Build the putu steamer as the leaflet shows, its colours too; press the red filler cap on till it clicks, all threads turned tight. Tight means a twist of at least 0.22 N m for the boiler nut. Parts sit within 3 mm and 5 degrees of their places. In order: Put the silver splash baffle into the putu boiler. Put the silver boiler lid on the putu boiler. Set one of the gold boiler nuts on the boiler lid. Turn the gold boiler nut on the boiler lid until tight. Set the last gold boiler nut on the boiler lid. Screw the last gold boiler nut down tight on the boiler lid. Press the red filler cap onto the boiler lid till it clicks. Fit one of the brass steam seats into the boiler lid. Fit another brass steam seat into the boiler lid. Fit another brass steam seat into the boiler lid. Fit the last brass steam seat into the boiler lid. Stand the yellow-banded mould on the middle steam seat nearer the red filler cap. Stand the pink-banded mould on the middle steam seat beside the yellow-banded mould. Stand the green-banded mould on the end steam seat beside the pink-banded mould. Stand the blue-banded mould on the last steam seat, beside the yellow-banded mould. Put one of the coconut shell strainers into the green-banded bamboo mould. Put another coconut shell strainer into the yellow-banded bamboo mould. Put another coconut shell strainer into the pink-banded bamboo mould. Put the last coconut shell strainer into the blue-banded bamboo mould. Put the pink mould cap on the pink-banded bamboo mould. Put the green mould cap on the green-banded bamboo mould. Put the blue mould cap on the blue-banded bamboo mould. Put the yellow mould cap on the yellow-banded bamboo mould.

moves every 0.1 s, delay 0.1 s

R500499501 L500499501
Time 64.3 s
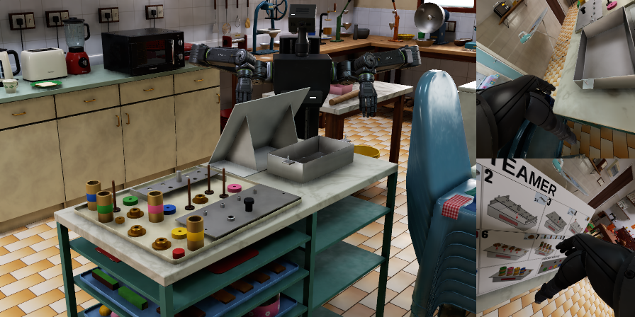C518 R510616789500600500495500400080t513490603i518589604m503590605r489590602l476588586e461576869 L625619785500600500505500600081t513510603i518411604m503410605r489410602l476412586e687577854

B499497502
B496488508
B491477516
B487466523
B484456529
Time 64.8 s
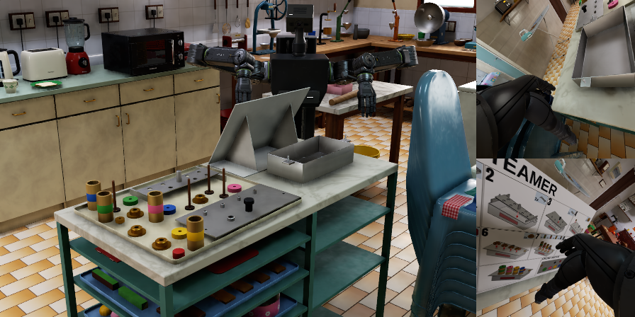C518 R509616789499600500498500400080t513490603i518589604m503590605r489590602l476588586e457576869 L624620789500600500501500600081t513510603i518411604m503410605r489410602l476412586e684576859

B482448534
B480443538
B479440540
L500500501 B479440541
B480441540
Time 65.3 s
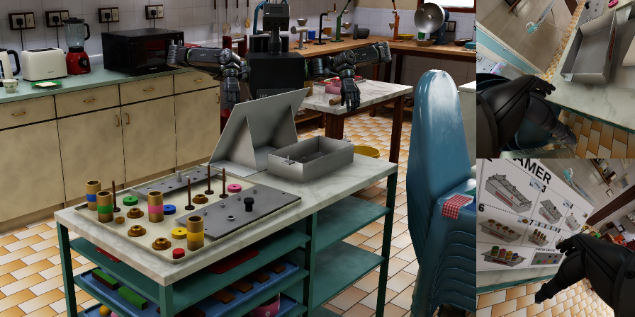C518 R497616792500600500512500401080t513490603i518589604m503590605r489590602l476588586e436576864 L611619808500600500488500599081t513510603i518411604m503410605r489410602l476412586e663577884

B482445537
B484452532
B486461526
B489471520
B493482513
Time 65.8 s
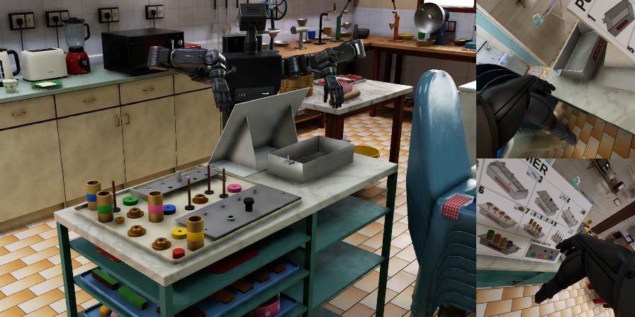C518 R486616792500600500524500403080t513490603i518589604m503590605r489590602l476588586e417576856 L597619822500600500476500597081t513510603i518411604m503410605r489410602l476412586e639577905

hold
hold
B500500500
hold
Ri501500500r500491501l500498501
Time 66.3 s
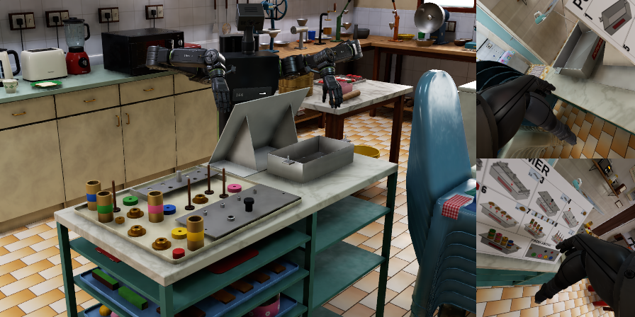C518 R486616792500600500526500403080t513490603i518589604m503590605r489590602l476588586e414576854 L597620823500600500474500597081t513510603i518411604m503410605r489410602l476412586e635577909

Rm501500500r500464495l502480506
Ri502500500m502500500r502447473l505455497
Rr502458456l506449473
Rr502481463l503469461
Rl501490471
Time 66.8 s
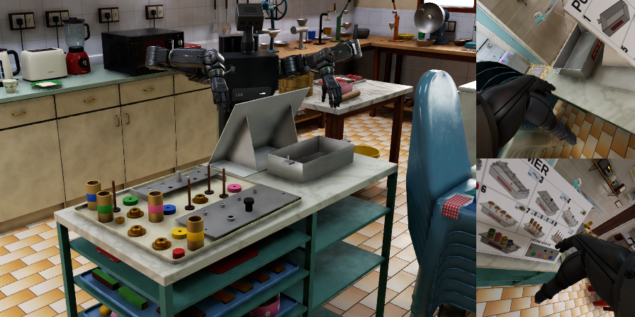C518 R486616793500600500526500403080t513490603i520589604m505590605r491534568l482535573e414576854 L597619824500600500474500597081t513510603i518411604m503410605r489410602l476412586e635577909

Rl500500487
Rt500501500m500499500r500500496l501500495
L502499503500501500500
Rr500500498 L504497507500504500500
L508495513500508500500
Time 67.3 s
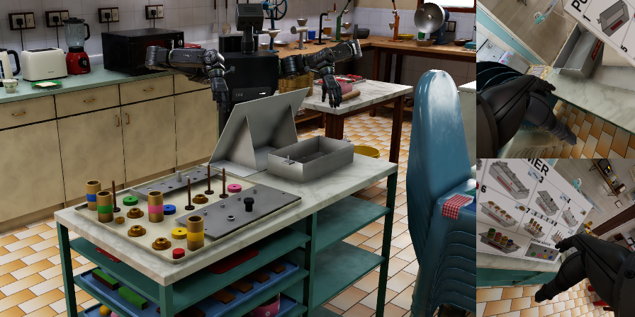C518 R486616793500600500526500403080t513491603i520589604m505589605r491533556l482533550e414576854 L597619824500600500475500597081t513510603i518411604m503410605r489410602l476412586e635577909

L512493519499513500500
L515492522499517500500
L516492524500520500500
L516492524500521500500
L516492523500522500500
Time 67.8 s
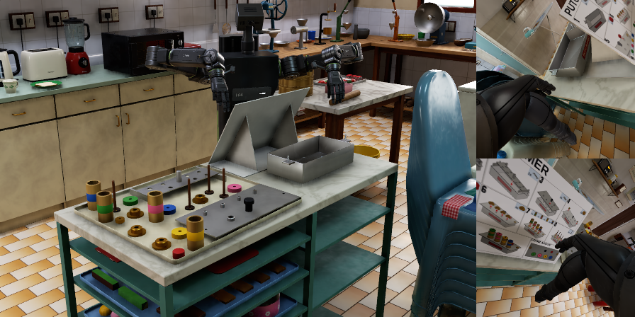C518 R486615793500600500526500403080t513491603i520589604m505589605r491533556l482533550e414576854 L602617832500600500497500600081t513510603i518411604m503410605r489410602l476412586e639581919

L516492523500522500500
L516492523501521500500
L516492524501521500500
L516492524500520500500
L514492521500517500500
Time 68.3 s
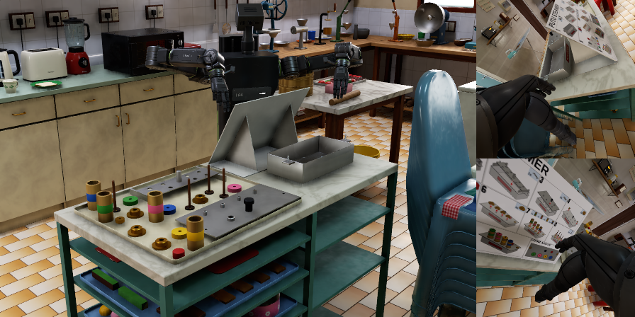C518 R486616793500600500526500403080t513491603i520589604m505589605r491533556l482533550e414576854 L609613842500600500528500596081t513510603i518411604m503410605r489410602l476412586e642588930

L511494517500512500500
L507496511501507500500
hold
hold
L499499501500501500500
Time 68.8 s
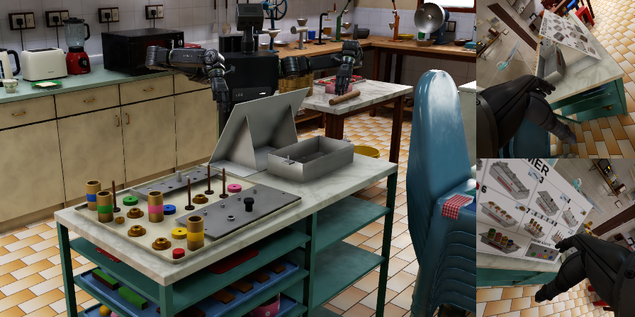C518 R486616793500600500526500403080t513491603i520589604m505589605r491533556l482533550e414576854 L613611847500600500542500591081t513510603i518411604m503410605r489410602l476412586e642591936

hold
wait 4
R499499502
L499499502
hold
hold
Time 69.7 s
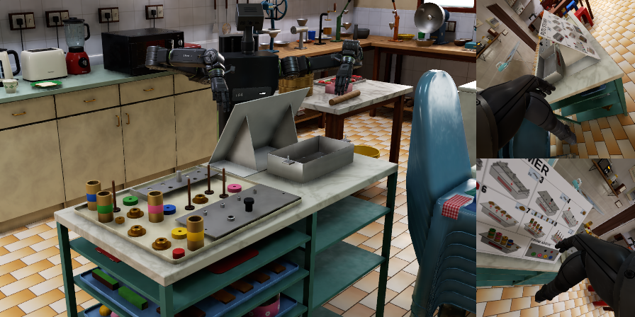C518 R486615793500600500526500403080t513491603i520589604m505589605r491533556l482533550e414576854 L613611847500600500542500591081t513510603i518411604m503410605r489410602l476412586e642591936

hold
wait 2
B500499501
B501495503
B501489506
B502482510
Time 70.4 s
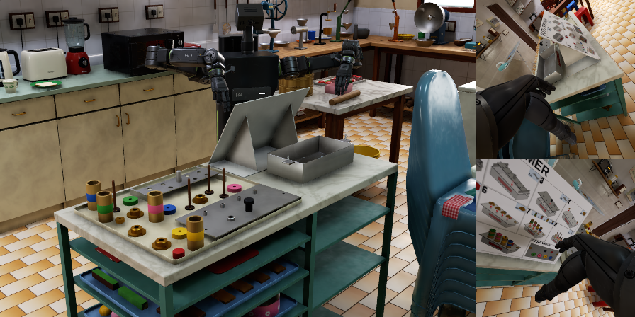C518 R486615792500600500526500404080t513491603i520589604m505589605r491533556l482533550e414576853 L613611848499600500542500591081t513510603i518411604m503410605r489410602l476412586e642591936

B503476514
B505470518
B506464522
B506458526
B507452528
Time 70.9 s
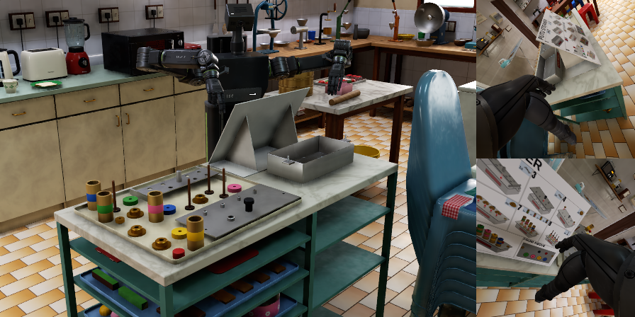C518 R481615784500600500533500405080t513491603i520589604m505589605r491533556l482533550e406576842 L604611848500600500536500593081t513510603i518411604m503410605r489410602l476412586e629591938

B508448531
B509444534
B509440536
B510436538
B511433540
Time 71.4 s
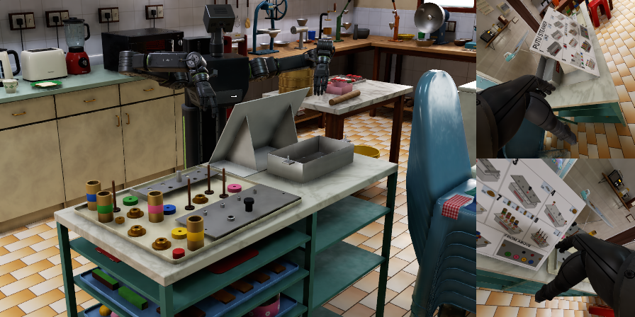C518 R473615769500600500544500410080t513491603i520589604m505589605r491533556l482533550e392576817 L587611847500600500524500597081t513510603i518411604m503410605r489410602l476412586e601591939

B511431541
B511430542
B512428543
B512428543
B512428543
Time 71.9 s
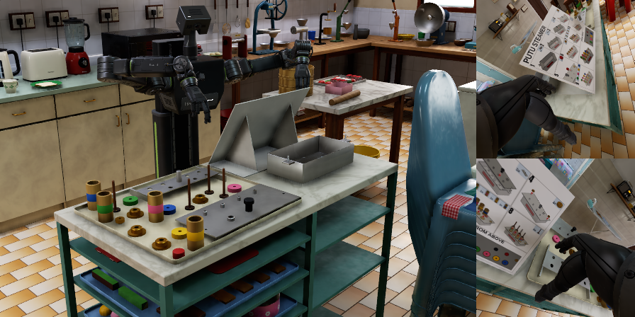C518 R465615747500600500558500418080t513491603i520589604m505589605r491533556l482533550e378576783 L565611843500600500508500600081t513510603i518411604m503410605r489410602l476412586e565591936

B512429542
B511430541
B511432540
B511435539
B510438538
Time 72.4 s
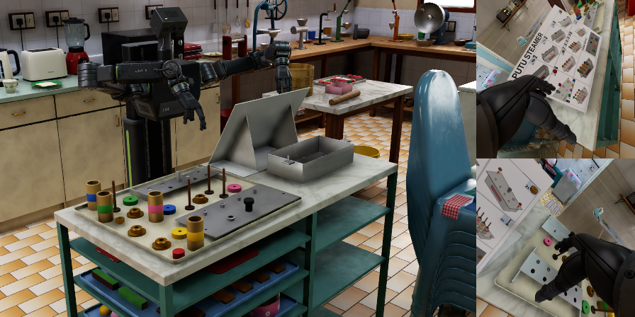C518 R461615725500600500570500429080t513491603i520589604m505589605r491533556l482533550e369576746 L545611835500600500492500600081t513510603i518411604m503410605r489410602l476412586e530591927

B509442535
B508446532
B508450530
B507455527
B506461523
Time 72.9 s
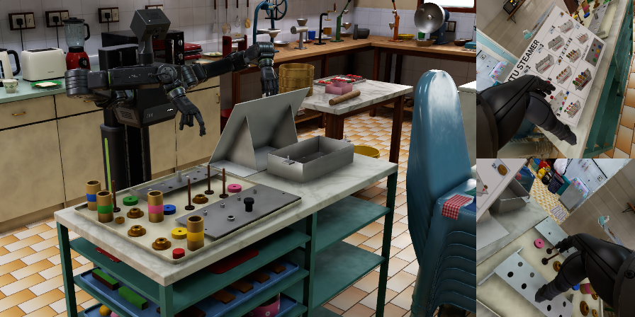C518 R460615707500600500578500438080t513491603i520589604m505589605r491533556l482533550e367576716 L530611827500600500480500598081t513510603i518411604m503410605r489410602l476412586e503591916

B505467520
B504473517
B502479513
B502485508
B501492504
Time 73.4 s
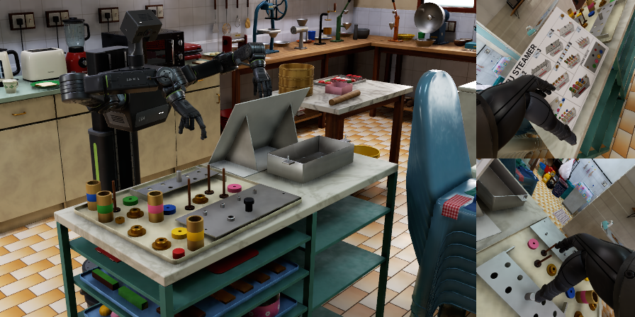C518 R461616698500600500582500443080t513491603i520589604m505589605r491533556l482533550e367576699 L523611822500600500473500596081t513510603i518411604m503410605r489410602l476412586e489591909

hold
hold
hold
hold
hold
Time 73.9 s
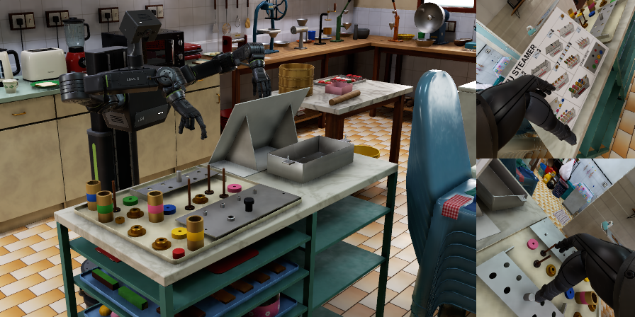C518 R461615698500600500582500443080t513491603i520589604m505589605r491533556l482533550e367576697 L522611822500600500473500596081t513510603i518411604m503410605r489410602l476412586e487591908

hold
hold
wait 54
R498502500500498500500
R496505500500494500500
R494510499500489500500
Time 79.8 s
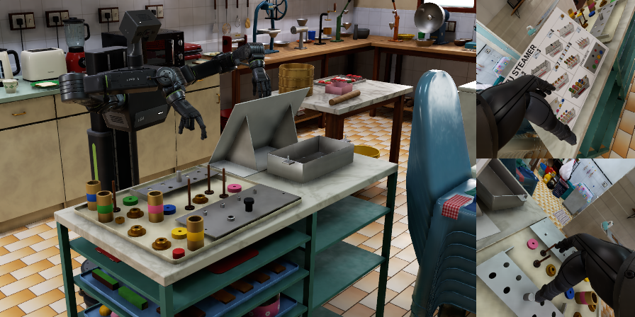C518 R461616698500600500583500444080t513491603i520589604m505589605r491533556l482533550e367576697 L522611822500600500473500596081t513510603i518411604m503410605r489410602l476412586e487591908

R492514499500484500500
R491516498500481499500
R491517498500479499500
R491516498500478499500
R491515498500477500500
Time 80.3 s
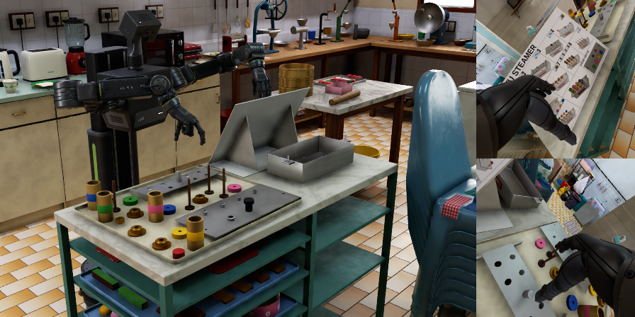C518 R458621697500600500593500464080t513491603i520589604m505589605r491533556l482533550e362582696 L522611822500600500473500596081t513510603i518411604m503410605r489410602l476412586e487591908

R492515498500477500500
R492515499500478500500
R492515499500478500500
R492515498500478499500t500507501i500495501m500497500
R492515498500477500500t500513501i500489501m500492500e499507499
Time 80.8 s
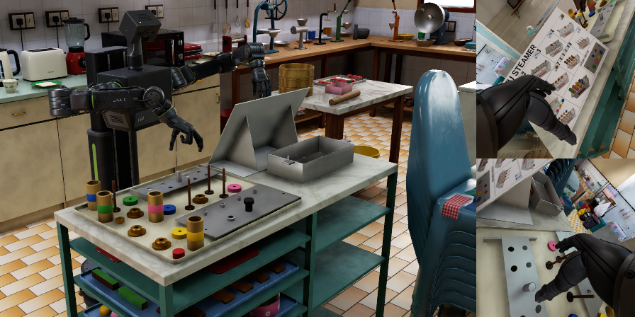C518 R455628696500600500600500497080t513491603i520589604m505589605r491533556l482533550e357588695 L522611822500600500473500596081t513510603i518411604m503410605r489410602l476412586e487591908

R492515498500477500500t500515501i500486501m500488500e500506499
R492515499500477500500t500513500i500489500m500488500e501505499
R491516499500478500500t500513500i500489500m500488500
R491517499500479500500t500509500i500489500m500488500
R491517499500480500500t500507500i500489500m500488500
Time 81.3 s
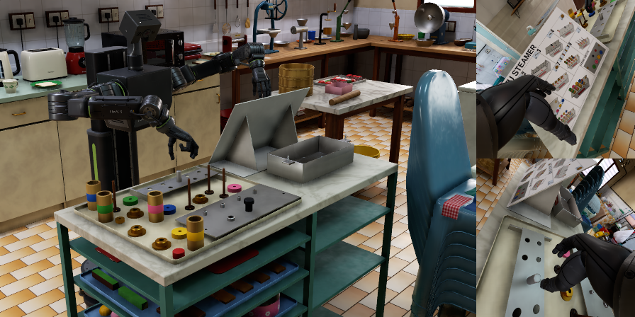C518 R452635695500600500595500530050t513510604i520571606m505573605r491533556l482533550e357591695 L522611822500600500473500596081t513510603i518411604m503410605r489410602l476412586e487591908

R493514499500484500500t500504500i500495500m500495500
R495510499500489500500t500503500i500496500m500495500
R496505500500494500500t500503499i500497499m500498499
Rt501511498i499493499m500494499r500500498l500500498
Rt500501500i500499500m500499500r500501500l500501500
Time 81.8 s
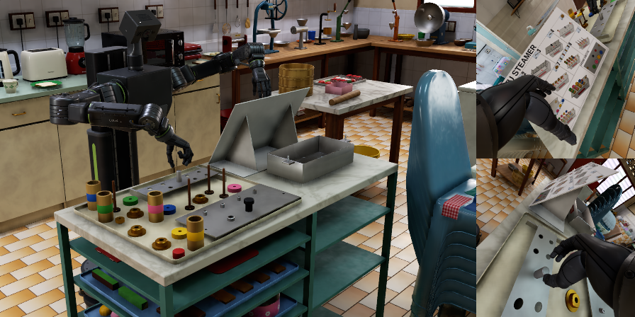C518 R450641695500600500586500550031t513517604i520561605m505562605r491533556l482533550e358594694 L522611822500600500473500596081t513510603i518411604m503410605r489410602l476412586e487591908

Rt500506499i500497499m500496499r500501499l500500499
Rt499495501i501503500m500501500r500500501l500500501
Rm500501501
R500503499
R500510498
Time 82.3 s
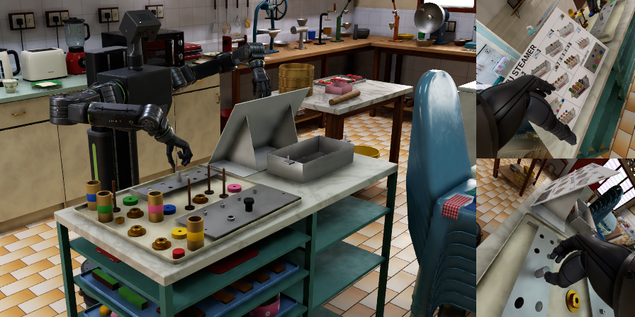C518 R449641695500600500586500551027t512520604i520559605m505560605r492534556l482533550e358594694 L522611822500600500473500596081t513510603i518411604m503410605r489410602l476412586e487591908

R499517498
R499521499500499500500
R499520500
R499515500
R499510500
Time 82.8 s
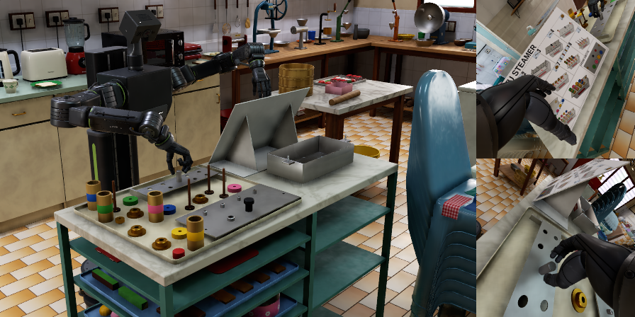C518 R449648694500600500586500551029t512518604i520560605m505560606r492533556l482533550e359596694 L522611822500600500473500596081t513510603i518411604m503410605r489410602l476412586e487591908

R499505500
hold
R499501501
hold
Rt500505500i500496500m500494499
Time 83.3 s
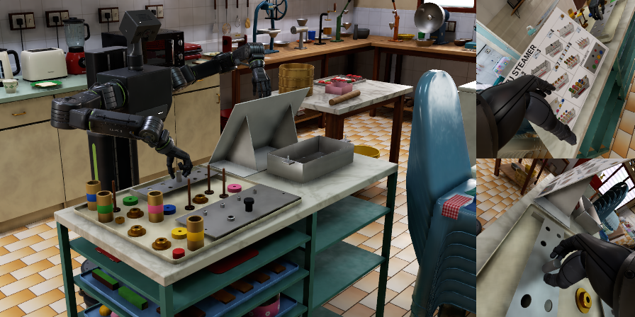C518 R449651694500600500586500552029t512518604i520560605m505560606r492533556l482533550e359597694 L522611822500600500473500596081t513510603i518411604m503410605r489410602l476412586e487591908

hold
Rt500505500i500496500m500495500
Rt500504500i500496500m500496500
Rt500504500i500496500m500496500
Rt500504500i500496500m500495500
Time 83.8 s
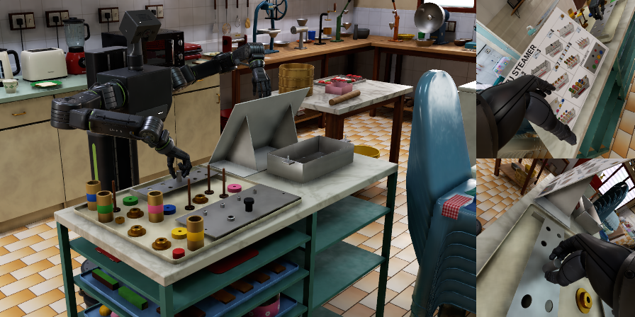C518 R449651694500600500586500552018t512524604i520555605m505554605r492533556l482533550e359597694 L522611822500600500473500596081t513510603i518411604m503410605r489410602l476412586e487591908

Rt500504500i500496500m500495500
Rt500499500i500496500m500501500
Rt500501499i500499500m500499499
Rt501507498i499499499m500496498r500500499
Rt501512497i499497499m500494498r500500497l501500498
hold
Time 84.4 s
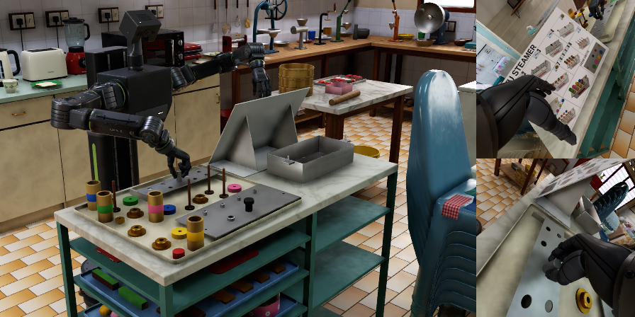C518 R449651694500600500586500552012t512526604i520551605m505551605r492533555l482533550e359597694 L522611822500600500473500596081t513510603i518411604m503410605r489410602l476412586e487591908

Ri499496499
R500498500r500500498l501500498
Rr500500498
R499496501
R499495501r500500498l500500498
R499492501i499495498m499494497r500500498
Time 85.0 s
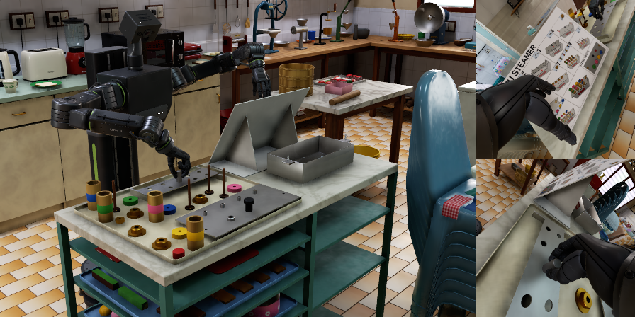C518 R449650694500600500586500552011t512527604i520551605m505551605r492533552l483533547e359597694 L522611822500600500473500596081t513510603i518411604m503410605r489410602l476412586e487591908

R499491501t501512496m499493497r500500498l500500498
R499489501t501513496i499494498m500492497r500501498
R499488501l500501499
R499488500m500493497l500501499
R500490500r500501499e503494500
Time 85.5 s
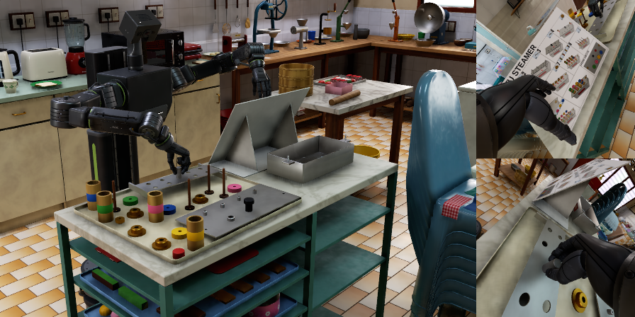C518 R449647694500600500586500551011t513527604i520551605m506550606r492534549l482533544e358596694 L522611822500600500473500596081t513510603i518411604m503410605r489410602l476412586e487591908

R500492501
R499494501
R499496501
Rr499501499l500501499
hold
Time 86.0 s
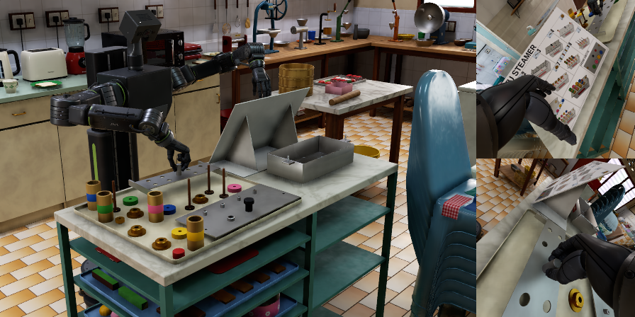C518 R449645694500600500586500551011t513527604i520551605m505550605r492535548l482534544e358594694 L522611822500600500473500596081t513510603i518411604m503410605r489410602l476412586e487591908

hold
R499494501
R499489501
R499479501500500499500
R499471501500500498500
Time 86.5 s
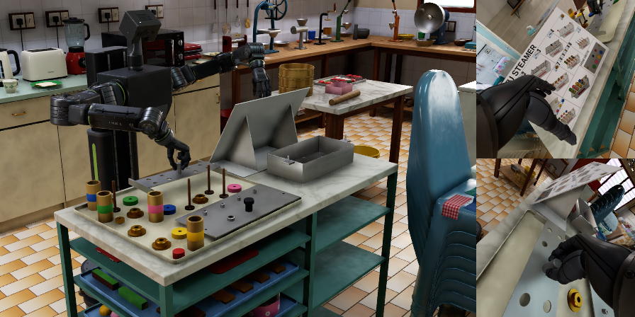C518 R449643694500600500586500552011t513527604i520551605m505550605r491535547l482535543e358594694 L522611822500600500473500596081t513510603i518411604m503410605r489410602l476412586e487591908

R499467501
R499468501
R499475500501500499500
R499483500
R499490501
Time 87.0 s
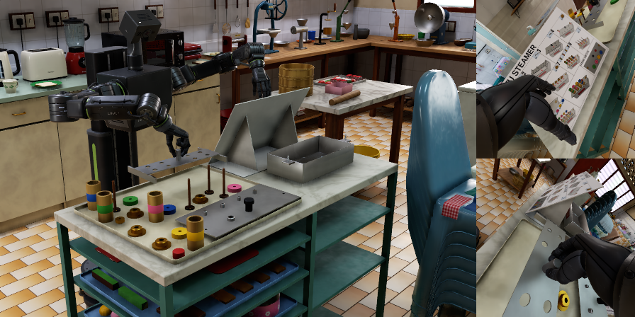C518 R449631694502600501586498552011t513527604i520551605m505550605r491535547l482535543e357592695 L522611822500600500473500596081t513510603i518411604m503410605r489410602l476412586e487591908

hold
Rt499513496r500501500
hold
hold
R499498500 L499498501
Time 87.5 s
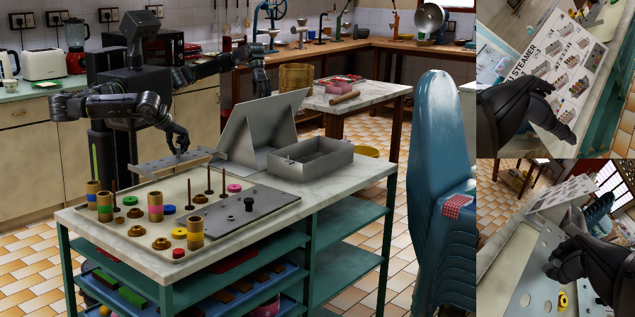C518 R449629694502600501586498551010t512527604i520551605m505550605r491536547l482535543e357591695 L522611822500600500473500596081t513510603i518411604m503410605r489410602l476412586e487591908

R499495500e501493500 L499496501e501496499
R499490501e501489500 L499491501e501491498
R499485501e501484500 L499486501e501486499
R499480501e501481500 L499481501e500481499
R499475501e501477500 L499476501e501478499
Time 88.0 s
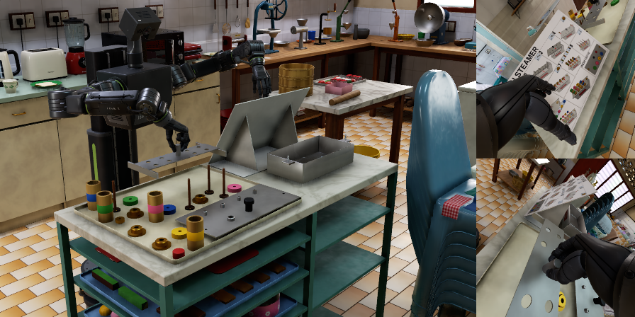C518 R449626694502600501586498551010t512527604i520551605m505550606r491536547l482535543e357589695 L522608822500600500473500596081t513510603i518411604m503410605r489410602l476412586e487589908

R499471501e501474500 L499472501e501474499
R500466501e501471500 L499468501e501471498
R499469501e501472500 L499470501e501471498
R499470501e501473500 L499471501e501472498
R499472501e501474500 L499472500e501474499
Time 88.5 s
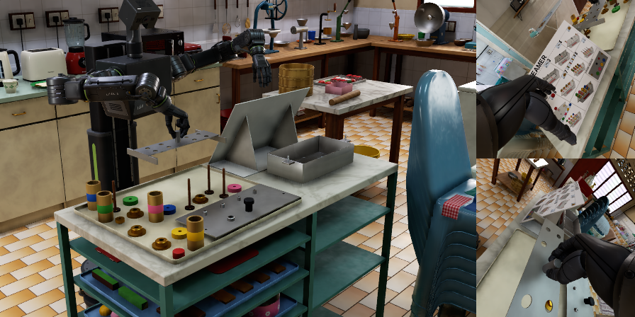C518 R449614694502600501586497551010t512527604i520551605m505550606r491536547l482535543e357578695 L522596822500600500473500596081t513510603i518411604m503410605r489410602l476412586e487578908

R499473500e501475500 L499474500e501474499
R499473500e501475500 L499474501e501475499
R499474501e501475500 L499475501e501475499
R499475501e501475500 L499476501e500475500
R499475501t501513496e501476500 L499476501e501475499
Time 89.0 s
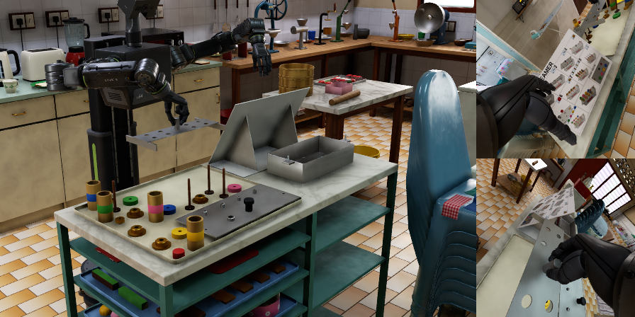C518 R449603694502600501586497551010t512527604i520551605m505550606r491536547l482535543e358567695 L522585822500600500473500596081t513510603i518411604m503410605r489410602l476412586e487567908

R499475501e501475500 L499476501e501475499
R499473501e501474500 L499474501e501474499
R499473501e501474500 L498473501e501474499
R499473501e501474500 L498474501e501474499
R499472501e501474500 L499473501e501474499
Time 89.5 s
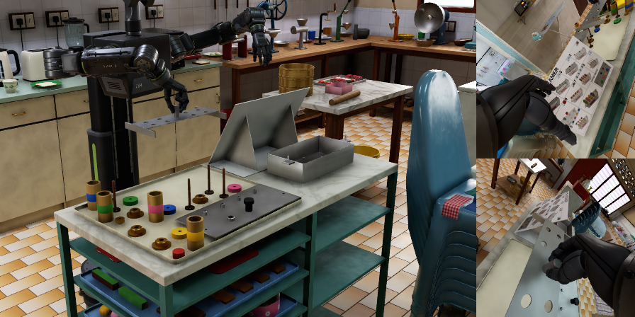C518 R449592694502600501586497551010t512527604i520551605m505550606r491536547l482535543e357556695 L522574822500600500473500596081t513510603i518411604m503410605r489410602l476412586e487556908

R499472501e501474500 L499474501e501474499
R499471501e501473500 L499473501e501473499
R499471501e501472500 L499472501e501472499
R499471501e501472500 L499472501e501471499
R499472501e501472500 L499472501e501471499
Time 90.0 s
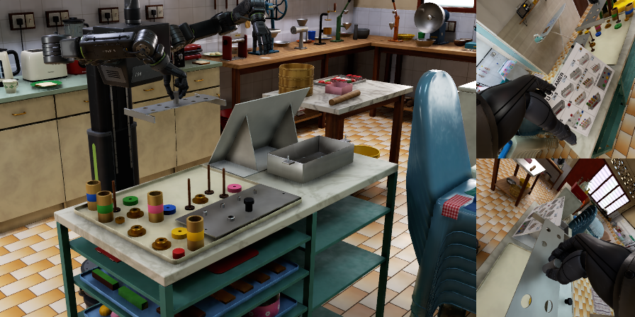C518 R449581694502600501586497551010t512527604i520551605m505550606r491536547l482535543e357545695 L522563822500600500473500596081t513510603i518411604m503410605r489410602l476412586e487545908

R499471501e501472500 L499472501e501471499
R499470501e501471500 L499471501e501471499
R499469501e501471500 L499470501e501471499
R499469501e501471500 L498471501e501471499
R499470501e501471500 L498471501e501471499
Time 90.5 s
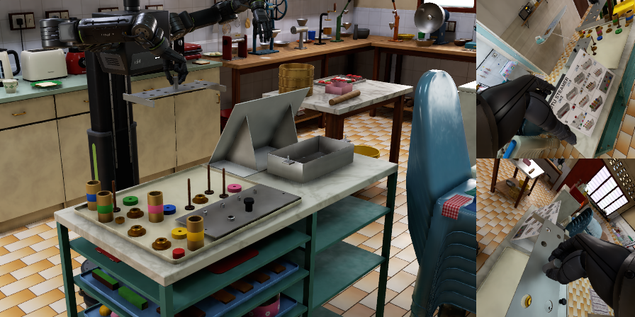C518 R449569694502600501586497551010t512527604i520551605m505550606r491536547l482535543e357533695 L522551822500600500473500596081t513510603i518411604m503410605r489410602l476412586e487533908

R499470501e501471500 L499472501e501471499
R499472501e501471500 L499473501e500471499
R499476501e501474500 L499477501e500474500
R499481501e501477500 L499481501e500478500
R499486501e501484500 L499487501e500484500
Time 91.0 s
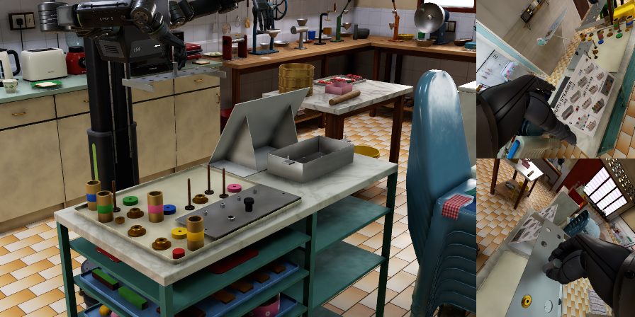C518 R449558694502600501586498551010t512527604i520551605m505550606r491536547l482535543e357521695 L522540822500600500473500596081t513510603i518411604m503410605r489410602l476412586e487521908

R499491501e500490500 L499492501
Re500496500
hold
hold
hold
B501500504
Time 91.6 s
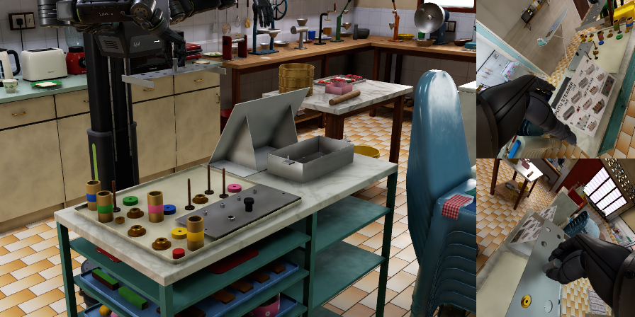C518 R449555694502600501586497551010t512527604i520551605m505550606r491536547l482535543e357516695 L522537821500600500473500596081t513510603i518411604m503410605r489410602l476412586e487516908

Rt502513496 B502500512
B504501523
B507501534
R501498502499500500500 B509502544
B510502553
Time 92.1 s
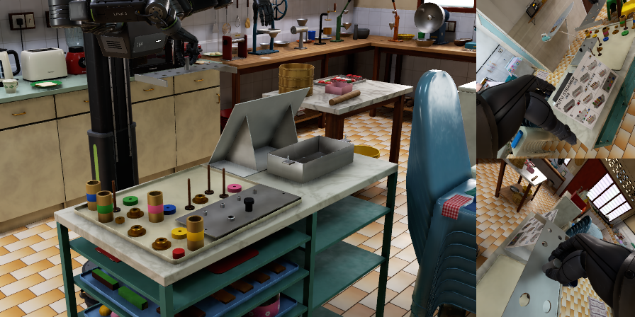C518 R461555698502600501581497558011t513527604i520551605m505550605r491536547l482535543e367516693 L524537831500600500465500594081t513510603i518411604m503410605r489410602l476412586e483516914

B511503561
B513503568
B514503572
B515503576
B515504578
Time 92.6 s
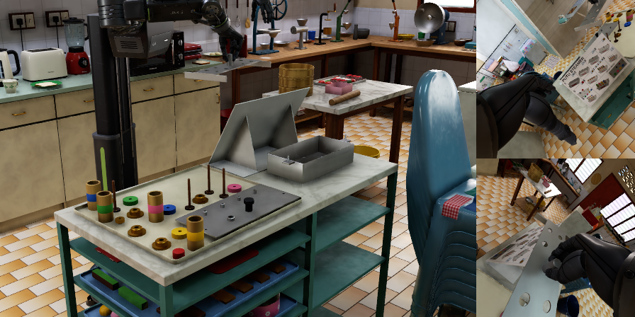C518 R497555719502600501564498576010t513527604i520551605m505550605r491536547l482535543e405516690 L524537863500600500443500582081t513510603i518411604m503410605r489410602l476412586e465516932

B515504579
B515503577
B514503574
Rt500512496 B513503570
B512503564
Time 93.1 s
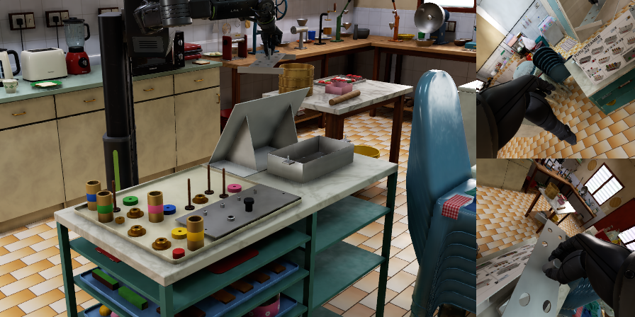C518 R530555752502600502540498592010t513527604i520551605m505550605r491536547l482535543e450516698 L515537899500600500422500563081t513510603i518411604m503410605r489410602l476412586e438516947

B511502557
B509502548
B507502539
B505501528
B504500517
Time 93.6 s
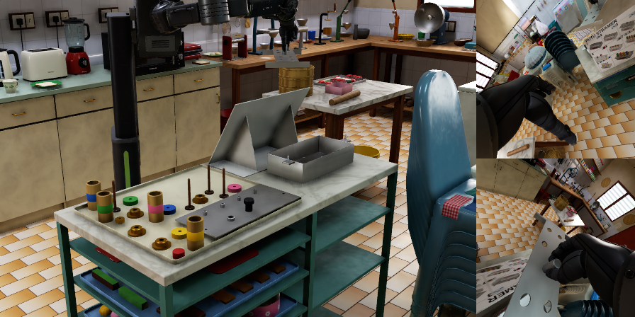C518 R546555779501600502522498598010t512527604i520551605m505550605r491536547l482535543e479516712 L504537920500600500412500547081t513510603i518411604m503410605r489410602l476412586e417516954

hold
hold
hold
hold
hold
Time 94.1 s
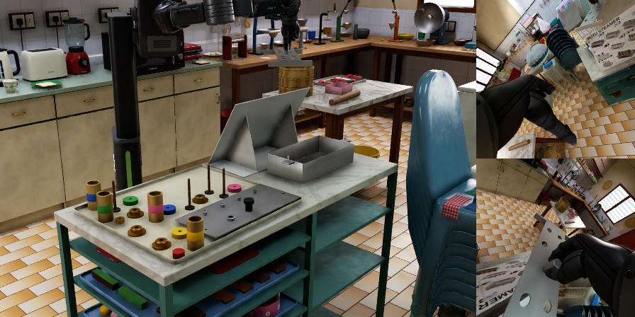C518 R547555781501600502520498598010t512527604i520551605m505550605r491536547l482535543e484516714 L502537921500600500411500545081t513510603i518411604m503410605r489410602l476412586e415516954

R499499500
R501500497500502500500
R504503491500504500500
R508506484500508500500
R512510477500511500500
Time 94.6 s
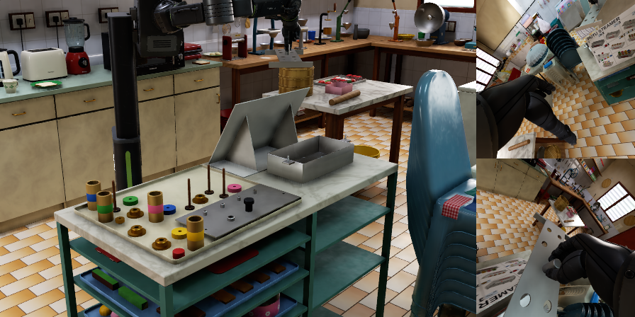C518 R548556780501600502523498597010t512527604i520551605m505550605r491536547l482535543e483517714 L502537922500600500411500545081t513510603i518411604m503410605r489410602l476412586e415516954

R516513471500516500500
R519516466500519500500
R520517465500522500500
R520517464500523500500t499512496
R520516465500524499500
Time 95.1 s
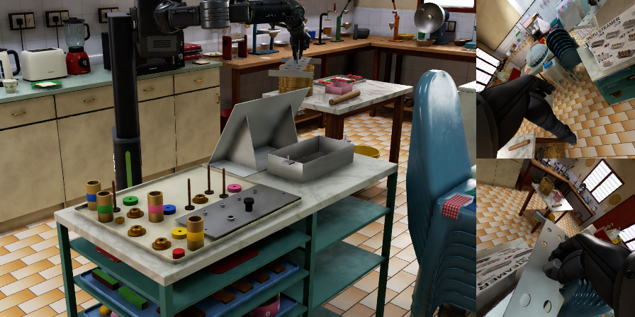C518 R556563767501600502547498588010t512527604i520551605m505550605r491536547l482535543e480520711 L502537921500600500411500545081t513510603i518411604m503410605r489410602l476412586e415516954

R520517464500524499500
R520521464500524499500
R520529465500522500500e501502501
R517541470500519500500
R514552476500514499500
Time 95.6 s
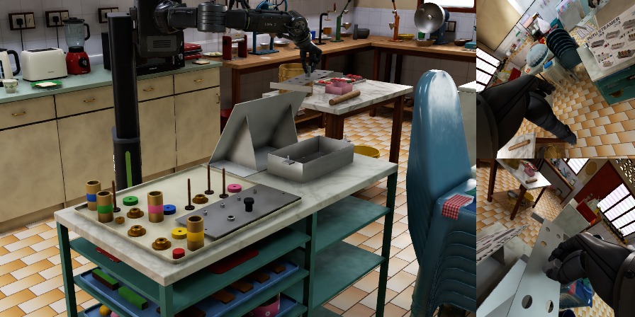C518 R565573751501600502574498567010t511527604i520551605m505550605r491536547l482535543e478522710 L502537921500600500411500545081t513510603i518411604m503410605r489410602l476412586e415516954

R509562483500510499500
R506566488500507499500
R503567492
R502567495500503499500
R500564497
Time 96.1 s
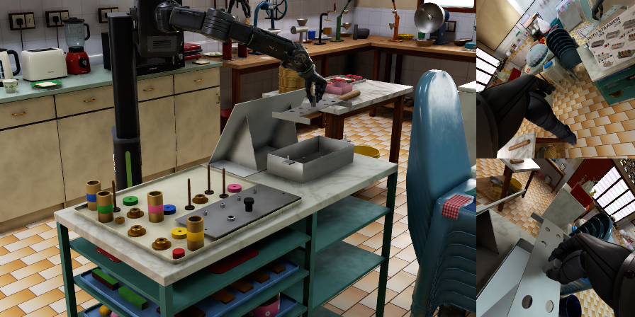C518 R569600745502600502582497558010t511527604i520551605m505550605r491536547l482535543e483528713 L503537921500600500411500545081t513510603i518411604m503410605r489410602l476412586e415516954

R499559498499502499500e517525516
R499550499
R499540500t502512496
R498528501
R498518501
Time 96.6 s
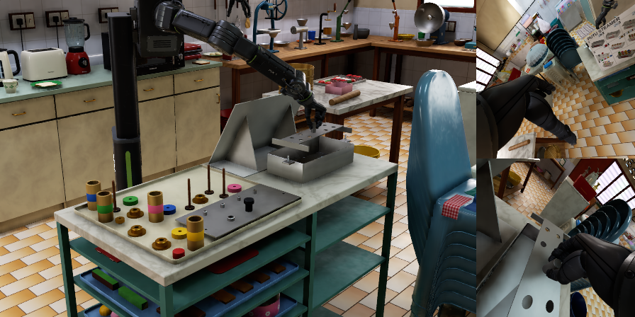C518 R570623744502600502583497556011t512527604i520551605m505550605r491536547l482535543e489539719 L503537921500600500411500545081t513510603i518411604m503410605r489410602l476412586e415516954

hold
R499502500
hold
hold
hold
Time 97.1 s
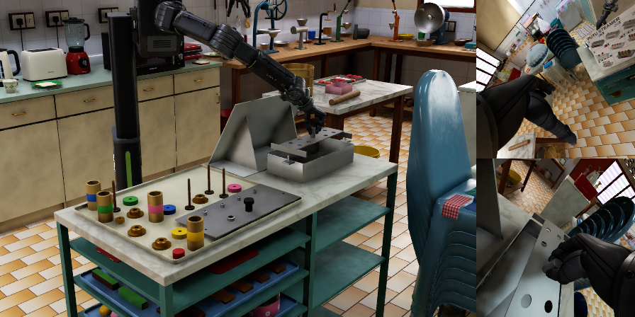C518 R570627744502600502583497556011t512527604i520551605m505550605r491536547l482535543e489542720 L502537921500600500411500545081t513510603i518411604m503410605r489410602l476412586e415516954

hold
hold
R499497502
hold
hold
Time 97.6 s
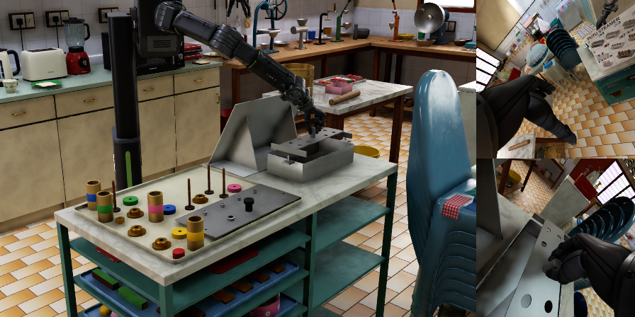C518 R570627744502600501583497556011t512527604i520551605m505550605r491536547l482535543e489542720 L502537921500600500411500545081t513510603i518411604m503410605r489410602l476412586e415516954

hold
R498501500500501500500
R497504500501502500500
R497506499501503500500
R497507500500503500500
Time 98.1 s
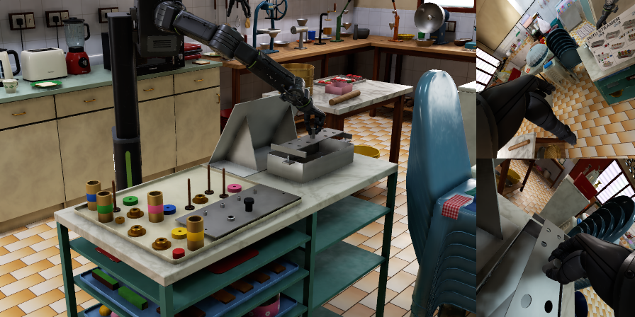C518 R570628744502600502584497555011t512527604i520551605m505550605r491536547l482535543e490543720 L502537921500600500411500545081t513510603i518411604m503410605r489410602l476412586e415516954

R498507500
R498506500500501500500
R498505500
R499504500
R499506500
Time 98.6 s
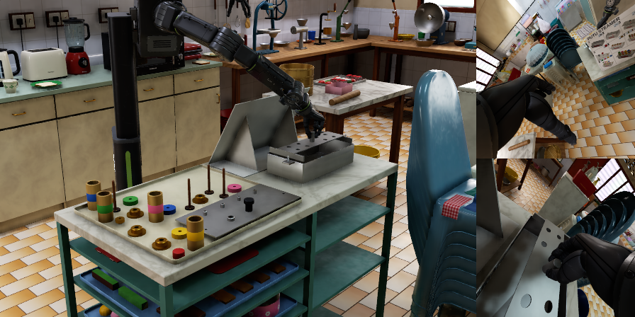C518 R569631744502600502585497553011t512527604i520551605m505550605r491536547l482535543e490545721 L503537921500600500411500545081t513510603i518411604m503410605r489410602l476412586e415516954

R499507500
R498505500
hold
hold
hold
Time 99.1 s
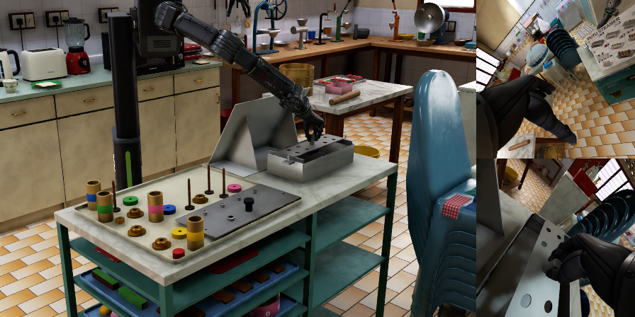C518 R569634744502600502585497553011t512527604i520551605m505550605r491536547l482535543e490547722 L503537921500600500411500545081t513510603i518411604m503410605r489410602l476412586e415516954

R499506500
R499515500
R500525500
R500530500
R499528500
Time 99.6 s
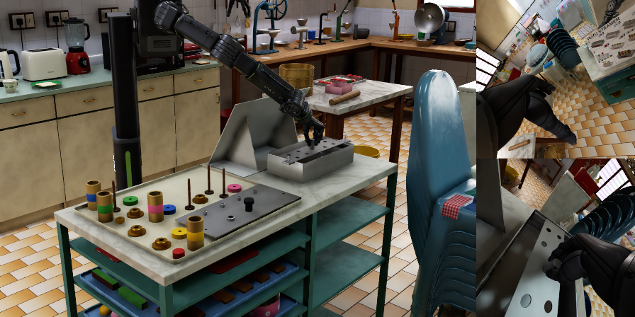C518 R569640744502600502585497553010t512527604i520551605m505550605r491536547l482535543e490551724 L502537921500600500411500545081t513510603i518411604m503410605r489410602l476412586e415516954

R498522500t500512496
R498515500
R498510500
R498505500
R499502500
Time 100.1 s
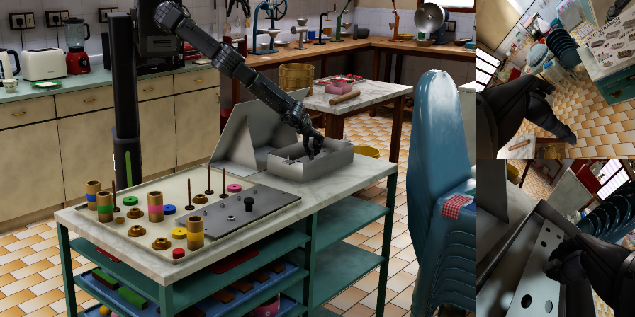C518 R569649744502600502585497553010t512527604i520551605m505550605r491536547l482535543e491560730 L502537921500600500411500545081t513510603i518411604m503410605r489410602l476412586e415516954

R499500500
hold
hold
hold
R499499500501500500500t500506498i500497499m500496498
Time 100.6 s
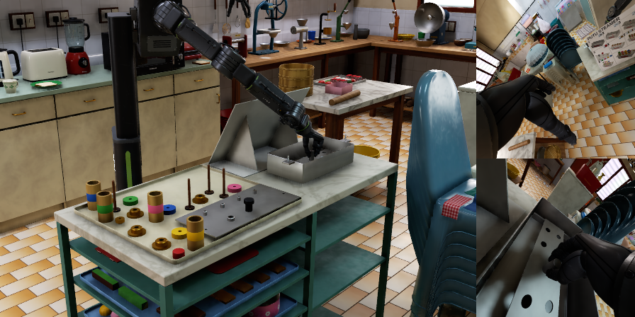C518 R569650744502600502585497553010t512527604i520551605m505550605r491536547l482535543e491561731 L503537921500600500411500545081t513510603i518411604m503410605r489410602l476412586e415516954

Rt501500500i500499500m500499500
Rt500499500i500501500m500501500
Rt500499500i500502500m500502500
Rt500499500i500503500m500503500
Rt500498500i500503500m500503500
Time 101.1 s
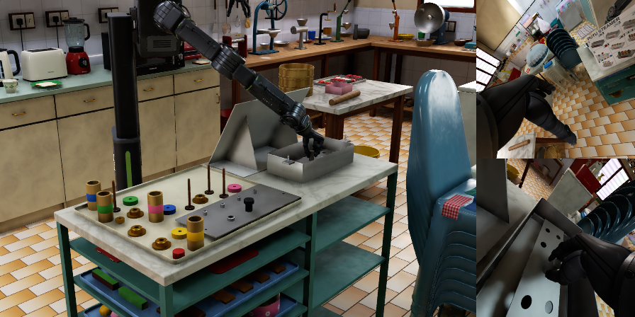C518 R569650744502600503585497553015t512525605i520552605m505552606r491536547l482535543e491562731 L502537921500600500411500545081t513510603i518411604m503410605r489410602l476412586e415516954

Rt500493500i500508500m500508500r500498502l500500502
Rr500499503l500499503
Rt501496500r500498506l500498505
hold
Rr500500503l500500502
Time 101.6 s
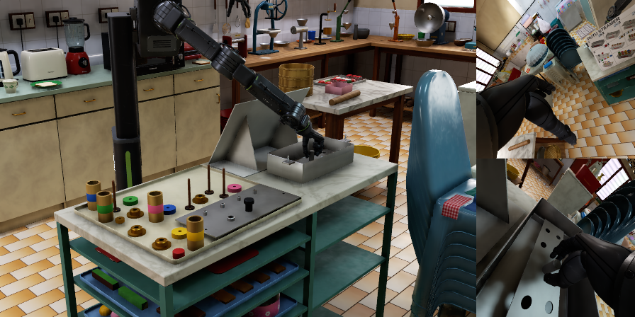C518 R569650744502600503585497553029t512518605i520560605m505560606r491534552l482533547e491562732 L502537921500600500411500545081t513510603i518411604m503410605r489410602l476412586e415516954

Rr500500502l501500501
Rr500500502l501500501
Rl501500502
hold
Rl500500501
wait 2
R499494500
R499488499
R500476497499502500500
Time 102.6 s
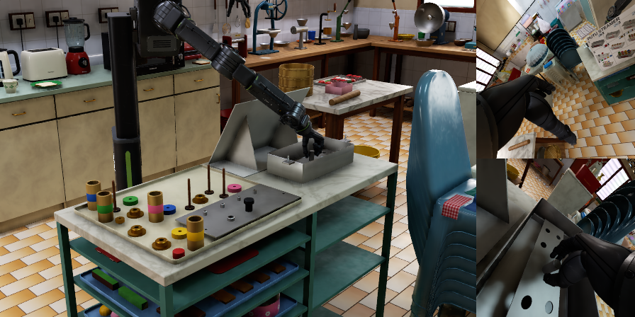C518 R569649744502600503585497553029t513518605i520561605m505561606r491534555l482533550e491562731 L502537921500600500411500545081t513510603i518411604m503410605r489410602l476412586e415516954

R502468494499504500500t500497500i500502500m500503499
R507465488500510500500t500495500i500505500m500505499
R511468481500516501500
R515476477499520501500m500503500
R515483477499522501500
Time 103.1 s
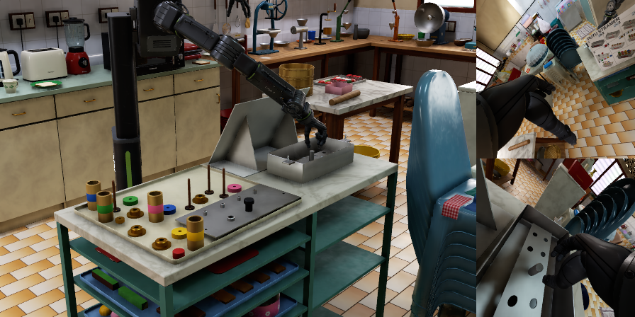C518 R572638741502600502590497544037t513514605i520565605m505565605r491534555l482533550e491551725 L502537921500600500411500545081t513510603i518411604m503410605r489410602l476412586e415516954

R516488477499522501500
R516489477499522501500
R516489477499521501500
R515488477499520501500
R512490481499516501500e509497511
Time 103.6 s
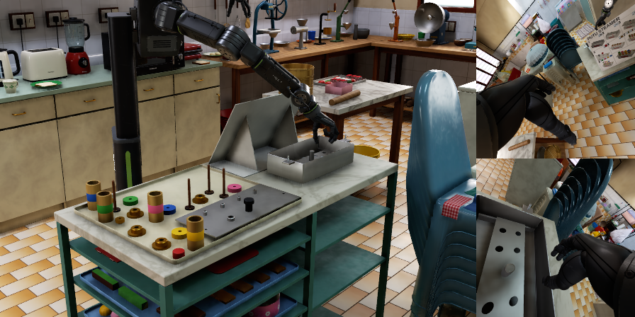C518 R579632731501600501599499513039t512513605i520565605m505566605r491534555l482533550e496544727 L502537921500600500411500545081t513510603i518411604m503410605r489410602l476412586e415516954

R509492486499511500500e506501508
R505495492499506500500e503503505
hold
hold
hold
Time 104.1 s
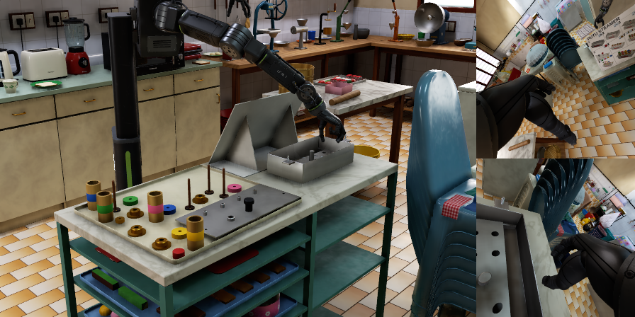C518 R583629725500600500600500498039t512513605i520565605m505566605r491534555l482533550e498543730 L502537921500600500411500545081t513510603i518411604m503410605r489410602l476412586e415516954

hold
hold
B499499500
B494495497
B483488491
B471479484
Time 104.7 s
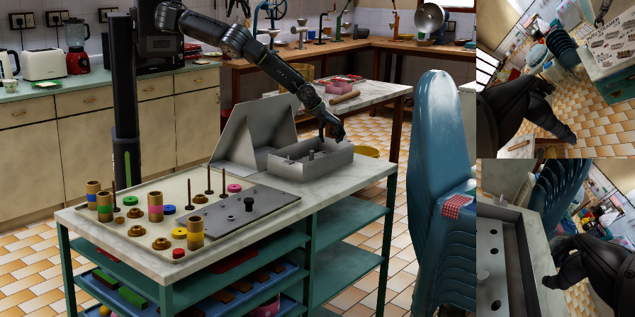C518 R581629723499600499600500497039t513513605i520565605m505566605r491534555l482533550e497543729 L502538920500600499411500546081t513510603i518411604m503410605r489410602l476412586e414516953

B461472479
B455468476
B453467475
B456468476
B462472479
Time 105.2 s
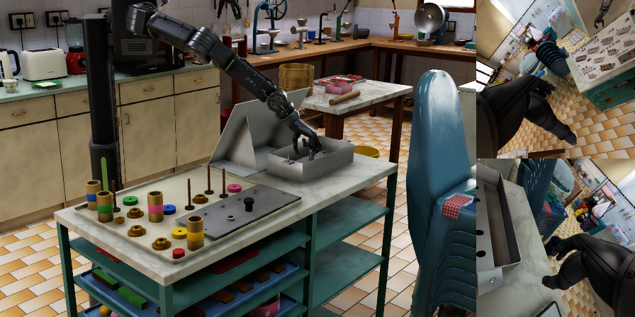C518 R552629687500600500599500488039t513513605i520565605m505566605r491534555l482533550e472543703 L490536890500600500415500553081t513510603i518411604m503410605r489410602l476412586e407517934

B471479484
B483488491
hold
hold
hold
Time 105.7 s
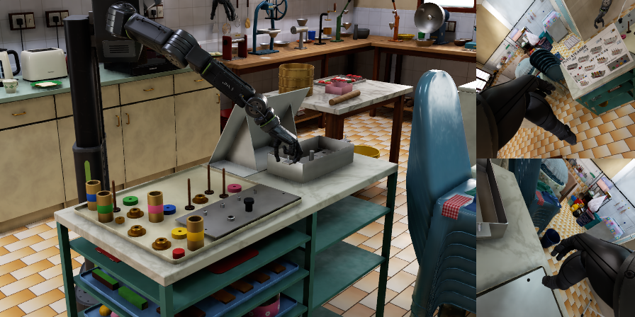C518 R538629672500600500599500484039t513513605i520565605m505566605r491534555l482533550e456543689 L484537877500600500418500557081t513510603i518411604m503410605r489410602l476412586e402516921

hold
hold
hold
hold
hold
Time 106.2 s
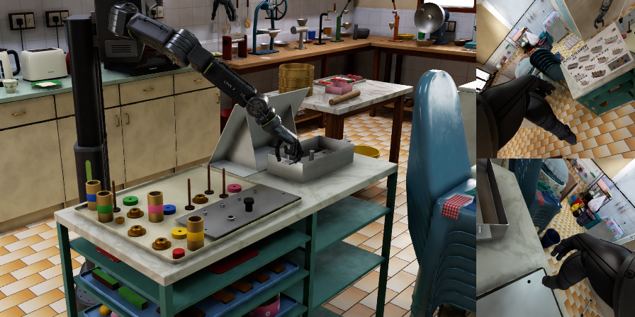C518 R539629672500600499599500485039t513513605i520565605m505566605r491534555l482533550e456543689 L484537877500600500418500557081t513510603i518411604m503410605r489410602l476412586e402516922

hold
R499501501 L500502501
R498506500e500508501 L498506500e501507500
R498514500e501517501 L497514499e501515500
R498523500e501526502 L497523500e501523500
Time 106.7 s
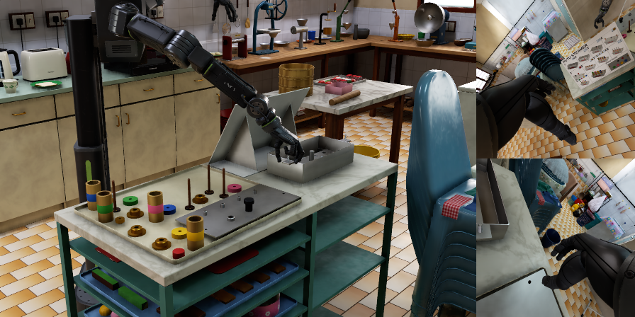C518 R539631672500600499599500485039t513513605i520565605m505566605r491534555l482533550e456544689 L485538878500600500418500557081t513510603i518411604m503410605r489410602l476412586e402517921

R499529500e501531503 L499529500e500526500
R499529501e501531503 L500530501e501527500
R499525501e501527501 L499526500e501525500
R499516500e500518499 L498517500e502520499
R498507500
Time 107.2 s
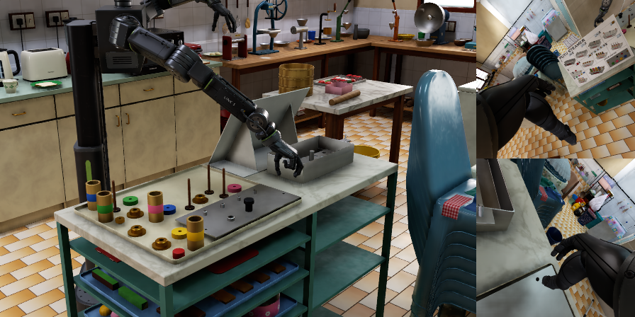C518 R539642672500600499599500485039t513513605i520565605m505566605r491534555l482533550e456555689 L485550878500600500418500557081t513510603i518411604m503410605r489410602l476412586e402528922

hold
hold
hold
hold
R494500495500502500500
R487500488500505500500e493497492
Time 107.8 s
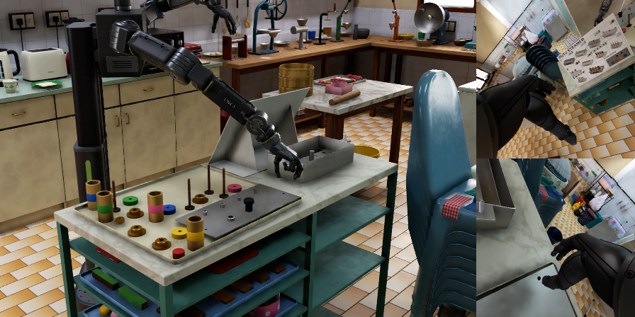C518 R539643672500600499599500484039t513513605i520565605m505566605r491534555l482533550e456557689 L485551878500600500418500557081t513510603i518411604m503410605r489410602l476412586e402531921

R476499476500511500500e485492484
R468499466500516500500e480490480
R462499460500520500500e477490478
R461500459501522500500e474494479
R460500459501523500500e470499479
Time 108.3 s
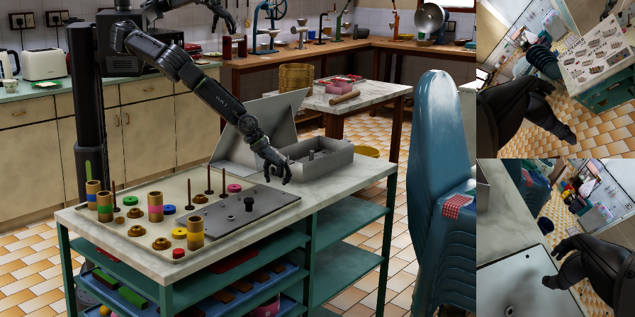C518 R528643660499600499594500465039t513513605i520565605m505566605r491534555l482533550e450554682 L485551878500600500418500557081t513510603i518411604m503410605r489410602l476412586e402531921

R461499459500523499500
R461498457499523499500
R462499459499521499500
R468500467500516500500
R477499477500510500500
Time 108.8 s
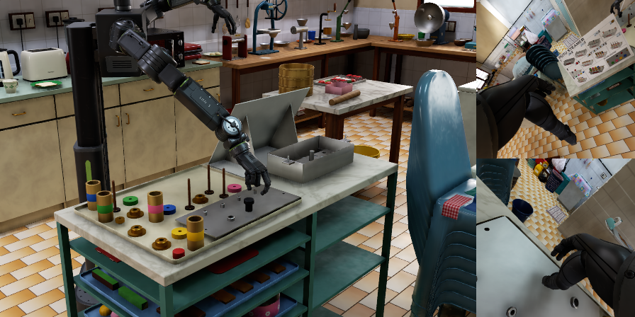C518 R512644642500600500577499437039t513513605i520565605m505566605r491534555l482533550e438553674 L485551878500600500418500557081t513510603i518411604m503410605r489410602l476412586e402530921

R487499488500505500500
R494499494
hold
hold
hold
R499504502500500501500
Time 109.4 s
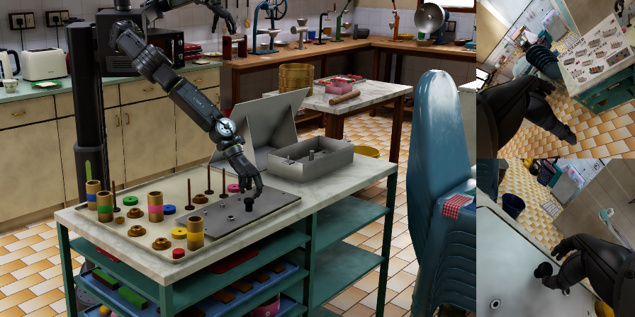C518 R507644637500600500573500432039t513513605i520565605m505566605r491534555l482533550e434553672 L485551878500600500418500557081t513510603i518411604m503410605r489410602l476412586e402530921

R499510502
R499517502
R499521501
R499518501
R499513500
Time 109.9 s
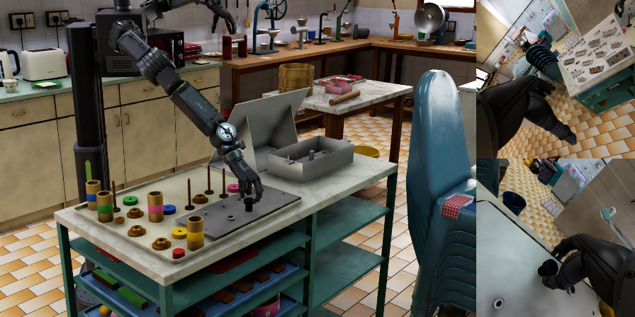C518 R507649638499600500573501432039t513513605i520565605m505566605r491534555l482533550e437556674 L485551878500600500418500557081t513510603i518411604m503410605r489410602l476412586e402530921

R499507500
hold
R499501500
hold
hold
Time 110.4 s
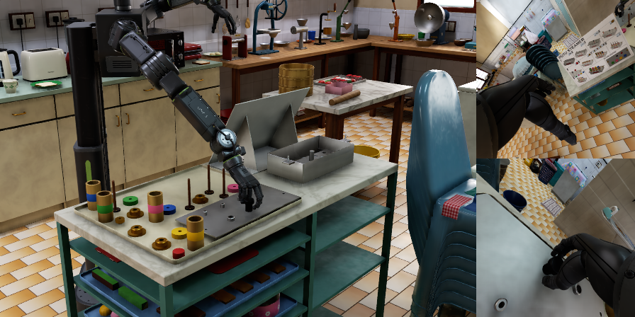C518 R507652638499600500573500432039t513513605i520565605m505566605r491534555l482533550e439559676 L485551878500600500418500557081t513510603i518411604m503410605r489410602l476412586e402530921

Rt500504500i500497500m500498500
Rt500509500i500492500m500492500
Rt500513500i500488500m500489500
Ri500489500m500489500
Rt500502499i499500500m500501500
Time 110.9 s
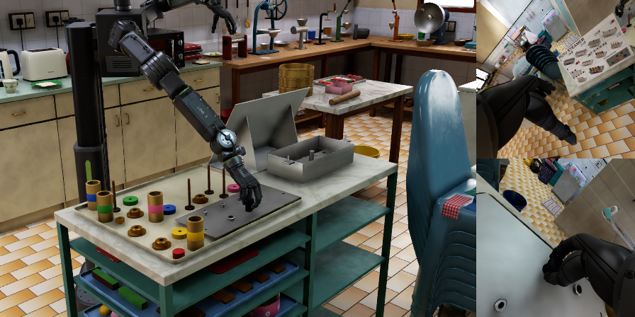C518 R507653638499600500573500432022t513521605i520556605m505557605r491534555l482533550e439559676 L485551878500600500418500557081t513510603i518411604m503410605r489410602l476412586e402530921

Rt501509497i499500499m500500499r500500498l500500499
Rt502518493i498495497m500496497l500500498
Rt502523491i499491497m500492496r500500497l501500498
Rt502519493m500492497l501501498
R499497501501500501500t502520493i499489497m500489497r500500498l501501498
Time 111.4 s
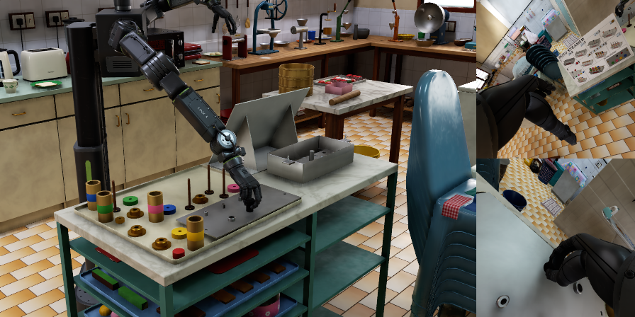C518 R508653637499600500573500432016t513527603i520555604m505557604r492534553l482533548e439559676 L485551877500600500418500557081t513510603i518411604m503410605r489410602l476412586e402530921

R499496501503500503500t501519493r500500498l500500498
R499495501504500504500r500500498l500500498
R499494501504500504500m499489496r500500498l500500498
R499492502
R498489502t501521492r500501498l500501498
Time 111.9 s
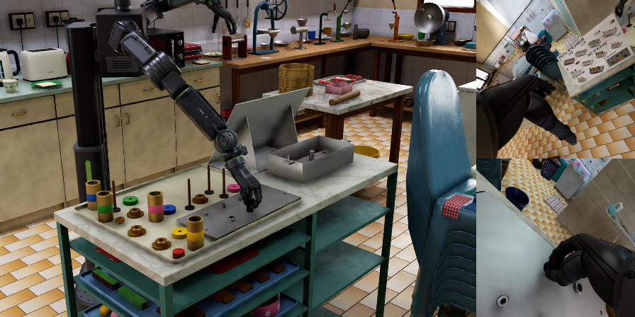C518 R508653637495600504573506432017t513526604i520554604m505556604r492534550l482534545e440559677 L485551877500600500418500557081t513510603i518411604m503410605r489410602l476412586e402530921

R498487502
R498486502
R498484502
R499485502501500501500i498491497r500501499
R499487502
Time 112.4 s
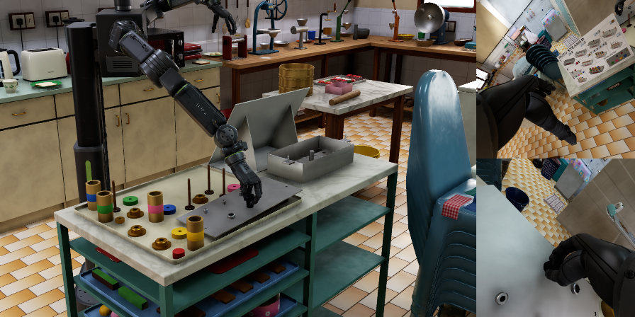C518 R508649637495600504573506432016t513526604i520554604m505556604r492535548l482535543e439557675 L485551877500600500418500557081t513510603i518411604m503410605r489410602l476412586e402530921

R498490501
hold
hold
hold
hold
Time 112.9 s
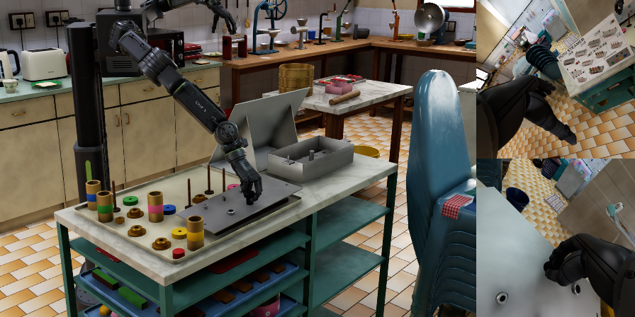C518 R508647637494600505573507432017t513526604i519554604m504556604r492536547l482535543e438555674 L485551877500600500418500557081t513510603i518411604m503410605r489410602l476412586e402530921

hold
R498496503
hold
R498495503
hold
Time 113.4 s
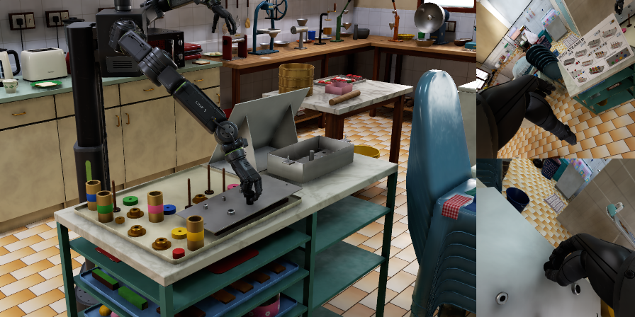C518 R508647637494600505573507432017t513526604i519554604m504556604r492536547l482535543e438555674 L485551877500600500418500557081t513510603i518411604m503410605r489410602l476412586e402530921

hold
R498496502
hold
R498495502
R498491502
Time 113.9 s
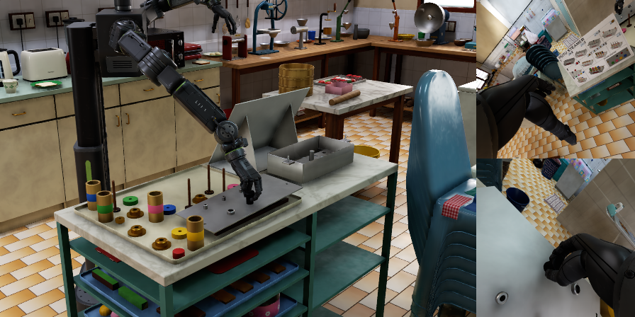C518 R507646638494600505573507432017t513526604i519554604m504556604r492536547l482535543e437555674 L485551877500600500418500557081t513510603i518411604m503410605r489410602l476412586e402530921

R498485502500500501500
R498473502499500502500
R498462502498500502500t500521492r500501499
R499452502498500503500
R499446502498500503500
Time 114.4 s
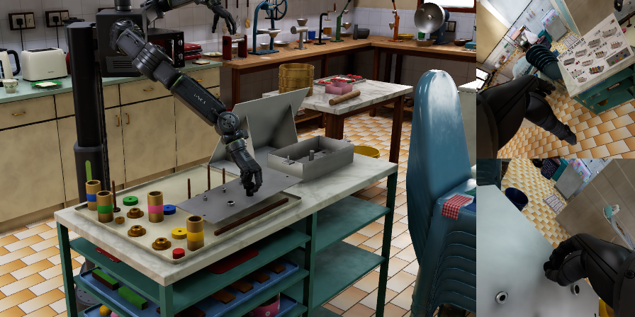C518 R507638638493600503573507432017t513525604i519554604m504556604r492536547l482535543e434551672 L485551877500600500418500557081t513510603i518411604m503410605r489410602l476412586e402530921

R499448503498499503500
R499455503498499502500
R499466502
R499477502499500502500
R498487502
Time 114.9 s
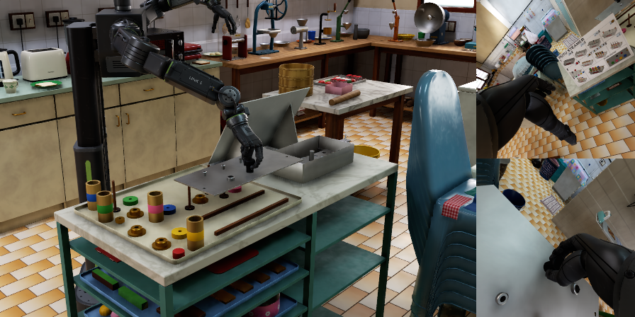C518 R507620638490600499573507432017t513526604i519554604m504556604r492536547l482535543e426545668 L485551877500600500418500557081t513510603i518411604m503410605r489410602l476412586e402530921

hold
hold
hold
B500500501
B501501509
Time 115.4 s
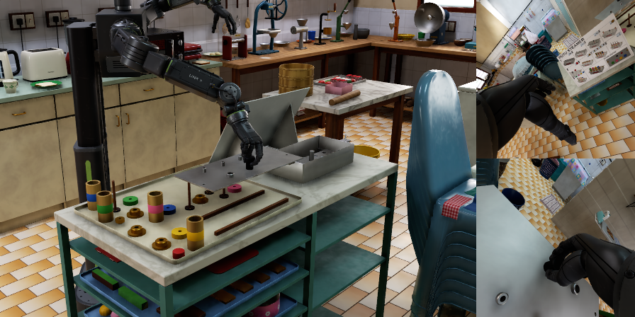C518 R507619638489599499573507432017t513525604i519554604m504556604r492536547l482535543e426545668 L485551877500600500418500557081t513510603i518411604m503410605r489410602l476412586e402530921

B503502524
B505504541
B507505554
B508506563
R499496502 B508506566
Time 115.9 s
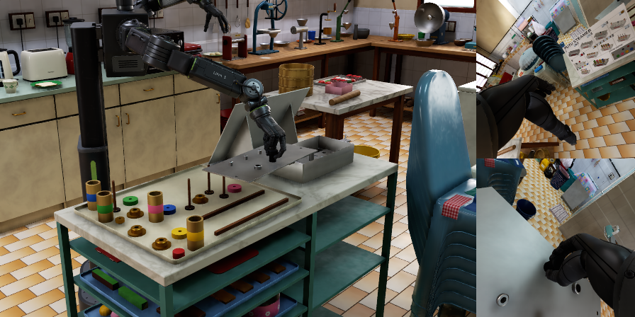C518 R529619659490599498581507442017t512525604i519554604m504556604r492536547l482535543e441545676 L475551893500600500411500545081t513510603i518411604m503410605r489410602l476412586e389530925

B508506564
R497496499501500500500 B507506556
B505505545
B504503529
B502501513
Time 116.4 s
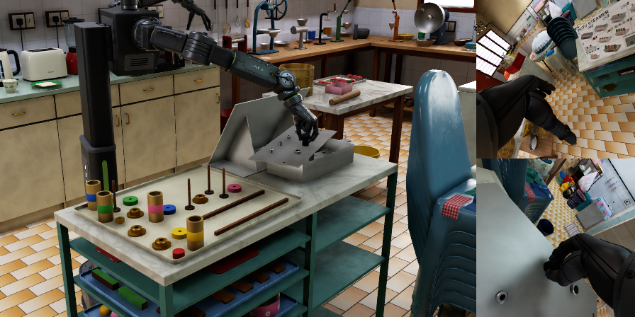C518 R557619696490599496592507460017t513526604i519554604m504556604r492536547l482535543e468545695 L455551914500600500403500525081t513510603i518411604m503410605r489410602l476412586e363531927

R498498499
hold
hold
hold
hold
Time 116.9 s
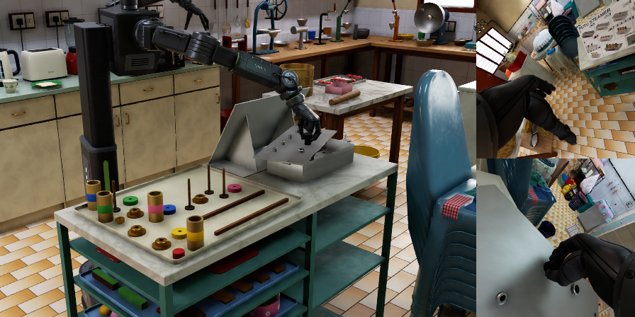C518 R558619698491599496592507461017t513526604i519554604m504556604r492536547l482535543e471545698 L454551914500600500403500524081t513510603i518411604m503410605r489410602l476412586e360530927

R500496506t499521492i499492498m500489495
R502496510500502500500
R506497520500504501500
R510498530500506501500
R515499542499509501500
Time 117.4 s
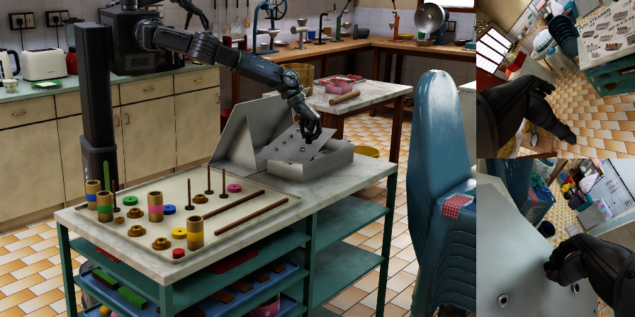C518 R560619702490599496591507459017t511526604i520554604m504556604r492536547l482535543e472545699 L454551915500600500403500524081t513510603i518411604m503410605r489410602l476412586e361530927

R519499551499512501500
R521499557499514501500
R521499560499515501500
R520500557499514501500t503521492
R518501552499513501500
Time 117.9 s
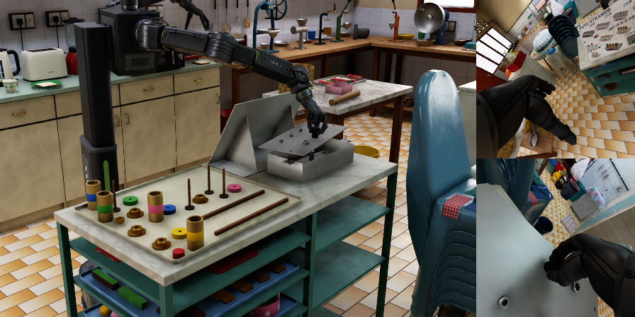C518 R569621724489599497582507443017t511526604i520554604m504556604r492536547l482535543e485547713 L454551915500600500403500524081t513510603i518411604m503410605r489410602l476412586e361530927

R514505543499510500500e524510548
R511509533500507500500e517509542
R506510520
R502508510
R499503503
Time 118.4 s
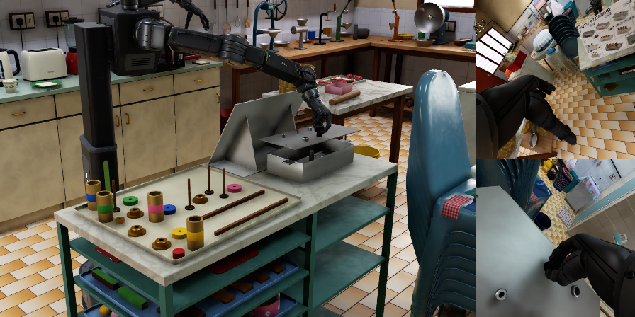C518 R575625739488599497574507433017t514525604i520554605m504556604r492536547l482535543e495551732 L454551915500600500403500524081t513510603i518411604m503410605r489410602l476412586e360531927

R498499501500500500500
hold
Rt499521492i499491497
hold
hold
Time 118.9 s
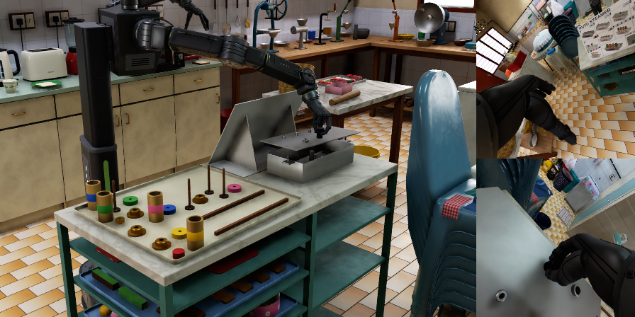C518 R575626740488599497574507433017t513525604i520554605m504556604r492536547l482535543e495552733 L454551915500600500403500524081t513510603i518411604m503410605r489410602l476412586e360531927

hold
hold
R498496499
R498496499
R498496499
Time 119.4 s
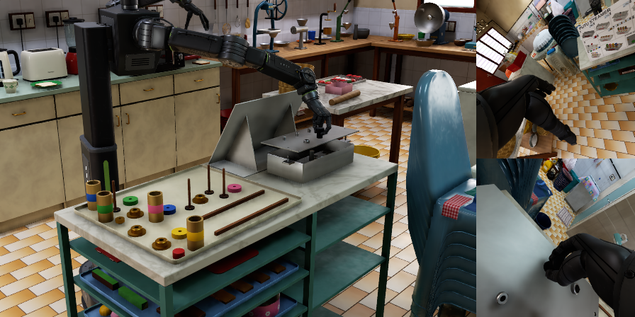C518 R575626739488599497574507433016t512526604i520553604m504556604r492536547l482535543e495552733 L454551915500600500403500524081t513510603i518411604m503410605r489410602l476412586e360531927

hold
hold
R498499500501500500500
R499503499502500500500
R499506499503501500500
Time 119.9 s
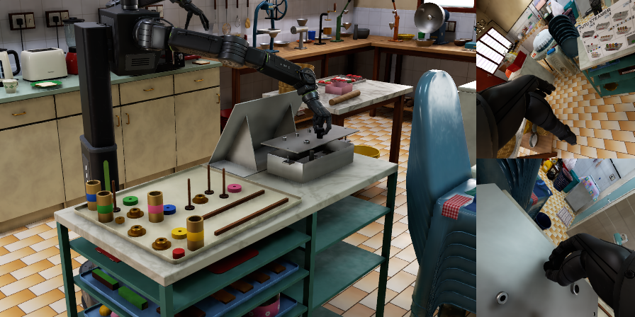C518 R575627739488599497574507433016t512526604i520553604m504556604r492536547l482535543e495552733 L454551915500600500403500524081t513510603i518411604m503410605r489410602l476412586e360531927

R499506499
R499503499
R499499499501500500500
R498497500
hold
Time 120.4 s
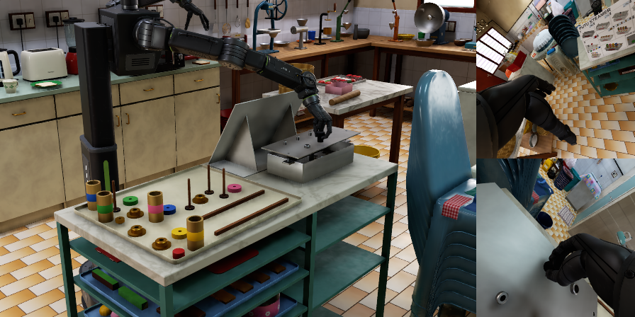C518 R576630739489599500573508433016t512526604i520553604m504556604r492536547l482535543e495554734 L454551915500600500403500524081t513510603i518411604m503410605r489410602l476412586e360531927

hold
R497499501500500502500
R497502502499500503500
R497503502
R498503501
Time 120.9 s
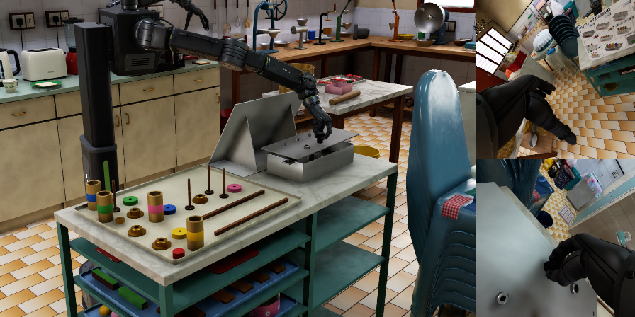C518 R576631739487599499573509433016t512526604i520553604m504556604r492536547l482535543e496555735 L454551915500600500403500524081t513510603i518411604m503410605r489410602l476412586e360531927

R498502500
R498502500
R498502500
R498502500
R498503500
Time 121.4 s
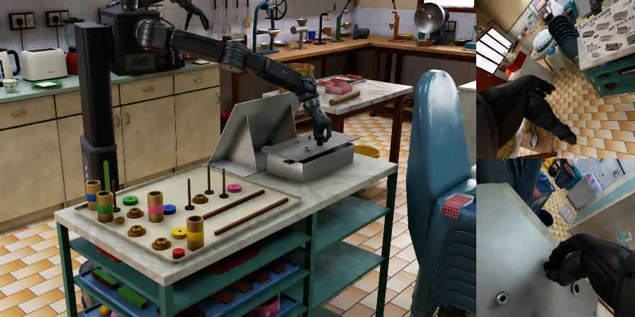C518 R576634739486599499573509433016t512526604i520553604m504556604r492536547l482535543e496557738 L454551915500600500403500524081t513510603i518411604m503410605r489410602l476412586e360531927

R497504500
R497505500
R497505500
R498503501
R498500500
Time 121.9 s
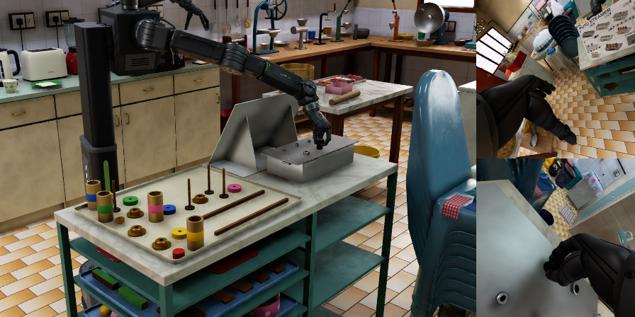C518 R576637739486599498573509433016t512526604i520553604m504556604r492536547l482535543e496559739 L454551915500600500403500524081t513510603i518411604m503410605r489410602l476412586e360531927

hold
hold
hold
R497500500500500500500t500516494i498493498m500492497
Rt500506498i499498499m500497499
Rt500499500i500501500m500501500
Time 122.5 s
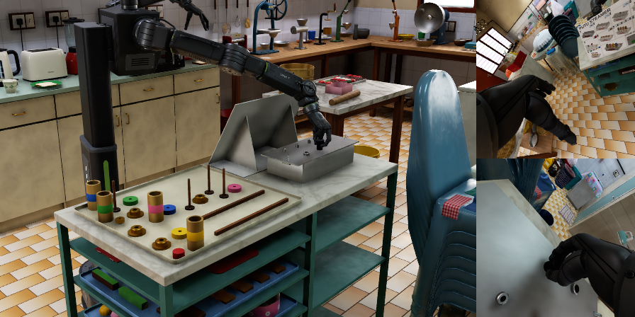C518 R576638739487599498573508433016t512526604i520553604m504556604r492536547l482535543e496560740 L453551915500600500403500524081t513510603i518411604m503410605r489410602l476412586e360531927

Rt500499500m500501500
Rt500498500i500501500m500501500
Rt500497500i500502500m500502500
Rt500492500i500506500m500506500r500499501l500500501
Rt500490501i500510501m501510501l500499503
Rm501507501r500498505
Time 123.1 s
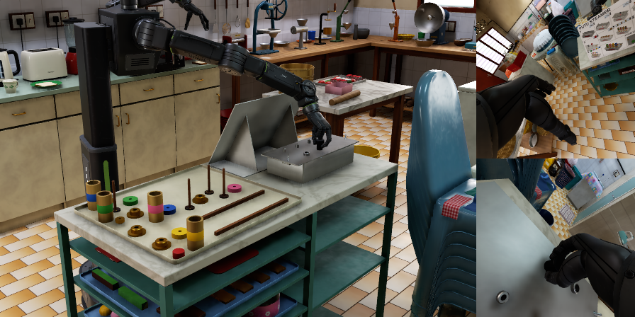C518 R575638739487599498573509433026t512521604i520558605m504561604r492536547l482535543e496560740 L453551915500600500403500524081t513510603i518411604m503410605r489410602l476412586e360531927

Ri500504500m501502500r500499503l501499504
R499499500m500498500r500498503l501499503
Rm500498500r500499504l500499503
hold
Rr500501503
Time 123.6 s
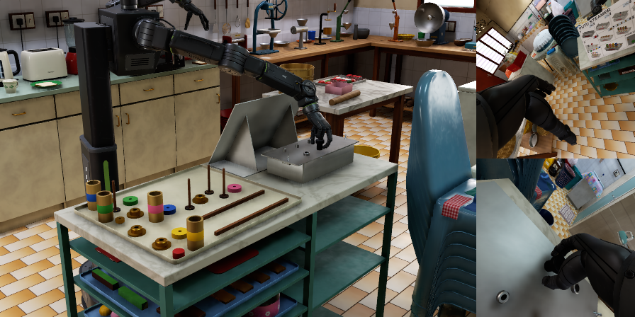C518 R575638739486599498573509433040t512513605i520565605m505566605r492533552l482533548e496560741 L453551915500600500403500524081t513510603i518411604m503410605r489410602l476412586e360530927

Rr500500501l500500501
Rr500500501
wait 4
R499500499
hold
hold
hold
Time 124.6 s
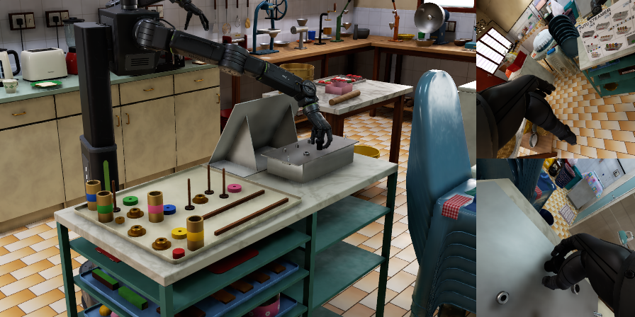C518 R576638739487599498573509433040t512513605i520565605m505565605r492533555l482533550e496561741 L453551915500600500403500524081t513510603i518411604m503410605r489410602l476412586e360530927

R498495500500499499500
R498491500500499498500
R498484499500500496500
R498477499501500494500t500501499
R498470499501501492500t501506499i499498500m500498500
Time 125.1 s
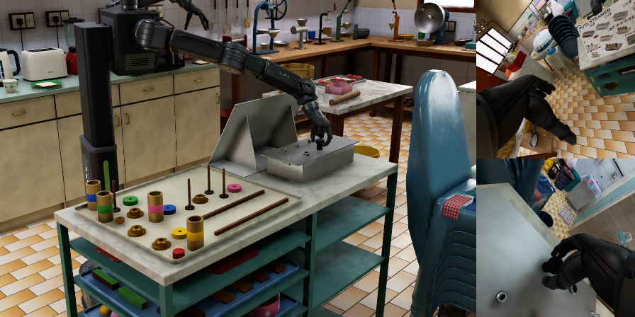C518 R576635739490599498574507433040t512513605i520565605m505565605r492533555l482533550e495559738 L453551915500600500403500524081t513510603i518411604m503410605r489410602l476412586e360530927

R497467499502501492500t500501500i500499500m500499500e494476474
R497471499501500493500t500504500i500498500m500498500
R497479499501500495500t500498500i500500501m501500500
R498488500
Rt500498500m500501500
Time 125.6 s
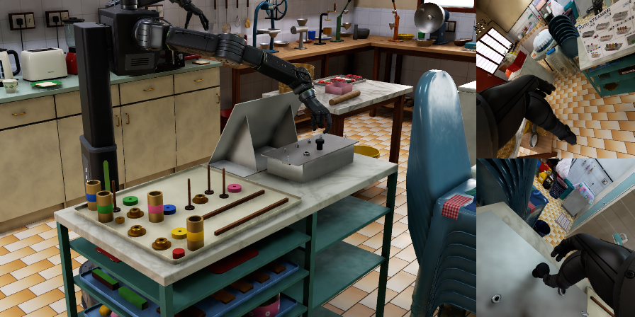C518 R575623739500600500574500433035t513516604i520564605m505564605r492533555l482533550e493550727 L453551915500600500403500524081t513510603i518411604m503410605r489410602l476412586e360530927

hold
hold
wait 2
B499499495
B498498487
B497496478
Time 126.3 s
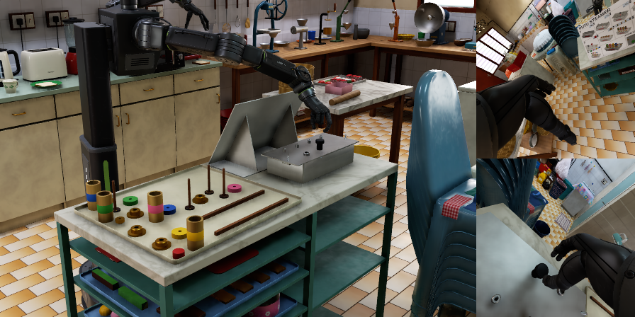C518 R575623738500600500574500432037t513515604i520564606m505565605r492534555l482533550e493549726 L454551915500600500403500525081t513510603i518411604m503410605r489410602l476412586e361530927

B496494469
B494493459
B492492451
B491491444
B491489438
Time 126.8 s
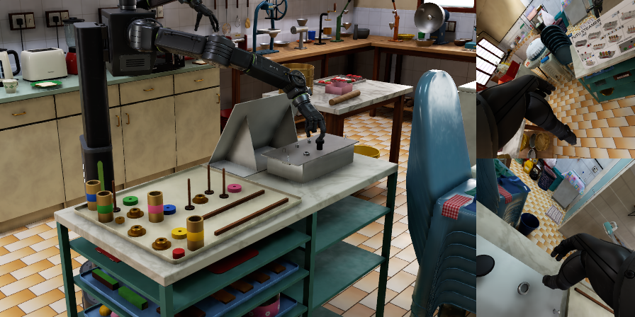C518 R564623710500600500564500423037t513515604i520564606m505565605r492534555l482533550e481549708 L467551901500600500407500537081t513510603i518411604m503410605r489410602l476412586e377530925

B490488432
B489488427
B488488423
B488487421
B487486419
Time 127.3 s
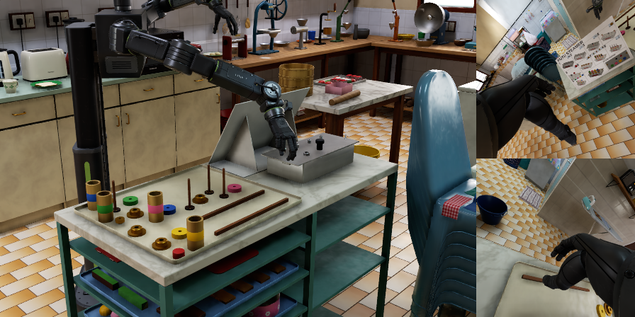C518 R533623658500600500542500409037t513515604i520564606m505565605r492534555l482533550e451549678 L488551868500600500420500560081t513510603i518411604m503410605r489410602l476412586e407530915

B487486419
B488487419
B488487421
B488487424
B489488428
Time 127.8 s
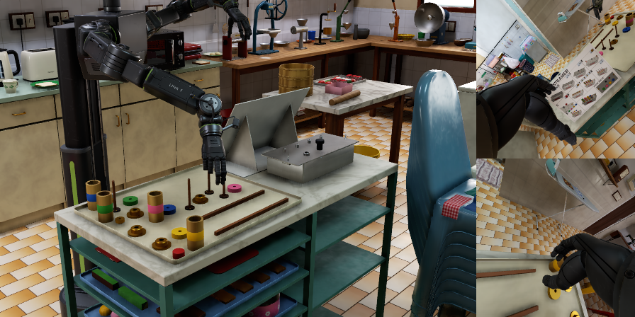C518 R480623611500600500513500401037t513515604i520564606m505565605r492534555l482533550e409549655 L501551824500600500442500581081t513510603i518411604m503410605r489410602l476412586e438530893

B490489433
B491490439
B492491445
B493492452
B494493461
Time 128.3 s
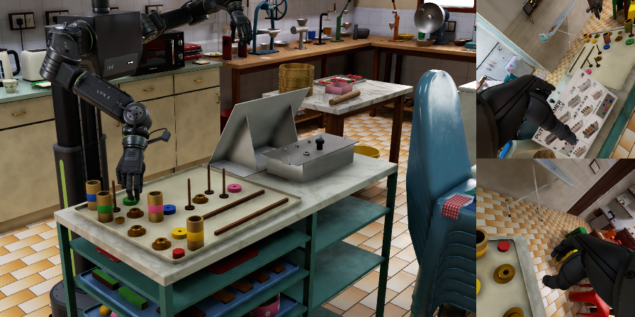C518 R428623586500600500488500401037t513515604i520564606m505565605r492534555l482533550e370549646 L501551787500600500463500593081t513510603i518411604m503410605r489410602l476412586e457530870

B495495470
B497497479
B498498489
hold
hold
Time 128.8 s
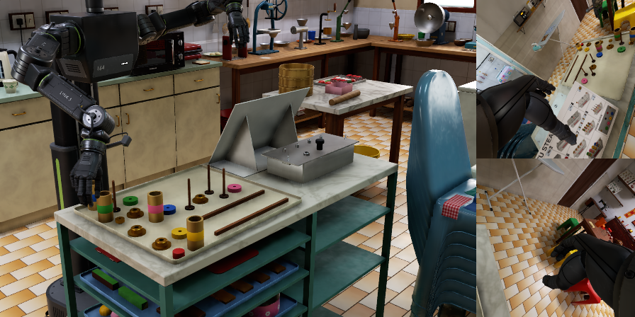C518 R405623579500600500478500402037t513515604i520564606m505565605r492533555l482533550e354549645 L498551772500600500473500596081t513510603i518411604m503410605r489410602l476412586e463530859

hold
hold
hold
R503503506500498500500
R509507512500496500500
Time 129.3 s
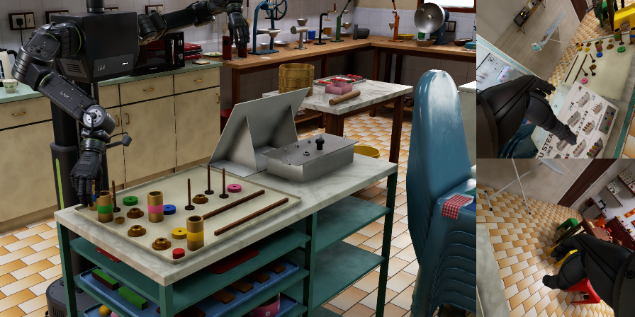C518 R406623579500600500478500402037t513515604i520564606m505565605r492533555l482533550e354549645 L498551772500600500473500596081t513510603i518411604m503410605r489410602l476412586e463530859

R518515522500492500500
R526522531500488500500
R530529540500484500500
R529532546500482500500
R521534551500480499500e504509501
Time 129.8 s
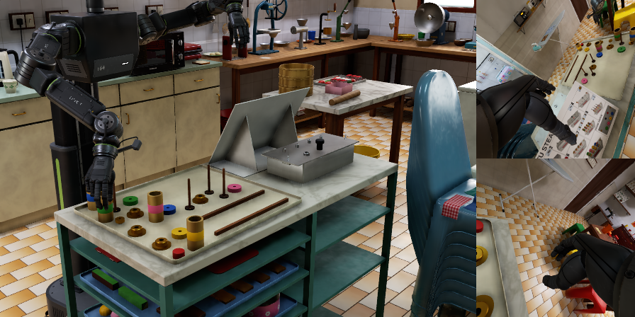C518 R414630589500600500491500400037t513515604i520564606m505565605r492533555l482533550e356552645 L498551772500600500473500596081t513510603i518411604m503410605r489410602l476412586e463530859

R511534553500480499500
R498533552501480499500
R489531549501482500500
R484526543501484500500
R483522538501487500500
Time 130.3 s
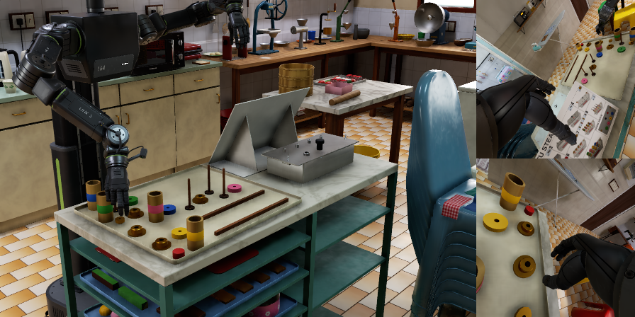C518 R418644610500600499520499402037t513515604i520564606m505565605r492533555l482533550e353556646 L498551773500600500473500596081t513510603i518411604m503410605r489410602l476412586e463531859

R485518530501490500500
R487514524501493500500
R491510517501495500500
R494506511
R496503506
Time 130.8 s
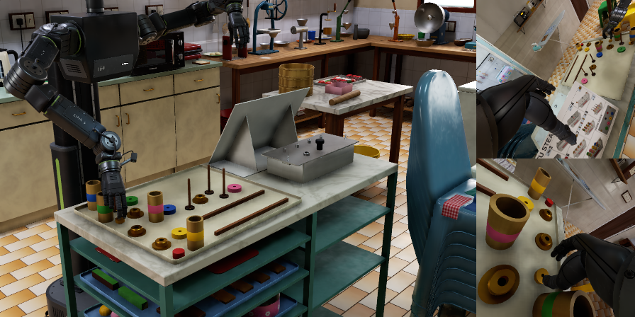C518 R413652623500600500534500406037t513515604i520564606m505565605r492533555l482533550e347559646 L498551773500600500473500596081t513510603i518411604m503410605r489410602l476412586e463531859

R498501503500499500500
hold
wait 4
R499500500
hold
R499500500
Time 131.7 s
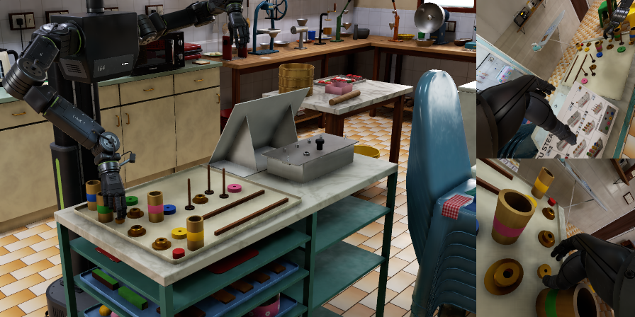C518 R412653624500600500535500407037t513515604i520564606m505565605r492533555l482533550e347559646 L498551773500600500473500596081t513510603i518411604m503410605r489410602l476412586e463531859

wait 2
R498505502500500499500
R497510504
R497510504
R498507503t500502500i500498499m500498500
R499506501t500504500i500496499
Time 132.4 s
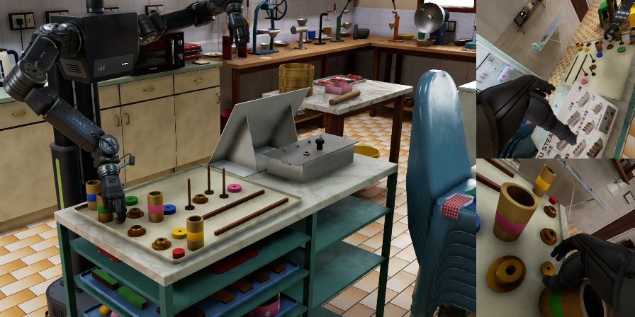C518 R412656625500600500535500407037t513515604i520564606m505565605r492533555l482533550e347561646 L498551773500600500473500596081t513510603i518411604m503410605r489410602l476412586e463531859

R500506501t500502500e507502501
R500505500t500504500i500496500m500494500
R499503501t500504500i500496500m500496500
R499502500i500496500m500495500
Rt500504500i500496500m500496500
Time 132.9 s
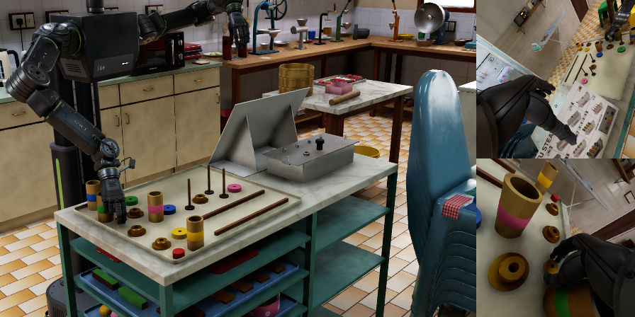C518 R412658625500600500536500407027t513519604i520559605m505559605r492533555l482533550e349561647 L498551773500600500473500596081t513510603i518411604m503410605r489410602l476412586e463530859

R499501500t500504500i500496500m500496500
Rt500502500i500499500m500499500
Rt501508498i500498499m500498499r500501498l501500499
Rt501514496i499495498m500495498r500500497l501500498
Ri499494498
Rt501514496i499492498m500493497r500500498l501500498
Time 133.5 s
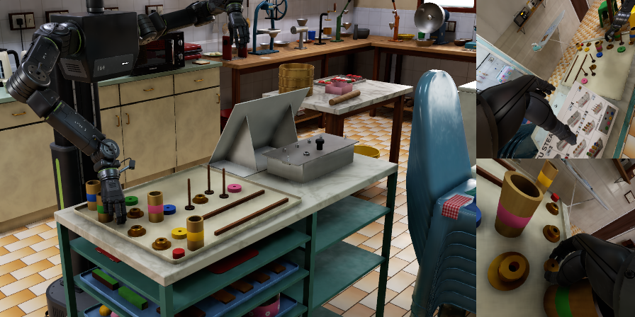C518 R411659625500600500535500407021t513523604i520557605m505556605r492534553l482533549e349562647 L498551773500600500473500596081t513510603i518411604m503410605r489410602l476412586e463530859

R499497500t501511497i499493499m500494498r500500498l501500498
R499492501t501508498i499494499m500495499r500500498
R499482501m500496499r500500498l500500498
R499470501t501509498r500500498l500500498
R498458497500498500500r499500498
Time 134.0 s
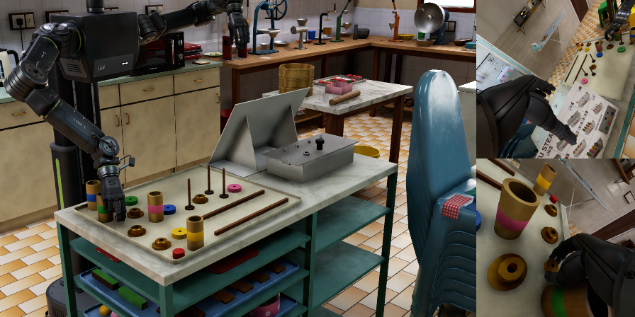C518 R411655625500600500535500407021t513522604i520556605m505556605r492534550l483533546e348561646 L498551772500600500473500596081t513510603i518411604m503410605r489410602l476412586e463530859

R494449491500494500500e474472496
R490452483500489500500t501512497i499494498m500495498r500501498l500501499
R486463476500483500500t501513497i499493498m500494498
R484475473500479500500t501514496r500501499l500501499
R483483471500477500500i499493498r499501499l500501499
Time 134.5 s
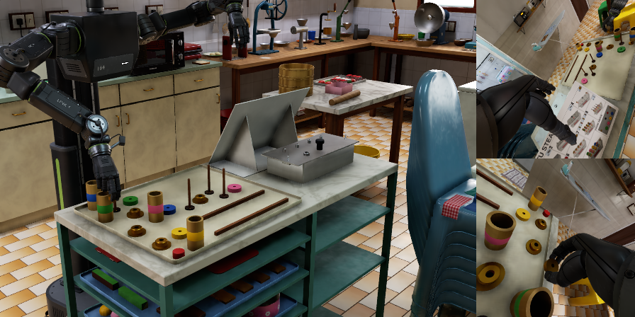C518 R408637619500600500548500413020t512522604i520556605m506555605r492534548l482534544e336550645 L498551773500600500473500596081t513510603i518411604m503410605r489410602l476412586e463530859

R484487472500476500500t502514496
R484489472500476499500r500501499
R484489472500476499500e489495502
R484488472500476499500e493497501
R484487471499477500500e494501502
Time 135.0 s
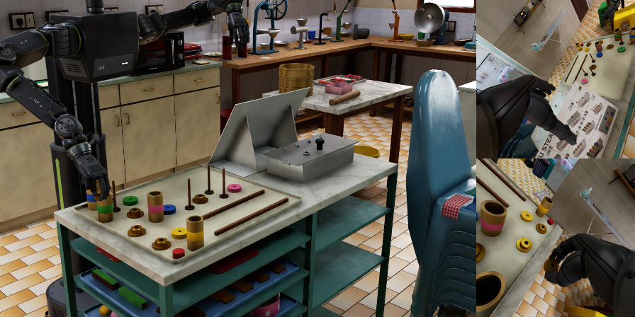C518 R401632607500600501576501435020t513523604i520556605m506556605r492535547l482534543e327546647 L498551772500600500473500596081t513510603i518411604m503410605r489410602l476412586e463530859

R484487470499478500500
R486488474499481499500
R489491480499485498500
R493493488499491498500
hold
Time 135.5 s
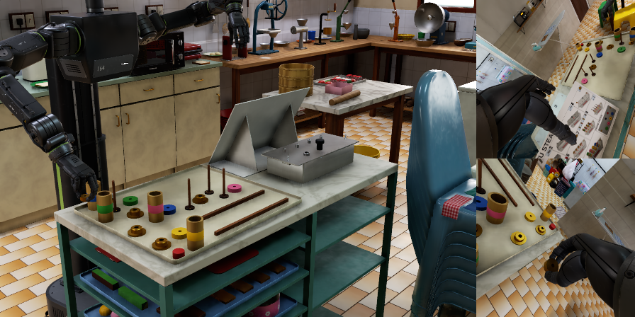C518 R396628596500600500591500458020t513523604i520556605m506556605r492535547l482534543e326548647 L498551772500600500473500596081t513510603i518411604m503410605r489410602l476412586e463531859

R499497499500498500500
Rt502509498i500495499m499496499r500501500l500501500
hold
hold
hold
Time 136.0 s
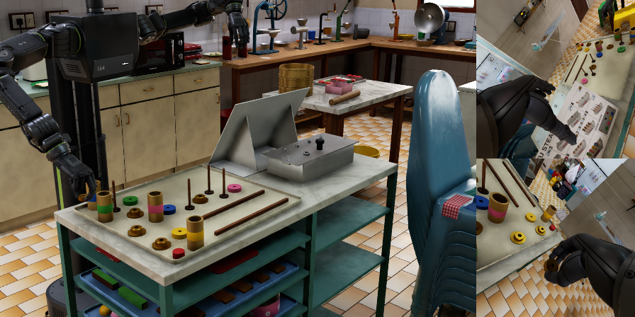C518 R395627595500600500592500461020t513523604i520556605m505555605r492536547l482535543e326548647 L498551772500600500473500596081t513510603i518411604m503410605r489410602l476412586e463531859

hold
R499499502
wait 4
B500500505
B500501513
B501501522
B501501531
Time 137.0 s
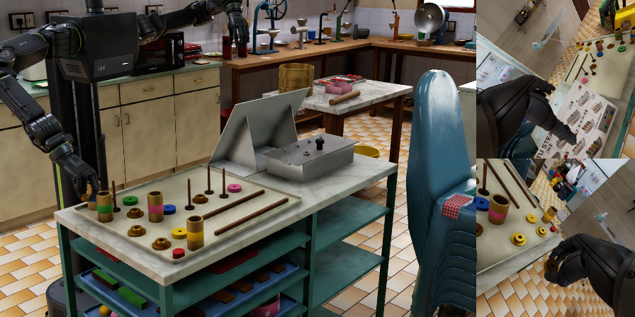C518 R398628595501600501593500462020t513523604i521556605m505555605r492536547l482535543e328548647 L498551775500600500471500596081t513510603i518411604m503410605r489410602l476412586e461531861

B501502540
B502503548
B502503555
B502503562
B502503568
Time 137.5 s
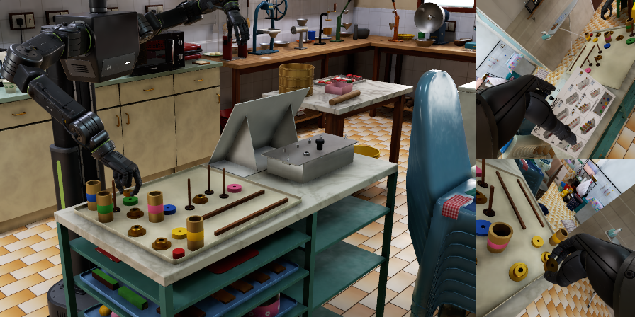C518 R428628604500600501597500478020t513523604i521556605m505555605r492536547l482535543e350548643 L498551797500600500457500590081t513510603i518411604m503410605r489410602l476412586e448531876

B502503573
Rt500509498i498494499 B502503576
B503504579
B503504581
B503504581
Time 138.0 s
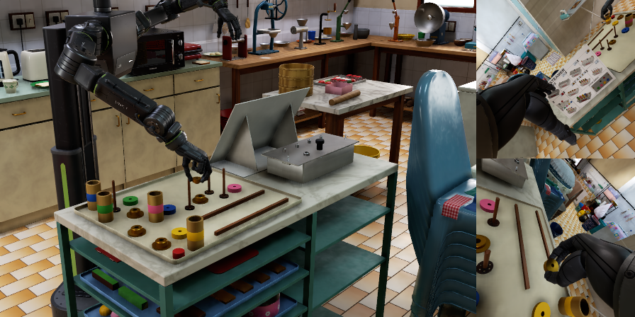C518 R474628629500600501600500505020t513522604i520556606m505555605r492536547l482535543e389548646 L488551834500600500433500575081t513510603i518411604m503410605r489410602l476412586e418531897

B502504580
B502504579
B502504577
B503503573
B502503568
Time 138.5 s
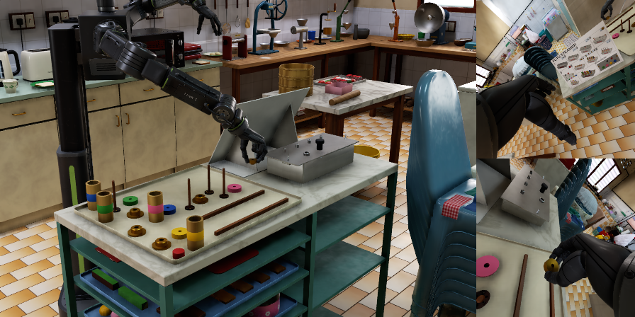C518 R514627671500600501594500535020t512522604i519556606m505555605r492536547l482535543e428548661 L466551870500600500414500551081t513510603i518411604m503410605r489410602l476412586e381531909

B502503562
B502503555
B502502548
B501502540
B501502532
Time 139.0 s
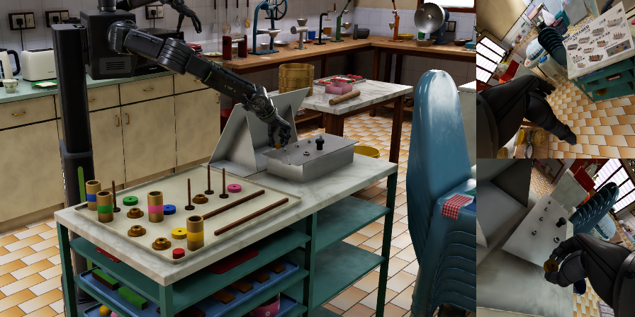C518 R535627708500600501584500555020t512522604i519556606m505555605r492536547l482535543e453548679 L444551892500600500405500531081t513510603i518411604m503410605r489410602l476412586e352531911

B501501523
B501500513
hold
hold
hold
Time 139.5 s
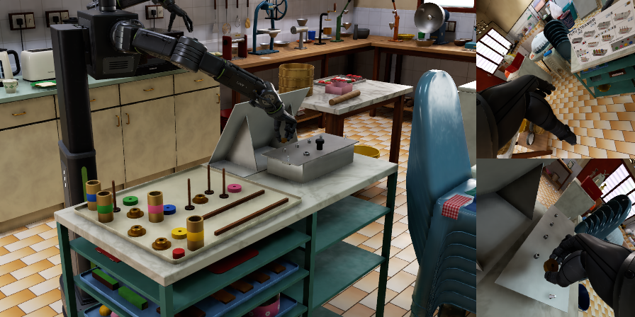C518 R540627722500600500579500561020t512522604i519556606m505555605r492536547l482535543e461548687 L436551898500600500403500524081t513510603i518411604m503410605r489410602l476412586e343531910

hold
hold
R500499496500498500500
R501499491500495500500
R503499484500490500500
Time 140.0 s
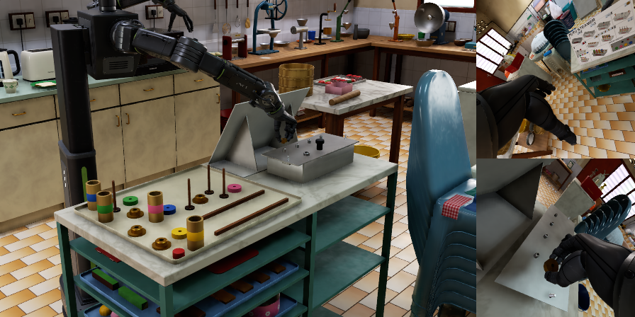C518 R540628721500600501579500561020t512522604i519556606m505555605r492536547l482535543e461548687 L436551898500600500403500524081t513510603i518411604m503410605r489410602l476412586e343531910

R504499478499486500500
R505499475500483500500i499493498m501496499
R505499476500482499500t501511497m501496498
R504499480500486499500t501513497i499492497m501495498
R503499485500490499500m500495498
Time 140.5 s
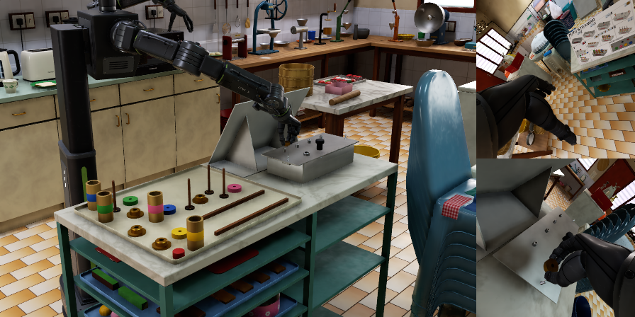C518 R542628712499600500565500576020t512522604i519556605m505555605r492536547l482535543e463552689 L436551898500600500403500524081t513510603i518411604m503410605r489410602l476412586e343531910

R501499491t501514496
hold
Rt502511497i499493498m500496498
Rt502509498i500494499m500497499
hold
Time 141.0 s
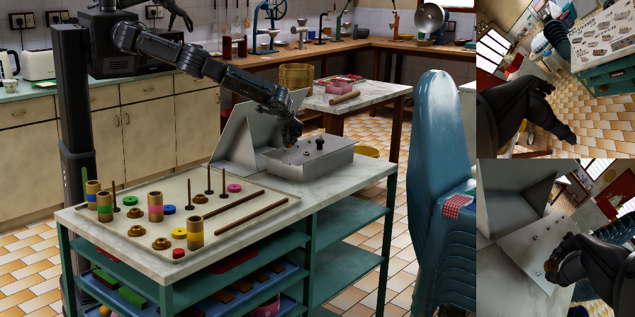C518 R544628708500600500558500581020t512523604i519556605m505555605r492536547l482535543e464554692 L436551898500600500403500524081t513510603i518411604m503410605r489410602l476412586e343531910

hold
R499507499
R499515498
R499518498
R499515498
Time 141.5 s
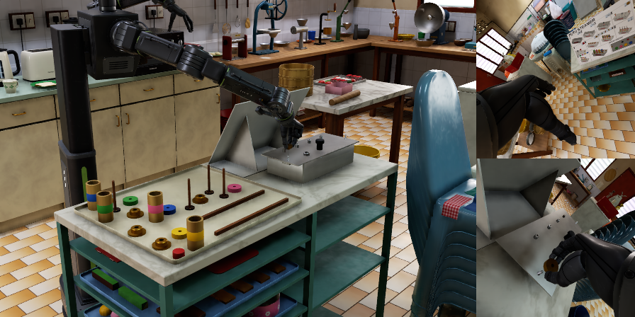C518 R544630708500600500558500581020t512522604i520556605m505555605r492536547l482535543e465556693 L436551898500600500403500524081t513510603i518411604m503410605r489410602l476412586e343531910

R499511499
R499507500e502511505
R499505500e501511504
R499505500
R499505500
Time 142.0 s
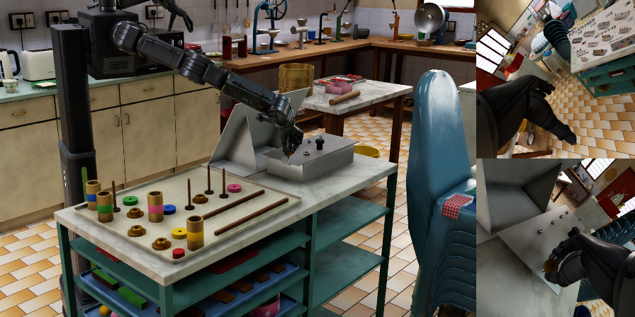C518 R544635708500600500558500581020t512522604i520556605m505555605r492536547l482535543e466560695 L436551898500600500403500524081t513510603i518411604m503410605r489410602l476412586e343531910

R499505500
R499506500
R498507500
hold
R499502500
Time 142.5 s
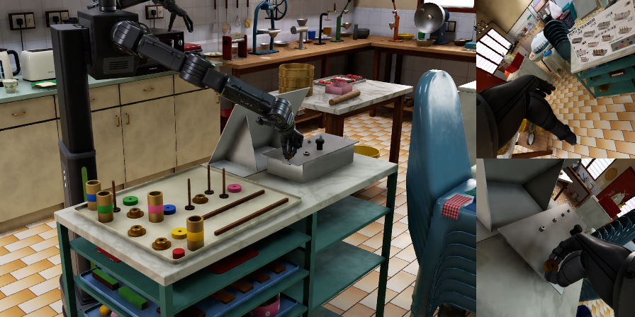C518 R544638707500600500558500581020t512522604i520556605m505555605r492536547l482535543e466563697 L436551898500600500403500524081t513510603i518411604m503410605r489410602l476412586e343531910

Rt503510498i498493498
Rt503512497m500496499
Rt503513496i498492497m500495498
Rt503514496
hold
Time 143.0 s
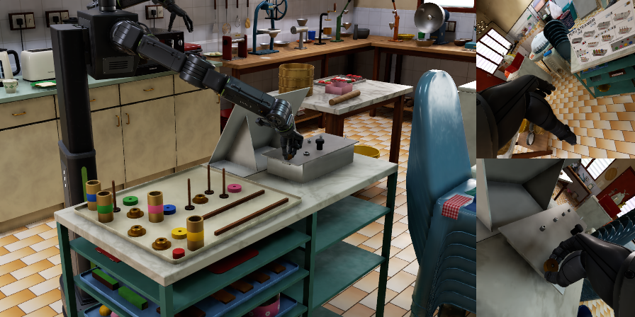C518 R544638707500600500558500581020t513522604i519555605m505555605r492536547l482535543e467563698 L436551898500600500403500524081t513510603i518411604m503410605r489410602l476412586e343531910

R498500500499500500500
R498499500499511500500i499492498
R499500500499531501500
R499500500499545500500
R498500500500544499500
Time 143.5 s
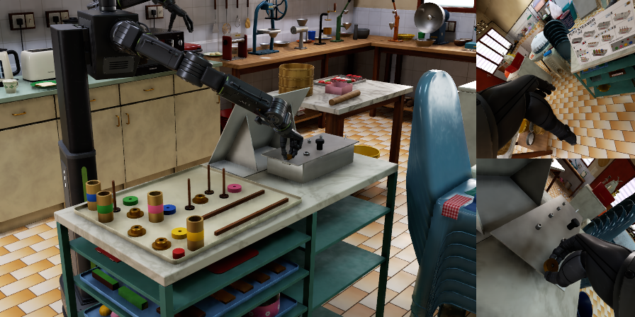C518 R544639707499600498574502568020t513522604i519555605m506554604r492536547l482535543e464561694 L436551898500600500403500524081t513510603i518411604m503410605r489410602l476412586e343531910

R498500501501537498500
R498501501501532499500
R498501501501530499500e507481503
R498501501501531500500
R498501501501534500500
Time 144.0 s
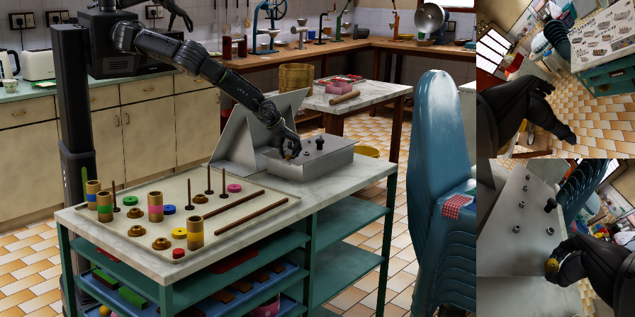C518 R544639707499600499598501520020t512523604i519556605m505555604r492536547l482535543e462551689 L436551898500600500403500524081t513510603i518411604m503410605r489410602l476412586e343530910

R499501500500537500500
R499500500499540499500e508502509
R499500500499549499500
R500501500499559500500
R500501500499567500500
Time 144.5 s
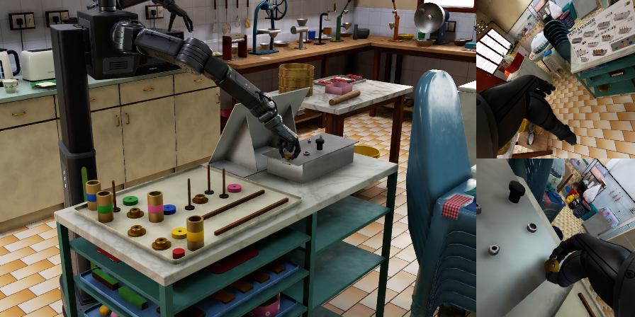C518 R543639707499600501592501461020t511523604i520556605m506556605r492536547l482535543e465550691 L436551898500600500403500524081t513510603i518411604m503410605r489410602l476412586e343531910

R500501500499569500500e529515546
R499501500499570501500t505514497
R499501500499567501500t504511497i499494498m500496499
R498501501499548501500t502504499i500499500m500499500
R498500501499523501500t500501500i500501500m500501500
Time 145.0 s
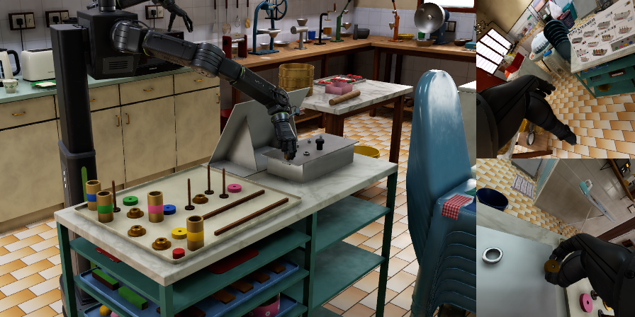C518 R544638707501600501518501402020t511522604i519554605m505555604r492536547l482535543e475556708 L436551898500600500403500524081t513510603i518411604m503410605r489410602l476412586e343531910

R499500500499487501500t501499500i500502500m500502500
R499500500500458501500t501498500i500502500m500502500e488483467
R498499500500440500500t501498500i500502500
R497499500500433500500i500501500
R496499500500430500500
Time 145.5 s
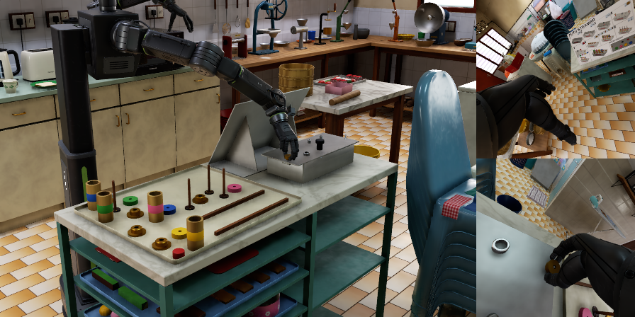C518 R544639708500600500552500415026t512519604i519558605m505558605r492536547l482535543e474554705 L436551898500600500403500524081t513510603i518411604m503410605r489410602l476412586e343531910

R497499500500431500500
R498499500501439500500m500501500r500500501l500500501e482492475
R498499500501449500500
R499499500501456500500
R499498499501462499500
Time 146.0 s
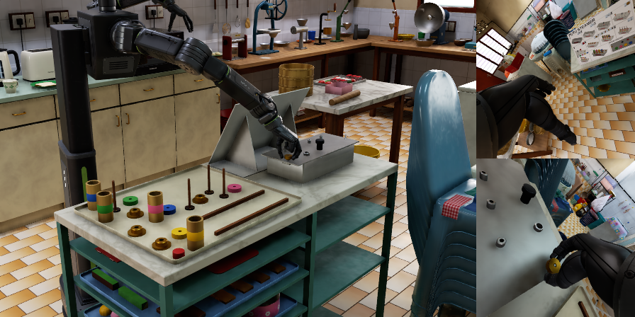C518 R543639708498600500599502489027t512519604i519558605m505559605r492536548l482535544e464550690 L436551898500600500403500524081t513510603i518411604m503410605r489410602l476412586e343531910

R501497498500467498500
R501497498500470498500
R500498499500472499500
R499498500501472499500i500501500r500499502l500500501e493523498
R500498500501465499500t501505500i500497500m500496500r500498507l501497506
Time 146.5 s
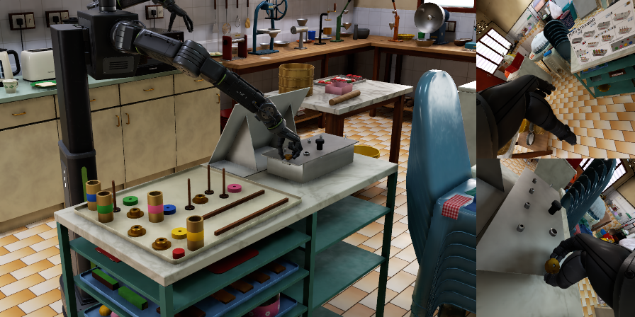C518 R544639708499600499593502535027t512519604i519558605m505559605r492536548l482535544e463552689 L436551898500600500403500524081t513510603i518411604m503410605r489410602l476412586e343531910

R500498499500452500500r500498507
R499499500501451499500
R498499501502466498500t500504499i500499500m500500499
Rt500509498i500497499m500498499r500500498l500501499
R498499501500496499500t501514496i499494498m500495498l501500498
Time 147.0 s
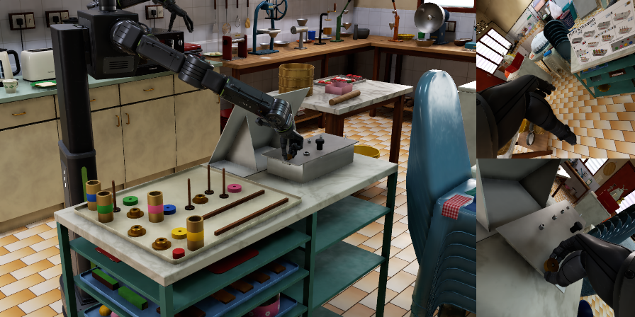C518 R544639707500600500560500580022t513522604i520557605m505556604r492534555l482532550e465563696 L436551898500600500403500524081t513510603i518411604m503410605r489410602l476412586e343530910

R498499501500509500500t500512497i500495499m500496499l501500498
R499499500499529501500t500508498i500497499m500498499r500500498l501500498
R499499500499544501500t501509497i500496499m500497499r500500498l500500498
R498498501500545499500t502511497i499495499m499496499r500500498l500500498
R498498501501539498500t502511497m499495499r500500498l500500498
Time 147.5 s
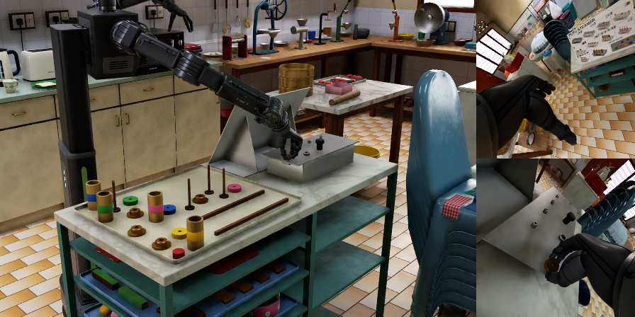C518 R544639707498600498582503557020t512523604i520557605m506556604r492534552l483533547e463560691 L436551898500600500403500524081t513510603i518411604m503410605r489410602l476412586e343530910

R499499502502534499500r500500498l500500498
R499499502502533500500t503513497i499492498m500494498r500500498
R498499502501535500500r499500498l500501499
R499499502500539499500
R500499501499542499500
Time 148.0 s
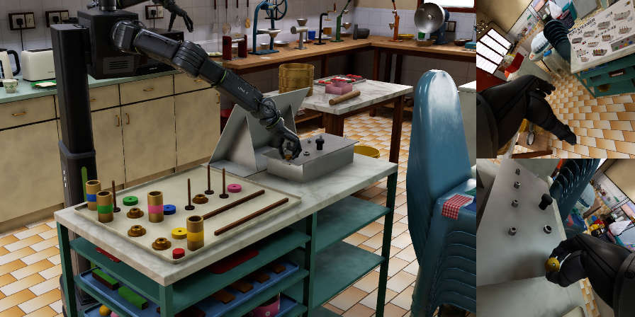C518 R543639707498600500600502508019t511524604i520556605m505556605r492534549l482533544e462552688 L436551898500600500403500524081t513510603i518411604m503410605r489410602l476412586e343530910

R500498501499549499500m500493498r500501499l500501499
R500499500499557499500e518507522
R500499500499565499500
R500499500499569500500
R500499500499570500500
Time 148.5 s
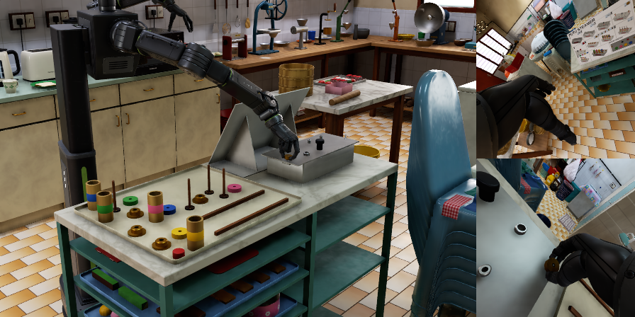C518 R543639707500600501576501435019t511523604i520555605m505555605r492535548l482535543e466554694 L436551898500600500403500524081t513510603i518411604m503410605r489410602l476412586e343530910

R499500500499570501500t505513497i499495499m500496499r500501499e530520560
R499500501499557501500t503507499i500498500m500498500r500501500
R499499501499535501500t501501500i500501500m500501500r500499500
R499499501499502501500t501500500i500501500m500501500r500499500e504494508
R499500500500469500500t501499500i500502500m500501500e492482475
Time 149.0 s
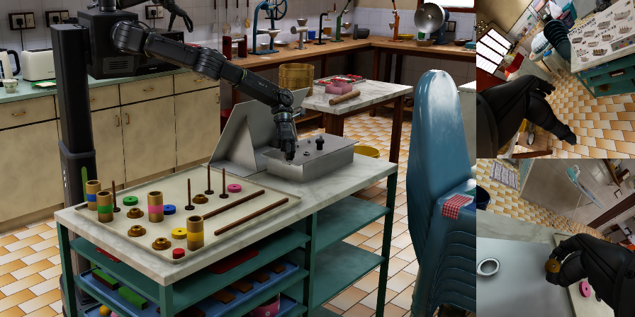C518 R544639708500600500507500400022t509521604i520556605m505556605r492535548l482535543e476560713 L436551898500600500403500524081t513510603i518411604m503410605r489410602l476412586e343530910

R497500499500446501500t502498500i500503500m500501500
R496500499500435501500t501498500m500501499
R496499500500431501500i500501500m500501499
R497499500501430500500
R498499500501436500500
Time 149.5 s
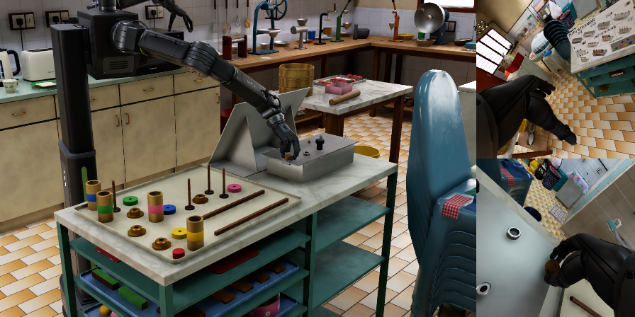C518 R544639708499600499577500436027t510518605i520559605m505558605r492534547l482535543e469553698 L436551898500600500403500524081t513510603i518411604m503410605r489410602l476412586e343531910

R498499499501445500500t501500500m500501500r500500502l500500502
R498499499501452500500i500501500
R498499499501457499500l500500502
R500498498501463498500r500500502
R501497498500468498500m501500500l500500501
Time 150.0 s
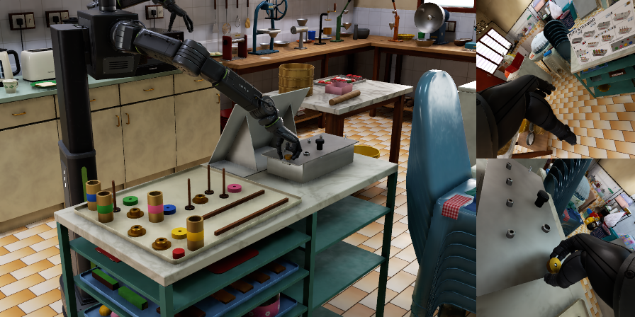C518 R543639708498600500600502509028t511519605i520559605m505560605r492534549l482535545e463551689 L436551898500600500403500524081t513510603i518411604m503410605r489410602l476412586e343530910

R501497499500471498500
R500498500500471499500t501500500r500500502l500500501
R500498500500464500500t501505500i500496500m500496501r500500505l501498504e499527507
R500499500500452500500
R498499499501451499500t501502500i500498500m500498500
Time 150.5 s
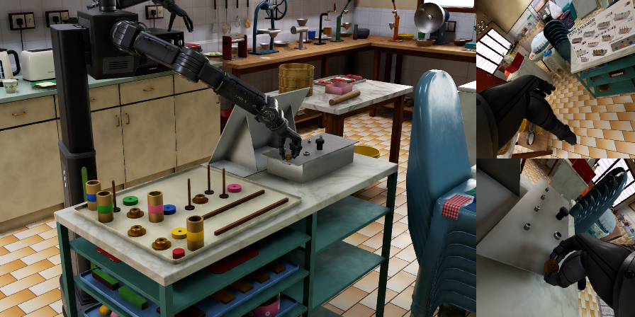C518 R544639708499600498584502554024t512520605i520557605m505558605r492534554l482533548e462556689 L436551898500600500403500524081t513510603i518411604m503410605r489410602l476412586e343530910

R498499501503466499500t500505499m500500499
R498500501502483499500t500511497i499497499m500498498r500500497l500501498
Rt501515496i499495499m500495498l500500498
hold
Rt501515496i499493498m500494498r500500498l501500498
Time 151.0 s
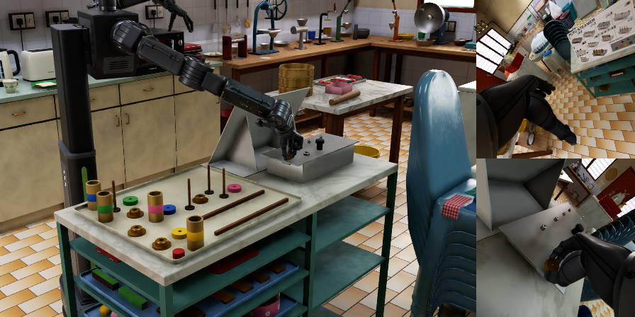C518 R544639707500600500558500581020t513523604i520557605m505556604r492534553l482533548e466565697 L436551898500600500403500524081t513510603i518411604m503410605r489410602l476412586e343530910

R499499501499503500500t500509498i500495499m500496499r500500498
R499499501499520501500r500500498l501500498
R499499501499540501500r500500498l500500498
R498499500500548500500t502512497r500500498
R498499501501544498500t502514497i499495499m499496499r500500498l500500498e491473482
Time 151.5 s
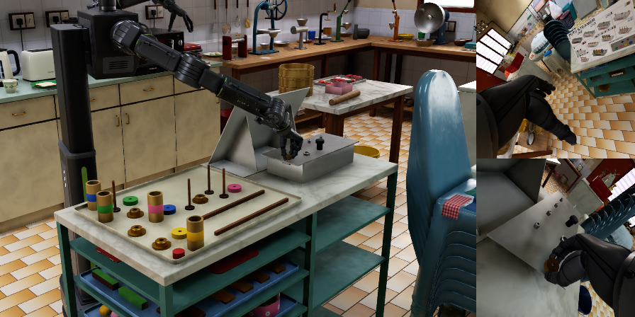C518 R544639707498600498578503562020t512522604i520556605m506555604r492534550l483533545e463562692 L436551898500600500403500524081t513510603i518411604m503410605r489410602l476412586e343530910

R498499501502537498500t502515496i498494498m499495498r500501498l500501499
R499499502502533499500l500501499
R499500502501534500500t503513496e504486502
R499500501500537500500r499501499l500501499
R500499501500540499500
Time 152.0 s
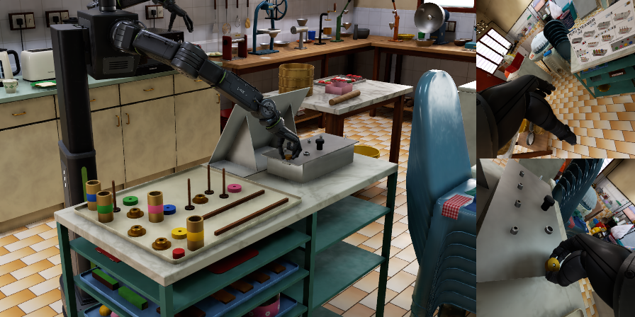C518 R543639707499600500599501512020t511524604i519556605m505556604r492535548l482534544e461553688 L436551898500600500403500524081t513510603i518411604m503410605r489410602l476412586e343530910

R500499500500545499500
R500499500499554499500
R500499500499563500500e520509527
R501499500499568500500
R501499500499570500500t504514496i499493498r500501499
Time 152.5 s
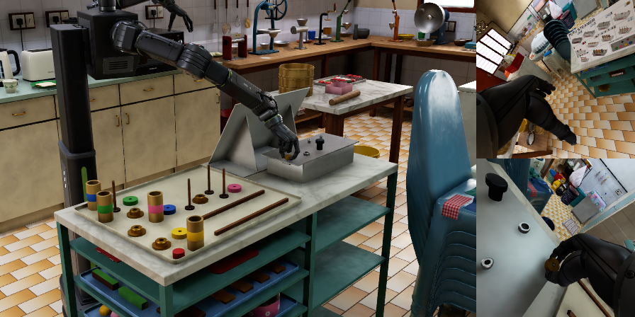C518 R543639708499600501581501441020t512523604i519556605m505556604r491535547l482535543e465554692 L436551898500600500403500524081t513510603i518411604m503410605r489410602l476412586e343531910

R500499500499571500500
R499500500499564501500t503510497i500496499m500497499e527517560
R498500500499544501500t501503499i501500500m500499500r500499500
R499499501499516501500t501500500i500501500m500501500e509499522
R499499500499481501500t501499500i500502500m500502500
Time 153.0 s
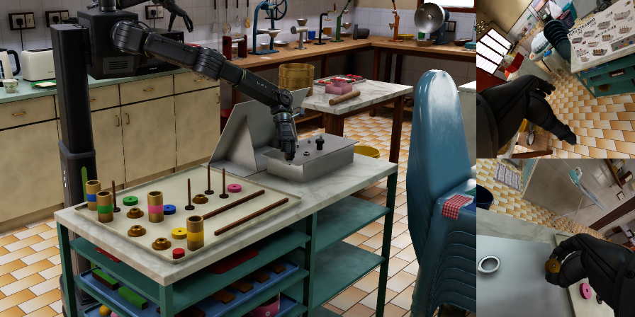C518 R544639708500600500508500400022t510521604i520556605m505556604r491536547l482535543e476560712 L436551898500600500403500524081t513510603i518411604m503410605r489410602l476412586e343530910

R498499499500454501500t501499500i499503500m500502500
R497500499500438501500t501499500i500502500
R496499500501433500500i500501500
R497499500501431500500i500499500
R497499500501433500500e476488466
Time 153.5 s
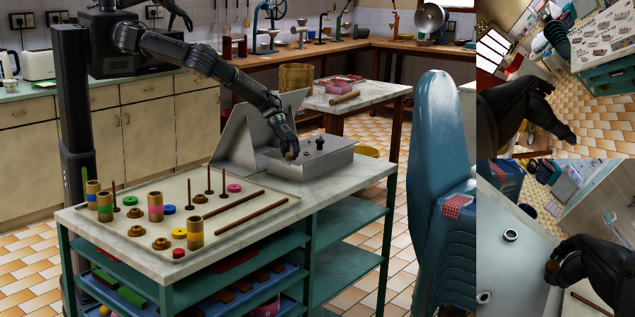C518 R544639708499600500572500430026t512519604i519559605m504558604r492535547l482535543e470555699 L436551898500600500403500524081t513510603i518411604m503410605r489410602l476412586e343531910

R498499499500440500500
R498499499501449500500t500499500r500500501l500500501
R498499499501455499500
R499498499501461499500r500500501
R501497498500467498500
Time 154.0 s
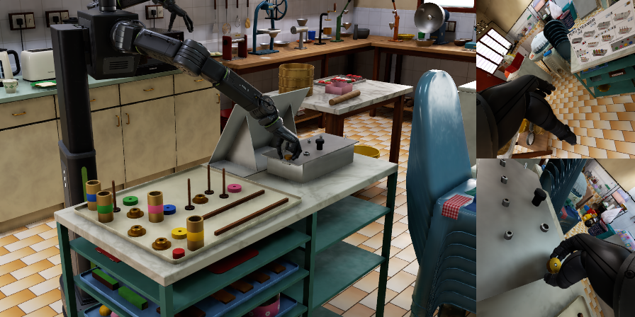C518 R543640708498600500600502505027t512519604i519558605m504559605r492535548l482535543e463551689 L436551898500600500403500524081t513510603i518411604m503410605r489410602l476412586e343531910

R501497498500470498500
R501497499500471499500
R500498500501468499500t501503501i501499501m501498501r500499507l501498506e497525503
R500498500501457500500t501505501i501502501m501497501
R499499500501449499500t501505500
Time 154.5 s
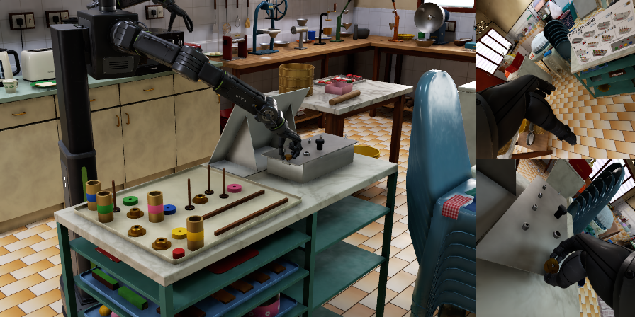C518 R544639707499600499587502549025t512520605i520558605m505557605r492534552l482533547e462556689 L436551898500600500403500524081t513510603i518411604m503410605r489410602l476412586e343531910

R498499501502459499500t500506498i500497499m500498499
Rt500511497i499493499m500495498r500500498l500500499
Rt500515495i499491498m500494497l500500498
R499499501500502499500
R499499500499521500500t500515496m500493498r500500498l501500498
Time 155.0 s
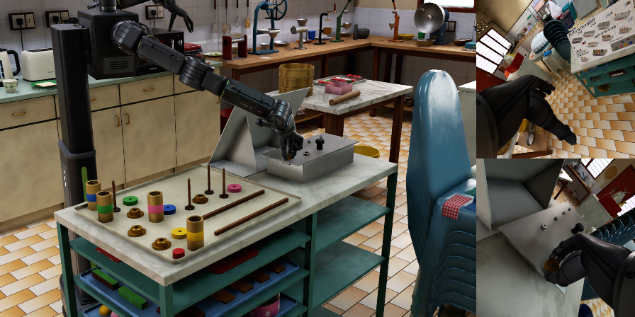C518 R544639707500600500559500581020t513522604i520556605m505555605r492534553l482533548e466565697 L436551898500600500403500524081t513510603i518411604m503410605r489410602l476412586e343530910

R499499500499539500500r500500498l501501498
R498499501499546500500t500514497m499495499r500500498
R498499501501543499500t501515496m499494498r500500498l500500498
R499499501501538499500t501514496r500500498l500500498
R499499501502535499500t501513497i499495499r500500498
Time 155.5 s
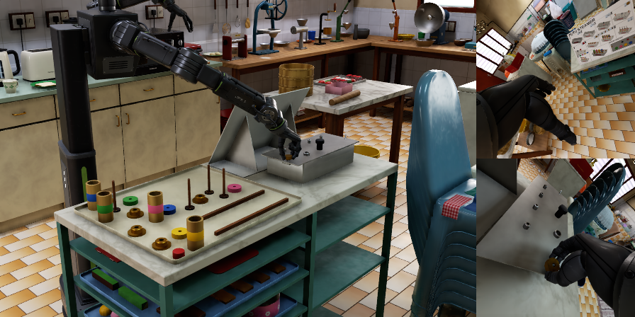C518 R543639707499600498592502540020t512523604i520556605m505556605r492534550l482533545e461557689 L436551898500600500403500524081t513510603i518411604m503410605r489410602l476412586e343530910

R499499501501536499500t501512497m500494498r500501498l500501498
R499499501501539499500
R500499500500542499500t502511497e507499507
R500499500499548499500r500501499l500501499
R500499500499557499500t503510498
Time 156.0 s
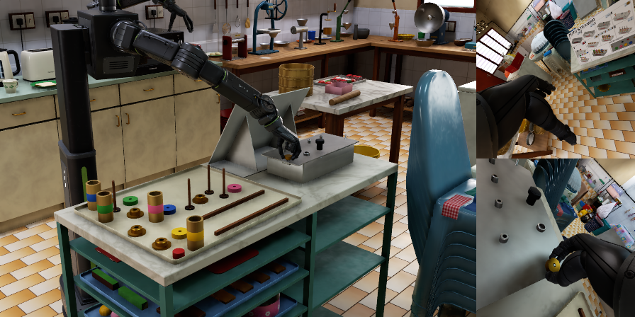C518 R543639708499600500599501485020t511523604i520556605m505556605r492535548l482534543e461553688 L436551898500600500403500524081t513510603i518411604m503410605r489410602l476412586e343530910

R500499499499565499500
R500499499499569500500i499496499r499501499
R499500499499570500500e529517549
R499500500499571501500t502510497i500498499m500496498
R498500500499559501500t501505499i500499500m500498499e524515557
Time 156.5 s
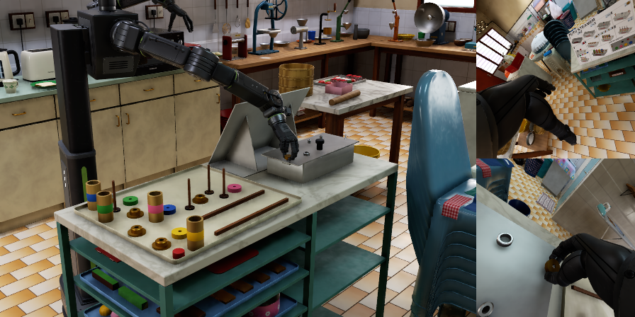C518 R544639707500600501545500411021t512521605i520554605m505555605r491536547l482535542e470558700 L436551898500600500403500524081t513510603i518411604m503410605r489410602l476412586e343530910

R497500501500537501500t500501500i500501500m500501500r501500500
R498499500500505501500t500499500i500502500e505496509
R498499500500472501500t501498500i500502500m500501500
R497500499500448500500t501497500i500503500m500501500
R496499500500435500500t500497500i500503500m500503500
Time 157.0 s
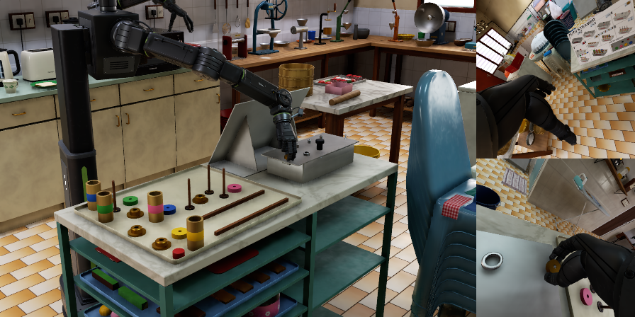C518 R544639707500600500526500403024t512520605i520556605m505557605r492536547l482535542e475559710 L436551898500600500403500524081t513510603i518411604m503410605r489410602l476412586e343531910

R496499500500431500500t500497500
R497499501500430500500r499499501l500500501
R498499500501435500500t501500500i500501500r500498503l500499503
R498499500501443500500t500501500r500498505l500498505e484490480
R498499499501451500500t500502500l500499503
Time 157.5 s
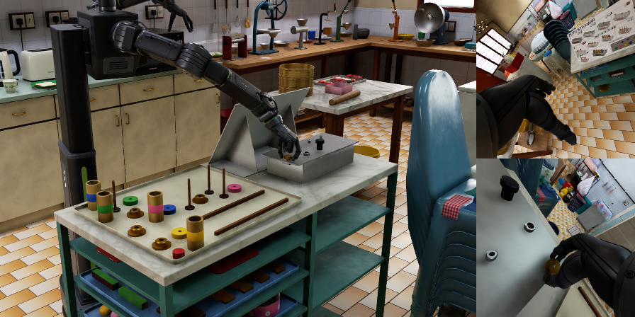C518 R543639708498600499595501468030t512517605i520559605m505560605r492535549l482534544e464554691 L436551898500600500403500524081t513510603i518411604m503410605r489410602l476412586e343531910

R499499499501457499500
R500498498501462498500r500500502l500500501
R501497498501467498500
R502497499500469498500r500500503l501499503
R501498500500470499500t500502500i500501501m500499500e495522501
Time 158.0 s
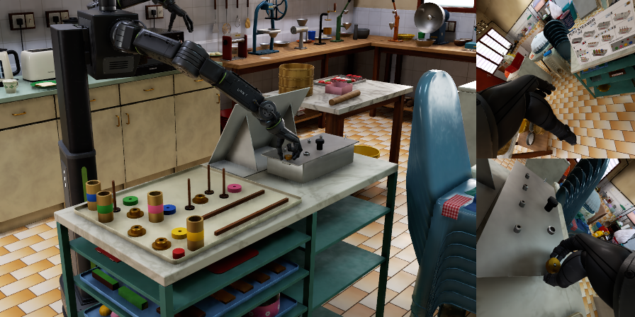C518 R543639707499600499596502527029t512518605i520560605m505560605r492534553l482533547e462552688 L436551898500600500403500524081t513510603i518411604m503410605r489410602l476412586e343530910

R500498500500462499500t500506500i500497501m500495500
R500498499501450500500i500496500l500500501
R499498500502451499500t500503499i500498499m500499499
R498499502503467498500t501506498i500498499m500499499r500500499
Rt501512496i499495498m500497498r500500497l500500498
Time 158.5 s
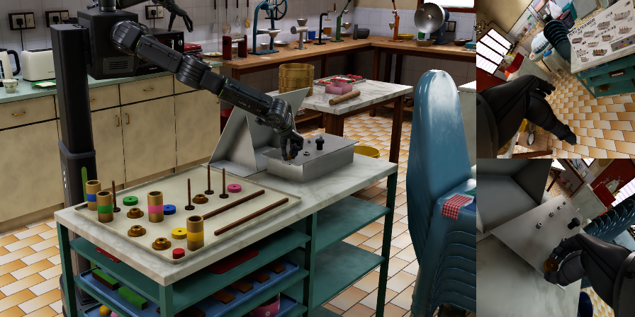C518 R544639707499600499564501577023t513521605i520558605m505557605r492534555l482533550e464563694 L436551898500600500403500524081t513510603i518411604m503410605r489410602l476412586e343531910

Rt501515496i499494499m500495498l501500498
R498499501499499500500t500514496m500495498l501500498
Rt500511497r500500498l501500498
Rt500509498i500496499m500496499r500500498l500500498
R500499501500504500500t500509498r500500498l500500498
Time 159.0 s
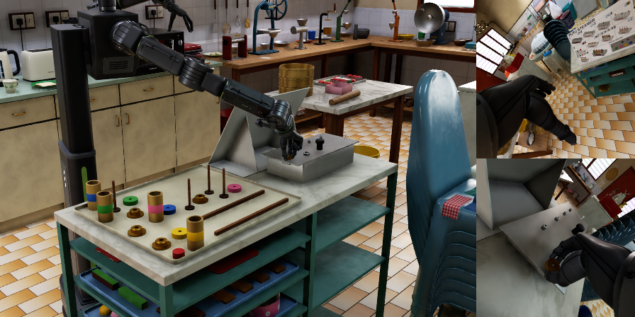C518 R543639707500600500558500581021t513523604i520557605m505556604r492534552l483533547e466565697 L436551898500600500403500524081t513510603i518411604m503410605r489410602l476412586e343531910

R500499500499522500500t500510498r500500498l500500498
R499499500499542500500t500513496i499496499m500495498r499500498
R498498500500548500500t501515496i499496499r499501498l500501498
R498499501501544499500i499495499
R499499501502538499500m500494498r500501499
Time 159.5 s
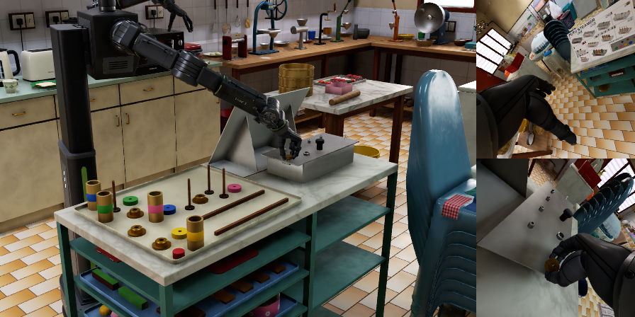C518 R543639707499600498587502549020t512523604i520557605m505556604r492534549l482533544e461560690 L436551898500600500403500524081t513510603i518411604m503410605r489410602l476412586e343531910

R499499501502535499500t501513496r500501499l500501499e504481499
R499499501501536499500
R499499501500539499500
R500499500500543499500
R500499500500550499500t504512497m500492498r500501499
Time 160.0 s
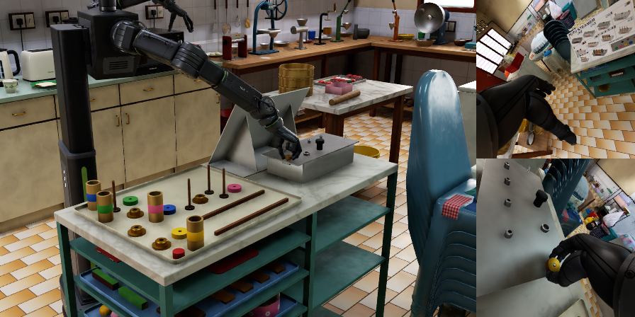C518 R543639708499600500600501497020t510524604i521557605m505557605r492535547l482535543e461553688 L436551898500600500403500524081t513510603i518411604m503410605r489410602l476412586e343530910

R500499500499558499500
R500499500499565500500e524511532
R500499500499569500500
R500499500499571500500
R499500500499571501500m500494498
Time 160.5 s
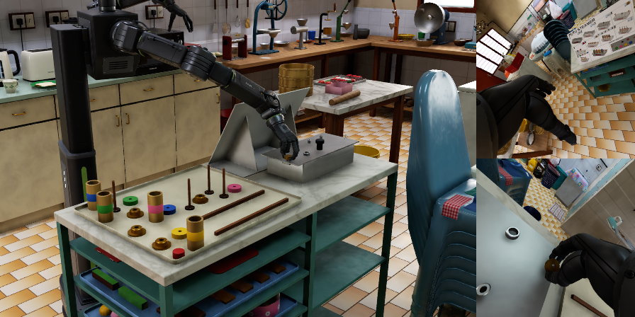C518 R544639707500600501561501421020t511522604i520556605m505556605r492536547l482535543e468557697 L436551898500600500403500524081t513510603i518411604m503410605r489410602l476412586e343530910

R498500500499557501500t502507499i499499500m500497499e524516556
R497500501499535501500t501501500i500501500m500501500
R498499500499501501500t501499500i500502500m500501500e504493506
R498500500500468501500t501499500i500502500m500501500e492485474
R497500499500446501500t501498500i500503500m500501500
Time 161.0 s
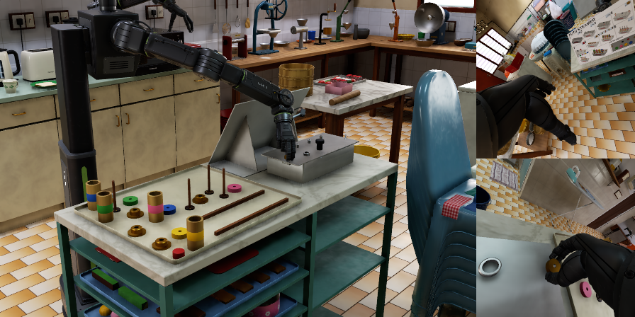C518 R544639708500600500513500401023t511521605i520557605m505558605r492536547l482535543e476561713 L436551898500600500403500524081t513510603i518411604m503410605r489410602l476412586e343530910

R496499499500435500500t501498500i500502500m500502500
R496499499500431500500m500501500
R497499500501430500500
R498499500501435500500t500499500r500499502l500500501
R498499500501444500500i500501500r500499503l500499503
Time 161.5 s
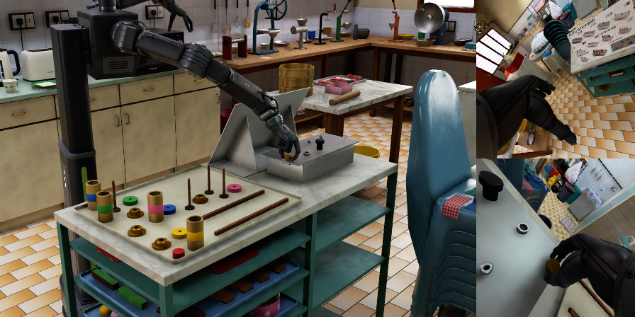C518 R544639708499600500589501454027t512519605i520559605m505559605r492536547l482535543e466554694 L436551898500600500403500524081t513510603i518411604m503410605r489410602l476412586e343531910

R498499500501451500500t501500500m500501500r500500504l501498503
R499499499501457499500r500500504l501499504
R501498498500463498500m501500500
R501497498500467498500l500500502
R501497499500469499500r500500502
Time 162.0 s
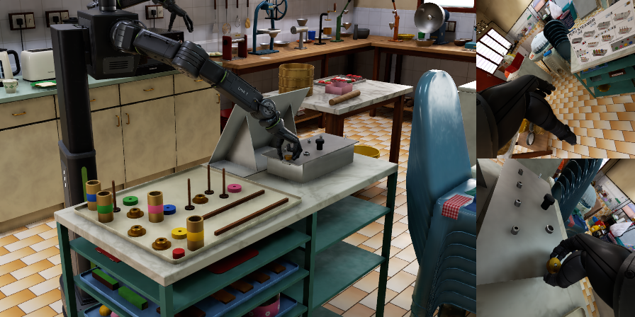C518 R543640708499600499598501520029t513519605i520560605m505560605r492535552l482533548e462552688 L436551898500600500403500524081t513510603i518411604m503410605r489410602l476412586e343530910

R500498500500468499500t500502500i500499500m500498500r500499503l500500502
R500498500501460499500t500505500i500496500m500495500e501529510
R500498500501449499500t500505500
R498499500502455499500t500501500i500496500
R497500502502472499500t500504499i499500500
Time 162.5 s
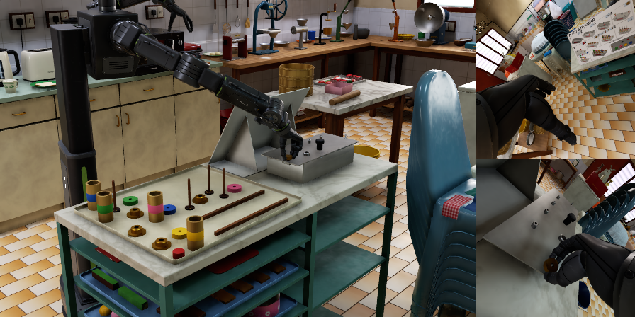C518 R544639707499600498571502570022t513521605i520557605m506556605r492534555l482533550e462561691 L436551898500600500403500524081t513510603i518411604m503410605r489410602l476412586e343531910

Rt500510497i499497499m500497498r500500498l500500498
R498499501500498500500t501514496i499496499m500496498
R499499500499515500500t501514496i500495499m499495498r500500497l501500498
R499499500499535500500l501500498
R498499500499546500500i499494498r500500498
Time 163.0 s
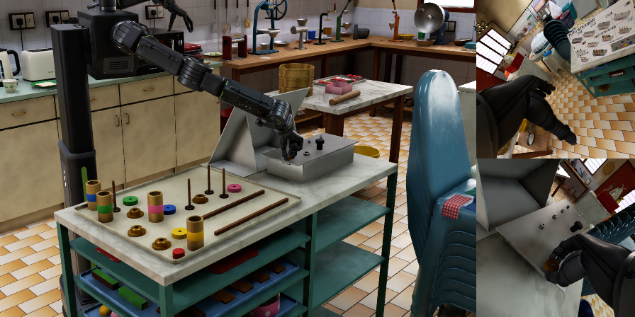C518 R544639707499600499566501575020t512523604i520557605m505555604r492534553l482533548e465565696 L436551898500600500403500524081t513510603i518411604m503410605r489410602l476412586e343531910

R498498501501544499500t502514496i499492498m500494498r500500498l500500498
R498498502501538499500t503513497r500500498l500500498
R498499502501535499500e503481497
R498499502501535499500r500500498l500500498
R498499502501538499500
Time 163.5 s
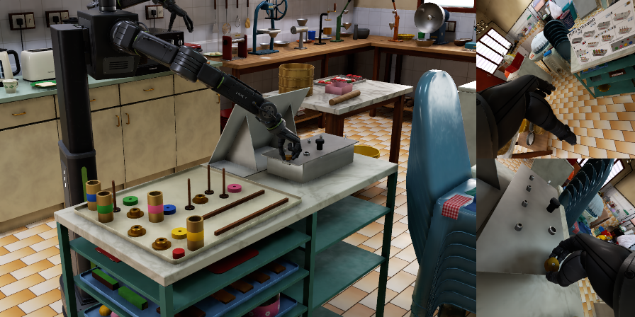C518 R543640707499600499597502523019t511524604i520556605m505555604r492534550l482533545e460556688 L436551898500600500403500524081t513510603i518411604m503410605r489410602l476412586e343531910

R499499502500541499500
R500498501500546499500t506511497i498493498m500494498r500501499l500501499
R500499501499554499500e515506518
R500499501499563499500t506510497
R501499501499568500500t504511497r499501499l500501499
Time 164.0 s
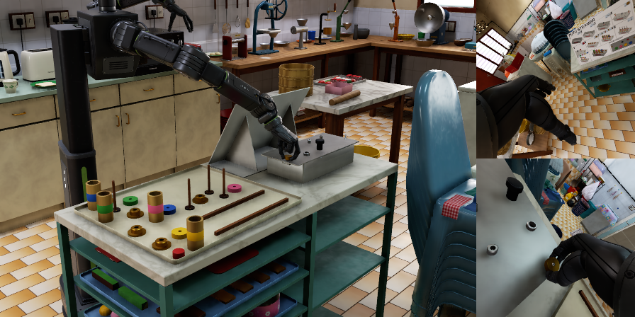C518 R543640707499600501591501458019t512524604i520557605m505555605r492535548l482534543e462555690 L436551898500600500403500524081t513510603i518411604m503410605r489410602l476412586e343531910

R501499501499570500500t504512497
R500499501499570501500t504514497m500496499
R499499501499564501500t504510498i500497499m500498499e527517560
R499499502499544501500t502503500i501500500m500499500
R500499501499516501500t501500500i500501500m500501500e510499523
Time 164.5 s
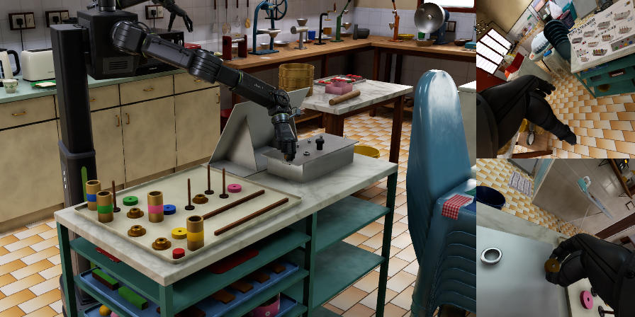C518 R543639707500600501516501401020t510522604i520555605m504554605r491535547l482535542e473562708 L436551898500600500403500524081t513510603i518411604m503410605r489410602l476412586e343531910

R500499500499481500500t502498500i500502500m500501500
R499499499499454500500t502498500i499502500m500501500
R497499500500438500500t501498499i500503500m500501499
R497499500500432501500i500501500
R497499500500430501500t500499500
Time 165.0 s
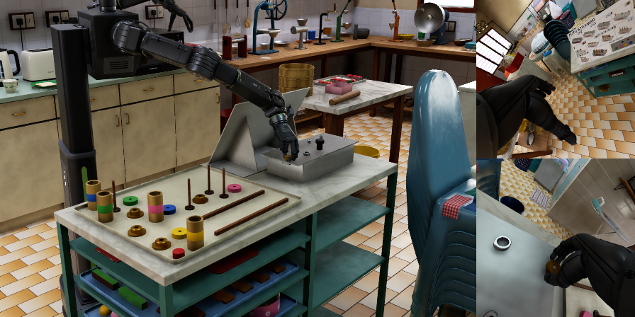C518 R544639708500600500556500417026t511519604i519559605m504557605r491535547l482535542e472558703 L436551898500600500403500524081t513510603i518411604m503410605r489410602l476412586e343531910

R497499500500432500500i500499500
R498499500501440499500m500501500r500500501l500499501e483489477
R498499499501448500500
R499498499501454500500
R500498498501461499500
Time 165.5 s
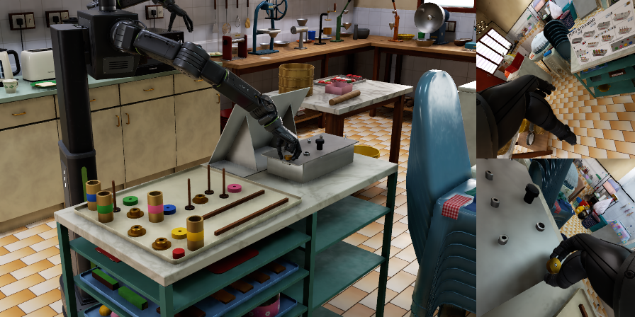C518 R543640708498600499600502493027t511518604i519558605m504559604r491535548l481534543e463553689 L436551898500600500403500524081t513510603i518411604m503410605r489410602l476412586e343530910

R501497498501466498500
R501497499500469498500m501499500
R500498499500469499500m501500500r500499501l501500501
R500498500500464499500t501505500i500497500m501497501r500498507l501499507e499527506
R500498500501453500500r500499507
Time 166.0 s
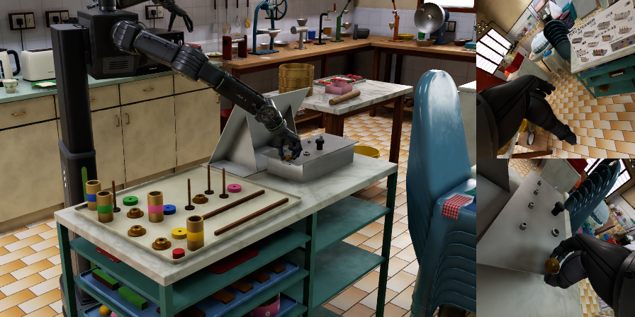C518 R544640707499600498591502542027t511518604i520558605m505558604r491535549l482534544e461555689 L436551898500600500403500524081t513510603i518411604m503410605r489410602l476412586e343530910

R499499500501450499500t501502500i500501500m500501500
R498499501502464499500t500506498i500499499m500500499r500500501l500500501
Rt501512497i500496499m500497498r500500498l500500498
Rt501514496i499494499m500495498l501500498
R498499501500498500500r500500497l501500498
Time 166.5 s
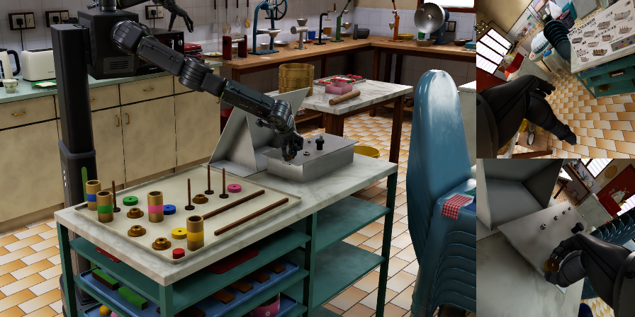C518 R544640707500600500559500581021t513523604i520557605m505556604r491534554l482533549e465565697 L436551898500600500403500524081t513510603i518411604m503410605r489410602l476412586e343530910

Rt501513497i499493499m500495499l501500498
Rt501509498i500495499m500497500r500500498
Rt501510498r500500498l500500498
R499499501500501500500t502513497i500494499m500496499r500500498l500500498
R499499500499518500500t502514496i499494498r500500498
R499499500499539500500r500501498l500501498
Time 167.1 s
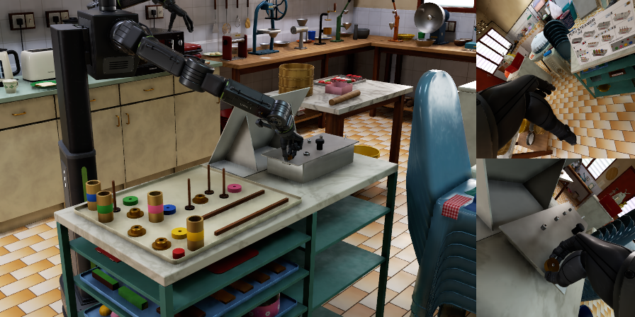C518 R544639707500600500558500581020t512523604i520556605m505555604r492534551l482533546e466566698 L436551898500600500403500524081t513510603i518411604m503410605r489410602l476412586e343530910

R498499501499548500500t502513497r500501498
R498499501501545499500
R498499502501539499500t502513496r500501499l500501499e500476492
R498499502501535499500r500501499
R498499502501536499500
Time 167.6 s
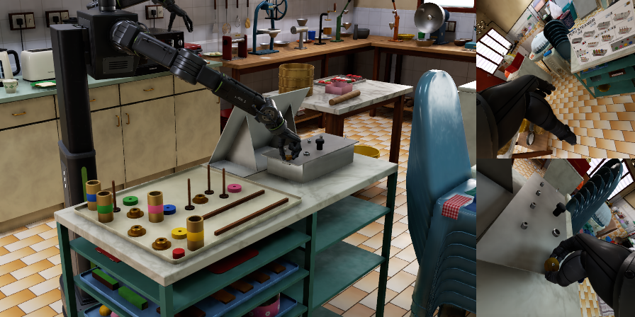C518 R543640707499600498593502536020t512523604i520556605m505555605r492535548l482534544e460557688 L436551898500600500403500524081t513510603i518411604m503410605r489410602l476412586e343530910

R499499502501539499500m500495498r500501499
R500499501500542499500
R500499501500547499500e511504512
R500499501499556499500t505512497i499493499
R501499500499564499500
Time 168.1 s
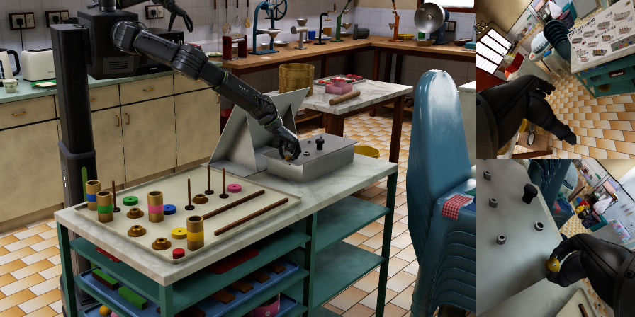C518 R543640707499600501598501479019t511524604i520557605m505556604r492536547l482535543e462554689 L436551898500600500403500524081t513510603i518411604m503410605r489410602l476412586e343531910

R501499500499569500500
R500499500499570500500
R500500500499570501500e530519559
R499500501499560501500t503508498i500497499m500498499
R499499501499540501500t501501500i500501500m500501500e518508544
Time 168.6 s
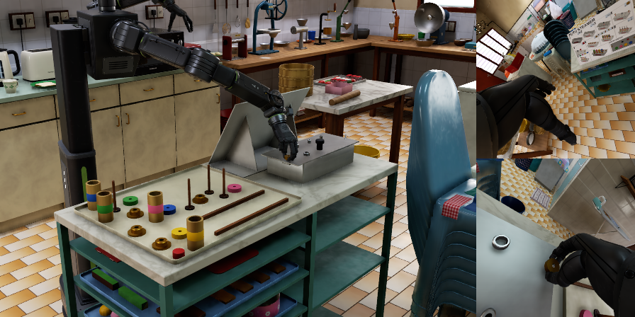C518 R544640707500600501538501407020t511522604i519555605m505555604r492536547l482535543e472560704 L436551898500600500403500524081t513510603i518411604m503410605r489410602l476412586e343530910

R499499501499509501500t501499500
R499499500499475501500t501498500i500502500m500501500e495486481
R498500499500450501500t501498500i500502500m500501500
R497500499500436501500t501498500i500502500m500501500
R497499500500432500500
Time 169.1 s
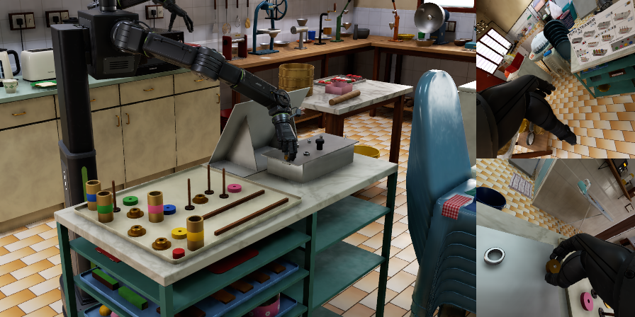C518 R544640708500600500533500406025t511520604i519558605m505558605r492536547l482535543e473558707 L436551898500600500403500524081t513510603i518411604m503410605r489410602l476412586e343531910

R497498500500430500500
R497499500501434500500r500499501l500500501
R498499499501442500500t501500500i500501500m500501500r500500503
R498499499501450500500r500500503
R499498499501456499500l500500501
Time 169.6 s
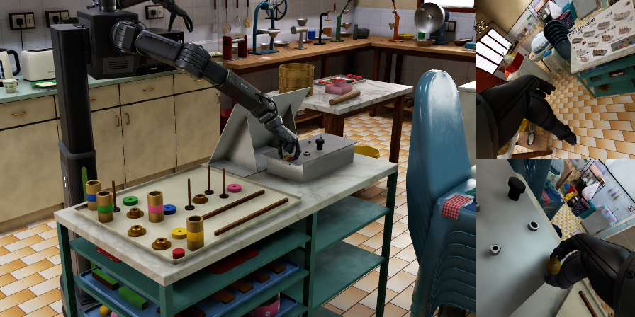C518 R543640708498600500597502475028t511519604i519559605m505559605r492535548l482535544e463553690 L436551898500600500403500524081t513510603i518411604m503410605r489410602l476412586e343530910

R500497498501462498500
R502497498501467498500r500499501l500500501
R501498498500470498500l500500501
R501498500500470499500r500500501l500500501
R500498500500463499500t501505500i501496500m500496500r500499505l501498505e499526507
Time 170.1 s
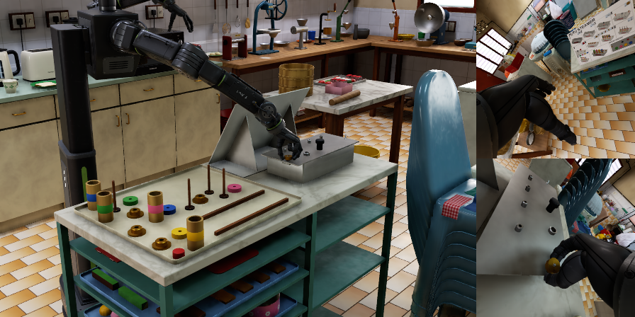C518 R543640707499600499595501530028t512519604i519560605m505559605r492535551l481535545e461554688 L436551898500600500403500524081t513510603i518411604m503410605r489410602l476412586e343530910

R500498500500452500500
R498499500501451499500i500496500m500496500
R498499501502466499500i499500500m500501500
R498500501502484499500t499509498i499498499m500498499r500500498l500500498
R498499501501496500500t499515496i499495498m500496498
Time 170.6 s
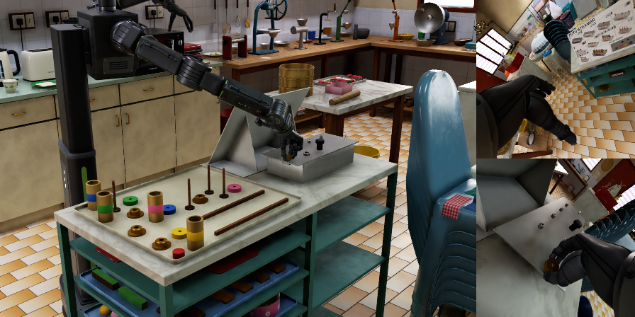C518 R544639707500600499562501578023t514521605i520557605m505556605r492534556l482533550e465565696 L436551898500600500403500524081t513510603i518411604m503410605r489410602l476412586e343531910

R499499500499509500500t500514496r500500497l501500498
R500499500499529501500t500515496i500494499m500494498l501500498
R499499500499544500500r500500498
R499499500500546499500i499494499r500500498l500500498
R499499501501540498500r500500498l500500498
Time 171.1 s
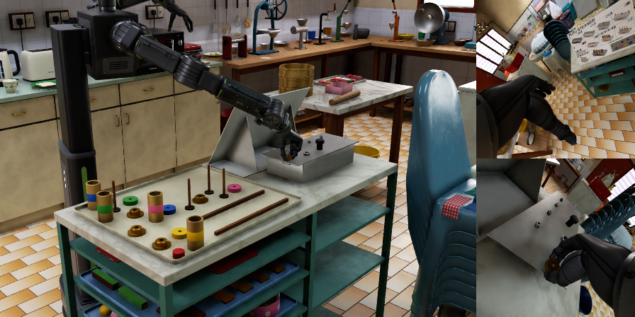C518 R544640707498600498578502562020t514523604i520556605m506556604r492534552l483533547e462562691 L436551898500600500403500524081t513510603i518411604m503410605r489410602l476412586e343531910

R499499501501536499500
R499499501502535500500t501514496r500500498l500501498e504483500
R499500501501537500500
R499499500501540499500
R500499500500544499500t503514496m499493498r499501499l500501499
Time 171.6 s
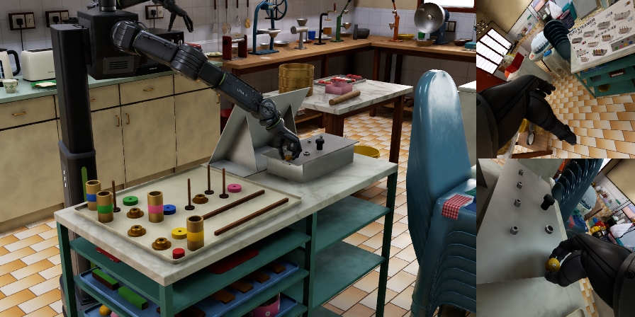C518 R543640708498600500599502511020t512523604i520555605m506556604r492534549l482534544e461554688 L436551898500600500403500524081t513510603i518411604m503410605r489410602l476412586e343530910

R500499499499552499500
R500499499499561499500e520510525
R500499499499567500500t503513496r500501499
R500499499499570500500
R499499500499570500500
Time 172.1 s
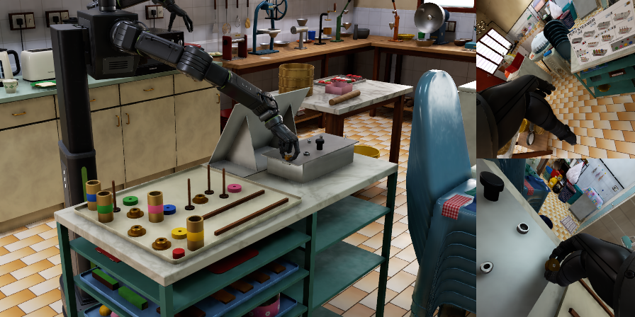C518 R544640708500600501578501438020t513523604i520555605m505555605r491535548l482535543e466556694 L436551898500600500403500524081t513510603i518411604m503410605r489410602l476412586e343530910

R498500500499568501500t502512497i499496499m500496499r500501499e528519561
R497500500499550501500t501505499i500499500m500499500r500501500
R497499501499526501500t501500500i500501500m500501500r500499500e513504531
R498499500499491501500t501499500i500502500m500501500
R498500500500461501500t501498500i500502500m500501500
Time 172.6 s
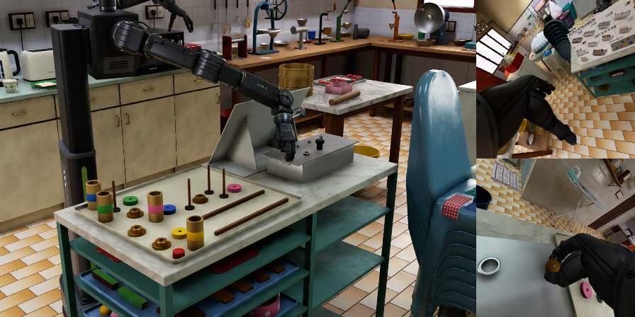C518 R544639708500600500507500400021t513521604i520555605m505556605r492535548l482535543e475562713 L436551898500600500403500524081t513510603i518411604m503410605r489410602l476412586e343530910

R497500499500441501500t500497500i500503500m500502500
R497499500501433500500i500502500
R497499500501430500500
R497499501501431500500i500501500r500500502l500500501e476485464
R498499500501438500500t499500500m500501500r500501504l500499503
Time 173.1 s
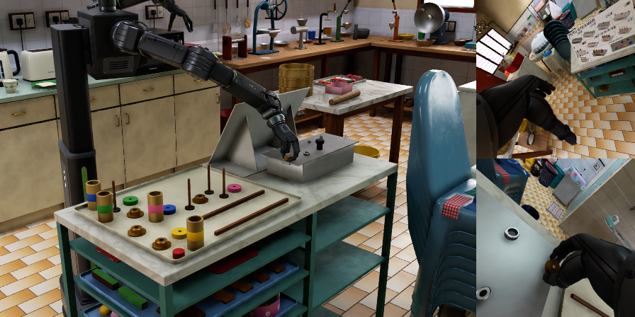C518 R544640708499600500574500433027t514518604i519558605m505559605r492534548l482535543e467556696 L436551898500600500403500524081t513510603i518411604m503410605r489410602l476412586e343531910

R498499500501446500500i500501500r500499505
R498499499501452499500m501501500r500500502l500499504
R499498499501458499500r500500502l500499503
R500497498501464498500r500500502l500499503
R502497499501468498500l500500501
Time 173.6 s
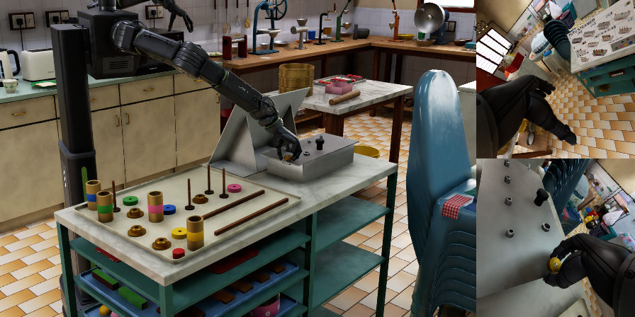C518 R543640708498600499600502508029t513518604i519559605m505560605r492534552l482533548e462553688 L436551898500600500403500524081t513510603i518411604m503410605r489410602l476412586e343530910

R501498499500469498500r500500502l501500501
R500498500500465499500t500504500i501497500m500496500r500500502l501500501e497525504
R500498500500454500500t500505500i500496500m500495500
R499499500501448500500i500496500
R498499501502460499500i500499500m500499500
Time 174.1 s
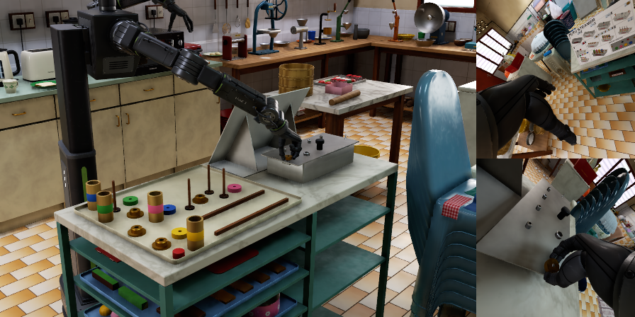C518 R544640707499600498583503556024t513521604i520557605m506557605r492534555l482533550e461560690 L436551898500600500403500524081t513510603i518411604m503410605r489410602l476412586e343531910

Rt500508498i500496499m500497499r500500498l500500499
Rt500514496i499494498m499495498l500500498
Rt500515496r500500497
Rt500510497i499495499l501500498
Rm500495498r500500498l501500498
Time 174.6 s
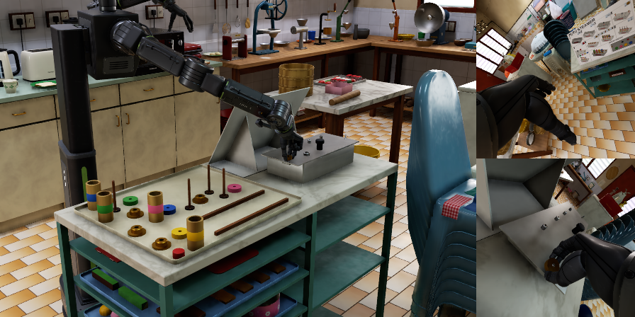C518 R543640707500600499558501581020t513523604i520556605m505556605r492534553l482533548e465566697 L436551898500600500403500524081t513510603i518411604m503410605r489410602l476412586e343531910

Rt500509498r500500498
Rt500510498r500500498l500500498
R499499501
Ri500496499r500500498l500500498
hold
R500499501
Rr500501498l500501499
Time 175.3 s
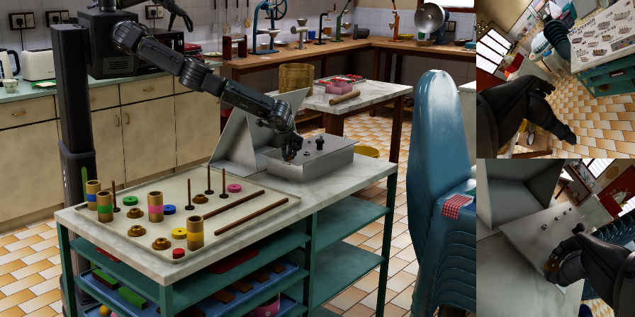C518 R544640708500600499559501581021t513522604i520556605m505556605r492534549l482533544e466566698 L436551898500600500403500524081t513510603i518411604m503410605r489410602l476412586e343531910

hold
Rt500514496i499495499m500495498
R500499500500513500500t500516495m500494498r499501499l500501499
R500499500500535500500
R499499500500547500500
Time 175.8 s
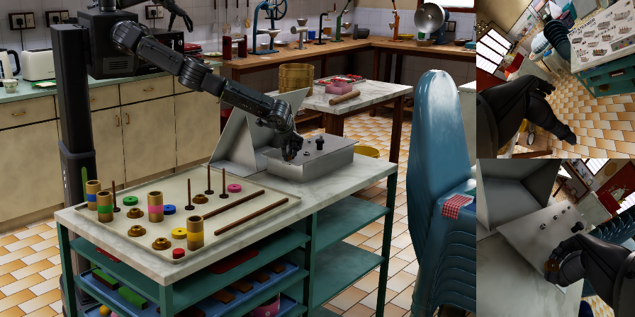C518 R544640708499600499565502576020t513522604i520555605m505555605r492535547l482534543e465565697 L436551898500600500403500524081t513510603i518411604m503410605r489410602l476412586e343531910

R498499501501547499500i499495499r500501499l500501500
R498499501501540498500t500515496e496475488
R499499501501536498500
R499499501501535499500e503483500
R499499501501538500500t502514496m500494498
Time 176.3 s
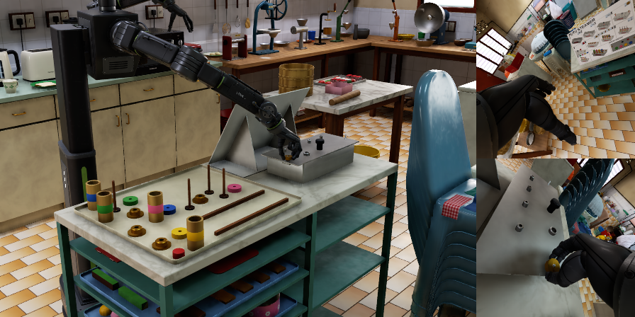C518 R544640708499600499597501523020t511522604i520555605m505556605r491536547l482535543e461555688 L436551898500600500403500524081t513510603i518411604m503410605r489410602l476412586e343530910

R499499501501541499500
R500499500500546499500t504512497
R500499500499555499500
R500499500499563499500e521510528
R500499501499568500500
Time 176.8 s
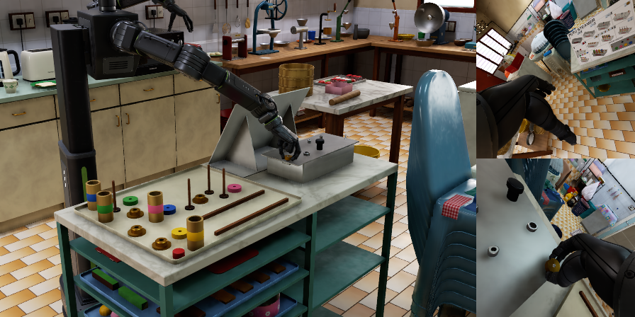C518 R544640708499600501591501458020t511523604i520555605m505556605r491536547l482535543e463555690 L436551898500600500403500524081t513510603i518411604m503410605r489410602l476412586e343531910

R500499500499570500500
R499499500499570501500t504513497
R498499501499564501500t503509498i499498499m500496499e526518559
R497499501499544501500t501503500i500501500m500499500
R498499502499516501500t501500500i500501500m500501500e510500522
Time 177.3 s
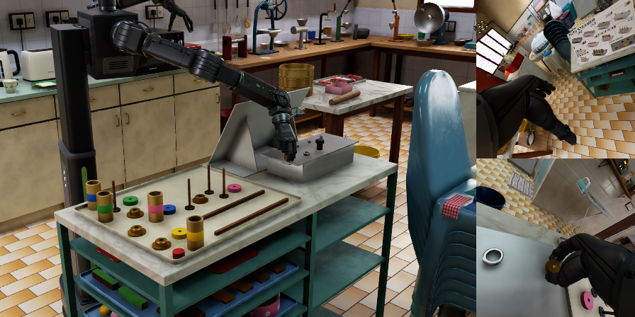C518 R544639707500600501516500401021t511522604i520555605m505556605r491536547l482535543e474561708 L436551898500600500403500524081t513510603i518411604m503410605r489410602l476412586e343530910

R498499501500481501500t500498500i500501500m500501500
R497500500500454501500t500497500i500502500m500501499
R496500499500438500500t500497500i500503500m500502499
R496499500501432500500
R497499500501431500500m500501500
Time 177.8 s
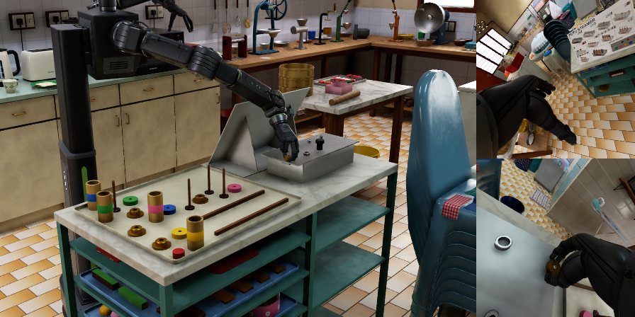C518 R544640708500600499556500417027t511519604i520558605m505559605r491536547l482535543e472558703 L436551898500600500403500524081t513510603i518411604m503410605r489410602l476412586e343531910

R498499500501433500500i500501500r500500501l500500501
R498499500501440500500t501500500i500501500r500498505l501497503e483490477
R498499499501448500500r500499504l500499503
R498499499501454500500t501500500i500501500r500499506l500499505
R499498498501460499500t501500500
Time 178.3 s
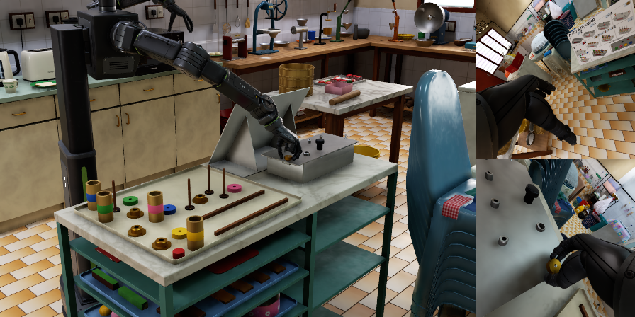C518 R543640708498600500600502493028t511519604i520560605m505560605r492535551l482534546e463553689 L436551898500600500403500524081t513510603i518411604m503410605r489410602l476412586e343531910

R501497498501466498500r500499503l501499503
R502497498500469498500
R501498499500470498500r500500501
R500498500500464499500t500505500i500496500m500496500r500500501l500500501e499527506
R500498500501453500500
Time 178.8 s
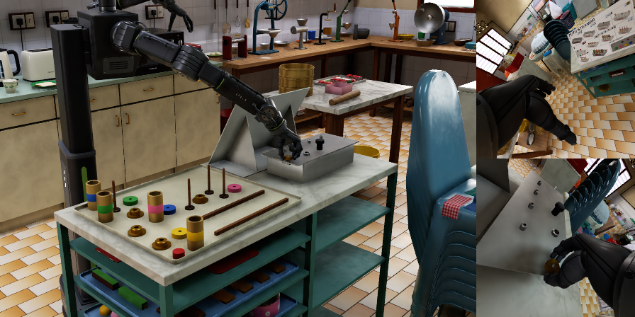C518 R544640708499600498591502542028t512519604i520560605m505560605r492534555l482533549e462555689 L436551898500600500403500524081t513510603i518411604m503410605r489410602l476412586e343531910

R499499500501450499500t501500500i500496500m500496500
R498500501502464499500t500504499i500500499m500500499
R497500502502483499500t501509498i500498499m500499499r500500498l500500499
Rt501515497i499496499m500496499l501500498
R498499500500507500500t501515496i499495499m500496499r500500497
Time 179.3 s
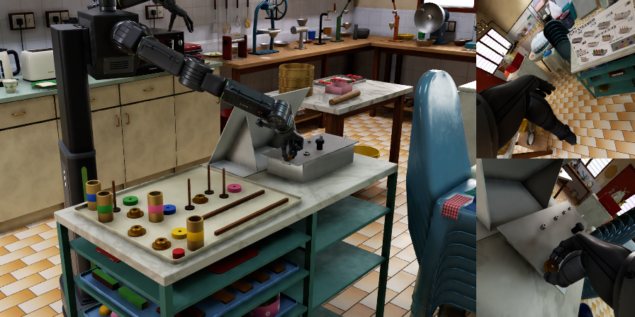C518 R544640708500600500559500580022t513521604i520556605m505556604r492534554l482533550e465566697 L436551898500600500403500524081t513510603i518411604m503410605r489410602l476412586e343531910

R499499500499526500500t501515496i499494499m500494498l501500498
R499499500499543501500i499493499r500500498l501500498
R499499501500546500500r500500498
R498499502501541499500t503514496r500500498l500500498
R498499502501536498500i499493498r500500498l500500498
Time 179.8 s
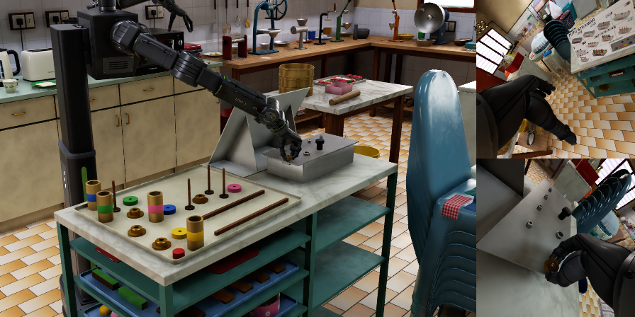C518 R544640707498600498588502547019t511523604i519556605m505555604r492534551l483533547e461560689 L436551898500600500403500524081t513510603i518411604m503410605r489410602l476412586e343531910

R498499502501535499500e504483499
R499499503501537500500r500500498l500501498
R499499502501541500500
R500499502500545499500t506513497r500501498
R500499501499553499500
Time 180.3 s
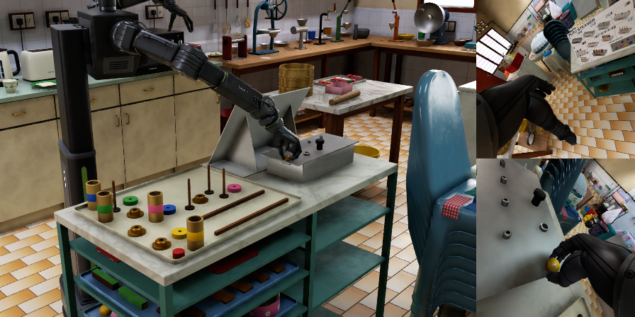C518 R543640707498600501600502493019t510524604i519556605m505555604r492534548l482534544e461554688 L436551898500600500403500524081t513510603i518411604m503410605r489410602l476412586e343530910

R500499501499561499500e520510525
R500499501498567499500t507513496i499492498m500494498r499501499l500501499
R501499501498569500500
R500499502499570501500
R500500502499568501500t505512497i500495498m500496499r500501500e529517563
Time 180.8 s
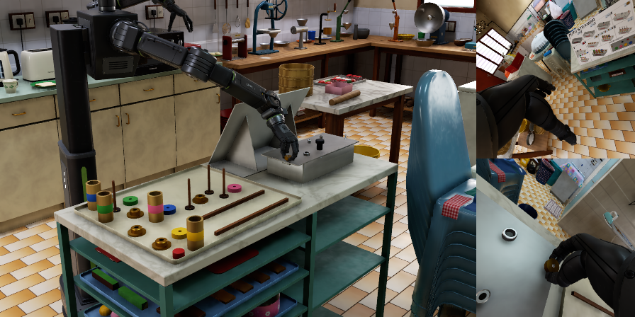C518 R544640707500600501556501417020t511522604i519555605m505554604r491535547l482535543e468558698 L436551898500600500403500524081t513510603i518411604m503410605r489410602l476412586e343530910

R499499502499551501500t502505500i500499500m500499500
R500498502499526501500t501500500i500501500m500501500r500499500e514502533
R500498501499491500500t501499500i500501500m500501500r500499500
R499499500500461500500t501498500i500502500m500501500
R497499500500441500500t501498500i500502500m500501499
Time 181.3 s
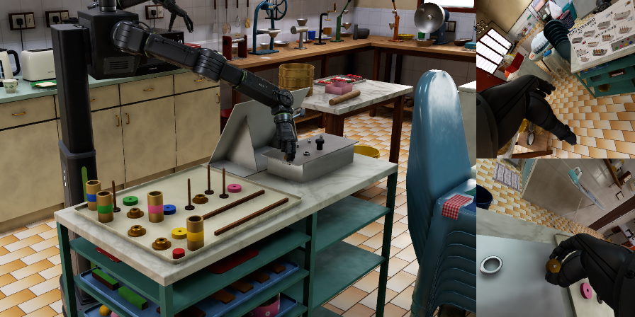C518 R544639708500600500516500401024t510521604i520557605m505558605r491535547l482535543e476561713 L436551898500600500403500524081t513510603i518411604m503410605r489410602l476412586e343531910

R497499500500433501500t500498500
R497499500500431500500e475484457
R497499500500431500500t501499500i500501500m500501501r500500502l500498502
R497499500501438500500r500501504l500498504
R498499499501446500500r500500504
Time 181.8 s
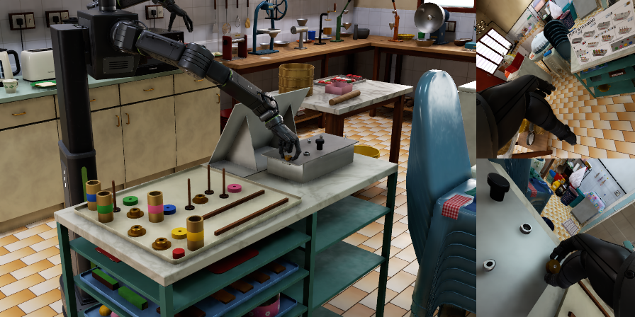C518 R544640708499600499591501458027t511519604i520559605m505559605r492535548l482534544e466554693 L436551898500600500403500524081t513510603i518411604m503410605r489410602l476412586e343530910

R498499499501452500500
R500498498501458499500r500500502l501500501
R501497497500464498500r500500501l501500501
R502497498500469498500m501500500
R501498499500470499500r500499501l500500501
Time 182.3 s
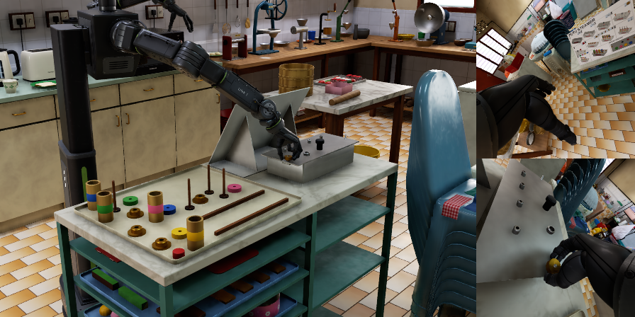C518 R543640708499600499597501523028t512519604i520559605m505559605r492535552l482533547e462552689 L436551898500600500403500524081t513510603i518411604m503410605r489410602l476412586e343530910

R500498500500467499500t501503500i500497500m500497500r500499503l500500503e499523504
R500498500500456499500t501505500i500496500m500495500
R499499500501448499500t500502500i500496500r500500502
R498499501502458499500t500504499i500500499m500500499
Rt500510498i500498499m500499499r500500498l500500498
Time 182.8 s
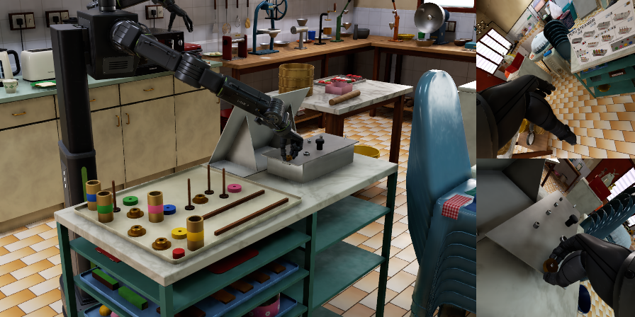C518 R544639707499600498568502573023t513520605i520556605m505555605r492534555l482533550e463562693 L436551898500600500403500524081t513510603i518411604m503410605r489410602l476412586e343531910

Rt501515496i499495499m500496498l501500498
Rr500500497l501500498
Rt501515496i499494499m500495499l501500498
Rr500500498
R500499501499511500500i500493498r500500498l500500498
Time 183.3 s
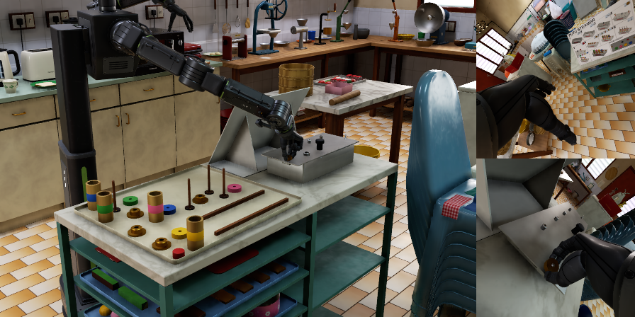C518 R544639707500600500559500581020t513522604i519556605m505555604r492534552l483533547e466565698 L436551898500600500403500524081t513510603i518411604m503410605r489410602l476412586e343531910

R500499501499532501500r500500498l500500498
R499499501500547500500i499495498r500500498
R498499501501547499500i499495499r500500498l500500498
R498499502501540498500
R498499502501535499500
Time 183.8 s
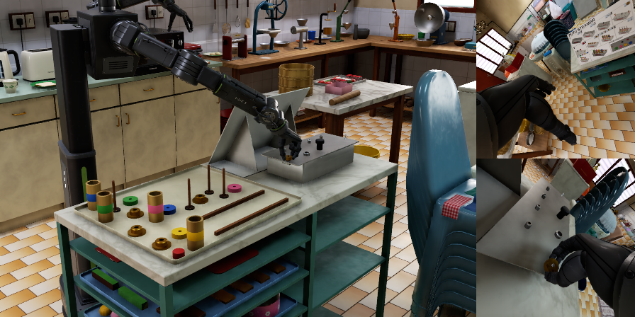C518 R544640707499600498590502544020t512522604i520555605m506554605r492534549l482533545e461559689 L436551898500600500403500524081t513510603i518411604m503410605r489410602l476412586e343530910

R498499502501534500500t503515496m499495498r500501499l500501499e504485500
R499500502501537500500t504514497
R499499502500540499500
R500499501499544499500t505512497r499501499l500501499
R500499501499553499500t506511497e513506516
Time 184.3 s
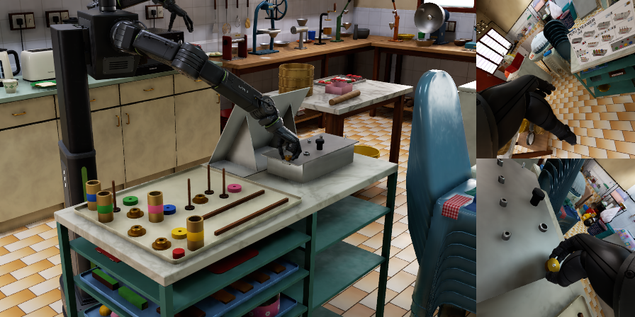C518 R543640708498600500600502491020t511523604i520556605m505556605r492534548l482534543e462553688 L436551898500600500403500524081t513510603i518411604m503410605r489410602l476412586e343530910

R501499501499562499500
R501499501499567499500m500495498r500501499l500501500
R500499501499569500500
R500499501499570501500i499495499e529517555
R499500501499567501500t504510498i499497499m500497499
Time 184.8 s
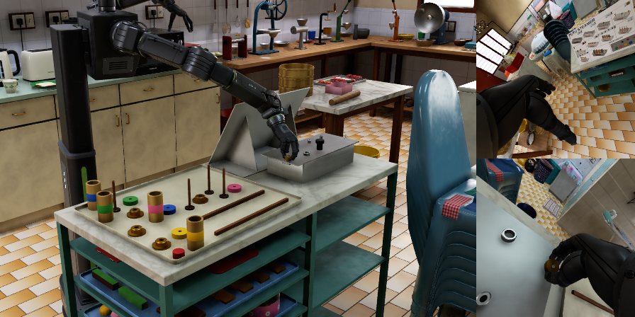C518 R544639707500600501554501416020t512522604i520555605m505554604r491536547l481535543e469557698 L436551898500600500403500524081t513510603i518411604m503410605r489410602l476412586e343531910

R499499502499548501500t501503500i500499500m500499500e522512551
R499499502499523501500t501500500i500501500m500501500
R500499501499488501500t501498500i500501500m500501500e499490494
R499500500500459501500t501498500i500501500m500501500
R497500499500440500500t500497500i500502500m500501500
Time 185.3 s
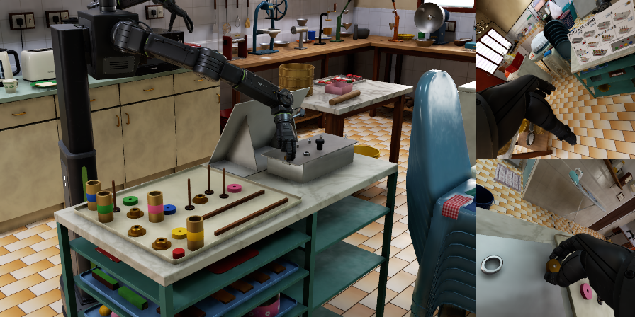C518 R544639708500600500518500402024t512520604i520557605m504558605r491536547l481535543e476561713 L436551898500600500403500524081t513510603i518411604m503410605r489410602l476412586e343531910

R496499500500433500500m500500499
R496499500500430500500i500502500r500499501l500499501
R497498500500431500500m501501500r500499503
R498499499501439500500t501500500i500501500m501502501l500499502
R498499499501447500500
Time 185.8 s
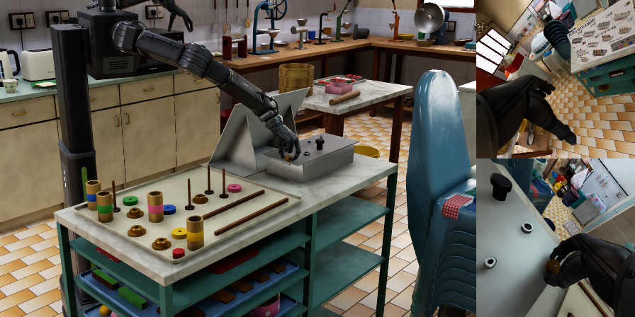C518 R544640708499600499592501460028t512518604i520559605m505559605r492535549l481534544e466554693 L436551898500600500403500524081t513510603i518411604m503410605r489410602l476412586e343531910

R498499499501453500500r500500502e495492493
R500498498501459499500l501498503
R501497497500465498500
R502497498500469498500r500500502
R501498499500470499500r500500502l500500501e495520500
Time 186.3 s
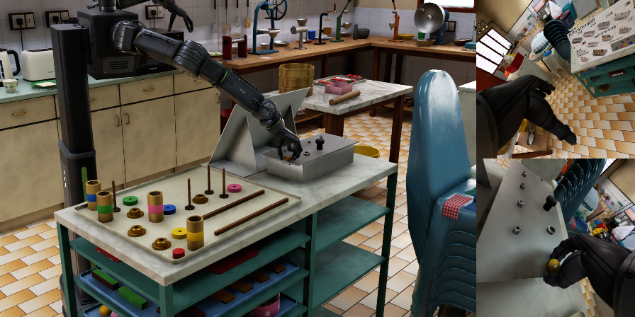C518 R543640708498600499597502523029t513518604i520560605m505560605r492535551l482532547e463552689 L436551898500600500403500524081t513510603i518411604m503410605r489410602l476412586e343530910

R500498500501466499500t500504500i500496500m500496500r500499504l500501503
R499498499501456499500t500505500i500495500m500495500e504533514
R499499500501449499500t500505500
R498499501502460499500t500505499i500499499m500499499
Rt499510497i499497498m500498498r500500498l501500498
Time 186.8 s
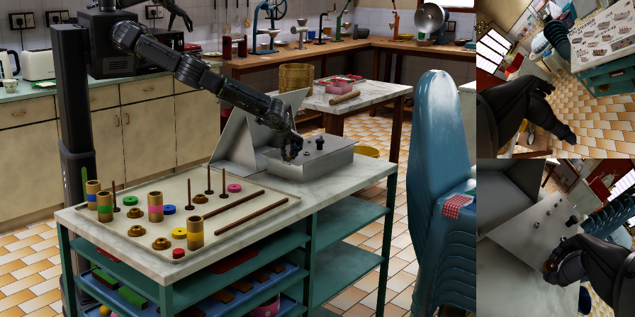C518 R544639707499600499568502573023t514520605i520556606m505556605r492534555l482533550e463562693 L436551898500600500403500524081t513510603i518411604m503410605r489410602l476412586e343530910

R498499501501493499500t500515495i499495498m500496497
R499499501500503500500m500496498r500500497
R500499500499521500500t499514496i500494499m500495499l500500498
R500499500498539501500r500500498
R499499501499546500500r500500498l500500498
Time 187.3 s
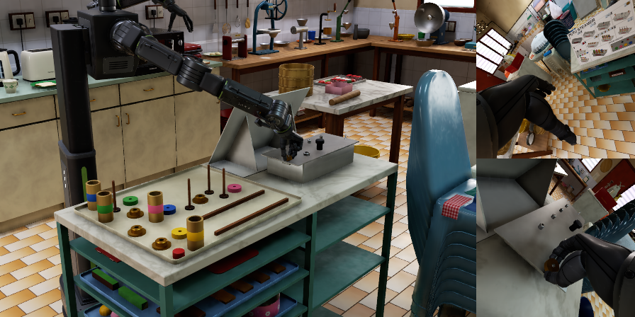C518 R544640707499600499569501572020t514522604i520555605m505555604r492534552l482533547e464565695 L436551898500600500403500524081t513510603i518411604m503410605r489410602l476412586e343530910

R499499501500543499500r500500498l501501498
R499499501501537498500
R499499501501534499500t501514497i499495499r500500498l500500498e503482498
R499500501501536499500
R499499501501540500500
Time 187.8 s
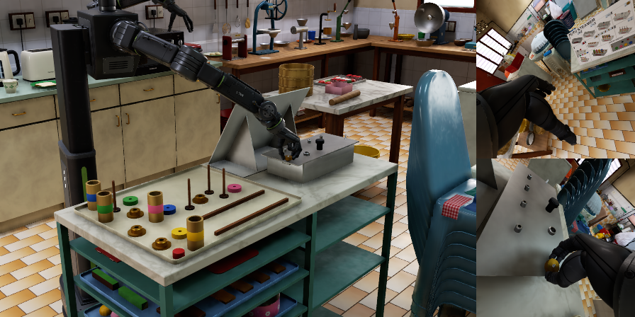C518 R543640708499600499598501520020t512522604i520555605m505556605r492534549l482534545e461555688 L436551898500600500403500524081t513510603i518411604m503410605r489410602l476412586e343530910

R500499501500544499500t503513497m500493498r500501499l500501499
R500499500500550499500
R500499500499559499500t505511497r500501499e516509521
R500499500499566499500
R500499500499569500500i499496499m499494498r500501499l500501499
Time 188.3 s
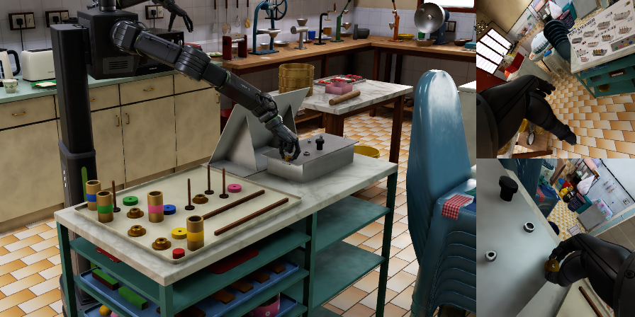C518 R544639708499600501587501451020t512522604i520555605m506556605r492535548l482535543e463556691 L436551898500600500403500524081t513510603i518411604m503410605r489410602l476412586e343530910

R499500500499570500500t503511497
R498500501499570501500t503511497i499498499m499496498e530517561
R498500501499557501500t502505499i500499500m500498499
R498499502499535501500t501500500i500501500m501500500l500499501e517505542
R498499501500501500500t500498500m501500500r500499500
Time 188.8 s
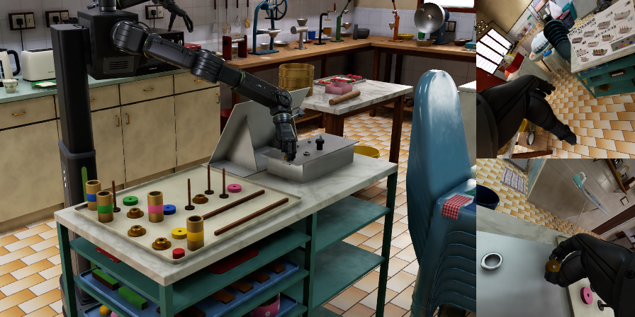C518 R544639708500600500511500401021t512522604i520554605m505557605r492535547l482535543e474562710 L436551898500600500403500524081t513510603i518411604m503410605r489410602l476412586e343531910

R497499500500469500500t500498500i500502500m500500499e492483473
R496500500500446501500t500497500i500503500m500501500
R496500500500435501500t500497500
R496500500500431501500
R497500500501430500500i500502500m500501500r500500501l501500501
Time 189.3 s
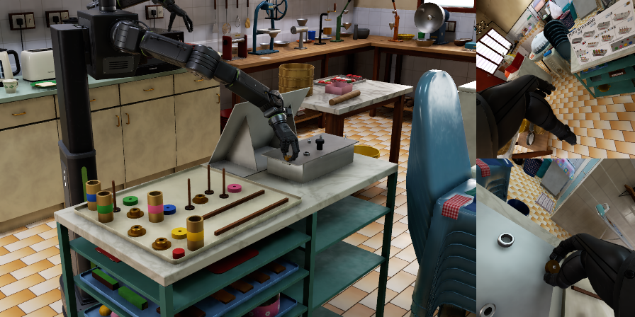C518 R544639708500600499562500422027t512518604i520558605m506559605r492534547l481535543e471557702 L436551898500600500403500524081t513510603i518411604m503410605r489410602l476412586e343531910

R498499500501435500500r500499503l501499503
R498499500501444500500t500501500r500499506
R498498500501451500500l501498503
R499498499501457499500i500501500m500501500l500499502
R500498498501462498500r500500502l500499502
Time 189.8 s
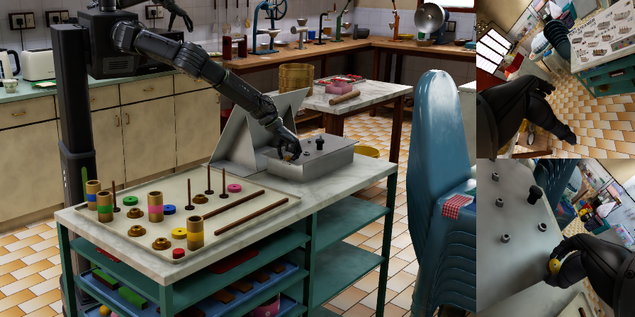C518 R543640708498600499600502497028t512518604i520559605m506560605r492533553l483533547e463553689 L436551898500600500403500524081t513510603i518411604m503410605r489410602l476412586e343531910

R501498498501467498500
R501498499500469498500l500500501
R501498500500469499500t500501500m500499500r499501501l500501502
R501498500500461499500t500505500i500497500m500495500e503528511
R500498500501450500500
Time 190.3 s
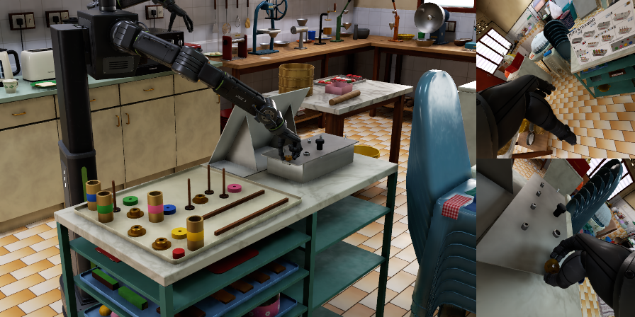C518 R544640708499600498589502545028t512519604i520560605m506560605r492534555l482533550e461556689 L436551898500600500403500524081t513510603i518411604m503410605r489410602l476412586e343531910

R498499500502454499500t500499500i500497500m500496500
R497500502502470499500t500501500i500501501m499500500
R498500502501487499500t500506499i500499500m499499499l500500499
Rt501512497i499496499m500496498r500500497l500500498
R498498500i499496499l501500498
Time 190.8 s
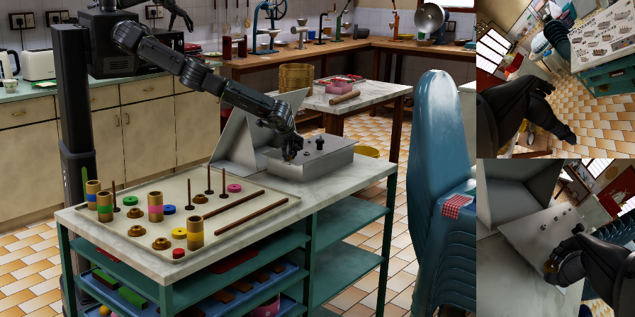C518 R544640708500600500559500581023t513520605i520557605m505555605r491534555l482533550e466566698 L436551898500600500403500524081t513510603i518411604m503410605r489410602l476412586e343530910

Rt501512497i499497499m500496499l501500498
Rt501513497i500496499m500495498r500500498l501500498
Rt501509498i500497499m500496499
Rt500502500i500499500m500499500r500500501l500500501
R499499501t500499500i500501500m500501500r500500501
Rt500499500i500502500m500502500
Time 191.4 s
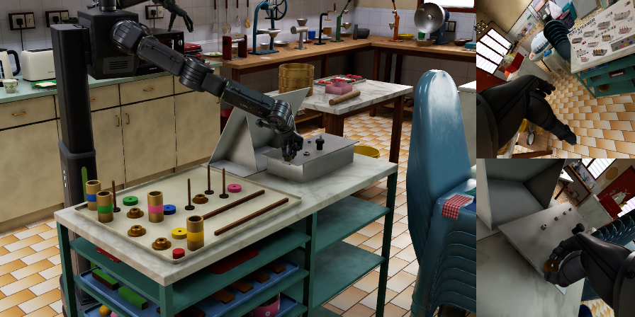C518 R544640708500600500558500581022t513521604i520556605m505555605r491534552l482533547e466566698 L436551898500600500403500524081t513510603i518411604m503410605r489410602l476412586e343530910

Rt500499500i500503500m500503500
Rt500499500
hold
Rt500499499
R498499500500502500500
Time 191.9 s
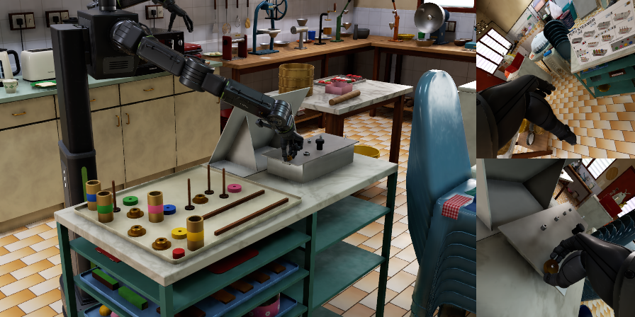C518 R544640708500600500558500581028t512518605i520560605m505559605r491534553l482533548e466566698 L436551898500600500403500524081t513510603i518411604m503410605r489410602l476412586e343530910

R498498500500508500500
R498497500500518500500m500501500
R498498500500529500500i500501500m500502500r500500501l500500501
R497498500500538500500t500500501r500500502
R497499500500540500500l500500501
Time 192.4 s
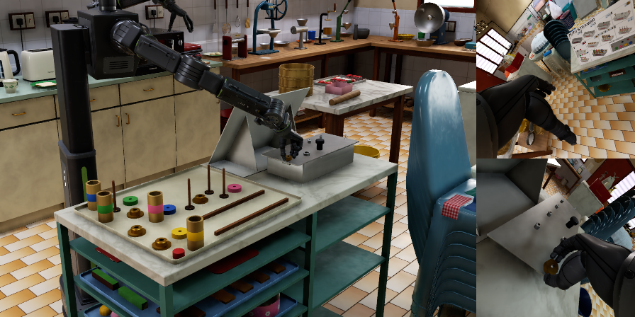C518 R544639708499600499576501565029t512518604i520560605m505560605r491534553l482533549e463563693 L436551898500600500403500524081t513510603i518411604m503410605r489410602l476412586e343530910

R498498501501538499500
R499498502502530499500r500500501
R500498501502519499500l501500501
R499499501
hold
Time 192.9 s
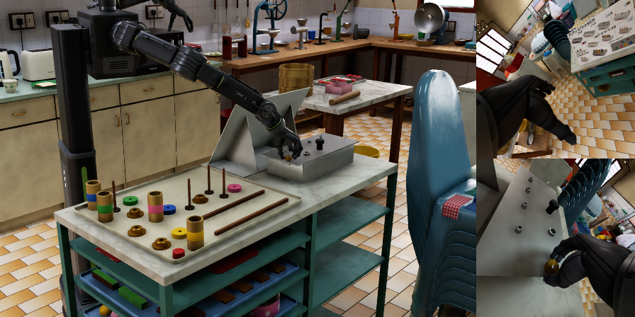C518 R544639708500600500597500526030t512518605i520561605m505561605r491534555l482533550e460555687 L436551898500600500403500524081t513510603i518411604m503410605r489410602l476412586e343530910

Rt500506500i500496501m500496501
Ri500490501m500490501
R499499501t500506500i500495500m500495500
Rt500500499i500494499m500499499
Rt501512497i499495498m500494497r500500499l500500499
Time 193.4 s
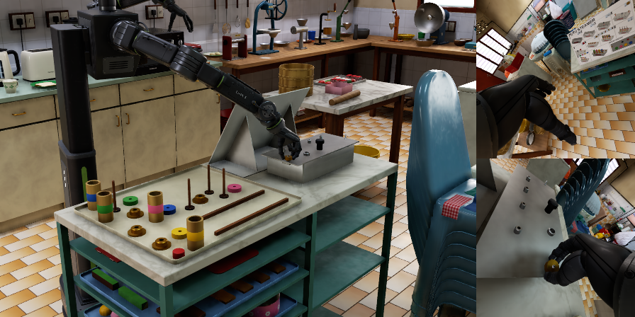C518 R544639708499600500597500525022t512521605i520555606m505556606r491534555l482533550e460555687 L436551898500600500403500524081t513510603i518411604m503410605r489410602l476412586e343530910

Rt503523492i499490496m499488495r500500497l500500498
Rt503527490i498489496m499486494
Rt502522493i499492498m500489496l500500498
R499498500500503500500i498492498r500500498l501500498
R499499500500510500500r500500498
R499499500500517500500r500500498l500500498
R499499499500521500500
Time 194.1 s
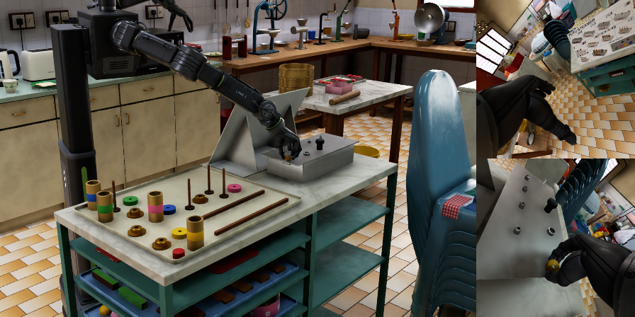C518 R543639708499600500598501521019t512523604i520553605m506556606r492534552l483533547e460555687 L436551898500600500403500524081t513510603i518411604m503410605r489410602l476412586e343530910

R499499499500523500500t504521493m499488495r500500498l500500498e502498502
R499499499500523499500t506522492i499491496m499487494r500500498
R499499499499524499500t506525491i498489496m498485494r500501498l500501498
R499498499499524500500t507527489i498488496m498484493
R499498498500524500500t507529488i498488496m499483493r500501499
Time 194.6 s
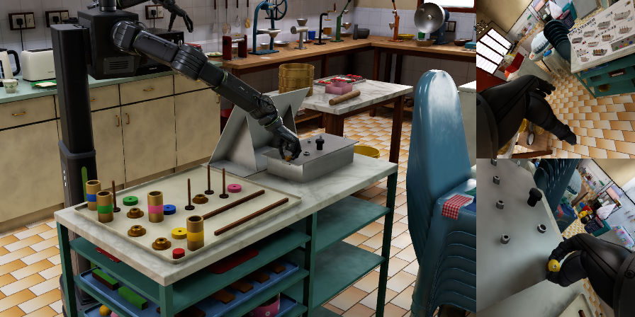C518 R544639708500600500599500489018t510523604i520553605m506556606r492534549l482534544e461554688 L436551898500600500403500524081t513510603i518411604m503410605r489410602l476412586e343531910

R499498498500523500500r500501499l500501499
R498498498500520499500t508528488m499483492
hold
R498499498500506500500
Rt509527489i497489496r500501499
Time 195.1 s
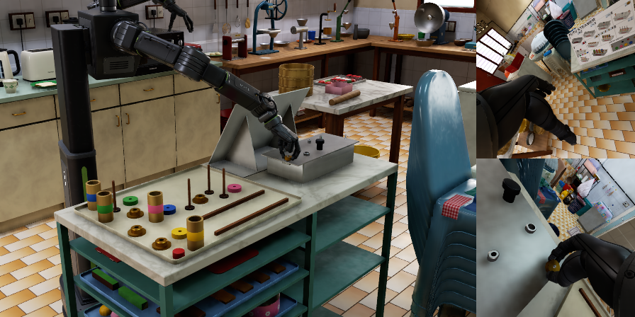C518 R544639708500600500592500460018t510524604i521552605m506557606r492535547l482535543e463556690 L436551898500600500403500524081t513510603i518411604m503410605r489410602l476412586e343531910

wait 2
Rt507521493i497490497m500487495
Rt503508498i499496499m500495499
Rt500499500i500501500m500501500
Rt500499500m500501500
Rt500498500i500502500m500502500
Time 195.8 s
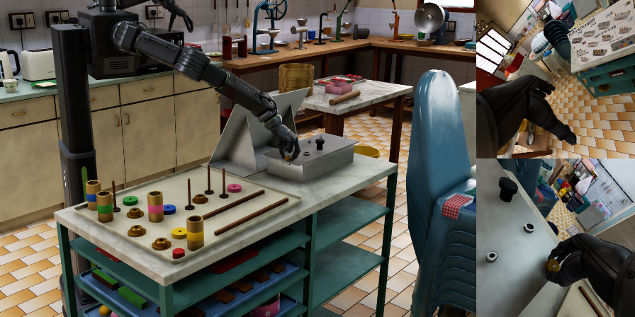C518 R544639708500600500591500458020t510523604i522554606m504557606r492536547l482535543e463556690 L436551898500600500403500524081t513510603i518411604m503410605r489410602l476412586e343531910

Rt500498500i499502500m500502500
Rt500497500i499503500m500503500
R499499500m500501500
Ri500501499
Rt501499500r500499501l500500501
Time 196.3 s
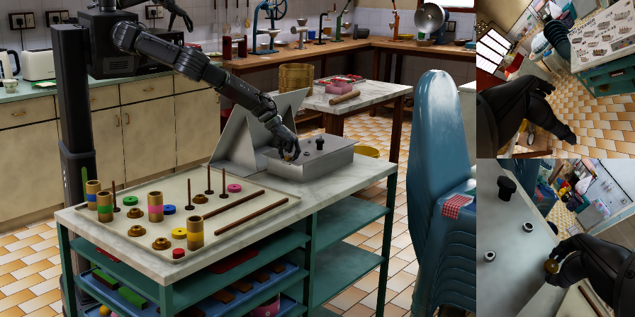C518 R543639707500600500591500458027t510519604i521558605m504560606r492536547l482535543e463556690 L436551898500600500403500524081t513510603i518411604m503410605r489410602l476412586e343531910

Rt501498500i499502500m501501500
R499499501t502497500i499504500m501503499r500499505l501498504
Rr500499504l501497504
Rl501499504
Rr500499504l500500503
hold
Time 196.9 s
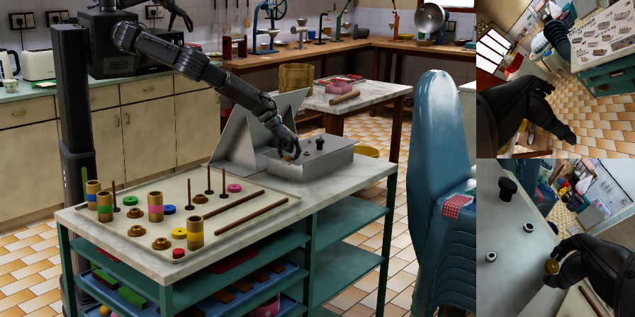C518 R543639708500600500591500458034t512516604i520562605m505563605r492534552l482533547e463556690 L436551898500600500403500524081t513510603i518411604m503410605r489410602l476412586e343531910

Rr500500503
R499499500l500500501
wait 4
R499499499
hold
hold
hold
R499500499500492500500t500501500
R499500499500485500500t501506499i499498500m500498500
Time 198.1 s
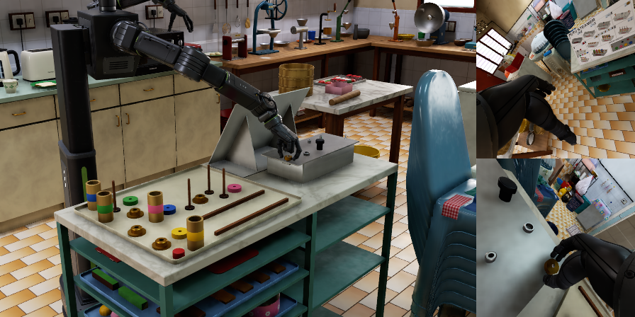C518 R543639708500600500591500458034t512516604i520562605m505563605r492534555l482533550e463556690 L436551898500600500403500524081t513510603i518411604m503410605r489410602l476412586e343531910

R499500499500481499500t500501500i500499500
R499499499500482499500t500504500i500498500
R499499499500488499500t500498500i500500501
Rt500499500
R499500500500498500500
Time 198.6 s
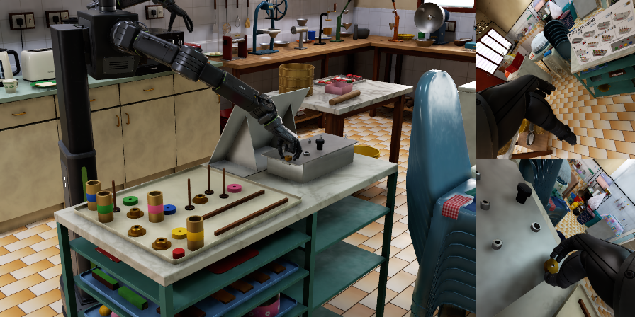C518 R544639707500600500598500480029t513519604i520561605m505561605r492534555l482533550e461555688 L436551898500600500403500524081t513510603i518411604m503410605r489410602l476412586e343531910

Rt500502500i500496499m500498500
R499499501t500507500i500493499m500492500
Rt500510500m500490500
R499499501t500501500i500496500m500496500
Rt501504499i500498500
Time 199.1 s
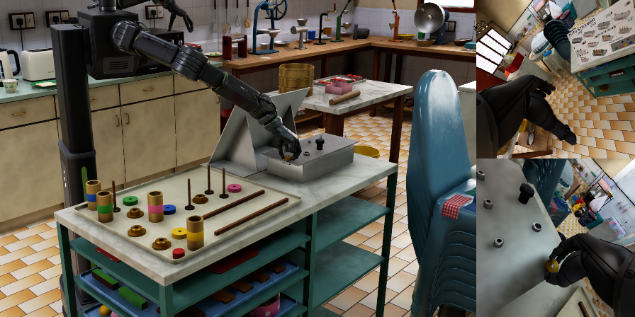C518 R544639707500600500598500481022t512521605i520556605m505556606r492534555l482533550e461555688 L436551898500600500403500524081t513510603i518411604m503410605r489410602l476412586e343531910

Rt502516495i499493498m500493496r500500498l500500499
Rt503527490i498489496m500488494l501500498
Rt503528489i498487496m500487494r500500497
R499499500500501500500t503528488m499486494l501500498
R499499500500507500500t503528489i498487496r500500498l500500498
R499499500500514500500r500500498l500500498
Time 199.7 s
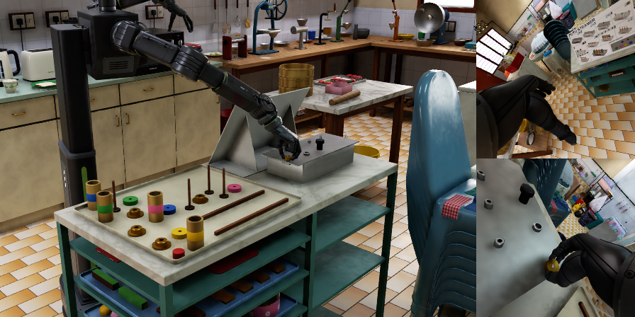C518 R544639708500600500598500481019t513523604i520554605m506555605r492534552l483533547e461555688 L436551898500600500403500524081t513510603i518411604m503410605r489410602l476412586e343531910

R499499499500519500500r500500498l500500498
R498499499500521500500e507501508
R498499499500521500500t506528489r499500498l500501498
R498499499500521500500
R498499498500521500500t509527489m500485494r500501498
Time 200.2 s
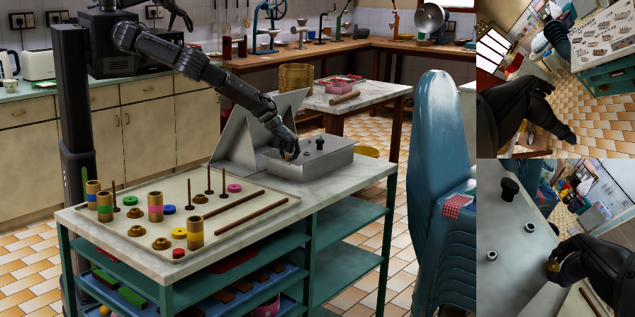C518 R544639708500600500591500457018t508524604i521554605m504556605r492534550l482533545e463556690 L436551898500600500403500524081t513510603i518411604m503410605r489410602l476412586e343530910

R498499498499522500500
R498499498499522500500t512527489i497487495r500501499l500501499
R498499499500522500500
R498499500500521500500
R498499500500520501500
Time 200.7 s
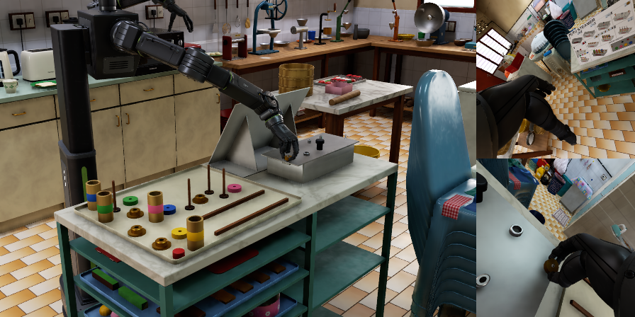C518 R543639707501600500573500431017t507524603i521554605m505554605r492535548l482535543e466558695 L436551898500600500403500524081t513510603i518411604m503410605r489410602l476412586e343530910

R499499500500515501500t513527489i497486495r500501499
hold
Rt516527488
hold
hold
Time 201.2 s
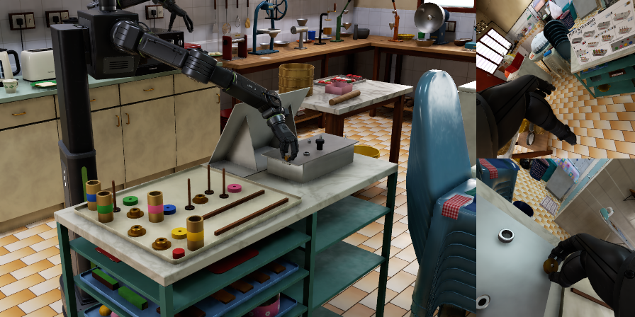C518 R543639707500600500559500419016t506525603i522554605m505553605r492536547l482535543e468559698 L436551898500600500403500524081t513510603i518411604m503410605r489410602l476412586e343530910

Rt516526489i495484494m500490495
Rt509514497i497492498m500495498
Rt499500500i500499500m500500501
Rt500499500i501500500m500501500
R499499501t501499500i501501500m500501500
Rt502498500i500502500m500502500
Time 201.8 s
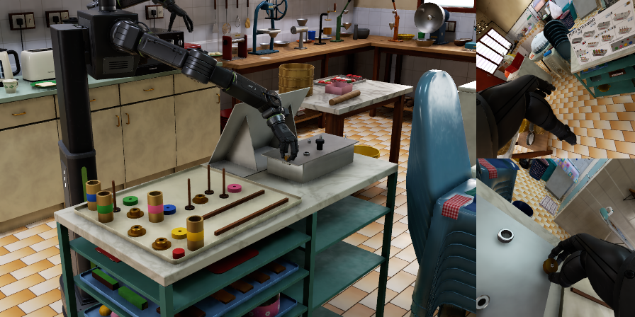C518 R543639707500600500558500419018t505524603i522555606m504554605r492536547l482535543e468559698 L436551898500600500403500524081t513510603i518411604m503410605r489410602l476412586e343530910

Rt501498500i500503500m500503500
Rt501497499i500504499m500503499
Ri500502499m500503499
Rt500499500i500501500
Rt501499500m501500500r500500501l500500501
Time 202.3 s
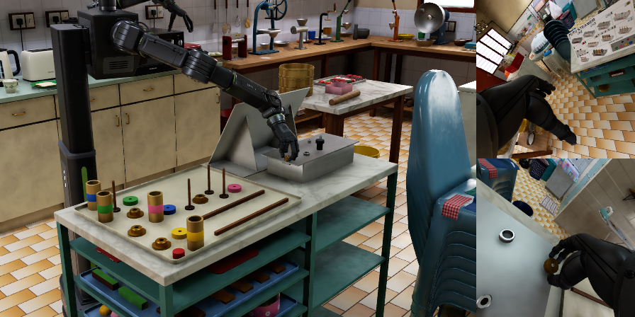C518 R543639707500600500558500419025t507520603i523559605m504558604r492536547l482535543e468559698 L436551898500600500403500524081t513510603i518411604m503410605r489410602l476412586e343530910

Rt503496501i499503500m501503500r500500503l500499503
R500499500t504496501i498503500m501504501r500499503l500499502
Rt504497501r500499505l500498504
Rl500500503
Ri499500500r500500503
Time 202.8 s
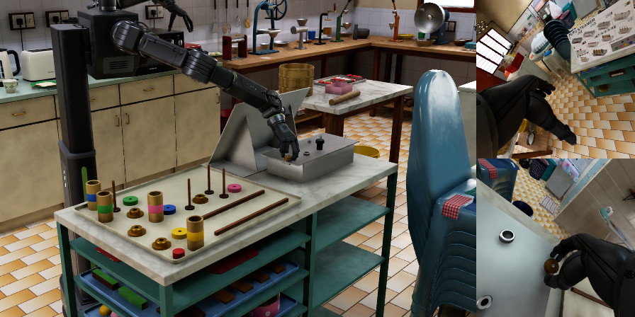C518 R543639708500600500558500419033t511516604i521562605m505562605r492534552l482533547e468559698 L436551898500600500403500524081t513510603i518411604m503410605r489410602l476412586e343530910

Rl500500501
Rr500500502l500500501
Rt501500500
R499499500500499499500t501502500i500499500m500499500r500499502l501499502
R499499500500492499500t501504500i500498500m500498500r500499501l501499501
R499499499500482499500t500501500i500499500m500499500l501499501
R499499499500466500500t500504500i500498500m500497500
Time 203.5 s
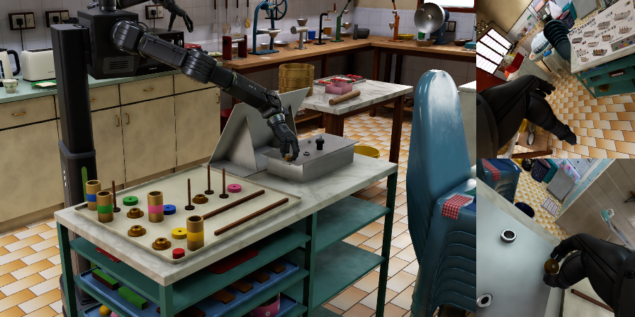C518 R544639708500600500562500422030t513518604i520561605m505561605r492534556l482533550e468559698 L436551898500600500403500524081t513510603i518411604m503410605r489410602l476412586e343530910

R499499499500452500500t500499500i500500501m501500500e484487476
R498499499500442500500i500501500m500501500
R497499500501440500500i500501500m500501500
R497499500501447499500
R499498500501457499500e496493495
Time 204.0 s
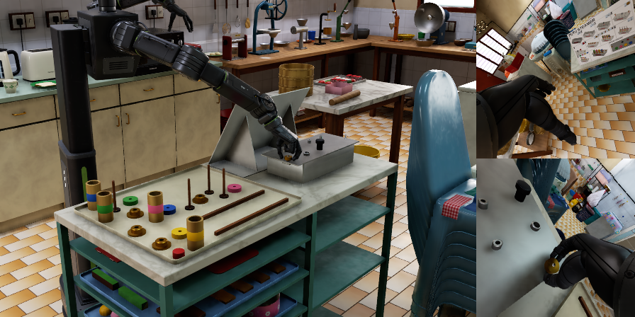C518 R543640708498600500599501483031t513518604i520561605m505561605r492534556l482533550e462555689 L436551898500600500403500524081t513510603i518411604m503410605r489410602l476412586e343531910

R501498499501464498500
R501497499501469498500t500502500i500497500m500497500
R501497500501479498500t500508500i500491500m500492500
R499498501500490499500t500503500i500497500m500499500
R498499502500503500500t501511498i499495499m500495499r500500498l500500499
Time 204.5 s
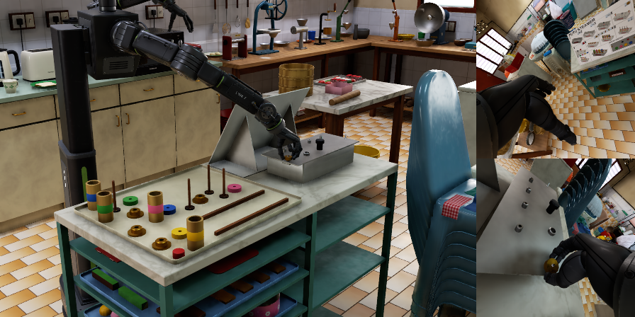C518 R543639707500600500596500530023t513521604i520557606m505557605r492534556l482533550e461554688 L436551898500600500403500524081t513510603i518411604m503410605r489410602l476412586e343531910

R498499501500513500500t502521493i498491497m499491496l500500498
R499499501500518500500t503527489i498486495m499486494r500500497
R499498501500520500500l501500498
R500498501500521499500t505526489i499485495m500486494r500500498l501500498
R500498500500522499500t507526490r500500498
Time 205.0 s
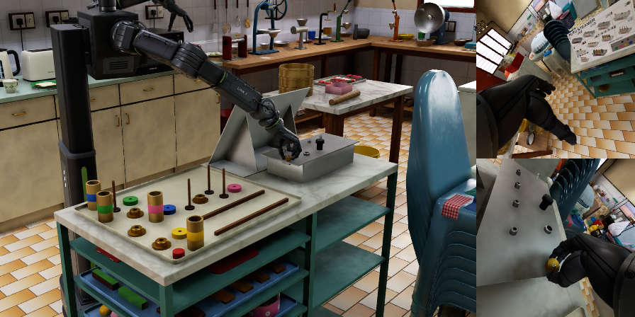C518 R543639708500600500599500511018t509524603i520555605m505556605r492533553l483533548e461553688 L436551898500600500403500524081t513510603i518411604m503410605r489410602l476412586e343531910

R500498499500522499500t509526490r500500498l500500498
R500498499500522500500i497488496r500500498l500500498
R500498499500522499500t511527489r500500498
R499498499500522499500
R499498499500522500500t514527489r500501498l500501499
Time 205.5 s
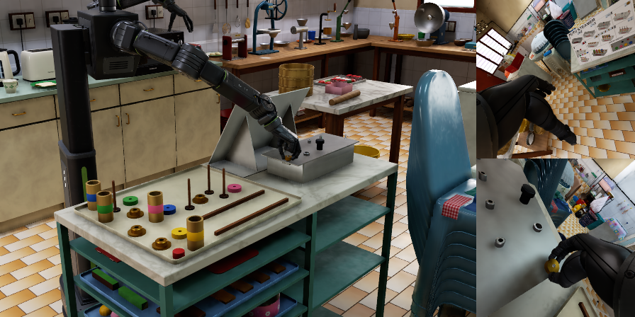C518 R543639708500600500598500479017t505524603i521553605m506556605r492533550l483533545e462554688 L436551898500600500403500524081t513510603i518411604m503410605r489410602l476412586e343531910

R499498499500522500500
R499498499500522500500t517527489l500501499e510501511
R498498499500521500500
R498498499500515500500t519528488i497488496m498485494r499501499l500501499
hold
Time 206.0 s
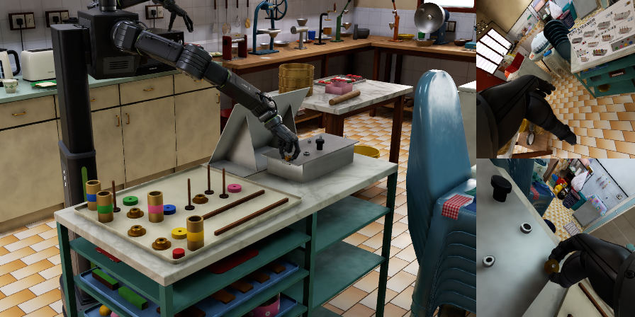C518 R544639708501600500587500451017t505525603i521554605m506556605r492534548l482534544e464555691 L436551898500600500403500524081t513510603i518411604m503410605r489410602l476412586e343530910

hold
R499498500500502500500t519528487i496485494m500489495r500501499
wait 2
Rt511514496i497492498m501495498
Rt499500500i499500500m501500500
Rt500499500i500501500m500501500
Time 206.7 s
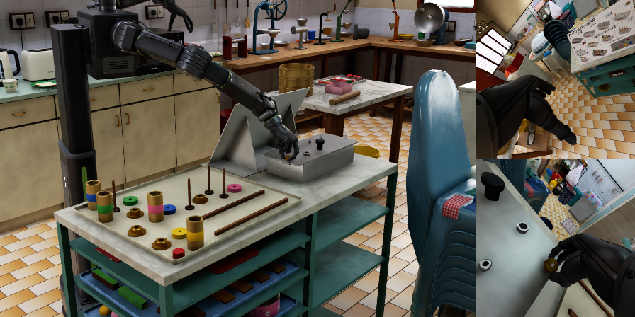C518 R543639707501600500585500447016t506525603i522555605m504553604r492536547l482535543e465555692 L436551898500600500403500524081t513510603i518411604m503410605r489410602l476412586e343530910

Rt501499500i500502500m499501500
R499499501t501499500i500502500m499502500
Rt501498500i500502500m500503500
Rt501497500i500502500m500503500
Rt502498500i500501500
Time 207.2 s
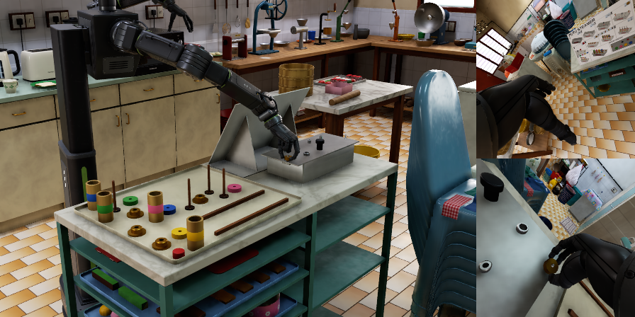C518 R543639707501600500584500446022t505522603i523558605m503556605r492536547l482535543e465555692 L436551898500600500403500524081t513510603i518411604m503410605r489410602l476412586e343530910

Rt503495500i499504500m500505500r500499501l500500501
Rt504496501i498503500m501504500r500498505l500499503
Rt504497501r500499504l501498504
R499499500t504499501l500499504
Rm501501500r500500504
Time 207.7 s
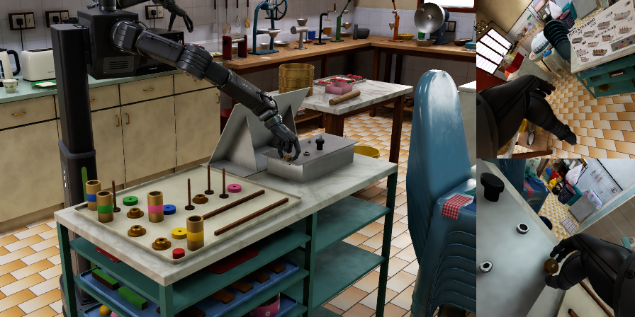C518 R543639707501600500584500446032t509516604i521562605m504562605r492534550l482533546e465555692 L436551898500600500403500524081t513510603i518411604m503410605r489410602l476412586e343530910

Rt502500500l500500502
Rr500500504
Ri499500500r500500502l500500501
Rl500500501
hold
R499499500500499500500t500501500i500499500m500499500l501500501
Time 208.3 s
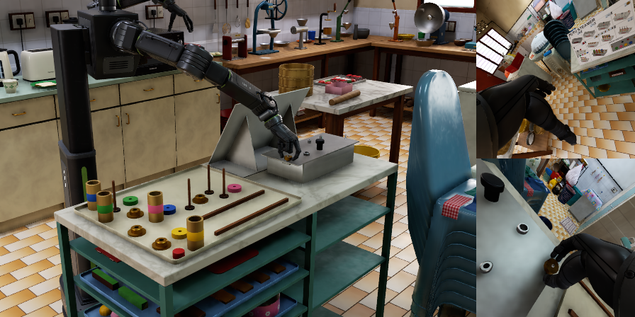C518 R543639708501600500584500446033t512516604i520562605m505563605r492534555l482533549e465555692 L436551898500600500403500524081t513510603i518411604m503410605r489410602l476412586e343530910

R499499500500492500500t500504500i500498500
R499499499499486500500t500501500i500499500
R499499499499485500500t500504500i500498500m500499500
R499500500500489500500t500499500i500501500
Ri500501500
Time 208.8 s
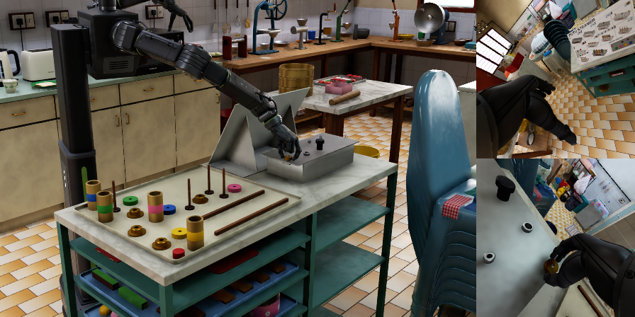C518 R544639707500600499591499458028t513519604i520560605m505561605r492534556l482533550e464554691 L436551898500600500403500524081t513510603i518411604m503410605r489410602l476412586e343530910

Ri500501500
hold
R499499499t500502500i500497500m500498500
R499499500t500508500i500492500m500493500
Rt500503500i500498500m500499500
Rt501512498i499495499m500495499r500500499l500500499
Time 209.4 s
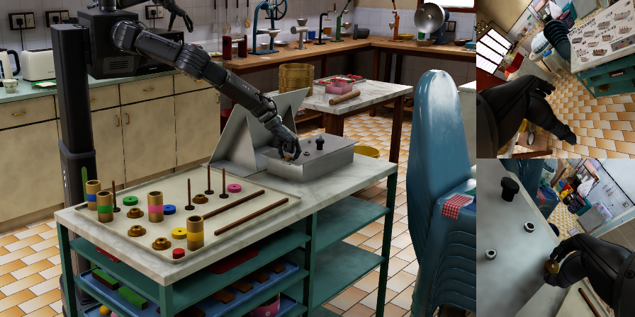C518 R544639707500600500592500461025t512520604i520558605m505558605r492534556l482533550e463554690 L436551898500600500403500524081t513510603i518411604m503410605r489410602l476412586e343530910

Rt502520493i499492497m500492497r500500497l500500498
Rt503525491i499488496m500489496
R500499500500501500500l501500498
R500498499500507500500t503527489i498487496m499487495r500500498l501500498
R500498499500515500500r500500498
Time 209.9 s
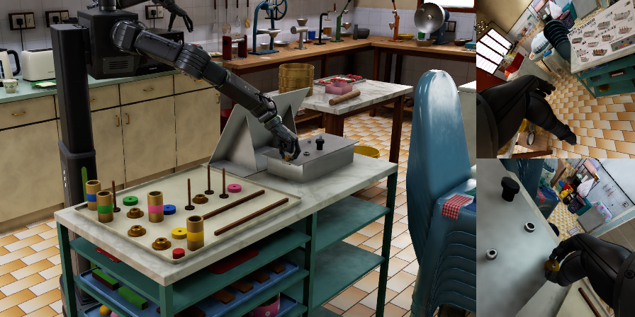C518 R543639708500600500592500460019t513524604i520555605m505556604r492534553l483533547e463554691 L436551898500600500403500524081t513510603i518411604m503410605r489410602l476412586e343530910

R500499499500520500500r500500498l500500498
R499499499500523500500r500500498l500500498
R499499499500523500500
R498499498500523500500t508528488r500500498l500500498
R498499498499523500500
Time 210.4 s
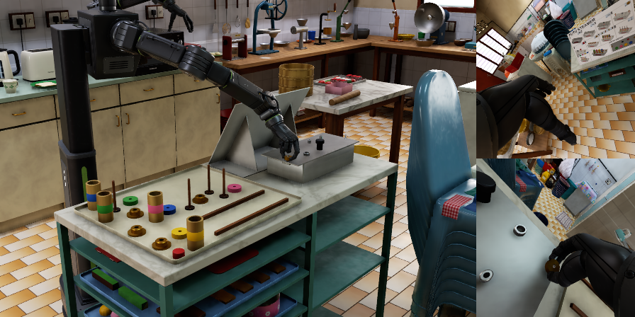C518 R544639708500600500577500436018t508524604i520554605m504556604r492533550l482533545e466556694 L436551898500600500403500524081t513510603i518411604m503410605r489410602l476412586e343530910

R498499498499523500500
R499499499500523500500t510527489i498487496r500501499l500501499
R499499499500523500500
R499499499500524500500t512527489e512504520
R499499500500522500500
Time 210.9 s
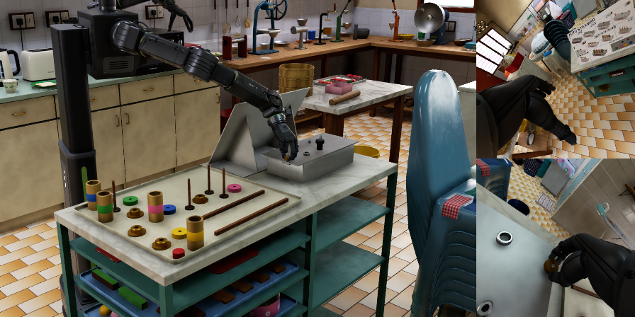C518 R543639707500600500551500414016t506525603i521554605m504554604r492534548l482534543e469558700 L436551898500600500403500524081t513510603i518411604m503410605r489410602l476412586e343530910

R499499500500516500500t515527488r499501499l500501500
hold
R499498500t517527488i496487495
hold
hold
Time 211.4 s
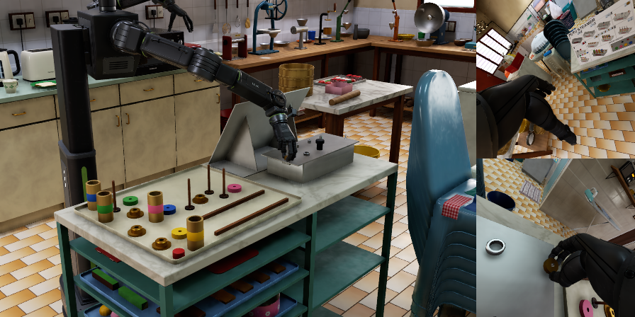C518 R543639707500600500535500406015t506526603i522555605m504554604r491535547l482535543e472559704 L436551898500600500403500524081t513510603i518411604m503410605r489410602l476412586e343531910

Rt513520493i497489496m500492497r500501500
Rt505507499i499496499m500497499
Rt500499500i500501500m500501500r500499500
Rt500499500m500502500r500499500
Rt501499500i500502500m500502500
Rt501498500i500502500m500503500
Rt501498500i500503500m500503500
Rt502498500
Rt501497500i500502500m500502500
Rt504494500i499503500m501504500r500500502l500500502
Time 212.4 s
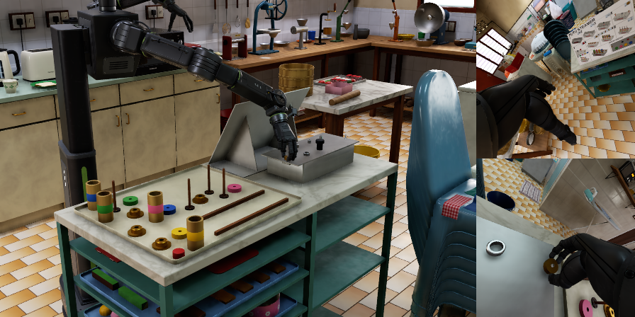C518 R543639707500600500535500406024t505522603i522559605m504558604r491535547l482535543e472559704 L436551898500600500403500524081t513510603i518411604m503410605r489410602l476412586e343531910

R500499500t505495501m501503501r500499505l500499503
Rt505497501i499502500r500499504l501498505
Ri499501500m501501501l500499503
Rt502500500r500500502l500500502
Rl500500501
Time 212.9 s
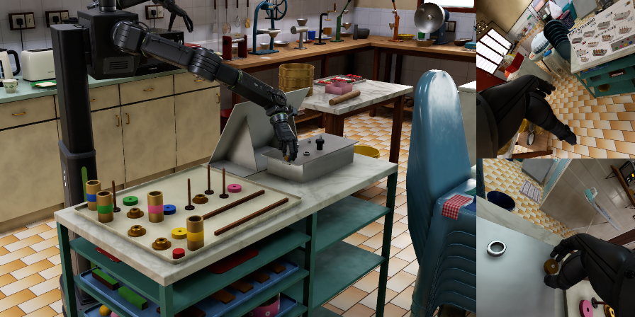C518 R544639708500600500535500406033t511516604i520562605m505562605r492534552l482533547e472559705 L436551898500600500403500524081t513510603i518411604m503410605r489410602l476412586e343531910

Rt501500500r500500502l500500501
Rr500500502l500500501
R499500500500496500500t501502500i500499500m500498499r500500502l501499502
R499500500500489500500t501506500i500497500m500496499r500500501l501499501
R499500499500474500500t500501500i500499500m500499500
R499500499500456500500
R498500499500443500500
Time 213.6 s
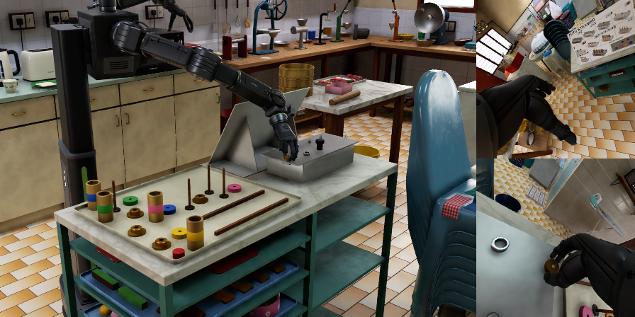C518 R544639708500600500546500411027t513520604i520561605m506560605r492534555l482533550e471559702 L436551898500600500403500524081t513510603i518411604m503410605r489410602l476412586e343531910

R498499499500436500500
R497499500501437499500e481486473
R498499500501444499500
R498499501501452499500
R499498500501461499500t500504500i500496500m500495500
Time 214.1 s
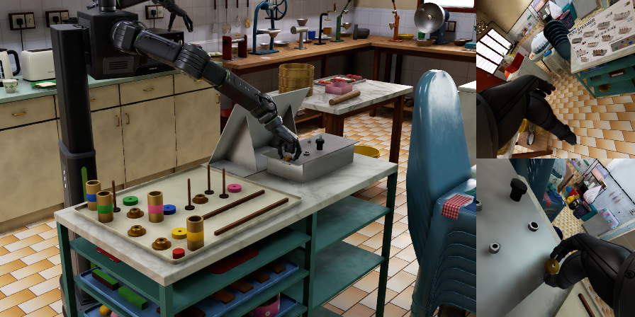C518 R543640707499600499597501478030t512518604i520561605m506561605r492534555l482533550e463554689 L436551898500600500403500524081t513510603i518411604m503410605r489410602l476412586e343531910

R500497500501476498500t500509500i500490500
R500498500501491499500t500510500i500490500m500495500
R499499501500506500500t501502500i499500500m500498499
R499499501500516500500t501510496i499498498m499495497r500500498l500501498
R499499501500521500500t502518494i498493497m499491496l500500498
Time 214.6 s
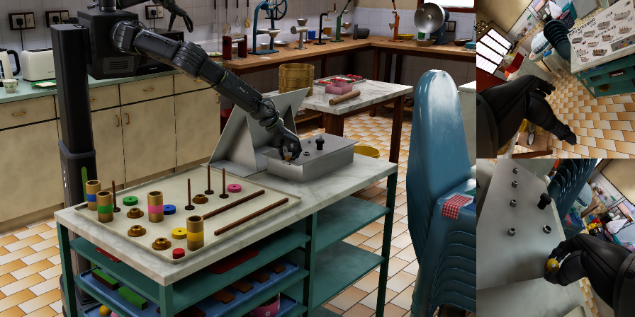C518 R543640708500600500600500509022t512522605i520556606m506557606r492534555l482533550e462552688 L436551898500600500403500524081t513510603i518411604m503410605r489410602l476412586e343531910

R500499500500523499500t503519493i499492497m499490496r500500497l501500498
R500498500500523499500m500491497l501500498
R500498499500523499500t506519494i499492498r500500498
R500498499500523499500t508522492i498492497m500490496r500500498l500500498
R500498499500523500500t509524490i498491497m499488495r500500498l500500498e509500510
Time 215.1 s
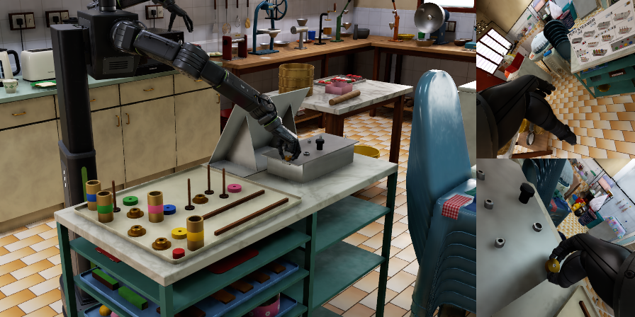C518 R543640708500600500597500477019t508524603i520555604m505556605r492534552l483533547e462554689 L436551898500600500403500524081t513510603i518411604m503410605r489410602l476412586e343531910

R500498499499524500500t510525490i498491497r500500498
R500498498499524500500t511525490r500500498l500501498
R499498497499524500500r500501498
R498498497500523500500
R498499496500523500500
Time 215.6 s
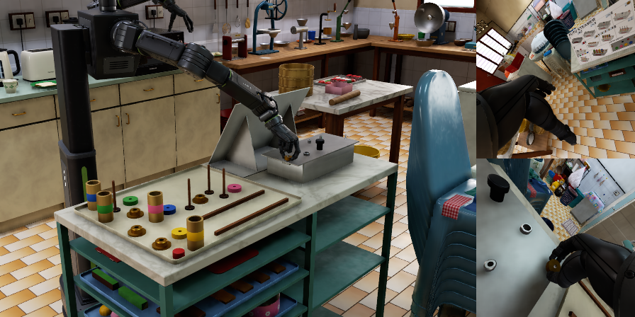C518 R544640708500600500584500446018t509524603i520553604m505557605r492534549l482534544e466554693 L436551898500600500403500524081t513510603i518411604m503410605r489410602l476412586e343531910

R497499496500521500500t510524491m500485494r500501499l500501499
R497498496499515501500
Rt512524491
hold
Rt513524490r499501499
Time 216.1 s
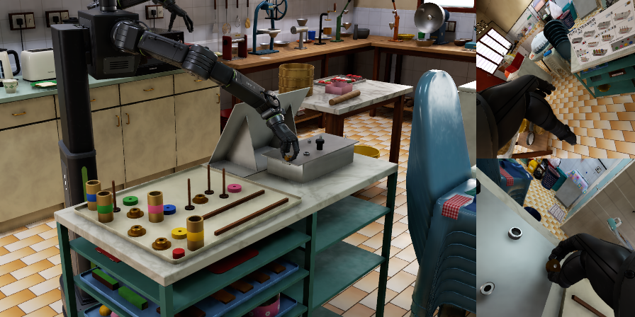C518 R544639708500600500569500427018t508525603i521553604m506558605r492535547l482535543e468556697 L436551898500600500403500524081t513510603i518411604m503410605r489410602l476412586e343531910

R497499496500501500500
hold
Rt514524490
Rt512521492i497493498m499487495
Rt506509498i499497499m499494498
Rt499500500i500501500m500501500
Rt500499500
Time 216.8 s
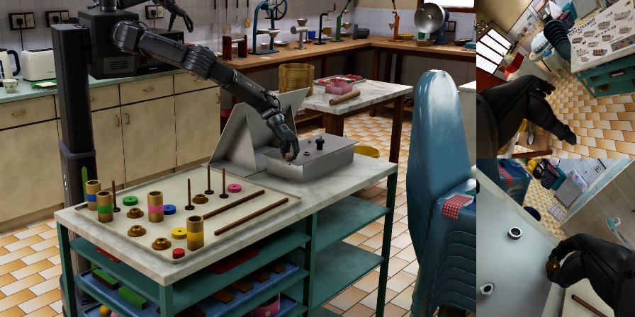C518 R544639708500600500569500427019t508524603i521554604m506558605r491536547l482535543e468556697 L436551898500600500403500524081t513510603i518411604m503410605r489410602l476412586e343531910

Rt500498500i499502500m501502500
Rm500502500
Rt500499500i500501500m500501500
R500499501t501494500i500505500m500503500r500499502l500499502
Rt503494501i499506501r500499503
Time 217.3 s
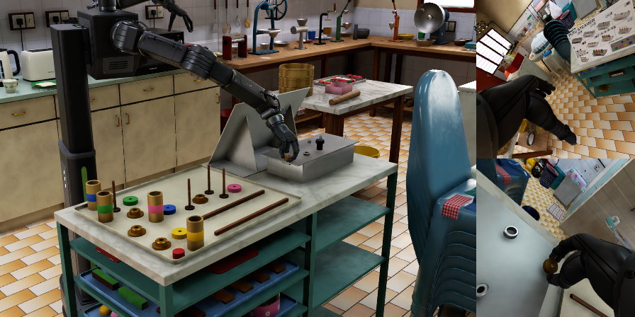C518 R543639707500600500568500426024t508521603i521557604m506560605r491536547l482535543e468556697 L436551898500600500403500524081t513510603i518411604m503410605r489410602l476412586e343531910

Rt504496501i499504501m500502500r500499506l500498505
Rl500500503
Rm499500500r500500502l500500502
Rt501500500r500500502l501500501
Ri500501500l501500501
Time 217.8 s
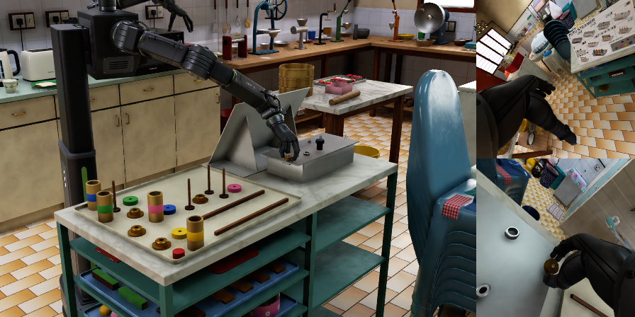C518 R544639707500600500568500427033t512516604i520562605m505563605r491534553l482534547e468556697 L436551898500600500403500524081t513510603i518411604m503410605r489410602l476412586e343531910

Rl500500501
Rr500500502l500500501
Rl500500501
hold
R499497500500498500500l500500501
R499494500500495500500
R499491500500491500500
R499488499499487500500
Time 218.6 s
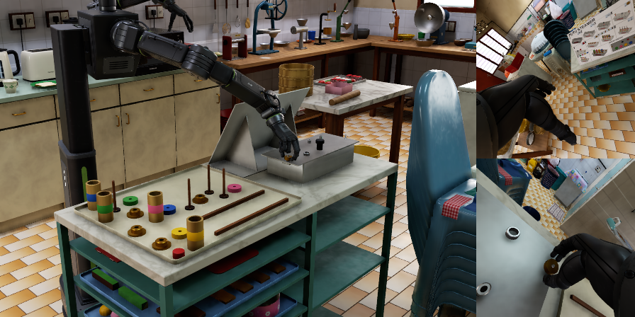C518 R544639708500600500569500428034t512516604i520563605m505563605r491534555l481533549e468555696 L436551898500600500403500524081t513510603i518411604m503410605r489410602l476412586e343531910

R499485499499483500500
R499483499499480501500l501499500
R499483500499478501500
R499483500499478501500
R499484500499478500500
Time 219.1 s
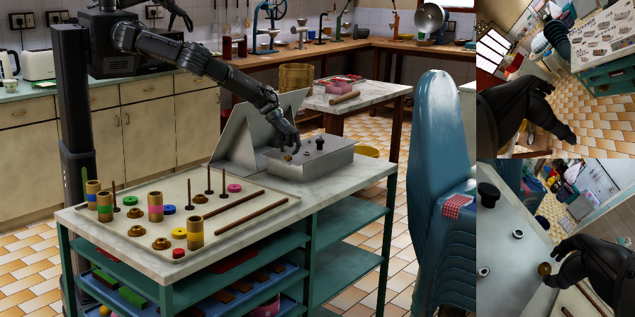C518 R544633707499600498585500447034t512516604i520563605m505563605r491534555l482533550e464552691 L436551898500600500403500524081t513510603i518411604m503410605r489410602l476412586e343531910

R499484500499477500500i500499500
R499484500499477500500
R499483500499477500500
R499483500499478500500
R499486500499478500500
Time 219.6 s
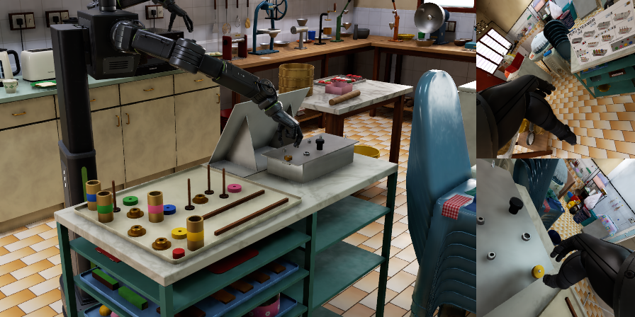C518 R544626707500600496598500479033t512516604i520562605m505563605r491534555l482533550e459549685 L436551898500600500403500524081t513510603i518411604m503410605r489410602l476412586e343531910

R499491499499479500500
R499497500499481500500
R499502500500486500500
R499504500500491500500
R499503499500495500500
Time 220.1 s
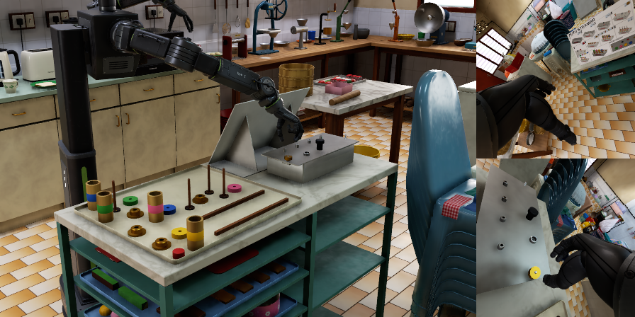C518 R544623708501600494600500508033t512516604i520562605m505563605r491534555l482533550e457548683 L436551898500600500403500524081t513510603i518411604m503410605r489410602l476412586e343530910

hold
R498500500
hold
hold
hold
B500500497
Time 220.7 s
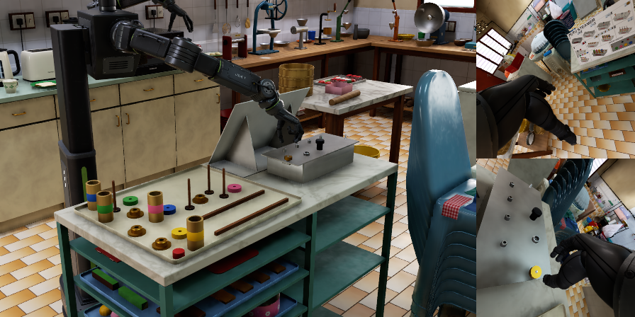C518 R544624707501600494599500513033t512516604i520562605m505563605r491534555l482533550e457548683 L436551898500600500403500524081t513510603i518411604m503410605r489410602l476412586e343530910

B499501489
B498502479
B497502470
B496503462
B496504454
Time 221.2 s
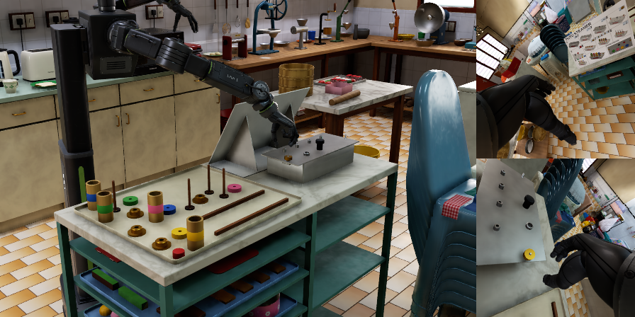C518 R537624695500600494600500505033t512516604i520562605m505563605r491534555l482533550e450548678 L443551893500600500405500531081t513510603i518411604m503410605r489410602l476412586e350531911

B495504446
B495504439
B494505433
B494506428
B493506424
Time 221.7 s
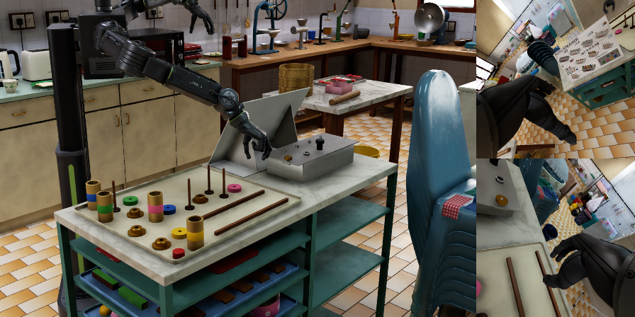C518 R510624661499600494599500483033t512516604i520562605m505563605r491534555l482533550e423548664 L463551875500600500414500551081t513510603i518411604m503410605r489410602l476412586e374530913

B493507421
B493507419
B493507419
B493506419
B493506420
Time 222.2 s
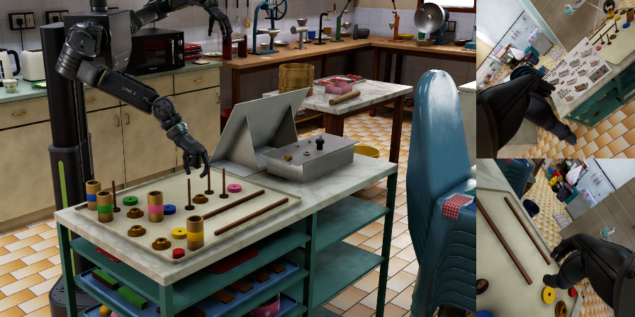C518 R463624626497600495589500454033t512516604i520562605m505563605r491534555l482533550e382548655 L482551844500600500433500574081t513510603i518411604m503410605r489410602l476412586e408530907

B493506423
B493506426
B494506431
B494505437
B495504443
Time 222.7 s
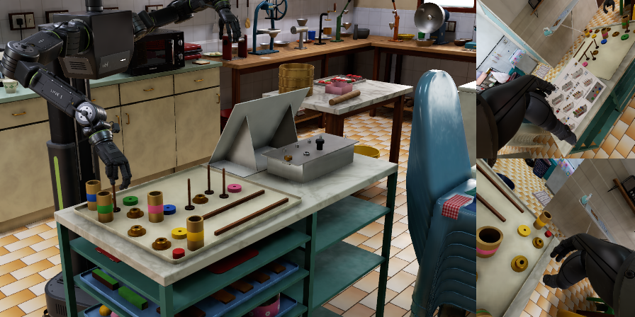C518 R412624607496600496573500432033t512516604i520562605m505563605r491534555l482533550e341548658 L490551812500600500457500590081t513510603i518411604m503410605r489410602l476412586e438530892

B496504450
B496504458
B497503466
B498502475
B499501485
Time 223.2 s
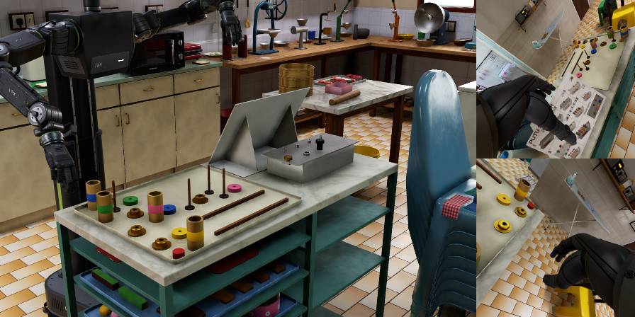C518 R380624603495600496561500420033t512516604i520562605m505563605r491534555l482533550e317548666 L491551792500600500472500596081t513510603i518411604m503410605r489410602l476412586e454530879

hold
hold
hold
hold
hold
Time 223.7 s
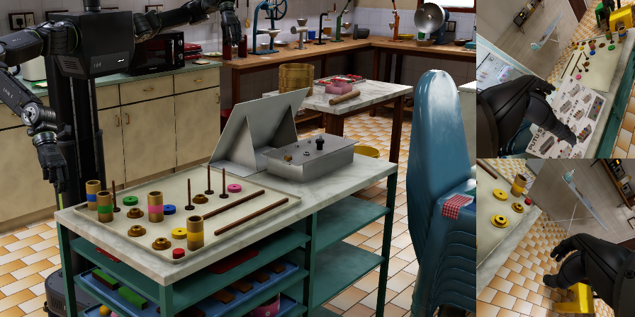C518 R377624603495600496559500419033t512516604i520562605m505563605r491534555l482533550e313548667 L491551790500600500474500596081t513510603i518411604m503410605r489410602l476412586e456530877

R501499508500498500500
R504499516500495500500
R508499529500489500500
R512499539500484500500
R513499545500480500500
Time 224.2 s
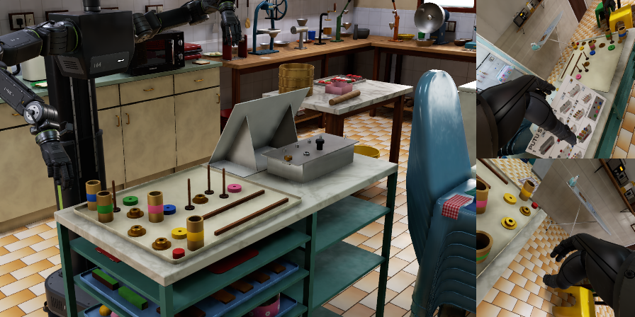C518 R379624609495600496565500424033t512516604i520562605m505563605r491534555l482533550e311547668 L491551790500600500473500596081t513510603i518411604m503410605r489410602l476412586e456530877

R514499547500479500500
R513499546500478500500
R513500545501477500500
R513500544501477499500
R513500544501477499500
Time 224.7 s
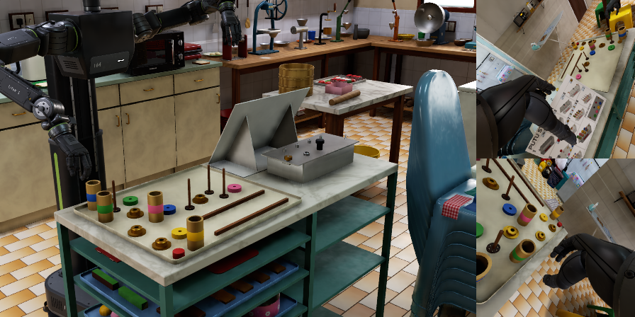C518 R385624628497600494586500449033t512516604i520562605m505563605r491534555l482533550e306546670 L491551790500600500473500596081t513510603i518411604m503410605r489410602l476412586e456530877

R513499544501477500500
R513499544500477500500
R513500545500477500500
R514503547500478500500
R514513548501479500500
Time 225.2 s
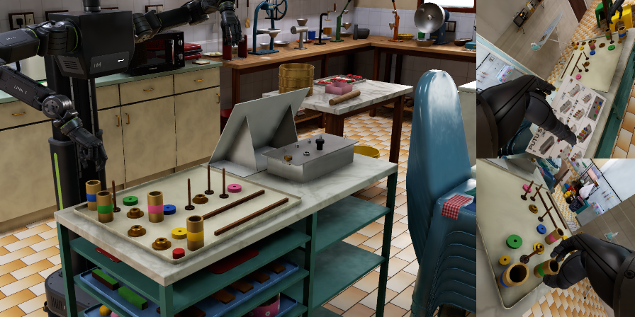C518 R391624646499600493598500480033t512516604i520562605m505563605r491534555l482533550e305546671 L491551790500600500473500596081t513510603i518411604m503410605r489410602l476412586e456530877

R514525546501481500500
R510538534501486500500
R505547520e526515491
R501548508
R500544503
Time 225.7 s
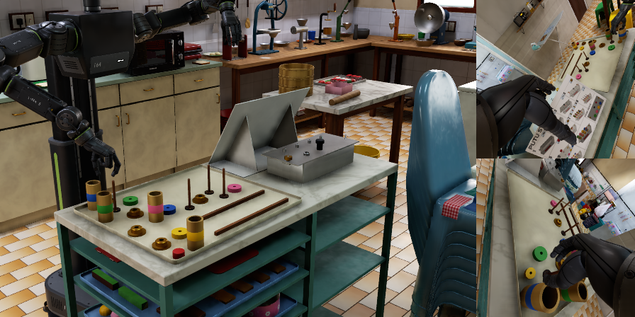C518 R396638661500600494600500501033t512516604i520562605m505563605r491534555l482533550e311550668 L491551790500600500473500596081t513510603i518411604m503410605r489410602l476412586e456530877

R499536501
R499529501
R499520501
R499512501
R499506500
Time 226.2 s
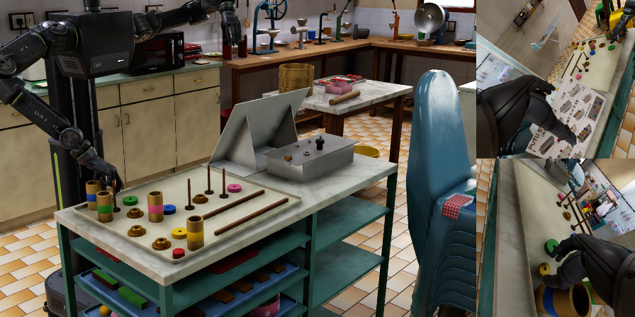C518 R396652661500600494600500501033t512516604i520562605m505563605r491534555l482533550e318557667 L491551790500600500473500596081t513510603i518411604m503410605r489410602l476412586e456530877

R499502500
hold
hold
R500506500500499499500
R500512500
R500514500
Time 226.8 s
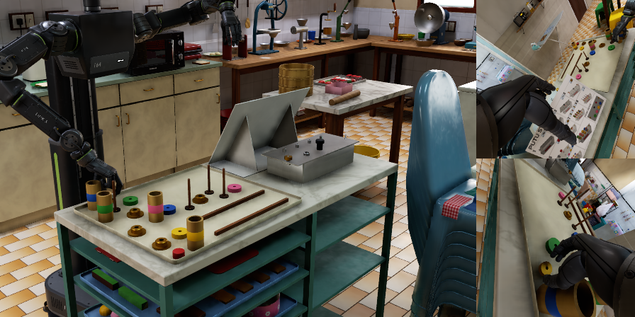C518 R396654661500600494600500502033t512516604i520562605m505563605r491534555l482533550e319558667 L491551790500600500473500596081t513510603i518411604m503410605r489410602l476412586e456530877

R500512500t500503500i500497500m500497500
R500507500t500505500i500495500m500495500
R499504500i500495500m500495500
R499502501t500504500i500494500m500495500
Rt500504500m500495500
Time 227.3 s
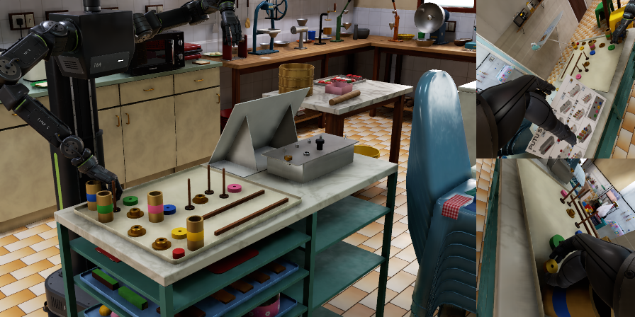C518 R396658661501600494600499502025t512520604i520558605m505558605r491534555l482533550e322561667 L491551790500600500473500596081t513510603i518411604m503410605r489410602l476412586e456530877

Rt500499500i500499500m500499500
Rt501506499i499497499m500498499r500500499
Rt501512497i499495498m500496498r500500497l500501498
Rt502516496i499493498m500494498l501500498
Rl501500498
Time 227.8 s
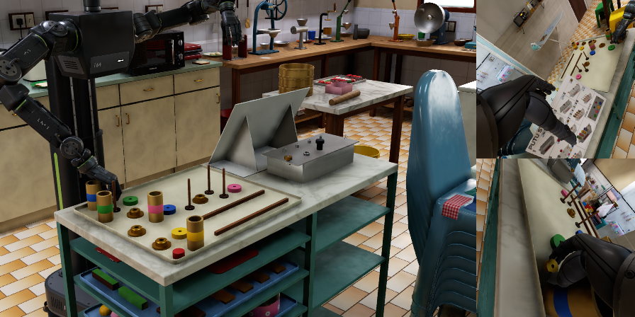C518 R396659661501600494600499502021t512522604i520555605m505555605r491534554l482533548e322561667 L491551790500600500473500596081t513510603i518411604m503410605r489410602l476412586e456530877

Ri499491498m500493498r500500498l501500498
R500498500r500500498
R500493501r500500498l500500498
R499484500r500500498l500500498
R499472500
R499460499m500494498r500501498l500501498
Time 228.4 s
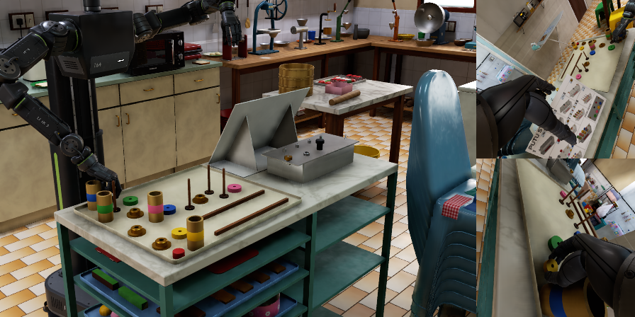C518 R396655661501600494600499502020t512522604i521555606m505555605r492534550l482533545e321560667 L491551790500600500473500596081t513510603i518411604m503410605r489410602l476412586e456530877

R499449498
R499442494500501500500
R499439489501502500500i498492498r500501498l500501499
R499447478501503500500
R499462463502506500500
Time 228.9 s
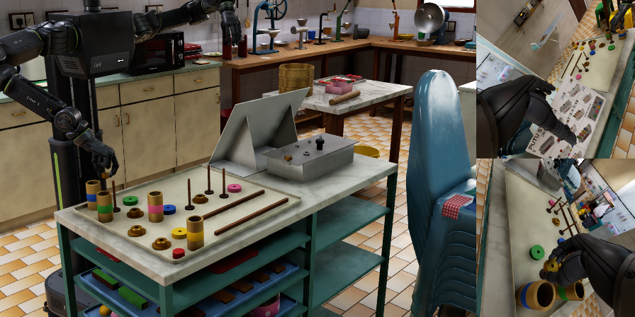C518 R396633658501600494600499500020t513522604i520555606m505555605r492535548l482534543e312549668 L491551790500600500473500596081t513510603i518411604m503410605r489410602l476412586e456530877

R499481450502508500500t502513497m500495498r500501499
R500499442503510500500i499493498
R499510439502511500500
R499516438502511500500t501512497
R498517439501511500500
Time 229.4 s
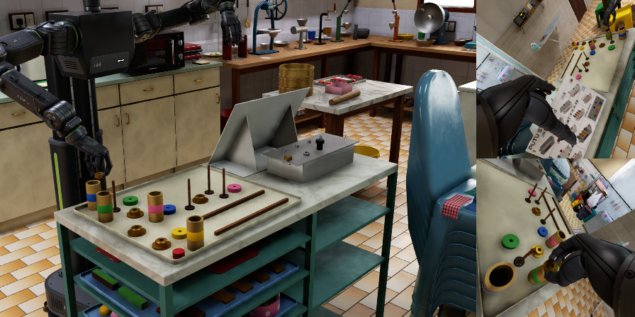C518 R396629635500600498599500488020t513522605i520555606m506555605r492536547l482535543e314548667 L491551790500600500473500596081t513510603i518411604m503410605r489410602l476412586e456530877

R498517441501510499500
R498514450501508499500m499496498
R498511463500506499500t501511497
R499507478
Rt501512497
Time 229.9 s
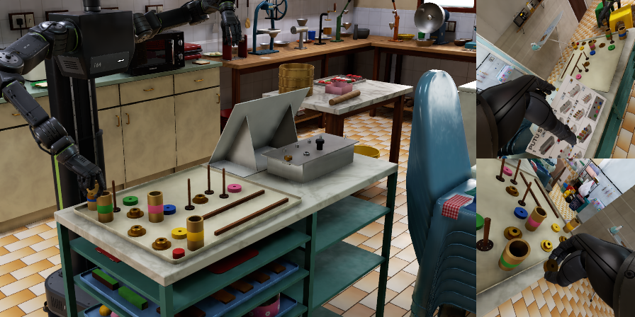C518 R396635614501600501597499476020t513522604i520555606m505555605r492536547l482535543e326556665 L491551790500600500473500596081t513510603i518411604m503410605r489410602l476412586e456531877

R499501497t501514496m500495498
Rt501515496i499492498
hold
hold
R499499501
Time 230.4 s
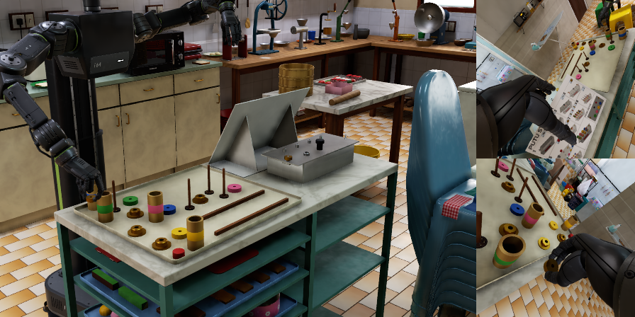C518 R395636612501600500597499475020t512522604i521555606m505555605r492536547l482535543e328557664 L491551790500600500473500596081t513510603i518411604m503410605r489410602l476412586e456531877

R499494501e503492499 L499495501e501494499
R499486501t502513496e503484499 L499486501e501486499
R499476501e502476499 L499477501e501478499
R499470502e500473499 L499471501e501473498
R499468501e500472500 L499469501e501472498
R499470501e501473500 L499470501e501472498
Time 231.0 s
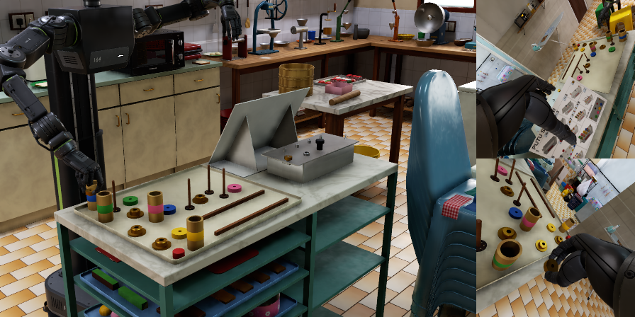C518 R395629612501600500597499475020t512522604i521555606m505555605r492536547l482535543e328550664 L491545790500600500473500596081t513510603i518411604m503410605r489410602l476412586e456525877

R499476501t502514496i498491497e504476500 L499476501e500474500
R500485501e505483500 L499485502e500481500
Re504492500
hold
R499498501
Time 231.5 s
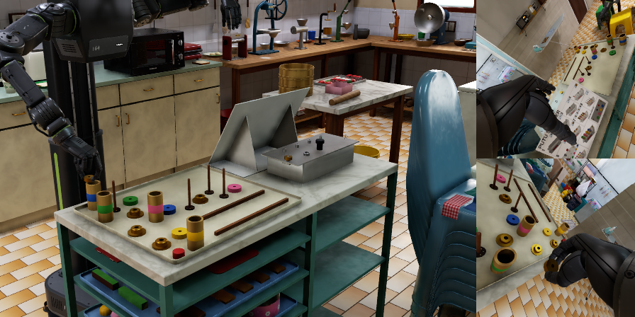C518 R395620612501600500597499475020t512522604i520555606m505555605r492536547l482535543e329541664 L491536790500600500473500596081t513510603i518411604m503410605r489410602l476412586e456515877

hold
hold
L499499501
B502502503
B507507511
B513514521
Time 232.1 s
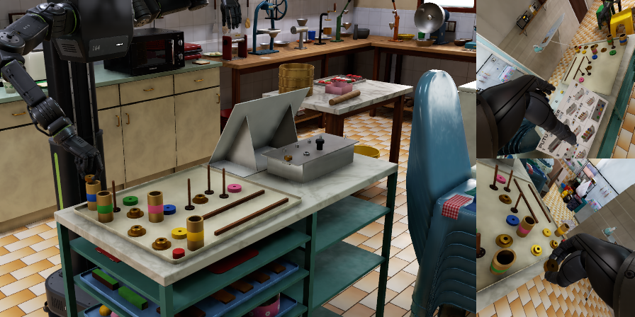C518 R397620612501600500597499476020t512522604i520555605m505555605r492536547l482535543e329541664 L491535791500600500473500596081t513510603i518411604m503410605r489410602l476412586e456515877

B519521531
B524528540
B529534549
B533540557
B537544564
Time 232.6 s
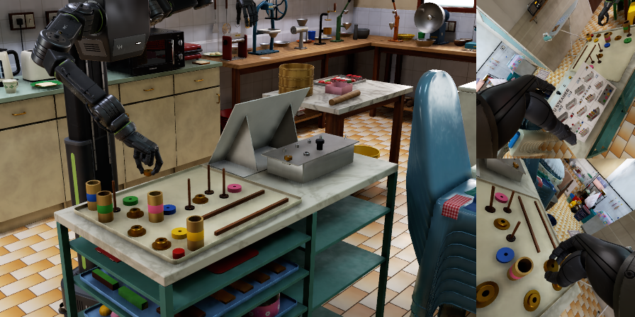C518 R441620626501600500600499491020t512522604i520555605m505555605r492536547l482535543e362541666 L509536816500600500459500591081t513510603i518411604m503410605r489410602l476412586e460515894

B540548569
B542550572
B543553575
B544554577
B544554577
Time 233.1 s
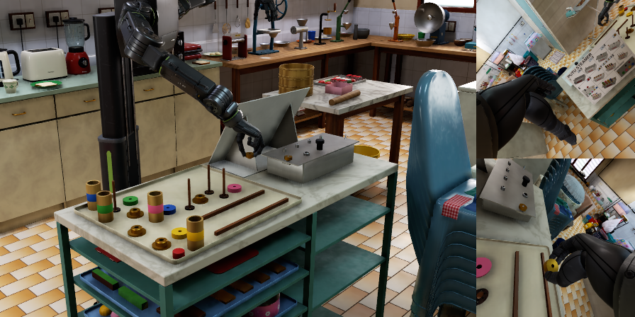C518 R516621667501600500598499517020t513522604i520555605m505555605r492536547l482535543e426541684 L530536868500600500436500577081t513510603i518411604m503410605r489410602l476412586e462515929

B543553575
R498498501500501500500t501514496 L497499501 B541551572
B539547568
R497498500 B536543563
B533539557
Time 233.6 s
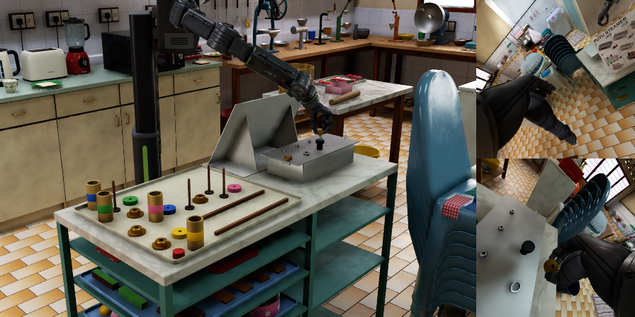C518 R577620727500600500590500543020t512522604i520555605m505555605r492536547l482535543e487541720 L536536925500600500418500557081t513510603i518411604m503410605r489410602l476412586e454515966

B528533549
B523527540
B518521530
B513514520
B507507511
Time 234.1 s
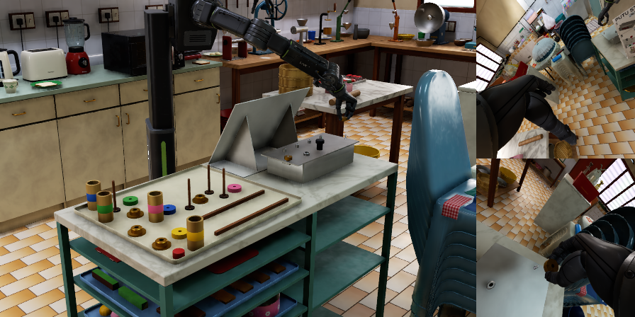C518 R603620769500600500583500556020t512522604i520555605m505555605r492536547l482535543e519540750 L532536958500600499410500543081t513510603i518411604m503410605r489410602l476412586e444515987

hold
hold
hold
hold
hold
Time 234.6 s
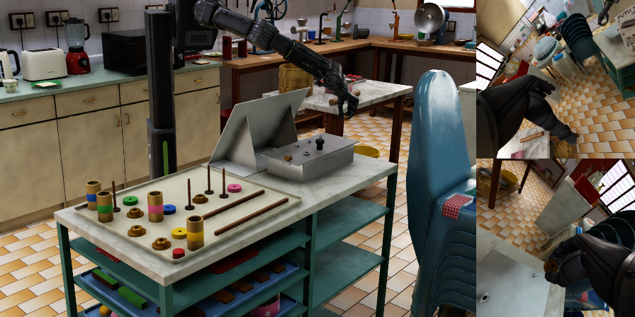C518 R605620771500600501582499557020t512522604i520555605m505555605r492536547l482535543e522541754 L532535959500600500409500542081t513510603i518411604m503410605r489410602l476412586e443515989

hold
hold
hold
hold
R499502499
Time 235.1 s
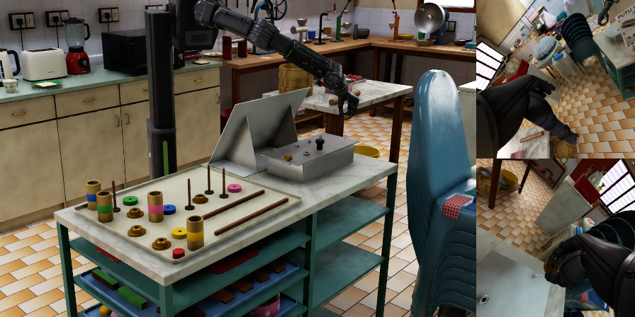C518 R605620771500600500582500557020t512522604i520555605m505555605r492536547l482535543e522541754 L532536959500600500409500542081t513510603i518411604m503410605r489410602l476412586e443515989

R500507498
R500513496
R501517495
R500517495500501500500
R500513496
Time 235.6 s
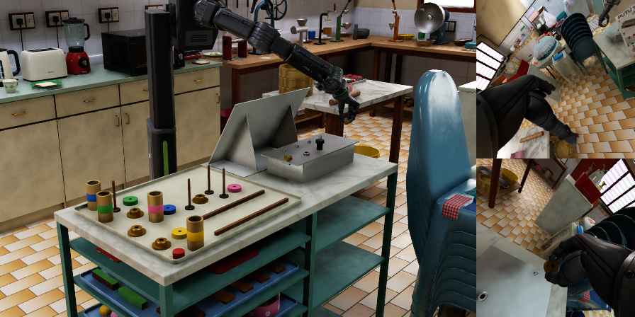C518 R606625770500600500582500557020t512522604i520555605m505555605r492536547l482535543e523544756 L532536960500600500409500542081t513510603i518411604m503410605r489410602l476412586e443515989

R499507498
hold
hold
hold
R499499501499500500500
R499499502
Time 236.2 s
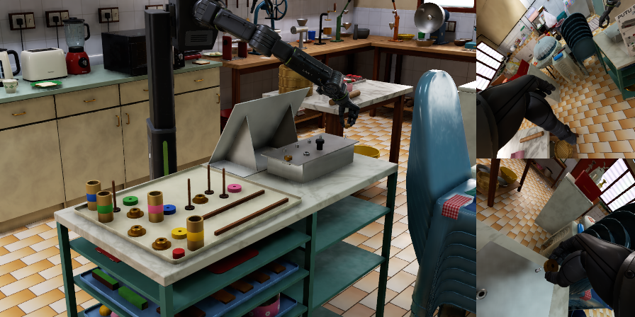C518 R606628769500600500583500556020t512522604i520555605m505555605r492536547l482535543e524546758 L532536959500600500409500542081t513510603i518411604m503410605r489410602l476412586e443515989

R499499503
R498499503
hold
hold
hold
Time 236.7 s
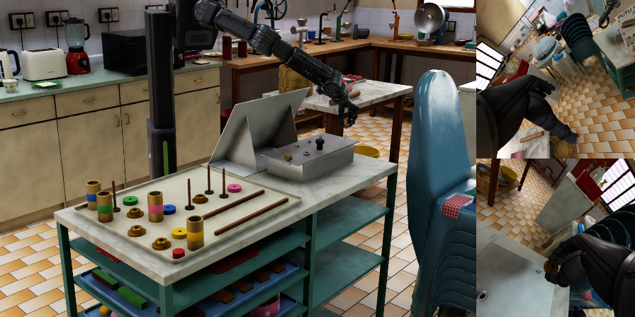C518 R606628770500600500583500556020t512522604i520555605m505555605r492536547l482535543e524546758 L532536959500600500409500542081t513510603i518411604m503410605r489410602l476412586e443515989

R499503501499499499500
R499507501499499498500
R500510501499500497500
R499511501
R499511501499500498500m500495499
R499511500
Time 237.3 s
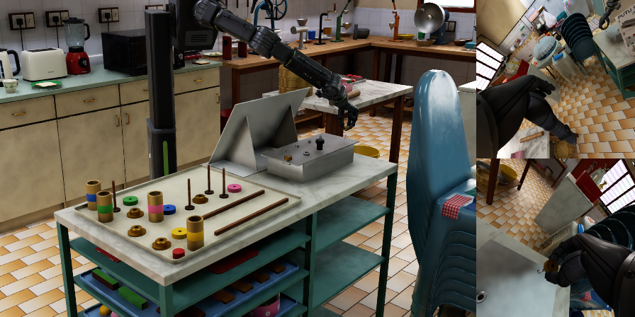C518 R606631770502600499582499557020t512522604i520555605m505555605r492536547l482535543e524548759 L532536959500600500409500542081t513510603i518411604m503410605r489410602l476412586e443515989

R499509500500500499500
R499507501
R499505500
R499504500
R498505500
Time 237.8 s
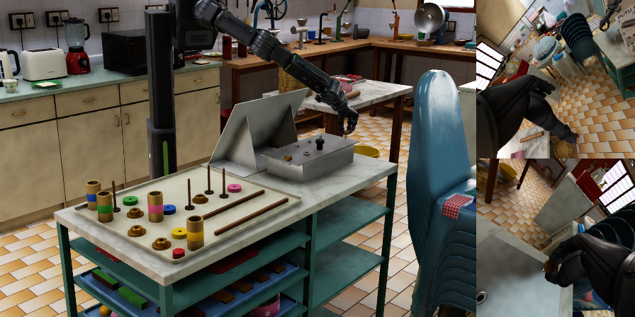C518 R606635770503600499582498557020t512522604i520555605m505555605r492536547l482535543e525551760 L532536959500600500409500542081t513510603i518411604m503410605r489410602l476412586e443515989

R499506500
R499507501
R499507500
hold
hold
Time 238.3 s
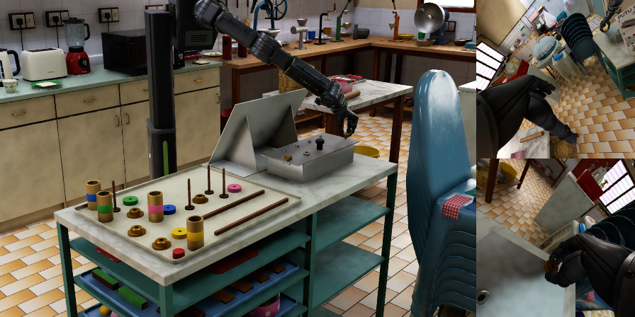C518 R606638770503600499582498557020t512522604i520555605m505555605r492536547l482535543e525554762 L532536959500600500409500542081t513510603i518411604m503410605r489410602l476412586e443515989

hold
hold
R499494500
R499487500
R499482500
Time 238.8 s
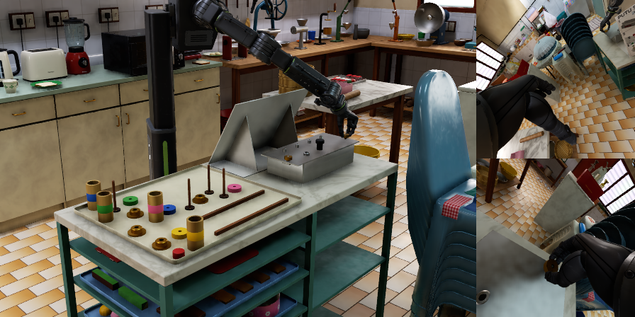C518 R606638770503600498582498557020t512522604i520555605m505555606r492536547l482535543e525554762 L532536960500600500409500542081t513510603i518411604m503410605r489410602l476412586e443515989

R499477500
R497475501i500496499m500496498
R497476501t499491503i501506502m501503501r500498506l501498506
R498482501
hold
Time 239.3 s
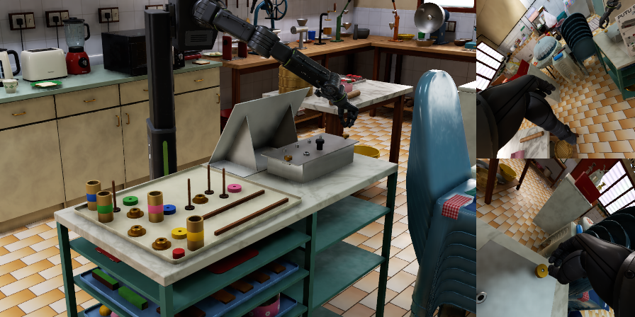C518 R606628771504600498582498557007t513531602i519550604m505551604r492535550l482533546e523548757 L532536960500600500409500542081t513510603i518411604m503410605r489410602l476412586e443515989

Rl500499502
Rr500500502l500500502
hold
R498499500r500500502
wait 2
R498497499500502500500
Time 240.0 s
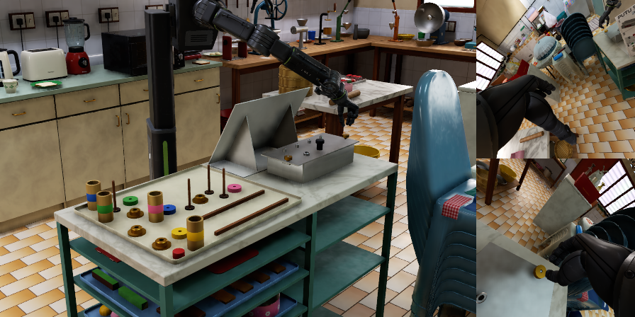C518 R606627770503600498582498557015t512525604i520553605m506553605r492534555l482533550e523546756 L532536959500600500409500542081t513510603i518411604m503410605r489410602l476412586e443515989

R497495498500506500500
R494497496500512501500
R491502494500517501500
R490506494501521501500
R490509494501522501500
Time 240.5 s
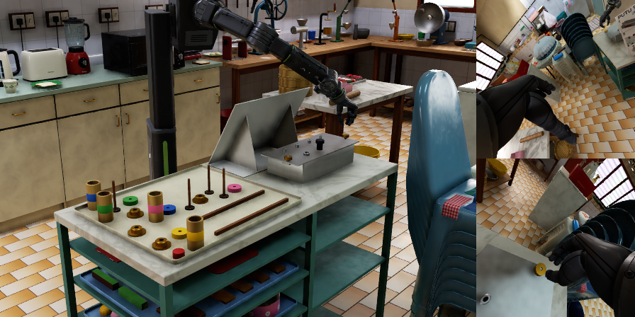C518 R604627769502600498588499547015t512525604i520553605m506553605r492534555l482533550e521543754 L532536959500600500409500542081t513510603i518411604m503410605r489410602l476412586e443515989

R491509494501521501500
R492508495501520501500e511483506
R492507496501518501500
R491508496501519501500
R491508495501519501500
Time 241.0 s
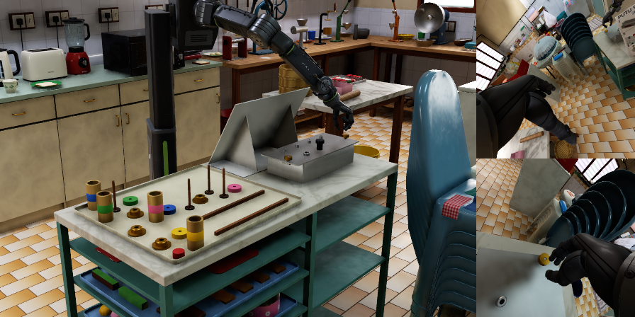C518 R601631767500600499598500518015t512525604i520553605m506553605r492534555l482533550e523537754 L532536959500600500409500542081t513510603i518411604m503410605r489410602l476412586e443515989

R493507494501517500500
R495504494500512499500
hold
hold
hold
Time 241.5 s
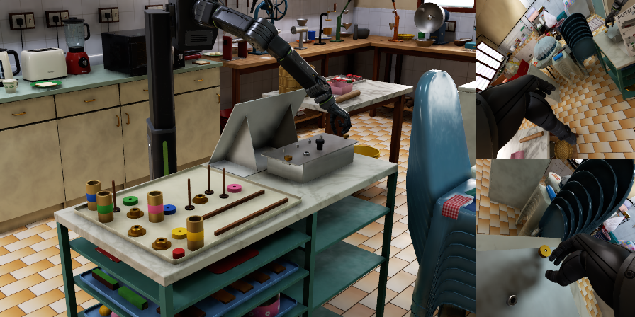C518 R598634765500600500600500497016t512525604i520553605m506553605r492534555l482533550e520540753 L532536959500600500409500542081t513510603i518411604m503410605r489410602l476412586e443515989

hold
hold
R498500499
R498506499501501500500
R498511499
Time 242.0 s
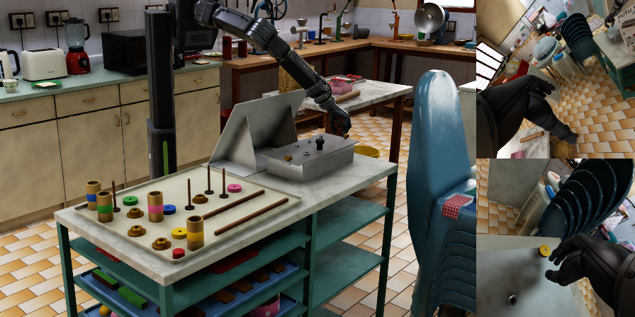C518 R598634765500600500600500497016t512525604i520553605m506553605r492534555l482533550e520540753 L532536959500600500409500542081t513510603i518411604m503410605r489410602l476412586e443515989

R499513500
R499511500
R499508500
R499505500t500497500i500504500m500504500
Rt500491500i500510500m500510500
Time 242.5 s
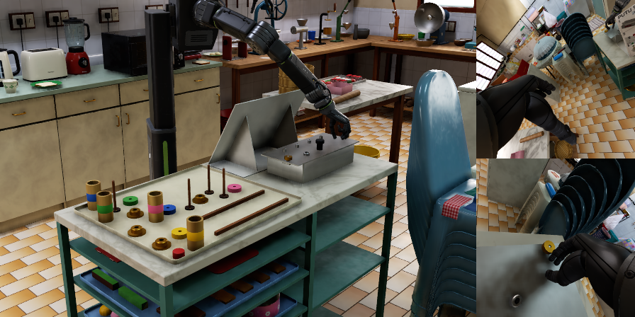C518 R598639765500600501600500496016t512525604i520553605m506553605r492534555l482533550e521543754 L532536959500600500409500542081t513510603i518411604m503410605r489410602l476412586e443515989

Rt500488500i500514500m500512500
R499500501i501515500
Ri501513500
Ri501508500
hold
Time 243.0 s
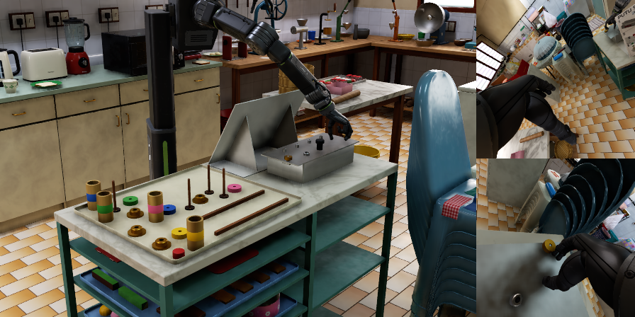C518 R598640764500600500600500496042t512513604i520569605m506566605r492534555l482533550e522544755 L532536959500600500409500542081t513510603i518411604m503410605r489410602l476412586e443515989

R498495501i501502500
R498491501
R499485501i501499500
R499483501i501498500
R499486501i501497500
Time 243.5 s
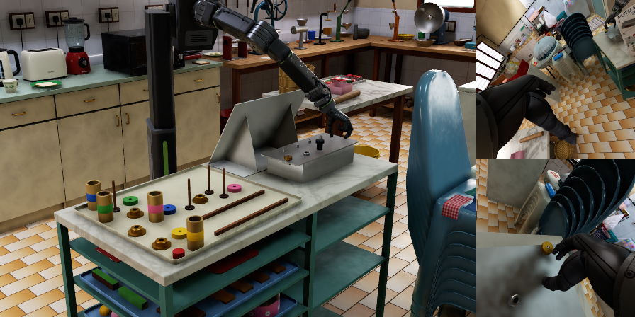C518 R598636764500600500600500496044t512512604i520571605m506566605r492534555l482533550e521543754 L532536959500600500409500542081t513510603i518411604m503410605r489410602l476412586e443515989

Ri500496500
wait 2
Ri499499500
hold
R499497500
R499492500500499499500
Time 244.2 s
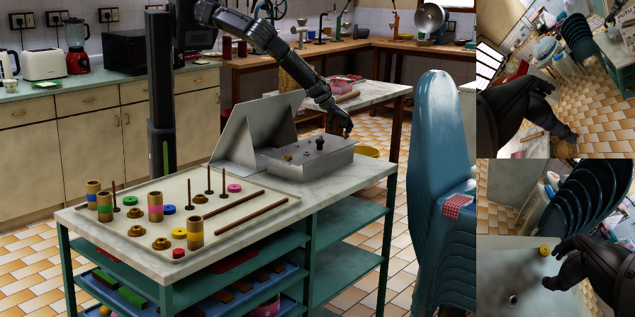C518 R598634765500600500600500496041t512512604i520567605m506566605r492534555l482533550e520541752 L532536959500600500409500542081t513510603i518411604m503410605r489410602l476412586e443515989

R500488501500496499500
R502485502500492500500
R504488505500487500500
R505494506500483500500e511494507
R507499506500481500500e508505507
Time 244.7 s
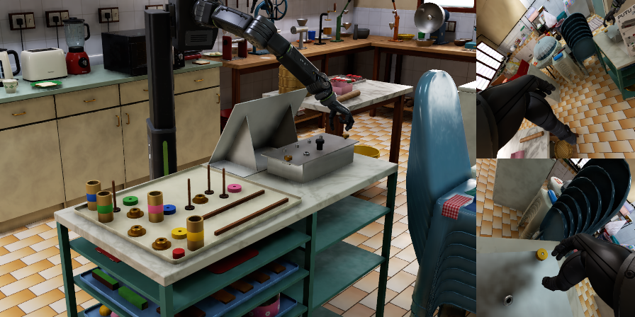C518 R599630765500600500600500504041t512512604i520567605m506566605r492534555l482533550e520538752 L532536959500600500409500542081t513510603i518411604m503410605r489410602l476412586e443515989

R508501505500479500500e501516505
R508503506500478499500e499524505
R507503506500477499500
R507503506500478499500
R507503506501479499500t501508499i500496500m500496499l500500499
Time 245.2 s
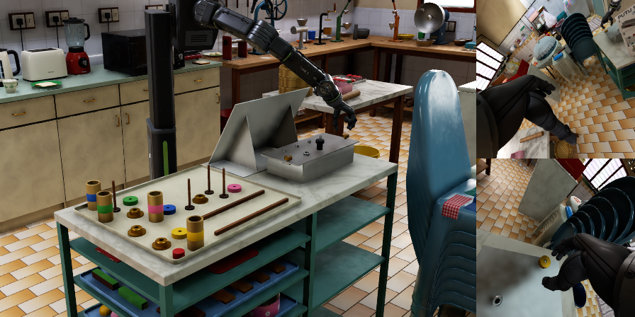C518 R603631768499600500594501534041t512512604i519567605m506566605r492534555l482533550e521543754 L532536959500600500409500542081t513510603i518411604m503410605r489410602l476412586e443515989

R506504506501482499500t500502500i500498500m500498500l500501500
R504503505501486499500t501506500i500497500m500497500l500501500
R502502504500491499500t501514498i500493499m499493499r500500498l500500499
Rt500502500i500499500m500499500r500499500l500499500
Rt499495501m500502501
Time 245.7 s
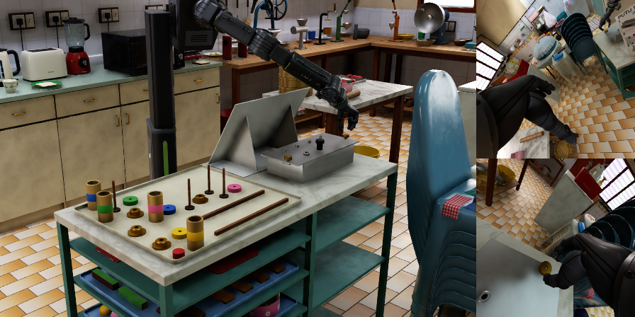C518 R605632770500600501583499556029t513520604i519562605m505562605r492534555l482533550e524551759 L532536959500600500409500542081t513510603i518411604m503410605r489410602l476412586e443515989

R499499500
Rr500500501
hold
L499500500
R500503500
R500506500499500500500
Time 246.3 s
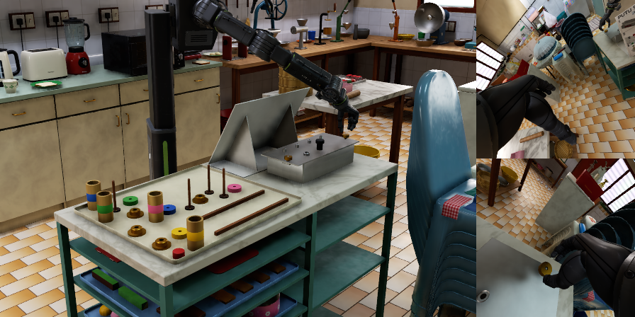C518 R606632770500600501582499557035t512516605i520563605m505563605r492533556l482532550e524551760 L532536959500600500409500542081t513510603i518411604m503410605r489410602l476412586e443515989

R500509500
R499510500t501501500m500499500
R499510500i500499501
R499508500500500500500t500502500i500498501m500498500
R499506500t500505499i500499500m500498499
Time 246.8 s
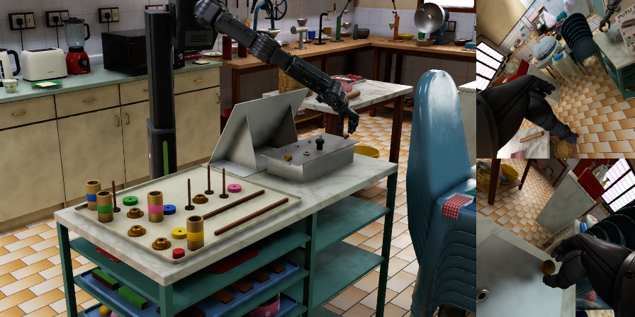C518 R606636770500600500582500557034t513516605i520563605m505563605r492533556l482532550e525554762 L532536959500600500409500542081t513510603i518411604m503410605r489410602l476412586e443515989

R498504500t500501500i500499500m500499500
R498502500
hold
hold
hold
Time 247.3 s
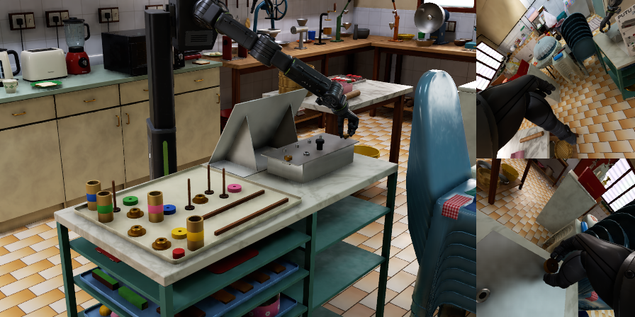C518 R606638770500600500582500557031t513518605i519561606m505561605r492533556l482532550e525556764 L532536959500600500409500542081t513510603i518411604m503410605r489410602l476412586e443515989

hold
Re498507502
Re496512502
R499499500e494515503
Re494516504
Re494517506
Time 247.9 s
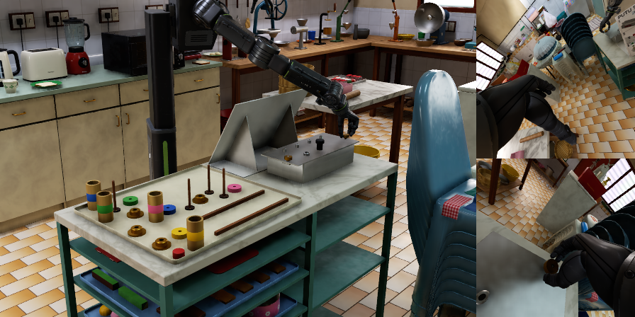C518 R606638770500600500582500557031t513518605i519561606m505561605r492533556l482532550e524559764 L532536959500600500409500542081t513510603i518411604m503410605r489410602l476412586e443515989

Re494518507
Re494518509
Re495518510
Re496518512
Re497518513
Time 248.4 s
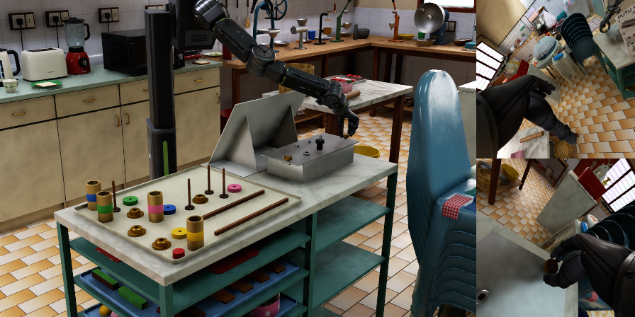C518 R606638770500600500582500557031t513518605i519561606m505561605r492533556l482532550e521566767 L532536959500600500409500542081t513510603i518411604m503410605r489410602l476412586e443515989

Re498517515
Re500516517
R499499499e502515520
Re503514521
Rt500504500i500495500m500496500e504511520
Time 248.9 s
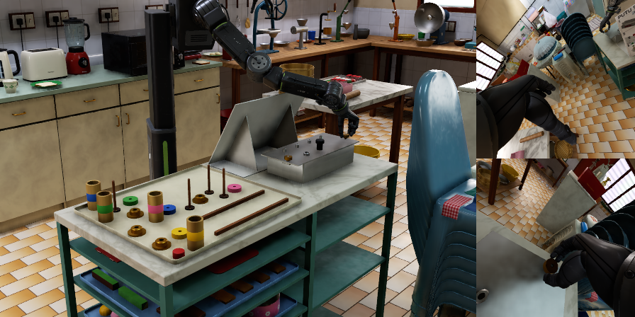C518 R606638770500600500582500557031t513518605i519561606m505561605r492533556l482532550e520573773 L532536959500600500409500542081t513510603i518411604m503410605r489410602l476412586e443515989

R499500500499501500500t500505500i500494500m500495500
Rt500505500i500494500m500495500
R499499500500502500500i500497499m500498499
R499499500500508500500t501508498i500495499m500497499r500501498l500501499
R499500500500527500500t501513496i499493498m500495498r500500497l501500498
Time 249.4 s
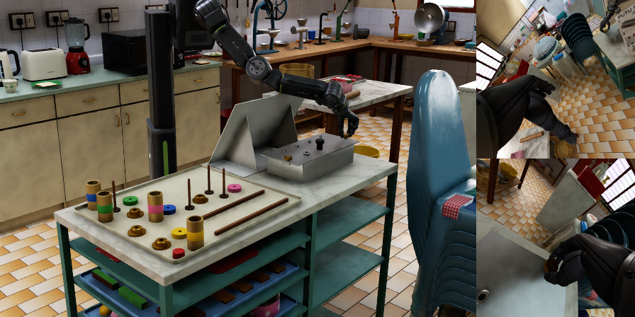C518 R606638770500600500583500555022t512521605i520557606m505556605r492533556l482532550e520577778 L532536960500600500409500542081t513510603i518411604m503410605r489410602l476412586e443515989

R499500500500547500500t501514496i499492498l501500498e470530510
R498501501500561500500i499491498m500495499r500500498l501500498
R500499499500501500500t503511497r500500498l500500498
Rr500500498l500500498
Rr500500498l500500498
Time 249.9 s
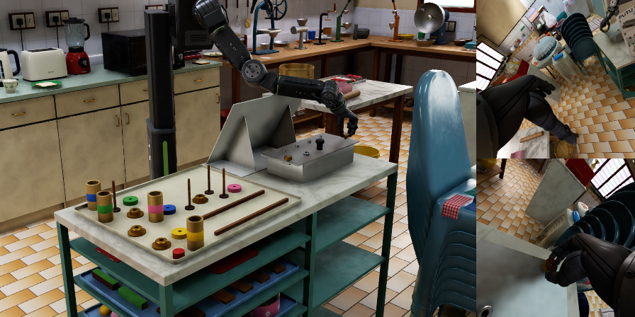C518 R606638770500600499591501540019t512523604i520556606m505555605r492534552l482533547e516580778 L532536960500600500409500542081t513510603i518411604m503410605r489410602l476412586e443515989

Rt503512497r500500498
hold
R500500499t502509498i499494498m500497499r500500499l500500499
Rt501503499i500498499m500499499
Rt500499500i500501500m500501500r500500501l500500501
R500500499t500499500i500501500m500501500l500500501
Rt500498500i500502500m500502500
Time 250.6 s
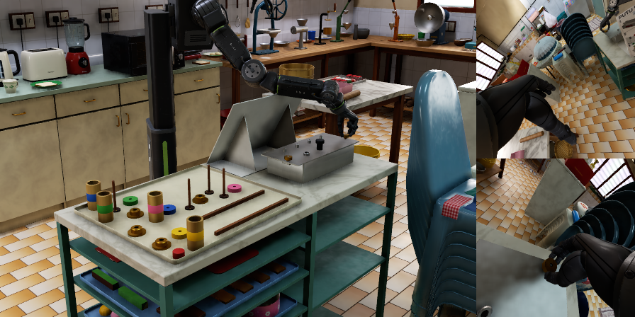C518 R606638770500600499592501540023t512521604i521557606m506556605r492533550l482533545e517580778 L531536960500600500409500542081t513510603i518411604m503410605r489410602l476412586e443515989

Rt500498500i500502500m500502500
Rt500495500i499506500m500506500r500500501l500500501
Rt500495500i499506500m500507500r500500503l500500502
Rl500500503
Rt501498500i500501499r500501503l500500503
Rr500500502
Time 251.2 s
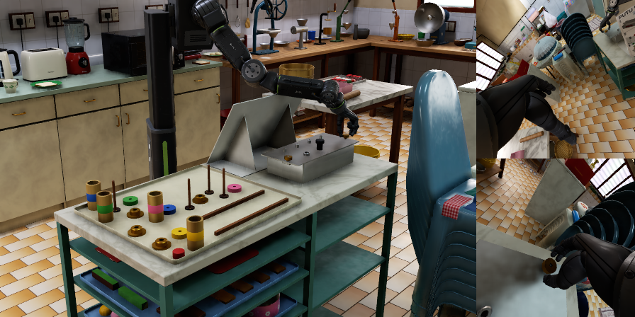C518 R606638770499600499592501540035t512516604i520564606m506564605r492534554l482533548e517580778 L531536960500600500409500542081t513510603i518411604m503410605r489410602l476412586e443515989

hold
Rl500500501
Rr499500501
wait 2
Re498498495
Re497493487
Re497488479
Re498483476
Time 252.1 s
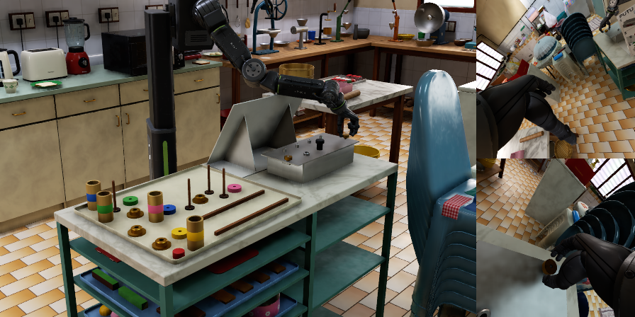C518 R607638770499600499592501540036t513515604i520564605m506564605r491533556l482533550e516579776 L532536960500600500409500542081t513510603i518411604m503410605r489410602l476412586e443515989

R497499499e501480477
R497499500e503478480
Re505478483
Re506478485
Re507478487
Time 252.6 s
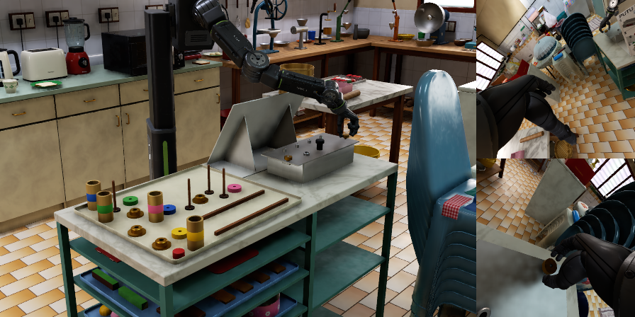C518 R606638770499600499592501540036t513515604i520564605m506564605r491533556l482533550e516571767 L532536959500600500409500542081t513510603i518411604m503410605r489410602l476412586e443515989

Re508479490
Re509479492
Re509480494
R498499500e510481496
Re510483498
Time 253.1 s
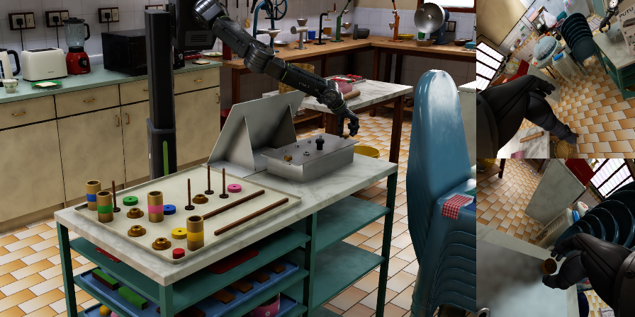C518 R607638770500600499592501540036t513515604i520564605m506564605r491533556l482533550e519562762 L532536959500600500409500542081t513510603i518411604m503410605r489410602l476412586e443515989

hold
hold
hold
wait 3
Lr500504501
Li501500500m501500500r500524499l501513505
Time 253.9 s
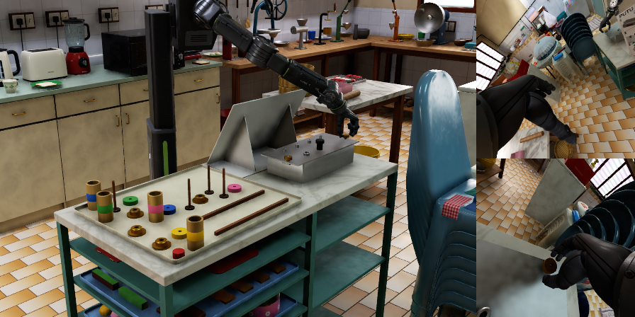C518 R606638770499600499592501540036t513515604i520564605m506564605r491533556l482533550e522557761 L532536959500600500409500542081t513510603i518411604m503410605r489410602l476412586e443515989

Li502500500r501550481l504539502
Lm502500500r502549459l506553481
Lr502528457l505539461
Lr501507473l502515466
Ll500501484
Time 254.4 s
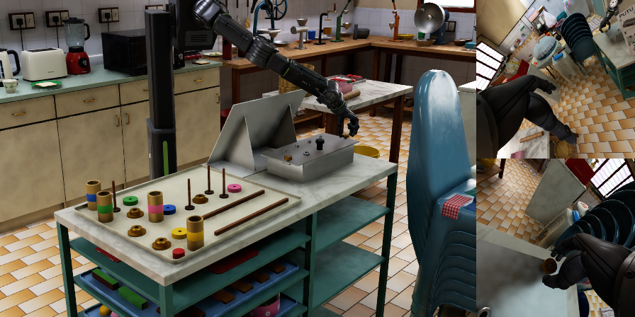C518 R606638770499600499592501540036t513515604i520564605m506564605r491533556l482533550e522557761 L532536959500600500409500542081t513510603i520411604m505410605r491466566l482467569e443515989

Lr500500497l500500496
R499498500 Lt500499500m500501500l501500498
R499493500
R498484500
R498472501 Ll500500499
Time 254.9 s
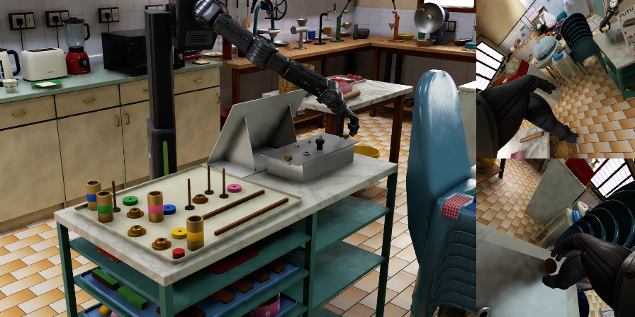C518 R606637770499600499592501540036t513515604i520564605m506564605r491533556l482533550e522557760 L532536959500600500409500542081t513510603i520411604m505411605r491466556l482468552e443515989

R496459503500499500500
R494446505500498500500 Ll500500499
R491438509500497500500e487463476
R487434514500495500500e483462477
R481436521501493500500
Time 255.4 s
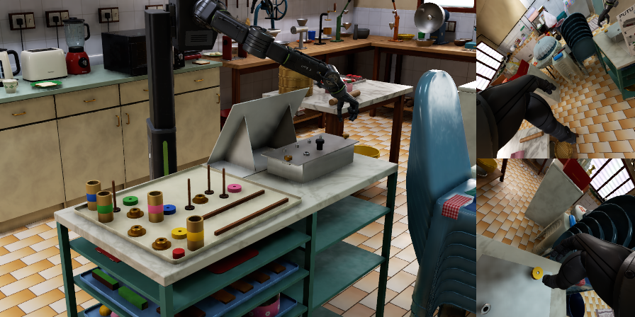C518 R605620771500600498591501542036t513515604i520564605m506564605r491533556l482533550e517546752 L532536959500600500409500542081t513510603i520411604m505411605r491466556l482468551e443515989

R475441529501491501500
R470446536501488501500
R467451540501485500500
R464454543501483500500
R463456544501482501500
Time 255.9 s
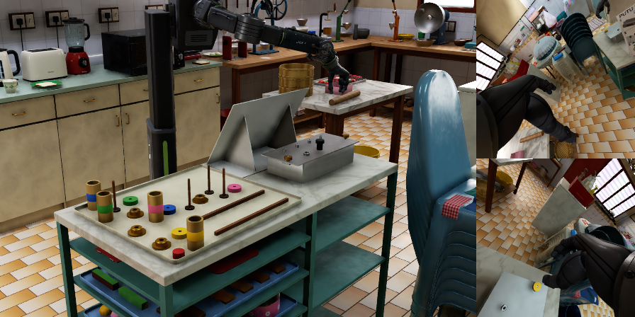C518 R595595783500600499584500554036t513515604i520564605m506564605r491533556l482533550e509534744 L532536959500600500409500542081t513510603i520411604m505411605r491466556l482468551e443515989

R462457545501482501500
R463457545501482501500
R463458545501483501500
R465459543501484501500
R468464538501487501500
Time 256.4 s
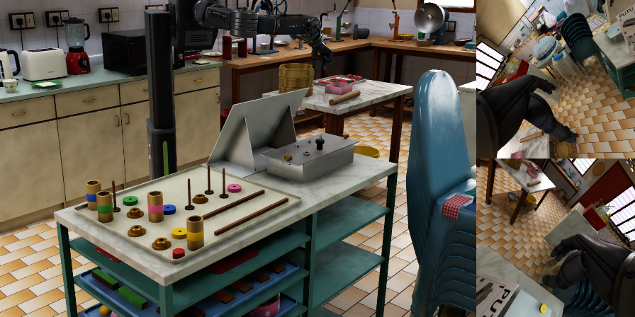C518 R580577802501600499568500573036t513515604i520564605m506564605r491533556l482533550e505529741 L532536959500600500409500542081t513510603i520411604m505411605r491466556l482468551e443515989

R476473529501490501500
R483482519
R491490510
hold
R498498501500499500500
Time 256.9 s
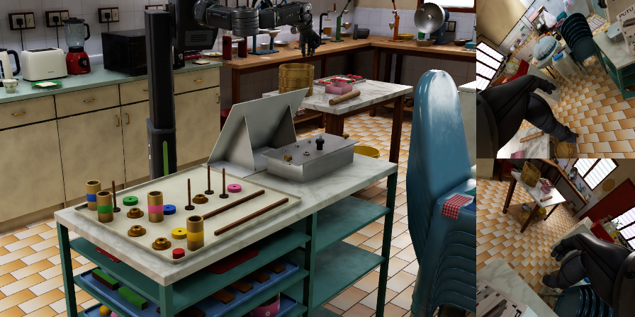C518 R571566814500600500558500581036t513515604i520564605m506564605r491533556l482533550e506528742 L532536960500600500409500542081t513510603i520411604m505411605r491466556l482468551e443515989

hold
hold
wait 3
B500501496
B500504491
B500506486
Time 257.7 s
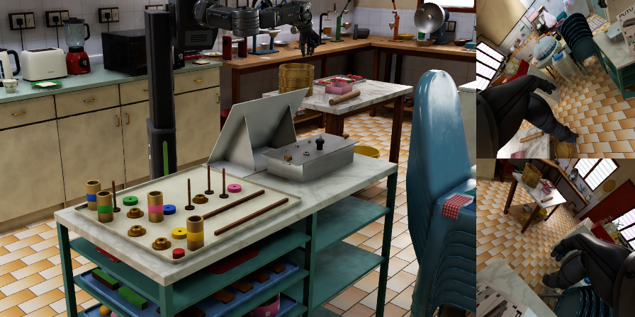C518 R571566814500600500558500582036t513515604i520564605m506564605r491533556l482533550e506528742 L532536959500600500410500543081t513510603i520411604m505411605r491466556l482468551e444515989

B501508481
B501510476
B501513470
B501515465
B501517460
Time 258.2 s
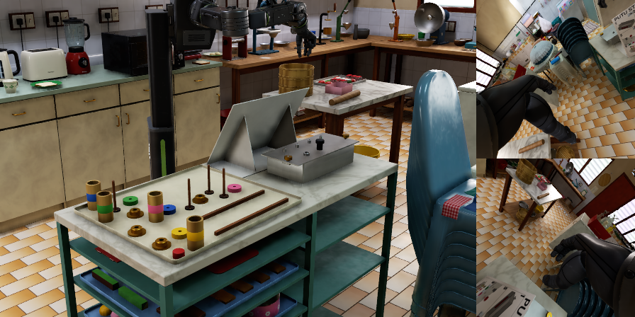C518 R566566808500600500564500577036t513515604i520564605m506564605r491533556l482533550e496528742 L539536956500600500413500550081t513510603i520411604m505411605r491466556l482468551e453515993

B501518456
B502520451
B502522447
B502524442
B503526438
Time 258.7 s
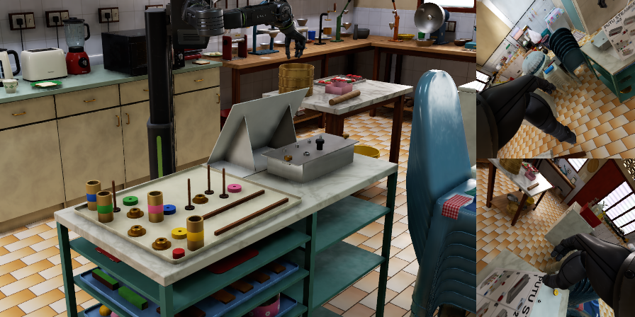C518 R554566798500600500576500565036t513515604i520564605m506564605r491533556l482533550e473528745 L553536948500600500423500564081t513510603i520411604m505411605r491466556l482468551e475515999

B503528435
B503529432
B503530428
B503531425
R499500500 L499499500 B503532423
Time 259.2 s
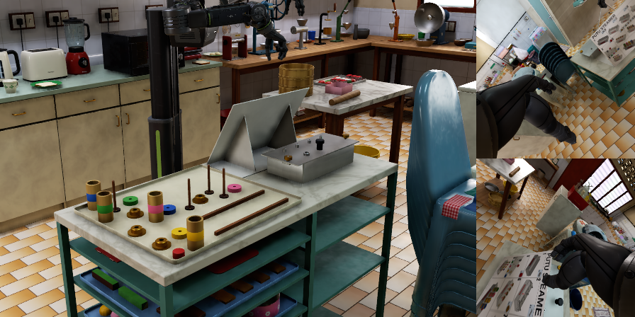C518 R534566787500600500590500543036t513515604i520564605m506564605r491533556l482533550e443528756 L571536933500600500442500581081t513510603i520411604m505411605r491466556l482468551e509515999

B504533421
B504534419
B504534417
B504535415
B505536414
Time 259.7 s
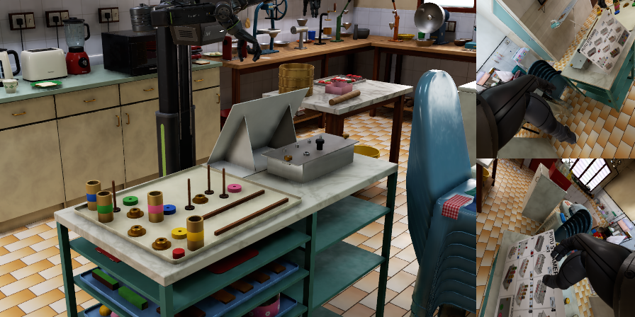C518 R508566781500600500599500515036t513515604i520564605m506564605r491533556l482533550e411528778 L587536909500600500469500595081t513510603i520411604m505411605r491466556l482468551e547515994

B505536414
B504536414
B504536414
B504536414
B504535415
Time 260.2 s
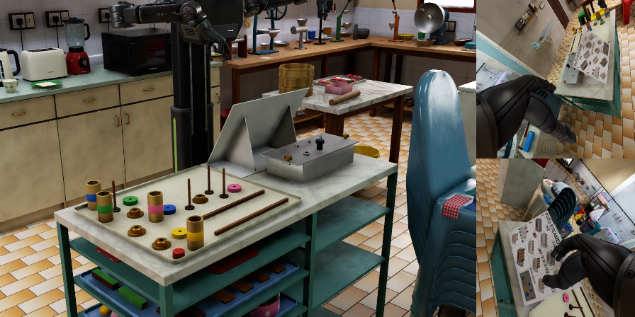C518 R478566784500600500598500482036t513515604i520564605m506564605r491533556l482533550e386528812 L595536879500600500501500600081t513510603i520411604m505411605r491466556l482468551e585515972

B504535416
B504534417
B504534419
B504533422
B504532424
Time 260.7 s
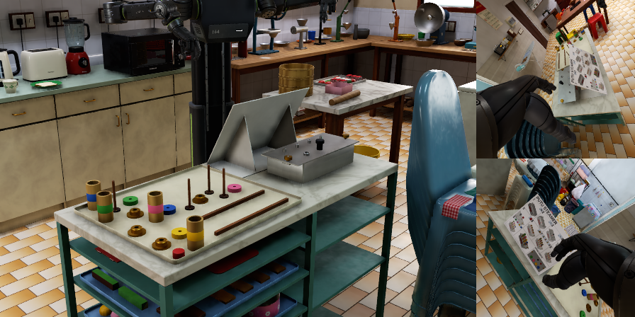C518 R452566795500600500588500452036t513515604i520564605m506564605r491533556l482533550e373528851 L592536849500600500532500595081t513510603i520411604m505411605r491466556l482468551e612515941

B504530426
B503529429
B503528432
B503527436
B502525440
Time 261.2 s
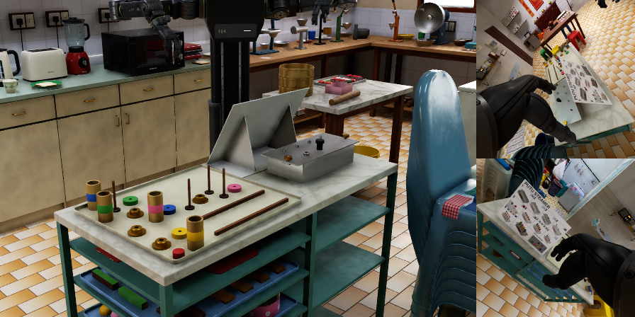C518 R433566811500600500571500430036t513515604i520564605m506564605r491533556l482533550e373528887 L583536825500600500557500582081t513510603i520411604m505411605r491466556l482468551e627515907

B502524444
B502522448
B502520452
B501518457
B501516461
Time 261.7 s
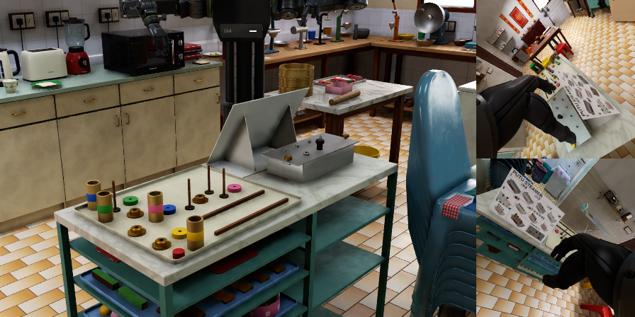C518 R423566826500600500555500417036t513515604i520564605m506564605r491533556l482533550e379528913 L572536809500600500573500569081t513510603i520411604m505411605r491466556l482468551e632515880

B501514466
B501512472
B501510477
B500507482
B500505488
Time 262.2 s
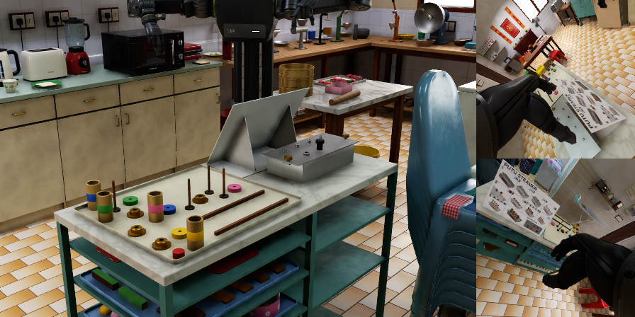C518 R418566836500600500545500411036t513515604i520564605m506564605r491533556l482533550e385528927 L564536801500600500580500559081t513510603i520411604m505411605r491466556l482468551e632515864

B500503493
hold
hold
hold
hold
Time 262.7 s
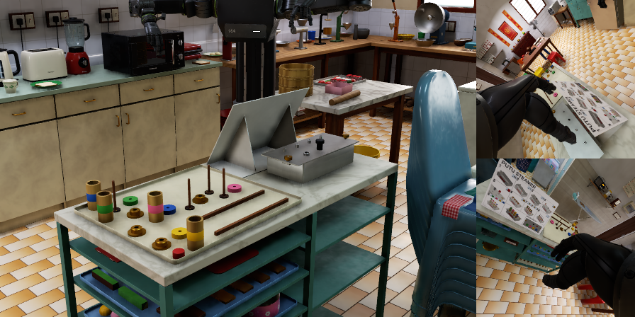C518 R417566838500600500542500409036t513515604i520564605m506564605r491533556l482533550e386528930 L562536799500600500582500557081t513510603i520411604m505411605r491466556l482468551e632515861

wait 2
R501501501 L501502501
R500507501e500508499 L500507502e500507499
R500515501e500515499 L500515502e500515500
R500524501e500522500 L500523501e500522500
R500529501e500526500 L501529501e500526500
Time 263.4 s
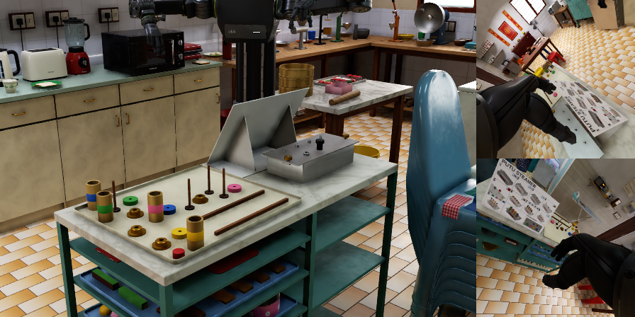C518 R417568838500600500542500409036t513515604i520564605m506564605r491533556l482533550e386530930 L562538799500600500582500557081t513510603i520411604m505411605r491466556l482468551e632517861

R500528501e500527500 L501528501e500526500
R501526502e500526500 L501526501e500525500
R501524502e500525499 L500524501e499524499
R501525502e500526499 L500525502e499526499
R500526501e500528499 L500526502e499527499
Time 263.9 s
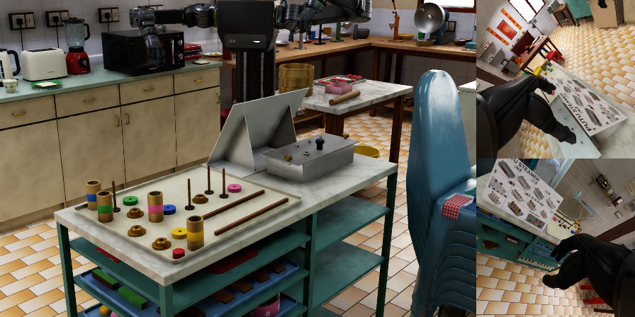C518 R417580838500600500542500409036t513515604i520564605m506564605r491533556l482533550e386541930 L562550799500600500582500557081t513510603i520411604m505411605r491466556l482468551e632528862

R500527501e500529499 L500528501e500528499
R500526501e500527499 L500526501e500526499
R500523501e500524499 L501523501e500524500
R501520501e500523499 L501520502e499522499
R501516501e500523498 L501516502e499522499
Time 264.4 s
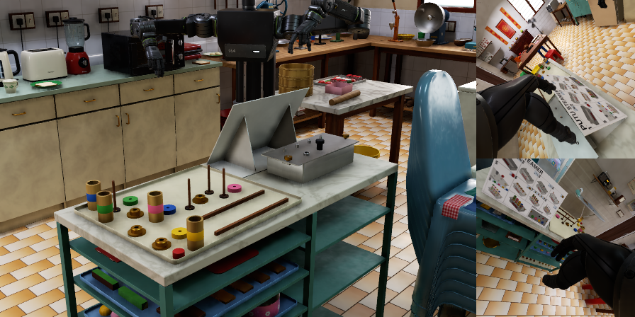C518 R417592838500600500542500409036t513515604i520564605m506564605r491533556l482533550e386553930 L562561799500600500582500557081t513510603i520411604m505411605r491466556l482468551e632540862

R500510501 L500510501
R500504501
hold
hold
hold
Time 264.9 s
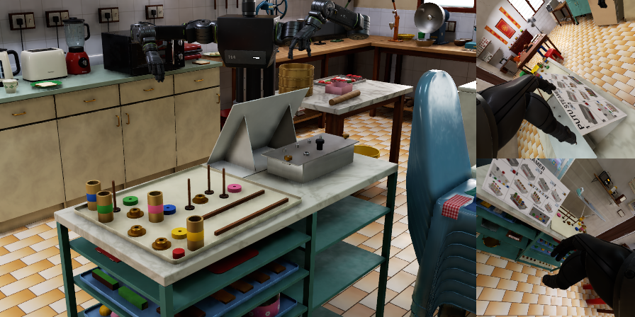C518 R417596838500600500542500409036t513515604i520564605m506564605r491533556l482533550e386558930 L562566799500600500582500557081t513510603i520411604m505411605r491466556l482468551e632545861

hold
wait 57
L504504500500498500500
L508509497500494500500
L514518493500489500500
L518524490500484500500
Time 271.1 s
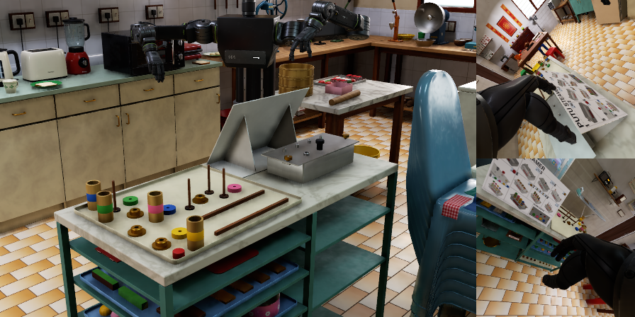C518 R417596838500600500542500409036t513515604i520564605m506564605r491533556l482533550e386558930 L563568798500600500580500561081t513510603i520411604m505411605r491466556l482468551e632546862

L521528489500481500500
L522530488499479500500
L522530488499478500500
L521528488499477500500t500493501i500506501m500503500
L520527489500477499500t500487501i500511501m500508500
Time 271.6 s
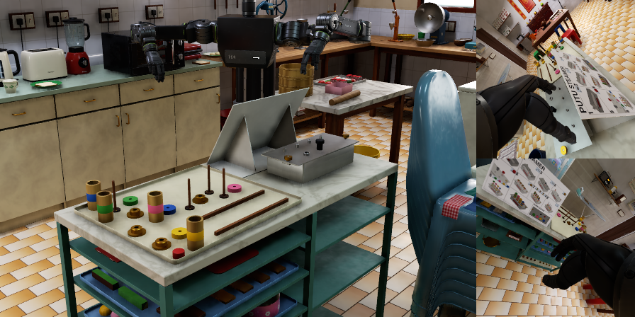C518 R417596838500600500542500409036t513515604i520564605m506564605r491533556l482533550e386558930 L572580793499600500559500581081t513509603i520411604m505411605r491466556l482468551e635551866

L520526490500477499500t500485501i500514501m500512500
L519526490499477499500t500487500i500512500m500512500
L519525490499477500500t500487500i500511500m500512500
L519525490499478500500t500493500i500511500m500512500
L519525490500478500500t500494500i500504500m500510500
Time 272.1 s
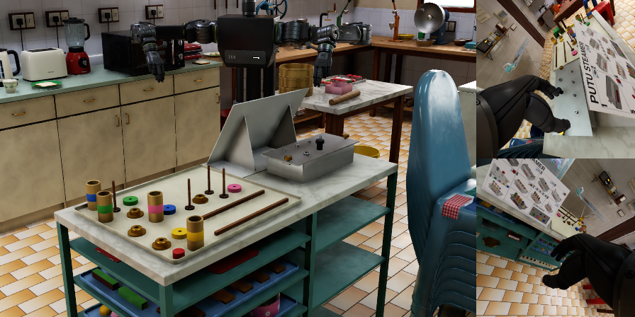C518 R417596838500600500542500409036t513515604i520564605m506564605r491533556l482533550e386558930 L581592788500600500528500596046t513489604i520431606m505428605r491466556l482468551e636554868

L519525490500477499500i500504500m500505500
L518524490500477499500t500497500m500501500
L518525490499477499500t501490499i500507499m500504499r500500498l500500498
L518525490499478500500t500499500i500502500m500502500r500499500l500499499
L519525489499478500500t500502500i500499500m500501500r500500501
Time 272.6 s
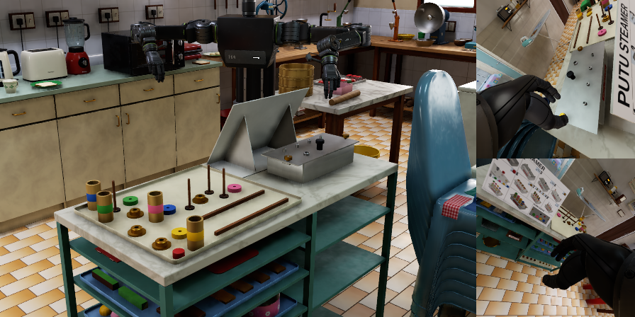C518 R417596838500600500542500409036t513515604i520564605m506564605r491533556l482533550e386558930 L589603783500600500495500600030t513481604i520439605m505437605r491466555l482468550e635554866

L520526489500478500500r500500501
L520527489500477499500e491497485
L520528489500477499500e490497482
L521530488499477499500e489497481
L522532488499478500500e488498480
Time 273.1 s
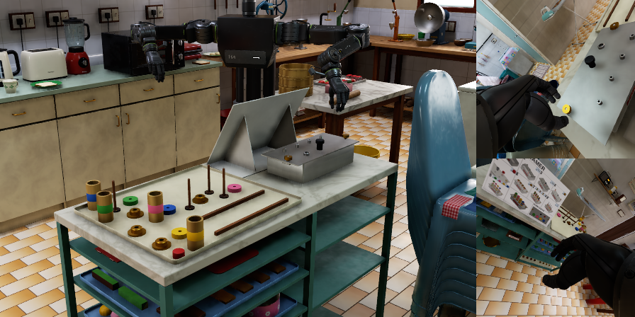C518 R417596838500600500542500409036t513515604i520564605m506564605r491533556l482533550e386558930 L597615778500600501462499592035t513484604i520437605m505437605r492466556l482467550e632554861

L523535488499479500500e486502477
L522537488500480500500e486507478
L516533491500485499500e488510481
L510526495500491499500
L504514498
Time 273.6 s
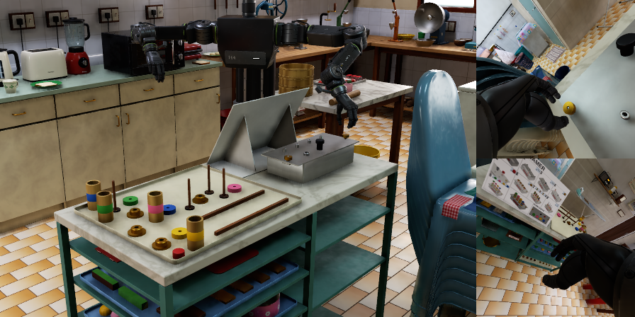C518 R417596838500600500542500409036t513515604i520564605m506564605r491533556l482533550e386559930 L606630772500600501438499578035t513485604i520437605m505437605r492466556l482467550e627555852

L502506501
hold
hold
L500500501
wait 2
L499503498
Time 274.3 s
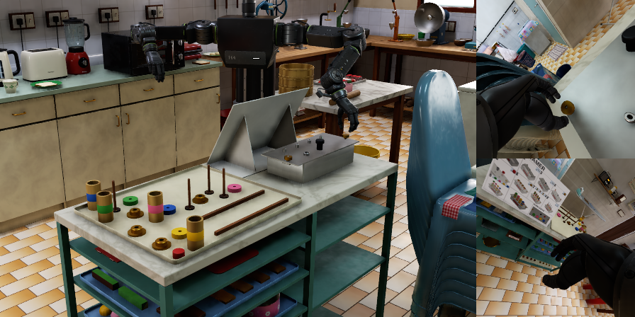C518 R417596838500600500542500409036t513515604i520564605m506564605r491533556l482533550e386559930 L606632772500600500436500577035t513485604i520437605m505437605r492466556l482467550e626557851

L498507496499500501500
L498510497
L499510499t500499500i500501500
L500509500m500501500
L500508501t500498500i500502500m500502500
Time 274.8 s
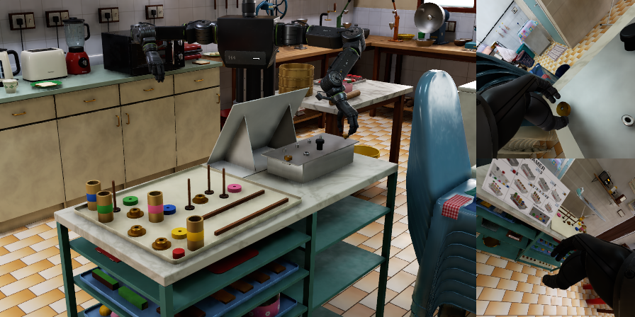C518 R417596838500600500542500409036t513515604i520564605m506564605r491533556l482533550e386559930 L606635771500600500436500577035t513484604i520437605m505437605r492466556l482467550e625558849

L500506501t500495500i500502500
L500504501t500499500
hold
hold
hold
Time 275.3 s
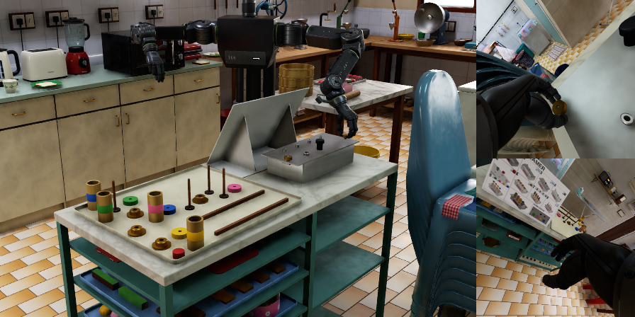C518 R417596838500600500542500409036t513515604i520564605m506564605r491533556l482533550e386559930 L606638771500600500436500577030t513482604i520439605m505439605r492466556l482467550e624559848

Lt500498500i500503500m500502500
L501500501500501500500t500496500i500505500m500505500
Lt500496500i500505500
L501500501500505500500t500496500i500504500m500504500
L500500501500523500500t500499500i500502500m500501500
L500500501500542500500t500494499i500503499m500502499r500500499l500500499
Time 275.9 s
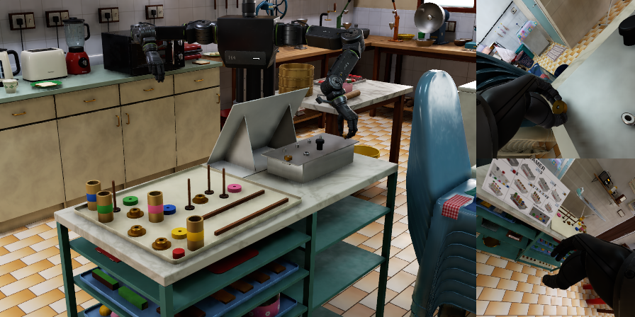C518 R417596838500600500542500409036t513515604i520564605m506564605r491533556l482533550e386559930 L606638771500600500438500578023t513479604i520443606m505443605r492466556l482467550e624559848

L500500502500553500500t500489497i499505498m500505498r500500497l500500498
L500500502500556500500t500486496i499506498m500506497l501500498
L501500502499553501500t500488496l501499498
L501499501499548501500t500488497i499509498m499509497r500500498l501499498
L502499500498543501500t500489497r500500498
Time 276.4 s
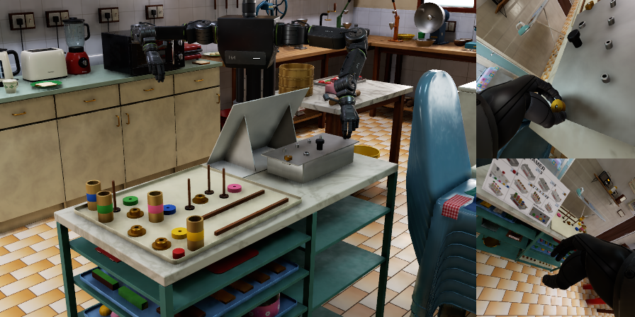C518 R417596838500600500542500409036t513515604i520564605m506564605r491533556l482533550e386559930 L606639771500600502502498600020t513475604i520444605m505442605r492466553l482467547e629559856

Re501500499 L501499500498542500500r500500498l500500498e497514497
L501499500499547500500
L501499500499553501500m501507498r500500498l500500498
L500499500499560502500
L500499500499564502500t498489497i499507498m500506498r500500498
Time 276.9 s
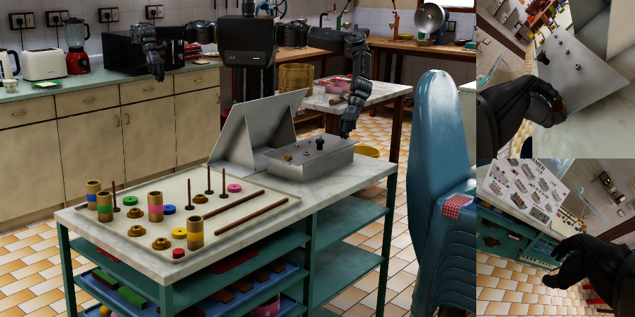C518 R417596838500600500542500409036t513515604i520564605m506564605r491533556l482533550e386559930 L606639771502600502565497576020t514476604i520445605m505444605r492466550l482466545e627564853

L499499500499552502500t499495499i500503499m499503499r500499500
L499498501500531502500t499500500i499500500m499500500r500500501l500500501
L500498501500497501500t500501500i500499500m500499500
L500498501500466500500t499501500i500498500m500498500
L500498502500447500500t499502500i500498500m500497500
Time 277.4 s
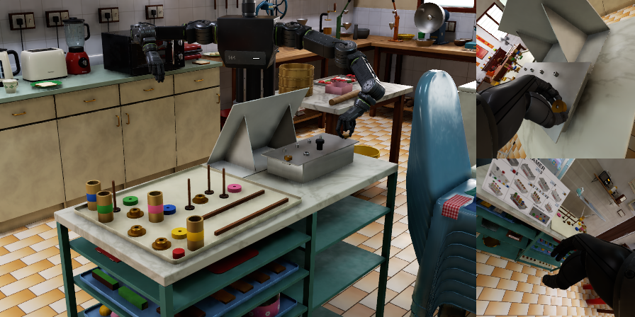C518 R417596838500600500542500409036t513515604i520564605m506564605r491533556l482533550e386559930 L606639771500600501596500527022t515478604i520443605m505443605r492466550l482466545e617570842

L500498502500441500500i500498500
L500498502499442501500
L498498501498448501500
L497498501498453501500m500501500
L497498501498456501500e504489505
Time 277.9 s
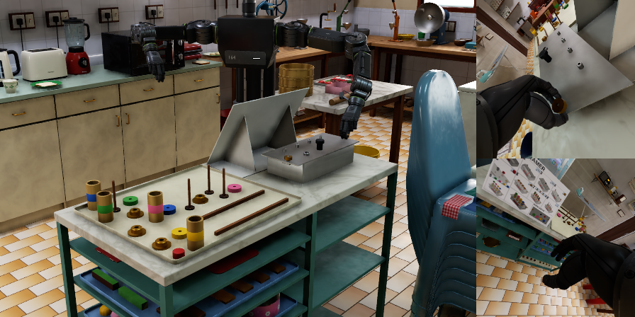C518 R417596838500600500542500409036t513515604i520564605m506564605r491533556l482533550e386559930 L607639771501600502548497588027t514480604i520440606m505440605r492466550l482466545e629563856

L498498501498453501500
L499498500498450501500r500500501
L500498499498445500500t498496500i500505500m501500500r500500506l500501505
L501498499498439499500t499496499i499503499m501502499r500500505
L501498499498446499500t499491498i499505499m500505499r500499501l500500502
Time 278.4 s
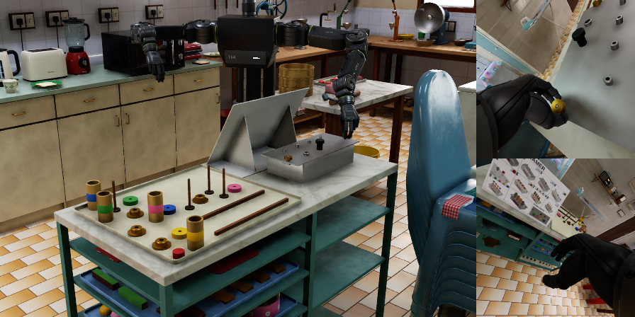C518 R417596838500600500542500409036t513515604i520564605m506564605r491533556l482533550e386558930 L606639771499600502480498598026t514480604i520441606m505440605r492467552l482466546e629561856

L500499500499466499500t501487496i499506498m500507498r500500497l501500498
L501499501
Lt502487496i499506498m500506498r500500498l501500498
L501499501500511499500t502489497i499505499r500500498l500500498
L501499501500533499500t501492499i499504500m499504499r500500498
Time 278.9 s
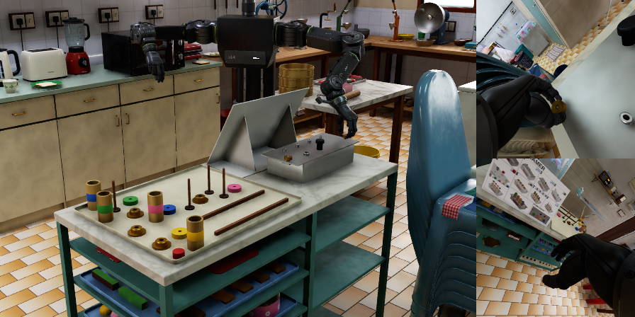C518 R417596838500600500542500409036t513515604i520564605m506564605r491533556l482533550e386558930 L606639771499600499437500578020t513476604i520444605m506443605r492466552l483467547e625563850

L501499501500550500500t501490498m499505499r500500498l500500498
L501499502501557500500t500488497i500505499r500500498
L501500502500556500500t500487496i500507498m500506498r500499498l500499498
L501500501499552501500
L501499500499548501500t499490497
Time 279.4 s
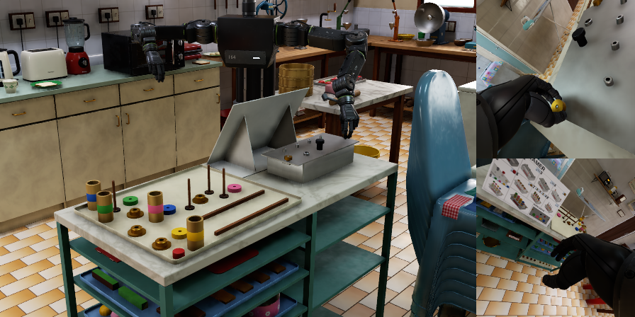C518 R417596838500600500542500409036t513515604i520564605m506564605r491533556l482533550e386558930 L606639771500600502495498600019t514475604i520444605m504443605r492466549l482466544e630562857

L502499500498546501500t499489497r499499499l500499499
L501499500499549500500
L501499500499554501500
L500499499499560502500
L500499499499565503500t499489497i498506498r500499500
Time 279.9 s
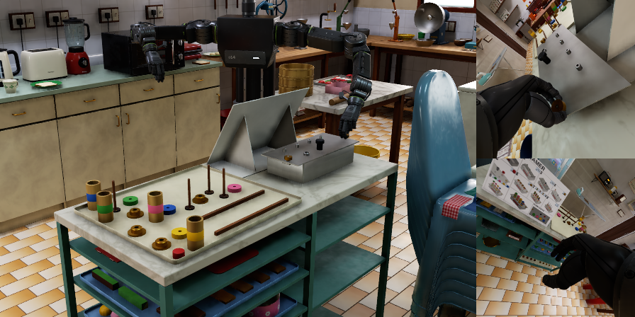C518 R417596838500600500542500409036t513515604i520564605m506564605r491533556l482533550e386558930 L606639771502600502563497578019t514475604i521444605m505443605r491465547l482465543e628565854

L499499500499554503500t499495498i499503499m500503499
L498499501499534502500t499500500i500501500m500499500r500501500
L499499501499501501500t499501500i501499500r500501500
L500499501500469500500t499501500i500498500m500497500
L500499502500448500500t499501500i500497500m500497500
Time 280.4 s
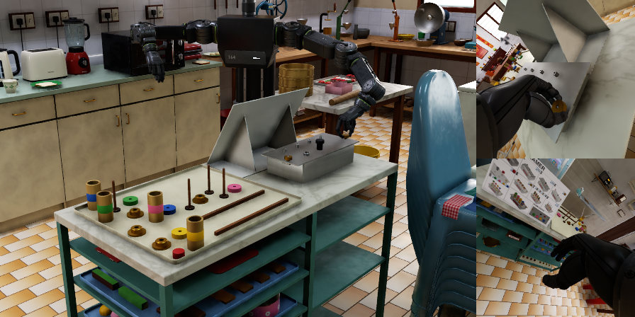C518 R417596838500600500542500409036t513515604i520564605m506564605r491533556l482533550e386558930 L606639771500600501596500526022t515478604i521443605m505442605r491465547l482465543e617572843

L500499502499440500500m500498500
L499498502498441500500i500499500m500501500e525478529
L498498501498446501500m500501500
L497497501498451502500
L497498501498454502500t500501500
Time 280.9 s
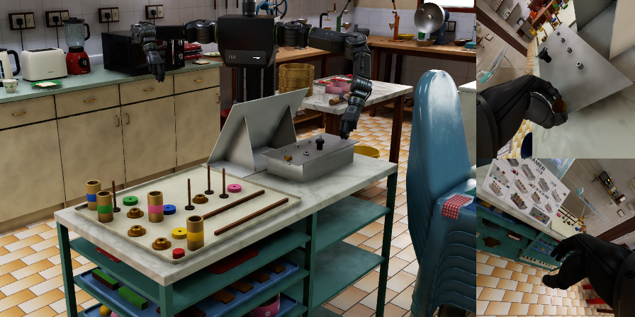C518 R417596838500600500542500409036t513515604i520564605m506564605r491533556l482533550e386558930 L607639771502600502548497588026t514479604i521440605m505441605r491465547l482465543e629564856

L498498501498452501500t499502500r500500502l500501501
L500498500498448500500t498500500i499502500m501499500r500501507l500502505
L501498499498441499500i499501500r500501508l501502507
L501498499498437499500t499495499i499503499m500502499r500500505
L500498499498449499500t501490498i499505499m500505499r500499500l501500501
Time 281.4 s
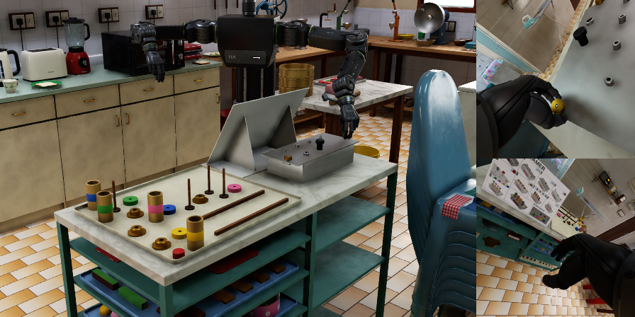C518 R417596838500600500542500409036t513515604i520564605m506564605r491533556l482533550e386558930 L606639771499600501477498597026t513479604i520441605m505440605r492466553l482467547e629563856

L500498500499469499500t501486496i499507498m500507498r500500497l500500498
Ll501500498
Lt502487497i499506499m500506499r500500498l501500498
Lt502490498i500504499m500504499r500500498l501500498
Lt502491498r500500498
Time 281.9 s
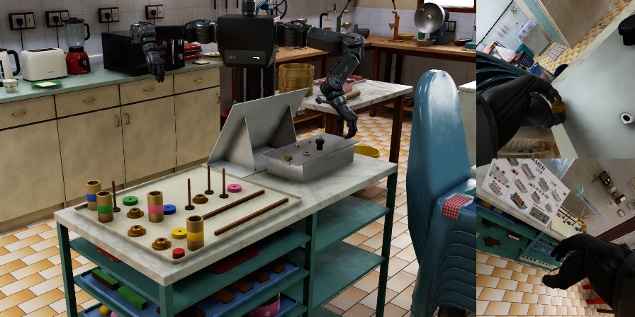C518 R417596838500600500542500409036t513515604i520564605m506564605r491533556l482533550e386558930 L606639771499600500436500577021t512476604i520443605m505442605r492466552l483467547e625565851

L501499501500506500500r500500498l500500498
L501499501500527500500r500500498
L500499501500547500500r500499498
L501499502500557500500t501489497l500499499
L501500502500558500500t500488496i499505499m500505498
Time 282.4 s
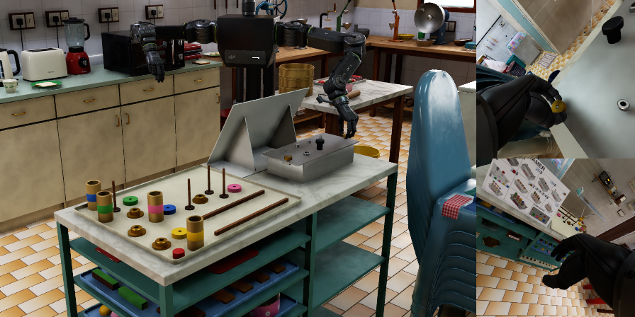C518 R417596838500600500542500409036t513515604i520564605m506564605r491533556l482533550e386558930 L606639771500600501457499590021t514476604i520444605m505443605r492466549l482467544e628564854

L501499501499554501500t500488496r500499499
L501499500499550501500t499489497i499506499m500506498l500499499
L501499500498547501500
L501499499498549500500r499499499
L501499499499552501500
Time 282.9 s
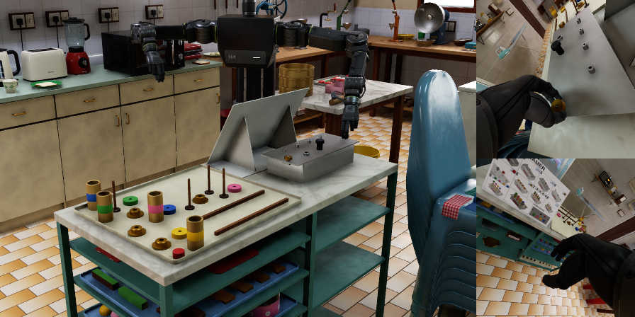C518 R417596838500600500542500409036t513515604i520564605m506564605r491533556l482533550e386558930 L606639771500600502534498594020t514475604i520443605m505442604r492465548l482466543e630563857

L500499499499557502500
L500499499499563502500
L499499500499558502500t499493498i499504499m500504499
L498499501499540502500t499499500i500501500m500501500
L498499501500511501500t499501500i500499500m500499500
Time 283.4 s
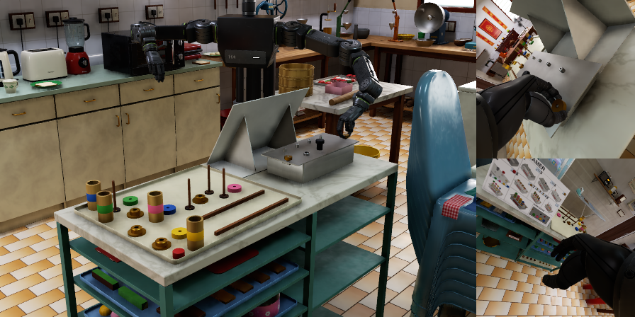C518 R417596838500600500542500409036t513515604i520564605m506564605r491533556l482533550e386558930 L606639771501600501592499538020t515475604i520443605m506442604r491464547l482465543e620571846

L499499501500478500500t499501500i500498500m500498500
L500499501500453500500t499501500i500497500m500497500
L500499502500441500500i500498500m500499500
L500498503499439500500m500501500
L498498502499444501500e519480523
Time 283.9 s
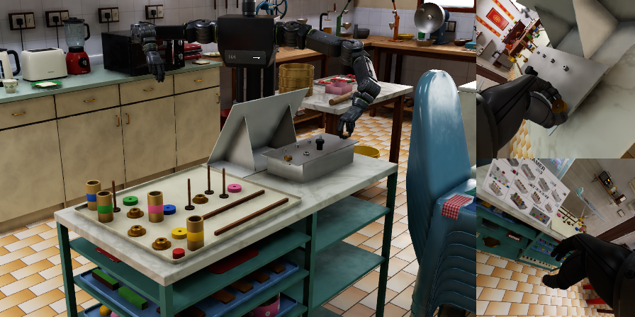C518 R417596838500600500542500409036t513515604i520564605m506564605r491533556l482533550e386558930 L607639770501600502578498563026t515478604i520440605m506440604r491464547l482465543e625569852

L497498501498449502500t499501500r500501501l500500501
L497498501498453502500i500501500
L498498501498451501500
L499498501498448500500
L500498500498443500500t499497500i499505500m500499500r500501507l501502506
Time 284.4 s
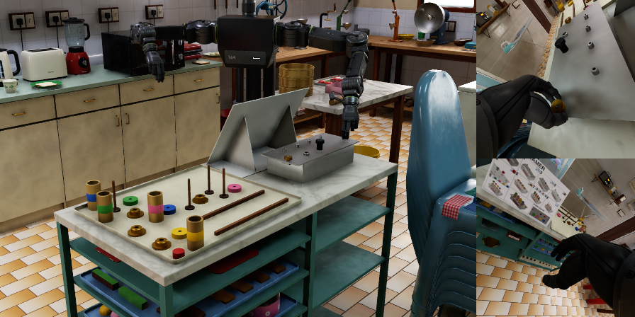C518 R417596838500600500542500409036t513515604i520564605m506564605r491533556l482533550e386559930 L606639771500600502512498599026t514479604i520441605m506440605r491465548l482465544e631563858

L501498499498437499500i499501500m500501500
L501498499499445499500t499492498i499503499m500503499r500500504l500501504e483506477
L501498500499465499500t500488497i499505499m499506499r500499498l500499499
Lt501487496i499506498m499506498l501500498
L501499501500496499500t503486496i499507498m500507498l501499498
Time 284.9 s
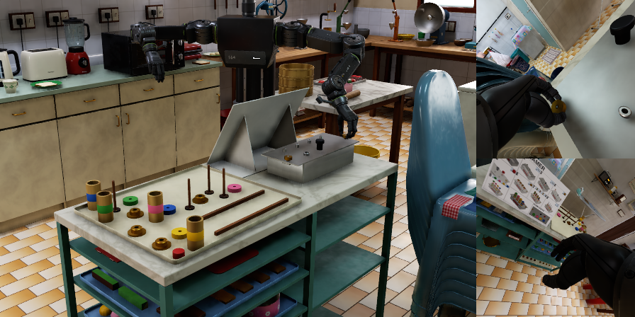C518 R417596838500600500542500409036t513515604i520564605m506564605r491533556l482533550e386559930 L605639771499600500440499580022t512477604i520443605m505441605r491466554l482467549e626566852

L501499501500512499500r500500498l501500498
L501499501500533499500t502486496r500500498
L501499501500550500500r500500498l500500498
L501499502501556500500i500505499r500500498l500500498
L501499502500556501500
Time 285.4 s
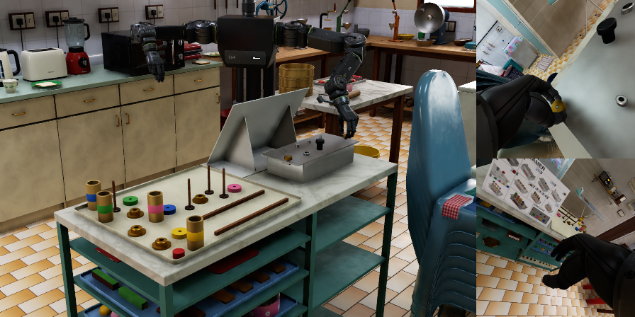C518 R417596838500600500542500409036t513515604i520564605m506564605r491533556l482533550e386558930 L606639771500600500462499593020t514476604i519444605m505443604r491465550l482467545e628565855

L501499501499553501500t499487496r500499498l500499498
L501499500498549501500
L502499500498547500500
L501498499499550500500
L500499499499555501500
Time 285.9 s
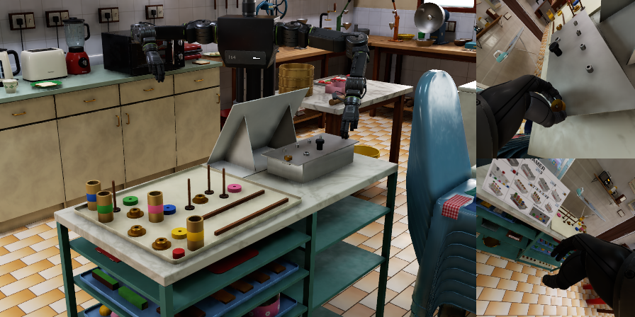C518 R417596838500600500542500409036t513515604i520564605m506564605r491533556l482533550e386559930 L606639771500600502538498593019t514475604i520443605m505442604r492465548l482466543e630564858

L500499499499561502500
L500499499499565502500t498489497r500499499l500499500
L499499500499552502500t499495499i499503500m500503500
L498499501500531502500t499500500i499500500m500499500r500501500l500501500
L498499501501497501500t499501500i500499500r500501501l500501500
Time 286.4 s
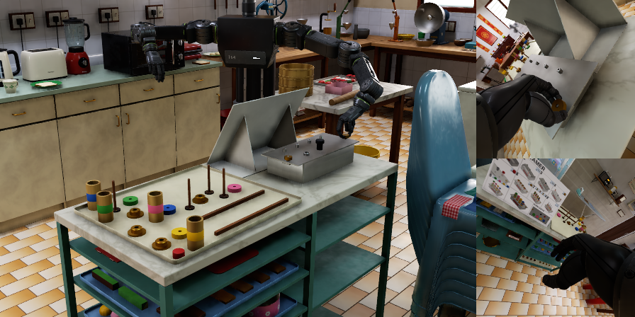C518 R417596838500600500542500409036t513515604i520564605m506564605r491533556l482533550e386559930 L606639771501600500594499533020t516475604i521443605m506443605r492464547l482465543e619572845

L499499501501466500500t499501500i500498500m500497500e528487528
L500499502500446500500m500498500
L500499503500439500500i500498500m500501500
L499498503499441501500m500501500
L498498502498446501500
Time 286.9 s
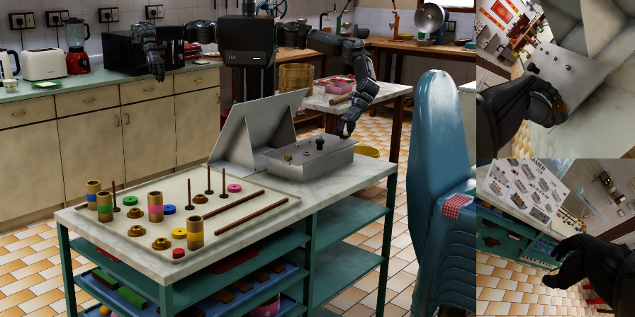C518 R417596838500600500542500409036t513515604i520564605m506564605r491533556l482533550e386559930 L607639771502600502573497568025t515478604i520441605m506440605r492465548l481466543e626568853

L497498501498451501500
L497498501498452501500
L498498501498450501500i500501500
L500498500498446500500t497501500i500502500m500499500r500501508l501501507
L501498499498440500500i500505500e488503482
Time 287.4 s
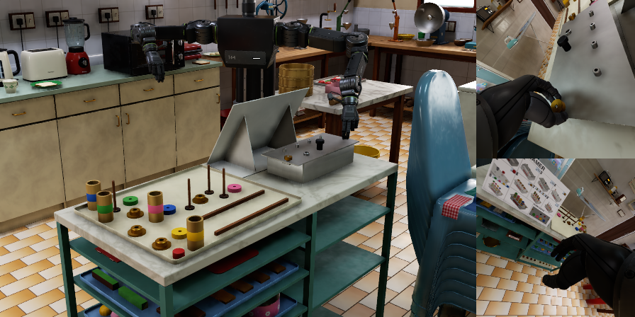C518 R417596838500600500542500409036t513515604i520564605m506564605r491533556l482533550e386559930 L606639771500600502506498600025t515478604i520440605m506440605r492465548l481466543e631564858

L501498499498438499500i500503500
L501498499498453499500t500495499i499502500m500503500r500500501
L501498501499473498500t501489497i499503499m499505499r500500497l500500498
Lt502485496i499505498m499507498
hold
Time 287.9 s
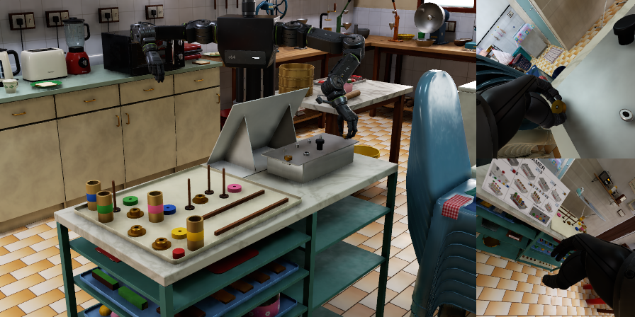C518 R417596838500600500542500409036t513515604i520564605m506564605r491533556l482533550e386558930 L606639771499600499438500579023t512477604i520443605m505442605r492466555l482467549e626566852

Lt501488497i499506499m500503499r500500498l501500498
Lt501487496m500504499r500500498
L501499500500510500500t501486496i499507498r500500498l501500498
L501499500500531501500r500500498l500500498
L501499501501550501500t502486496r500500498
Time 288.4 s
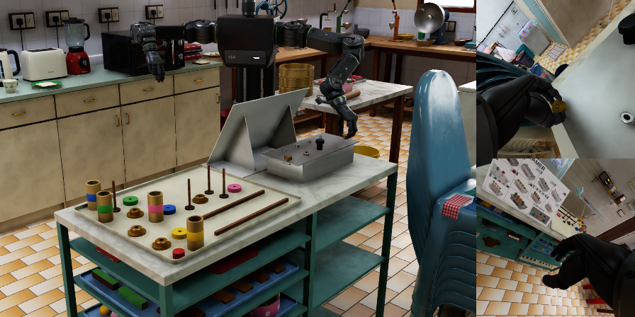C518 R417596838500600500542500409036t513515604i520564605m506564605r491533556l482533550e386558930 L606639771500600500438500578020t512476604i520443605m505443604r492466551l483467546e626566851

L501500501501559501500
L500500501500559500500r500499498l500499499
L500499501498555500500
L500499500498550501500
L501499500498548501500
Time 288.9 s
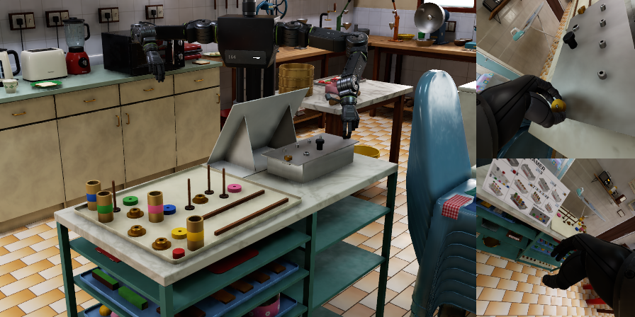C518 R417596838500600500542500409036t513515604i520564605m506564605r491533556l482533550e386558930 L606639771500600502511498599020t512475604i520442605m504443604r492466548l482466544e630564858

L501499500499550501500r499499499l500499499
L500499500499555501500
L499499500499561501500
L499500500499565502500t500489497
L498499501499552502500t500495499i499503500m500502500
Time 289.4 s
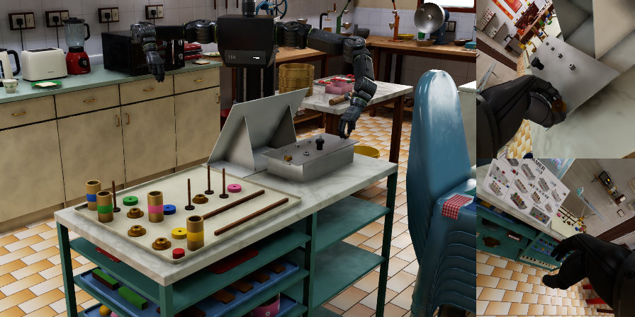C518 R417596838500600500542500409036t513515604i520564605m506564605r491533556l482533550e386558930 L606639771501600502577498564020t513475604i521442605m505443604r491465547l482465543e626569852

L498499501499531502500t499500500i500499500m500499500
L498499501500497500500t500501500m500498500e502496501
L499499502501466499500t500501500i500498500m500497500
L500499503501446499500m500498500
L500499504500439500500i500501500m500501500
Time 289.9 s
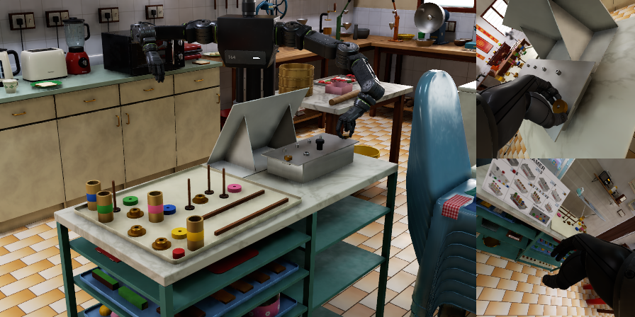C518 R417596838500600500542500409036t513515604i520564605m506564605r491533556l482533550e386558930 L606639770500600501592499538025t513479605i520441605m505442604r491465547l482465543e620572846

L499498503499441500500t500499499i500501500m500501500
L498498501498446501500
L498498501498451501500
L498498501498452501500
L498498501498450500500
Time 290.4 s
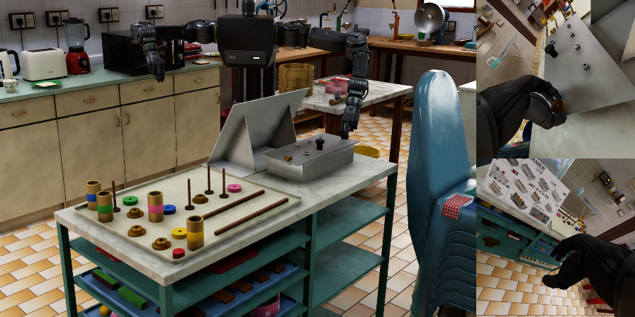C518 R417596838500600500542500409036t513515604i520564605m506564605r491533556l482533550e386558930 L606639771501600502534498594024t513478604i520441605m505441605r491465547l482465543e630564857

L500498500498446500500t500501501i500502500m501499501r500502508l501502507e495500492
L500498499497441499500i499500500m501500500
L501497499498438499500t500495499i499503499m500504499r500501505l500501505
L501498499498453499500t501488497i499506499m500507498r500499499l500500499
L501498500499474499500t501486496i499508498m500507498r500500497
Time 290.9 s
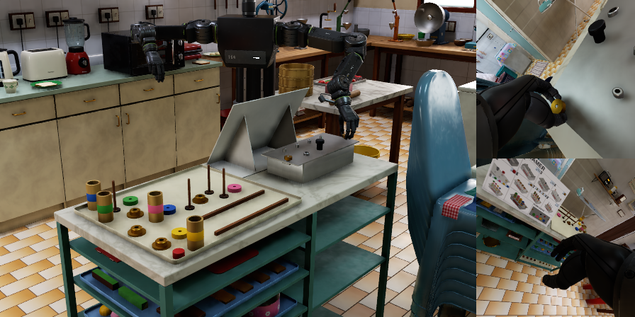C518 R417596838500600500542500409036t513515604i520564605m506564605r491533556l482533550e386558930 L606639771499600501456499590024t513478604i520441605m505441605r491467554l482467549e628565854

hold
L500499501500501499500t503486496i499506499m500505499r500500498l501500498
L500499501500520499500r500500498
L500499501500541500500r500500498l500500498
L500499501501554500500r500500498l500500498
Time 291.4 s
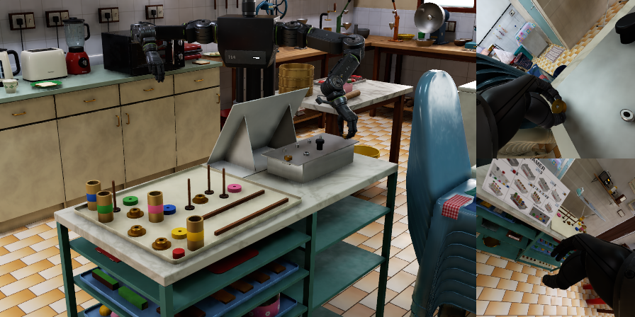C518 R417596838500600500542500409036t513515604i520564605m506564605r491533556l482533550e386558930 L606639771500600500442500581021t512477604i520444605m505444605r491466551l482467546e626566852

L500499501500557501500
L500499501500554501500
L500499501499550501500i499507498m500505498r500499499l500499499
L500499500499547500500
L500499500498548500500
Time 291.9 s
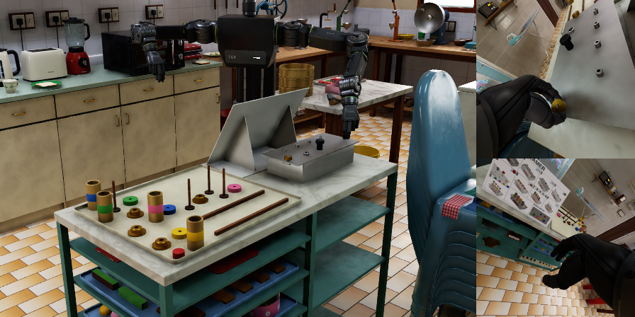C518 R417596838500600500542500409036t513515604i520564605m506564605r491533556l482533550e386558930 L606639771500600502517498599020t512476604i519443605m505443605r492466549l482467544e631564858

L500499500499552500500
L499499500499556501500r500499499l500499499
L498499500499561502500
L498499501499562502500t500491498i500506499m500504499
L498498502499546502500t500497500i500502500m500501500
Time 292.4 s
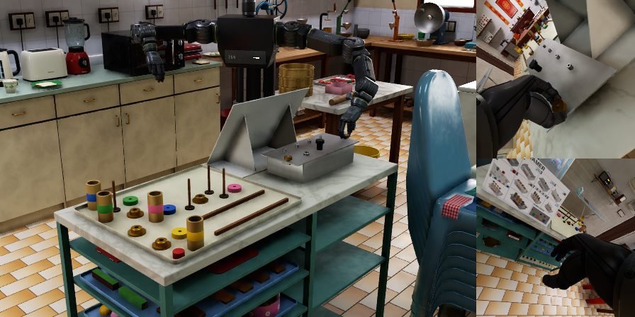C518 R417596838500600500542500409036t513515604i520564605m506564605r491533556l482533550e386558930 L606639770501600501581498559020t514476604i519443605m505444604r492465548l482465543e624570851

L498499502500522501500t500501500i500499500m500499500r500501501l500501501
L499499502500487499500i500498500m500498500
L500499502500459499500t500501500i500497500m500498500e535484533
L500498503500443499500i500499500
L500499503500438500500
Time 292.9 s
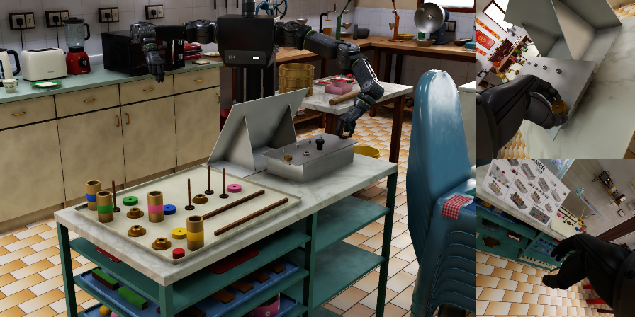C518 R417596838500600500542500409036t513515604i520564605m506564605r491533556l482533550e386558930 L606639770501600501591499542025t514479604i520441605m505442605r492466548l481466544e621572847

L499499502499442501500
L498498501498447501500
L497498501497452501500
L497498501498452501500
L498497501498449501500
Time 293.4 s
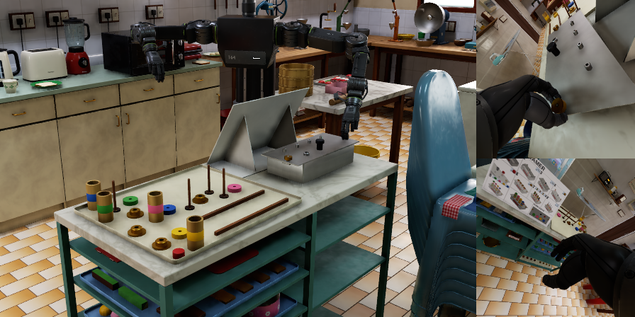C518 R417596838500600500542500409036t513515604i520564605m506564605r491533556l482533550e386559930 L606640771501600502529497596026t514479604i520440605m505441605r492466548l481466544e630564858

L499497500498445500500t499497500i500504500m500499500r500500507l501501506
L500498499498439499500i500501500m500501500e487505482
L500498499498441499500t500492498i500504499m500504499r500500504l501501504
L500498500498459499500t501488496i499506498m500506498r500499498l500499498
L500498500499479499500t502486496m500506498l501500498
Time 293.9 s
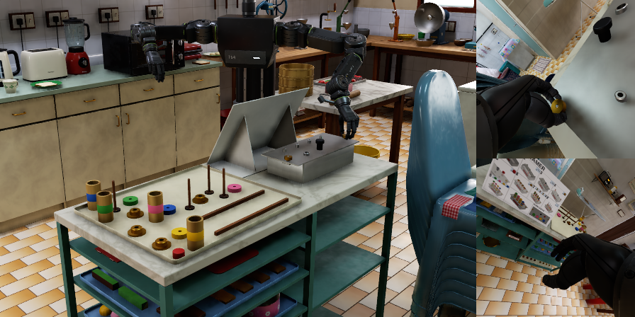C518 R417596838500600500542500409036t513515604i520564605m506564605r491533556l482533550e386558930 L606639771499600501451499587023t512478604i520442605m505442605r492466555l482467549e627566854

Lt502486496i499506498m500506498l501500498
Li499505499r500500498l500500498
Lr500500498l500500498
Lr500500498l500500498
L501499501500516500500r500500498l500499498
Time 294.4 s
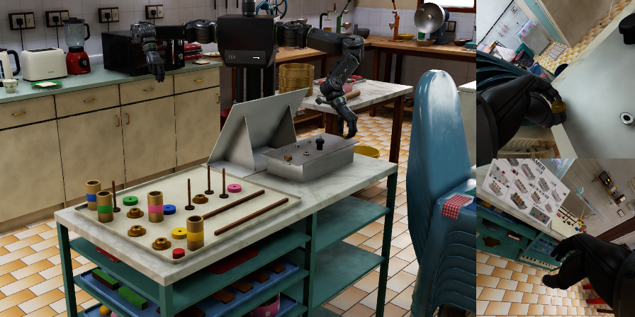C518 R417596838500600500542500409036t513515604i520564605m506564605r491533556l482533550e386558930 L606639771499600500436500577021t512477604i520444605m505443604r492465551l482467546e625566851

L501499501500538500500
L501499501500554500500r500499498
L501499502500558500500
L500499501500556501500
L500499501499552501500t500487497i500506499m500505499r499499499l500499499
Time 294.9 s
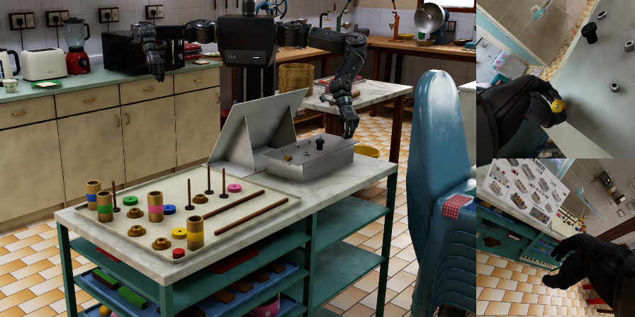C518 R417596838500600500542500409036t513515604i520564605m506564605r491533556l482533550e386558930 L606639771500600501482499598020t514476604i519443605m505443604r492465548l482466544e630565857

L501499500499549501500
L501499500498548500500
L501499499499552500500
L500499499499556501500
L499499499499562502500t499488496m500506498
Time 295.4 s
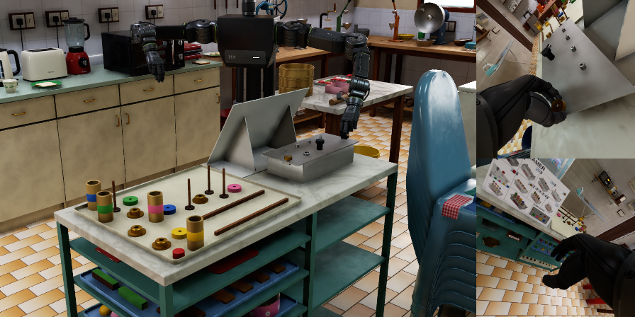C518 R417596838500600500542500409036t513515604i520564605m506564605r491533556l482533550e386558930 L606639771502600502554498584020t514475604i520443605m505442605r491464547l482465543e629566856

L499499500499563503500t499490497i499505499m500505499
L498499501499548503500t499496499i500502500m500502500
L498499501500525502500t499500500i500499500m500499500
L498499501500490500500t500501500m500498500
L499499502501461499500t500501500i500498500m500497500e533485530
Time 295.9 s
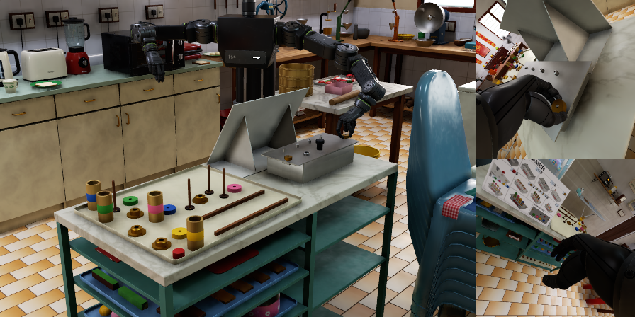C518 R417596838500600500542500409036t513515604i520564605m506564605r491533556l482533550e386558930 L606639770499600500597501525022t514477605i521443605m505443605r491464547l482465543e616574843

L500499503500444499500t499501500i500497500m500497500
L500499504500439501500m500499500
L499498503499442501500m500501500
L497498501498447502500t500502500i500501500m500501500r500500502l500501501
L497498500498451501500t499502500i500501500r500500503l501503503
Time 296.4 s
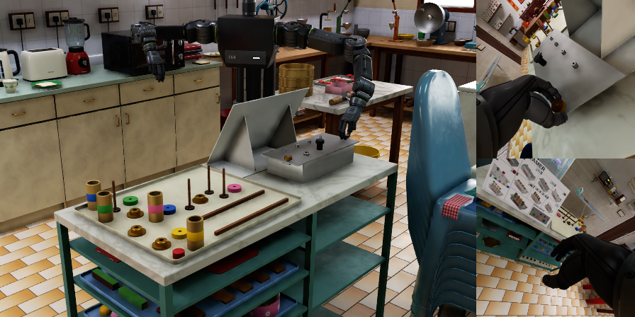C518 R417596838500600500542500409036t513515604i520564605m506564605r491533556l482533550e386558930 L607640771502600502557497582027t514479605i521439605m505440605r491464547l482465543e629567856

L497498501498452501500r500502505l500502504
L498498501498449501500r500501503
L500498500498445500500t499496500i499504500r500502505l500500505
L501498499498439499500i499502500e487505481
L501498499498440499500t500492498i499503499m500503499r500500502l501500501
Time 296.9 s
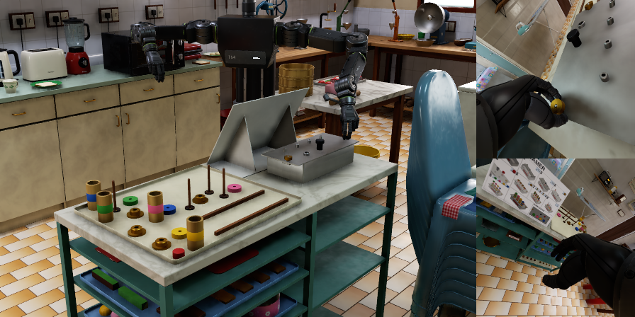C518 R417596838500600500542500409036t513515604i520564605m506564605r491533556l482533550e386558930 L606640771499600502487498599027t513480605i520441605m505440605r491466553l481467548e630565858

L501497499498457499500t501489496i499505498m500506498r500500498l501500498
Lt502487496i499506498m500506498
L501498501500493499500i499506499m499506499r500500498l501500498
L501498501501504499500t503486496r500500498l501500498
L501499501501524499500t502486496r500500498
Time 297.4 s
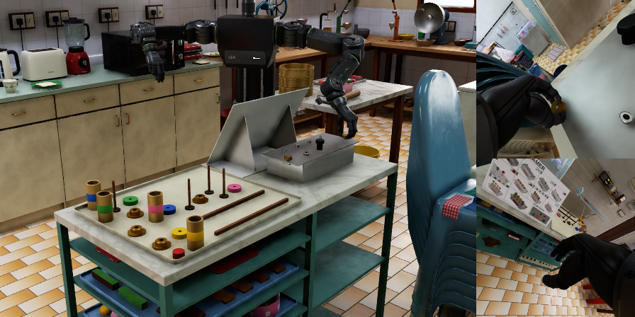C518 R417596838500600500542500409036t513515604i520564605m506564605r491533556l482533550e386558930 L606639771499600499437500578021t512477604i520444605m505442604r491466553l482467548e626566852

L501499501501544500500t501491498i500503499m500503499r500500498l500500498
L501499502500556500500t501489497i500504499r500500498l500500498
L501499502500559501500t500487497i500505499m501504499r500500498
L501499501499555501500t499487496i499506499m500505498r500499498l500499498
L501499500499551501500m500507498
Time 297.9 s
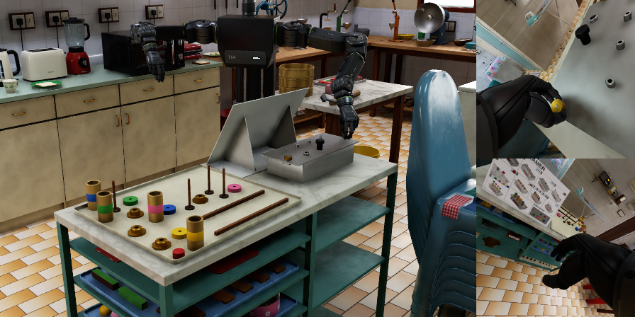C518 R417596838500600500542500409036t513515604i520564605m506564605r491533556l482533550e386558930 L606640771500600502490498599020t514475604i520443605m505442605r492467550l482467545e630565857

L502499499498547500500t500489497r500499499
L502499499499549500500r500499499l500499499
L501499499499554501500e484512479
L500499500499559502500t498488496m500505498r500499499
L500499499499564502500
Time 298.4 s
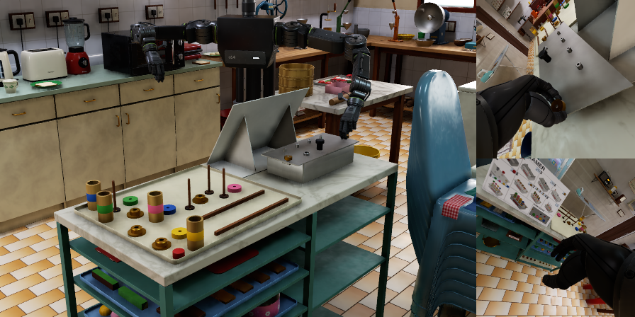C518 R417596838500600500542500409036t513515604i520564605m506564605r491533556l482533550e386558930 L606640771502600502560497580020t514475604i520443605m505443605r492465548l482466543e628567855

L499499500499557502500t498493498i500504499m500503499
L498498500499538502500t500499500i500501500m500501500
L498499500500508502500t500501500i500499500m500499500
L499499501500475500500t500501500i500498500m500498500
L500499502500451500500t499501500i500497500m500497500
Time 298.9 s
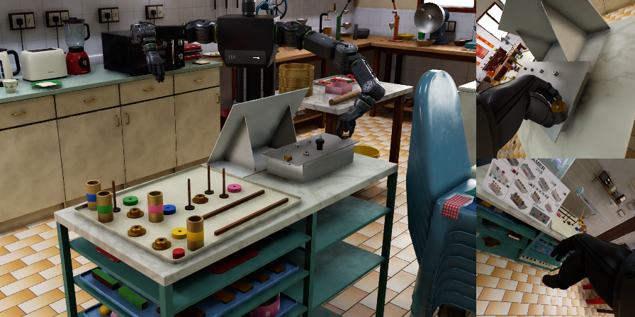C518 R417596838500600500542500409036t513515604i520564605m506564605r491533556l482533550e386558930 L606639770500600500597500526022t516478605i520443605m505443605r492464547l482465543e616573843

L501498503500441500500m500498500e537477538
L500498503499440501500m500500501
L498498502499445501500t499502500m500501500r500500501l500500501
L497499502498450502500r500502502l500500502
L497498501498454502500
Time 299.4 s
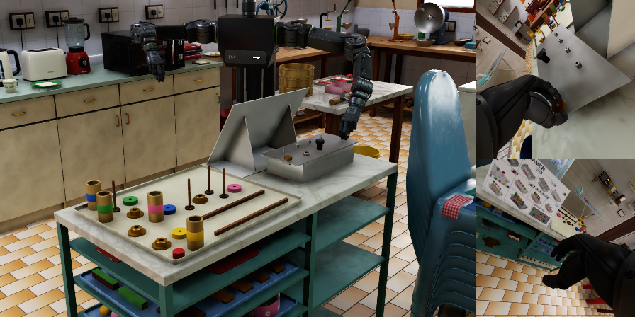C518 R417596838500600500542500409036t513515604i520564605m506564605r491533556l482533550e386558930 L607640771502600502551497586026t515479605i520440605m505441605r492464547l482465543e629565856

L498498501498452501500r500501502
L499498500499449500500m501500500
L500498499498443499500t499496500i500505500m501500500r500500506l501502506
L501498499498437499500t499495499i500503499m500502499l501502505
L501498499498445499500t500490498i499505499m500504499r500500502l500501502
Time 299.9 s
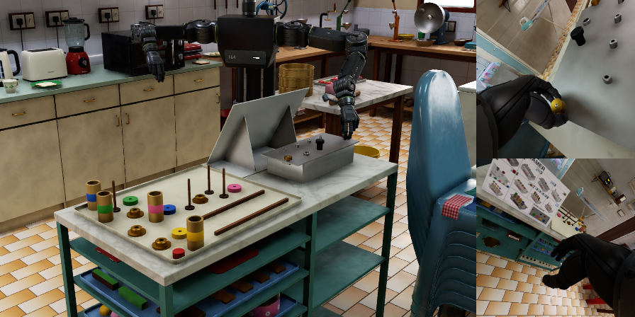C518 R417596838500600500542500409036t513515604i520564605m506564605r491533556l482533550e386558930 L606640771499600502480498598027t514480605i520441605m505440605r492466551l482466546e630564856

L501498500499465499500t501487496i499506498m500506498r500500498l500500498
L501498501499484499500
Lt502487497i499506499m500506499r500500498l501499498
Lr500500498l501499498
Lt501486496r500500498
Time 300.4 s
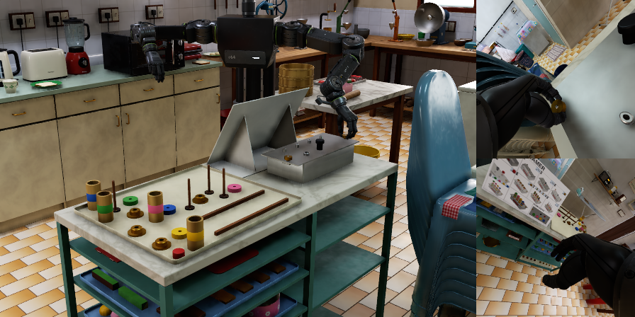C518 R417596838500600500542500409036t513515604i520564605m506564605r491533556l482533550e386558930 L606639771499600499436500577021t513476604i520444605m506442604r492467552l482467547e626566851

L501499501501503500500m499506498r500500498l500500498
L501499501501522500500r500500498
L501499501501543500500
L501499502500557500500
L501500502500560500500t500487496r500499499l500499499
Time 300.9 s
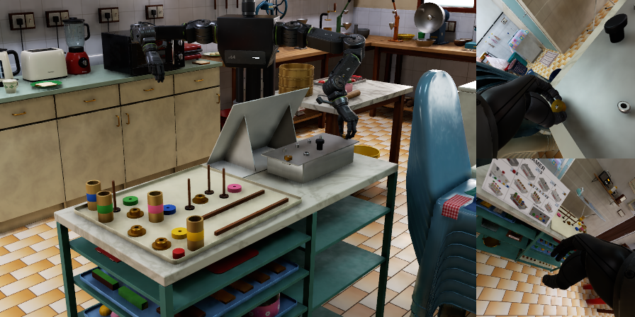C518 R417596838500600500542500409036t513515604i520564605m506564605r491533556l482533550e386558930 L606639771499600501454499589020t514476604i520444605m505443605r492467549l482466544e628565854

L501499501499556501500
L501499500498551501500
L501499500498548501500
L501499500499549500500t499489497i499507498r499499499l500499499
L501499499499554501500
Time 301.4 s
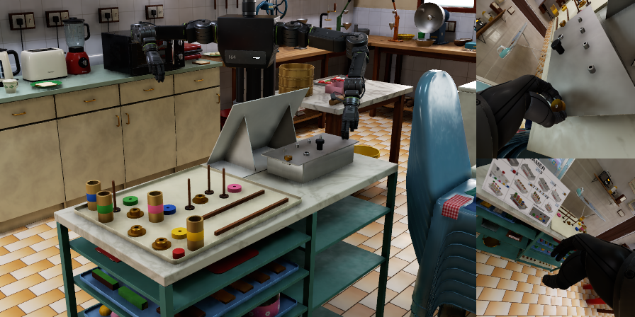C518 R417596838500600500542500409036t513515604i520564605m506564605r491533556l482533550e386558930 L606640771500600502532498595019t514475604i520443605m504443605r492466548l482466543e630564858

L500499499499559502500
L500499499499564502500
L499499500499559502500t498493498i500504499m500503499
L498499501499540502500t499499500i500501500m500501500
L499499501500511502500t499501500i500499500m500499500e487501487
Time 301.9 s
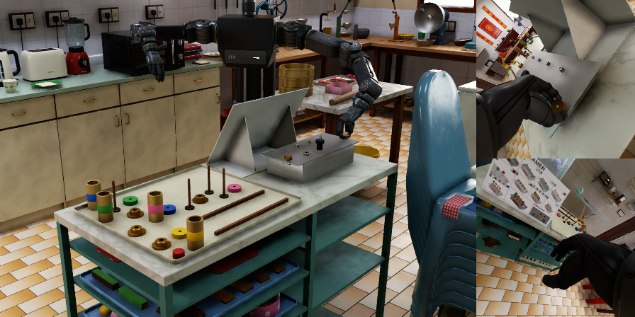C518 R417596838500600500542500409036t513515604i520564605m506564605r491533556l482533550e386558930 L606640771501600501592498538020t515476604i520443605m504443605r491465547l482465543e620572846

L499499501500477500500t499501500i500498500m500498500
L500499502500453500500t499501500i500497500m500497500
L500498503500441500500
L500498503499440501500m500499500
L498498502498444501500t500501500m500501500r500500501l500500501
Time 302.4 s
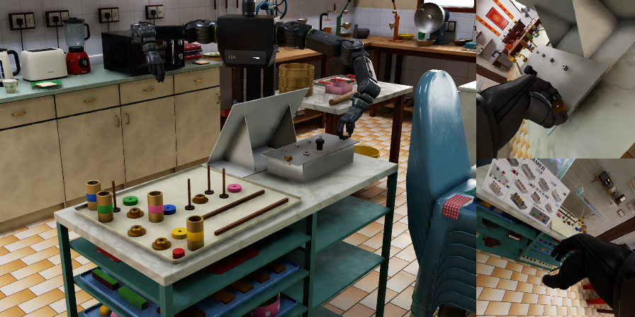C518 R417596838500600500542500409036t513515604i520564605m506564605r491533556l482533550e386558930 L607640771502600502578498563026t515479605i520440605m504440605r491465547l482465543e625569851

L497498501498449501500m500501500
L497498501498452501500i499501500
L498498501498451501500
L499498500498448501500
L500497499498443500500t498497500i500505500m501499500r500501507l501503507
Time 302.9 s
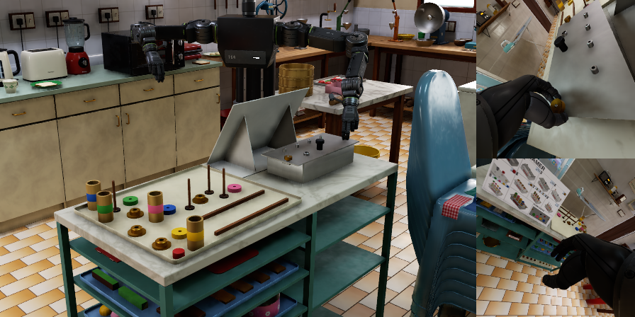C518 R417596838500600500542500409036t513515604i520564605m506564605r491533556l482533550e386558930 L606640771500600502512498599027t515479605i520440605m504440605r491465548l482465544e630564858

L501498499498437499500
L501498499498446499500t498498500i500501500m501500500
L501499500499466499500t500495498i500502499m500503499r500500501l500500501
L501499501t501489497i499504499m500506499r500500497l500500498
Lt502486496i499506498m500506498l501500498
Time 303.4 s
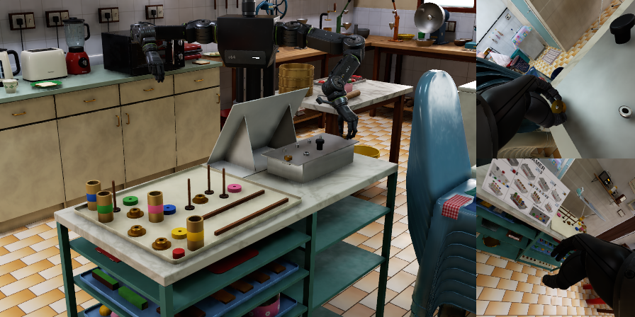C518 R417596838500600500542500409036t513515604i520564605m506564605r491533556l482533550e386558930 L606639770499600499440500580024t512478605i520442605m505440605r491466555l482468550e626567852

L501499501500511499500l501500498
L501499501500533499500t501490498i500505499m500503500r500500498l501500498
L500499501500550500500m500503500r500500498
L500499502501558500500t501488497m500504499r500500498l500500498
L500500501500558501500t501487496i499507498m500505498r500500498l500500498
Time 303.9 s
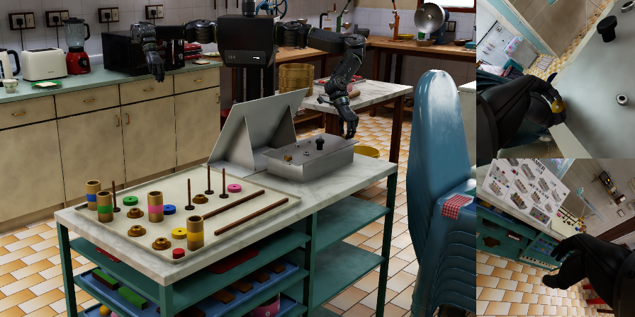C518 R417596838500600500542500409036t513515604i520564605m506564605r491533556l482533550e386558930 L606640771500600501462499593021t512476604i520443605m505443605r492466551l483467547e628566855

L501500501499554501500t502487496m500507498r500500498
L501499500498550501500i498508498r500499498l500499498
L501499500498548500500
L500499500499551500500
L499499500499555501500e482515477
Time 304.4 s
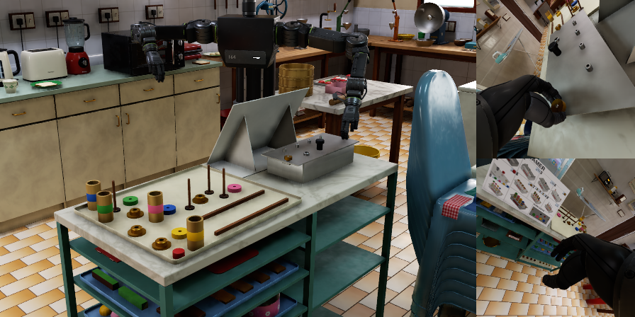C518 R417596838500600500542500409036t513515604i520564605m506564605r491533556l482533550e386558930 L606640771501600502539498592020t513475604i520442605m505443605r492465548l482467544e630565858

L499499500499561502500r500499499l500499499
L499499500499564502500t500489497i500507498m500505498
L498499501499550502500t500495499i500503499m500502499
Lt499500500i500499500m500499500r500501501l500501501
L499499501501494500500t500501500m500498500
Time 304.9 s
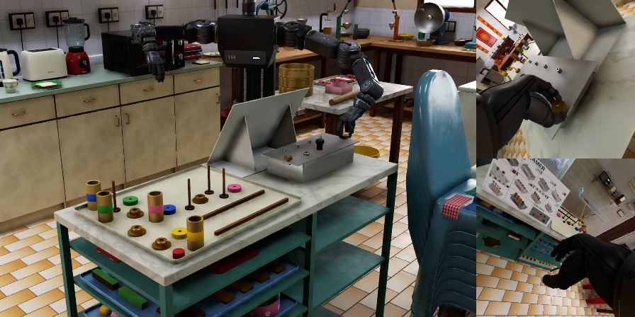C518 R417596838500600500542500409036t513515604i520564605m506564605r491533556l482533550e386558930 L606640770500600500595500532021t513476604i520443605m506443604r492464547l482466543e618573844

L500499502501463500500i500498500m500497500e530486528
L500499502500445500500t500500499i500498500
L500499503500439500500i500499500m500499500
L499499503499441501500m500501500
L498498502498446501500m500501500
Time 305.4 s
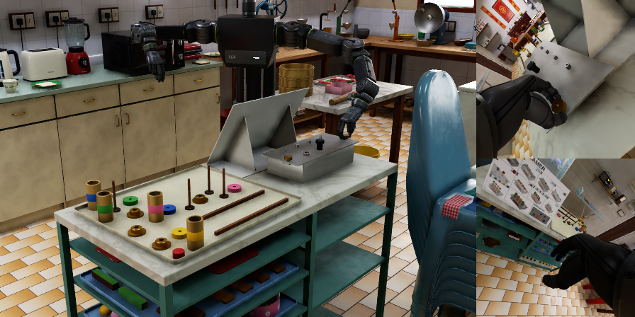C518 R417596838500600500542500409036t513515604i520564605m506564605r491533556l482533550e386558930 L607640771502600502572497569026t513478604i520440605m505440604r492466548l482467544e626568853

L497498501498451501500i499501500
L497498501498452501500
L498498500498450501500t500501500
L500498500498446500500t499500501i501502500m500499501r500501507l501501506
L501497499498440499500t499498501i501504500
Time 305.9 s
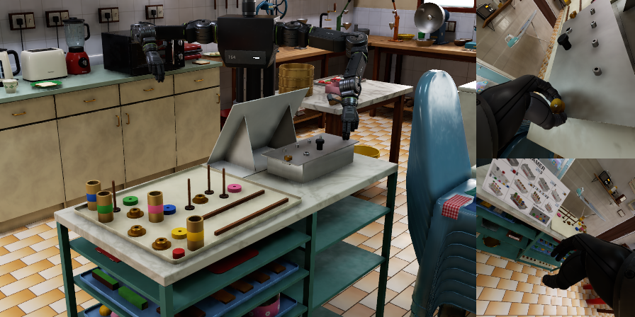C518 R417596838500600500542500409036t513515604i520564605m506564605r491533556l482533550e386558930 L606640771500600502504498600025t513478604i519440605m506440605r492466548l482467544e630564858

L501498499498439499500t500499500i500501500m500501500
L501498500498454499500t501494498i499503499m500504498r500499500l500499500
Lt502489497i499504499m500506498r500500498l500500498
L500499501t502487496i499505498m499506498
Lt502486497i499506499m499505499r500500498l501500498
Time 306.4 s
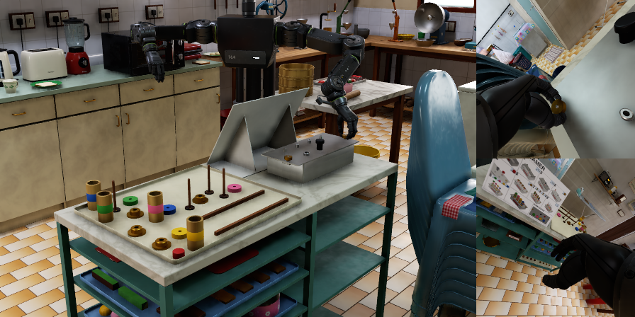C518 R417596838500600500542500409036t513515604i520564605m506564605r491533556l482533550e386558930 L606640771499600499438500578022t512478604i520443605m506442604r492466554l482467549e626567852

Lr500500498l501499498
Lt501489497i500505499m500504499r500500498
L501499501500512500500t501491498i500504499m500503499r500500498l500500498
L501499501500533500500t501492498i500503499r500500498l500500498
L501499501500551500500t501490497r500500498
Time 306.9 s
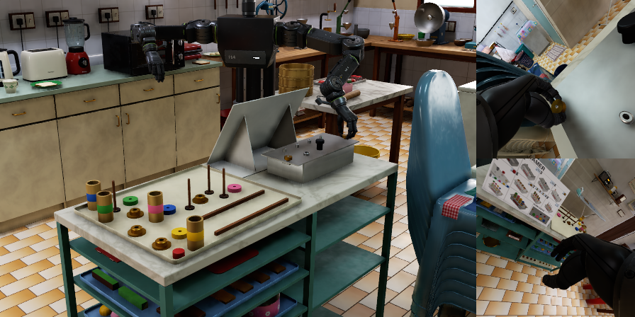C518 R417596838500600500542500409036t513515604i520564605m506564605r491533556l482533550e386558930 L606640771500600500439500579021t512477604i520444605m505443604r492466551l483467546e626567852

L501500501500559500500t501489497i499504499m500504499r500500498l500499498
L501500501500558500500t501488497i499506499r500499498
L501499501499554501500t501488497m501505499
L501499500499549501500l500499499
L501499500499548501500t500489497r499499499
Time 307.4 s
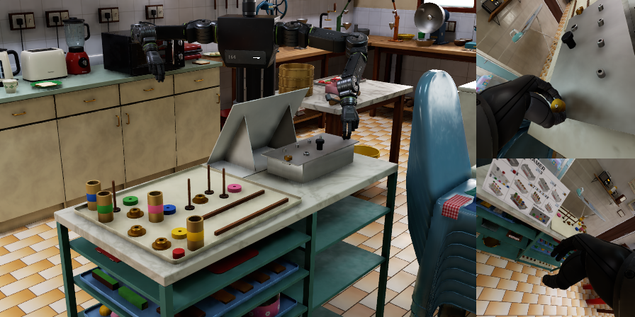C518 R417596838500600500542500409036t513515604i520564605m506564605r491533556l482533550e386558930 L606640771500600502512498599021t513476604i520443605m505443604r492466548l482466543e630565858

L500499500499551501500m500506498
L499499500499556501500
L499499500499562502500e470520465
L499499500499564502500t500490497m500504499r500499500
L498498500499550502500t500496499i500502500m500502500
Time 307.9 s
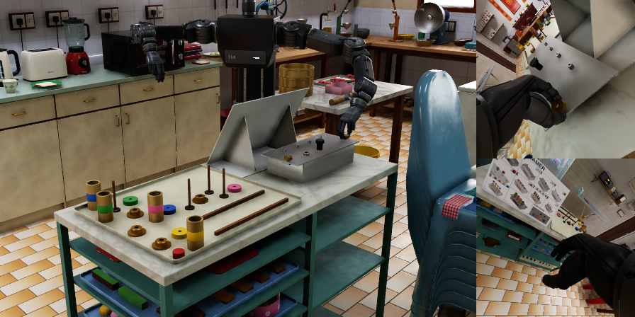C518 R417596838500600500542500409036t513515604i520564605m506564605r491533556l482533550e386558930 L606640771501600502578498562021t513476604i520443605m505443604r491465547l482465543e625570852

Lt500501500i500499500m500499500r500501500
L498499502500494501500m500498500r500501500
L499499502500464500500t500501500i500498500m500497500e531486530
L500499503500445500500m500498500
L500499503500439500500m500499500
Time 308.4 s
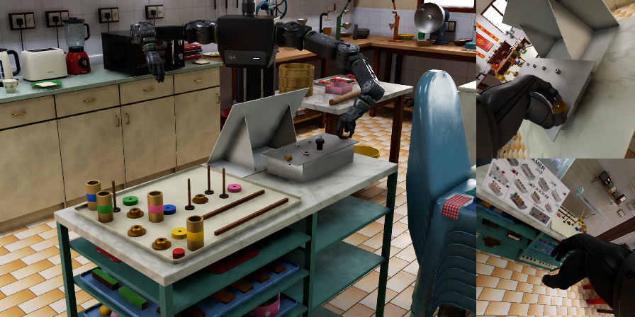C518 R417596838500600500542500409036t513515604i520564605m506564605r491533556l482533550e386558930 L606640770501600501592499539025t513479604i520442605m505442604r492465547l482465543e620572846

L499499503499441501500m500501500
L498498501498446501500m500501500
L497498501498451502500
L497498501498452501500t500501500
L498498501498450501500
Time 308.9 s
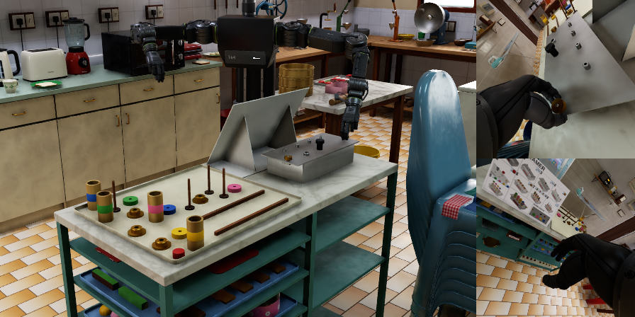C518 R417596838500600500542500409036t513515604i520564605m506564605r491533556l482533550e386559930 L606640771501600502532498595025t513479604i520440605m505441604r492465547l482465543e630565857

L500498500498446500500t499498500i500503500m500499501r500501508l500502507
L501498499498440499500t500498500i500502500m500501500e488505483
L501498499498439499500t500493499i499504499m500504499r500500505l500501505
R500500501 L500498499498455499500t501489497i499506498m500506498r500499499l500499499
L500498500499476499500t502486496i499506498m500506498l501500498
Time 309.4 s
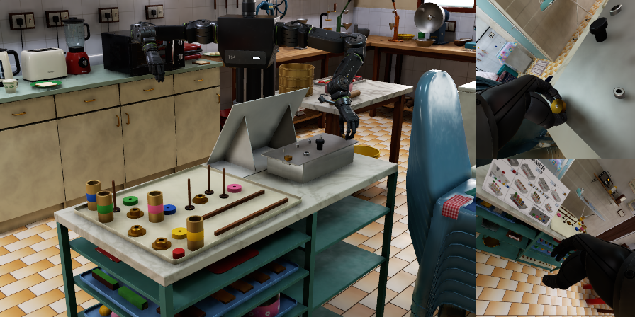C518 R417596838500600500542500409036t513515604i520564605m506564605r491533556l482533550e386558930 L606640771499600501454499589024t512478604i520442605m505441605r492466554l482467549e628565854

Lr500500498l501499498
L501499501500502499500t502486496i500506499m500506498r500500498l501499498
L501499501501522500500r500500498l500500498
L501499501501542500500r500500498l500500498
L501499501501554500500i499505499r500500498l500500498
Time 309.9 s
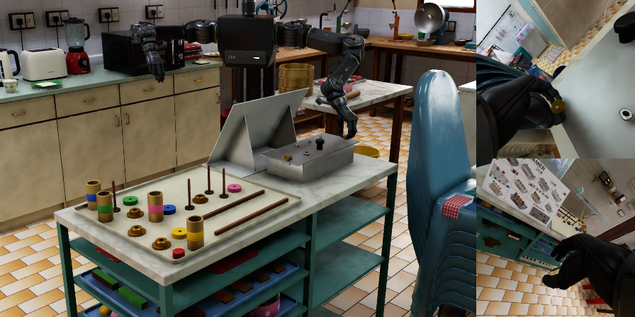C518 R417596838500600500542500409036t513515604i520564605m506564605r491533556l482533550e386558930 L606640771500600500443500582020t512477604i520444605m506443604r492466551l482466546e626566852

L501499502500557500500
L500499501499555501500r500499498l500499498
L501499501499551501500
L501499500499548501500
L501499499499548500500
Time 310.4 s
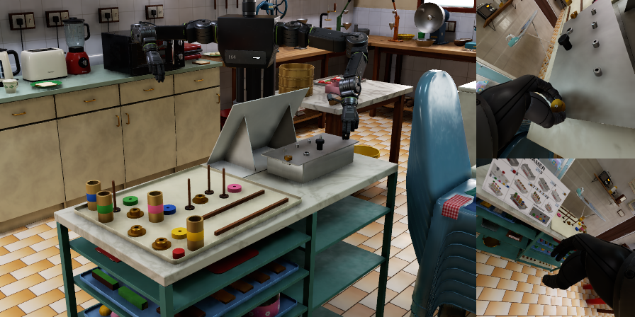C518 R417596838500600500542500409036t513515604i520564605m506564605r491533556l482533550e386558930 L606640771500600502518498598020t512475604i520443605m505442604r492465548l482465543e630564858

L500499499499551500500t501488497i499507498r499499499
L500498500498556501500
L499499500499561502500
L499499500499561502500t500491498i499504499m500504499
L498499501500544502500t499497499i500501500m500501500
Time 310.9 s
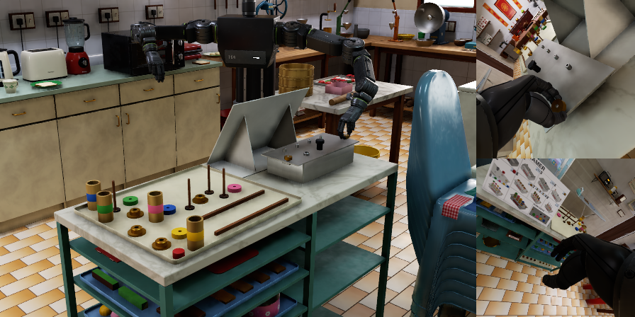C518 R417596838500600500542500409036t513515604i520564605m506564605r491533556l482533550e386558930 L606640771501600501582498557020t514476604i520444605m506443604r491464547l482465543e624570851

L498499501500518501500t499500500i500499500m500499500
L499499501501484500500t499501500i500499500m500498500e513493512
L500499502501457499500t499501500i500498500m500497500
L500499503500442500500i500498500m500499500
L500499503499439500500
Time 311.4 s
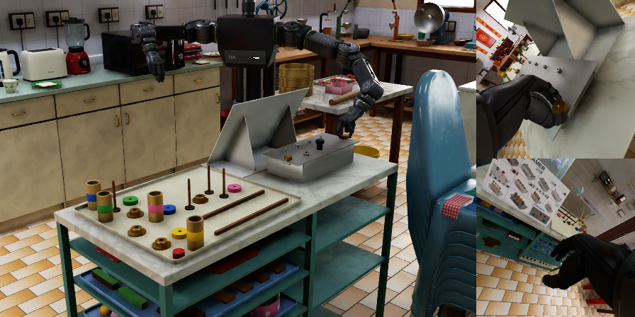C518 R417596838500600500542500409036t513515604i520564605m506564605r491533556l482533550e386558930 L606640770501600501590498544025t514479605i520442605m506441604r491464547l482465543e621572847

L499498503498443501500
L498498502498448502500t500501500r500500501
L497498501498452502500
L498498501499452501500
L499498500499449500500m500501500
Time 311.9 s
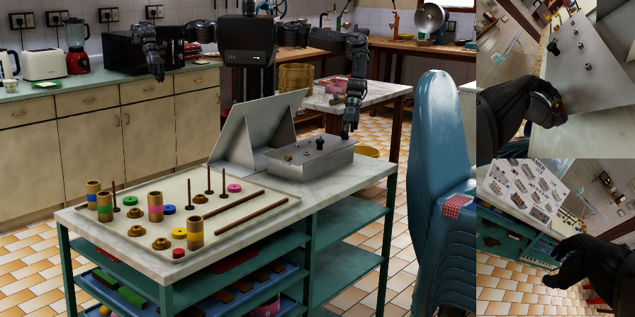C518 R417596838500600500542500409036t513515604i520564605m506564605r491533556l482533550e386558930 L606640771500600502529498596026t514480604i520440605m506441604r491464548l482465543e630565858

L501498500498444500500t499496500i500504500m500499501r500502508l500502507e493502489
L501498499498438499500i500505500
L500497499498442499500t499499500i499500500m499500500
L500497500498460498500t500496499i499501499m500503499r500500501
Lt501490497i499504499m500506498r500500497l501500498
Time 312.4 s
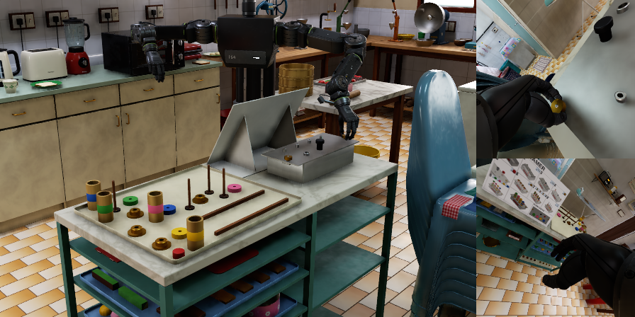C518 R417596838500600500542500409036t513515604i520564605m506564605r491533556l482533550e386558930 L606640771498600501450499587024t513478605i521443606m505439605r491466555l482467549e627566853

L501499501t501486496i499506498m500507498
Lt501490497i499505499m500504499
Lt501489497i499506499m500505499r500500498l501500498
L501499501501501500500r500500498
L501499501501518500500t501490498i499505499m500504499r500500498l500500498
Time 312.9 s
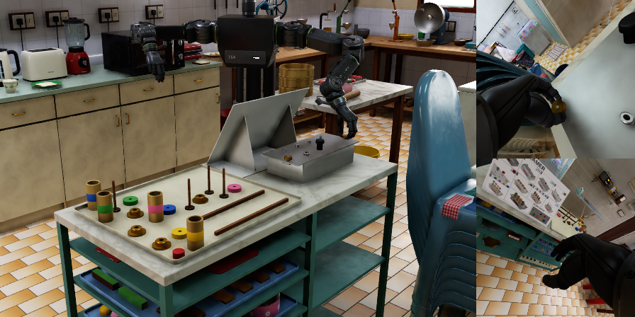C518 R417596838500600500542500409036t513515604i520564605m506564605r491533556l482533550e386558930 L606640771500600499436501577021t512477604i520443605m506442605r491466552l482467547e625567851

L501500501501540500500r500500498l500500498
L501500501500554501500r500500498
L501500502500558501500t501488497i500505499r500499498l500499498
L501500502499556501500t501487496i500506498m500505498r500499498
L501499501499552501500t500487496i499507498m500506498
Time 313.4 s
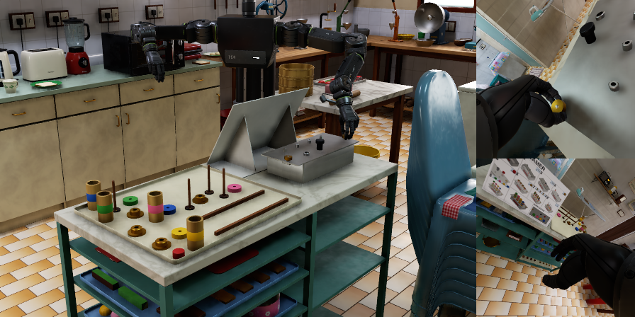C518 R417596838500600500542500409036t513515604i520564605m506564605r491533556l482533550e386558930 L606640771500600502484498599021t513476604i520443605m505442605r492466549l482467544e630565857

L501499500499548501500m500507498r500499499l500499499
L501499500499548500500r500499499
L501499500499552501500e487510482
L500499499498557502500
L500498499498563502500
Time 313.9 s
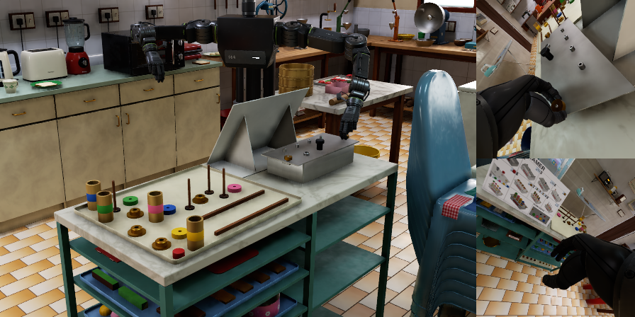C518 R417596838500600500542500409036t513515604i520564605m506564605r491533556l482533550e386558930 L606640771502600502555497584020t515475604i520443605m505442605r492465547l482465543e629566856

L499499499499563502500t498491498i499505499m500505499r500499500
L498498500499546502500t499497500i500502500m500501500
L498498501500522502500t499500500i500499500m500499500r500501500
L499499501500487501500t499501500m500498500r500501500
L500499501500459500500t498501499i500498500m500497500
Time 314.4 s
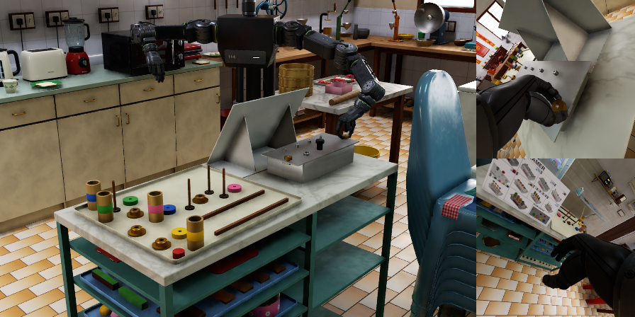C518 R417596838500600500542500409036t513515604i520564605m506564605r491533556l482533550e386558930 L606640771500600500597500525022t516477605i520442605m505442605r492465547l482465543e616573842

L500499502500443500500i500498500m500499500e540478540
L500498503499439500500
L498498503499443501500m500501500
L497498502498448502500i500501500
L497498501498453502500
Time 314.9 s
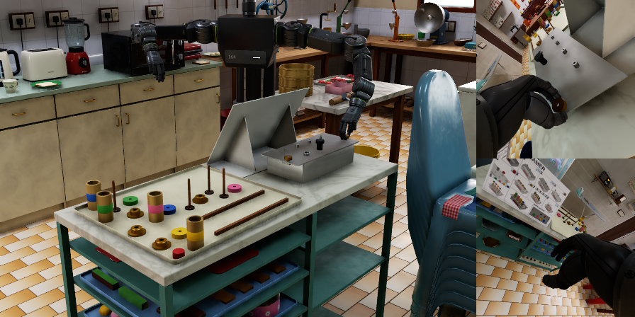C518 R417596838500600500542500409036t513515604i520564605m506564605r491533556l482533550e386558930 L607640771502600502556497583025t514478604i520439605m505440605r492465547l482465543e628566855

L497499501498453501500
L498499501499450500500
L500498500498446500500t498499501i500503500r500501508l501502508
L501497499498440499500t498498501i500505500
L501498499498440499500t499501500i499500500l500501506
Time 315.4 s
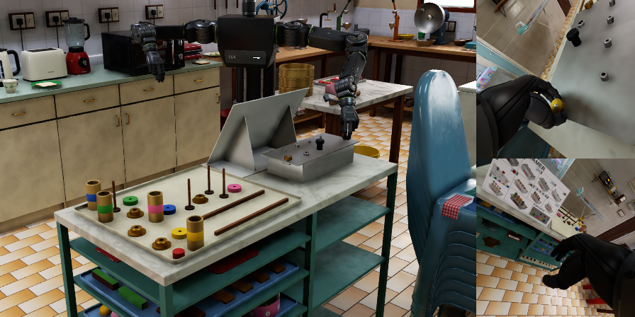C518 R417596838500600500542500409036t513515604i520564605m506564605r491533556l482533550e386558930 L606640771499600502487498599025t514478604i520441605m505440605r492466549l482466544e630564857

L501498500499457499500t500495498i499502499m500503499r500500501l500500501
Lt501489496i499504498m500506498r500500498l500500498
Lt502486496i500506498m500506498
L501499501500503499500i500506499m500506499r500500497l501500498
L501499501500524499500t502492499i500503500m499503500l501499498
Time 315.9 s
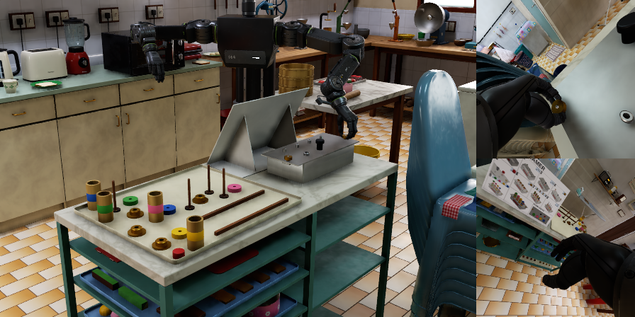C518 R417596838500600500542500409036t513515604i520564605m506564605r491533556l482533550e386558930 L606640771499600500437500578021t512477604i520443604m506443604r492466553l482467548e626566851

L500499501500544500500t502492498r500500498
L500500501500555500500t501490497i499504499m500503499r500500498l500500498
L500500501500557501500t500488497i499506499r500500498l500500498
L500500501500554501500i499507498m500505498r500500498
L501499500499550501500r500500498l500500498
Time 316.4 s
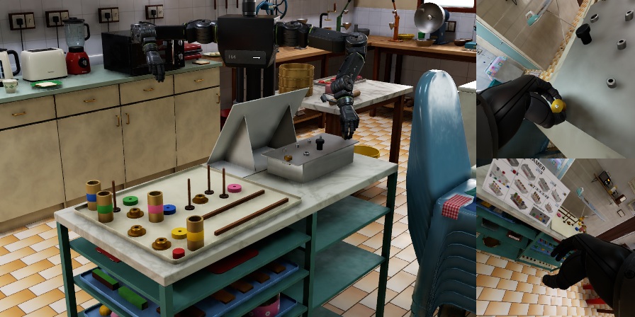C518 R417596838500600500542500409036t513515604i520564605m506564605r491533556l482533550e386558930 L606640771500600502489498599021t513476604i520442605m505443605r492466550l482467545e630564857

L501499500498547500500m500506498r500499498l500499498
L501499500499549500500t502488497
L500499500499553501500
L499499500499559502500
L499499500499564502500t500488497r499499499l500499500
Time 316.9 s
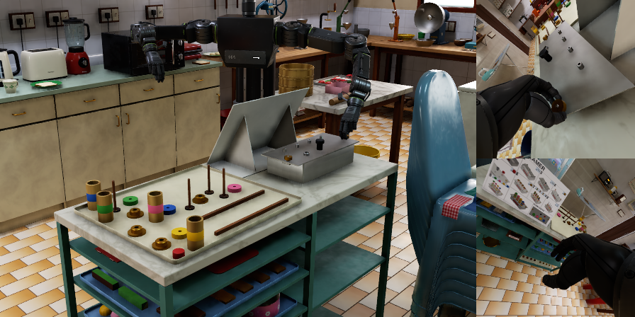C518 R417596838500600500542500409036t513515604i520564605m506564605r491533556l482533550e386558930 L606640771502600502559497581020t514476604i520442605m505443604r492466548l482466543e628566855

L499499501499559502500t499493498i499504499m500503499r500499500
L498499501499540502500t499499500i500501500m500501500r500500501l500501500
L498499501500512501500t499501500i500499500m500499500r500501500l500501500e487501487
L499499501500478500500t500501500m500498500
L500499503501453500500t500501500i500498500m500497500
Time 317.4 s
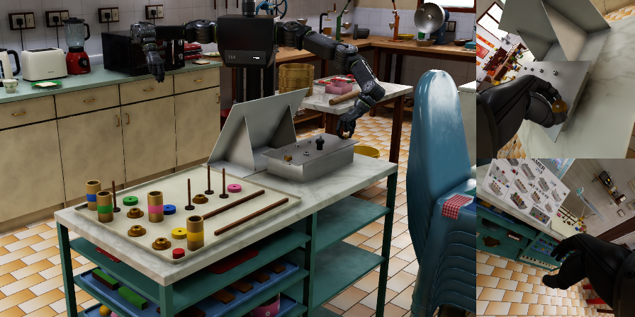C518 R417596838500600500542500409036t513515604i520564605m506564605r491533556l482533550e386558930 L606640770500600500597500525023t514478605i520442605m505443604r492465548l482466543e616573842

L500498504500441500500i500499500m500499500
L499498503499439501500i500501500
L498498502498444501500i500501500
L498498501498450502500
L497498501498454502500m500501500
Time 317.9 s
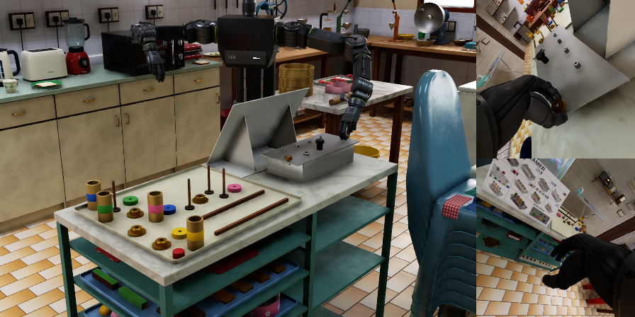C518 R417596838500600500542500409036t513515604i520564605m506564605r491533556l482533550e386559930 L607640771502600502552497585026t514479605i520440605m505441605r492466547l482466543e629566856

L498498501499453501500
L499498500498449500500
L500498499498443499500t499497500i500504501m500499501r500500508l501501507
L500498499498438499500t499496499i499501500m500501500
L501498500498444499500t500491498i499504499m500504499r500500504l500500504
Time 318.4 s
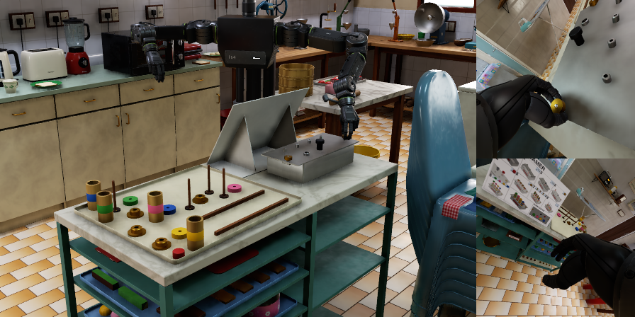C518 R417596838500600500542500409036t513515604i520564605m506564605r491533556l482533550e386559930 L606640771499600502482498598025t514478605i520441605m505440605r492466549l482467545e630565857

L501498500498463499500t501487496i499506498m500507498r500500498l500499498
L501498500499482499500t503486496m500506498l501500498
Lt503485496i499506499l501500498
Lm500505499r500500498l500500498
Lr500500498
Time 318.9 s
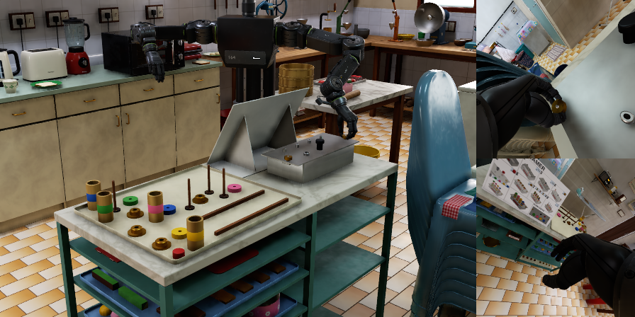C518 R417596838500600500542500409036t513515604i520564605m506564605r491533556l482533550e386559930 L606640771499600499436500577021t512477604i520443605m505444604r492466552l483467547e626567852

Lt503488497i499505499m500504499
Lt501495499i500502499m500501499r500500501l501500500
Lt500501500i500499500m500499500l501500501
L500500501t500501500i500498500m500498500
L500500501t500501500i500498500m500498500l500500501
Lt500501500i500497500m500497500
Lt500502500
Li500498500m500499500
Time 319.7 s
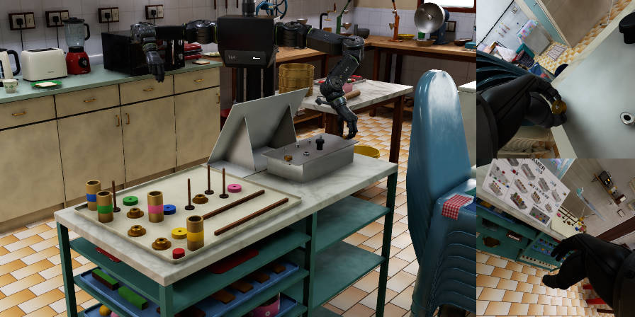C518 R417596838500600500542500409036t513515604i520564605m506564605r491533556l482533550e386559930 L606640771500600499436500577026t511480605i520441605m505441605r492466551l482467547e625567851

Lt501502500
Lr500500502l500500501
L500499501500501500500m500499500l500501502
L501498501501507500500l500501502
L501497501501515499500r500500502
L501497501501528499500l500500501
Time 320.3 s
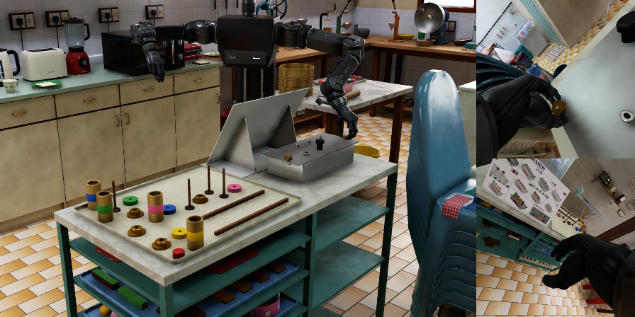C518 R417596838500600500542500409036t513515604i520564605m506564605r491533556l482533550e386559930 L606640771500600500439500580030t512482605i520439605m505439605r492466553l482467549e626567851

L500498501500540500500l500500501
L500499501500547501500r500500501
L501499501500549501500l500500501
L501498501499536500500e505493507
hold
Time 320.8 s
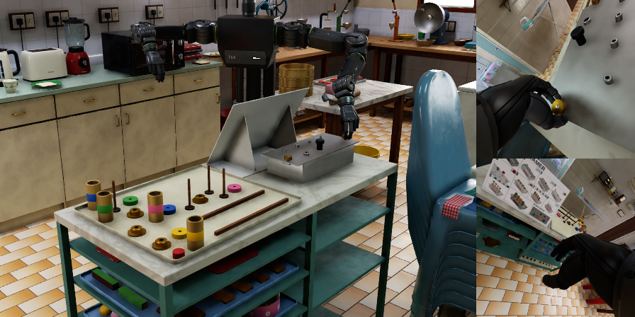C518 R417596838500600500542500409036t513515604i520564605m506564605r491533556l482533550e386558930 L606639771501600502495498600030t512482605i520439605m505439605r492467555l482468550e630565857

hold
Lt501497500i500502500m500501500
L501499501t501494500i500508500m500507500
Li500510500m500510500
Lt500500499i500505500m500504500
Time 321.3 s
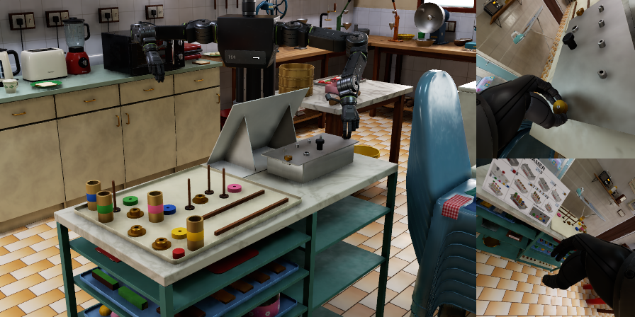C518 R417596838500600500542500409036t513515604i520564605m506564605r491533556l482533550e386558930 L606639771501600501505499600023t513479605i520443606m505443605r492467555l482467550e631564858

Lt500495499
Lt501483495i499507497m500505497r500499498l500499499
Lt503473491i498513496m500510496r500500497l501500498
Lt504470488i498515495m500512495l501500498
L500499501500501500500t503478492i498512496m500509496r500500498l501500498
L500499501500507500500t503480493r500500498l501500498
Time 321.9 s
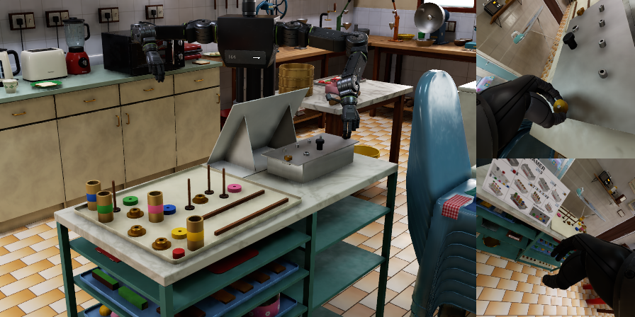C518 R417596838500600500542500409036t513515604i520564605m506564605r491533556l482533550e386558930 L606639771501600500505499600019t512477604i521445606m506445605r492466553l483467548e631564858

L499499501500515500500r500500498l500500498
L499499501500520500500m499508497r500500498l500500498
L499499501500522500500
L499499501500523500500r500500498l500500498
L499499501500523500500
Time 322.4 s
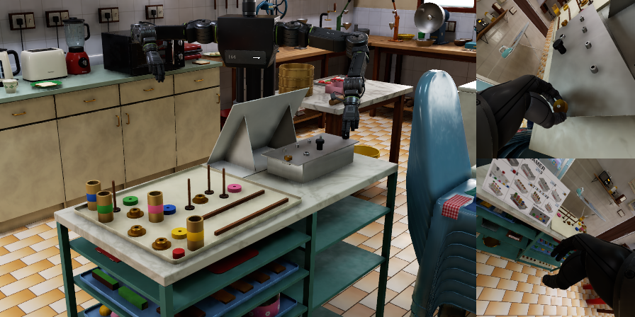C518 R417596838500600500542500409036t513515604i520564605m506564605r491533556l482533550e386558930 L606639771501600501528499596019t513477604i520444605m505446604r492466550l482467545e631564858

L499499501499523500500
L499499501499523501500r499499499l500499499
L499499502500523500500
L498499502500524500500
L498499502500524500500
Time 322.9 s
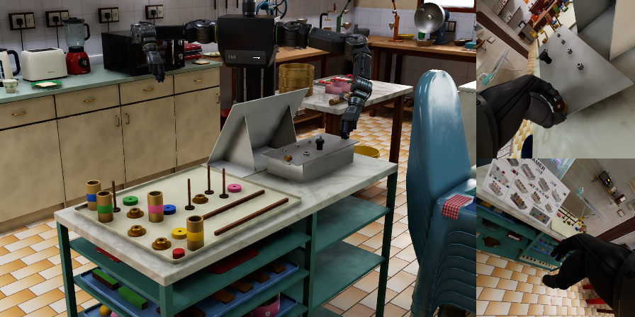C518 R417596838500600500542500409036t513515604i520564605m506564605r491533556l482533550e386558930 L606639770501600500558499581019t513477604i520444605m505446605r491466548l482466544e629566856

L498499502500524500500r500499499l500499499
L498499502500523500500t503477492i498513496m500509496
L498499503500523500500t504475490i498515495m500511495r500499499
L498499503500523500500t504472489i498516495m500512495r500499499
L499499503500522500500i498516494
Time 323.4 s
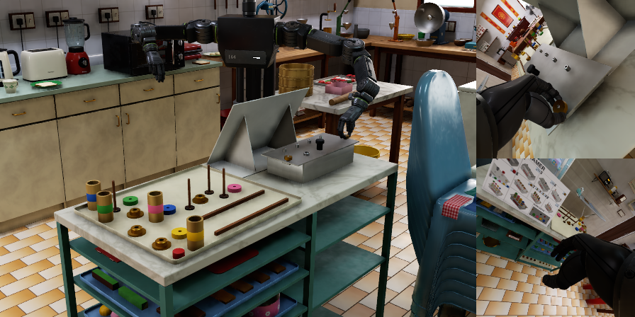C518 R417596838500600500542500409036t513515604i520564605m506564605r491533556l482533550e386558930 L606639770501600500583500556019t512477604i520445605m505446604r492465547l482465543e625569852

L499499503500516500500
L499499503500509500500t505472488
hold
hold
hold
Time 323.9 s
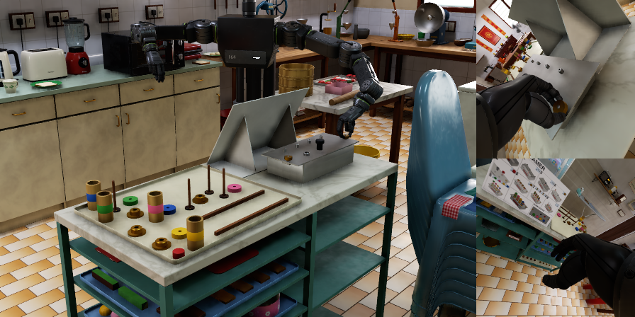C518 R417596838500600500542500409036t513515604i520564605m506564605r491533556l482533550e386558930 L606639770500600499591501541018t511477604i521445605m505446605r492464547l482465543e621572848

Lt505477492i497512496m500510496
Lt502491498i499505499m500504499
Lt500501500i501500500m500499500
Lt500501500i501499500m500499500
Lt500501500i500498500m500498500
Lt501501500i500497500m500498500
Lt501502500m500498500
hold
Li500499500m500498500
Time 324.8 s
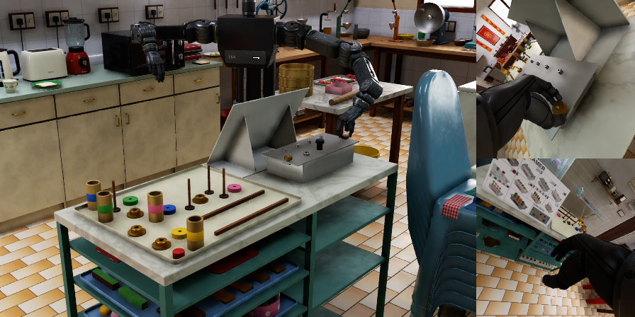C518 R417596838500600500542500409036t513515604i520564605m506564605r491533556l482533550e386558930 L606639771500600500591500541026t511481604i521442605m505442605r492464547l482465543e621572848

L500499500t501504500i499496500m500496500r500500501l500501501
L500498499t501503500r500502505l500502504
Lr500501504l500501503
L501499500r500501506l500500504
Ll501500503
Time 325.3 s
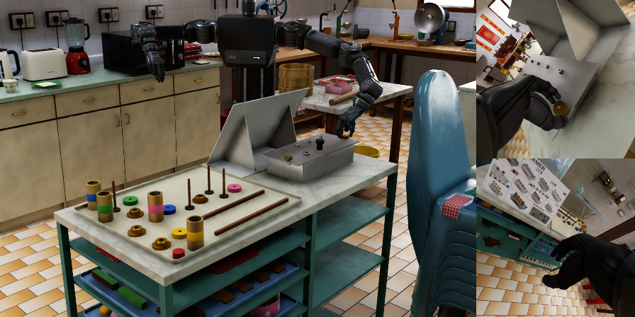C518 R417596838500600500542500409036t513515604i520564605m506564605r491533556l482533550e386558930 L606639770500600500591500541034t512484604i520438605m505438605r492466551l482467546e621572847

Lr500501504l501501503
Lr500500502
Ll500500501
L500499502500497500500t501497500i500502500m500501500l500500501e502495501
L499499502500489500500t501493499i499504499m500503499r500500499l500499500
L500499502500477500500t500498500i500501500m500501500r500501500l500500501
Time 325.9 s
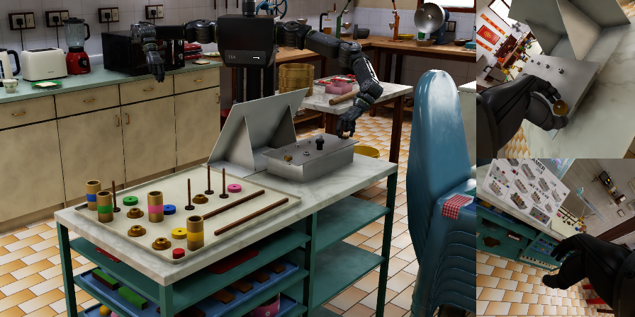C518 R417596838500600500542500409036t513515604i520564605m506564605r491533556l482533550e386558930 L606639770500600500591500541033t512484604i520438605m505438605r492466555l482467550e621571847

L500500502500461500500t500501500r500500501
L500499502500451500500r500500501
L500499502499449500500
L498498501499451500500
L497498501499453501500
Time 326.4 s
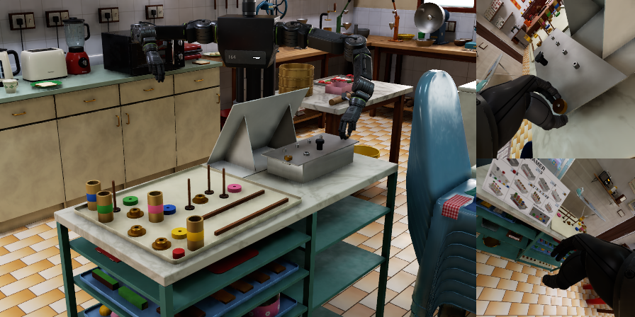C518 R417596838500600500542500409036t513515604i520564605m506564605r491533556l482533550e386558930 L607640771502600502556498583030t513482604i520439605m505439605r492466556l482467550e629566856

L497498500498454501500
L499498500498452501500
L500498499498447500500
L501497499498447500500t500497500i500504500m500503500e490504485
L502498500498461499500t500491500i500505500m500509500
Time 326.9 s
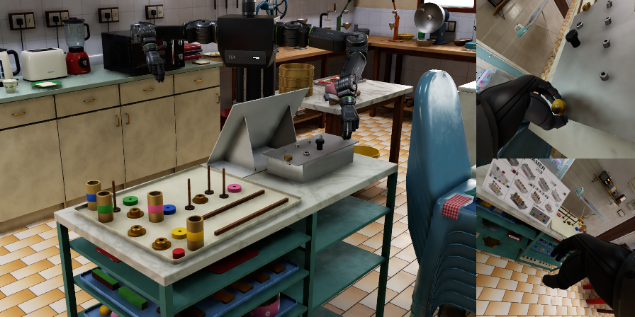C518 R417596838500600500542500409036t513515604i520564605m506564605r491533556l482533550e386558930 L606639771500600502489498599031t513482604i520439605m505439605r492466556l482467550e630564857

L503498500499481499500t500490500i500506500m500510500
L502499501500501499500t500501500i500506500m500505500
L502500501500513499500t501498499i500502499m500501499
L501500501500520500500t501485496i499506498m500506497r500500498l500500498
L500500501500522500500t502474491i498510496m500511495l501500498
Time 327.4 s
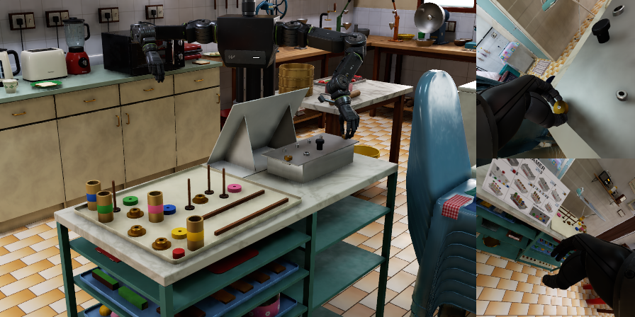C518 R417596838500600500542500409036t513515604i520564605m506564605r491533556l482533550e386558930 L606639771500600500464500593022t513480605i520444606m505445606r492466556l482467550e629564855

L500499501500523500500t502474490i498512496m500511495r500500497
L499499501500522500500t501480493i498510497m500508496l501500498
L499499501500522500500m500509496r500500498
L499499501500523500500r500500498l500500498
L499499501500523500500i499511497r500500498l500500498
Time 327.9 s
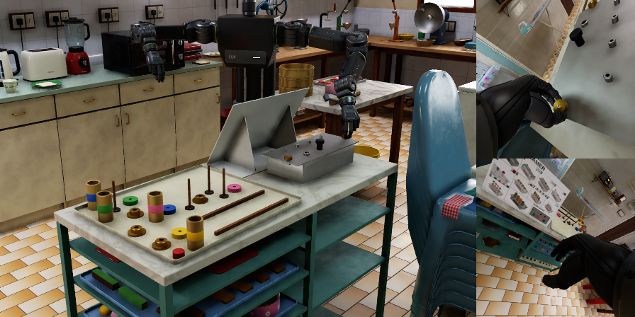C518 R417596838500600500542500409036t513515604i520564605m506564605r491533556l482533550e386558930 L606639771501600501496499600019t513476604i520444605m505446605r492466552l483467547e630564858

L499499501500523500500
L499499501500522500500t501479493r500500498l500500498
L499499501500522500500t501478492i498512496m499511496r500500498
L499499501499522500500t502475490i498514496m499512495l500499498
L499499501499521500500t503473489i498515495m499513494r500499498
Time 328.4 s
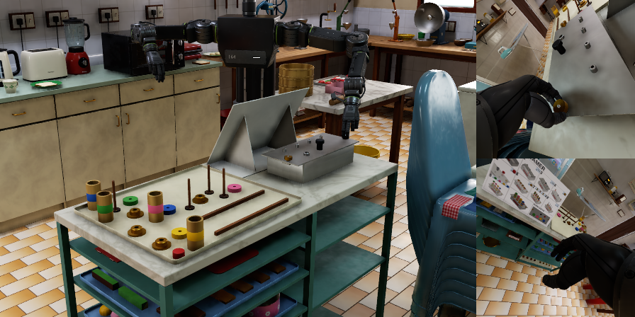C518 R417596838500600500542500409036t513515604i520564605m506564605r491533556l482533550e386558930 L606639771501600501529499596019t513476604i520444605m505446605r492467549l482467545e630564858

L499499501499515500500
Lt502473489l500499499
Lt501477491i499513496m501510496r499499499
Lt500479493i499512497m501508497
Lt501477491i498513496m501510496r500499499l500499500
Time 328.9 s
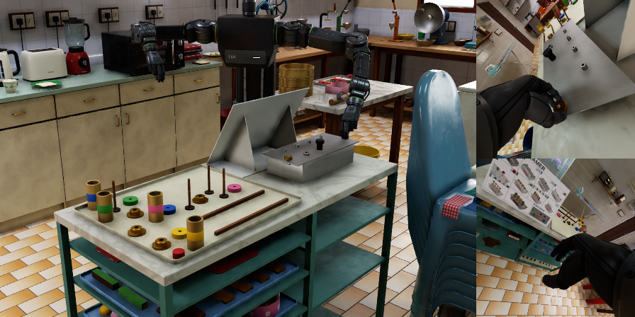C518 R417596838500600500542500409036t513515604i520564605m506564605r491533556l482533550e386558930 L606639771501600500547500588018t513476604i520444605m504447605r492465547l482466543e630565857

L498499502t501475490m500511495
Lt500487496i499507498m500505498
Lt501500500i501500500m499500500l500501500
Lt500501500i501499500m500499500r500501500
Lt500501500i500498500m500498500
Lt500501500i500498500m500498500
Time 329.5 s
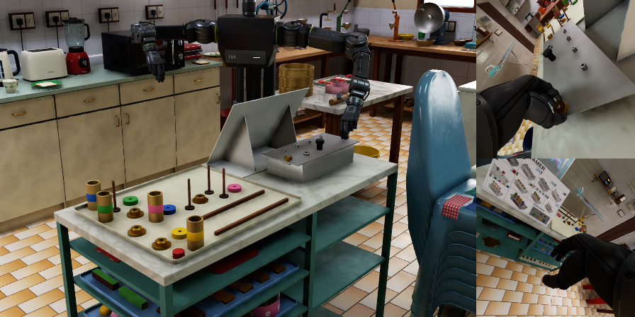C518 R417596838500600500542500409036t513515604i520564605m506564605r491533556l482533550e386558930 L606639771501600500547500588022t513478604i521443606m504445605r492465547l481465543e630565857

Lt501502500i500497500m500498500
Lt501502500i500499500m500498500
Lt501501500i500501500m500499500
Lt500504500i500497500m500495500r500500503l500500501
L501498501m501496500r500501503l501501504
Lr500501506l500500504
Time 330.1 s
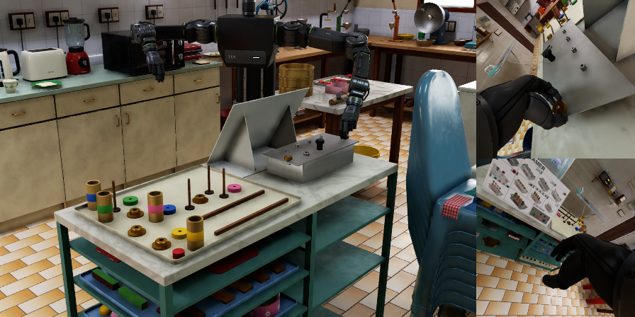C518 R417596838500600500542500409036t513515604i520564605m506564605r491533556l482533550e386558930 L606639771501600500547500588028t513481604i520441606m504441605r492466547l481466543e630565857

Lm501499500l500501502
Ll501501503
Lm500499500r500499503l501501503
Lr500500502l500500502
Ll500500501
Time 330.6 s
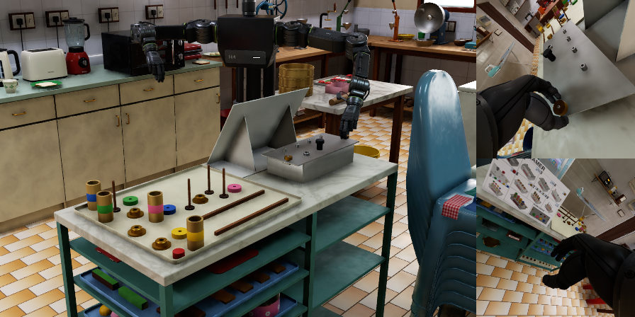C518 R417596838500600500542500409036t513515604i520564605m506564605r491533556l482533550e386558930 L606639771501600500547500588034t513484604i520437606m505438605r492467554l482467548e630565857

Ll500500501
hold
L500500501500498500500t500499500i499501500m500501500
L500500501501492501500t500494499i499504499m500503499r500499500
L500500501501486501500t499500500i500501500m500501500
L499500501500485501500t500496500i500503500m500502500e501494500
L499500501499488500500t500501500i500499500m500500501
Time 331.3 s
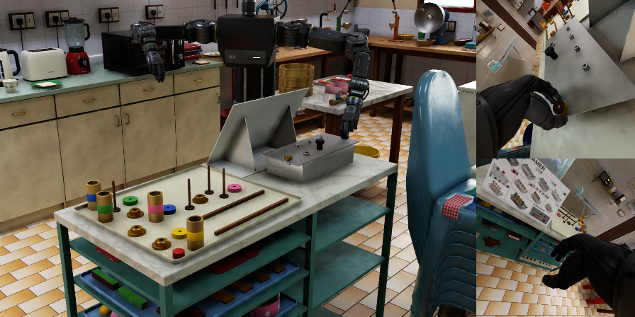C518 R417596838500600500542500409036t513515604i520564605m506564605r491533556l482533550e386558930 L606639771500600501540499592029t513481604i520440605m505439605r492466555l482467550e630564857

L499499500499493500500t500501500
Lm500499500
hold
Lt500497500i500503500m500504499
L501499502t500492500i500508500m500508500
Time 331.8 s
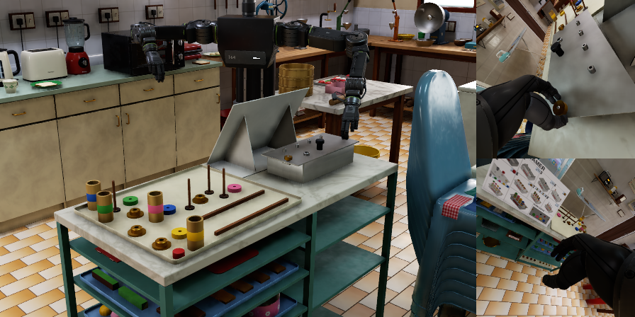C518 R417596838500600500542500409036t513515604i520564605m506564605r491533556l482533550e386558930 L606639770500600500530500595031t513482604i520439605m505439605r492466555l482467550e630563857

Lt500498500i500502500m500501500
L501499501t501492498i500502499m500502499r500500499l500500499
Lt501483495i499506498m500506497r500500497l500500498
Lt503473490i498512497m500512495l501500498
L500499500500502500500l501500498
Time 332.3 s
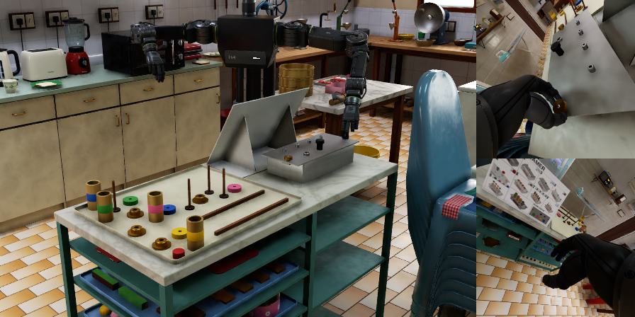C518 R417596838500600500542500409036t513515604i520564605m506564605r491533556l482533550e386558930 L606639771500600500530500595021t513478604i520443605m505444604r492466554l482467549e630563858

L499499500500508500500t503473490i498514496m499512496r499500498l501500498
L499499500500516500500t503473489m499512495r499500498
L499499501500521500500r500500498l500500498
L499499501500523500500t502481493i499510497m500507497r500500498l500500498
L499499501500523500500t501481494r500500498
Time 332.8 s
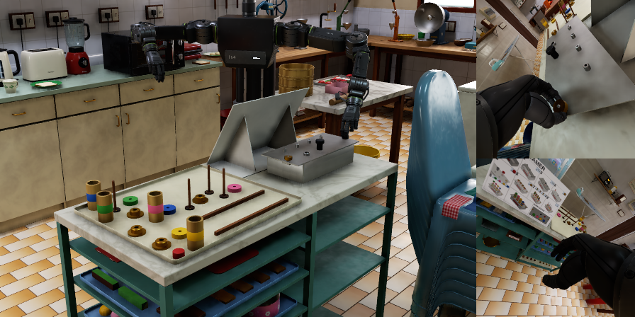C518 R417596838500600500542500409036t513515604i520564605m506564605r491533556l482533550e386558930 L606639771500600500544500590019t514476604i519444605m505446604r492466551l483467546e630564857

L498499501500524500500t500480493r500499498l500499498
L498499502500524500500t500477491i499513496m500509496r500499498
L498499502500524500500t499481494i499511497m500507498
L498499502500524500500t499478492i499512496m500508497r500499499l500499499
L498499503500524500500t499476491i499513496m500509497
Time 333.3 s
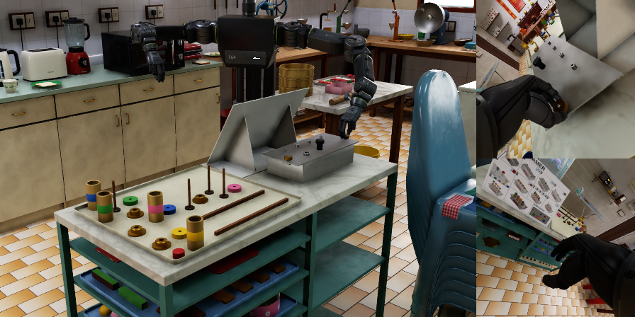C518 R417596838500600500542500409036t513515604i520564605m506564605r491533556l482533550e386558930 L606639770500600501572500570019t515476604i519444605m504446604r492465548l482466544e627567853

L498499503500524500500t499473489i499515495m500511495
L498499503500522500500
L498499503500516500500
hold
hold
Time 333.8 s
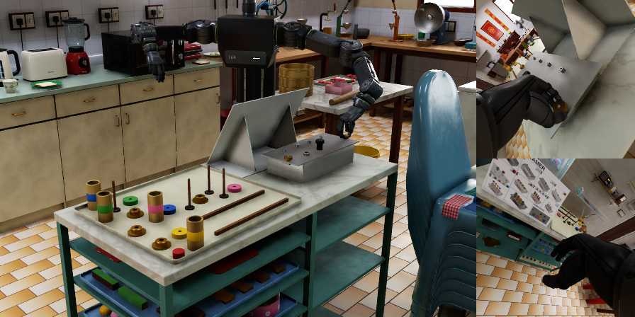C518 R417596838500600500542500409036t513515604i520564605m506564605r491533556l482533550e386558930 L606639770499600500590501544018t515476604i519444605m503447604r492464547l482465543e622571847

hold
Lt498473489m501510496
Lt499475490i499514496m501509496
Lt498487496i500507498m501504498
Lt500501500i499500500m499500500
Li500499500m500499500
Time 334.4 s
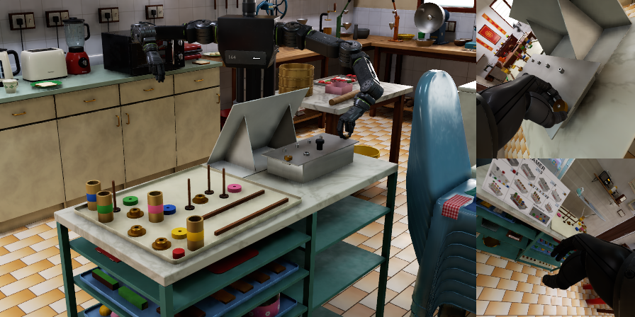C518 R417596838500600500542500409036t513515604i520564605m506564605r491533556l482533550e386558930 L606639770499600500591501542019t515476604i519444605m504447604r492464547l482465543e621571847

Lt500501500i500498500m500498500
Lt500501500i500498500m500498500
Lt500499500i500499500m500500499
Lt500505500i500495500m500495500r500500501l500500501
L501499500t499506500i500497500m501493500l500501503
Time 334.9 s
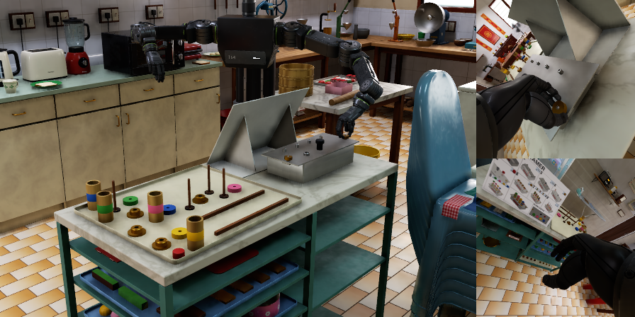C518 R417596838500600500542500409036t513515604i520564605m506564605r491533556l482533550e386558930 L606639771499600501591500541025t514480604i519441605m503444604r492464547l482465543e621571847

Lt499505500m502493501r500501505
Lt499501500i501499500m502497501r500501503l501501504
Ll500500503
Lr500500502
Lt499500500l500500501
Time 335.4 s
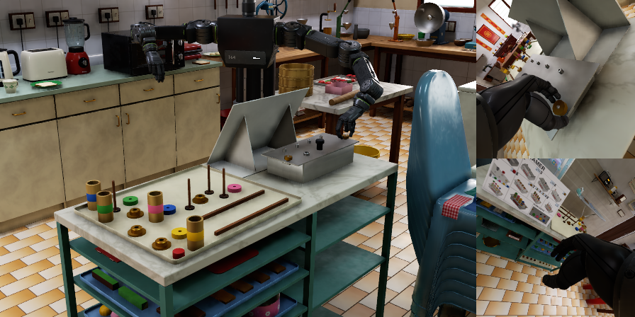C518 R417596838500600500542500409036t513515604i520564605m506564605r491533556l482533550e386558930 L606639771500600501591500541034t513484604i520437605m505437605r492466552l482466548e621571847

Ll500500501
L500499501500498500500m500501500r500501503l501501502
L500499501499491499500t500495499i499502500m500503499r500501502l501501501
L500499502499482499500t500498500i500502500m500502500r500500502
L501499502499467499500t500495500i500502500m500502500e520484521
L501499502500455499500t500501500m500500501
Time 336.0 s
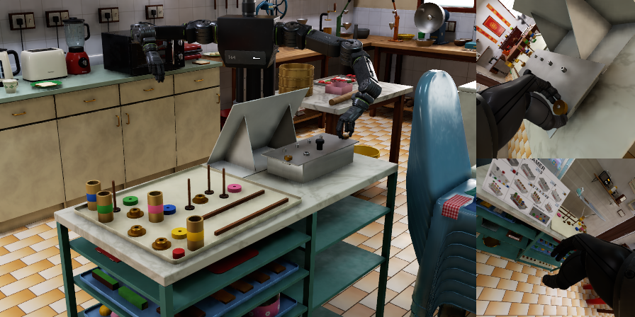C518 R417596838500600500542500409036t513515604i520564605m506564605r491533556l482533550e386558930 L606639770501600500585499553030t513481604i520439605m505439605r492466555l482467550e623570849

L500499502499450500500m500499500
L499499502499452501500t500502500m500499500l500500501
L498498502498454501500
L498498501499455501500
L498498500499453501500
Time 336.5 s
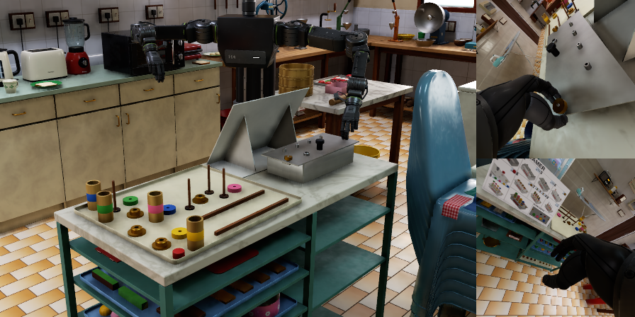C518 R417596838500600500542500409036t513515604i520564605m506564605r491533556l482533550e386558930 L606639771502600502531498595031t513482604i520439605m505438605r492466556l482467550e630563857

L499498500499450500500
L500498499498445499500
L501498499498443499500
L501498499498446499500t500497500i500503500m500504500
L501499500499463499500t500492500i500509500m500509500
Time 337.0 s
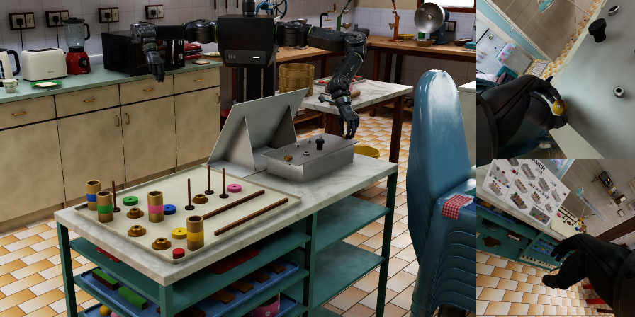C518 R417596838500600500542500409036t513515604i520564605m506564605r491533556l482533550e386558930 L606639771499600501457499590031t513482604i520439605m505439605r492466556l482467550e628564855

L502500502500482499500t500497500i500501500m500502499
L502499502500501499500t501488498i499505499m500505498r500500498l500500498
L501499502500514499500t503478493i498509497m500508496
L501499501500520500500t503472489i498513496m499512495r500500497l501500498
L501499500500523500500l501500498
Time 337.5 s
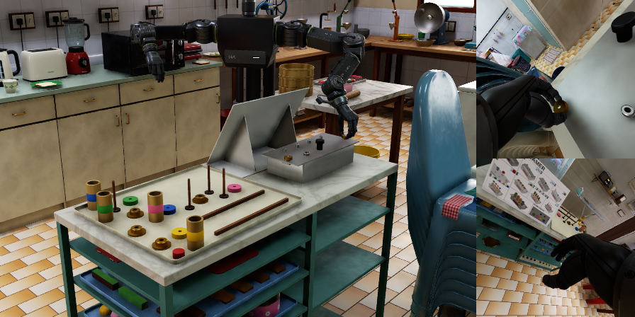C518 R417596838500600500542500409036t513515604i520564605m506564605r491533556l482533550e386558930 L606639771500600500445500583019t513477604i520444605m505445604r492466554l482467549e626565852

L501499500500523500500t502473489i498516495m500512496r500500498
L500499500500523500500t500473489r499500498l500500498
L500499500500523500500m500510496r499500498l500500498
L499499500500524500500t497472488r500500498
L498500500500524500500t496472488r500500498l500500498
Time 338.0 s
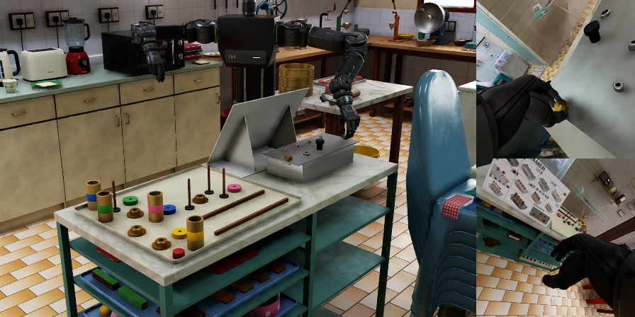C518 R417596838500600500542500409036t513515604i520564605m506564605r491533556l482533550e386558930 L607639771501600501475500597018t518476604i518444605m504448604r491466551l482467546e629564856

L498500501500524500500e502495501
L498499501500524501500t494473488i500517494r500499498l500499499
L498499501500524501500
L497499501500524500500t493474489l500499499
L497499501500522500500
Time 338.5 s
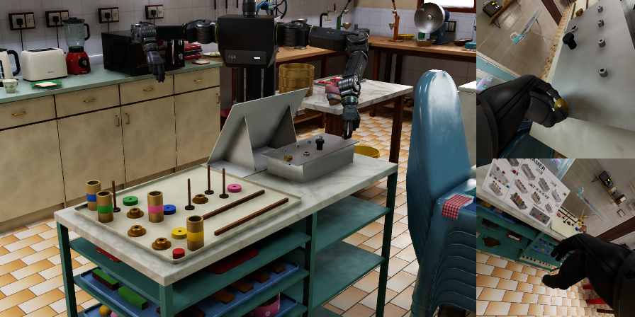C518 R417596838500600500542500409036t513515604i520564605m506564605r491533556l482533550e386558930 L607639771500600501510499600017t518476604i519443606m503448604r492465548l482466544e630562858

L497499501499515500500t491474488m501508496r500499499l500499499
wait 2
Lt490474488
hold
Lt491474490i497516495
Lt495488496i499508498m501504498
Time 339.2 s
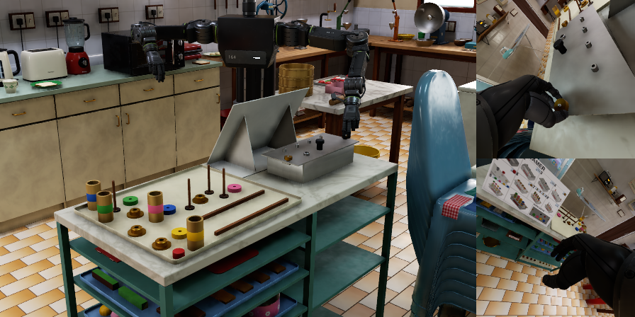C518 R417596838500600500542500409036t513515604i520564605m506564605r491533556l482533550e386558930 L607639771501600499525500597017t517476604i521443606m503449604r492464547l482465543e631562858

Lt501500500i501500500m500499500
Lt500501500i500499500
Lt500501500i500498500m500498500
L497499502501501500500t499501500i500497500m500497500
Lt499501500m500497500
Li500499500
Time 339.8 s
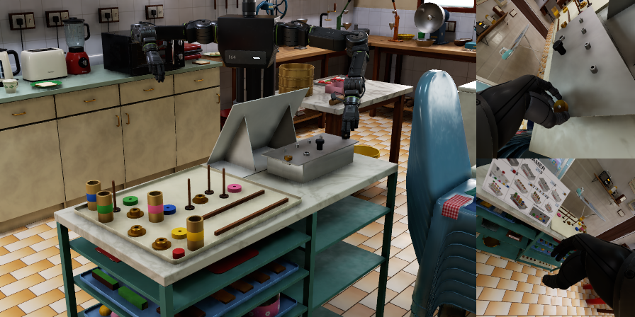C518 R417596838500600500542500409036t513515604i520564605m506564605r491533556l482533550e386558930 L606639771501600500526500596024t518479604i521440606m503445604r492464547l482465543e630562858

hold
Lt498505500i499497500m501494501r500501502l500501502
L501499501t497505500i499498500m502492501r500501503l500501504
Lt496504500m502494501
Lr500501505
Lm501500500l500500501
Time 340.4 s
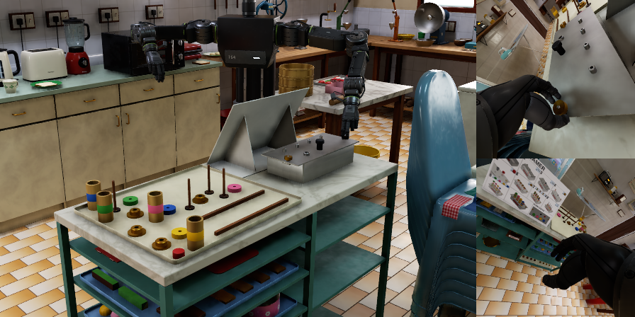C518 R417596838500600500542500409036t513515604i520564605m506564605r491533556l482533550e386558930 L606639771501600500527499596034t515484604i520437606m504437605r492465550l482466546e630562857

Lt499500500r500500504l500500501
Lr500500502l500500501
Ll501501503
hold
hold
L500494501
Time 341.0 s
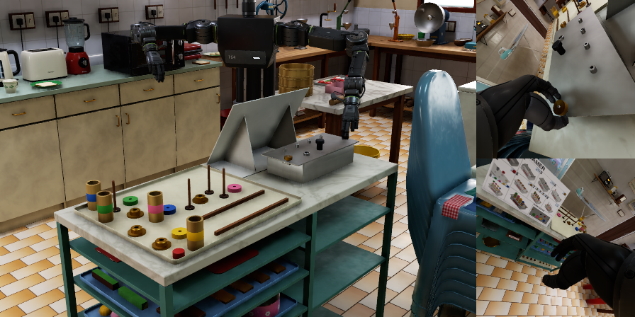C518 R417596838500600500542500409036t513515604i520564605m506564605r491533556l482533550e386558930 L606639771501600500527499596034t513484604i520437606m505437605r492466555l482467550e630562857

L500488501
L500476501
L499465502
L497452503500501500500
L495443504500502500500
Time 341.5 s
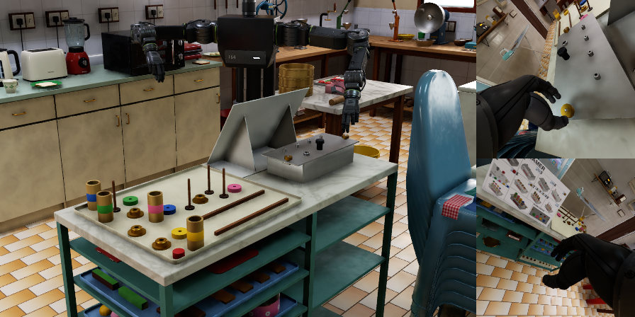C518 R417596838500600500542500409036t513515604i520564605m506564605r491533556l482533550e386558930 L606630771501600500527500596034t513484604i520437606m505437605r492466555l482467550e632561860

L492437506500504500500
L488435509500505500500
L480438514500508500500
L472443519500511501500
L464454525500516501500
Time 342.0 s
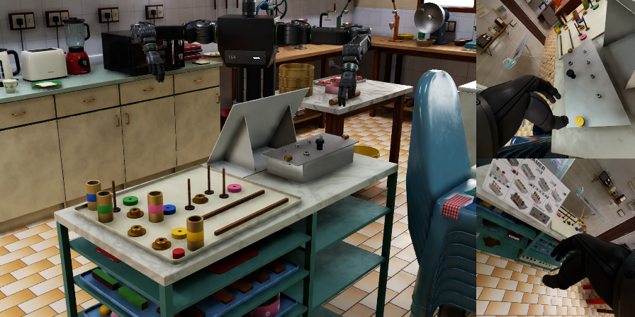C518 R417596838500600500542500409036t513515604i520564605m506564605r491533556l482533550e386558930 L601605774501600500533500594034t513484604i520437606m505437605r492466555l482467550e635557865

L458465529501520501500
L454473531501522500500
L453476531501523500500
L453478531500524501500
L452478532501524501500
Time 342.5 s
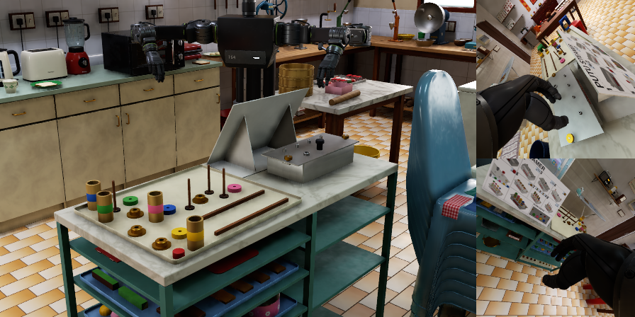C518 R417596838500600500542500409036t513515604i520564605m506564605r491533556l482533550e386558930 L583590786501600499559500581034t513484604i520437606m505437605r492466555l482467550e636555867

L452478532501522501500
L454479530501520501500
L463483525500515501500
L474488518500511501500e495494492
L486493511
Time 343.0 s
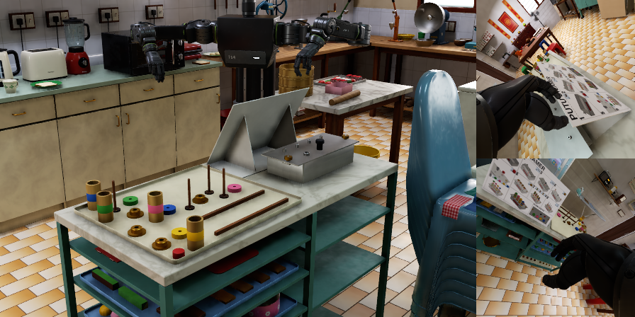C518 R417596838500600500542500409036t513515604i520564605m506564605r491533556l482533550e386558930 L564582798500600499579500561034t513484604i520437606m505437605r492466555l482467550e634554864

L494497505
hold
hold
hold
hold
B500497503
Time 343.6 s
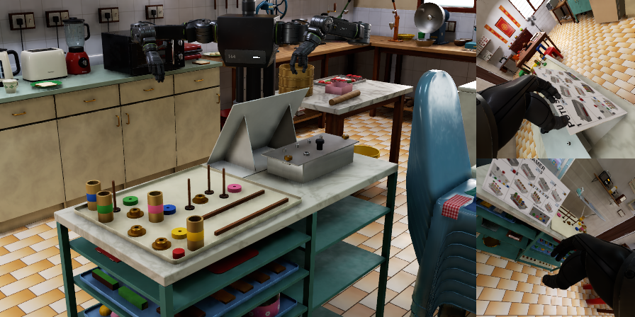C518 R417596838500600500542500409036t513515604i520564605m506564605r491533556l482533550e386558930 L562581799499600500581501558034t513484604i520437606m505437605r492466555l482467550e634553863

B500493506
B500489510
B500486513
B500483516
B500480519
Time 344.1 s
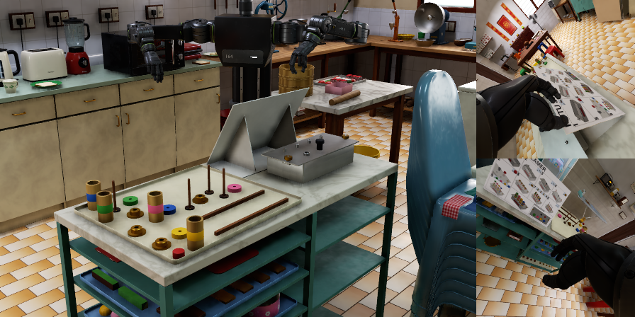C518 R415596836500600500545500411036t513515604i520564605m506564605r491533556l482533550e382558928 L561581802499600500579501561034t513484604i520437606m505437605r492466555l482467550e631553867

B500476522
B500472525
B500469529
B500466532
B501463534
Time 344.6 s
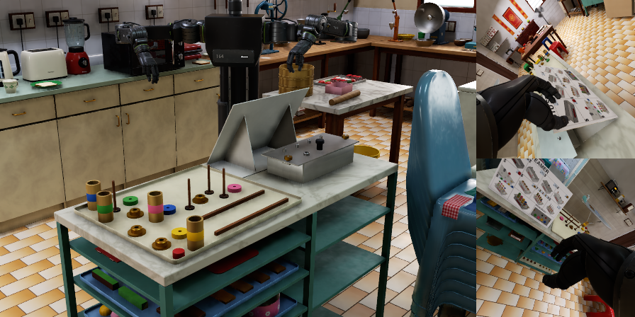C518 R410596830500600500554500416036t513515604i520564605m506564605r491533556l482533550e370558919 L559581810499600500573501568034t513484604i520437606m505437605r492466555l482467550e623553881

B501460537
B501457540
B501455543
B501452545
B501449547
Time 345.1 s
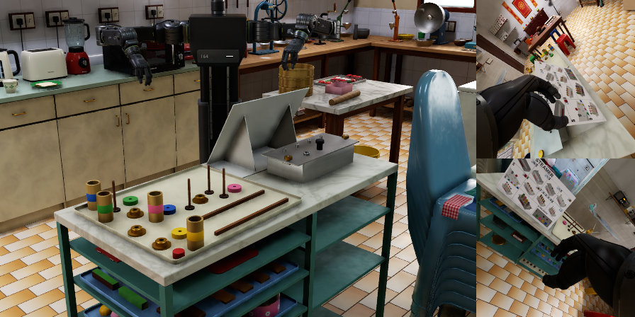C518 R403596820500600500566500425036t513515604i520564605m506564605r491533556l482533550e351558902 L554581822499600499562501578034t513484604i520437606m505437605r492466555l482467550e607553901

B501446550
B502444552
B502442554
B502440556
B502438558
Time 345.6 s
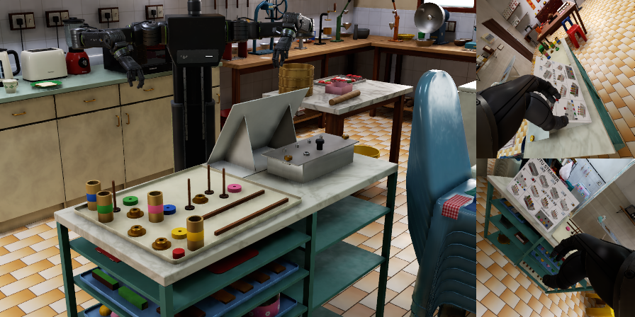C518 R397596805500600500579500439036t513515604i520564605m506564605r491533556l482533550e330558875 L544581836500600499546501589034t513484604i520437606m505437605r492466555l482467550e581553923

B502437560
B503435561
B503433562
B503432563
B503431564
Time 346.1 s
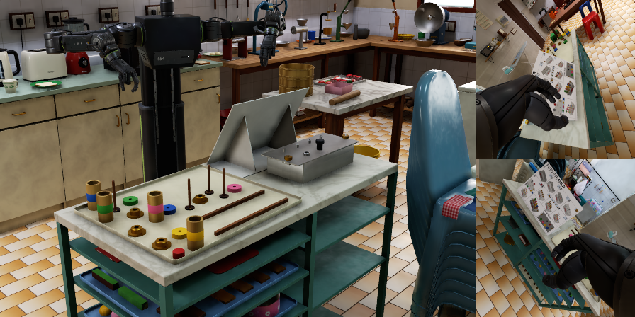C518 R394596786500600500591500459036t513515604i520564605m506564605r491533556l482533550e312558840 L529581850500600499524501597034t513484604i520437606m505437605r492466555l482467550e546553943

B503430565
B503430566
B503429567
B503428567
B503428567
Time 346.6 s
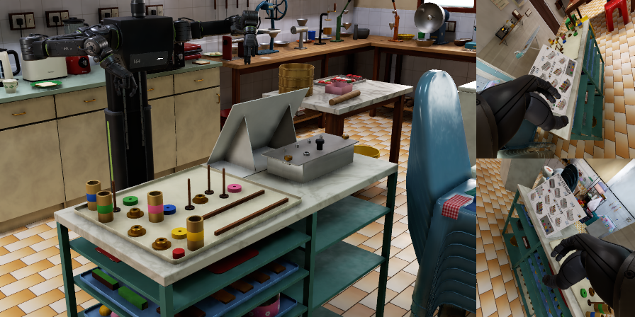C518 R395596765500600500598500483036t513515604i520564605m506564605r491533556l482533550e303558797 L510581861500600499499501600034t513484604i520437606m505437605r492466555l482467550e504553956

B503428567
B503428568
B503428567
B503429566
B503429566
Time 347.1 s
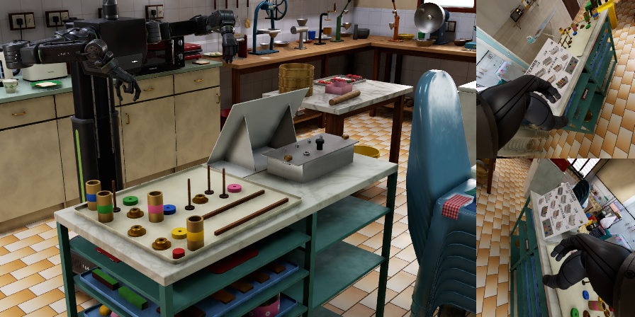C518 R401596745500600500600500508036t513515604i520564605m506564605r491533556l482533550e304558753 L488581867500600499474501597034t513484604i520437606m505437605r492466555l482467550e458553957

B503430566
B503431565
B503432563
B503434562
B503435561
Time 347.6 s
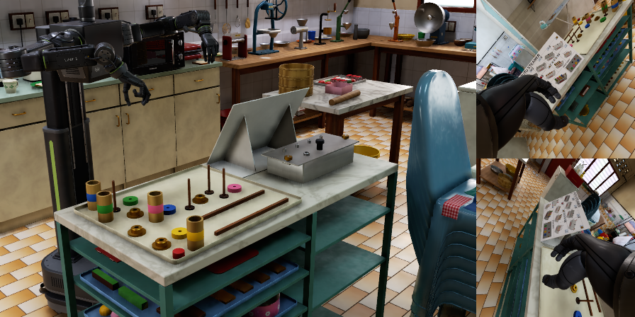C518 R412596728500600500595500532036t513515604i520564605m506564605r491533556l482533550e316558711 L467581867500600499451501587034t513484604i520437606m505437605r492466555l482467550e416553947

B502437559
B502438557
B502440556
B502442554
B502445552
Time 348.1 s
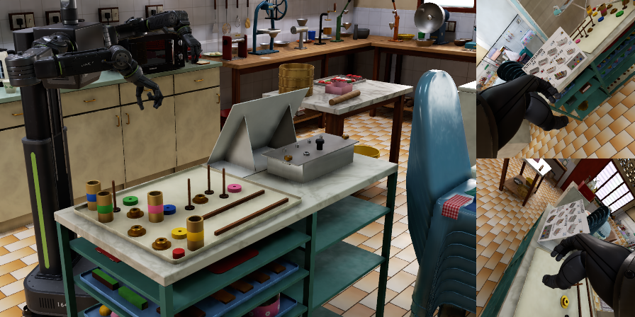C518 R425596715500600500585500552036t513515604i520564605m506564605r491533556l482533550e335558678 L448581863501600499433501575034t513484604i520437606m505437605r492466555l482467550e380553930

B502447549
B501449547
B501452545
B501455543
B501458540
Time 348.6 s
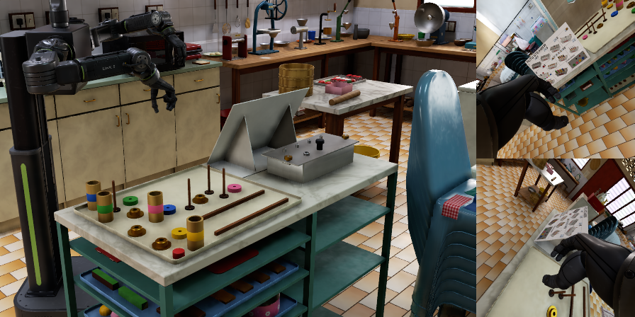C518 R438596707500600500575500567036t513515604i520564605m506564605r491533556l482533550e357558653 L434581857501600500421501561034t513484604i520437606m505437605r492466555l482467550e354553909

B500460537
B500463534
B500466531
B501470528
B501473525
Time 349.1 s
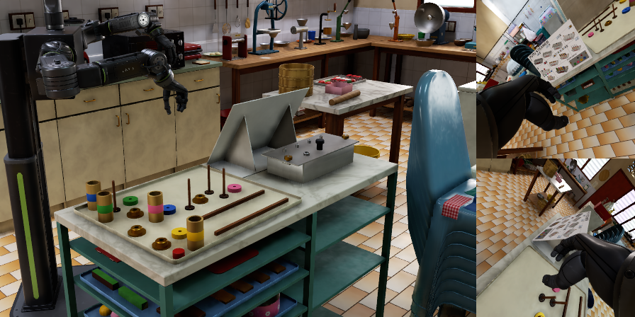C518 R448596702500600500565500576036t513515604i520564605m506564605r491533556l482533550e375558638 L424581850501600500414501550034t513484604i520437606m505437605r492466555l482467550e338553891

B500476522
B500480519
B500483516
B500487513
B500490510
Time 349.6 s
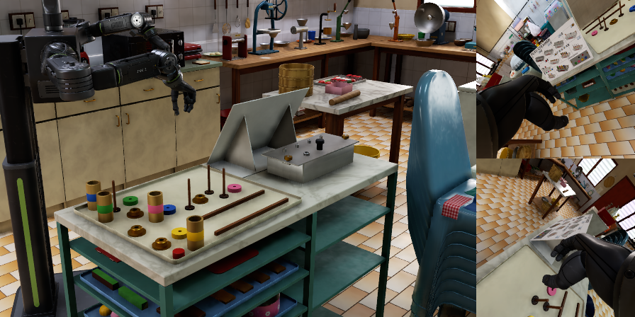C518 R454596700500600500559500581036t513515604i520564605m506564605r491533556l482533550e387558630 L419581846501600500410501544034t513484604i520437606m505437605r492466555l482467550e329553880

B500494506
hold
hold
hold
R504500495500502500500
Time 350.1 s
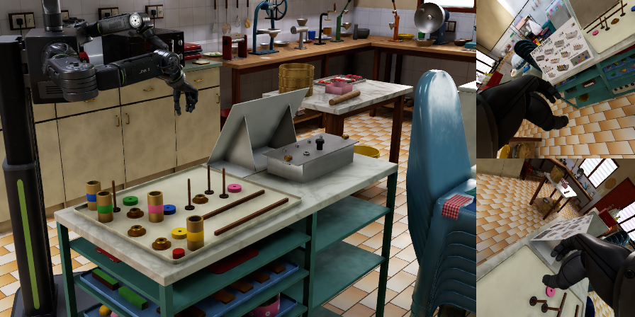C518 R455596700500600500558500581036t513515604i520564605m506564605r491533556l482533550e390558629 L418581846501600500410501543034t513484604i520437606m505437605r492466555l482467550e327553877

R511502487500505500500
R523505474500510500500
R533508463500514500500
R540510455500518500500
R544511451500521500500t500499500i500501500m500501500
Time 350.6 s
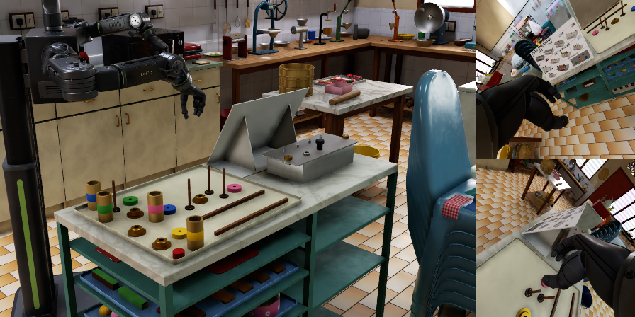C518 R464598691499600500567500574036t513515604i520564605m506564605r491533556l482533550e390558629 L418581846501600500410501543034t513484604i520437606m505437605r492466555l482467550e327553877

R545511450499523499500
R545510450499524499500
R544510451499524499500
R542510451499525499500
R538510451499525499500
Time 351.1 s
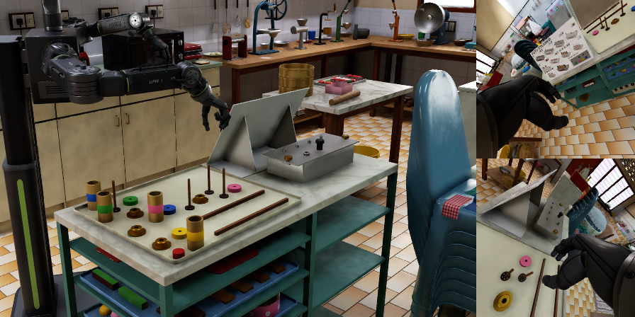C518 R483603670499600501588501548037t513514604i520565605m506565605r491533556l482533550e394560631 L418581846501600500410501543034t513484604i520437606m505437605r492466555l482467550e327553877

R533511450499525499500
R528511448499525499500
R523511447499525499500
R516511445499525499500e507501505
R509512443499525499500
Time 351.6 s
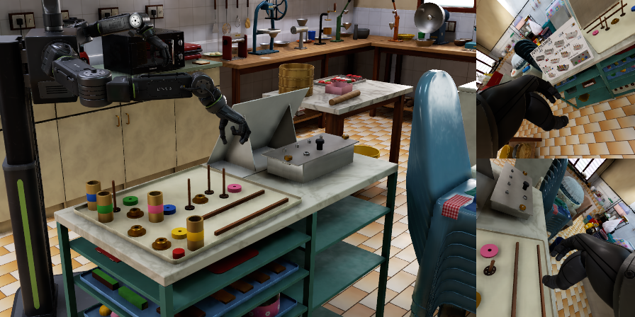C518 R496608649499600500599501513037t513514604i520565605m506565605r491533556l482533550e399563635 L418581846501600500410501543034t513484604i520437606m505437605r492466555l482467550e327553877

R501512442499524499500
R494511442499524500500
R486511443499525500500
R480511444499525500500
R473511446499525499500
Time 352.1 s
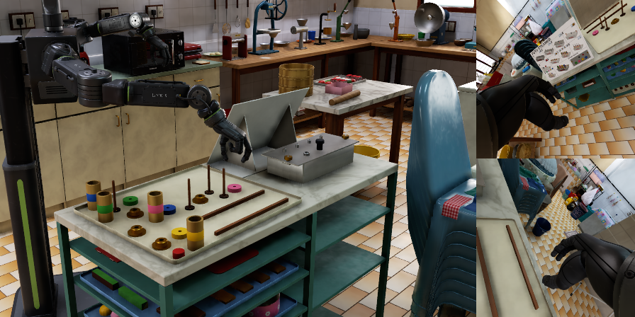C518 R496613624499600500597501477037t513514604i520565605m506565605r491533556l482533550e399563634 L418581846501600500410501543034t513484604i520437606m505437605r492466555l482467550e327553877

R468511448499524500500
R464511449500524500500
R461511450500524500500
R459515450500524500500
R458519450499523500500
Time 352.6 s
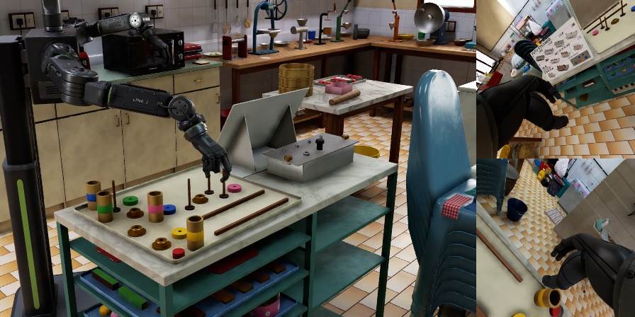C518 R482618602500600501583500444037t513514604i520565605m506565605r491533556l482533550e390561629 L418581846501600500410501543034t513484604i520437606m505437605r492466555l482467550e327553877

R458525451499522500500
R460531453500520500500
R464540457500518500500
R469548463500514501500
R476554472499511501500
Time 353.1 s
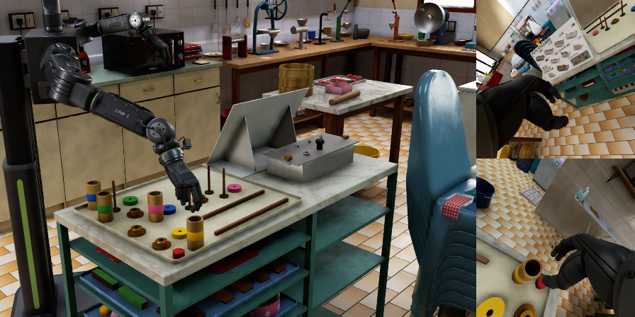C518 R465632582500600501562500422037t513514604i520565605m506565605r491533556l482533550e385561627 L418581846501600500410501543034t513484604i520437606m505437605r492466555l482467550e327553877

R483554480499507500500
R489545489499504500500
R494532495499502500500
R497518499
hold
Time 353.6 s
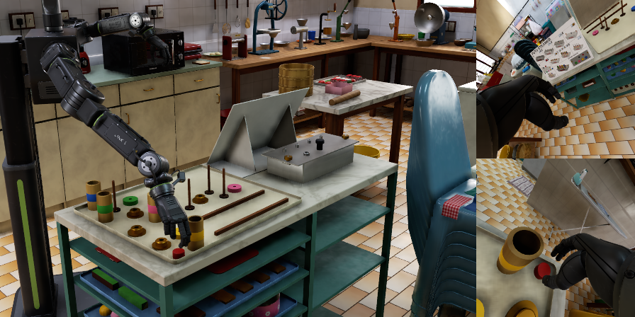C518 R459651574500600500555501417037t513514604i520565605m506565605r491533556l482533550e391572631 L418581846501600500410501543034t513484604i520437606m505437605r492466555l482467550e327553877

hold
hold
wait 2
R499503500
R499506500
R499509500
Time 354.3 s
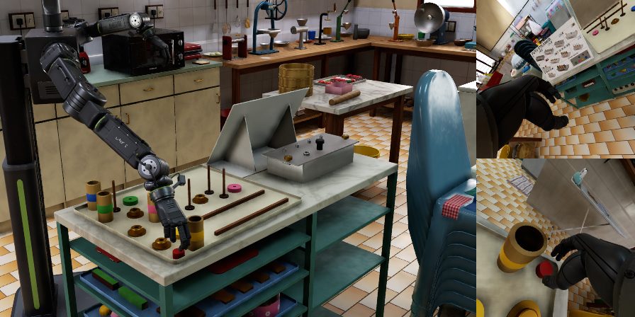C518 R459652574500600500555500417037t513514604i520565605m506565605r491533556l482533550e392574632 L418581846501600500410501543034t513484604i520437606m505437605r492466555l482467550e327553877

R500508501
R499507501
R499504500
R498502501
R497500502
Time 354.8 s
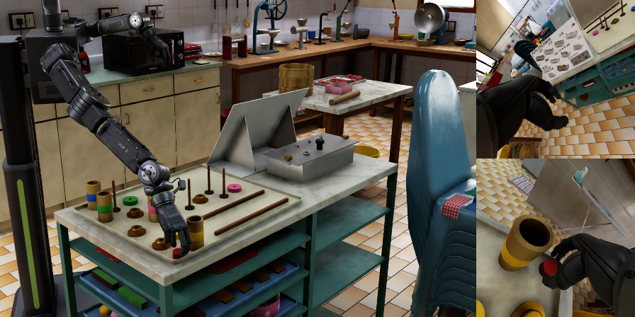C518 R459656574500600500555500417037t513514604i520565605m506565605r491533556l482533550e394577634 L418581846501600500410501543034t513484604i520437606m505437605r492466555l482467550e327553877

R496499504
R496499505
R496499506
R495499506
R495499507
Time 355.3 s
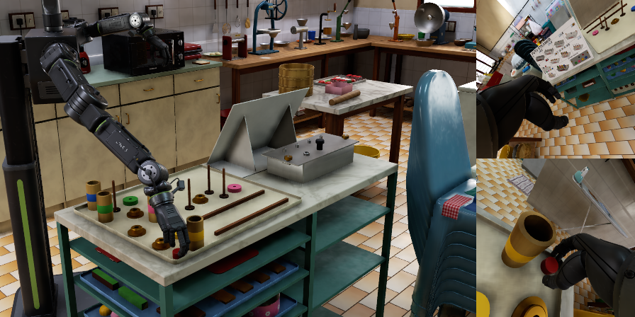C518 R458656576500600500555500417037t513514604i520565605m506565605r491533556l482533550e392575633 L418581846501600500410501543034t513484604i520437606m505437605r492466555l482467550e327553877

R495499506
R496498505
hold
R499499501
R500499499
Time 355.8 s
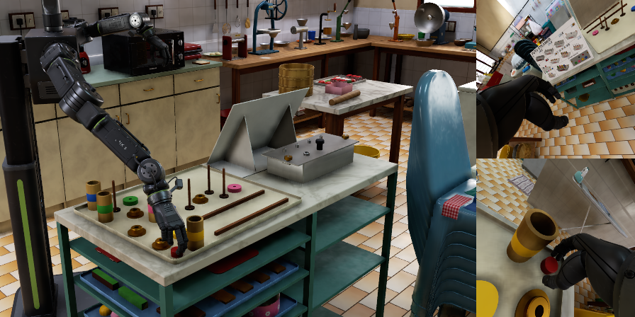C518 R457656578500600500555500417037t513514604i520565605m506565605r491533556l482533550e390573631 L418581846501600500410501543034t513484604i520437606m505437605r492466555l482467550e327553877

hold
hold
hold
hold
R500500499500500499500
R500501499e505501503
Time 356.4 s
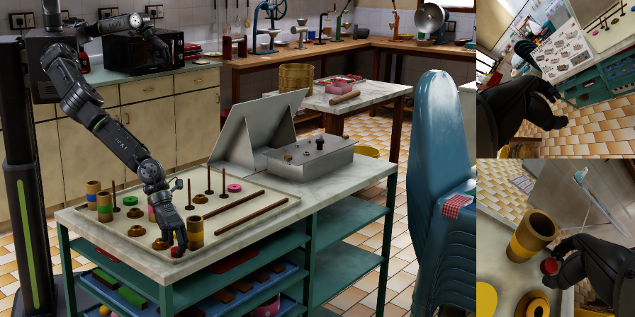C518 R457656577500600500555500417037t513514604i520565605m506565605r491533556l482533550e390573631 L418581846501600500410501543034t513484604i520437606m505437605r492466555l482467550e327553877

R500502499
R500502500
R499503500
R499503500t500503500i500498500m500497500
Rt500509500i500492500m500492500
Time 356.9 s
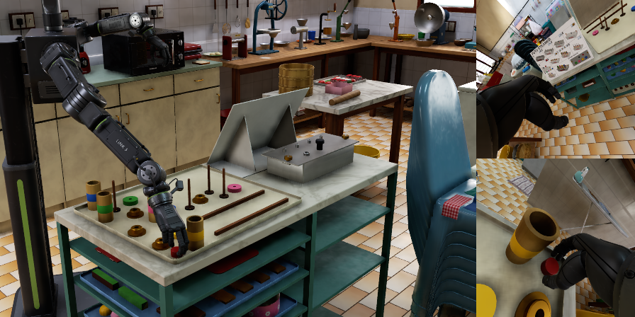C518 R458657577500600500555500417037t513514604i520565605m506565605r491533556l482533550e392574632 L418581846501600500410501543034t513484604i520437606m505437605r492466555l482467550e327552877

R499501499t500511500i500489500m500488500
R500501499t500503500i500499500m500498500
Rt501512497i499497499m499496498r500501498l501500499
Rt502522493i498493498m499493496r500500497l501500498
Rt502525491i498490497m499490496
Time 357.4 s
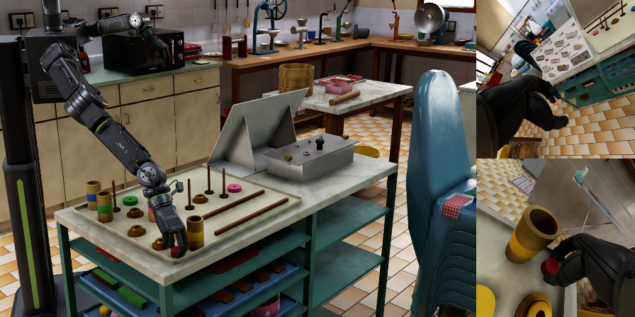C518 R458658577500600500555500417027t513519605i520559605m506559605r491534555l482533550e392575633 L418581846501600500410501543034t513484604i520437606m505437605r492466555l482467550e327552877

Rt502524492i498487497m500487496r500500498l501500498
Rr500500498l501500498
Ri499487497r500500498
Rr500500498l500500498
R499498500
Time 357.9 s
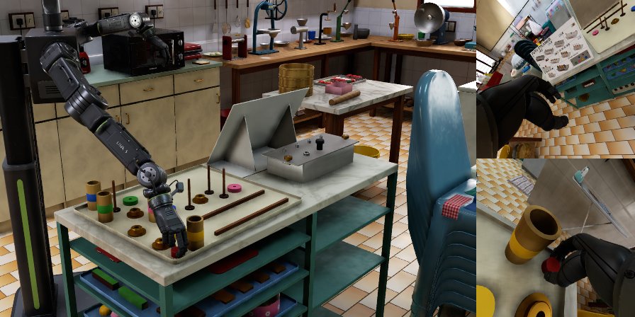C518 R458658577501600500555500417024t513521604i520559605m505559605r492533552l483533547e392575633 L418581846501600500410501543034t513484604i520437606m505437605r492466555l482467550e327552877

R499493501r500500498l500500498
R499483501
R499470501
R499456501t501524491r500501499l500501499
R500444502
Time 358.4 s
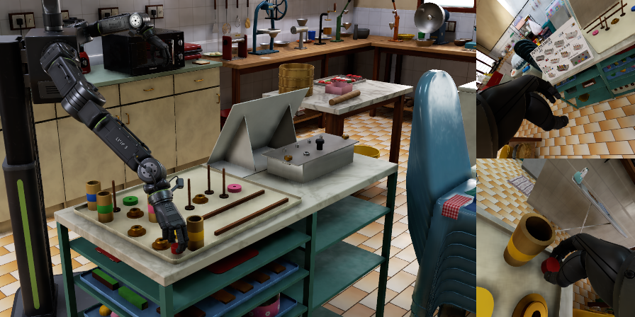C518 R458654577500600500555500417024t513521604i521559605m505559605r492533549l482533544e390571631 L418581846501600500410501543034t513484604i520437606m505437605r492466555l482467550e327552877

R502436505501498500500
R505433508501497500500
R513444516501494500500m500487495r500501499l500501499
R524464528500489500500
R534487538500485500500
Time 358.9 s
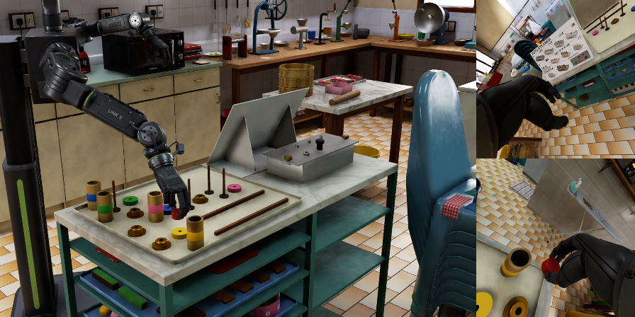C518 R460629579500600500557500418024t512522604i521558605m505559606r492534548l482534543e381558626 L418581846501600500410501543034t513484604i520437606m505437605r492466555l482467550e327552877

R539503543500483500500
R534510539501485500500t503524492r500501499
R525509529500489499500
R515506518500494499500
hold
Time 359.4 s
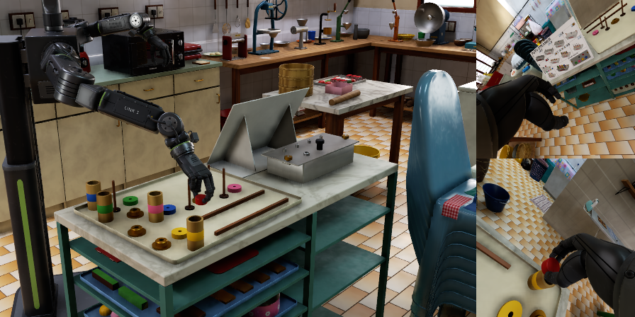C518 R475628594500600500573500432024t512522604i521558605m506559606r492536547l482535543e387561628 L418581846500600500410501543034t513484604i520437606m505437605r492466555l482467550e327552877

hold
hold
hold
hold
B505503500
B515507501
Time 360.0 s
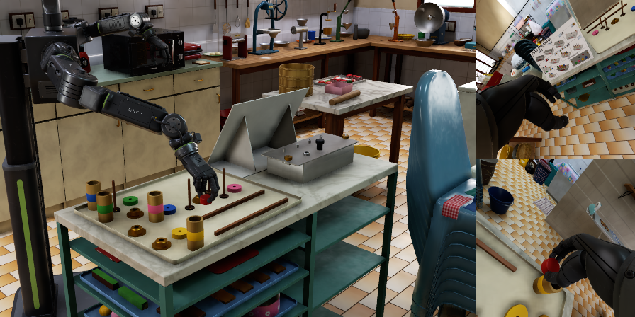C518 R477629597500600500575500434024t512522604i521558605m506559606r492536547l482535543e389562629 L418581846501600500410501543034t513484604i520437606m505437605r492466555l482467550e327552877

B525513501
B534518502
B542523502
R501499503 B548526502
B552528502
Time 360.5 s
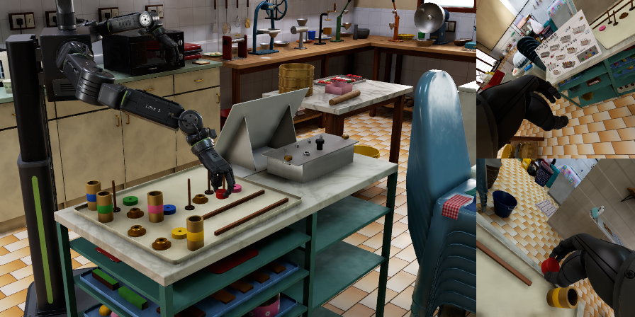C518 R489629608501600500575500434024t512522604i521558605m506559606r492536547l482535543e401562640 L429581857501600500409501542034t513484604i520437606m505437605r492466555l482467550e339552888

B555529502
B555529502
B553528503
B549527503
B544524502
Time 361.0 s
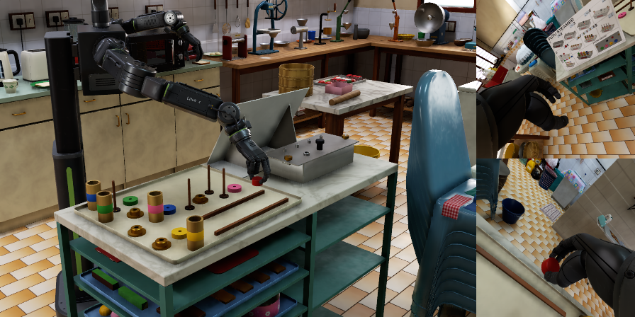C518 R515629632500600500576500435024t512522604i521558605m506559606r492536547l482535543e427562663 L453581881500600500409500541034t513484604i520437606m505437605r492466555l482467550e362552911

B537519501
B528514501
B518510501
hold
hold
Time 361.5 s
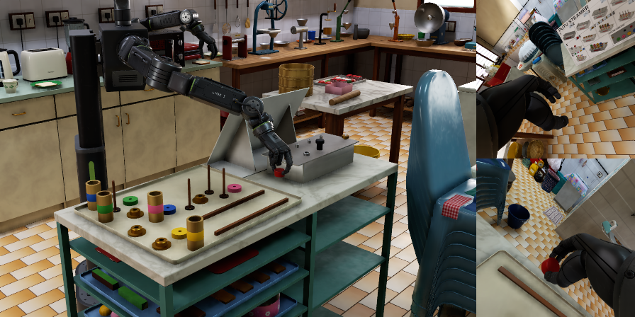C518 R531629648500600500576500435024t512522604i521558605m506559606r492536547l482535543e441562677 L468581896500600499409501541034t513484604i520437606m505437605r492466555l482467550e375552925

hold
hold
hold
Rt504524492
hold
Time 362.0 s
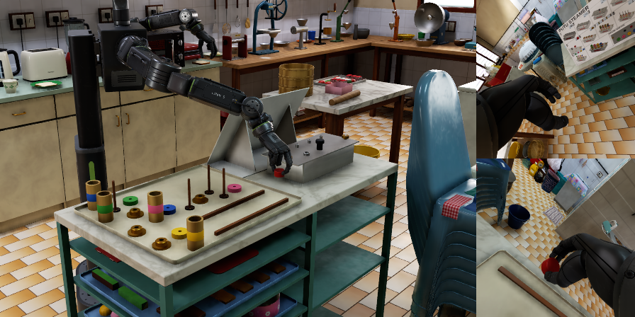C518 R531629647501600500576500435024t512522604i521558605m506559606r492536547l482535543e442563678 L467581895501600500409501541034t513484604i520437606m505437605r492466555l482467550e376552925

hold
hold
hold
hold
hold
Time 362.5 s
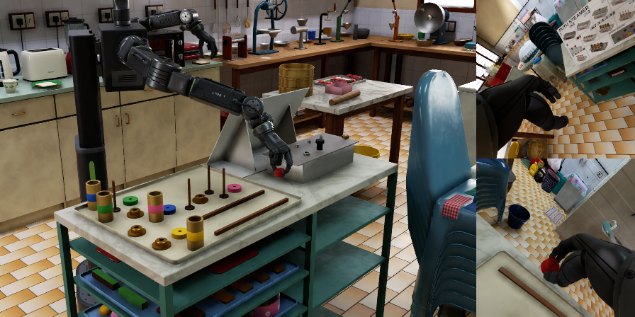C518 R531629647501600500576500435024t514522604i521558605m506559605r492536547l482535543e442562678 L467581895501600500409501541034t513484604i520437606m505437605r492466555l482467550e376552925

hold
R501499507500499500500
R504499515500497500500
R511499529500493500500t501524492m499487495
R516499542500489500500
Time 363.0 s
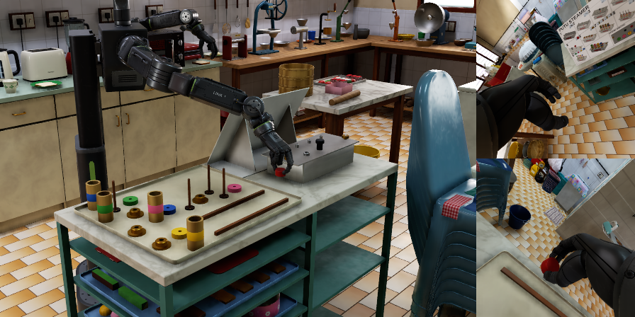C518 R531629649500600500577500436024t514522604i521558605m506559605r492536547l482535543e442563678 L467581895501600500409501541034t513484604i520437606m505437605r492466555l482467550e376552925

R520499551500485500500
R522499557500483500500
R522499558500482500500
R522498559500481500500
R522499559500480500500
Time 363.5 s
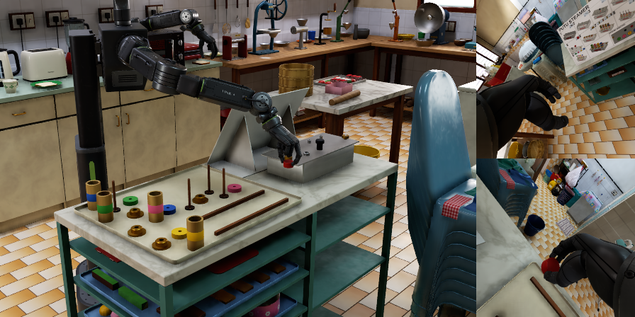C518 R540629670500600500588500453024t513522604i521558605m505559605r492536547l482535543e446565680 L467581895501600500409501541034t513484604i520437606m505437605r492466555l482467550e376552925

R523499559501479500500
R523499559501479499500
R523498559501480499500
R523499559500481500500
R522499559500482500500e527508525
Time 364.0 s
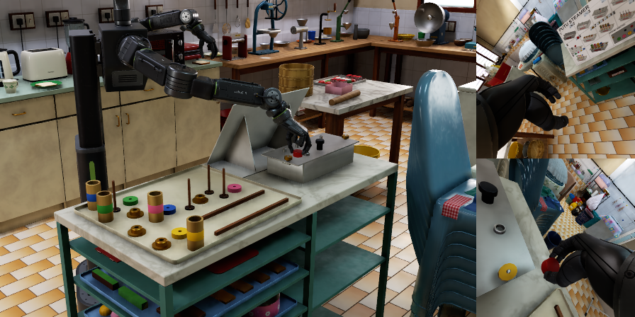C518 R551629695500600500598500482024t513522604i521558605m505559605r492536547l482535543e455569686 L467581895501600500409501541034t513484604i520437606m505437605r492466555l482467550e376552925

R522499557500483500500e526506527
R520499552500485499500
R515499541500489499500
R510499528500493499500t500523492
R505499515
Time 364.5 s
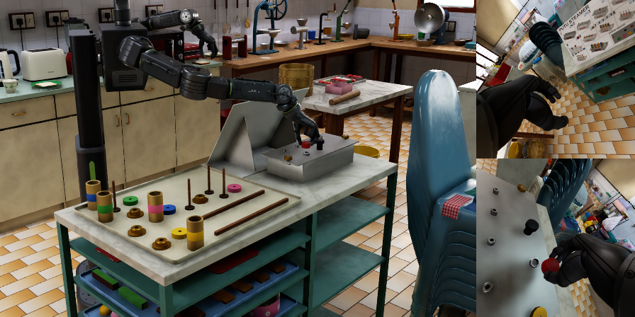C518 R560629718500600500600500505024t513522604i521558605m505559605r492536547l482535543e465573697 L467581895501600500409501541034t513484604i520437606m505437605r492466555l482467550e376552925

hold
hold
R499499500
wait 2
R497507501500500499500
R496514501499500498500
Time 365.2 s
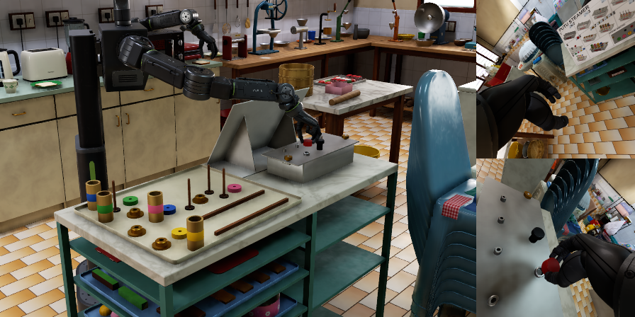C518 R562629722500600500600500508024t512522604i521558605m505559605r492536547l482535543e467573699 L467581895501600500409501541034t513484604i520437606m505437605r492466555l482467550e376552925

R496517501
R497514500
R498510500
R499506500
R499505500
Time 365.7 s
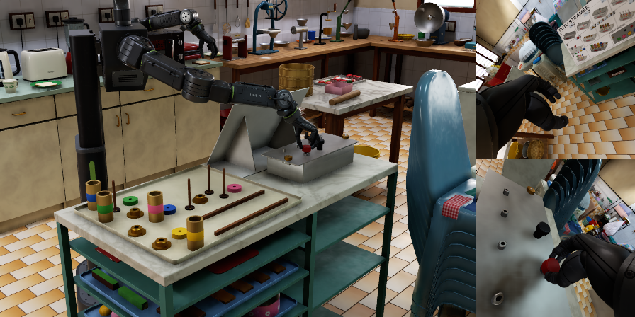C518 R561635722502600499600498508024t512522604i521558605m505559605r492536547l482535543e466575699 L467581895501600500409501541034t513484604i520437606m505437605r492466555l482467550e376552925

R499504500t503523492i497488496
R499505500
R499505500
hold
R498501500
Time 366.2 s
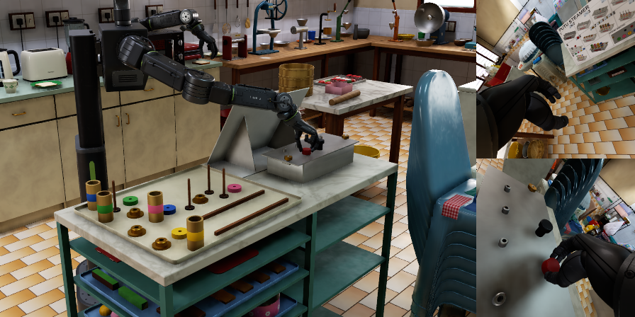C518 R561638722502600499600498508024t512522604i519558605m504559605r492536547l482535543e467577700 L467581895501600500409501541034t513484604i520437606m505437605r492466555l482467550e376552925

R498500500
hold
hold
R498501500
R498502500
R499503500
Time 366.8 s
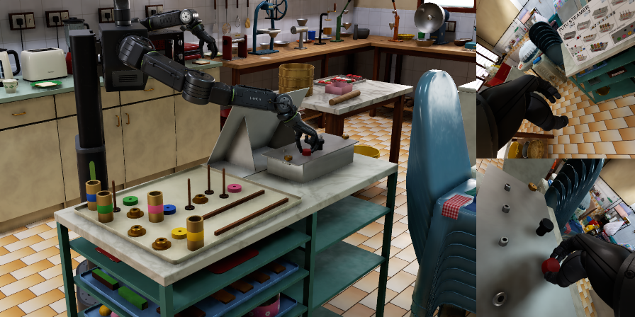C518 R561638722502600499600498508024t512522604i519558605m504559605r492536547l482535543e467577700 L467581895501600500409501541034t513484604i520437606m505437605r492466555l482467550e376552925

R499504500
R499505500
R498506500
R498506500
R498507500
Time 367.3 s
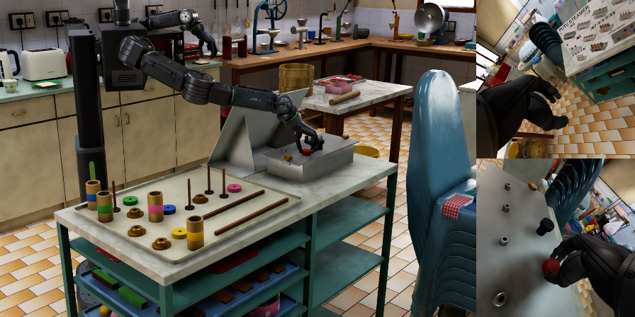C518 R561639722503600499600497508024t512522604i519558605m504559605r492536547l482535543e467577701 L467581896501600500409501541034t513484604i520437606m505437605r492466555l482467550e376552925

Rt501523492m501487495
R498506500
R498504500
R498501500
R498499500
R498498500
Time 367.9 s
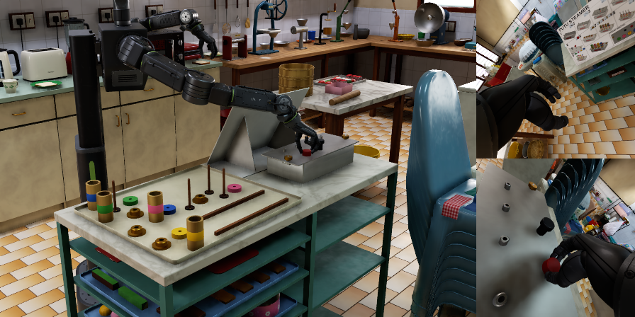C518 R561639722503600499600498508024t512522604i519559605m505559605r492536547l482535543e467577701 L467581896501600500409501541034t513484604i520437606m505437605r492466555l482467550e376552925

R498497500
R498496500
R498495500
hold
R498495500
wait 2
Rt500512497i499493499m500493498
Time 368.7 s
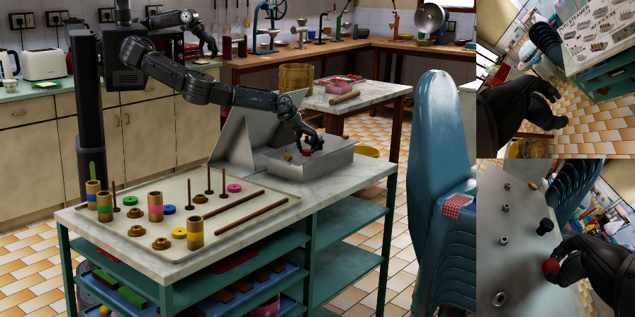C518 R561638722502600499600498508024t512522604i519559605m506560605r492536547l482535543e466577700 L468581895501600500409501541034t513484604i520437606m505437605r492466555l482467550e376552925

Rt499500500i500499500m500499500
Rt500499500i500501500m500501500
Rt500499500i500501500m500501500
Rt500499499i500502499m500502499
Rt500497500i500502500m500502500
Rt500492500i500507500m500507499r500500502l500499503
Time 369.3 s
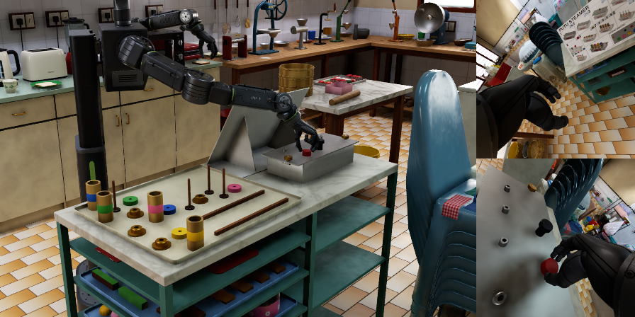C518 R561637722502600499600498508029t512520604i520562605m505563605r492536547l482535543e466577700 L467581895501600500409501541034t513484604i520437606m505437605r492466555l482467550e376552925

Ri500506500m500506500r500499503
Ri500503500m500502500r500498506l501499505
Rt501498500
Rr500500503l500500502
Rr500500502l500500501
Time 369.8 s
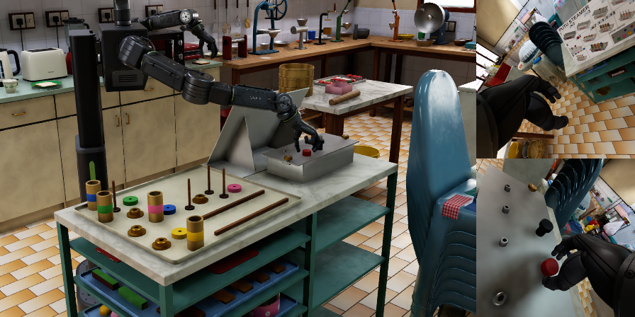C518 R561638722502600499600498508042t513512604i520567605m505567605r492534553l482534548e466577700 L467581895501600500409501541034t513484604i520437606m505437605r492466555l482467550e376552925

Rl500500501
Rr500500502l500499502
Rl500500501
Rl500500501
R499498500
R499495500
R498490498
R497485491500502500500
R495481482500505500500
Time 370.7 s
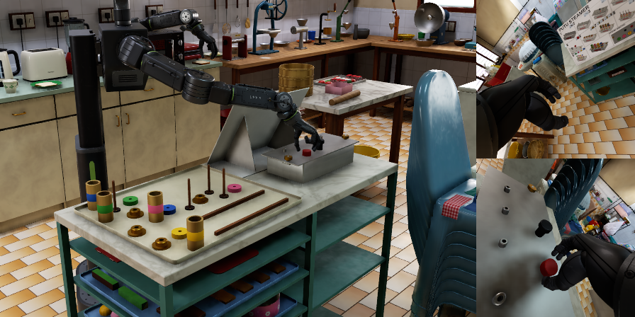C518 R561636722502600499600498508042t513512604i520567605m505567605r492534555l482533550e466576700 L467581895501600500409501541034t513484604i520437606m505437605r492466555l482467550e376552925

R492484468500510501500
R489489457501514501500t500499500
R487494451501516501500
R488496453501516501500
R490497462501512501500
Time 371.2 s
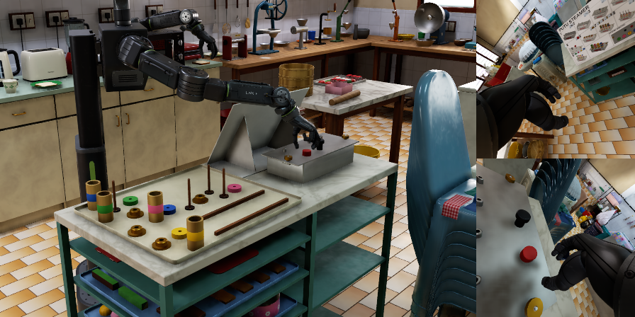C518 R558631709501600499600499494042t513512604i520567605m505567605r492534555l482533550e462573693 L467581895501600500409501541034t513484604i520437606m505437605r492466555l482467550e376552925

R493497474500508501500
R496498485
hold
hold
hold
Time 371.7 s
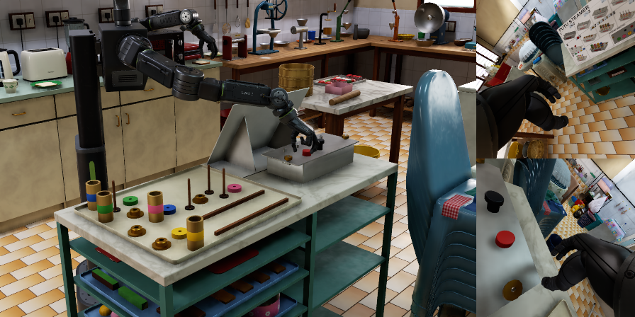C518 R555630698500600500598500482042t513511604i520567605m505567605r492534555l482533550e459572690 L467581895501600500409501541034t513484604i520437606m505437605r492466555l482467550e376552925

B500500499
B499499491
B497497476
B495495459
R498500498 B494493446
B493492437
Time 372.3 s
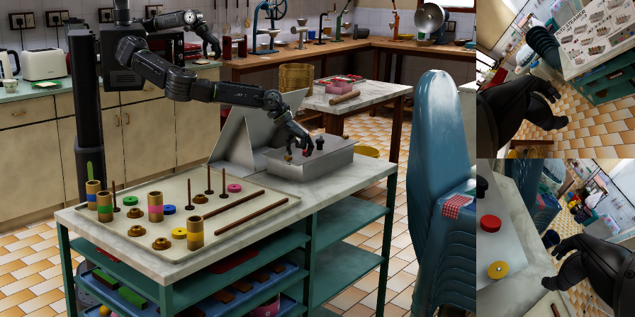C518 R548630685500600499597500475042t513511604i520567605m505567605r492534555l482533550e451572684 L473581888501600499412501547034t513484604i520437606m505437605r492466555l482467550e384552923

B492491434
B492492437
B493493444
B495495456
B497496472
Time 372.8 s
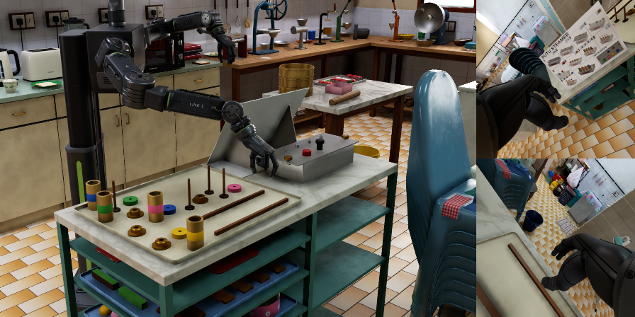C518 R515630643500600500589500454042t513511604i520567605m505567605r492534555l482533550e421572665 L489581858500600500425501566034t513484604i520437606m505437605r492466555l482467550e411552914

hold
hold
hold
hold
hold
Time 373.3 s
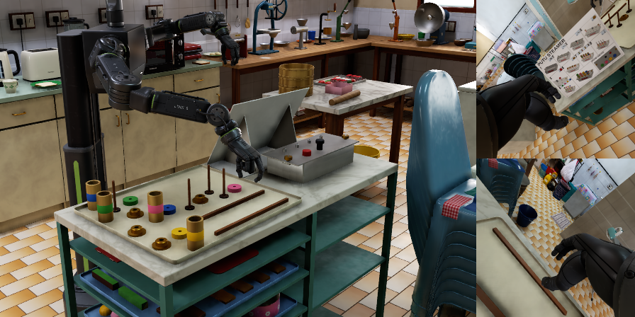C518 R507630636500600500586500449042t513511604i520567605m505567605r492534555l482533550e414572662 L492581851500600500428501570034t513484604i520437606m505437605r492466555l482467550e417552911

hold
hold
hold
R499499500
R495499495500502500500
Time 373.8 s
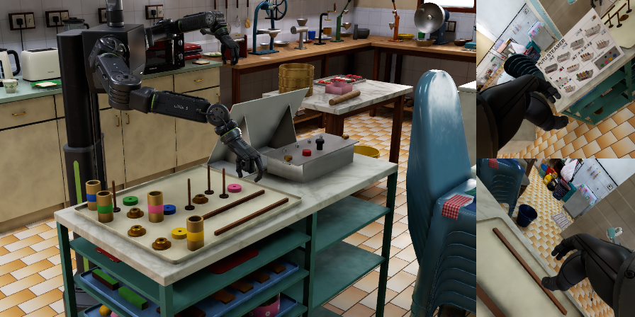C518 R507630636500600500586500449042t513511604i520567605m505567605r492534555l482533550e414572662 L492581851500600500428501570034t513484604i520437606m505437605r492466555l482467550e416552911

R490499487500504500500
R483500474500507500500
R476500462500511500500
R470501452500515500500
R467501448500518500500
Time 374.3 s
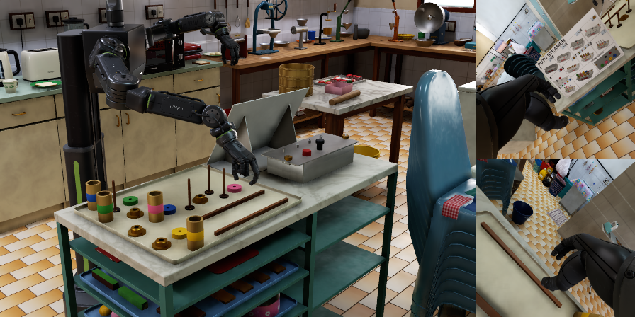C518 R502630628500600500582500443042t513511604i520567605m505567605r492534555l482533550e412571661 L492581852500600499428501570034t513484604i520437606m505437605r492466555l482467550e416552911

R463501448500520500500
R460500451499521500500
R455501455499521500500
R450501460499521500500
R446501466500521500500
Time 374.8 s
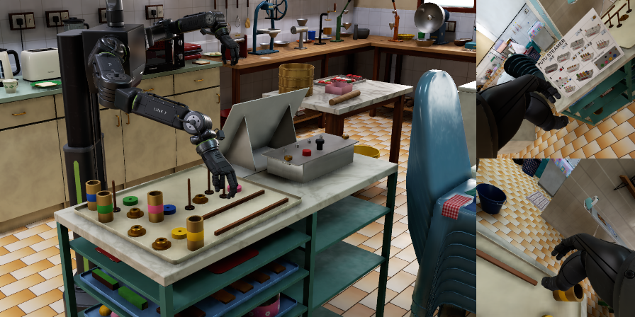C518 R487631607500600500563500422042t513511604i520567605m505567605r492534555l482533550e407570659 L492581851500600500428501570034t513484604i520437606m505437605r492466555l482467550e416552911

R443501471500521500500
R441503476500520500500
R440507480500519500500
R443516484500517500500
R449527486500515500500
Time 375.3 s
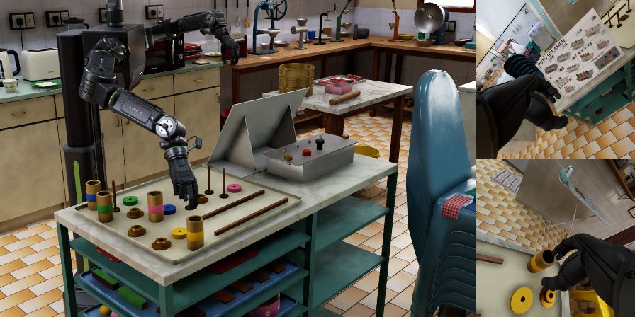C518 R463633594500600500536500407042t513511604i520567605m505567605r492534555l482533550e394564656 L492581851500600500428501570034t513484604i520437606m505437605r492466555l482467550e417552911

R461539490500511501500
R473544493500507501500
R485539497
R492529499
R496515500
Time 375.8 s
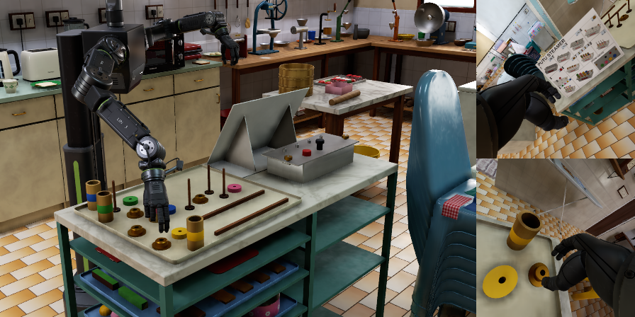C518 R447648590500600500522500402043t513511604i520567605m505567605r492534555l482533550e392567656 L492581851500600500428501570034t513484604i520437606m505437605r492466555l482467550e417552911

R498506501
hold
hold
hold
R499507500
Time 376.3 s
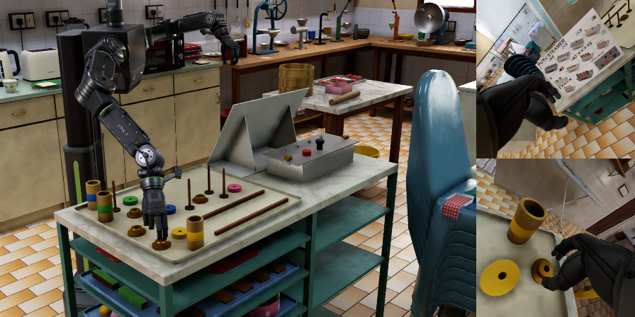C518 R446652590500600500521500402043t513511604i520567605m505567605r492534555l482533550e394570657 L492581851500600500428501570034t513484604i520437606m505437605r492466555l482467550e417552911

R499513500t500502500i500498500m500498500
R499516501t500505500
R499512501t500502500m500498500
R499508501t500505500i500495500m500495500
Rt500504500m500495500
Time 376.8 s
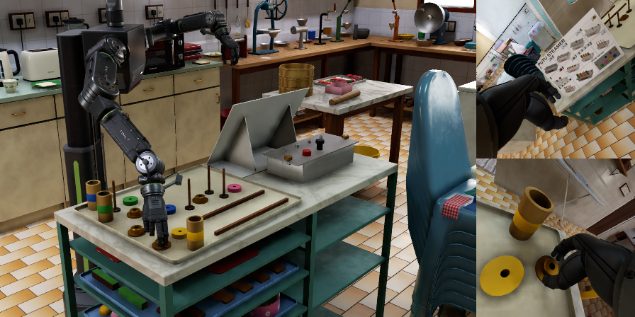C518 R446657589500600500521500402037t513514604i520565605m505565605r492534555l482533550e396573658 L492581851500600500428501570034t513484604i520437606m505437605r492466555l482467550e417552911

R499502501t500504500i500495500m500495500
Rt500504500i500495500m500495500
Rt500504500i500495500
Rt500501500i500499500m500499500
Rt500507498i500498499m500497498r500500499l501500499
Rt501513497i499495499m500494498r500500497l501500498
Rt501515496i499493498m500493497
Rt501515497m500492498l500500498
R499497500i499492499r500500498l500500498
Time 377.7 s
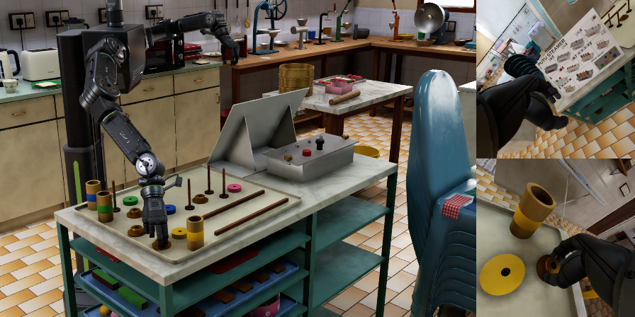C518 R446658590500600500521500402026t513519604i520559605m506558605r492534553l483533548e396574658 L492581851500600500428501570034t513484604i520437606m505437605r492466555l482467550e417552911

R499492501i499493499r500500498
R500482501r500500498l500500498
R501471503
R509464511499497499500r500500498l500501498
R522467525500492499500
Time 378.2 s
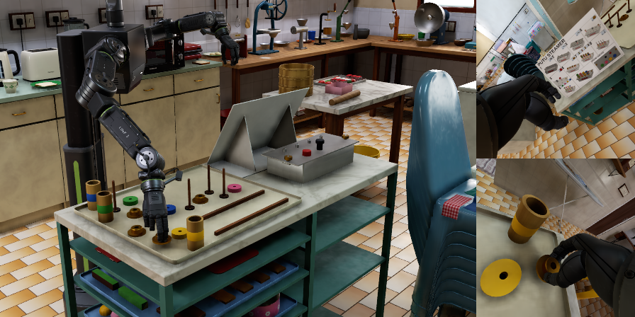C518 R447652590500600500522500402026t513520604i520559606m506558605r492534550l482533545e394571657 L492581851500600500428501570034t513484604i520437606m505437605r492466555l482467550e417552911

R534474538500487500500
R542481546500483500500t502515496r499501498l500501498
R545486550500481500500
R546489551500479500500
R545490552501478500500
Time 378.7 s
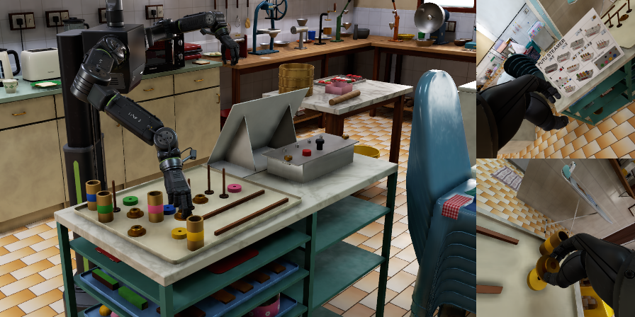C518 R462643606500600499541499409026t513520604i520559606m506558605r491535547l482535543e391564656 L492581851500600500428501570034t513484604i520437606m505437605r492466555l482467550e417552911

R544491552501477500500r500501499e513502501
R543490552501477499500e513505502
R542490552500477499500e516506502
R541491553500477499500
R539491552500477500500
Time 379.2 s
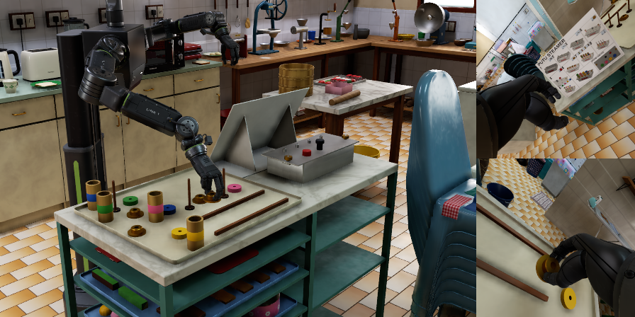C518 R482640628500600499569500428026t513520604i520559606m506558605r491536547l482535543e396566656 L492581851500600500428501570034t513484604i520437606m505437605r492466555l482467550e417552911

R538491552501476500500
R536491551501476500500
R535491551500477499500
R534491551500477499500
R533491552500477499500
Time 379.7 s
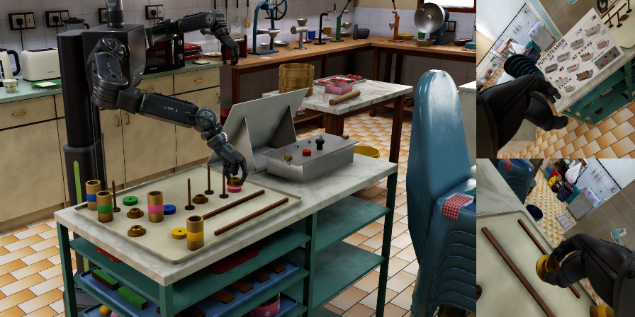C518 R498637650500600500590500456026t513520604i520559606m506558605r491536547l482535543e404570658 L492581851500600500428501570034t513484604i520437606m505437605r492466555l482467550e417553911

R533491552501476500500
R532491553501476500500t500514497r500501500
R532490553500477499500
R531491555500477499500e533505516
R531490556500477499500
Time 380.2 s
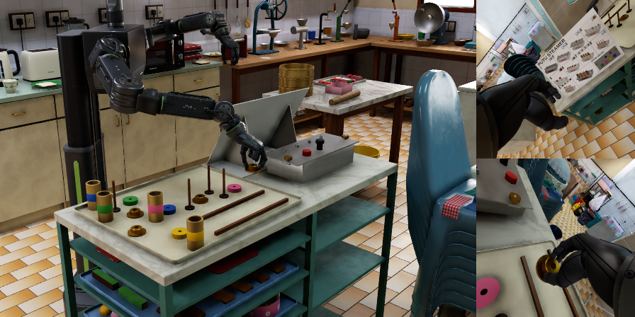C518 R513633672500600500599500489026t513519605i520559606m506558605r492536547l482535543e415574663 L492581851500600500428501570034t513484604i520437606m505437605r492466555l482467550e417553911

R531490557500477500500
R530490559500477500500
R529491560501477500500
R529491561501478499500
R528490561500478499500
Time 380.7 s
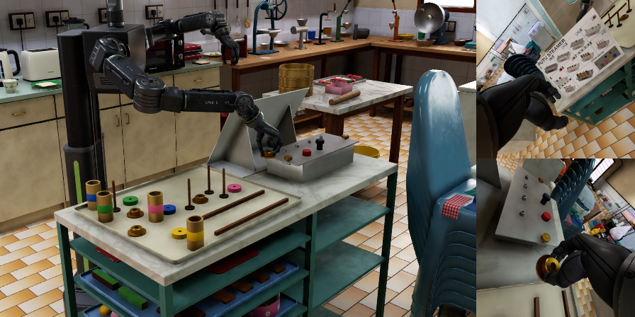C518 R526630697499600500597500523026t513519605i520559606m506558605r492536547l482535543e430576672 L492581852500600500428501570034t513484604i520437606m505437605r492466555l482467550e416553911

R527490562500479499500
R526490561500481499500
R525491559500483499500
R521492550500486499500e530495541
R514493537500490500500
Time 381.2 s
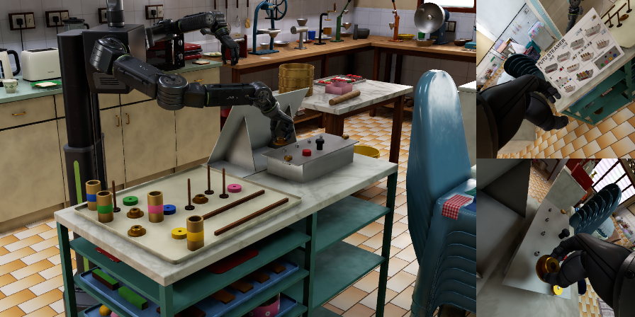C518 R539627723500600500586500551026t513519605i520559606m506558605r492536547l482535543e446578688 L492581852500600500428501570034t513484604i520437606m505437605r492466555l482467550e416553911

R508495522500494500500
R503497510
hold
hold
hold
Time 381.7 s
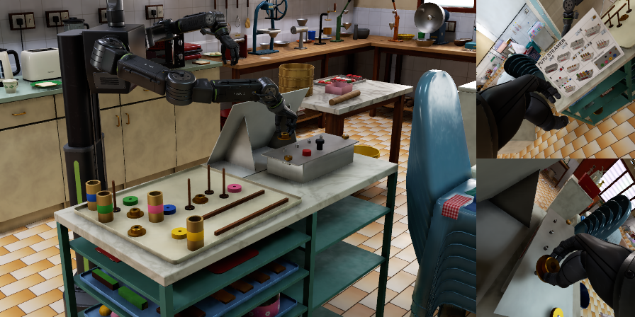C518 R542626731500600500582500557026t513519605i520559606m506558605r492536547l482535543e452576697 L492581852500600499428501570034t513484604i520437606m505437605r492466555l482467550e416552911

hold
hold
R498499499
R497499498
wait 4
R499507500
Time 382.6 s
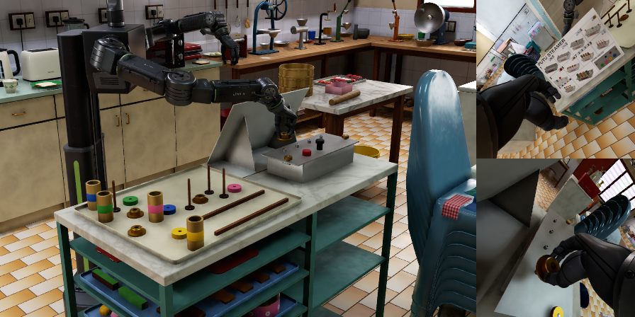C518 R542626731500600500582500557026t513519605i520559606m506558605r492536547l482535543e452576697 L492581852500600499428501570034t513484604i520437606m505437605r492466555l482467550e416552911

R500515501
R501520501
R500520501
R500516501
R499512500
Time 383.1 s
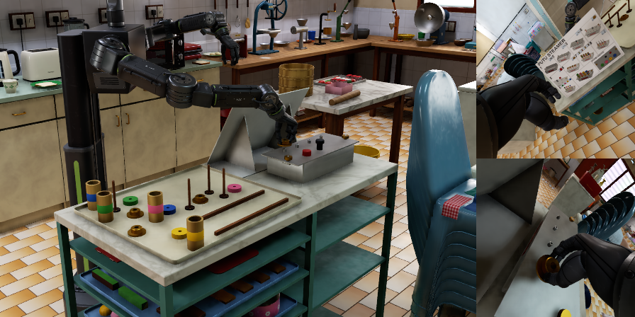C518 R543632731500600500582500557026t513519605i520559606m506558605r492536547l482535543e452579699 L492581852500600499428501570034t513484604i520437606m505437605r492466555l482467550e416552911

R498508500
R498505500
R498504499
R499504499
R499505499
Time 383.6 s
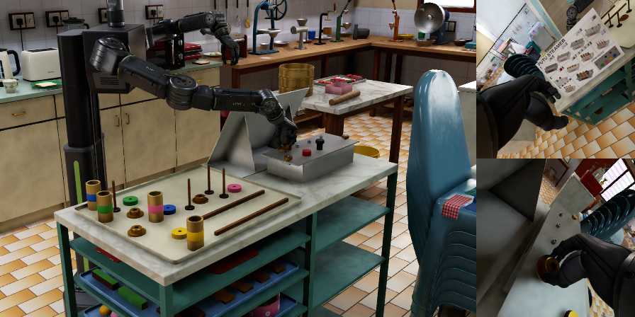C518 R543636731500600500582500557026t513519605i520559606m506558605r492536547l482535543e452581701 L492581852500600499428501570034t513484604i520437606m505437605r492466555l482467550e416552911

R498506500
R498506500
R498504500
hold
hold
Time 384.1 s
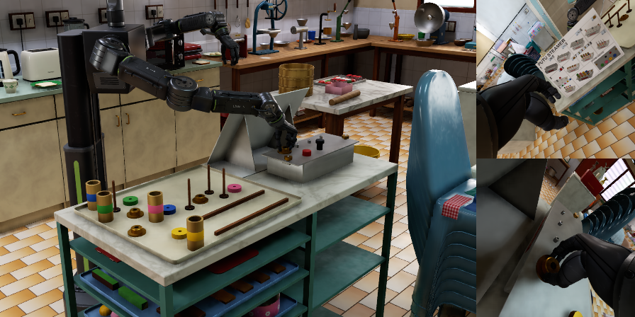C518 R543639731500600500582500557026t513519605i520559606m506558605r492536547l482535543e453582702 L492581852500600499428501570034t513484604i520437606m505437605r492466555l482467550e416552911

R498500500t501511497i499494498m499495498
Rt500504499i500498499m500498499
Rt500499500i500501500m500501500
Rt500499500i500502500
Rt500498500i500502500m500502500
Rt500498500i500503500m500503500
Rt500495500i500506500m500507500r500499501l500499501
Rt500494500i500506500m500509500
Rt500496500m500509500r500498505l500498504
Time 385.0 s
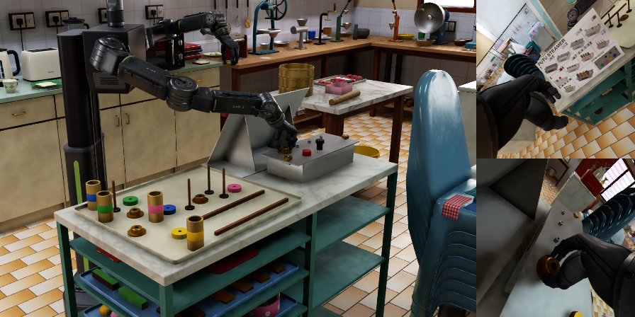C518 R543639731500600500582500557037t512514605i520564605m505564605r492536547l482535543e453582703 L492581852500600499428501570034t513484604i520437606m505437605r492466555l482467550e416552911

Rr500499503
Rm500499500r500499506
Rl501500501
Rr500500504l501500501
Rl501500501
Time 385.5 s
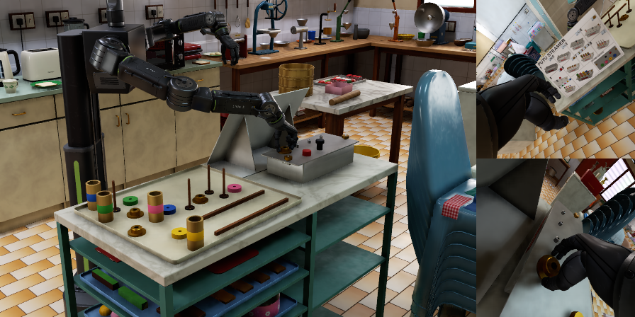C518 R543639731500600500582500557043t512511604i520567605m505568605r492534555l482533547e453582703 L492581852500600499428501570034t513484604i520437606m505437605r492466555l482467550e416552911

Rr500500501l500500501
Rl500500501
Rl500500501
R498496499l500500502
R498491499
R497483496500501500500
R496473490500503500500
R493471479500508500500
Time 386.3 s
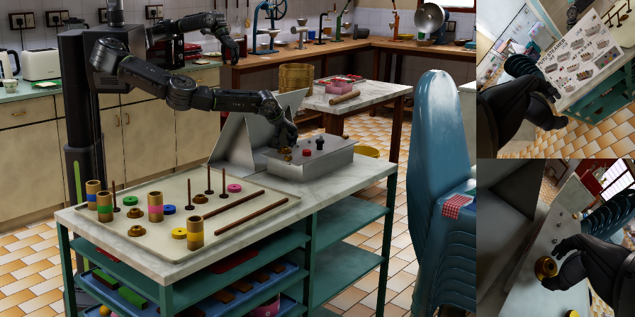C518 R542636731500600500583500556043t512511604i520567605m505568605r492534556l482533550e452581701 L492581852500600499428501570034t513484604i520437606m505437605r492466555l482467550e416552911

R489475466500514500500e485488467
R485485457501519500500e480490463
R484495454501521500500
R484501454501522500500
R485504455500523500500
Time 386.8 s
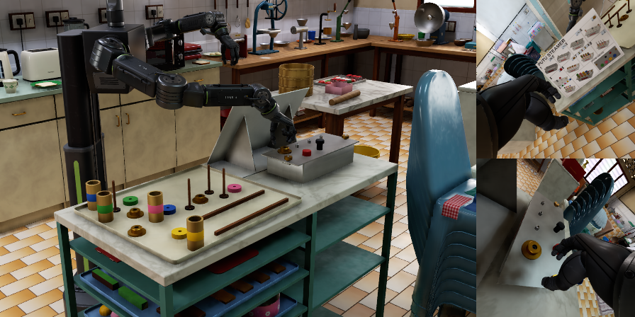C518 R538628716500600500594500535043t512511604i520567605m505568605r492534556l482533550e446577687 L492581852500600499428501570034t513484604i520437606m505437605r492466555l482467550e416552911

R485504456500523500500
R485504456500523500500
R485504455500523500500
R485504454500522500500
R486504458500519500500
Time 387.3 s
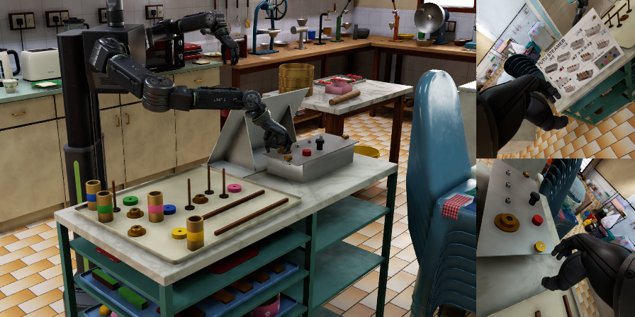C518 R532630696501600501600499502043t512511604i520567605m505568605r492534556l482533550e437577677 L492581852500600499428501570034t513484604i520437606m505437605r492466555l482467550e416552911

R489503467499514500500
R492502479499508500500
hold
hold
R499499499
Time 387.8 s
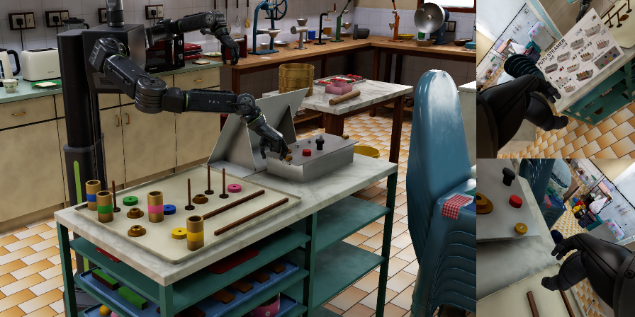C518 R528632685501600500599499486043t512511604i520567605m505568605r492534556l482533550e432577673 L492581852500600499428501570034t513484604i520437606m505437605r492466555l482467550e416552911

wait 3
R499494500e503492501 L499494500e501495500
R499486500e503484501 L499486500e501486500
R499477500e502476501 L499477500e502478499
R498471500e502473501 L498471500e502473499
R498469500e502472501 L498469500e502472499
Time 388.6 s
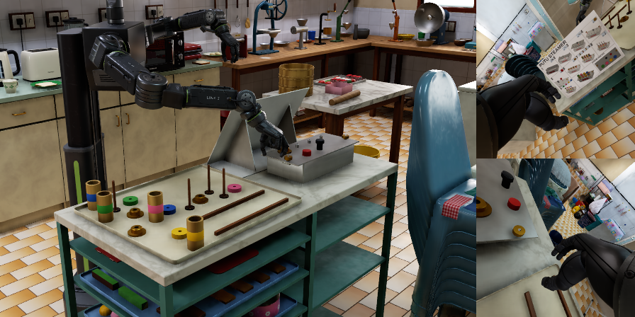C518 R528628685501600500599499486043t512511604i520567605m505568605r492534556l482533550e432572673 L492577852500600499428501570034t513484604i520437606m505437605r492466555l482467550e416549911

R499472500e502473502 L498472500e501472500
R499480500e502479502 L499480500e501478500
hold
hold
hold
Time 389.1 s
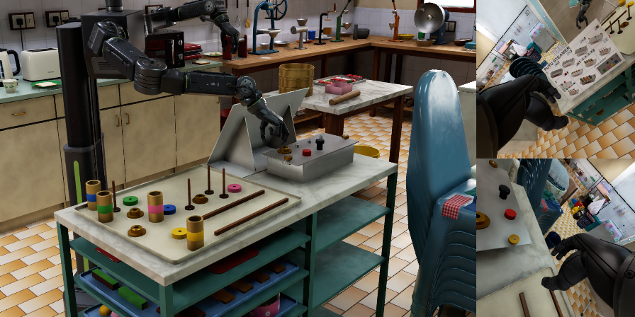C518 R528618685501600500599499486043t512511604i520567605m505568605r492534556l482533550e432562673 L492567852500600499428501570034t513484604i520437606m505437605r492466555l482467550e416538911

hold
hold
R494500494500503500500
R488502487500506500500
R478505475500512500500
R470507466501517500500
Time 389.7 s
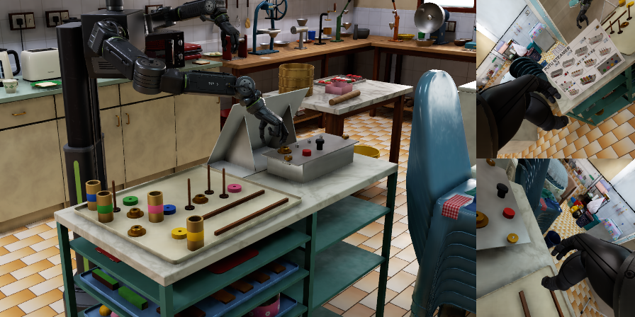C518 R527618684501600500599499483043t512511604i520567605m505568605r492534556l482533550e430562672 L492567852500600499428501570034t513484604i520437606m505437605r492466555l482467550e416538911

R465508460500521500500
R464508458500523500500
R465508459500523500500
R466508460500524501500
R467508462500524501500 L499500500
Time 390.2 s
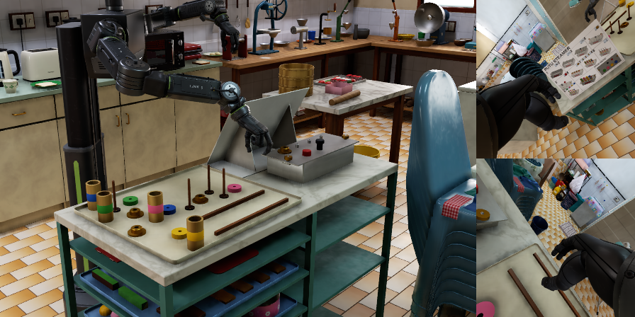C518 R513621668501600500589499455043t512511604i520567605m505568605r492534556l482533550e419561665 L492567852500600499428501570034t513484604i520437606m505437605r492466555l482467550e416538911

R467508464500524501500
R468507465500523500500
R467507466500523500500
R467507468500524500500
R467507470500524500500
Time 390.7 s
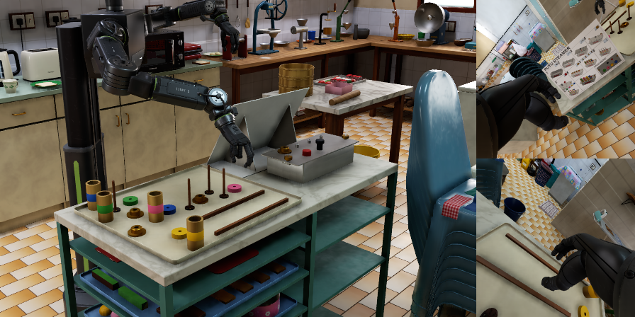C518 R500625652500600500568500427043t512511604i520567605m505568605r492534556l482533550e410560661 L492567852500600499428501570034t513484604i520437606m505437605r492466555l482467550e416538911

R466507471500524501500
R465507472500524501500
R464507473500524501500
R464507474499524500500
R463506475499524500500
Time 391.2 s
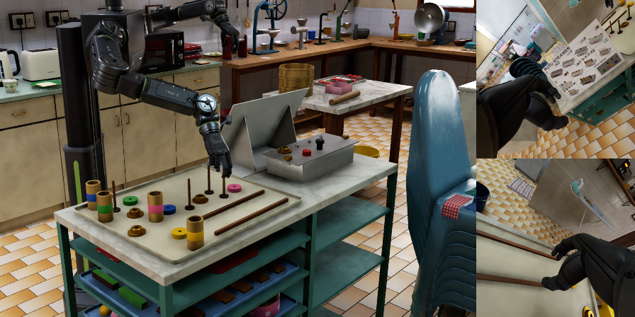C518 R485628639500600501538500408043t512511604i520567605m505568605r492534556l482533550e404558659 L492567852500600499428501570034t513484604i520437606m505437605r492466555l482467550e416538911

R463506476500524500500
R462506476500523501500
R461507477500523501500
R459507478500524501500
R458508480500524500500
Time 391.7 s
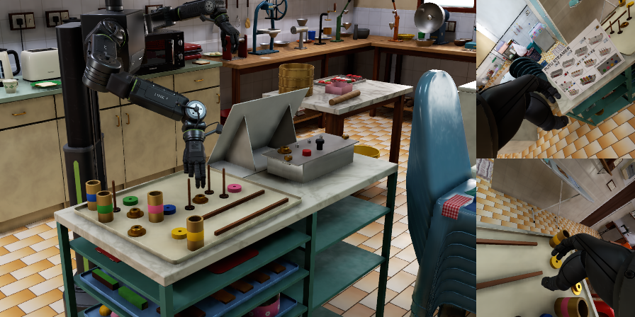C518 R469632629500600500504500400043t512511604i520567605m505568605r492534556l482533550e399556657 L492567852500600499428501570034t513484604i520437606m505437605r492466555l482467550e416538911

R457507480500524500500
R455508480500524500500
R454509480500524501500
R452511480500524501500
R450515479500524501500
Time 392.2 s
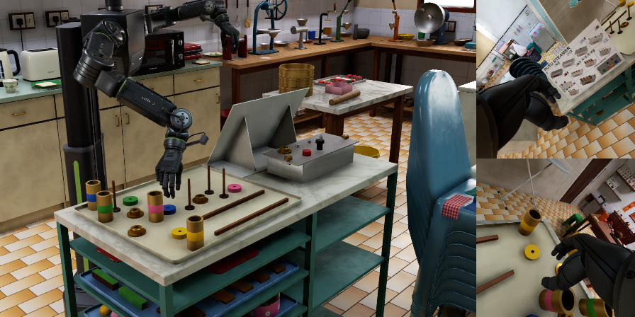C518 R451635620501600500468501405043t512511604i520567605m505568605r492534556l482533550e393553656 L492567852500600499428501570034t513484604i520437606m505437605r492466555l482467550e416538911

R449520478500523500500
R451527479500521500500
R457532482500517500500
R470531488500512501500e509514503
R483525494e510515503
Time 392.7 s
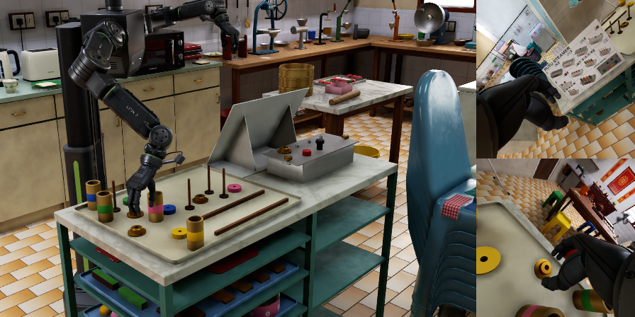C518 R431645611501600501440501420043t512511604i520567605m505568605r492534556l482533550e391554656 L492567851500600499428501570034t513484604i520437606m505437605r492466555l482467550e417538911

R493514497
R497506500499501500500
hold
hold
hold
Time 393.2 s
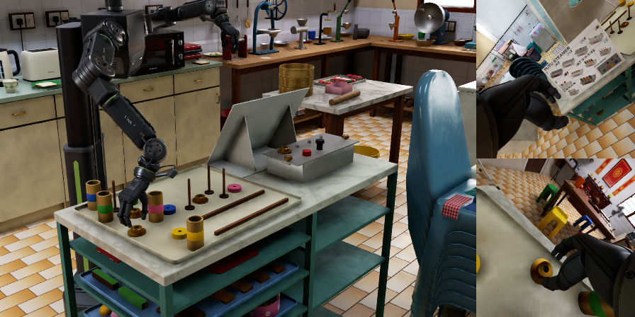C518 R426652609500600500435500424043t512511604i520567605m505568605r492534556l482533550e393558657 L492567851500600500428501570034t513484604i520437606m505437605r492466555l482467550e417539911

hold
hold
hold
R500500502
hold
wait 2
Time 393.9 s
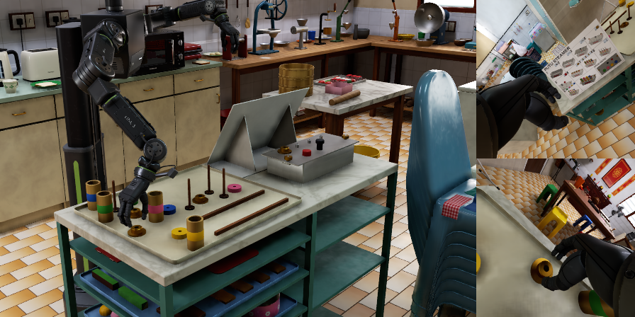C518 R426652609500600500435500424043t512511604i520567605m505568605r492534556l482533550e393558657 L492567851500600500428501570034t513484604i520437606m505437605r492466555l482467550e417539911

R500507501500499500500
R500514500t500502500i500498500m500498500
R499516500t500505500
R499512500t500502500m500498500
R499507501t500505500i500495500m500495500
R499504501t500504500i500495500m500495500
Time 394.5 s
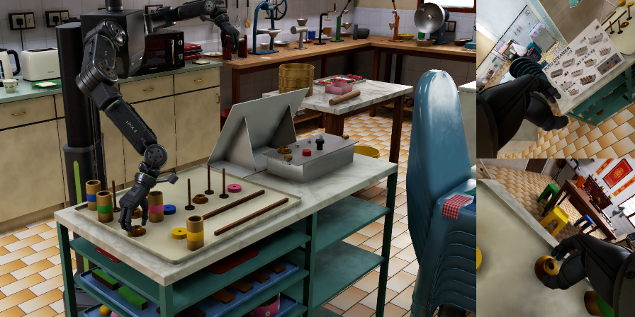C518 R427657609500600500435500424038t513514605i520565605m505566605r492534556l482533550e395562658 L492567851500600500428501570034t513484604i520437606m505437605r492466555l482467550e417539911

Rt500504500i500495500m500495500
Rt500504500i500495500m500495500
Rt500504500i500495500m500495500
R500500501t500502500i500499500m500499500
Rt501508498i499497499m500497499r500500499l500500499
Rt501514497i499495499m500495498r500500497l501500498
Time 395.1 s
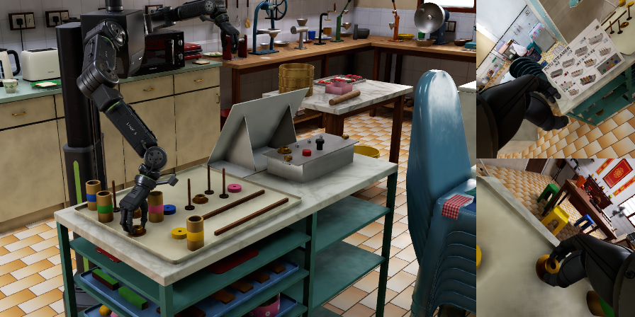C518 R427658609500600500435500424028t513518605i520559606m505559606r492534555l482533550e396563658 L492567851500600500428501570034t513484604i520437606m505437605r492466555l482467550e417539911

R499500500t501515496i499493498m500493497
R499500500t501515496i499491498m500492497l501500498
R500497500500499500500r500500498l500500498
R502493499500498500500r500500498
R509486498500496500500i499492498r500500498l500500498
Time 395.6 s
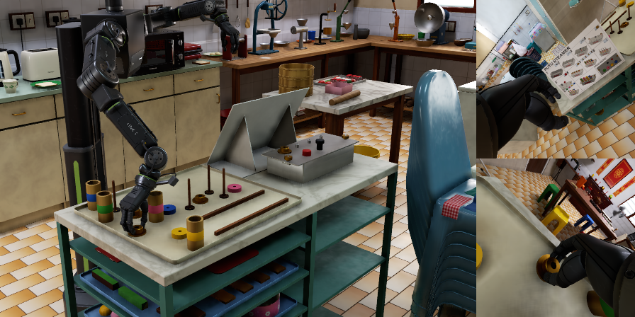C518 R427658609500600500436500423026t513520604i520558605m505559605r492534552l482533547e396563658 L492567851500600500428501570034t513484604i520437606m505437605r492466555l482467550e417539911

R518479496500492500500
R528474493500487500500r500500498l500501498
R535471492500482500500
R540470493500479499500
R541470497500477499500t501515496r500501498l500501499
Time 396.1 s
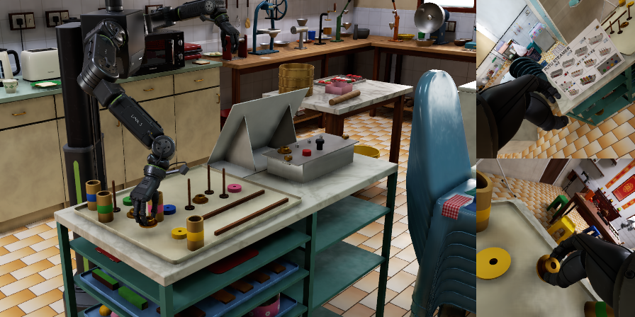C518 R437649607500600500450500414026t513520604i520558605m505559605r492534549l482534544e396560658 L492567851500600500428501570034t513484604i520437606m505437605r492466555l482467550e417539911

R539470503500476499500
R537470511499476500500
R533470520499476500500
R529470527500476499500
R526471533500477499500r499501499l500501499
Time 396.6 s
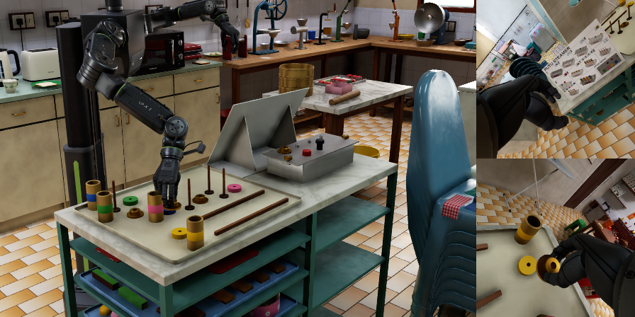C518 R454637610499600500483500401026t513520604i520558605m505559605r492535548l482535543e396556657 L492567851500600500428501570034t513484604i520437606m505437605r492466555l482467550e417539911

R523471536500478499500
R519474534500481500500
R515480528501486500500
R509487518501492500500
R504493510
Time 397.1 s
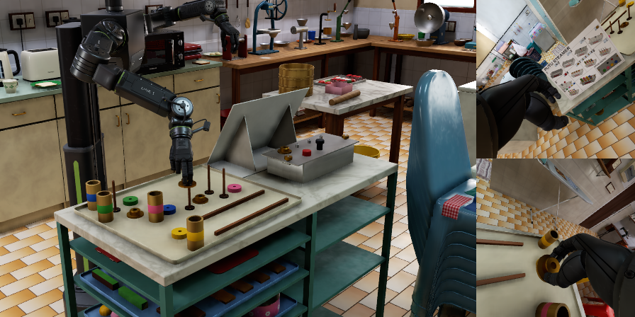C518 R463626623500600500511500401026t513520604i520558605m505559605r491535547l481536543e392550655 L492567852500600500428501570034t513484604i520437606m505437605r492466555l482467550e417539911

R501497504
hold
hold
B502503499
B507510495
B515521489
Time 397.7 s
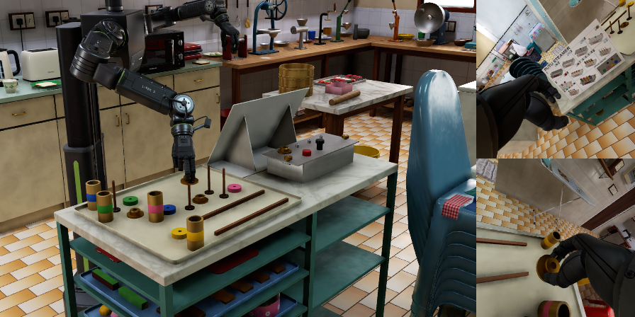C518 R464626625500600500512500401026t513520604i520558605m505559605r491535547l481536543e392549656 L492567851501600500428501570034t513484604i520437606m505437605r492466555l482467550e417539911

B522532483
B529540479
B533546476
B536550474
R499500500500499500500 B536550473
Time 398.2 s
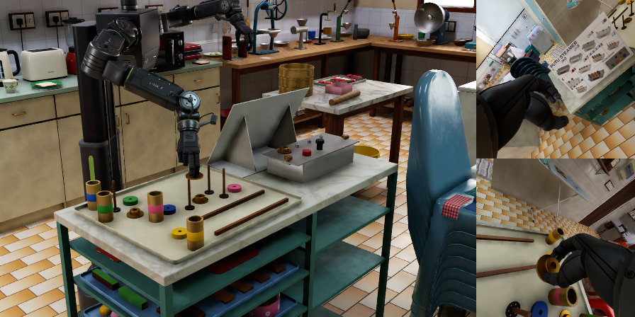C518 R468625636500600500506500400026t513520604i520558605m505559605r491535547l481536543e398549671 L511567861500600499433501574034t513484604i520437606m505437605r492466555l482467550e439539924

B535548474
B532544477
R497499499 B527537480
B520528485
B512517491
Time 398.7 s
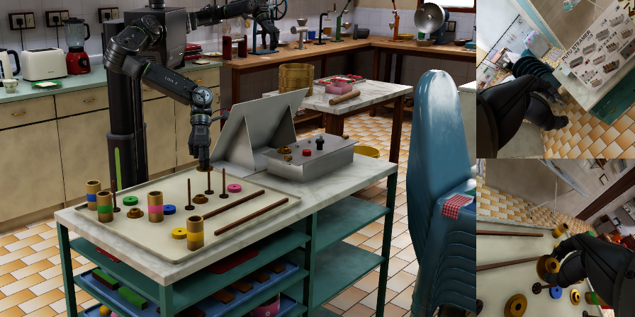C518 R474625651500600500498500400026t513520604i520558605m505559605r491535547l481536543e407549692 L538567871500600499440501580034t513484604i520437606m505437605r492466555l482467550e472539940

B505507496
hold
hold
hold
hold
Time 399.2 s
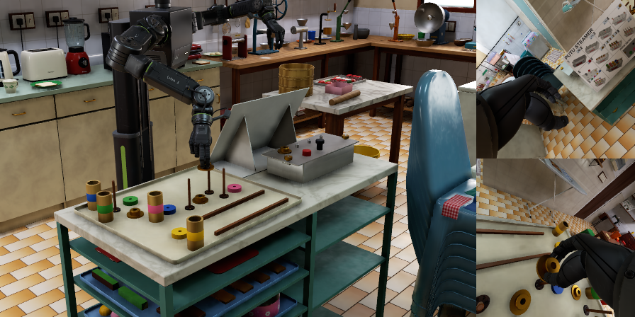C518 R474626653500600500496500400026t513520604i520558605m505559605r491535547l481536543e409549696 L542567871501600500442501581034t513484604i520437606m505437605r492466555l482467550e478539943

hold
hold
hold
hold
hold
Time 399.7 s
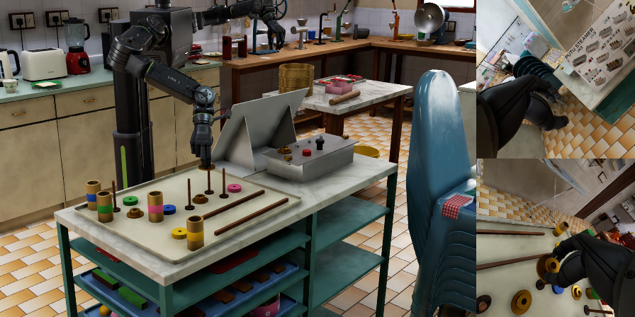C518 R475625653500600500496500400026t513520604i520558605m505559605r491535547l481536543e409549696 L542567872500600499441501581034t513484604i520437606m505437605r492466555l482467550e478539943

hold
hold
R505498505500497500500
R510498509500494500500
R520499516500489500500
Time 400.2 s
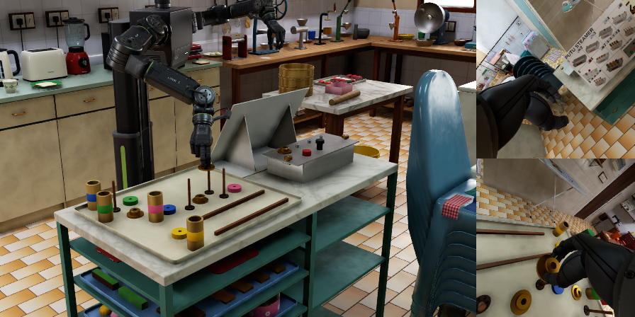C518 R475626653500600500497500400026t513520604i520558605m505559605r491535547l481536543e409549696 L542567871500600499441501581034t513484604i520437606m505437605r492466555l482467550e478539943

R529499522500484500500
R535499526500479500500
R537498527500477499500
R536498527500476499500
R534498526500476499500
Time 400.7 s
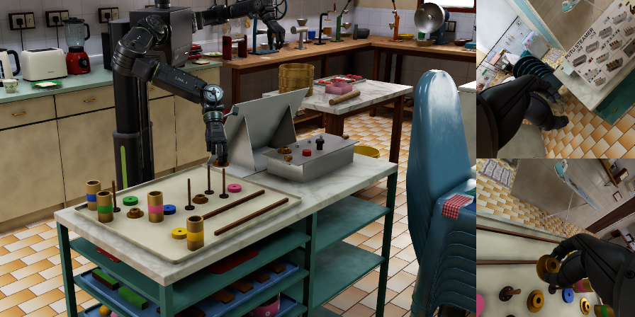C518 R487626662499600500521501402026t513520604i520558605m506559605r491535547l481536543e413552696 L542567871500600500441501581034t513484604i520437606m505437605r492466555l482467550e478539943

R533499526500476500500
R531499526500477500500
R530499526500476499500
R529498525500476499500
R528498526500476499500
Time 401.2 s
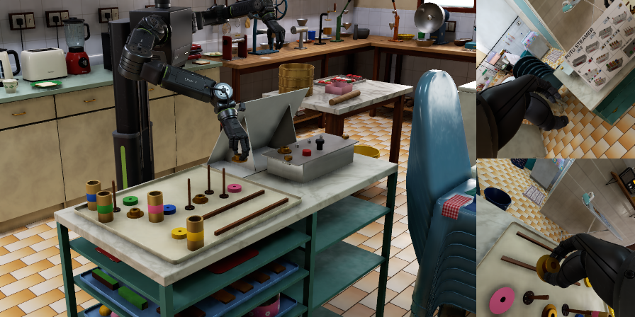C518 R502626673499600500553501415026t513520604i520558605m506559605r491535547l481536543e418556696 L542567871500600499441501581034t513484604i520437606m505437605r492466555l482467550e478539943

R527498526500477499500
R526499526500477499500
R525499525500476499500
R525499526500476500500
R524498526500476500500
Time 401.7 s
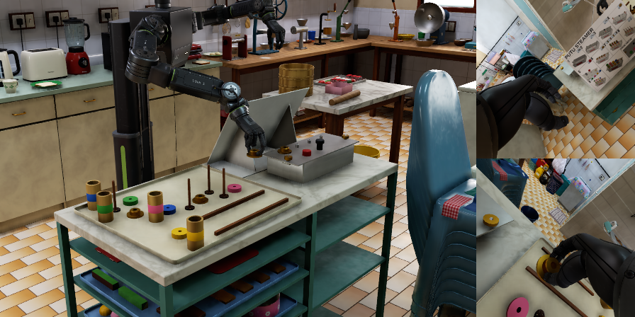C518 R514626684500600500579500439026t513520604i520558605m506559605r491535547l481536543e423559697 L542567872500600499441501581034t513484604i520437606m505437605r492466555l482467550e478539943

R524498527500476499500e518503503
R523498527500476499500
R523498528500476499500
R522499528500477500500
R521498529500477500500
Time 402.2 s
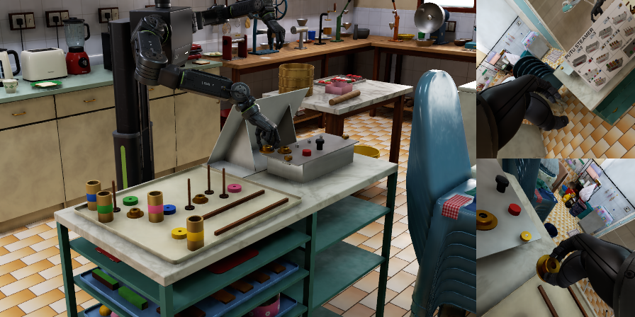C518 R525626695500600500596500471026t513520604i520558605m506559605r491535547l481536543e430560699 L542567872500600499441501581034t513484604i520437606m505437605r492466555l482467550e478538943

R521499529500477500500
R521498530500476499500
R521499530500476499500
R520498531500476499500
R520498532500476500500
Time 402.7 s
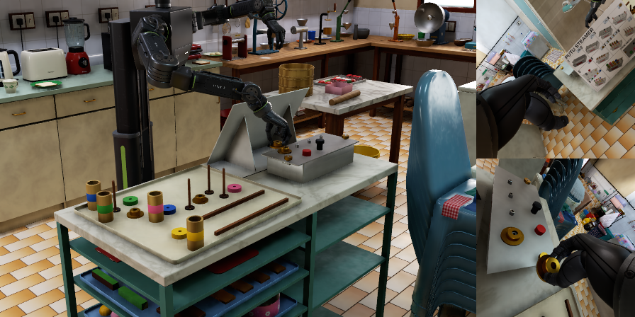C518 R534626707500600500600500506026t513520604i520558605m506559605r491535547l481536543e439563702 L542567872500600499441501581034t513484604i520437606m505437605r492466555l482467550e478538943

R520498534500476500500
R520498535500476500500
R520498536500476499500
R520499537501477499500
R520499539500477499500
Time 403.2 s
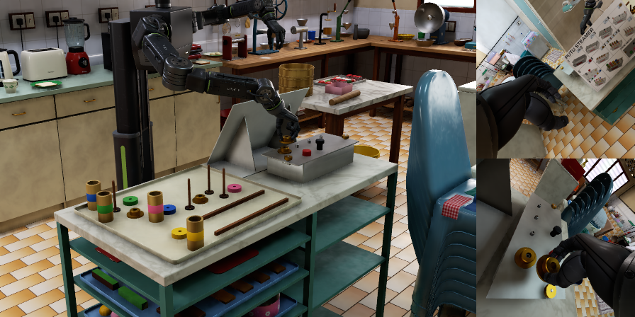C518 R544625721500600500591500541026t513520604i520558605m506559605r491535547l481536543e451567707 L542567872500600499441501581034t513484604i520437606m505437605r492466555l482467550e478538943

R520499540500477499500
R520498540500477500500e537502528
R519498540500479500500e536500529
R515498532500483500500
R511498524500489499500
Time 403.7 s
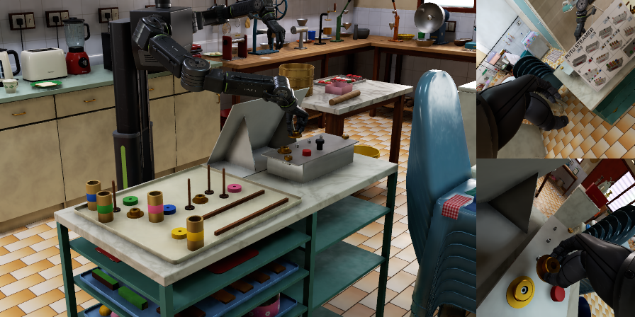C518 R553626738500600500572500569026t513520604i520558605m506559605r491535547l481536543e465569718 L542567872500600499441501581034t513484604i520437606m505437605r492466555l482467550e478539943

R505499513500494499500
R501498505
hold
hold
hold
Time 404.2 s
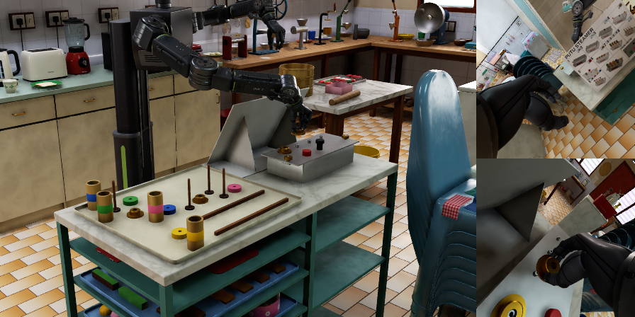C518 R556625745500600500565500576026t513520604i520558605m506559605r491535547l481536543e470569723 L542567872500600499441501581034t513484604i520437606m505437605r492466555l482467550e478539943

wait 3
R498499499
hold
R498499499
hold
hold
R498507500500500501500
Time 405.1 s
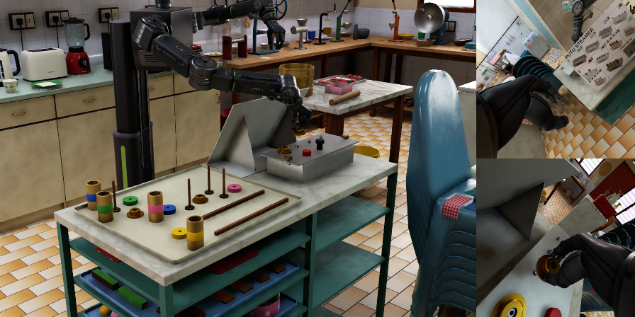C518 R556626744500600500565500576026t513520604i520558605m506559605r491535547l481536543e469569722 L542567872500600499441501581034t513484604i520437606m505437605r492466555l482467550e478539943

R497515500
R497520501
R497520501
R497517500
R498513500500500500500
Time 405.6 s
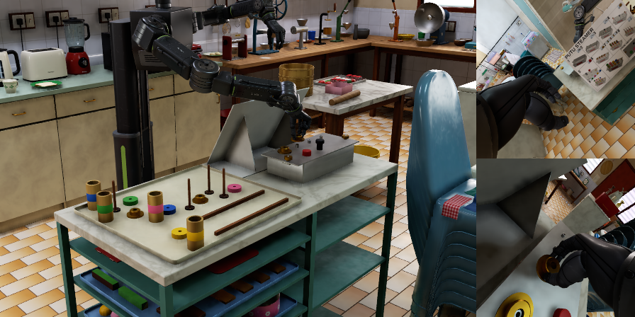C518 R556632744499600501565500576026t513520604i520558605m506559605r491535547l481536543e470572725 L542567872500600499441501581034t513484604i520437606m505437605r492466555l482467550e478539943

R498509500
R498506500
R498504500
R499503500
R499505500
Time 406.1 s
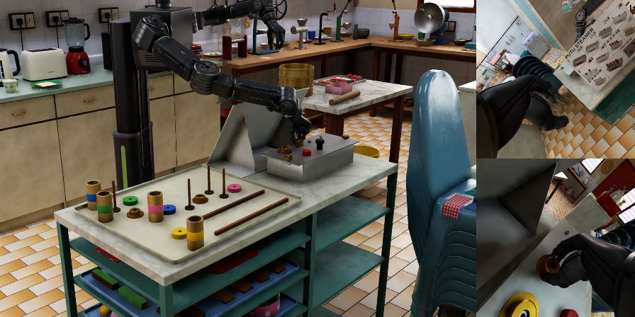C518 R555636744499600501565500576026t513520604i520558605m506559605r491535547l481536543e471574727 L542567872500600499441501581034t513484604i520437606m505437605r492466555l482467550e478539943

R499506500
R498506500
R498504500
hold
hold
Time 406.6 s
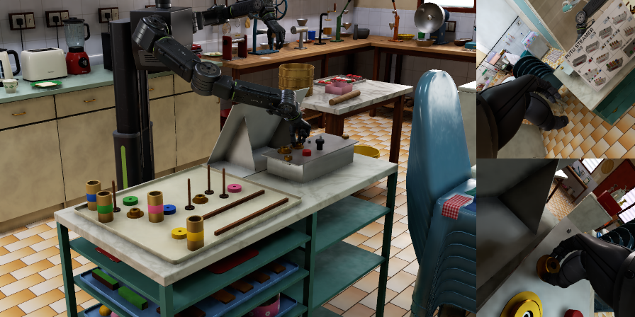C518 R555639744499600501565500576026t513520604i520558605m506559605r491535547l481536543e471575728 L542567872500600499441501581034t513484604i520437606m505437605r492466555l482467550e478539943

hold
Rt501508498i500496499m499496499
Rt501500500i500500501m500499500
Rt500499500i500501500m500501500
Rt500499500i500502500m501502500
Rt500499500i500502500m500502500
Rt500498500i500503500m500503500
Rt500494500i500507500m500507500r500500502l500499503
Ri500508500r500499503
Ri500505500r500499506l500499503
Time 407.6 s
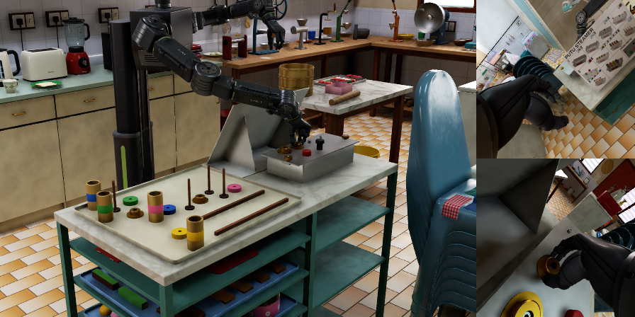C518 R555639744499600500565500576038t512514604i520565606m506565605r491535548l481535544e471575728 L542567872500600499441501581034t513484604i520437606m505437605r492466555l482467550e478539943

Ri500501500m500501500l501498504
hold
Rr500500502l500500502
Rr500500502l500500501
Rl500500501
hold
Rl501500501
hold
Re501504505
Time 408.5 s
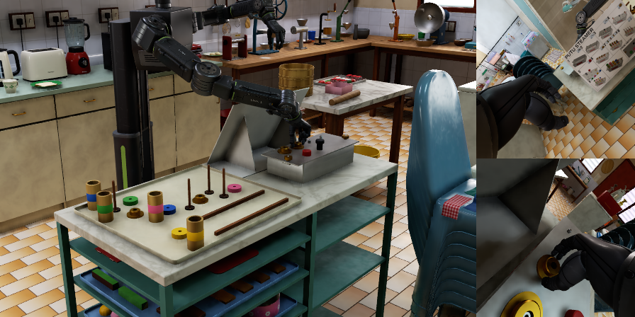C518 R555639744499600500565500576043t512512604i520567606m506567605r491534555l482533550e471575729 L542567872500600499441501581034t513484604i520437606m505437605r492466555l482467550e478539943

Re500510508
Re499515511
Re499517514
Re500516515
Re501516517
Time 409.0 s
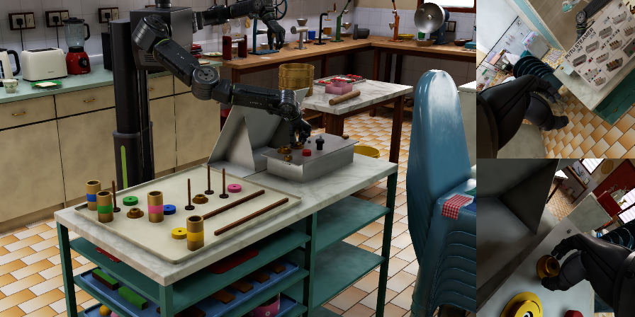C518 R555639745499600501565500576043t512511604i520567606m506567605r491534555l482533550e471579731 L542567872500600499441501581034t513484604i520437606m505437605r492466555l482467550e478538943

R498501500e502514516
R498500499e500510510
R501502498500500500500e501498499
hold
hold
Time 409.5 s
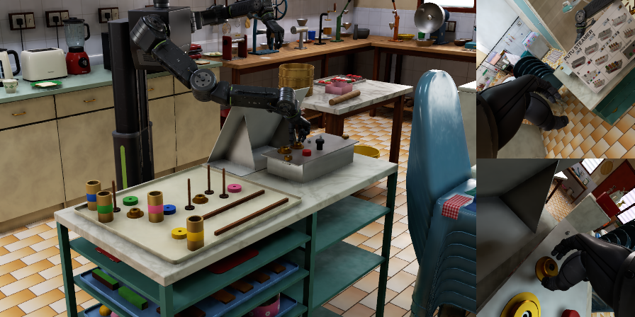C518 R555637745500600500565500576043t512511604i520567606m506567605r491534555l482533550e471583736 L542567873501600499441501581034t513484604i520437606m505437605r492466555l482467550e478538943

hold
hold
R500499498
R499496498
R499493498
R497492498
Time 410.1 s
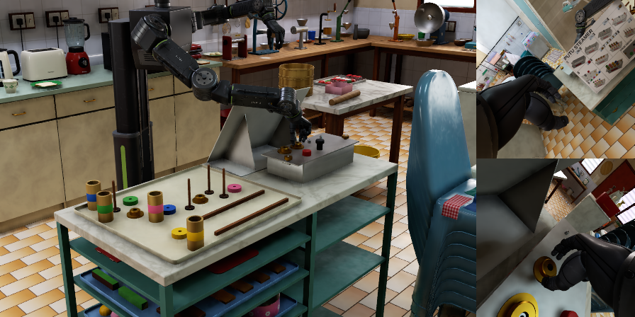C518 R556637745500600500565500576043t512511604i520567606m506567605r491534555l482533550e471582735 L542567872500600499441501581034t513484604i520437606m505437605r492466555l482467550e478538943

hold
hold
hold
hold
R499499500
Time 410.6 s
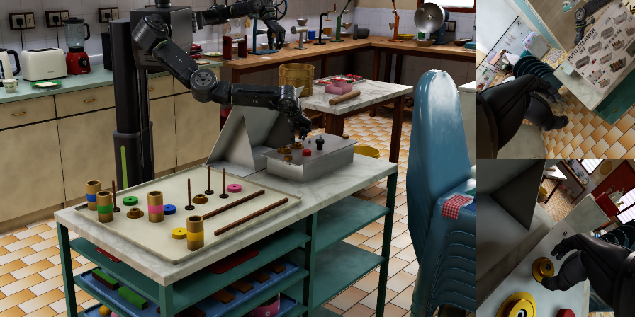C518 R556635744500600500565500576043t512511604i520567606m506567605r491534555l482533550e470582733 L542567872500600499441501581034t513484604i520437606m505437605r492466555l482467550e478538943

R499494500e502494501 L498494499e501495499
R499486500e502486501 L498486499e501487499
R498476499e501479500 L499477499e502479499
R498470499e501474500 L498470500e503475499
R498469500e501473500 L498469500e503474499
R498472500e502473501 L498472499e502474499
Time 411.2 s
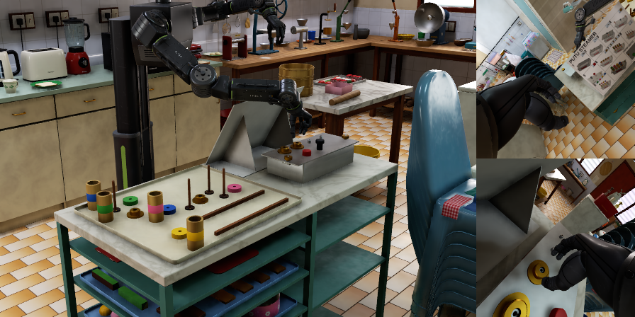C518 R556628744500600500565500576043t512511604i520567606m506567605r491534555l482533550e469576732 L542560872500600499441501581034t513484604i520437606m505437605r492466555l482467550e478532943

R498476500e502474502 L499476499e502474499
R499482500e503476504 L499483499e501477500
hold
hold
hold
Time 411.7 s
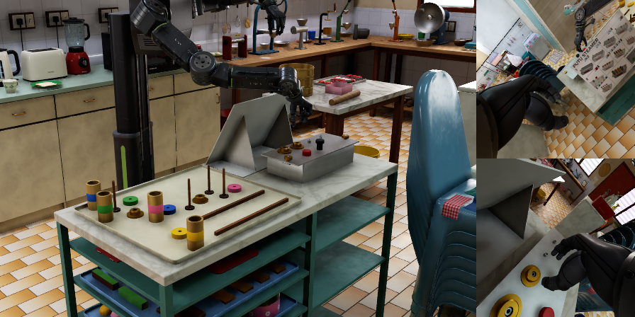C518 R556619744500600501565500576043t512511604i520567606m506567605r491534555l482533550e470566733 L542551872500600499441501581034t513484604i520437606m505437605r492466555l482467550e478522943

hold
R497492498
R495485494500502500500
R487478482500506500500
R478477469500511500500
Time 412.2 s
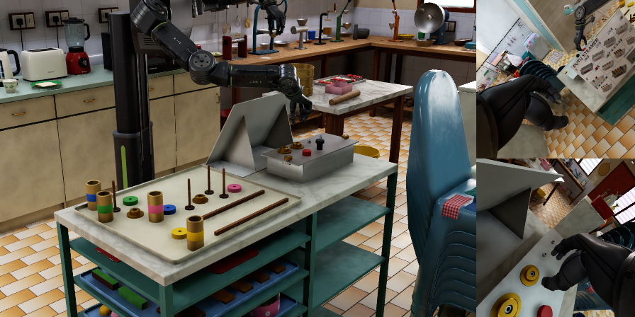C518 R555616743500600500566500575043t512511604i520567606m506567605r491534555l482533550e469566732 L542551872500600499441501581034t513484604i520437606m505437605r492466555l482467550e478522943

R469484457500516500500
R465493450500519500500
R464502448501521500500
R465507448501522500500
R466510451500522500500 L499499500
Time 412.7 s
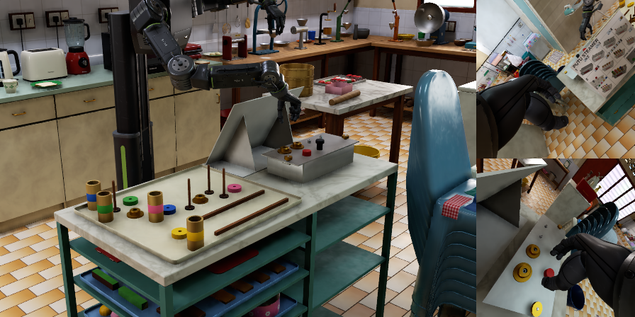C518 R542612724500600500583499556043t512511604i520567606m506567605r491534555l482533550e453568719 L542551872500600499441501581034t513484604i520437606m505437605r492466555l482467550e478522943

R466511453500522500500
R465511456500522500500
R464511458500522500500
R463511460500523500500
R462511462500523500500
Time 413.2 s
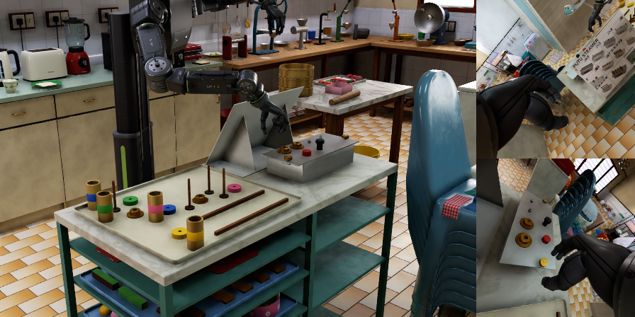C518 R528617705501600500597499526043t512511604i520567606m506567605r491534555l482533550e435568711 L542551872500600499441501581034t513484604i520437606m505437605r492466555l482467550e478522943

R461511464500523500500
R460511465500522501500
R458511467500522501500
R457511468500522501500e464484492
R455511470499522500500
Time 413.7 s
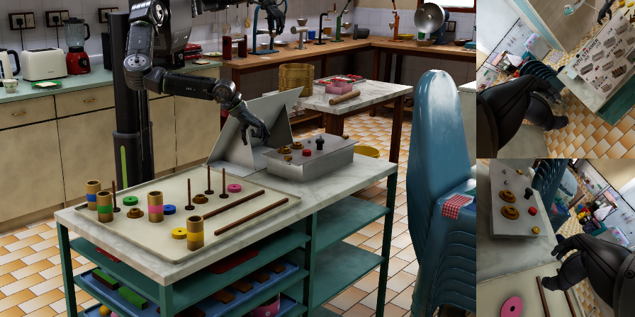C518 R511622689500600501600500492043t512511604i520567606m506567605r491534555l482533550e418565706 L542551872500600499441501581034t513484604i520437606m505437605r492466555l482467550e478522943

R453511471499522500500
R451513472500522500500
R449514472500522500500
R448518472500522501500
R447522473500522501500
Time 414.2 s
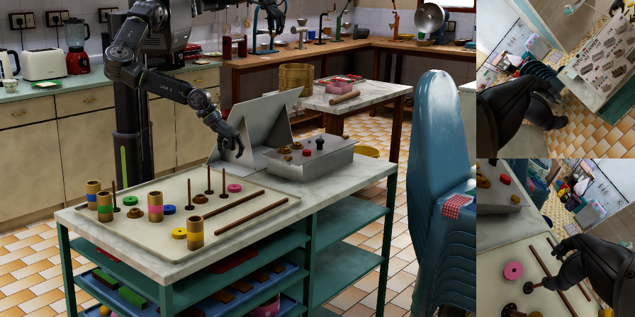C518 R491627677501600500592499460043t512511604i520567606m506567605r491534555l482533550e403557704 L542551872500600499441501581034t513484604i520437606m505437605r492466555l482467550e478522943

R449530474499520501500
R453537476499517501500
R462545481499513501500
R472548486500509500500
R483542492500505500500
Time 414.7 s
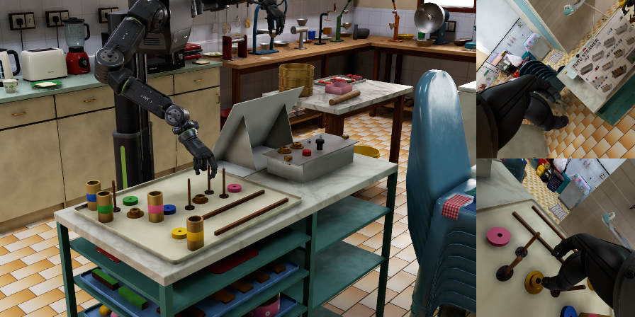C518 R471642666500600500578500438043t512511604i520567606m506567605r491534555l482533550e394560708 L542551872500600499441501581034t513484604i520437606m505437605r492466555l482467550e478522943

R491531497
R497517500499501500500
hold
hold
hold
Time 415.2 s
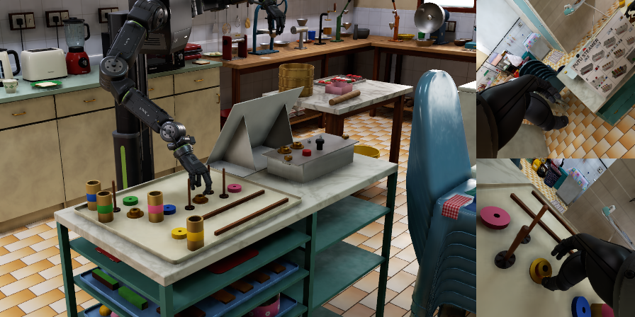C518 R468652665500600500576500435043t512511604i520567606m506567605r491534555l482533550e396568712 L542551872500600499441501581034t513484604i520437606m505437605r492466555l482467550e478522943

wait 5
R500500501
hold
hold
hold
R499507501
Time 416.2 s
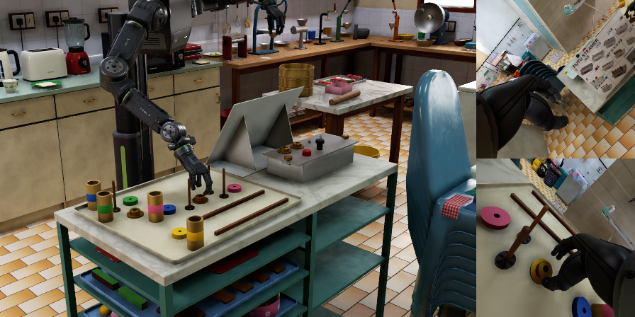C518 R469652665500600500576500435043t512511604i520567606m506567605r491534555l482533550e396568712 L542551872500600499441501581034t513484604i520437606m505437605r492466555l482467550e478522943

R499514502t500502500i500498500m500498500
R499516502t500505500i499497500
R499513502500501501500t500502500i500498500
R499507501t500505500i500494500m500495500
R500504501t500504500
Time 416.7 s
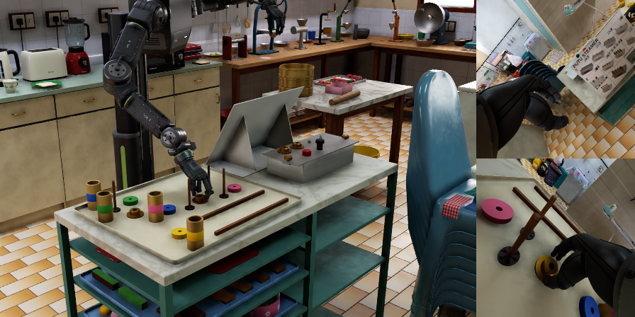C518 R468657665500600500576500435038t513515604i520565606m506565605r491534555l482533550e399571713 L542551872500600499441501581034t513484604i520437606m505437605r492466555l482467550e478522943

R499502501500500500500t500504500i500494500m500495500
Rt500504500i500495500m500495500
Rt500504500i500498500m500495500
R499500500t500502499i500497499m500499499
Rt501508498i499495498m500497498r500500499l500500499
Rt501514497i499492498m499495498r500500497l500500498
Rt501515496m499494498
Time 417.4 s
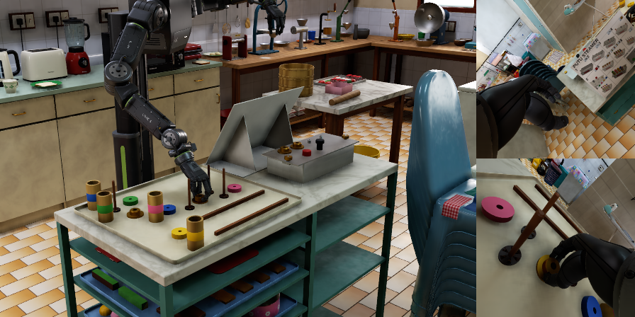C518 R469658666500600500576500435028t513518604i520558605m506559605r491534555l482533550e399572714 L542551872500600499441501581034t513484604i520437606m505437605r492466555l482467550e478522943

Rt501515497l501500498
R499497500i499492498r500500498l501500498
R499493500r500500498
R499484500500499500500m500494498r500500498l500500498
R500472500500498500500
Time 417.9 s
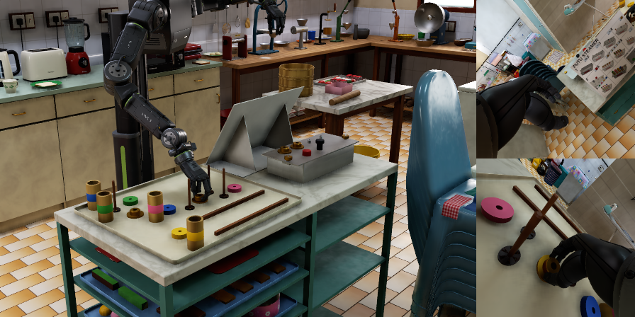C518 R468657665499600500576500435026t513520604i520558605m505559605r491534551l483533546e399572714 L542551871500600499441501581034t513484604i520437606m505437605r492466555l482467550e478522943

R500459499500496500500r500500498l500500498
R501448497500494499500
R502444495501490500500
R504446493501485500500r500501498l500501499
R506454493501480500500
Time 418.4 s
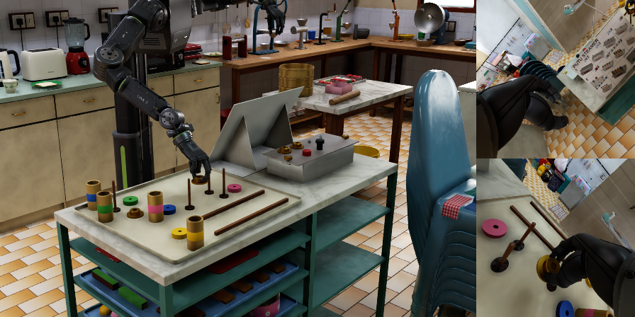C518 R469639664500600500581500442026t513520604i520558605m505559605r492534549l482533544e393558707 L542551872500600499441501581034t513484604i520437606m505437605r492466555l482467550e478522943

R506462491501479500500
R505467489500479500500
R505469487499479500500e503489497
R505470489499478499500e495508503
R504471490500478499500
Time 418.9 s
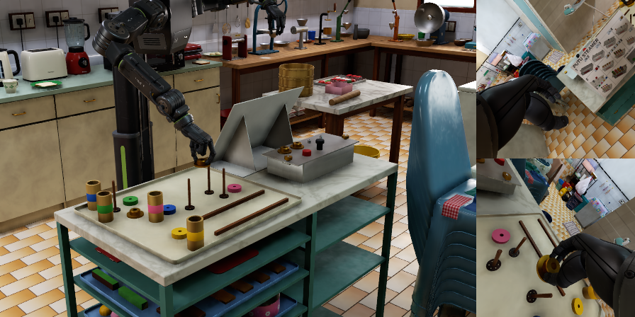C518 R471624659499600500595501469026t513520604i520558605m505559605r492535548l482534543e399537699 L542551871500600499441501581034t513484604i520437606m505437605r492466555l482467550e478522943

R504471490500478499500
R504472490500478500500
R505473489500479500500
R505475489500480500500
R504482490500483500500
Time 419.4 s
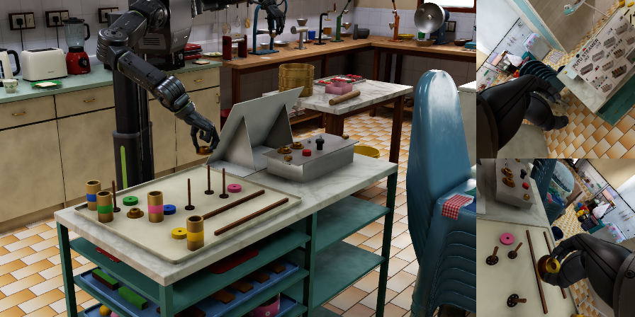C518 R474613654500600500600500501026t513520604i520558605m505559605r492535548l482534543e399543700 L542551871500600499441501581034t513484604i520437606m505437605r492466555l482467550e478522943

R502493494500488500500
R501501497500493500500
hold
hold
hold
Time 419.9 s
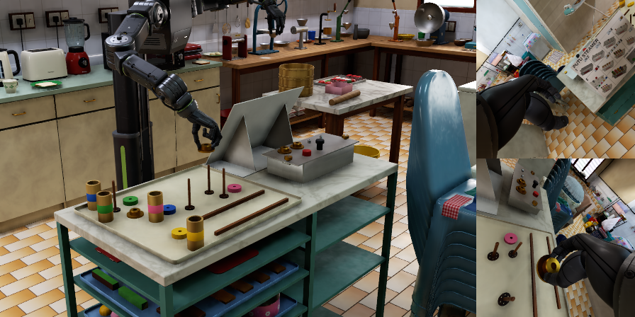C518 R475611652500600500599500515026t513520604i520558605m505559605r492535548l482534543e406548700 L542551871500600500441501581034t513484604i520437606m505437605r492466555l482467550e478522943

hold
hold
hold
R499498502
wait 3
B500500501
B502502508
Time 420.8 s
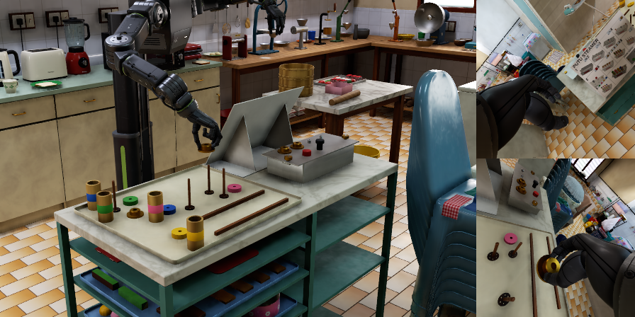C518 R475611652500600500599500515026t513520604i520558605m505559605r492535548l482534543e406548700 L542551871500600499441501581034t513484604i520437606m505437605r492466555l482467550e478522943

B505505521
B508508535
B510512549
B513515560
B514516567
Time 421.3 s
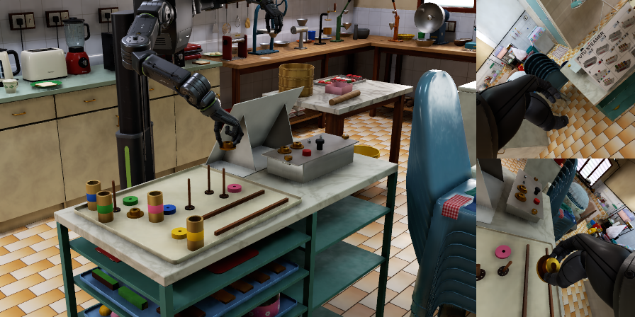C518 R496611661500600500597500525026t513520604i520558605m505559605r492535548l482534543e422548702 L541551886501600500434500575034t513484604i520437606m505437605r492466555l482467550e470522951

B515517571
B515518572
B515517570
B514515564
B512513555
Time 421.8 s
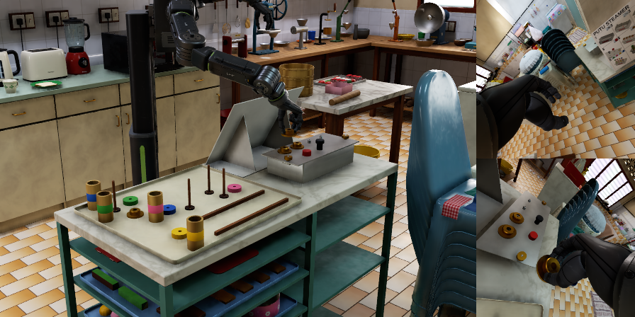C518 R546611696499600500587500549026t513520604i520558605m505559605r492535548l482534543e464548716 L531551925501600500416501555034t513484604i520437606m505437605r492466555l482467550e445522969

B509510543
Rt500515496m501494499r500501499l500501499 B506507530
B503504515
hold
hold
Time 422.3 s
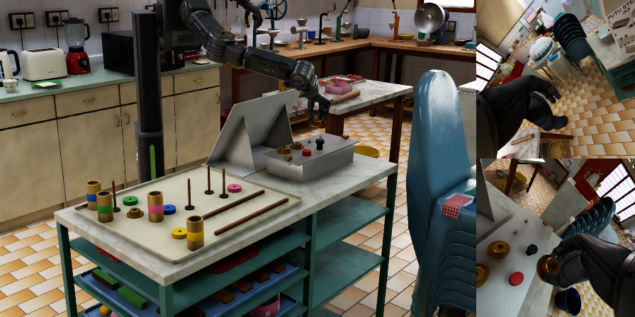C518 R569610721499600500579501561026t511520604i520558605m506559605r492535547l482535543e485547728 L521551945501600499409501542034t513484604i520437606m505437605r492466555l482467550e430522976

hold
Rt503514496i498491498m499493498r500501500
hold
hold
hold
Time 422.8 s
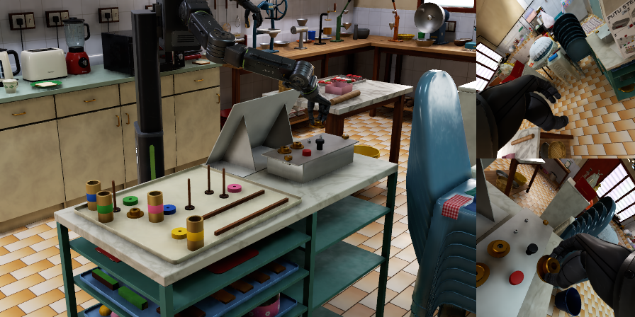C518 R569611720499600500579500561026t512520604i520558605m506559605r492536547l482535542e485548728 L521551944501600500410501543034t513484604i520437606m505437605r492466555l482467550e430522976

hold
hold
hold
hold
R499500506500498500500
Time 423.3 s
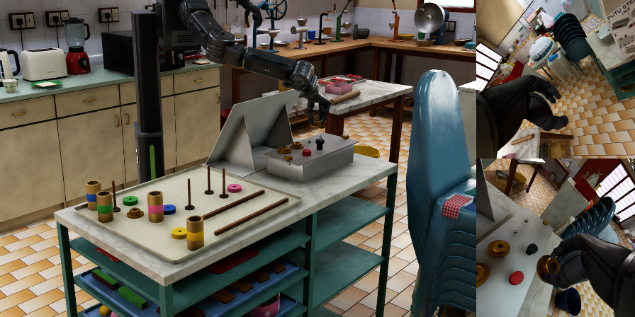C518 R568611720500600500579500561026t512520604i520558605m505559605r492536547l482535542e485548728 L521551944501600500410501543034t513484604i520437606m505437605r492466555l482467550e430522976

R498502512500494500500
R498506521500489500500
R498509527500484499500
R499511532500480499500
R499511533500478499500
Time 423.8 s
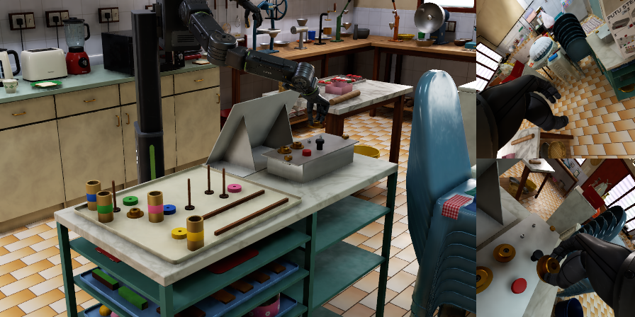C518 R568613727500600500570500572026t512520604i520558605m505559605r492536547l482535542e486550729 L521551944501600500410501543034t513484604i520437606m505437605r492466555l482467550e430522976

R499511533500478500500t503515497i499492498
R499510532500478500500
R498511531500478500500
R498511531500477500500
R498511531500477500500e518509514
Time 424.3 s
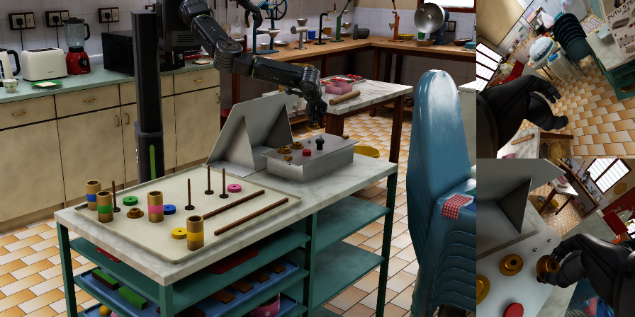C518 R568619741500600500543500590026t513520604i520558605m505559605r492536547l482535542e491556734 L521551945501600500410501543034t513484604i520437606m505437605r492466555l482467550e430522976

R499510532500477500500e519505514
R499511533501478500500e519503514
R499510532501480500500e517503513
R498509527500485500500e514503510
R498506520500489500500e510502508
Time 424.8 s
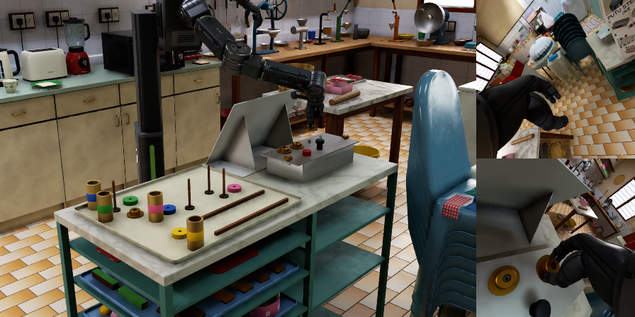C518 R568624754500600500512500599026t513520605i520558605m505559605r492536547l482535542e498559740 L521551945501600500410501543034t513484604i520437606m505437605r492466555l482467550e430522976

R498503511e506500505
hold
hold
hold
R499507501500500499500
R499515501e505503506
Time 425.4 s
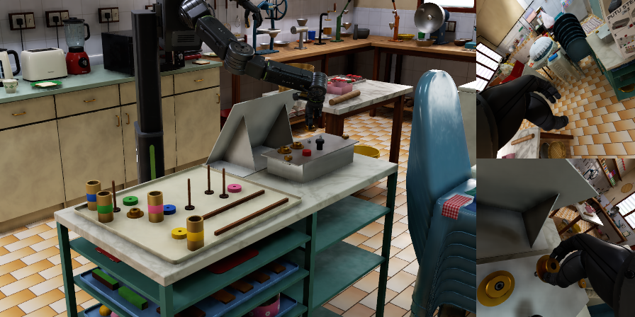C518 R568626758500600500504500600026t513520605i520558605m505559605r492536547l482535542e501559742 L521551945501600500410501543034t513484604i520437606m505437605r492466555l482467550e430522976

R499520501500500499500
R500520500
R499517500500500499500
R499512500t501515496
R499508500
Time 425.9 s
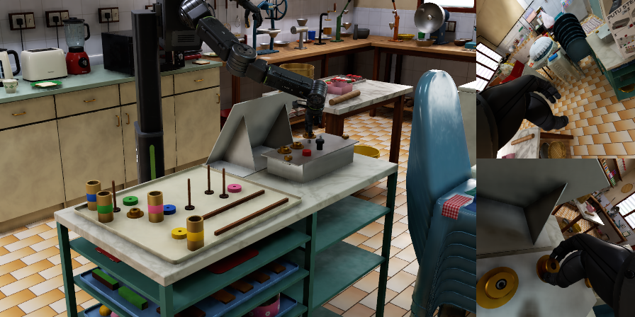C518 R569633758501600500504500600026t513520605i520558605m505559605r492536547l482535542e503562745 L521551945501600500410501543034t513484604i520437606m505437605r492466555l482467550e430522976

R499505500
R499504500
R499504500
R499506500
R499507501
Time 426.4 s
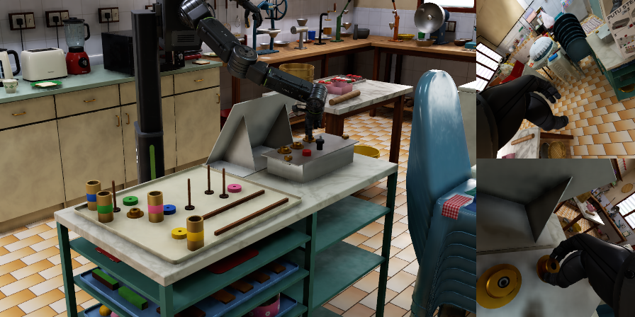C518 R569637758501600500504500600026t513520604i520558605m505559605r492536547l482535542e504563747 L521551945501600500410501543034t513484604i520437606m505437605r492466555l482467550e430522976

R499506501
R499503501
R499501500
hold
hold
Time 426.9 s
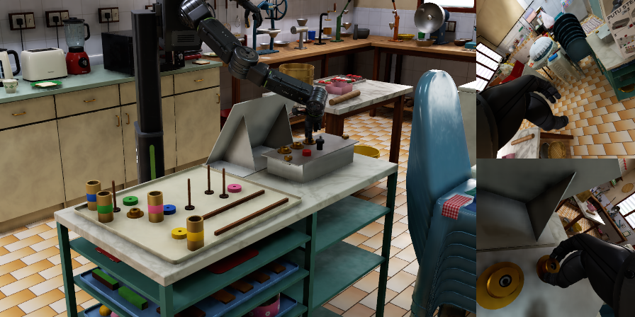C518 R569639758501600500504500600026t513519604i520558605m505559605r492536547l482535542e505564749 L521551945501600500410501543034t513484604i520437606m505437605r492466555l482467550e430522976

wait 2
Rt500508498i499496499m500497499
Rt500501500i500500501m500500501
Rt500499500i500501500m500501500
Rt500499500i500502500m500502500
Rt500498500m500502500
Rt500498500i500503500m500503500
Rt500493500i500509500m500506500r500499503l500499503
Rt500495500i500510500m500506500
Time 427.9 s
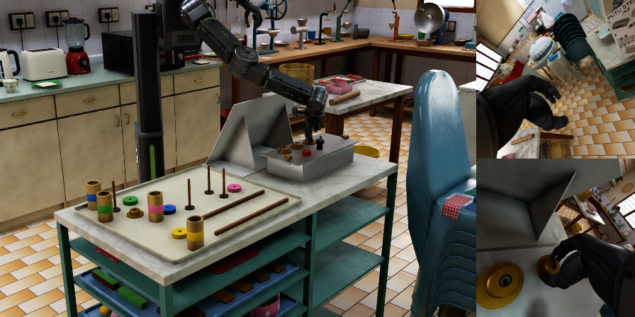C518 R569639758501600500504500600033t513516605i520561605m506562606r492536547l482535542e505564749 L521551945501600500410501543034t513484604i520437606m505437605r492466555l482467550e430522976

Ri500509499r500498506l501498505
Ri500502500r500500503l500499502
Ri500498500r500501503l500500501
Rr500500502l500500501
hold
hold
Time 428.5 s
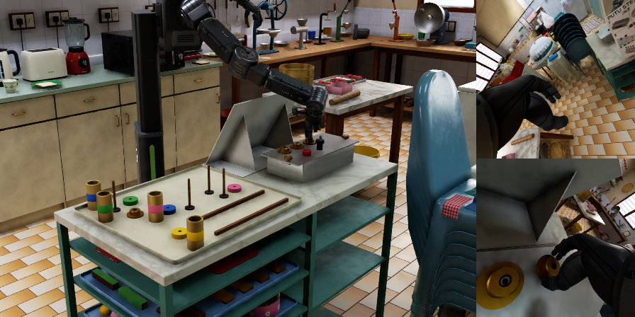C518 R569639758501600500504500600043t513511605i520568605m506567606r492535554l482533548e505565749 L521551945501600500410501543034t513484604i520437606m505437605r492466555l482467550e430522976

R499494500500501500500r500499501l500500501
R500488500500502500500l500500501
R502481499500506500500r500499501l501500502
R504475498500511500500
R506474497500516500500
R508475497500520500500
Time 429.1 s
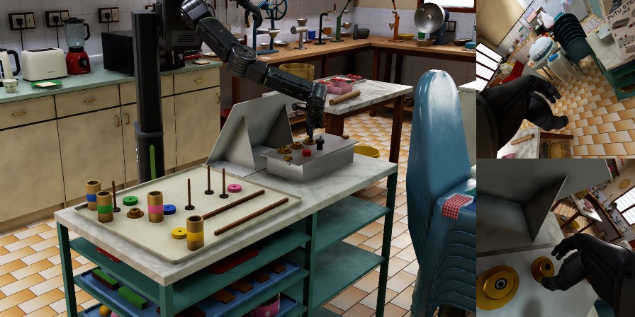C518 R570634758501600500511500599043t513511605i520567605m506567606r492534555l482533550e502562745 L521551945501600500410501543034t513484604i520437606m505437605r492466555l482467550e430522976

R509478497500522500500
R509480497501523500500
R508482496501524500500e489485485
R508483497501524500500
R507484497500524500500
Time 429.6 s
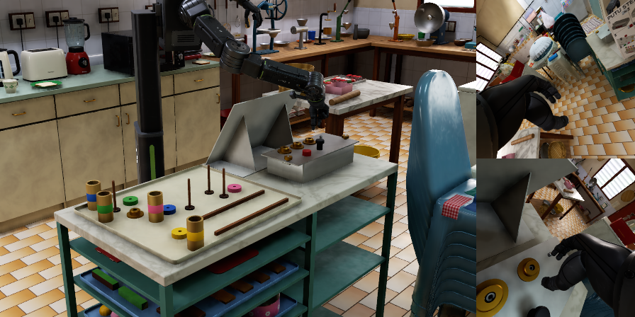C518 R574625756501600499542500591043t513511605i520567605m506567606r492533555l482533550e497557738 L521551945501600500410501543034t513484604i520437606m505437605r492466555l482467550e430522976

R508483497500524500500
R508483497500524500500
R508483497501523500500
R509483497501523499500
R509483496501523499500
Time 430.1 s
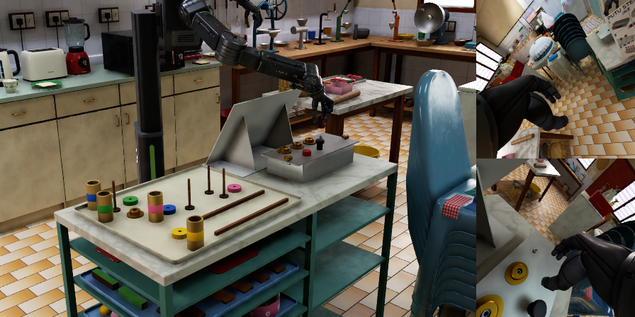C518 R578618755500600499571501571043t513511605i520567605m506567606r492533555l482533550e493550732 L521551945501600500410501543034t513484604i520437606m505437605r492466555l482467550e430522976

R509482496500523499500
R509482496500521500500
R507484498500517500500
R505488498501512500500
hold
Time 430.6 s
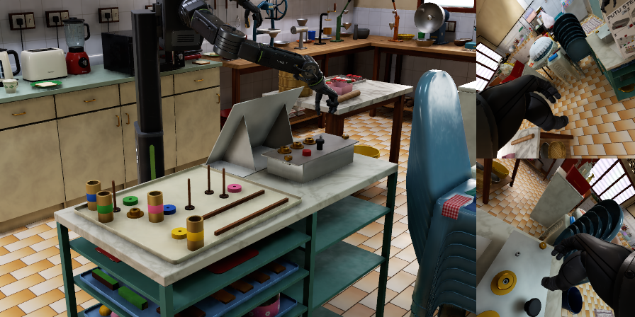C518 R582611753500600499589501545043t513511605i520567605m506567606r492533555l482533550e492544730 L521551945501600500410501543034t513484604i520437606m505437605r492466555l482467550e430522976

R500497500500503500500
R499499500
hold
hold
R499499500
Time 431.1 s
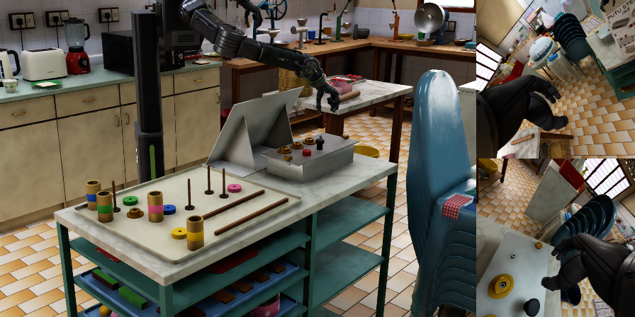C518 R583609753500600499592500539043t513511605i520567605m506567606r492533555l482533550e492543730 L521551945501600500410501543034t513484604i520437606m505437605r492466555l482467550e430522976

hold
B499499497
B498497490
B495494478
B492490466
B490487456
B487485447
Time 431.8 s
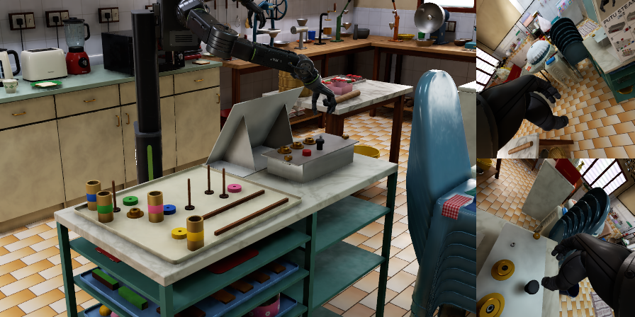C518 R576609742500600499594501533043t513511605i520567605m506567606r492533555l482533550e484543723 L526551937501600499412501548034t513484604i520437606m505437605r492466555l482467550e437522973

B485483439
B484481432
B482479427
B481478423
B481478422
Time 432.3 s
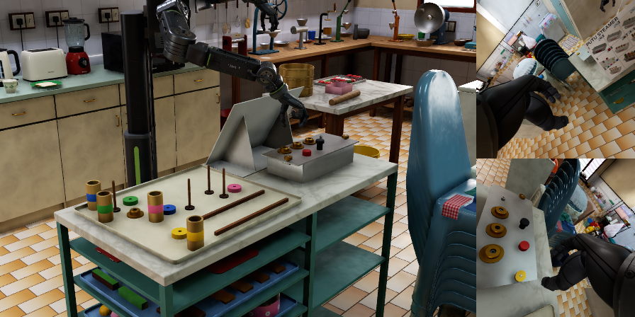C518 R541609699499600500599501510043t513511605i520567605m506567606r492533555l482533550e447543703 L539551900500600499426501567034t513484604i520437606m505437605r492466555l482467550e461522957

B481479423
B482479425
B483480429
B484482435
B486484442
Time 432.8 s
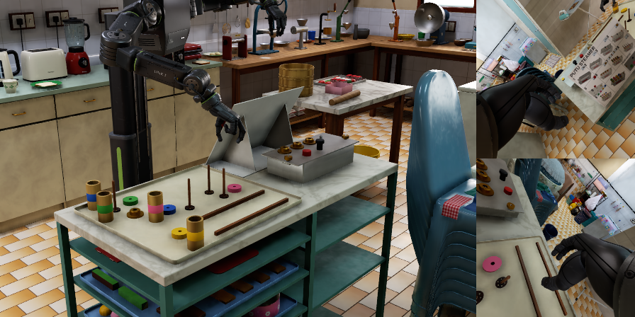C518 R487609660500600500598500482043t513511605i520567605m506567606r492533555l482533550e399543691 L542551853500600500448501586034t513484604i520437606m505437605r492466555l482467550e484522930

B488486450
B491488461
B494492472
B496495483
hold
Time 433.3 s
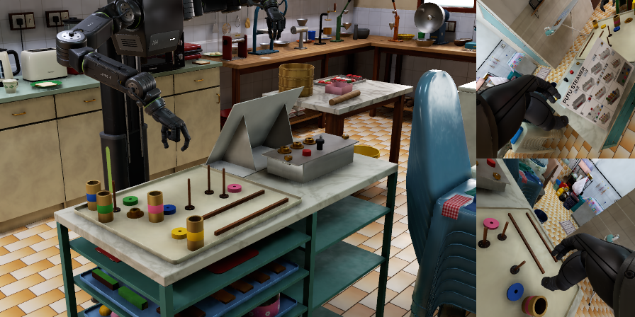C518 R450609644500600500594500465043t513511605i520567605m506567606r492533555l482533550e369543690 L537551826500600500464501593034t513484604i520437606m505437605r492466555l482467550e494522912

hold
R497502501500502500500 B500500500
R492507500500505500500
R485514498500511500500
R480518497500516500500
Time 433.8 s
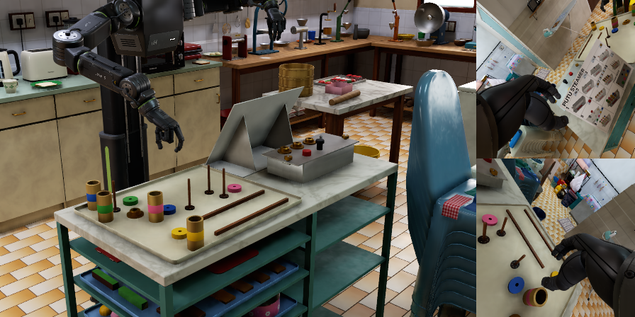C518 R447610644499600500592501462043t513511605i520567605m506567606r492533555l482533550e366543691 L538551825500600499465501594034t513484604i520437606m505437605r492466555l482467550e494522910

R478521497500519500500
R479522499500521500500
R480521499500522500500
R480521498499522500500
R480520498499522499500
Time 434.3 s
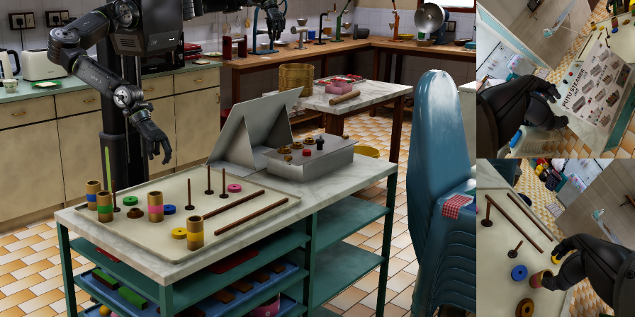C518 R439619643499600500579501438043t513511605i520567605m506567606r492533555l482533550e363542691 L537551824500600499465501594034t513484604i520437606m505437605r492466555l482467550e494522910

R480520498499522499500
R480520498500522500500
R480520498500522500500
R480521497500522500500
R480522497500522500500
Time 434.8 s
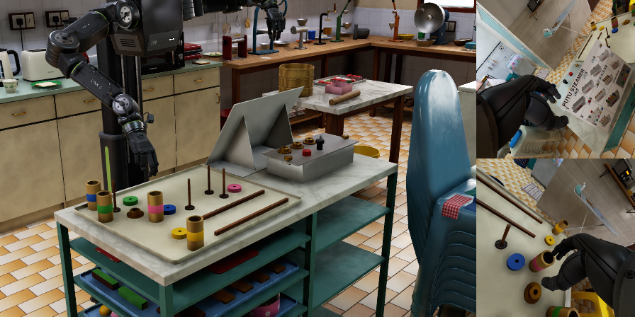C518 R431628641500600500555500416043t513511605i520567605m506567606r492533555l482533550e362545693 L537551824500600499465501594034t513484604i520437606m505437605r492466555l482467550e494522910

R478525497500522500500
R478530498500521500500
R481538498499517501500
R486544499499512501500
R492540500499507500500
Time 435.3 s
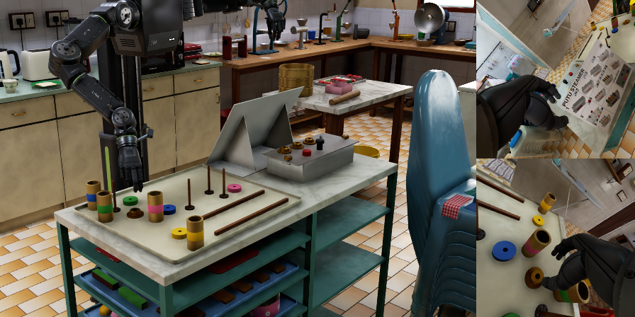C518 R422640640500600500527500404043t513511605i520567605m506567606r492533555l482533550e362554696 L537551824500600499465501594034t513484604i520437606m505437605r492466555l482467550e494522910

R496530501
R499516501
hold
hold
hold
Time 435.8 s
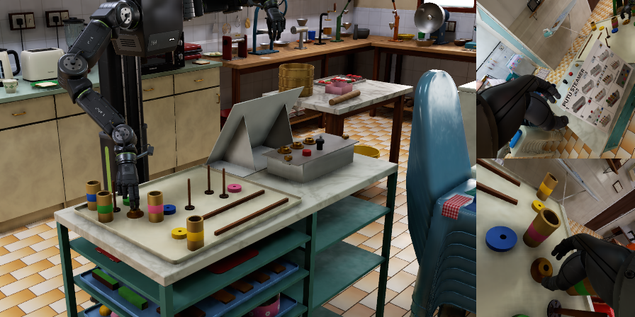C518 R420652640500600500521500402043t513511605i520567605m506567606r492533555l482533550e366564700 L537551824500600499465501594034t513484604i520437606m505437605r492466555l482467550e494522910

R500507500
R501515499t500502500i500498500m500498500
R501517500t500505500m500497500
R500513500t500502500i500498500
R499508501500500500500t500505500i500495500m500494500
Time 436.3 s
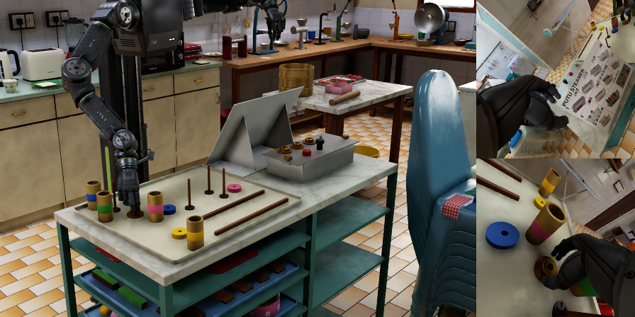C518 R420657639500600500521500402039t513514605i520566605m505565606r492533555l482533550e368567701 L537551824500600499465501594034t513484604i520437606m505437605r492466555l482467550e494522910

R499504501t500504500i500495500
R499502501t500504500i500495500m500494500
Rt500504500i500495500m500495500
Rt500504500i500495500m500499500
Rt500503499i500499500m500498499
Rt500509498i499497499m500495498r500501499l500500499
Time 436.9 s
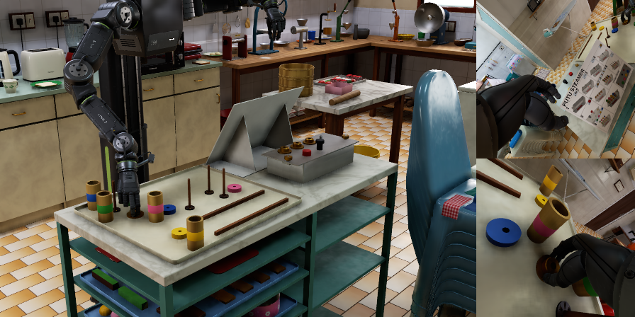C518 R420658639500600500521500402028t513518605i520559606m506559606r492533555l482533550e370569702 L537551824500600499465501594034t513484604i520437606m505437605r492466555l482467550e494522910

Rt501513497i499495499m500493498r500500497l500500498
Rt501510498i499496499m500494498
Rt501511498i500495499m499493498l500500498
Rr500500498l501500498
R499500500r500500498
Rr500500498l500500498
hold
Rt500511498m500494498r500500498l500500498
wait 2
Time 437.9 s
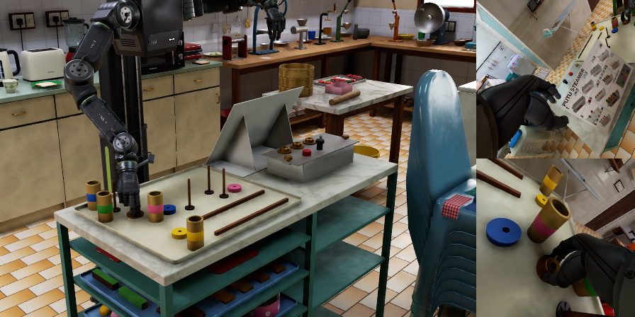C518 R420658639500600500521500402026t513519604i520558605m505558605r492533550l482533545e370569702 L537551825500600499465501594034t513484604i520437606m505437605r492466555l482467550e494522910

R499496500r499501499l500501499
R499489500
R500478499500498500500
R500467498500495500500
R501458495500489500500t500512497r500501499l500501499e485463484
R501455492500484500500t500513497i499494499m500493498
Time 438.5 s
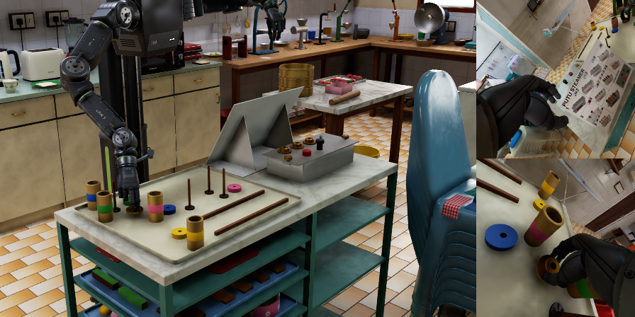C518 R420653639500600500523500403026t513519605i520558605m505558605r491534548l482534544e367565700 L537551824500600499465501594034t513484604i520437606m505437605r492466555l482467550e494522910

R502460490501480500500t501515496i499494498r500501499
R502468490501479500500t501515496i499493498m500492497r500501499
R502474490500478500500
R502477490500478500500
R501478490500478500500r500501500
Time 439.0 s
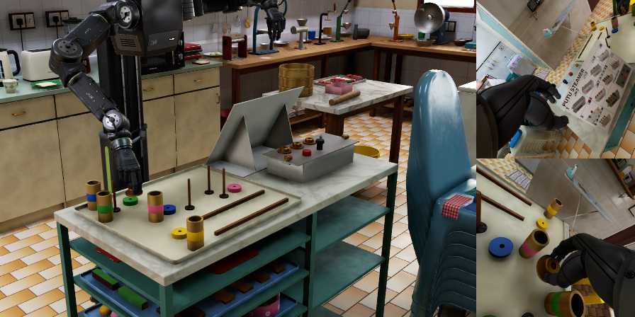C518 R422638635499600500548501412026t512519604i520558605m505559605r492536547l482535543e363550694 L537551824500600499465501594034t513484604i520437606m505437605r492466555l482467550e494522910

R501478490500478500500
R501478490500478500500
R501478489499478499500
R503478490500478499500
R503477490500478499500
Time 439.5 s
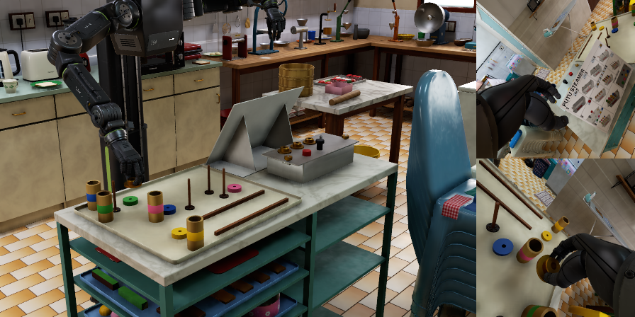C518 R422629630499600500574501432026t512519604i520558605m505558605r492536547l482535543e364544692 L537551824500600499465501594034t513484604i520437606m505437605r492466555l482467550e494522910

R504477490500478499500
R503477491500479499500
R502481493499484499500
R501485495499489499500
R500491498500494500500
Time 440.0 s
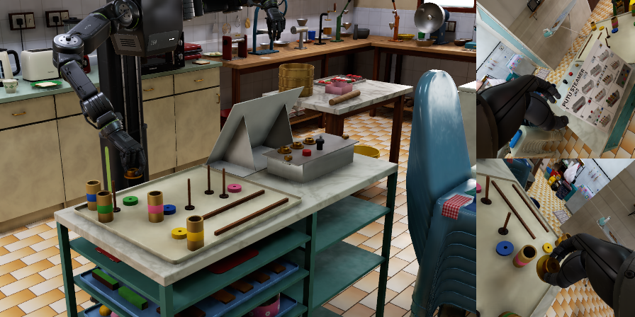C518 R424620625500600500591500458026t512519604i520558605m505558605r492536547l482535543e367547691 L537551824500600499465501594034t513484604i520437606m505437605r492466555l482467550e494522910

R500495500500497500500
R499498501
hold
hold
B500500501
B502503509
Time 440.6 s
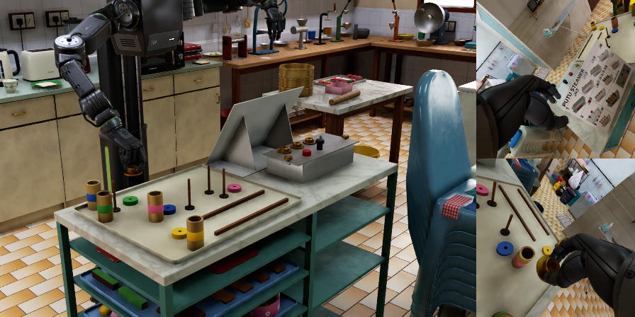C518 R424618624500600500593500463026t512519604i520558605m505558605r492536547l482535543e368547691 L537551824500600499465501594034t513484604i520437606m505437605r492466555l482467550e494522910

B504509523
B506516539
B509521553
B510525563
B511527567
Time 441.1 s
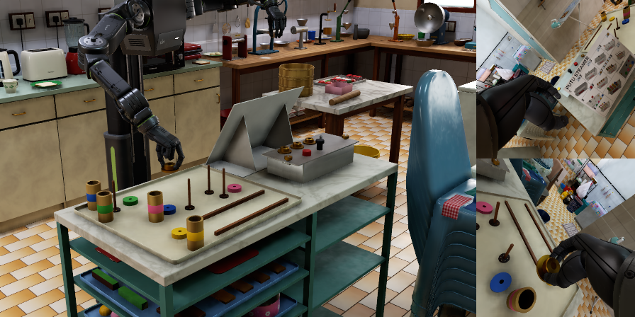C518 R455619634500600500597500475026t512519604i520558605m505558605r492536547l482535543e387547692 L541551847500600500453501588034t513484604i520437606m505437605r492466555l482467550e488522924

B511527567
B510525563
B508521555
B507516543
B504511527
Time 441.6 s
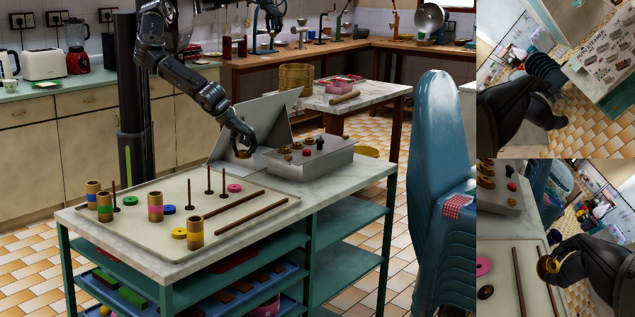C518 R506618661500600500600500498026t512519604i520558605m505558605r492536547l482535543e427547702 L541551888500600499434501575034t513484604i520437606m505437605r492466555l482467550e471522951

B502505512
B504503511
B508507524
B512512541
B517516554
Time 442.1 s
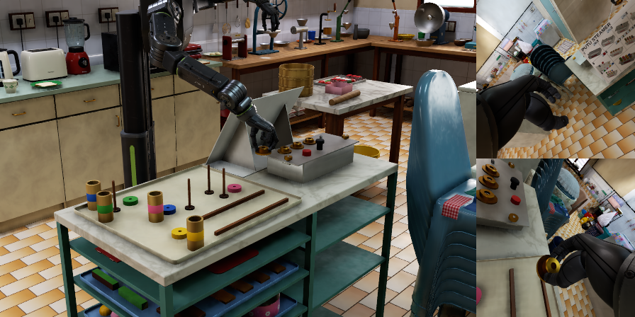C518 R522619671500600501600500506026t512519604i520558605m505558605r492536547l482535543e441547707 L538550900501600500428500569034t513484604i520437606m505437605r492466555l482467550e464522959

B520519563
B521521568
B520521568
B518519563
B516516553
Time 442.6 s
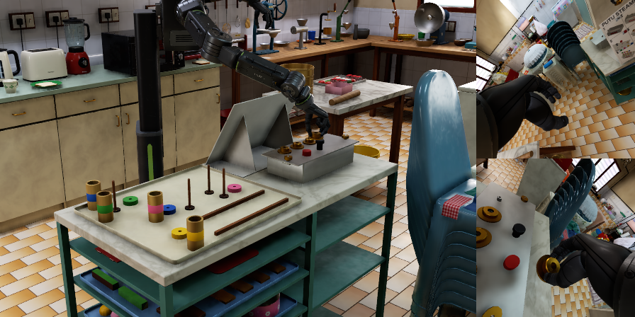C518 R571618713500600500595500530026t512519604i520558605m505558605r492536547l482535543e481547725 L531551939500600499413501550034t513484604i520437606m505437605r492466555l482467550e444522976

B512511539
B507507523
hold
hold
hold
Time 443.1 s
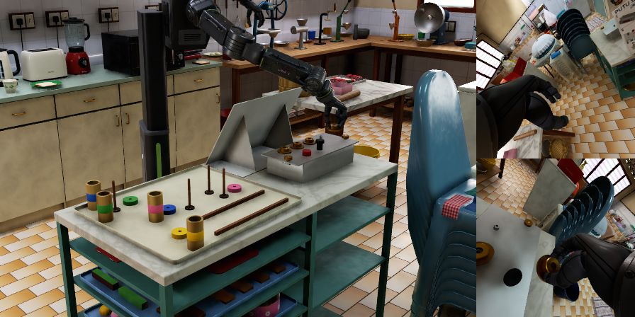C518 R586618732500600500592500540026t512519604i520558605m505558605r492536547l482535543e500547739 L524551954501600499409501541034t513484604i520437606m505437605r492466555l482467550e432522983

hold
Rt502515496m500492498
hold
hold
hold
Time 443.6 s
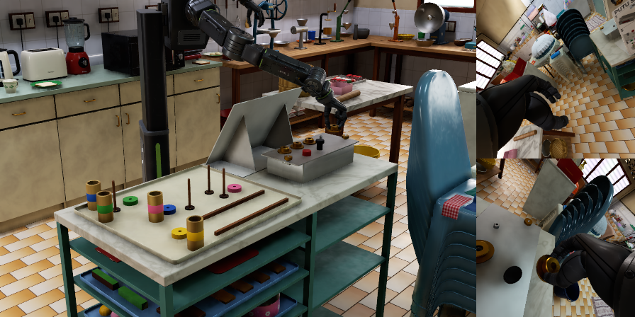C518 R586618732500600500592500540026t513520604i520558605m505559606r492536547l482535543e499547739 L524551953500600500409501541034t513484604i520437606m505437605r492466555l482467550e433522982

hold
hold
hold
hold
R498499505500498500500
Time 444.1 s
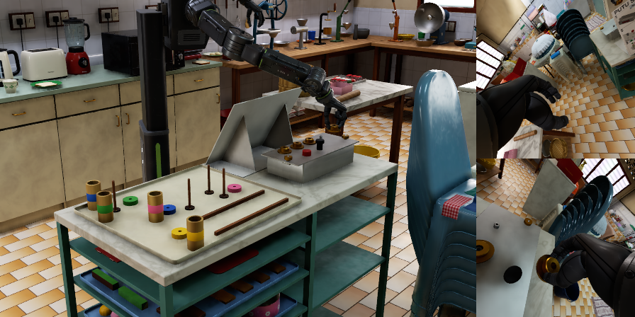C518 R586618731500600500592500540026t513520604i520558605m505558606r492536547l482535543e499547739 L524551953501600500409501541034t513484604i520437606m505437605r492466555l482467550e432522982

R497500511500494500500
R496502519500489500500
R495503525500484500500
R495504529500481500500
R495504531500479500500
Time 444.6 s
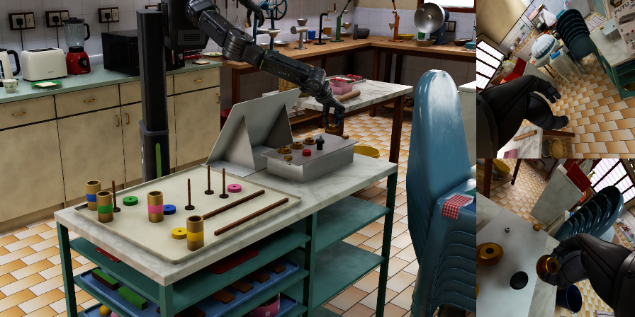C518 R585620738500600500585500552026t513520604i520558605m506558606r492536547l482535543e500548739 L524551953501600500409501541034t513484604i520437606m505437605r492466555l482467550e432522982

R496503530500478500500
R496503529500478500500
R495503528501478500500
R495503528501478500500
R495504528501478500500
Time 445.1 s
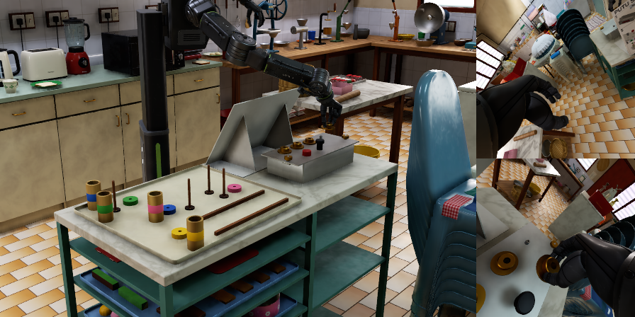C518 R584622750500600500565500576026t513520604i520558605m506558606r492536547l482535543e502552742 L524551953501600500409501541034t513484604i520437606m505437605r492466555l482467550e432522982

R496504528500478500500
R496504529500478500500
R496503530500478500500
R495504530500479500500
R495504530500480500500
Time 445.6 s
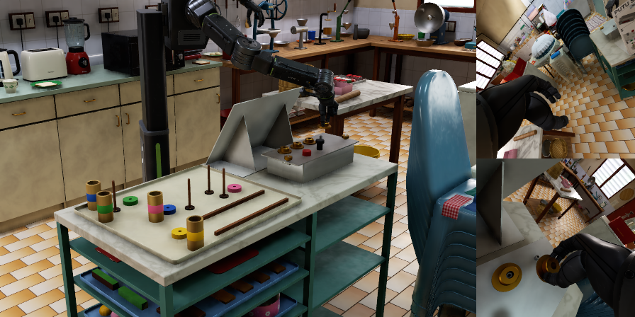C518 R583624763500600500536500593026t513520604i520558605m506558606r492536547l482535543e507556747 L524551953501600500409501541034t513484604i520437606m505437605r492466555l482467550e432522982

R496503525500485500500
R496502518500489500500
R497500511
hold
hold
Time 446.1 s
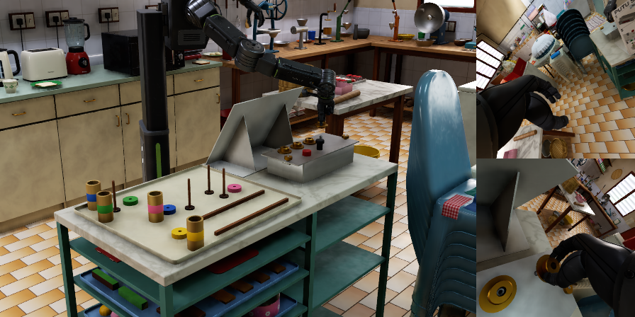C518 R582626771500600500518500598026t513520604i520558605m506558606r492536547l482535543e510559751 L524551953501600500409501541034t513484604i520437606m505437605r492466555l482467550e432522982

hold
R499507500501500499500
R499515500
R499521500501500498500
R499521500500500498500
R499517500
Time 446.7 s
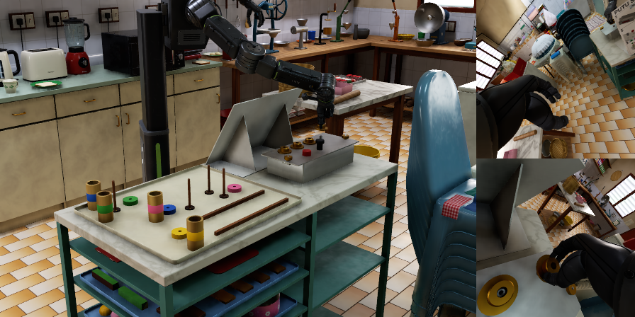C518 R582630771501600501518499598026t513520604i520558605m506558606r492536547l482535543e511561754 L524551953501600500409501541034t513484604i520437606m505437605r492466555l482467550e432522982

R499512500
R499508500
R499506500
R499504499
R499504500
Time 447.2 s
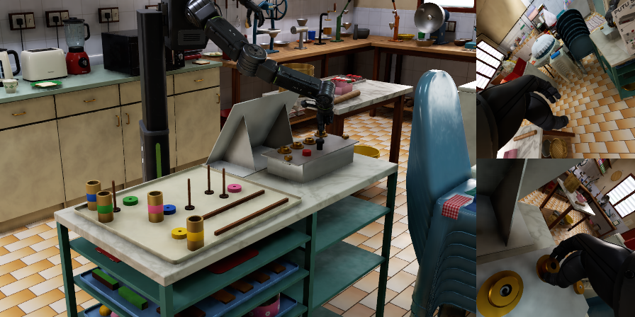C518 R582636771502600501518499598026t513520604i520558605m506558606r492536547l482535543e512564757 L524551953501600500409501541034t513484604i520437606m505437605r492466555l482467550e432522982

R499505500
R499506500
R499505500
R499504500t500515496
hold
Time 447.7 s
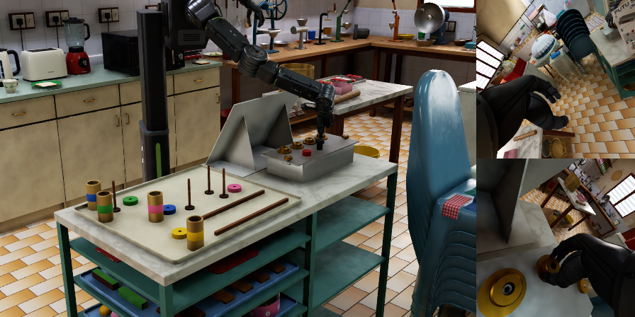C518 R582639771502600501518499598026t513520604i520558605m506558606r492536547l482535543e513565759 L524551953501600500409501541034t513484604i520437606m505437605r492466555l482467550e432522982

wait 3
Rt500511498i499495499m500494498
Rt500504499i500498499m500498499
Rt500499500i500501500m500501500
Rt500499500i500501500m500501500
Rt500498500i500502500m500502500
Rt500498500i500503500m500503500
Rt500495500i500506500m500508500r500499501l500499501
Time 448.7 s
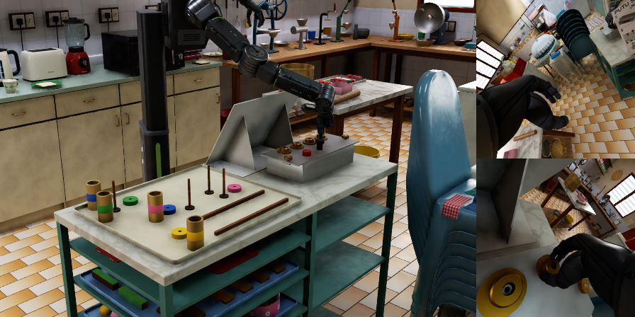C518 R582639771502600500518499598030t513517604i520560605m506560605r492536547l482535543e514565760 L524551953501600500409501541034t513484604i520437606m505437605r492466555l482467550e432522982

Rt500495500i500506500m500509500r500500503
Rm500509500r500498505l500498504
Rm500504500r500499503
Rm500499500r500498503
Rr500499503l501500501
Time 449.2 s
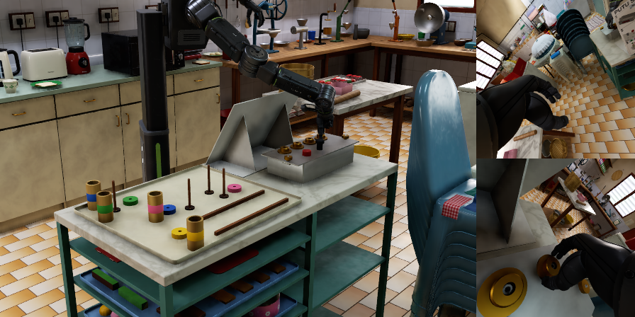C518 R582639771502600501518499598043t513512604i520566605m506570605r492535551l482533546e514565760 L524551953501600500409501541034t513484604i520437606m505437605r492466555l482467550e432522982

Rl501500501
Rm500499500l500500501
Rr500500502l500500501
Rl500500501
Rl500500501
R499497500500501499500l500500501
R499492500500503500500l500500502
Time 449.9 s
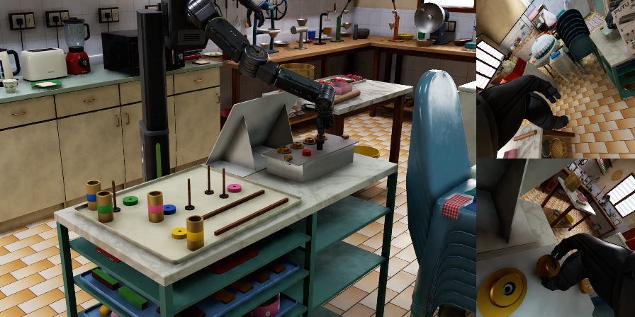C518 R582639771502600501518499598042t513512604i520567605m506568605r492533555l482533548e514565760 L524551953501600500409501541034t513484604i520437606m505437605r492466555l482467550e432522982

R499482500500506500500e490490482
R498470500500510500500e485484472
R498460499500514500500t500494500i500506500m500505500e480476466
R498451500501519500500
R498446500501522500500
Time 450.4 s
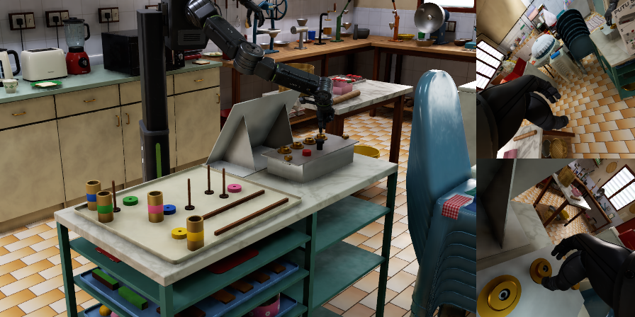C518 R582631771502600499528500596045t513511604i520568605m506569605r492533556l482533550e508560751 L524551953501600500409501541034t513484604i520437606m505437605r492466555l482467550e432522982

R498445501501523500500
R498446501501524501500
R498448502501524501500
R499449501501524500500
R499450501501524500500
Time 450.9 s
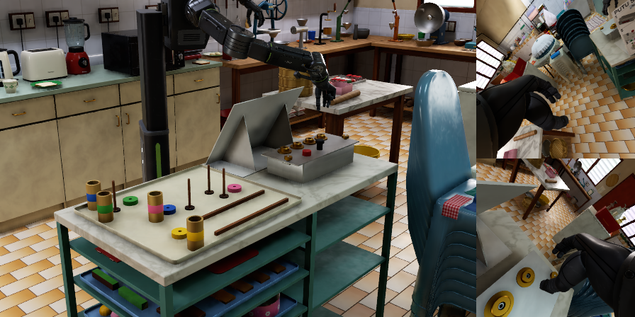C518 R582608771502600499559500581053t513506604i520572605m506572605r492533556l482533550e500544738 L524551953501600500409501541034t513484604i520437606m505437605r492466555l482467550e432522982

R499450500501524500500
R499450500501524500500
R499463500501524500500
R499484500501524500500
R499510500501525501500
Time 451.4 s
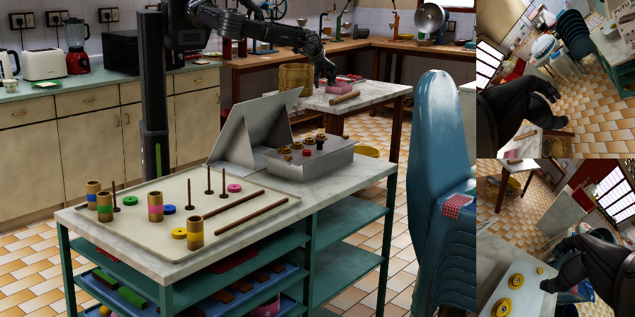C518 R582588771501600498584500555053t513506604i520572605m506572605r492533556l482533550e494529733 L524551953501600500409501541034t513484604i520437606m505437605r492466555l482467550e433522982

R499533500501525501500
R499547500501524500500
R499554501501523500500
R498550501500519500500
R498539501500514500500
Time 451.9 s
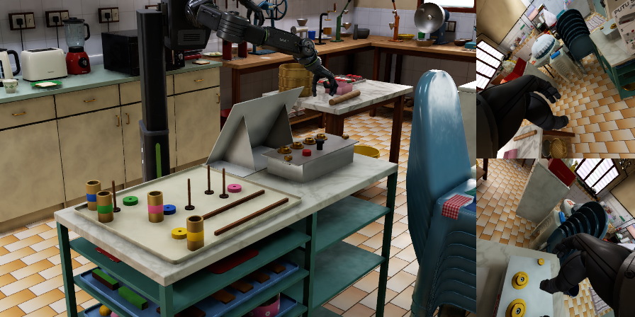C518 R582600771500600500598500522054t513506604i520572605m506572605r492533556l482533550e495534734 L524551953501600500409501541034t513484604i520437606m505437605r492466555l482467550e433522982

R498525500500509499500
hold
hold
hold
R499500500
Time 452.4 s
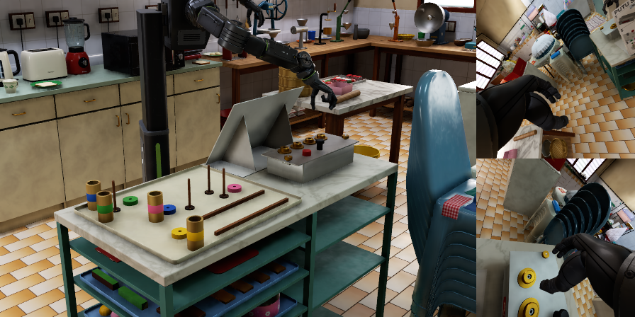C518 R582611771500600500600500508054t513506604i520572605m506572605r492533556l482533550e496540735 L524551953501600500409501541034t513484604i520437606m505437605r492466555l482467550e432522982

hold
hold
B497498500
B491494500
B483490500
R496499497500500500500 B476487500
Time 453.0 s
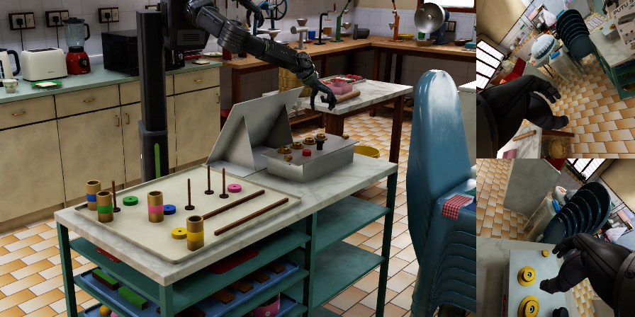C518 R581611770500600499600500508054t513506604i520572605m506572605r492533556l482533550e495540734 L523552951500600499409501541034t513484604i520437606m505437605r492466555l482467550e431522981

B470483500
B465479500
B459476499
B454474499
B450471500
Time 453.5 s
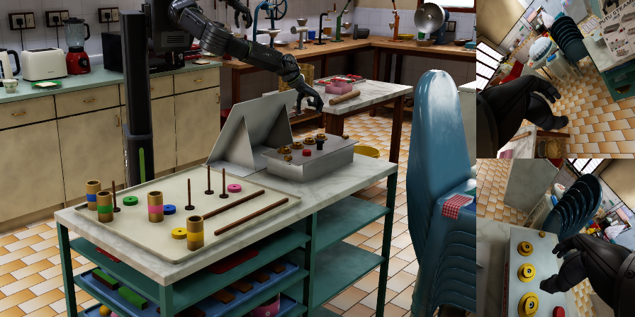C518 R564611754500600499600500508054t513506604i520572605m506572605r492533556l482533550e481540720 L507551935501600500409501541034t513484604i520437606m505437605r492466555l482467550e417522967

B446469500
B443467500
B441466499
B439465499
B438464499
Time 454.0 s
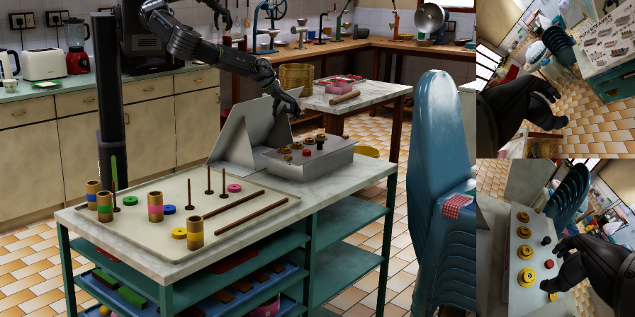C518 R539611728500600499600500508054t513506604i520572605m506572605r492533556l482533550e457540695 L482551910501600500409501541034t513484604i520437606m505437605r492466555l482467550e393522942

B438464500
B439465500
B441466500
B444467500
B446469500
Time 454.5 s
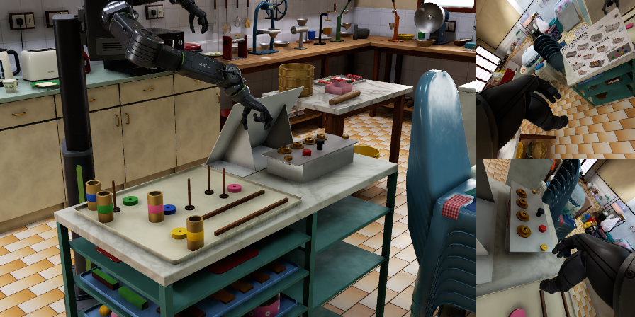C518 R512611701500600500600500508054t513506604i520572605m506572605r492533556l482533550e430541668 L455551882501600500409501541034t513484604i520437606m505437605r492466555l482467550e367522915

B450471499
B455474499
B460476500
B465480500
B471483500
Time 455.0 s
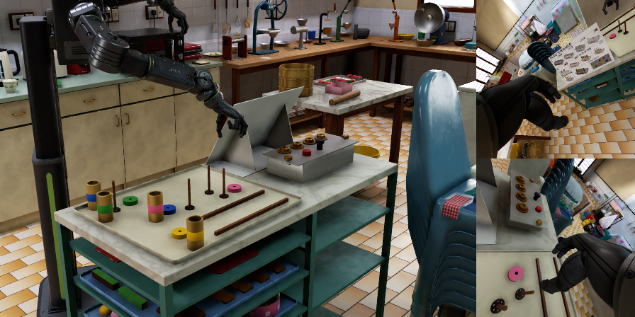C518 R492611680500600500600500508054t513506604i520572605m506572605r492533556l482533550e409541646 L435551861501600500409501541034t513484604i520437606m505437605r492466555l482467550e346522894

B477487500
B484491500
B491495500
hold
hold
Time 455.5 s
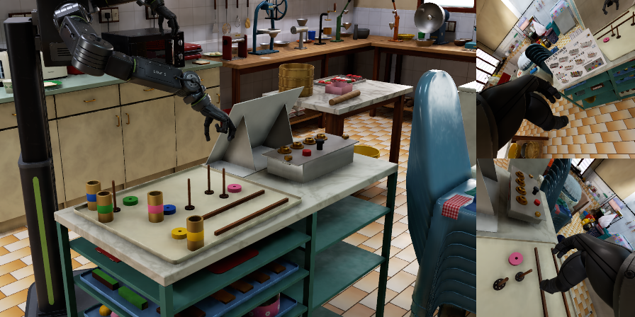C518 R484611672500600500600500508054t513506604i520572605m506572605r492533556l482533550e399541637 L427551854501600500409501541034t513484604i520437606m505437605r492466555l482467550e337522884

hold
hold
hold
hold
hold
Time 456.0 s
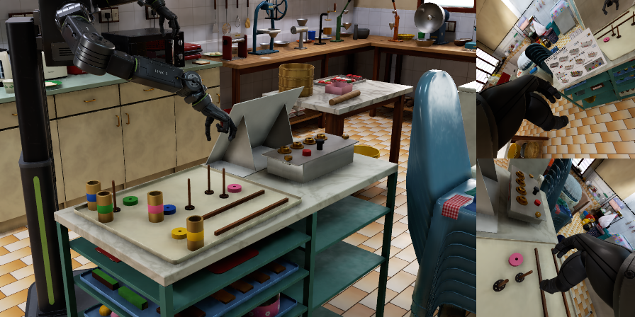C518 R485611673500600499600500508054t513506604i520572605m506572605r492533556l482533550e399540637 L428551854501600500409501541034t513484604i520437606m505437605r492466555l482467550e336522884

hold
hold
R499501500 L499501500
R498506500e500508500 L498506500e501507500
R498515500e500517500 L498515500e501516500
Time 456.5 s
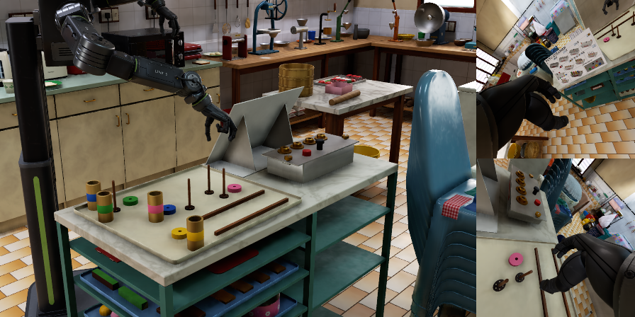C518 R485612673500600499600500508054t513506604i520572605m506572605r492533556l482533550e399541637 L428551854501600500409501541034t513484604i520437606m505437605r492466555l482467550e337522884

R499524500e501526501 L498524500e501525500
R499530500e501530501 L499530500e500527500
R499532500e501531501 L499532500e500528500
R499530500e500530501 L499530500e500528500
R499523500e500526500 L499523500e501526500
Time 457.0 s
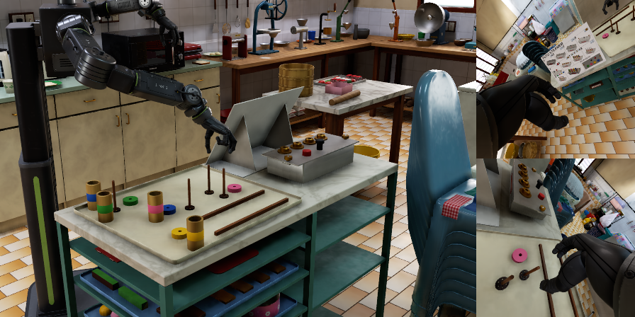C518 R485623673500600500600500508054t513506604i520572605m506572605r492533556l482533550e399550637 L428563854501600500409501541034t513484604i520437606m505437605r492466555l482467550e336531884

R499514500e500518499 L498514500e502520500
hold
hold
hold
hold
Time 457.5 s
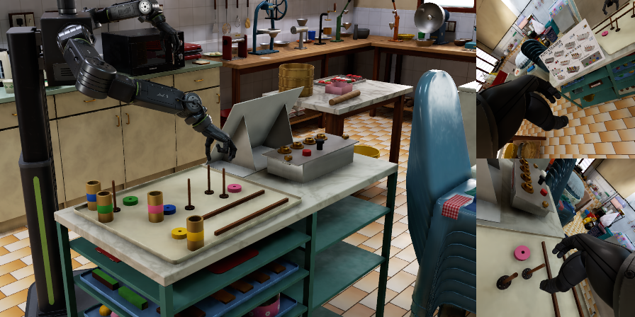C518 R485628673500600500600500508054t513506604i520572605m506572605r492533556l482533550e399557637 L428567854501600500409501541034t513484604i520437606m505437605r492466555l482467550e336539884

R500500493500501500500
R502500484500503500500
R504500468500506500500 L499500499
R506501455500510500500
R508501445500512500500
R509501440500515500500 L499500500
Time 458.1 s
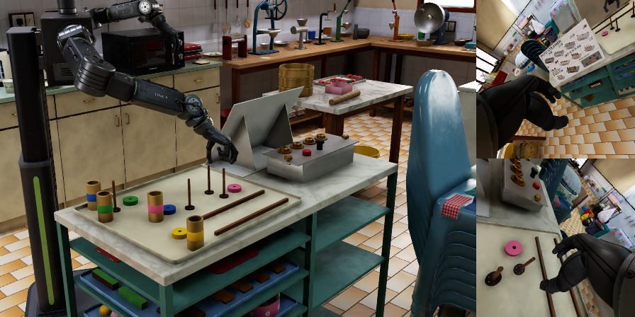C518 R486628664500600500600500502054t513506604i520572605m506572605r492533556l482533550e399555636 L428568854501600500409501541034t513484604i520437606m505437605r492466555l482467550e336538884

R508501437500516499500
R505501437499517499500
R501501437499518500500
R496501437499518500500
R491501437500518500500
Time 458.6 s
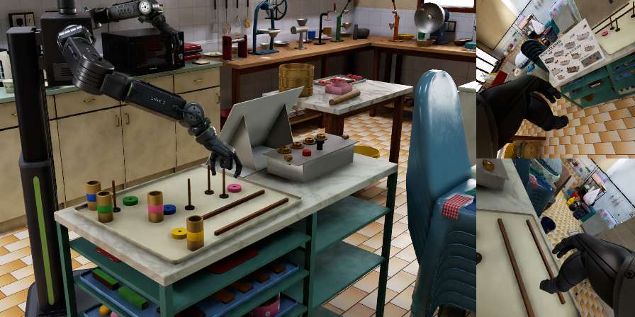C518 R489629638500600500598500479054t513506604i520572605m506572605r492533556l482533550e398554636 L428568854501600500409501541034t513484604i520437606m505437605r492466555l482467550e336538884

R485501437499518500500
R480501439499518500500
R476501441499518500500
R472502442499517500500
R470503444500516500500
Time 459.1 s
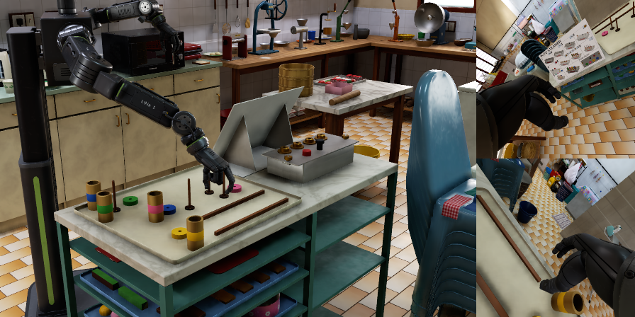C518 R483630611500600500589500454054t513506604i520572605m506572605r492533556l482533550e397552635 L428568854501600500409501541034t513484604i520437606m505437605r492466555l482467550e336538884

R471506447500514500500
R473509451499512500500
R480512464499509500500
R487513478
R493510490499503500500
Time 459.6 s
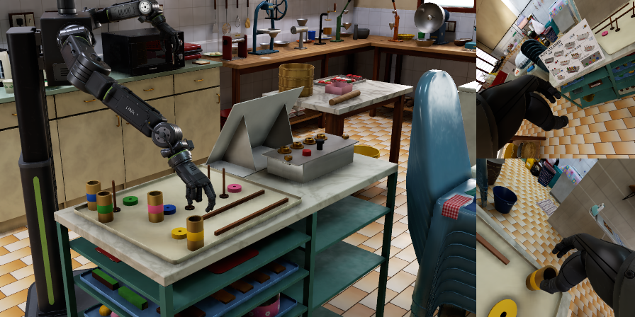C518 R472633589500600501578500437054t513506604i520572605m506572605r492533556l482533550e396554635 L428568854501600500409501541034t513484604i520437606m505437605r492466555l482467550e337538884

hold
hold
hold
hold
hold
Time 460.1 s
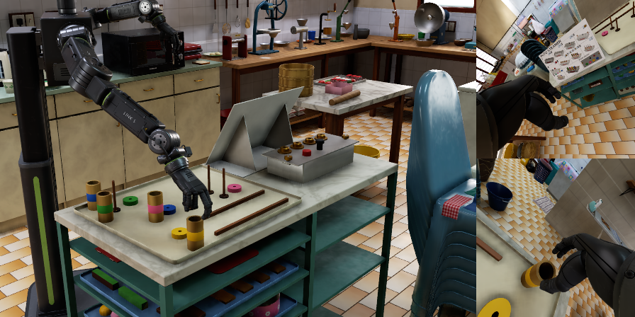C518 R471636587500600500576500435054t513506604i520572605m506572605r492533556l482533550e396557636 L428568854501600500409501541034t513484604i520437606m505437605r492466555l482467550e337538884

R497504501
R496510502
R496517502
R497521501t500502500i500499500
R498519501t500506500i500497500m500497499r500500499l501500499
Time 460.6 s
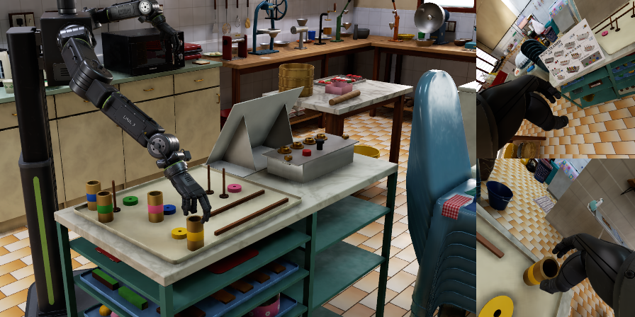C518 R470640587500600500576500435054t513506604i520572605m506572605r492533556l482533550e396559636 L428568854501600500409501541034t513484604i520437606m505437605r492466555l482467550e337538884

R499514501t500503500m500498500r500501500l501500500
R499507500t500505500i500494500m500493500
R499503500t500504500i500494500m500495500
Rt500504500i500495500m500495500
R499501501t499500500i500495500m500495500
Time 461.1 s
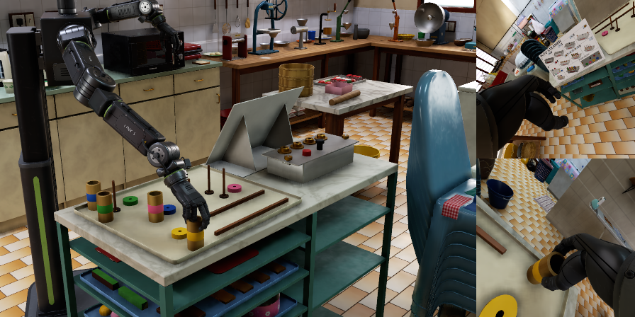C518 R470645587500600500576500435041t513512604i520566605m505566605r492534556l483533550e398564638 L428568854501600500409501541034t513484604i520437606m505437605r492466555l482467550e337538884

Rt500503500i500499500m500499500
Rt501510499i499497500m500497499r500500498l500500498
Rt502516498i499495500m500495499
Rt502516497i499494499r500500497l500500498
Rt501516497i499491498m500492498l500500498
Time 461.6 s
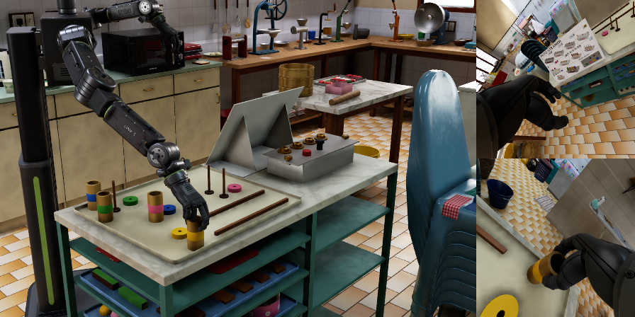C518 R470645587500600500576500435038t513514604i520565605m505565605r492534554l482533549e398565639 L428568854501600500409501541034t513484604i520437606m505437605r492466555l482467550e337538884

Rr500500498
R500497501i499491499r500500498l501500498
R501493503r500500498
R506488509
R512484518r500500498l500500498
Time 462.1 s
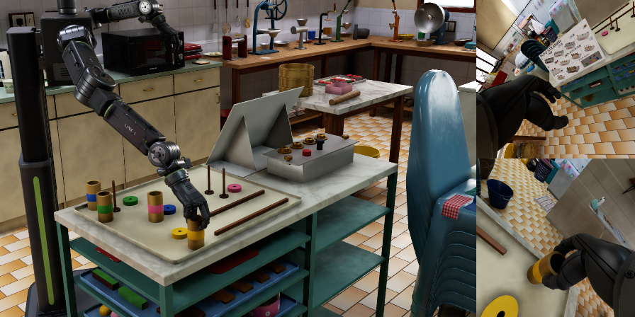C518 R470644588500600500576500435038t513514604i520564605m506565605r492534551l483533546e398564638 L428568854501600500409501541034t513484604i520437606m505437605r492466555l482467550e337538884

R521480528
R529478538
R534477545r499501498l500501499
R537477549
R538477550
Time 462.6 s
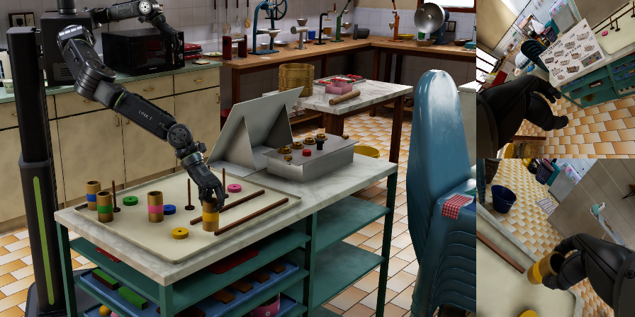C518 R481636601500600500576500435038t513514604i520564605m506565605r492535548l482534544e399559637 L428568854501600500409501541034t513484604i520437606m505437605r492466555l482467550e337538884

R538476550
R537477549501499500500
R536478547r500501499l500501499
R530481540
R522486530
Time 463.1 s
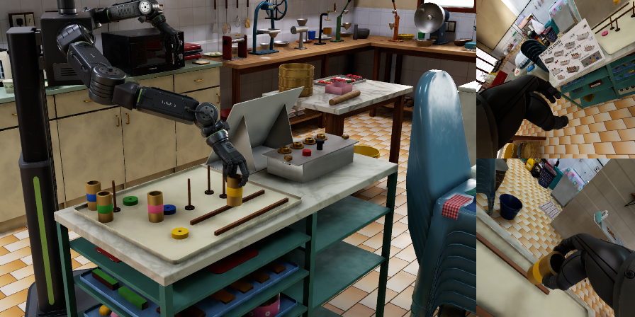C518 R498627622499600500576501435038t513514604i520564605m506565605r491535547l482535543e406563642 L428568854501600500409501541034t513484604i520437606m505437605r492466555l482467550e337538884

R513491519500500499500
hold
hold
hold
hold
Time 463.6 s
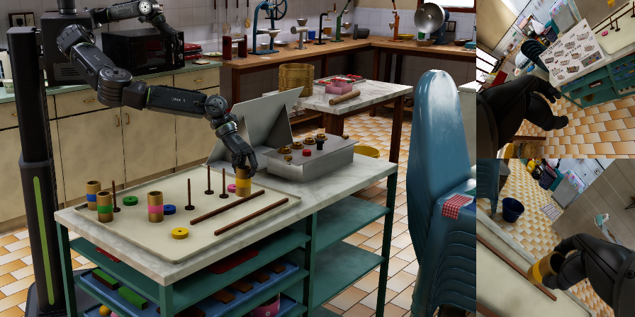C518 R503624629500600500576500435038t513514604i520564605m506565605r491536547l482535543e410565645 L428568854501600500409501541034t513484604i520437606m505437605r492466555l482467550e336538884

hold
B501502498
B506506492
B512513484
B518521475
B524528467
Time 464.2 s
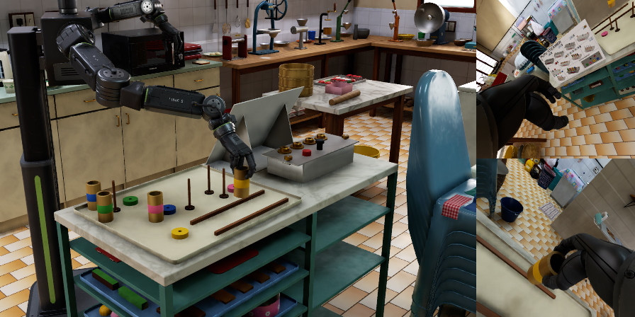C518 R501624627500600501575500433038t513514604i520564605m506565605r491536547l482535543e409565647 L431567854501600500410501543034t513484604i520437606m505437605r492466555l482467550e342538888

B530533460
B535538454
B539542448
B542545443
B545548440
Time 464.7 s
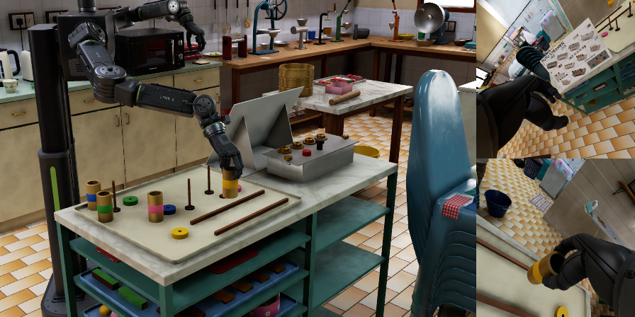C518 R492624626500600500563500423038t513514604i520564605m506565605r491536547l482535543e404565659 L459568861501600500418501557034t513484604i520437606m505437605r492466555l482467550e375538908

B547550438
B548550437
B548549437
B546549439
B544547442
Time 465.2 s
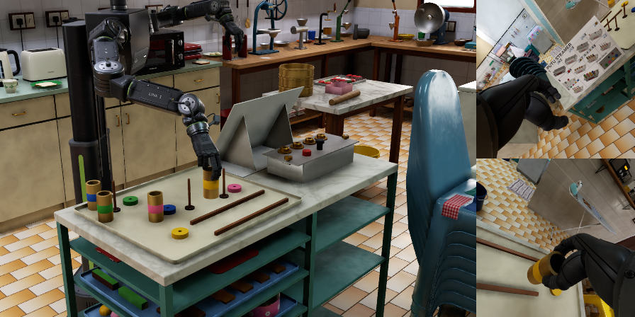C518 R478624625500600500543500410038t513514604i520564605m506565605r491536547l482535543e400565678 L501568862500600499433501575034t513484604i520437606m505437605r492466555l482467550e430538926

B541543446
B536539451
B531535457
B527530464
B521523471
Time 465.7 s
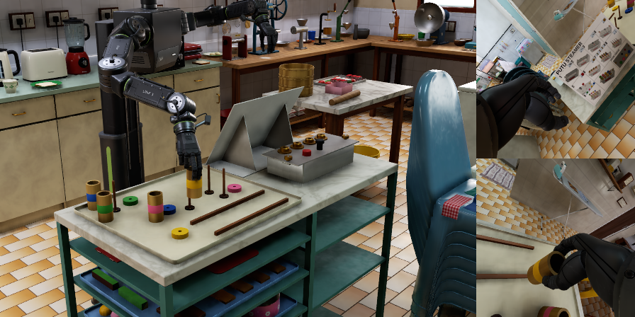C518 R466624627500600500525500403038t513514604i520564605m506565605r491536547l482535543e399565694 L535568855500600499449501586034t513484604i520437606m505437605r492466555l482467550e477538932

B514516480
B508510489
hold
hold
hold
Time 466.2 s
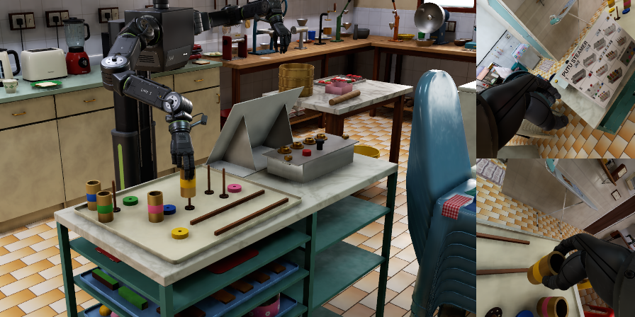C518 R462624628500600500518500402038t513514604i520564605m506565605r491536547l482535543e400565699 L546568851500600499455501589034t513484604i520437606m505437605r492466555l482467550e494539932

hold
hold
hold
hold
hold
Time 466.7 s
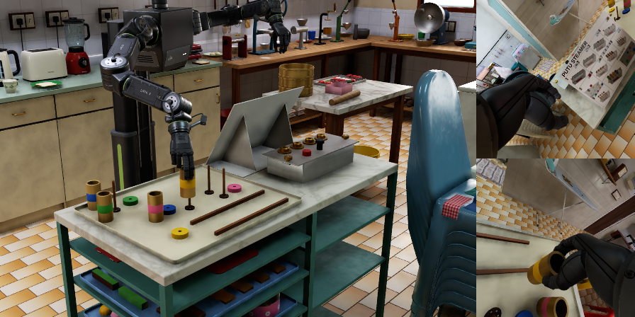C518 R462624628500600500519500402038t513514604i520564605m506565605r491536547l482535543e401565699 L546568850500600499455501589034t513484604i520437606m505437605r492466555l482467550e494538931

R502493505
R507488511
R518484524500499500500
R528485537
R536487548500498500500
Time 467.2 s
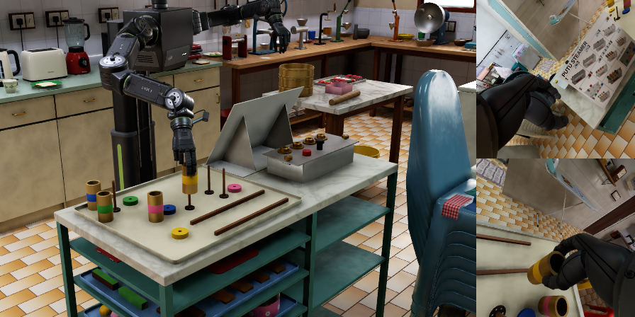C518 R465621631500600500519500402038t513514604i520564605m506565605r491536547l482535543e400564699 L546568850500600499455501589034t513484604i520437606m505437605r492466555l482467550e494538931

R540490554
R542494556500498500500
R544496557
R544497557501498500500e527514505
R544498557501498500500e531509504
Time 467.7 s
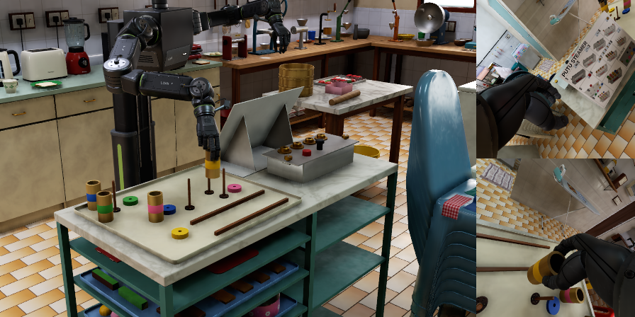C518 R482618653500600499521499402038t513514604i520564605m506565605r491536547l482535543e404567700 L546568851500600499455501589034t513484604i520437606m505437605r492466555l482467550e494538931

R544498557501497500500e534500502
R544498557e539484498
R543498557500497500500e543472497
R542498556500498500500e548468500
R542498556500498500500e551468505
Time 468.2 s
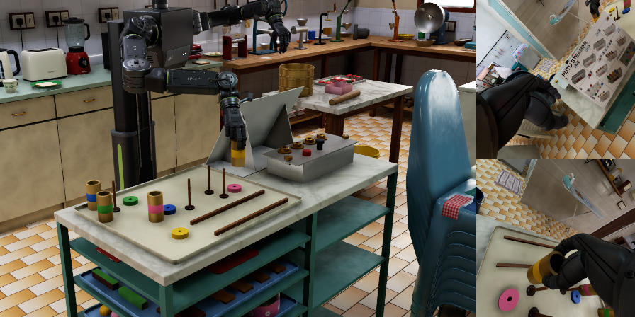C518 R502618677500600500524500403038t513514604i520564605m506565605r491536547l482535543e419565700 L546568851500600499455501589034t513484604i520437606m505437605r492466555l482467550e494539931

R541498555500498500500e555471511
R541498555500497500500e557474517
R542498555e556478523
R542498556501498500500e557479529
R542498556501498500500e557479535
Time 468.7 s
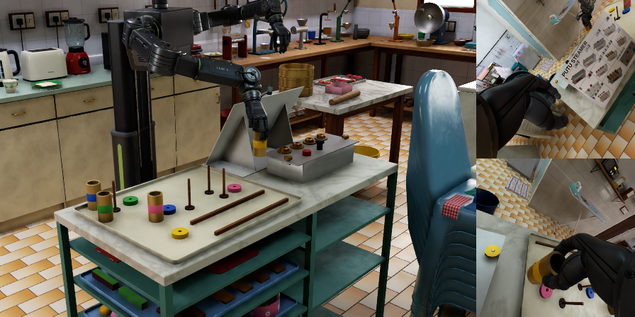C518 R520617701500600499528499404038t513514604i520564605m506565605r491536547l482535543e442553705 L546568851500600499455501589034t513484604i520437606m505437605r492466555l482467550e494538931

R542498556500498500500e555478541
R542498556500498500500e553480547
R542498556500498500500e551482554
R542498555500498500500e546490558
R541497553500498499500e540499559
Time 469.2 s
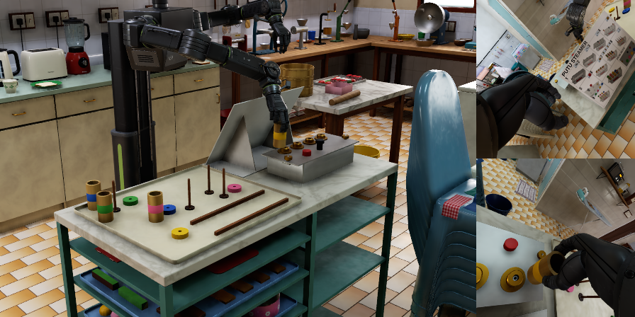C518 R539617725500600500530500405038t513514604i520564605m506565605r491536547l482535543e465545722 L546568851500600499455501589034t513484604i520437606m505437605r492466555l482467550e493538931

R538497549500498499500
R529497539
R519499527
R509500514
hold
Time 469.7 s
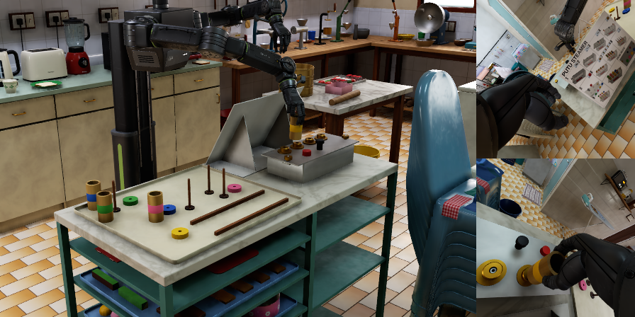C518 R555616744500600500532500405038t513514604i520564605m506565605r491536547l482535543e478546744 L546568851500600499455501589034t513484604i520437606m505437605r492466555l482467550e494539931

hold
hold
hold
hold
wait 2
R497499498
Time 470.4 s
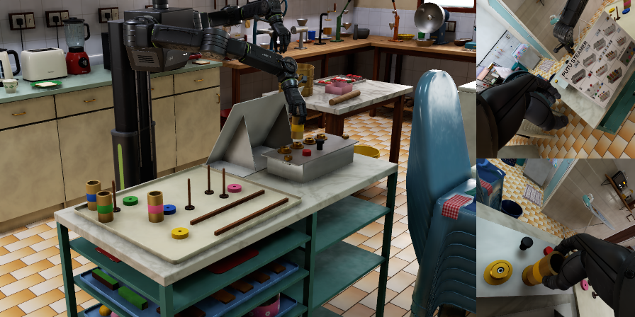C518 R556617746500600500532500405038t513514604i520564605m506565605r491536547l482535543e479547746 L546568851500600499455501589034t513484604i520437606m505437605r492466555l482467550e493539931

hold
hold
hold
hold
R499505498
R499510496500500499500
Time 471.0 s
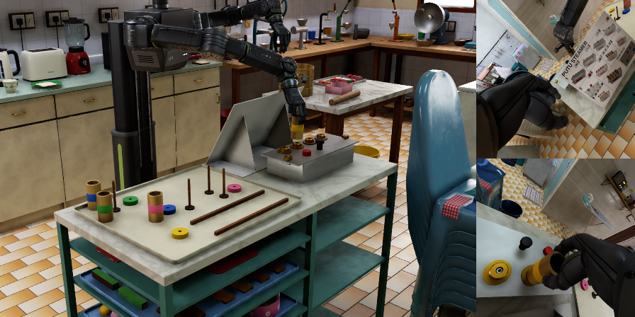C518 R556617745500600500532500405038t513514604i520564605m506565605r491536547l482535543e479547745 L546568851500600499455501589034t513484604i520437606m505437605r492466555l482467550e494539931

R498512497
R498510498
R498507499500500499500t500515498m499493499r500501500
R498505499
R498505499
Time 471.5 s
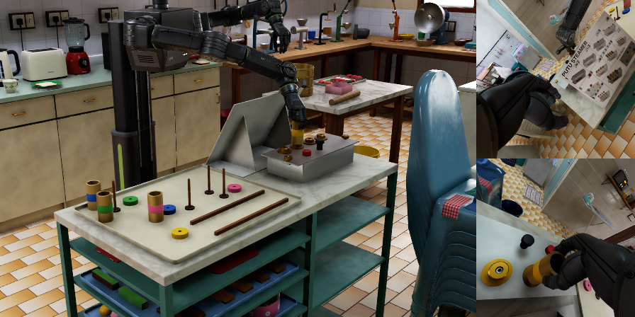C518 R556621744501600500532499405038t512514604i520564605m505565605r491536547l482535543e479550746 L546568851500600499455501589034t513484604i520437606m505437605r492466555l482467550e494539931

R498505499
R499506500
R499507500
hold
hold
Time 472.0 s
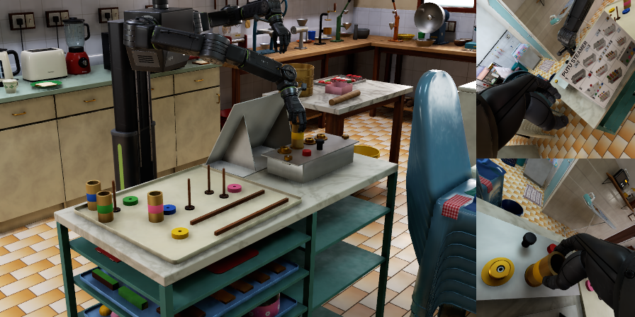C518 R556624744501600500532499405038t512513605i520564605m505564605r491536547l482535543e479552747 L546568851500600499455501589034t513484604i520437606m505437605r492466555l482467550e493539931

hold
Rt501512498i500494499m500495499
Rt500504500i500498500m500498500
Rt500499500i500501500m500501500
Rt500499500i500501500m500501500
Rt500498500i500502500m500502500
R498500500t500498500i500502500m500503500
Rt500495500i500505500m500505500r500499501l500499501
Rt500495500i500506500m500506500r500500503
Rr500499504l500498504
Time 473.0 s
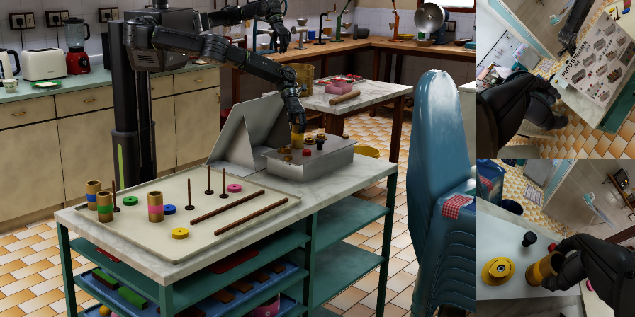C518 R556625745501600500532499405046t512509605i520568605m505569606r492536547l482535543e479553747 L546568851500600499455501589034t513484604i520437606m505437605r492466555l482467550e494539931

Rt501498500r500497504
Rm501501500r500498504
Rr500499504l501500501
Rl501500501
Rl501500501
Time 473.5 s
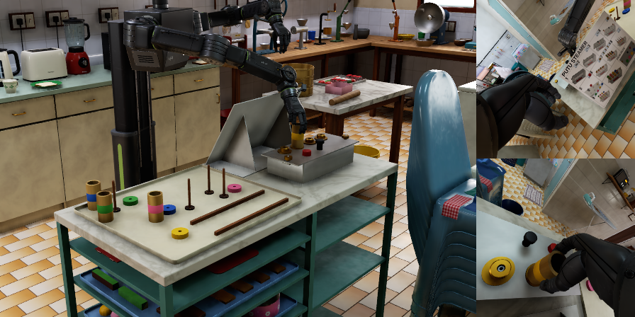C518 R556625745501600500532499405054t513506605i520572605m505573606r492534554l482533547e479553747 L546568851500600499455501589034t513484604i520437606m505437605r492466555l482467550e494539931

Rr500500501l500500501
Rl500500501
Rl500500502
R498496499
R498492499
R497483498
R496472497
R487469489500501500500e495476480
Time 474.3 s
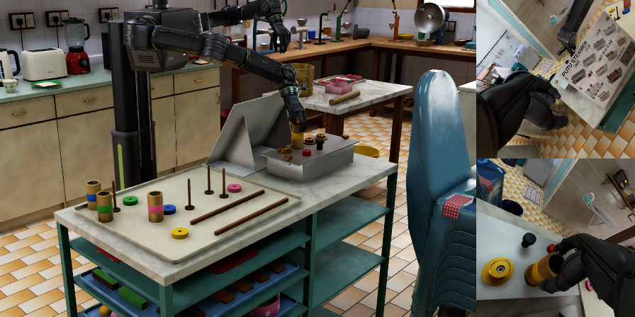C518 R556622744501600500532499405054t513506605i520572605m506573606r492534556l482533550e479551746 L546568851500600499455501589034t513484604i520437606m505437605r492466555l482467550e494539931

R473476475500503500500e486474465
R460487462500506500500e479473457 Le501498498
R452497454500508500500e476476457
R449503452500508501500e471480458
R448506452501509501500e470488460
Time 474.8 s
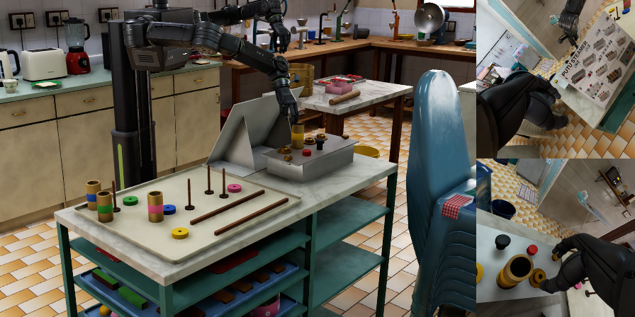C518 R545614734502600499527498404054t513506605i520572605m506573606r492534556l482533550e472540731 L546568851500600499455501589034t513484604i520437606m505437605r492466555l482467550e493538931

R449507452501509501500e467494461
R449507452501510501500e466496464
R448508451500510501500e465497467
R448508451500511501500
R449508451500511501500
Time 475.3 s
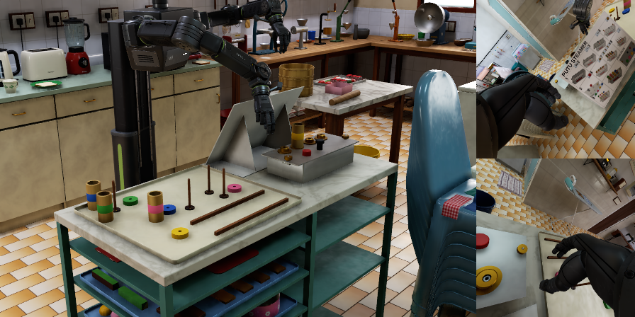C518 R524617713502600499514499401054t513506605i520572605m506573606r492534556l482533550e457535714 L546568851500600499455501589034t513484604i520437606m505437605r492466555l482467550e493538932

R449508452500511501500
R450507452500510501500
R450507453500510501500
R450507452500511501500
R450507453500511500500
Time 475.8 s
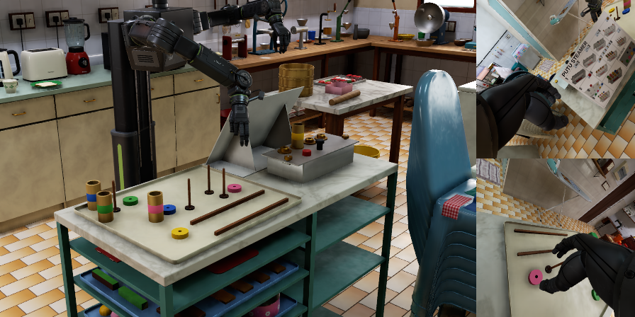C518 R502620693501600499499499400054t513506605i520572605m506573606r492534556l482533550e439536702 L546568851500600499455501589034t513484604i520437606m505437605r492466555l482467550e493538932

R450507453500511500500e461505487
R450508453500511500500e460505489
R450507453500511501500e460509491
R450507453500511500500e461512493
R449508453500510500500e463511495
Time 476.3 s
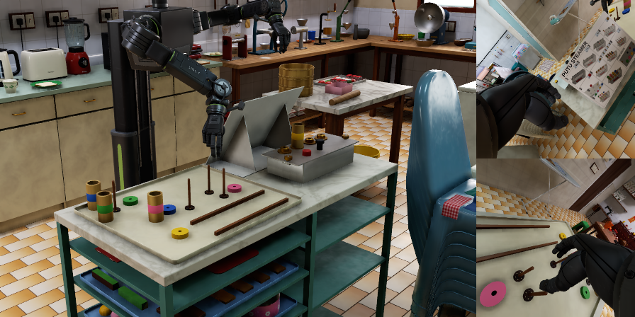C518 R481624672501600500482500402054t513506605i520572605m506573606r492534556l482533550e421539697 L546568851500600499455501589034t513484604i520437606m505437605r492466555l482467550e493538932

R450507452499510500500e465513497 Le502501499
R450507453499509500500e468512499
R450507453499509501500e474511500
R449507453500509501500e478511501
R450507453500509500500
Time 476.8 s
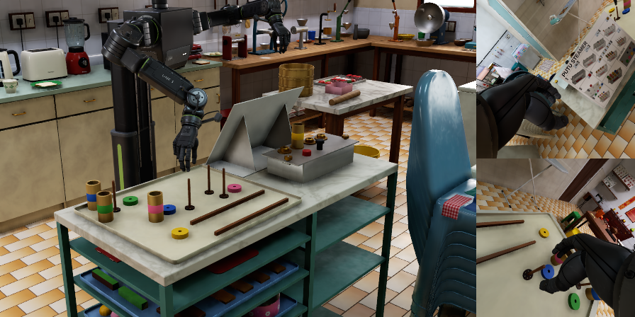C518 R460627652500600500468500405054t513506605i520572605m506573606r492534556l482533550e405544695 L546568851500600499455501589034t513484604i520437606m505437605r492466555l482467550e493538931

R451508454499508500500
R454510457499507500500
R464513467499505500500
R478516480
R491514491
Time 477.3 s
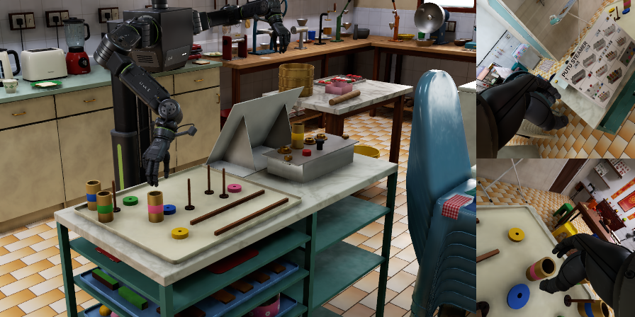C518 R440632633500600501458500409054t513506605i520572605m506573606r492534556l482533550e400548696 L546568850500600499455501589034t513484604i520437606m505437605r492466555l482467550e494538931

R497509498499501500500
hold
hold
hold
R500499501
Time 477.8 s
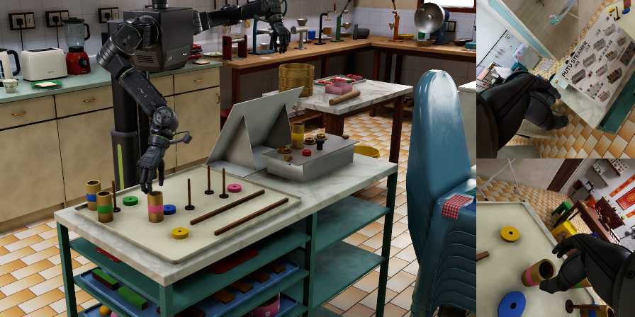C518 R438636630500600500456500410054t513506605i520572605m506573606r492534556l482533550e402549696 L546568851500600499455501589034t513484604i520437606m505437605r492466555l482467550e494538931

hold
R501499501
R502499502
hold
hold
hold
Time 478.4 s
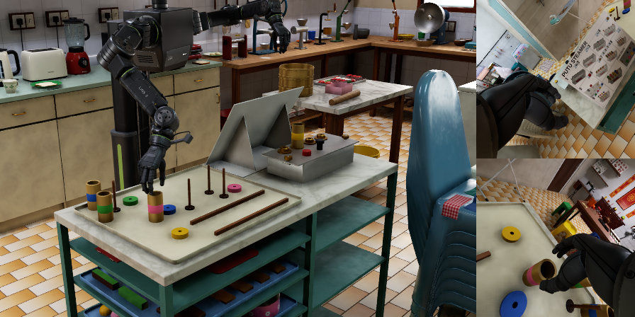C518 R438636630500600500456500410054t513506605i520572605m506573606r492534556l482533550e403550696 L546568851500600499455501589034t513484604i520437606m505437605r492466555l482467550e494538931

R498504502
R497510502
R497517501
R498521501t500502500i500498500m500498500
R499519501t500503500
R499514501500500500500t500508500i499496500m500496499r500500498l500500499
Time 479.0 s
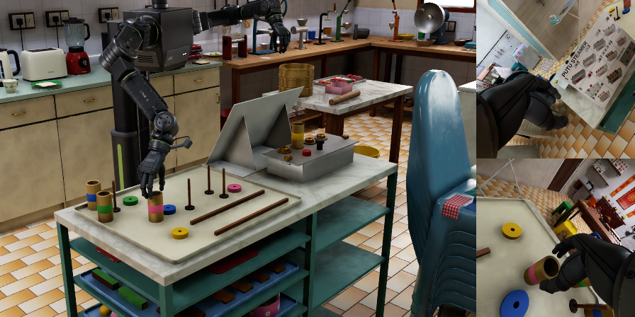C518 R438641631500600500456500410054t513506605i520572605m506573606r492534556l482533550e405552696 L546568851500600499455501589034t513484604i520437606m505437605r492466555l482467550e494538931

R499507501t500503500i500496500m500496500r500501500l500500501
R499504501t500504500i500495500m500495500r500500501l500500501
Rt500504500i500495500m500495500r500500501
Ri500495500m500495500
R499500501t500499500i500498500m500499500
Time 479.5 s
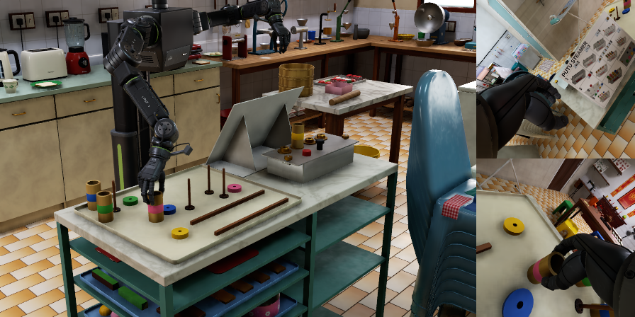C518 R438645631500600500456500410041t513512605i520566605m506566605r492534556l482533550e407554696 L546568851500600499455501589034t513484604i520437606m505437605r492466555l482467550e494538931

Rt500505499i500498499m500497499r500500499l500500499
Rt501512498i499495499m500495499r500500497l501500498
Rt501516497i499494499m500493498
Rl501500498
Rt500515497i499492499m499492498r500500498l501500498
Rr500500498
Rr500500498l500500498
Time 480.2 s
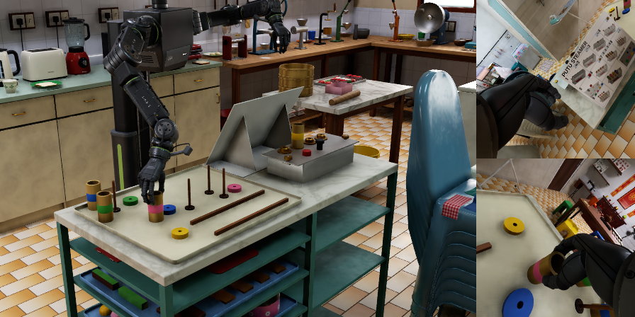C518 R438645631500600500456500410037t513514604i520564605m505565605r492534552l483533547e407554696 L546568851500600499455501589034t513484604i520437606m505437605r492466555l482467550e494538931

Rr500500498l500500498
hold
Ri500492499r500500498l500500498
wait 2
R499494501r500501499l500501499
R499488501
R502476503500499500500
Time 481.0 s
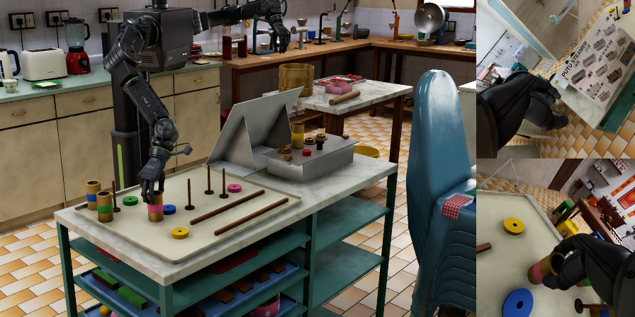C518 R438644631500600500456500410037t513514604i520564605m505565605r492534548l482533544e407554696 L546568850500600499455501589034t513484604i520437606m505437605r492466555l482467550e494538931

R506465505500498500500
R513454511500496500500r499501499l500501499
R521449517500495500500
R531449523500492500500
R538452528500490500500
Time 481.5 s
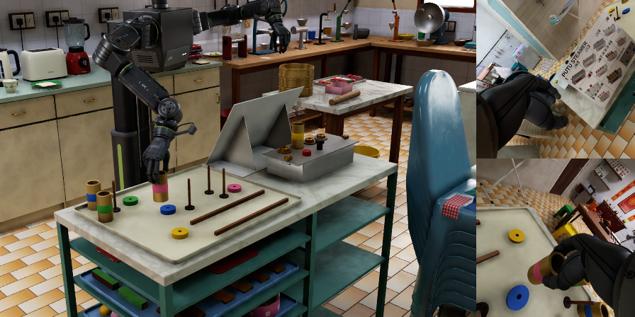C518 R443628635500600500461500408037t512514604i520563605m505565605r491535547l482535543e399548696 L546568850500600499455501589034t513484604i520437606m505437605r492466555l482467550e494538931

R545459532501488500500
R548464535501486500500
R551470537501485500500
R552474538500484500500
R553479539500483500500e524493497
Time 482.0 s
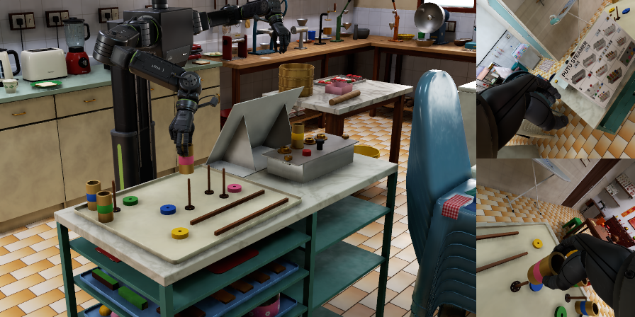C518 R463612648500600500479500402037t512514604i520563605m505565605r491535547l482535543e398544696 L546568851500600499455501589034t513484604i520437606m505437605r492466555l482467550e494538931

R554481540500482500500e528492499
R554483541501481500500e530492500
R553484541501481499500e531492501
R552484542500480499500
R551484543500480499500
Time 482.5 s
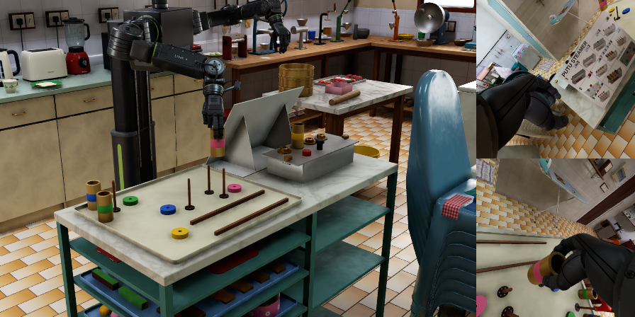C518 R486604665500600500505500400037t512514604i520563605m505565605r491535547l482535543e410541695 L546568851500600499455501589034t513484604i520437606m505437605r492466555l482467550e494538931

R551484544500480500500
R550484545500480500500
R549484546500480500500e536492508
R547484547501479499500e534491509
R546484548501479499500e535490511
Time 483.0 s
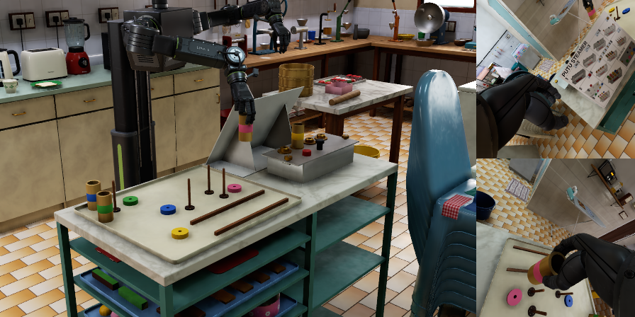C518 R508598684499600500535500406037t512514604i520563605m505565605r491535547l482535543e424538697 L546568851500600499455501589034t513484604i520437606m505437605r492466555l482467550e493538931

R545484548500480499500
R544484550500480500500
R543484551500480500500
R542484551501480500500
R542484552501480499500e536493521
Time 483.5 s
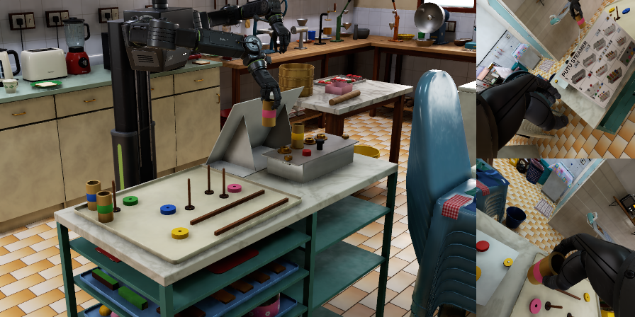C518 R528591705499600500561500421037t512514604i520563605m505565605r491535547l482535543e439535703 L546568851500600499455501589034t513484604i520437606m505437605r492466555l482467550e493538931

R540485553500481499500
R539485554500481499500
R539488555500482499500
R539491555500482499500
R539497555500483499500e537502535
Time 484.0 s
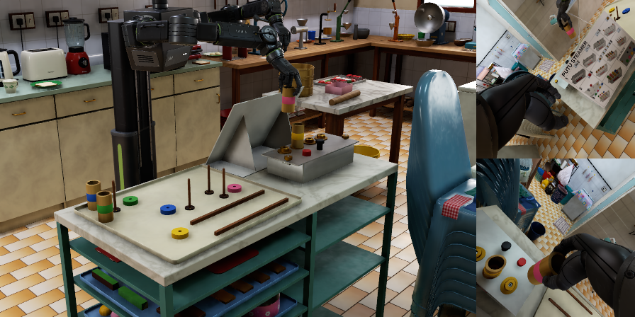C518 R546586728499600500581501441037t512514604i520563605m505565605r491535547l482535543e455533713 L546568851500600499455501589034t513484604i520437606m505437605r492466555l482467550e493538931

R538504554500483499500e535506537
R536516552501484499500e536513540
R534527548501486499500t502515498i498492499m501492498r500501499e533522541
R528540540500489499500e528528539
R522550532500492499500e521532536
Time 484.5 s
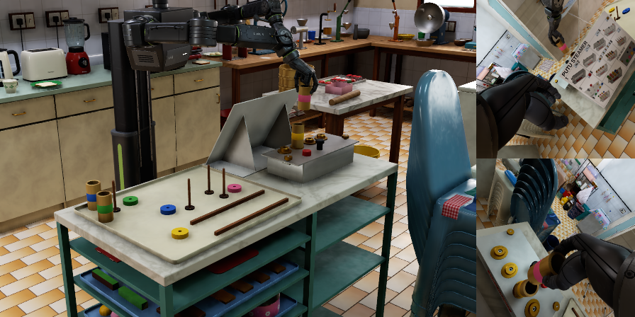C518 R563591750499600500592501462037t513514604i520564605m505565605r491536547l482535542e470536728 L546568851500600499455501589034t513484604i520437606m505437605r492466555l482467550e493538932

R514557522500495499500e516536531
R508557513500497499500e511535526
R503547506500498499500
R500534502
R499518499
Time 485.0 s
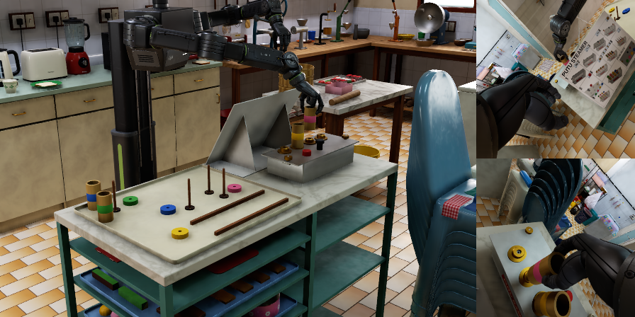C518 R569613759499600500595501468037t513514605i519564605m506564605r491536547l482535542e477550741 L546568851500600499455501589034t513484604i520437606m505437605r492466555l482467550e493538931

R498508499
hold
Rt500515497
hold
hold
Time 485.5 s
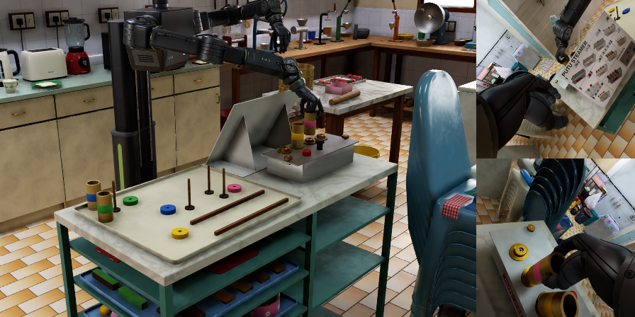C518 R569617759499600500595501469037t513514605i519564605m506564605r491536547l482535542e477552742 L546568851500600499455501589034t513484604i520437606m505437605r492466555l482467550e493538932

hold
hold
R497499498
hold
hold
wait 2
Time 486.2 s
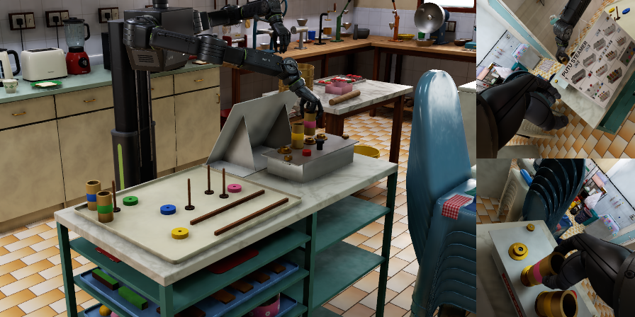C518 R569617758499600500595501468037t513514604i519563605m506564605r491536547l482535542e477552742 L546568851500600499455501589034t513484604i520437606m505437605r492466555l482467550e493538932

R499505500500500499500
R499510500
R499512500
R499509500
R499507500
R498505500
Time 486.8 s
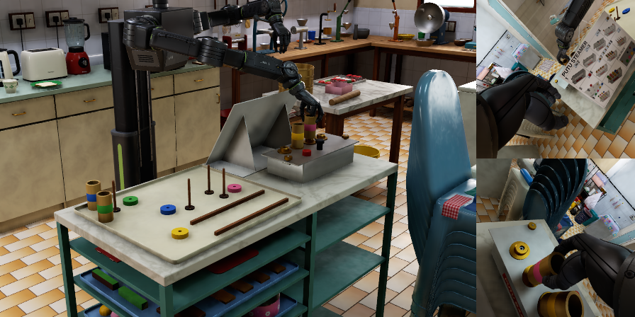C518 R569620758500600500595500469037t513514604i519563605m506564605r491536547l482535542e477555743 L546568851500600499455501589034t513484604i520437606m505437605r492466555l482467550e493538932

R498505500
R498505500
R498506499
R498507499
hold
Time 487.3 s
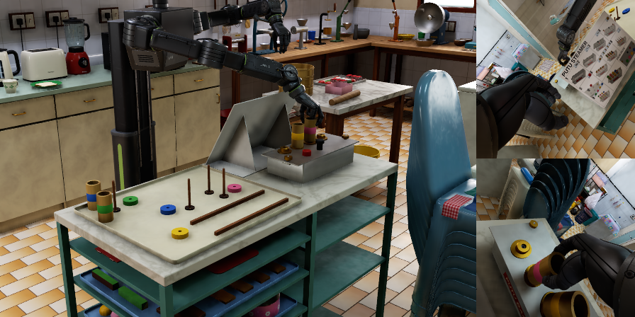C518 R569623758500600500595500469037t513514604i519563605m506564605r491536547l482535542e477557744 L546568851500600499455501589034t513484604i520437606m505437605r492466555l482467550e493538932

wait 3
Rt500508499i500496499m500496499
Rt500499500i500499500m500499500
Ri500501500m500501500
Rt500499500i500502500m500502500
Rt500499500i500503500m500503500
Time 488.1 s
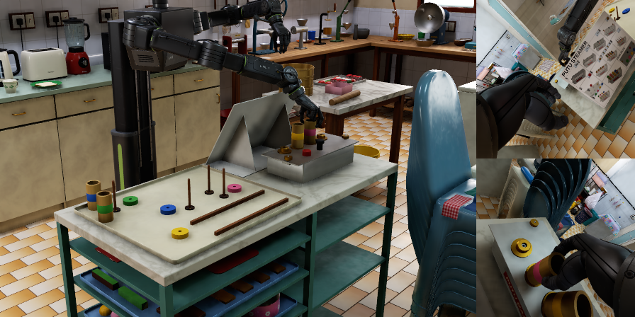C518 R569624758500600500595500468041t513511605i520565605m506566605r491536547l482535542e477558745 L546568851500600499455501589034t513484604i520437606m505437605r492466555l482467550e493538931

Rt500498500i500503500m500503500
Rt500494500i500507500m500506500r500499503l500499502
Rt500495500l500499504
Rr500498506l500499503
Rr500499503l501499505
hold
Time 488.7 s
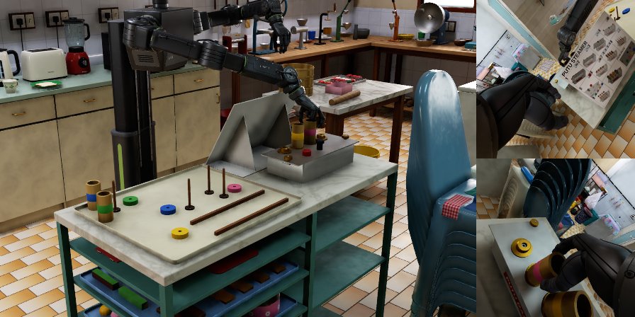C518 R569624758500600500595500468053t512506605i520572605m506572605r491534550l482534546e477558745 L546568851500600499455501589034t513484604i520437606m505437605r492466555l482467550e493538931

Rr500500502
hold
Rl500500501
Rr500500502
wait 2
R498494500
R498488499
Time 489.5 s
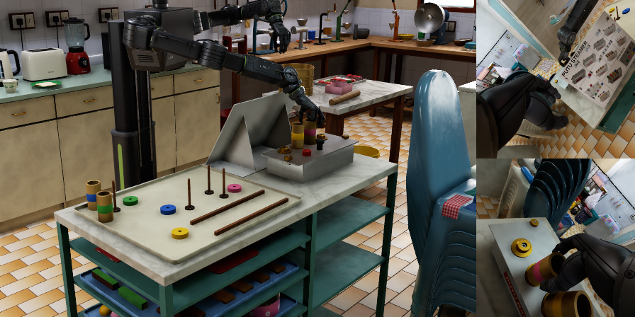C518 R569624758500600500595500468054t512506605i520572605m506573605r492534555l482533550e477558745 L546568851500600499455501589034t513484604i520437606m505437605r492466555l482467550e493538931

R496476497501501499500
R493469492501502500500e497480484
R482471478500506500500e489478470
R470480462500511500500e482479460
R461491449500515500500
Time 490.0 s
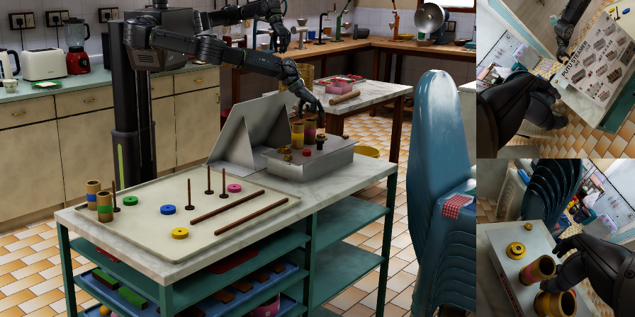C518 R567616756501600500594499466054t512506605i520572605m506573605r492534555l482533550e475551739 L546568851500600499455501589034t513484604i520437606m505437605r492466555l482467550e493538931

R457499443501518500500
R455504442501519501500
R454505443500520501500e468498463
R453506444500521501500e468496467
R453506445500522501500
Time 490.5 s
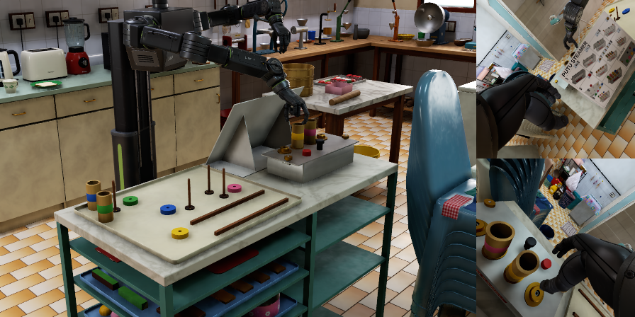C518 R550615733501600501583499444054t512506605i520572605m506573605r492534555l482533550e462547719 L546568851500600499455501589034t513484604i520437606m505437605r492466555l482467550e493538932

R452506446500523501500
R450506446500523501500
R449506447500524501500e465500477
R448506448500524501500e465500479
R448506450500524501500e467499482
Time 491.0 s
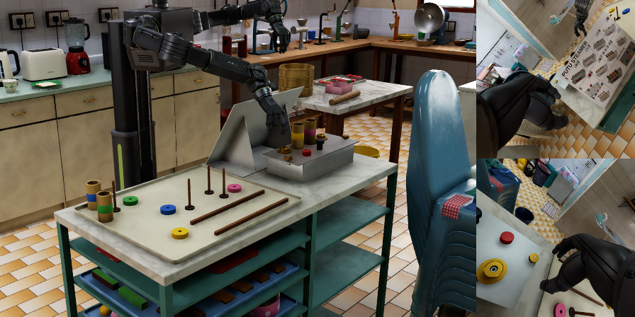C518 R530617710501600500560499420054t512506605i520572605m506573605r492534555l482533550e447547707 L546568851500600499455501589034t513484604i520437606m505437605r492466555l482467550e493538932

R448506451500525500500e467500484
R447506453500525501500
R446506455500525501500
R446506456500524501500
R446506457500524500500
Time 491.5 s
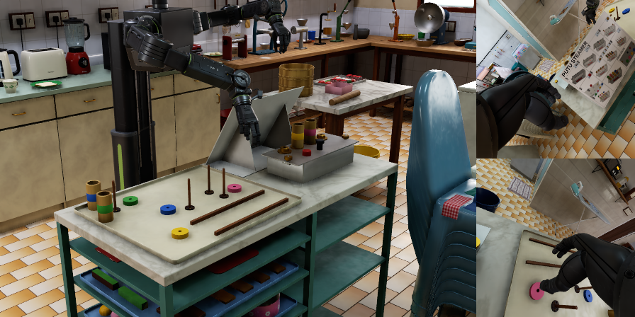C518 R508620690501600500527500404054t512506605i520572605m506573605r492534555l482533550e431547699 L546568851500600499455501589034t513484604i520437606m505437605r492466555l482467550e493538931

R445506459499525500500e470501493
R444506460499525501500e469498494
R444505461500525501500e472498495
R443505462500524501500e471499496
R442505464500524500500
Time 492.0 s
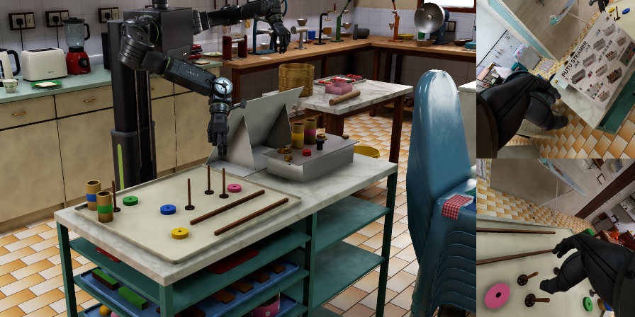C518 R485622672501600500491500400054t512506605i520572605m506573605r492534555l482533550e417547696 L546568851500600499455501589034t513484604i520437606m505437605r492466555l482467550e493539931

R440505464500524500500
R439506465500524500500
R438505466500524501500
R437505467500524501500
R436505468499523501500
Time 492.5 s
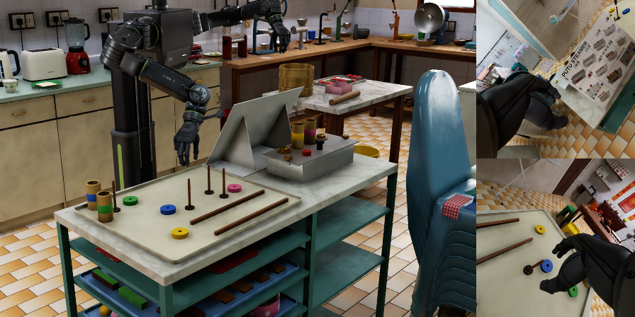C518 R460625656501600500457500410054t512506605i520572605m506573605r492534555l482533550e403547695 L546568851500600499455501589034t513484604i520437606m505437605r492466555l482467550e494539931

R436505470499523500500e477497503
R435506471499522500500
R434505473500521500500
R433505474500521501500
R434505475500520501500
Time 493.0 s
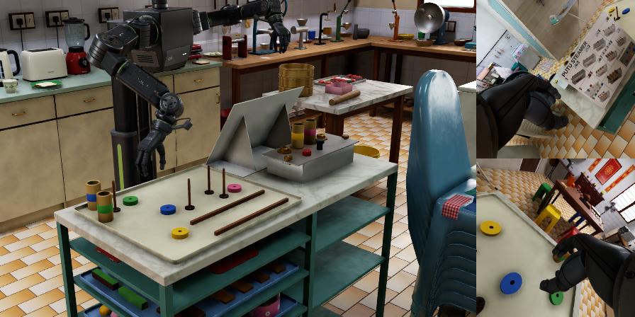C518 R432628643501600499429500429054t512506605i520572605m506573605r492534555l482533550e393547697 L546568851500600499455501589034t513484604i520437606m505437605r492466555l482467550e494538931

R434506476500519501500
R437508477499517500500
R443510480499515500500
R460513486499510500500
R478515493
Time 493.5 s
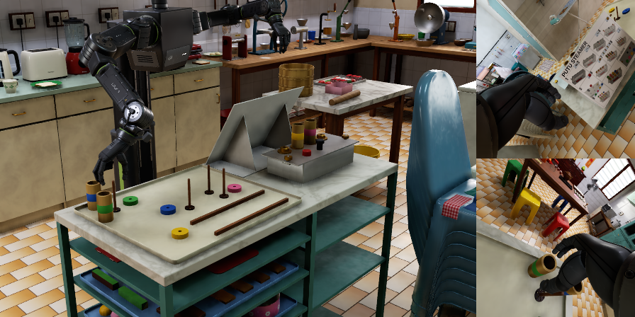C518 R405631632501600500413500451054t512506605i520572605m506573605r492534555l482533550e388548698 L546568850500600499455501589034t513484604i520437606m505437605r492466555l482467550e494538931

R492511498
hold
hold
hold
hold
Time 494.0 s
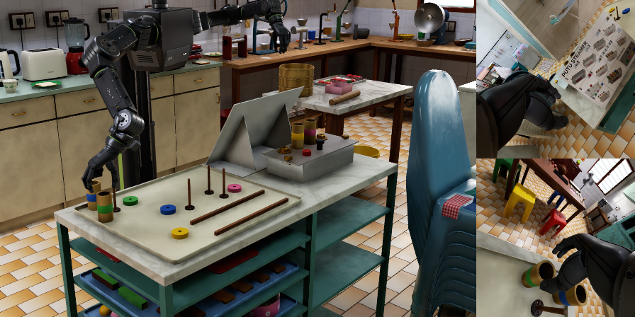C518 R399635630500600499411500455054t512506605i520572605m506573605r492534555l482533550e390550698 L546568850500600499455501589034t513484604i520437606m505437605r492466555l482467550e494538931

hold
R500500502
R501500503
hold
hold
hold
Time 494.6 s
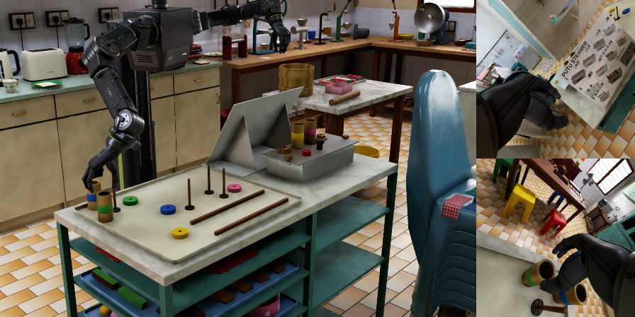C518 R400636631500600499411500455054t512506605i520572605m506573605r492534555l482533550e390550698 L546568850500600499455501589034t513484604i520437606m505437605r492466555l482467550e494538931

R500504501501501500500
R501510502
R501517502
R500521501t500502500i500498500m500498500
R499519501t500505500
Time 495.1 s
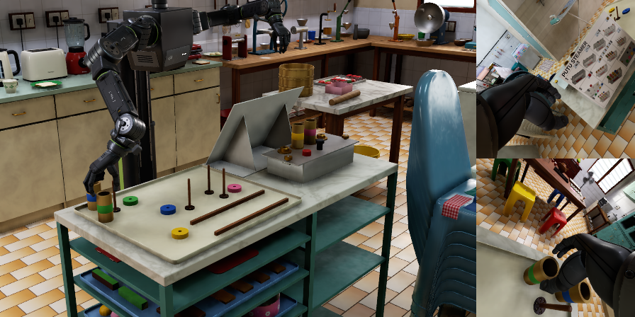C518 R400640631500600500410500456054t512506605i520572605m506573605r492534555l482533550e392551697 L546568850500600499455501589034t513484604i520437606m505437605r492466555l482467550e494538931

R499514501t500502500
R499508501t500506500i500494500m500493500
Ri500495500m500495500
R499501501i500495500m500495500
R499500501t500504500i500495500m499500500
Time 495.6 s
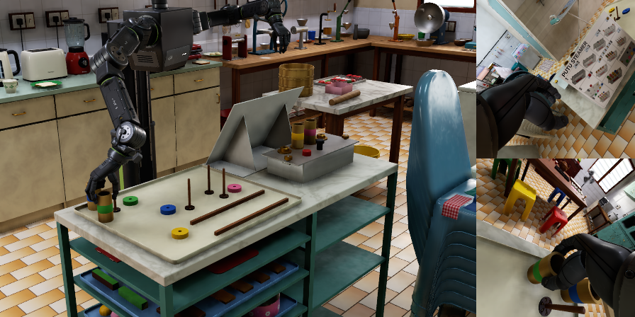C518 R400645631500600500410500456041t513512605i520566605m506566605r492534555l482533550e396555697 L546568851500600499455501589034t513484604i520437606m505437605r492466555l482467550e494538931

Rt500500499i500499500
Rt500506499i500498499m500497499r500500499
Rt501512498i499495499m500494498r500500497l500500498
Rt501515498i499493499m500493498l501500498
hold
Rt501515498i499492499m500492499r500500498l501501498
R501498500t501514498r500500498
R505495500500499500500r500500498l500500498
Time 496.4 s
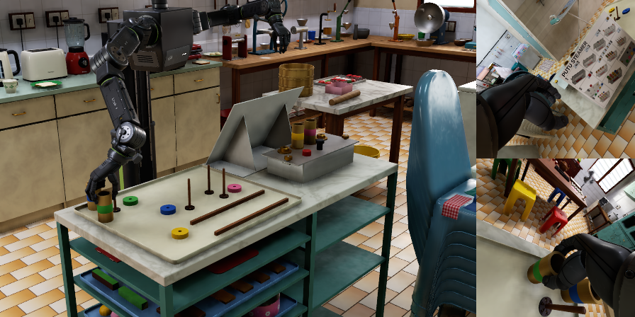C518 R400645631500600500410500456038t513514604i520565605m505565605r492534552l483533548e396555697 L546568850500600499455501589034t513484604i520437606m505437605r492466555l482467550e494538931

R514491499500497500500r500500498l500500498
R524488498500494500500
R537486497500491500500r500501498l500500498e514494498
R549484495500487500500
R558484494500485500500
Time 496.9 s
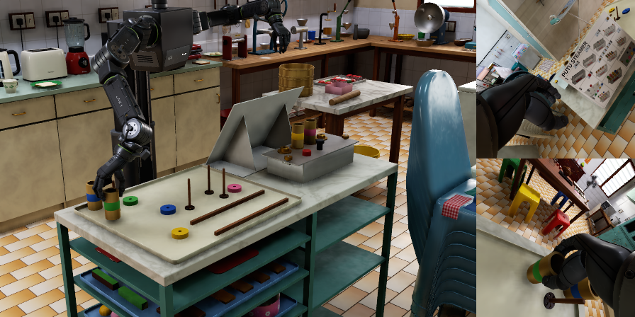C518 R407642630500600500413500450038t513514604i520565605m505565605r492534549l482534545e398554697 L546568850500600499455501589034t513484604i520437606m505437605r492466555l482467550e494538931

R562484493500483500500
R564485493500481500500i500492499r500501499l500501499
R564485495499480500500
R564485498499479499500
R564485503499478499500
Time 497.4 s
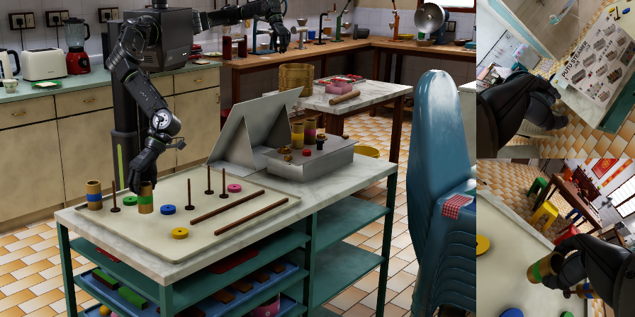C518 R434635627499600501428500430038t513514604i520564605m505565605r492535548l482534543e411554696 L546568850500600499455501589034t513484604i520437606m505437605r492466555l482467550e494538931

R563485509500478500500e526495503
R562484516500478500500e522492502
R560484523500478500500e516489502
R557484530499478499500e511488500
R553484536500478499500e507486500
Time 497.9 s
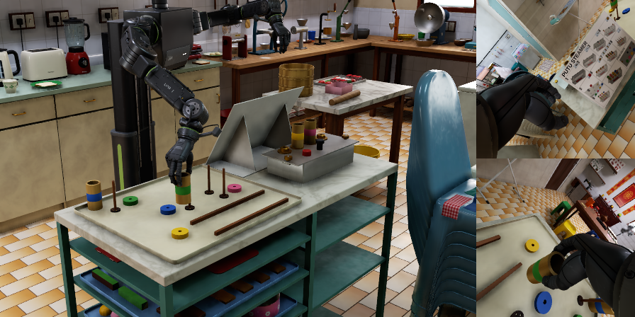C518 R461629631499600500455500411038t513514604i520564605m505565605r492535548l482534543e420551697 L546568850500600499455501589034t513484604i520437606m505437605r492466555l482467550e493538931

R549484541500478499500
R545485546500479499500
R542486549500479499500
R540486552501480500500
R538486553501481500500
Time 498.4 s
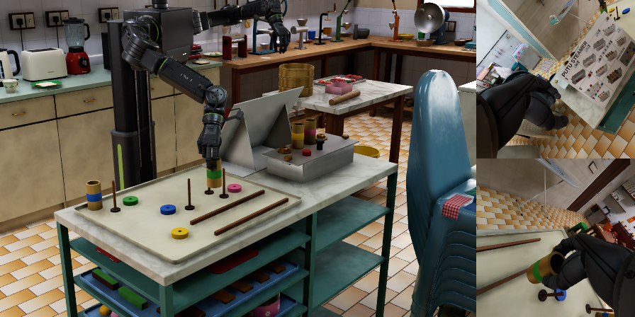C518 R483623648500600499485499401038t513514604i520564605m505565605r492535548l482534543e422546697 L546568851500600499455501589034t513484604i520437606m505437605r492466555l482467550e493538931

R537487552501482500500e513492502
R536487550500484500500e516491504
R530489543501487500500
R522491532501491500500
R513495520501494500500
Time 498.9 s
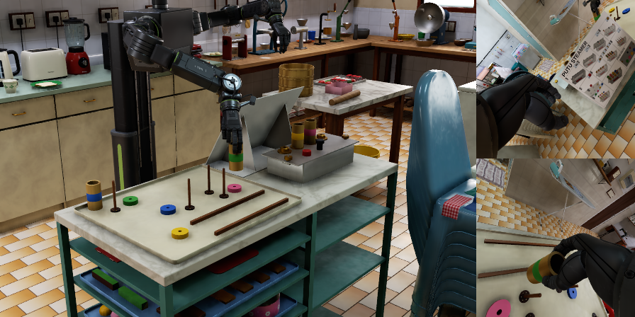C518 R499618669499600499511499401038t513514604i520564605m505565605r492535548l482534543e426543698 L546568851500600499455501589034t513484604i520437606m505437605r492466555l482467550e494539931

hold
hold
R499499501
hold
hold
B501504497
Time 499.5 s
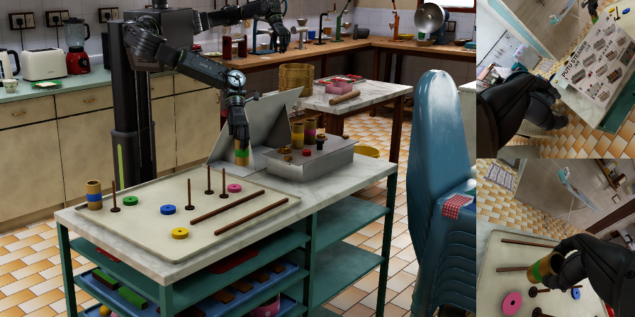C518 R503617674499600500516500401038t513514604i520564605m505565605r492535548l482534543e428543698 L546568851500600499455501589034t513484604i520437606m505437605r492466555l482467550e493538931

B504514489
B509528477
B514541467
R503498505499500500500 B516548462
B517550461
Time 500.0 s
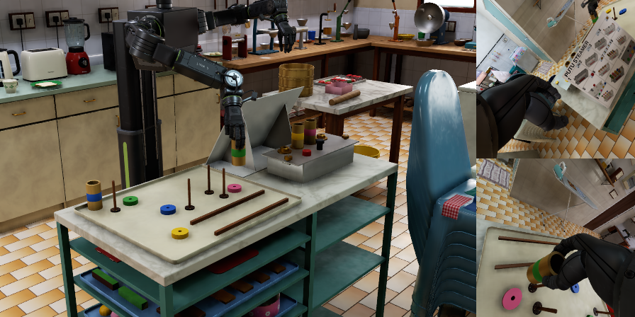C518 R500617677500600501510501400038t513514604i520564605m505565605r492535548l482534543e428543706 L554567850501600500461501592034t513484604i520437606m505437605r492466555l482467550e508539935

B516546463
B512537469
B507524480
hold
hold
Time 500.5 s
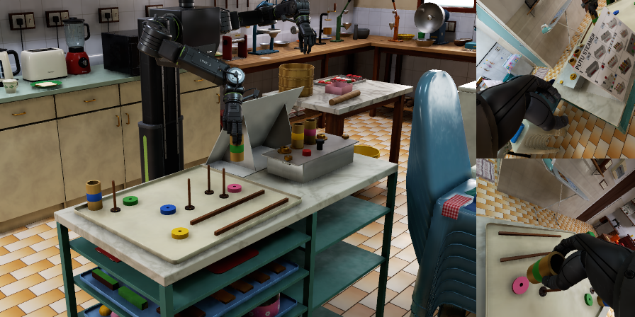C518 R498616685499600500498500400038t513514604i520564605m505565605r492535548l482534543e428543722 L573568851500600499472501596034t513484604i520437606m505437605r492466555l482467550e536538939

R497499499
hold
hold
hold
hold
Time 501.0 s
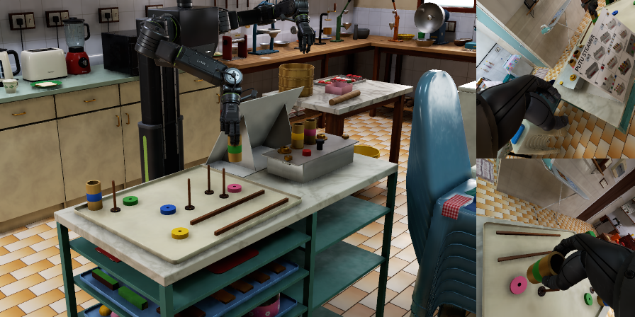C518 R497616684500600500498500400038t513514604i520564605m505565605r492535548l482534543e429543722 L572568850500600499472501596034t513484604i520437606m505437605r492466555l482467550e536538939

hold
hold
hold
hold
hold
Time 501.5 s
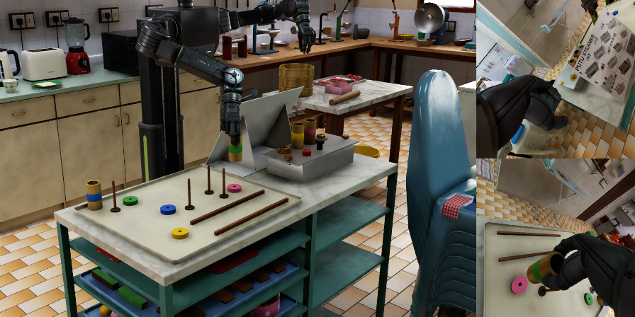C518 R497616684500600500498500400038t513514604i520564605m505565605r492535548l482534543e429543722 L572568850500600499472501596034t513484604i520437606m505437605r492466555l482467550e536538939

R505497506500498500500
R511495513500496500500
R522491525500492500500
R532488536500488500500
R541485544500485500500e524494504
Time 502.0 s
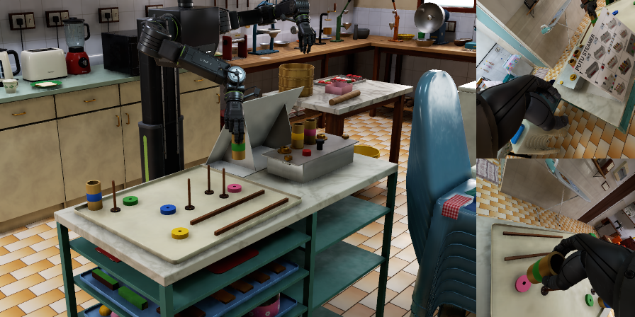C518 R501615688500600500502500400038t513514604i520564605m505565605r492535548l482534543e430542722 L572568850500600499472501596034t513484604i520437606m505437605r492466555l482467550e536538939

R545484549500482500500e529491506
R547483551500480500500e531491507
R546483551500479500500e530493508
R546483551501478499500e533492510
R546484550501478499500
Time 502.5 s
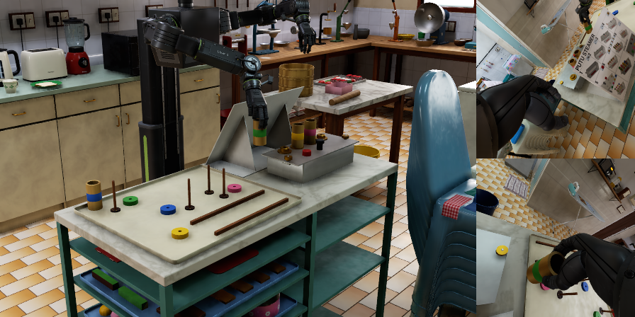C518 R520609708499600499528500404038t513514604i520564605m505565605r492535548l482534543e442539724 L573568850500600499472501596034t513484604i520437606m505437605r492466555l482467550e536538939

R546483550501477499500
R547482550500476500500
R547483550500476500500e534495517
R546483550500476499500e537493520
R546483550500477499500
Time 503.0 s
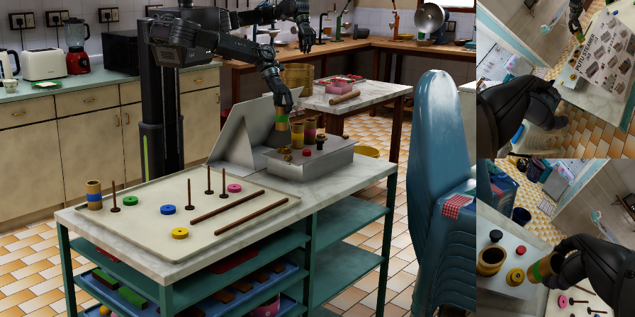C518 R541602729499600500559500419038t513514604i520564605m505565605r492535548l482534543e456536730 L572568850500600499472501596034t513484604i520437606m505437605r492466555l482467550e536539939

R546483550501477499500
R546484551501477499500
R547486550500478499500e536502530
R547492550500479499500t502515497i498492499r500501499l500501500e538504535
R546500550500480499500e538509539
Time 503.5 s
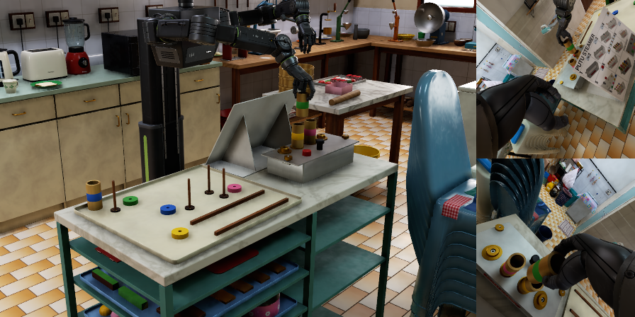C518 R562595751499600500583501444038t513514604i520564605m505565605r492535548l482534543e472535740 L572568850500600499472501596034t513484604i520437606m505437605r492466555l482467550e536538939

R542515546500483499500e537520541
R537531541500486499500e534529543
R527545530501490499500e524534537
R517552519501493498500
R508545509
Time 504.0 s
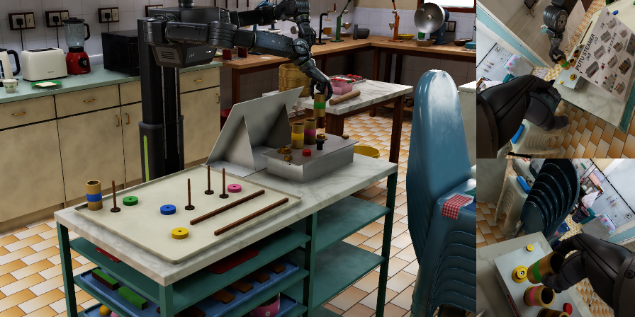C518 R580603770499600500594501465038t514514604i519565605m505564605r492536547l481535543e487543757 L573568850500600499472501596034t513484604i520437606m505437605r492466555l482467550e536539939

R502534503
R499519500t500515498
hold
hold
hold
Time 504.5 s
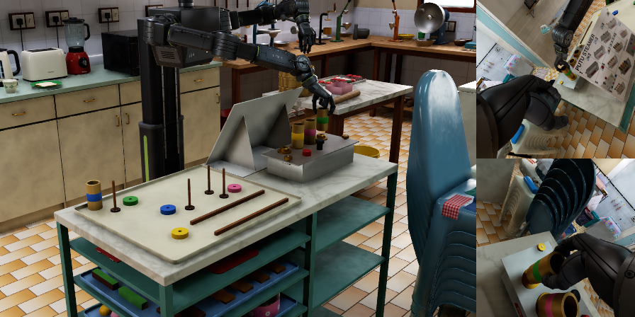C518 R583616772500600500595500468038t514514604i519565605m505564605r492536547l481535543e489552763 L572568850500600499472501596034t513484604i520437606m505437605r492466555l482467550e536538939

hold
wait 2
R496499499t499515497i500492499
R496499498
hold
hold
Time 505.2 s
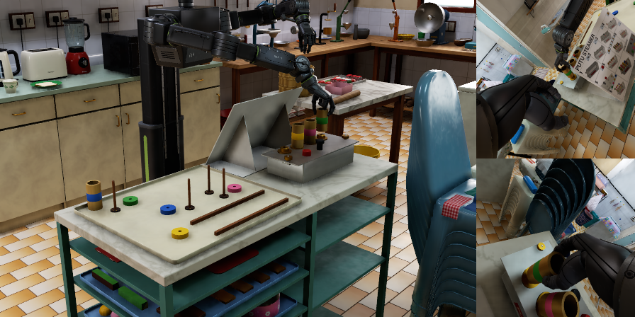C518 R582617772500600500595500468038t512514604i520564605m505565605r492536547l481535543e489552762 L573568850500600499472501596034t513484604i520437606m505437605r492466555l482467550e536538939

hold
R497505499
R497510498
R497512498499500501500
R498510498
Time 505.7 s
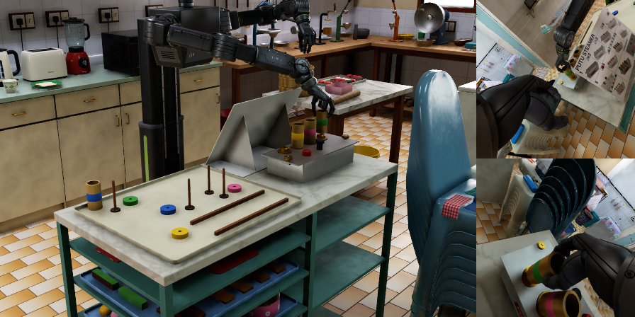C518 R582619771500600500595500468038t512514604i520564605m505565605r492536547l481535543e488553762 L573568850500600499472501596034t513484604i520437606m505437605r492466555l482467550e536538939

R498507500500500500500
R498505500t502515498e500510503
R498504500e498511502
R498505500e499512504
R498506500e501511505
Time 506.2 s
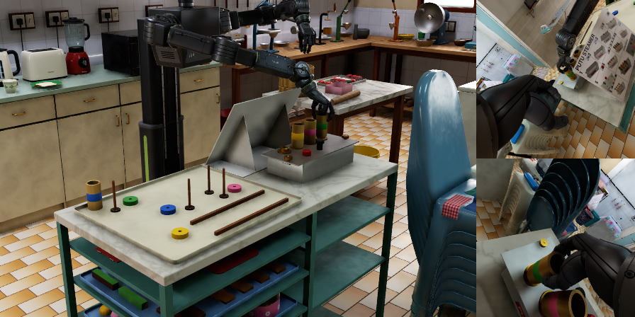C518 R582622771500600500595500468038t513513605i520564605m505564605r492536547l481535543e488556763 L573568850500600499472501596034t513484604i520437606m505437605r492466555l482467550e536538939

R498507500e500511505
R498505500
hold
hold
hold
Rt500508499i499496500m500496499
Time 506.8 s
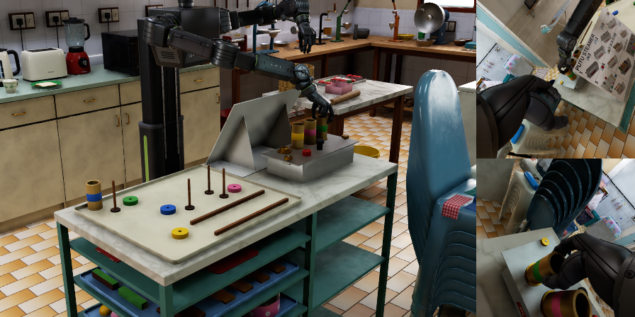C518 R582624771500600500595500468039t513513605i520565606m505565605r492536547l481535543e488560764 L572568850500600499472501596034t513484604i520437606m505437605r492466555l482467550e536538939

Rt500499500i500499500m500499500
Ri500501500m500501500
Rt500499500i500502500m500502500
R498500500t500499500i500503500m500503500
Rt500498500i500503500m500503500
Rt500494500i500506500m500506500r500499503l501498502
Rl500499502
Rr500498506l500498505
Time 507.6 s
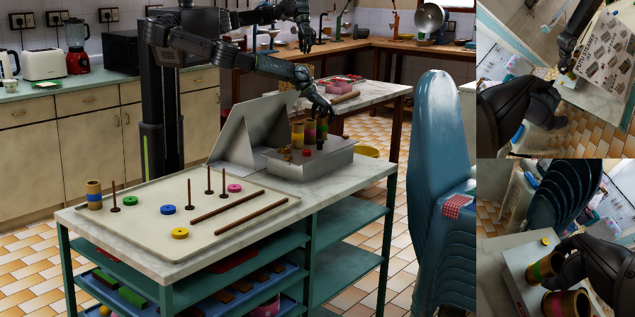C518 R582625771500600500595500468047t512509605i520569606m505569605r492536547l482535543e488560764 L573568850500600499472501596034t513484604i520437606m505437605r492466555l482467550e536538939

Rt500499500r500500503l500499504
Rr500500503l500500502
Rr500500502l501500501
Rl501500501
hold
Rr500500501l500500502
hold
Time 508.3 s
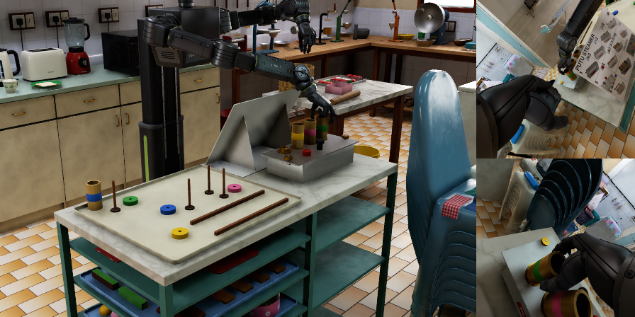C518 R582625771500600500595500468054t512506605i520573606m505573605r492535554l482533549e488560764 L573568850500600499472501596034t513484604i520437606m505437605r492466555l482467550e536538939

R498498500r500499501
R498494500
R498487500
R498476500
R496465498
R489457490500503500500
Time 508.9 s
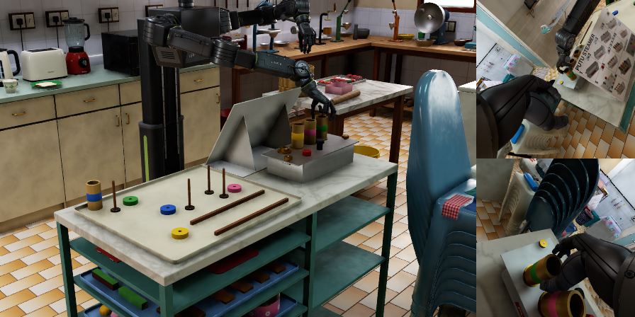C518 R582620771500600500595500468054t512506605i520573606m505573605r492534555l482533550e488558763 L573568850500600499472501596034t513484604i520437606m505437605r492466555l482467550e536538939

R480457480500505500500
R468469467500509500500e476478461
R459484457500512500500e469484458
R453497450500515501500e465492459
R450504449500517501500e462496462
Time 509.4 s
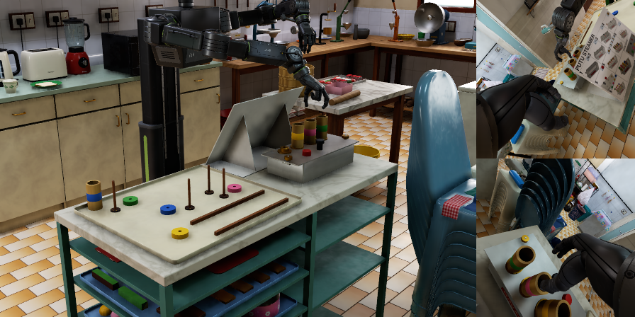C518 R572607760501600500591499458054t512506605i520573606m505573605r492534555l482533550e480549749 L572568850500600499472501596034t513484604i520437606m505437605r492466555l482467550e536538939

R449506449500517501500e460499465
R449507450501518501500e460499469
R448508451501518501500e459500472
R447508451500519501500e458501475
R446508452500520501500e458502478
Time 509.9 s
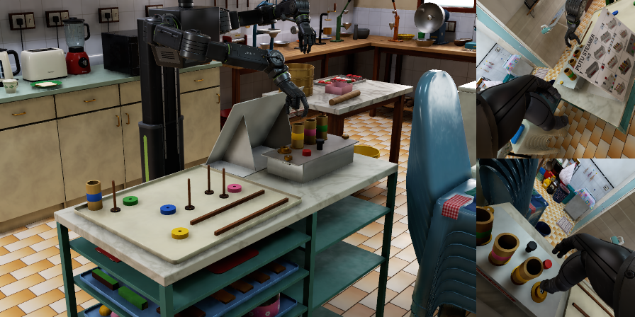C518 R551609739500600500577500436054t512506605i520573606m505573605r492534555l482533550e463548733 L572568850500600499472501596034t513484604i520437606m505437605r492466555l482467550e536538939

R445508453500520501500e460500481
R445508454500521501500
R444508454500521501500
R443509455500521501500
R443509457500521500500
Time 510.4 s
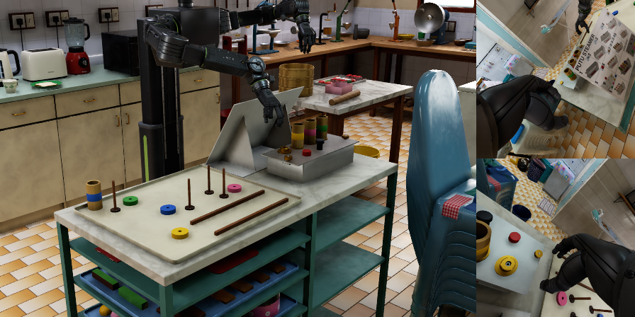C518 R528613719500600500554500416054t512506605i520573606m505573605r492534555l482533550e444548725 L572568850500600499472501596034t513484604i520437606m505437605r492466555l482467550e536539939

R442508458500522500500e462501493
R442508459500522501500e463500495
R441508460500522501500e463499497
R441508462500522501500e464499498
R440507463500522500500
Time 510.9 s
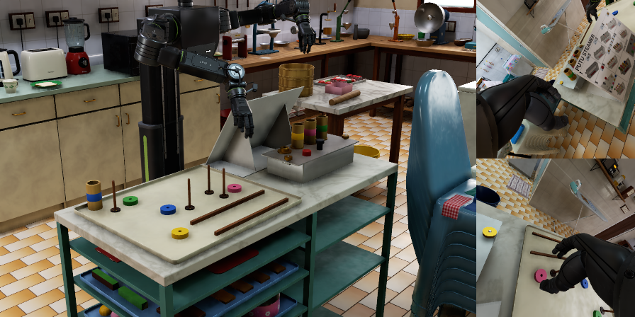C518 R503616701500600501525500403054t512506605i520573606m505573605r492534555l482533550e426548722 L572568850500600499472501596034t513484604i520437606m505437605r492466555l482467550e536538939

R440507464499522500500
R439507465499522500500
R439507466500522501500
R438507468500522501500
R438507469500522501500
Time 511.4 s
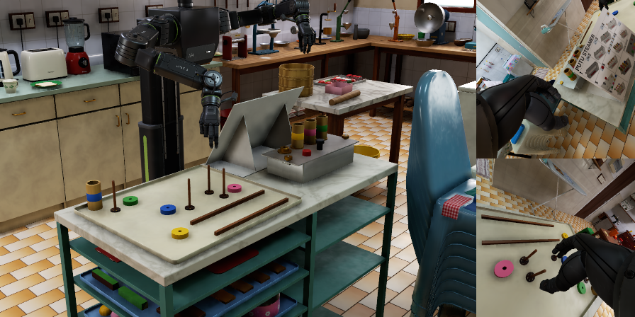C518 R478620686500600500493500400054t512506605i520573606m505573605r492534555l482533550e410549722 L572568850500600499472501596034t513484604i520437606m505437605r492466555l482467550e536539939

R437508470500522501500
R437507471500521500500
R436507472499521500500
R436506473499520500500
R435507474500520501500
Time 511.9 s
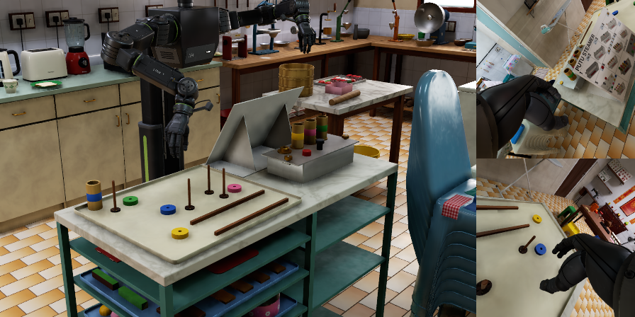C518 R451623673500600500462500408054t512506605i520573606m505573605r492534555l482533550e398548725 L572568850500600499472501596034t513484604i520437606m505437605r492466555l482467550e536539939

R435507475500520501500
R434507476500519501500
R434506477499518500500
R434507479499518500500
R434507480499518500500
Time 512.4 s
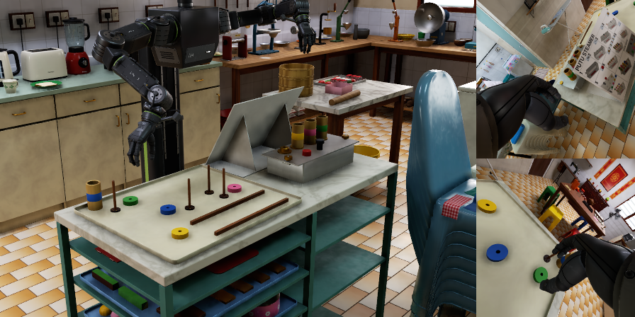C518 R423626662500600501437501422054t512506605i520573606m505573605r492534555l482533550e390548728 L572568850500600499472501596034t513484604i520437606m505437605r492466555l482467550e536539939

R433507481500517501500
R433507481500516501500
R436509483499514500500
R443512485499512500500
R460514490499508501500e512508495
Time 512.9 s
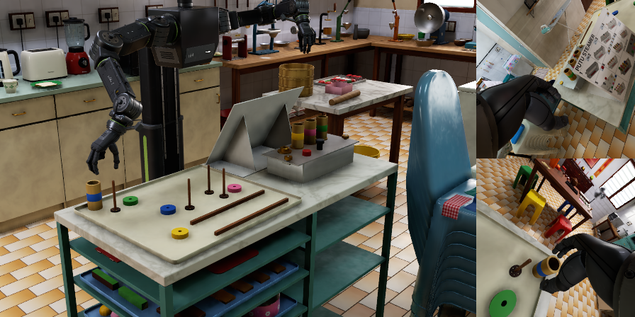C518 R395630654500600501420501439054t512506605i520573606m505573605r492534555l482533550e388548729 L572568850500600499472501596034t513484604i520437606m505437605r492466555l482467550e536539939

R479515495499505501500e515508494
R494511498
hold
R500501501500500500500
hold
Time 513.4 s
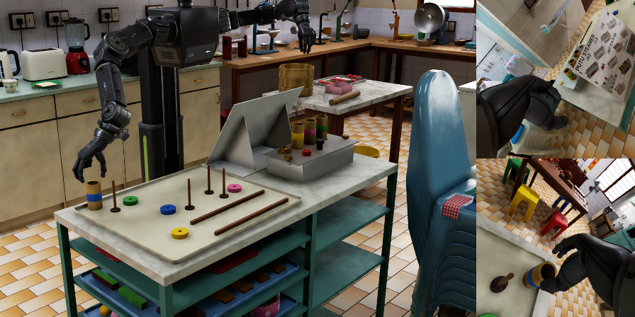C518 R387635651500600500417500444054t512506605i520573606m505573605r492534555l482533550e392551728 L572568850500600499472501596034t513484604i520437606m505437605r492466555l482467550e536538939

hold
hold
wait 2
R501499503
R502499503
hold
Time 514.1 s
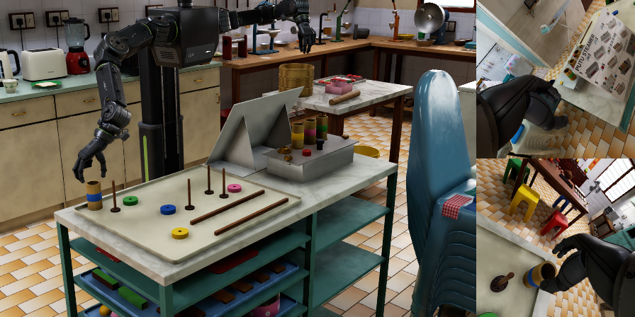C518 R387636652500600500417500444054t512506605i520573606m505573605r492534555l482533550e392551728 L572568850500600499472501596034t513484604i520437606m505437605r492466555l482467550e536538939

hold
hold
R498505503
R497511505
R497517505
R498521504t500502500i500498500m500498500
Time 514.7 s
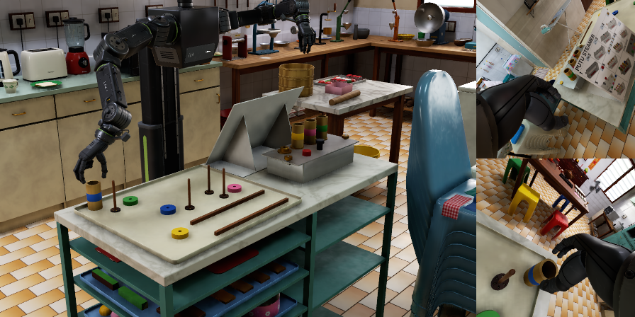C518 R387637652500600500417500444054t512506605i520573606m505573605r492534555l482533550e392552728 L572568850500600499472501596034t513484604i520437606m505437605r492466555l482467550e536538939

R499519502t500503500i500499500
R499514501t501508500i500496500m500496500r500500498l500500498
R500507501t500503500i500496500m500496500r499500500l500499500
R500503502t500504500i500491500m500495500r500500501l500500501
R500501501t500504500i500495500m500495500l500500501
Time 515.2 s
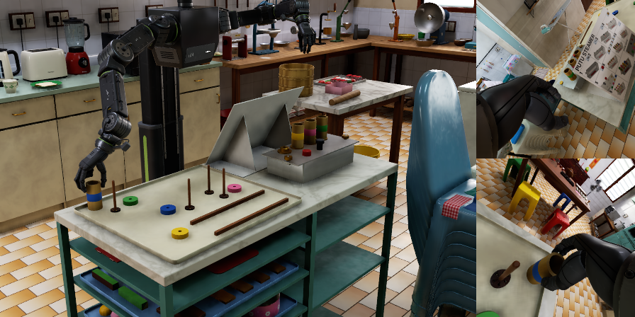C518 R387644653500600500417500444045t513511605i520569606m505569605r492534554l482533549e396556727 L572568850500600499472501596034t513484604i520437606m505437605r492466555l482467550e536538939

R500501501i500495500m500495500
Rt500499500i500499500m500498500
Rt500505499i499496499m500498499r500500499l500500499
Rt500512498i499494499m500496499r500500498l501500498
Rt501516497i499493498m500494498r500500497
R499499501i499493499l501500498
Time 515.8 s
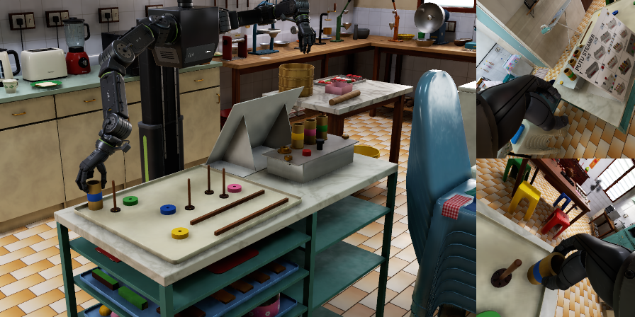C518 R387645653500600500417500444038t513513604i520563605m505565605r492534554l482533549e397556727 L572568850500600499472501596034t513484604i520437606m505437605r492466555l482467550e536538939

Rt501515497i499491498m500492498r500500498l500500498
Ri499491499r500500498l500500498
Rr500500498l500500498
R499499501
Rr500500498l500501498
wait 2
R499493501r499501498l500501498
R500487501
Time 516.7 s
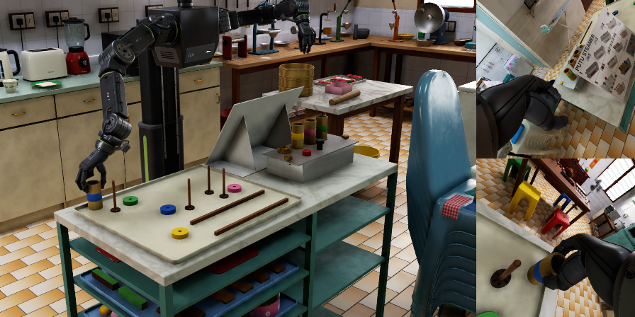C518 R387645653500600500417500444037t513513604i520563605m505564605r492533549l482534545e397556727 L572568850500600499472501596034t513484604i520437606m505437605r492466555l482467550e536538939

R501474501499499500500
R503463501
R507449501500497500500r500501499
R513441500500495500500
R522436499500491500500
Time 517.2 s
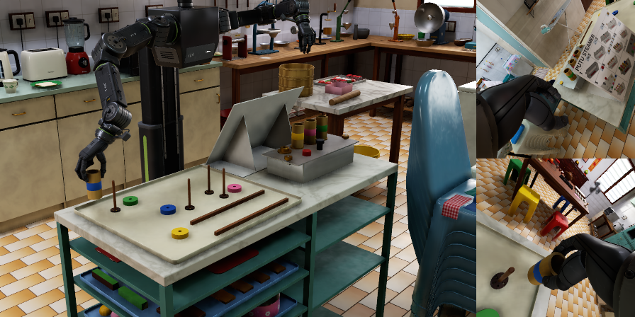C518 R388634653500600500418500443037t513513604i520563605m505564605r491534547l482535543e389550729 L572568850500600499472501596034t513484604i520437606m505437605r492466555l482467550e536538939

R530437498500488500500
R539442497500484500500
R547449497500480500500
R551459496500478500500
R553468496500476500500
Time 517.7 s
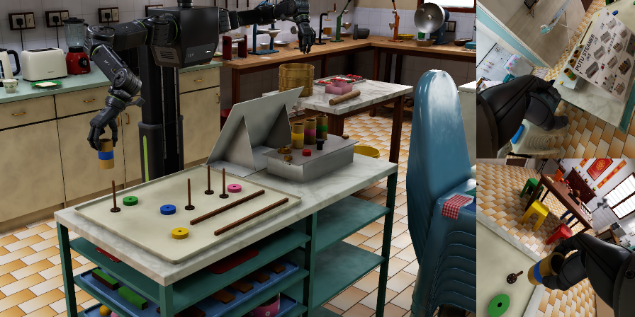C518 R401609651500600500430499429037t513513604i520563605m505564605r492535547l482535543e381543732 L572568850500600499472501596034t513484604i520437606m505437605r492466555l482467550e536538939

R553477496500476499500
R552483497500476499500
R550487497500476499500
R549491497500475500500
R547494497500475500500
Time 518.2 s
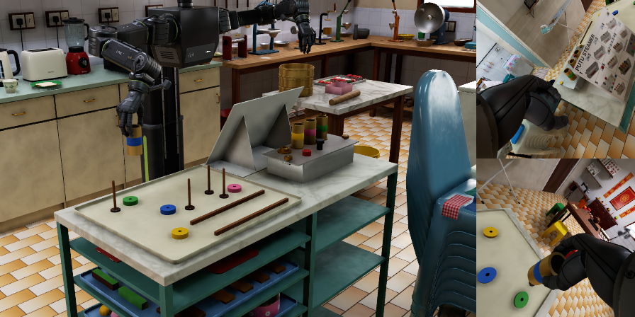C518 R424599649500600500459500409037t513513604i520563605m505564605r492535547l482535543e386543730 L572568850500600499472501596034t513484604i520437606m505437605r492466555l482467550e536538939

R546496497500476500500
R546497498500476499500
R545498499499476499500e520498492 Le500500499
R544499501499476499500
R543498502499476499500
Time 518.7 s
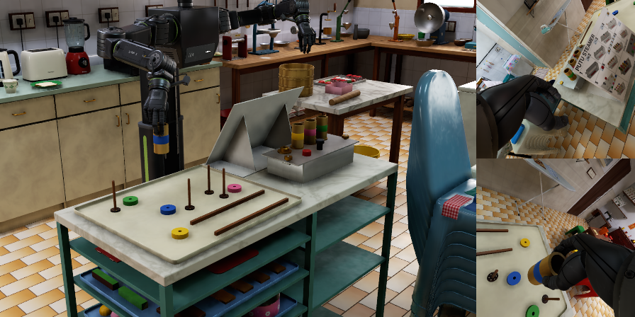C518 R444597648500600500494500400037t513513604i520563605m505564605r492535547l482535543e394544726 L572568850500600499472501596034t513484604i520437606m505437605r492466555l482467550e536538939

R543498504500476500500
R542498506500476500500
R542499508500476500500
R541499510500476499500
R540499511500476499500
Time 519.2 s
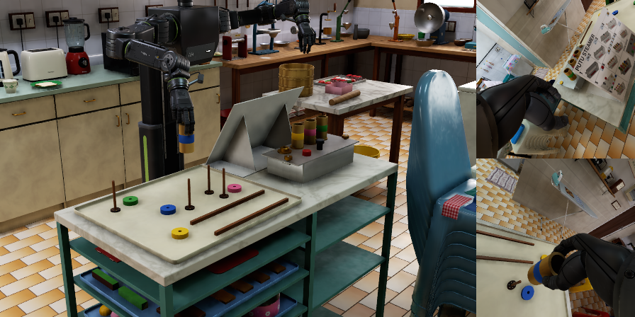C518 R463597649499600500530500405037t513513604i520563605m505564605r492535547l482535543e402544724 L572568850500600499472501596034t513484604i520437606m505437605r492466555l482467550e536538939

R540498513499475499500
R539498515499475499500
R538498518500476499500
R537499519500476499500e520500497
R536499521500476500500
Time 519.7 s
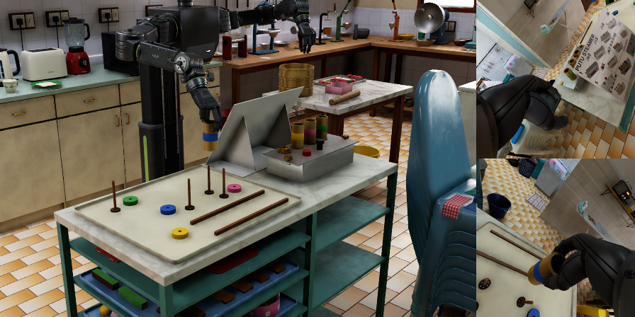C518 R480597654500600500562500422037t513513604i520563605m505564605r492535547l482535543e410545722 L572568850500600499472501596034t513484604i520437606m505437605r492466555l482467550e536538939

R535498523500476500500
R534498525500476500500
R533499528500476499500
R532499529500476499500
R530498530500476499500
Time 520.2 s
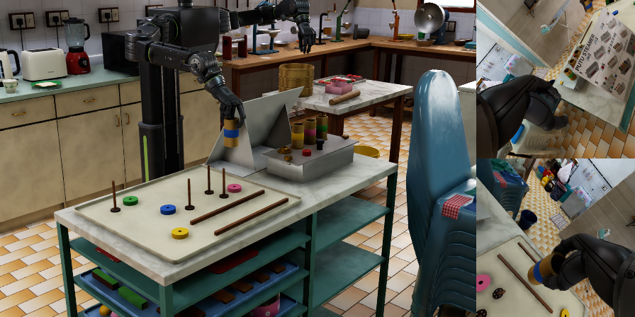C518 R496597664500600500586500449037t513513604i520563605m505564605r492535547l482535543e418546721 L572568850500600499472501596034t513484604i520437606m505437605r492466555l482467550e536539939

R529499532500476500500
R527499534500476500500
R527498535500476500500
R525499537500476500500e518502501
R524499538501476500500e518501502
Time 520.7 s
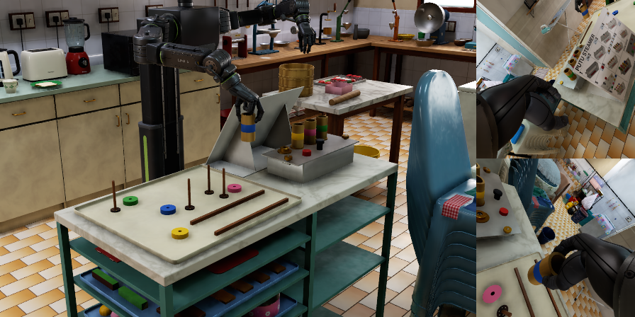C518 R509597677500600499598500482037t513513604i520563605m505564605r492535547l482535543e425548722 L572568850500600499472501596034t513484604i520437606m505437605r492466555l482467550e536539939

R524499540501475500500e521502502
R524499540501475499500e521503503
R524500542500476499500
R524501542500476500500
R524502543500476500500
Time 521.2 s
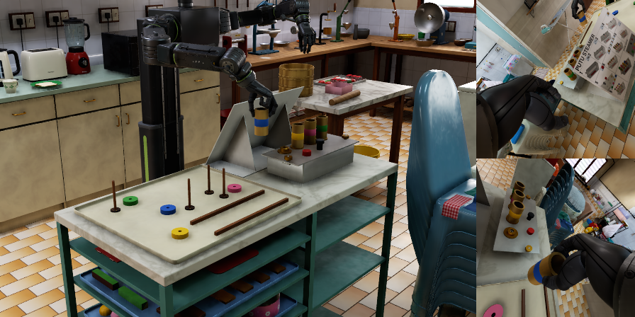C518 R520597694500600500598500519037t513513604i520563605m505564605r492535547l482535543e432549722 L572568850500600499472501596034t513484604i520437606m505437605r492466555l482467550e536539939

R524504544501476500500
R525506546501476500500
R526509548500476500500
R528514550500476500500e537508514
R528521550500476500500e541509517
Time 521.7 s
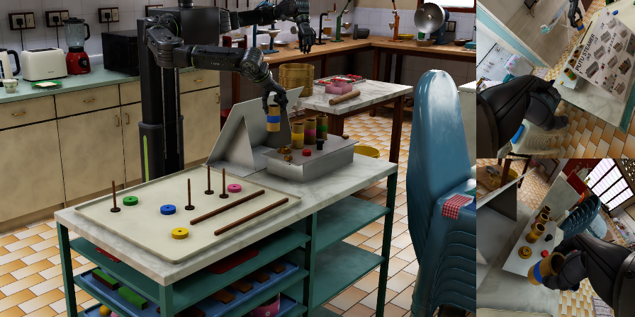C518 R531599713500600500585500552037t513513604i520563605m505564605r492535547l482535543e444552725 L572568850500600499472501596034t513484604i520437606m505437605r492466555l482467550e536539939

R525531545500479500500
R520538538500483500500
R513535525500490499500
R506528513500495499500
R501516505
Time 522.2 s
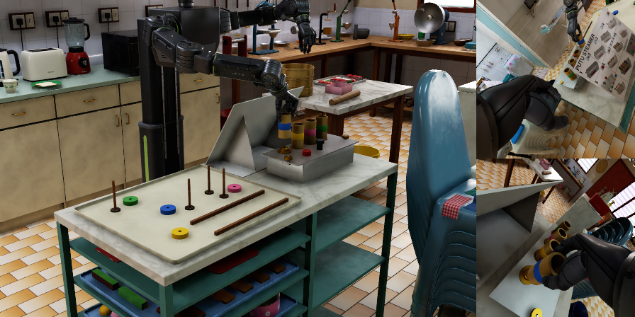C518 R542612730499600500567500574037t513513604i520563605m505564605r492535547l482535543e458558733 L573568850500600499472501596034t513484604i520437606m505437605r492466555l482467550e536539939

hold
hold
R498500500500500500500
hold
hold
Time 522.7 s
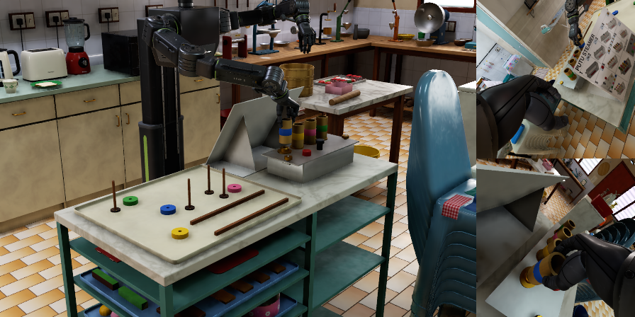C518 R542616731500600500566500575037t513513604i520563605m505564605r492535547l482535543e459560734 L572568850500600499472501596034t513484604i520437606m505437605r492466555l482467550e536539939

R498505500
R497511501
R497513501501500500500
R497510501
R498507500
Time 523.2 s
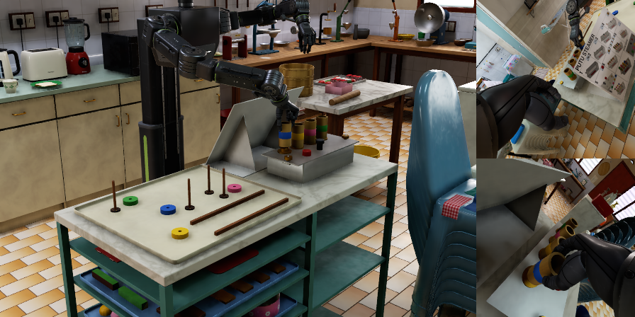C518 R542620732500600501566500575037t513513604i520563605m505564605r492535547l482535543e460562735 L572568850500600499472501596034t513484604i520437606m505437605r492466555l482467550e536539939

R498506500
R499505501
R499504501
R498506501
R498507500
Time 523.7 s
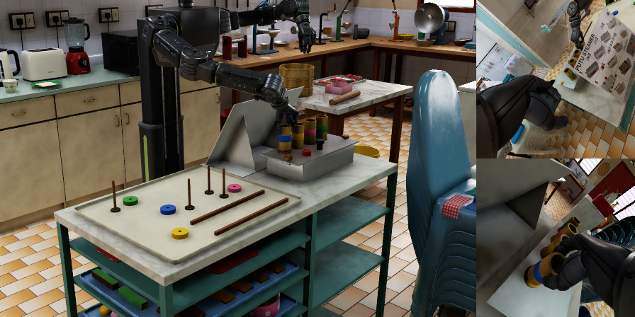C518 R542623732500600501566499575037t513513604i520563605m505564605r492535547l482535543e461563736 L572568850500600499472501596034t513484604i520437606m505437605r492466555l482467550e536539939

R498506500
hold
hold
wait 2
Rt500512499i500494499m500494499r500501500
Rt500504500i500498500m500498500
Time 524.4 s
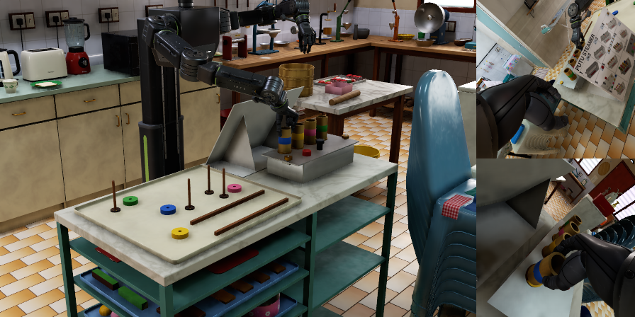C518 R542625732500600501566499575037t513513604i520563605m505564605r492535547l482535543e461564736 L572568850500600499472501596034t513484604i520437606m505437605r492466555l482467550e536539939

Rt500499500i500501500m500501500r500499500
Rt500499500i500502500m500501500r500499500
Rt500498500i500502500m500502500
Rt500498500i500502500m500502500
Rt500495500i500507500m500506500r500500501l500500501
Ri500507500l501498502
Rr500499505l500499504
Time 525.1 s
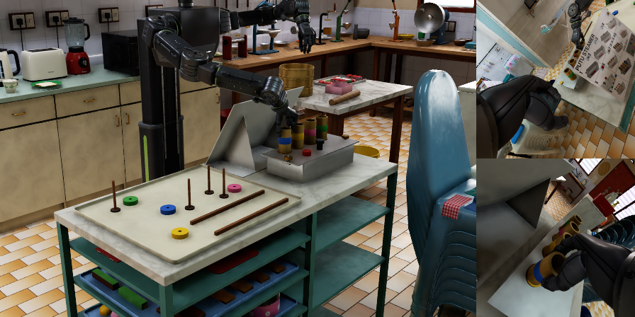C518 R542625732500600501566499575046t512509604i520567606m505568605r492535547l482535543e461565736 L572568850500600499472501596034t513484604i520437606m505437605r492466555l482467550e536539939

Rr500499504l500499503
hold
Rr500501503l500500503
hold
Rr500500503
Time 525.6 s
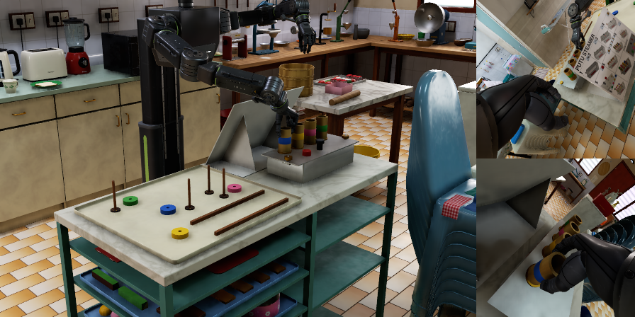C518 R542625732500600501566499575053t512506604i520572605m505572605r492534552l482533547e461564736 L572568850500600499472501596034t513484604i520437606m505437605r492466555l482467550e536539939

hold
Rl501500501
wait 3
R497499500
hold
hold
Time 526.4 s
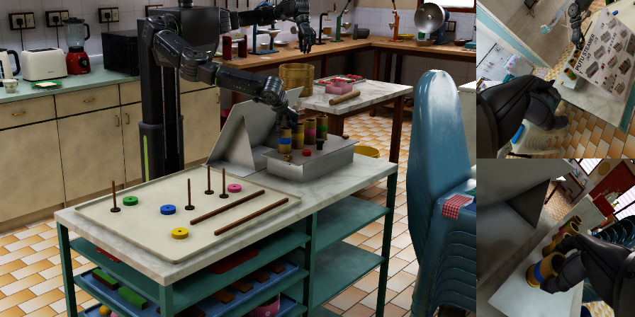C518 R542625732500600501566499575053t512506604i520572605m505572605r492534555l482533550e461564736 L572568850500600499472501596034t513484604i520437606m505437605r492466555l482467550e536539939

hold
R498495500
R499488500
R499477500
R497467499500501500500t500503500i500498500m500497500
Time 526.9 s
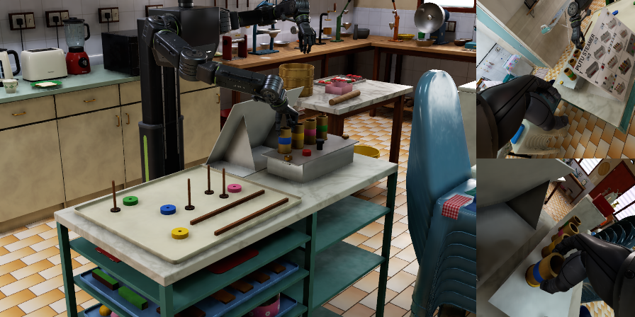C518 R542623732500600501566499575053t512506604i520572605m505572605r492534555l482533550e460564736 L572568850500600499472501596034t513484604i520437606m505437605r492466555l482467550e536539939

R490460492500504500500t500509500i500492500m500492500e486480486
R482462483500508500500t500512500i500489500m500488500e476479482
R472476472500514500500t500512500i500488500m500488500e466485480
R464494464500518500500t500502500i500498500m500499500e458494482
R461508461500521500500t501511498i499494499m500495499r500500499l500500499e457501485
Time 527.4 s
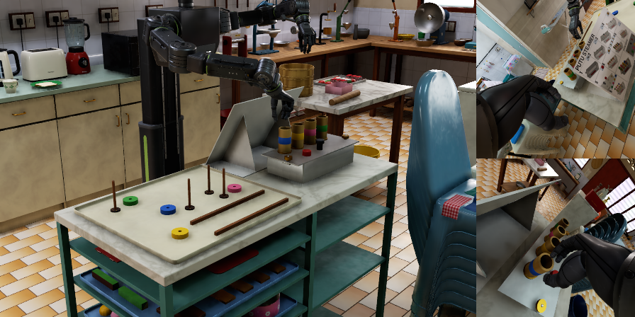C518 R536609725500600500574500567028t512518605i520560606m505559605r492534555l482533550e452557729 L572568850500600499472501596034t513484604i520437606m505437605r492466555l482467550e536539939

R462514461500522500500t500502500i500496500m501497500r499500500l500499500e459503489
R464516463500523500500t500501500i500498500m500499500r500500501e463503491
R466516465500523500500t501510497i499493498m500494498r500500499l500500499e465503494
R466516466500523500500t500500501i500499500m500499500r500500501l500501500e468502495
R467515467500522500500t500505499i500497499m500497499r500500499e470501497
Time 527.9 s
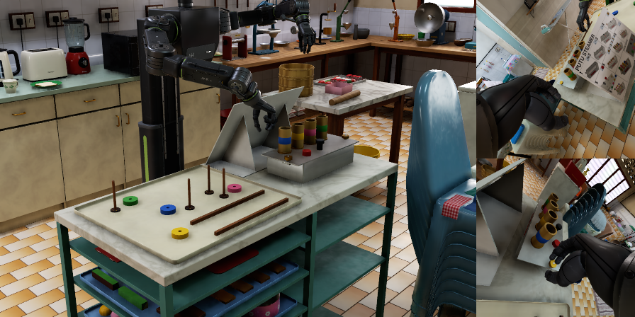C518 R521615709500600500592500539015t513526603i519554604m505555604r492534555l482533549e434557724 L572568850500600499472501596034t513484604i520437606m505437605r492466555l482467550e536539939

R467516467500522500500t499495501i501503501m500502501r500500501l500500501e473500498
R467515467500522500500
R466515466500523500500t500496501
R466516465500523500500i500501500
R465516464499523500500
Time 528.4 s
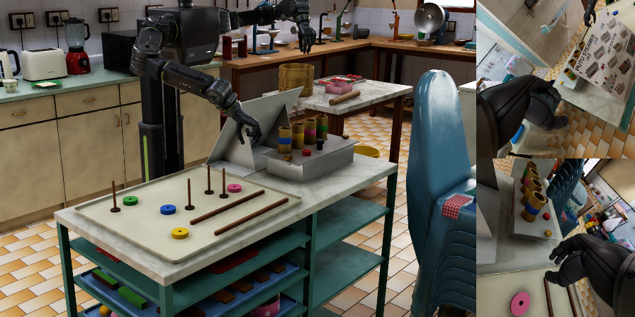C518 R506622694500600501600500507021t512522604i520556605m505556605r492534556l482533550e421557723 L572568850500600499472501596034t513484604i520437606m505437605r492466555l482467550e536539939

R464517463499523500500
R463518462499522500500
R464517464500520500500
R470514470499515500500
R479509479499510500500
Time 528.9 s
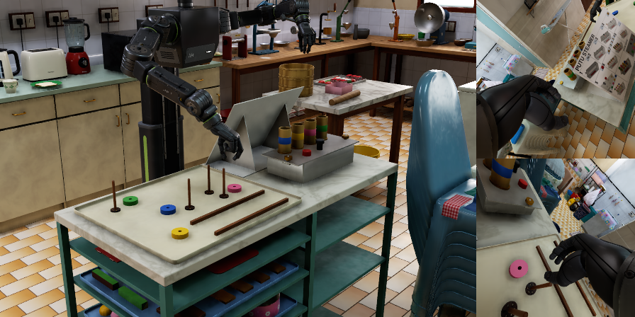C518 R491630678500600501597500475022t513522605i520557605m505556605r492534556l482533550e414558724 L572568850500600499472501596034t513484604i520437606m505437605r492466555l482467550e536539939

R488505489
hold
R498500499500501501500
hold
hold
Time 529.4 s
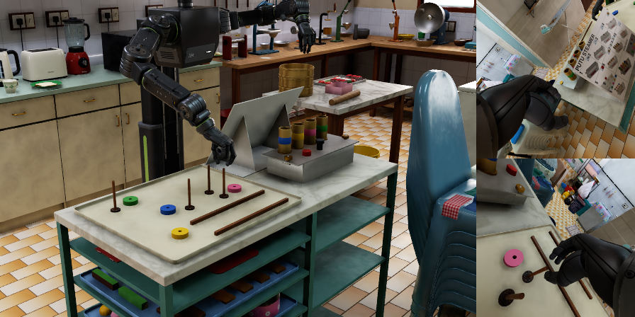C518 R487632674500600500595500468022t513522605i520557605m505556605r492534556l482533550e412559724 L572568850500600499472501596034t513484604i520437606m505437605r492466555l482467550e536539939

hold
R499504502500500499500
R499510502e505502500
R499515502e505505502
R499516501
R499514501
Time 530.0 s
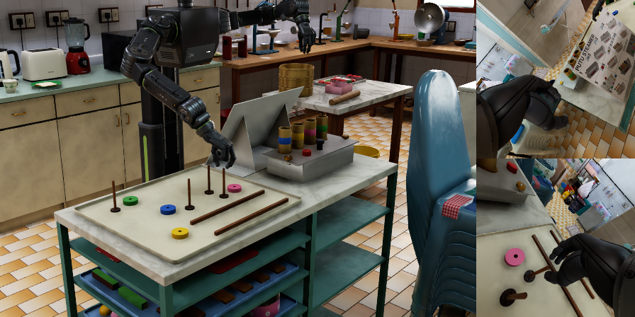C518 R487635674500600500595500468022t513522605i520557605m505556605r492534556l482533550e414560724 L572568850500600499472501596034t513484604i520437606m505437605r492466555l482467550e536539939

R499511501
R500506501
R499503501
R499501501
hold
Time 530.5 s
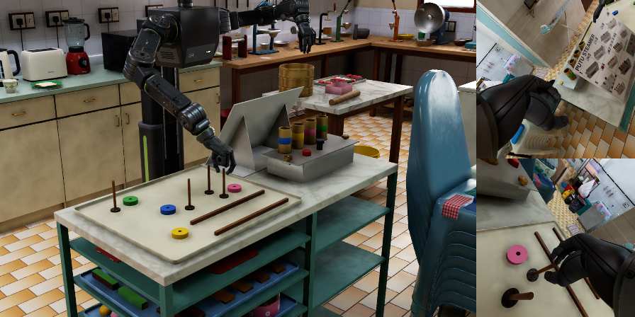C518 R487639674500600500595500468022t513522605i520557605m505556605r492534556l482533550e415563724 L572568850500600499472501596034t513484604i520437606m505437605r492466555l482467550e536539939

hold
Rt500506500i500496500m500496500
hold
Ri500495500m500496500
Rt500505500i500495500m500496500
Rt500505500i500495500m500496500
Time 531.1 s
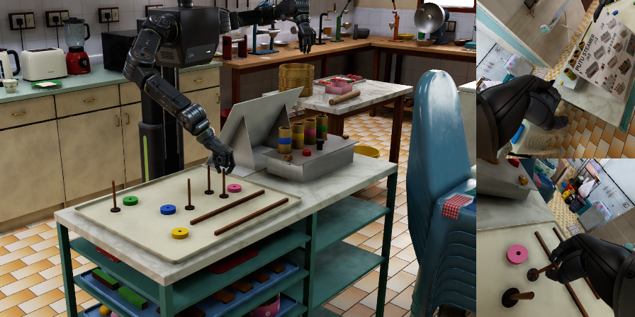C518 R487640674500600500595500468013t513527605i520553605m505553605r492534556l482533550e415563724 L572568850500600499472501596034t513484604i520437606m505437605r492466555l482467550e536539939

Ri500496500m500495500
Rt500504499m500498500r500500499l500500499
Rt500501500m500499500l501500500
Rt500503499i499498499m500499499
Rt500503499m500498499r500500498l500500499
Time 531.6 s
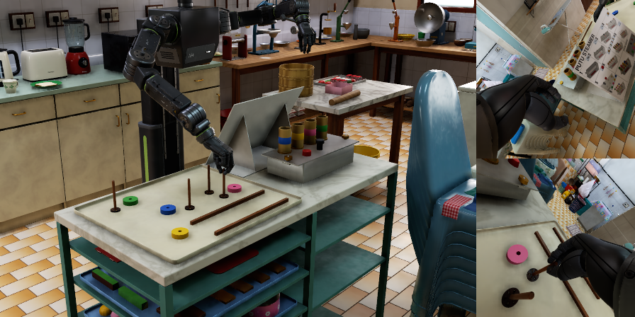C518 R487640674500600500595500468003t513532604i520548605m505548605r492534555l482533550e415563724 L572568850500600499472501596034t513484604i520437606m505437605r492466555l482467550e536539939

Rt500504499l500500498
Rt500503499i500499500r500500498
Rr500501498l500500498
hold
hold
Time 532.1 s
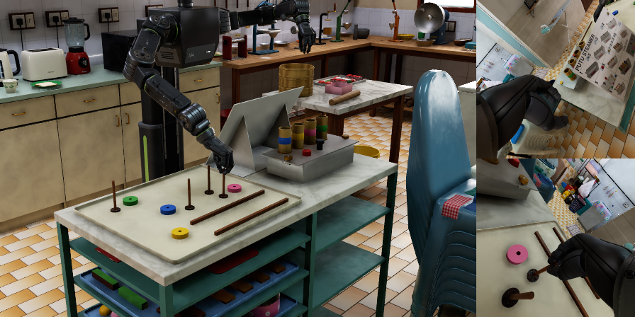C518 R487640674500600500595500468001t513533604i520547605m505548605r492534553l482533548e415563724 L572568850500600499472501596034t513484604i520437606m505437605r492466555l482467550e536539939

hold
hold
R500499501
hold
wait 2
R500494502
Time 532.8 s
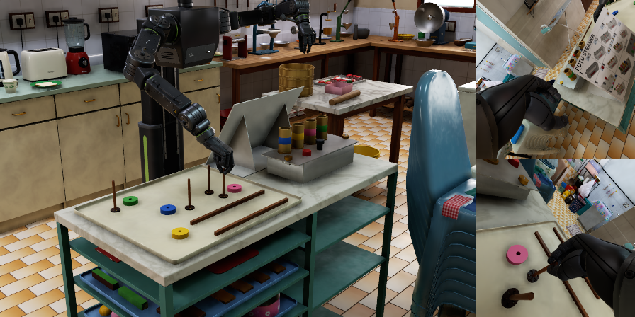C518 R487640674500600500595500468001t513533604i520547605m505548605r492535552l482533547e416563724 L572568850500600499472501596034t513484604i520437606m505437605r492466555l482467550e536539939

R502488502
R509478504
R518470507
R532464512501500499500
R544463516502500499500
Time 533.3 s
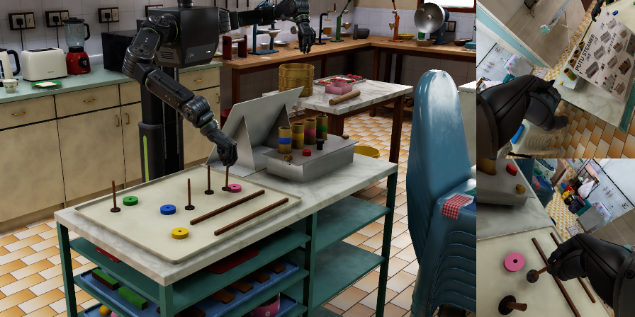C518 R491632675500600500595500468001t513533604i520547605m505548605r492535552l482533547e415560724 L572568850500600499472501596034t513484604i520437606m505437605r492466555l482467550e536539939

R554465520503500499500e532488497
R559468521503500499500
R561471522503500499500
R562474523503500499500
R562476525503500499500
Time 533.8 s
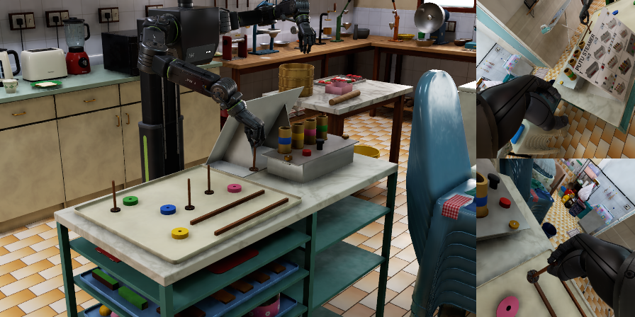C518 R515619684501600505595500468001t513533604i520547605m505548605r492535552l482533547e428555723 L572568850500600499472501596034t513484604i520437606m505437605r492466555l482467550e536539939

R561477527503500498500
R559477530503500498500
R557477534503500498500e548491516
R554476539503500498500
R551476544503500498500
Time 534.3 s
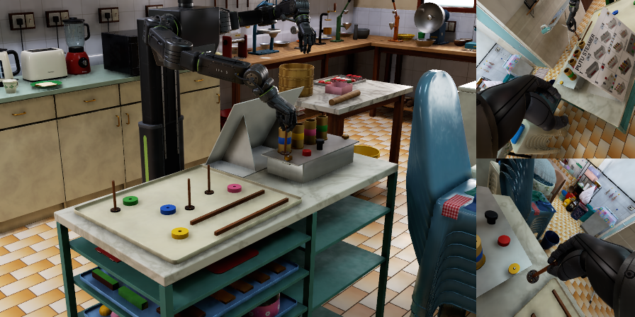C518 R542609696503599510595500468001t513533604i520547605m505548605r492535552l482533547e448553727 L572568850500600499472501596034t513484604i520437606m505437605r492466555l482467550e536539939

R546476548503500498500
R542476551503500499500
R537476555503500499500e527487516
R533477558503500498500e525485514
R528477561504500498500
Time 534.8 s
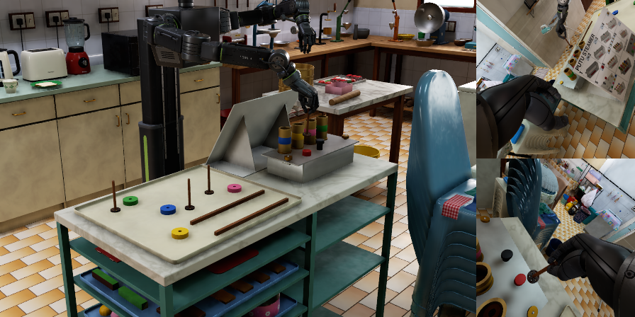C518 R561599717505599514595500468001t513533604i520547605m505548605r492535552l482533547e463548734 L572568850500600499472501596034t513484604i520437606m505437605r492466555l482467550e536539939

R524478563504500498500
R521479564504500499500
R520482565503500499500
R520485566503500499500e522489520
R519491565503500499500e523492522
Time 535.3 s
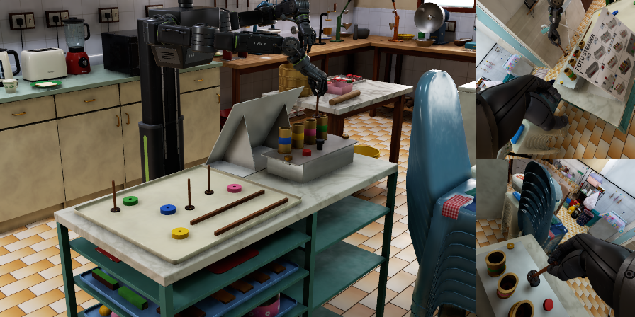C518 R573591744507598519595500468001t513533604i520547605m505548605r492535552l482533547e471542739 L572568850500600499472501596034t513484604i520437606m505437605r492466555l482467550e536539939

R517501559503499499500e523498523
R514511549503499499500e519505521
R509516532
R504516517
R500511507
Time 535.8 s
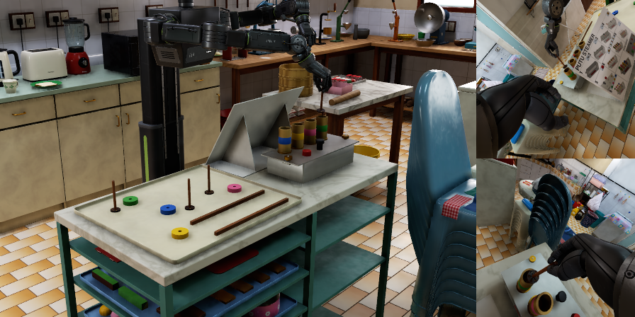C518 R580593766508597523595500469001t513533604i520547605m505548605r492535552l482533547e479541748 L573568850500600499472501596034t513484604i520437606m505437605r492466555l482467550e536539939

R498505502
hold
hold
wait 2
R497500499
R497500498
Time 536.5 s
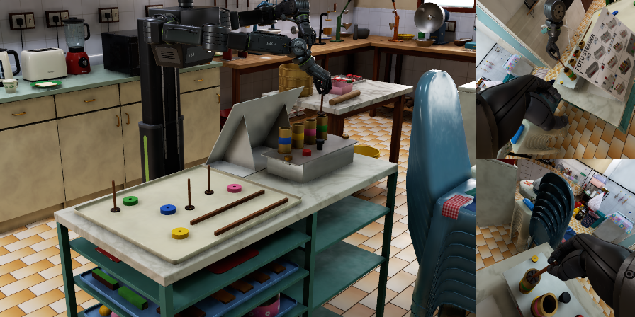C518 R580595767508597523595500469001t513533604i520547605m505548605r492535552l482533547e480543749 L573568850500600499472501596034t513484604i520437606m505437605r492466555l482467550e536539939

hold
hold
R498499500500501500500
hold
hold
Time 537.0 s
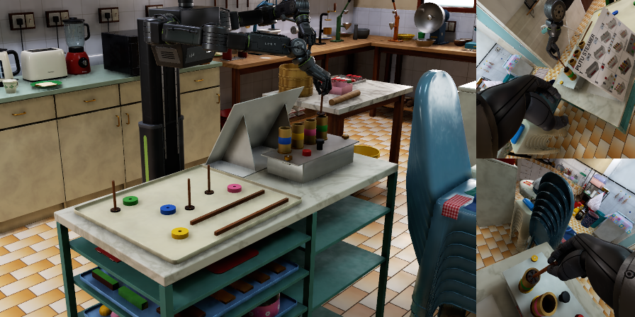C518 R580595767508597523595500468001t513533604i520547605m505548605r492535552l482533547e480543748 L572568850500600499472501596034t513484604i520437606m505437605r492466555l482467550e536539939

R501500501
R503501502
R502502503
R501503502
R499504500
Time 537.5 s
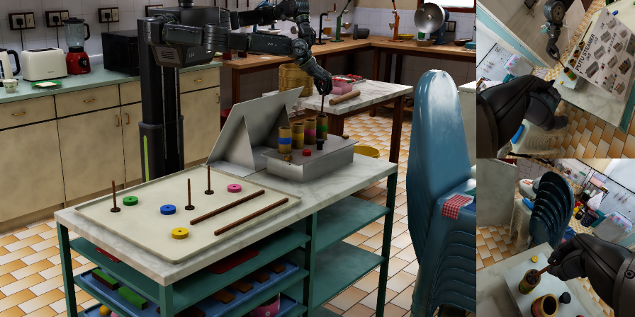C518 R581596767508597523595500468001t513533604i520547605m505548605r492535552l482533547e481544750 L572568850500600499472501596034t513484604i520437606m505437605r492466555l482467550e536539939

R498505499
R498505499
R498506499
R498506499
R498506499
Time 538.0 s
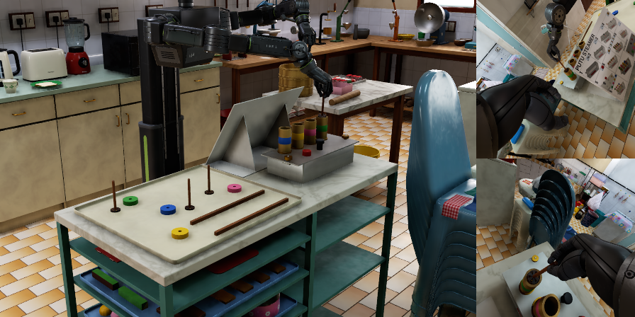C518 R581598767508597523595500468001t513533604i520547605m505548605r492535552l482533547e481545750 L572568850500600499472501596034t513484604i520437606m505437605r492466555l482467550e536539939

hold
hold
hold
hold
R498502501498500500500
R498507503496500500500
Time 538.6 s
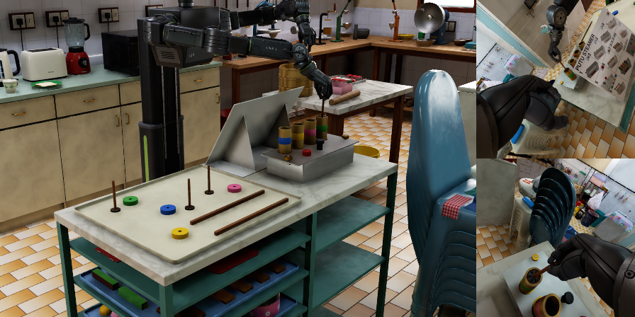C518 R581600767508597523595500468001t513533604i520547605m505548605r492535552l482533547e482546750 L572568850500600499472501596034t513484604i520437606m505437605r492466555l482467550e536539939

R498513506493500499500
R498517509490500499500
R498521511488500499500
R499523511488500499500
R499523509490500499500e509505514
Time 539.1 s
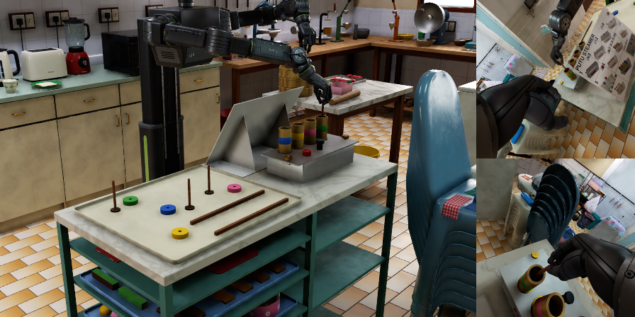C518 R581606769508599512595496468001t513533604i520547605m505548605r492535552l482533547e483547753 L573568850500600499472501596034t513484604i520437606m505437605r492466555l482467550e536539939

R498521507493500500500e509506513
R498516504496500500500
R498512501
R498508500
R498505500t500501499m500499500
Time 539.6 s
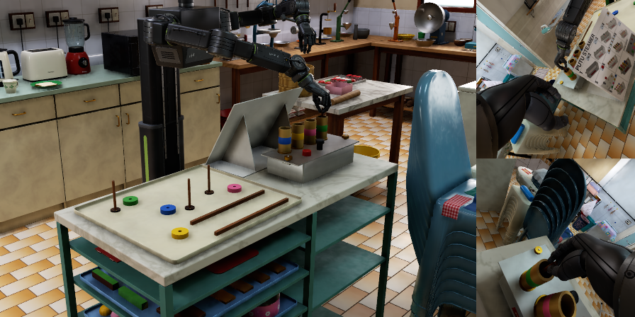C518 R581614771509600502595492469001t513533604i520547605m505548605r492535552l482533547e486549757 L573568850500600499472501596034t513484604i520437606m505437605r492466555l482467550e536539939

Rt500501500i500499500m500499500
Rt500499500i500501500m500501500
Rt500499500i500502500m500502500
Rt500498500i500503500m500503500
Rt500497500i500503500m500503500
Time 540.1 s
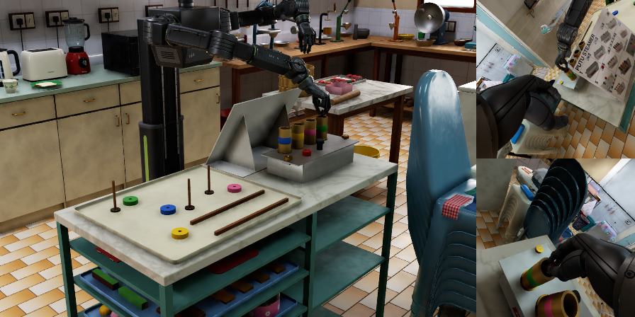C518 R581616772509600502595492469003t513532604i520548605m505548605r492535552l482533547e486550757 L572568850500600499472501596034t513484604i520437606m505437605r492466555l482467550e536539939

Rt500493500i500506500m500506500r500500501l500500501
Rt500492500i500507500m500506500r500500502
Ri500505500l500500501
Rt500496500r500500502l500500501
Rl500500501
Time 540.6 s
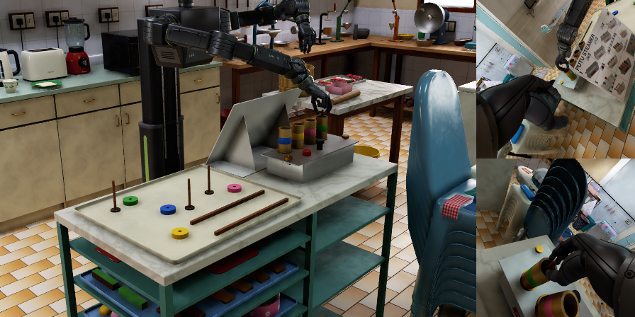C518 R581616772509600502595492469019t513524604i520556605m505556605r492534553l482533548e486550757 L572568850500600499472501596034t513484604i520437606m505437605r492466555l482467550e536539939

Rl500500501
Rr500499501l501500501
Rl501500501
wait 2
R498494500
R498487499
R496476498500501500500
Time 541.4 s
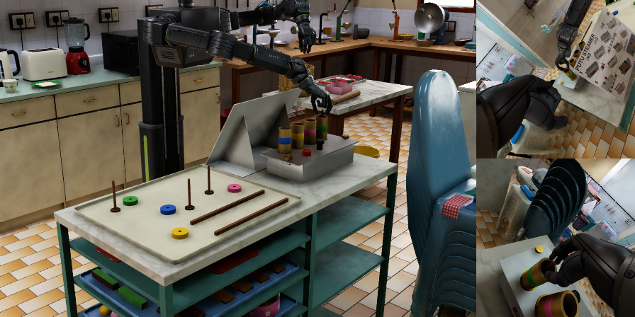C518 R581615771509600502595492469021t513522604i520556605m505556605r492533555l482533550e486550757 L573568850500600499472501596034t513484604i520437606m505437605r492466555l482467550e536539939

R492469494
R479474481500504500500
R465484467500506500500e475484466
R455497456500509501500e466488461
R450505451500510501500e463493462
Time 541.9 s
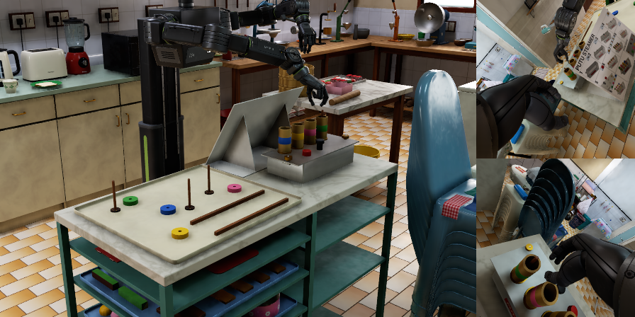C518 R574606764509600501593492464021t513522604i520556605m505556605r492533555l482533550e481544749 L573568850500600499472501596034t513484604i520437606m505437605r492466555l482467550e536539939

R449509450500511502500e461497465
R449511450500512502500e460500468
R449512451500512502500e459501471
R449512451500513502500e458502474
R448512450500513502500e458502477
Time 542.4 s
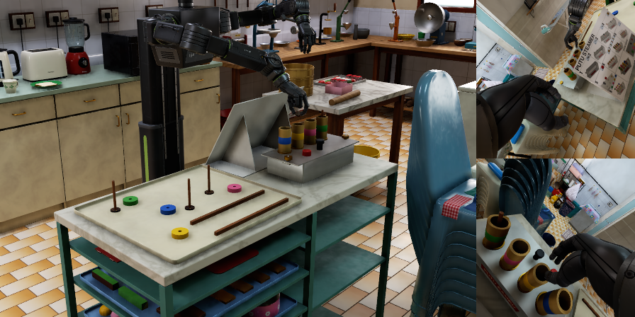C518 R553610743508600500586493449021t513522604i520556605m505556605r492533555l482533550e463542734 L573568850500600499472501596034t513484604i520437606m505437605r492466555l482467550e536539939

R448512450500514502500e458503480
R449512450500514502500e459503483
R449512450500514502500e459503485
R449512450500514502500e460503488 Le500498499
R450511451501514501500e460504490
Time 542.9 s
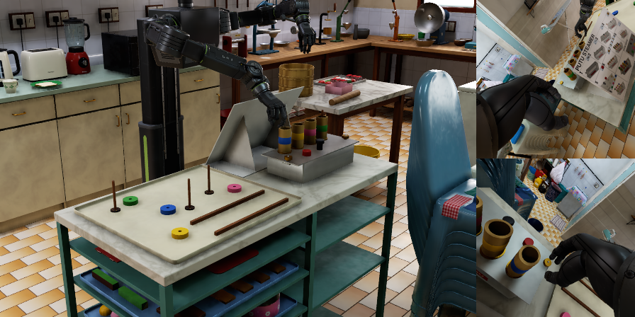C518 R532615722506600498574495433021t513522604i520556605m505556605r492533555l482533550e445543725 L572568850500600499472501596034t513484604i520437606m505437605r492466555l482467550e536539939

R450511451501514501500e462502492
R449512451500514502500 Le501499499
R450511452500514502500
R450511451500514502500
R450512451500514501500
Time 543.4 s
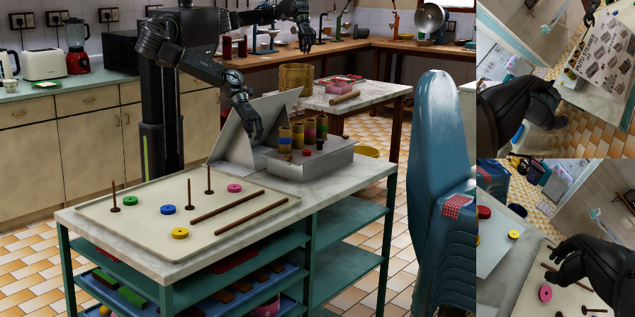C518 R511620701503600498558497419021t513522604i520556605m505556605r492533555l482533550e428543722 L572568850500600499472501596034t513484604i520437606m505437605r492466555l482467550e536539939

R450511451500514501500
R450510451500514501500
R450511452500513501500
R451511452500513501500
R451511452500512501500e488503501
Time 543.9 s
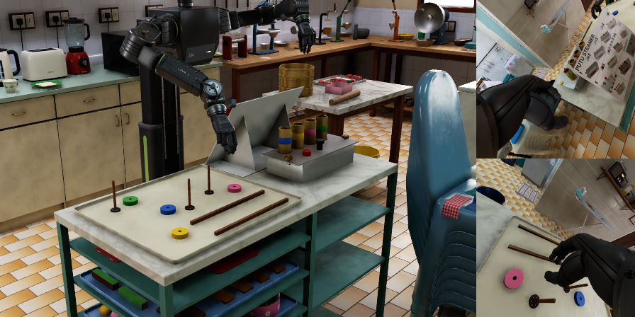C518 R489625680502600499541498409021t513522604i520556605m505556605r492533555l482533550e415546722 L572568850500600499472501596034t513484604i520437606m505437605r492466555l482467550e536539939

R450511451500512501500e492502501
R451510452500511501500
R452510453500511501500
R455509457500509501500
R465507467500507500500
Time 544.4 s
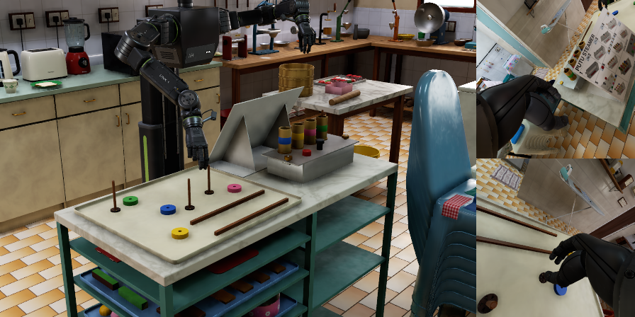C518 R469630659500600500525500403021t513522604i520556605m505556605r492533555l482533550e411548722 L572568850500600499472501596034t513484604i520437606m505437605r492466555l482467550e536539939

R476504477499505500500
R487502488
hold
hold
hold
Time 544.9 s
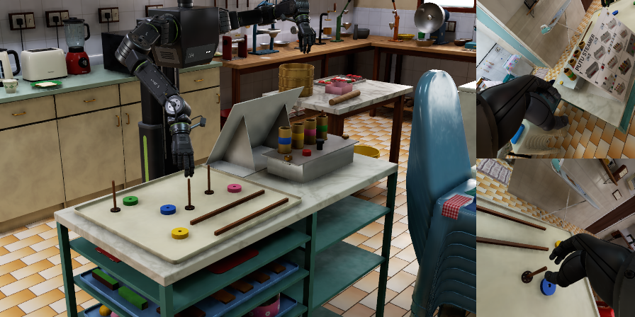C518 R461632651500600499520499402021t513522604i520556605m505556605r492533555l482533550e412550722 L572568850500600499472501596034t513484604i520437606m505437605r492466555l482467550e536539939

hold
hold
R500499502
hold
R500499502
R500499502
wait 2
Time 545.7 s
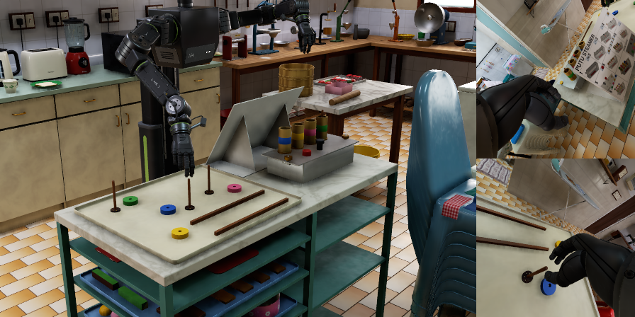C518 R461632651500600499520499402021t513522604i520556605m505556605r492533555l482533550e412550722 L572568850500600499472501596034t513484604i520437606m505437605r492466555l482467550e536539939

hold
R500505501501500500500
R500510501
R500515501
R501516501
R500514501
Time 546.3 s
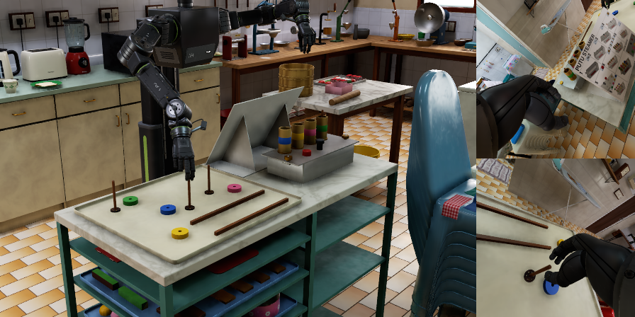C518 R461636651500600500520500402021t513522604i520556605m505556605r492533555l482533550e413551722 L572568850500600499472501596034t513484604i520437606m505437605r492466555l482467550e536539939

R500510501
R499506501
R499503501
hold
R499500501
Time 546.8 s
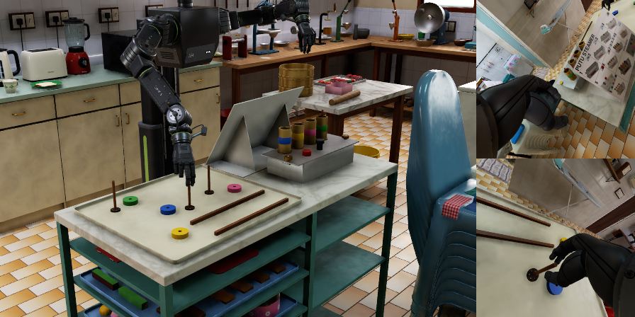C518 R461640651500600500520500402021t513522604i520556605m505556605r492533555l482533550e416554722 L572568850500600499472501596034t513484604i520437606m505437605r492466555l482467550e536539939

hold
Rt500504500i500495500m500496500
hold
Ri500495500m500495500
Rt500503500i500495500m500495500
Rt500503500i500495500m500495500
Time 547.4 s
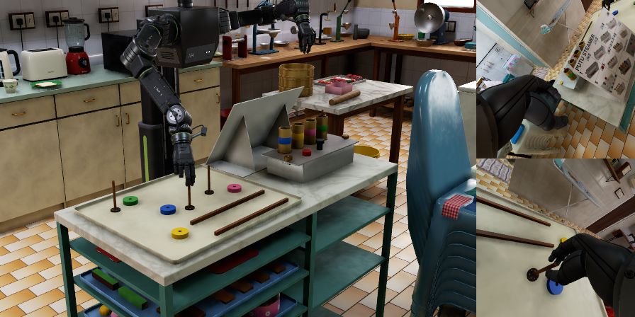C518 R461640651500600500520500402012t513526604i520551605m505552605r492533555l482533550e416554722 L572568850500600499472501596034t513484604i520437606m505437605r492466555l482467550e536539939

Rt500503500
Rt500503500m500498500
Rt500503500
Ri499498499m500498499r500500499
Rt500501500i499500500m500499500r500501500
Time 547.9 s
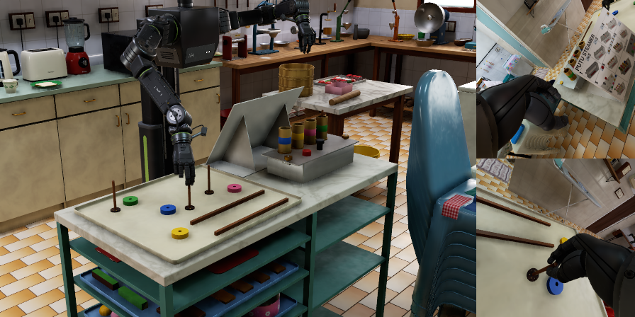C518 R461640651500600500520500402004t513530604i520547605m505547605r492533555l482533550e416554722 L572568850500600499472501596034t513484604i520437606m505437605r492466555l482467550e536539939

Rt500502500i500499500
Rt500503499i500499500m500499500r500500499l500500499
Ri500497499m500498499r500500498l500500498
hold
Rr500500498
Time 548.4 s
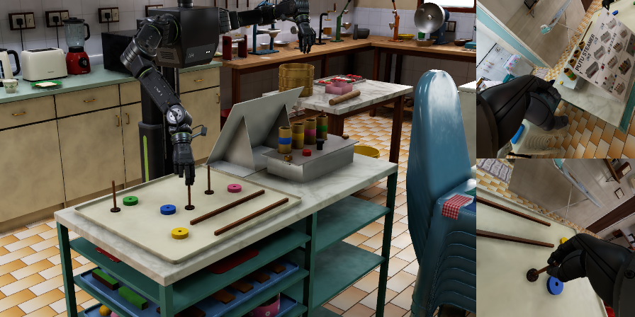C518 R461640651500600500520500402002t513531604i520546605m505546605r492534554l482533548e416554722 L572568850500600499472501596034t513484604i520437606m505437605r492466555l482467550e536539939

Rl500500499
R500499502
R502495504500499500500r500501499
R505491507e499492499
R512485514500498499500
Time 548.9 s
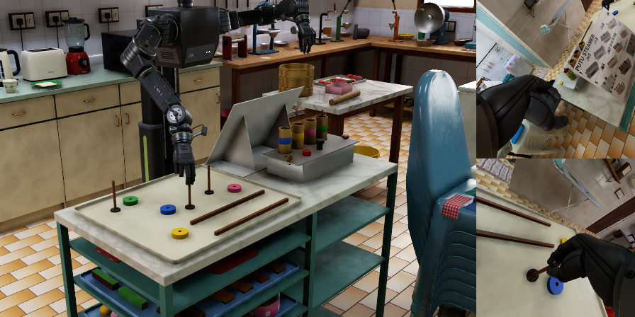C518 R462639652500600500520500402001t513531604i520545605m505546605r492534552l482533547e416554722 L572568850500600499472501596034t513484604i520437606m505437605r492466555l482467550e536539939

R520480522501497498500
R529476531501495498500
R537472539501493498500
R542471543501492497500
R544470545501491497500e499488499
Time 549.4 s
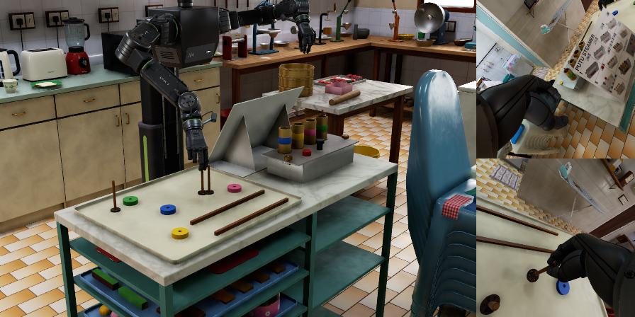C518 R473630663502600501526500404001t513531604i520545605m505546605r492535552l482533547e412549722 L572568850500600499472501596034t513484604i520437606m505437605r492466555l482467550e536538939

R545471546502490496500e503488499
R545471547502489496500e508489498
R545472547502489496500
R545472547502489496500
R544472546502489496500
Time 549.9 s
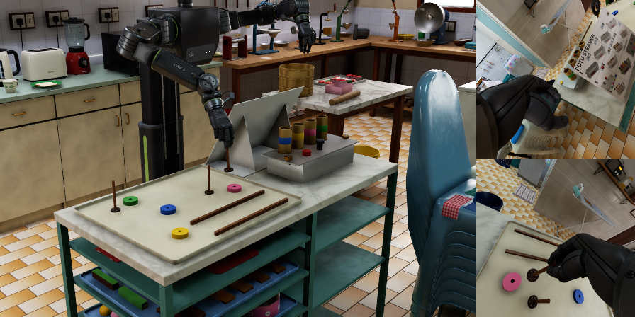C518 R492618682507600503540500408001t513531604i520545605m505546605r492535552l482533547e412544722 L572568850500600499472501596034t513484604i520437606m505437605r492466555l482467550e536539939

R544472546503489496500
R544472546503489497500e525490499
R545472546503489497500e526487500
R545472546502489496500
R544472546502489496500
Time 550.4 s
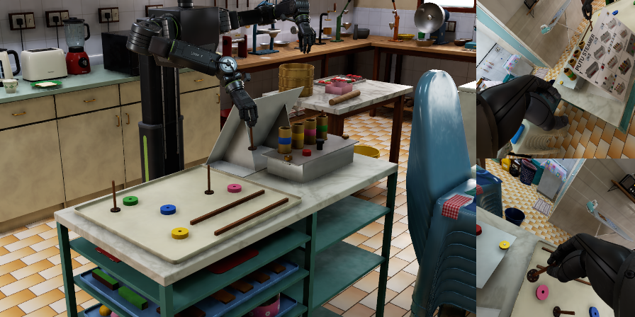C518 R512606701511599508554501416001t513531604i520545605m505546605r492535552l482533547e420540721 L572568850500600499472501596034t513484604i520437606m505437605r492466555l482467550e536538939

R544472546503489497500
R543472546503490497500
R544473546503490497500e537489506
R544475546503490497500e541487509
R546478547503490497500
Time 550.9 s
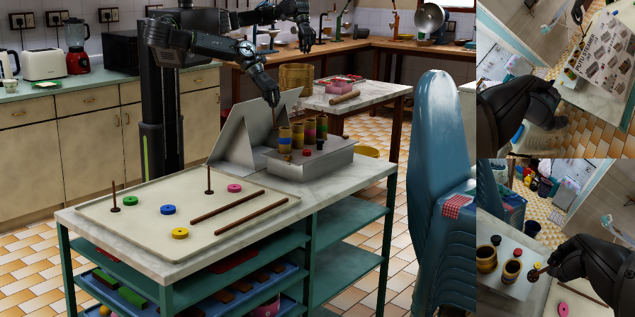C518 R532595721514598513566501425001t513531604i520545605m505546605r492535552l482533547e434536723 L572568850500600499472501596034t513484604i520437606m505437605r492466555l482467550e536539939

R545484546502491497500
R541494542502492497500
R534506536502494498500
R522513523
R511515512e514507506
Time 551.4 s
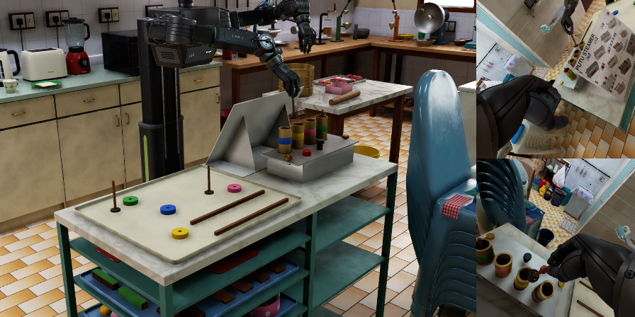C518 R550592739515597518575501434001t513531604i520545605m505546605r492535552l482533547e451534728 L573568850500600499472501596034t513484604i520437606m505437605r492466555l482467550e536539939

R503510504500499499500e507504503
R499505501e502501501
hold
R498500500500500499500
hold
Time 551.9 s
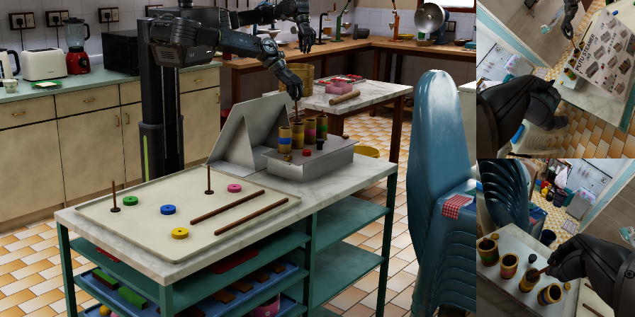C518 R552595741515597519576501435001t513531604i520545605m505546605r492535552l482533547e455536729 L572568850500600499472501596034t513484604i520437606m505437605r492466555l482467550e536538939

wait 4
R498499499
hold
R498499499
hold
hold
R500500500
R502501500
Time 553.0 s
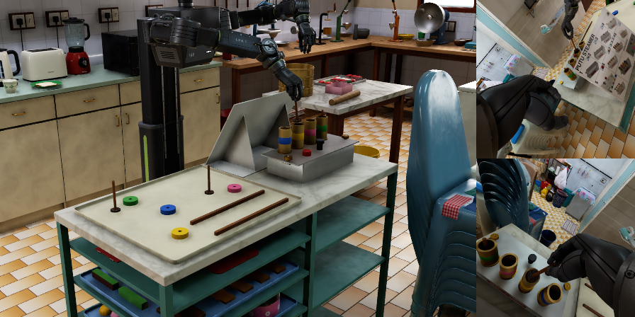C518 R552595741516597519576500435001t513531604i520545605m505546605r492535552l482533547e455536729 L572568850500600499472501596034t513484604i520437606m505437605r492466555l482467550e536538939

R502503500
R501505500
R499506500
R499506500
R498506500
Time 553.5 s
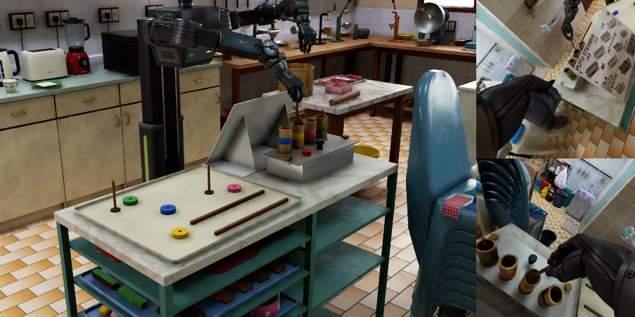C518 R553597741516597519576500435001t513531604i520545605m505546605r492535552l482533547e456537730 L573568850500600499472501596034t513484604i520437606m505437605r492466555l482467550e536538939

R498506500
R498506499
R498505499
R498504499
hold
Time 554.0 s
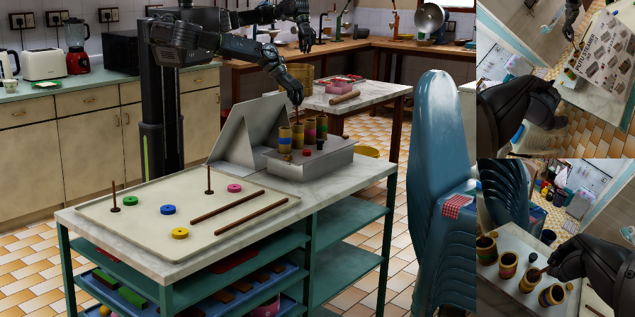C518 R553600740516597519576500435001t513531604i520545605m505546605r492535552l482533547e456539730 L572568850500600499472501596034t513484604i520437606m505437605r492466555l482467550e536538939

R498500500
hold
hold
R499503502498500501500
R501507503497500502500
R502513506495500504500
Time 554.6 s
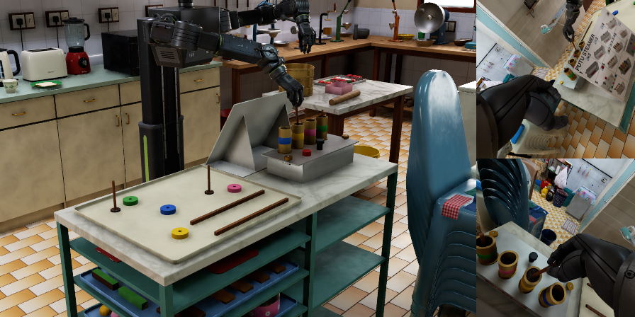C518 R553600741515597518576500435001t513531604i520545605m505546605r492535552l482533547e456539730 L572568850500600499472501596034t513484604i520437606m505437605r492466555l482467550e536538939

R504518507493500506500
R505522509491500507500
R505523509490500507500e525505517
R504522508492500505500
R502520506494500504500
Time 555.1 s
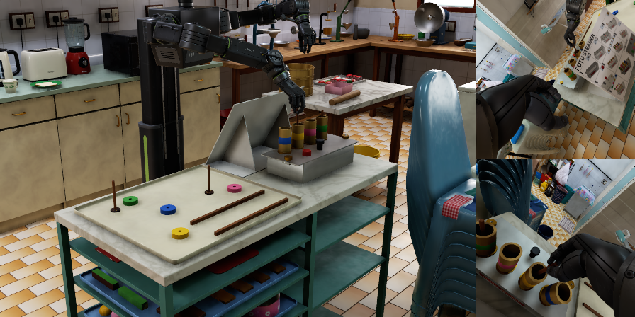C518 R555608743507599508576500435001t513531604i520545605m505546605r492535552l482533547e464541734 L573568850500600499472501596034t513484604i520437606m505437605r492466555l482467550e536538939

R500516503
R499512502
R498508500
Rt501502500i500499500
R499502500t500501500m500499500
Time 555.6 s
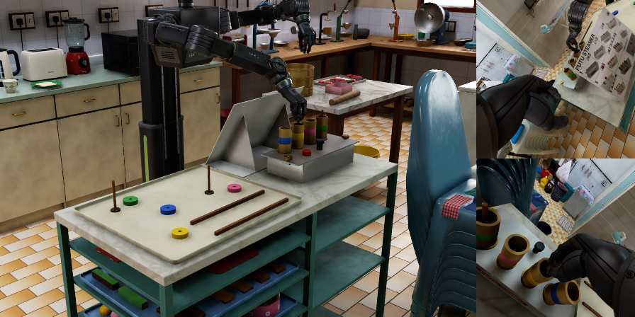C518 R555615745503600503576499435001t513531604i520545605m505546605r492535552l482533547e468544737 L572568850500600499472501596034t513484604i520437606m505437605r492466555l482467550e536538939

Rt500499500i500501500m500501500
Rm500502500
Rt500498500i500503500m500503500
Rt500497500i500503500m500503500
Rt500494500i500507500m500507500r500500501
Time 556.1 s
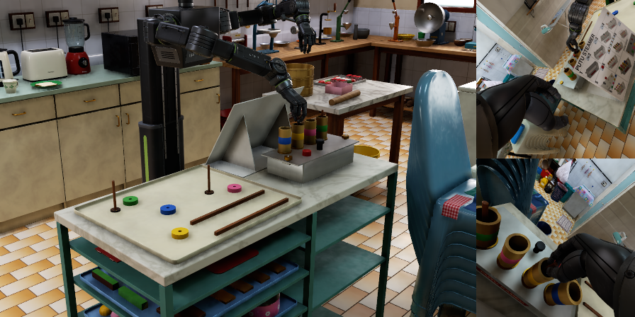C518 R556616745503600503576499435004t513530604i520547605m505548605r492535552l482533547e468544737 L573568850500600499472501596034t513484604i520437606m505437605r492466555l482467550e536538939

Rt500494500i500508500m500508500r500500502l500500501
Rt500495500i500507500
Rl500500501
Rr500500501l500500501
Rl500500501
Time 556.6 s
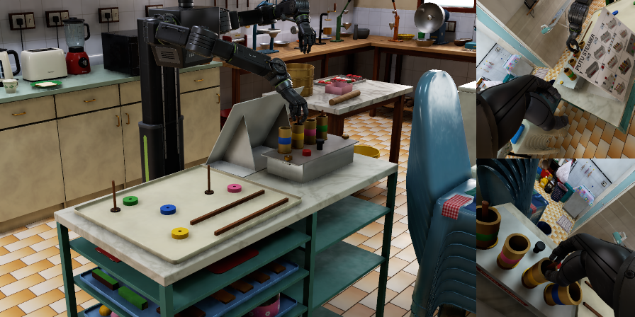C518 R556616745503600503576499435021t513523604i520556605m505557605r492535554l482533548e468544737 L572568850500600499472501596034t513484604i520437606m505437605r492466555l482467550e536538939

Rr500500501l500500501
Rl500500501
Rr500499501
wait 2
R498494500
R497488499
R495477495
R491469490500501500500
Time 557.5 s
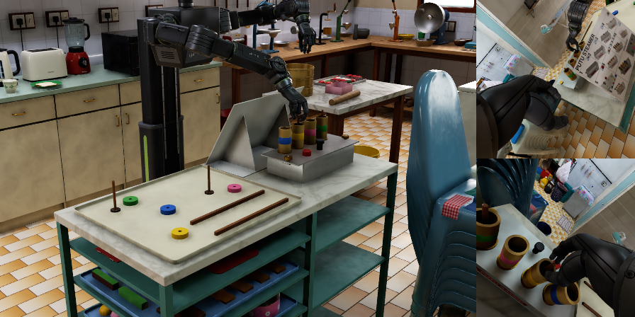C518 R555614745504600503576499435021t513522604i520556605m505557605r492534555l482533550e468544737 L573568850500600499472501596034t513484604i520437606m505437605r492466555l482467550e536538939

R482467477500503500500e480480487
R473472464500506500500e474481484
R465485453500508501500
R461499448500509501500
R459511447499509501500
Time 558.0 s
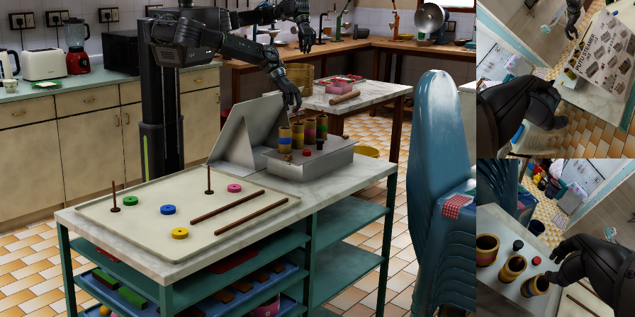C518 R546603732504600502571499430021t513522604i520556605m505557605r492534555l482533550e458537731 L572568850500600499472501596034t513484604i520437606m505437605r492466555l482467550e536539939

R459518448499510501500e467507486
R457520451499510501500e468506488
R455521453500510501500
R452522456499511501500
R449523459499511501500
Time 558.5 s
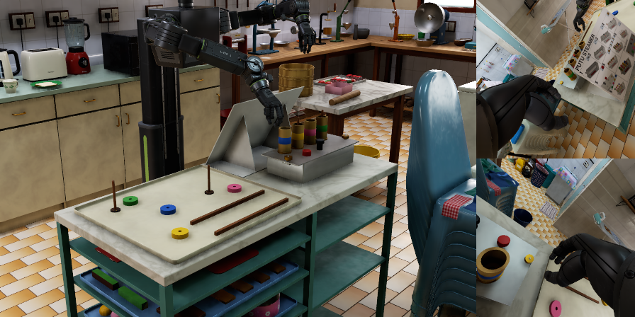C518 R528611710503600501560499420021t513522604i520556605m505557605r492534555l482533550e443539724 L572568850500600499472501596034t513484604i520437606m505437605r492466555l482467550e536539939

R446522463499511501500
R444522466500511501500e464506494
R442522469500510501500
R442522472500510501500
R440522475499510501500
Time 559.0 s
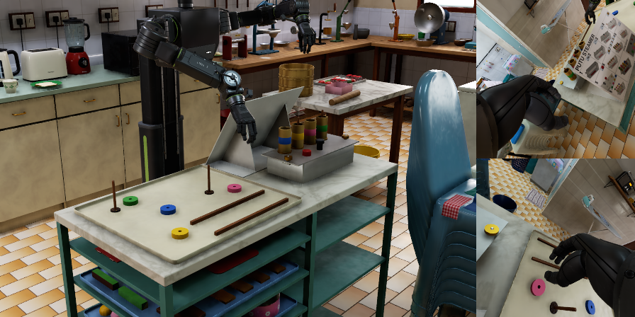C518 R505621695502600501547500412021t513522604i520556605m505557605r492534555l482533550e427543721 L572568850500600499472501596034t513484604i520437606m505437605r492466555l482467550e536539939

R440521476499510501500
R441520478500509501500
R445519480500508501500e469502504
R457515484
R470510489500503501500
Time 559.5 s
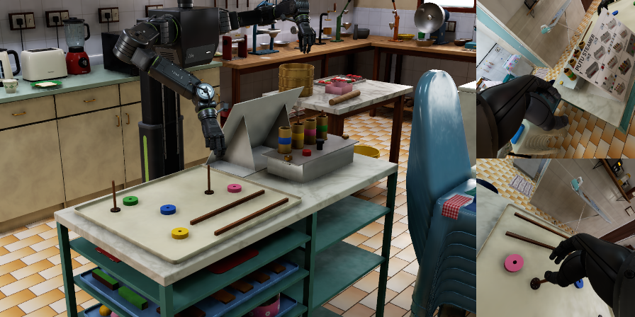C518 R480630685501600500535500406021t513522604i520556605m505557605r492534555l482533550e410546722 L572568850500600499472501596034t513484604i520437606m505437605r492466555l482467550e536539939

R484505494
hold
hold
R499499501
hold
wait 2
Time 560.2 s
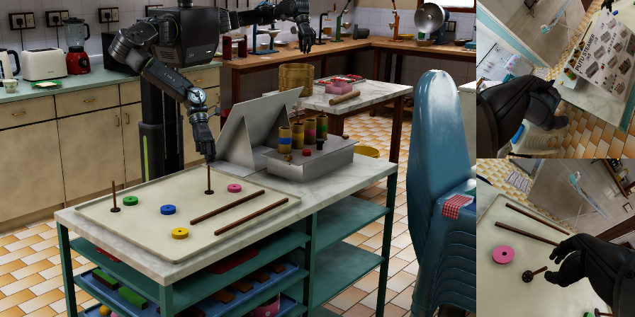C518 R475632682500600500533500406021t513522604i520556605m505557605r492534555l482533550e406546723 L572568850500600499472501596034t513484604i520437606m505437605r492466555l482467550e536538939

hold
R501500502
hold
hold
R499499501
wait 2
R499505500
R499511500499501499500
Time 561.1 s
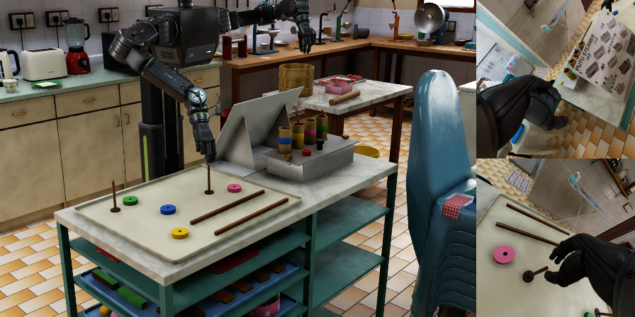C518 R475632683500600500533500406021t513522604i520556605m505557605r492534555l482533550e406546723 L572568850500600499472501596034t513484604i520437606m505437605r492466555l482467550e536538939

R499516500
R499517500
R499514501500500500500
R499510501
R499506501
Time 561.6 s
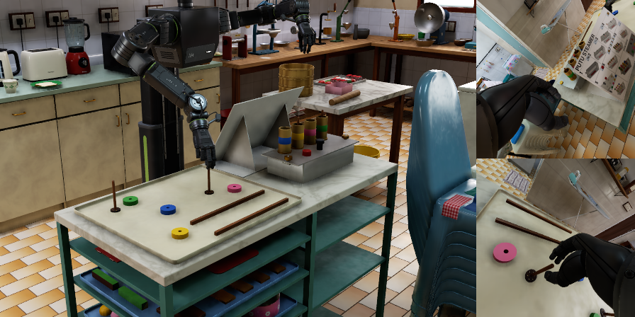C518 R475638682501600500532499405021t513522604i520556605m505557605r492534555l482533550e409549723 L572568850500600499472501596034t513484604i520437606m505437605r492466555l482467550e536538939

R499503501
hold
hold
hold
R499500500t500504500i500496500m500496500
hold
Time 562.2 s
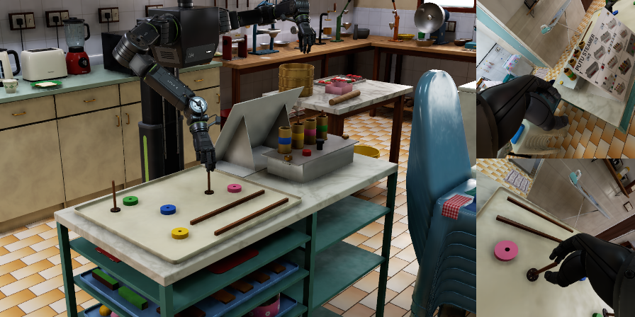C518 R475640683500600500532499405021t513523604i520556605m505557605r492534555l482533550e409550723 L572568850500600499472501596034t513484604i520437606m505437605r492466555l482467550e536538939

Ri500496500m500496500
Rt500503500i500496500m500496500
Rt500503500i500496500m500496500
Rt500503500i500496500m500496500
Rt500503500i500497500m500497500
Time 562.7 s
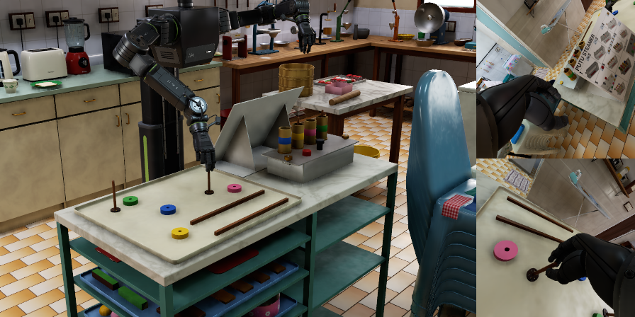C518 R475640682500600500532499405009t513528604i520550605m505550605r492534555l482533550e410550723 L572568850500600499472501596034t513484604i520437606m505437605r492466555l482467550e536538939

Rt499500500i499500500m500499500
Rt500503499i499499499m500499499r500500499l501500499
Rt500501500i500499500m500499500r499500500l501500500
Rt500502500
Rm500499500r500500499l500500499
Rt500502500i500499500r500500498
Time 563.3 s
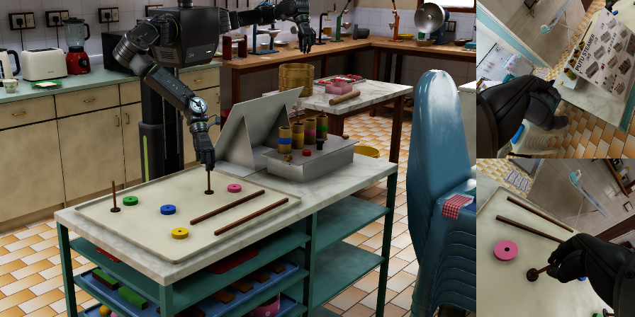C518 R475640682500600500532499405003t513531604i520547605m505547605r491534555l482533549e410550723 L572568850500600499472501596034t513484604i520437606m505437605r492466555l482467550e536538939

Rt500502499i500498499m500498499l500500498
Rr500501498
Rm500498500
Rt500502500m500499500
Rr500500499
R500498501
R500494501
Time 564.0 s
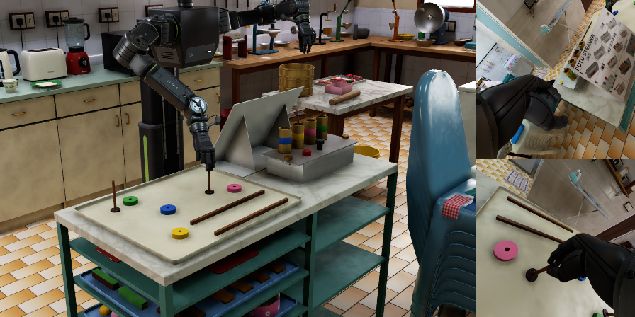C518 R475640682500600500532499405002t513531604i520546605m505546605r492534552l482533547e410550723 L572568850500600499472501596034t513484604i520437606m505437605r492466555l482467550e536538939

R500488502t500503499
R502476504
R506465506500499500500i500499500m500498499
R515455513500498499500
R523450520501497498500e497483499
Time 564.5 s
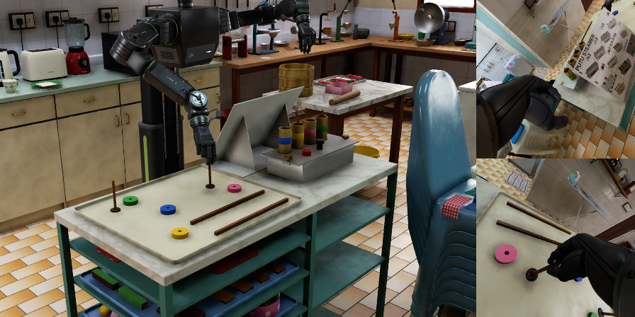C518 R476633683500600499532499405001t513532604i520546605m505546605r492534552l482533547e407547723 L572568850500600499472501596034t513484604i520437606m505437605r492466555l482467550e536538939

R533450528501495498500e505483498
R540454533501494498500
R545461537502493497500
R547466539502492497500
R549470541502491496500
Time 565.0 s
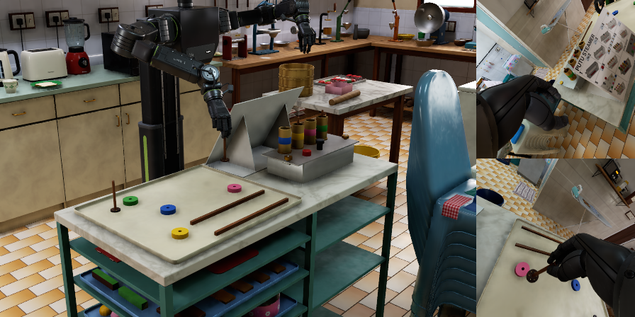C518 R490613694504600501539499408001t513532604i520546605m505546605r492534552l482533547e409541722 L572568850500600499472501596034t513484604i520437606m505437605r492466555l482467550e536538939

R549472542502490496500e536488498
R550474542502490496500
R550474542503490496500
R550473541503490496500
R550474541503490496500
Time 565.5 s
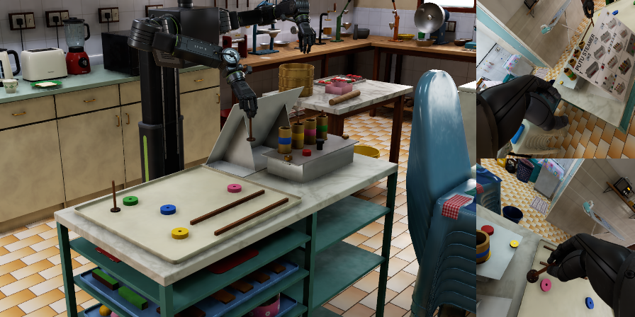C518 R512601712508600504551499414001t513532604i520546605m505546605r492534552l482533547e423537721 L572568850500600499472501596034t513484604i520437606m505437605r492466555l482467550e536539939

R550474541503490496500e543489507
R550474542503490496500e542488509
R550473542503490496500e544488512
R550474542503491496500e545490515
R550476542503491496500e544493517
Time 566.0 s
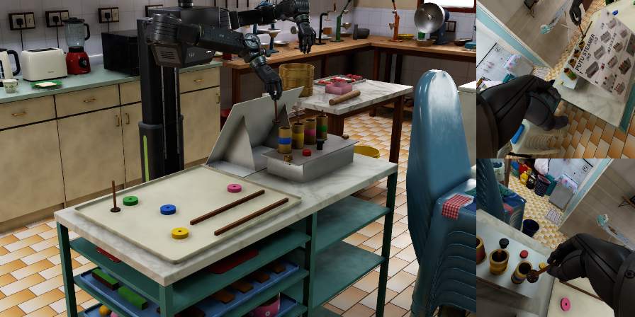C518 R535590730512599510563500423001t513532604i520546605m505546605r492534552l482533547e441532725 L572568850500600499472501596034t513484604i520437606m505437605r492466555l482467550e536538939

R550480542503491496500e545495520
R551489542503492496500e547501523
R549501541503493496500e548505526
R540518533502494497500
R527531523501496498500
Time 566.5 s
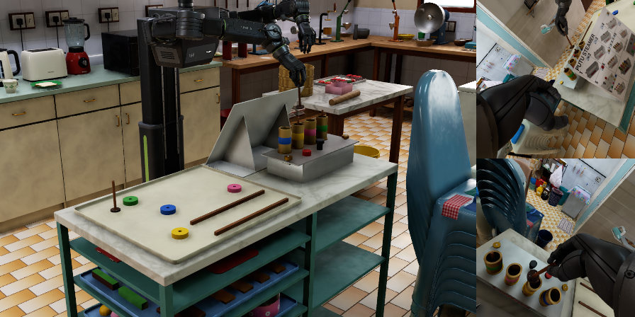C518 R557584748515597517572500431001t513532604i520546605m505546605r492534552l482533547e461530733 L572568850500600499472501596034t513484604i520437606m505437605r492466555l482467550e536538939

R514532512
R505525505
R500515501
hold
R498502500500500499500
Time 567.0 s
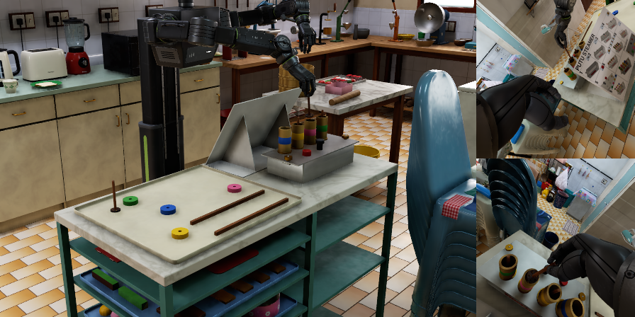C518 R565595754516597518575500434001t513532604i520546605m505546605r492534552l482533547e469537738 L572568850500600499472501596034t513484604i520437606m505437605r492466555l482467550e536538939

hold
hold
R498499499
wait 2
R497499498
hold
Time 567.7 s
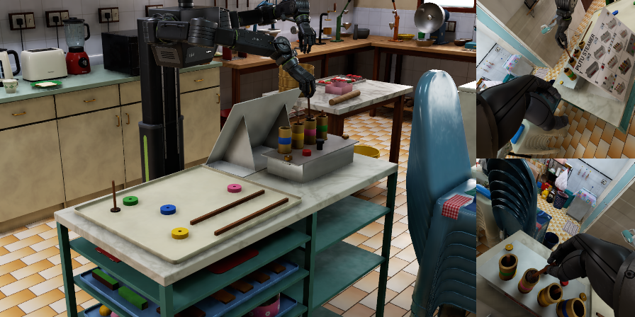C518 R565595754516597518575500434001t513532604i520546605m505546605r492534552l482533547e469537738 L572568850500600499472501596034t513484604i520437606m505437605r492466555l482467550e536538939

hold
hold
hold
R501500501
R503501502
R503503502
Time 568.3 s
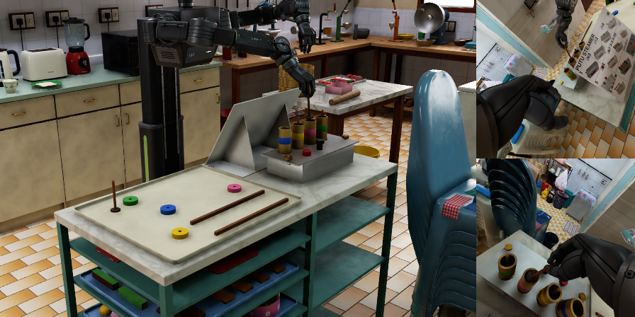C518 R565595754516597518575500434001t513532604i520546605m505546605r492534552l482533547e469537738 L572568850500600499472501596034t513484604i520437606m505437605r492466555l482467550e536538939

R501504501
R499505500
R498506500
R498506500
R498506500
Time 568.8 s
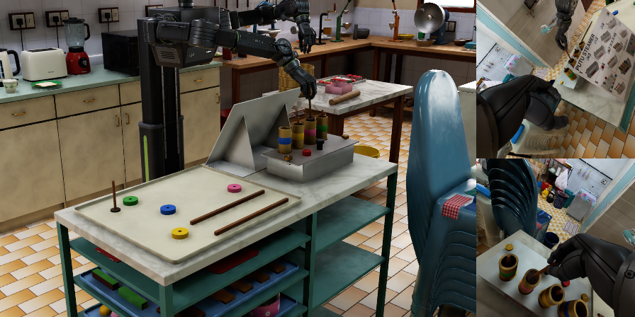C518 R566597754516597518575500434001t513532604i520546605m505546605r492534552l482533547e470539739 L573568850500600499472501596034t513484604i520437606m505437605r492466555l482467550e536538939

R498506499
R498506499
hold
R498501499
hold
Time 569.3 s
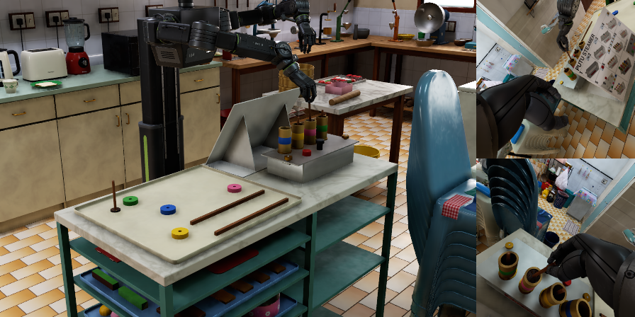C518 R566600754516597518575500434001t513532604i520546605m505546605r492534552l482533547e470540739 L573568850500600499472501596034t513484604i520437606m505437605r492466555l482467550e536538939

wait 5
R499500501
Rt501502499i499499500
hold
R498499500
hold
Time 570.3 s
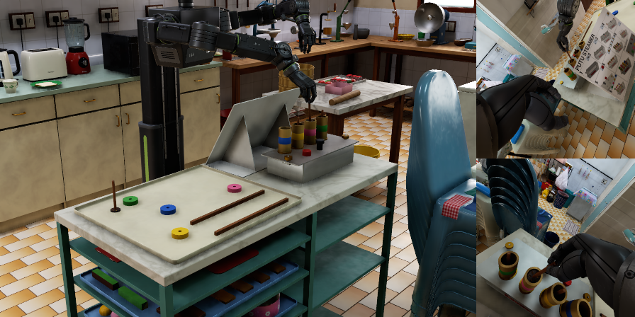C518 R566600754516597518575500434001t514532604i520546605m505546605r492534552l482533547e470540739 L573568850500600499472501596034t513484604i520437606m505437605r492466555l482467550e536538939

hold
R500503501499500501500
R501507503497500502500
R502514506495500503500
R503518507493500504500e515504514
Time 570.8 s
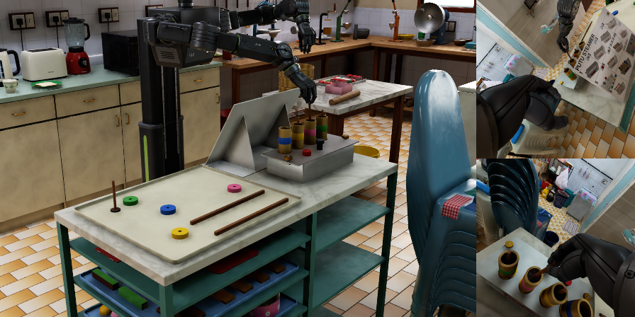C518 R567602755515598516575499434001t514532604i520546605m505546605r492534552l482533547e471541740 L572568850500600499472501596034t513484604i520437606m505437605r492466555l482467550e536538939

R503522509491500504500
R503522508491500504500
R502522507492500504500
R501520505494500503500
R500516503
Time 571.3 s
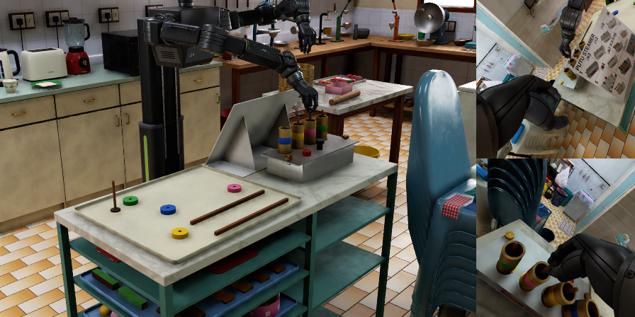C518 R568611758509600505575497434001t514532604i520546605m505545604r492534552l482533547e478544746 L573568850500600499472501596034t513484604i520437606m505437605r492466555l482467550e536538939

R499512502
R498507500t499503500
R498505500t499502500m500499500
Rt500501500i500499500m500499500
Rt501499500i500501500m500501500
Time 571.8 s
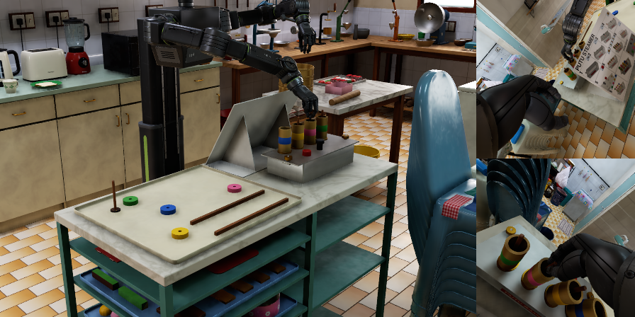C518 R568616758508600503575496434001t513532604i520546605m505546605r492534552l482533547e479547748 L572568850500600499472501596034t513484604i520437606m505437605r492466555l482467550e536538939

Rt501498500i500502500
Rt500498500i500503500m500503500
Rt500497500i500503500m500503500
Rt500494500i500507500m500507500r500500501l500500501
Rt499494500i500507500m500508500r500500502
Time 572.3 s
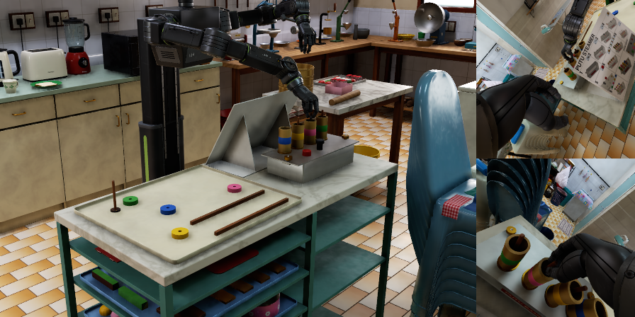C518 R569616758508600503575496434008t514529604i520550605m505549605r492534552l482533547e479547748 L573568850500600499472501596034t513484604i520437606m505437605r492466555l482467550e536538939

Rt499495500
Rr500500502l500500501
Rl500500501
Rt500499500l500500501
Rr500500501l501500501
Rm500501501
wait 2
R498494500
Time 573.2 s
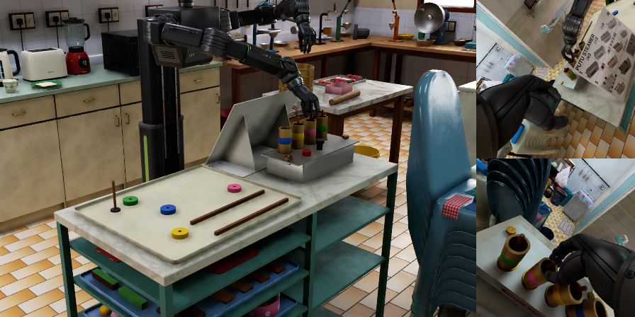C518 R569616758508600503575496434021t513522604i520556605m505557606r492534555l482533550e479547748 L572568850500600499472501596034t513484604i520437606m505437605r492466555l482467550e536538939

R498488500
R496477498e499484497
R492469494500501500500e495480492
R480472482500505500500e485480484
R465482470500509501500e474485475
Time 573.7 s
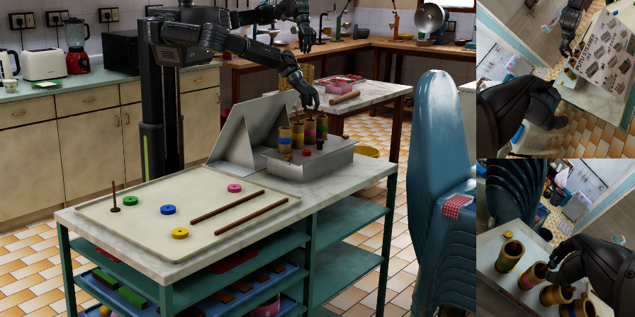C518 R567608757508600502575496434021t513522604i520556605m505557606r492534555l482533550e478543746 L573568850500600499472501596034t513484604i520437606m505437605r492466555l482467550e536538939

R454493460500512501500e466490470
R449500455500513501500e463494470
R447505453500514501500
R447507454500515501500
R447508455500516502500
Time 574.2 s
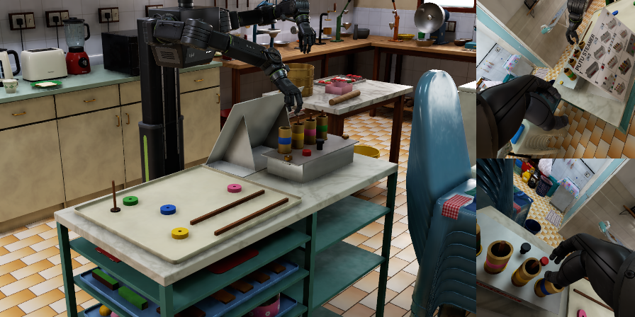C518 R548606740508600501562496421021t513522604i520556605m505557606r492534555l482533550e464538734 L572568850500600499472501596034t513484604i520437606m505437605r492466555l482467550e536539939

R446509456500517502500e460502480
R445509456500518502500e461500483
R445509456500518501500e460499485
R445509457500518501500
R444508457500518502500
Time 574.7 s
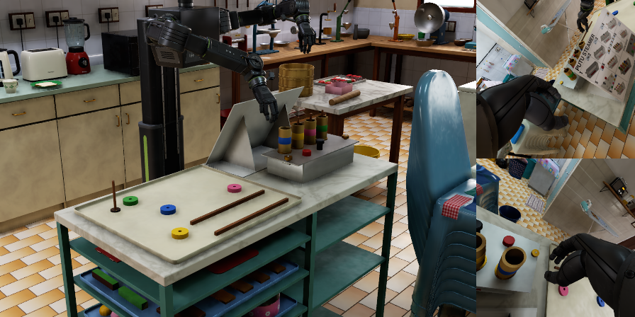C518 R526610721507600499540497409021t513522604i520556605m505557606r492534555l482533550e446538725 L572568850500600499472501596034t513484604i520437606m505437605r492466555l482467550e536539939

R444508458500519502500
R444508459500519502500e460504493
R443508460500519501500e461503495
R443508461500519501500e464501498
R443508461501520501500
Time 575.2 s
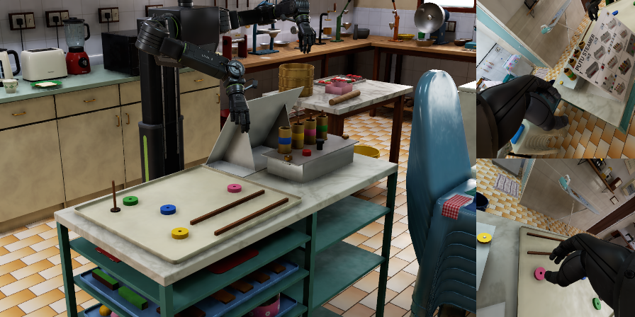C518 R502613703505600498514498401021t513522604i520556605m505557606r492534555l482533550e428540722 L572568850500600499472501596034t513484604i520437606m505437605r492466555l482467550e536538939

R443508462501520501500
R443507463500520501500
R442507464500519501500
R441507464500519502500
R441507465500519501500e473501503
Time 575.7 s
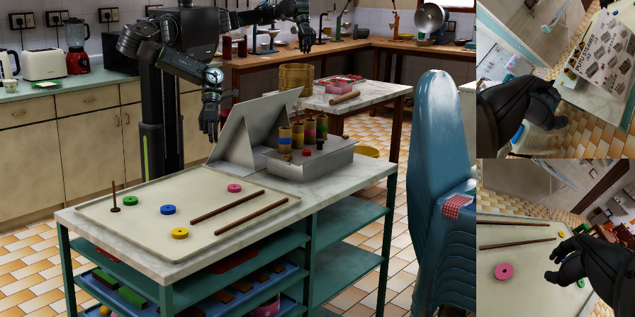C518 R478617687503600498485499401021t513522604i520556605m505557606r492534555l482533550e412542722 L572568850500600499472501596034t513484604i520437606m505437605r492466555l482467550e536539939

R440507465500519501500
R441507466500518501500
R440507467501518501500
R440507468501518501500
R439507468500517501500
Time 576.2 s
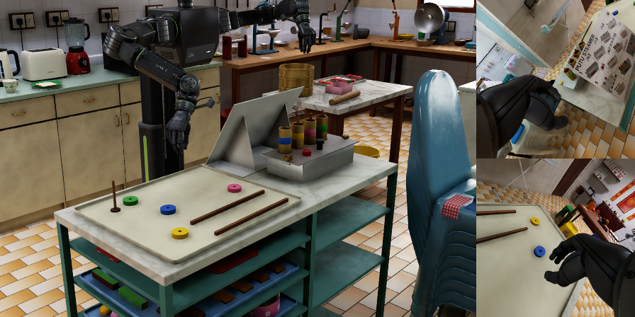C518 R452620672502600499459500409021t513522604i520556605m505557606r492534555l482533550e400543724 L572568850500600499472501596034t513484604i520437606m505437605r492466555l482467550e536538939

R439507469500517501500
R439507469500516501500
R439508470500516501500
R439507471500515500500
R439508472500514500500
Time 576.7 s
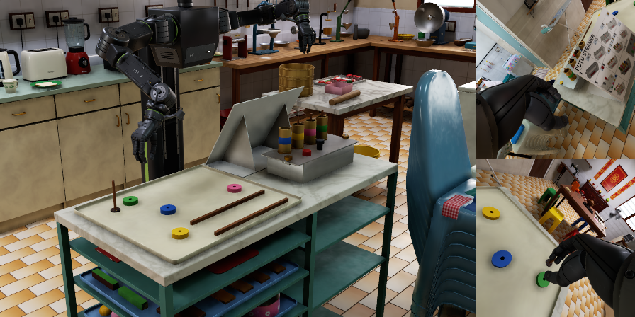C518 R426624658501600500438500422021t513522604i520556605m505557606r492534555l482533550e394545726 L572568850500600499472501596034t513484604i520437606m505437605r492466555l482467550e536538939

R441510473500513501500
R447512476500511501500
R464515483499508501500
R481515491499504500500
R494511497
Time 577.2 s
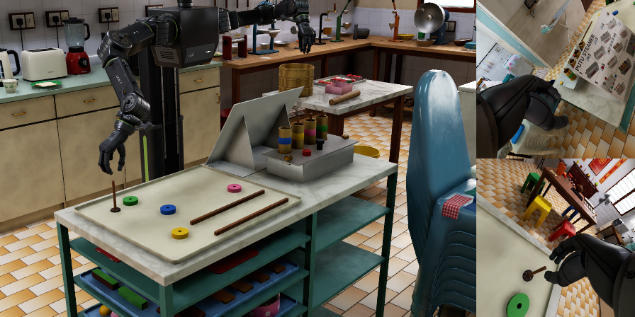C518 R404630648500600501425501433021t513522604i520556605m505557606r492534555l482533550e396548726 L572568850500600499472501596034t513484604i520437606m505437605r492466555l482467550e536538939

hold
R500501502
R500500502
hold
hold
hold
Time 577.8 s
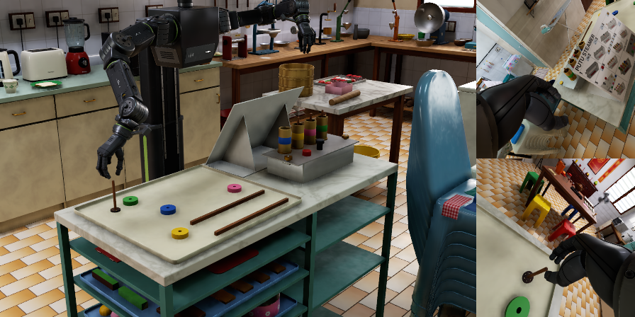C518 R404632648500600500425500434021t513522604i520556605m505557606r492534555l482533550e398550725 L572568850500600499472501596034t513484604i520437606m505437605r492466555l482467550e536538939

hold
R501499502
hold
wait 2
R499505502
R499511502
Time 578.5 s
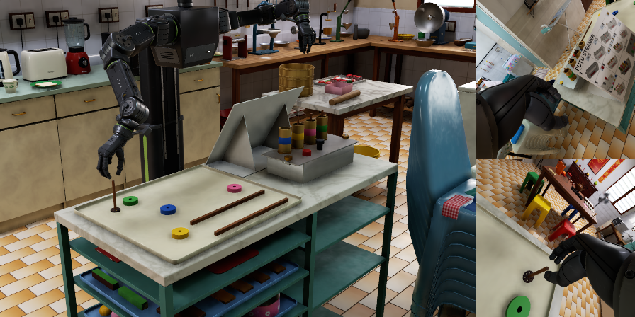C518 R404632648500600500425500434021t513522604i520556605m505557606r492534555l482533550e398550725 L572568850500600499472501596034t513484604i520437606m505437605r492466555l482467550e536538939

R500515502
R500516501
R499514501
R499511502
R499506501
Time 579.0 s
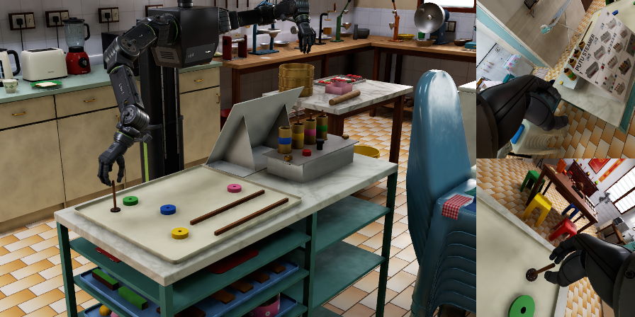C518 R404638648500600500425500434021t513522604i520556605m505557606r492534555l482533550e401553725 L572568850500600499472501596034t513484604i520437606m505437605r492466555l482467550e536538939

R500503501
hold
hold
hold
Rt500505500i500495500m500494500
hold
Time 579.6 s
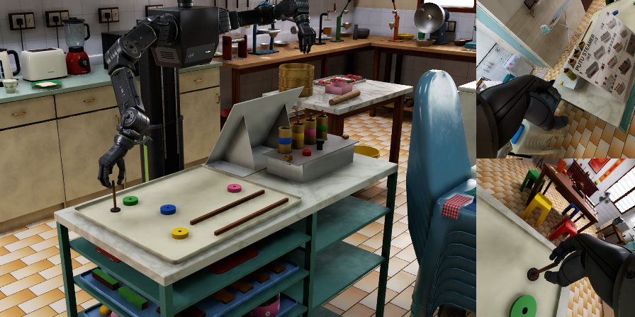C518 R404640648500600500425500434021t513523604i520556605m505557606r492534555l482533550e403554725 L572568850500600499472501596034t513484604i520437606m505437605r492466555l482467550e536538939

Ri500495500m500494499
Rt500504500i500494500m500494499
Rt500504500
Rm500497500
Rt500502499i500498499
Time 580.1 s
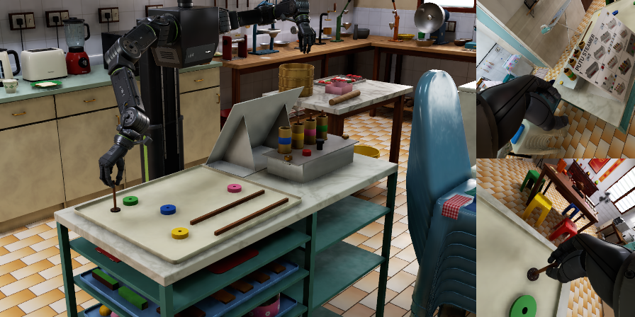C518 R404640648500600500425500434005t513530604i520548606m505547605r492534555l482533550e403554725 L572568850500600499472501596034t513484604i520437606m505437605r492466555l482467550e536538939

Rt500503499i500498499m500498499r500500498l500500499
Rt499500500i500499500m500499500r500499500l500500501
Rt500502500i500498500r500500499l500500499
Rr500500499
Rt500503499m500499499r500500498l500500498
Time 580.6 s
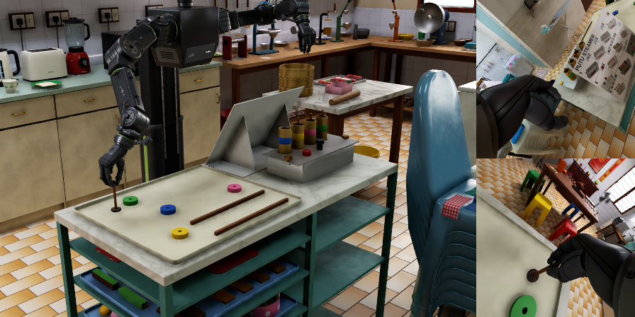C518 R404640648500600500425500434002t513531604i520546605m506547605r492534554l482533549e403554725 L572568850500600499472501596034t513484604i520437606m505437605r492466555l482467550e536538939

Rt500503499m500498499r500500498
Rl500501498
R500498501
R500494502
R502488503
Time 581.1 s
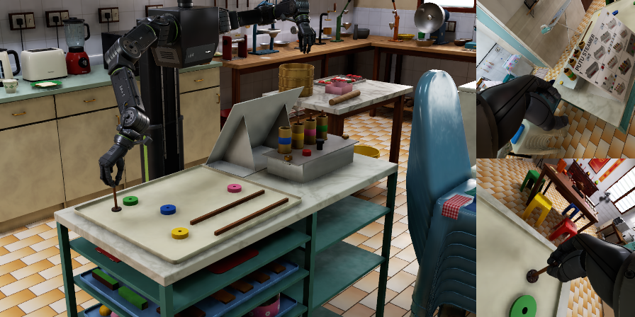C518 R404640648500600500425500434001t513531604i520545605m506546605r492534552l482534547e402554725 L572568850500600499472501596034t513484604i520437606m505437605r492466555l482467550e536538939

R508479507499498500500
R518471512499495500500
R530466519499492499500
R541466526499489499500
R549468531499486498500
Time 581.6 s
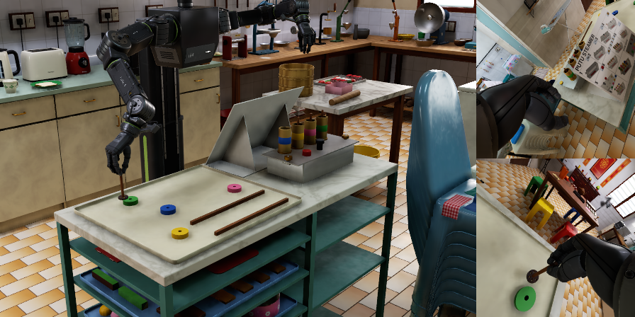C518 R411630652500600499429500429001t513531604i520545605m506546605r492534552l482534547e395548726 L572568850500600499472501596034t513484604i520437606m505437605r492466555l482467550e536538939

R554472534499483498500
R557476535499482497500
R558479536499481497500
R558481537499480497500
R559482537499479497500
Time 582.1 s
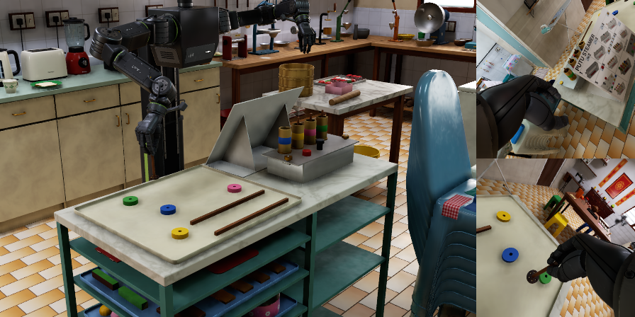C518 R435619666504600497449499414001t513531604i520545605m506546605r492534552l482534547e388545729 L572568850500600499472501596034t513484604i520437606m505437605r492466555l482467550e536538939

R559483537499478496500
R559483537499478496500e512495495 Le499500500
R558483537500477496500e515495492
R558483537500477496500e518494492
R558484537500477496500
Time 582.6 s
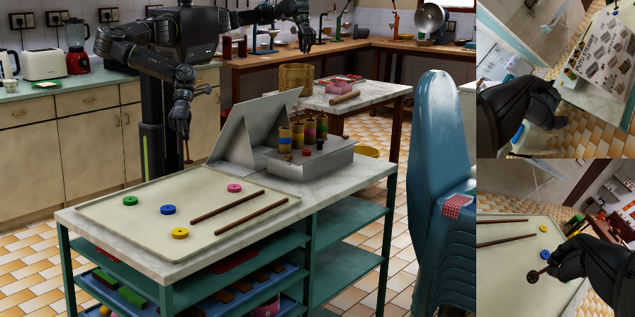C518 R460612681509600497479499402001t513531604i520545605m506546605r492534552l482534547e391544728 L572568850500600499472501596034t513484604i520437606m505437605r492466555l482467550e536538939

R558484536500477496500
R558483536501477496500
R558483536501477496500t501503499i499498499
R558483536501477496500e532492492 Le500500499
R558484536501477496500e535490493
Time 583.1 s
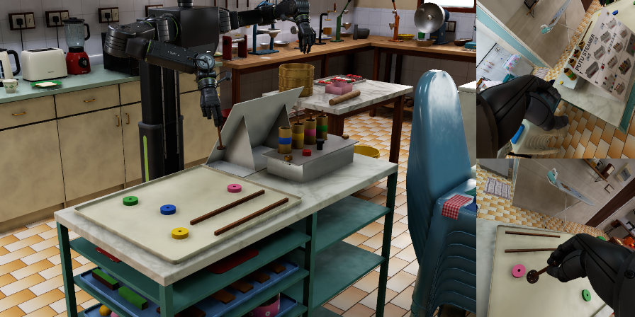C518 R485605696515599502512500401001t513532604i520545605m506546605r492534552l482534547e401542724 L572568850500600499472501596034t513484604i520437606m505437605r492466555l482467550e536539939

R558483536501478496500
R557483536501479496500
R557483536501480497500
R558484535501480497500
R558485535502481497500
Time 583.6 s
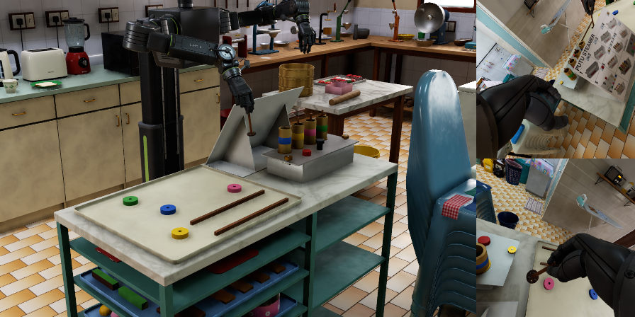C518 R511598712517598508543500410001t513532604i520545605m506546605r492534552l482534547e417538722 L572568850500600499472501596034t513484604i520437606m505437605r492466555l482467550e536539939

R558487535502482497500e549493504
R553491533502484497500e546493506
R547495529501487497500
R534500521501491498500
R521504514501494498500
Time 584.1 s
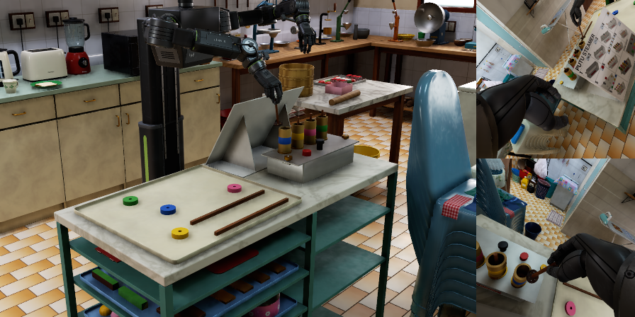C518 R534594726518597515563500422001t513532604i520545605m506546605r492534552l482534547e436536723 L573568850500600499472501596034t513484604i520437606m505437605r492466555l482467550e536539939

R509504506
hold
hold
R499500500
hold
hold
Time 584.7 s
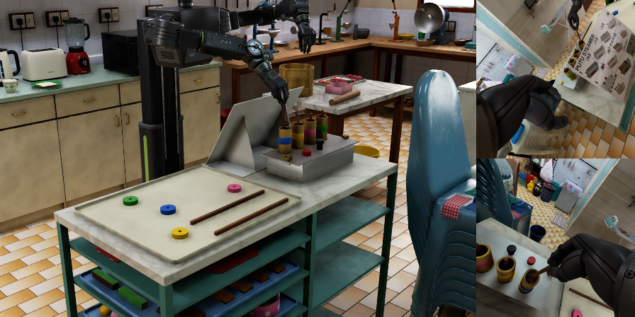C518 R538595728518597516566500425001t513532604i520545605m506546605r492534552l482534547e441537724 L572568850500600499472501596034t513484604i520437606m505437605r492466555l482467550e536539939

hold
hold
R497500499
hold
hold
R498499500
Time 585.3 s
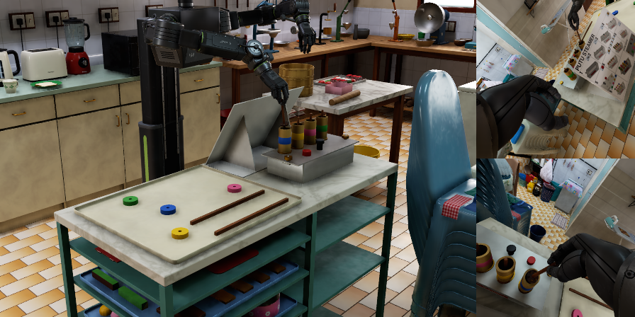C518 R538595728518597516566500425001t513532604i520545605m506546605r492534552l482534547e441537724 L572568850500600499472501596034t513484604i520437606m505437605r492466555l482467550e536539939

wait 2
R501500499
R502501498
R502503498t499503500i500499500
R501504499
R500505500
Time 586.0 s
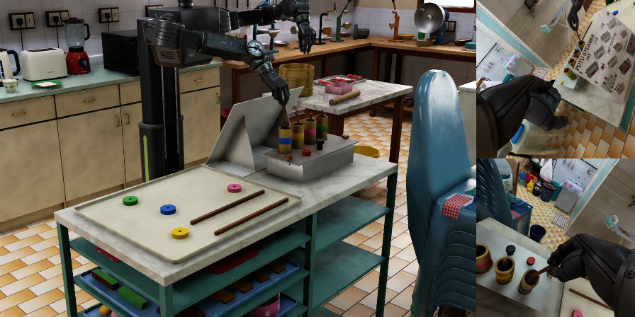C518 R539596727518597516566500425001t513532604i520546605m506546605r492534552l482534547e442537724 L572568850500600499472501596034t513484604i520437606m505437605r492466555l482467550e536539939

R499506501t500502499
R498506500i500499500
R498506500t500501499m500499500l500499501
R498506499r500500501
R498506499
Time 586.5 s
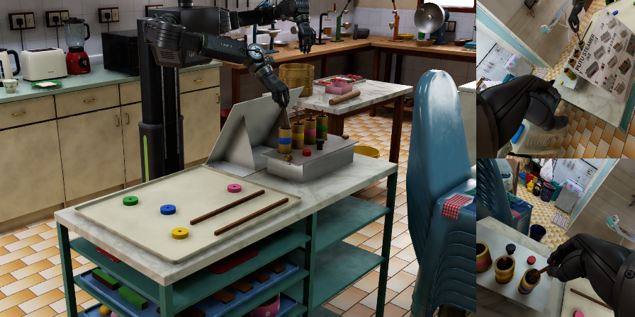C518 R539599727518597516566500425001t513531604i520546606m506546605r492534552l482533547e442538724 L572568850500600499472501596034t513484604i520437606m505437605r492466555l482467550e536539939

hold
hold
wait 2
R499498500
R499496500t501502500
R499494500
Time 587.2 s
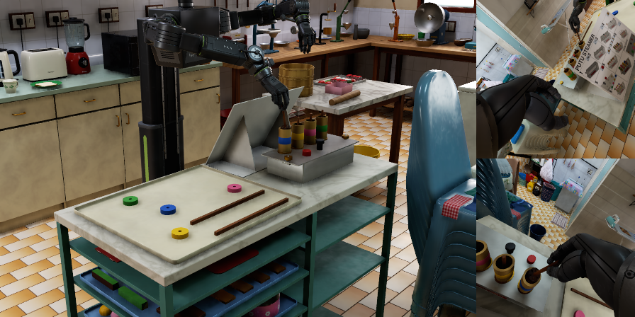C518 R539600727518597516566500425002t513531604i520546606m506546605r492534553l482533548e442539724 L572568850500600499472501596034t513484604i520437606m505437605r492466555l482467550e536539939

R499493500
Rt500501500
Rm499500500
Rl501500501
Rm500501500r500500501
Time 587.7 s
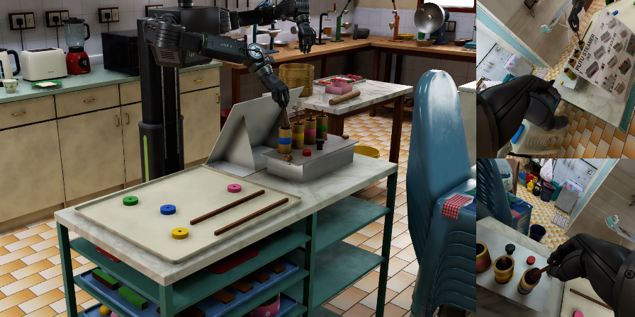C518 R539598727518597516566500425002t513531605i520546606m505546605r492534553l482533548e442538724 L572568850500600499472501596034t513484604i520437606m505437605r492466555l482467550e536539939

hold
Rt500500499
R498500503
R499501507m500499500
R499501509t500502500
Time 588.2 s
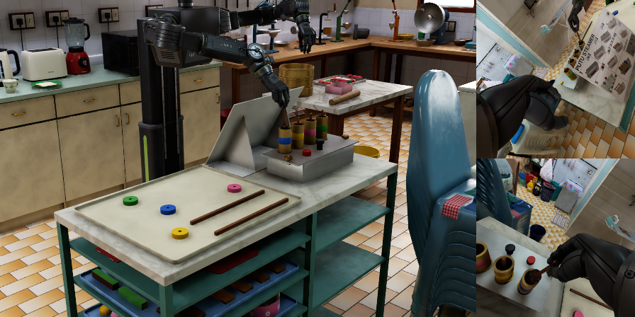C518 R539598727518597516566500425003t513531604i520546606m505547605r492534554l483533549e442538724 L572568850500600499472501596034t513484604i520437606m505437605r492466555l482467550e536539939

R500501507t501504499i499498499m500498499
R499502504r500500499l500500499
R499504501
R498505500t500503500r500501498
R498506499l500501499
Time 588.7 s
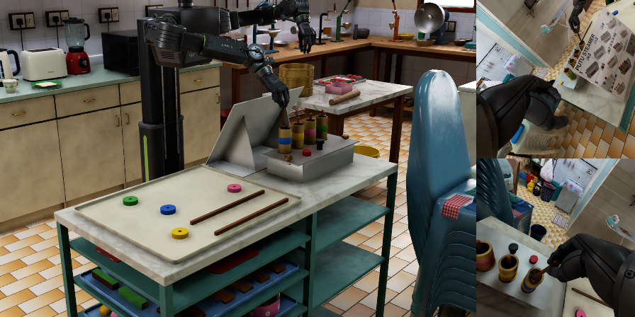C518 R539599729518597516566500425001t513532604i520545605m505546605r492534553l482533548e443539724 L572568850500600499472501596034t513484604i520437606m505437605r492466555l482467550e536539939

R498506499
R498506499
R498505500t501502499m500499500
Rt500501499i500499499m500500501r500499501
Rl500499501
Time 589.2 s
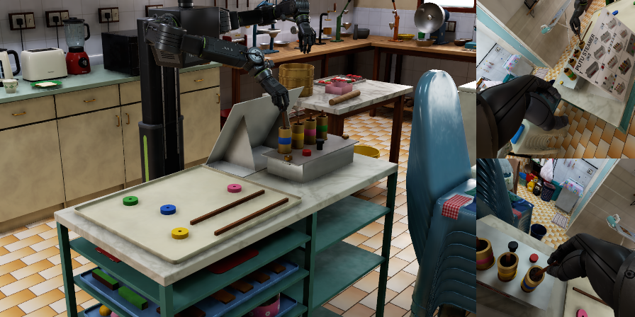C518 R539602729518597516566500425001t513531604i520545605m505546605r492535552l482534547e443540724 L572568850500600499472501596034t513484604i520437606m505437605r492466555l482467550e536539939

Rt500501500i500499500
Rt501502500m500499499
Rt501503500i499498500
Rt500502499
R499503501499500501500i500499499
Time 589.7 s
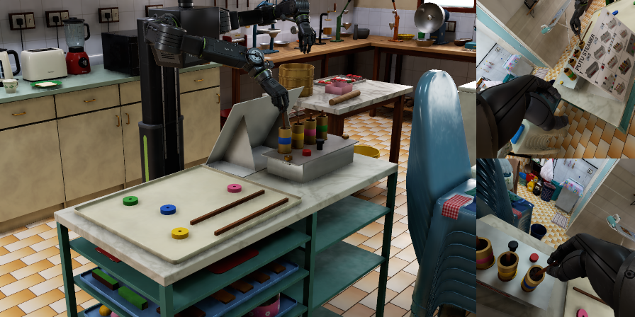C518 R539602729518597516566500425002t513531605i520546606m505546605r492534553l482533548e443541724 L572568850500600499472501596034t513484604i520437606m505437605r492466555l482467550e536539939

R501507501497500503500t500501499e509500503
R503514503495500505500t500501500r500500501e518500506
R505518505494500506500t500503500
R506521507493500507500t501504499r500501500
R506523507493500508500i499498500
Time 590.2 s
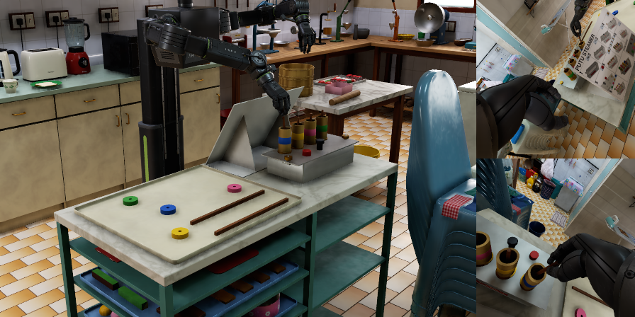C518 R540606730514598512566500425002t513531604i520545605m505546605r492534553l482533548e447541726 L572568850500600499472501596034t513484604i520437606m505437605r492466555l482467550e536539939

R505522506493500506500t500502499r500500499
R503520504495500505500i499498500
R501517502t500501500
R499512501
Rt500501500i500499499r499500501
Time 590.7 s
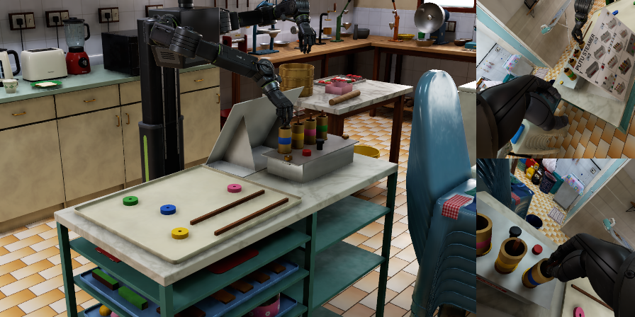C518 R542616732505600504566500425002t513531604i520545606m506546605r492534553l482533548e455544729 L573568850500600499472501596034t513484604i520437606m505437605r492466555l482467550e536539939

Rr500500501
R499500500t500501500i500500501m499500500
Rt500499500i500501501m500501500r500500499
Ri500501500m500502500r500500499
Rt500498500i500504500m501502500
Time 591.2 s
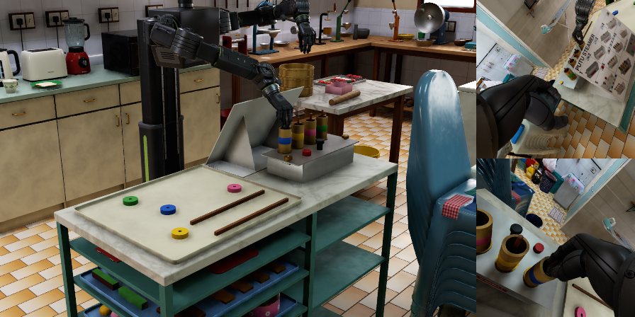C518 R542617732504600503566500425003t513531605i520546607m505546605r492534553l482533548e456545730 L572568850500600499472501596034t513484604i520437606m505437605r492466555l482467550e536539939

Rt500497500i500503500m500503500
Rt500494500i500507500m500506500r500500501
Rt500493500i500508499m500508500r500500502l500500501
hold
Rr500500502l500500501
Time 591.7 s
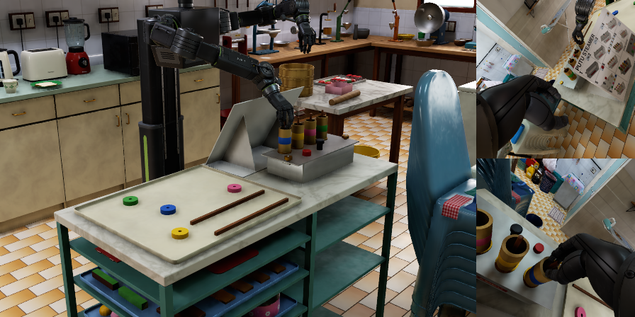C518 R542617732504600503566500425015t513525605i520553606m505553605r492534553l482533548e456545730 L572568850500600499472501596034t513484604i520437606m505437605r492466555l482467550e536539939

Rl500500501
hold
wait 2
R498495500
R498489500
R498478499
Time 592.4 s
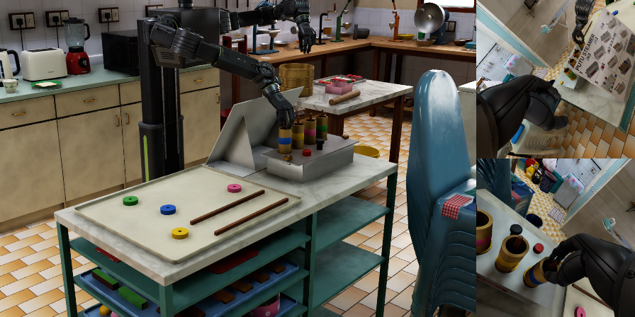C518 R542617732504600503566500425022t513522605i520557605m506556605r492534555l482533550e456545729 L572568850500600499472501596034t513484604i520437606m505437605r492466555l482467550e536539939

R497472495e494485497
R491478479499500500500e488486495
R484492462e482493492
R479508449499500501500e479503491
R476516445t500498500i500502500m500503500e480508492
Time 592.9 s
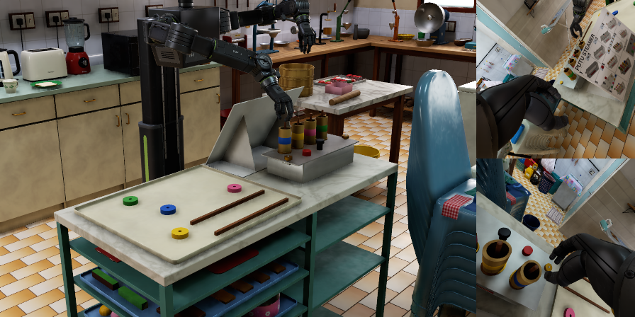C518 R539610724504600502566499425022t513522605i520557605m506556605r492534555l482533550e452541727 L572568850500600499472501596034t513484604i520437606m505437605r492466555l482467550e536539939

R472522446499500501500t500492500i500508500m500508500e479510492
R468524449t500487500i500513500m500513500 Le501500499
R463525455499501501500t500484500i500515500m500515500
R458524460499501501500t500489500
R452525467499500501500
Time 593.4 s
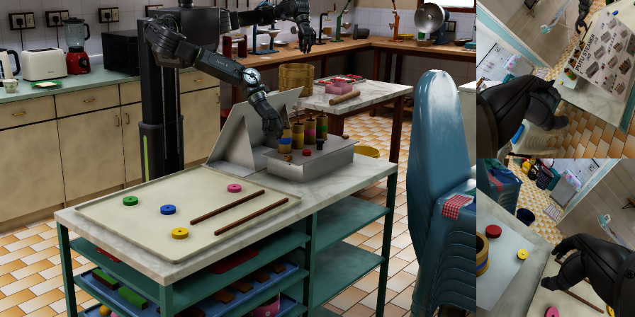C518 R527619702503600502566500425051t512508605i520572605m506571605r492534555l482533550e442544724 L572568850500600499472501596034t513484604i520437606m505437605r492466555l482467550e536539939

R448525472498500501500
R446526477
R446528480499500501500
R451535484
R459542487500500501500
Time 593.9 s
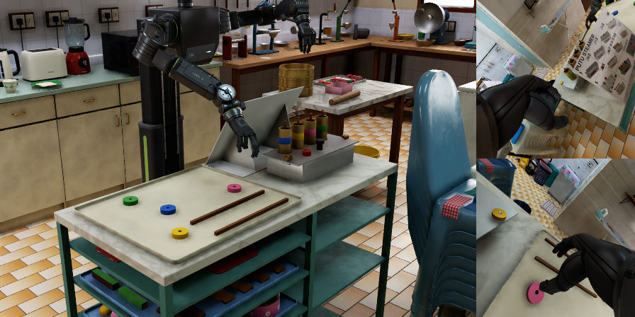C518 R505631690501600500566499425057t512504605i520574605m506574605r492534555l482533550e426548722 L572568850500600499472501596034t513484604i520437606m505437605r492466555l482467550e536539939

R473549492
R487551496e513524505
R496543500
R499530501
R499516501
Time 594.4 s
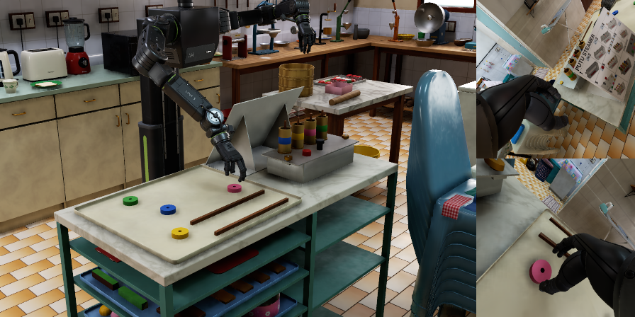C518 R496651687500600500566500425057t512504605i520574605m506574605r492534555l482533550e425557723 L572568850500600499472501596034t513484604i520437606m505437605r492466555l482467550e536539939

hold
hold
hold
hold
hold
R499499501
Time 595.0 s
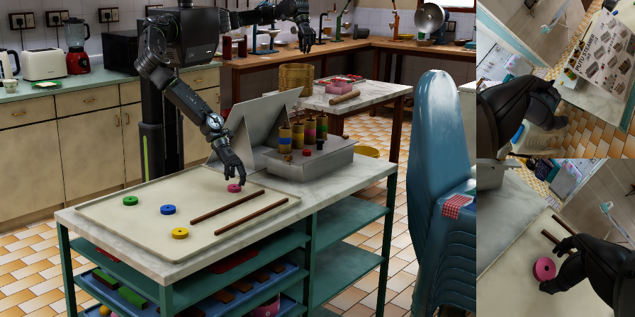C518 R496654688500600500566500425057t512504605i520574605m506574605r492534555l482533550e427560724 L572568850500600499472501596034t513484604i520437606m505437605r492466555l482467550e536539939

R499503501
R500509500
R500514500t500501500i500499500m500499500
R501513501t500506500i500497500m500497500r500500499
R500510501t500504500i500495500m500495500r499500500
Rt500508500i500490500m500490500
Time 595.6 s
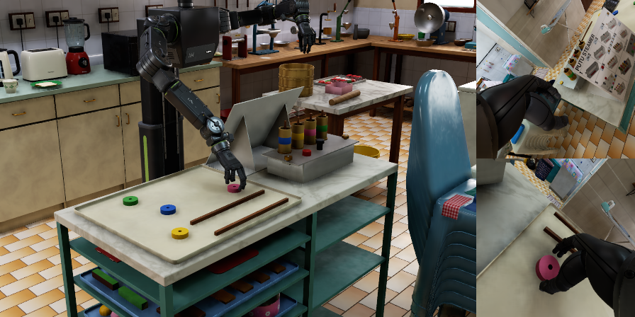C518 R496657688500600500566500425055t513506605i520573605m506573605r492534555l482533550e429563725 L572568850500600499472501596034t513484604i520437606m505437605r492466555l482467550e536539939

R499502500t500501500i500499500m500499500r500500501
R499501501t500507500i500498500m500498500r500500499
R499501501500500501500t500499500i500496500r501500500
Ri500495500m499500500
R499500500i500498500r500500501
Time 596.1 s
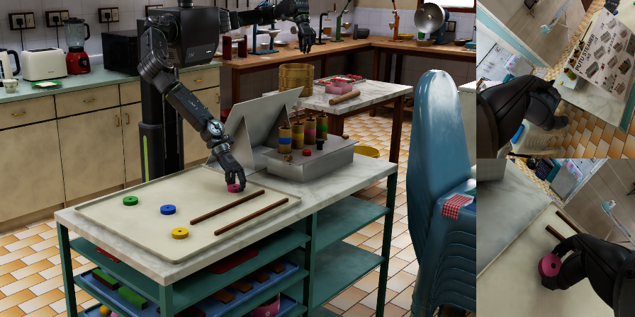C518 R497659688500600500566500425043t513512605i520567605m506568605r492534555l482533550e429564725 L572568850500600499472501596034t513484604i520437606m505437605r492466555l482467550e536539939

Rt501507499m500498499
Rt501512499i499497499m500495499r500500498l501500498
Rt501515498i499494499m500493499
Ri499493499
R499494501t500513498i500491499m500492499r500500498l501500498
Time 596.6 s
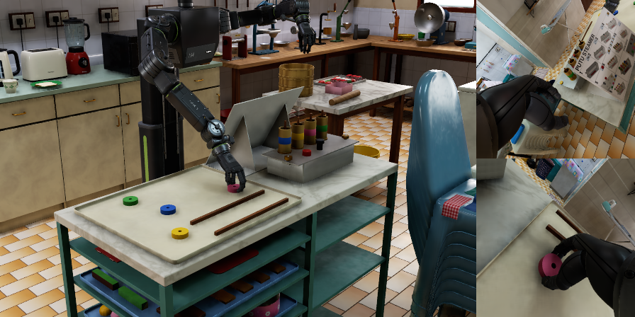C518 R497659687500600500566500425040t513513604i520565605m505567605r492534554l482533548e430564725 L572568850500600499472501596034t513484604i520437606m505437605r492466555l482467550e536539939

R499487501r500500498
R501475502r500500498l500500498
R504464503i499493499r500500498l500500498
R510452506e492472493
R517443510500499500500t501514498r499500498l500501498e493468494
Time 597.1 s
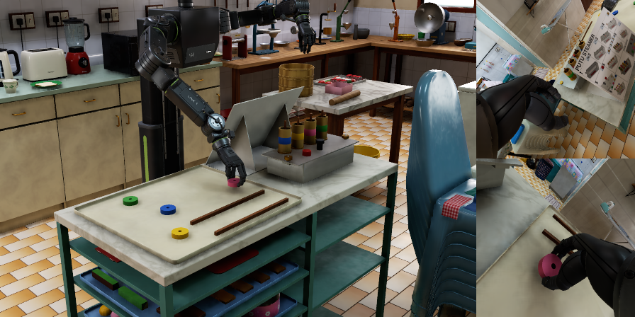C518 R497652688500600500566500425040t512512604i520564605m505566605r492534551l483533546e427560724 L572568850500600499472501596034t513484604i520437606m505437605r492466555l482467550e536539939

R526441516e503470495
R534444520500498500500m500494498r500501498e510472498
R543451525
R550458528500498500500
R554466531500498500500
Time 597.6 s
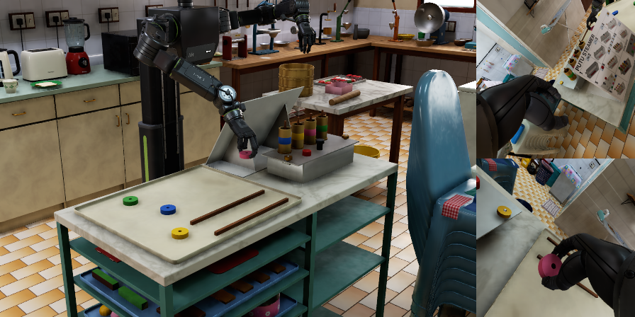C518 R509629694500600499567500426040t513512604i520564605m505566605r492534549l482534544e428548722 L572568850500600499472501596034t513484604i520437606m505437605r492466555l482467550e536538939

R555470533500497500500r499501499l500501499e544489508
R555472536500497500500
R553473539500497500500
R550473543500497500500
R547473546e543490519
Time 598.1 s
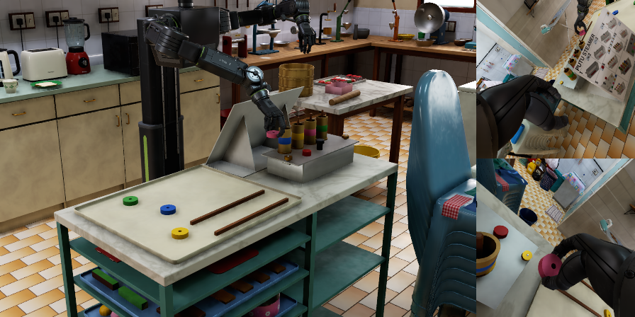C518 R533616708500600499570500428040t513512604i520564605m505566605r491535548l482535543e446543725 L572568850500600499472501596034t513484604i520437606m505437605r492466555l482467550e536539939

R543473549500497499500e540489519
R541473552500497499500e541489522
R538474554500497499500e537490523
R535475556500497500500e538490526
R533477558
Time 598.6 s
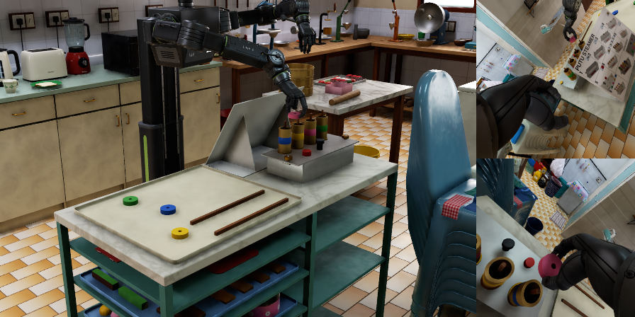C518 R552605729500600499573500431040t513512604i520564605m505566605r491535548l482535543e463539733 L572568850500600499472501596034t513484604i520437606m505437605r492466555l482467550e536539939

R531482559500498500500
R529495557501498500500
R526507550
R517515535500498499500e524510525
R509517519500499499500
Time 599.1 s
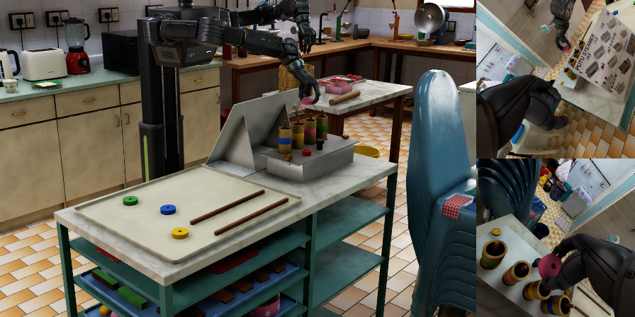C518 R566600753499600500575500434040t513512604i520564605m505566605r491535548l482535543e478538746 L573568850500600499472501596034t513484604i520437606m505437605r492466555l482467550e536538939

R502513507
hold
hold
hold
hold
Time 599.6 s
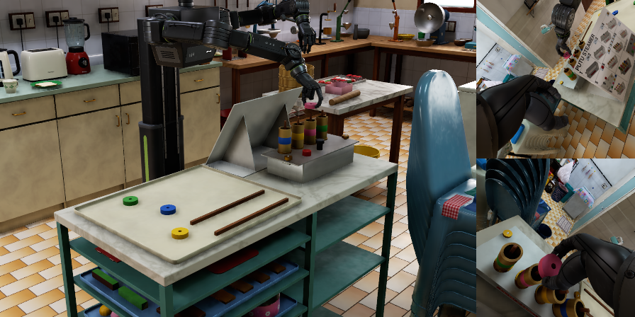C518 R569605758500600500575500434040t513512604i520564605m505566605r491535548l482535543e481540750 L572568850500600499472501596034t513484604i520437606m505437605r492466555l482467550e536538939

R498506500
R499512499
R498514499
R498512499
R498508500
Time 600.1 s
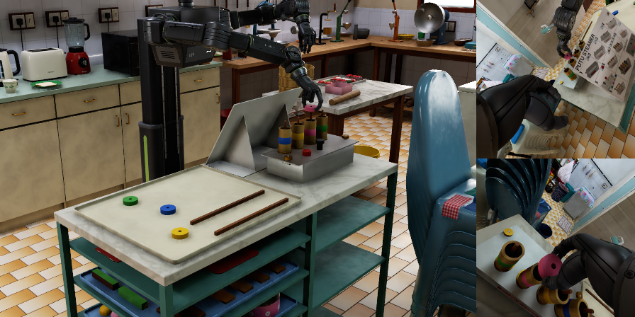C518 R569608758500600500575500434040t513512604i520564605m505566605r491535548l482535543e482542750 L573568850500600499472501596034t513484604i520437606m505437605r492466555l482467550e536538939

R498506500
R498505500
R498505500
hold
hold
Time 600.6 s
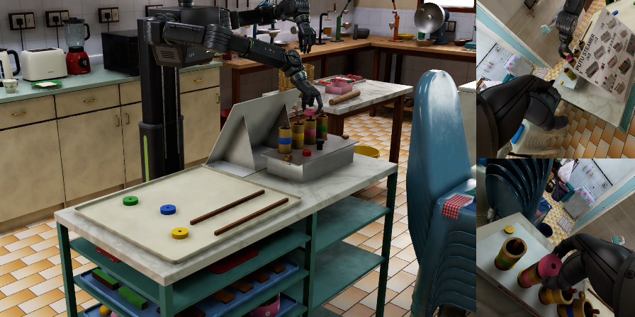C518 R569611758500600500575500434040t513512604i520564605m505566605r491535548l482535543e482544751 L572568850500600499472501596034t513484604i520437606m505437605r492466555l482467550e536538939

hold
hold
R498502500
R498506500
R498509500
R498510500
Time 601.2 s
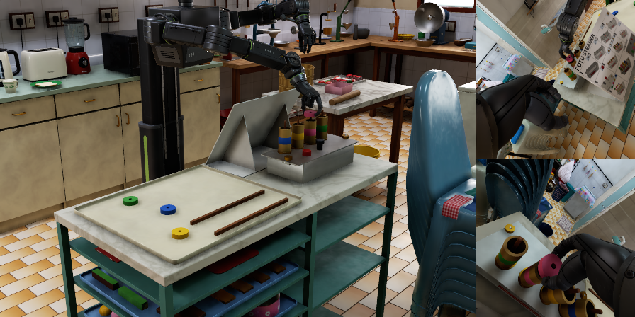C518 R569613758500600500575500434040t513512604i520564605m505566605r491535548l482535543e482545751 L572568850500600499472501596034t513484604i520437606m505437605r492466555l482467550e536538939

R498509499
R498508499
R498506499
R498504500t501511498i500495499m500495499r500501499
Rt500504500i500498500m500498500r500501500
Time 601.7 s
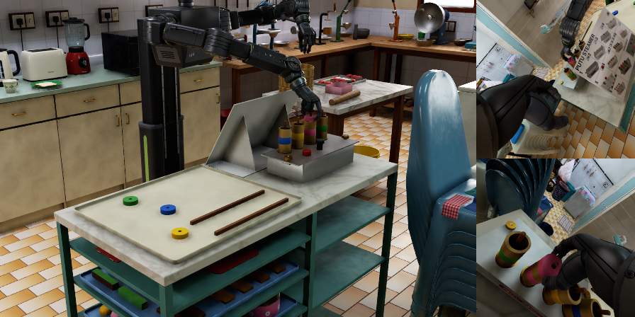C518 R569617758500600500575500434040t513512604i520564605m505566605r491535547l482535543e482548751 L573568850500600499472501596034t513484604i520437606m505437605r492466555l482467550e536538939

Rt500499500i500501500m500501500r500499500
Rt500499500i500501500m500501500r500499500
Rt500498500i500502500m500502500
Rt500498500i500502500m500502500
Rt500495500i500507500m500506500r500500501l500500501
Rt500494500i500508500m500506500r500499503l500499503
hold
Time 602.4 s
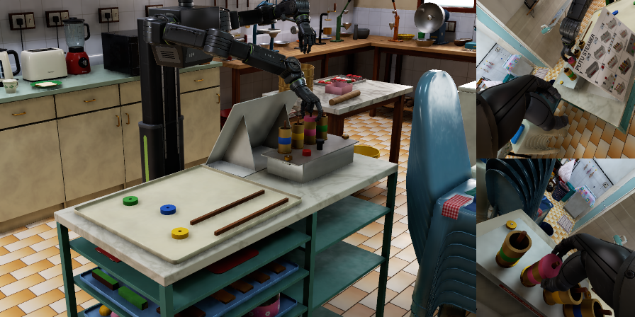C518 R569617758500600500575500434050t512507605i520570605m505571605r491535548l482535543e482548751 L573568850500600499472501596034t513484604i520437606m505437605r492466555l482467550e536538939

Rr500499506l500499504
hold
Rl500500503
hold
Rr500500501
hold
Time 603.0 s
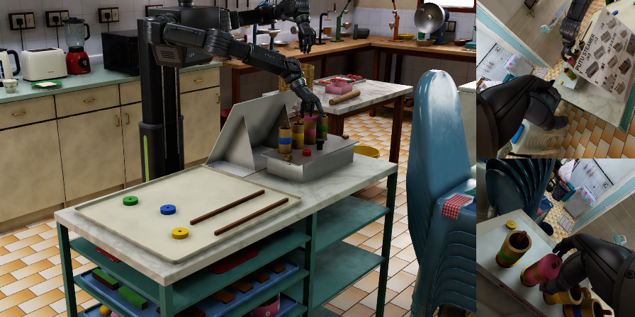C518 R569617758500600500575500434058t512504605i520574605m505574605r492533555l482534549e482548751 L573568850500600499472501596034t513484604i520437606m505437605r492466555l482467550e536538939

Rl501500501
hold
R499496500
R498492499l500499501
R495483497500501500500
R490474492500502500500e493481490
R480469483500505500500
R467471473500508500500
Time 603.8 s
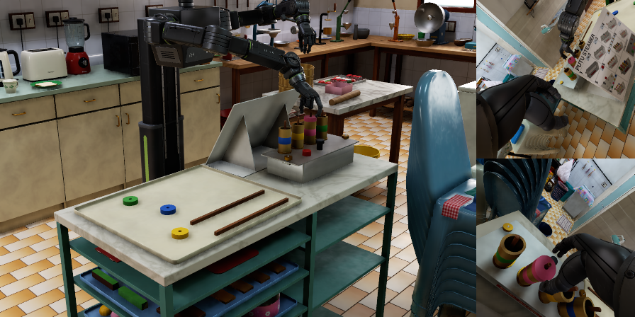C518 R567611756500600500574500433058t512504605i520574605m505574605r492533555l482533550e481545750 L573568850500600499472501596034t513484604i520437606m505437605r492466555l482467550e536538939

R456478464500512500500
R450488457500514500500e462486467
R447497455500516501500
R446504454500517501500
R446509455500518501500
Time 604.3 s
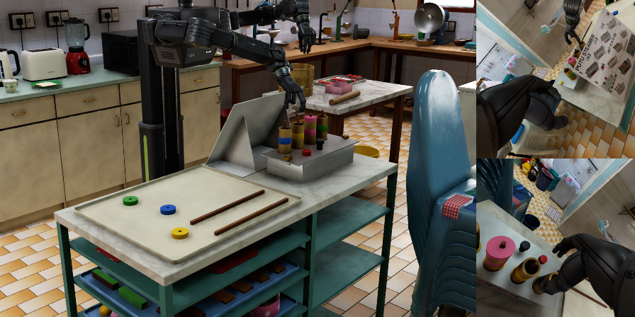C518 R549605740501600499561499421058t512504605i520574605m505574605r492533555l482533550e467537737 L572568850500600499472501596034t513484604i520437606m505437605r492466555l482467550e536539939

R446512455500518501500e461502478
R446514455500519501500e462503481
R446515456500519501500e464503484
R446515457500520500500
R445515458500520500500
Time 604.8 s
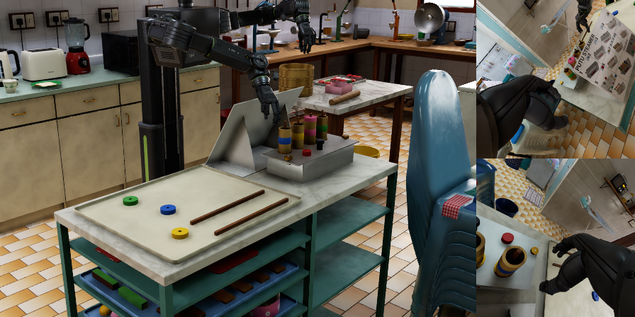C518 R527610722500600499537499407058t512504605i520574605m505574605r492533555l482533550e450538727 L572568850500600499472501596034t513484604i520437606m505437605r492466555l482467550e536539939

R444516460500520501500
R444516461500520501500e463507491
R443516462500520501500e465506492
R443515463500520500500e466505495
R442516465500521500500e466505496
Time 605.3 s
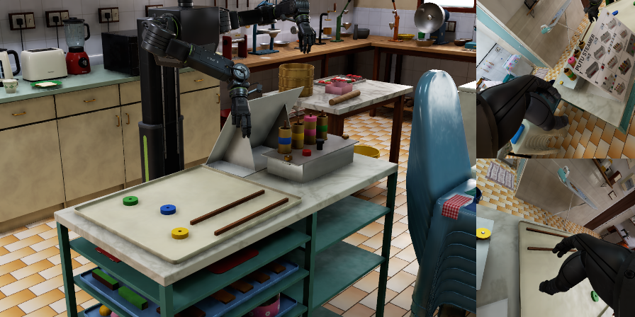C518 R503617704500600500508500400058t512504605i520574605m505574605r492533555l482533550e433541722 L572568850500600499472501596034t513484604i520437606m505437605r492466555l482467550e536538939

R441516466500521500500
R441515467500520500500
R440515468500520501500
R440515470500520501500
R439515471500520501500e471504503
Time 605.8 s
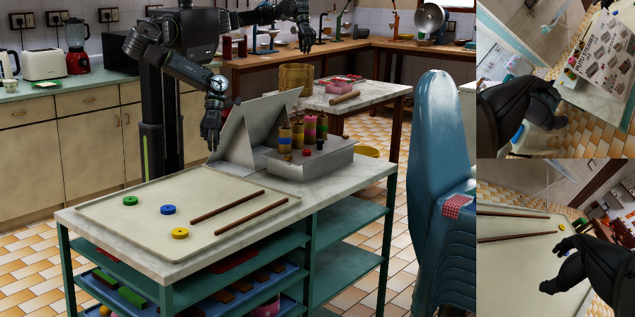C518 R478624690500600500478500402058t512504605i520574605m505574605r492533555l482533550e417544721 L572568850500600499472501596034t513484604i520437606m505437605r492466555l482467550e536539939

R438515472499520500500e472503504
R438515473499519500500e475502504
R438515474499518500500
R438516475500518500500
R438517476500518500500
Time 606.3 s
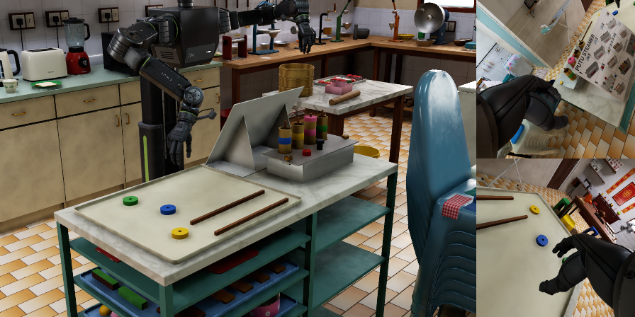C518 R452631678500600500452500412058t512504605i520574605m505574605r492533555l482533550e405546723 L572568850500600499472501596034t513484604i520437606m505437605r492466555l482467550e536539939

R438519476500517501500
R439522476500516501500
R440524477499515501500
R444529478499513500500
R450533481499511500500
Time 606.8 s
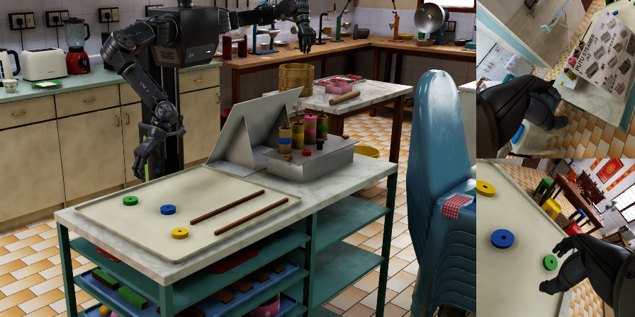C518 R426641667500600501432500427058t512504605i520574605m505574605r492533555l482533550e399549725 L572568850500600499472501596034t513484604i520437606m505437605r492466555l482467550e536539939

R462533485499508500500
R476528491
R488519496
R496510500500501500500
R499503501
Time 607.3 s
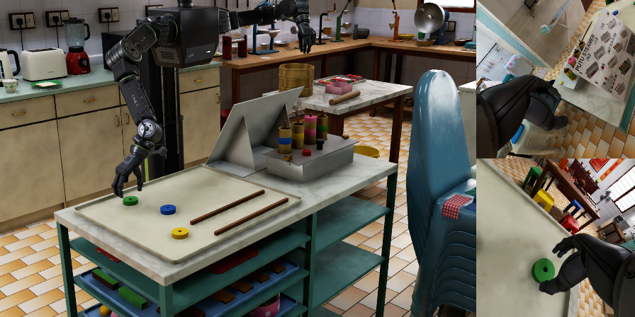C518 R413653662500600500425500434058t512504605i520574605m505574605r492533555l482533550e403555725 L572568850500600499472501596034t513484604i520437606m505437605r492466555l482467550e536539939

hold
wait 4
R500499502
hold
hold
R500499501
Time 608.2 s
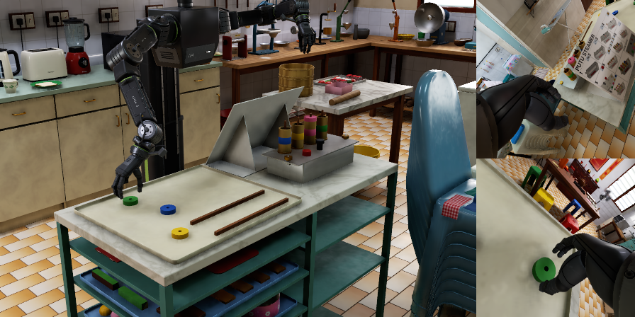C518 R413653662500600500425500434058t512504605i520574605m505574605r492533555l482533550e404556725 L572568850500600499472501596034t513484604i520437606m505437605r492466555l482467550e536539939

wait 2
R500507501
R500514500499500500500t500502500i500498500m500499500e507513502
R499516500t500504500m500498500l500500499
R499512501t500502500i500498500
R499507501t500506500i500493500m500493500
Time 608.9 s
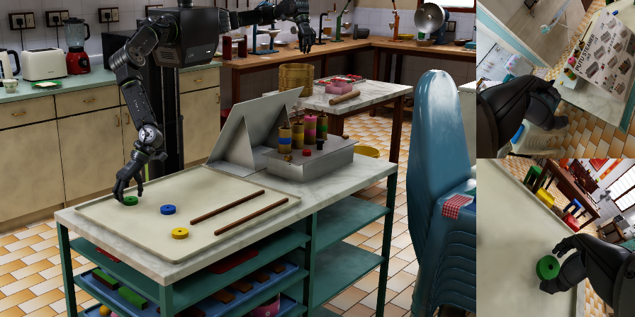C518 R413657662500600500425500434054t512506605i520573605m505573605r492533555l482533550e406559725 L572568850500600499472501596034t513484604i520437606m505437605r492466555l482467550e536539939

R500504501t500511500i500489500m500489500
Rt500504500i500498500m500498500
R500501501t500499500i500499500m500499500l501500500
Rt500503500i499498500m500498500
Rt501509499i499494499m500494499r500501498l500500499
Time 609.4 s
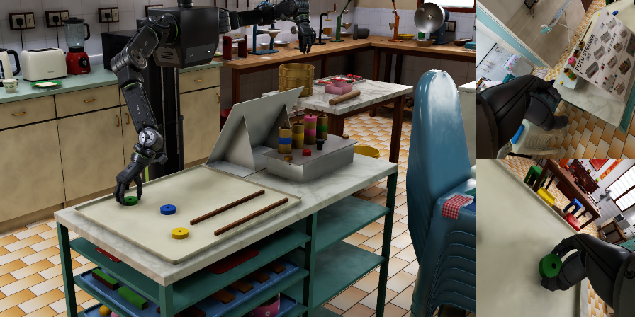C518 R413659662500600500425500434043t512511605i520567605m505567605r492533555l482533550e407561725 L572568850500600499472501596034t513484604i520437606m505437605r492466555l482467550e536539939

Rt501514498i499492499m500493499r500500497l500500498
hold
Rt501514498i500492499m500492498r500500498l501501498
Rr500500498l501501498
R499496501t500514498r500500498
R500492501i499493499r500500498l500500498
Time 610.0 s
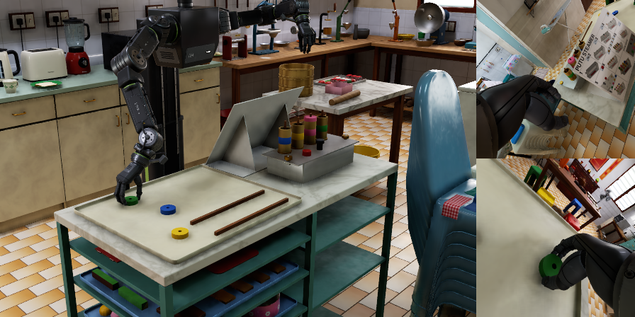C518 R413659662500600500425500434039t513513605i521564605m506565605r492534552l482533547e407561725 L572568850500600499472501596034t513484604i520437606m505437605r492466555l482467550e536539939

R503483503500499500500
R508473505500497500500t501514498r500500498l500500498
R517464509500495500500
R528458514500493500500
R539458519500490500500r500501499l500501499
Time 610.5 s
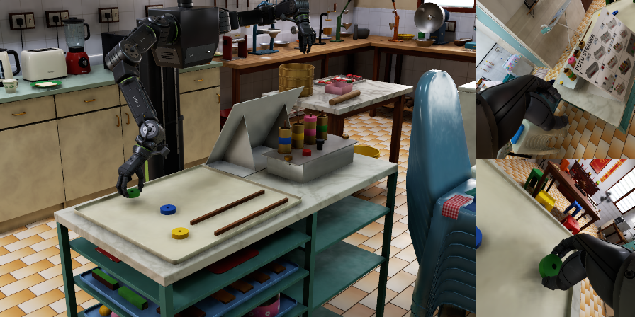C518 R416651663500600500427499432039t512513605i521564605m506565605r492534549l482534544e402555725 L572568850500600499472501596034t513484604i520437606m505437605r492466555l482467550e536539939

R547461522500488500500
R552466524500486500500
R556470526500484499500
R557474527501483499500r500501499
R558477528501482500500e514494495
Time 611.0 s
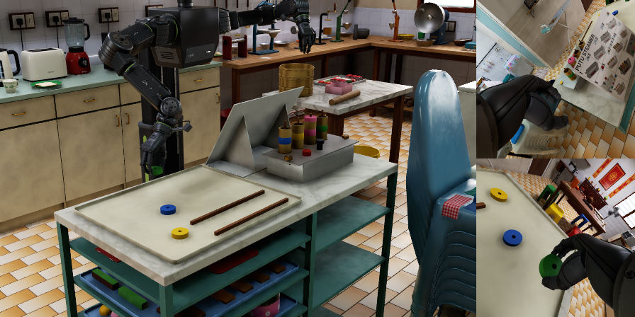C518 R435636672500600499440499420039t512513605i521564605m506565605r492534548l482535543e397549726 L572568850500600499472501596034t513484604i520437606m505437605r492466555l482467550e536539939

R559480528501481500500e519494494
R559482529500480500500
R559483529500480500500
R559483529500479499500
R559484530500479499500
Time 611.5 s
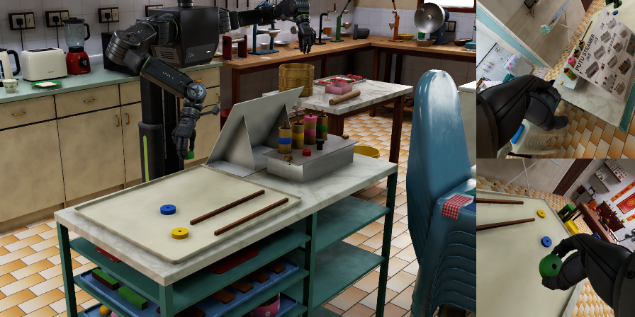C518 R461627684500600499465499406039t512513605i521564605m506565605r492535547l482535543e404548723 L572568850500600499472501596034t513484604i520437606m505437605r492466555l482467550e536539939

R558484531500478499500e532495495
R557484532501478500500e533495496
R557484533500478500500e534494497
R556484534500478500500
R556484535500478499500
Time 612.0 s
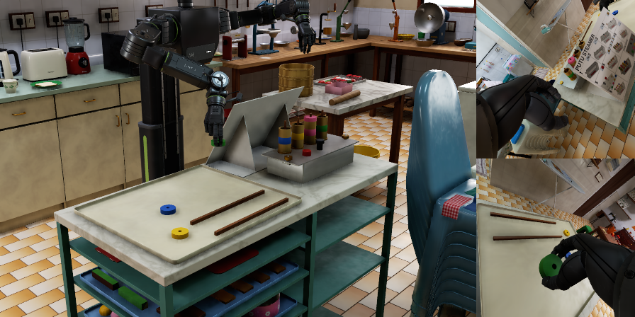C518 R486621697500600500496499400039t512513605i521564605m506565605r492535547l482535543e417546722 L572568850500600499472501596034t513484604i520437606m505437605r492466555l482467550e536539939

R555484536501478499500
R554484536501477499500
R553484537500477500500t502514498r499501499e537494504
R553484538500477500500e539492506 Le501499499
R552484539500478500500e539492508
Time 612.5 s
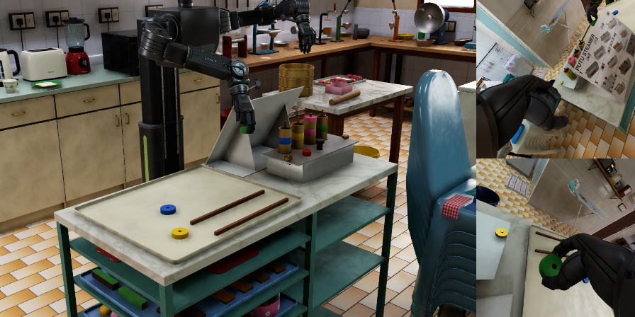C518 R510614712500600500529500404039t512513605i521564605m506565605r492536547l482535543e432545722 L572568850500600499472501596034t513484604i520437606m505437605r492466555l482467550e536539939

R552483540500478499500e539493510
R551484541500478499500e539495512
R550484542500478499500e539496514
R549484543500479499500e539497516
R548484543501479499500e538497518
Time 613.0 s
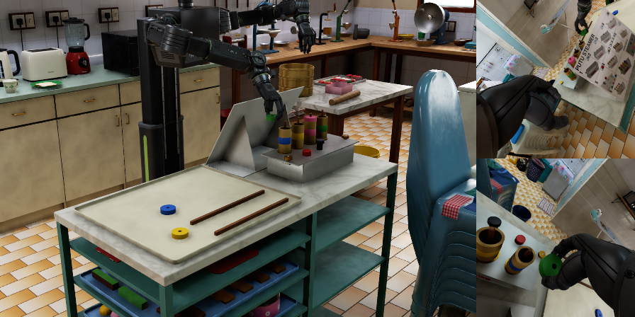C518 R533607729500600499559500419039t513512605i521564605m506565605r491536547l482535543e449542726 L572568850500600499472501596034t513484604i520437606m505437605r492466555l482467550e536539939

R548484543500480499500e539495521
R548485543500480499500e540495524
R548486544500481499500
R548488544500481499500
R549490544501482499500
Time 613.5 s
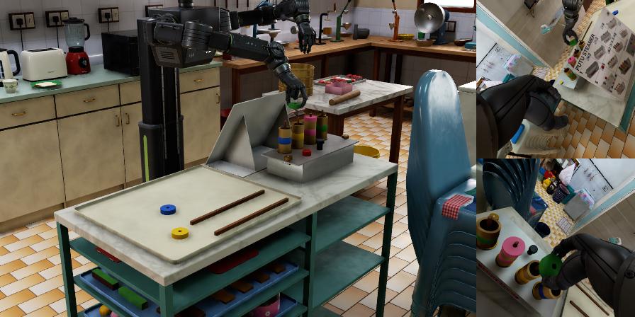C518 R555601747500600500580500440039t513512605i521564605m506565605r491536547l482535543e466539736 L573568850500600499472501596034t513484604i520437606m505437605r492466555l482467550e536539939

R549493545501482499500
R547499543500484499500e539508542
R544508540500486499500
R535513532500489499500
R522516521500493499500
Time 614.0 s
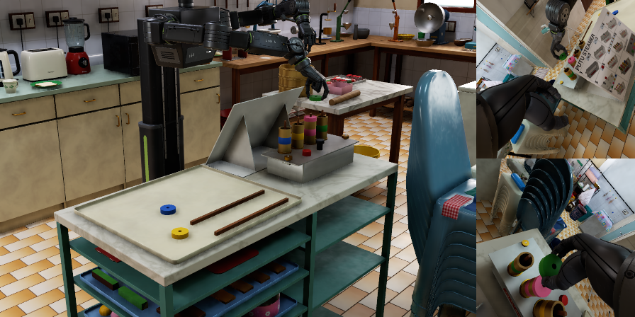C518 R576600766499600500593501462039t513512605i521564605m506565605r491536547l482535543e483542752 L573568850500600499472501596034t513484604i520437606m505437605r492466555l482467550e536539939

R510514510
R502509502
hold
R498501499500500499500
hold
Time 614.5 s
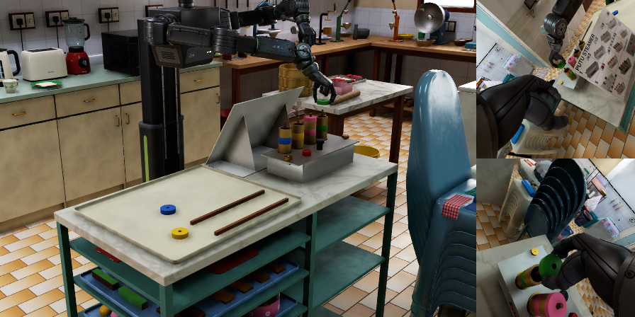C518 R583605772500600500595500468039t513512605i521564605m506565605r491536547l482535543e488547760 L572568850500600499472501596034t513484604i520437606m505437605r492466555l482467550e536539939

R498499500
R498500500
R498505500
R497511501
R497513501
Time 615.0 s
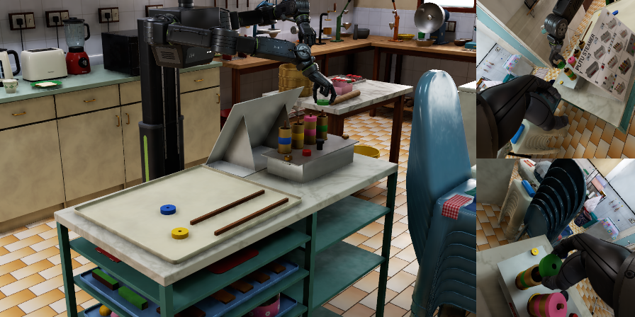C518 R583606772500600500595500468039t513512605i521564605m506565605r491536547l482535543e488547760 L573568850500600499472501596034t513484604i520437606m505437605r492466555l482467550e536539939

R498512500
R498508500
R498506500
R498505500
R498505500
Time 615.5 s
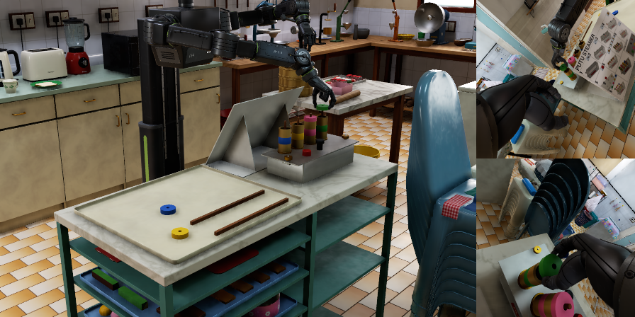C518 R583610772500600500595500468039t513512605i521564605m506565605r491536547l482535543e488550760 L573568850500600499472501596034t513484604i520437606m505437605r492466555l482467550e536539939

Rt500514498i498493499m500493499
hold
hold
hold
hold
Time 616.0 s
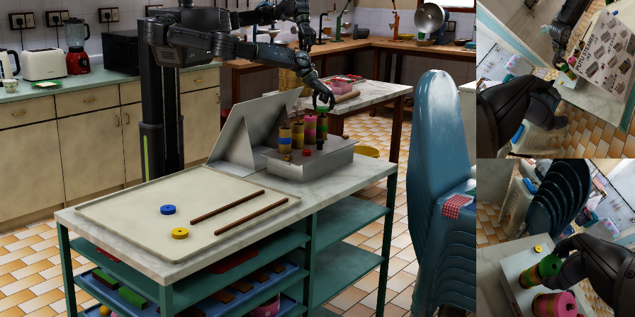C518 R583612772500600500595500468039t513512605i520564605m506565605r491536547l482535543e488551761 L573568850500600499472501596034t513484604i520437606m505437605r492466555l482467550e536539939

hold
R497499499
R496499498
hold
hold
R498499500
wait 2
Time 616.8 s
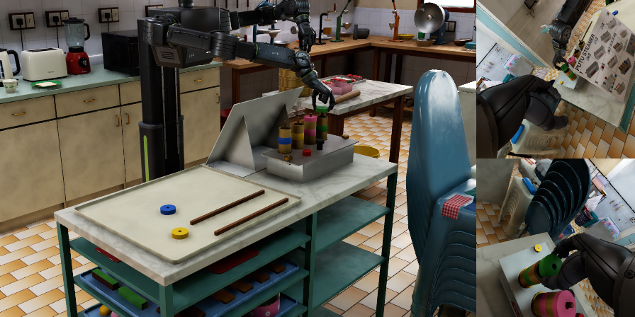C518 R582612771500600500595500468039t513512605i520564605m506565605r491536547l482535543e488551760 L572568850500600499472501596034t513484604i520437606m505437605r492466555l482467550e536539939

R498502500
R498506500
R498509500
R498510499
R498509499
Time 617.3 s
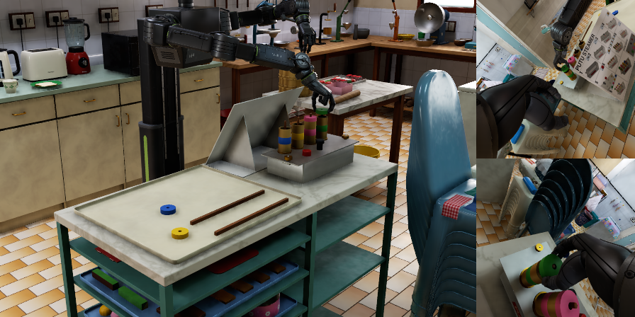C518 R582614772500600500595500468039t513512605i520564605m506565605r491536547l482535543e488552761 L572568850500600499472501596034t513484604i520437606m505437605r492466555l482467550e536539939

R498508500
R498506500
R498504500t500511499i500495500m500495499
Rt500504500i500498500m500498500
Rt500499500i500501500m500501500
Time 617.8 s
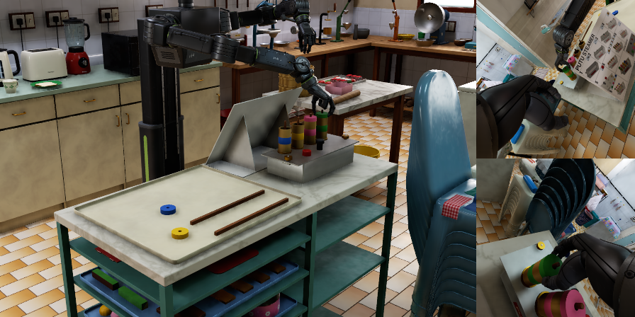C518 R582617771500600500595500468039t512512605i520564606m505565605r491536547l482535543e488554761 L573568850500600499472501596034t513484604i520437606m505437605r492466555l482467550e536539939

Rt500499500
Rt500498500i499502500m500502500
Rt500498500i500503500m500502500
Rt500495500i500506500m500506500r500499501l500500501
Rt500494500i500508500m500508500l500499503
Rr500500504
Rr500499503l501499505
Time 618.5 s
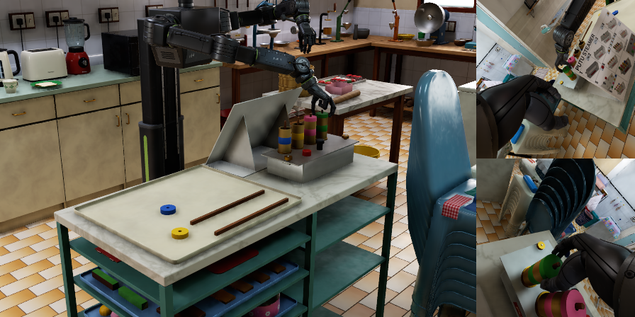C518 R582618771500600500595500468052t512506605i520571606m506572606r491535548l482534544e488554762 L573568850500600499472501596034t513484604i520437606m505437605r492466555l482467550e536539939

Rr500499506
Rl501499503
Rr500499504
Rr500500502l500500501
hold
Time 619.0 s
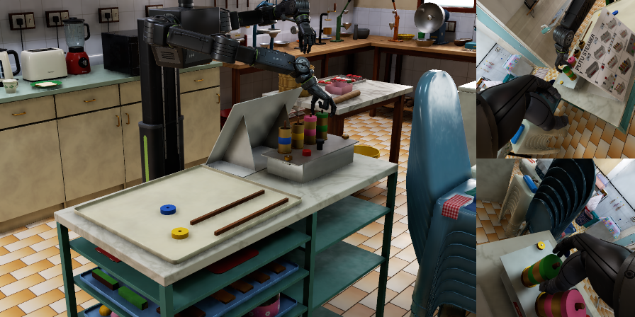C518 R582617771500600500595500468058t512504605i520574606m506575606r491534555l482533550e488554762 L573568850500600499472501596034t513484604i520437606m505437605r492466555l482467550e536539939

hold
R497494500
R495489498500501500500e498491496
R489480493500502500500e495484487
R481475486500504500500
R469475476500508500500
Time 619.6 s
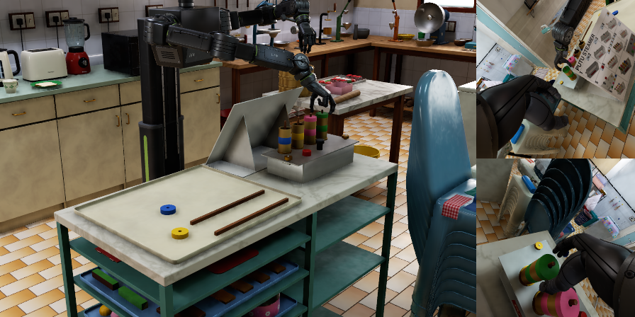C518 R580613770500600500594500467058t512504605i520574606m506575606r491534555l482533550e487552759 L573568850500600499472501596034t513484604i520437606m505437605r492466555l482467550e536539939

R459478467500511500500
R451485461501514500500e465484457
R448490458501516500500e462485460
R446496457501518501500
R446499457500519501500
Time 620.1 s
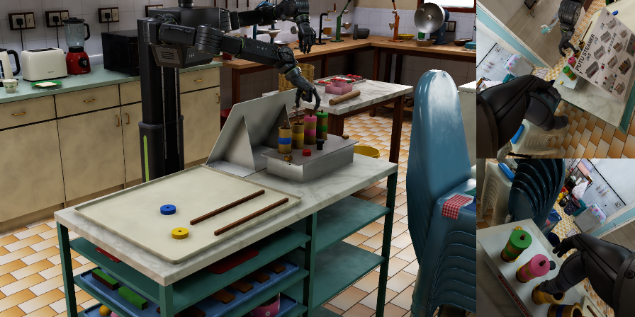C518 R563606756501600500587499450058t512504605i520574606m506575606r491534555l482533550e474544742 L572568850500600499472501596034t513484604i520437606m505437605r492466555l482467550e536539939

R446501457500519501500
R446502456500519501500
R446502456500520501500e460497477
R446503456500521501500e459497479
R446502456500521501500e459498482
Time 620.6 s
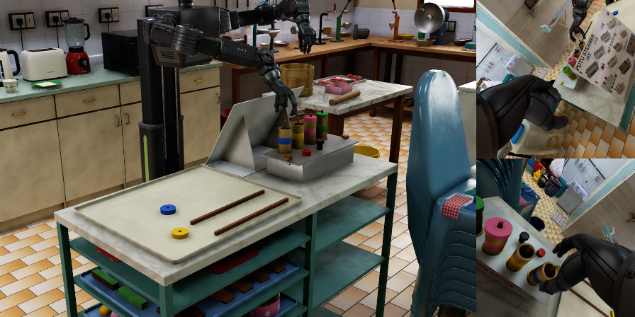C518 R540607737501600500569499428058t512504605i520574606m506575606r491534555l482533550e456542730 L572568850500600499472501596034t513484604i520437606m505437605r492466555l482467550e536538939

R446502456500521501500e458500484
R445502456500521501500e458500486
R445503456500521501500e459501489
R446503457500521501500e458500491
R446502456500520501500e460501494
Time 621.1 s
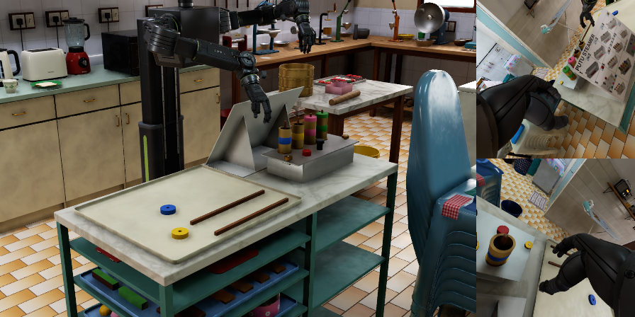C518 R518608719501600500544499410058t512504605i520574605m506575606r491534555l482533550e437542723 L572568850500600499472501596034t513484604i520437606m505437605r492466555l482467550e536539939

R447502457500520500500e460500495
R446502457500519500500e461501498
R446502457500518500500e462502500
R447502458500517501500e464502501
R449502459500516501500e467502503
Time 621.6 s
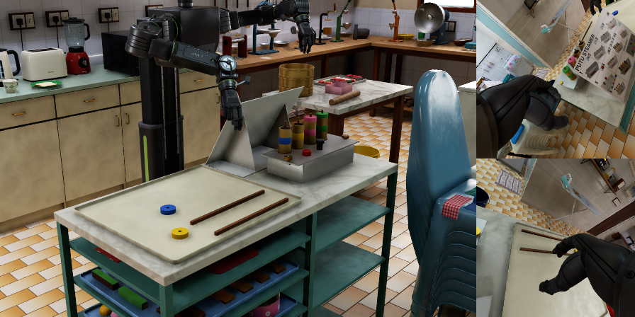C518 R495609700501600500517500402058t512504605i520574606m506575606r491534555l482533550e419542721 L572568850500600499472501596034t513484604i520437606m505437605r492466555l482467550e536539939

R453502462499514501500e471501503
R463501471499510500500
R474501480499507500500
R485500490
R493500496
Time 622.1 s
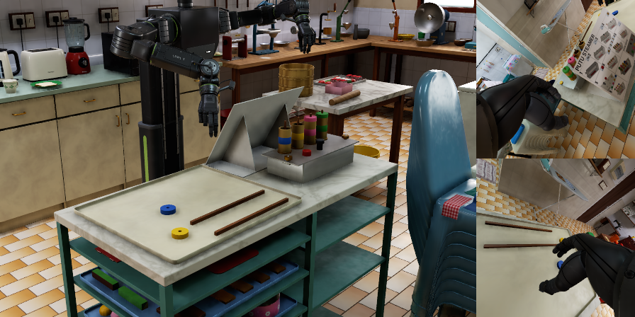C518 R479610687501600500501500400058t512504605i520574606m506575606r491534555l482533550e407543723 L572568850500600499472501596034t513484604i520437606m505437605r492466555l482467550e536539939

hold
hold
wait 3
R500499502
R501500502
hold
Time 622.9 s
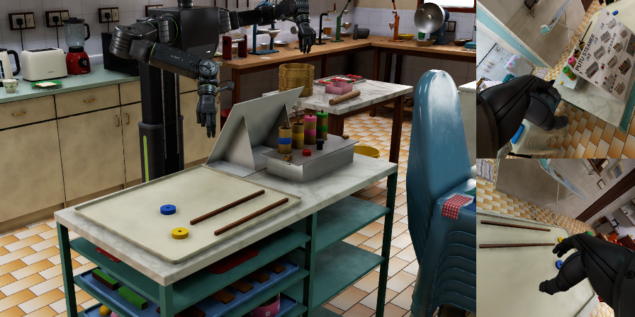C518 R478610686500600499500499400058t512504605i520574605m506575606r491534555l482533550e406543723 L572568850500600499472501596034t513484604i520437606m505437605r492466555l482467550e536539939

hold
hold
hold
B498494504
B494484512
R497499499 B491473520
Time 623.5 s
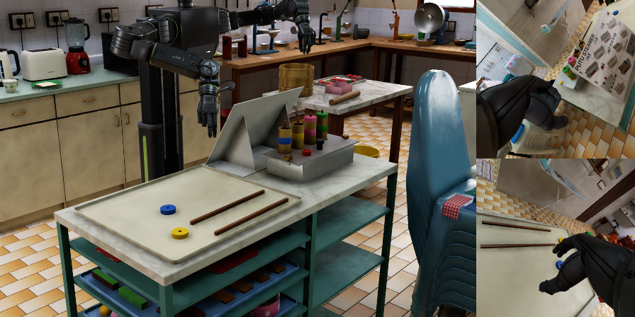C518 R479610686500600499501499400058t512504605i520574605m506575606r491534555l482533550e406543722 L572568851500600499471501596034t513484604i520437606m505437605r492466555l482467550e535539939

B488463527
B485454533
B482447538
B481442542
B481439544
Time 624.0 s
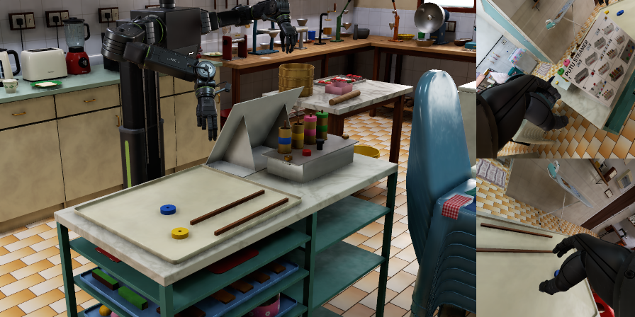C518 R478610676500600499513499401058t512504605i520574606m506575606r491534555l482533550e402543706 L551568850500600499460501592034t513484604i520437606m505437605r492466555l482467550e507539935

B481438545
B481440544
B482444541
B483450536
B486457531
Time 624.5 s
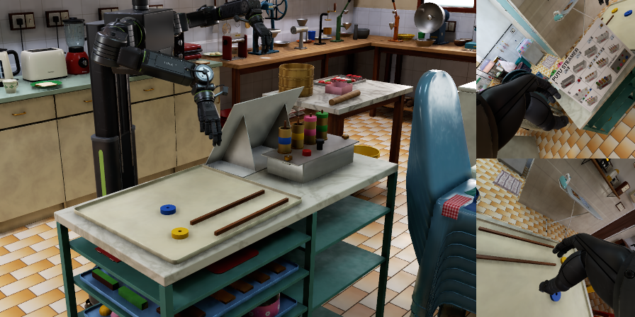C518 R481610663501600500529500404058t512504605i520574606m506575606r491534555l482533550e401543680 L524568847500600500446501584034t513484604i520437606m505437605r492466555l482467550e467539923

B489466525
R501499503 B492477517
B496489508
hold
hold
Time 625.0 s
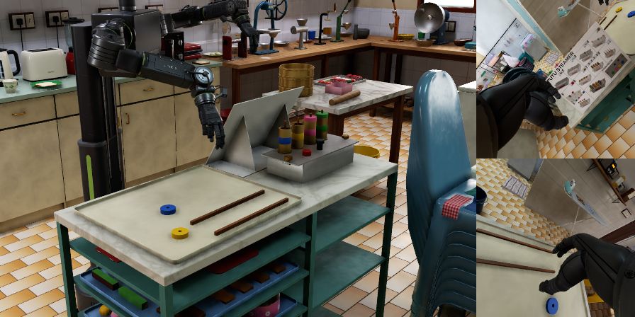C518 R482610657501600500535500406058t512504605i520574605m506575606r491534555l482533550e402543667 L513567844501600500440501580034t513484604i520437606m505437605r492466555l482467550e448539915

hold
hold
hold
hold
hold
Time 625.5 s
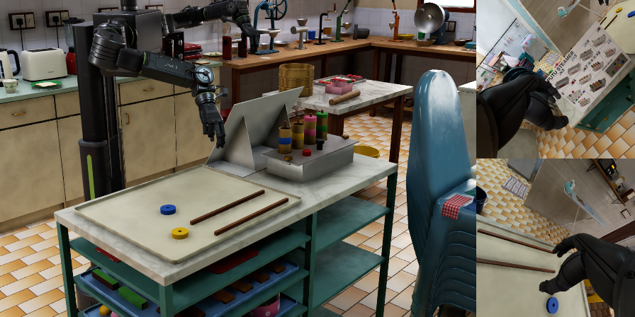C518 R482610658501600500535499406058t512504605i520574605m506575606r491534555l482533550e402543667 L513568844500600499440501580034t513484604i520437606m505437605r492466555l482467550e448539915

hold
hold
hold
hold
R498500500
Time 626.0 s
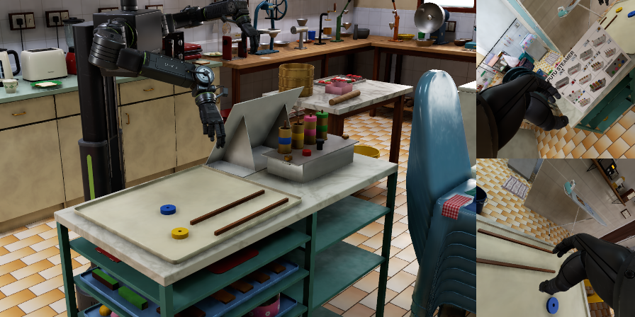C518 R482610658500600499535499406058t512504605i520574605m506575606r491534555l482533550e402543667 L513568845500600499440501580034t513484604i520437606m505437605r492466555l482467550e448539915

R495504499500501500500
R489511497500502500500
R480522493500505500500
R471532490500508500500
R464540487500511500500
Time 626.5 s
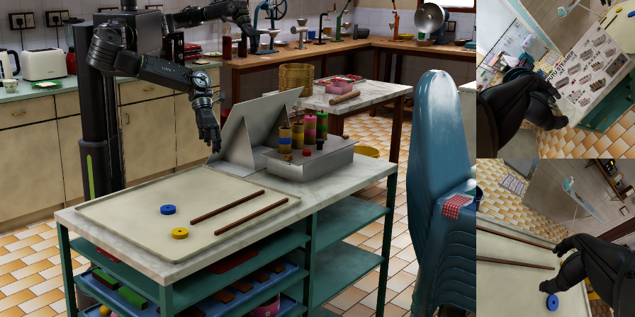C518 R478615657500600499531499405058t512504605i520574606m506575606r491534555l482533550e400544667 L513568845500600499440501580034t513484604i520437606m505437605r492466555l482467550e448539915

R460543486500513500500
R459545485500514500500
R459546486500514500500
R459546485500515500500
R459545485500514500500
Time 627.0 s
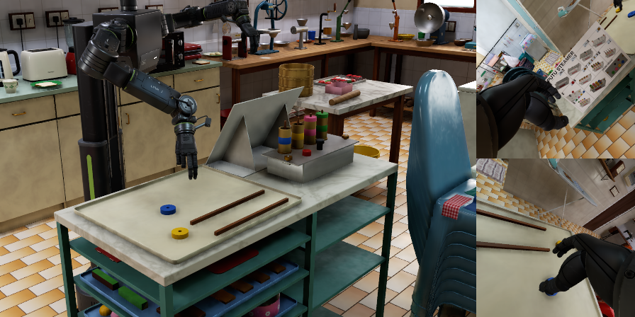C518 R462634651500600500513500401058t512504605i520574606m506575606r491534555l482533550e395548667 L513568844500600499440501580034t513484604i520437606m505437605r492466555l482467550e448539915

R460544486500513500500e502509501
R463540488500511500500
R471531490500508500500
R480521493500506500500
R489511497
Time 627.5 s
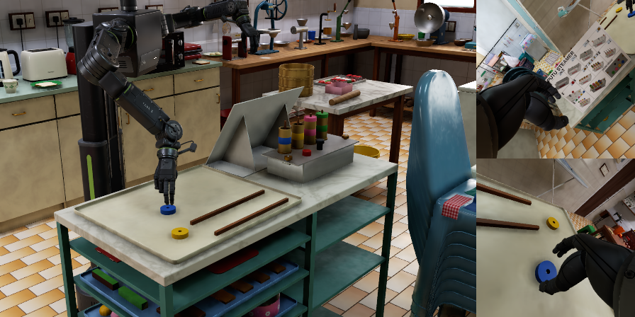C518 R447651645501600500496500400058t512504605i520574606m506575606r491534555l482533550e395553667 L513568844500600499440501580034t513484604i520437606m505437605r492466555l482467550e448539915

hold
hold
hold
R499507500500500501500
R498513500t500501500i500498500m500498500
R498515500t500502500i500499500
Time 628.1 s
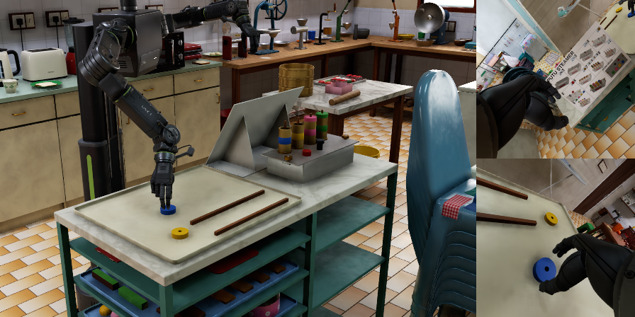C518 R445654645500600500494500400058t512504605i520574605m506575606r491534555l482533550e396554667 L513568844500600499440501580034t513484604i520437606m505437605r492466555l482467550e448539915

R499512501t501507500i500497500m500496499r500500498l500500498
R499508501t500503500i500496500m500496500r501500500l501500500
Rt500507500i500491500m500491500r500500501
R499502500t500509500i500490500m500495500r500500501l500500501
R499501500t500505500i500495500m500495500
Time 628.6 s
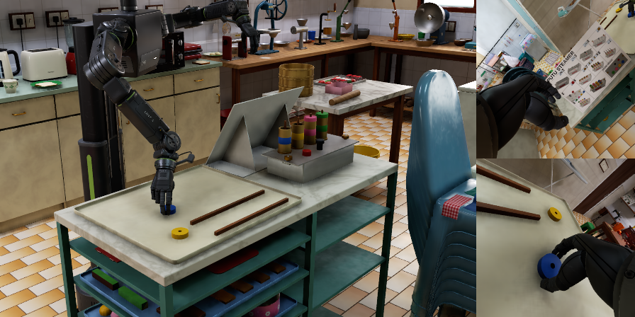C518 R445659645500600500494500400047t513509605i520569606m505569605r492534555l482533550e399556668 L513568844500600499440501580034t513484604i520437606m505437605r492466555l482467550e448539915

Rt500500499i500499500m500499500
Rt500505499i500497499m500497499r500500499l500500499
Rt501511499i500495499m500495499r500500497l501500498
Rt501513499i499494499m500494499
Rt501515498i499492499m500493499l501500498
Rr500500498l501500498
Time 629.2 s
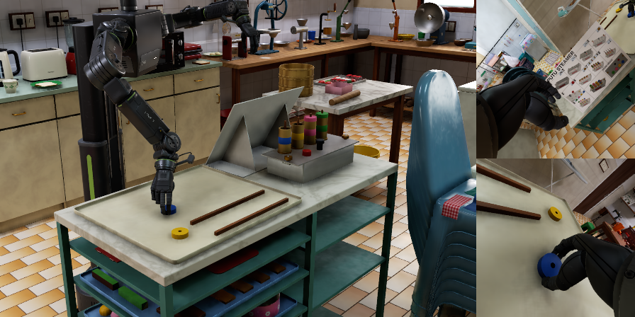C518 R445659645500600500494500400040t513512605i520565605m505565605r492534553l482533548e399557668 L513568844500600499440501580034t513484604i520437606m505437605r492466555l482467550e448539915

R501498501500499500500r500500498
R503494504r500500498l500500498
R509488509500497500500
R517483516500496500500i499492499m500493498r500500498l500500498
R526478525500493500500
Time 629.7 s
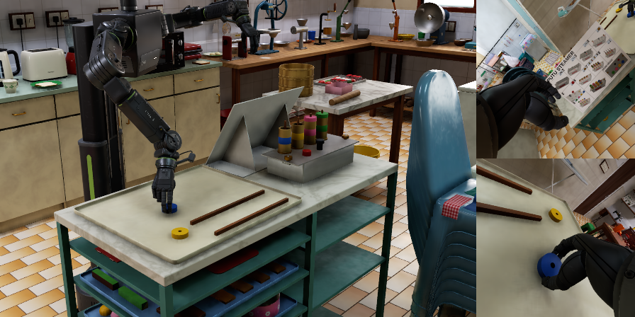C518 R446658646499600500495500400039t513512604i520565605m505564605r492534551l482533546e399556668 L513568844500600499440501580034t513484604i520437606m505437605r492466555l482467550e448539915

R535474533500491500500
R541472538500489500500r500501498l500501499e519493502
R545471541500487500500
R546471542500486500500
R546471542500485499500
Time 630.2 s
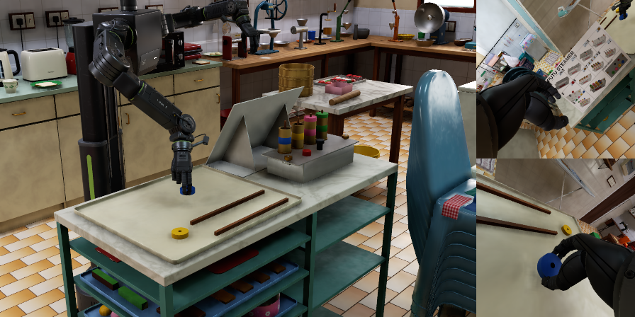C518 R461647659499600500509500400039t513512605i520564605m505564605r492534548l482534544e404554669 L513568844500600499440501580034t513484604i520437606m505437605r492466555l482467550e448539915

R546471543501485499500
R546472543501484500500r499501499l500501499e532494509
R547472543500484500500e535492511
R547472543500483500500e536492513
R546472543500483500500e534492514
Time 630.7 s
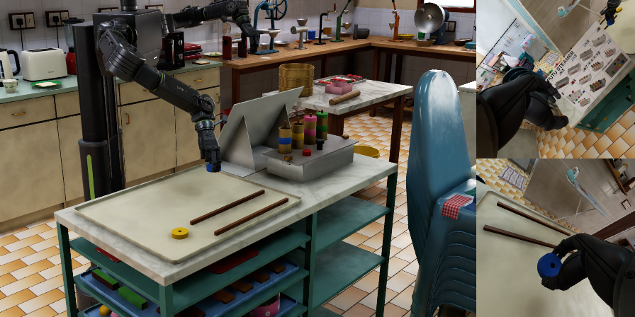C518 R481635677499600500531500405039t513512605i520564605m505564605r491535547l482535543e416551672 L513568844500600499440501580034t513484604i520437606m505437605r492466555l482467550e448539915

R546472543500483500500e533491515
R546472543500483499500e535489518
R546472542501483499500
R546471542501484499500
R546471542501484500500
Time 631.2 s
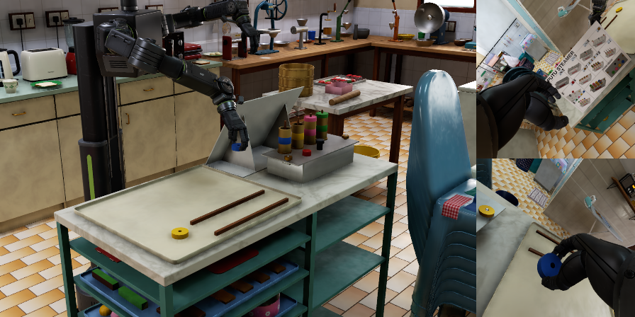C518 R502624695499600499554500416039t513512605i520564605m505564605r491535547l482535543e431547678 L513568845500600499440501580034t513484604i520437606m505437605r492466555l482467550e448539915

R546472543500484500500
R546472543500484499500e533490529
R546473543500485499500e534489533
R546473543500486499500
R546475542500487499500
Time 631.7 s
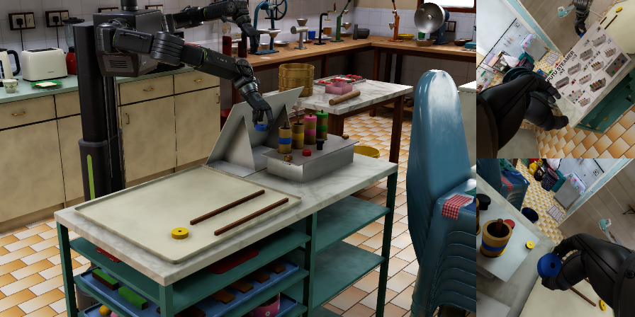C518 R523612714499600500572500431039t513512605i520564605m505564605r491535547l482535543e445543690 L513568845500600499440501580034t513484604i520437606m505437605r492466555l482467550e448539915

R545479541500488499500
R538486535500490499500
R527495526500492499500
R515501515
hold
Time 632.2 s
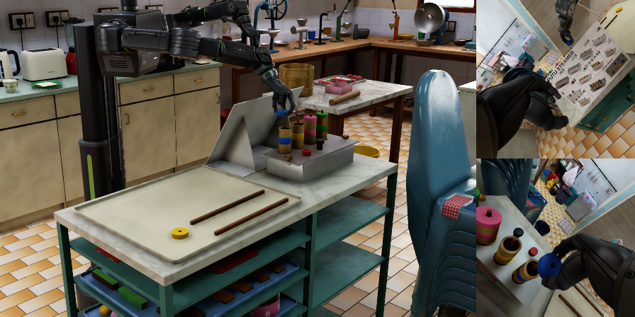C518 R541604730499600499583501444039t513512605i520564605m505564605r491535547l482535543e457542706 L513568845500600499440501580034t513484604i520437606m505437605r492466555l482467550e448539915

R501501501
hold
hold
hold
hold
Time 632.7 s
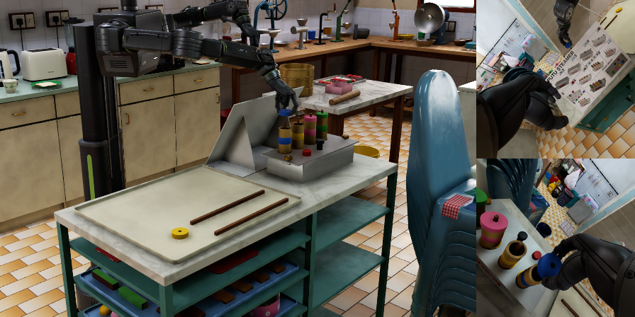C518 R543605732500600499584500445039t513512605i520564605m505564605r491535547l482535543e458543708 L513568845500600499440501580034t513484604i520437606m505437605r492466555l482467550e448539915

hold
R498500497
hold
hold
R498499499
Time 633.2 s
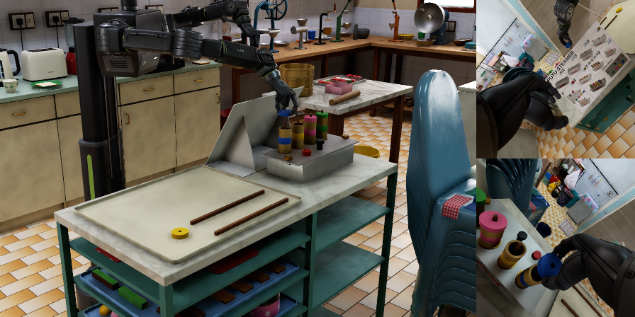C518 R543605731500600499584500445039t513512605i520564605m505564605r491535547l482535543e458543708 L513568845500600499440501580034t513484604i520437606m505437605r492466555l482467550e448539915

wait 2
R498506499
R497512498
R497514498
R498511498
R499507499
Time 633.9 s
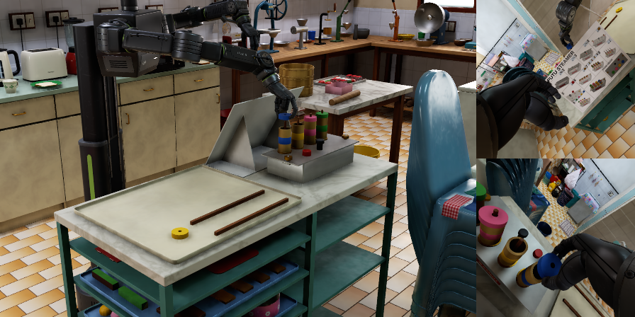C518 R542609731500600499584500445039t513512605i520564605m505564605r491535547l482535543e458545708 L513568845500600499440501580034t513484604i520437606m505437605r492466555l482467550e448539915

R498506499
R498505499
R498505499e500501502
Re501498503
hold
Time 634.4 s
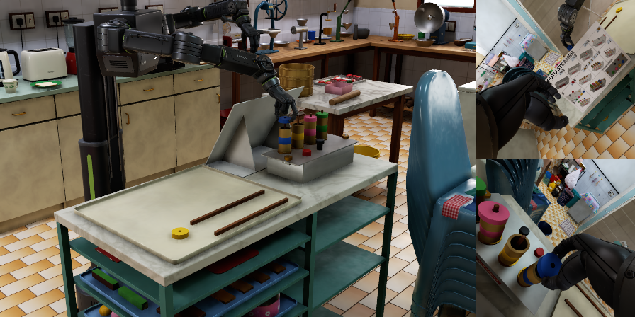C518 R542612731500600499584500445039t513512605i520564605m505564605r491535547l482535543e458547708 L513568845500600499440501580034t513484604i520437606m505437605r492466555l482467550e448539915

hold
hold
R499503499
R499506499
R499509499
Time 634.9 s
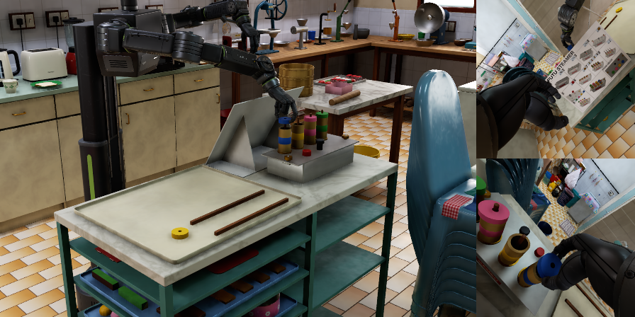C518 R542612731500600499584500445039t513512605i520564605m505564605r491535547l482535543e458546708 L513568845500600499440501580034t513484604i520437606m505437605r492466555l482467550e448539915

R498510499
R498510500
R498509500
R498506500
R499504499t501511499i499494499m500495499r500501500
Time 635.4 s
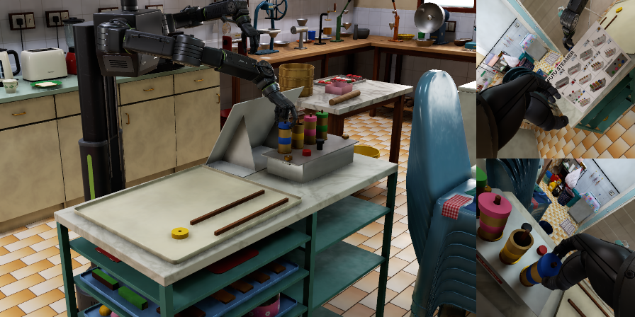C518 R542617731500600499584500445039t513512605i520564605m505564605r491535547l482535543e459549709 L513568845500600499440501580034t513484604i520437606m505437605r492466555l482467550e448539915

Rt500504500i500498500m500498500r500501500
Rt500499500i500501500m500501500r500499500
R498500499t500499500i500502500r500499500
Rt500499500i500502500m500502500
Rt500498500i500502500m500503500
Rt500495500i500506500m500507500r500500501l500500501
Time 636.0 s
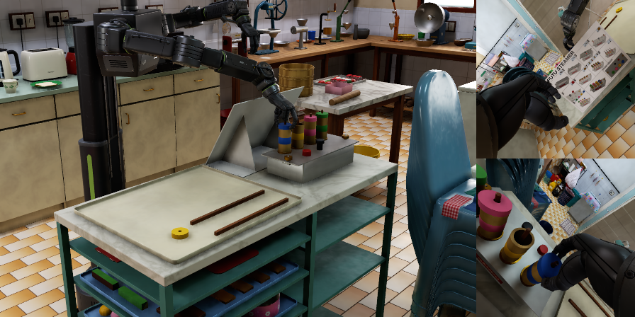C518 R542618731500600499584500445043t512510605i520567605m505566605r491535547l482535543e459549709 L513568845500600499440501580034t513484604i520437606m505437605r492466555l482467550e448539915

Rt500494500i500508500m500508500r500498502l501498502
Ri500506500r500499505l500498504
Rl500499503
Rr500500503
Rr500500502l501500501
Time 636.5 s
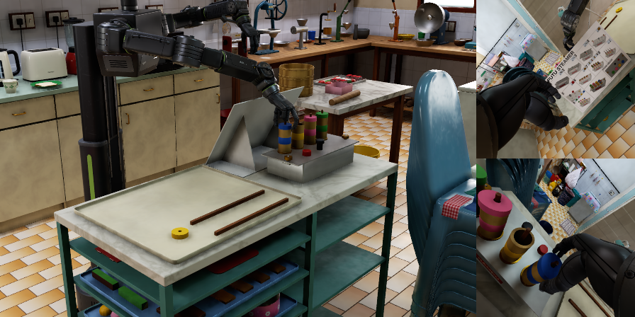C518 R542617731500600499584500445057t512504605i520574605m505574605r491534552l482533547e459549709 L513568845500600499440501580034t513484604i520437606m505437605r492466555l482467550e448539915

Rr500500502l501500501
Rl500500501
Rr500500502l500500501
Rl500500501
Rl500500501
R498497499l500500501
R498492499l500500501
R496485495
R492477489l501500501
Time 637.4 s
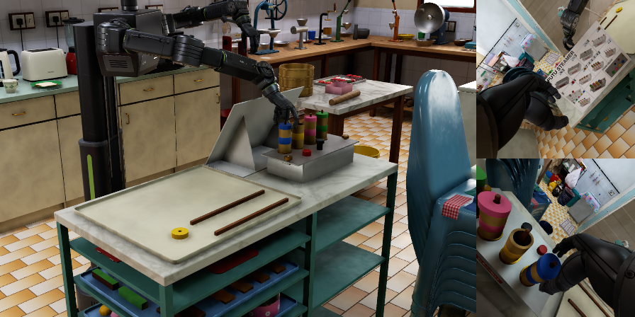C518 R542616731500600499584500445058t512504605i520574605m505574605r492534555l482533549e458549709 L513568845500600499440501580034t513484604i520437606m505437605r492466555l482467550e448539915

R484476477
R475482463501500500500
R468491452e471489457
R465497446e466491457
R464501445
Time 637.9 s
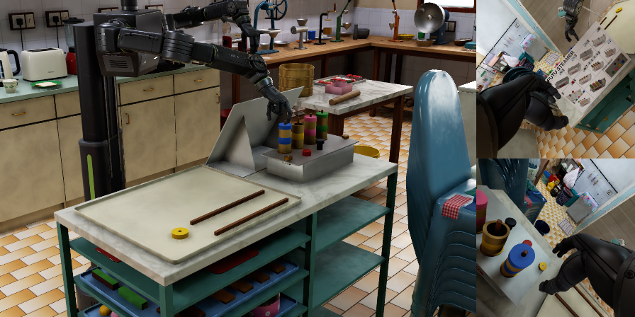C518 R534609718500600500584499445058t512504605i520574605m505574605r492534555l482533550e451544697 L513568845500600499440501580034t513484604i520437606m505437605r492466555l482467550e448539915

R465502447
R469503455
R477501467
R486500480
R493500490
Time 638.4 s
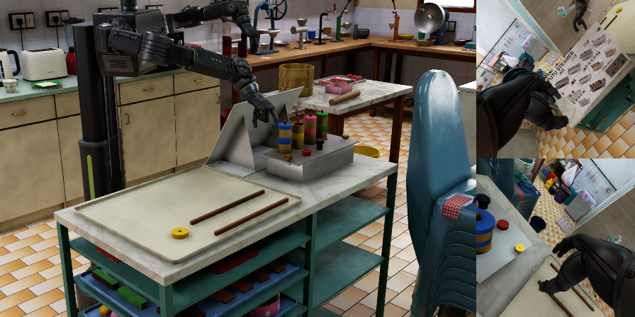C518 R522610699500600500584500445058t512504605i520574605m505574605r492534555l482533550e436543682 L513568844500600499440501580034t513484604i520437606m505437605r492466555l482467550e448539915

hold
hold
hold
hold
R498501500 L498501500
R499508500e502506501 L499508500e502509499
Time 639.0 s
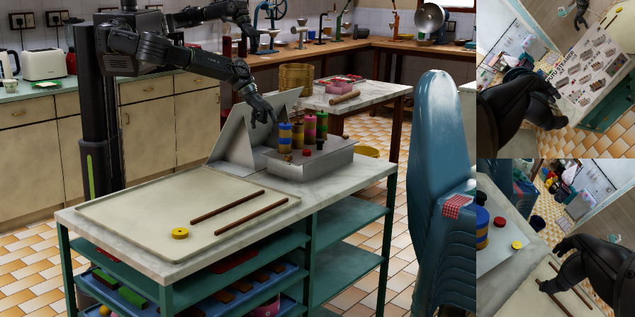C518 R521610697500600500584500445058t512504605i520574605m505574605r492534555l482533550e434543680 L513568845500600499440501580034t513484604i520437606m505437605r492466555l482467550e448539915

R499518500e502516501 L499518500e502518499
R499526500e502524501 L499526500e502525499
R499530500e501528501 L499530499e501527500
R499528500e501528501 L499528499e501526500
R499524500e501525500 L498523500e501524499
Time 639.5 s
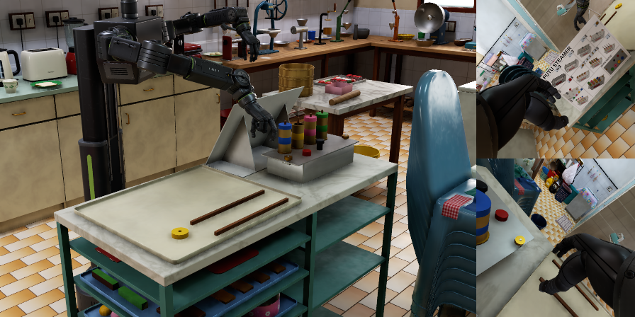C518 R521619697500600500584500445058t512504605i520574605m505574605r492534555l482533550e435549681 L513577845500600499440501580034t513484604i520437606m505437605r492466555l482467550e448546915

R499515500e500519500 L498515500e502521499
hold
hold
hold
hold
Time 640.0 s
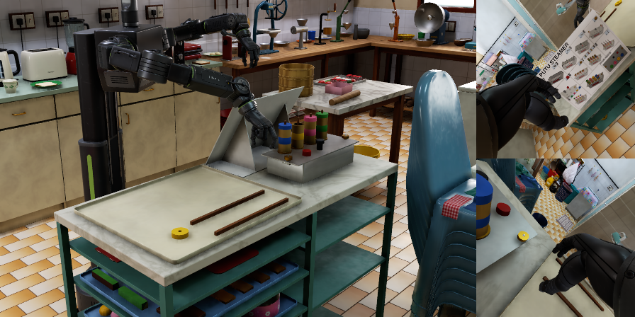C518 R521624697500600500584500445058t512504605i520574605m505574605r492534555l482533550e435557681 L513582845500600499440501580034t513484604i520437606m505437605r492466555l482467550e448553915

R496501493500501500500
R494504485500502500500
R489507470500504500500
R485511457500506499500
R481513447500508499500
R479515442500509500500e478505488
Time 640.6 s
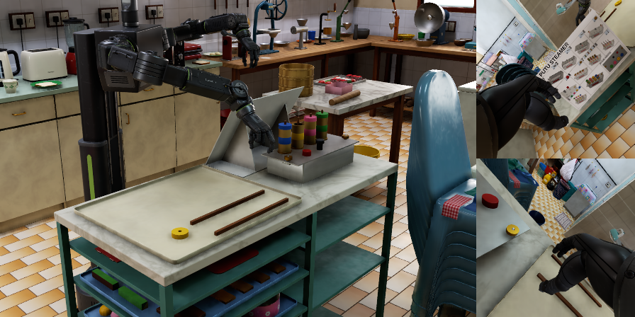C518 R518627689500600500581500442058t512504605i520574605m505574605r492534555l482533550e431558678 L513582845500600499440501580034t513484604i520437606m505437605r492466555l482467550e448553915

R477515441500510500500e481503490
R475516442500511500500
R473516442500511500500
R471516443500512500500
R469515444499512500500
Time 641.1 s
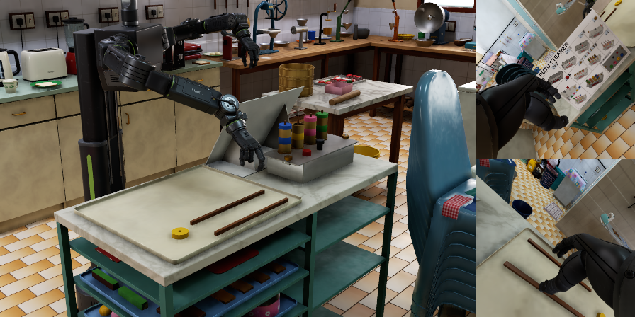C518 R509633664500600501572500430058t512504605i520574605m505574605r492534555l482533550e421560673 L513582844500600499440501580034t513484604i520437606m505437605r492466555l482467550e448553915

R467515445499512500500 L499499500
R465515447499512500500
R464516448500512500500e485504496
R462515449500512500500e486505496
R460515451499512500500e488506496
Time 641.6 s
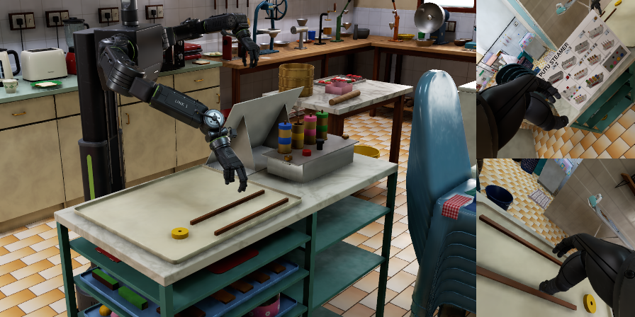C518 R495640641500600501558501419058t512504605i520574605m505574605r492534555l482533550e413563670 L513582844500600499440501580034t513484604i520437606m505437605r492466555l482467550e448553915

R457515452499512500500e487507496
R456515454499511500500e488507497
R454515456500511499500e486505498
R454515458500510500500
R454514459499509500500
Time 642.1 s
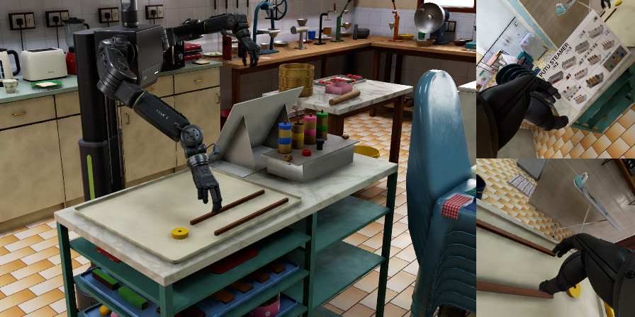C518 R477647620500600501544500410058t512504605i520574605m505574605r492534555l482533550e407566669 L513582844500600499440501580034t513484604i520437606m505437605r492466555l482467550e448553915

R457513462499508500500
R466510471499506500500
R476506480499505500500
R487503490
hold
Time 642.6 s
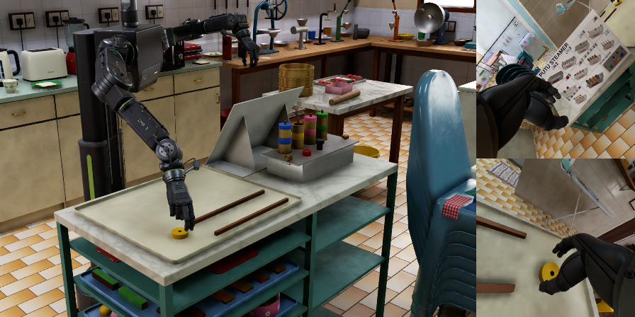C518 R461653605501600500534500406058t512504605i520574605m505574605r492534555l482533550e403569669 L513582844500600499440501580034t513484604i520437606m505437605r492466555l482467550e448553915

R498499500500500500500
R499499500
hold
hold
hold
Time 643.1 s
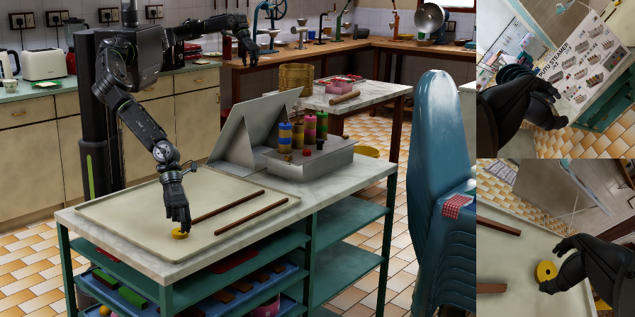C518 R459653604500600500533500406058t512504605i520574605m505574605r492534555l482533550e403569669 L513582844500600499440501580034t513484604i520437606m505437605r492466555l482467550e448553915

R496504502
R494509502
R494510502
R496508501t500502500i500498500m500498500
R498507501t500503500
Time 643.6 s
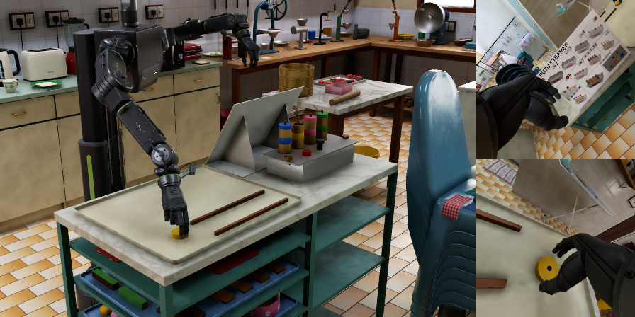C518 R458656604500600500533500406058t512504605i520574605m505574605r492534555l482533550e403570669 L513582844500600499440501580034t513484604i520437606m505437605r492466555l482467550e448553915

R499507501t500508500i500496500m500496500r500501498l500500498
R499505501t500503500i500496500m500496500r500500501l500499500
R499503501t500507500i500491500m500491500r500500501l500500501
R499502501t500504500i500495500m500495500l500500501
Ri500495500m500495500
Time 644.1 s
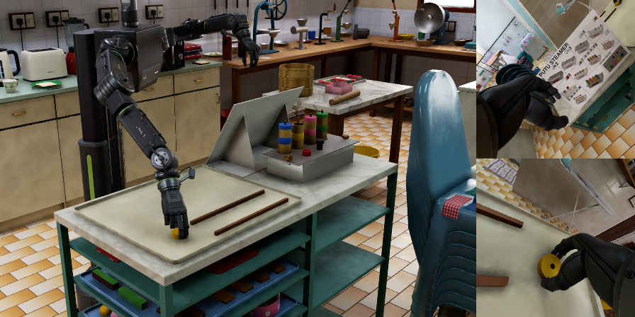C518 R458659604500600500533500406043t513511605i520567605m505566605r492534556l482533550e405572669 L513582844500600499440501580034t513484604i520437606m505437605r492466555l482467550e448553915

Rt500501500i500499500m500499500
Rt501507499i499496499m500497499r500500499l500500499
Rt501513498i499494499m500495498r500500497l501500498
Rt501514498i499493499
Rt501514498i500492499m500493499l501500498
Rr500500498l500500498
Rr500500498l500500498
Ri499492499r500500498l500500498
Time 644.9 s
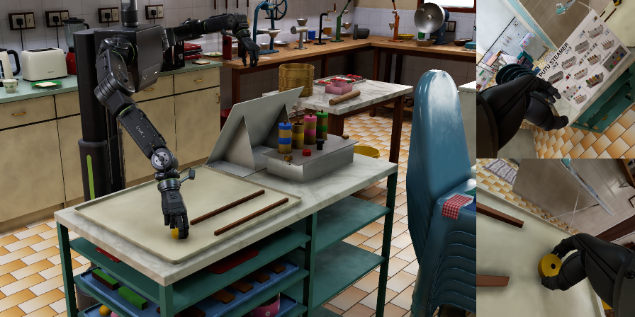C518 R458659604500600500533500406040t513512604i520565605m506564605r492534552l482533547e405573670 L513582844500600499440501580034t513484604i520437606m505437605r492466555l482467550e448553915

R500499502
R500499503r500500498l500501498
hold
hold
R499499501r500501498l500501499
hold
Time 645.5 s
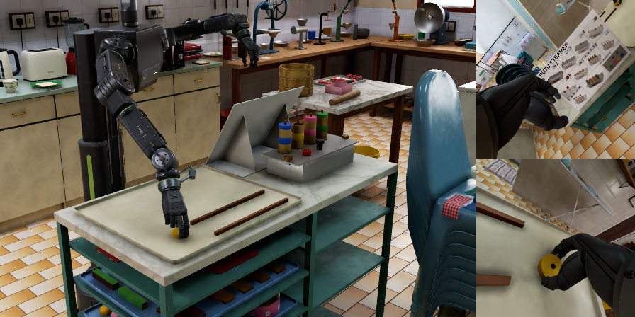C518 R458659605500600500533500406040t513512605i520565605m506564605r492534548l482534544e405572670 L513582844500600499440501580034t513484604i520437606m505437605r492466555l482467550e448553915

hold
R500494502
R501488504
R505478510500499500500r500501499l500501499
R511470518500497500500
R519465530500495500500
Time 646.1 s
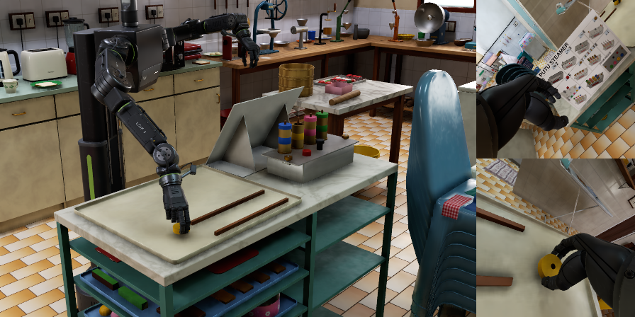C518 R459655606500600500533500406040t513512605i520565605m506564605r492535547l482535543e403570669 L513582844500600500440501580034t513484604i520437606m505437605r492466555l482467550e448553915

R527464541500493500500
R533466549500491500500e493482497
R536469553500490500500e498485499
R537473555500489500500
R538476557501489500500
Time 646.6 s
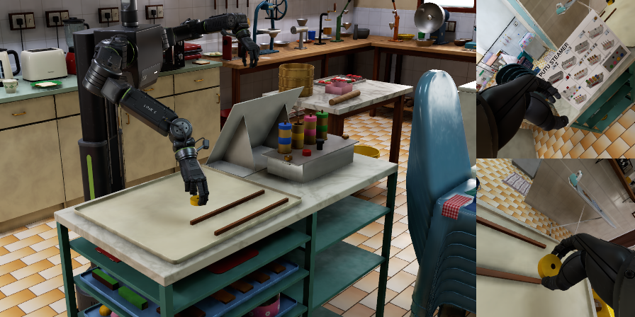C518 R472641624500600499544499410040t513512605i520565605m506564605r492535547l482536543e397562667 L513582844500600499440501580034t513484604i520437606m505437605r492466555l482467550e448553915

R538479558501488500500
R538480558501487500500
R538480558500487500500
R539480557500487500500e528495505
R539480558501486500500e530493506
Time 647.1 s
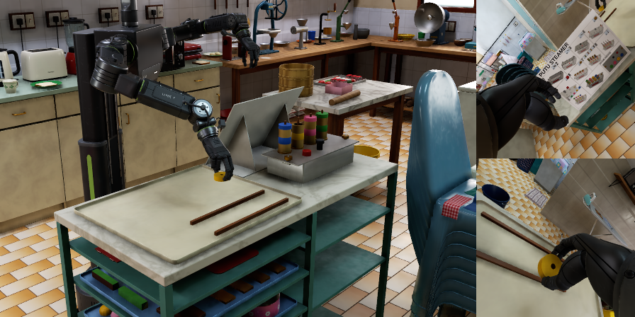C518 R489632649500600499559499419040t513512605i520565605m506564605r492535547l482536543e402560667 L513582844500600500440501580034t513484604i520437606m505437605r492466555l482467550e448553915

R538480557501486500500e533493508
R538481557500486500500e532494509
R538480557500486500500e536494512
R538481557500486500500e537494513
R538480557501486500500e538492517
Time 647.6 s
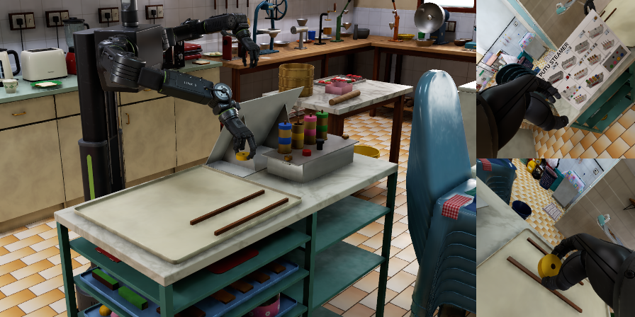C518 R506624673500600499574500433040t513512605i520565605m506564605r492535547l482536543e416557671 L513582844500600499440501580034t513484604i520437606m505437605r492466555l482467550e448553915

R538480557501486500500
R538480557501486499500
R537480557500486499500
R537481557500487500500e539492528
R538480557500487500500
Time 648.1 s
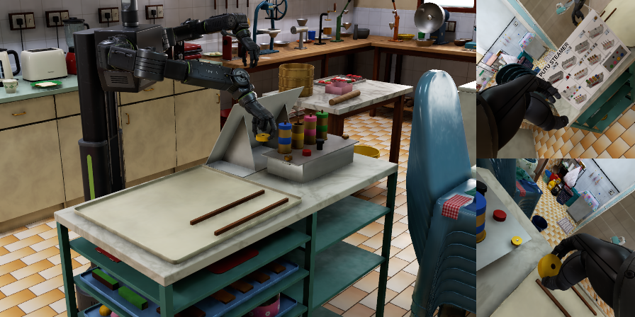C518 R523616697500600500587500450040t513512605i520565605m506564605r492535547l482536543e432555679 L513582844500600499440501580034t513484604i520437606m505437605r492466555l482467550e448553915

R538480557500487500500
R538481557500487499500
R537482557500488499500
R538483556500489499500e535496546
R538483556501489499500
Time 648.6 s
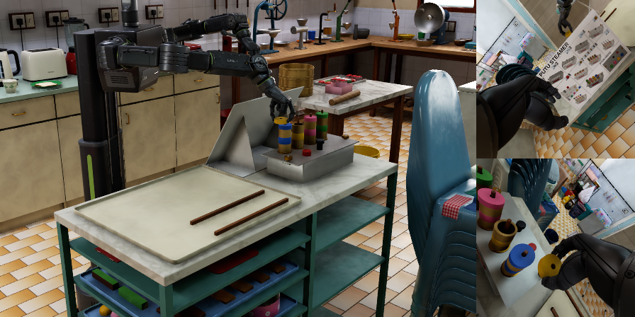C518 R540608722499600500594501467040t513512605i520565605m506564605r492535547l482536543e449552694 L513582845500600499440501580034t513484604i520437606m505437605r492466555l482467550e448553915

R537486555501490499500
R533490551500491499500
R526497539500493499500
R517502526
R508504512
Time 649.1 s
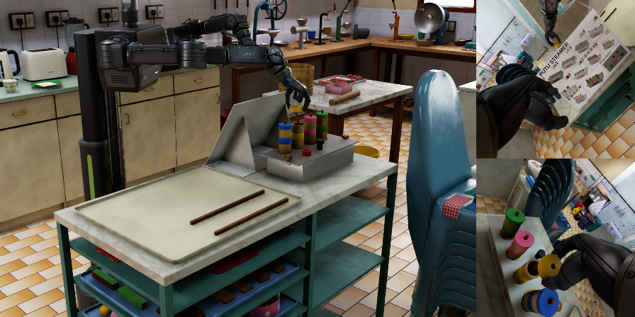C518 R555604743499600500598501480040t513512605i520565605m506564605r492535547l482536543e462553716 L513582845500600499440501580034t513484604i520437606m505437605r492466555l482467550e448553915

R502502504
hold
hold
hold
hold
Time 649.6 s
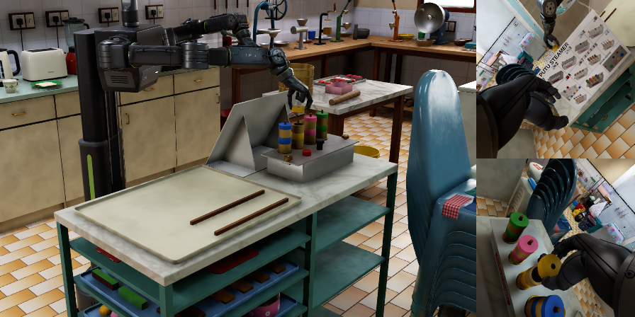C518 R556605745500600500598500481040t513512605i520565605m506564605r492535547l482536543e463554720 L513582845500600499440501580034t513484604i520437606m505437605r492466555l482467550e448553915

hold
hold
R497499497
hold
hold
hold
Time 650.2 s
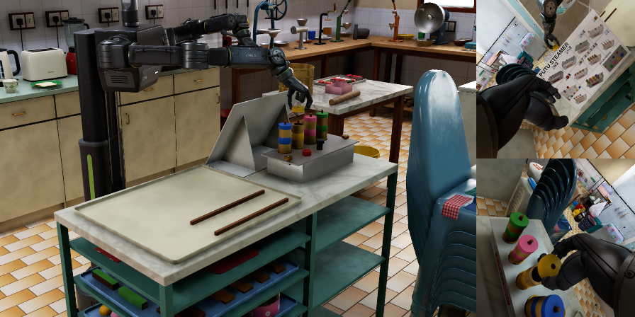C518 R556605745500600500598500481040t513512605i520565605m506564605r492535547l482536543e463554719 L513582845500600499440501580034t513484604i520437606m505437605r492466555l482467550e448553915

hold
R499506497
R499513496499499499500
R499515496t500514498r499501500
R499513498
R498508499
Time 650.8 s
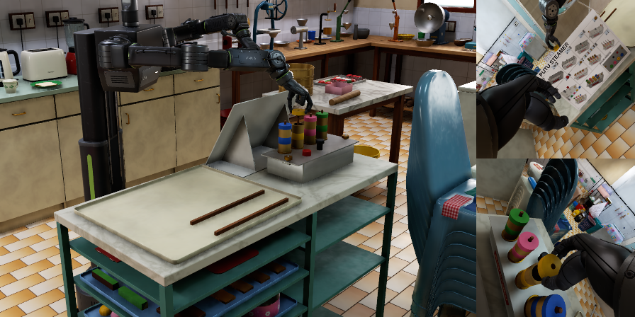C518 R556608744500600499598500481040t513512605i520565605m506564605r492535547l482536543e463556719 L513582845500600499440501580034t513484604i520437606m505437605r492466555l482467550e448553915

R498506499
R498505499
R498505499
hold
hold
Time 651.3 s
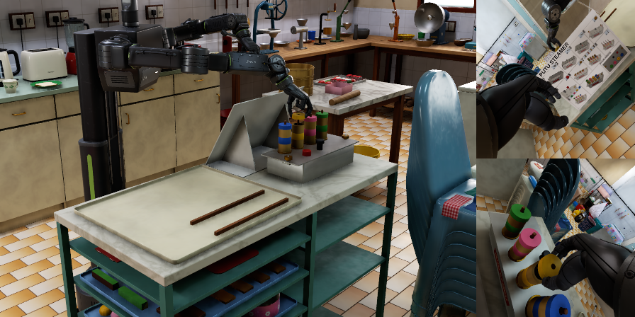C518 R556611744501600499598499481039t512512604i520565605m506564605r491536547l482536543e463558719 L513582845500600499440501580034t513484604i520437606m505437605r492466555l482467550e448553915

hold
hold
R498502500
R498506500
R498509499
R498510499
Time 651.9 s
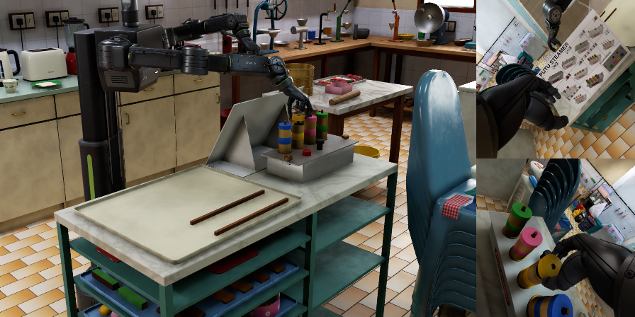C518 R556613744501600499598499481039t512512604i520565605m506564605r491536547l482536543e463559720 L513582845500600499440501580034t513484604i520437606m505437605r492466555l482467550e448553915

R498509499
R498508499e502501505
R498506499e501501504
R498503499t501511499i500495500m499495499
R498502500t500504500i500498500m500498500
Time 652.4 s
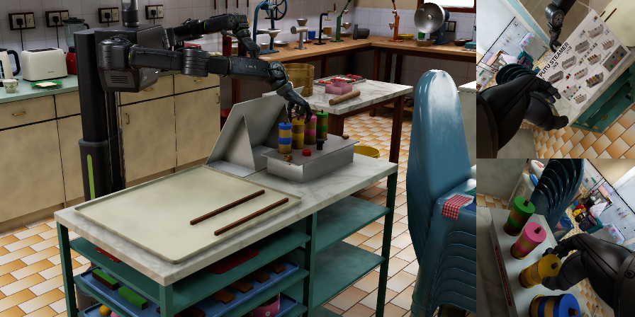C518 R556617744501600499598499482039t512512604i520565605m506564605r491536547l482536543e463560720 L513582845500600499440501580034t513484604i520437606m505437605r492466555l482467550e448553915

Rt500499500i500501500m500501500
Rt500499500i500501500
Rt500498500i500502500m500502500
Rt500498500i500502500m500502500
R498499499t500495500i500505500m500507500r500499501l500499501
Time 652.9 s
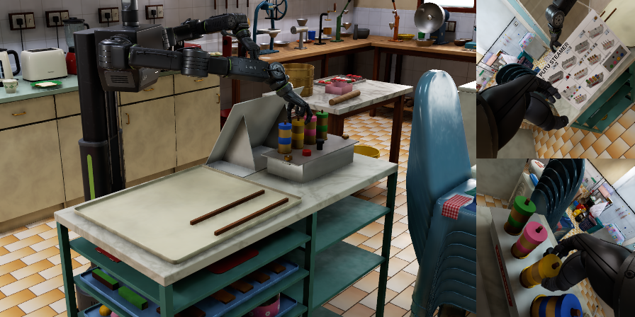C518 R556618744501600499598499481044t512510605i520567605m505566605r491536547l482536543e463560721 L513582845500600499440501580034t513484604i520437606m505437605r492466555l482467550e448553915

Rt500494500i500507500m500508500l501497502
Rr500499505l500499502
Rt501498500r500499504l501499505
hold
Rr500500502l500500502
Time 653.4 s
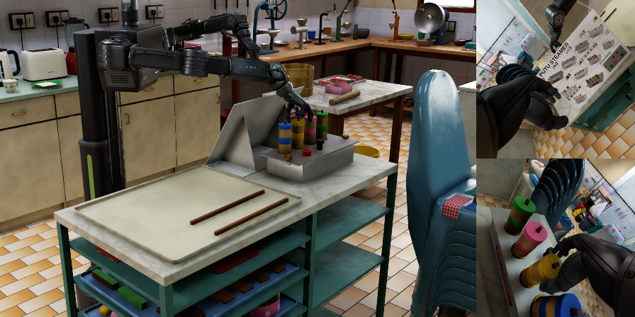C518 R556617744501600499598499481057t512504605i520574605m505574605r491534551l482533547e463560720 L513582845500600499440501580034t513484604i520437606m505437605r492466555l482467550e448553915

Rl500500501
Rr500500502l500500501
hold
Rr500500502l500500501
hold
R498496499
R498492499l501500501
R497482498
R496471497
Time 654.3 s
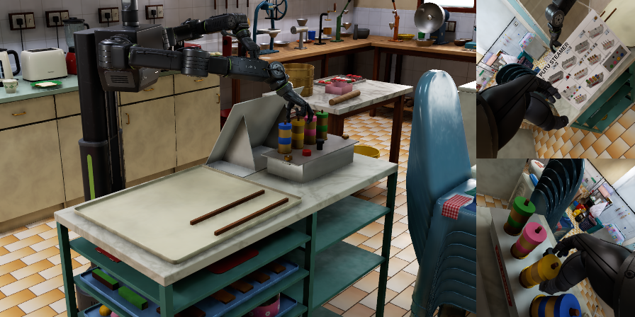C518 R556617744501600499598499481057t513504605i520574605m505574605r491534555l482533550e463560720 L513582845500600499440501580034t513484604i520437606m505437605r492466555l482467550e448553915

R490459491
R483451483
R476448476e484469466
R471449471
R473457472
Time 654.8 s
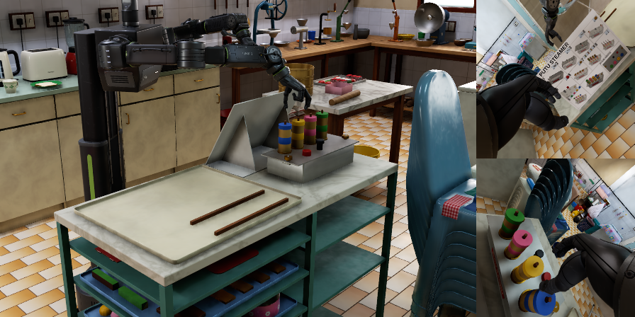C518 R552600740501600499598499481058t513504605i520574605m505574605r491534555l482533550e460551711 L513582845500600499440501580034t513484604i520437606m505437605r492466555l482467550e448553915

R478468479
R486480487
R493490494500500501500
hold
hold
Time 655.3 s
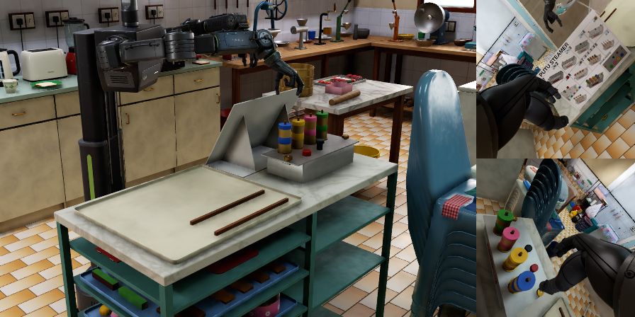C518 R544588732501600499598499481058t513504605i520574605m505574605r491534555l482533550e453544701 L513582845500600499440501580034t513484604i520437606m505437605r492466555l482467550e448553915

hold
hold
hold
hold
hold
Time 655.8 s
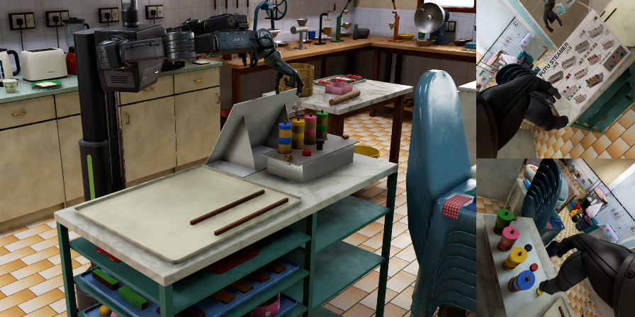C518 R544587732500600499598499481058t513504605i520574605m505574605r491534555l482533550e453543701 L513582845500600499440501580034t513484604i520437606m505437605r492466555l482467550e448553915

hold
hold
hold
hold
hold
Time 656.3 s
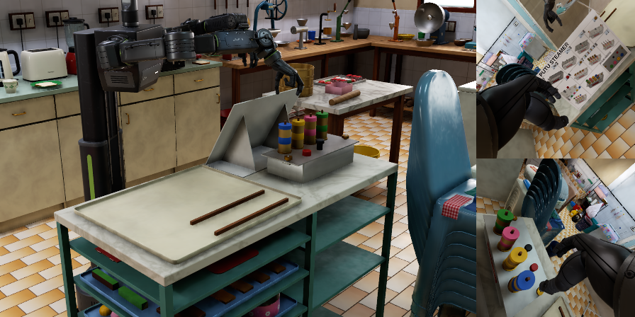C518 R544587732500600499598499481058t513504605i520574605m505574605r491534555l482533550e453543701 L513582845500600499440501580034t513484604i520437606m505437605r492466555l482467550e448553915

done
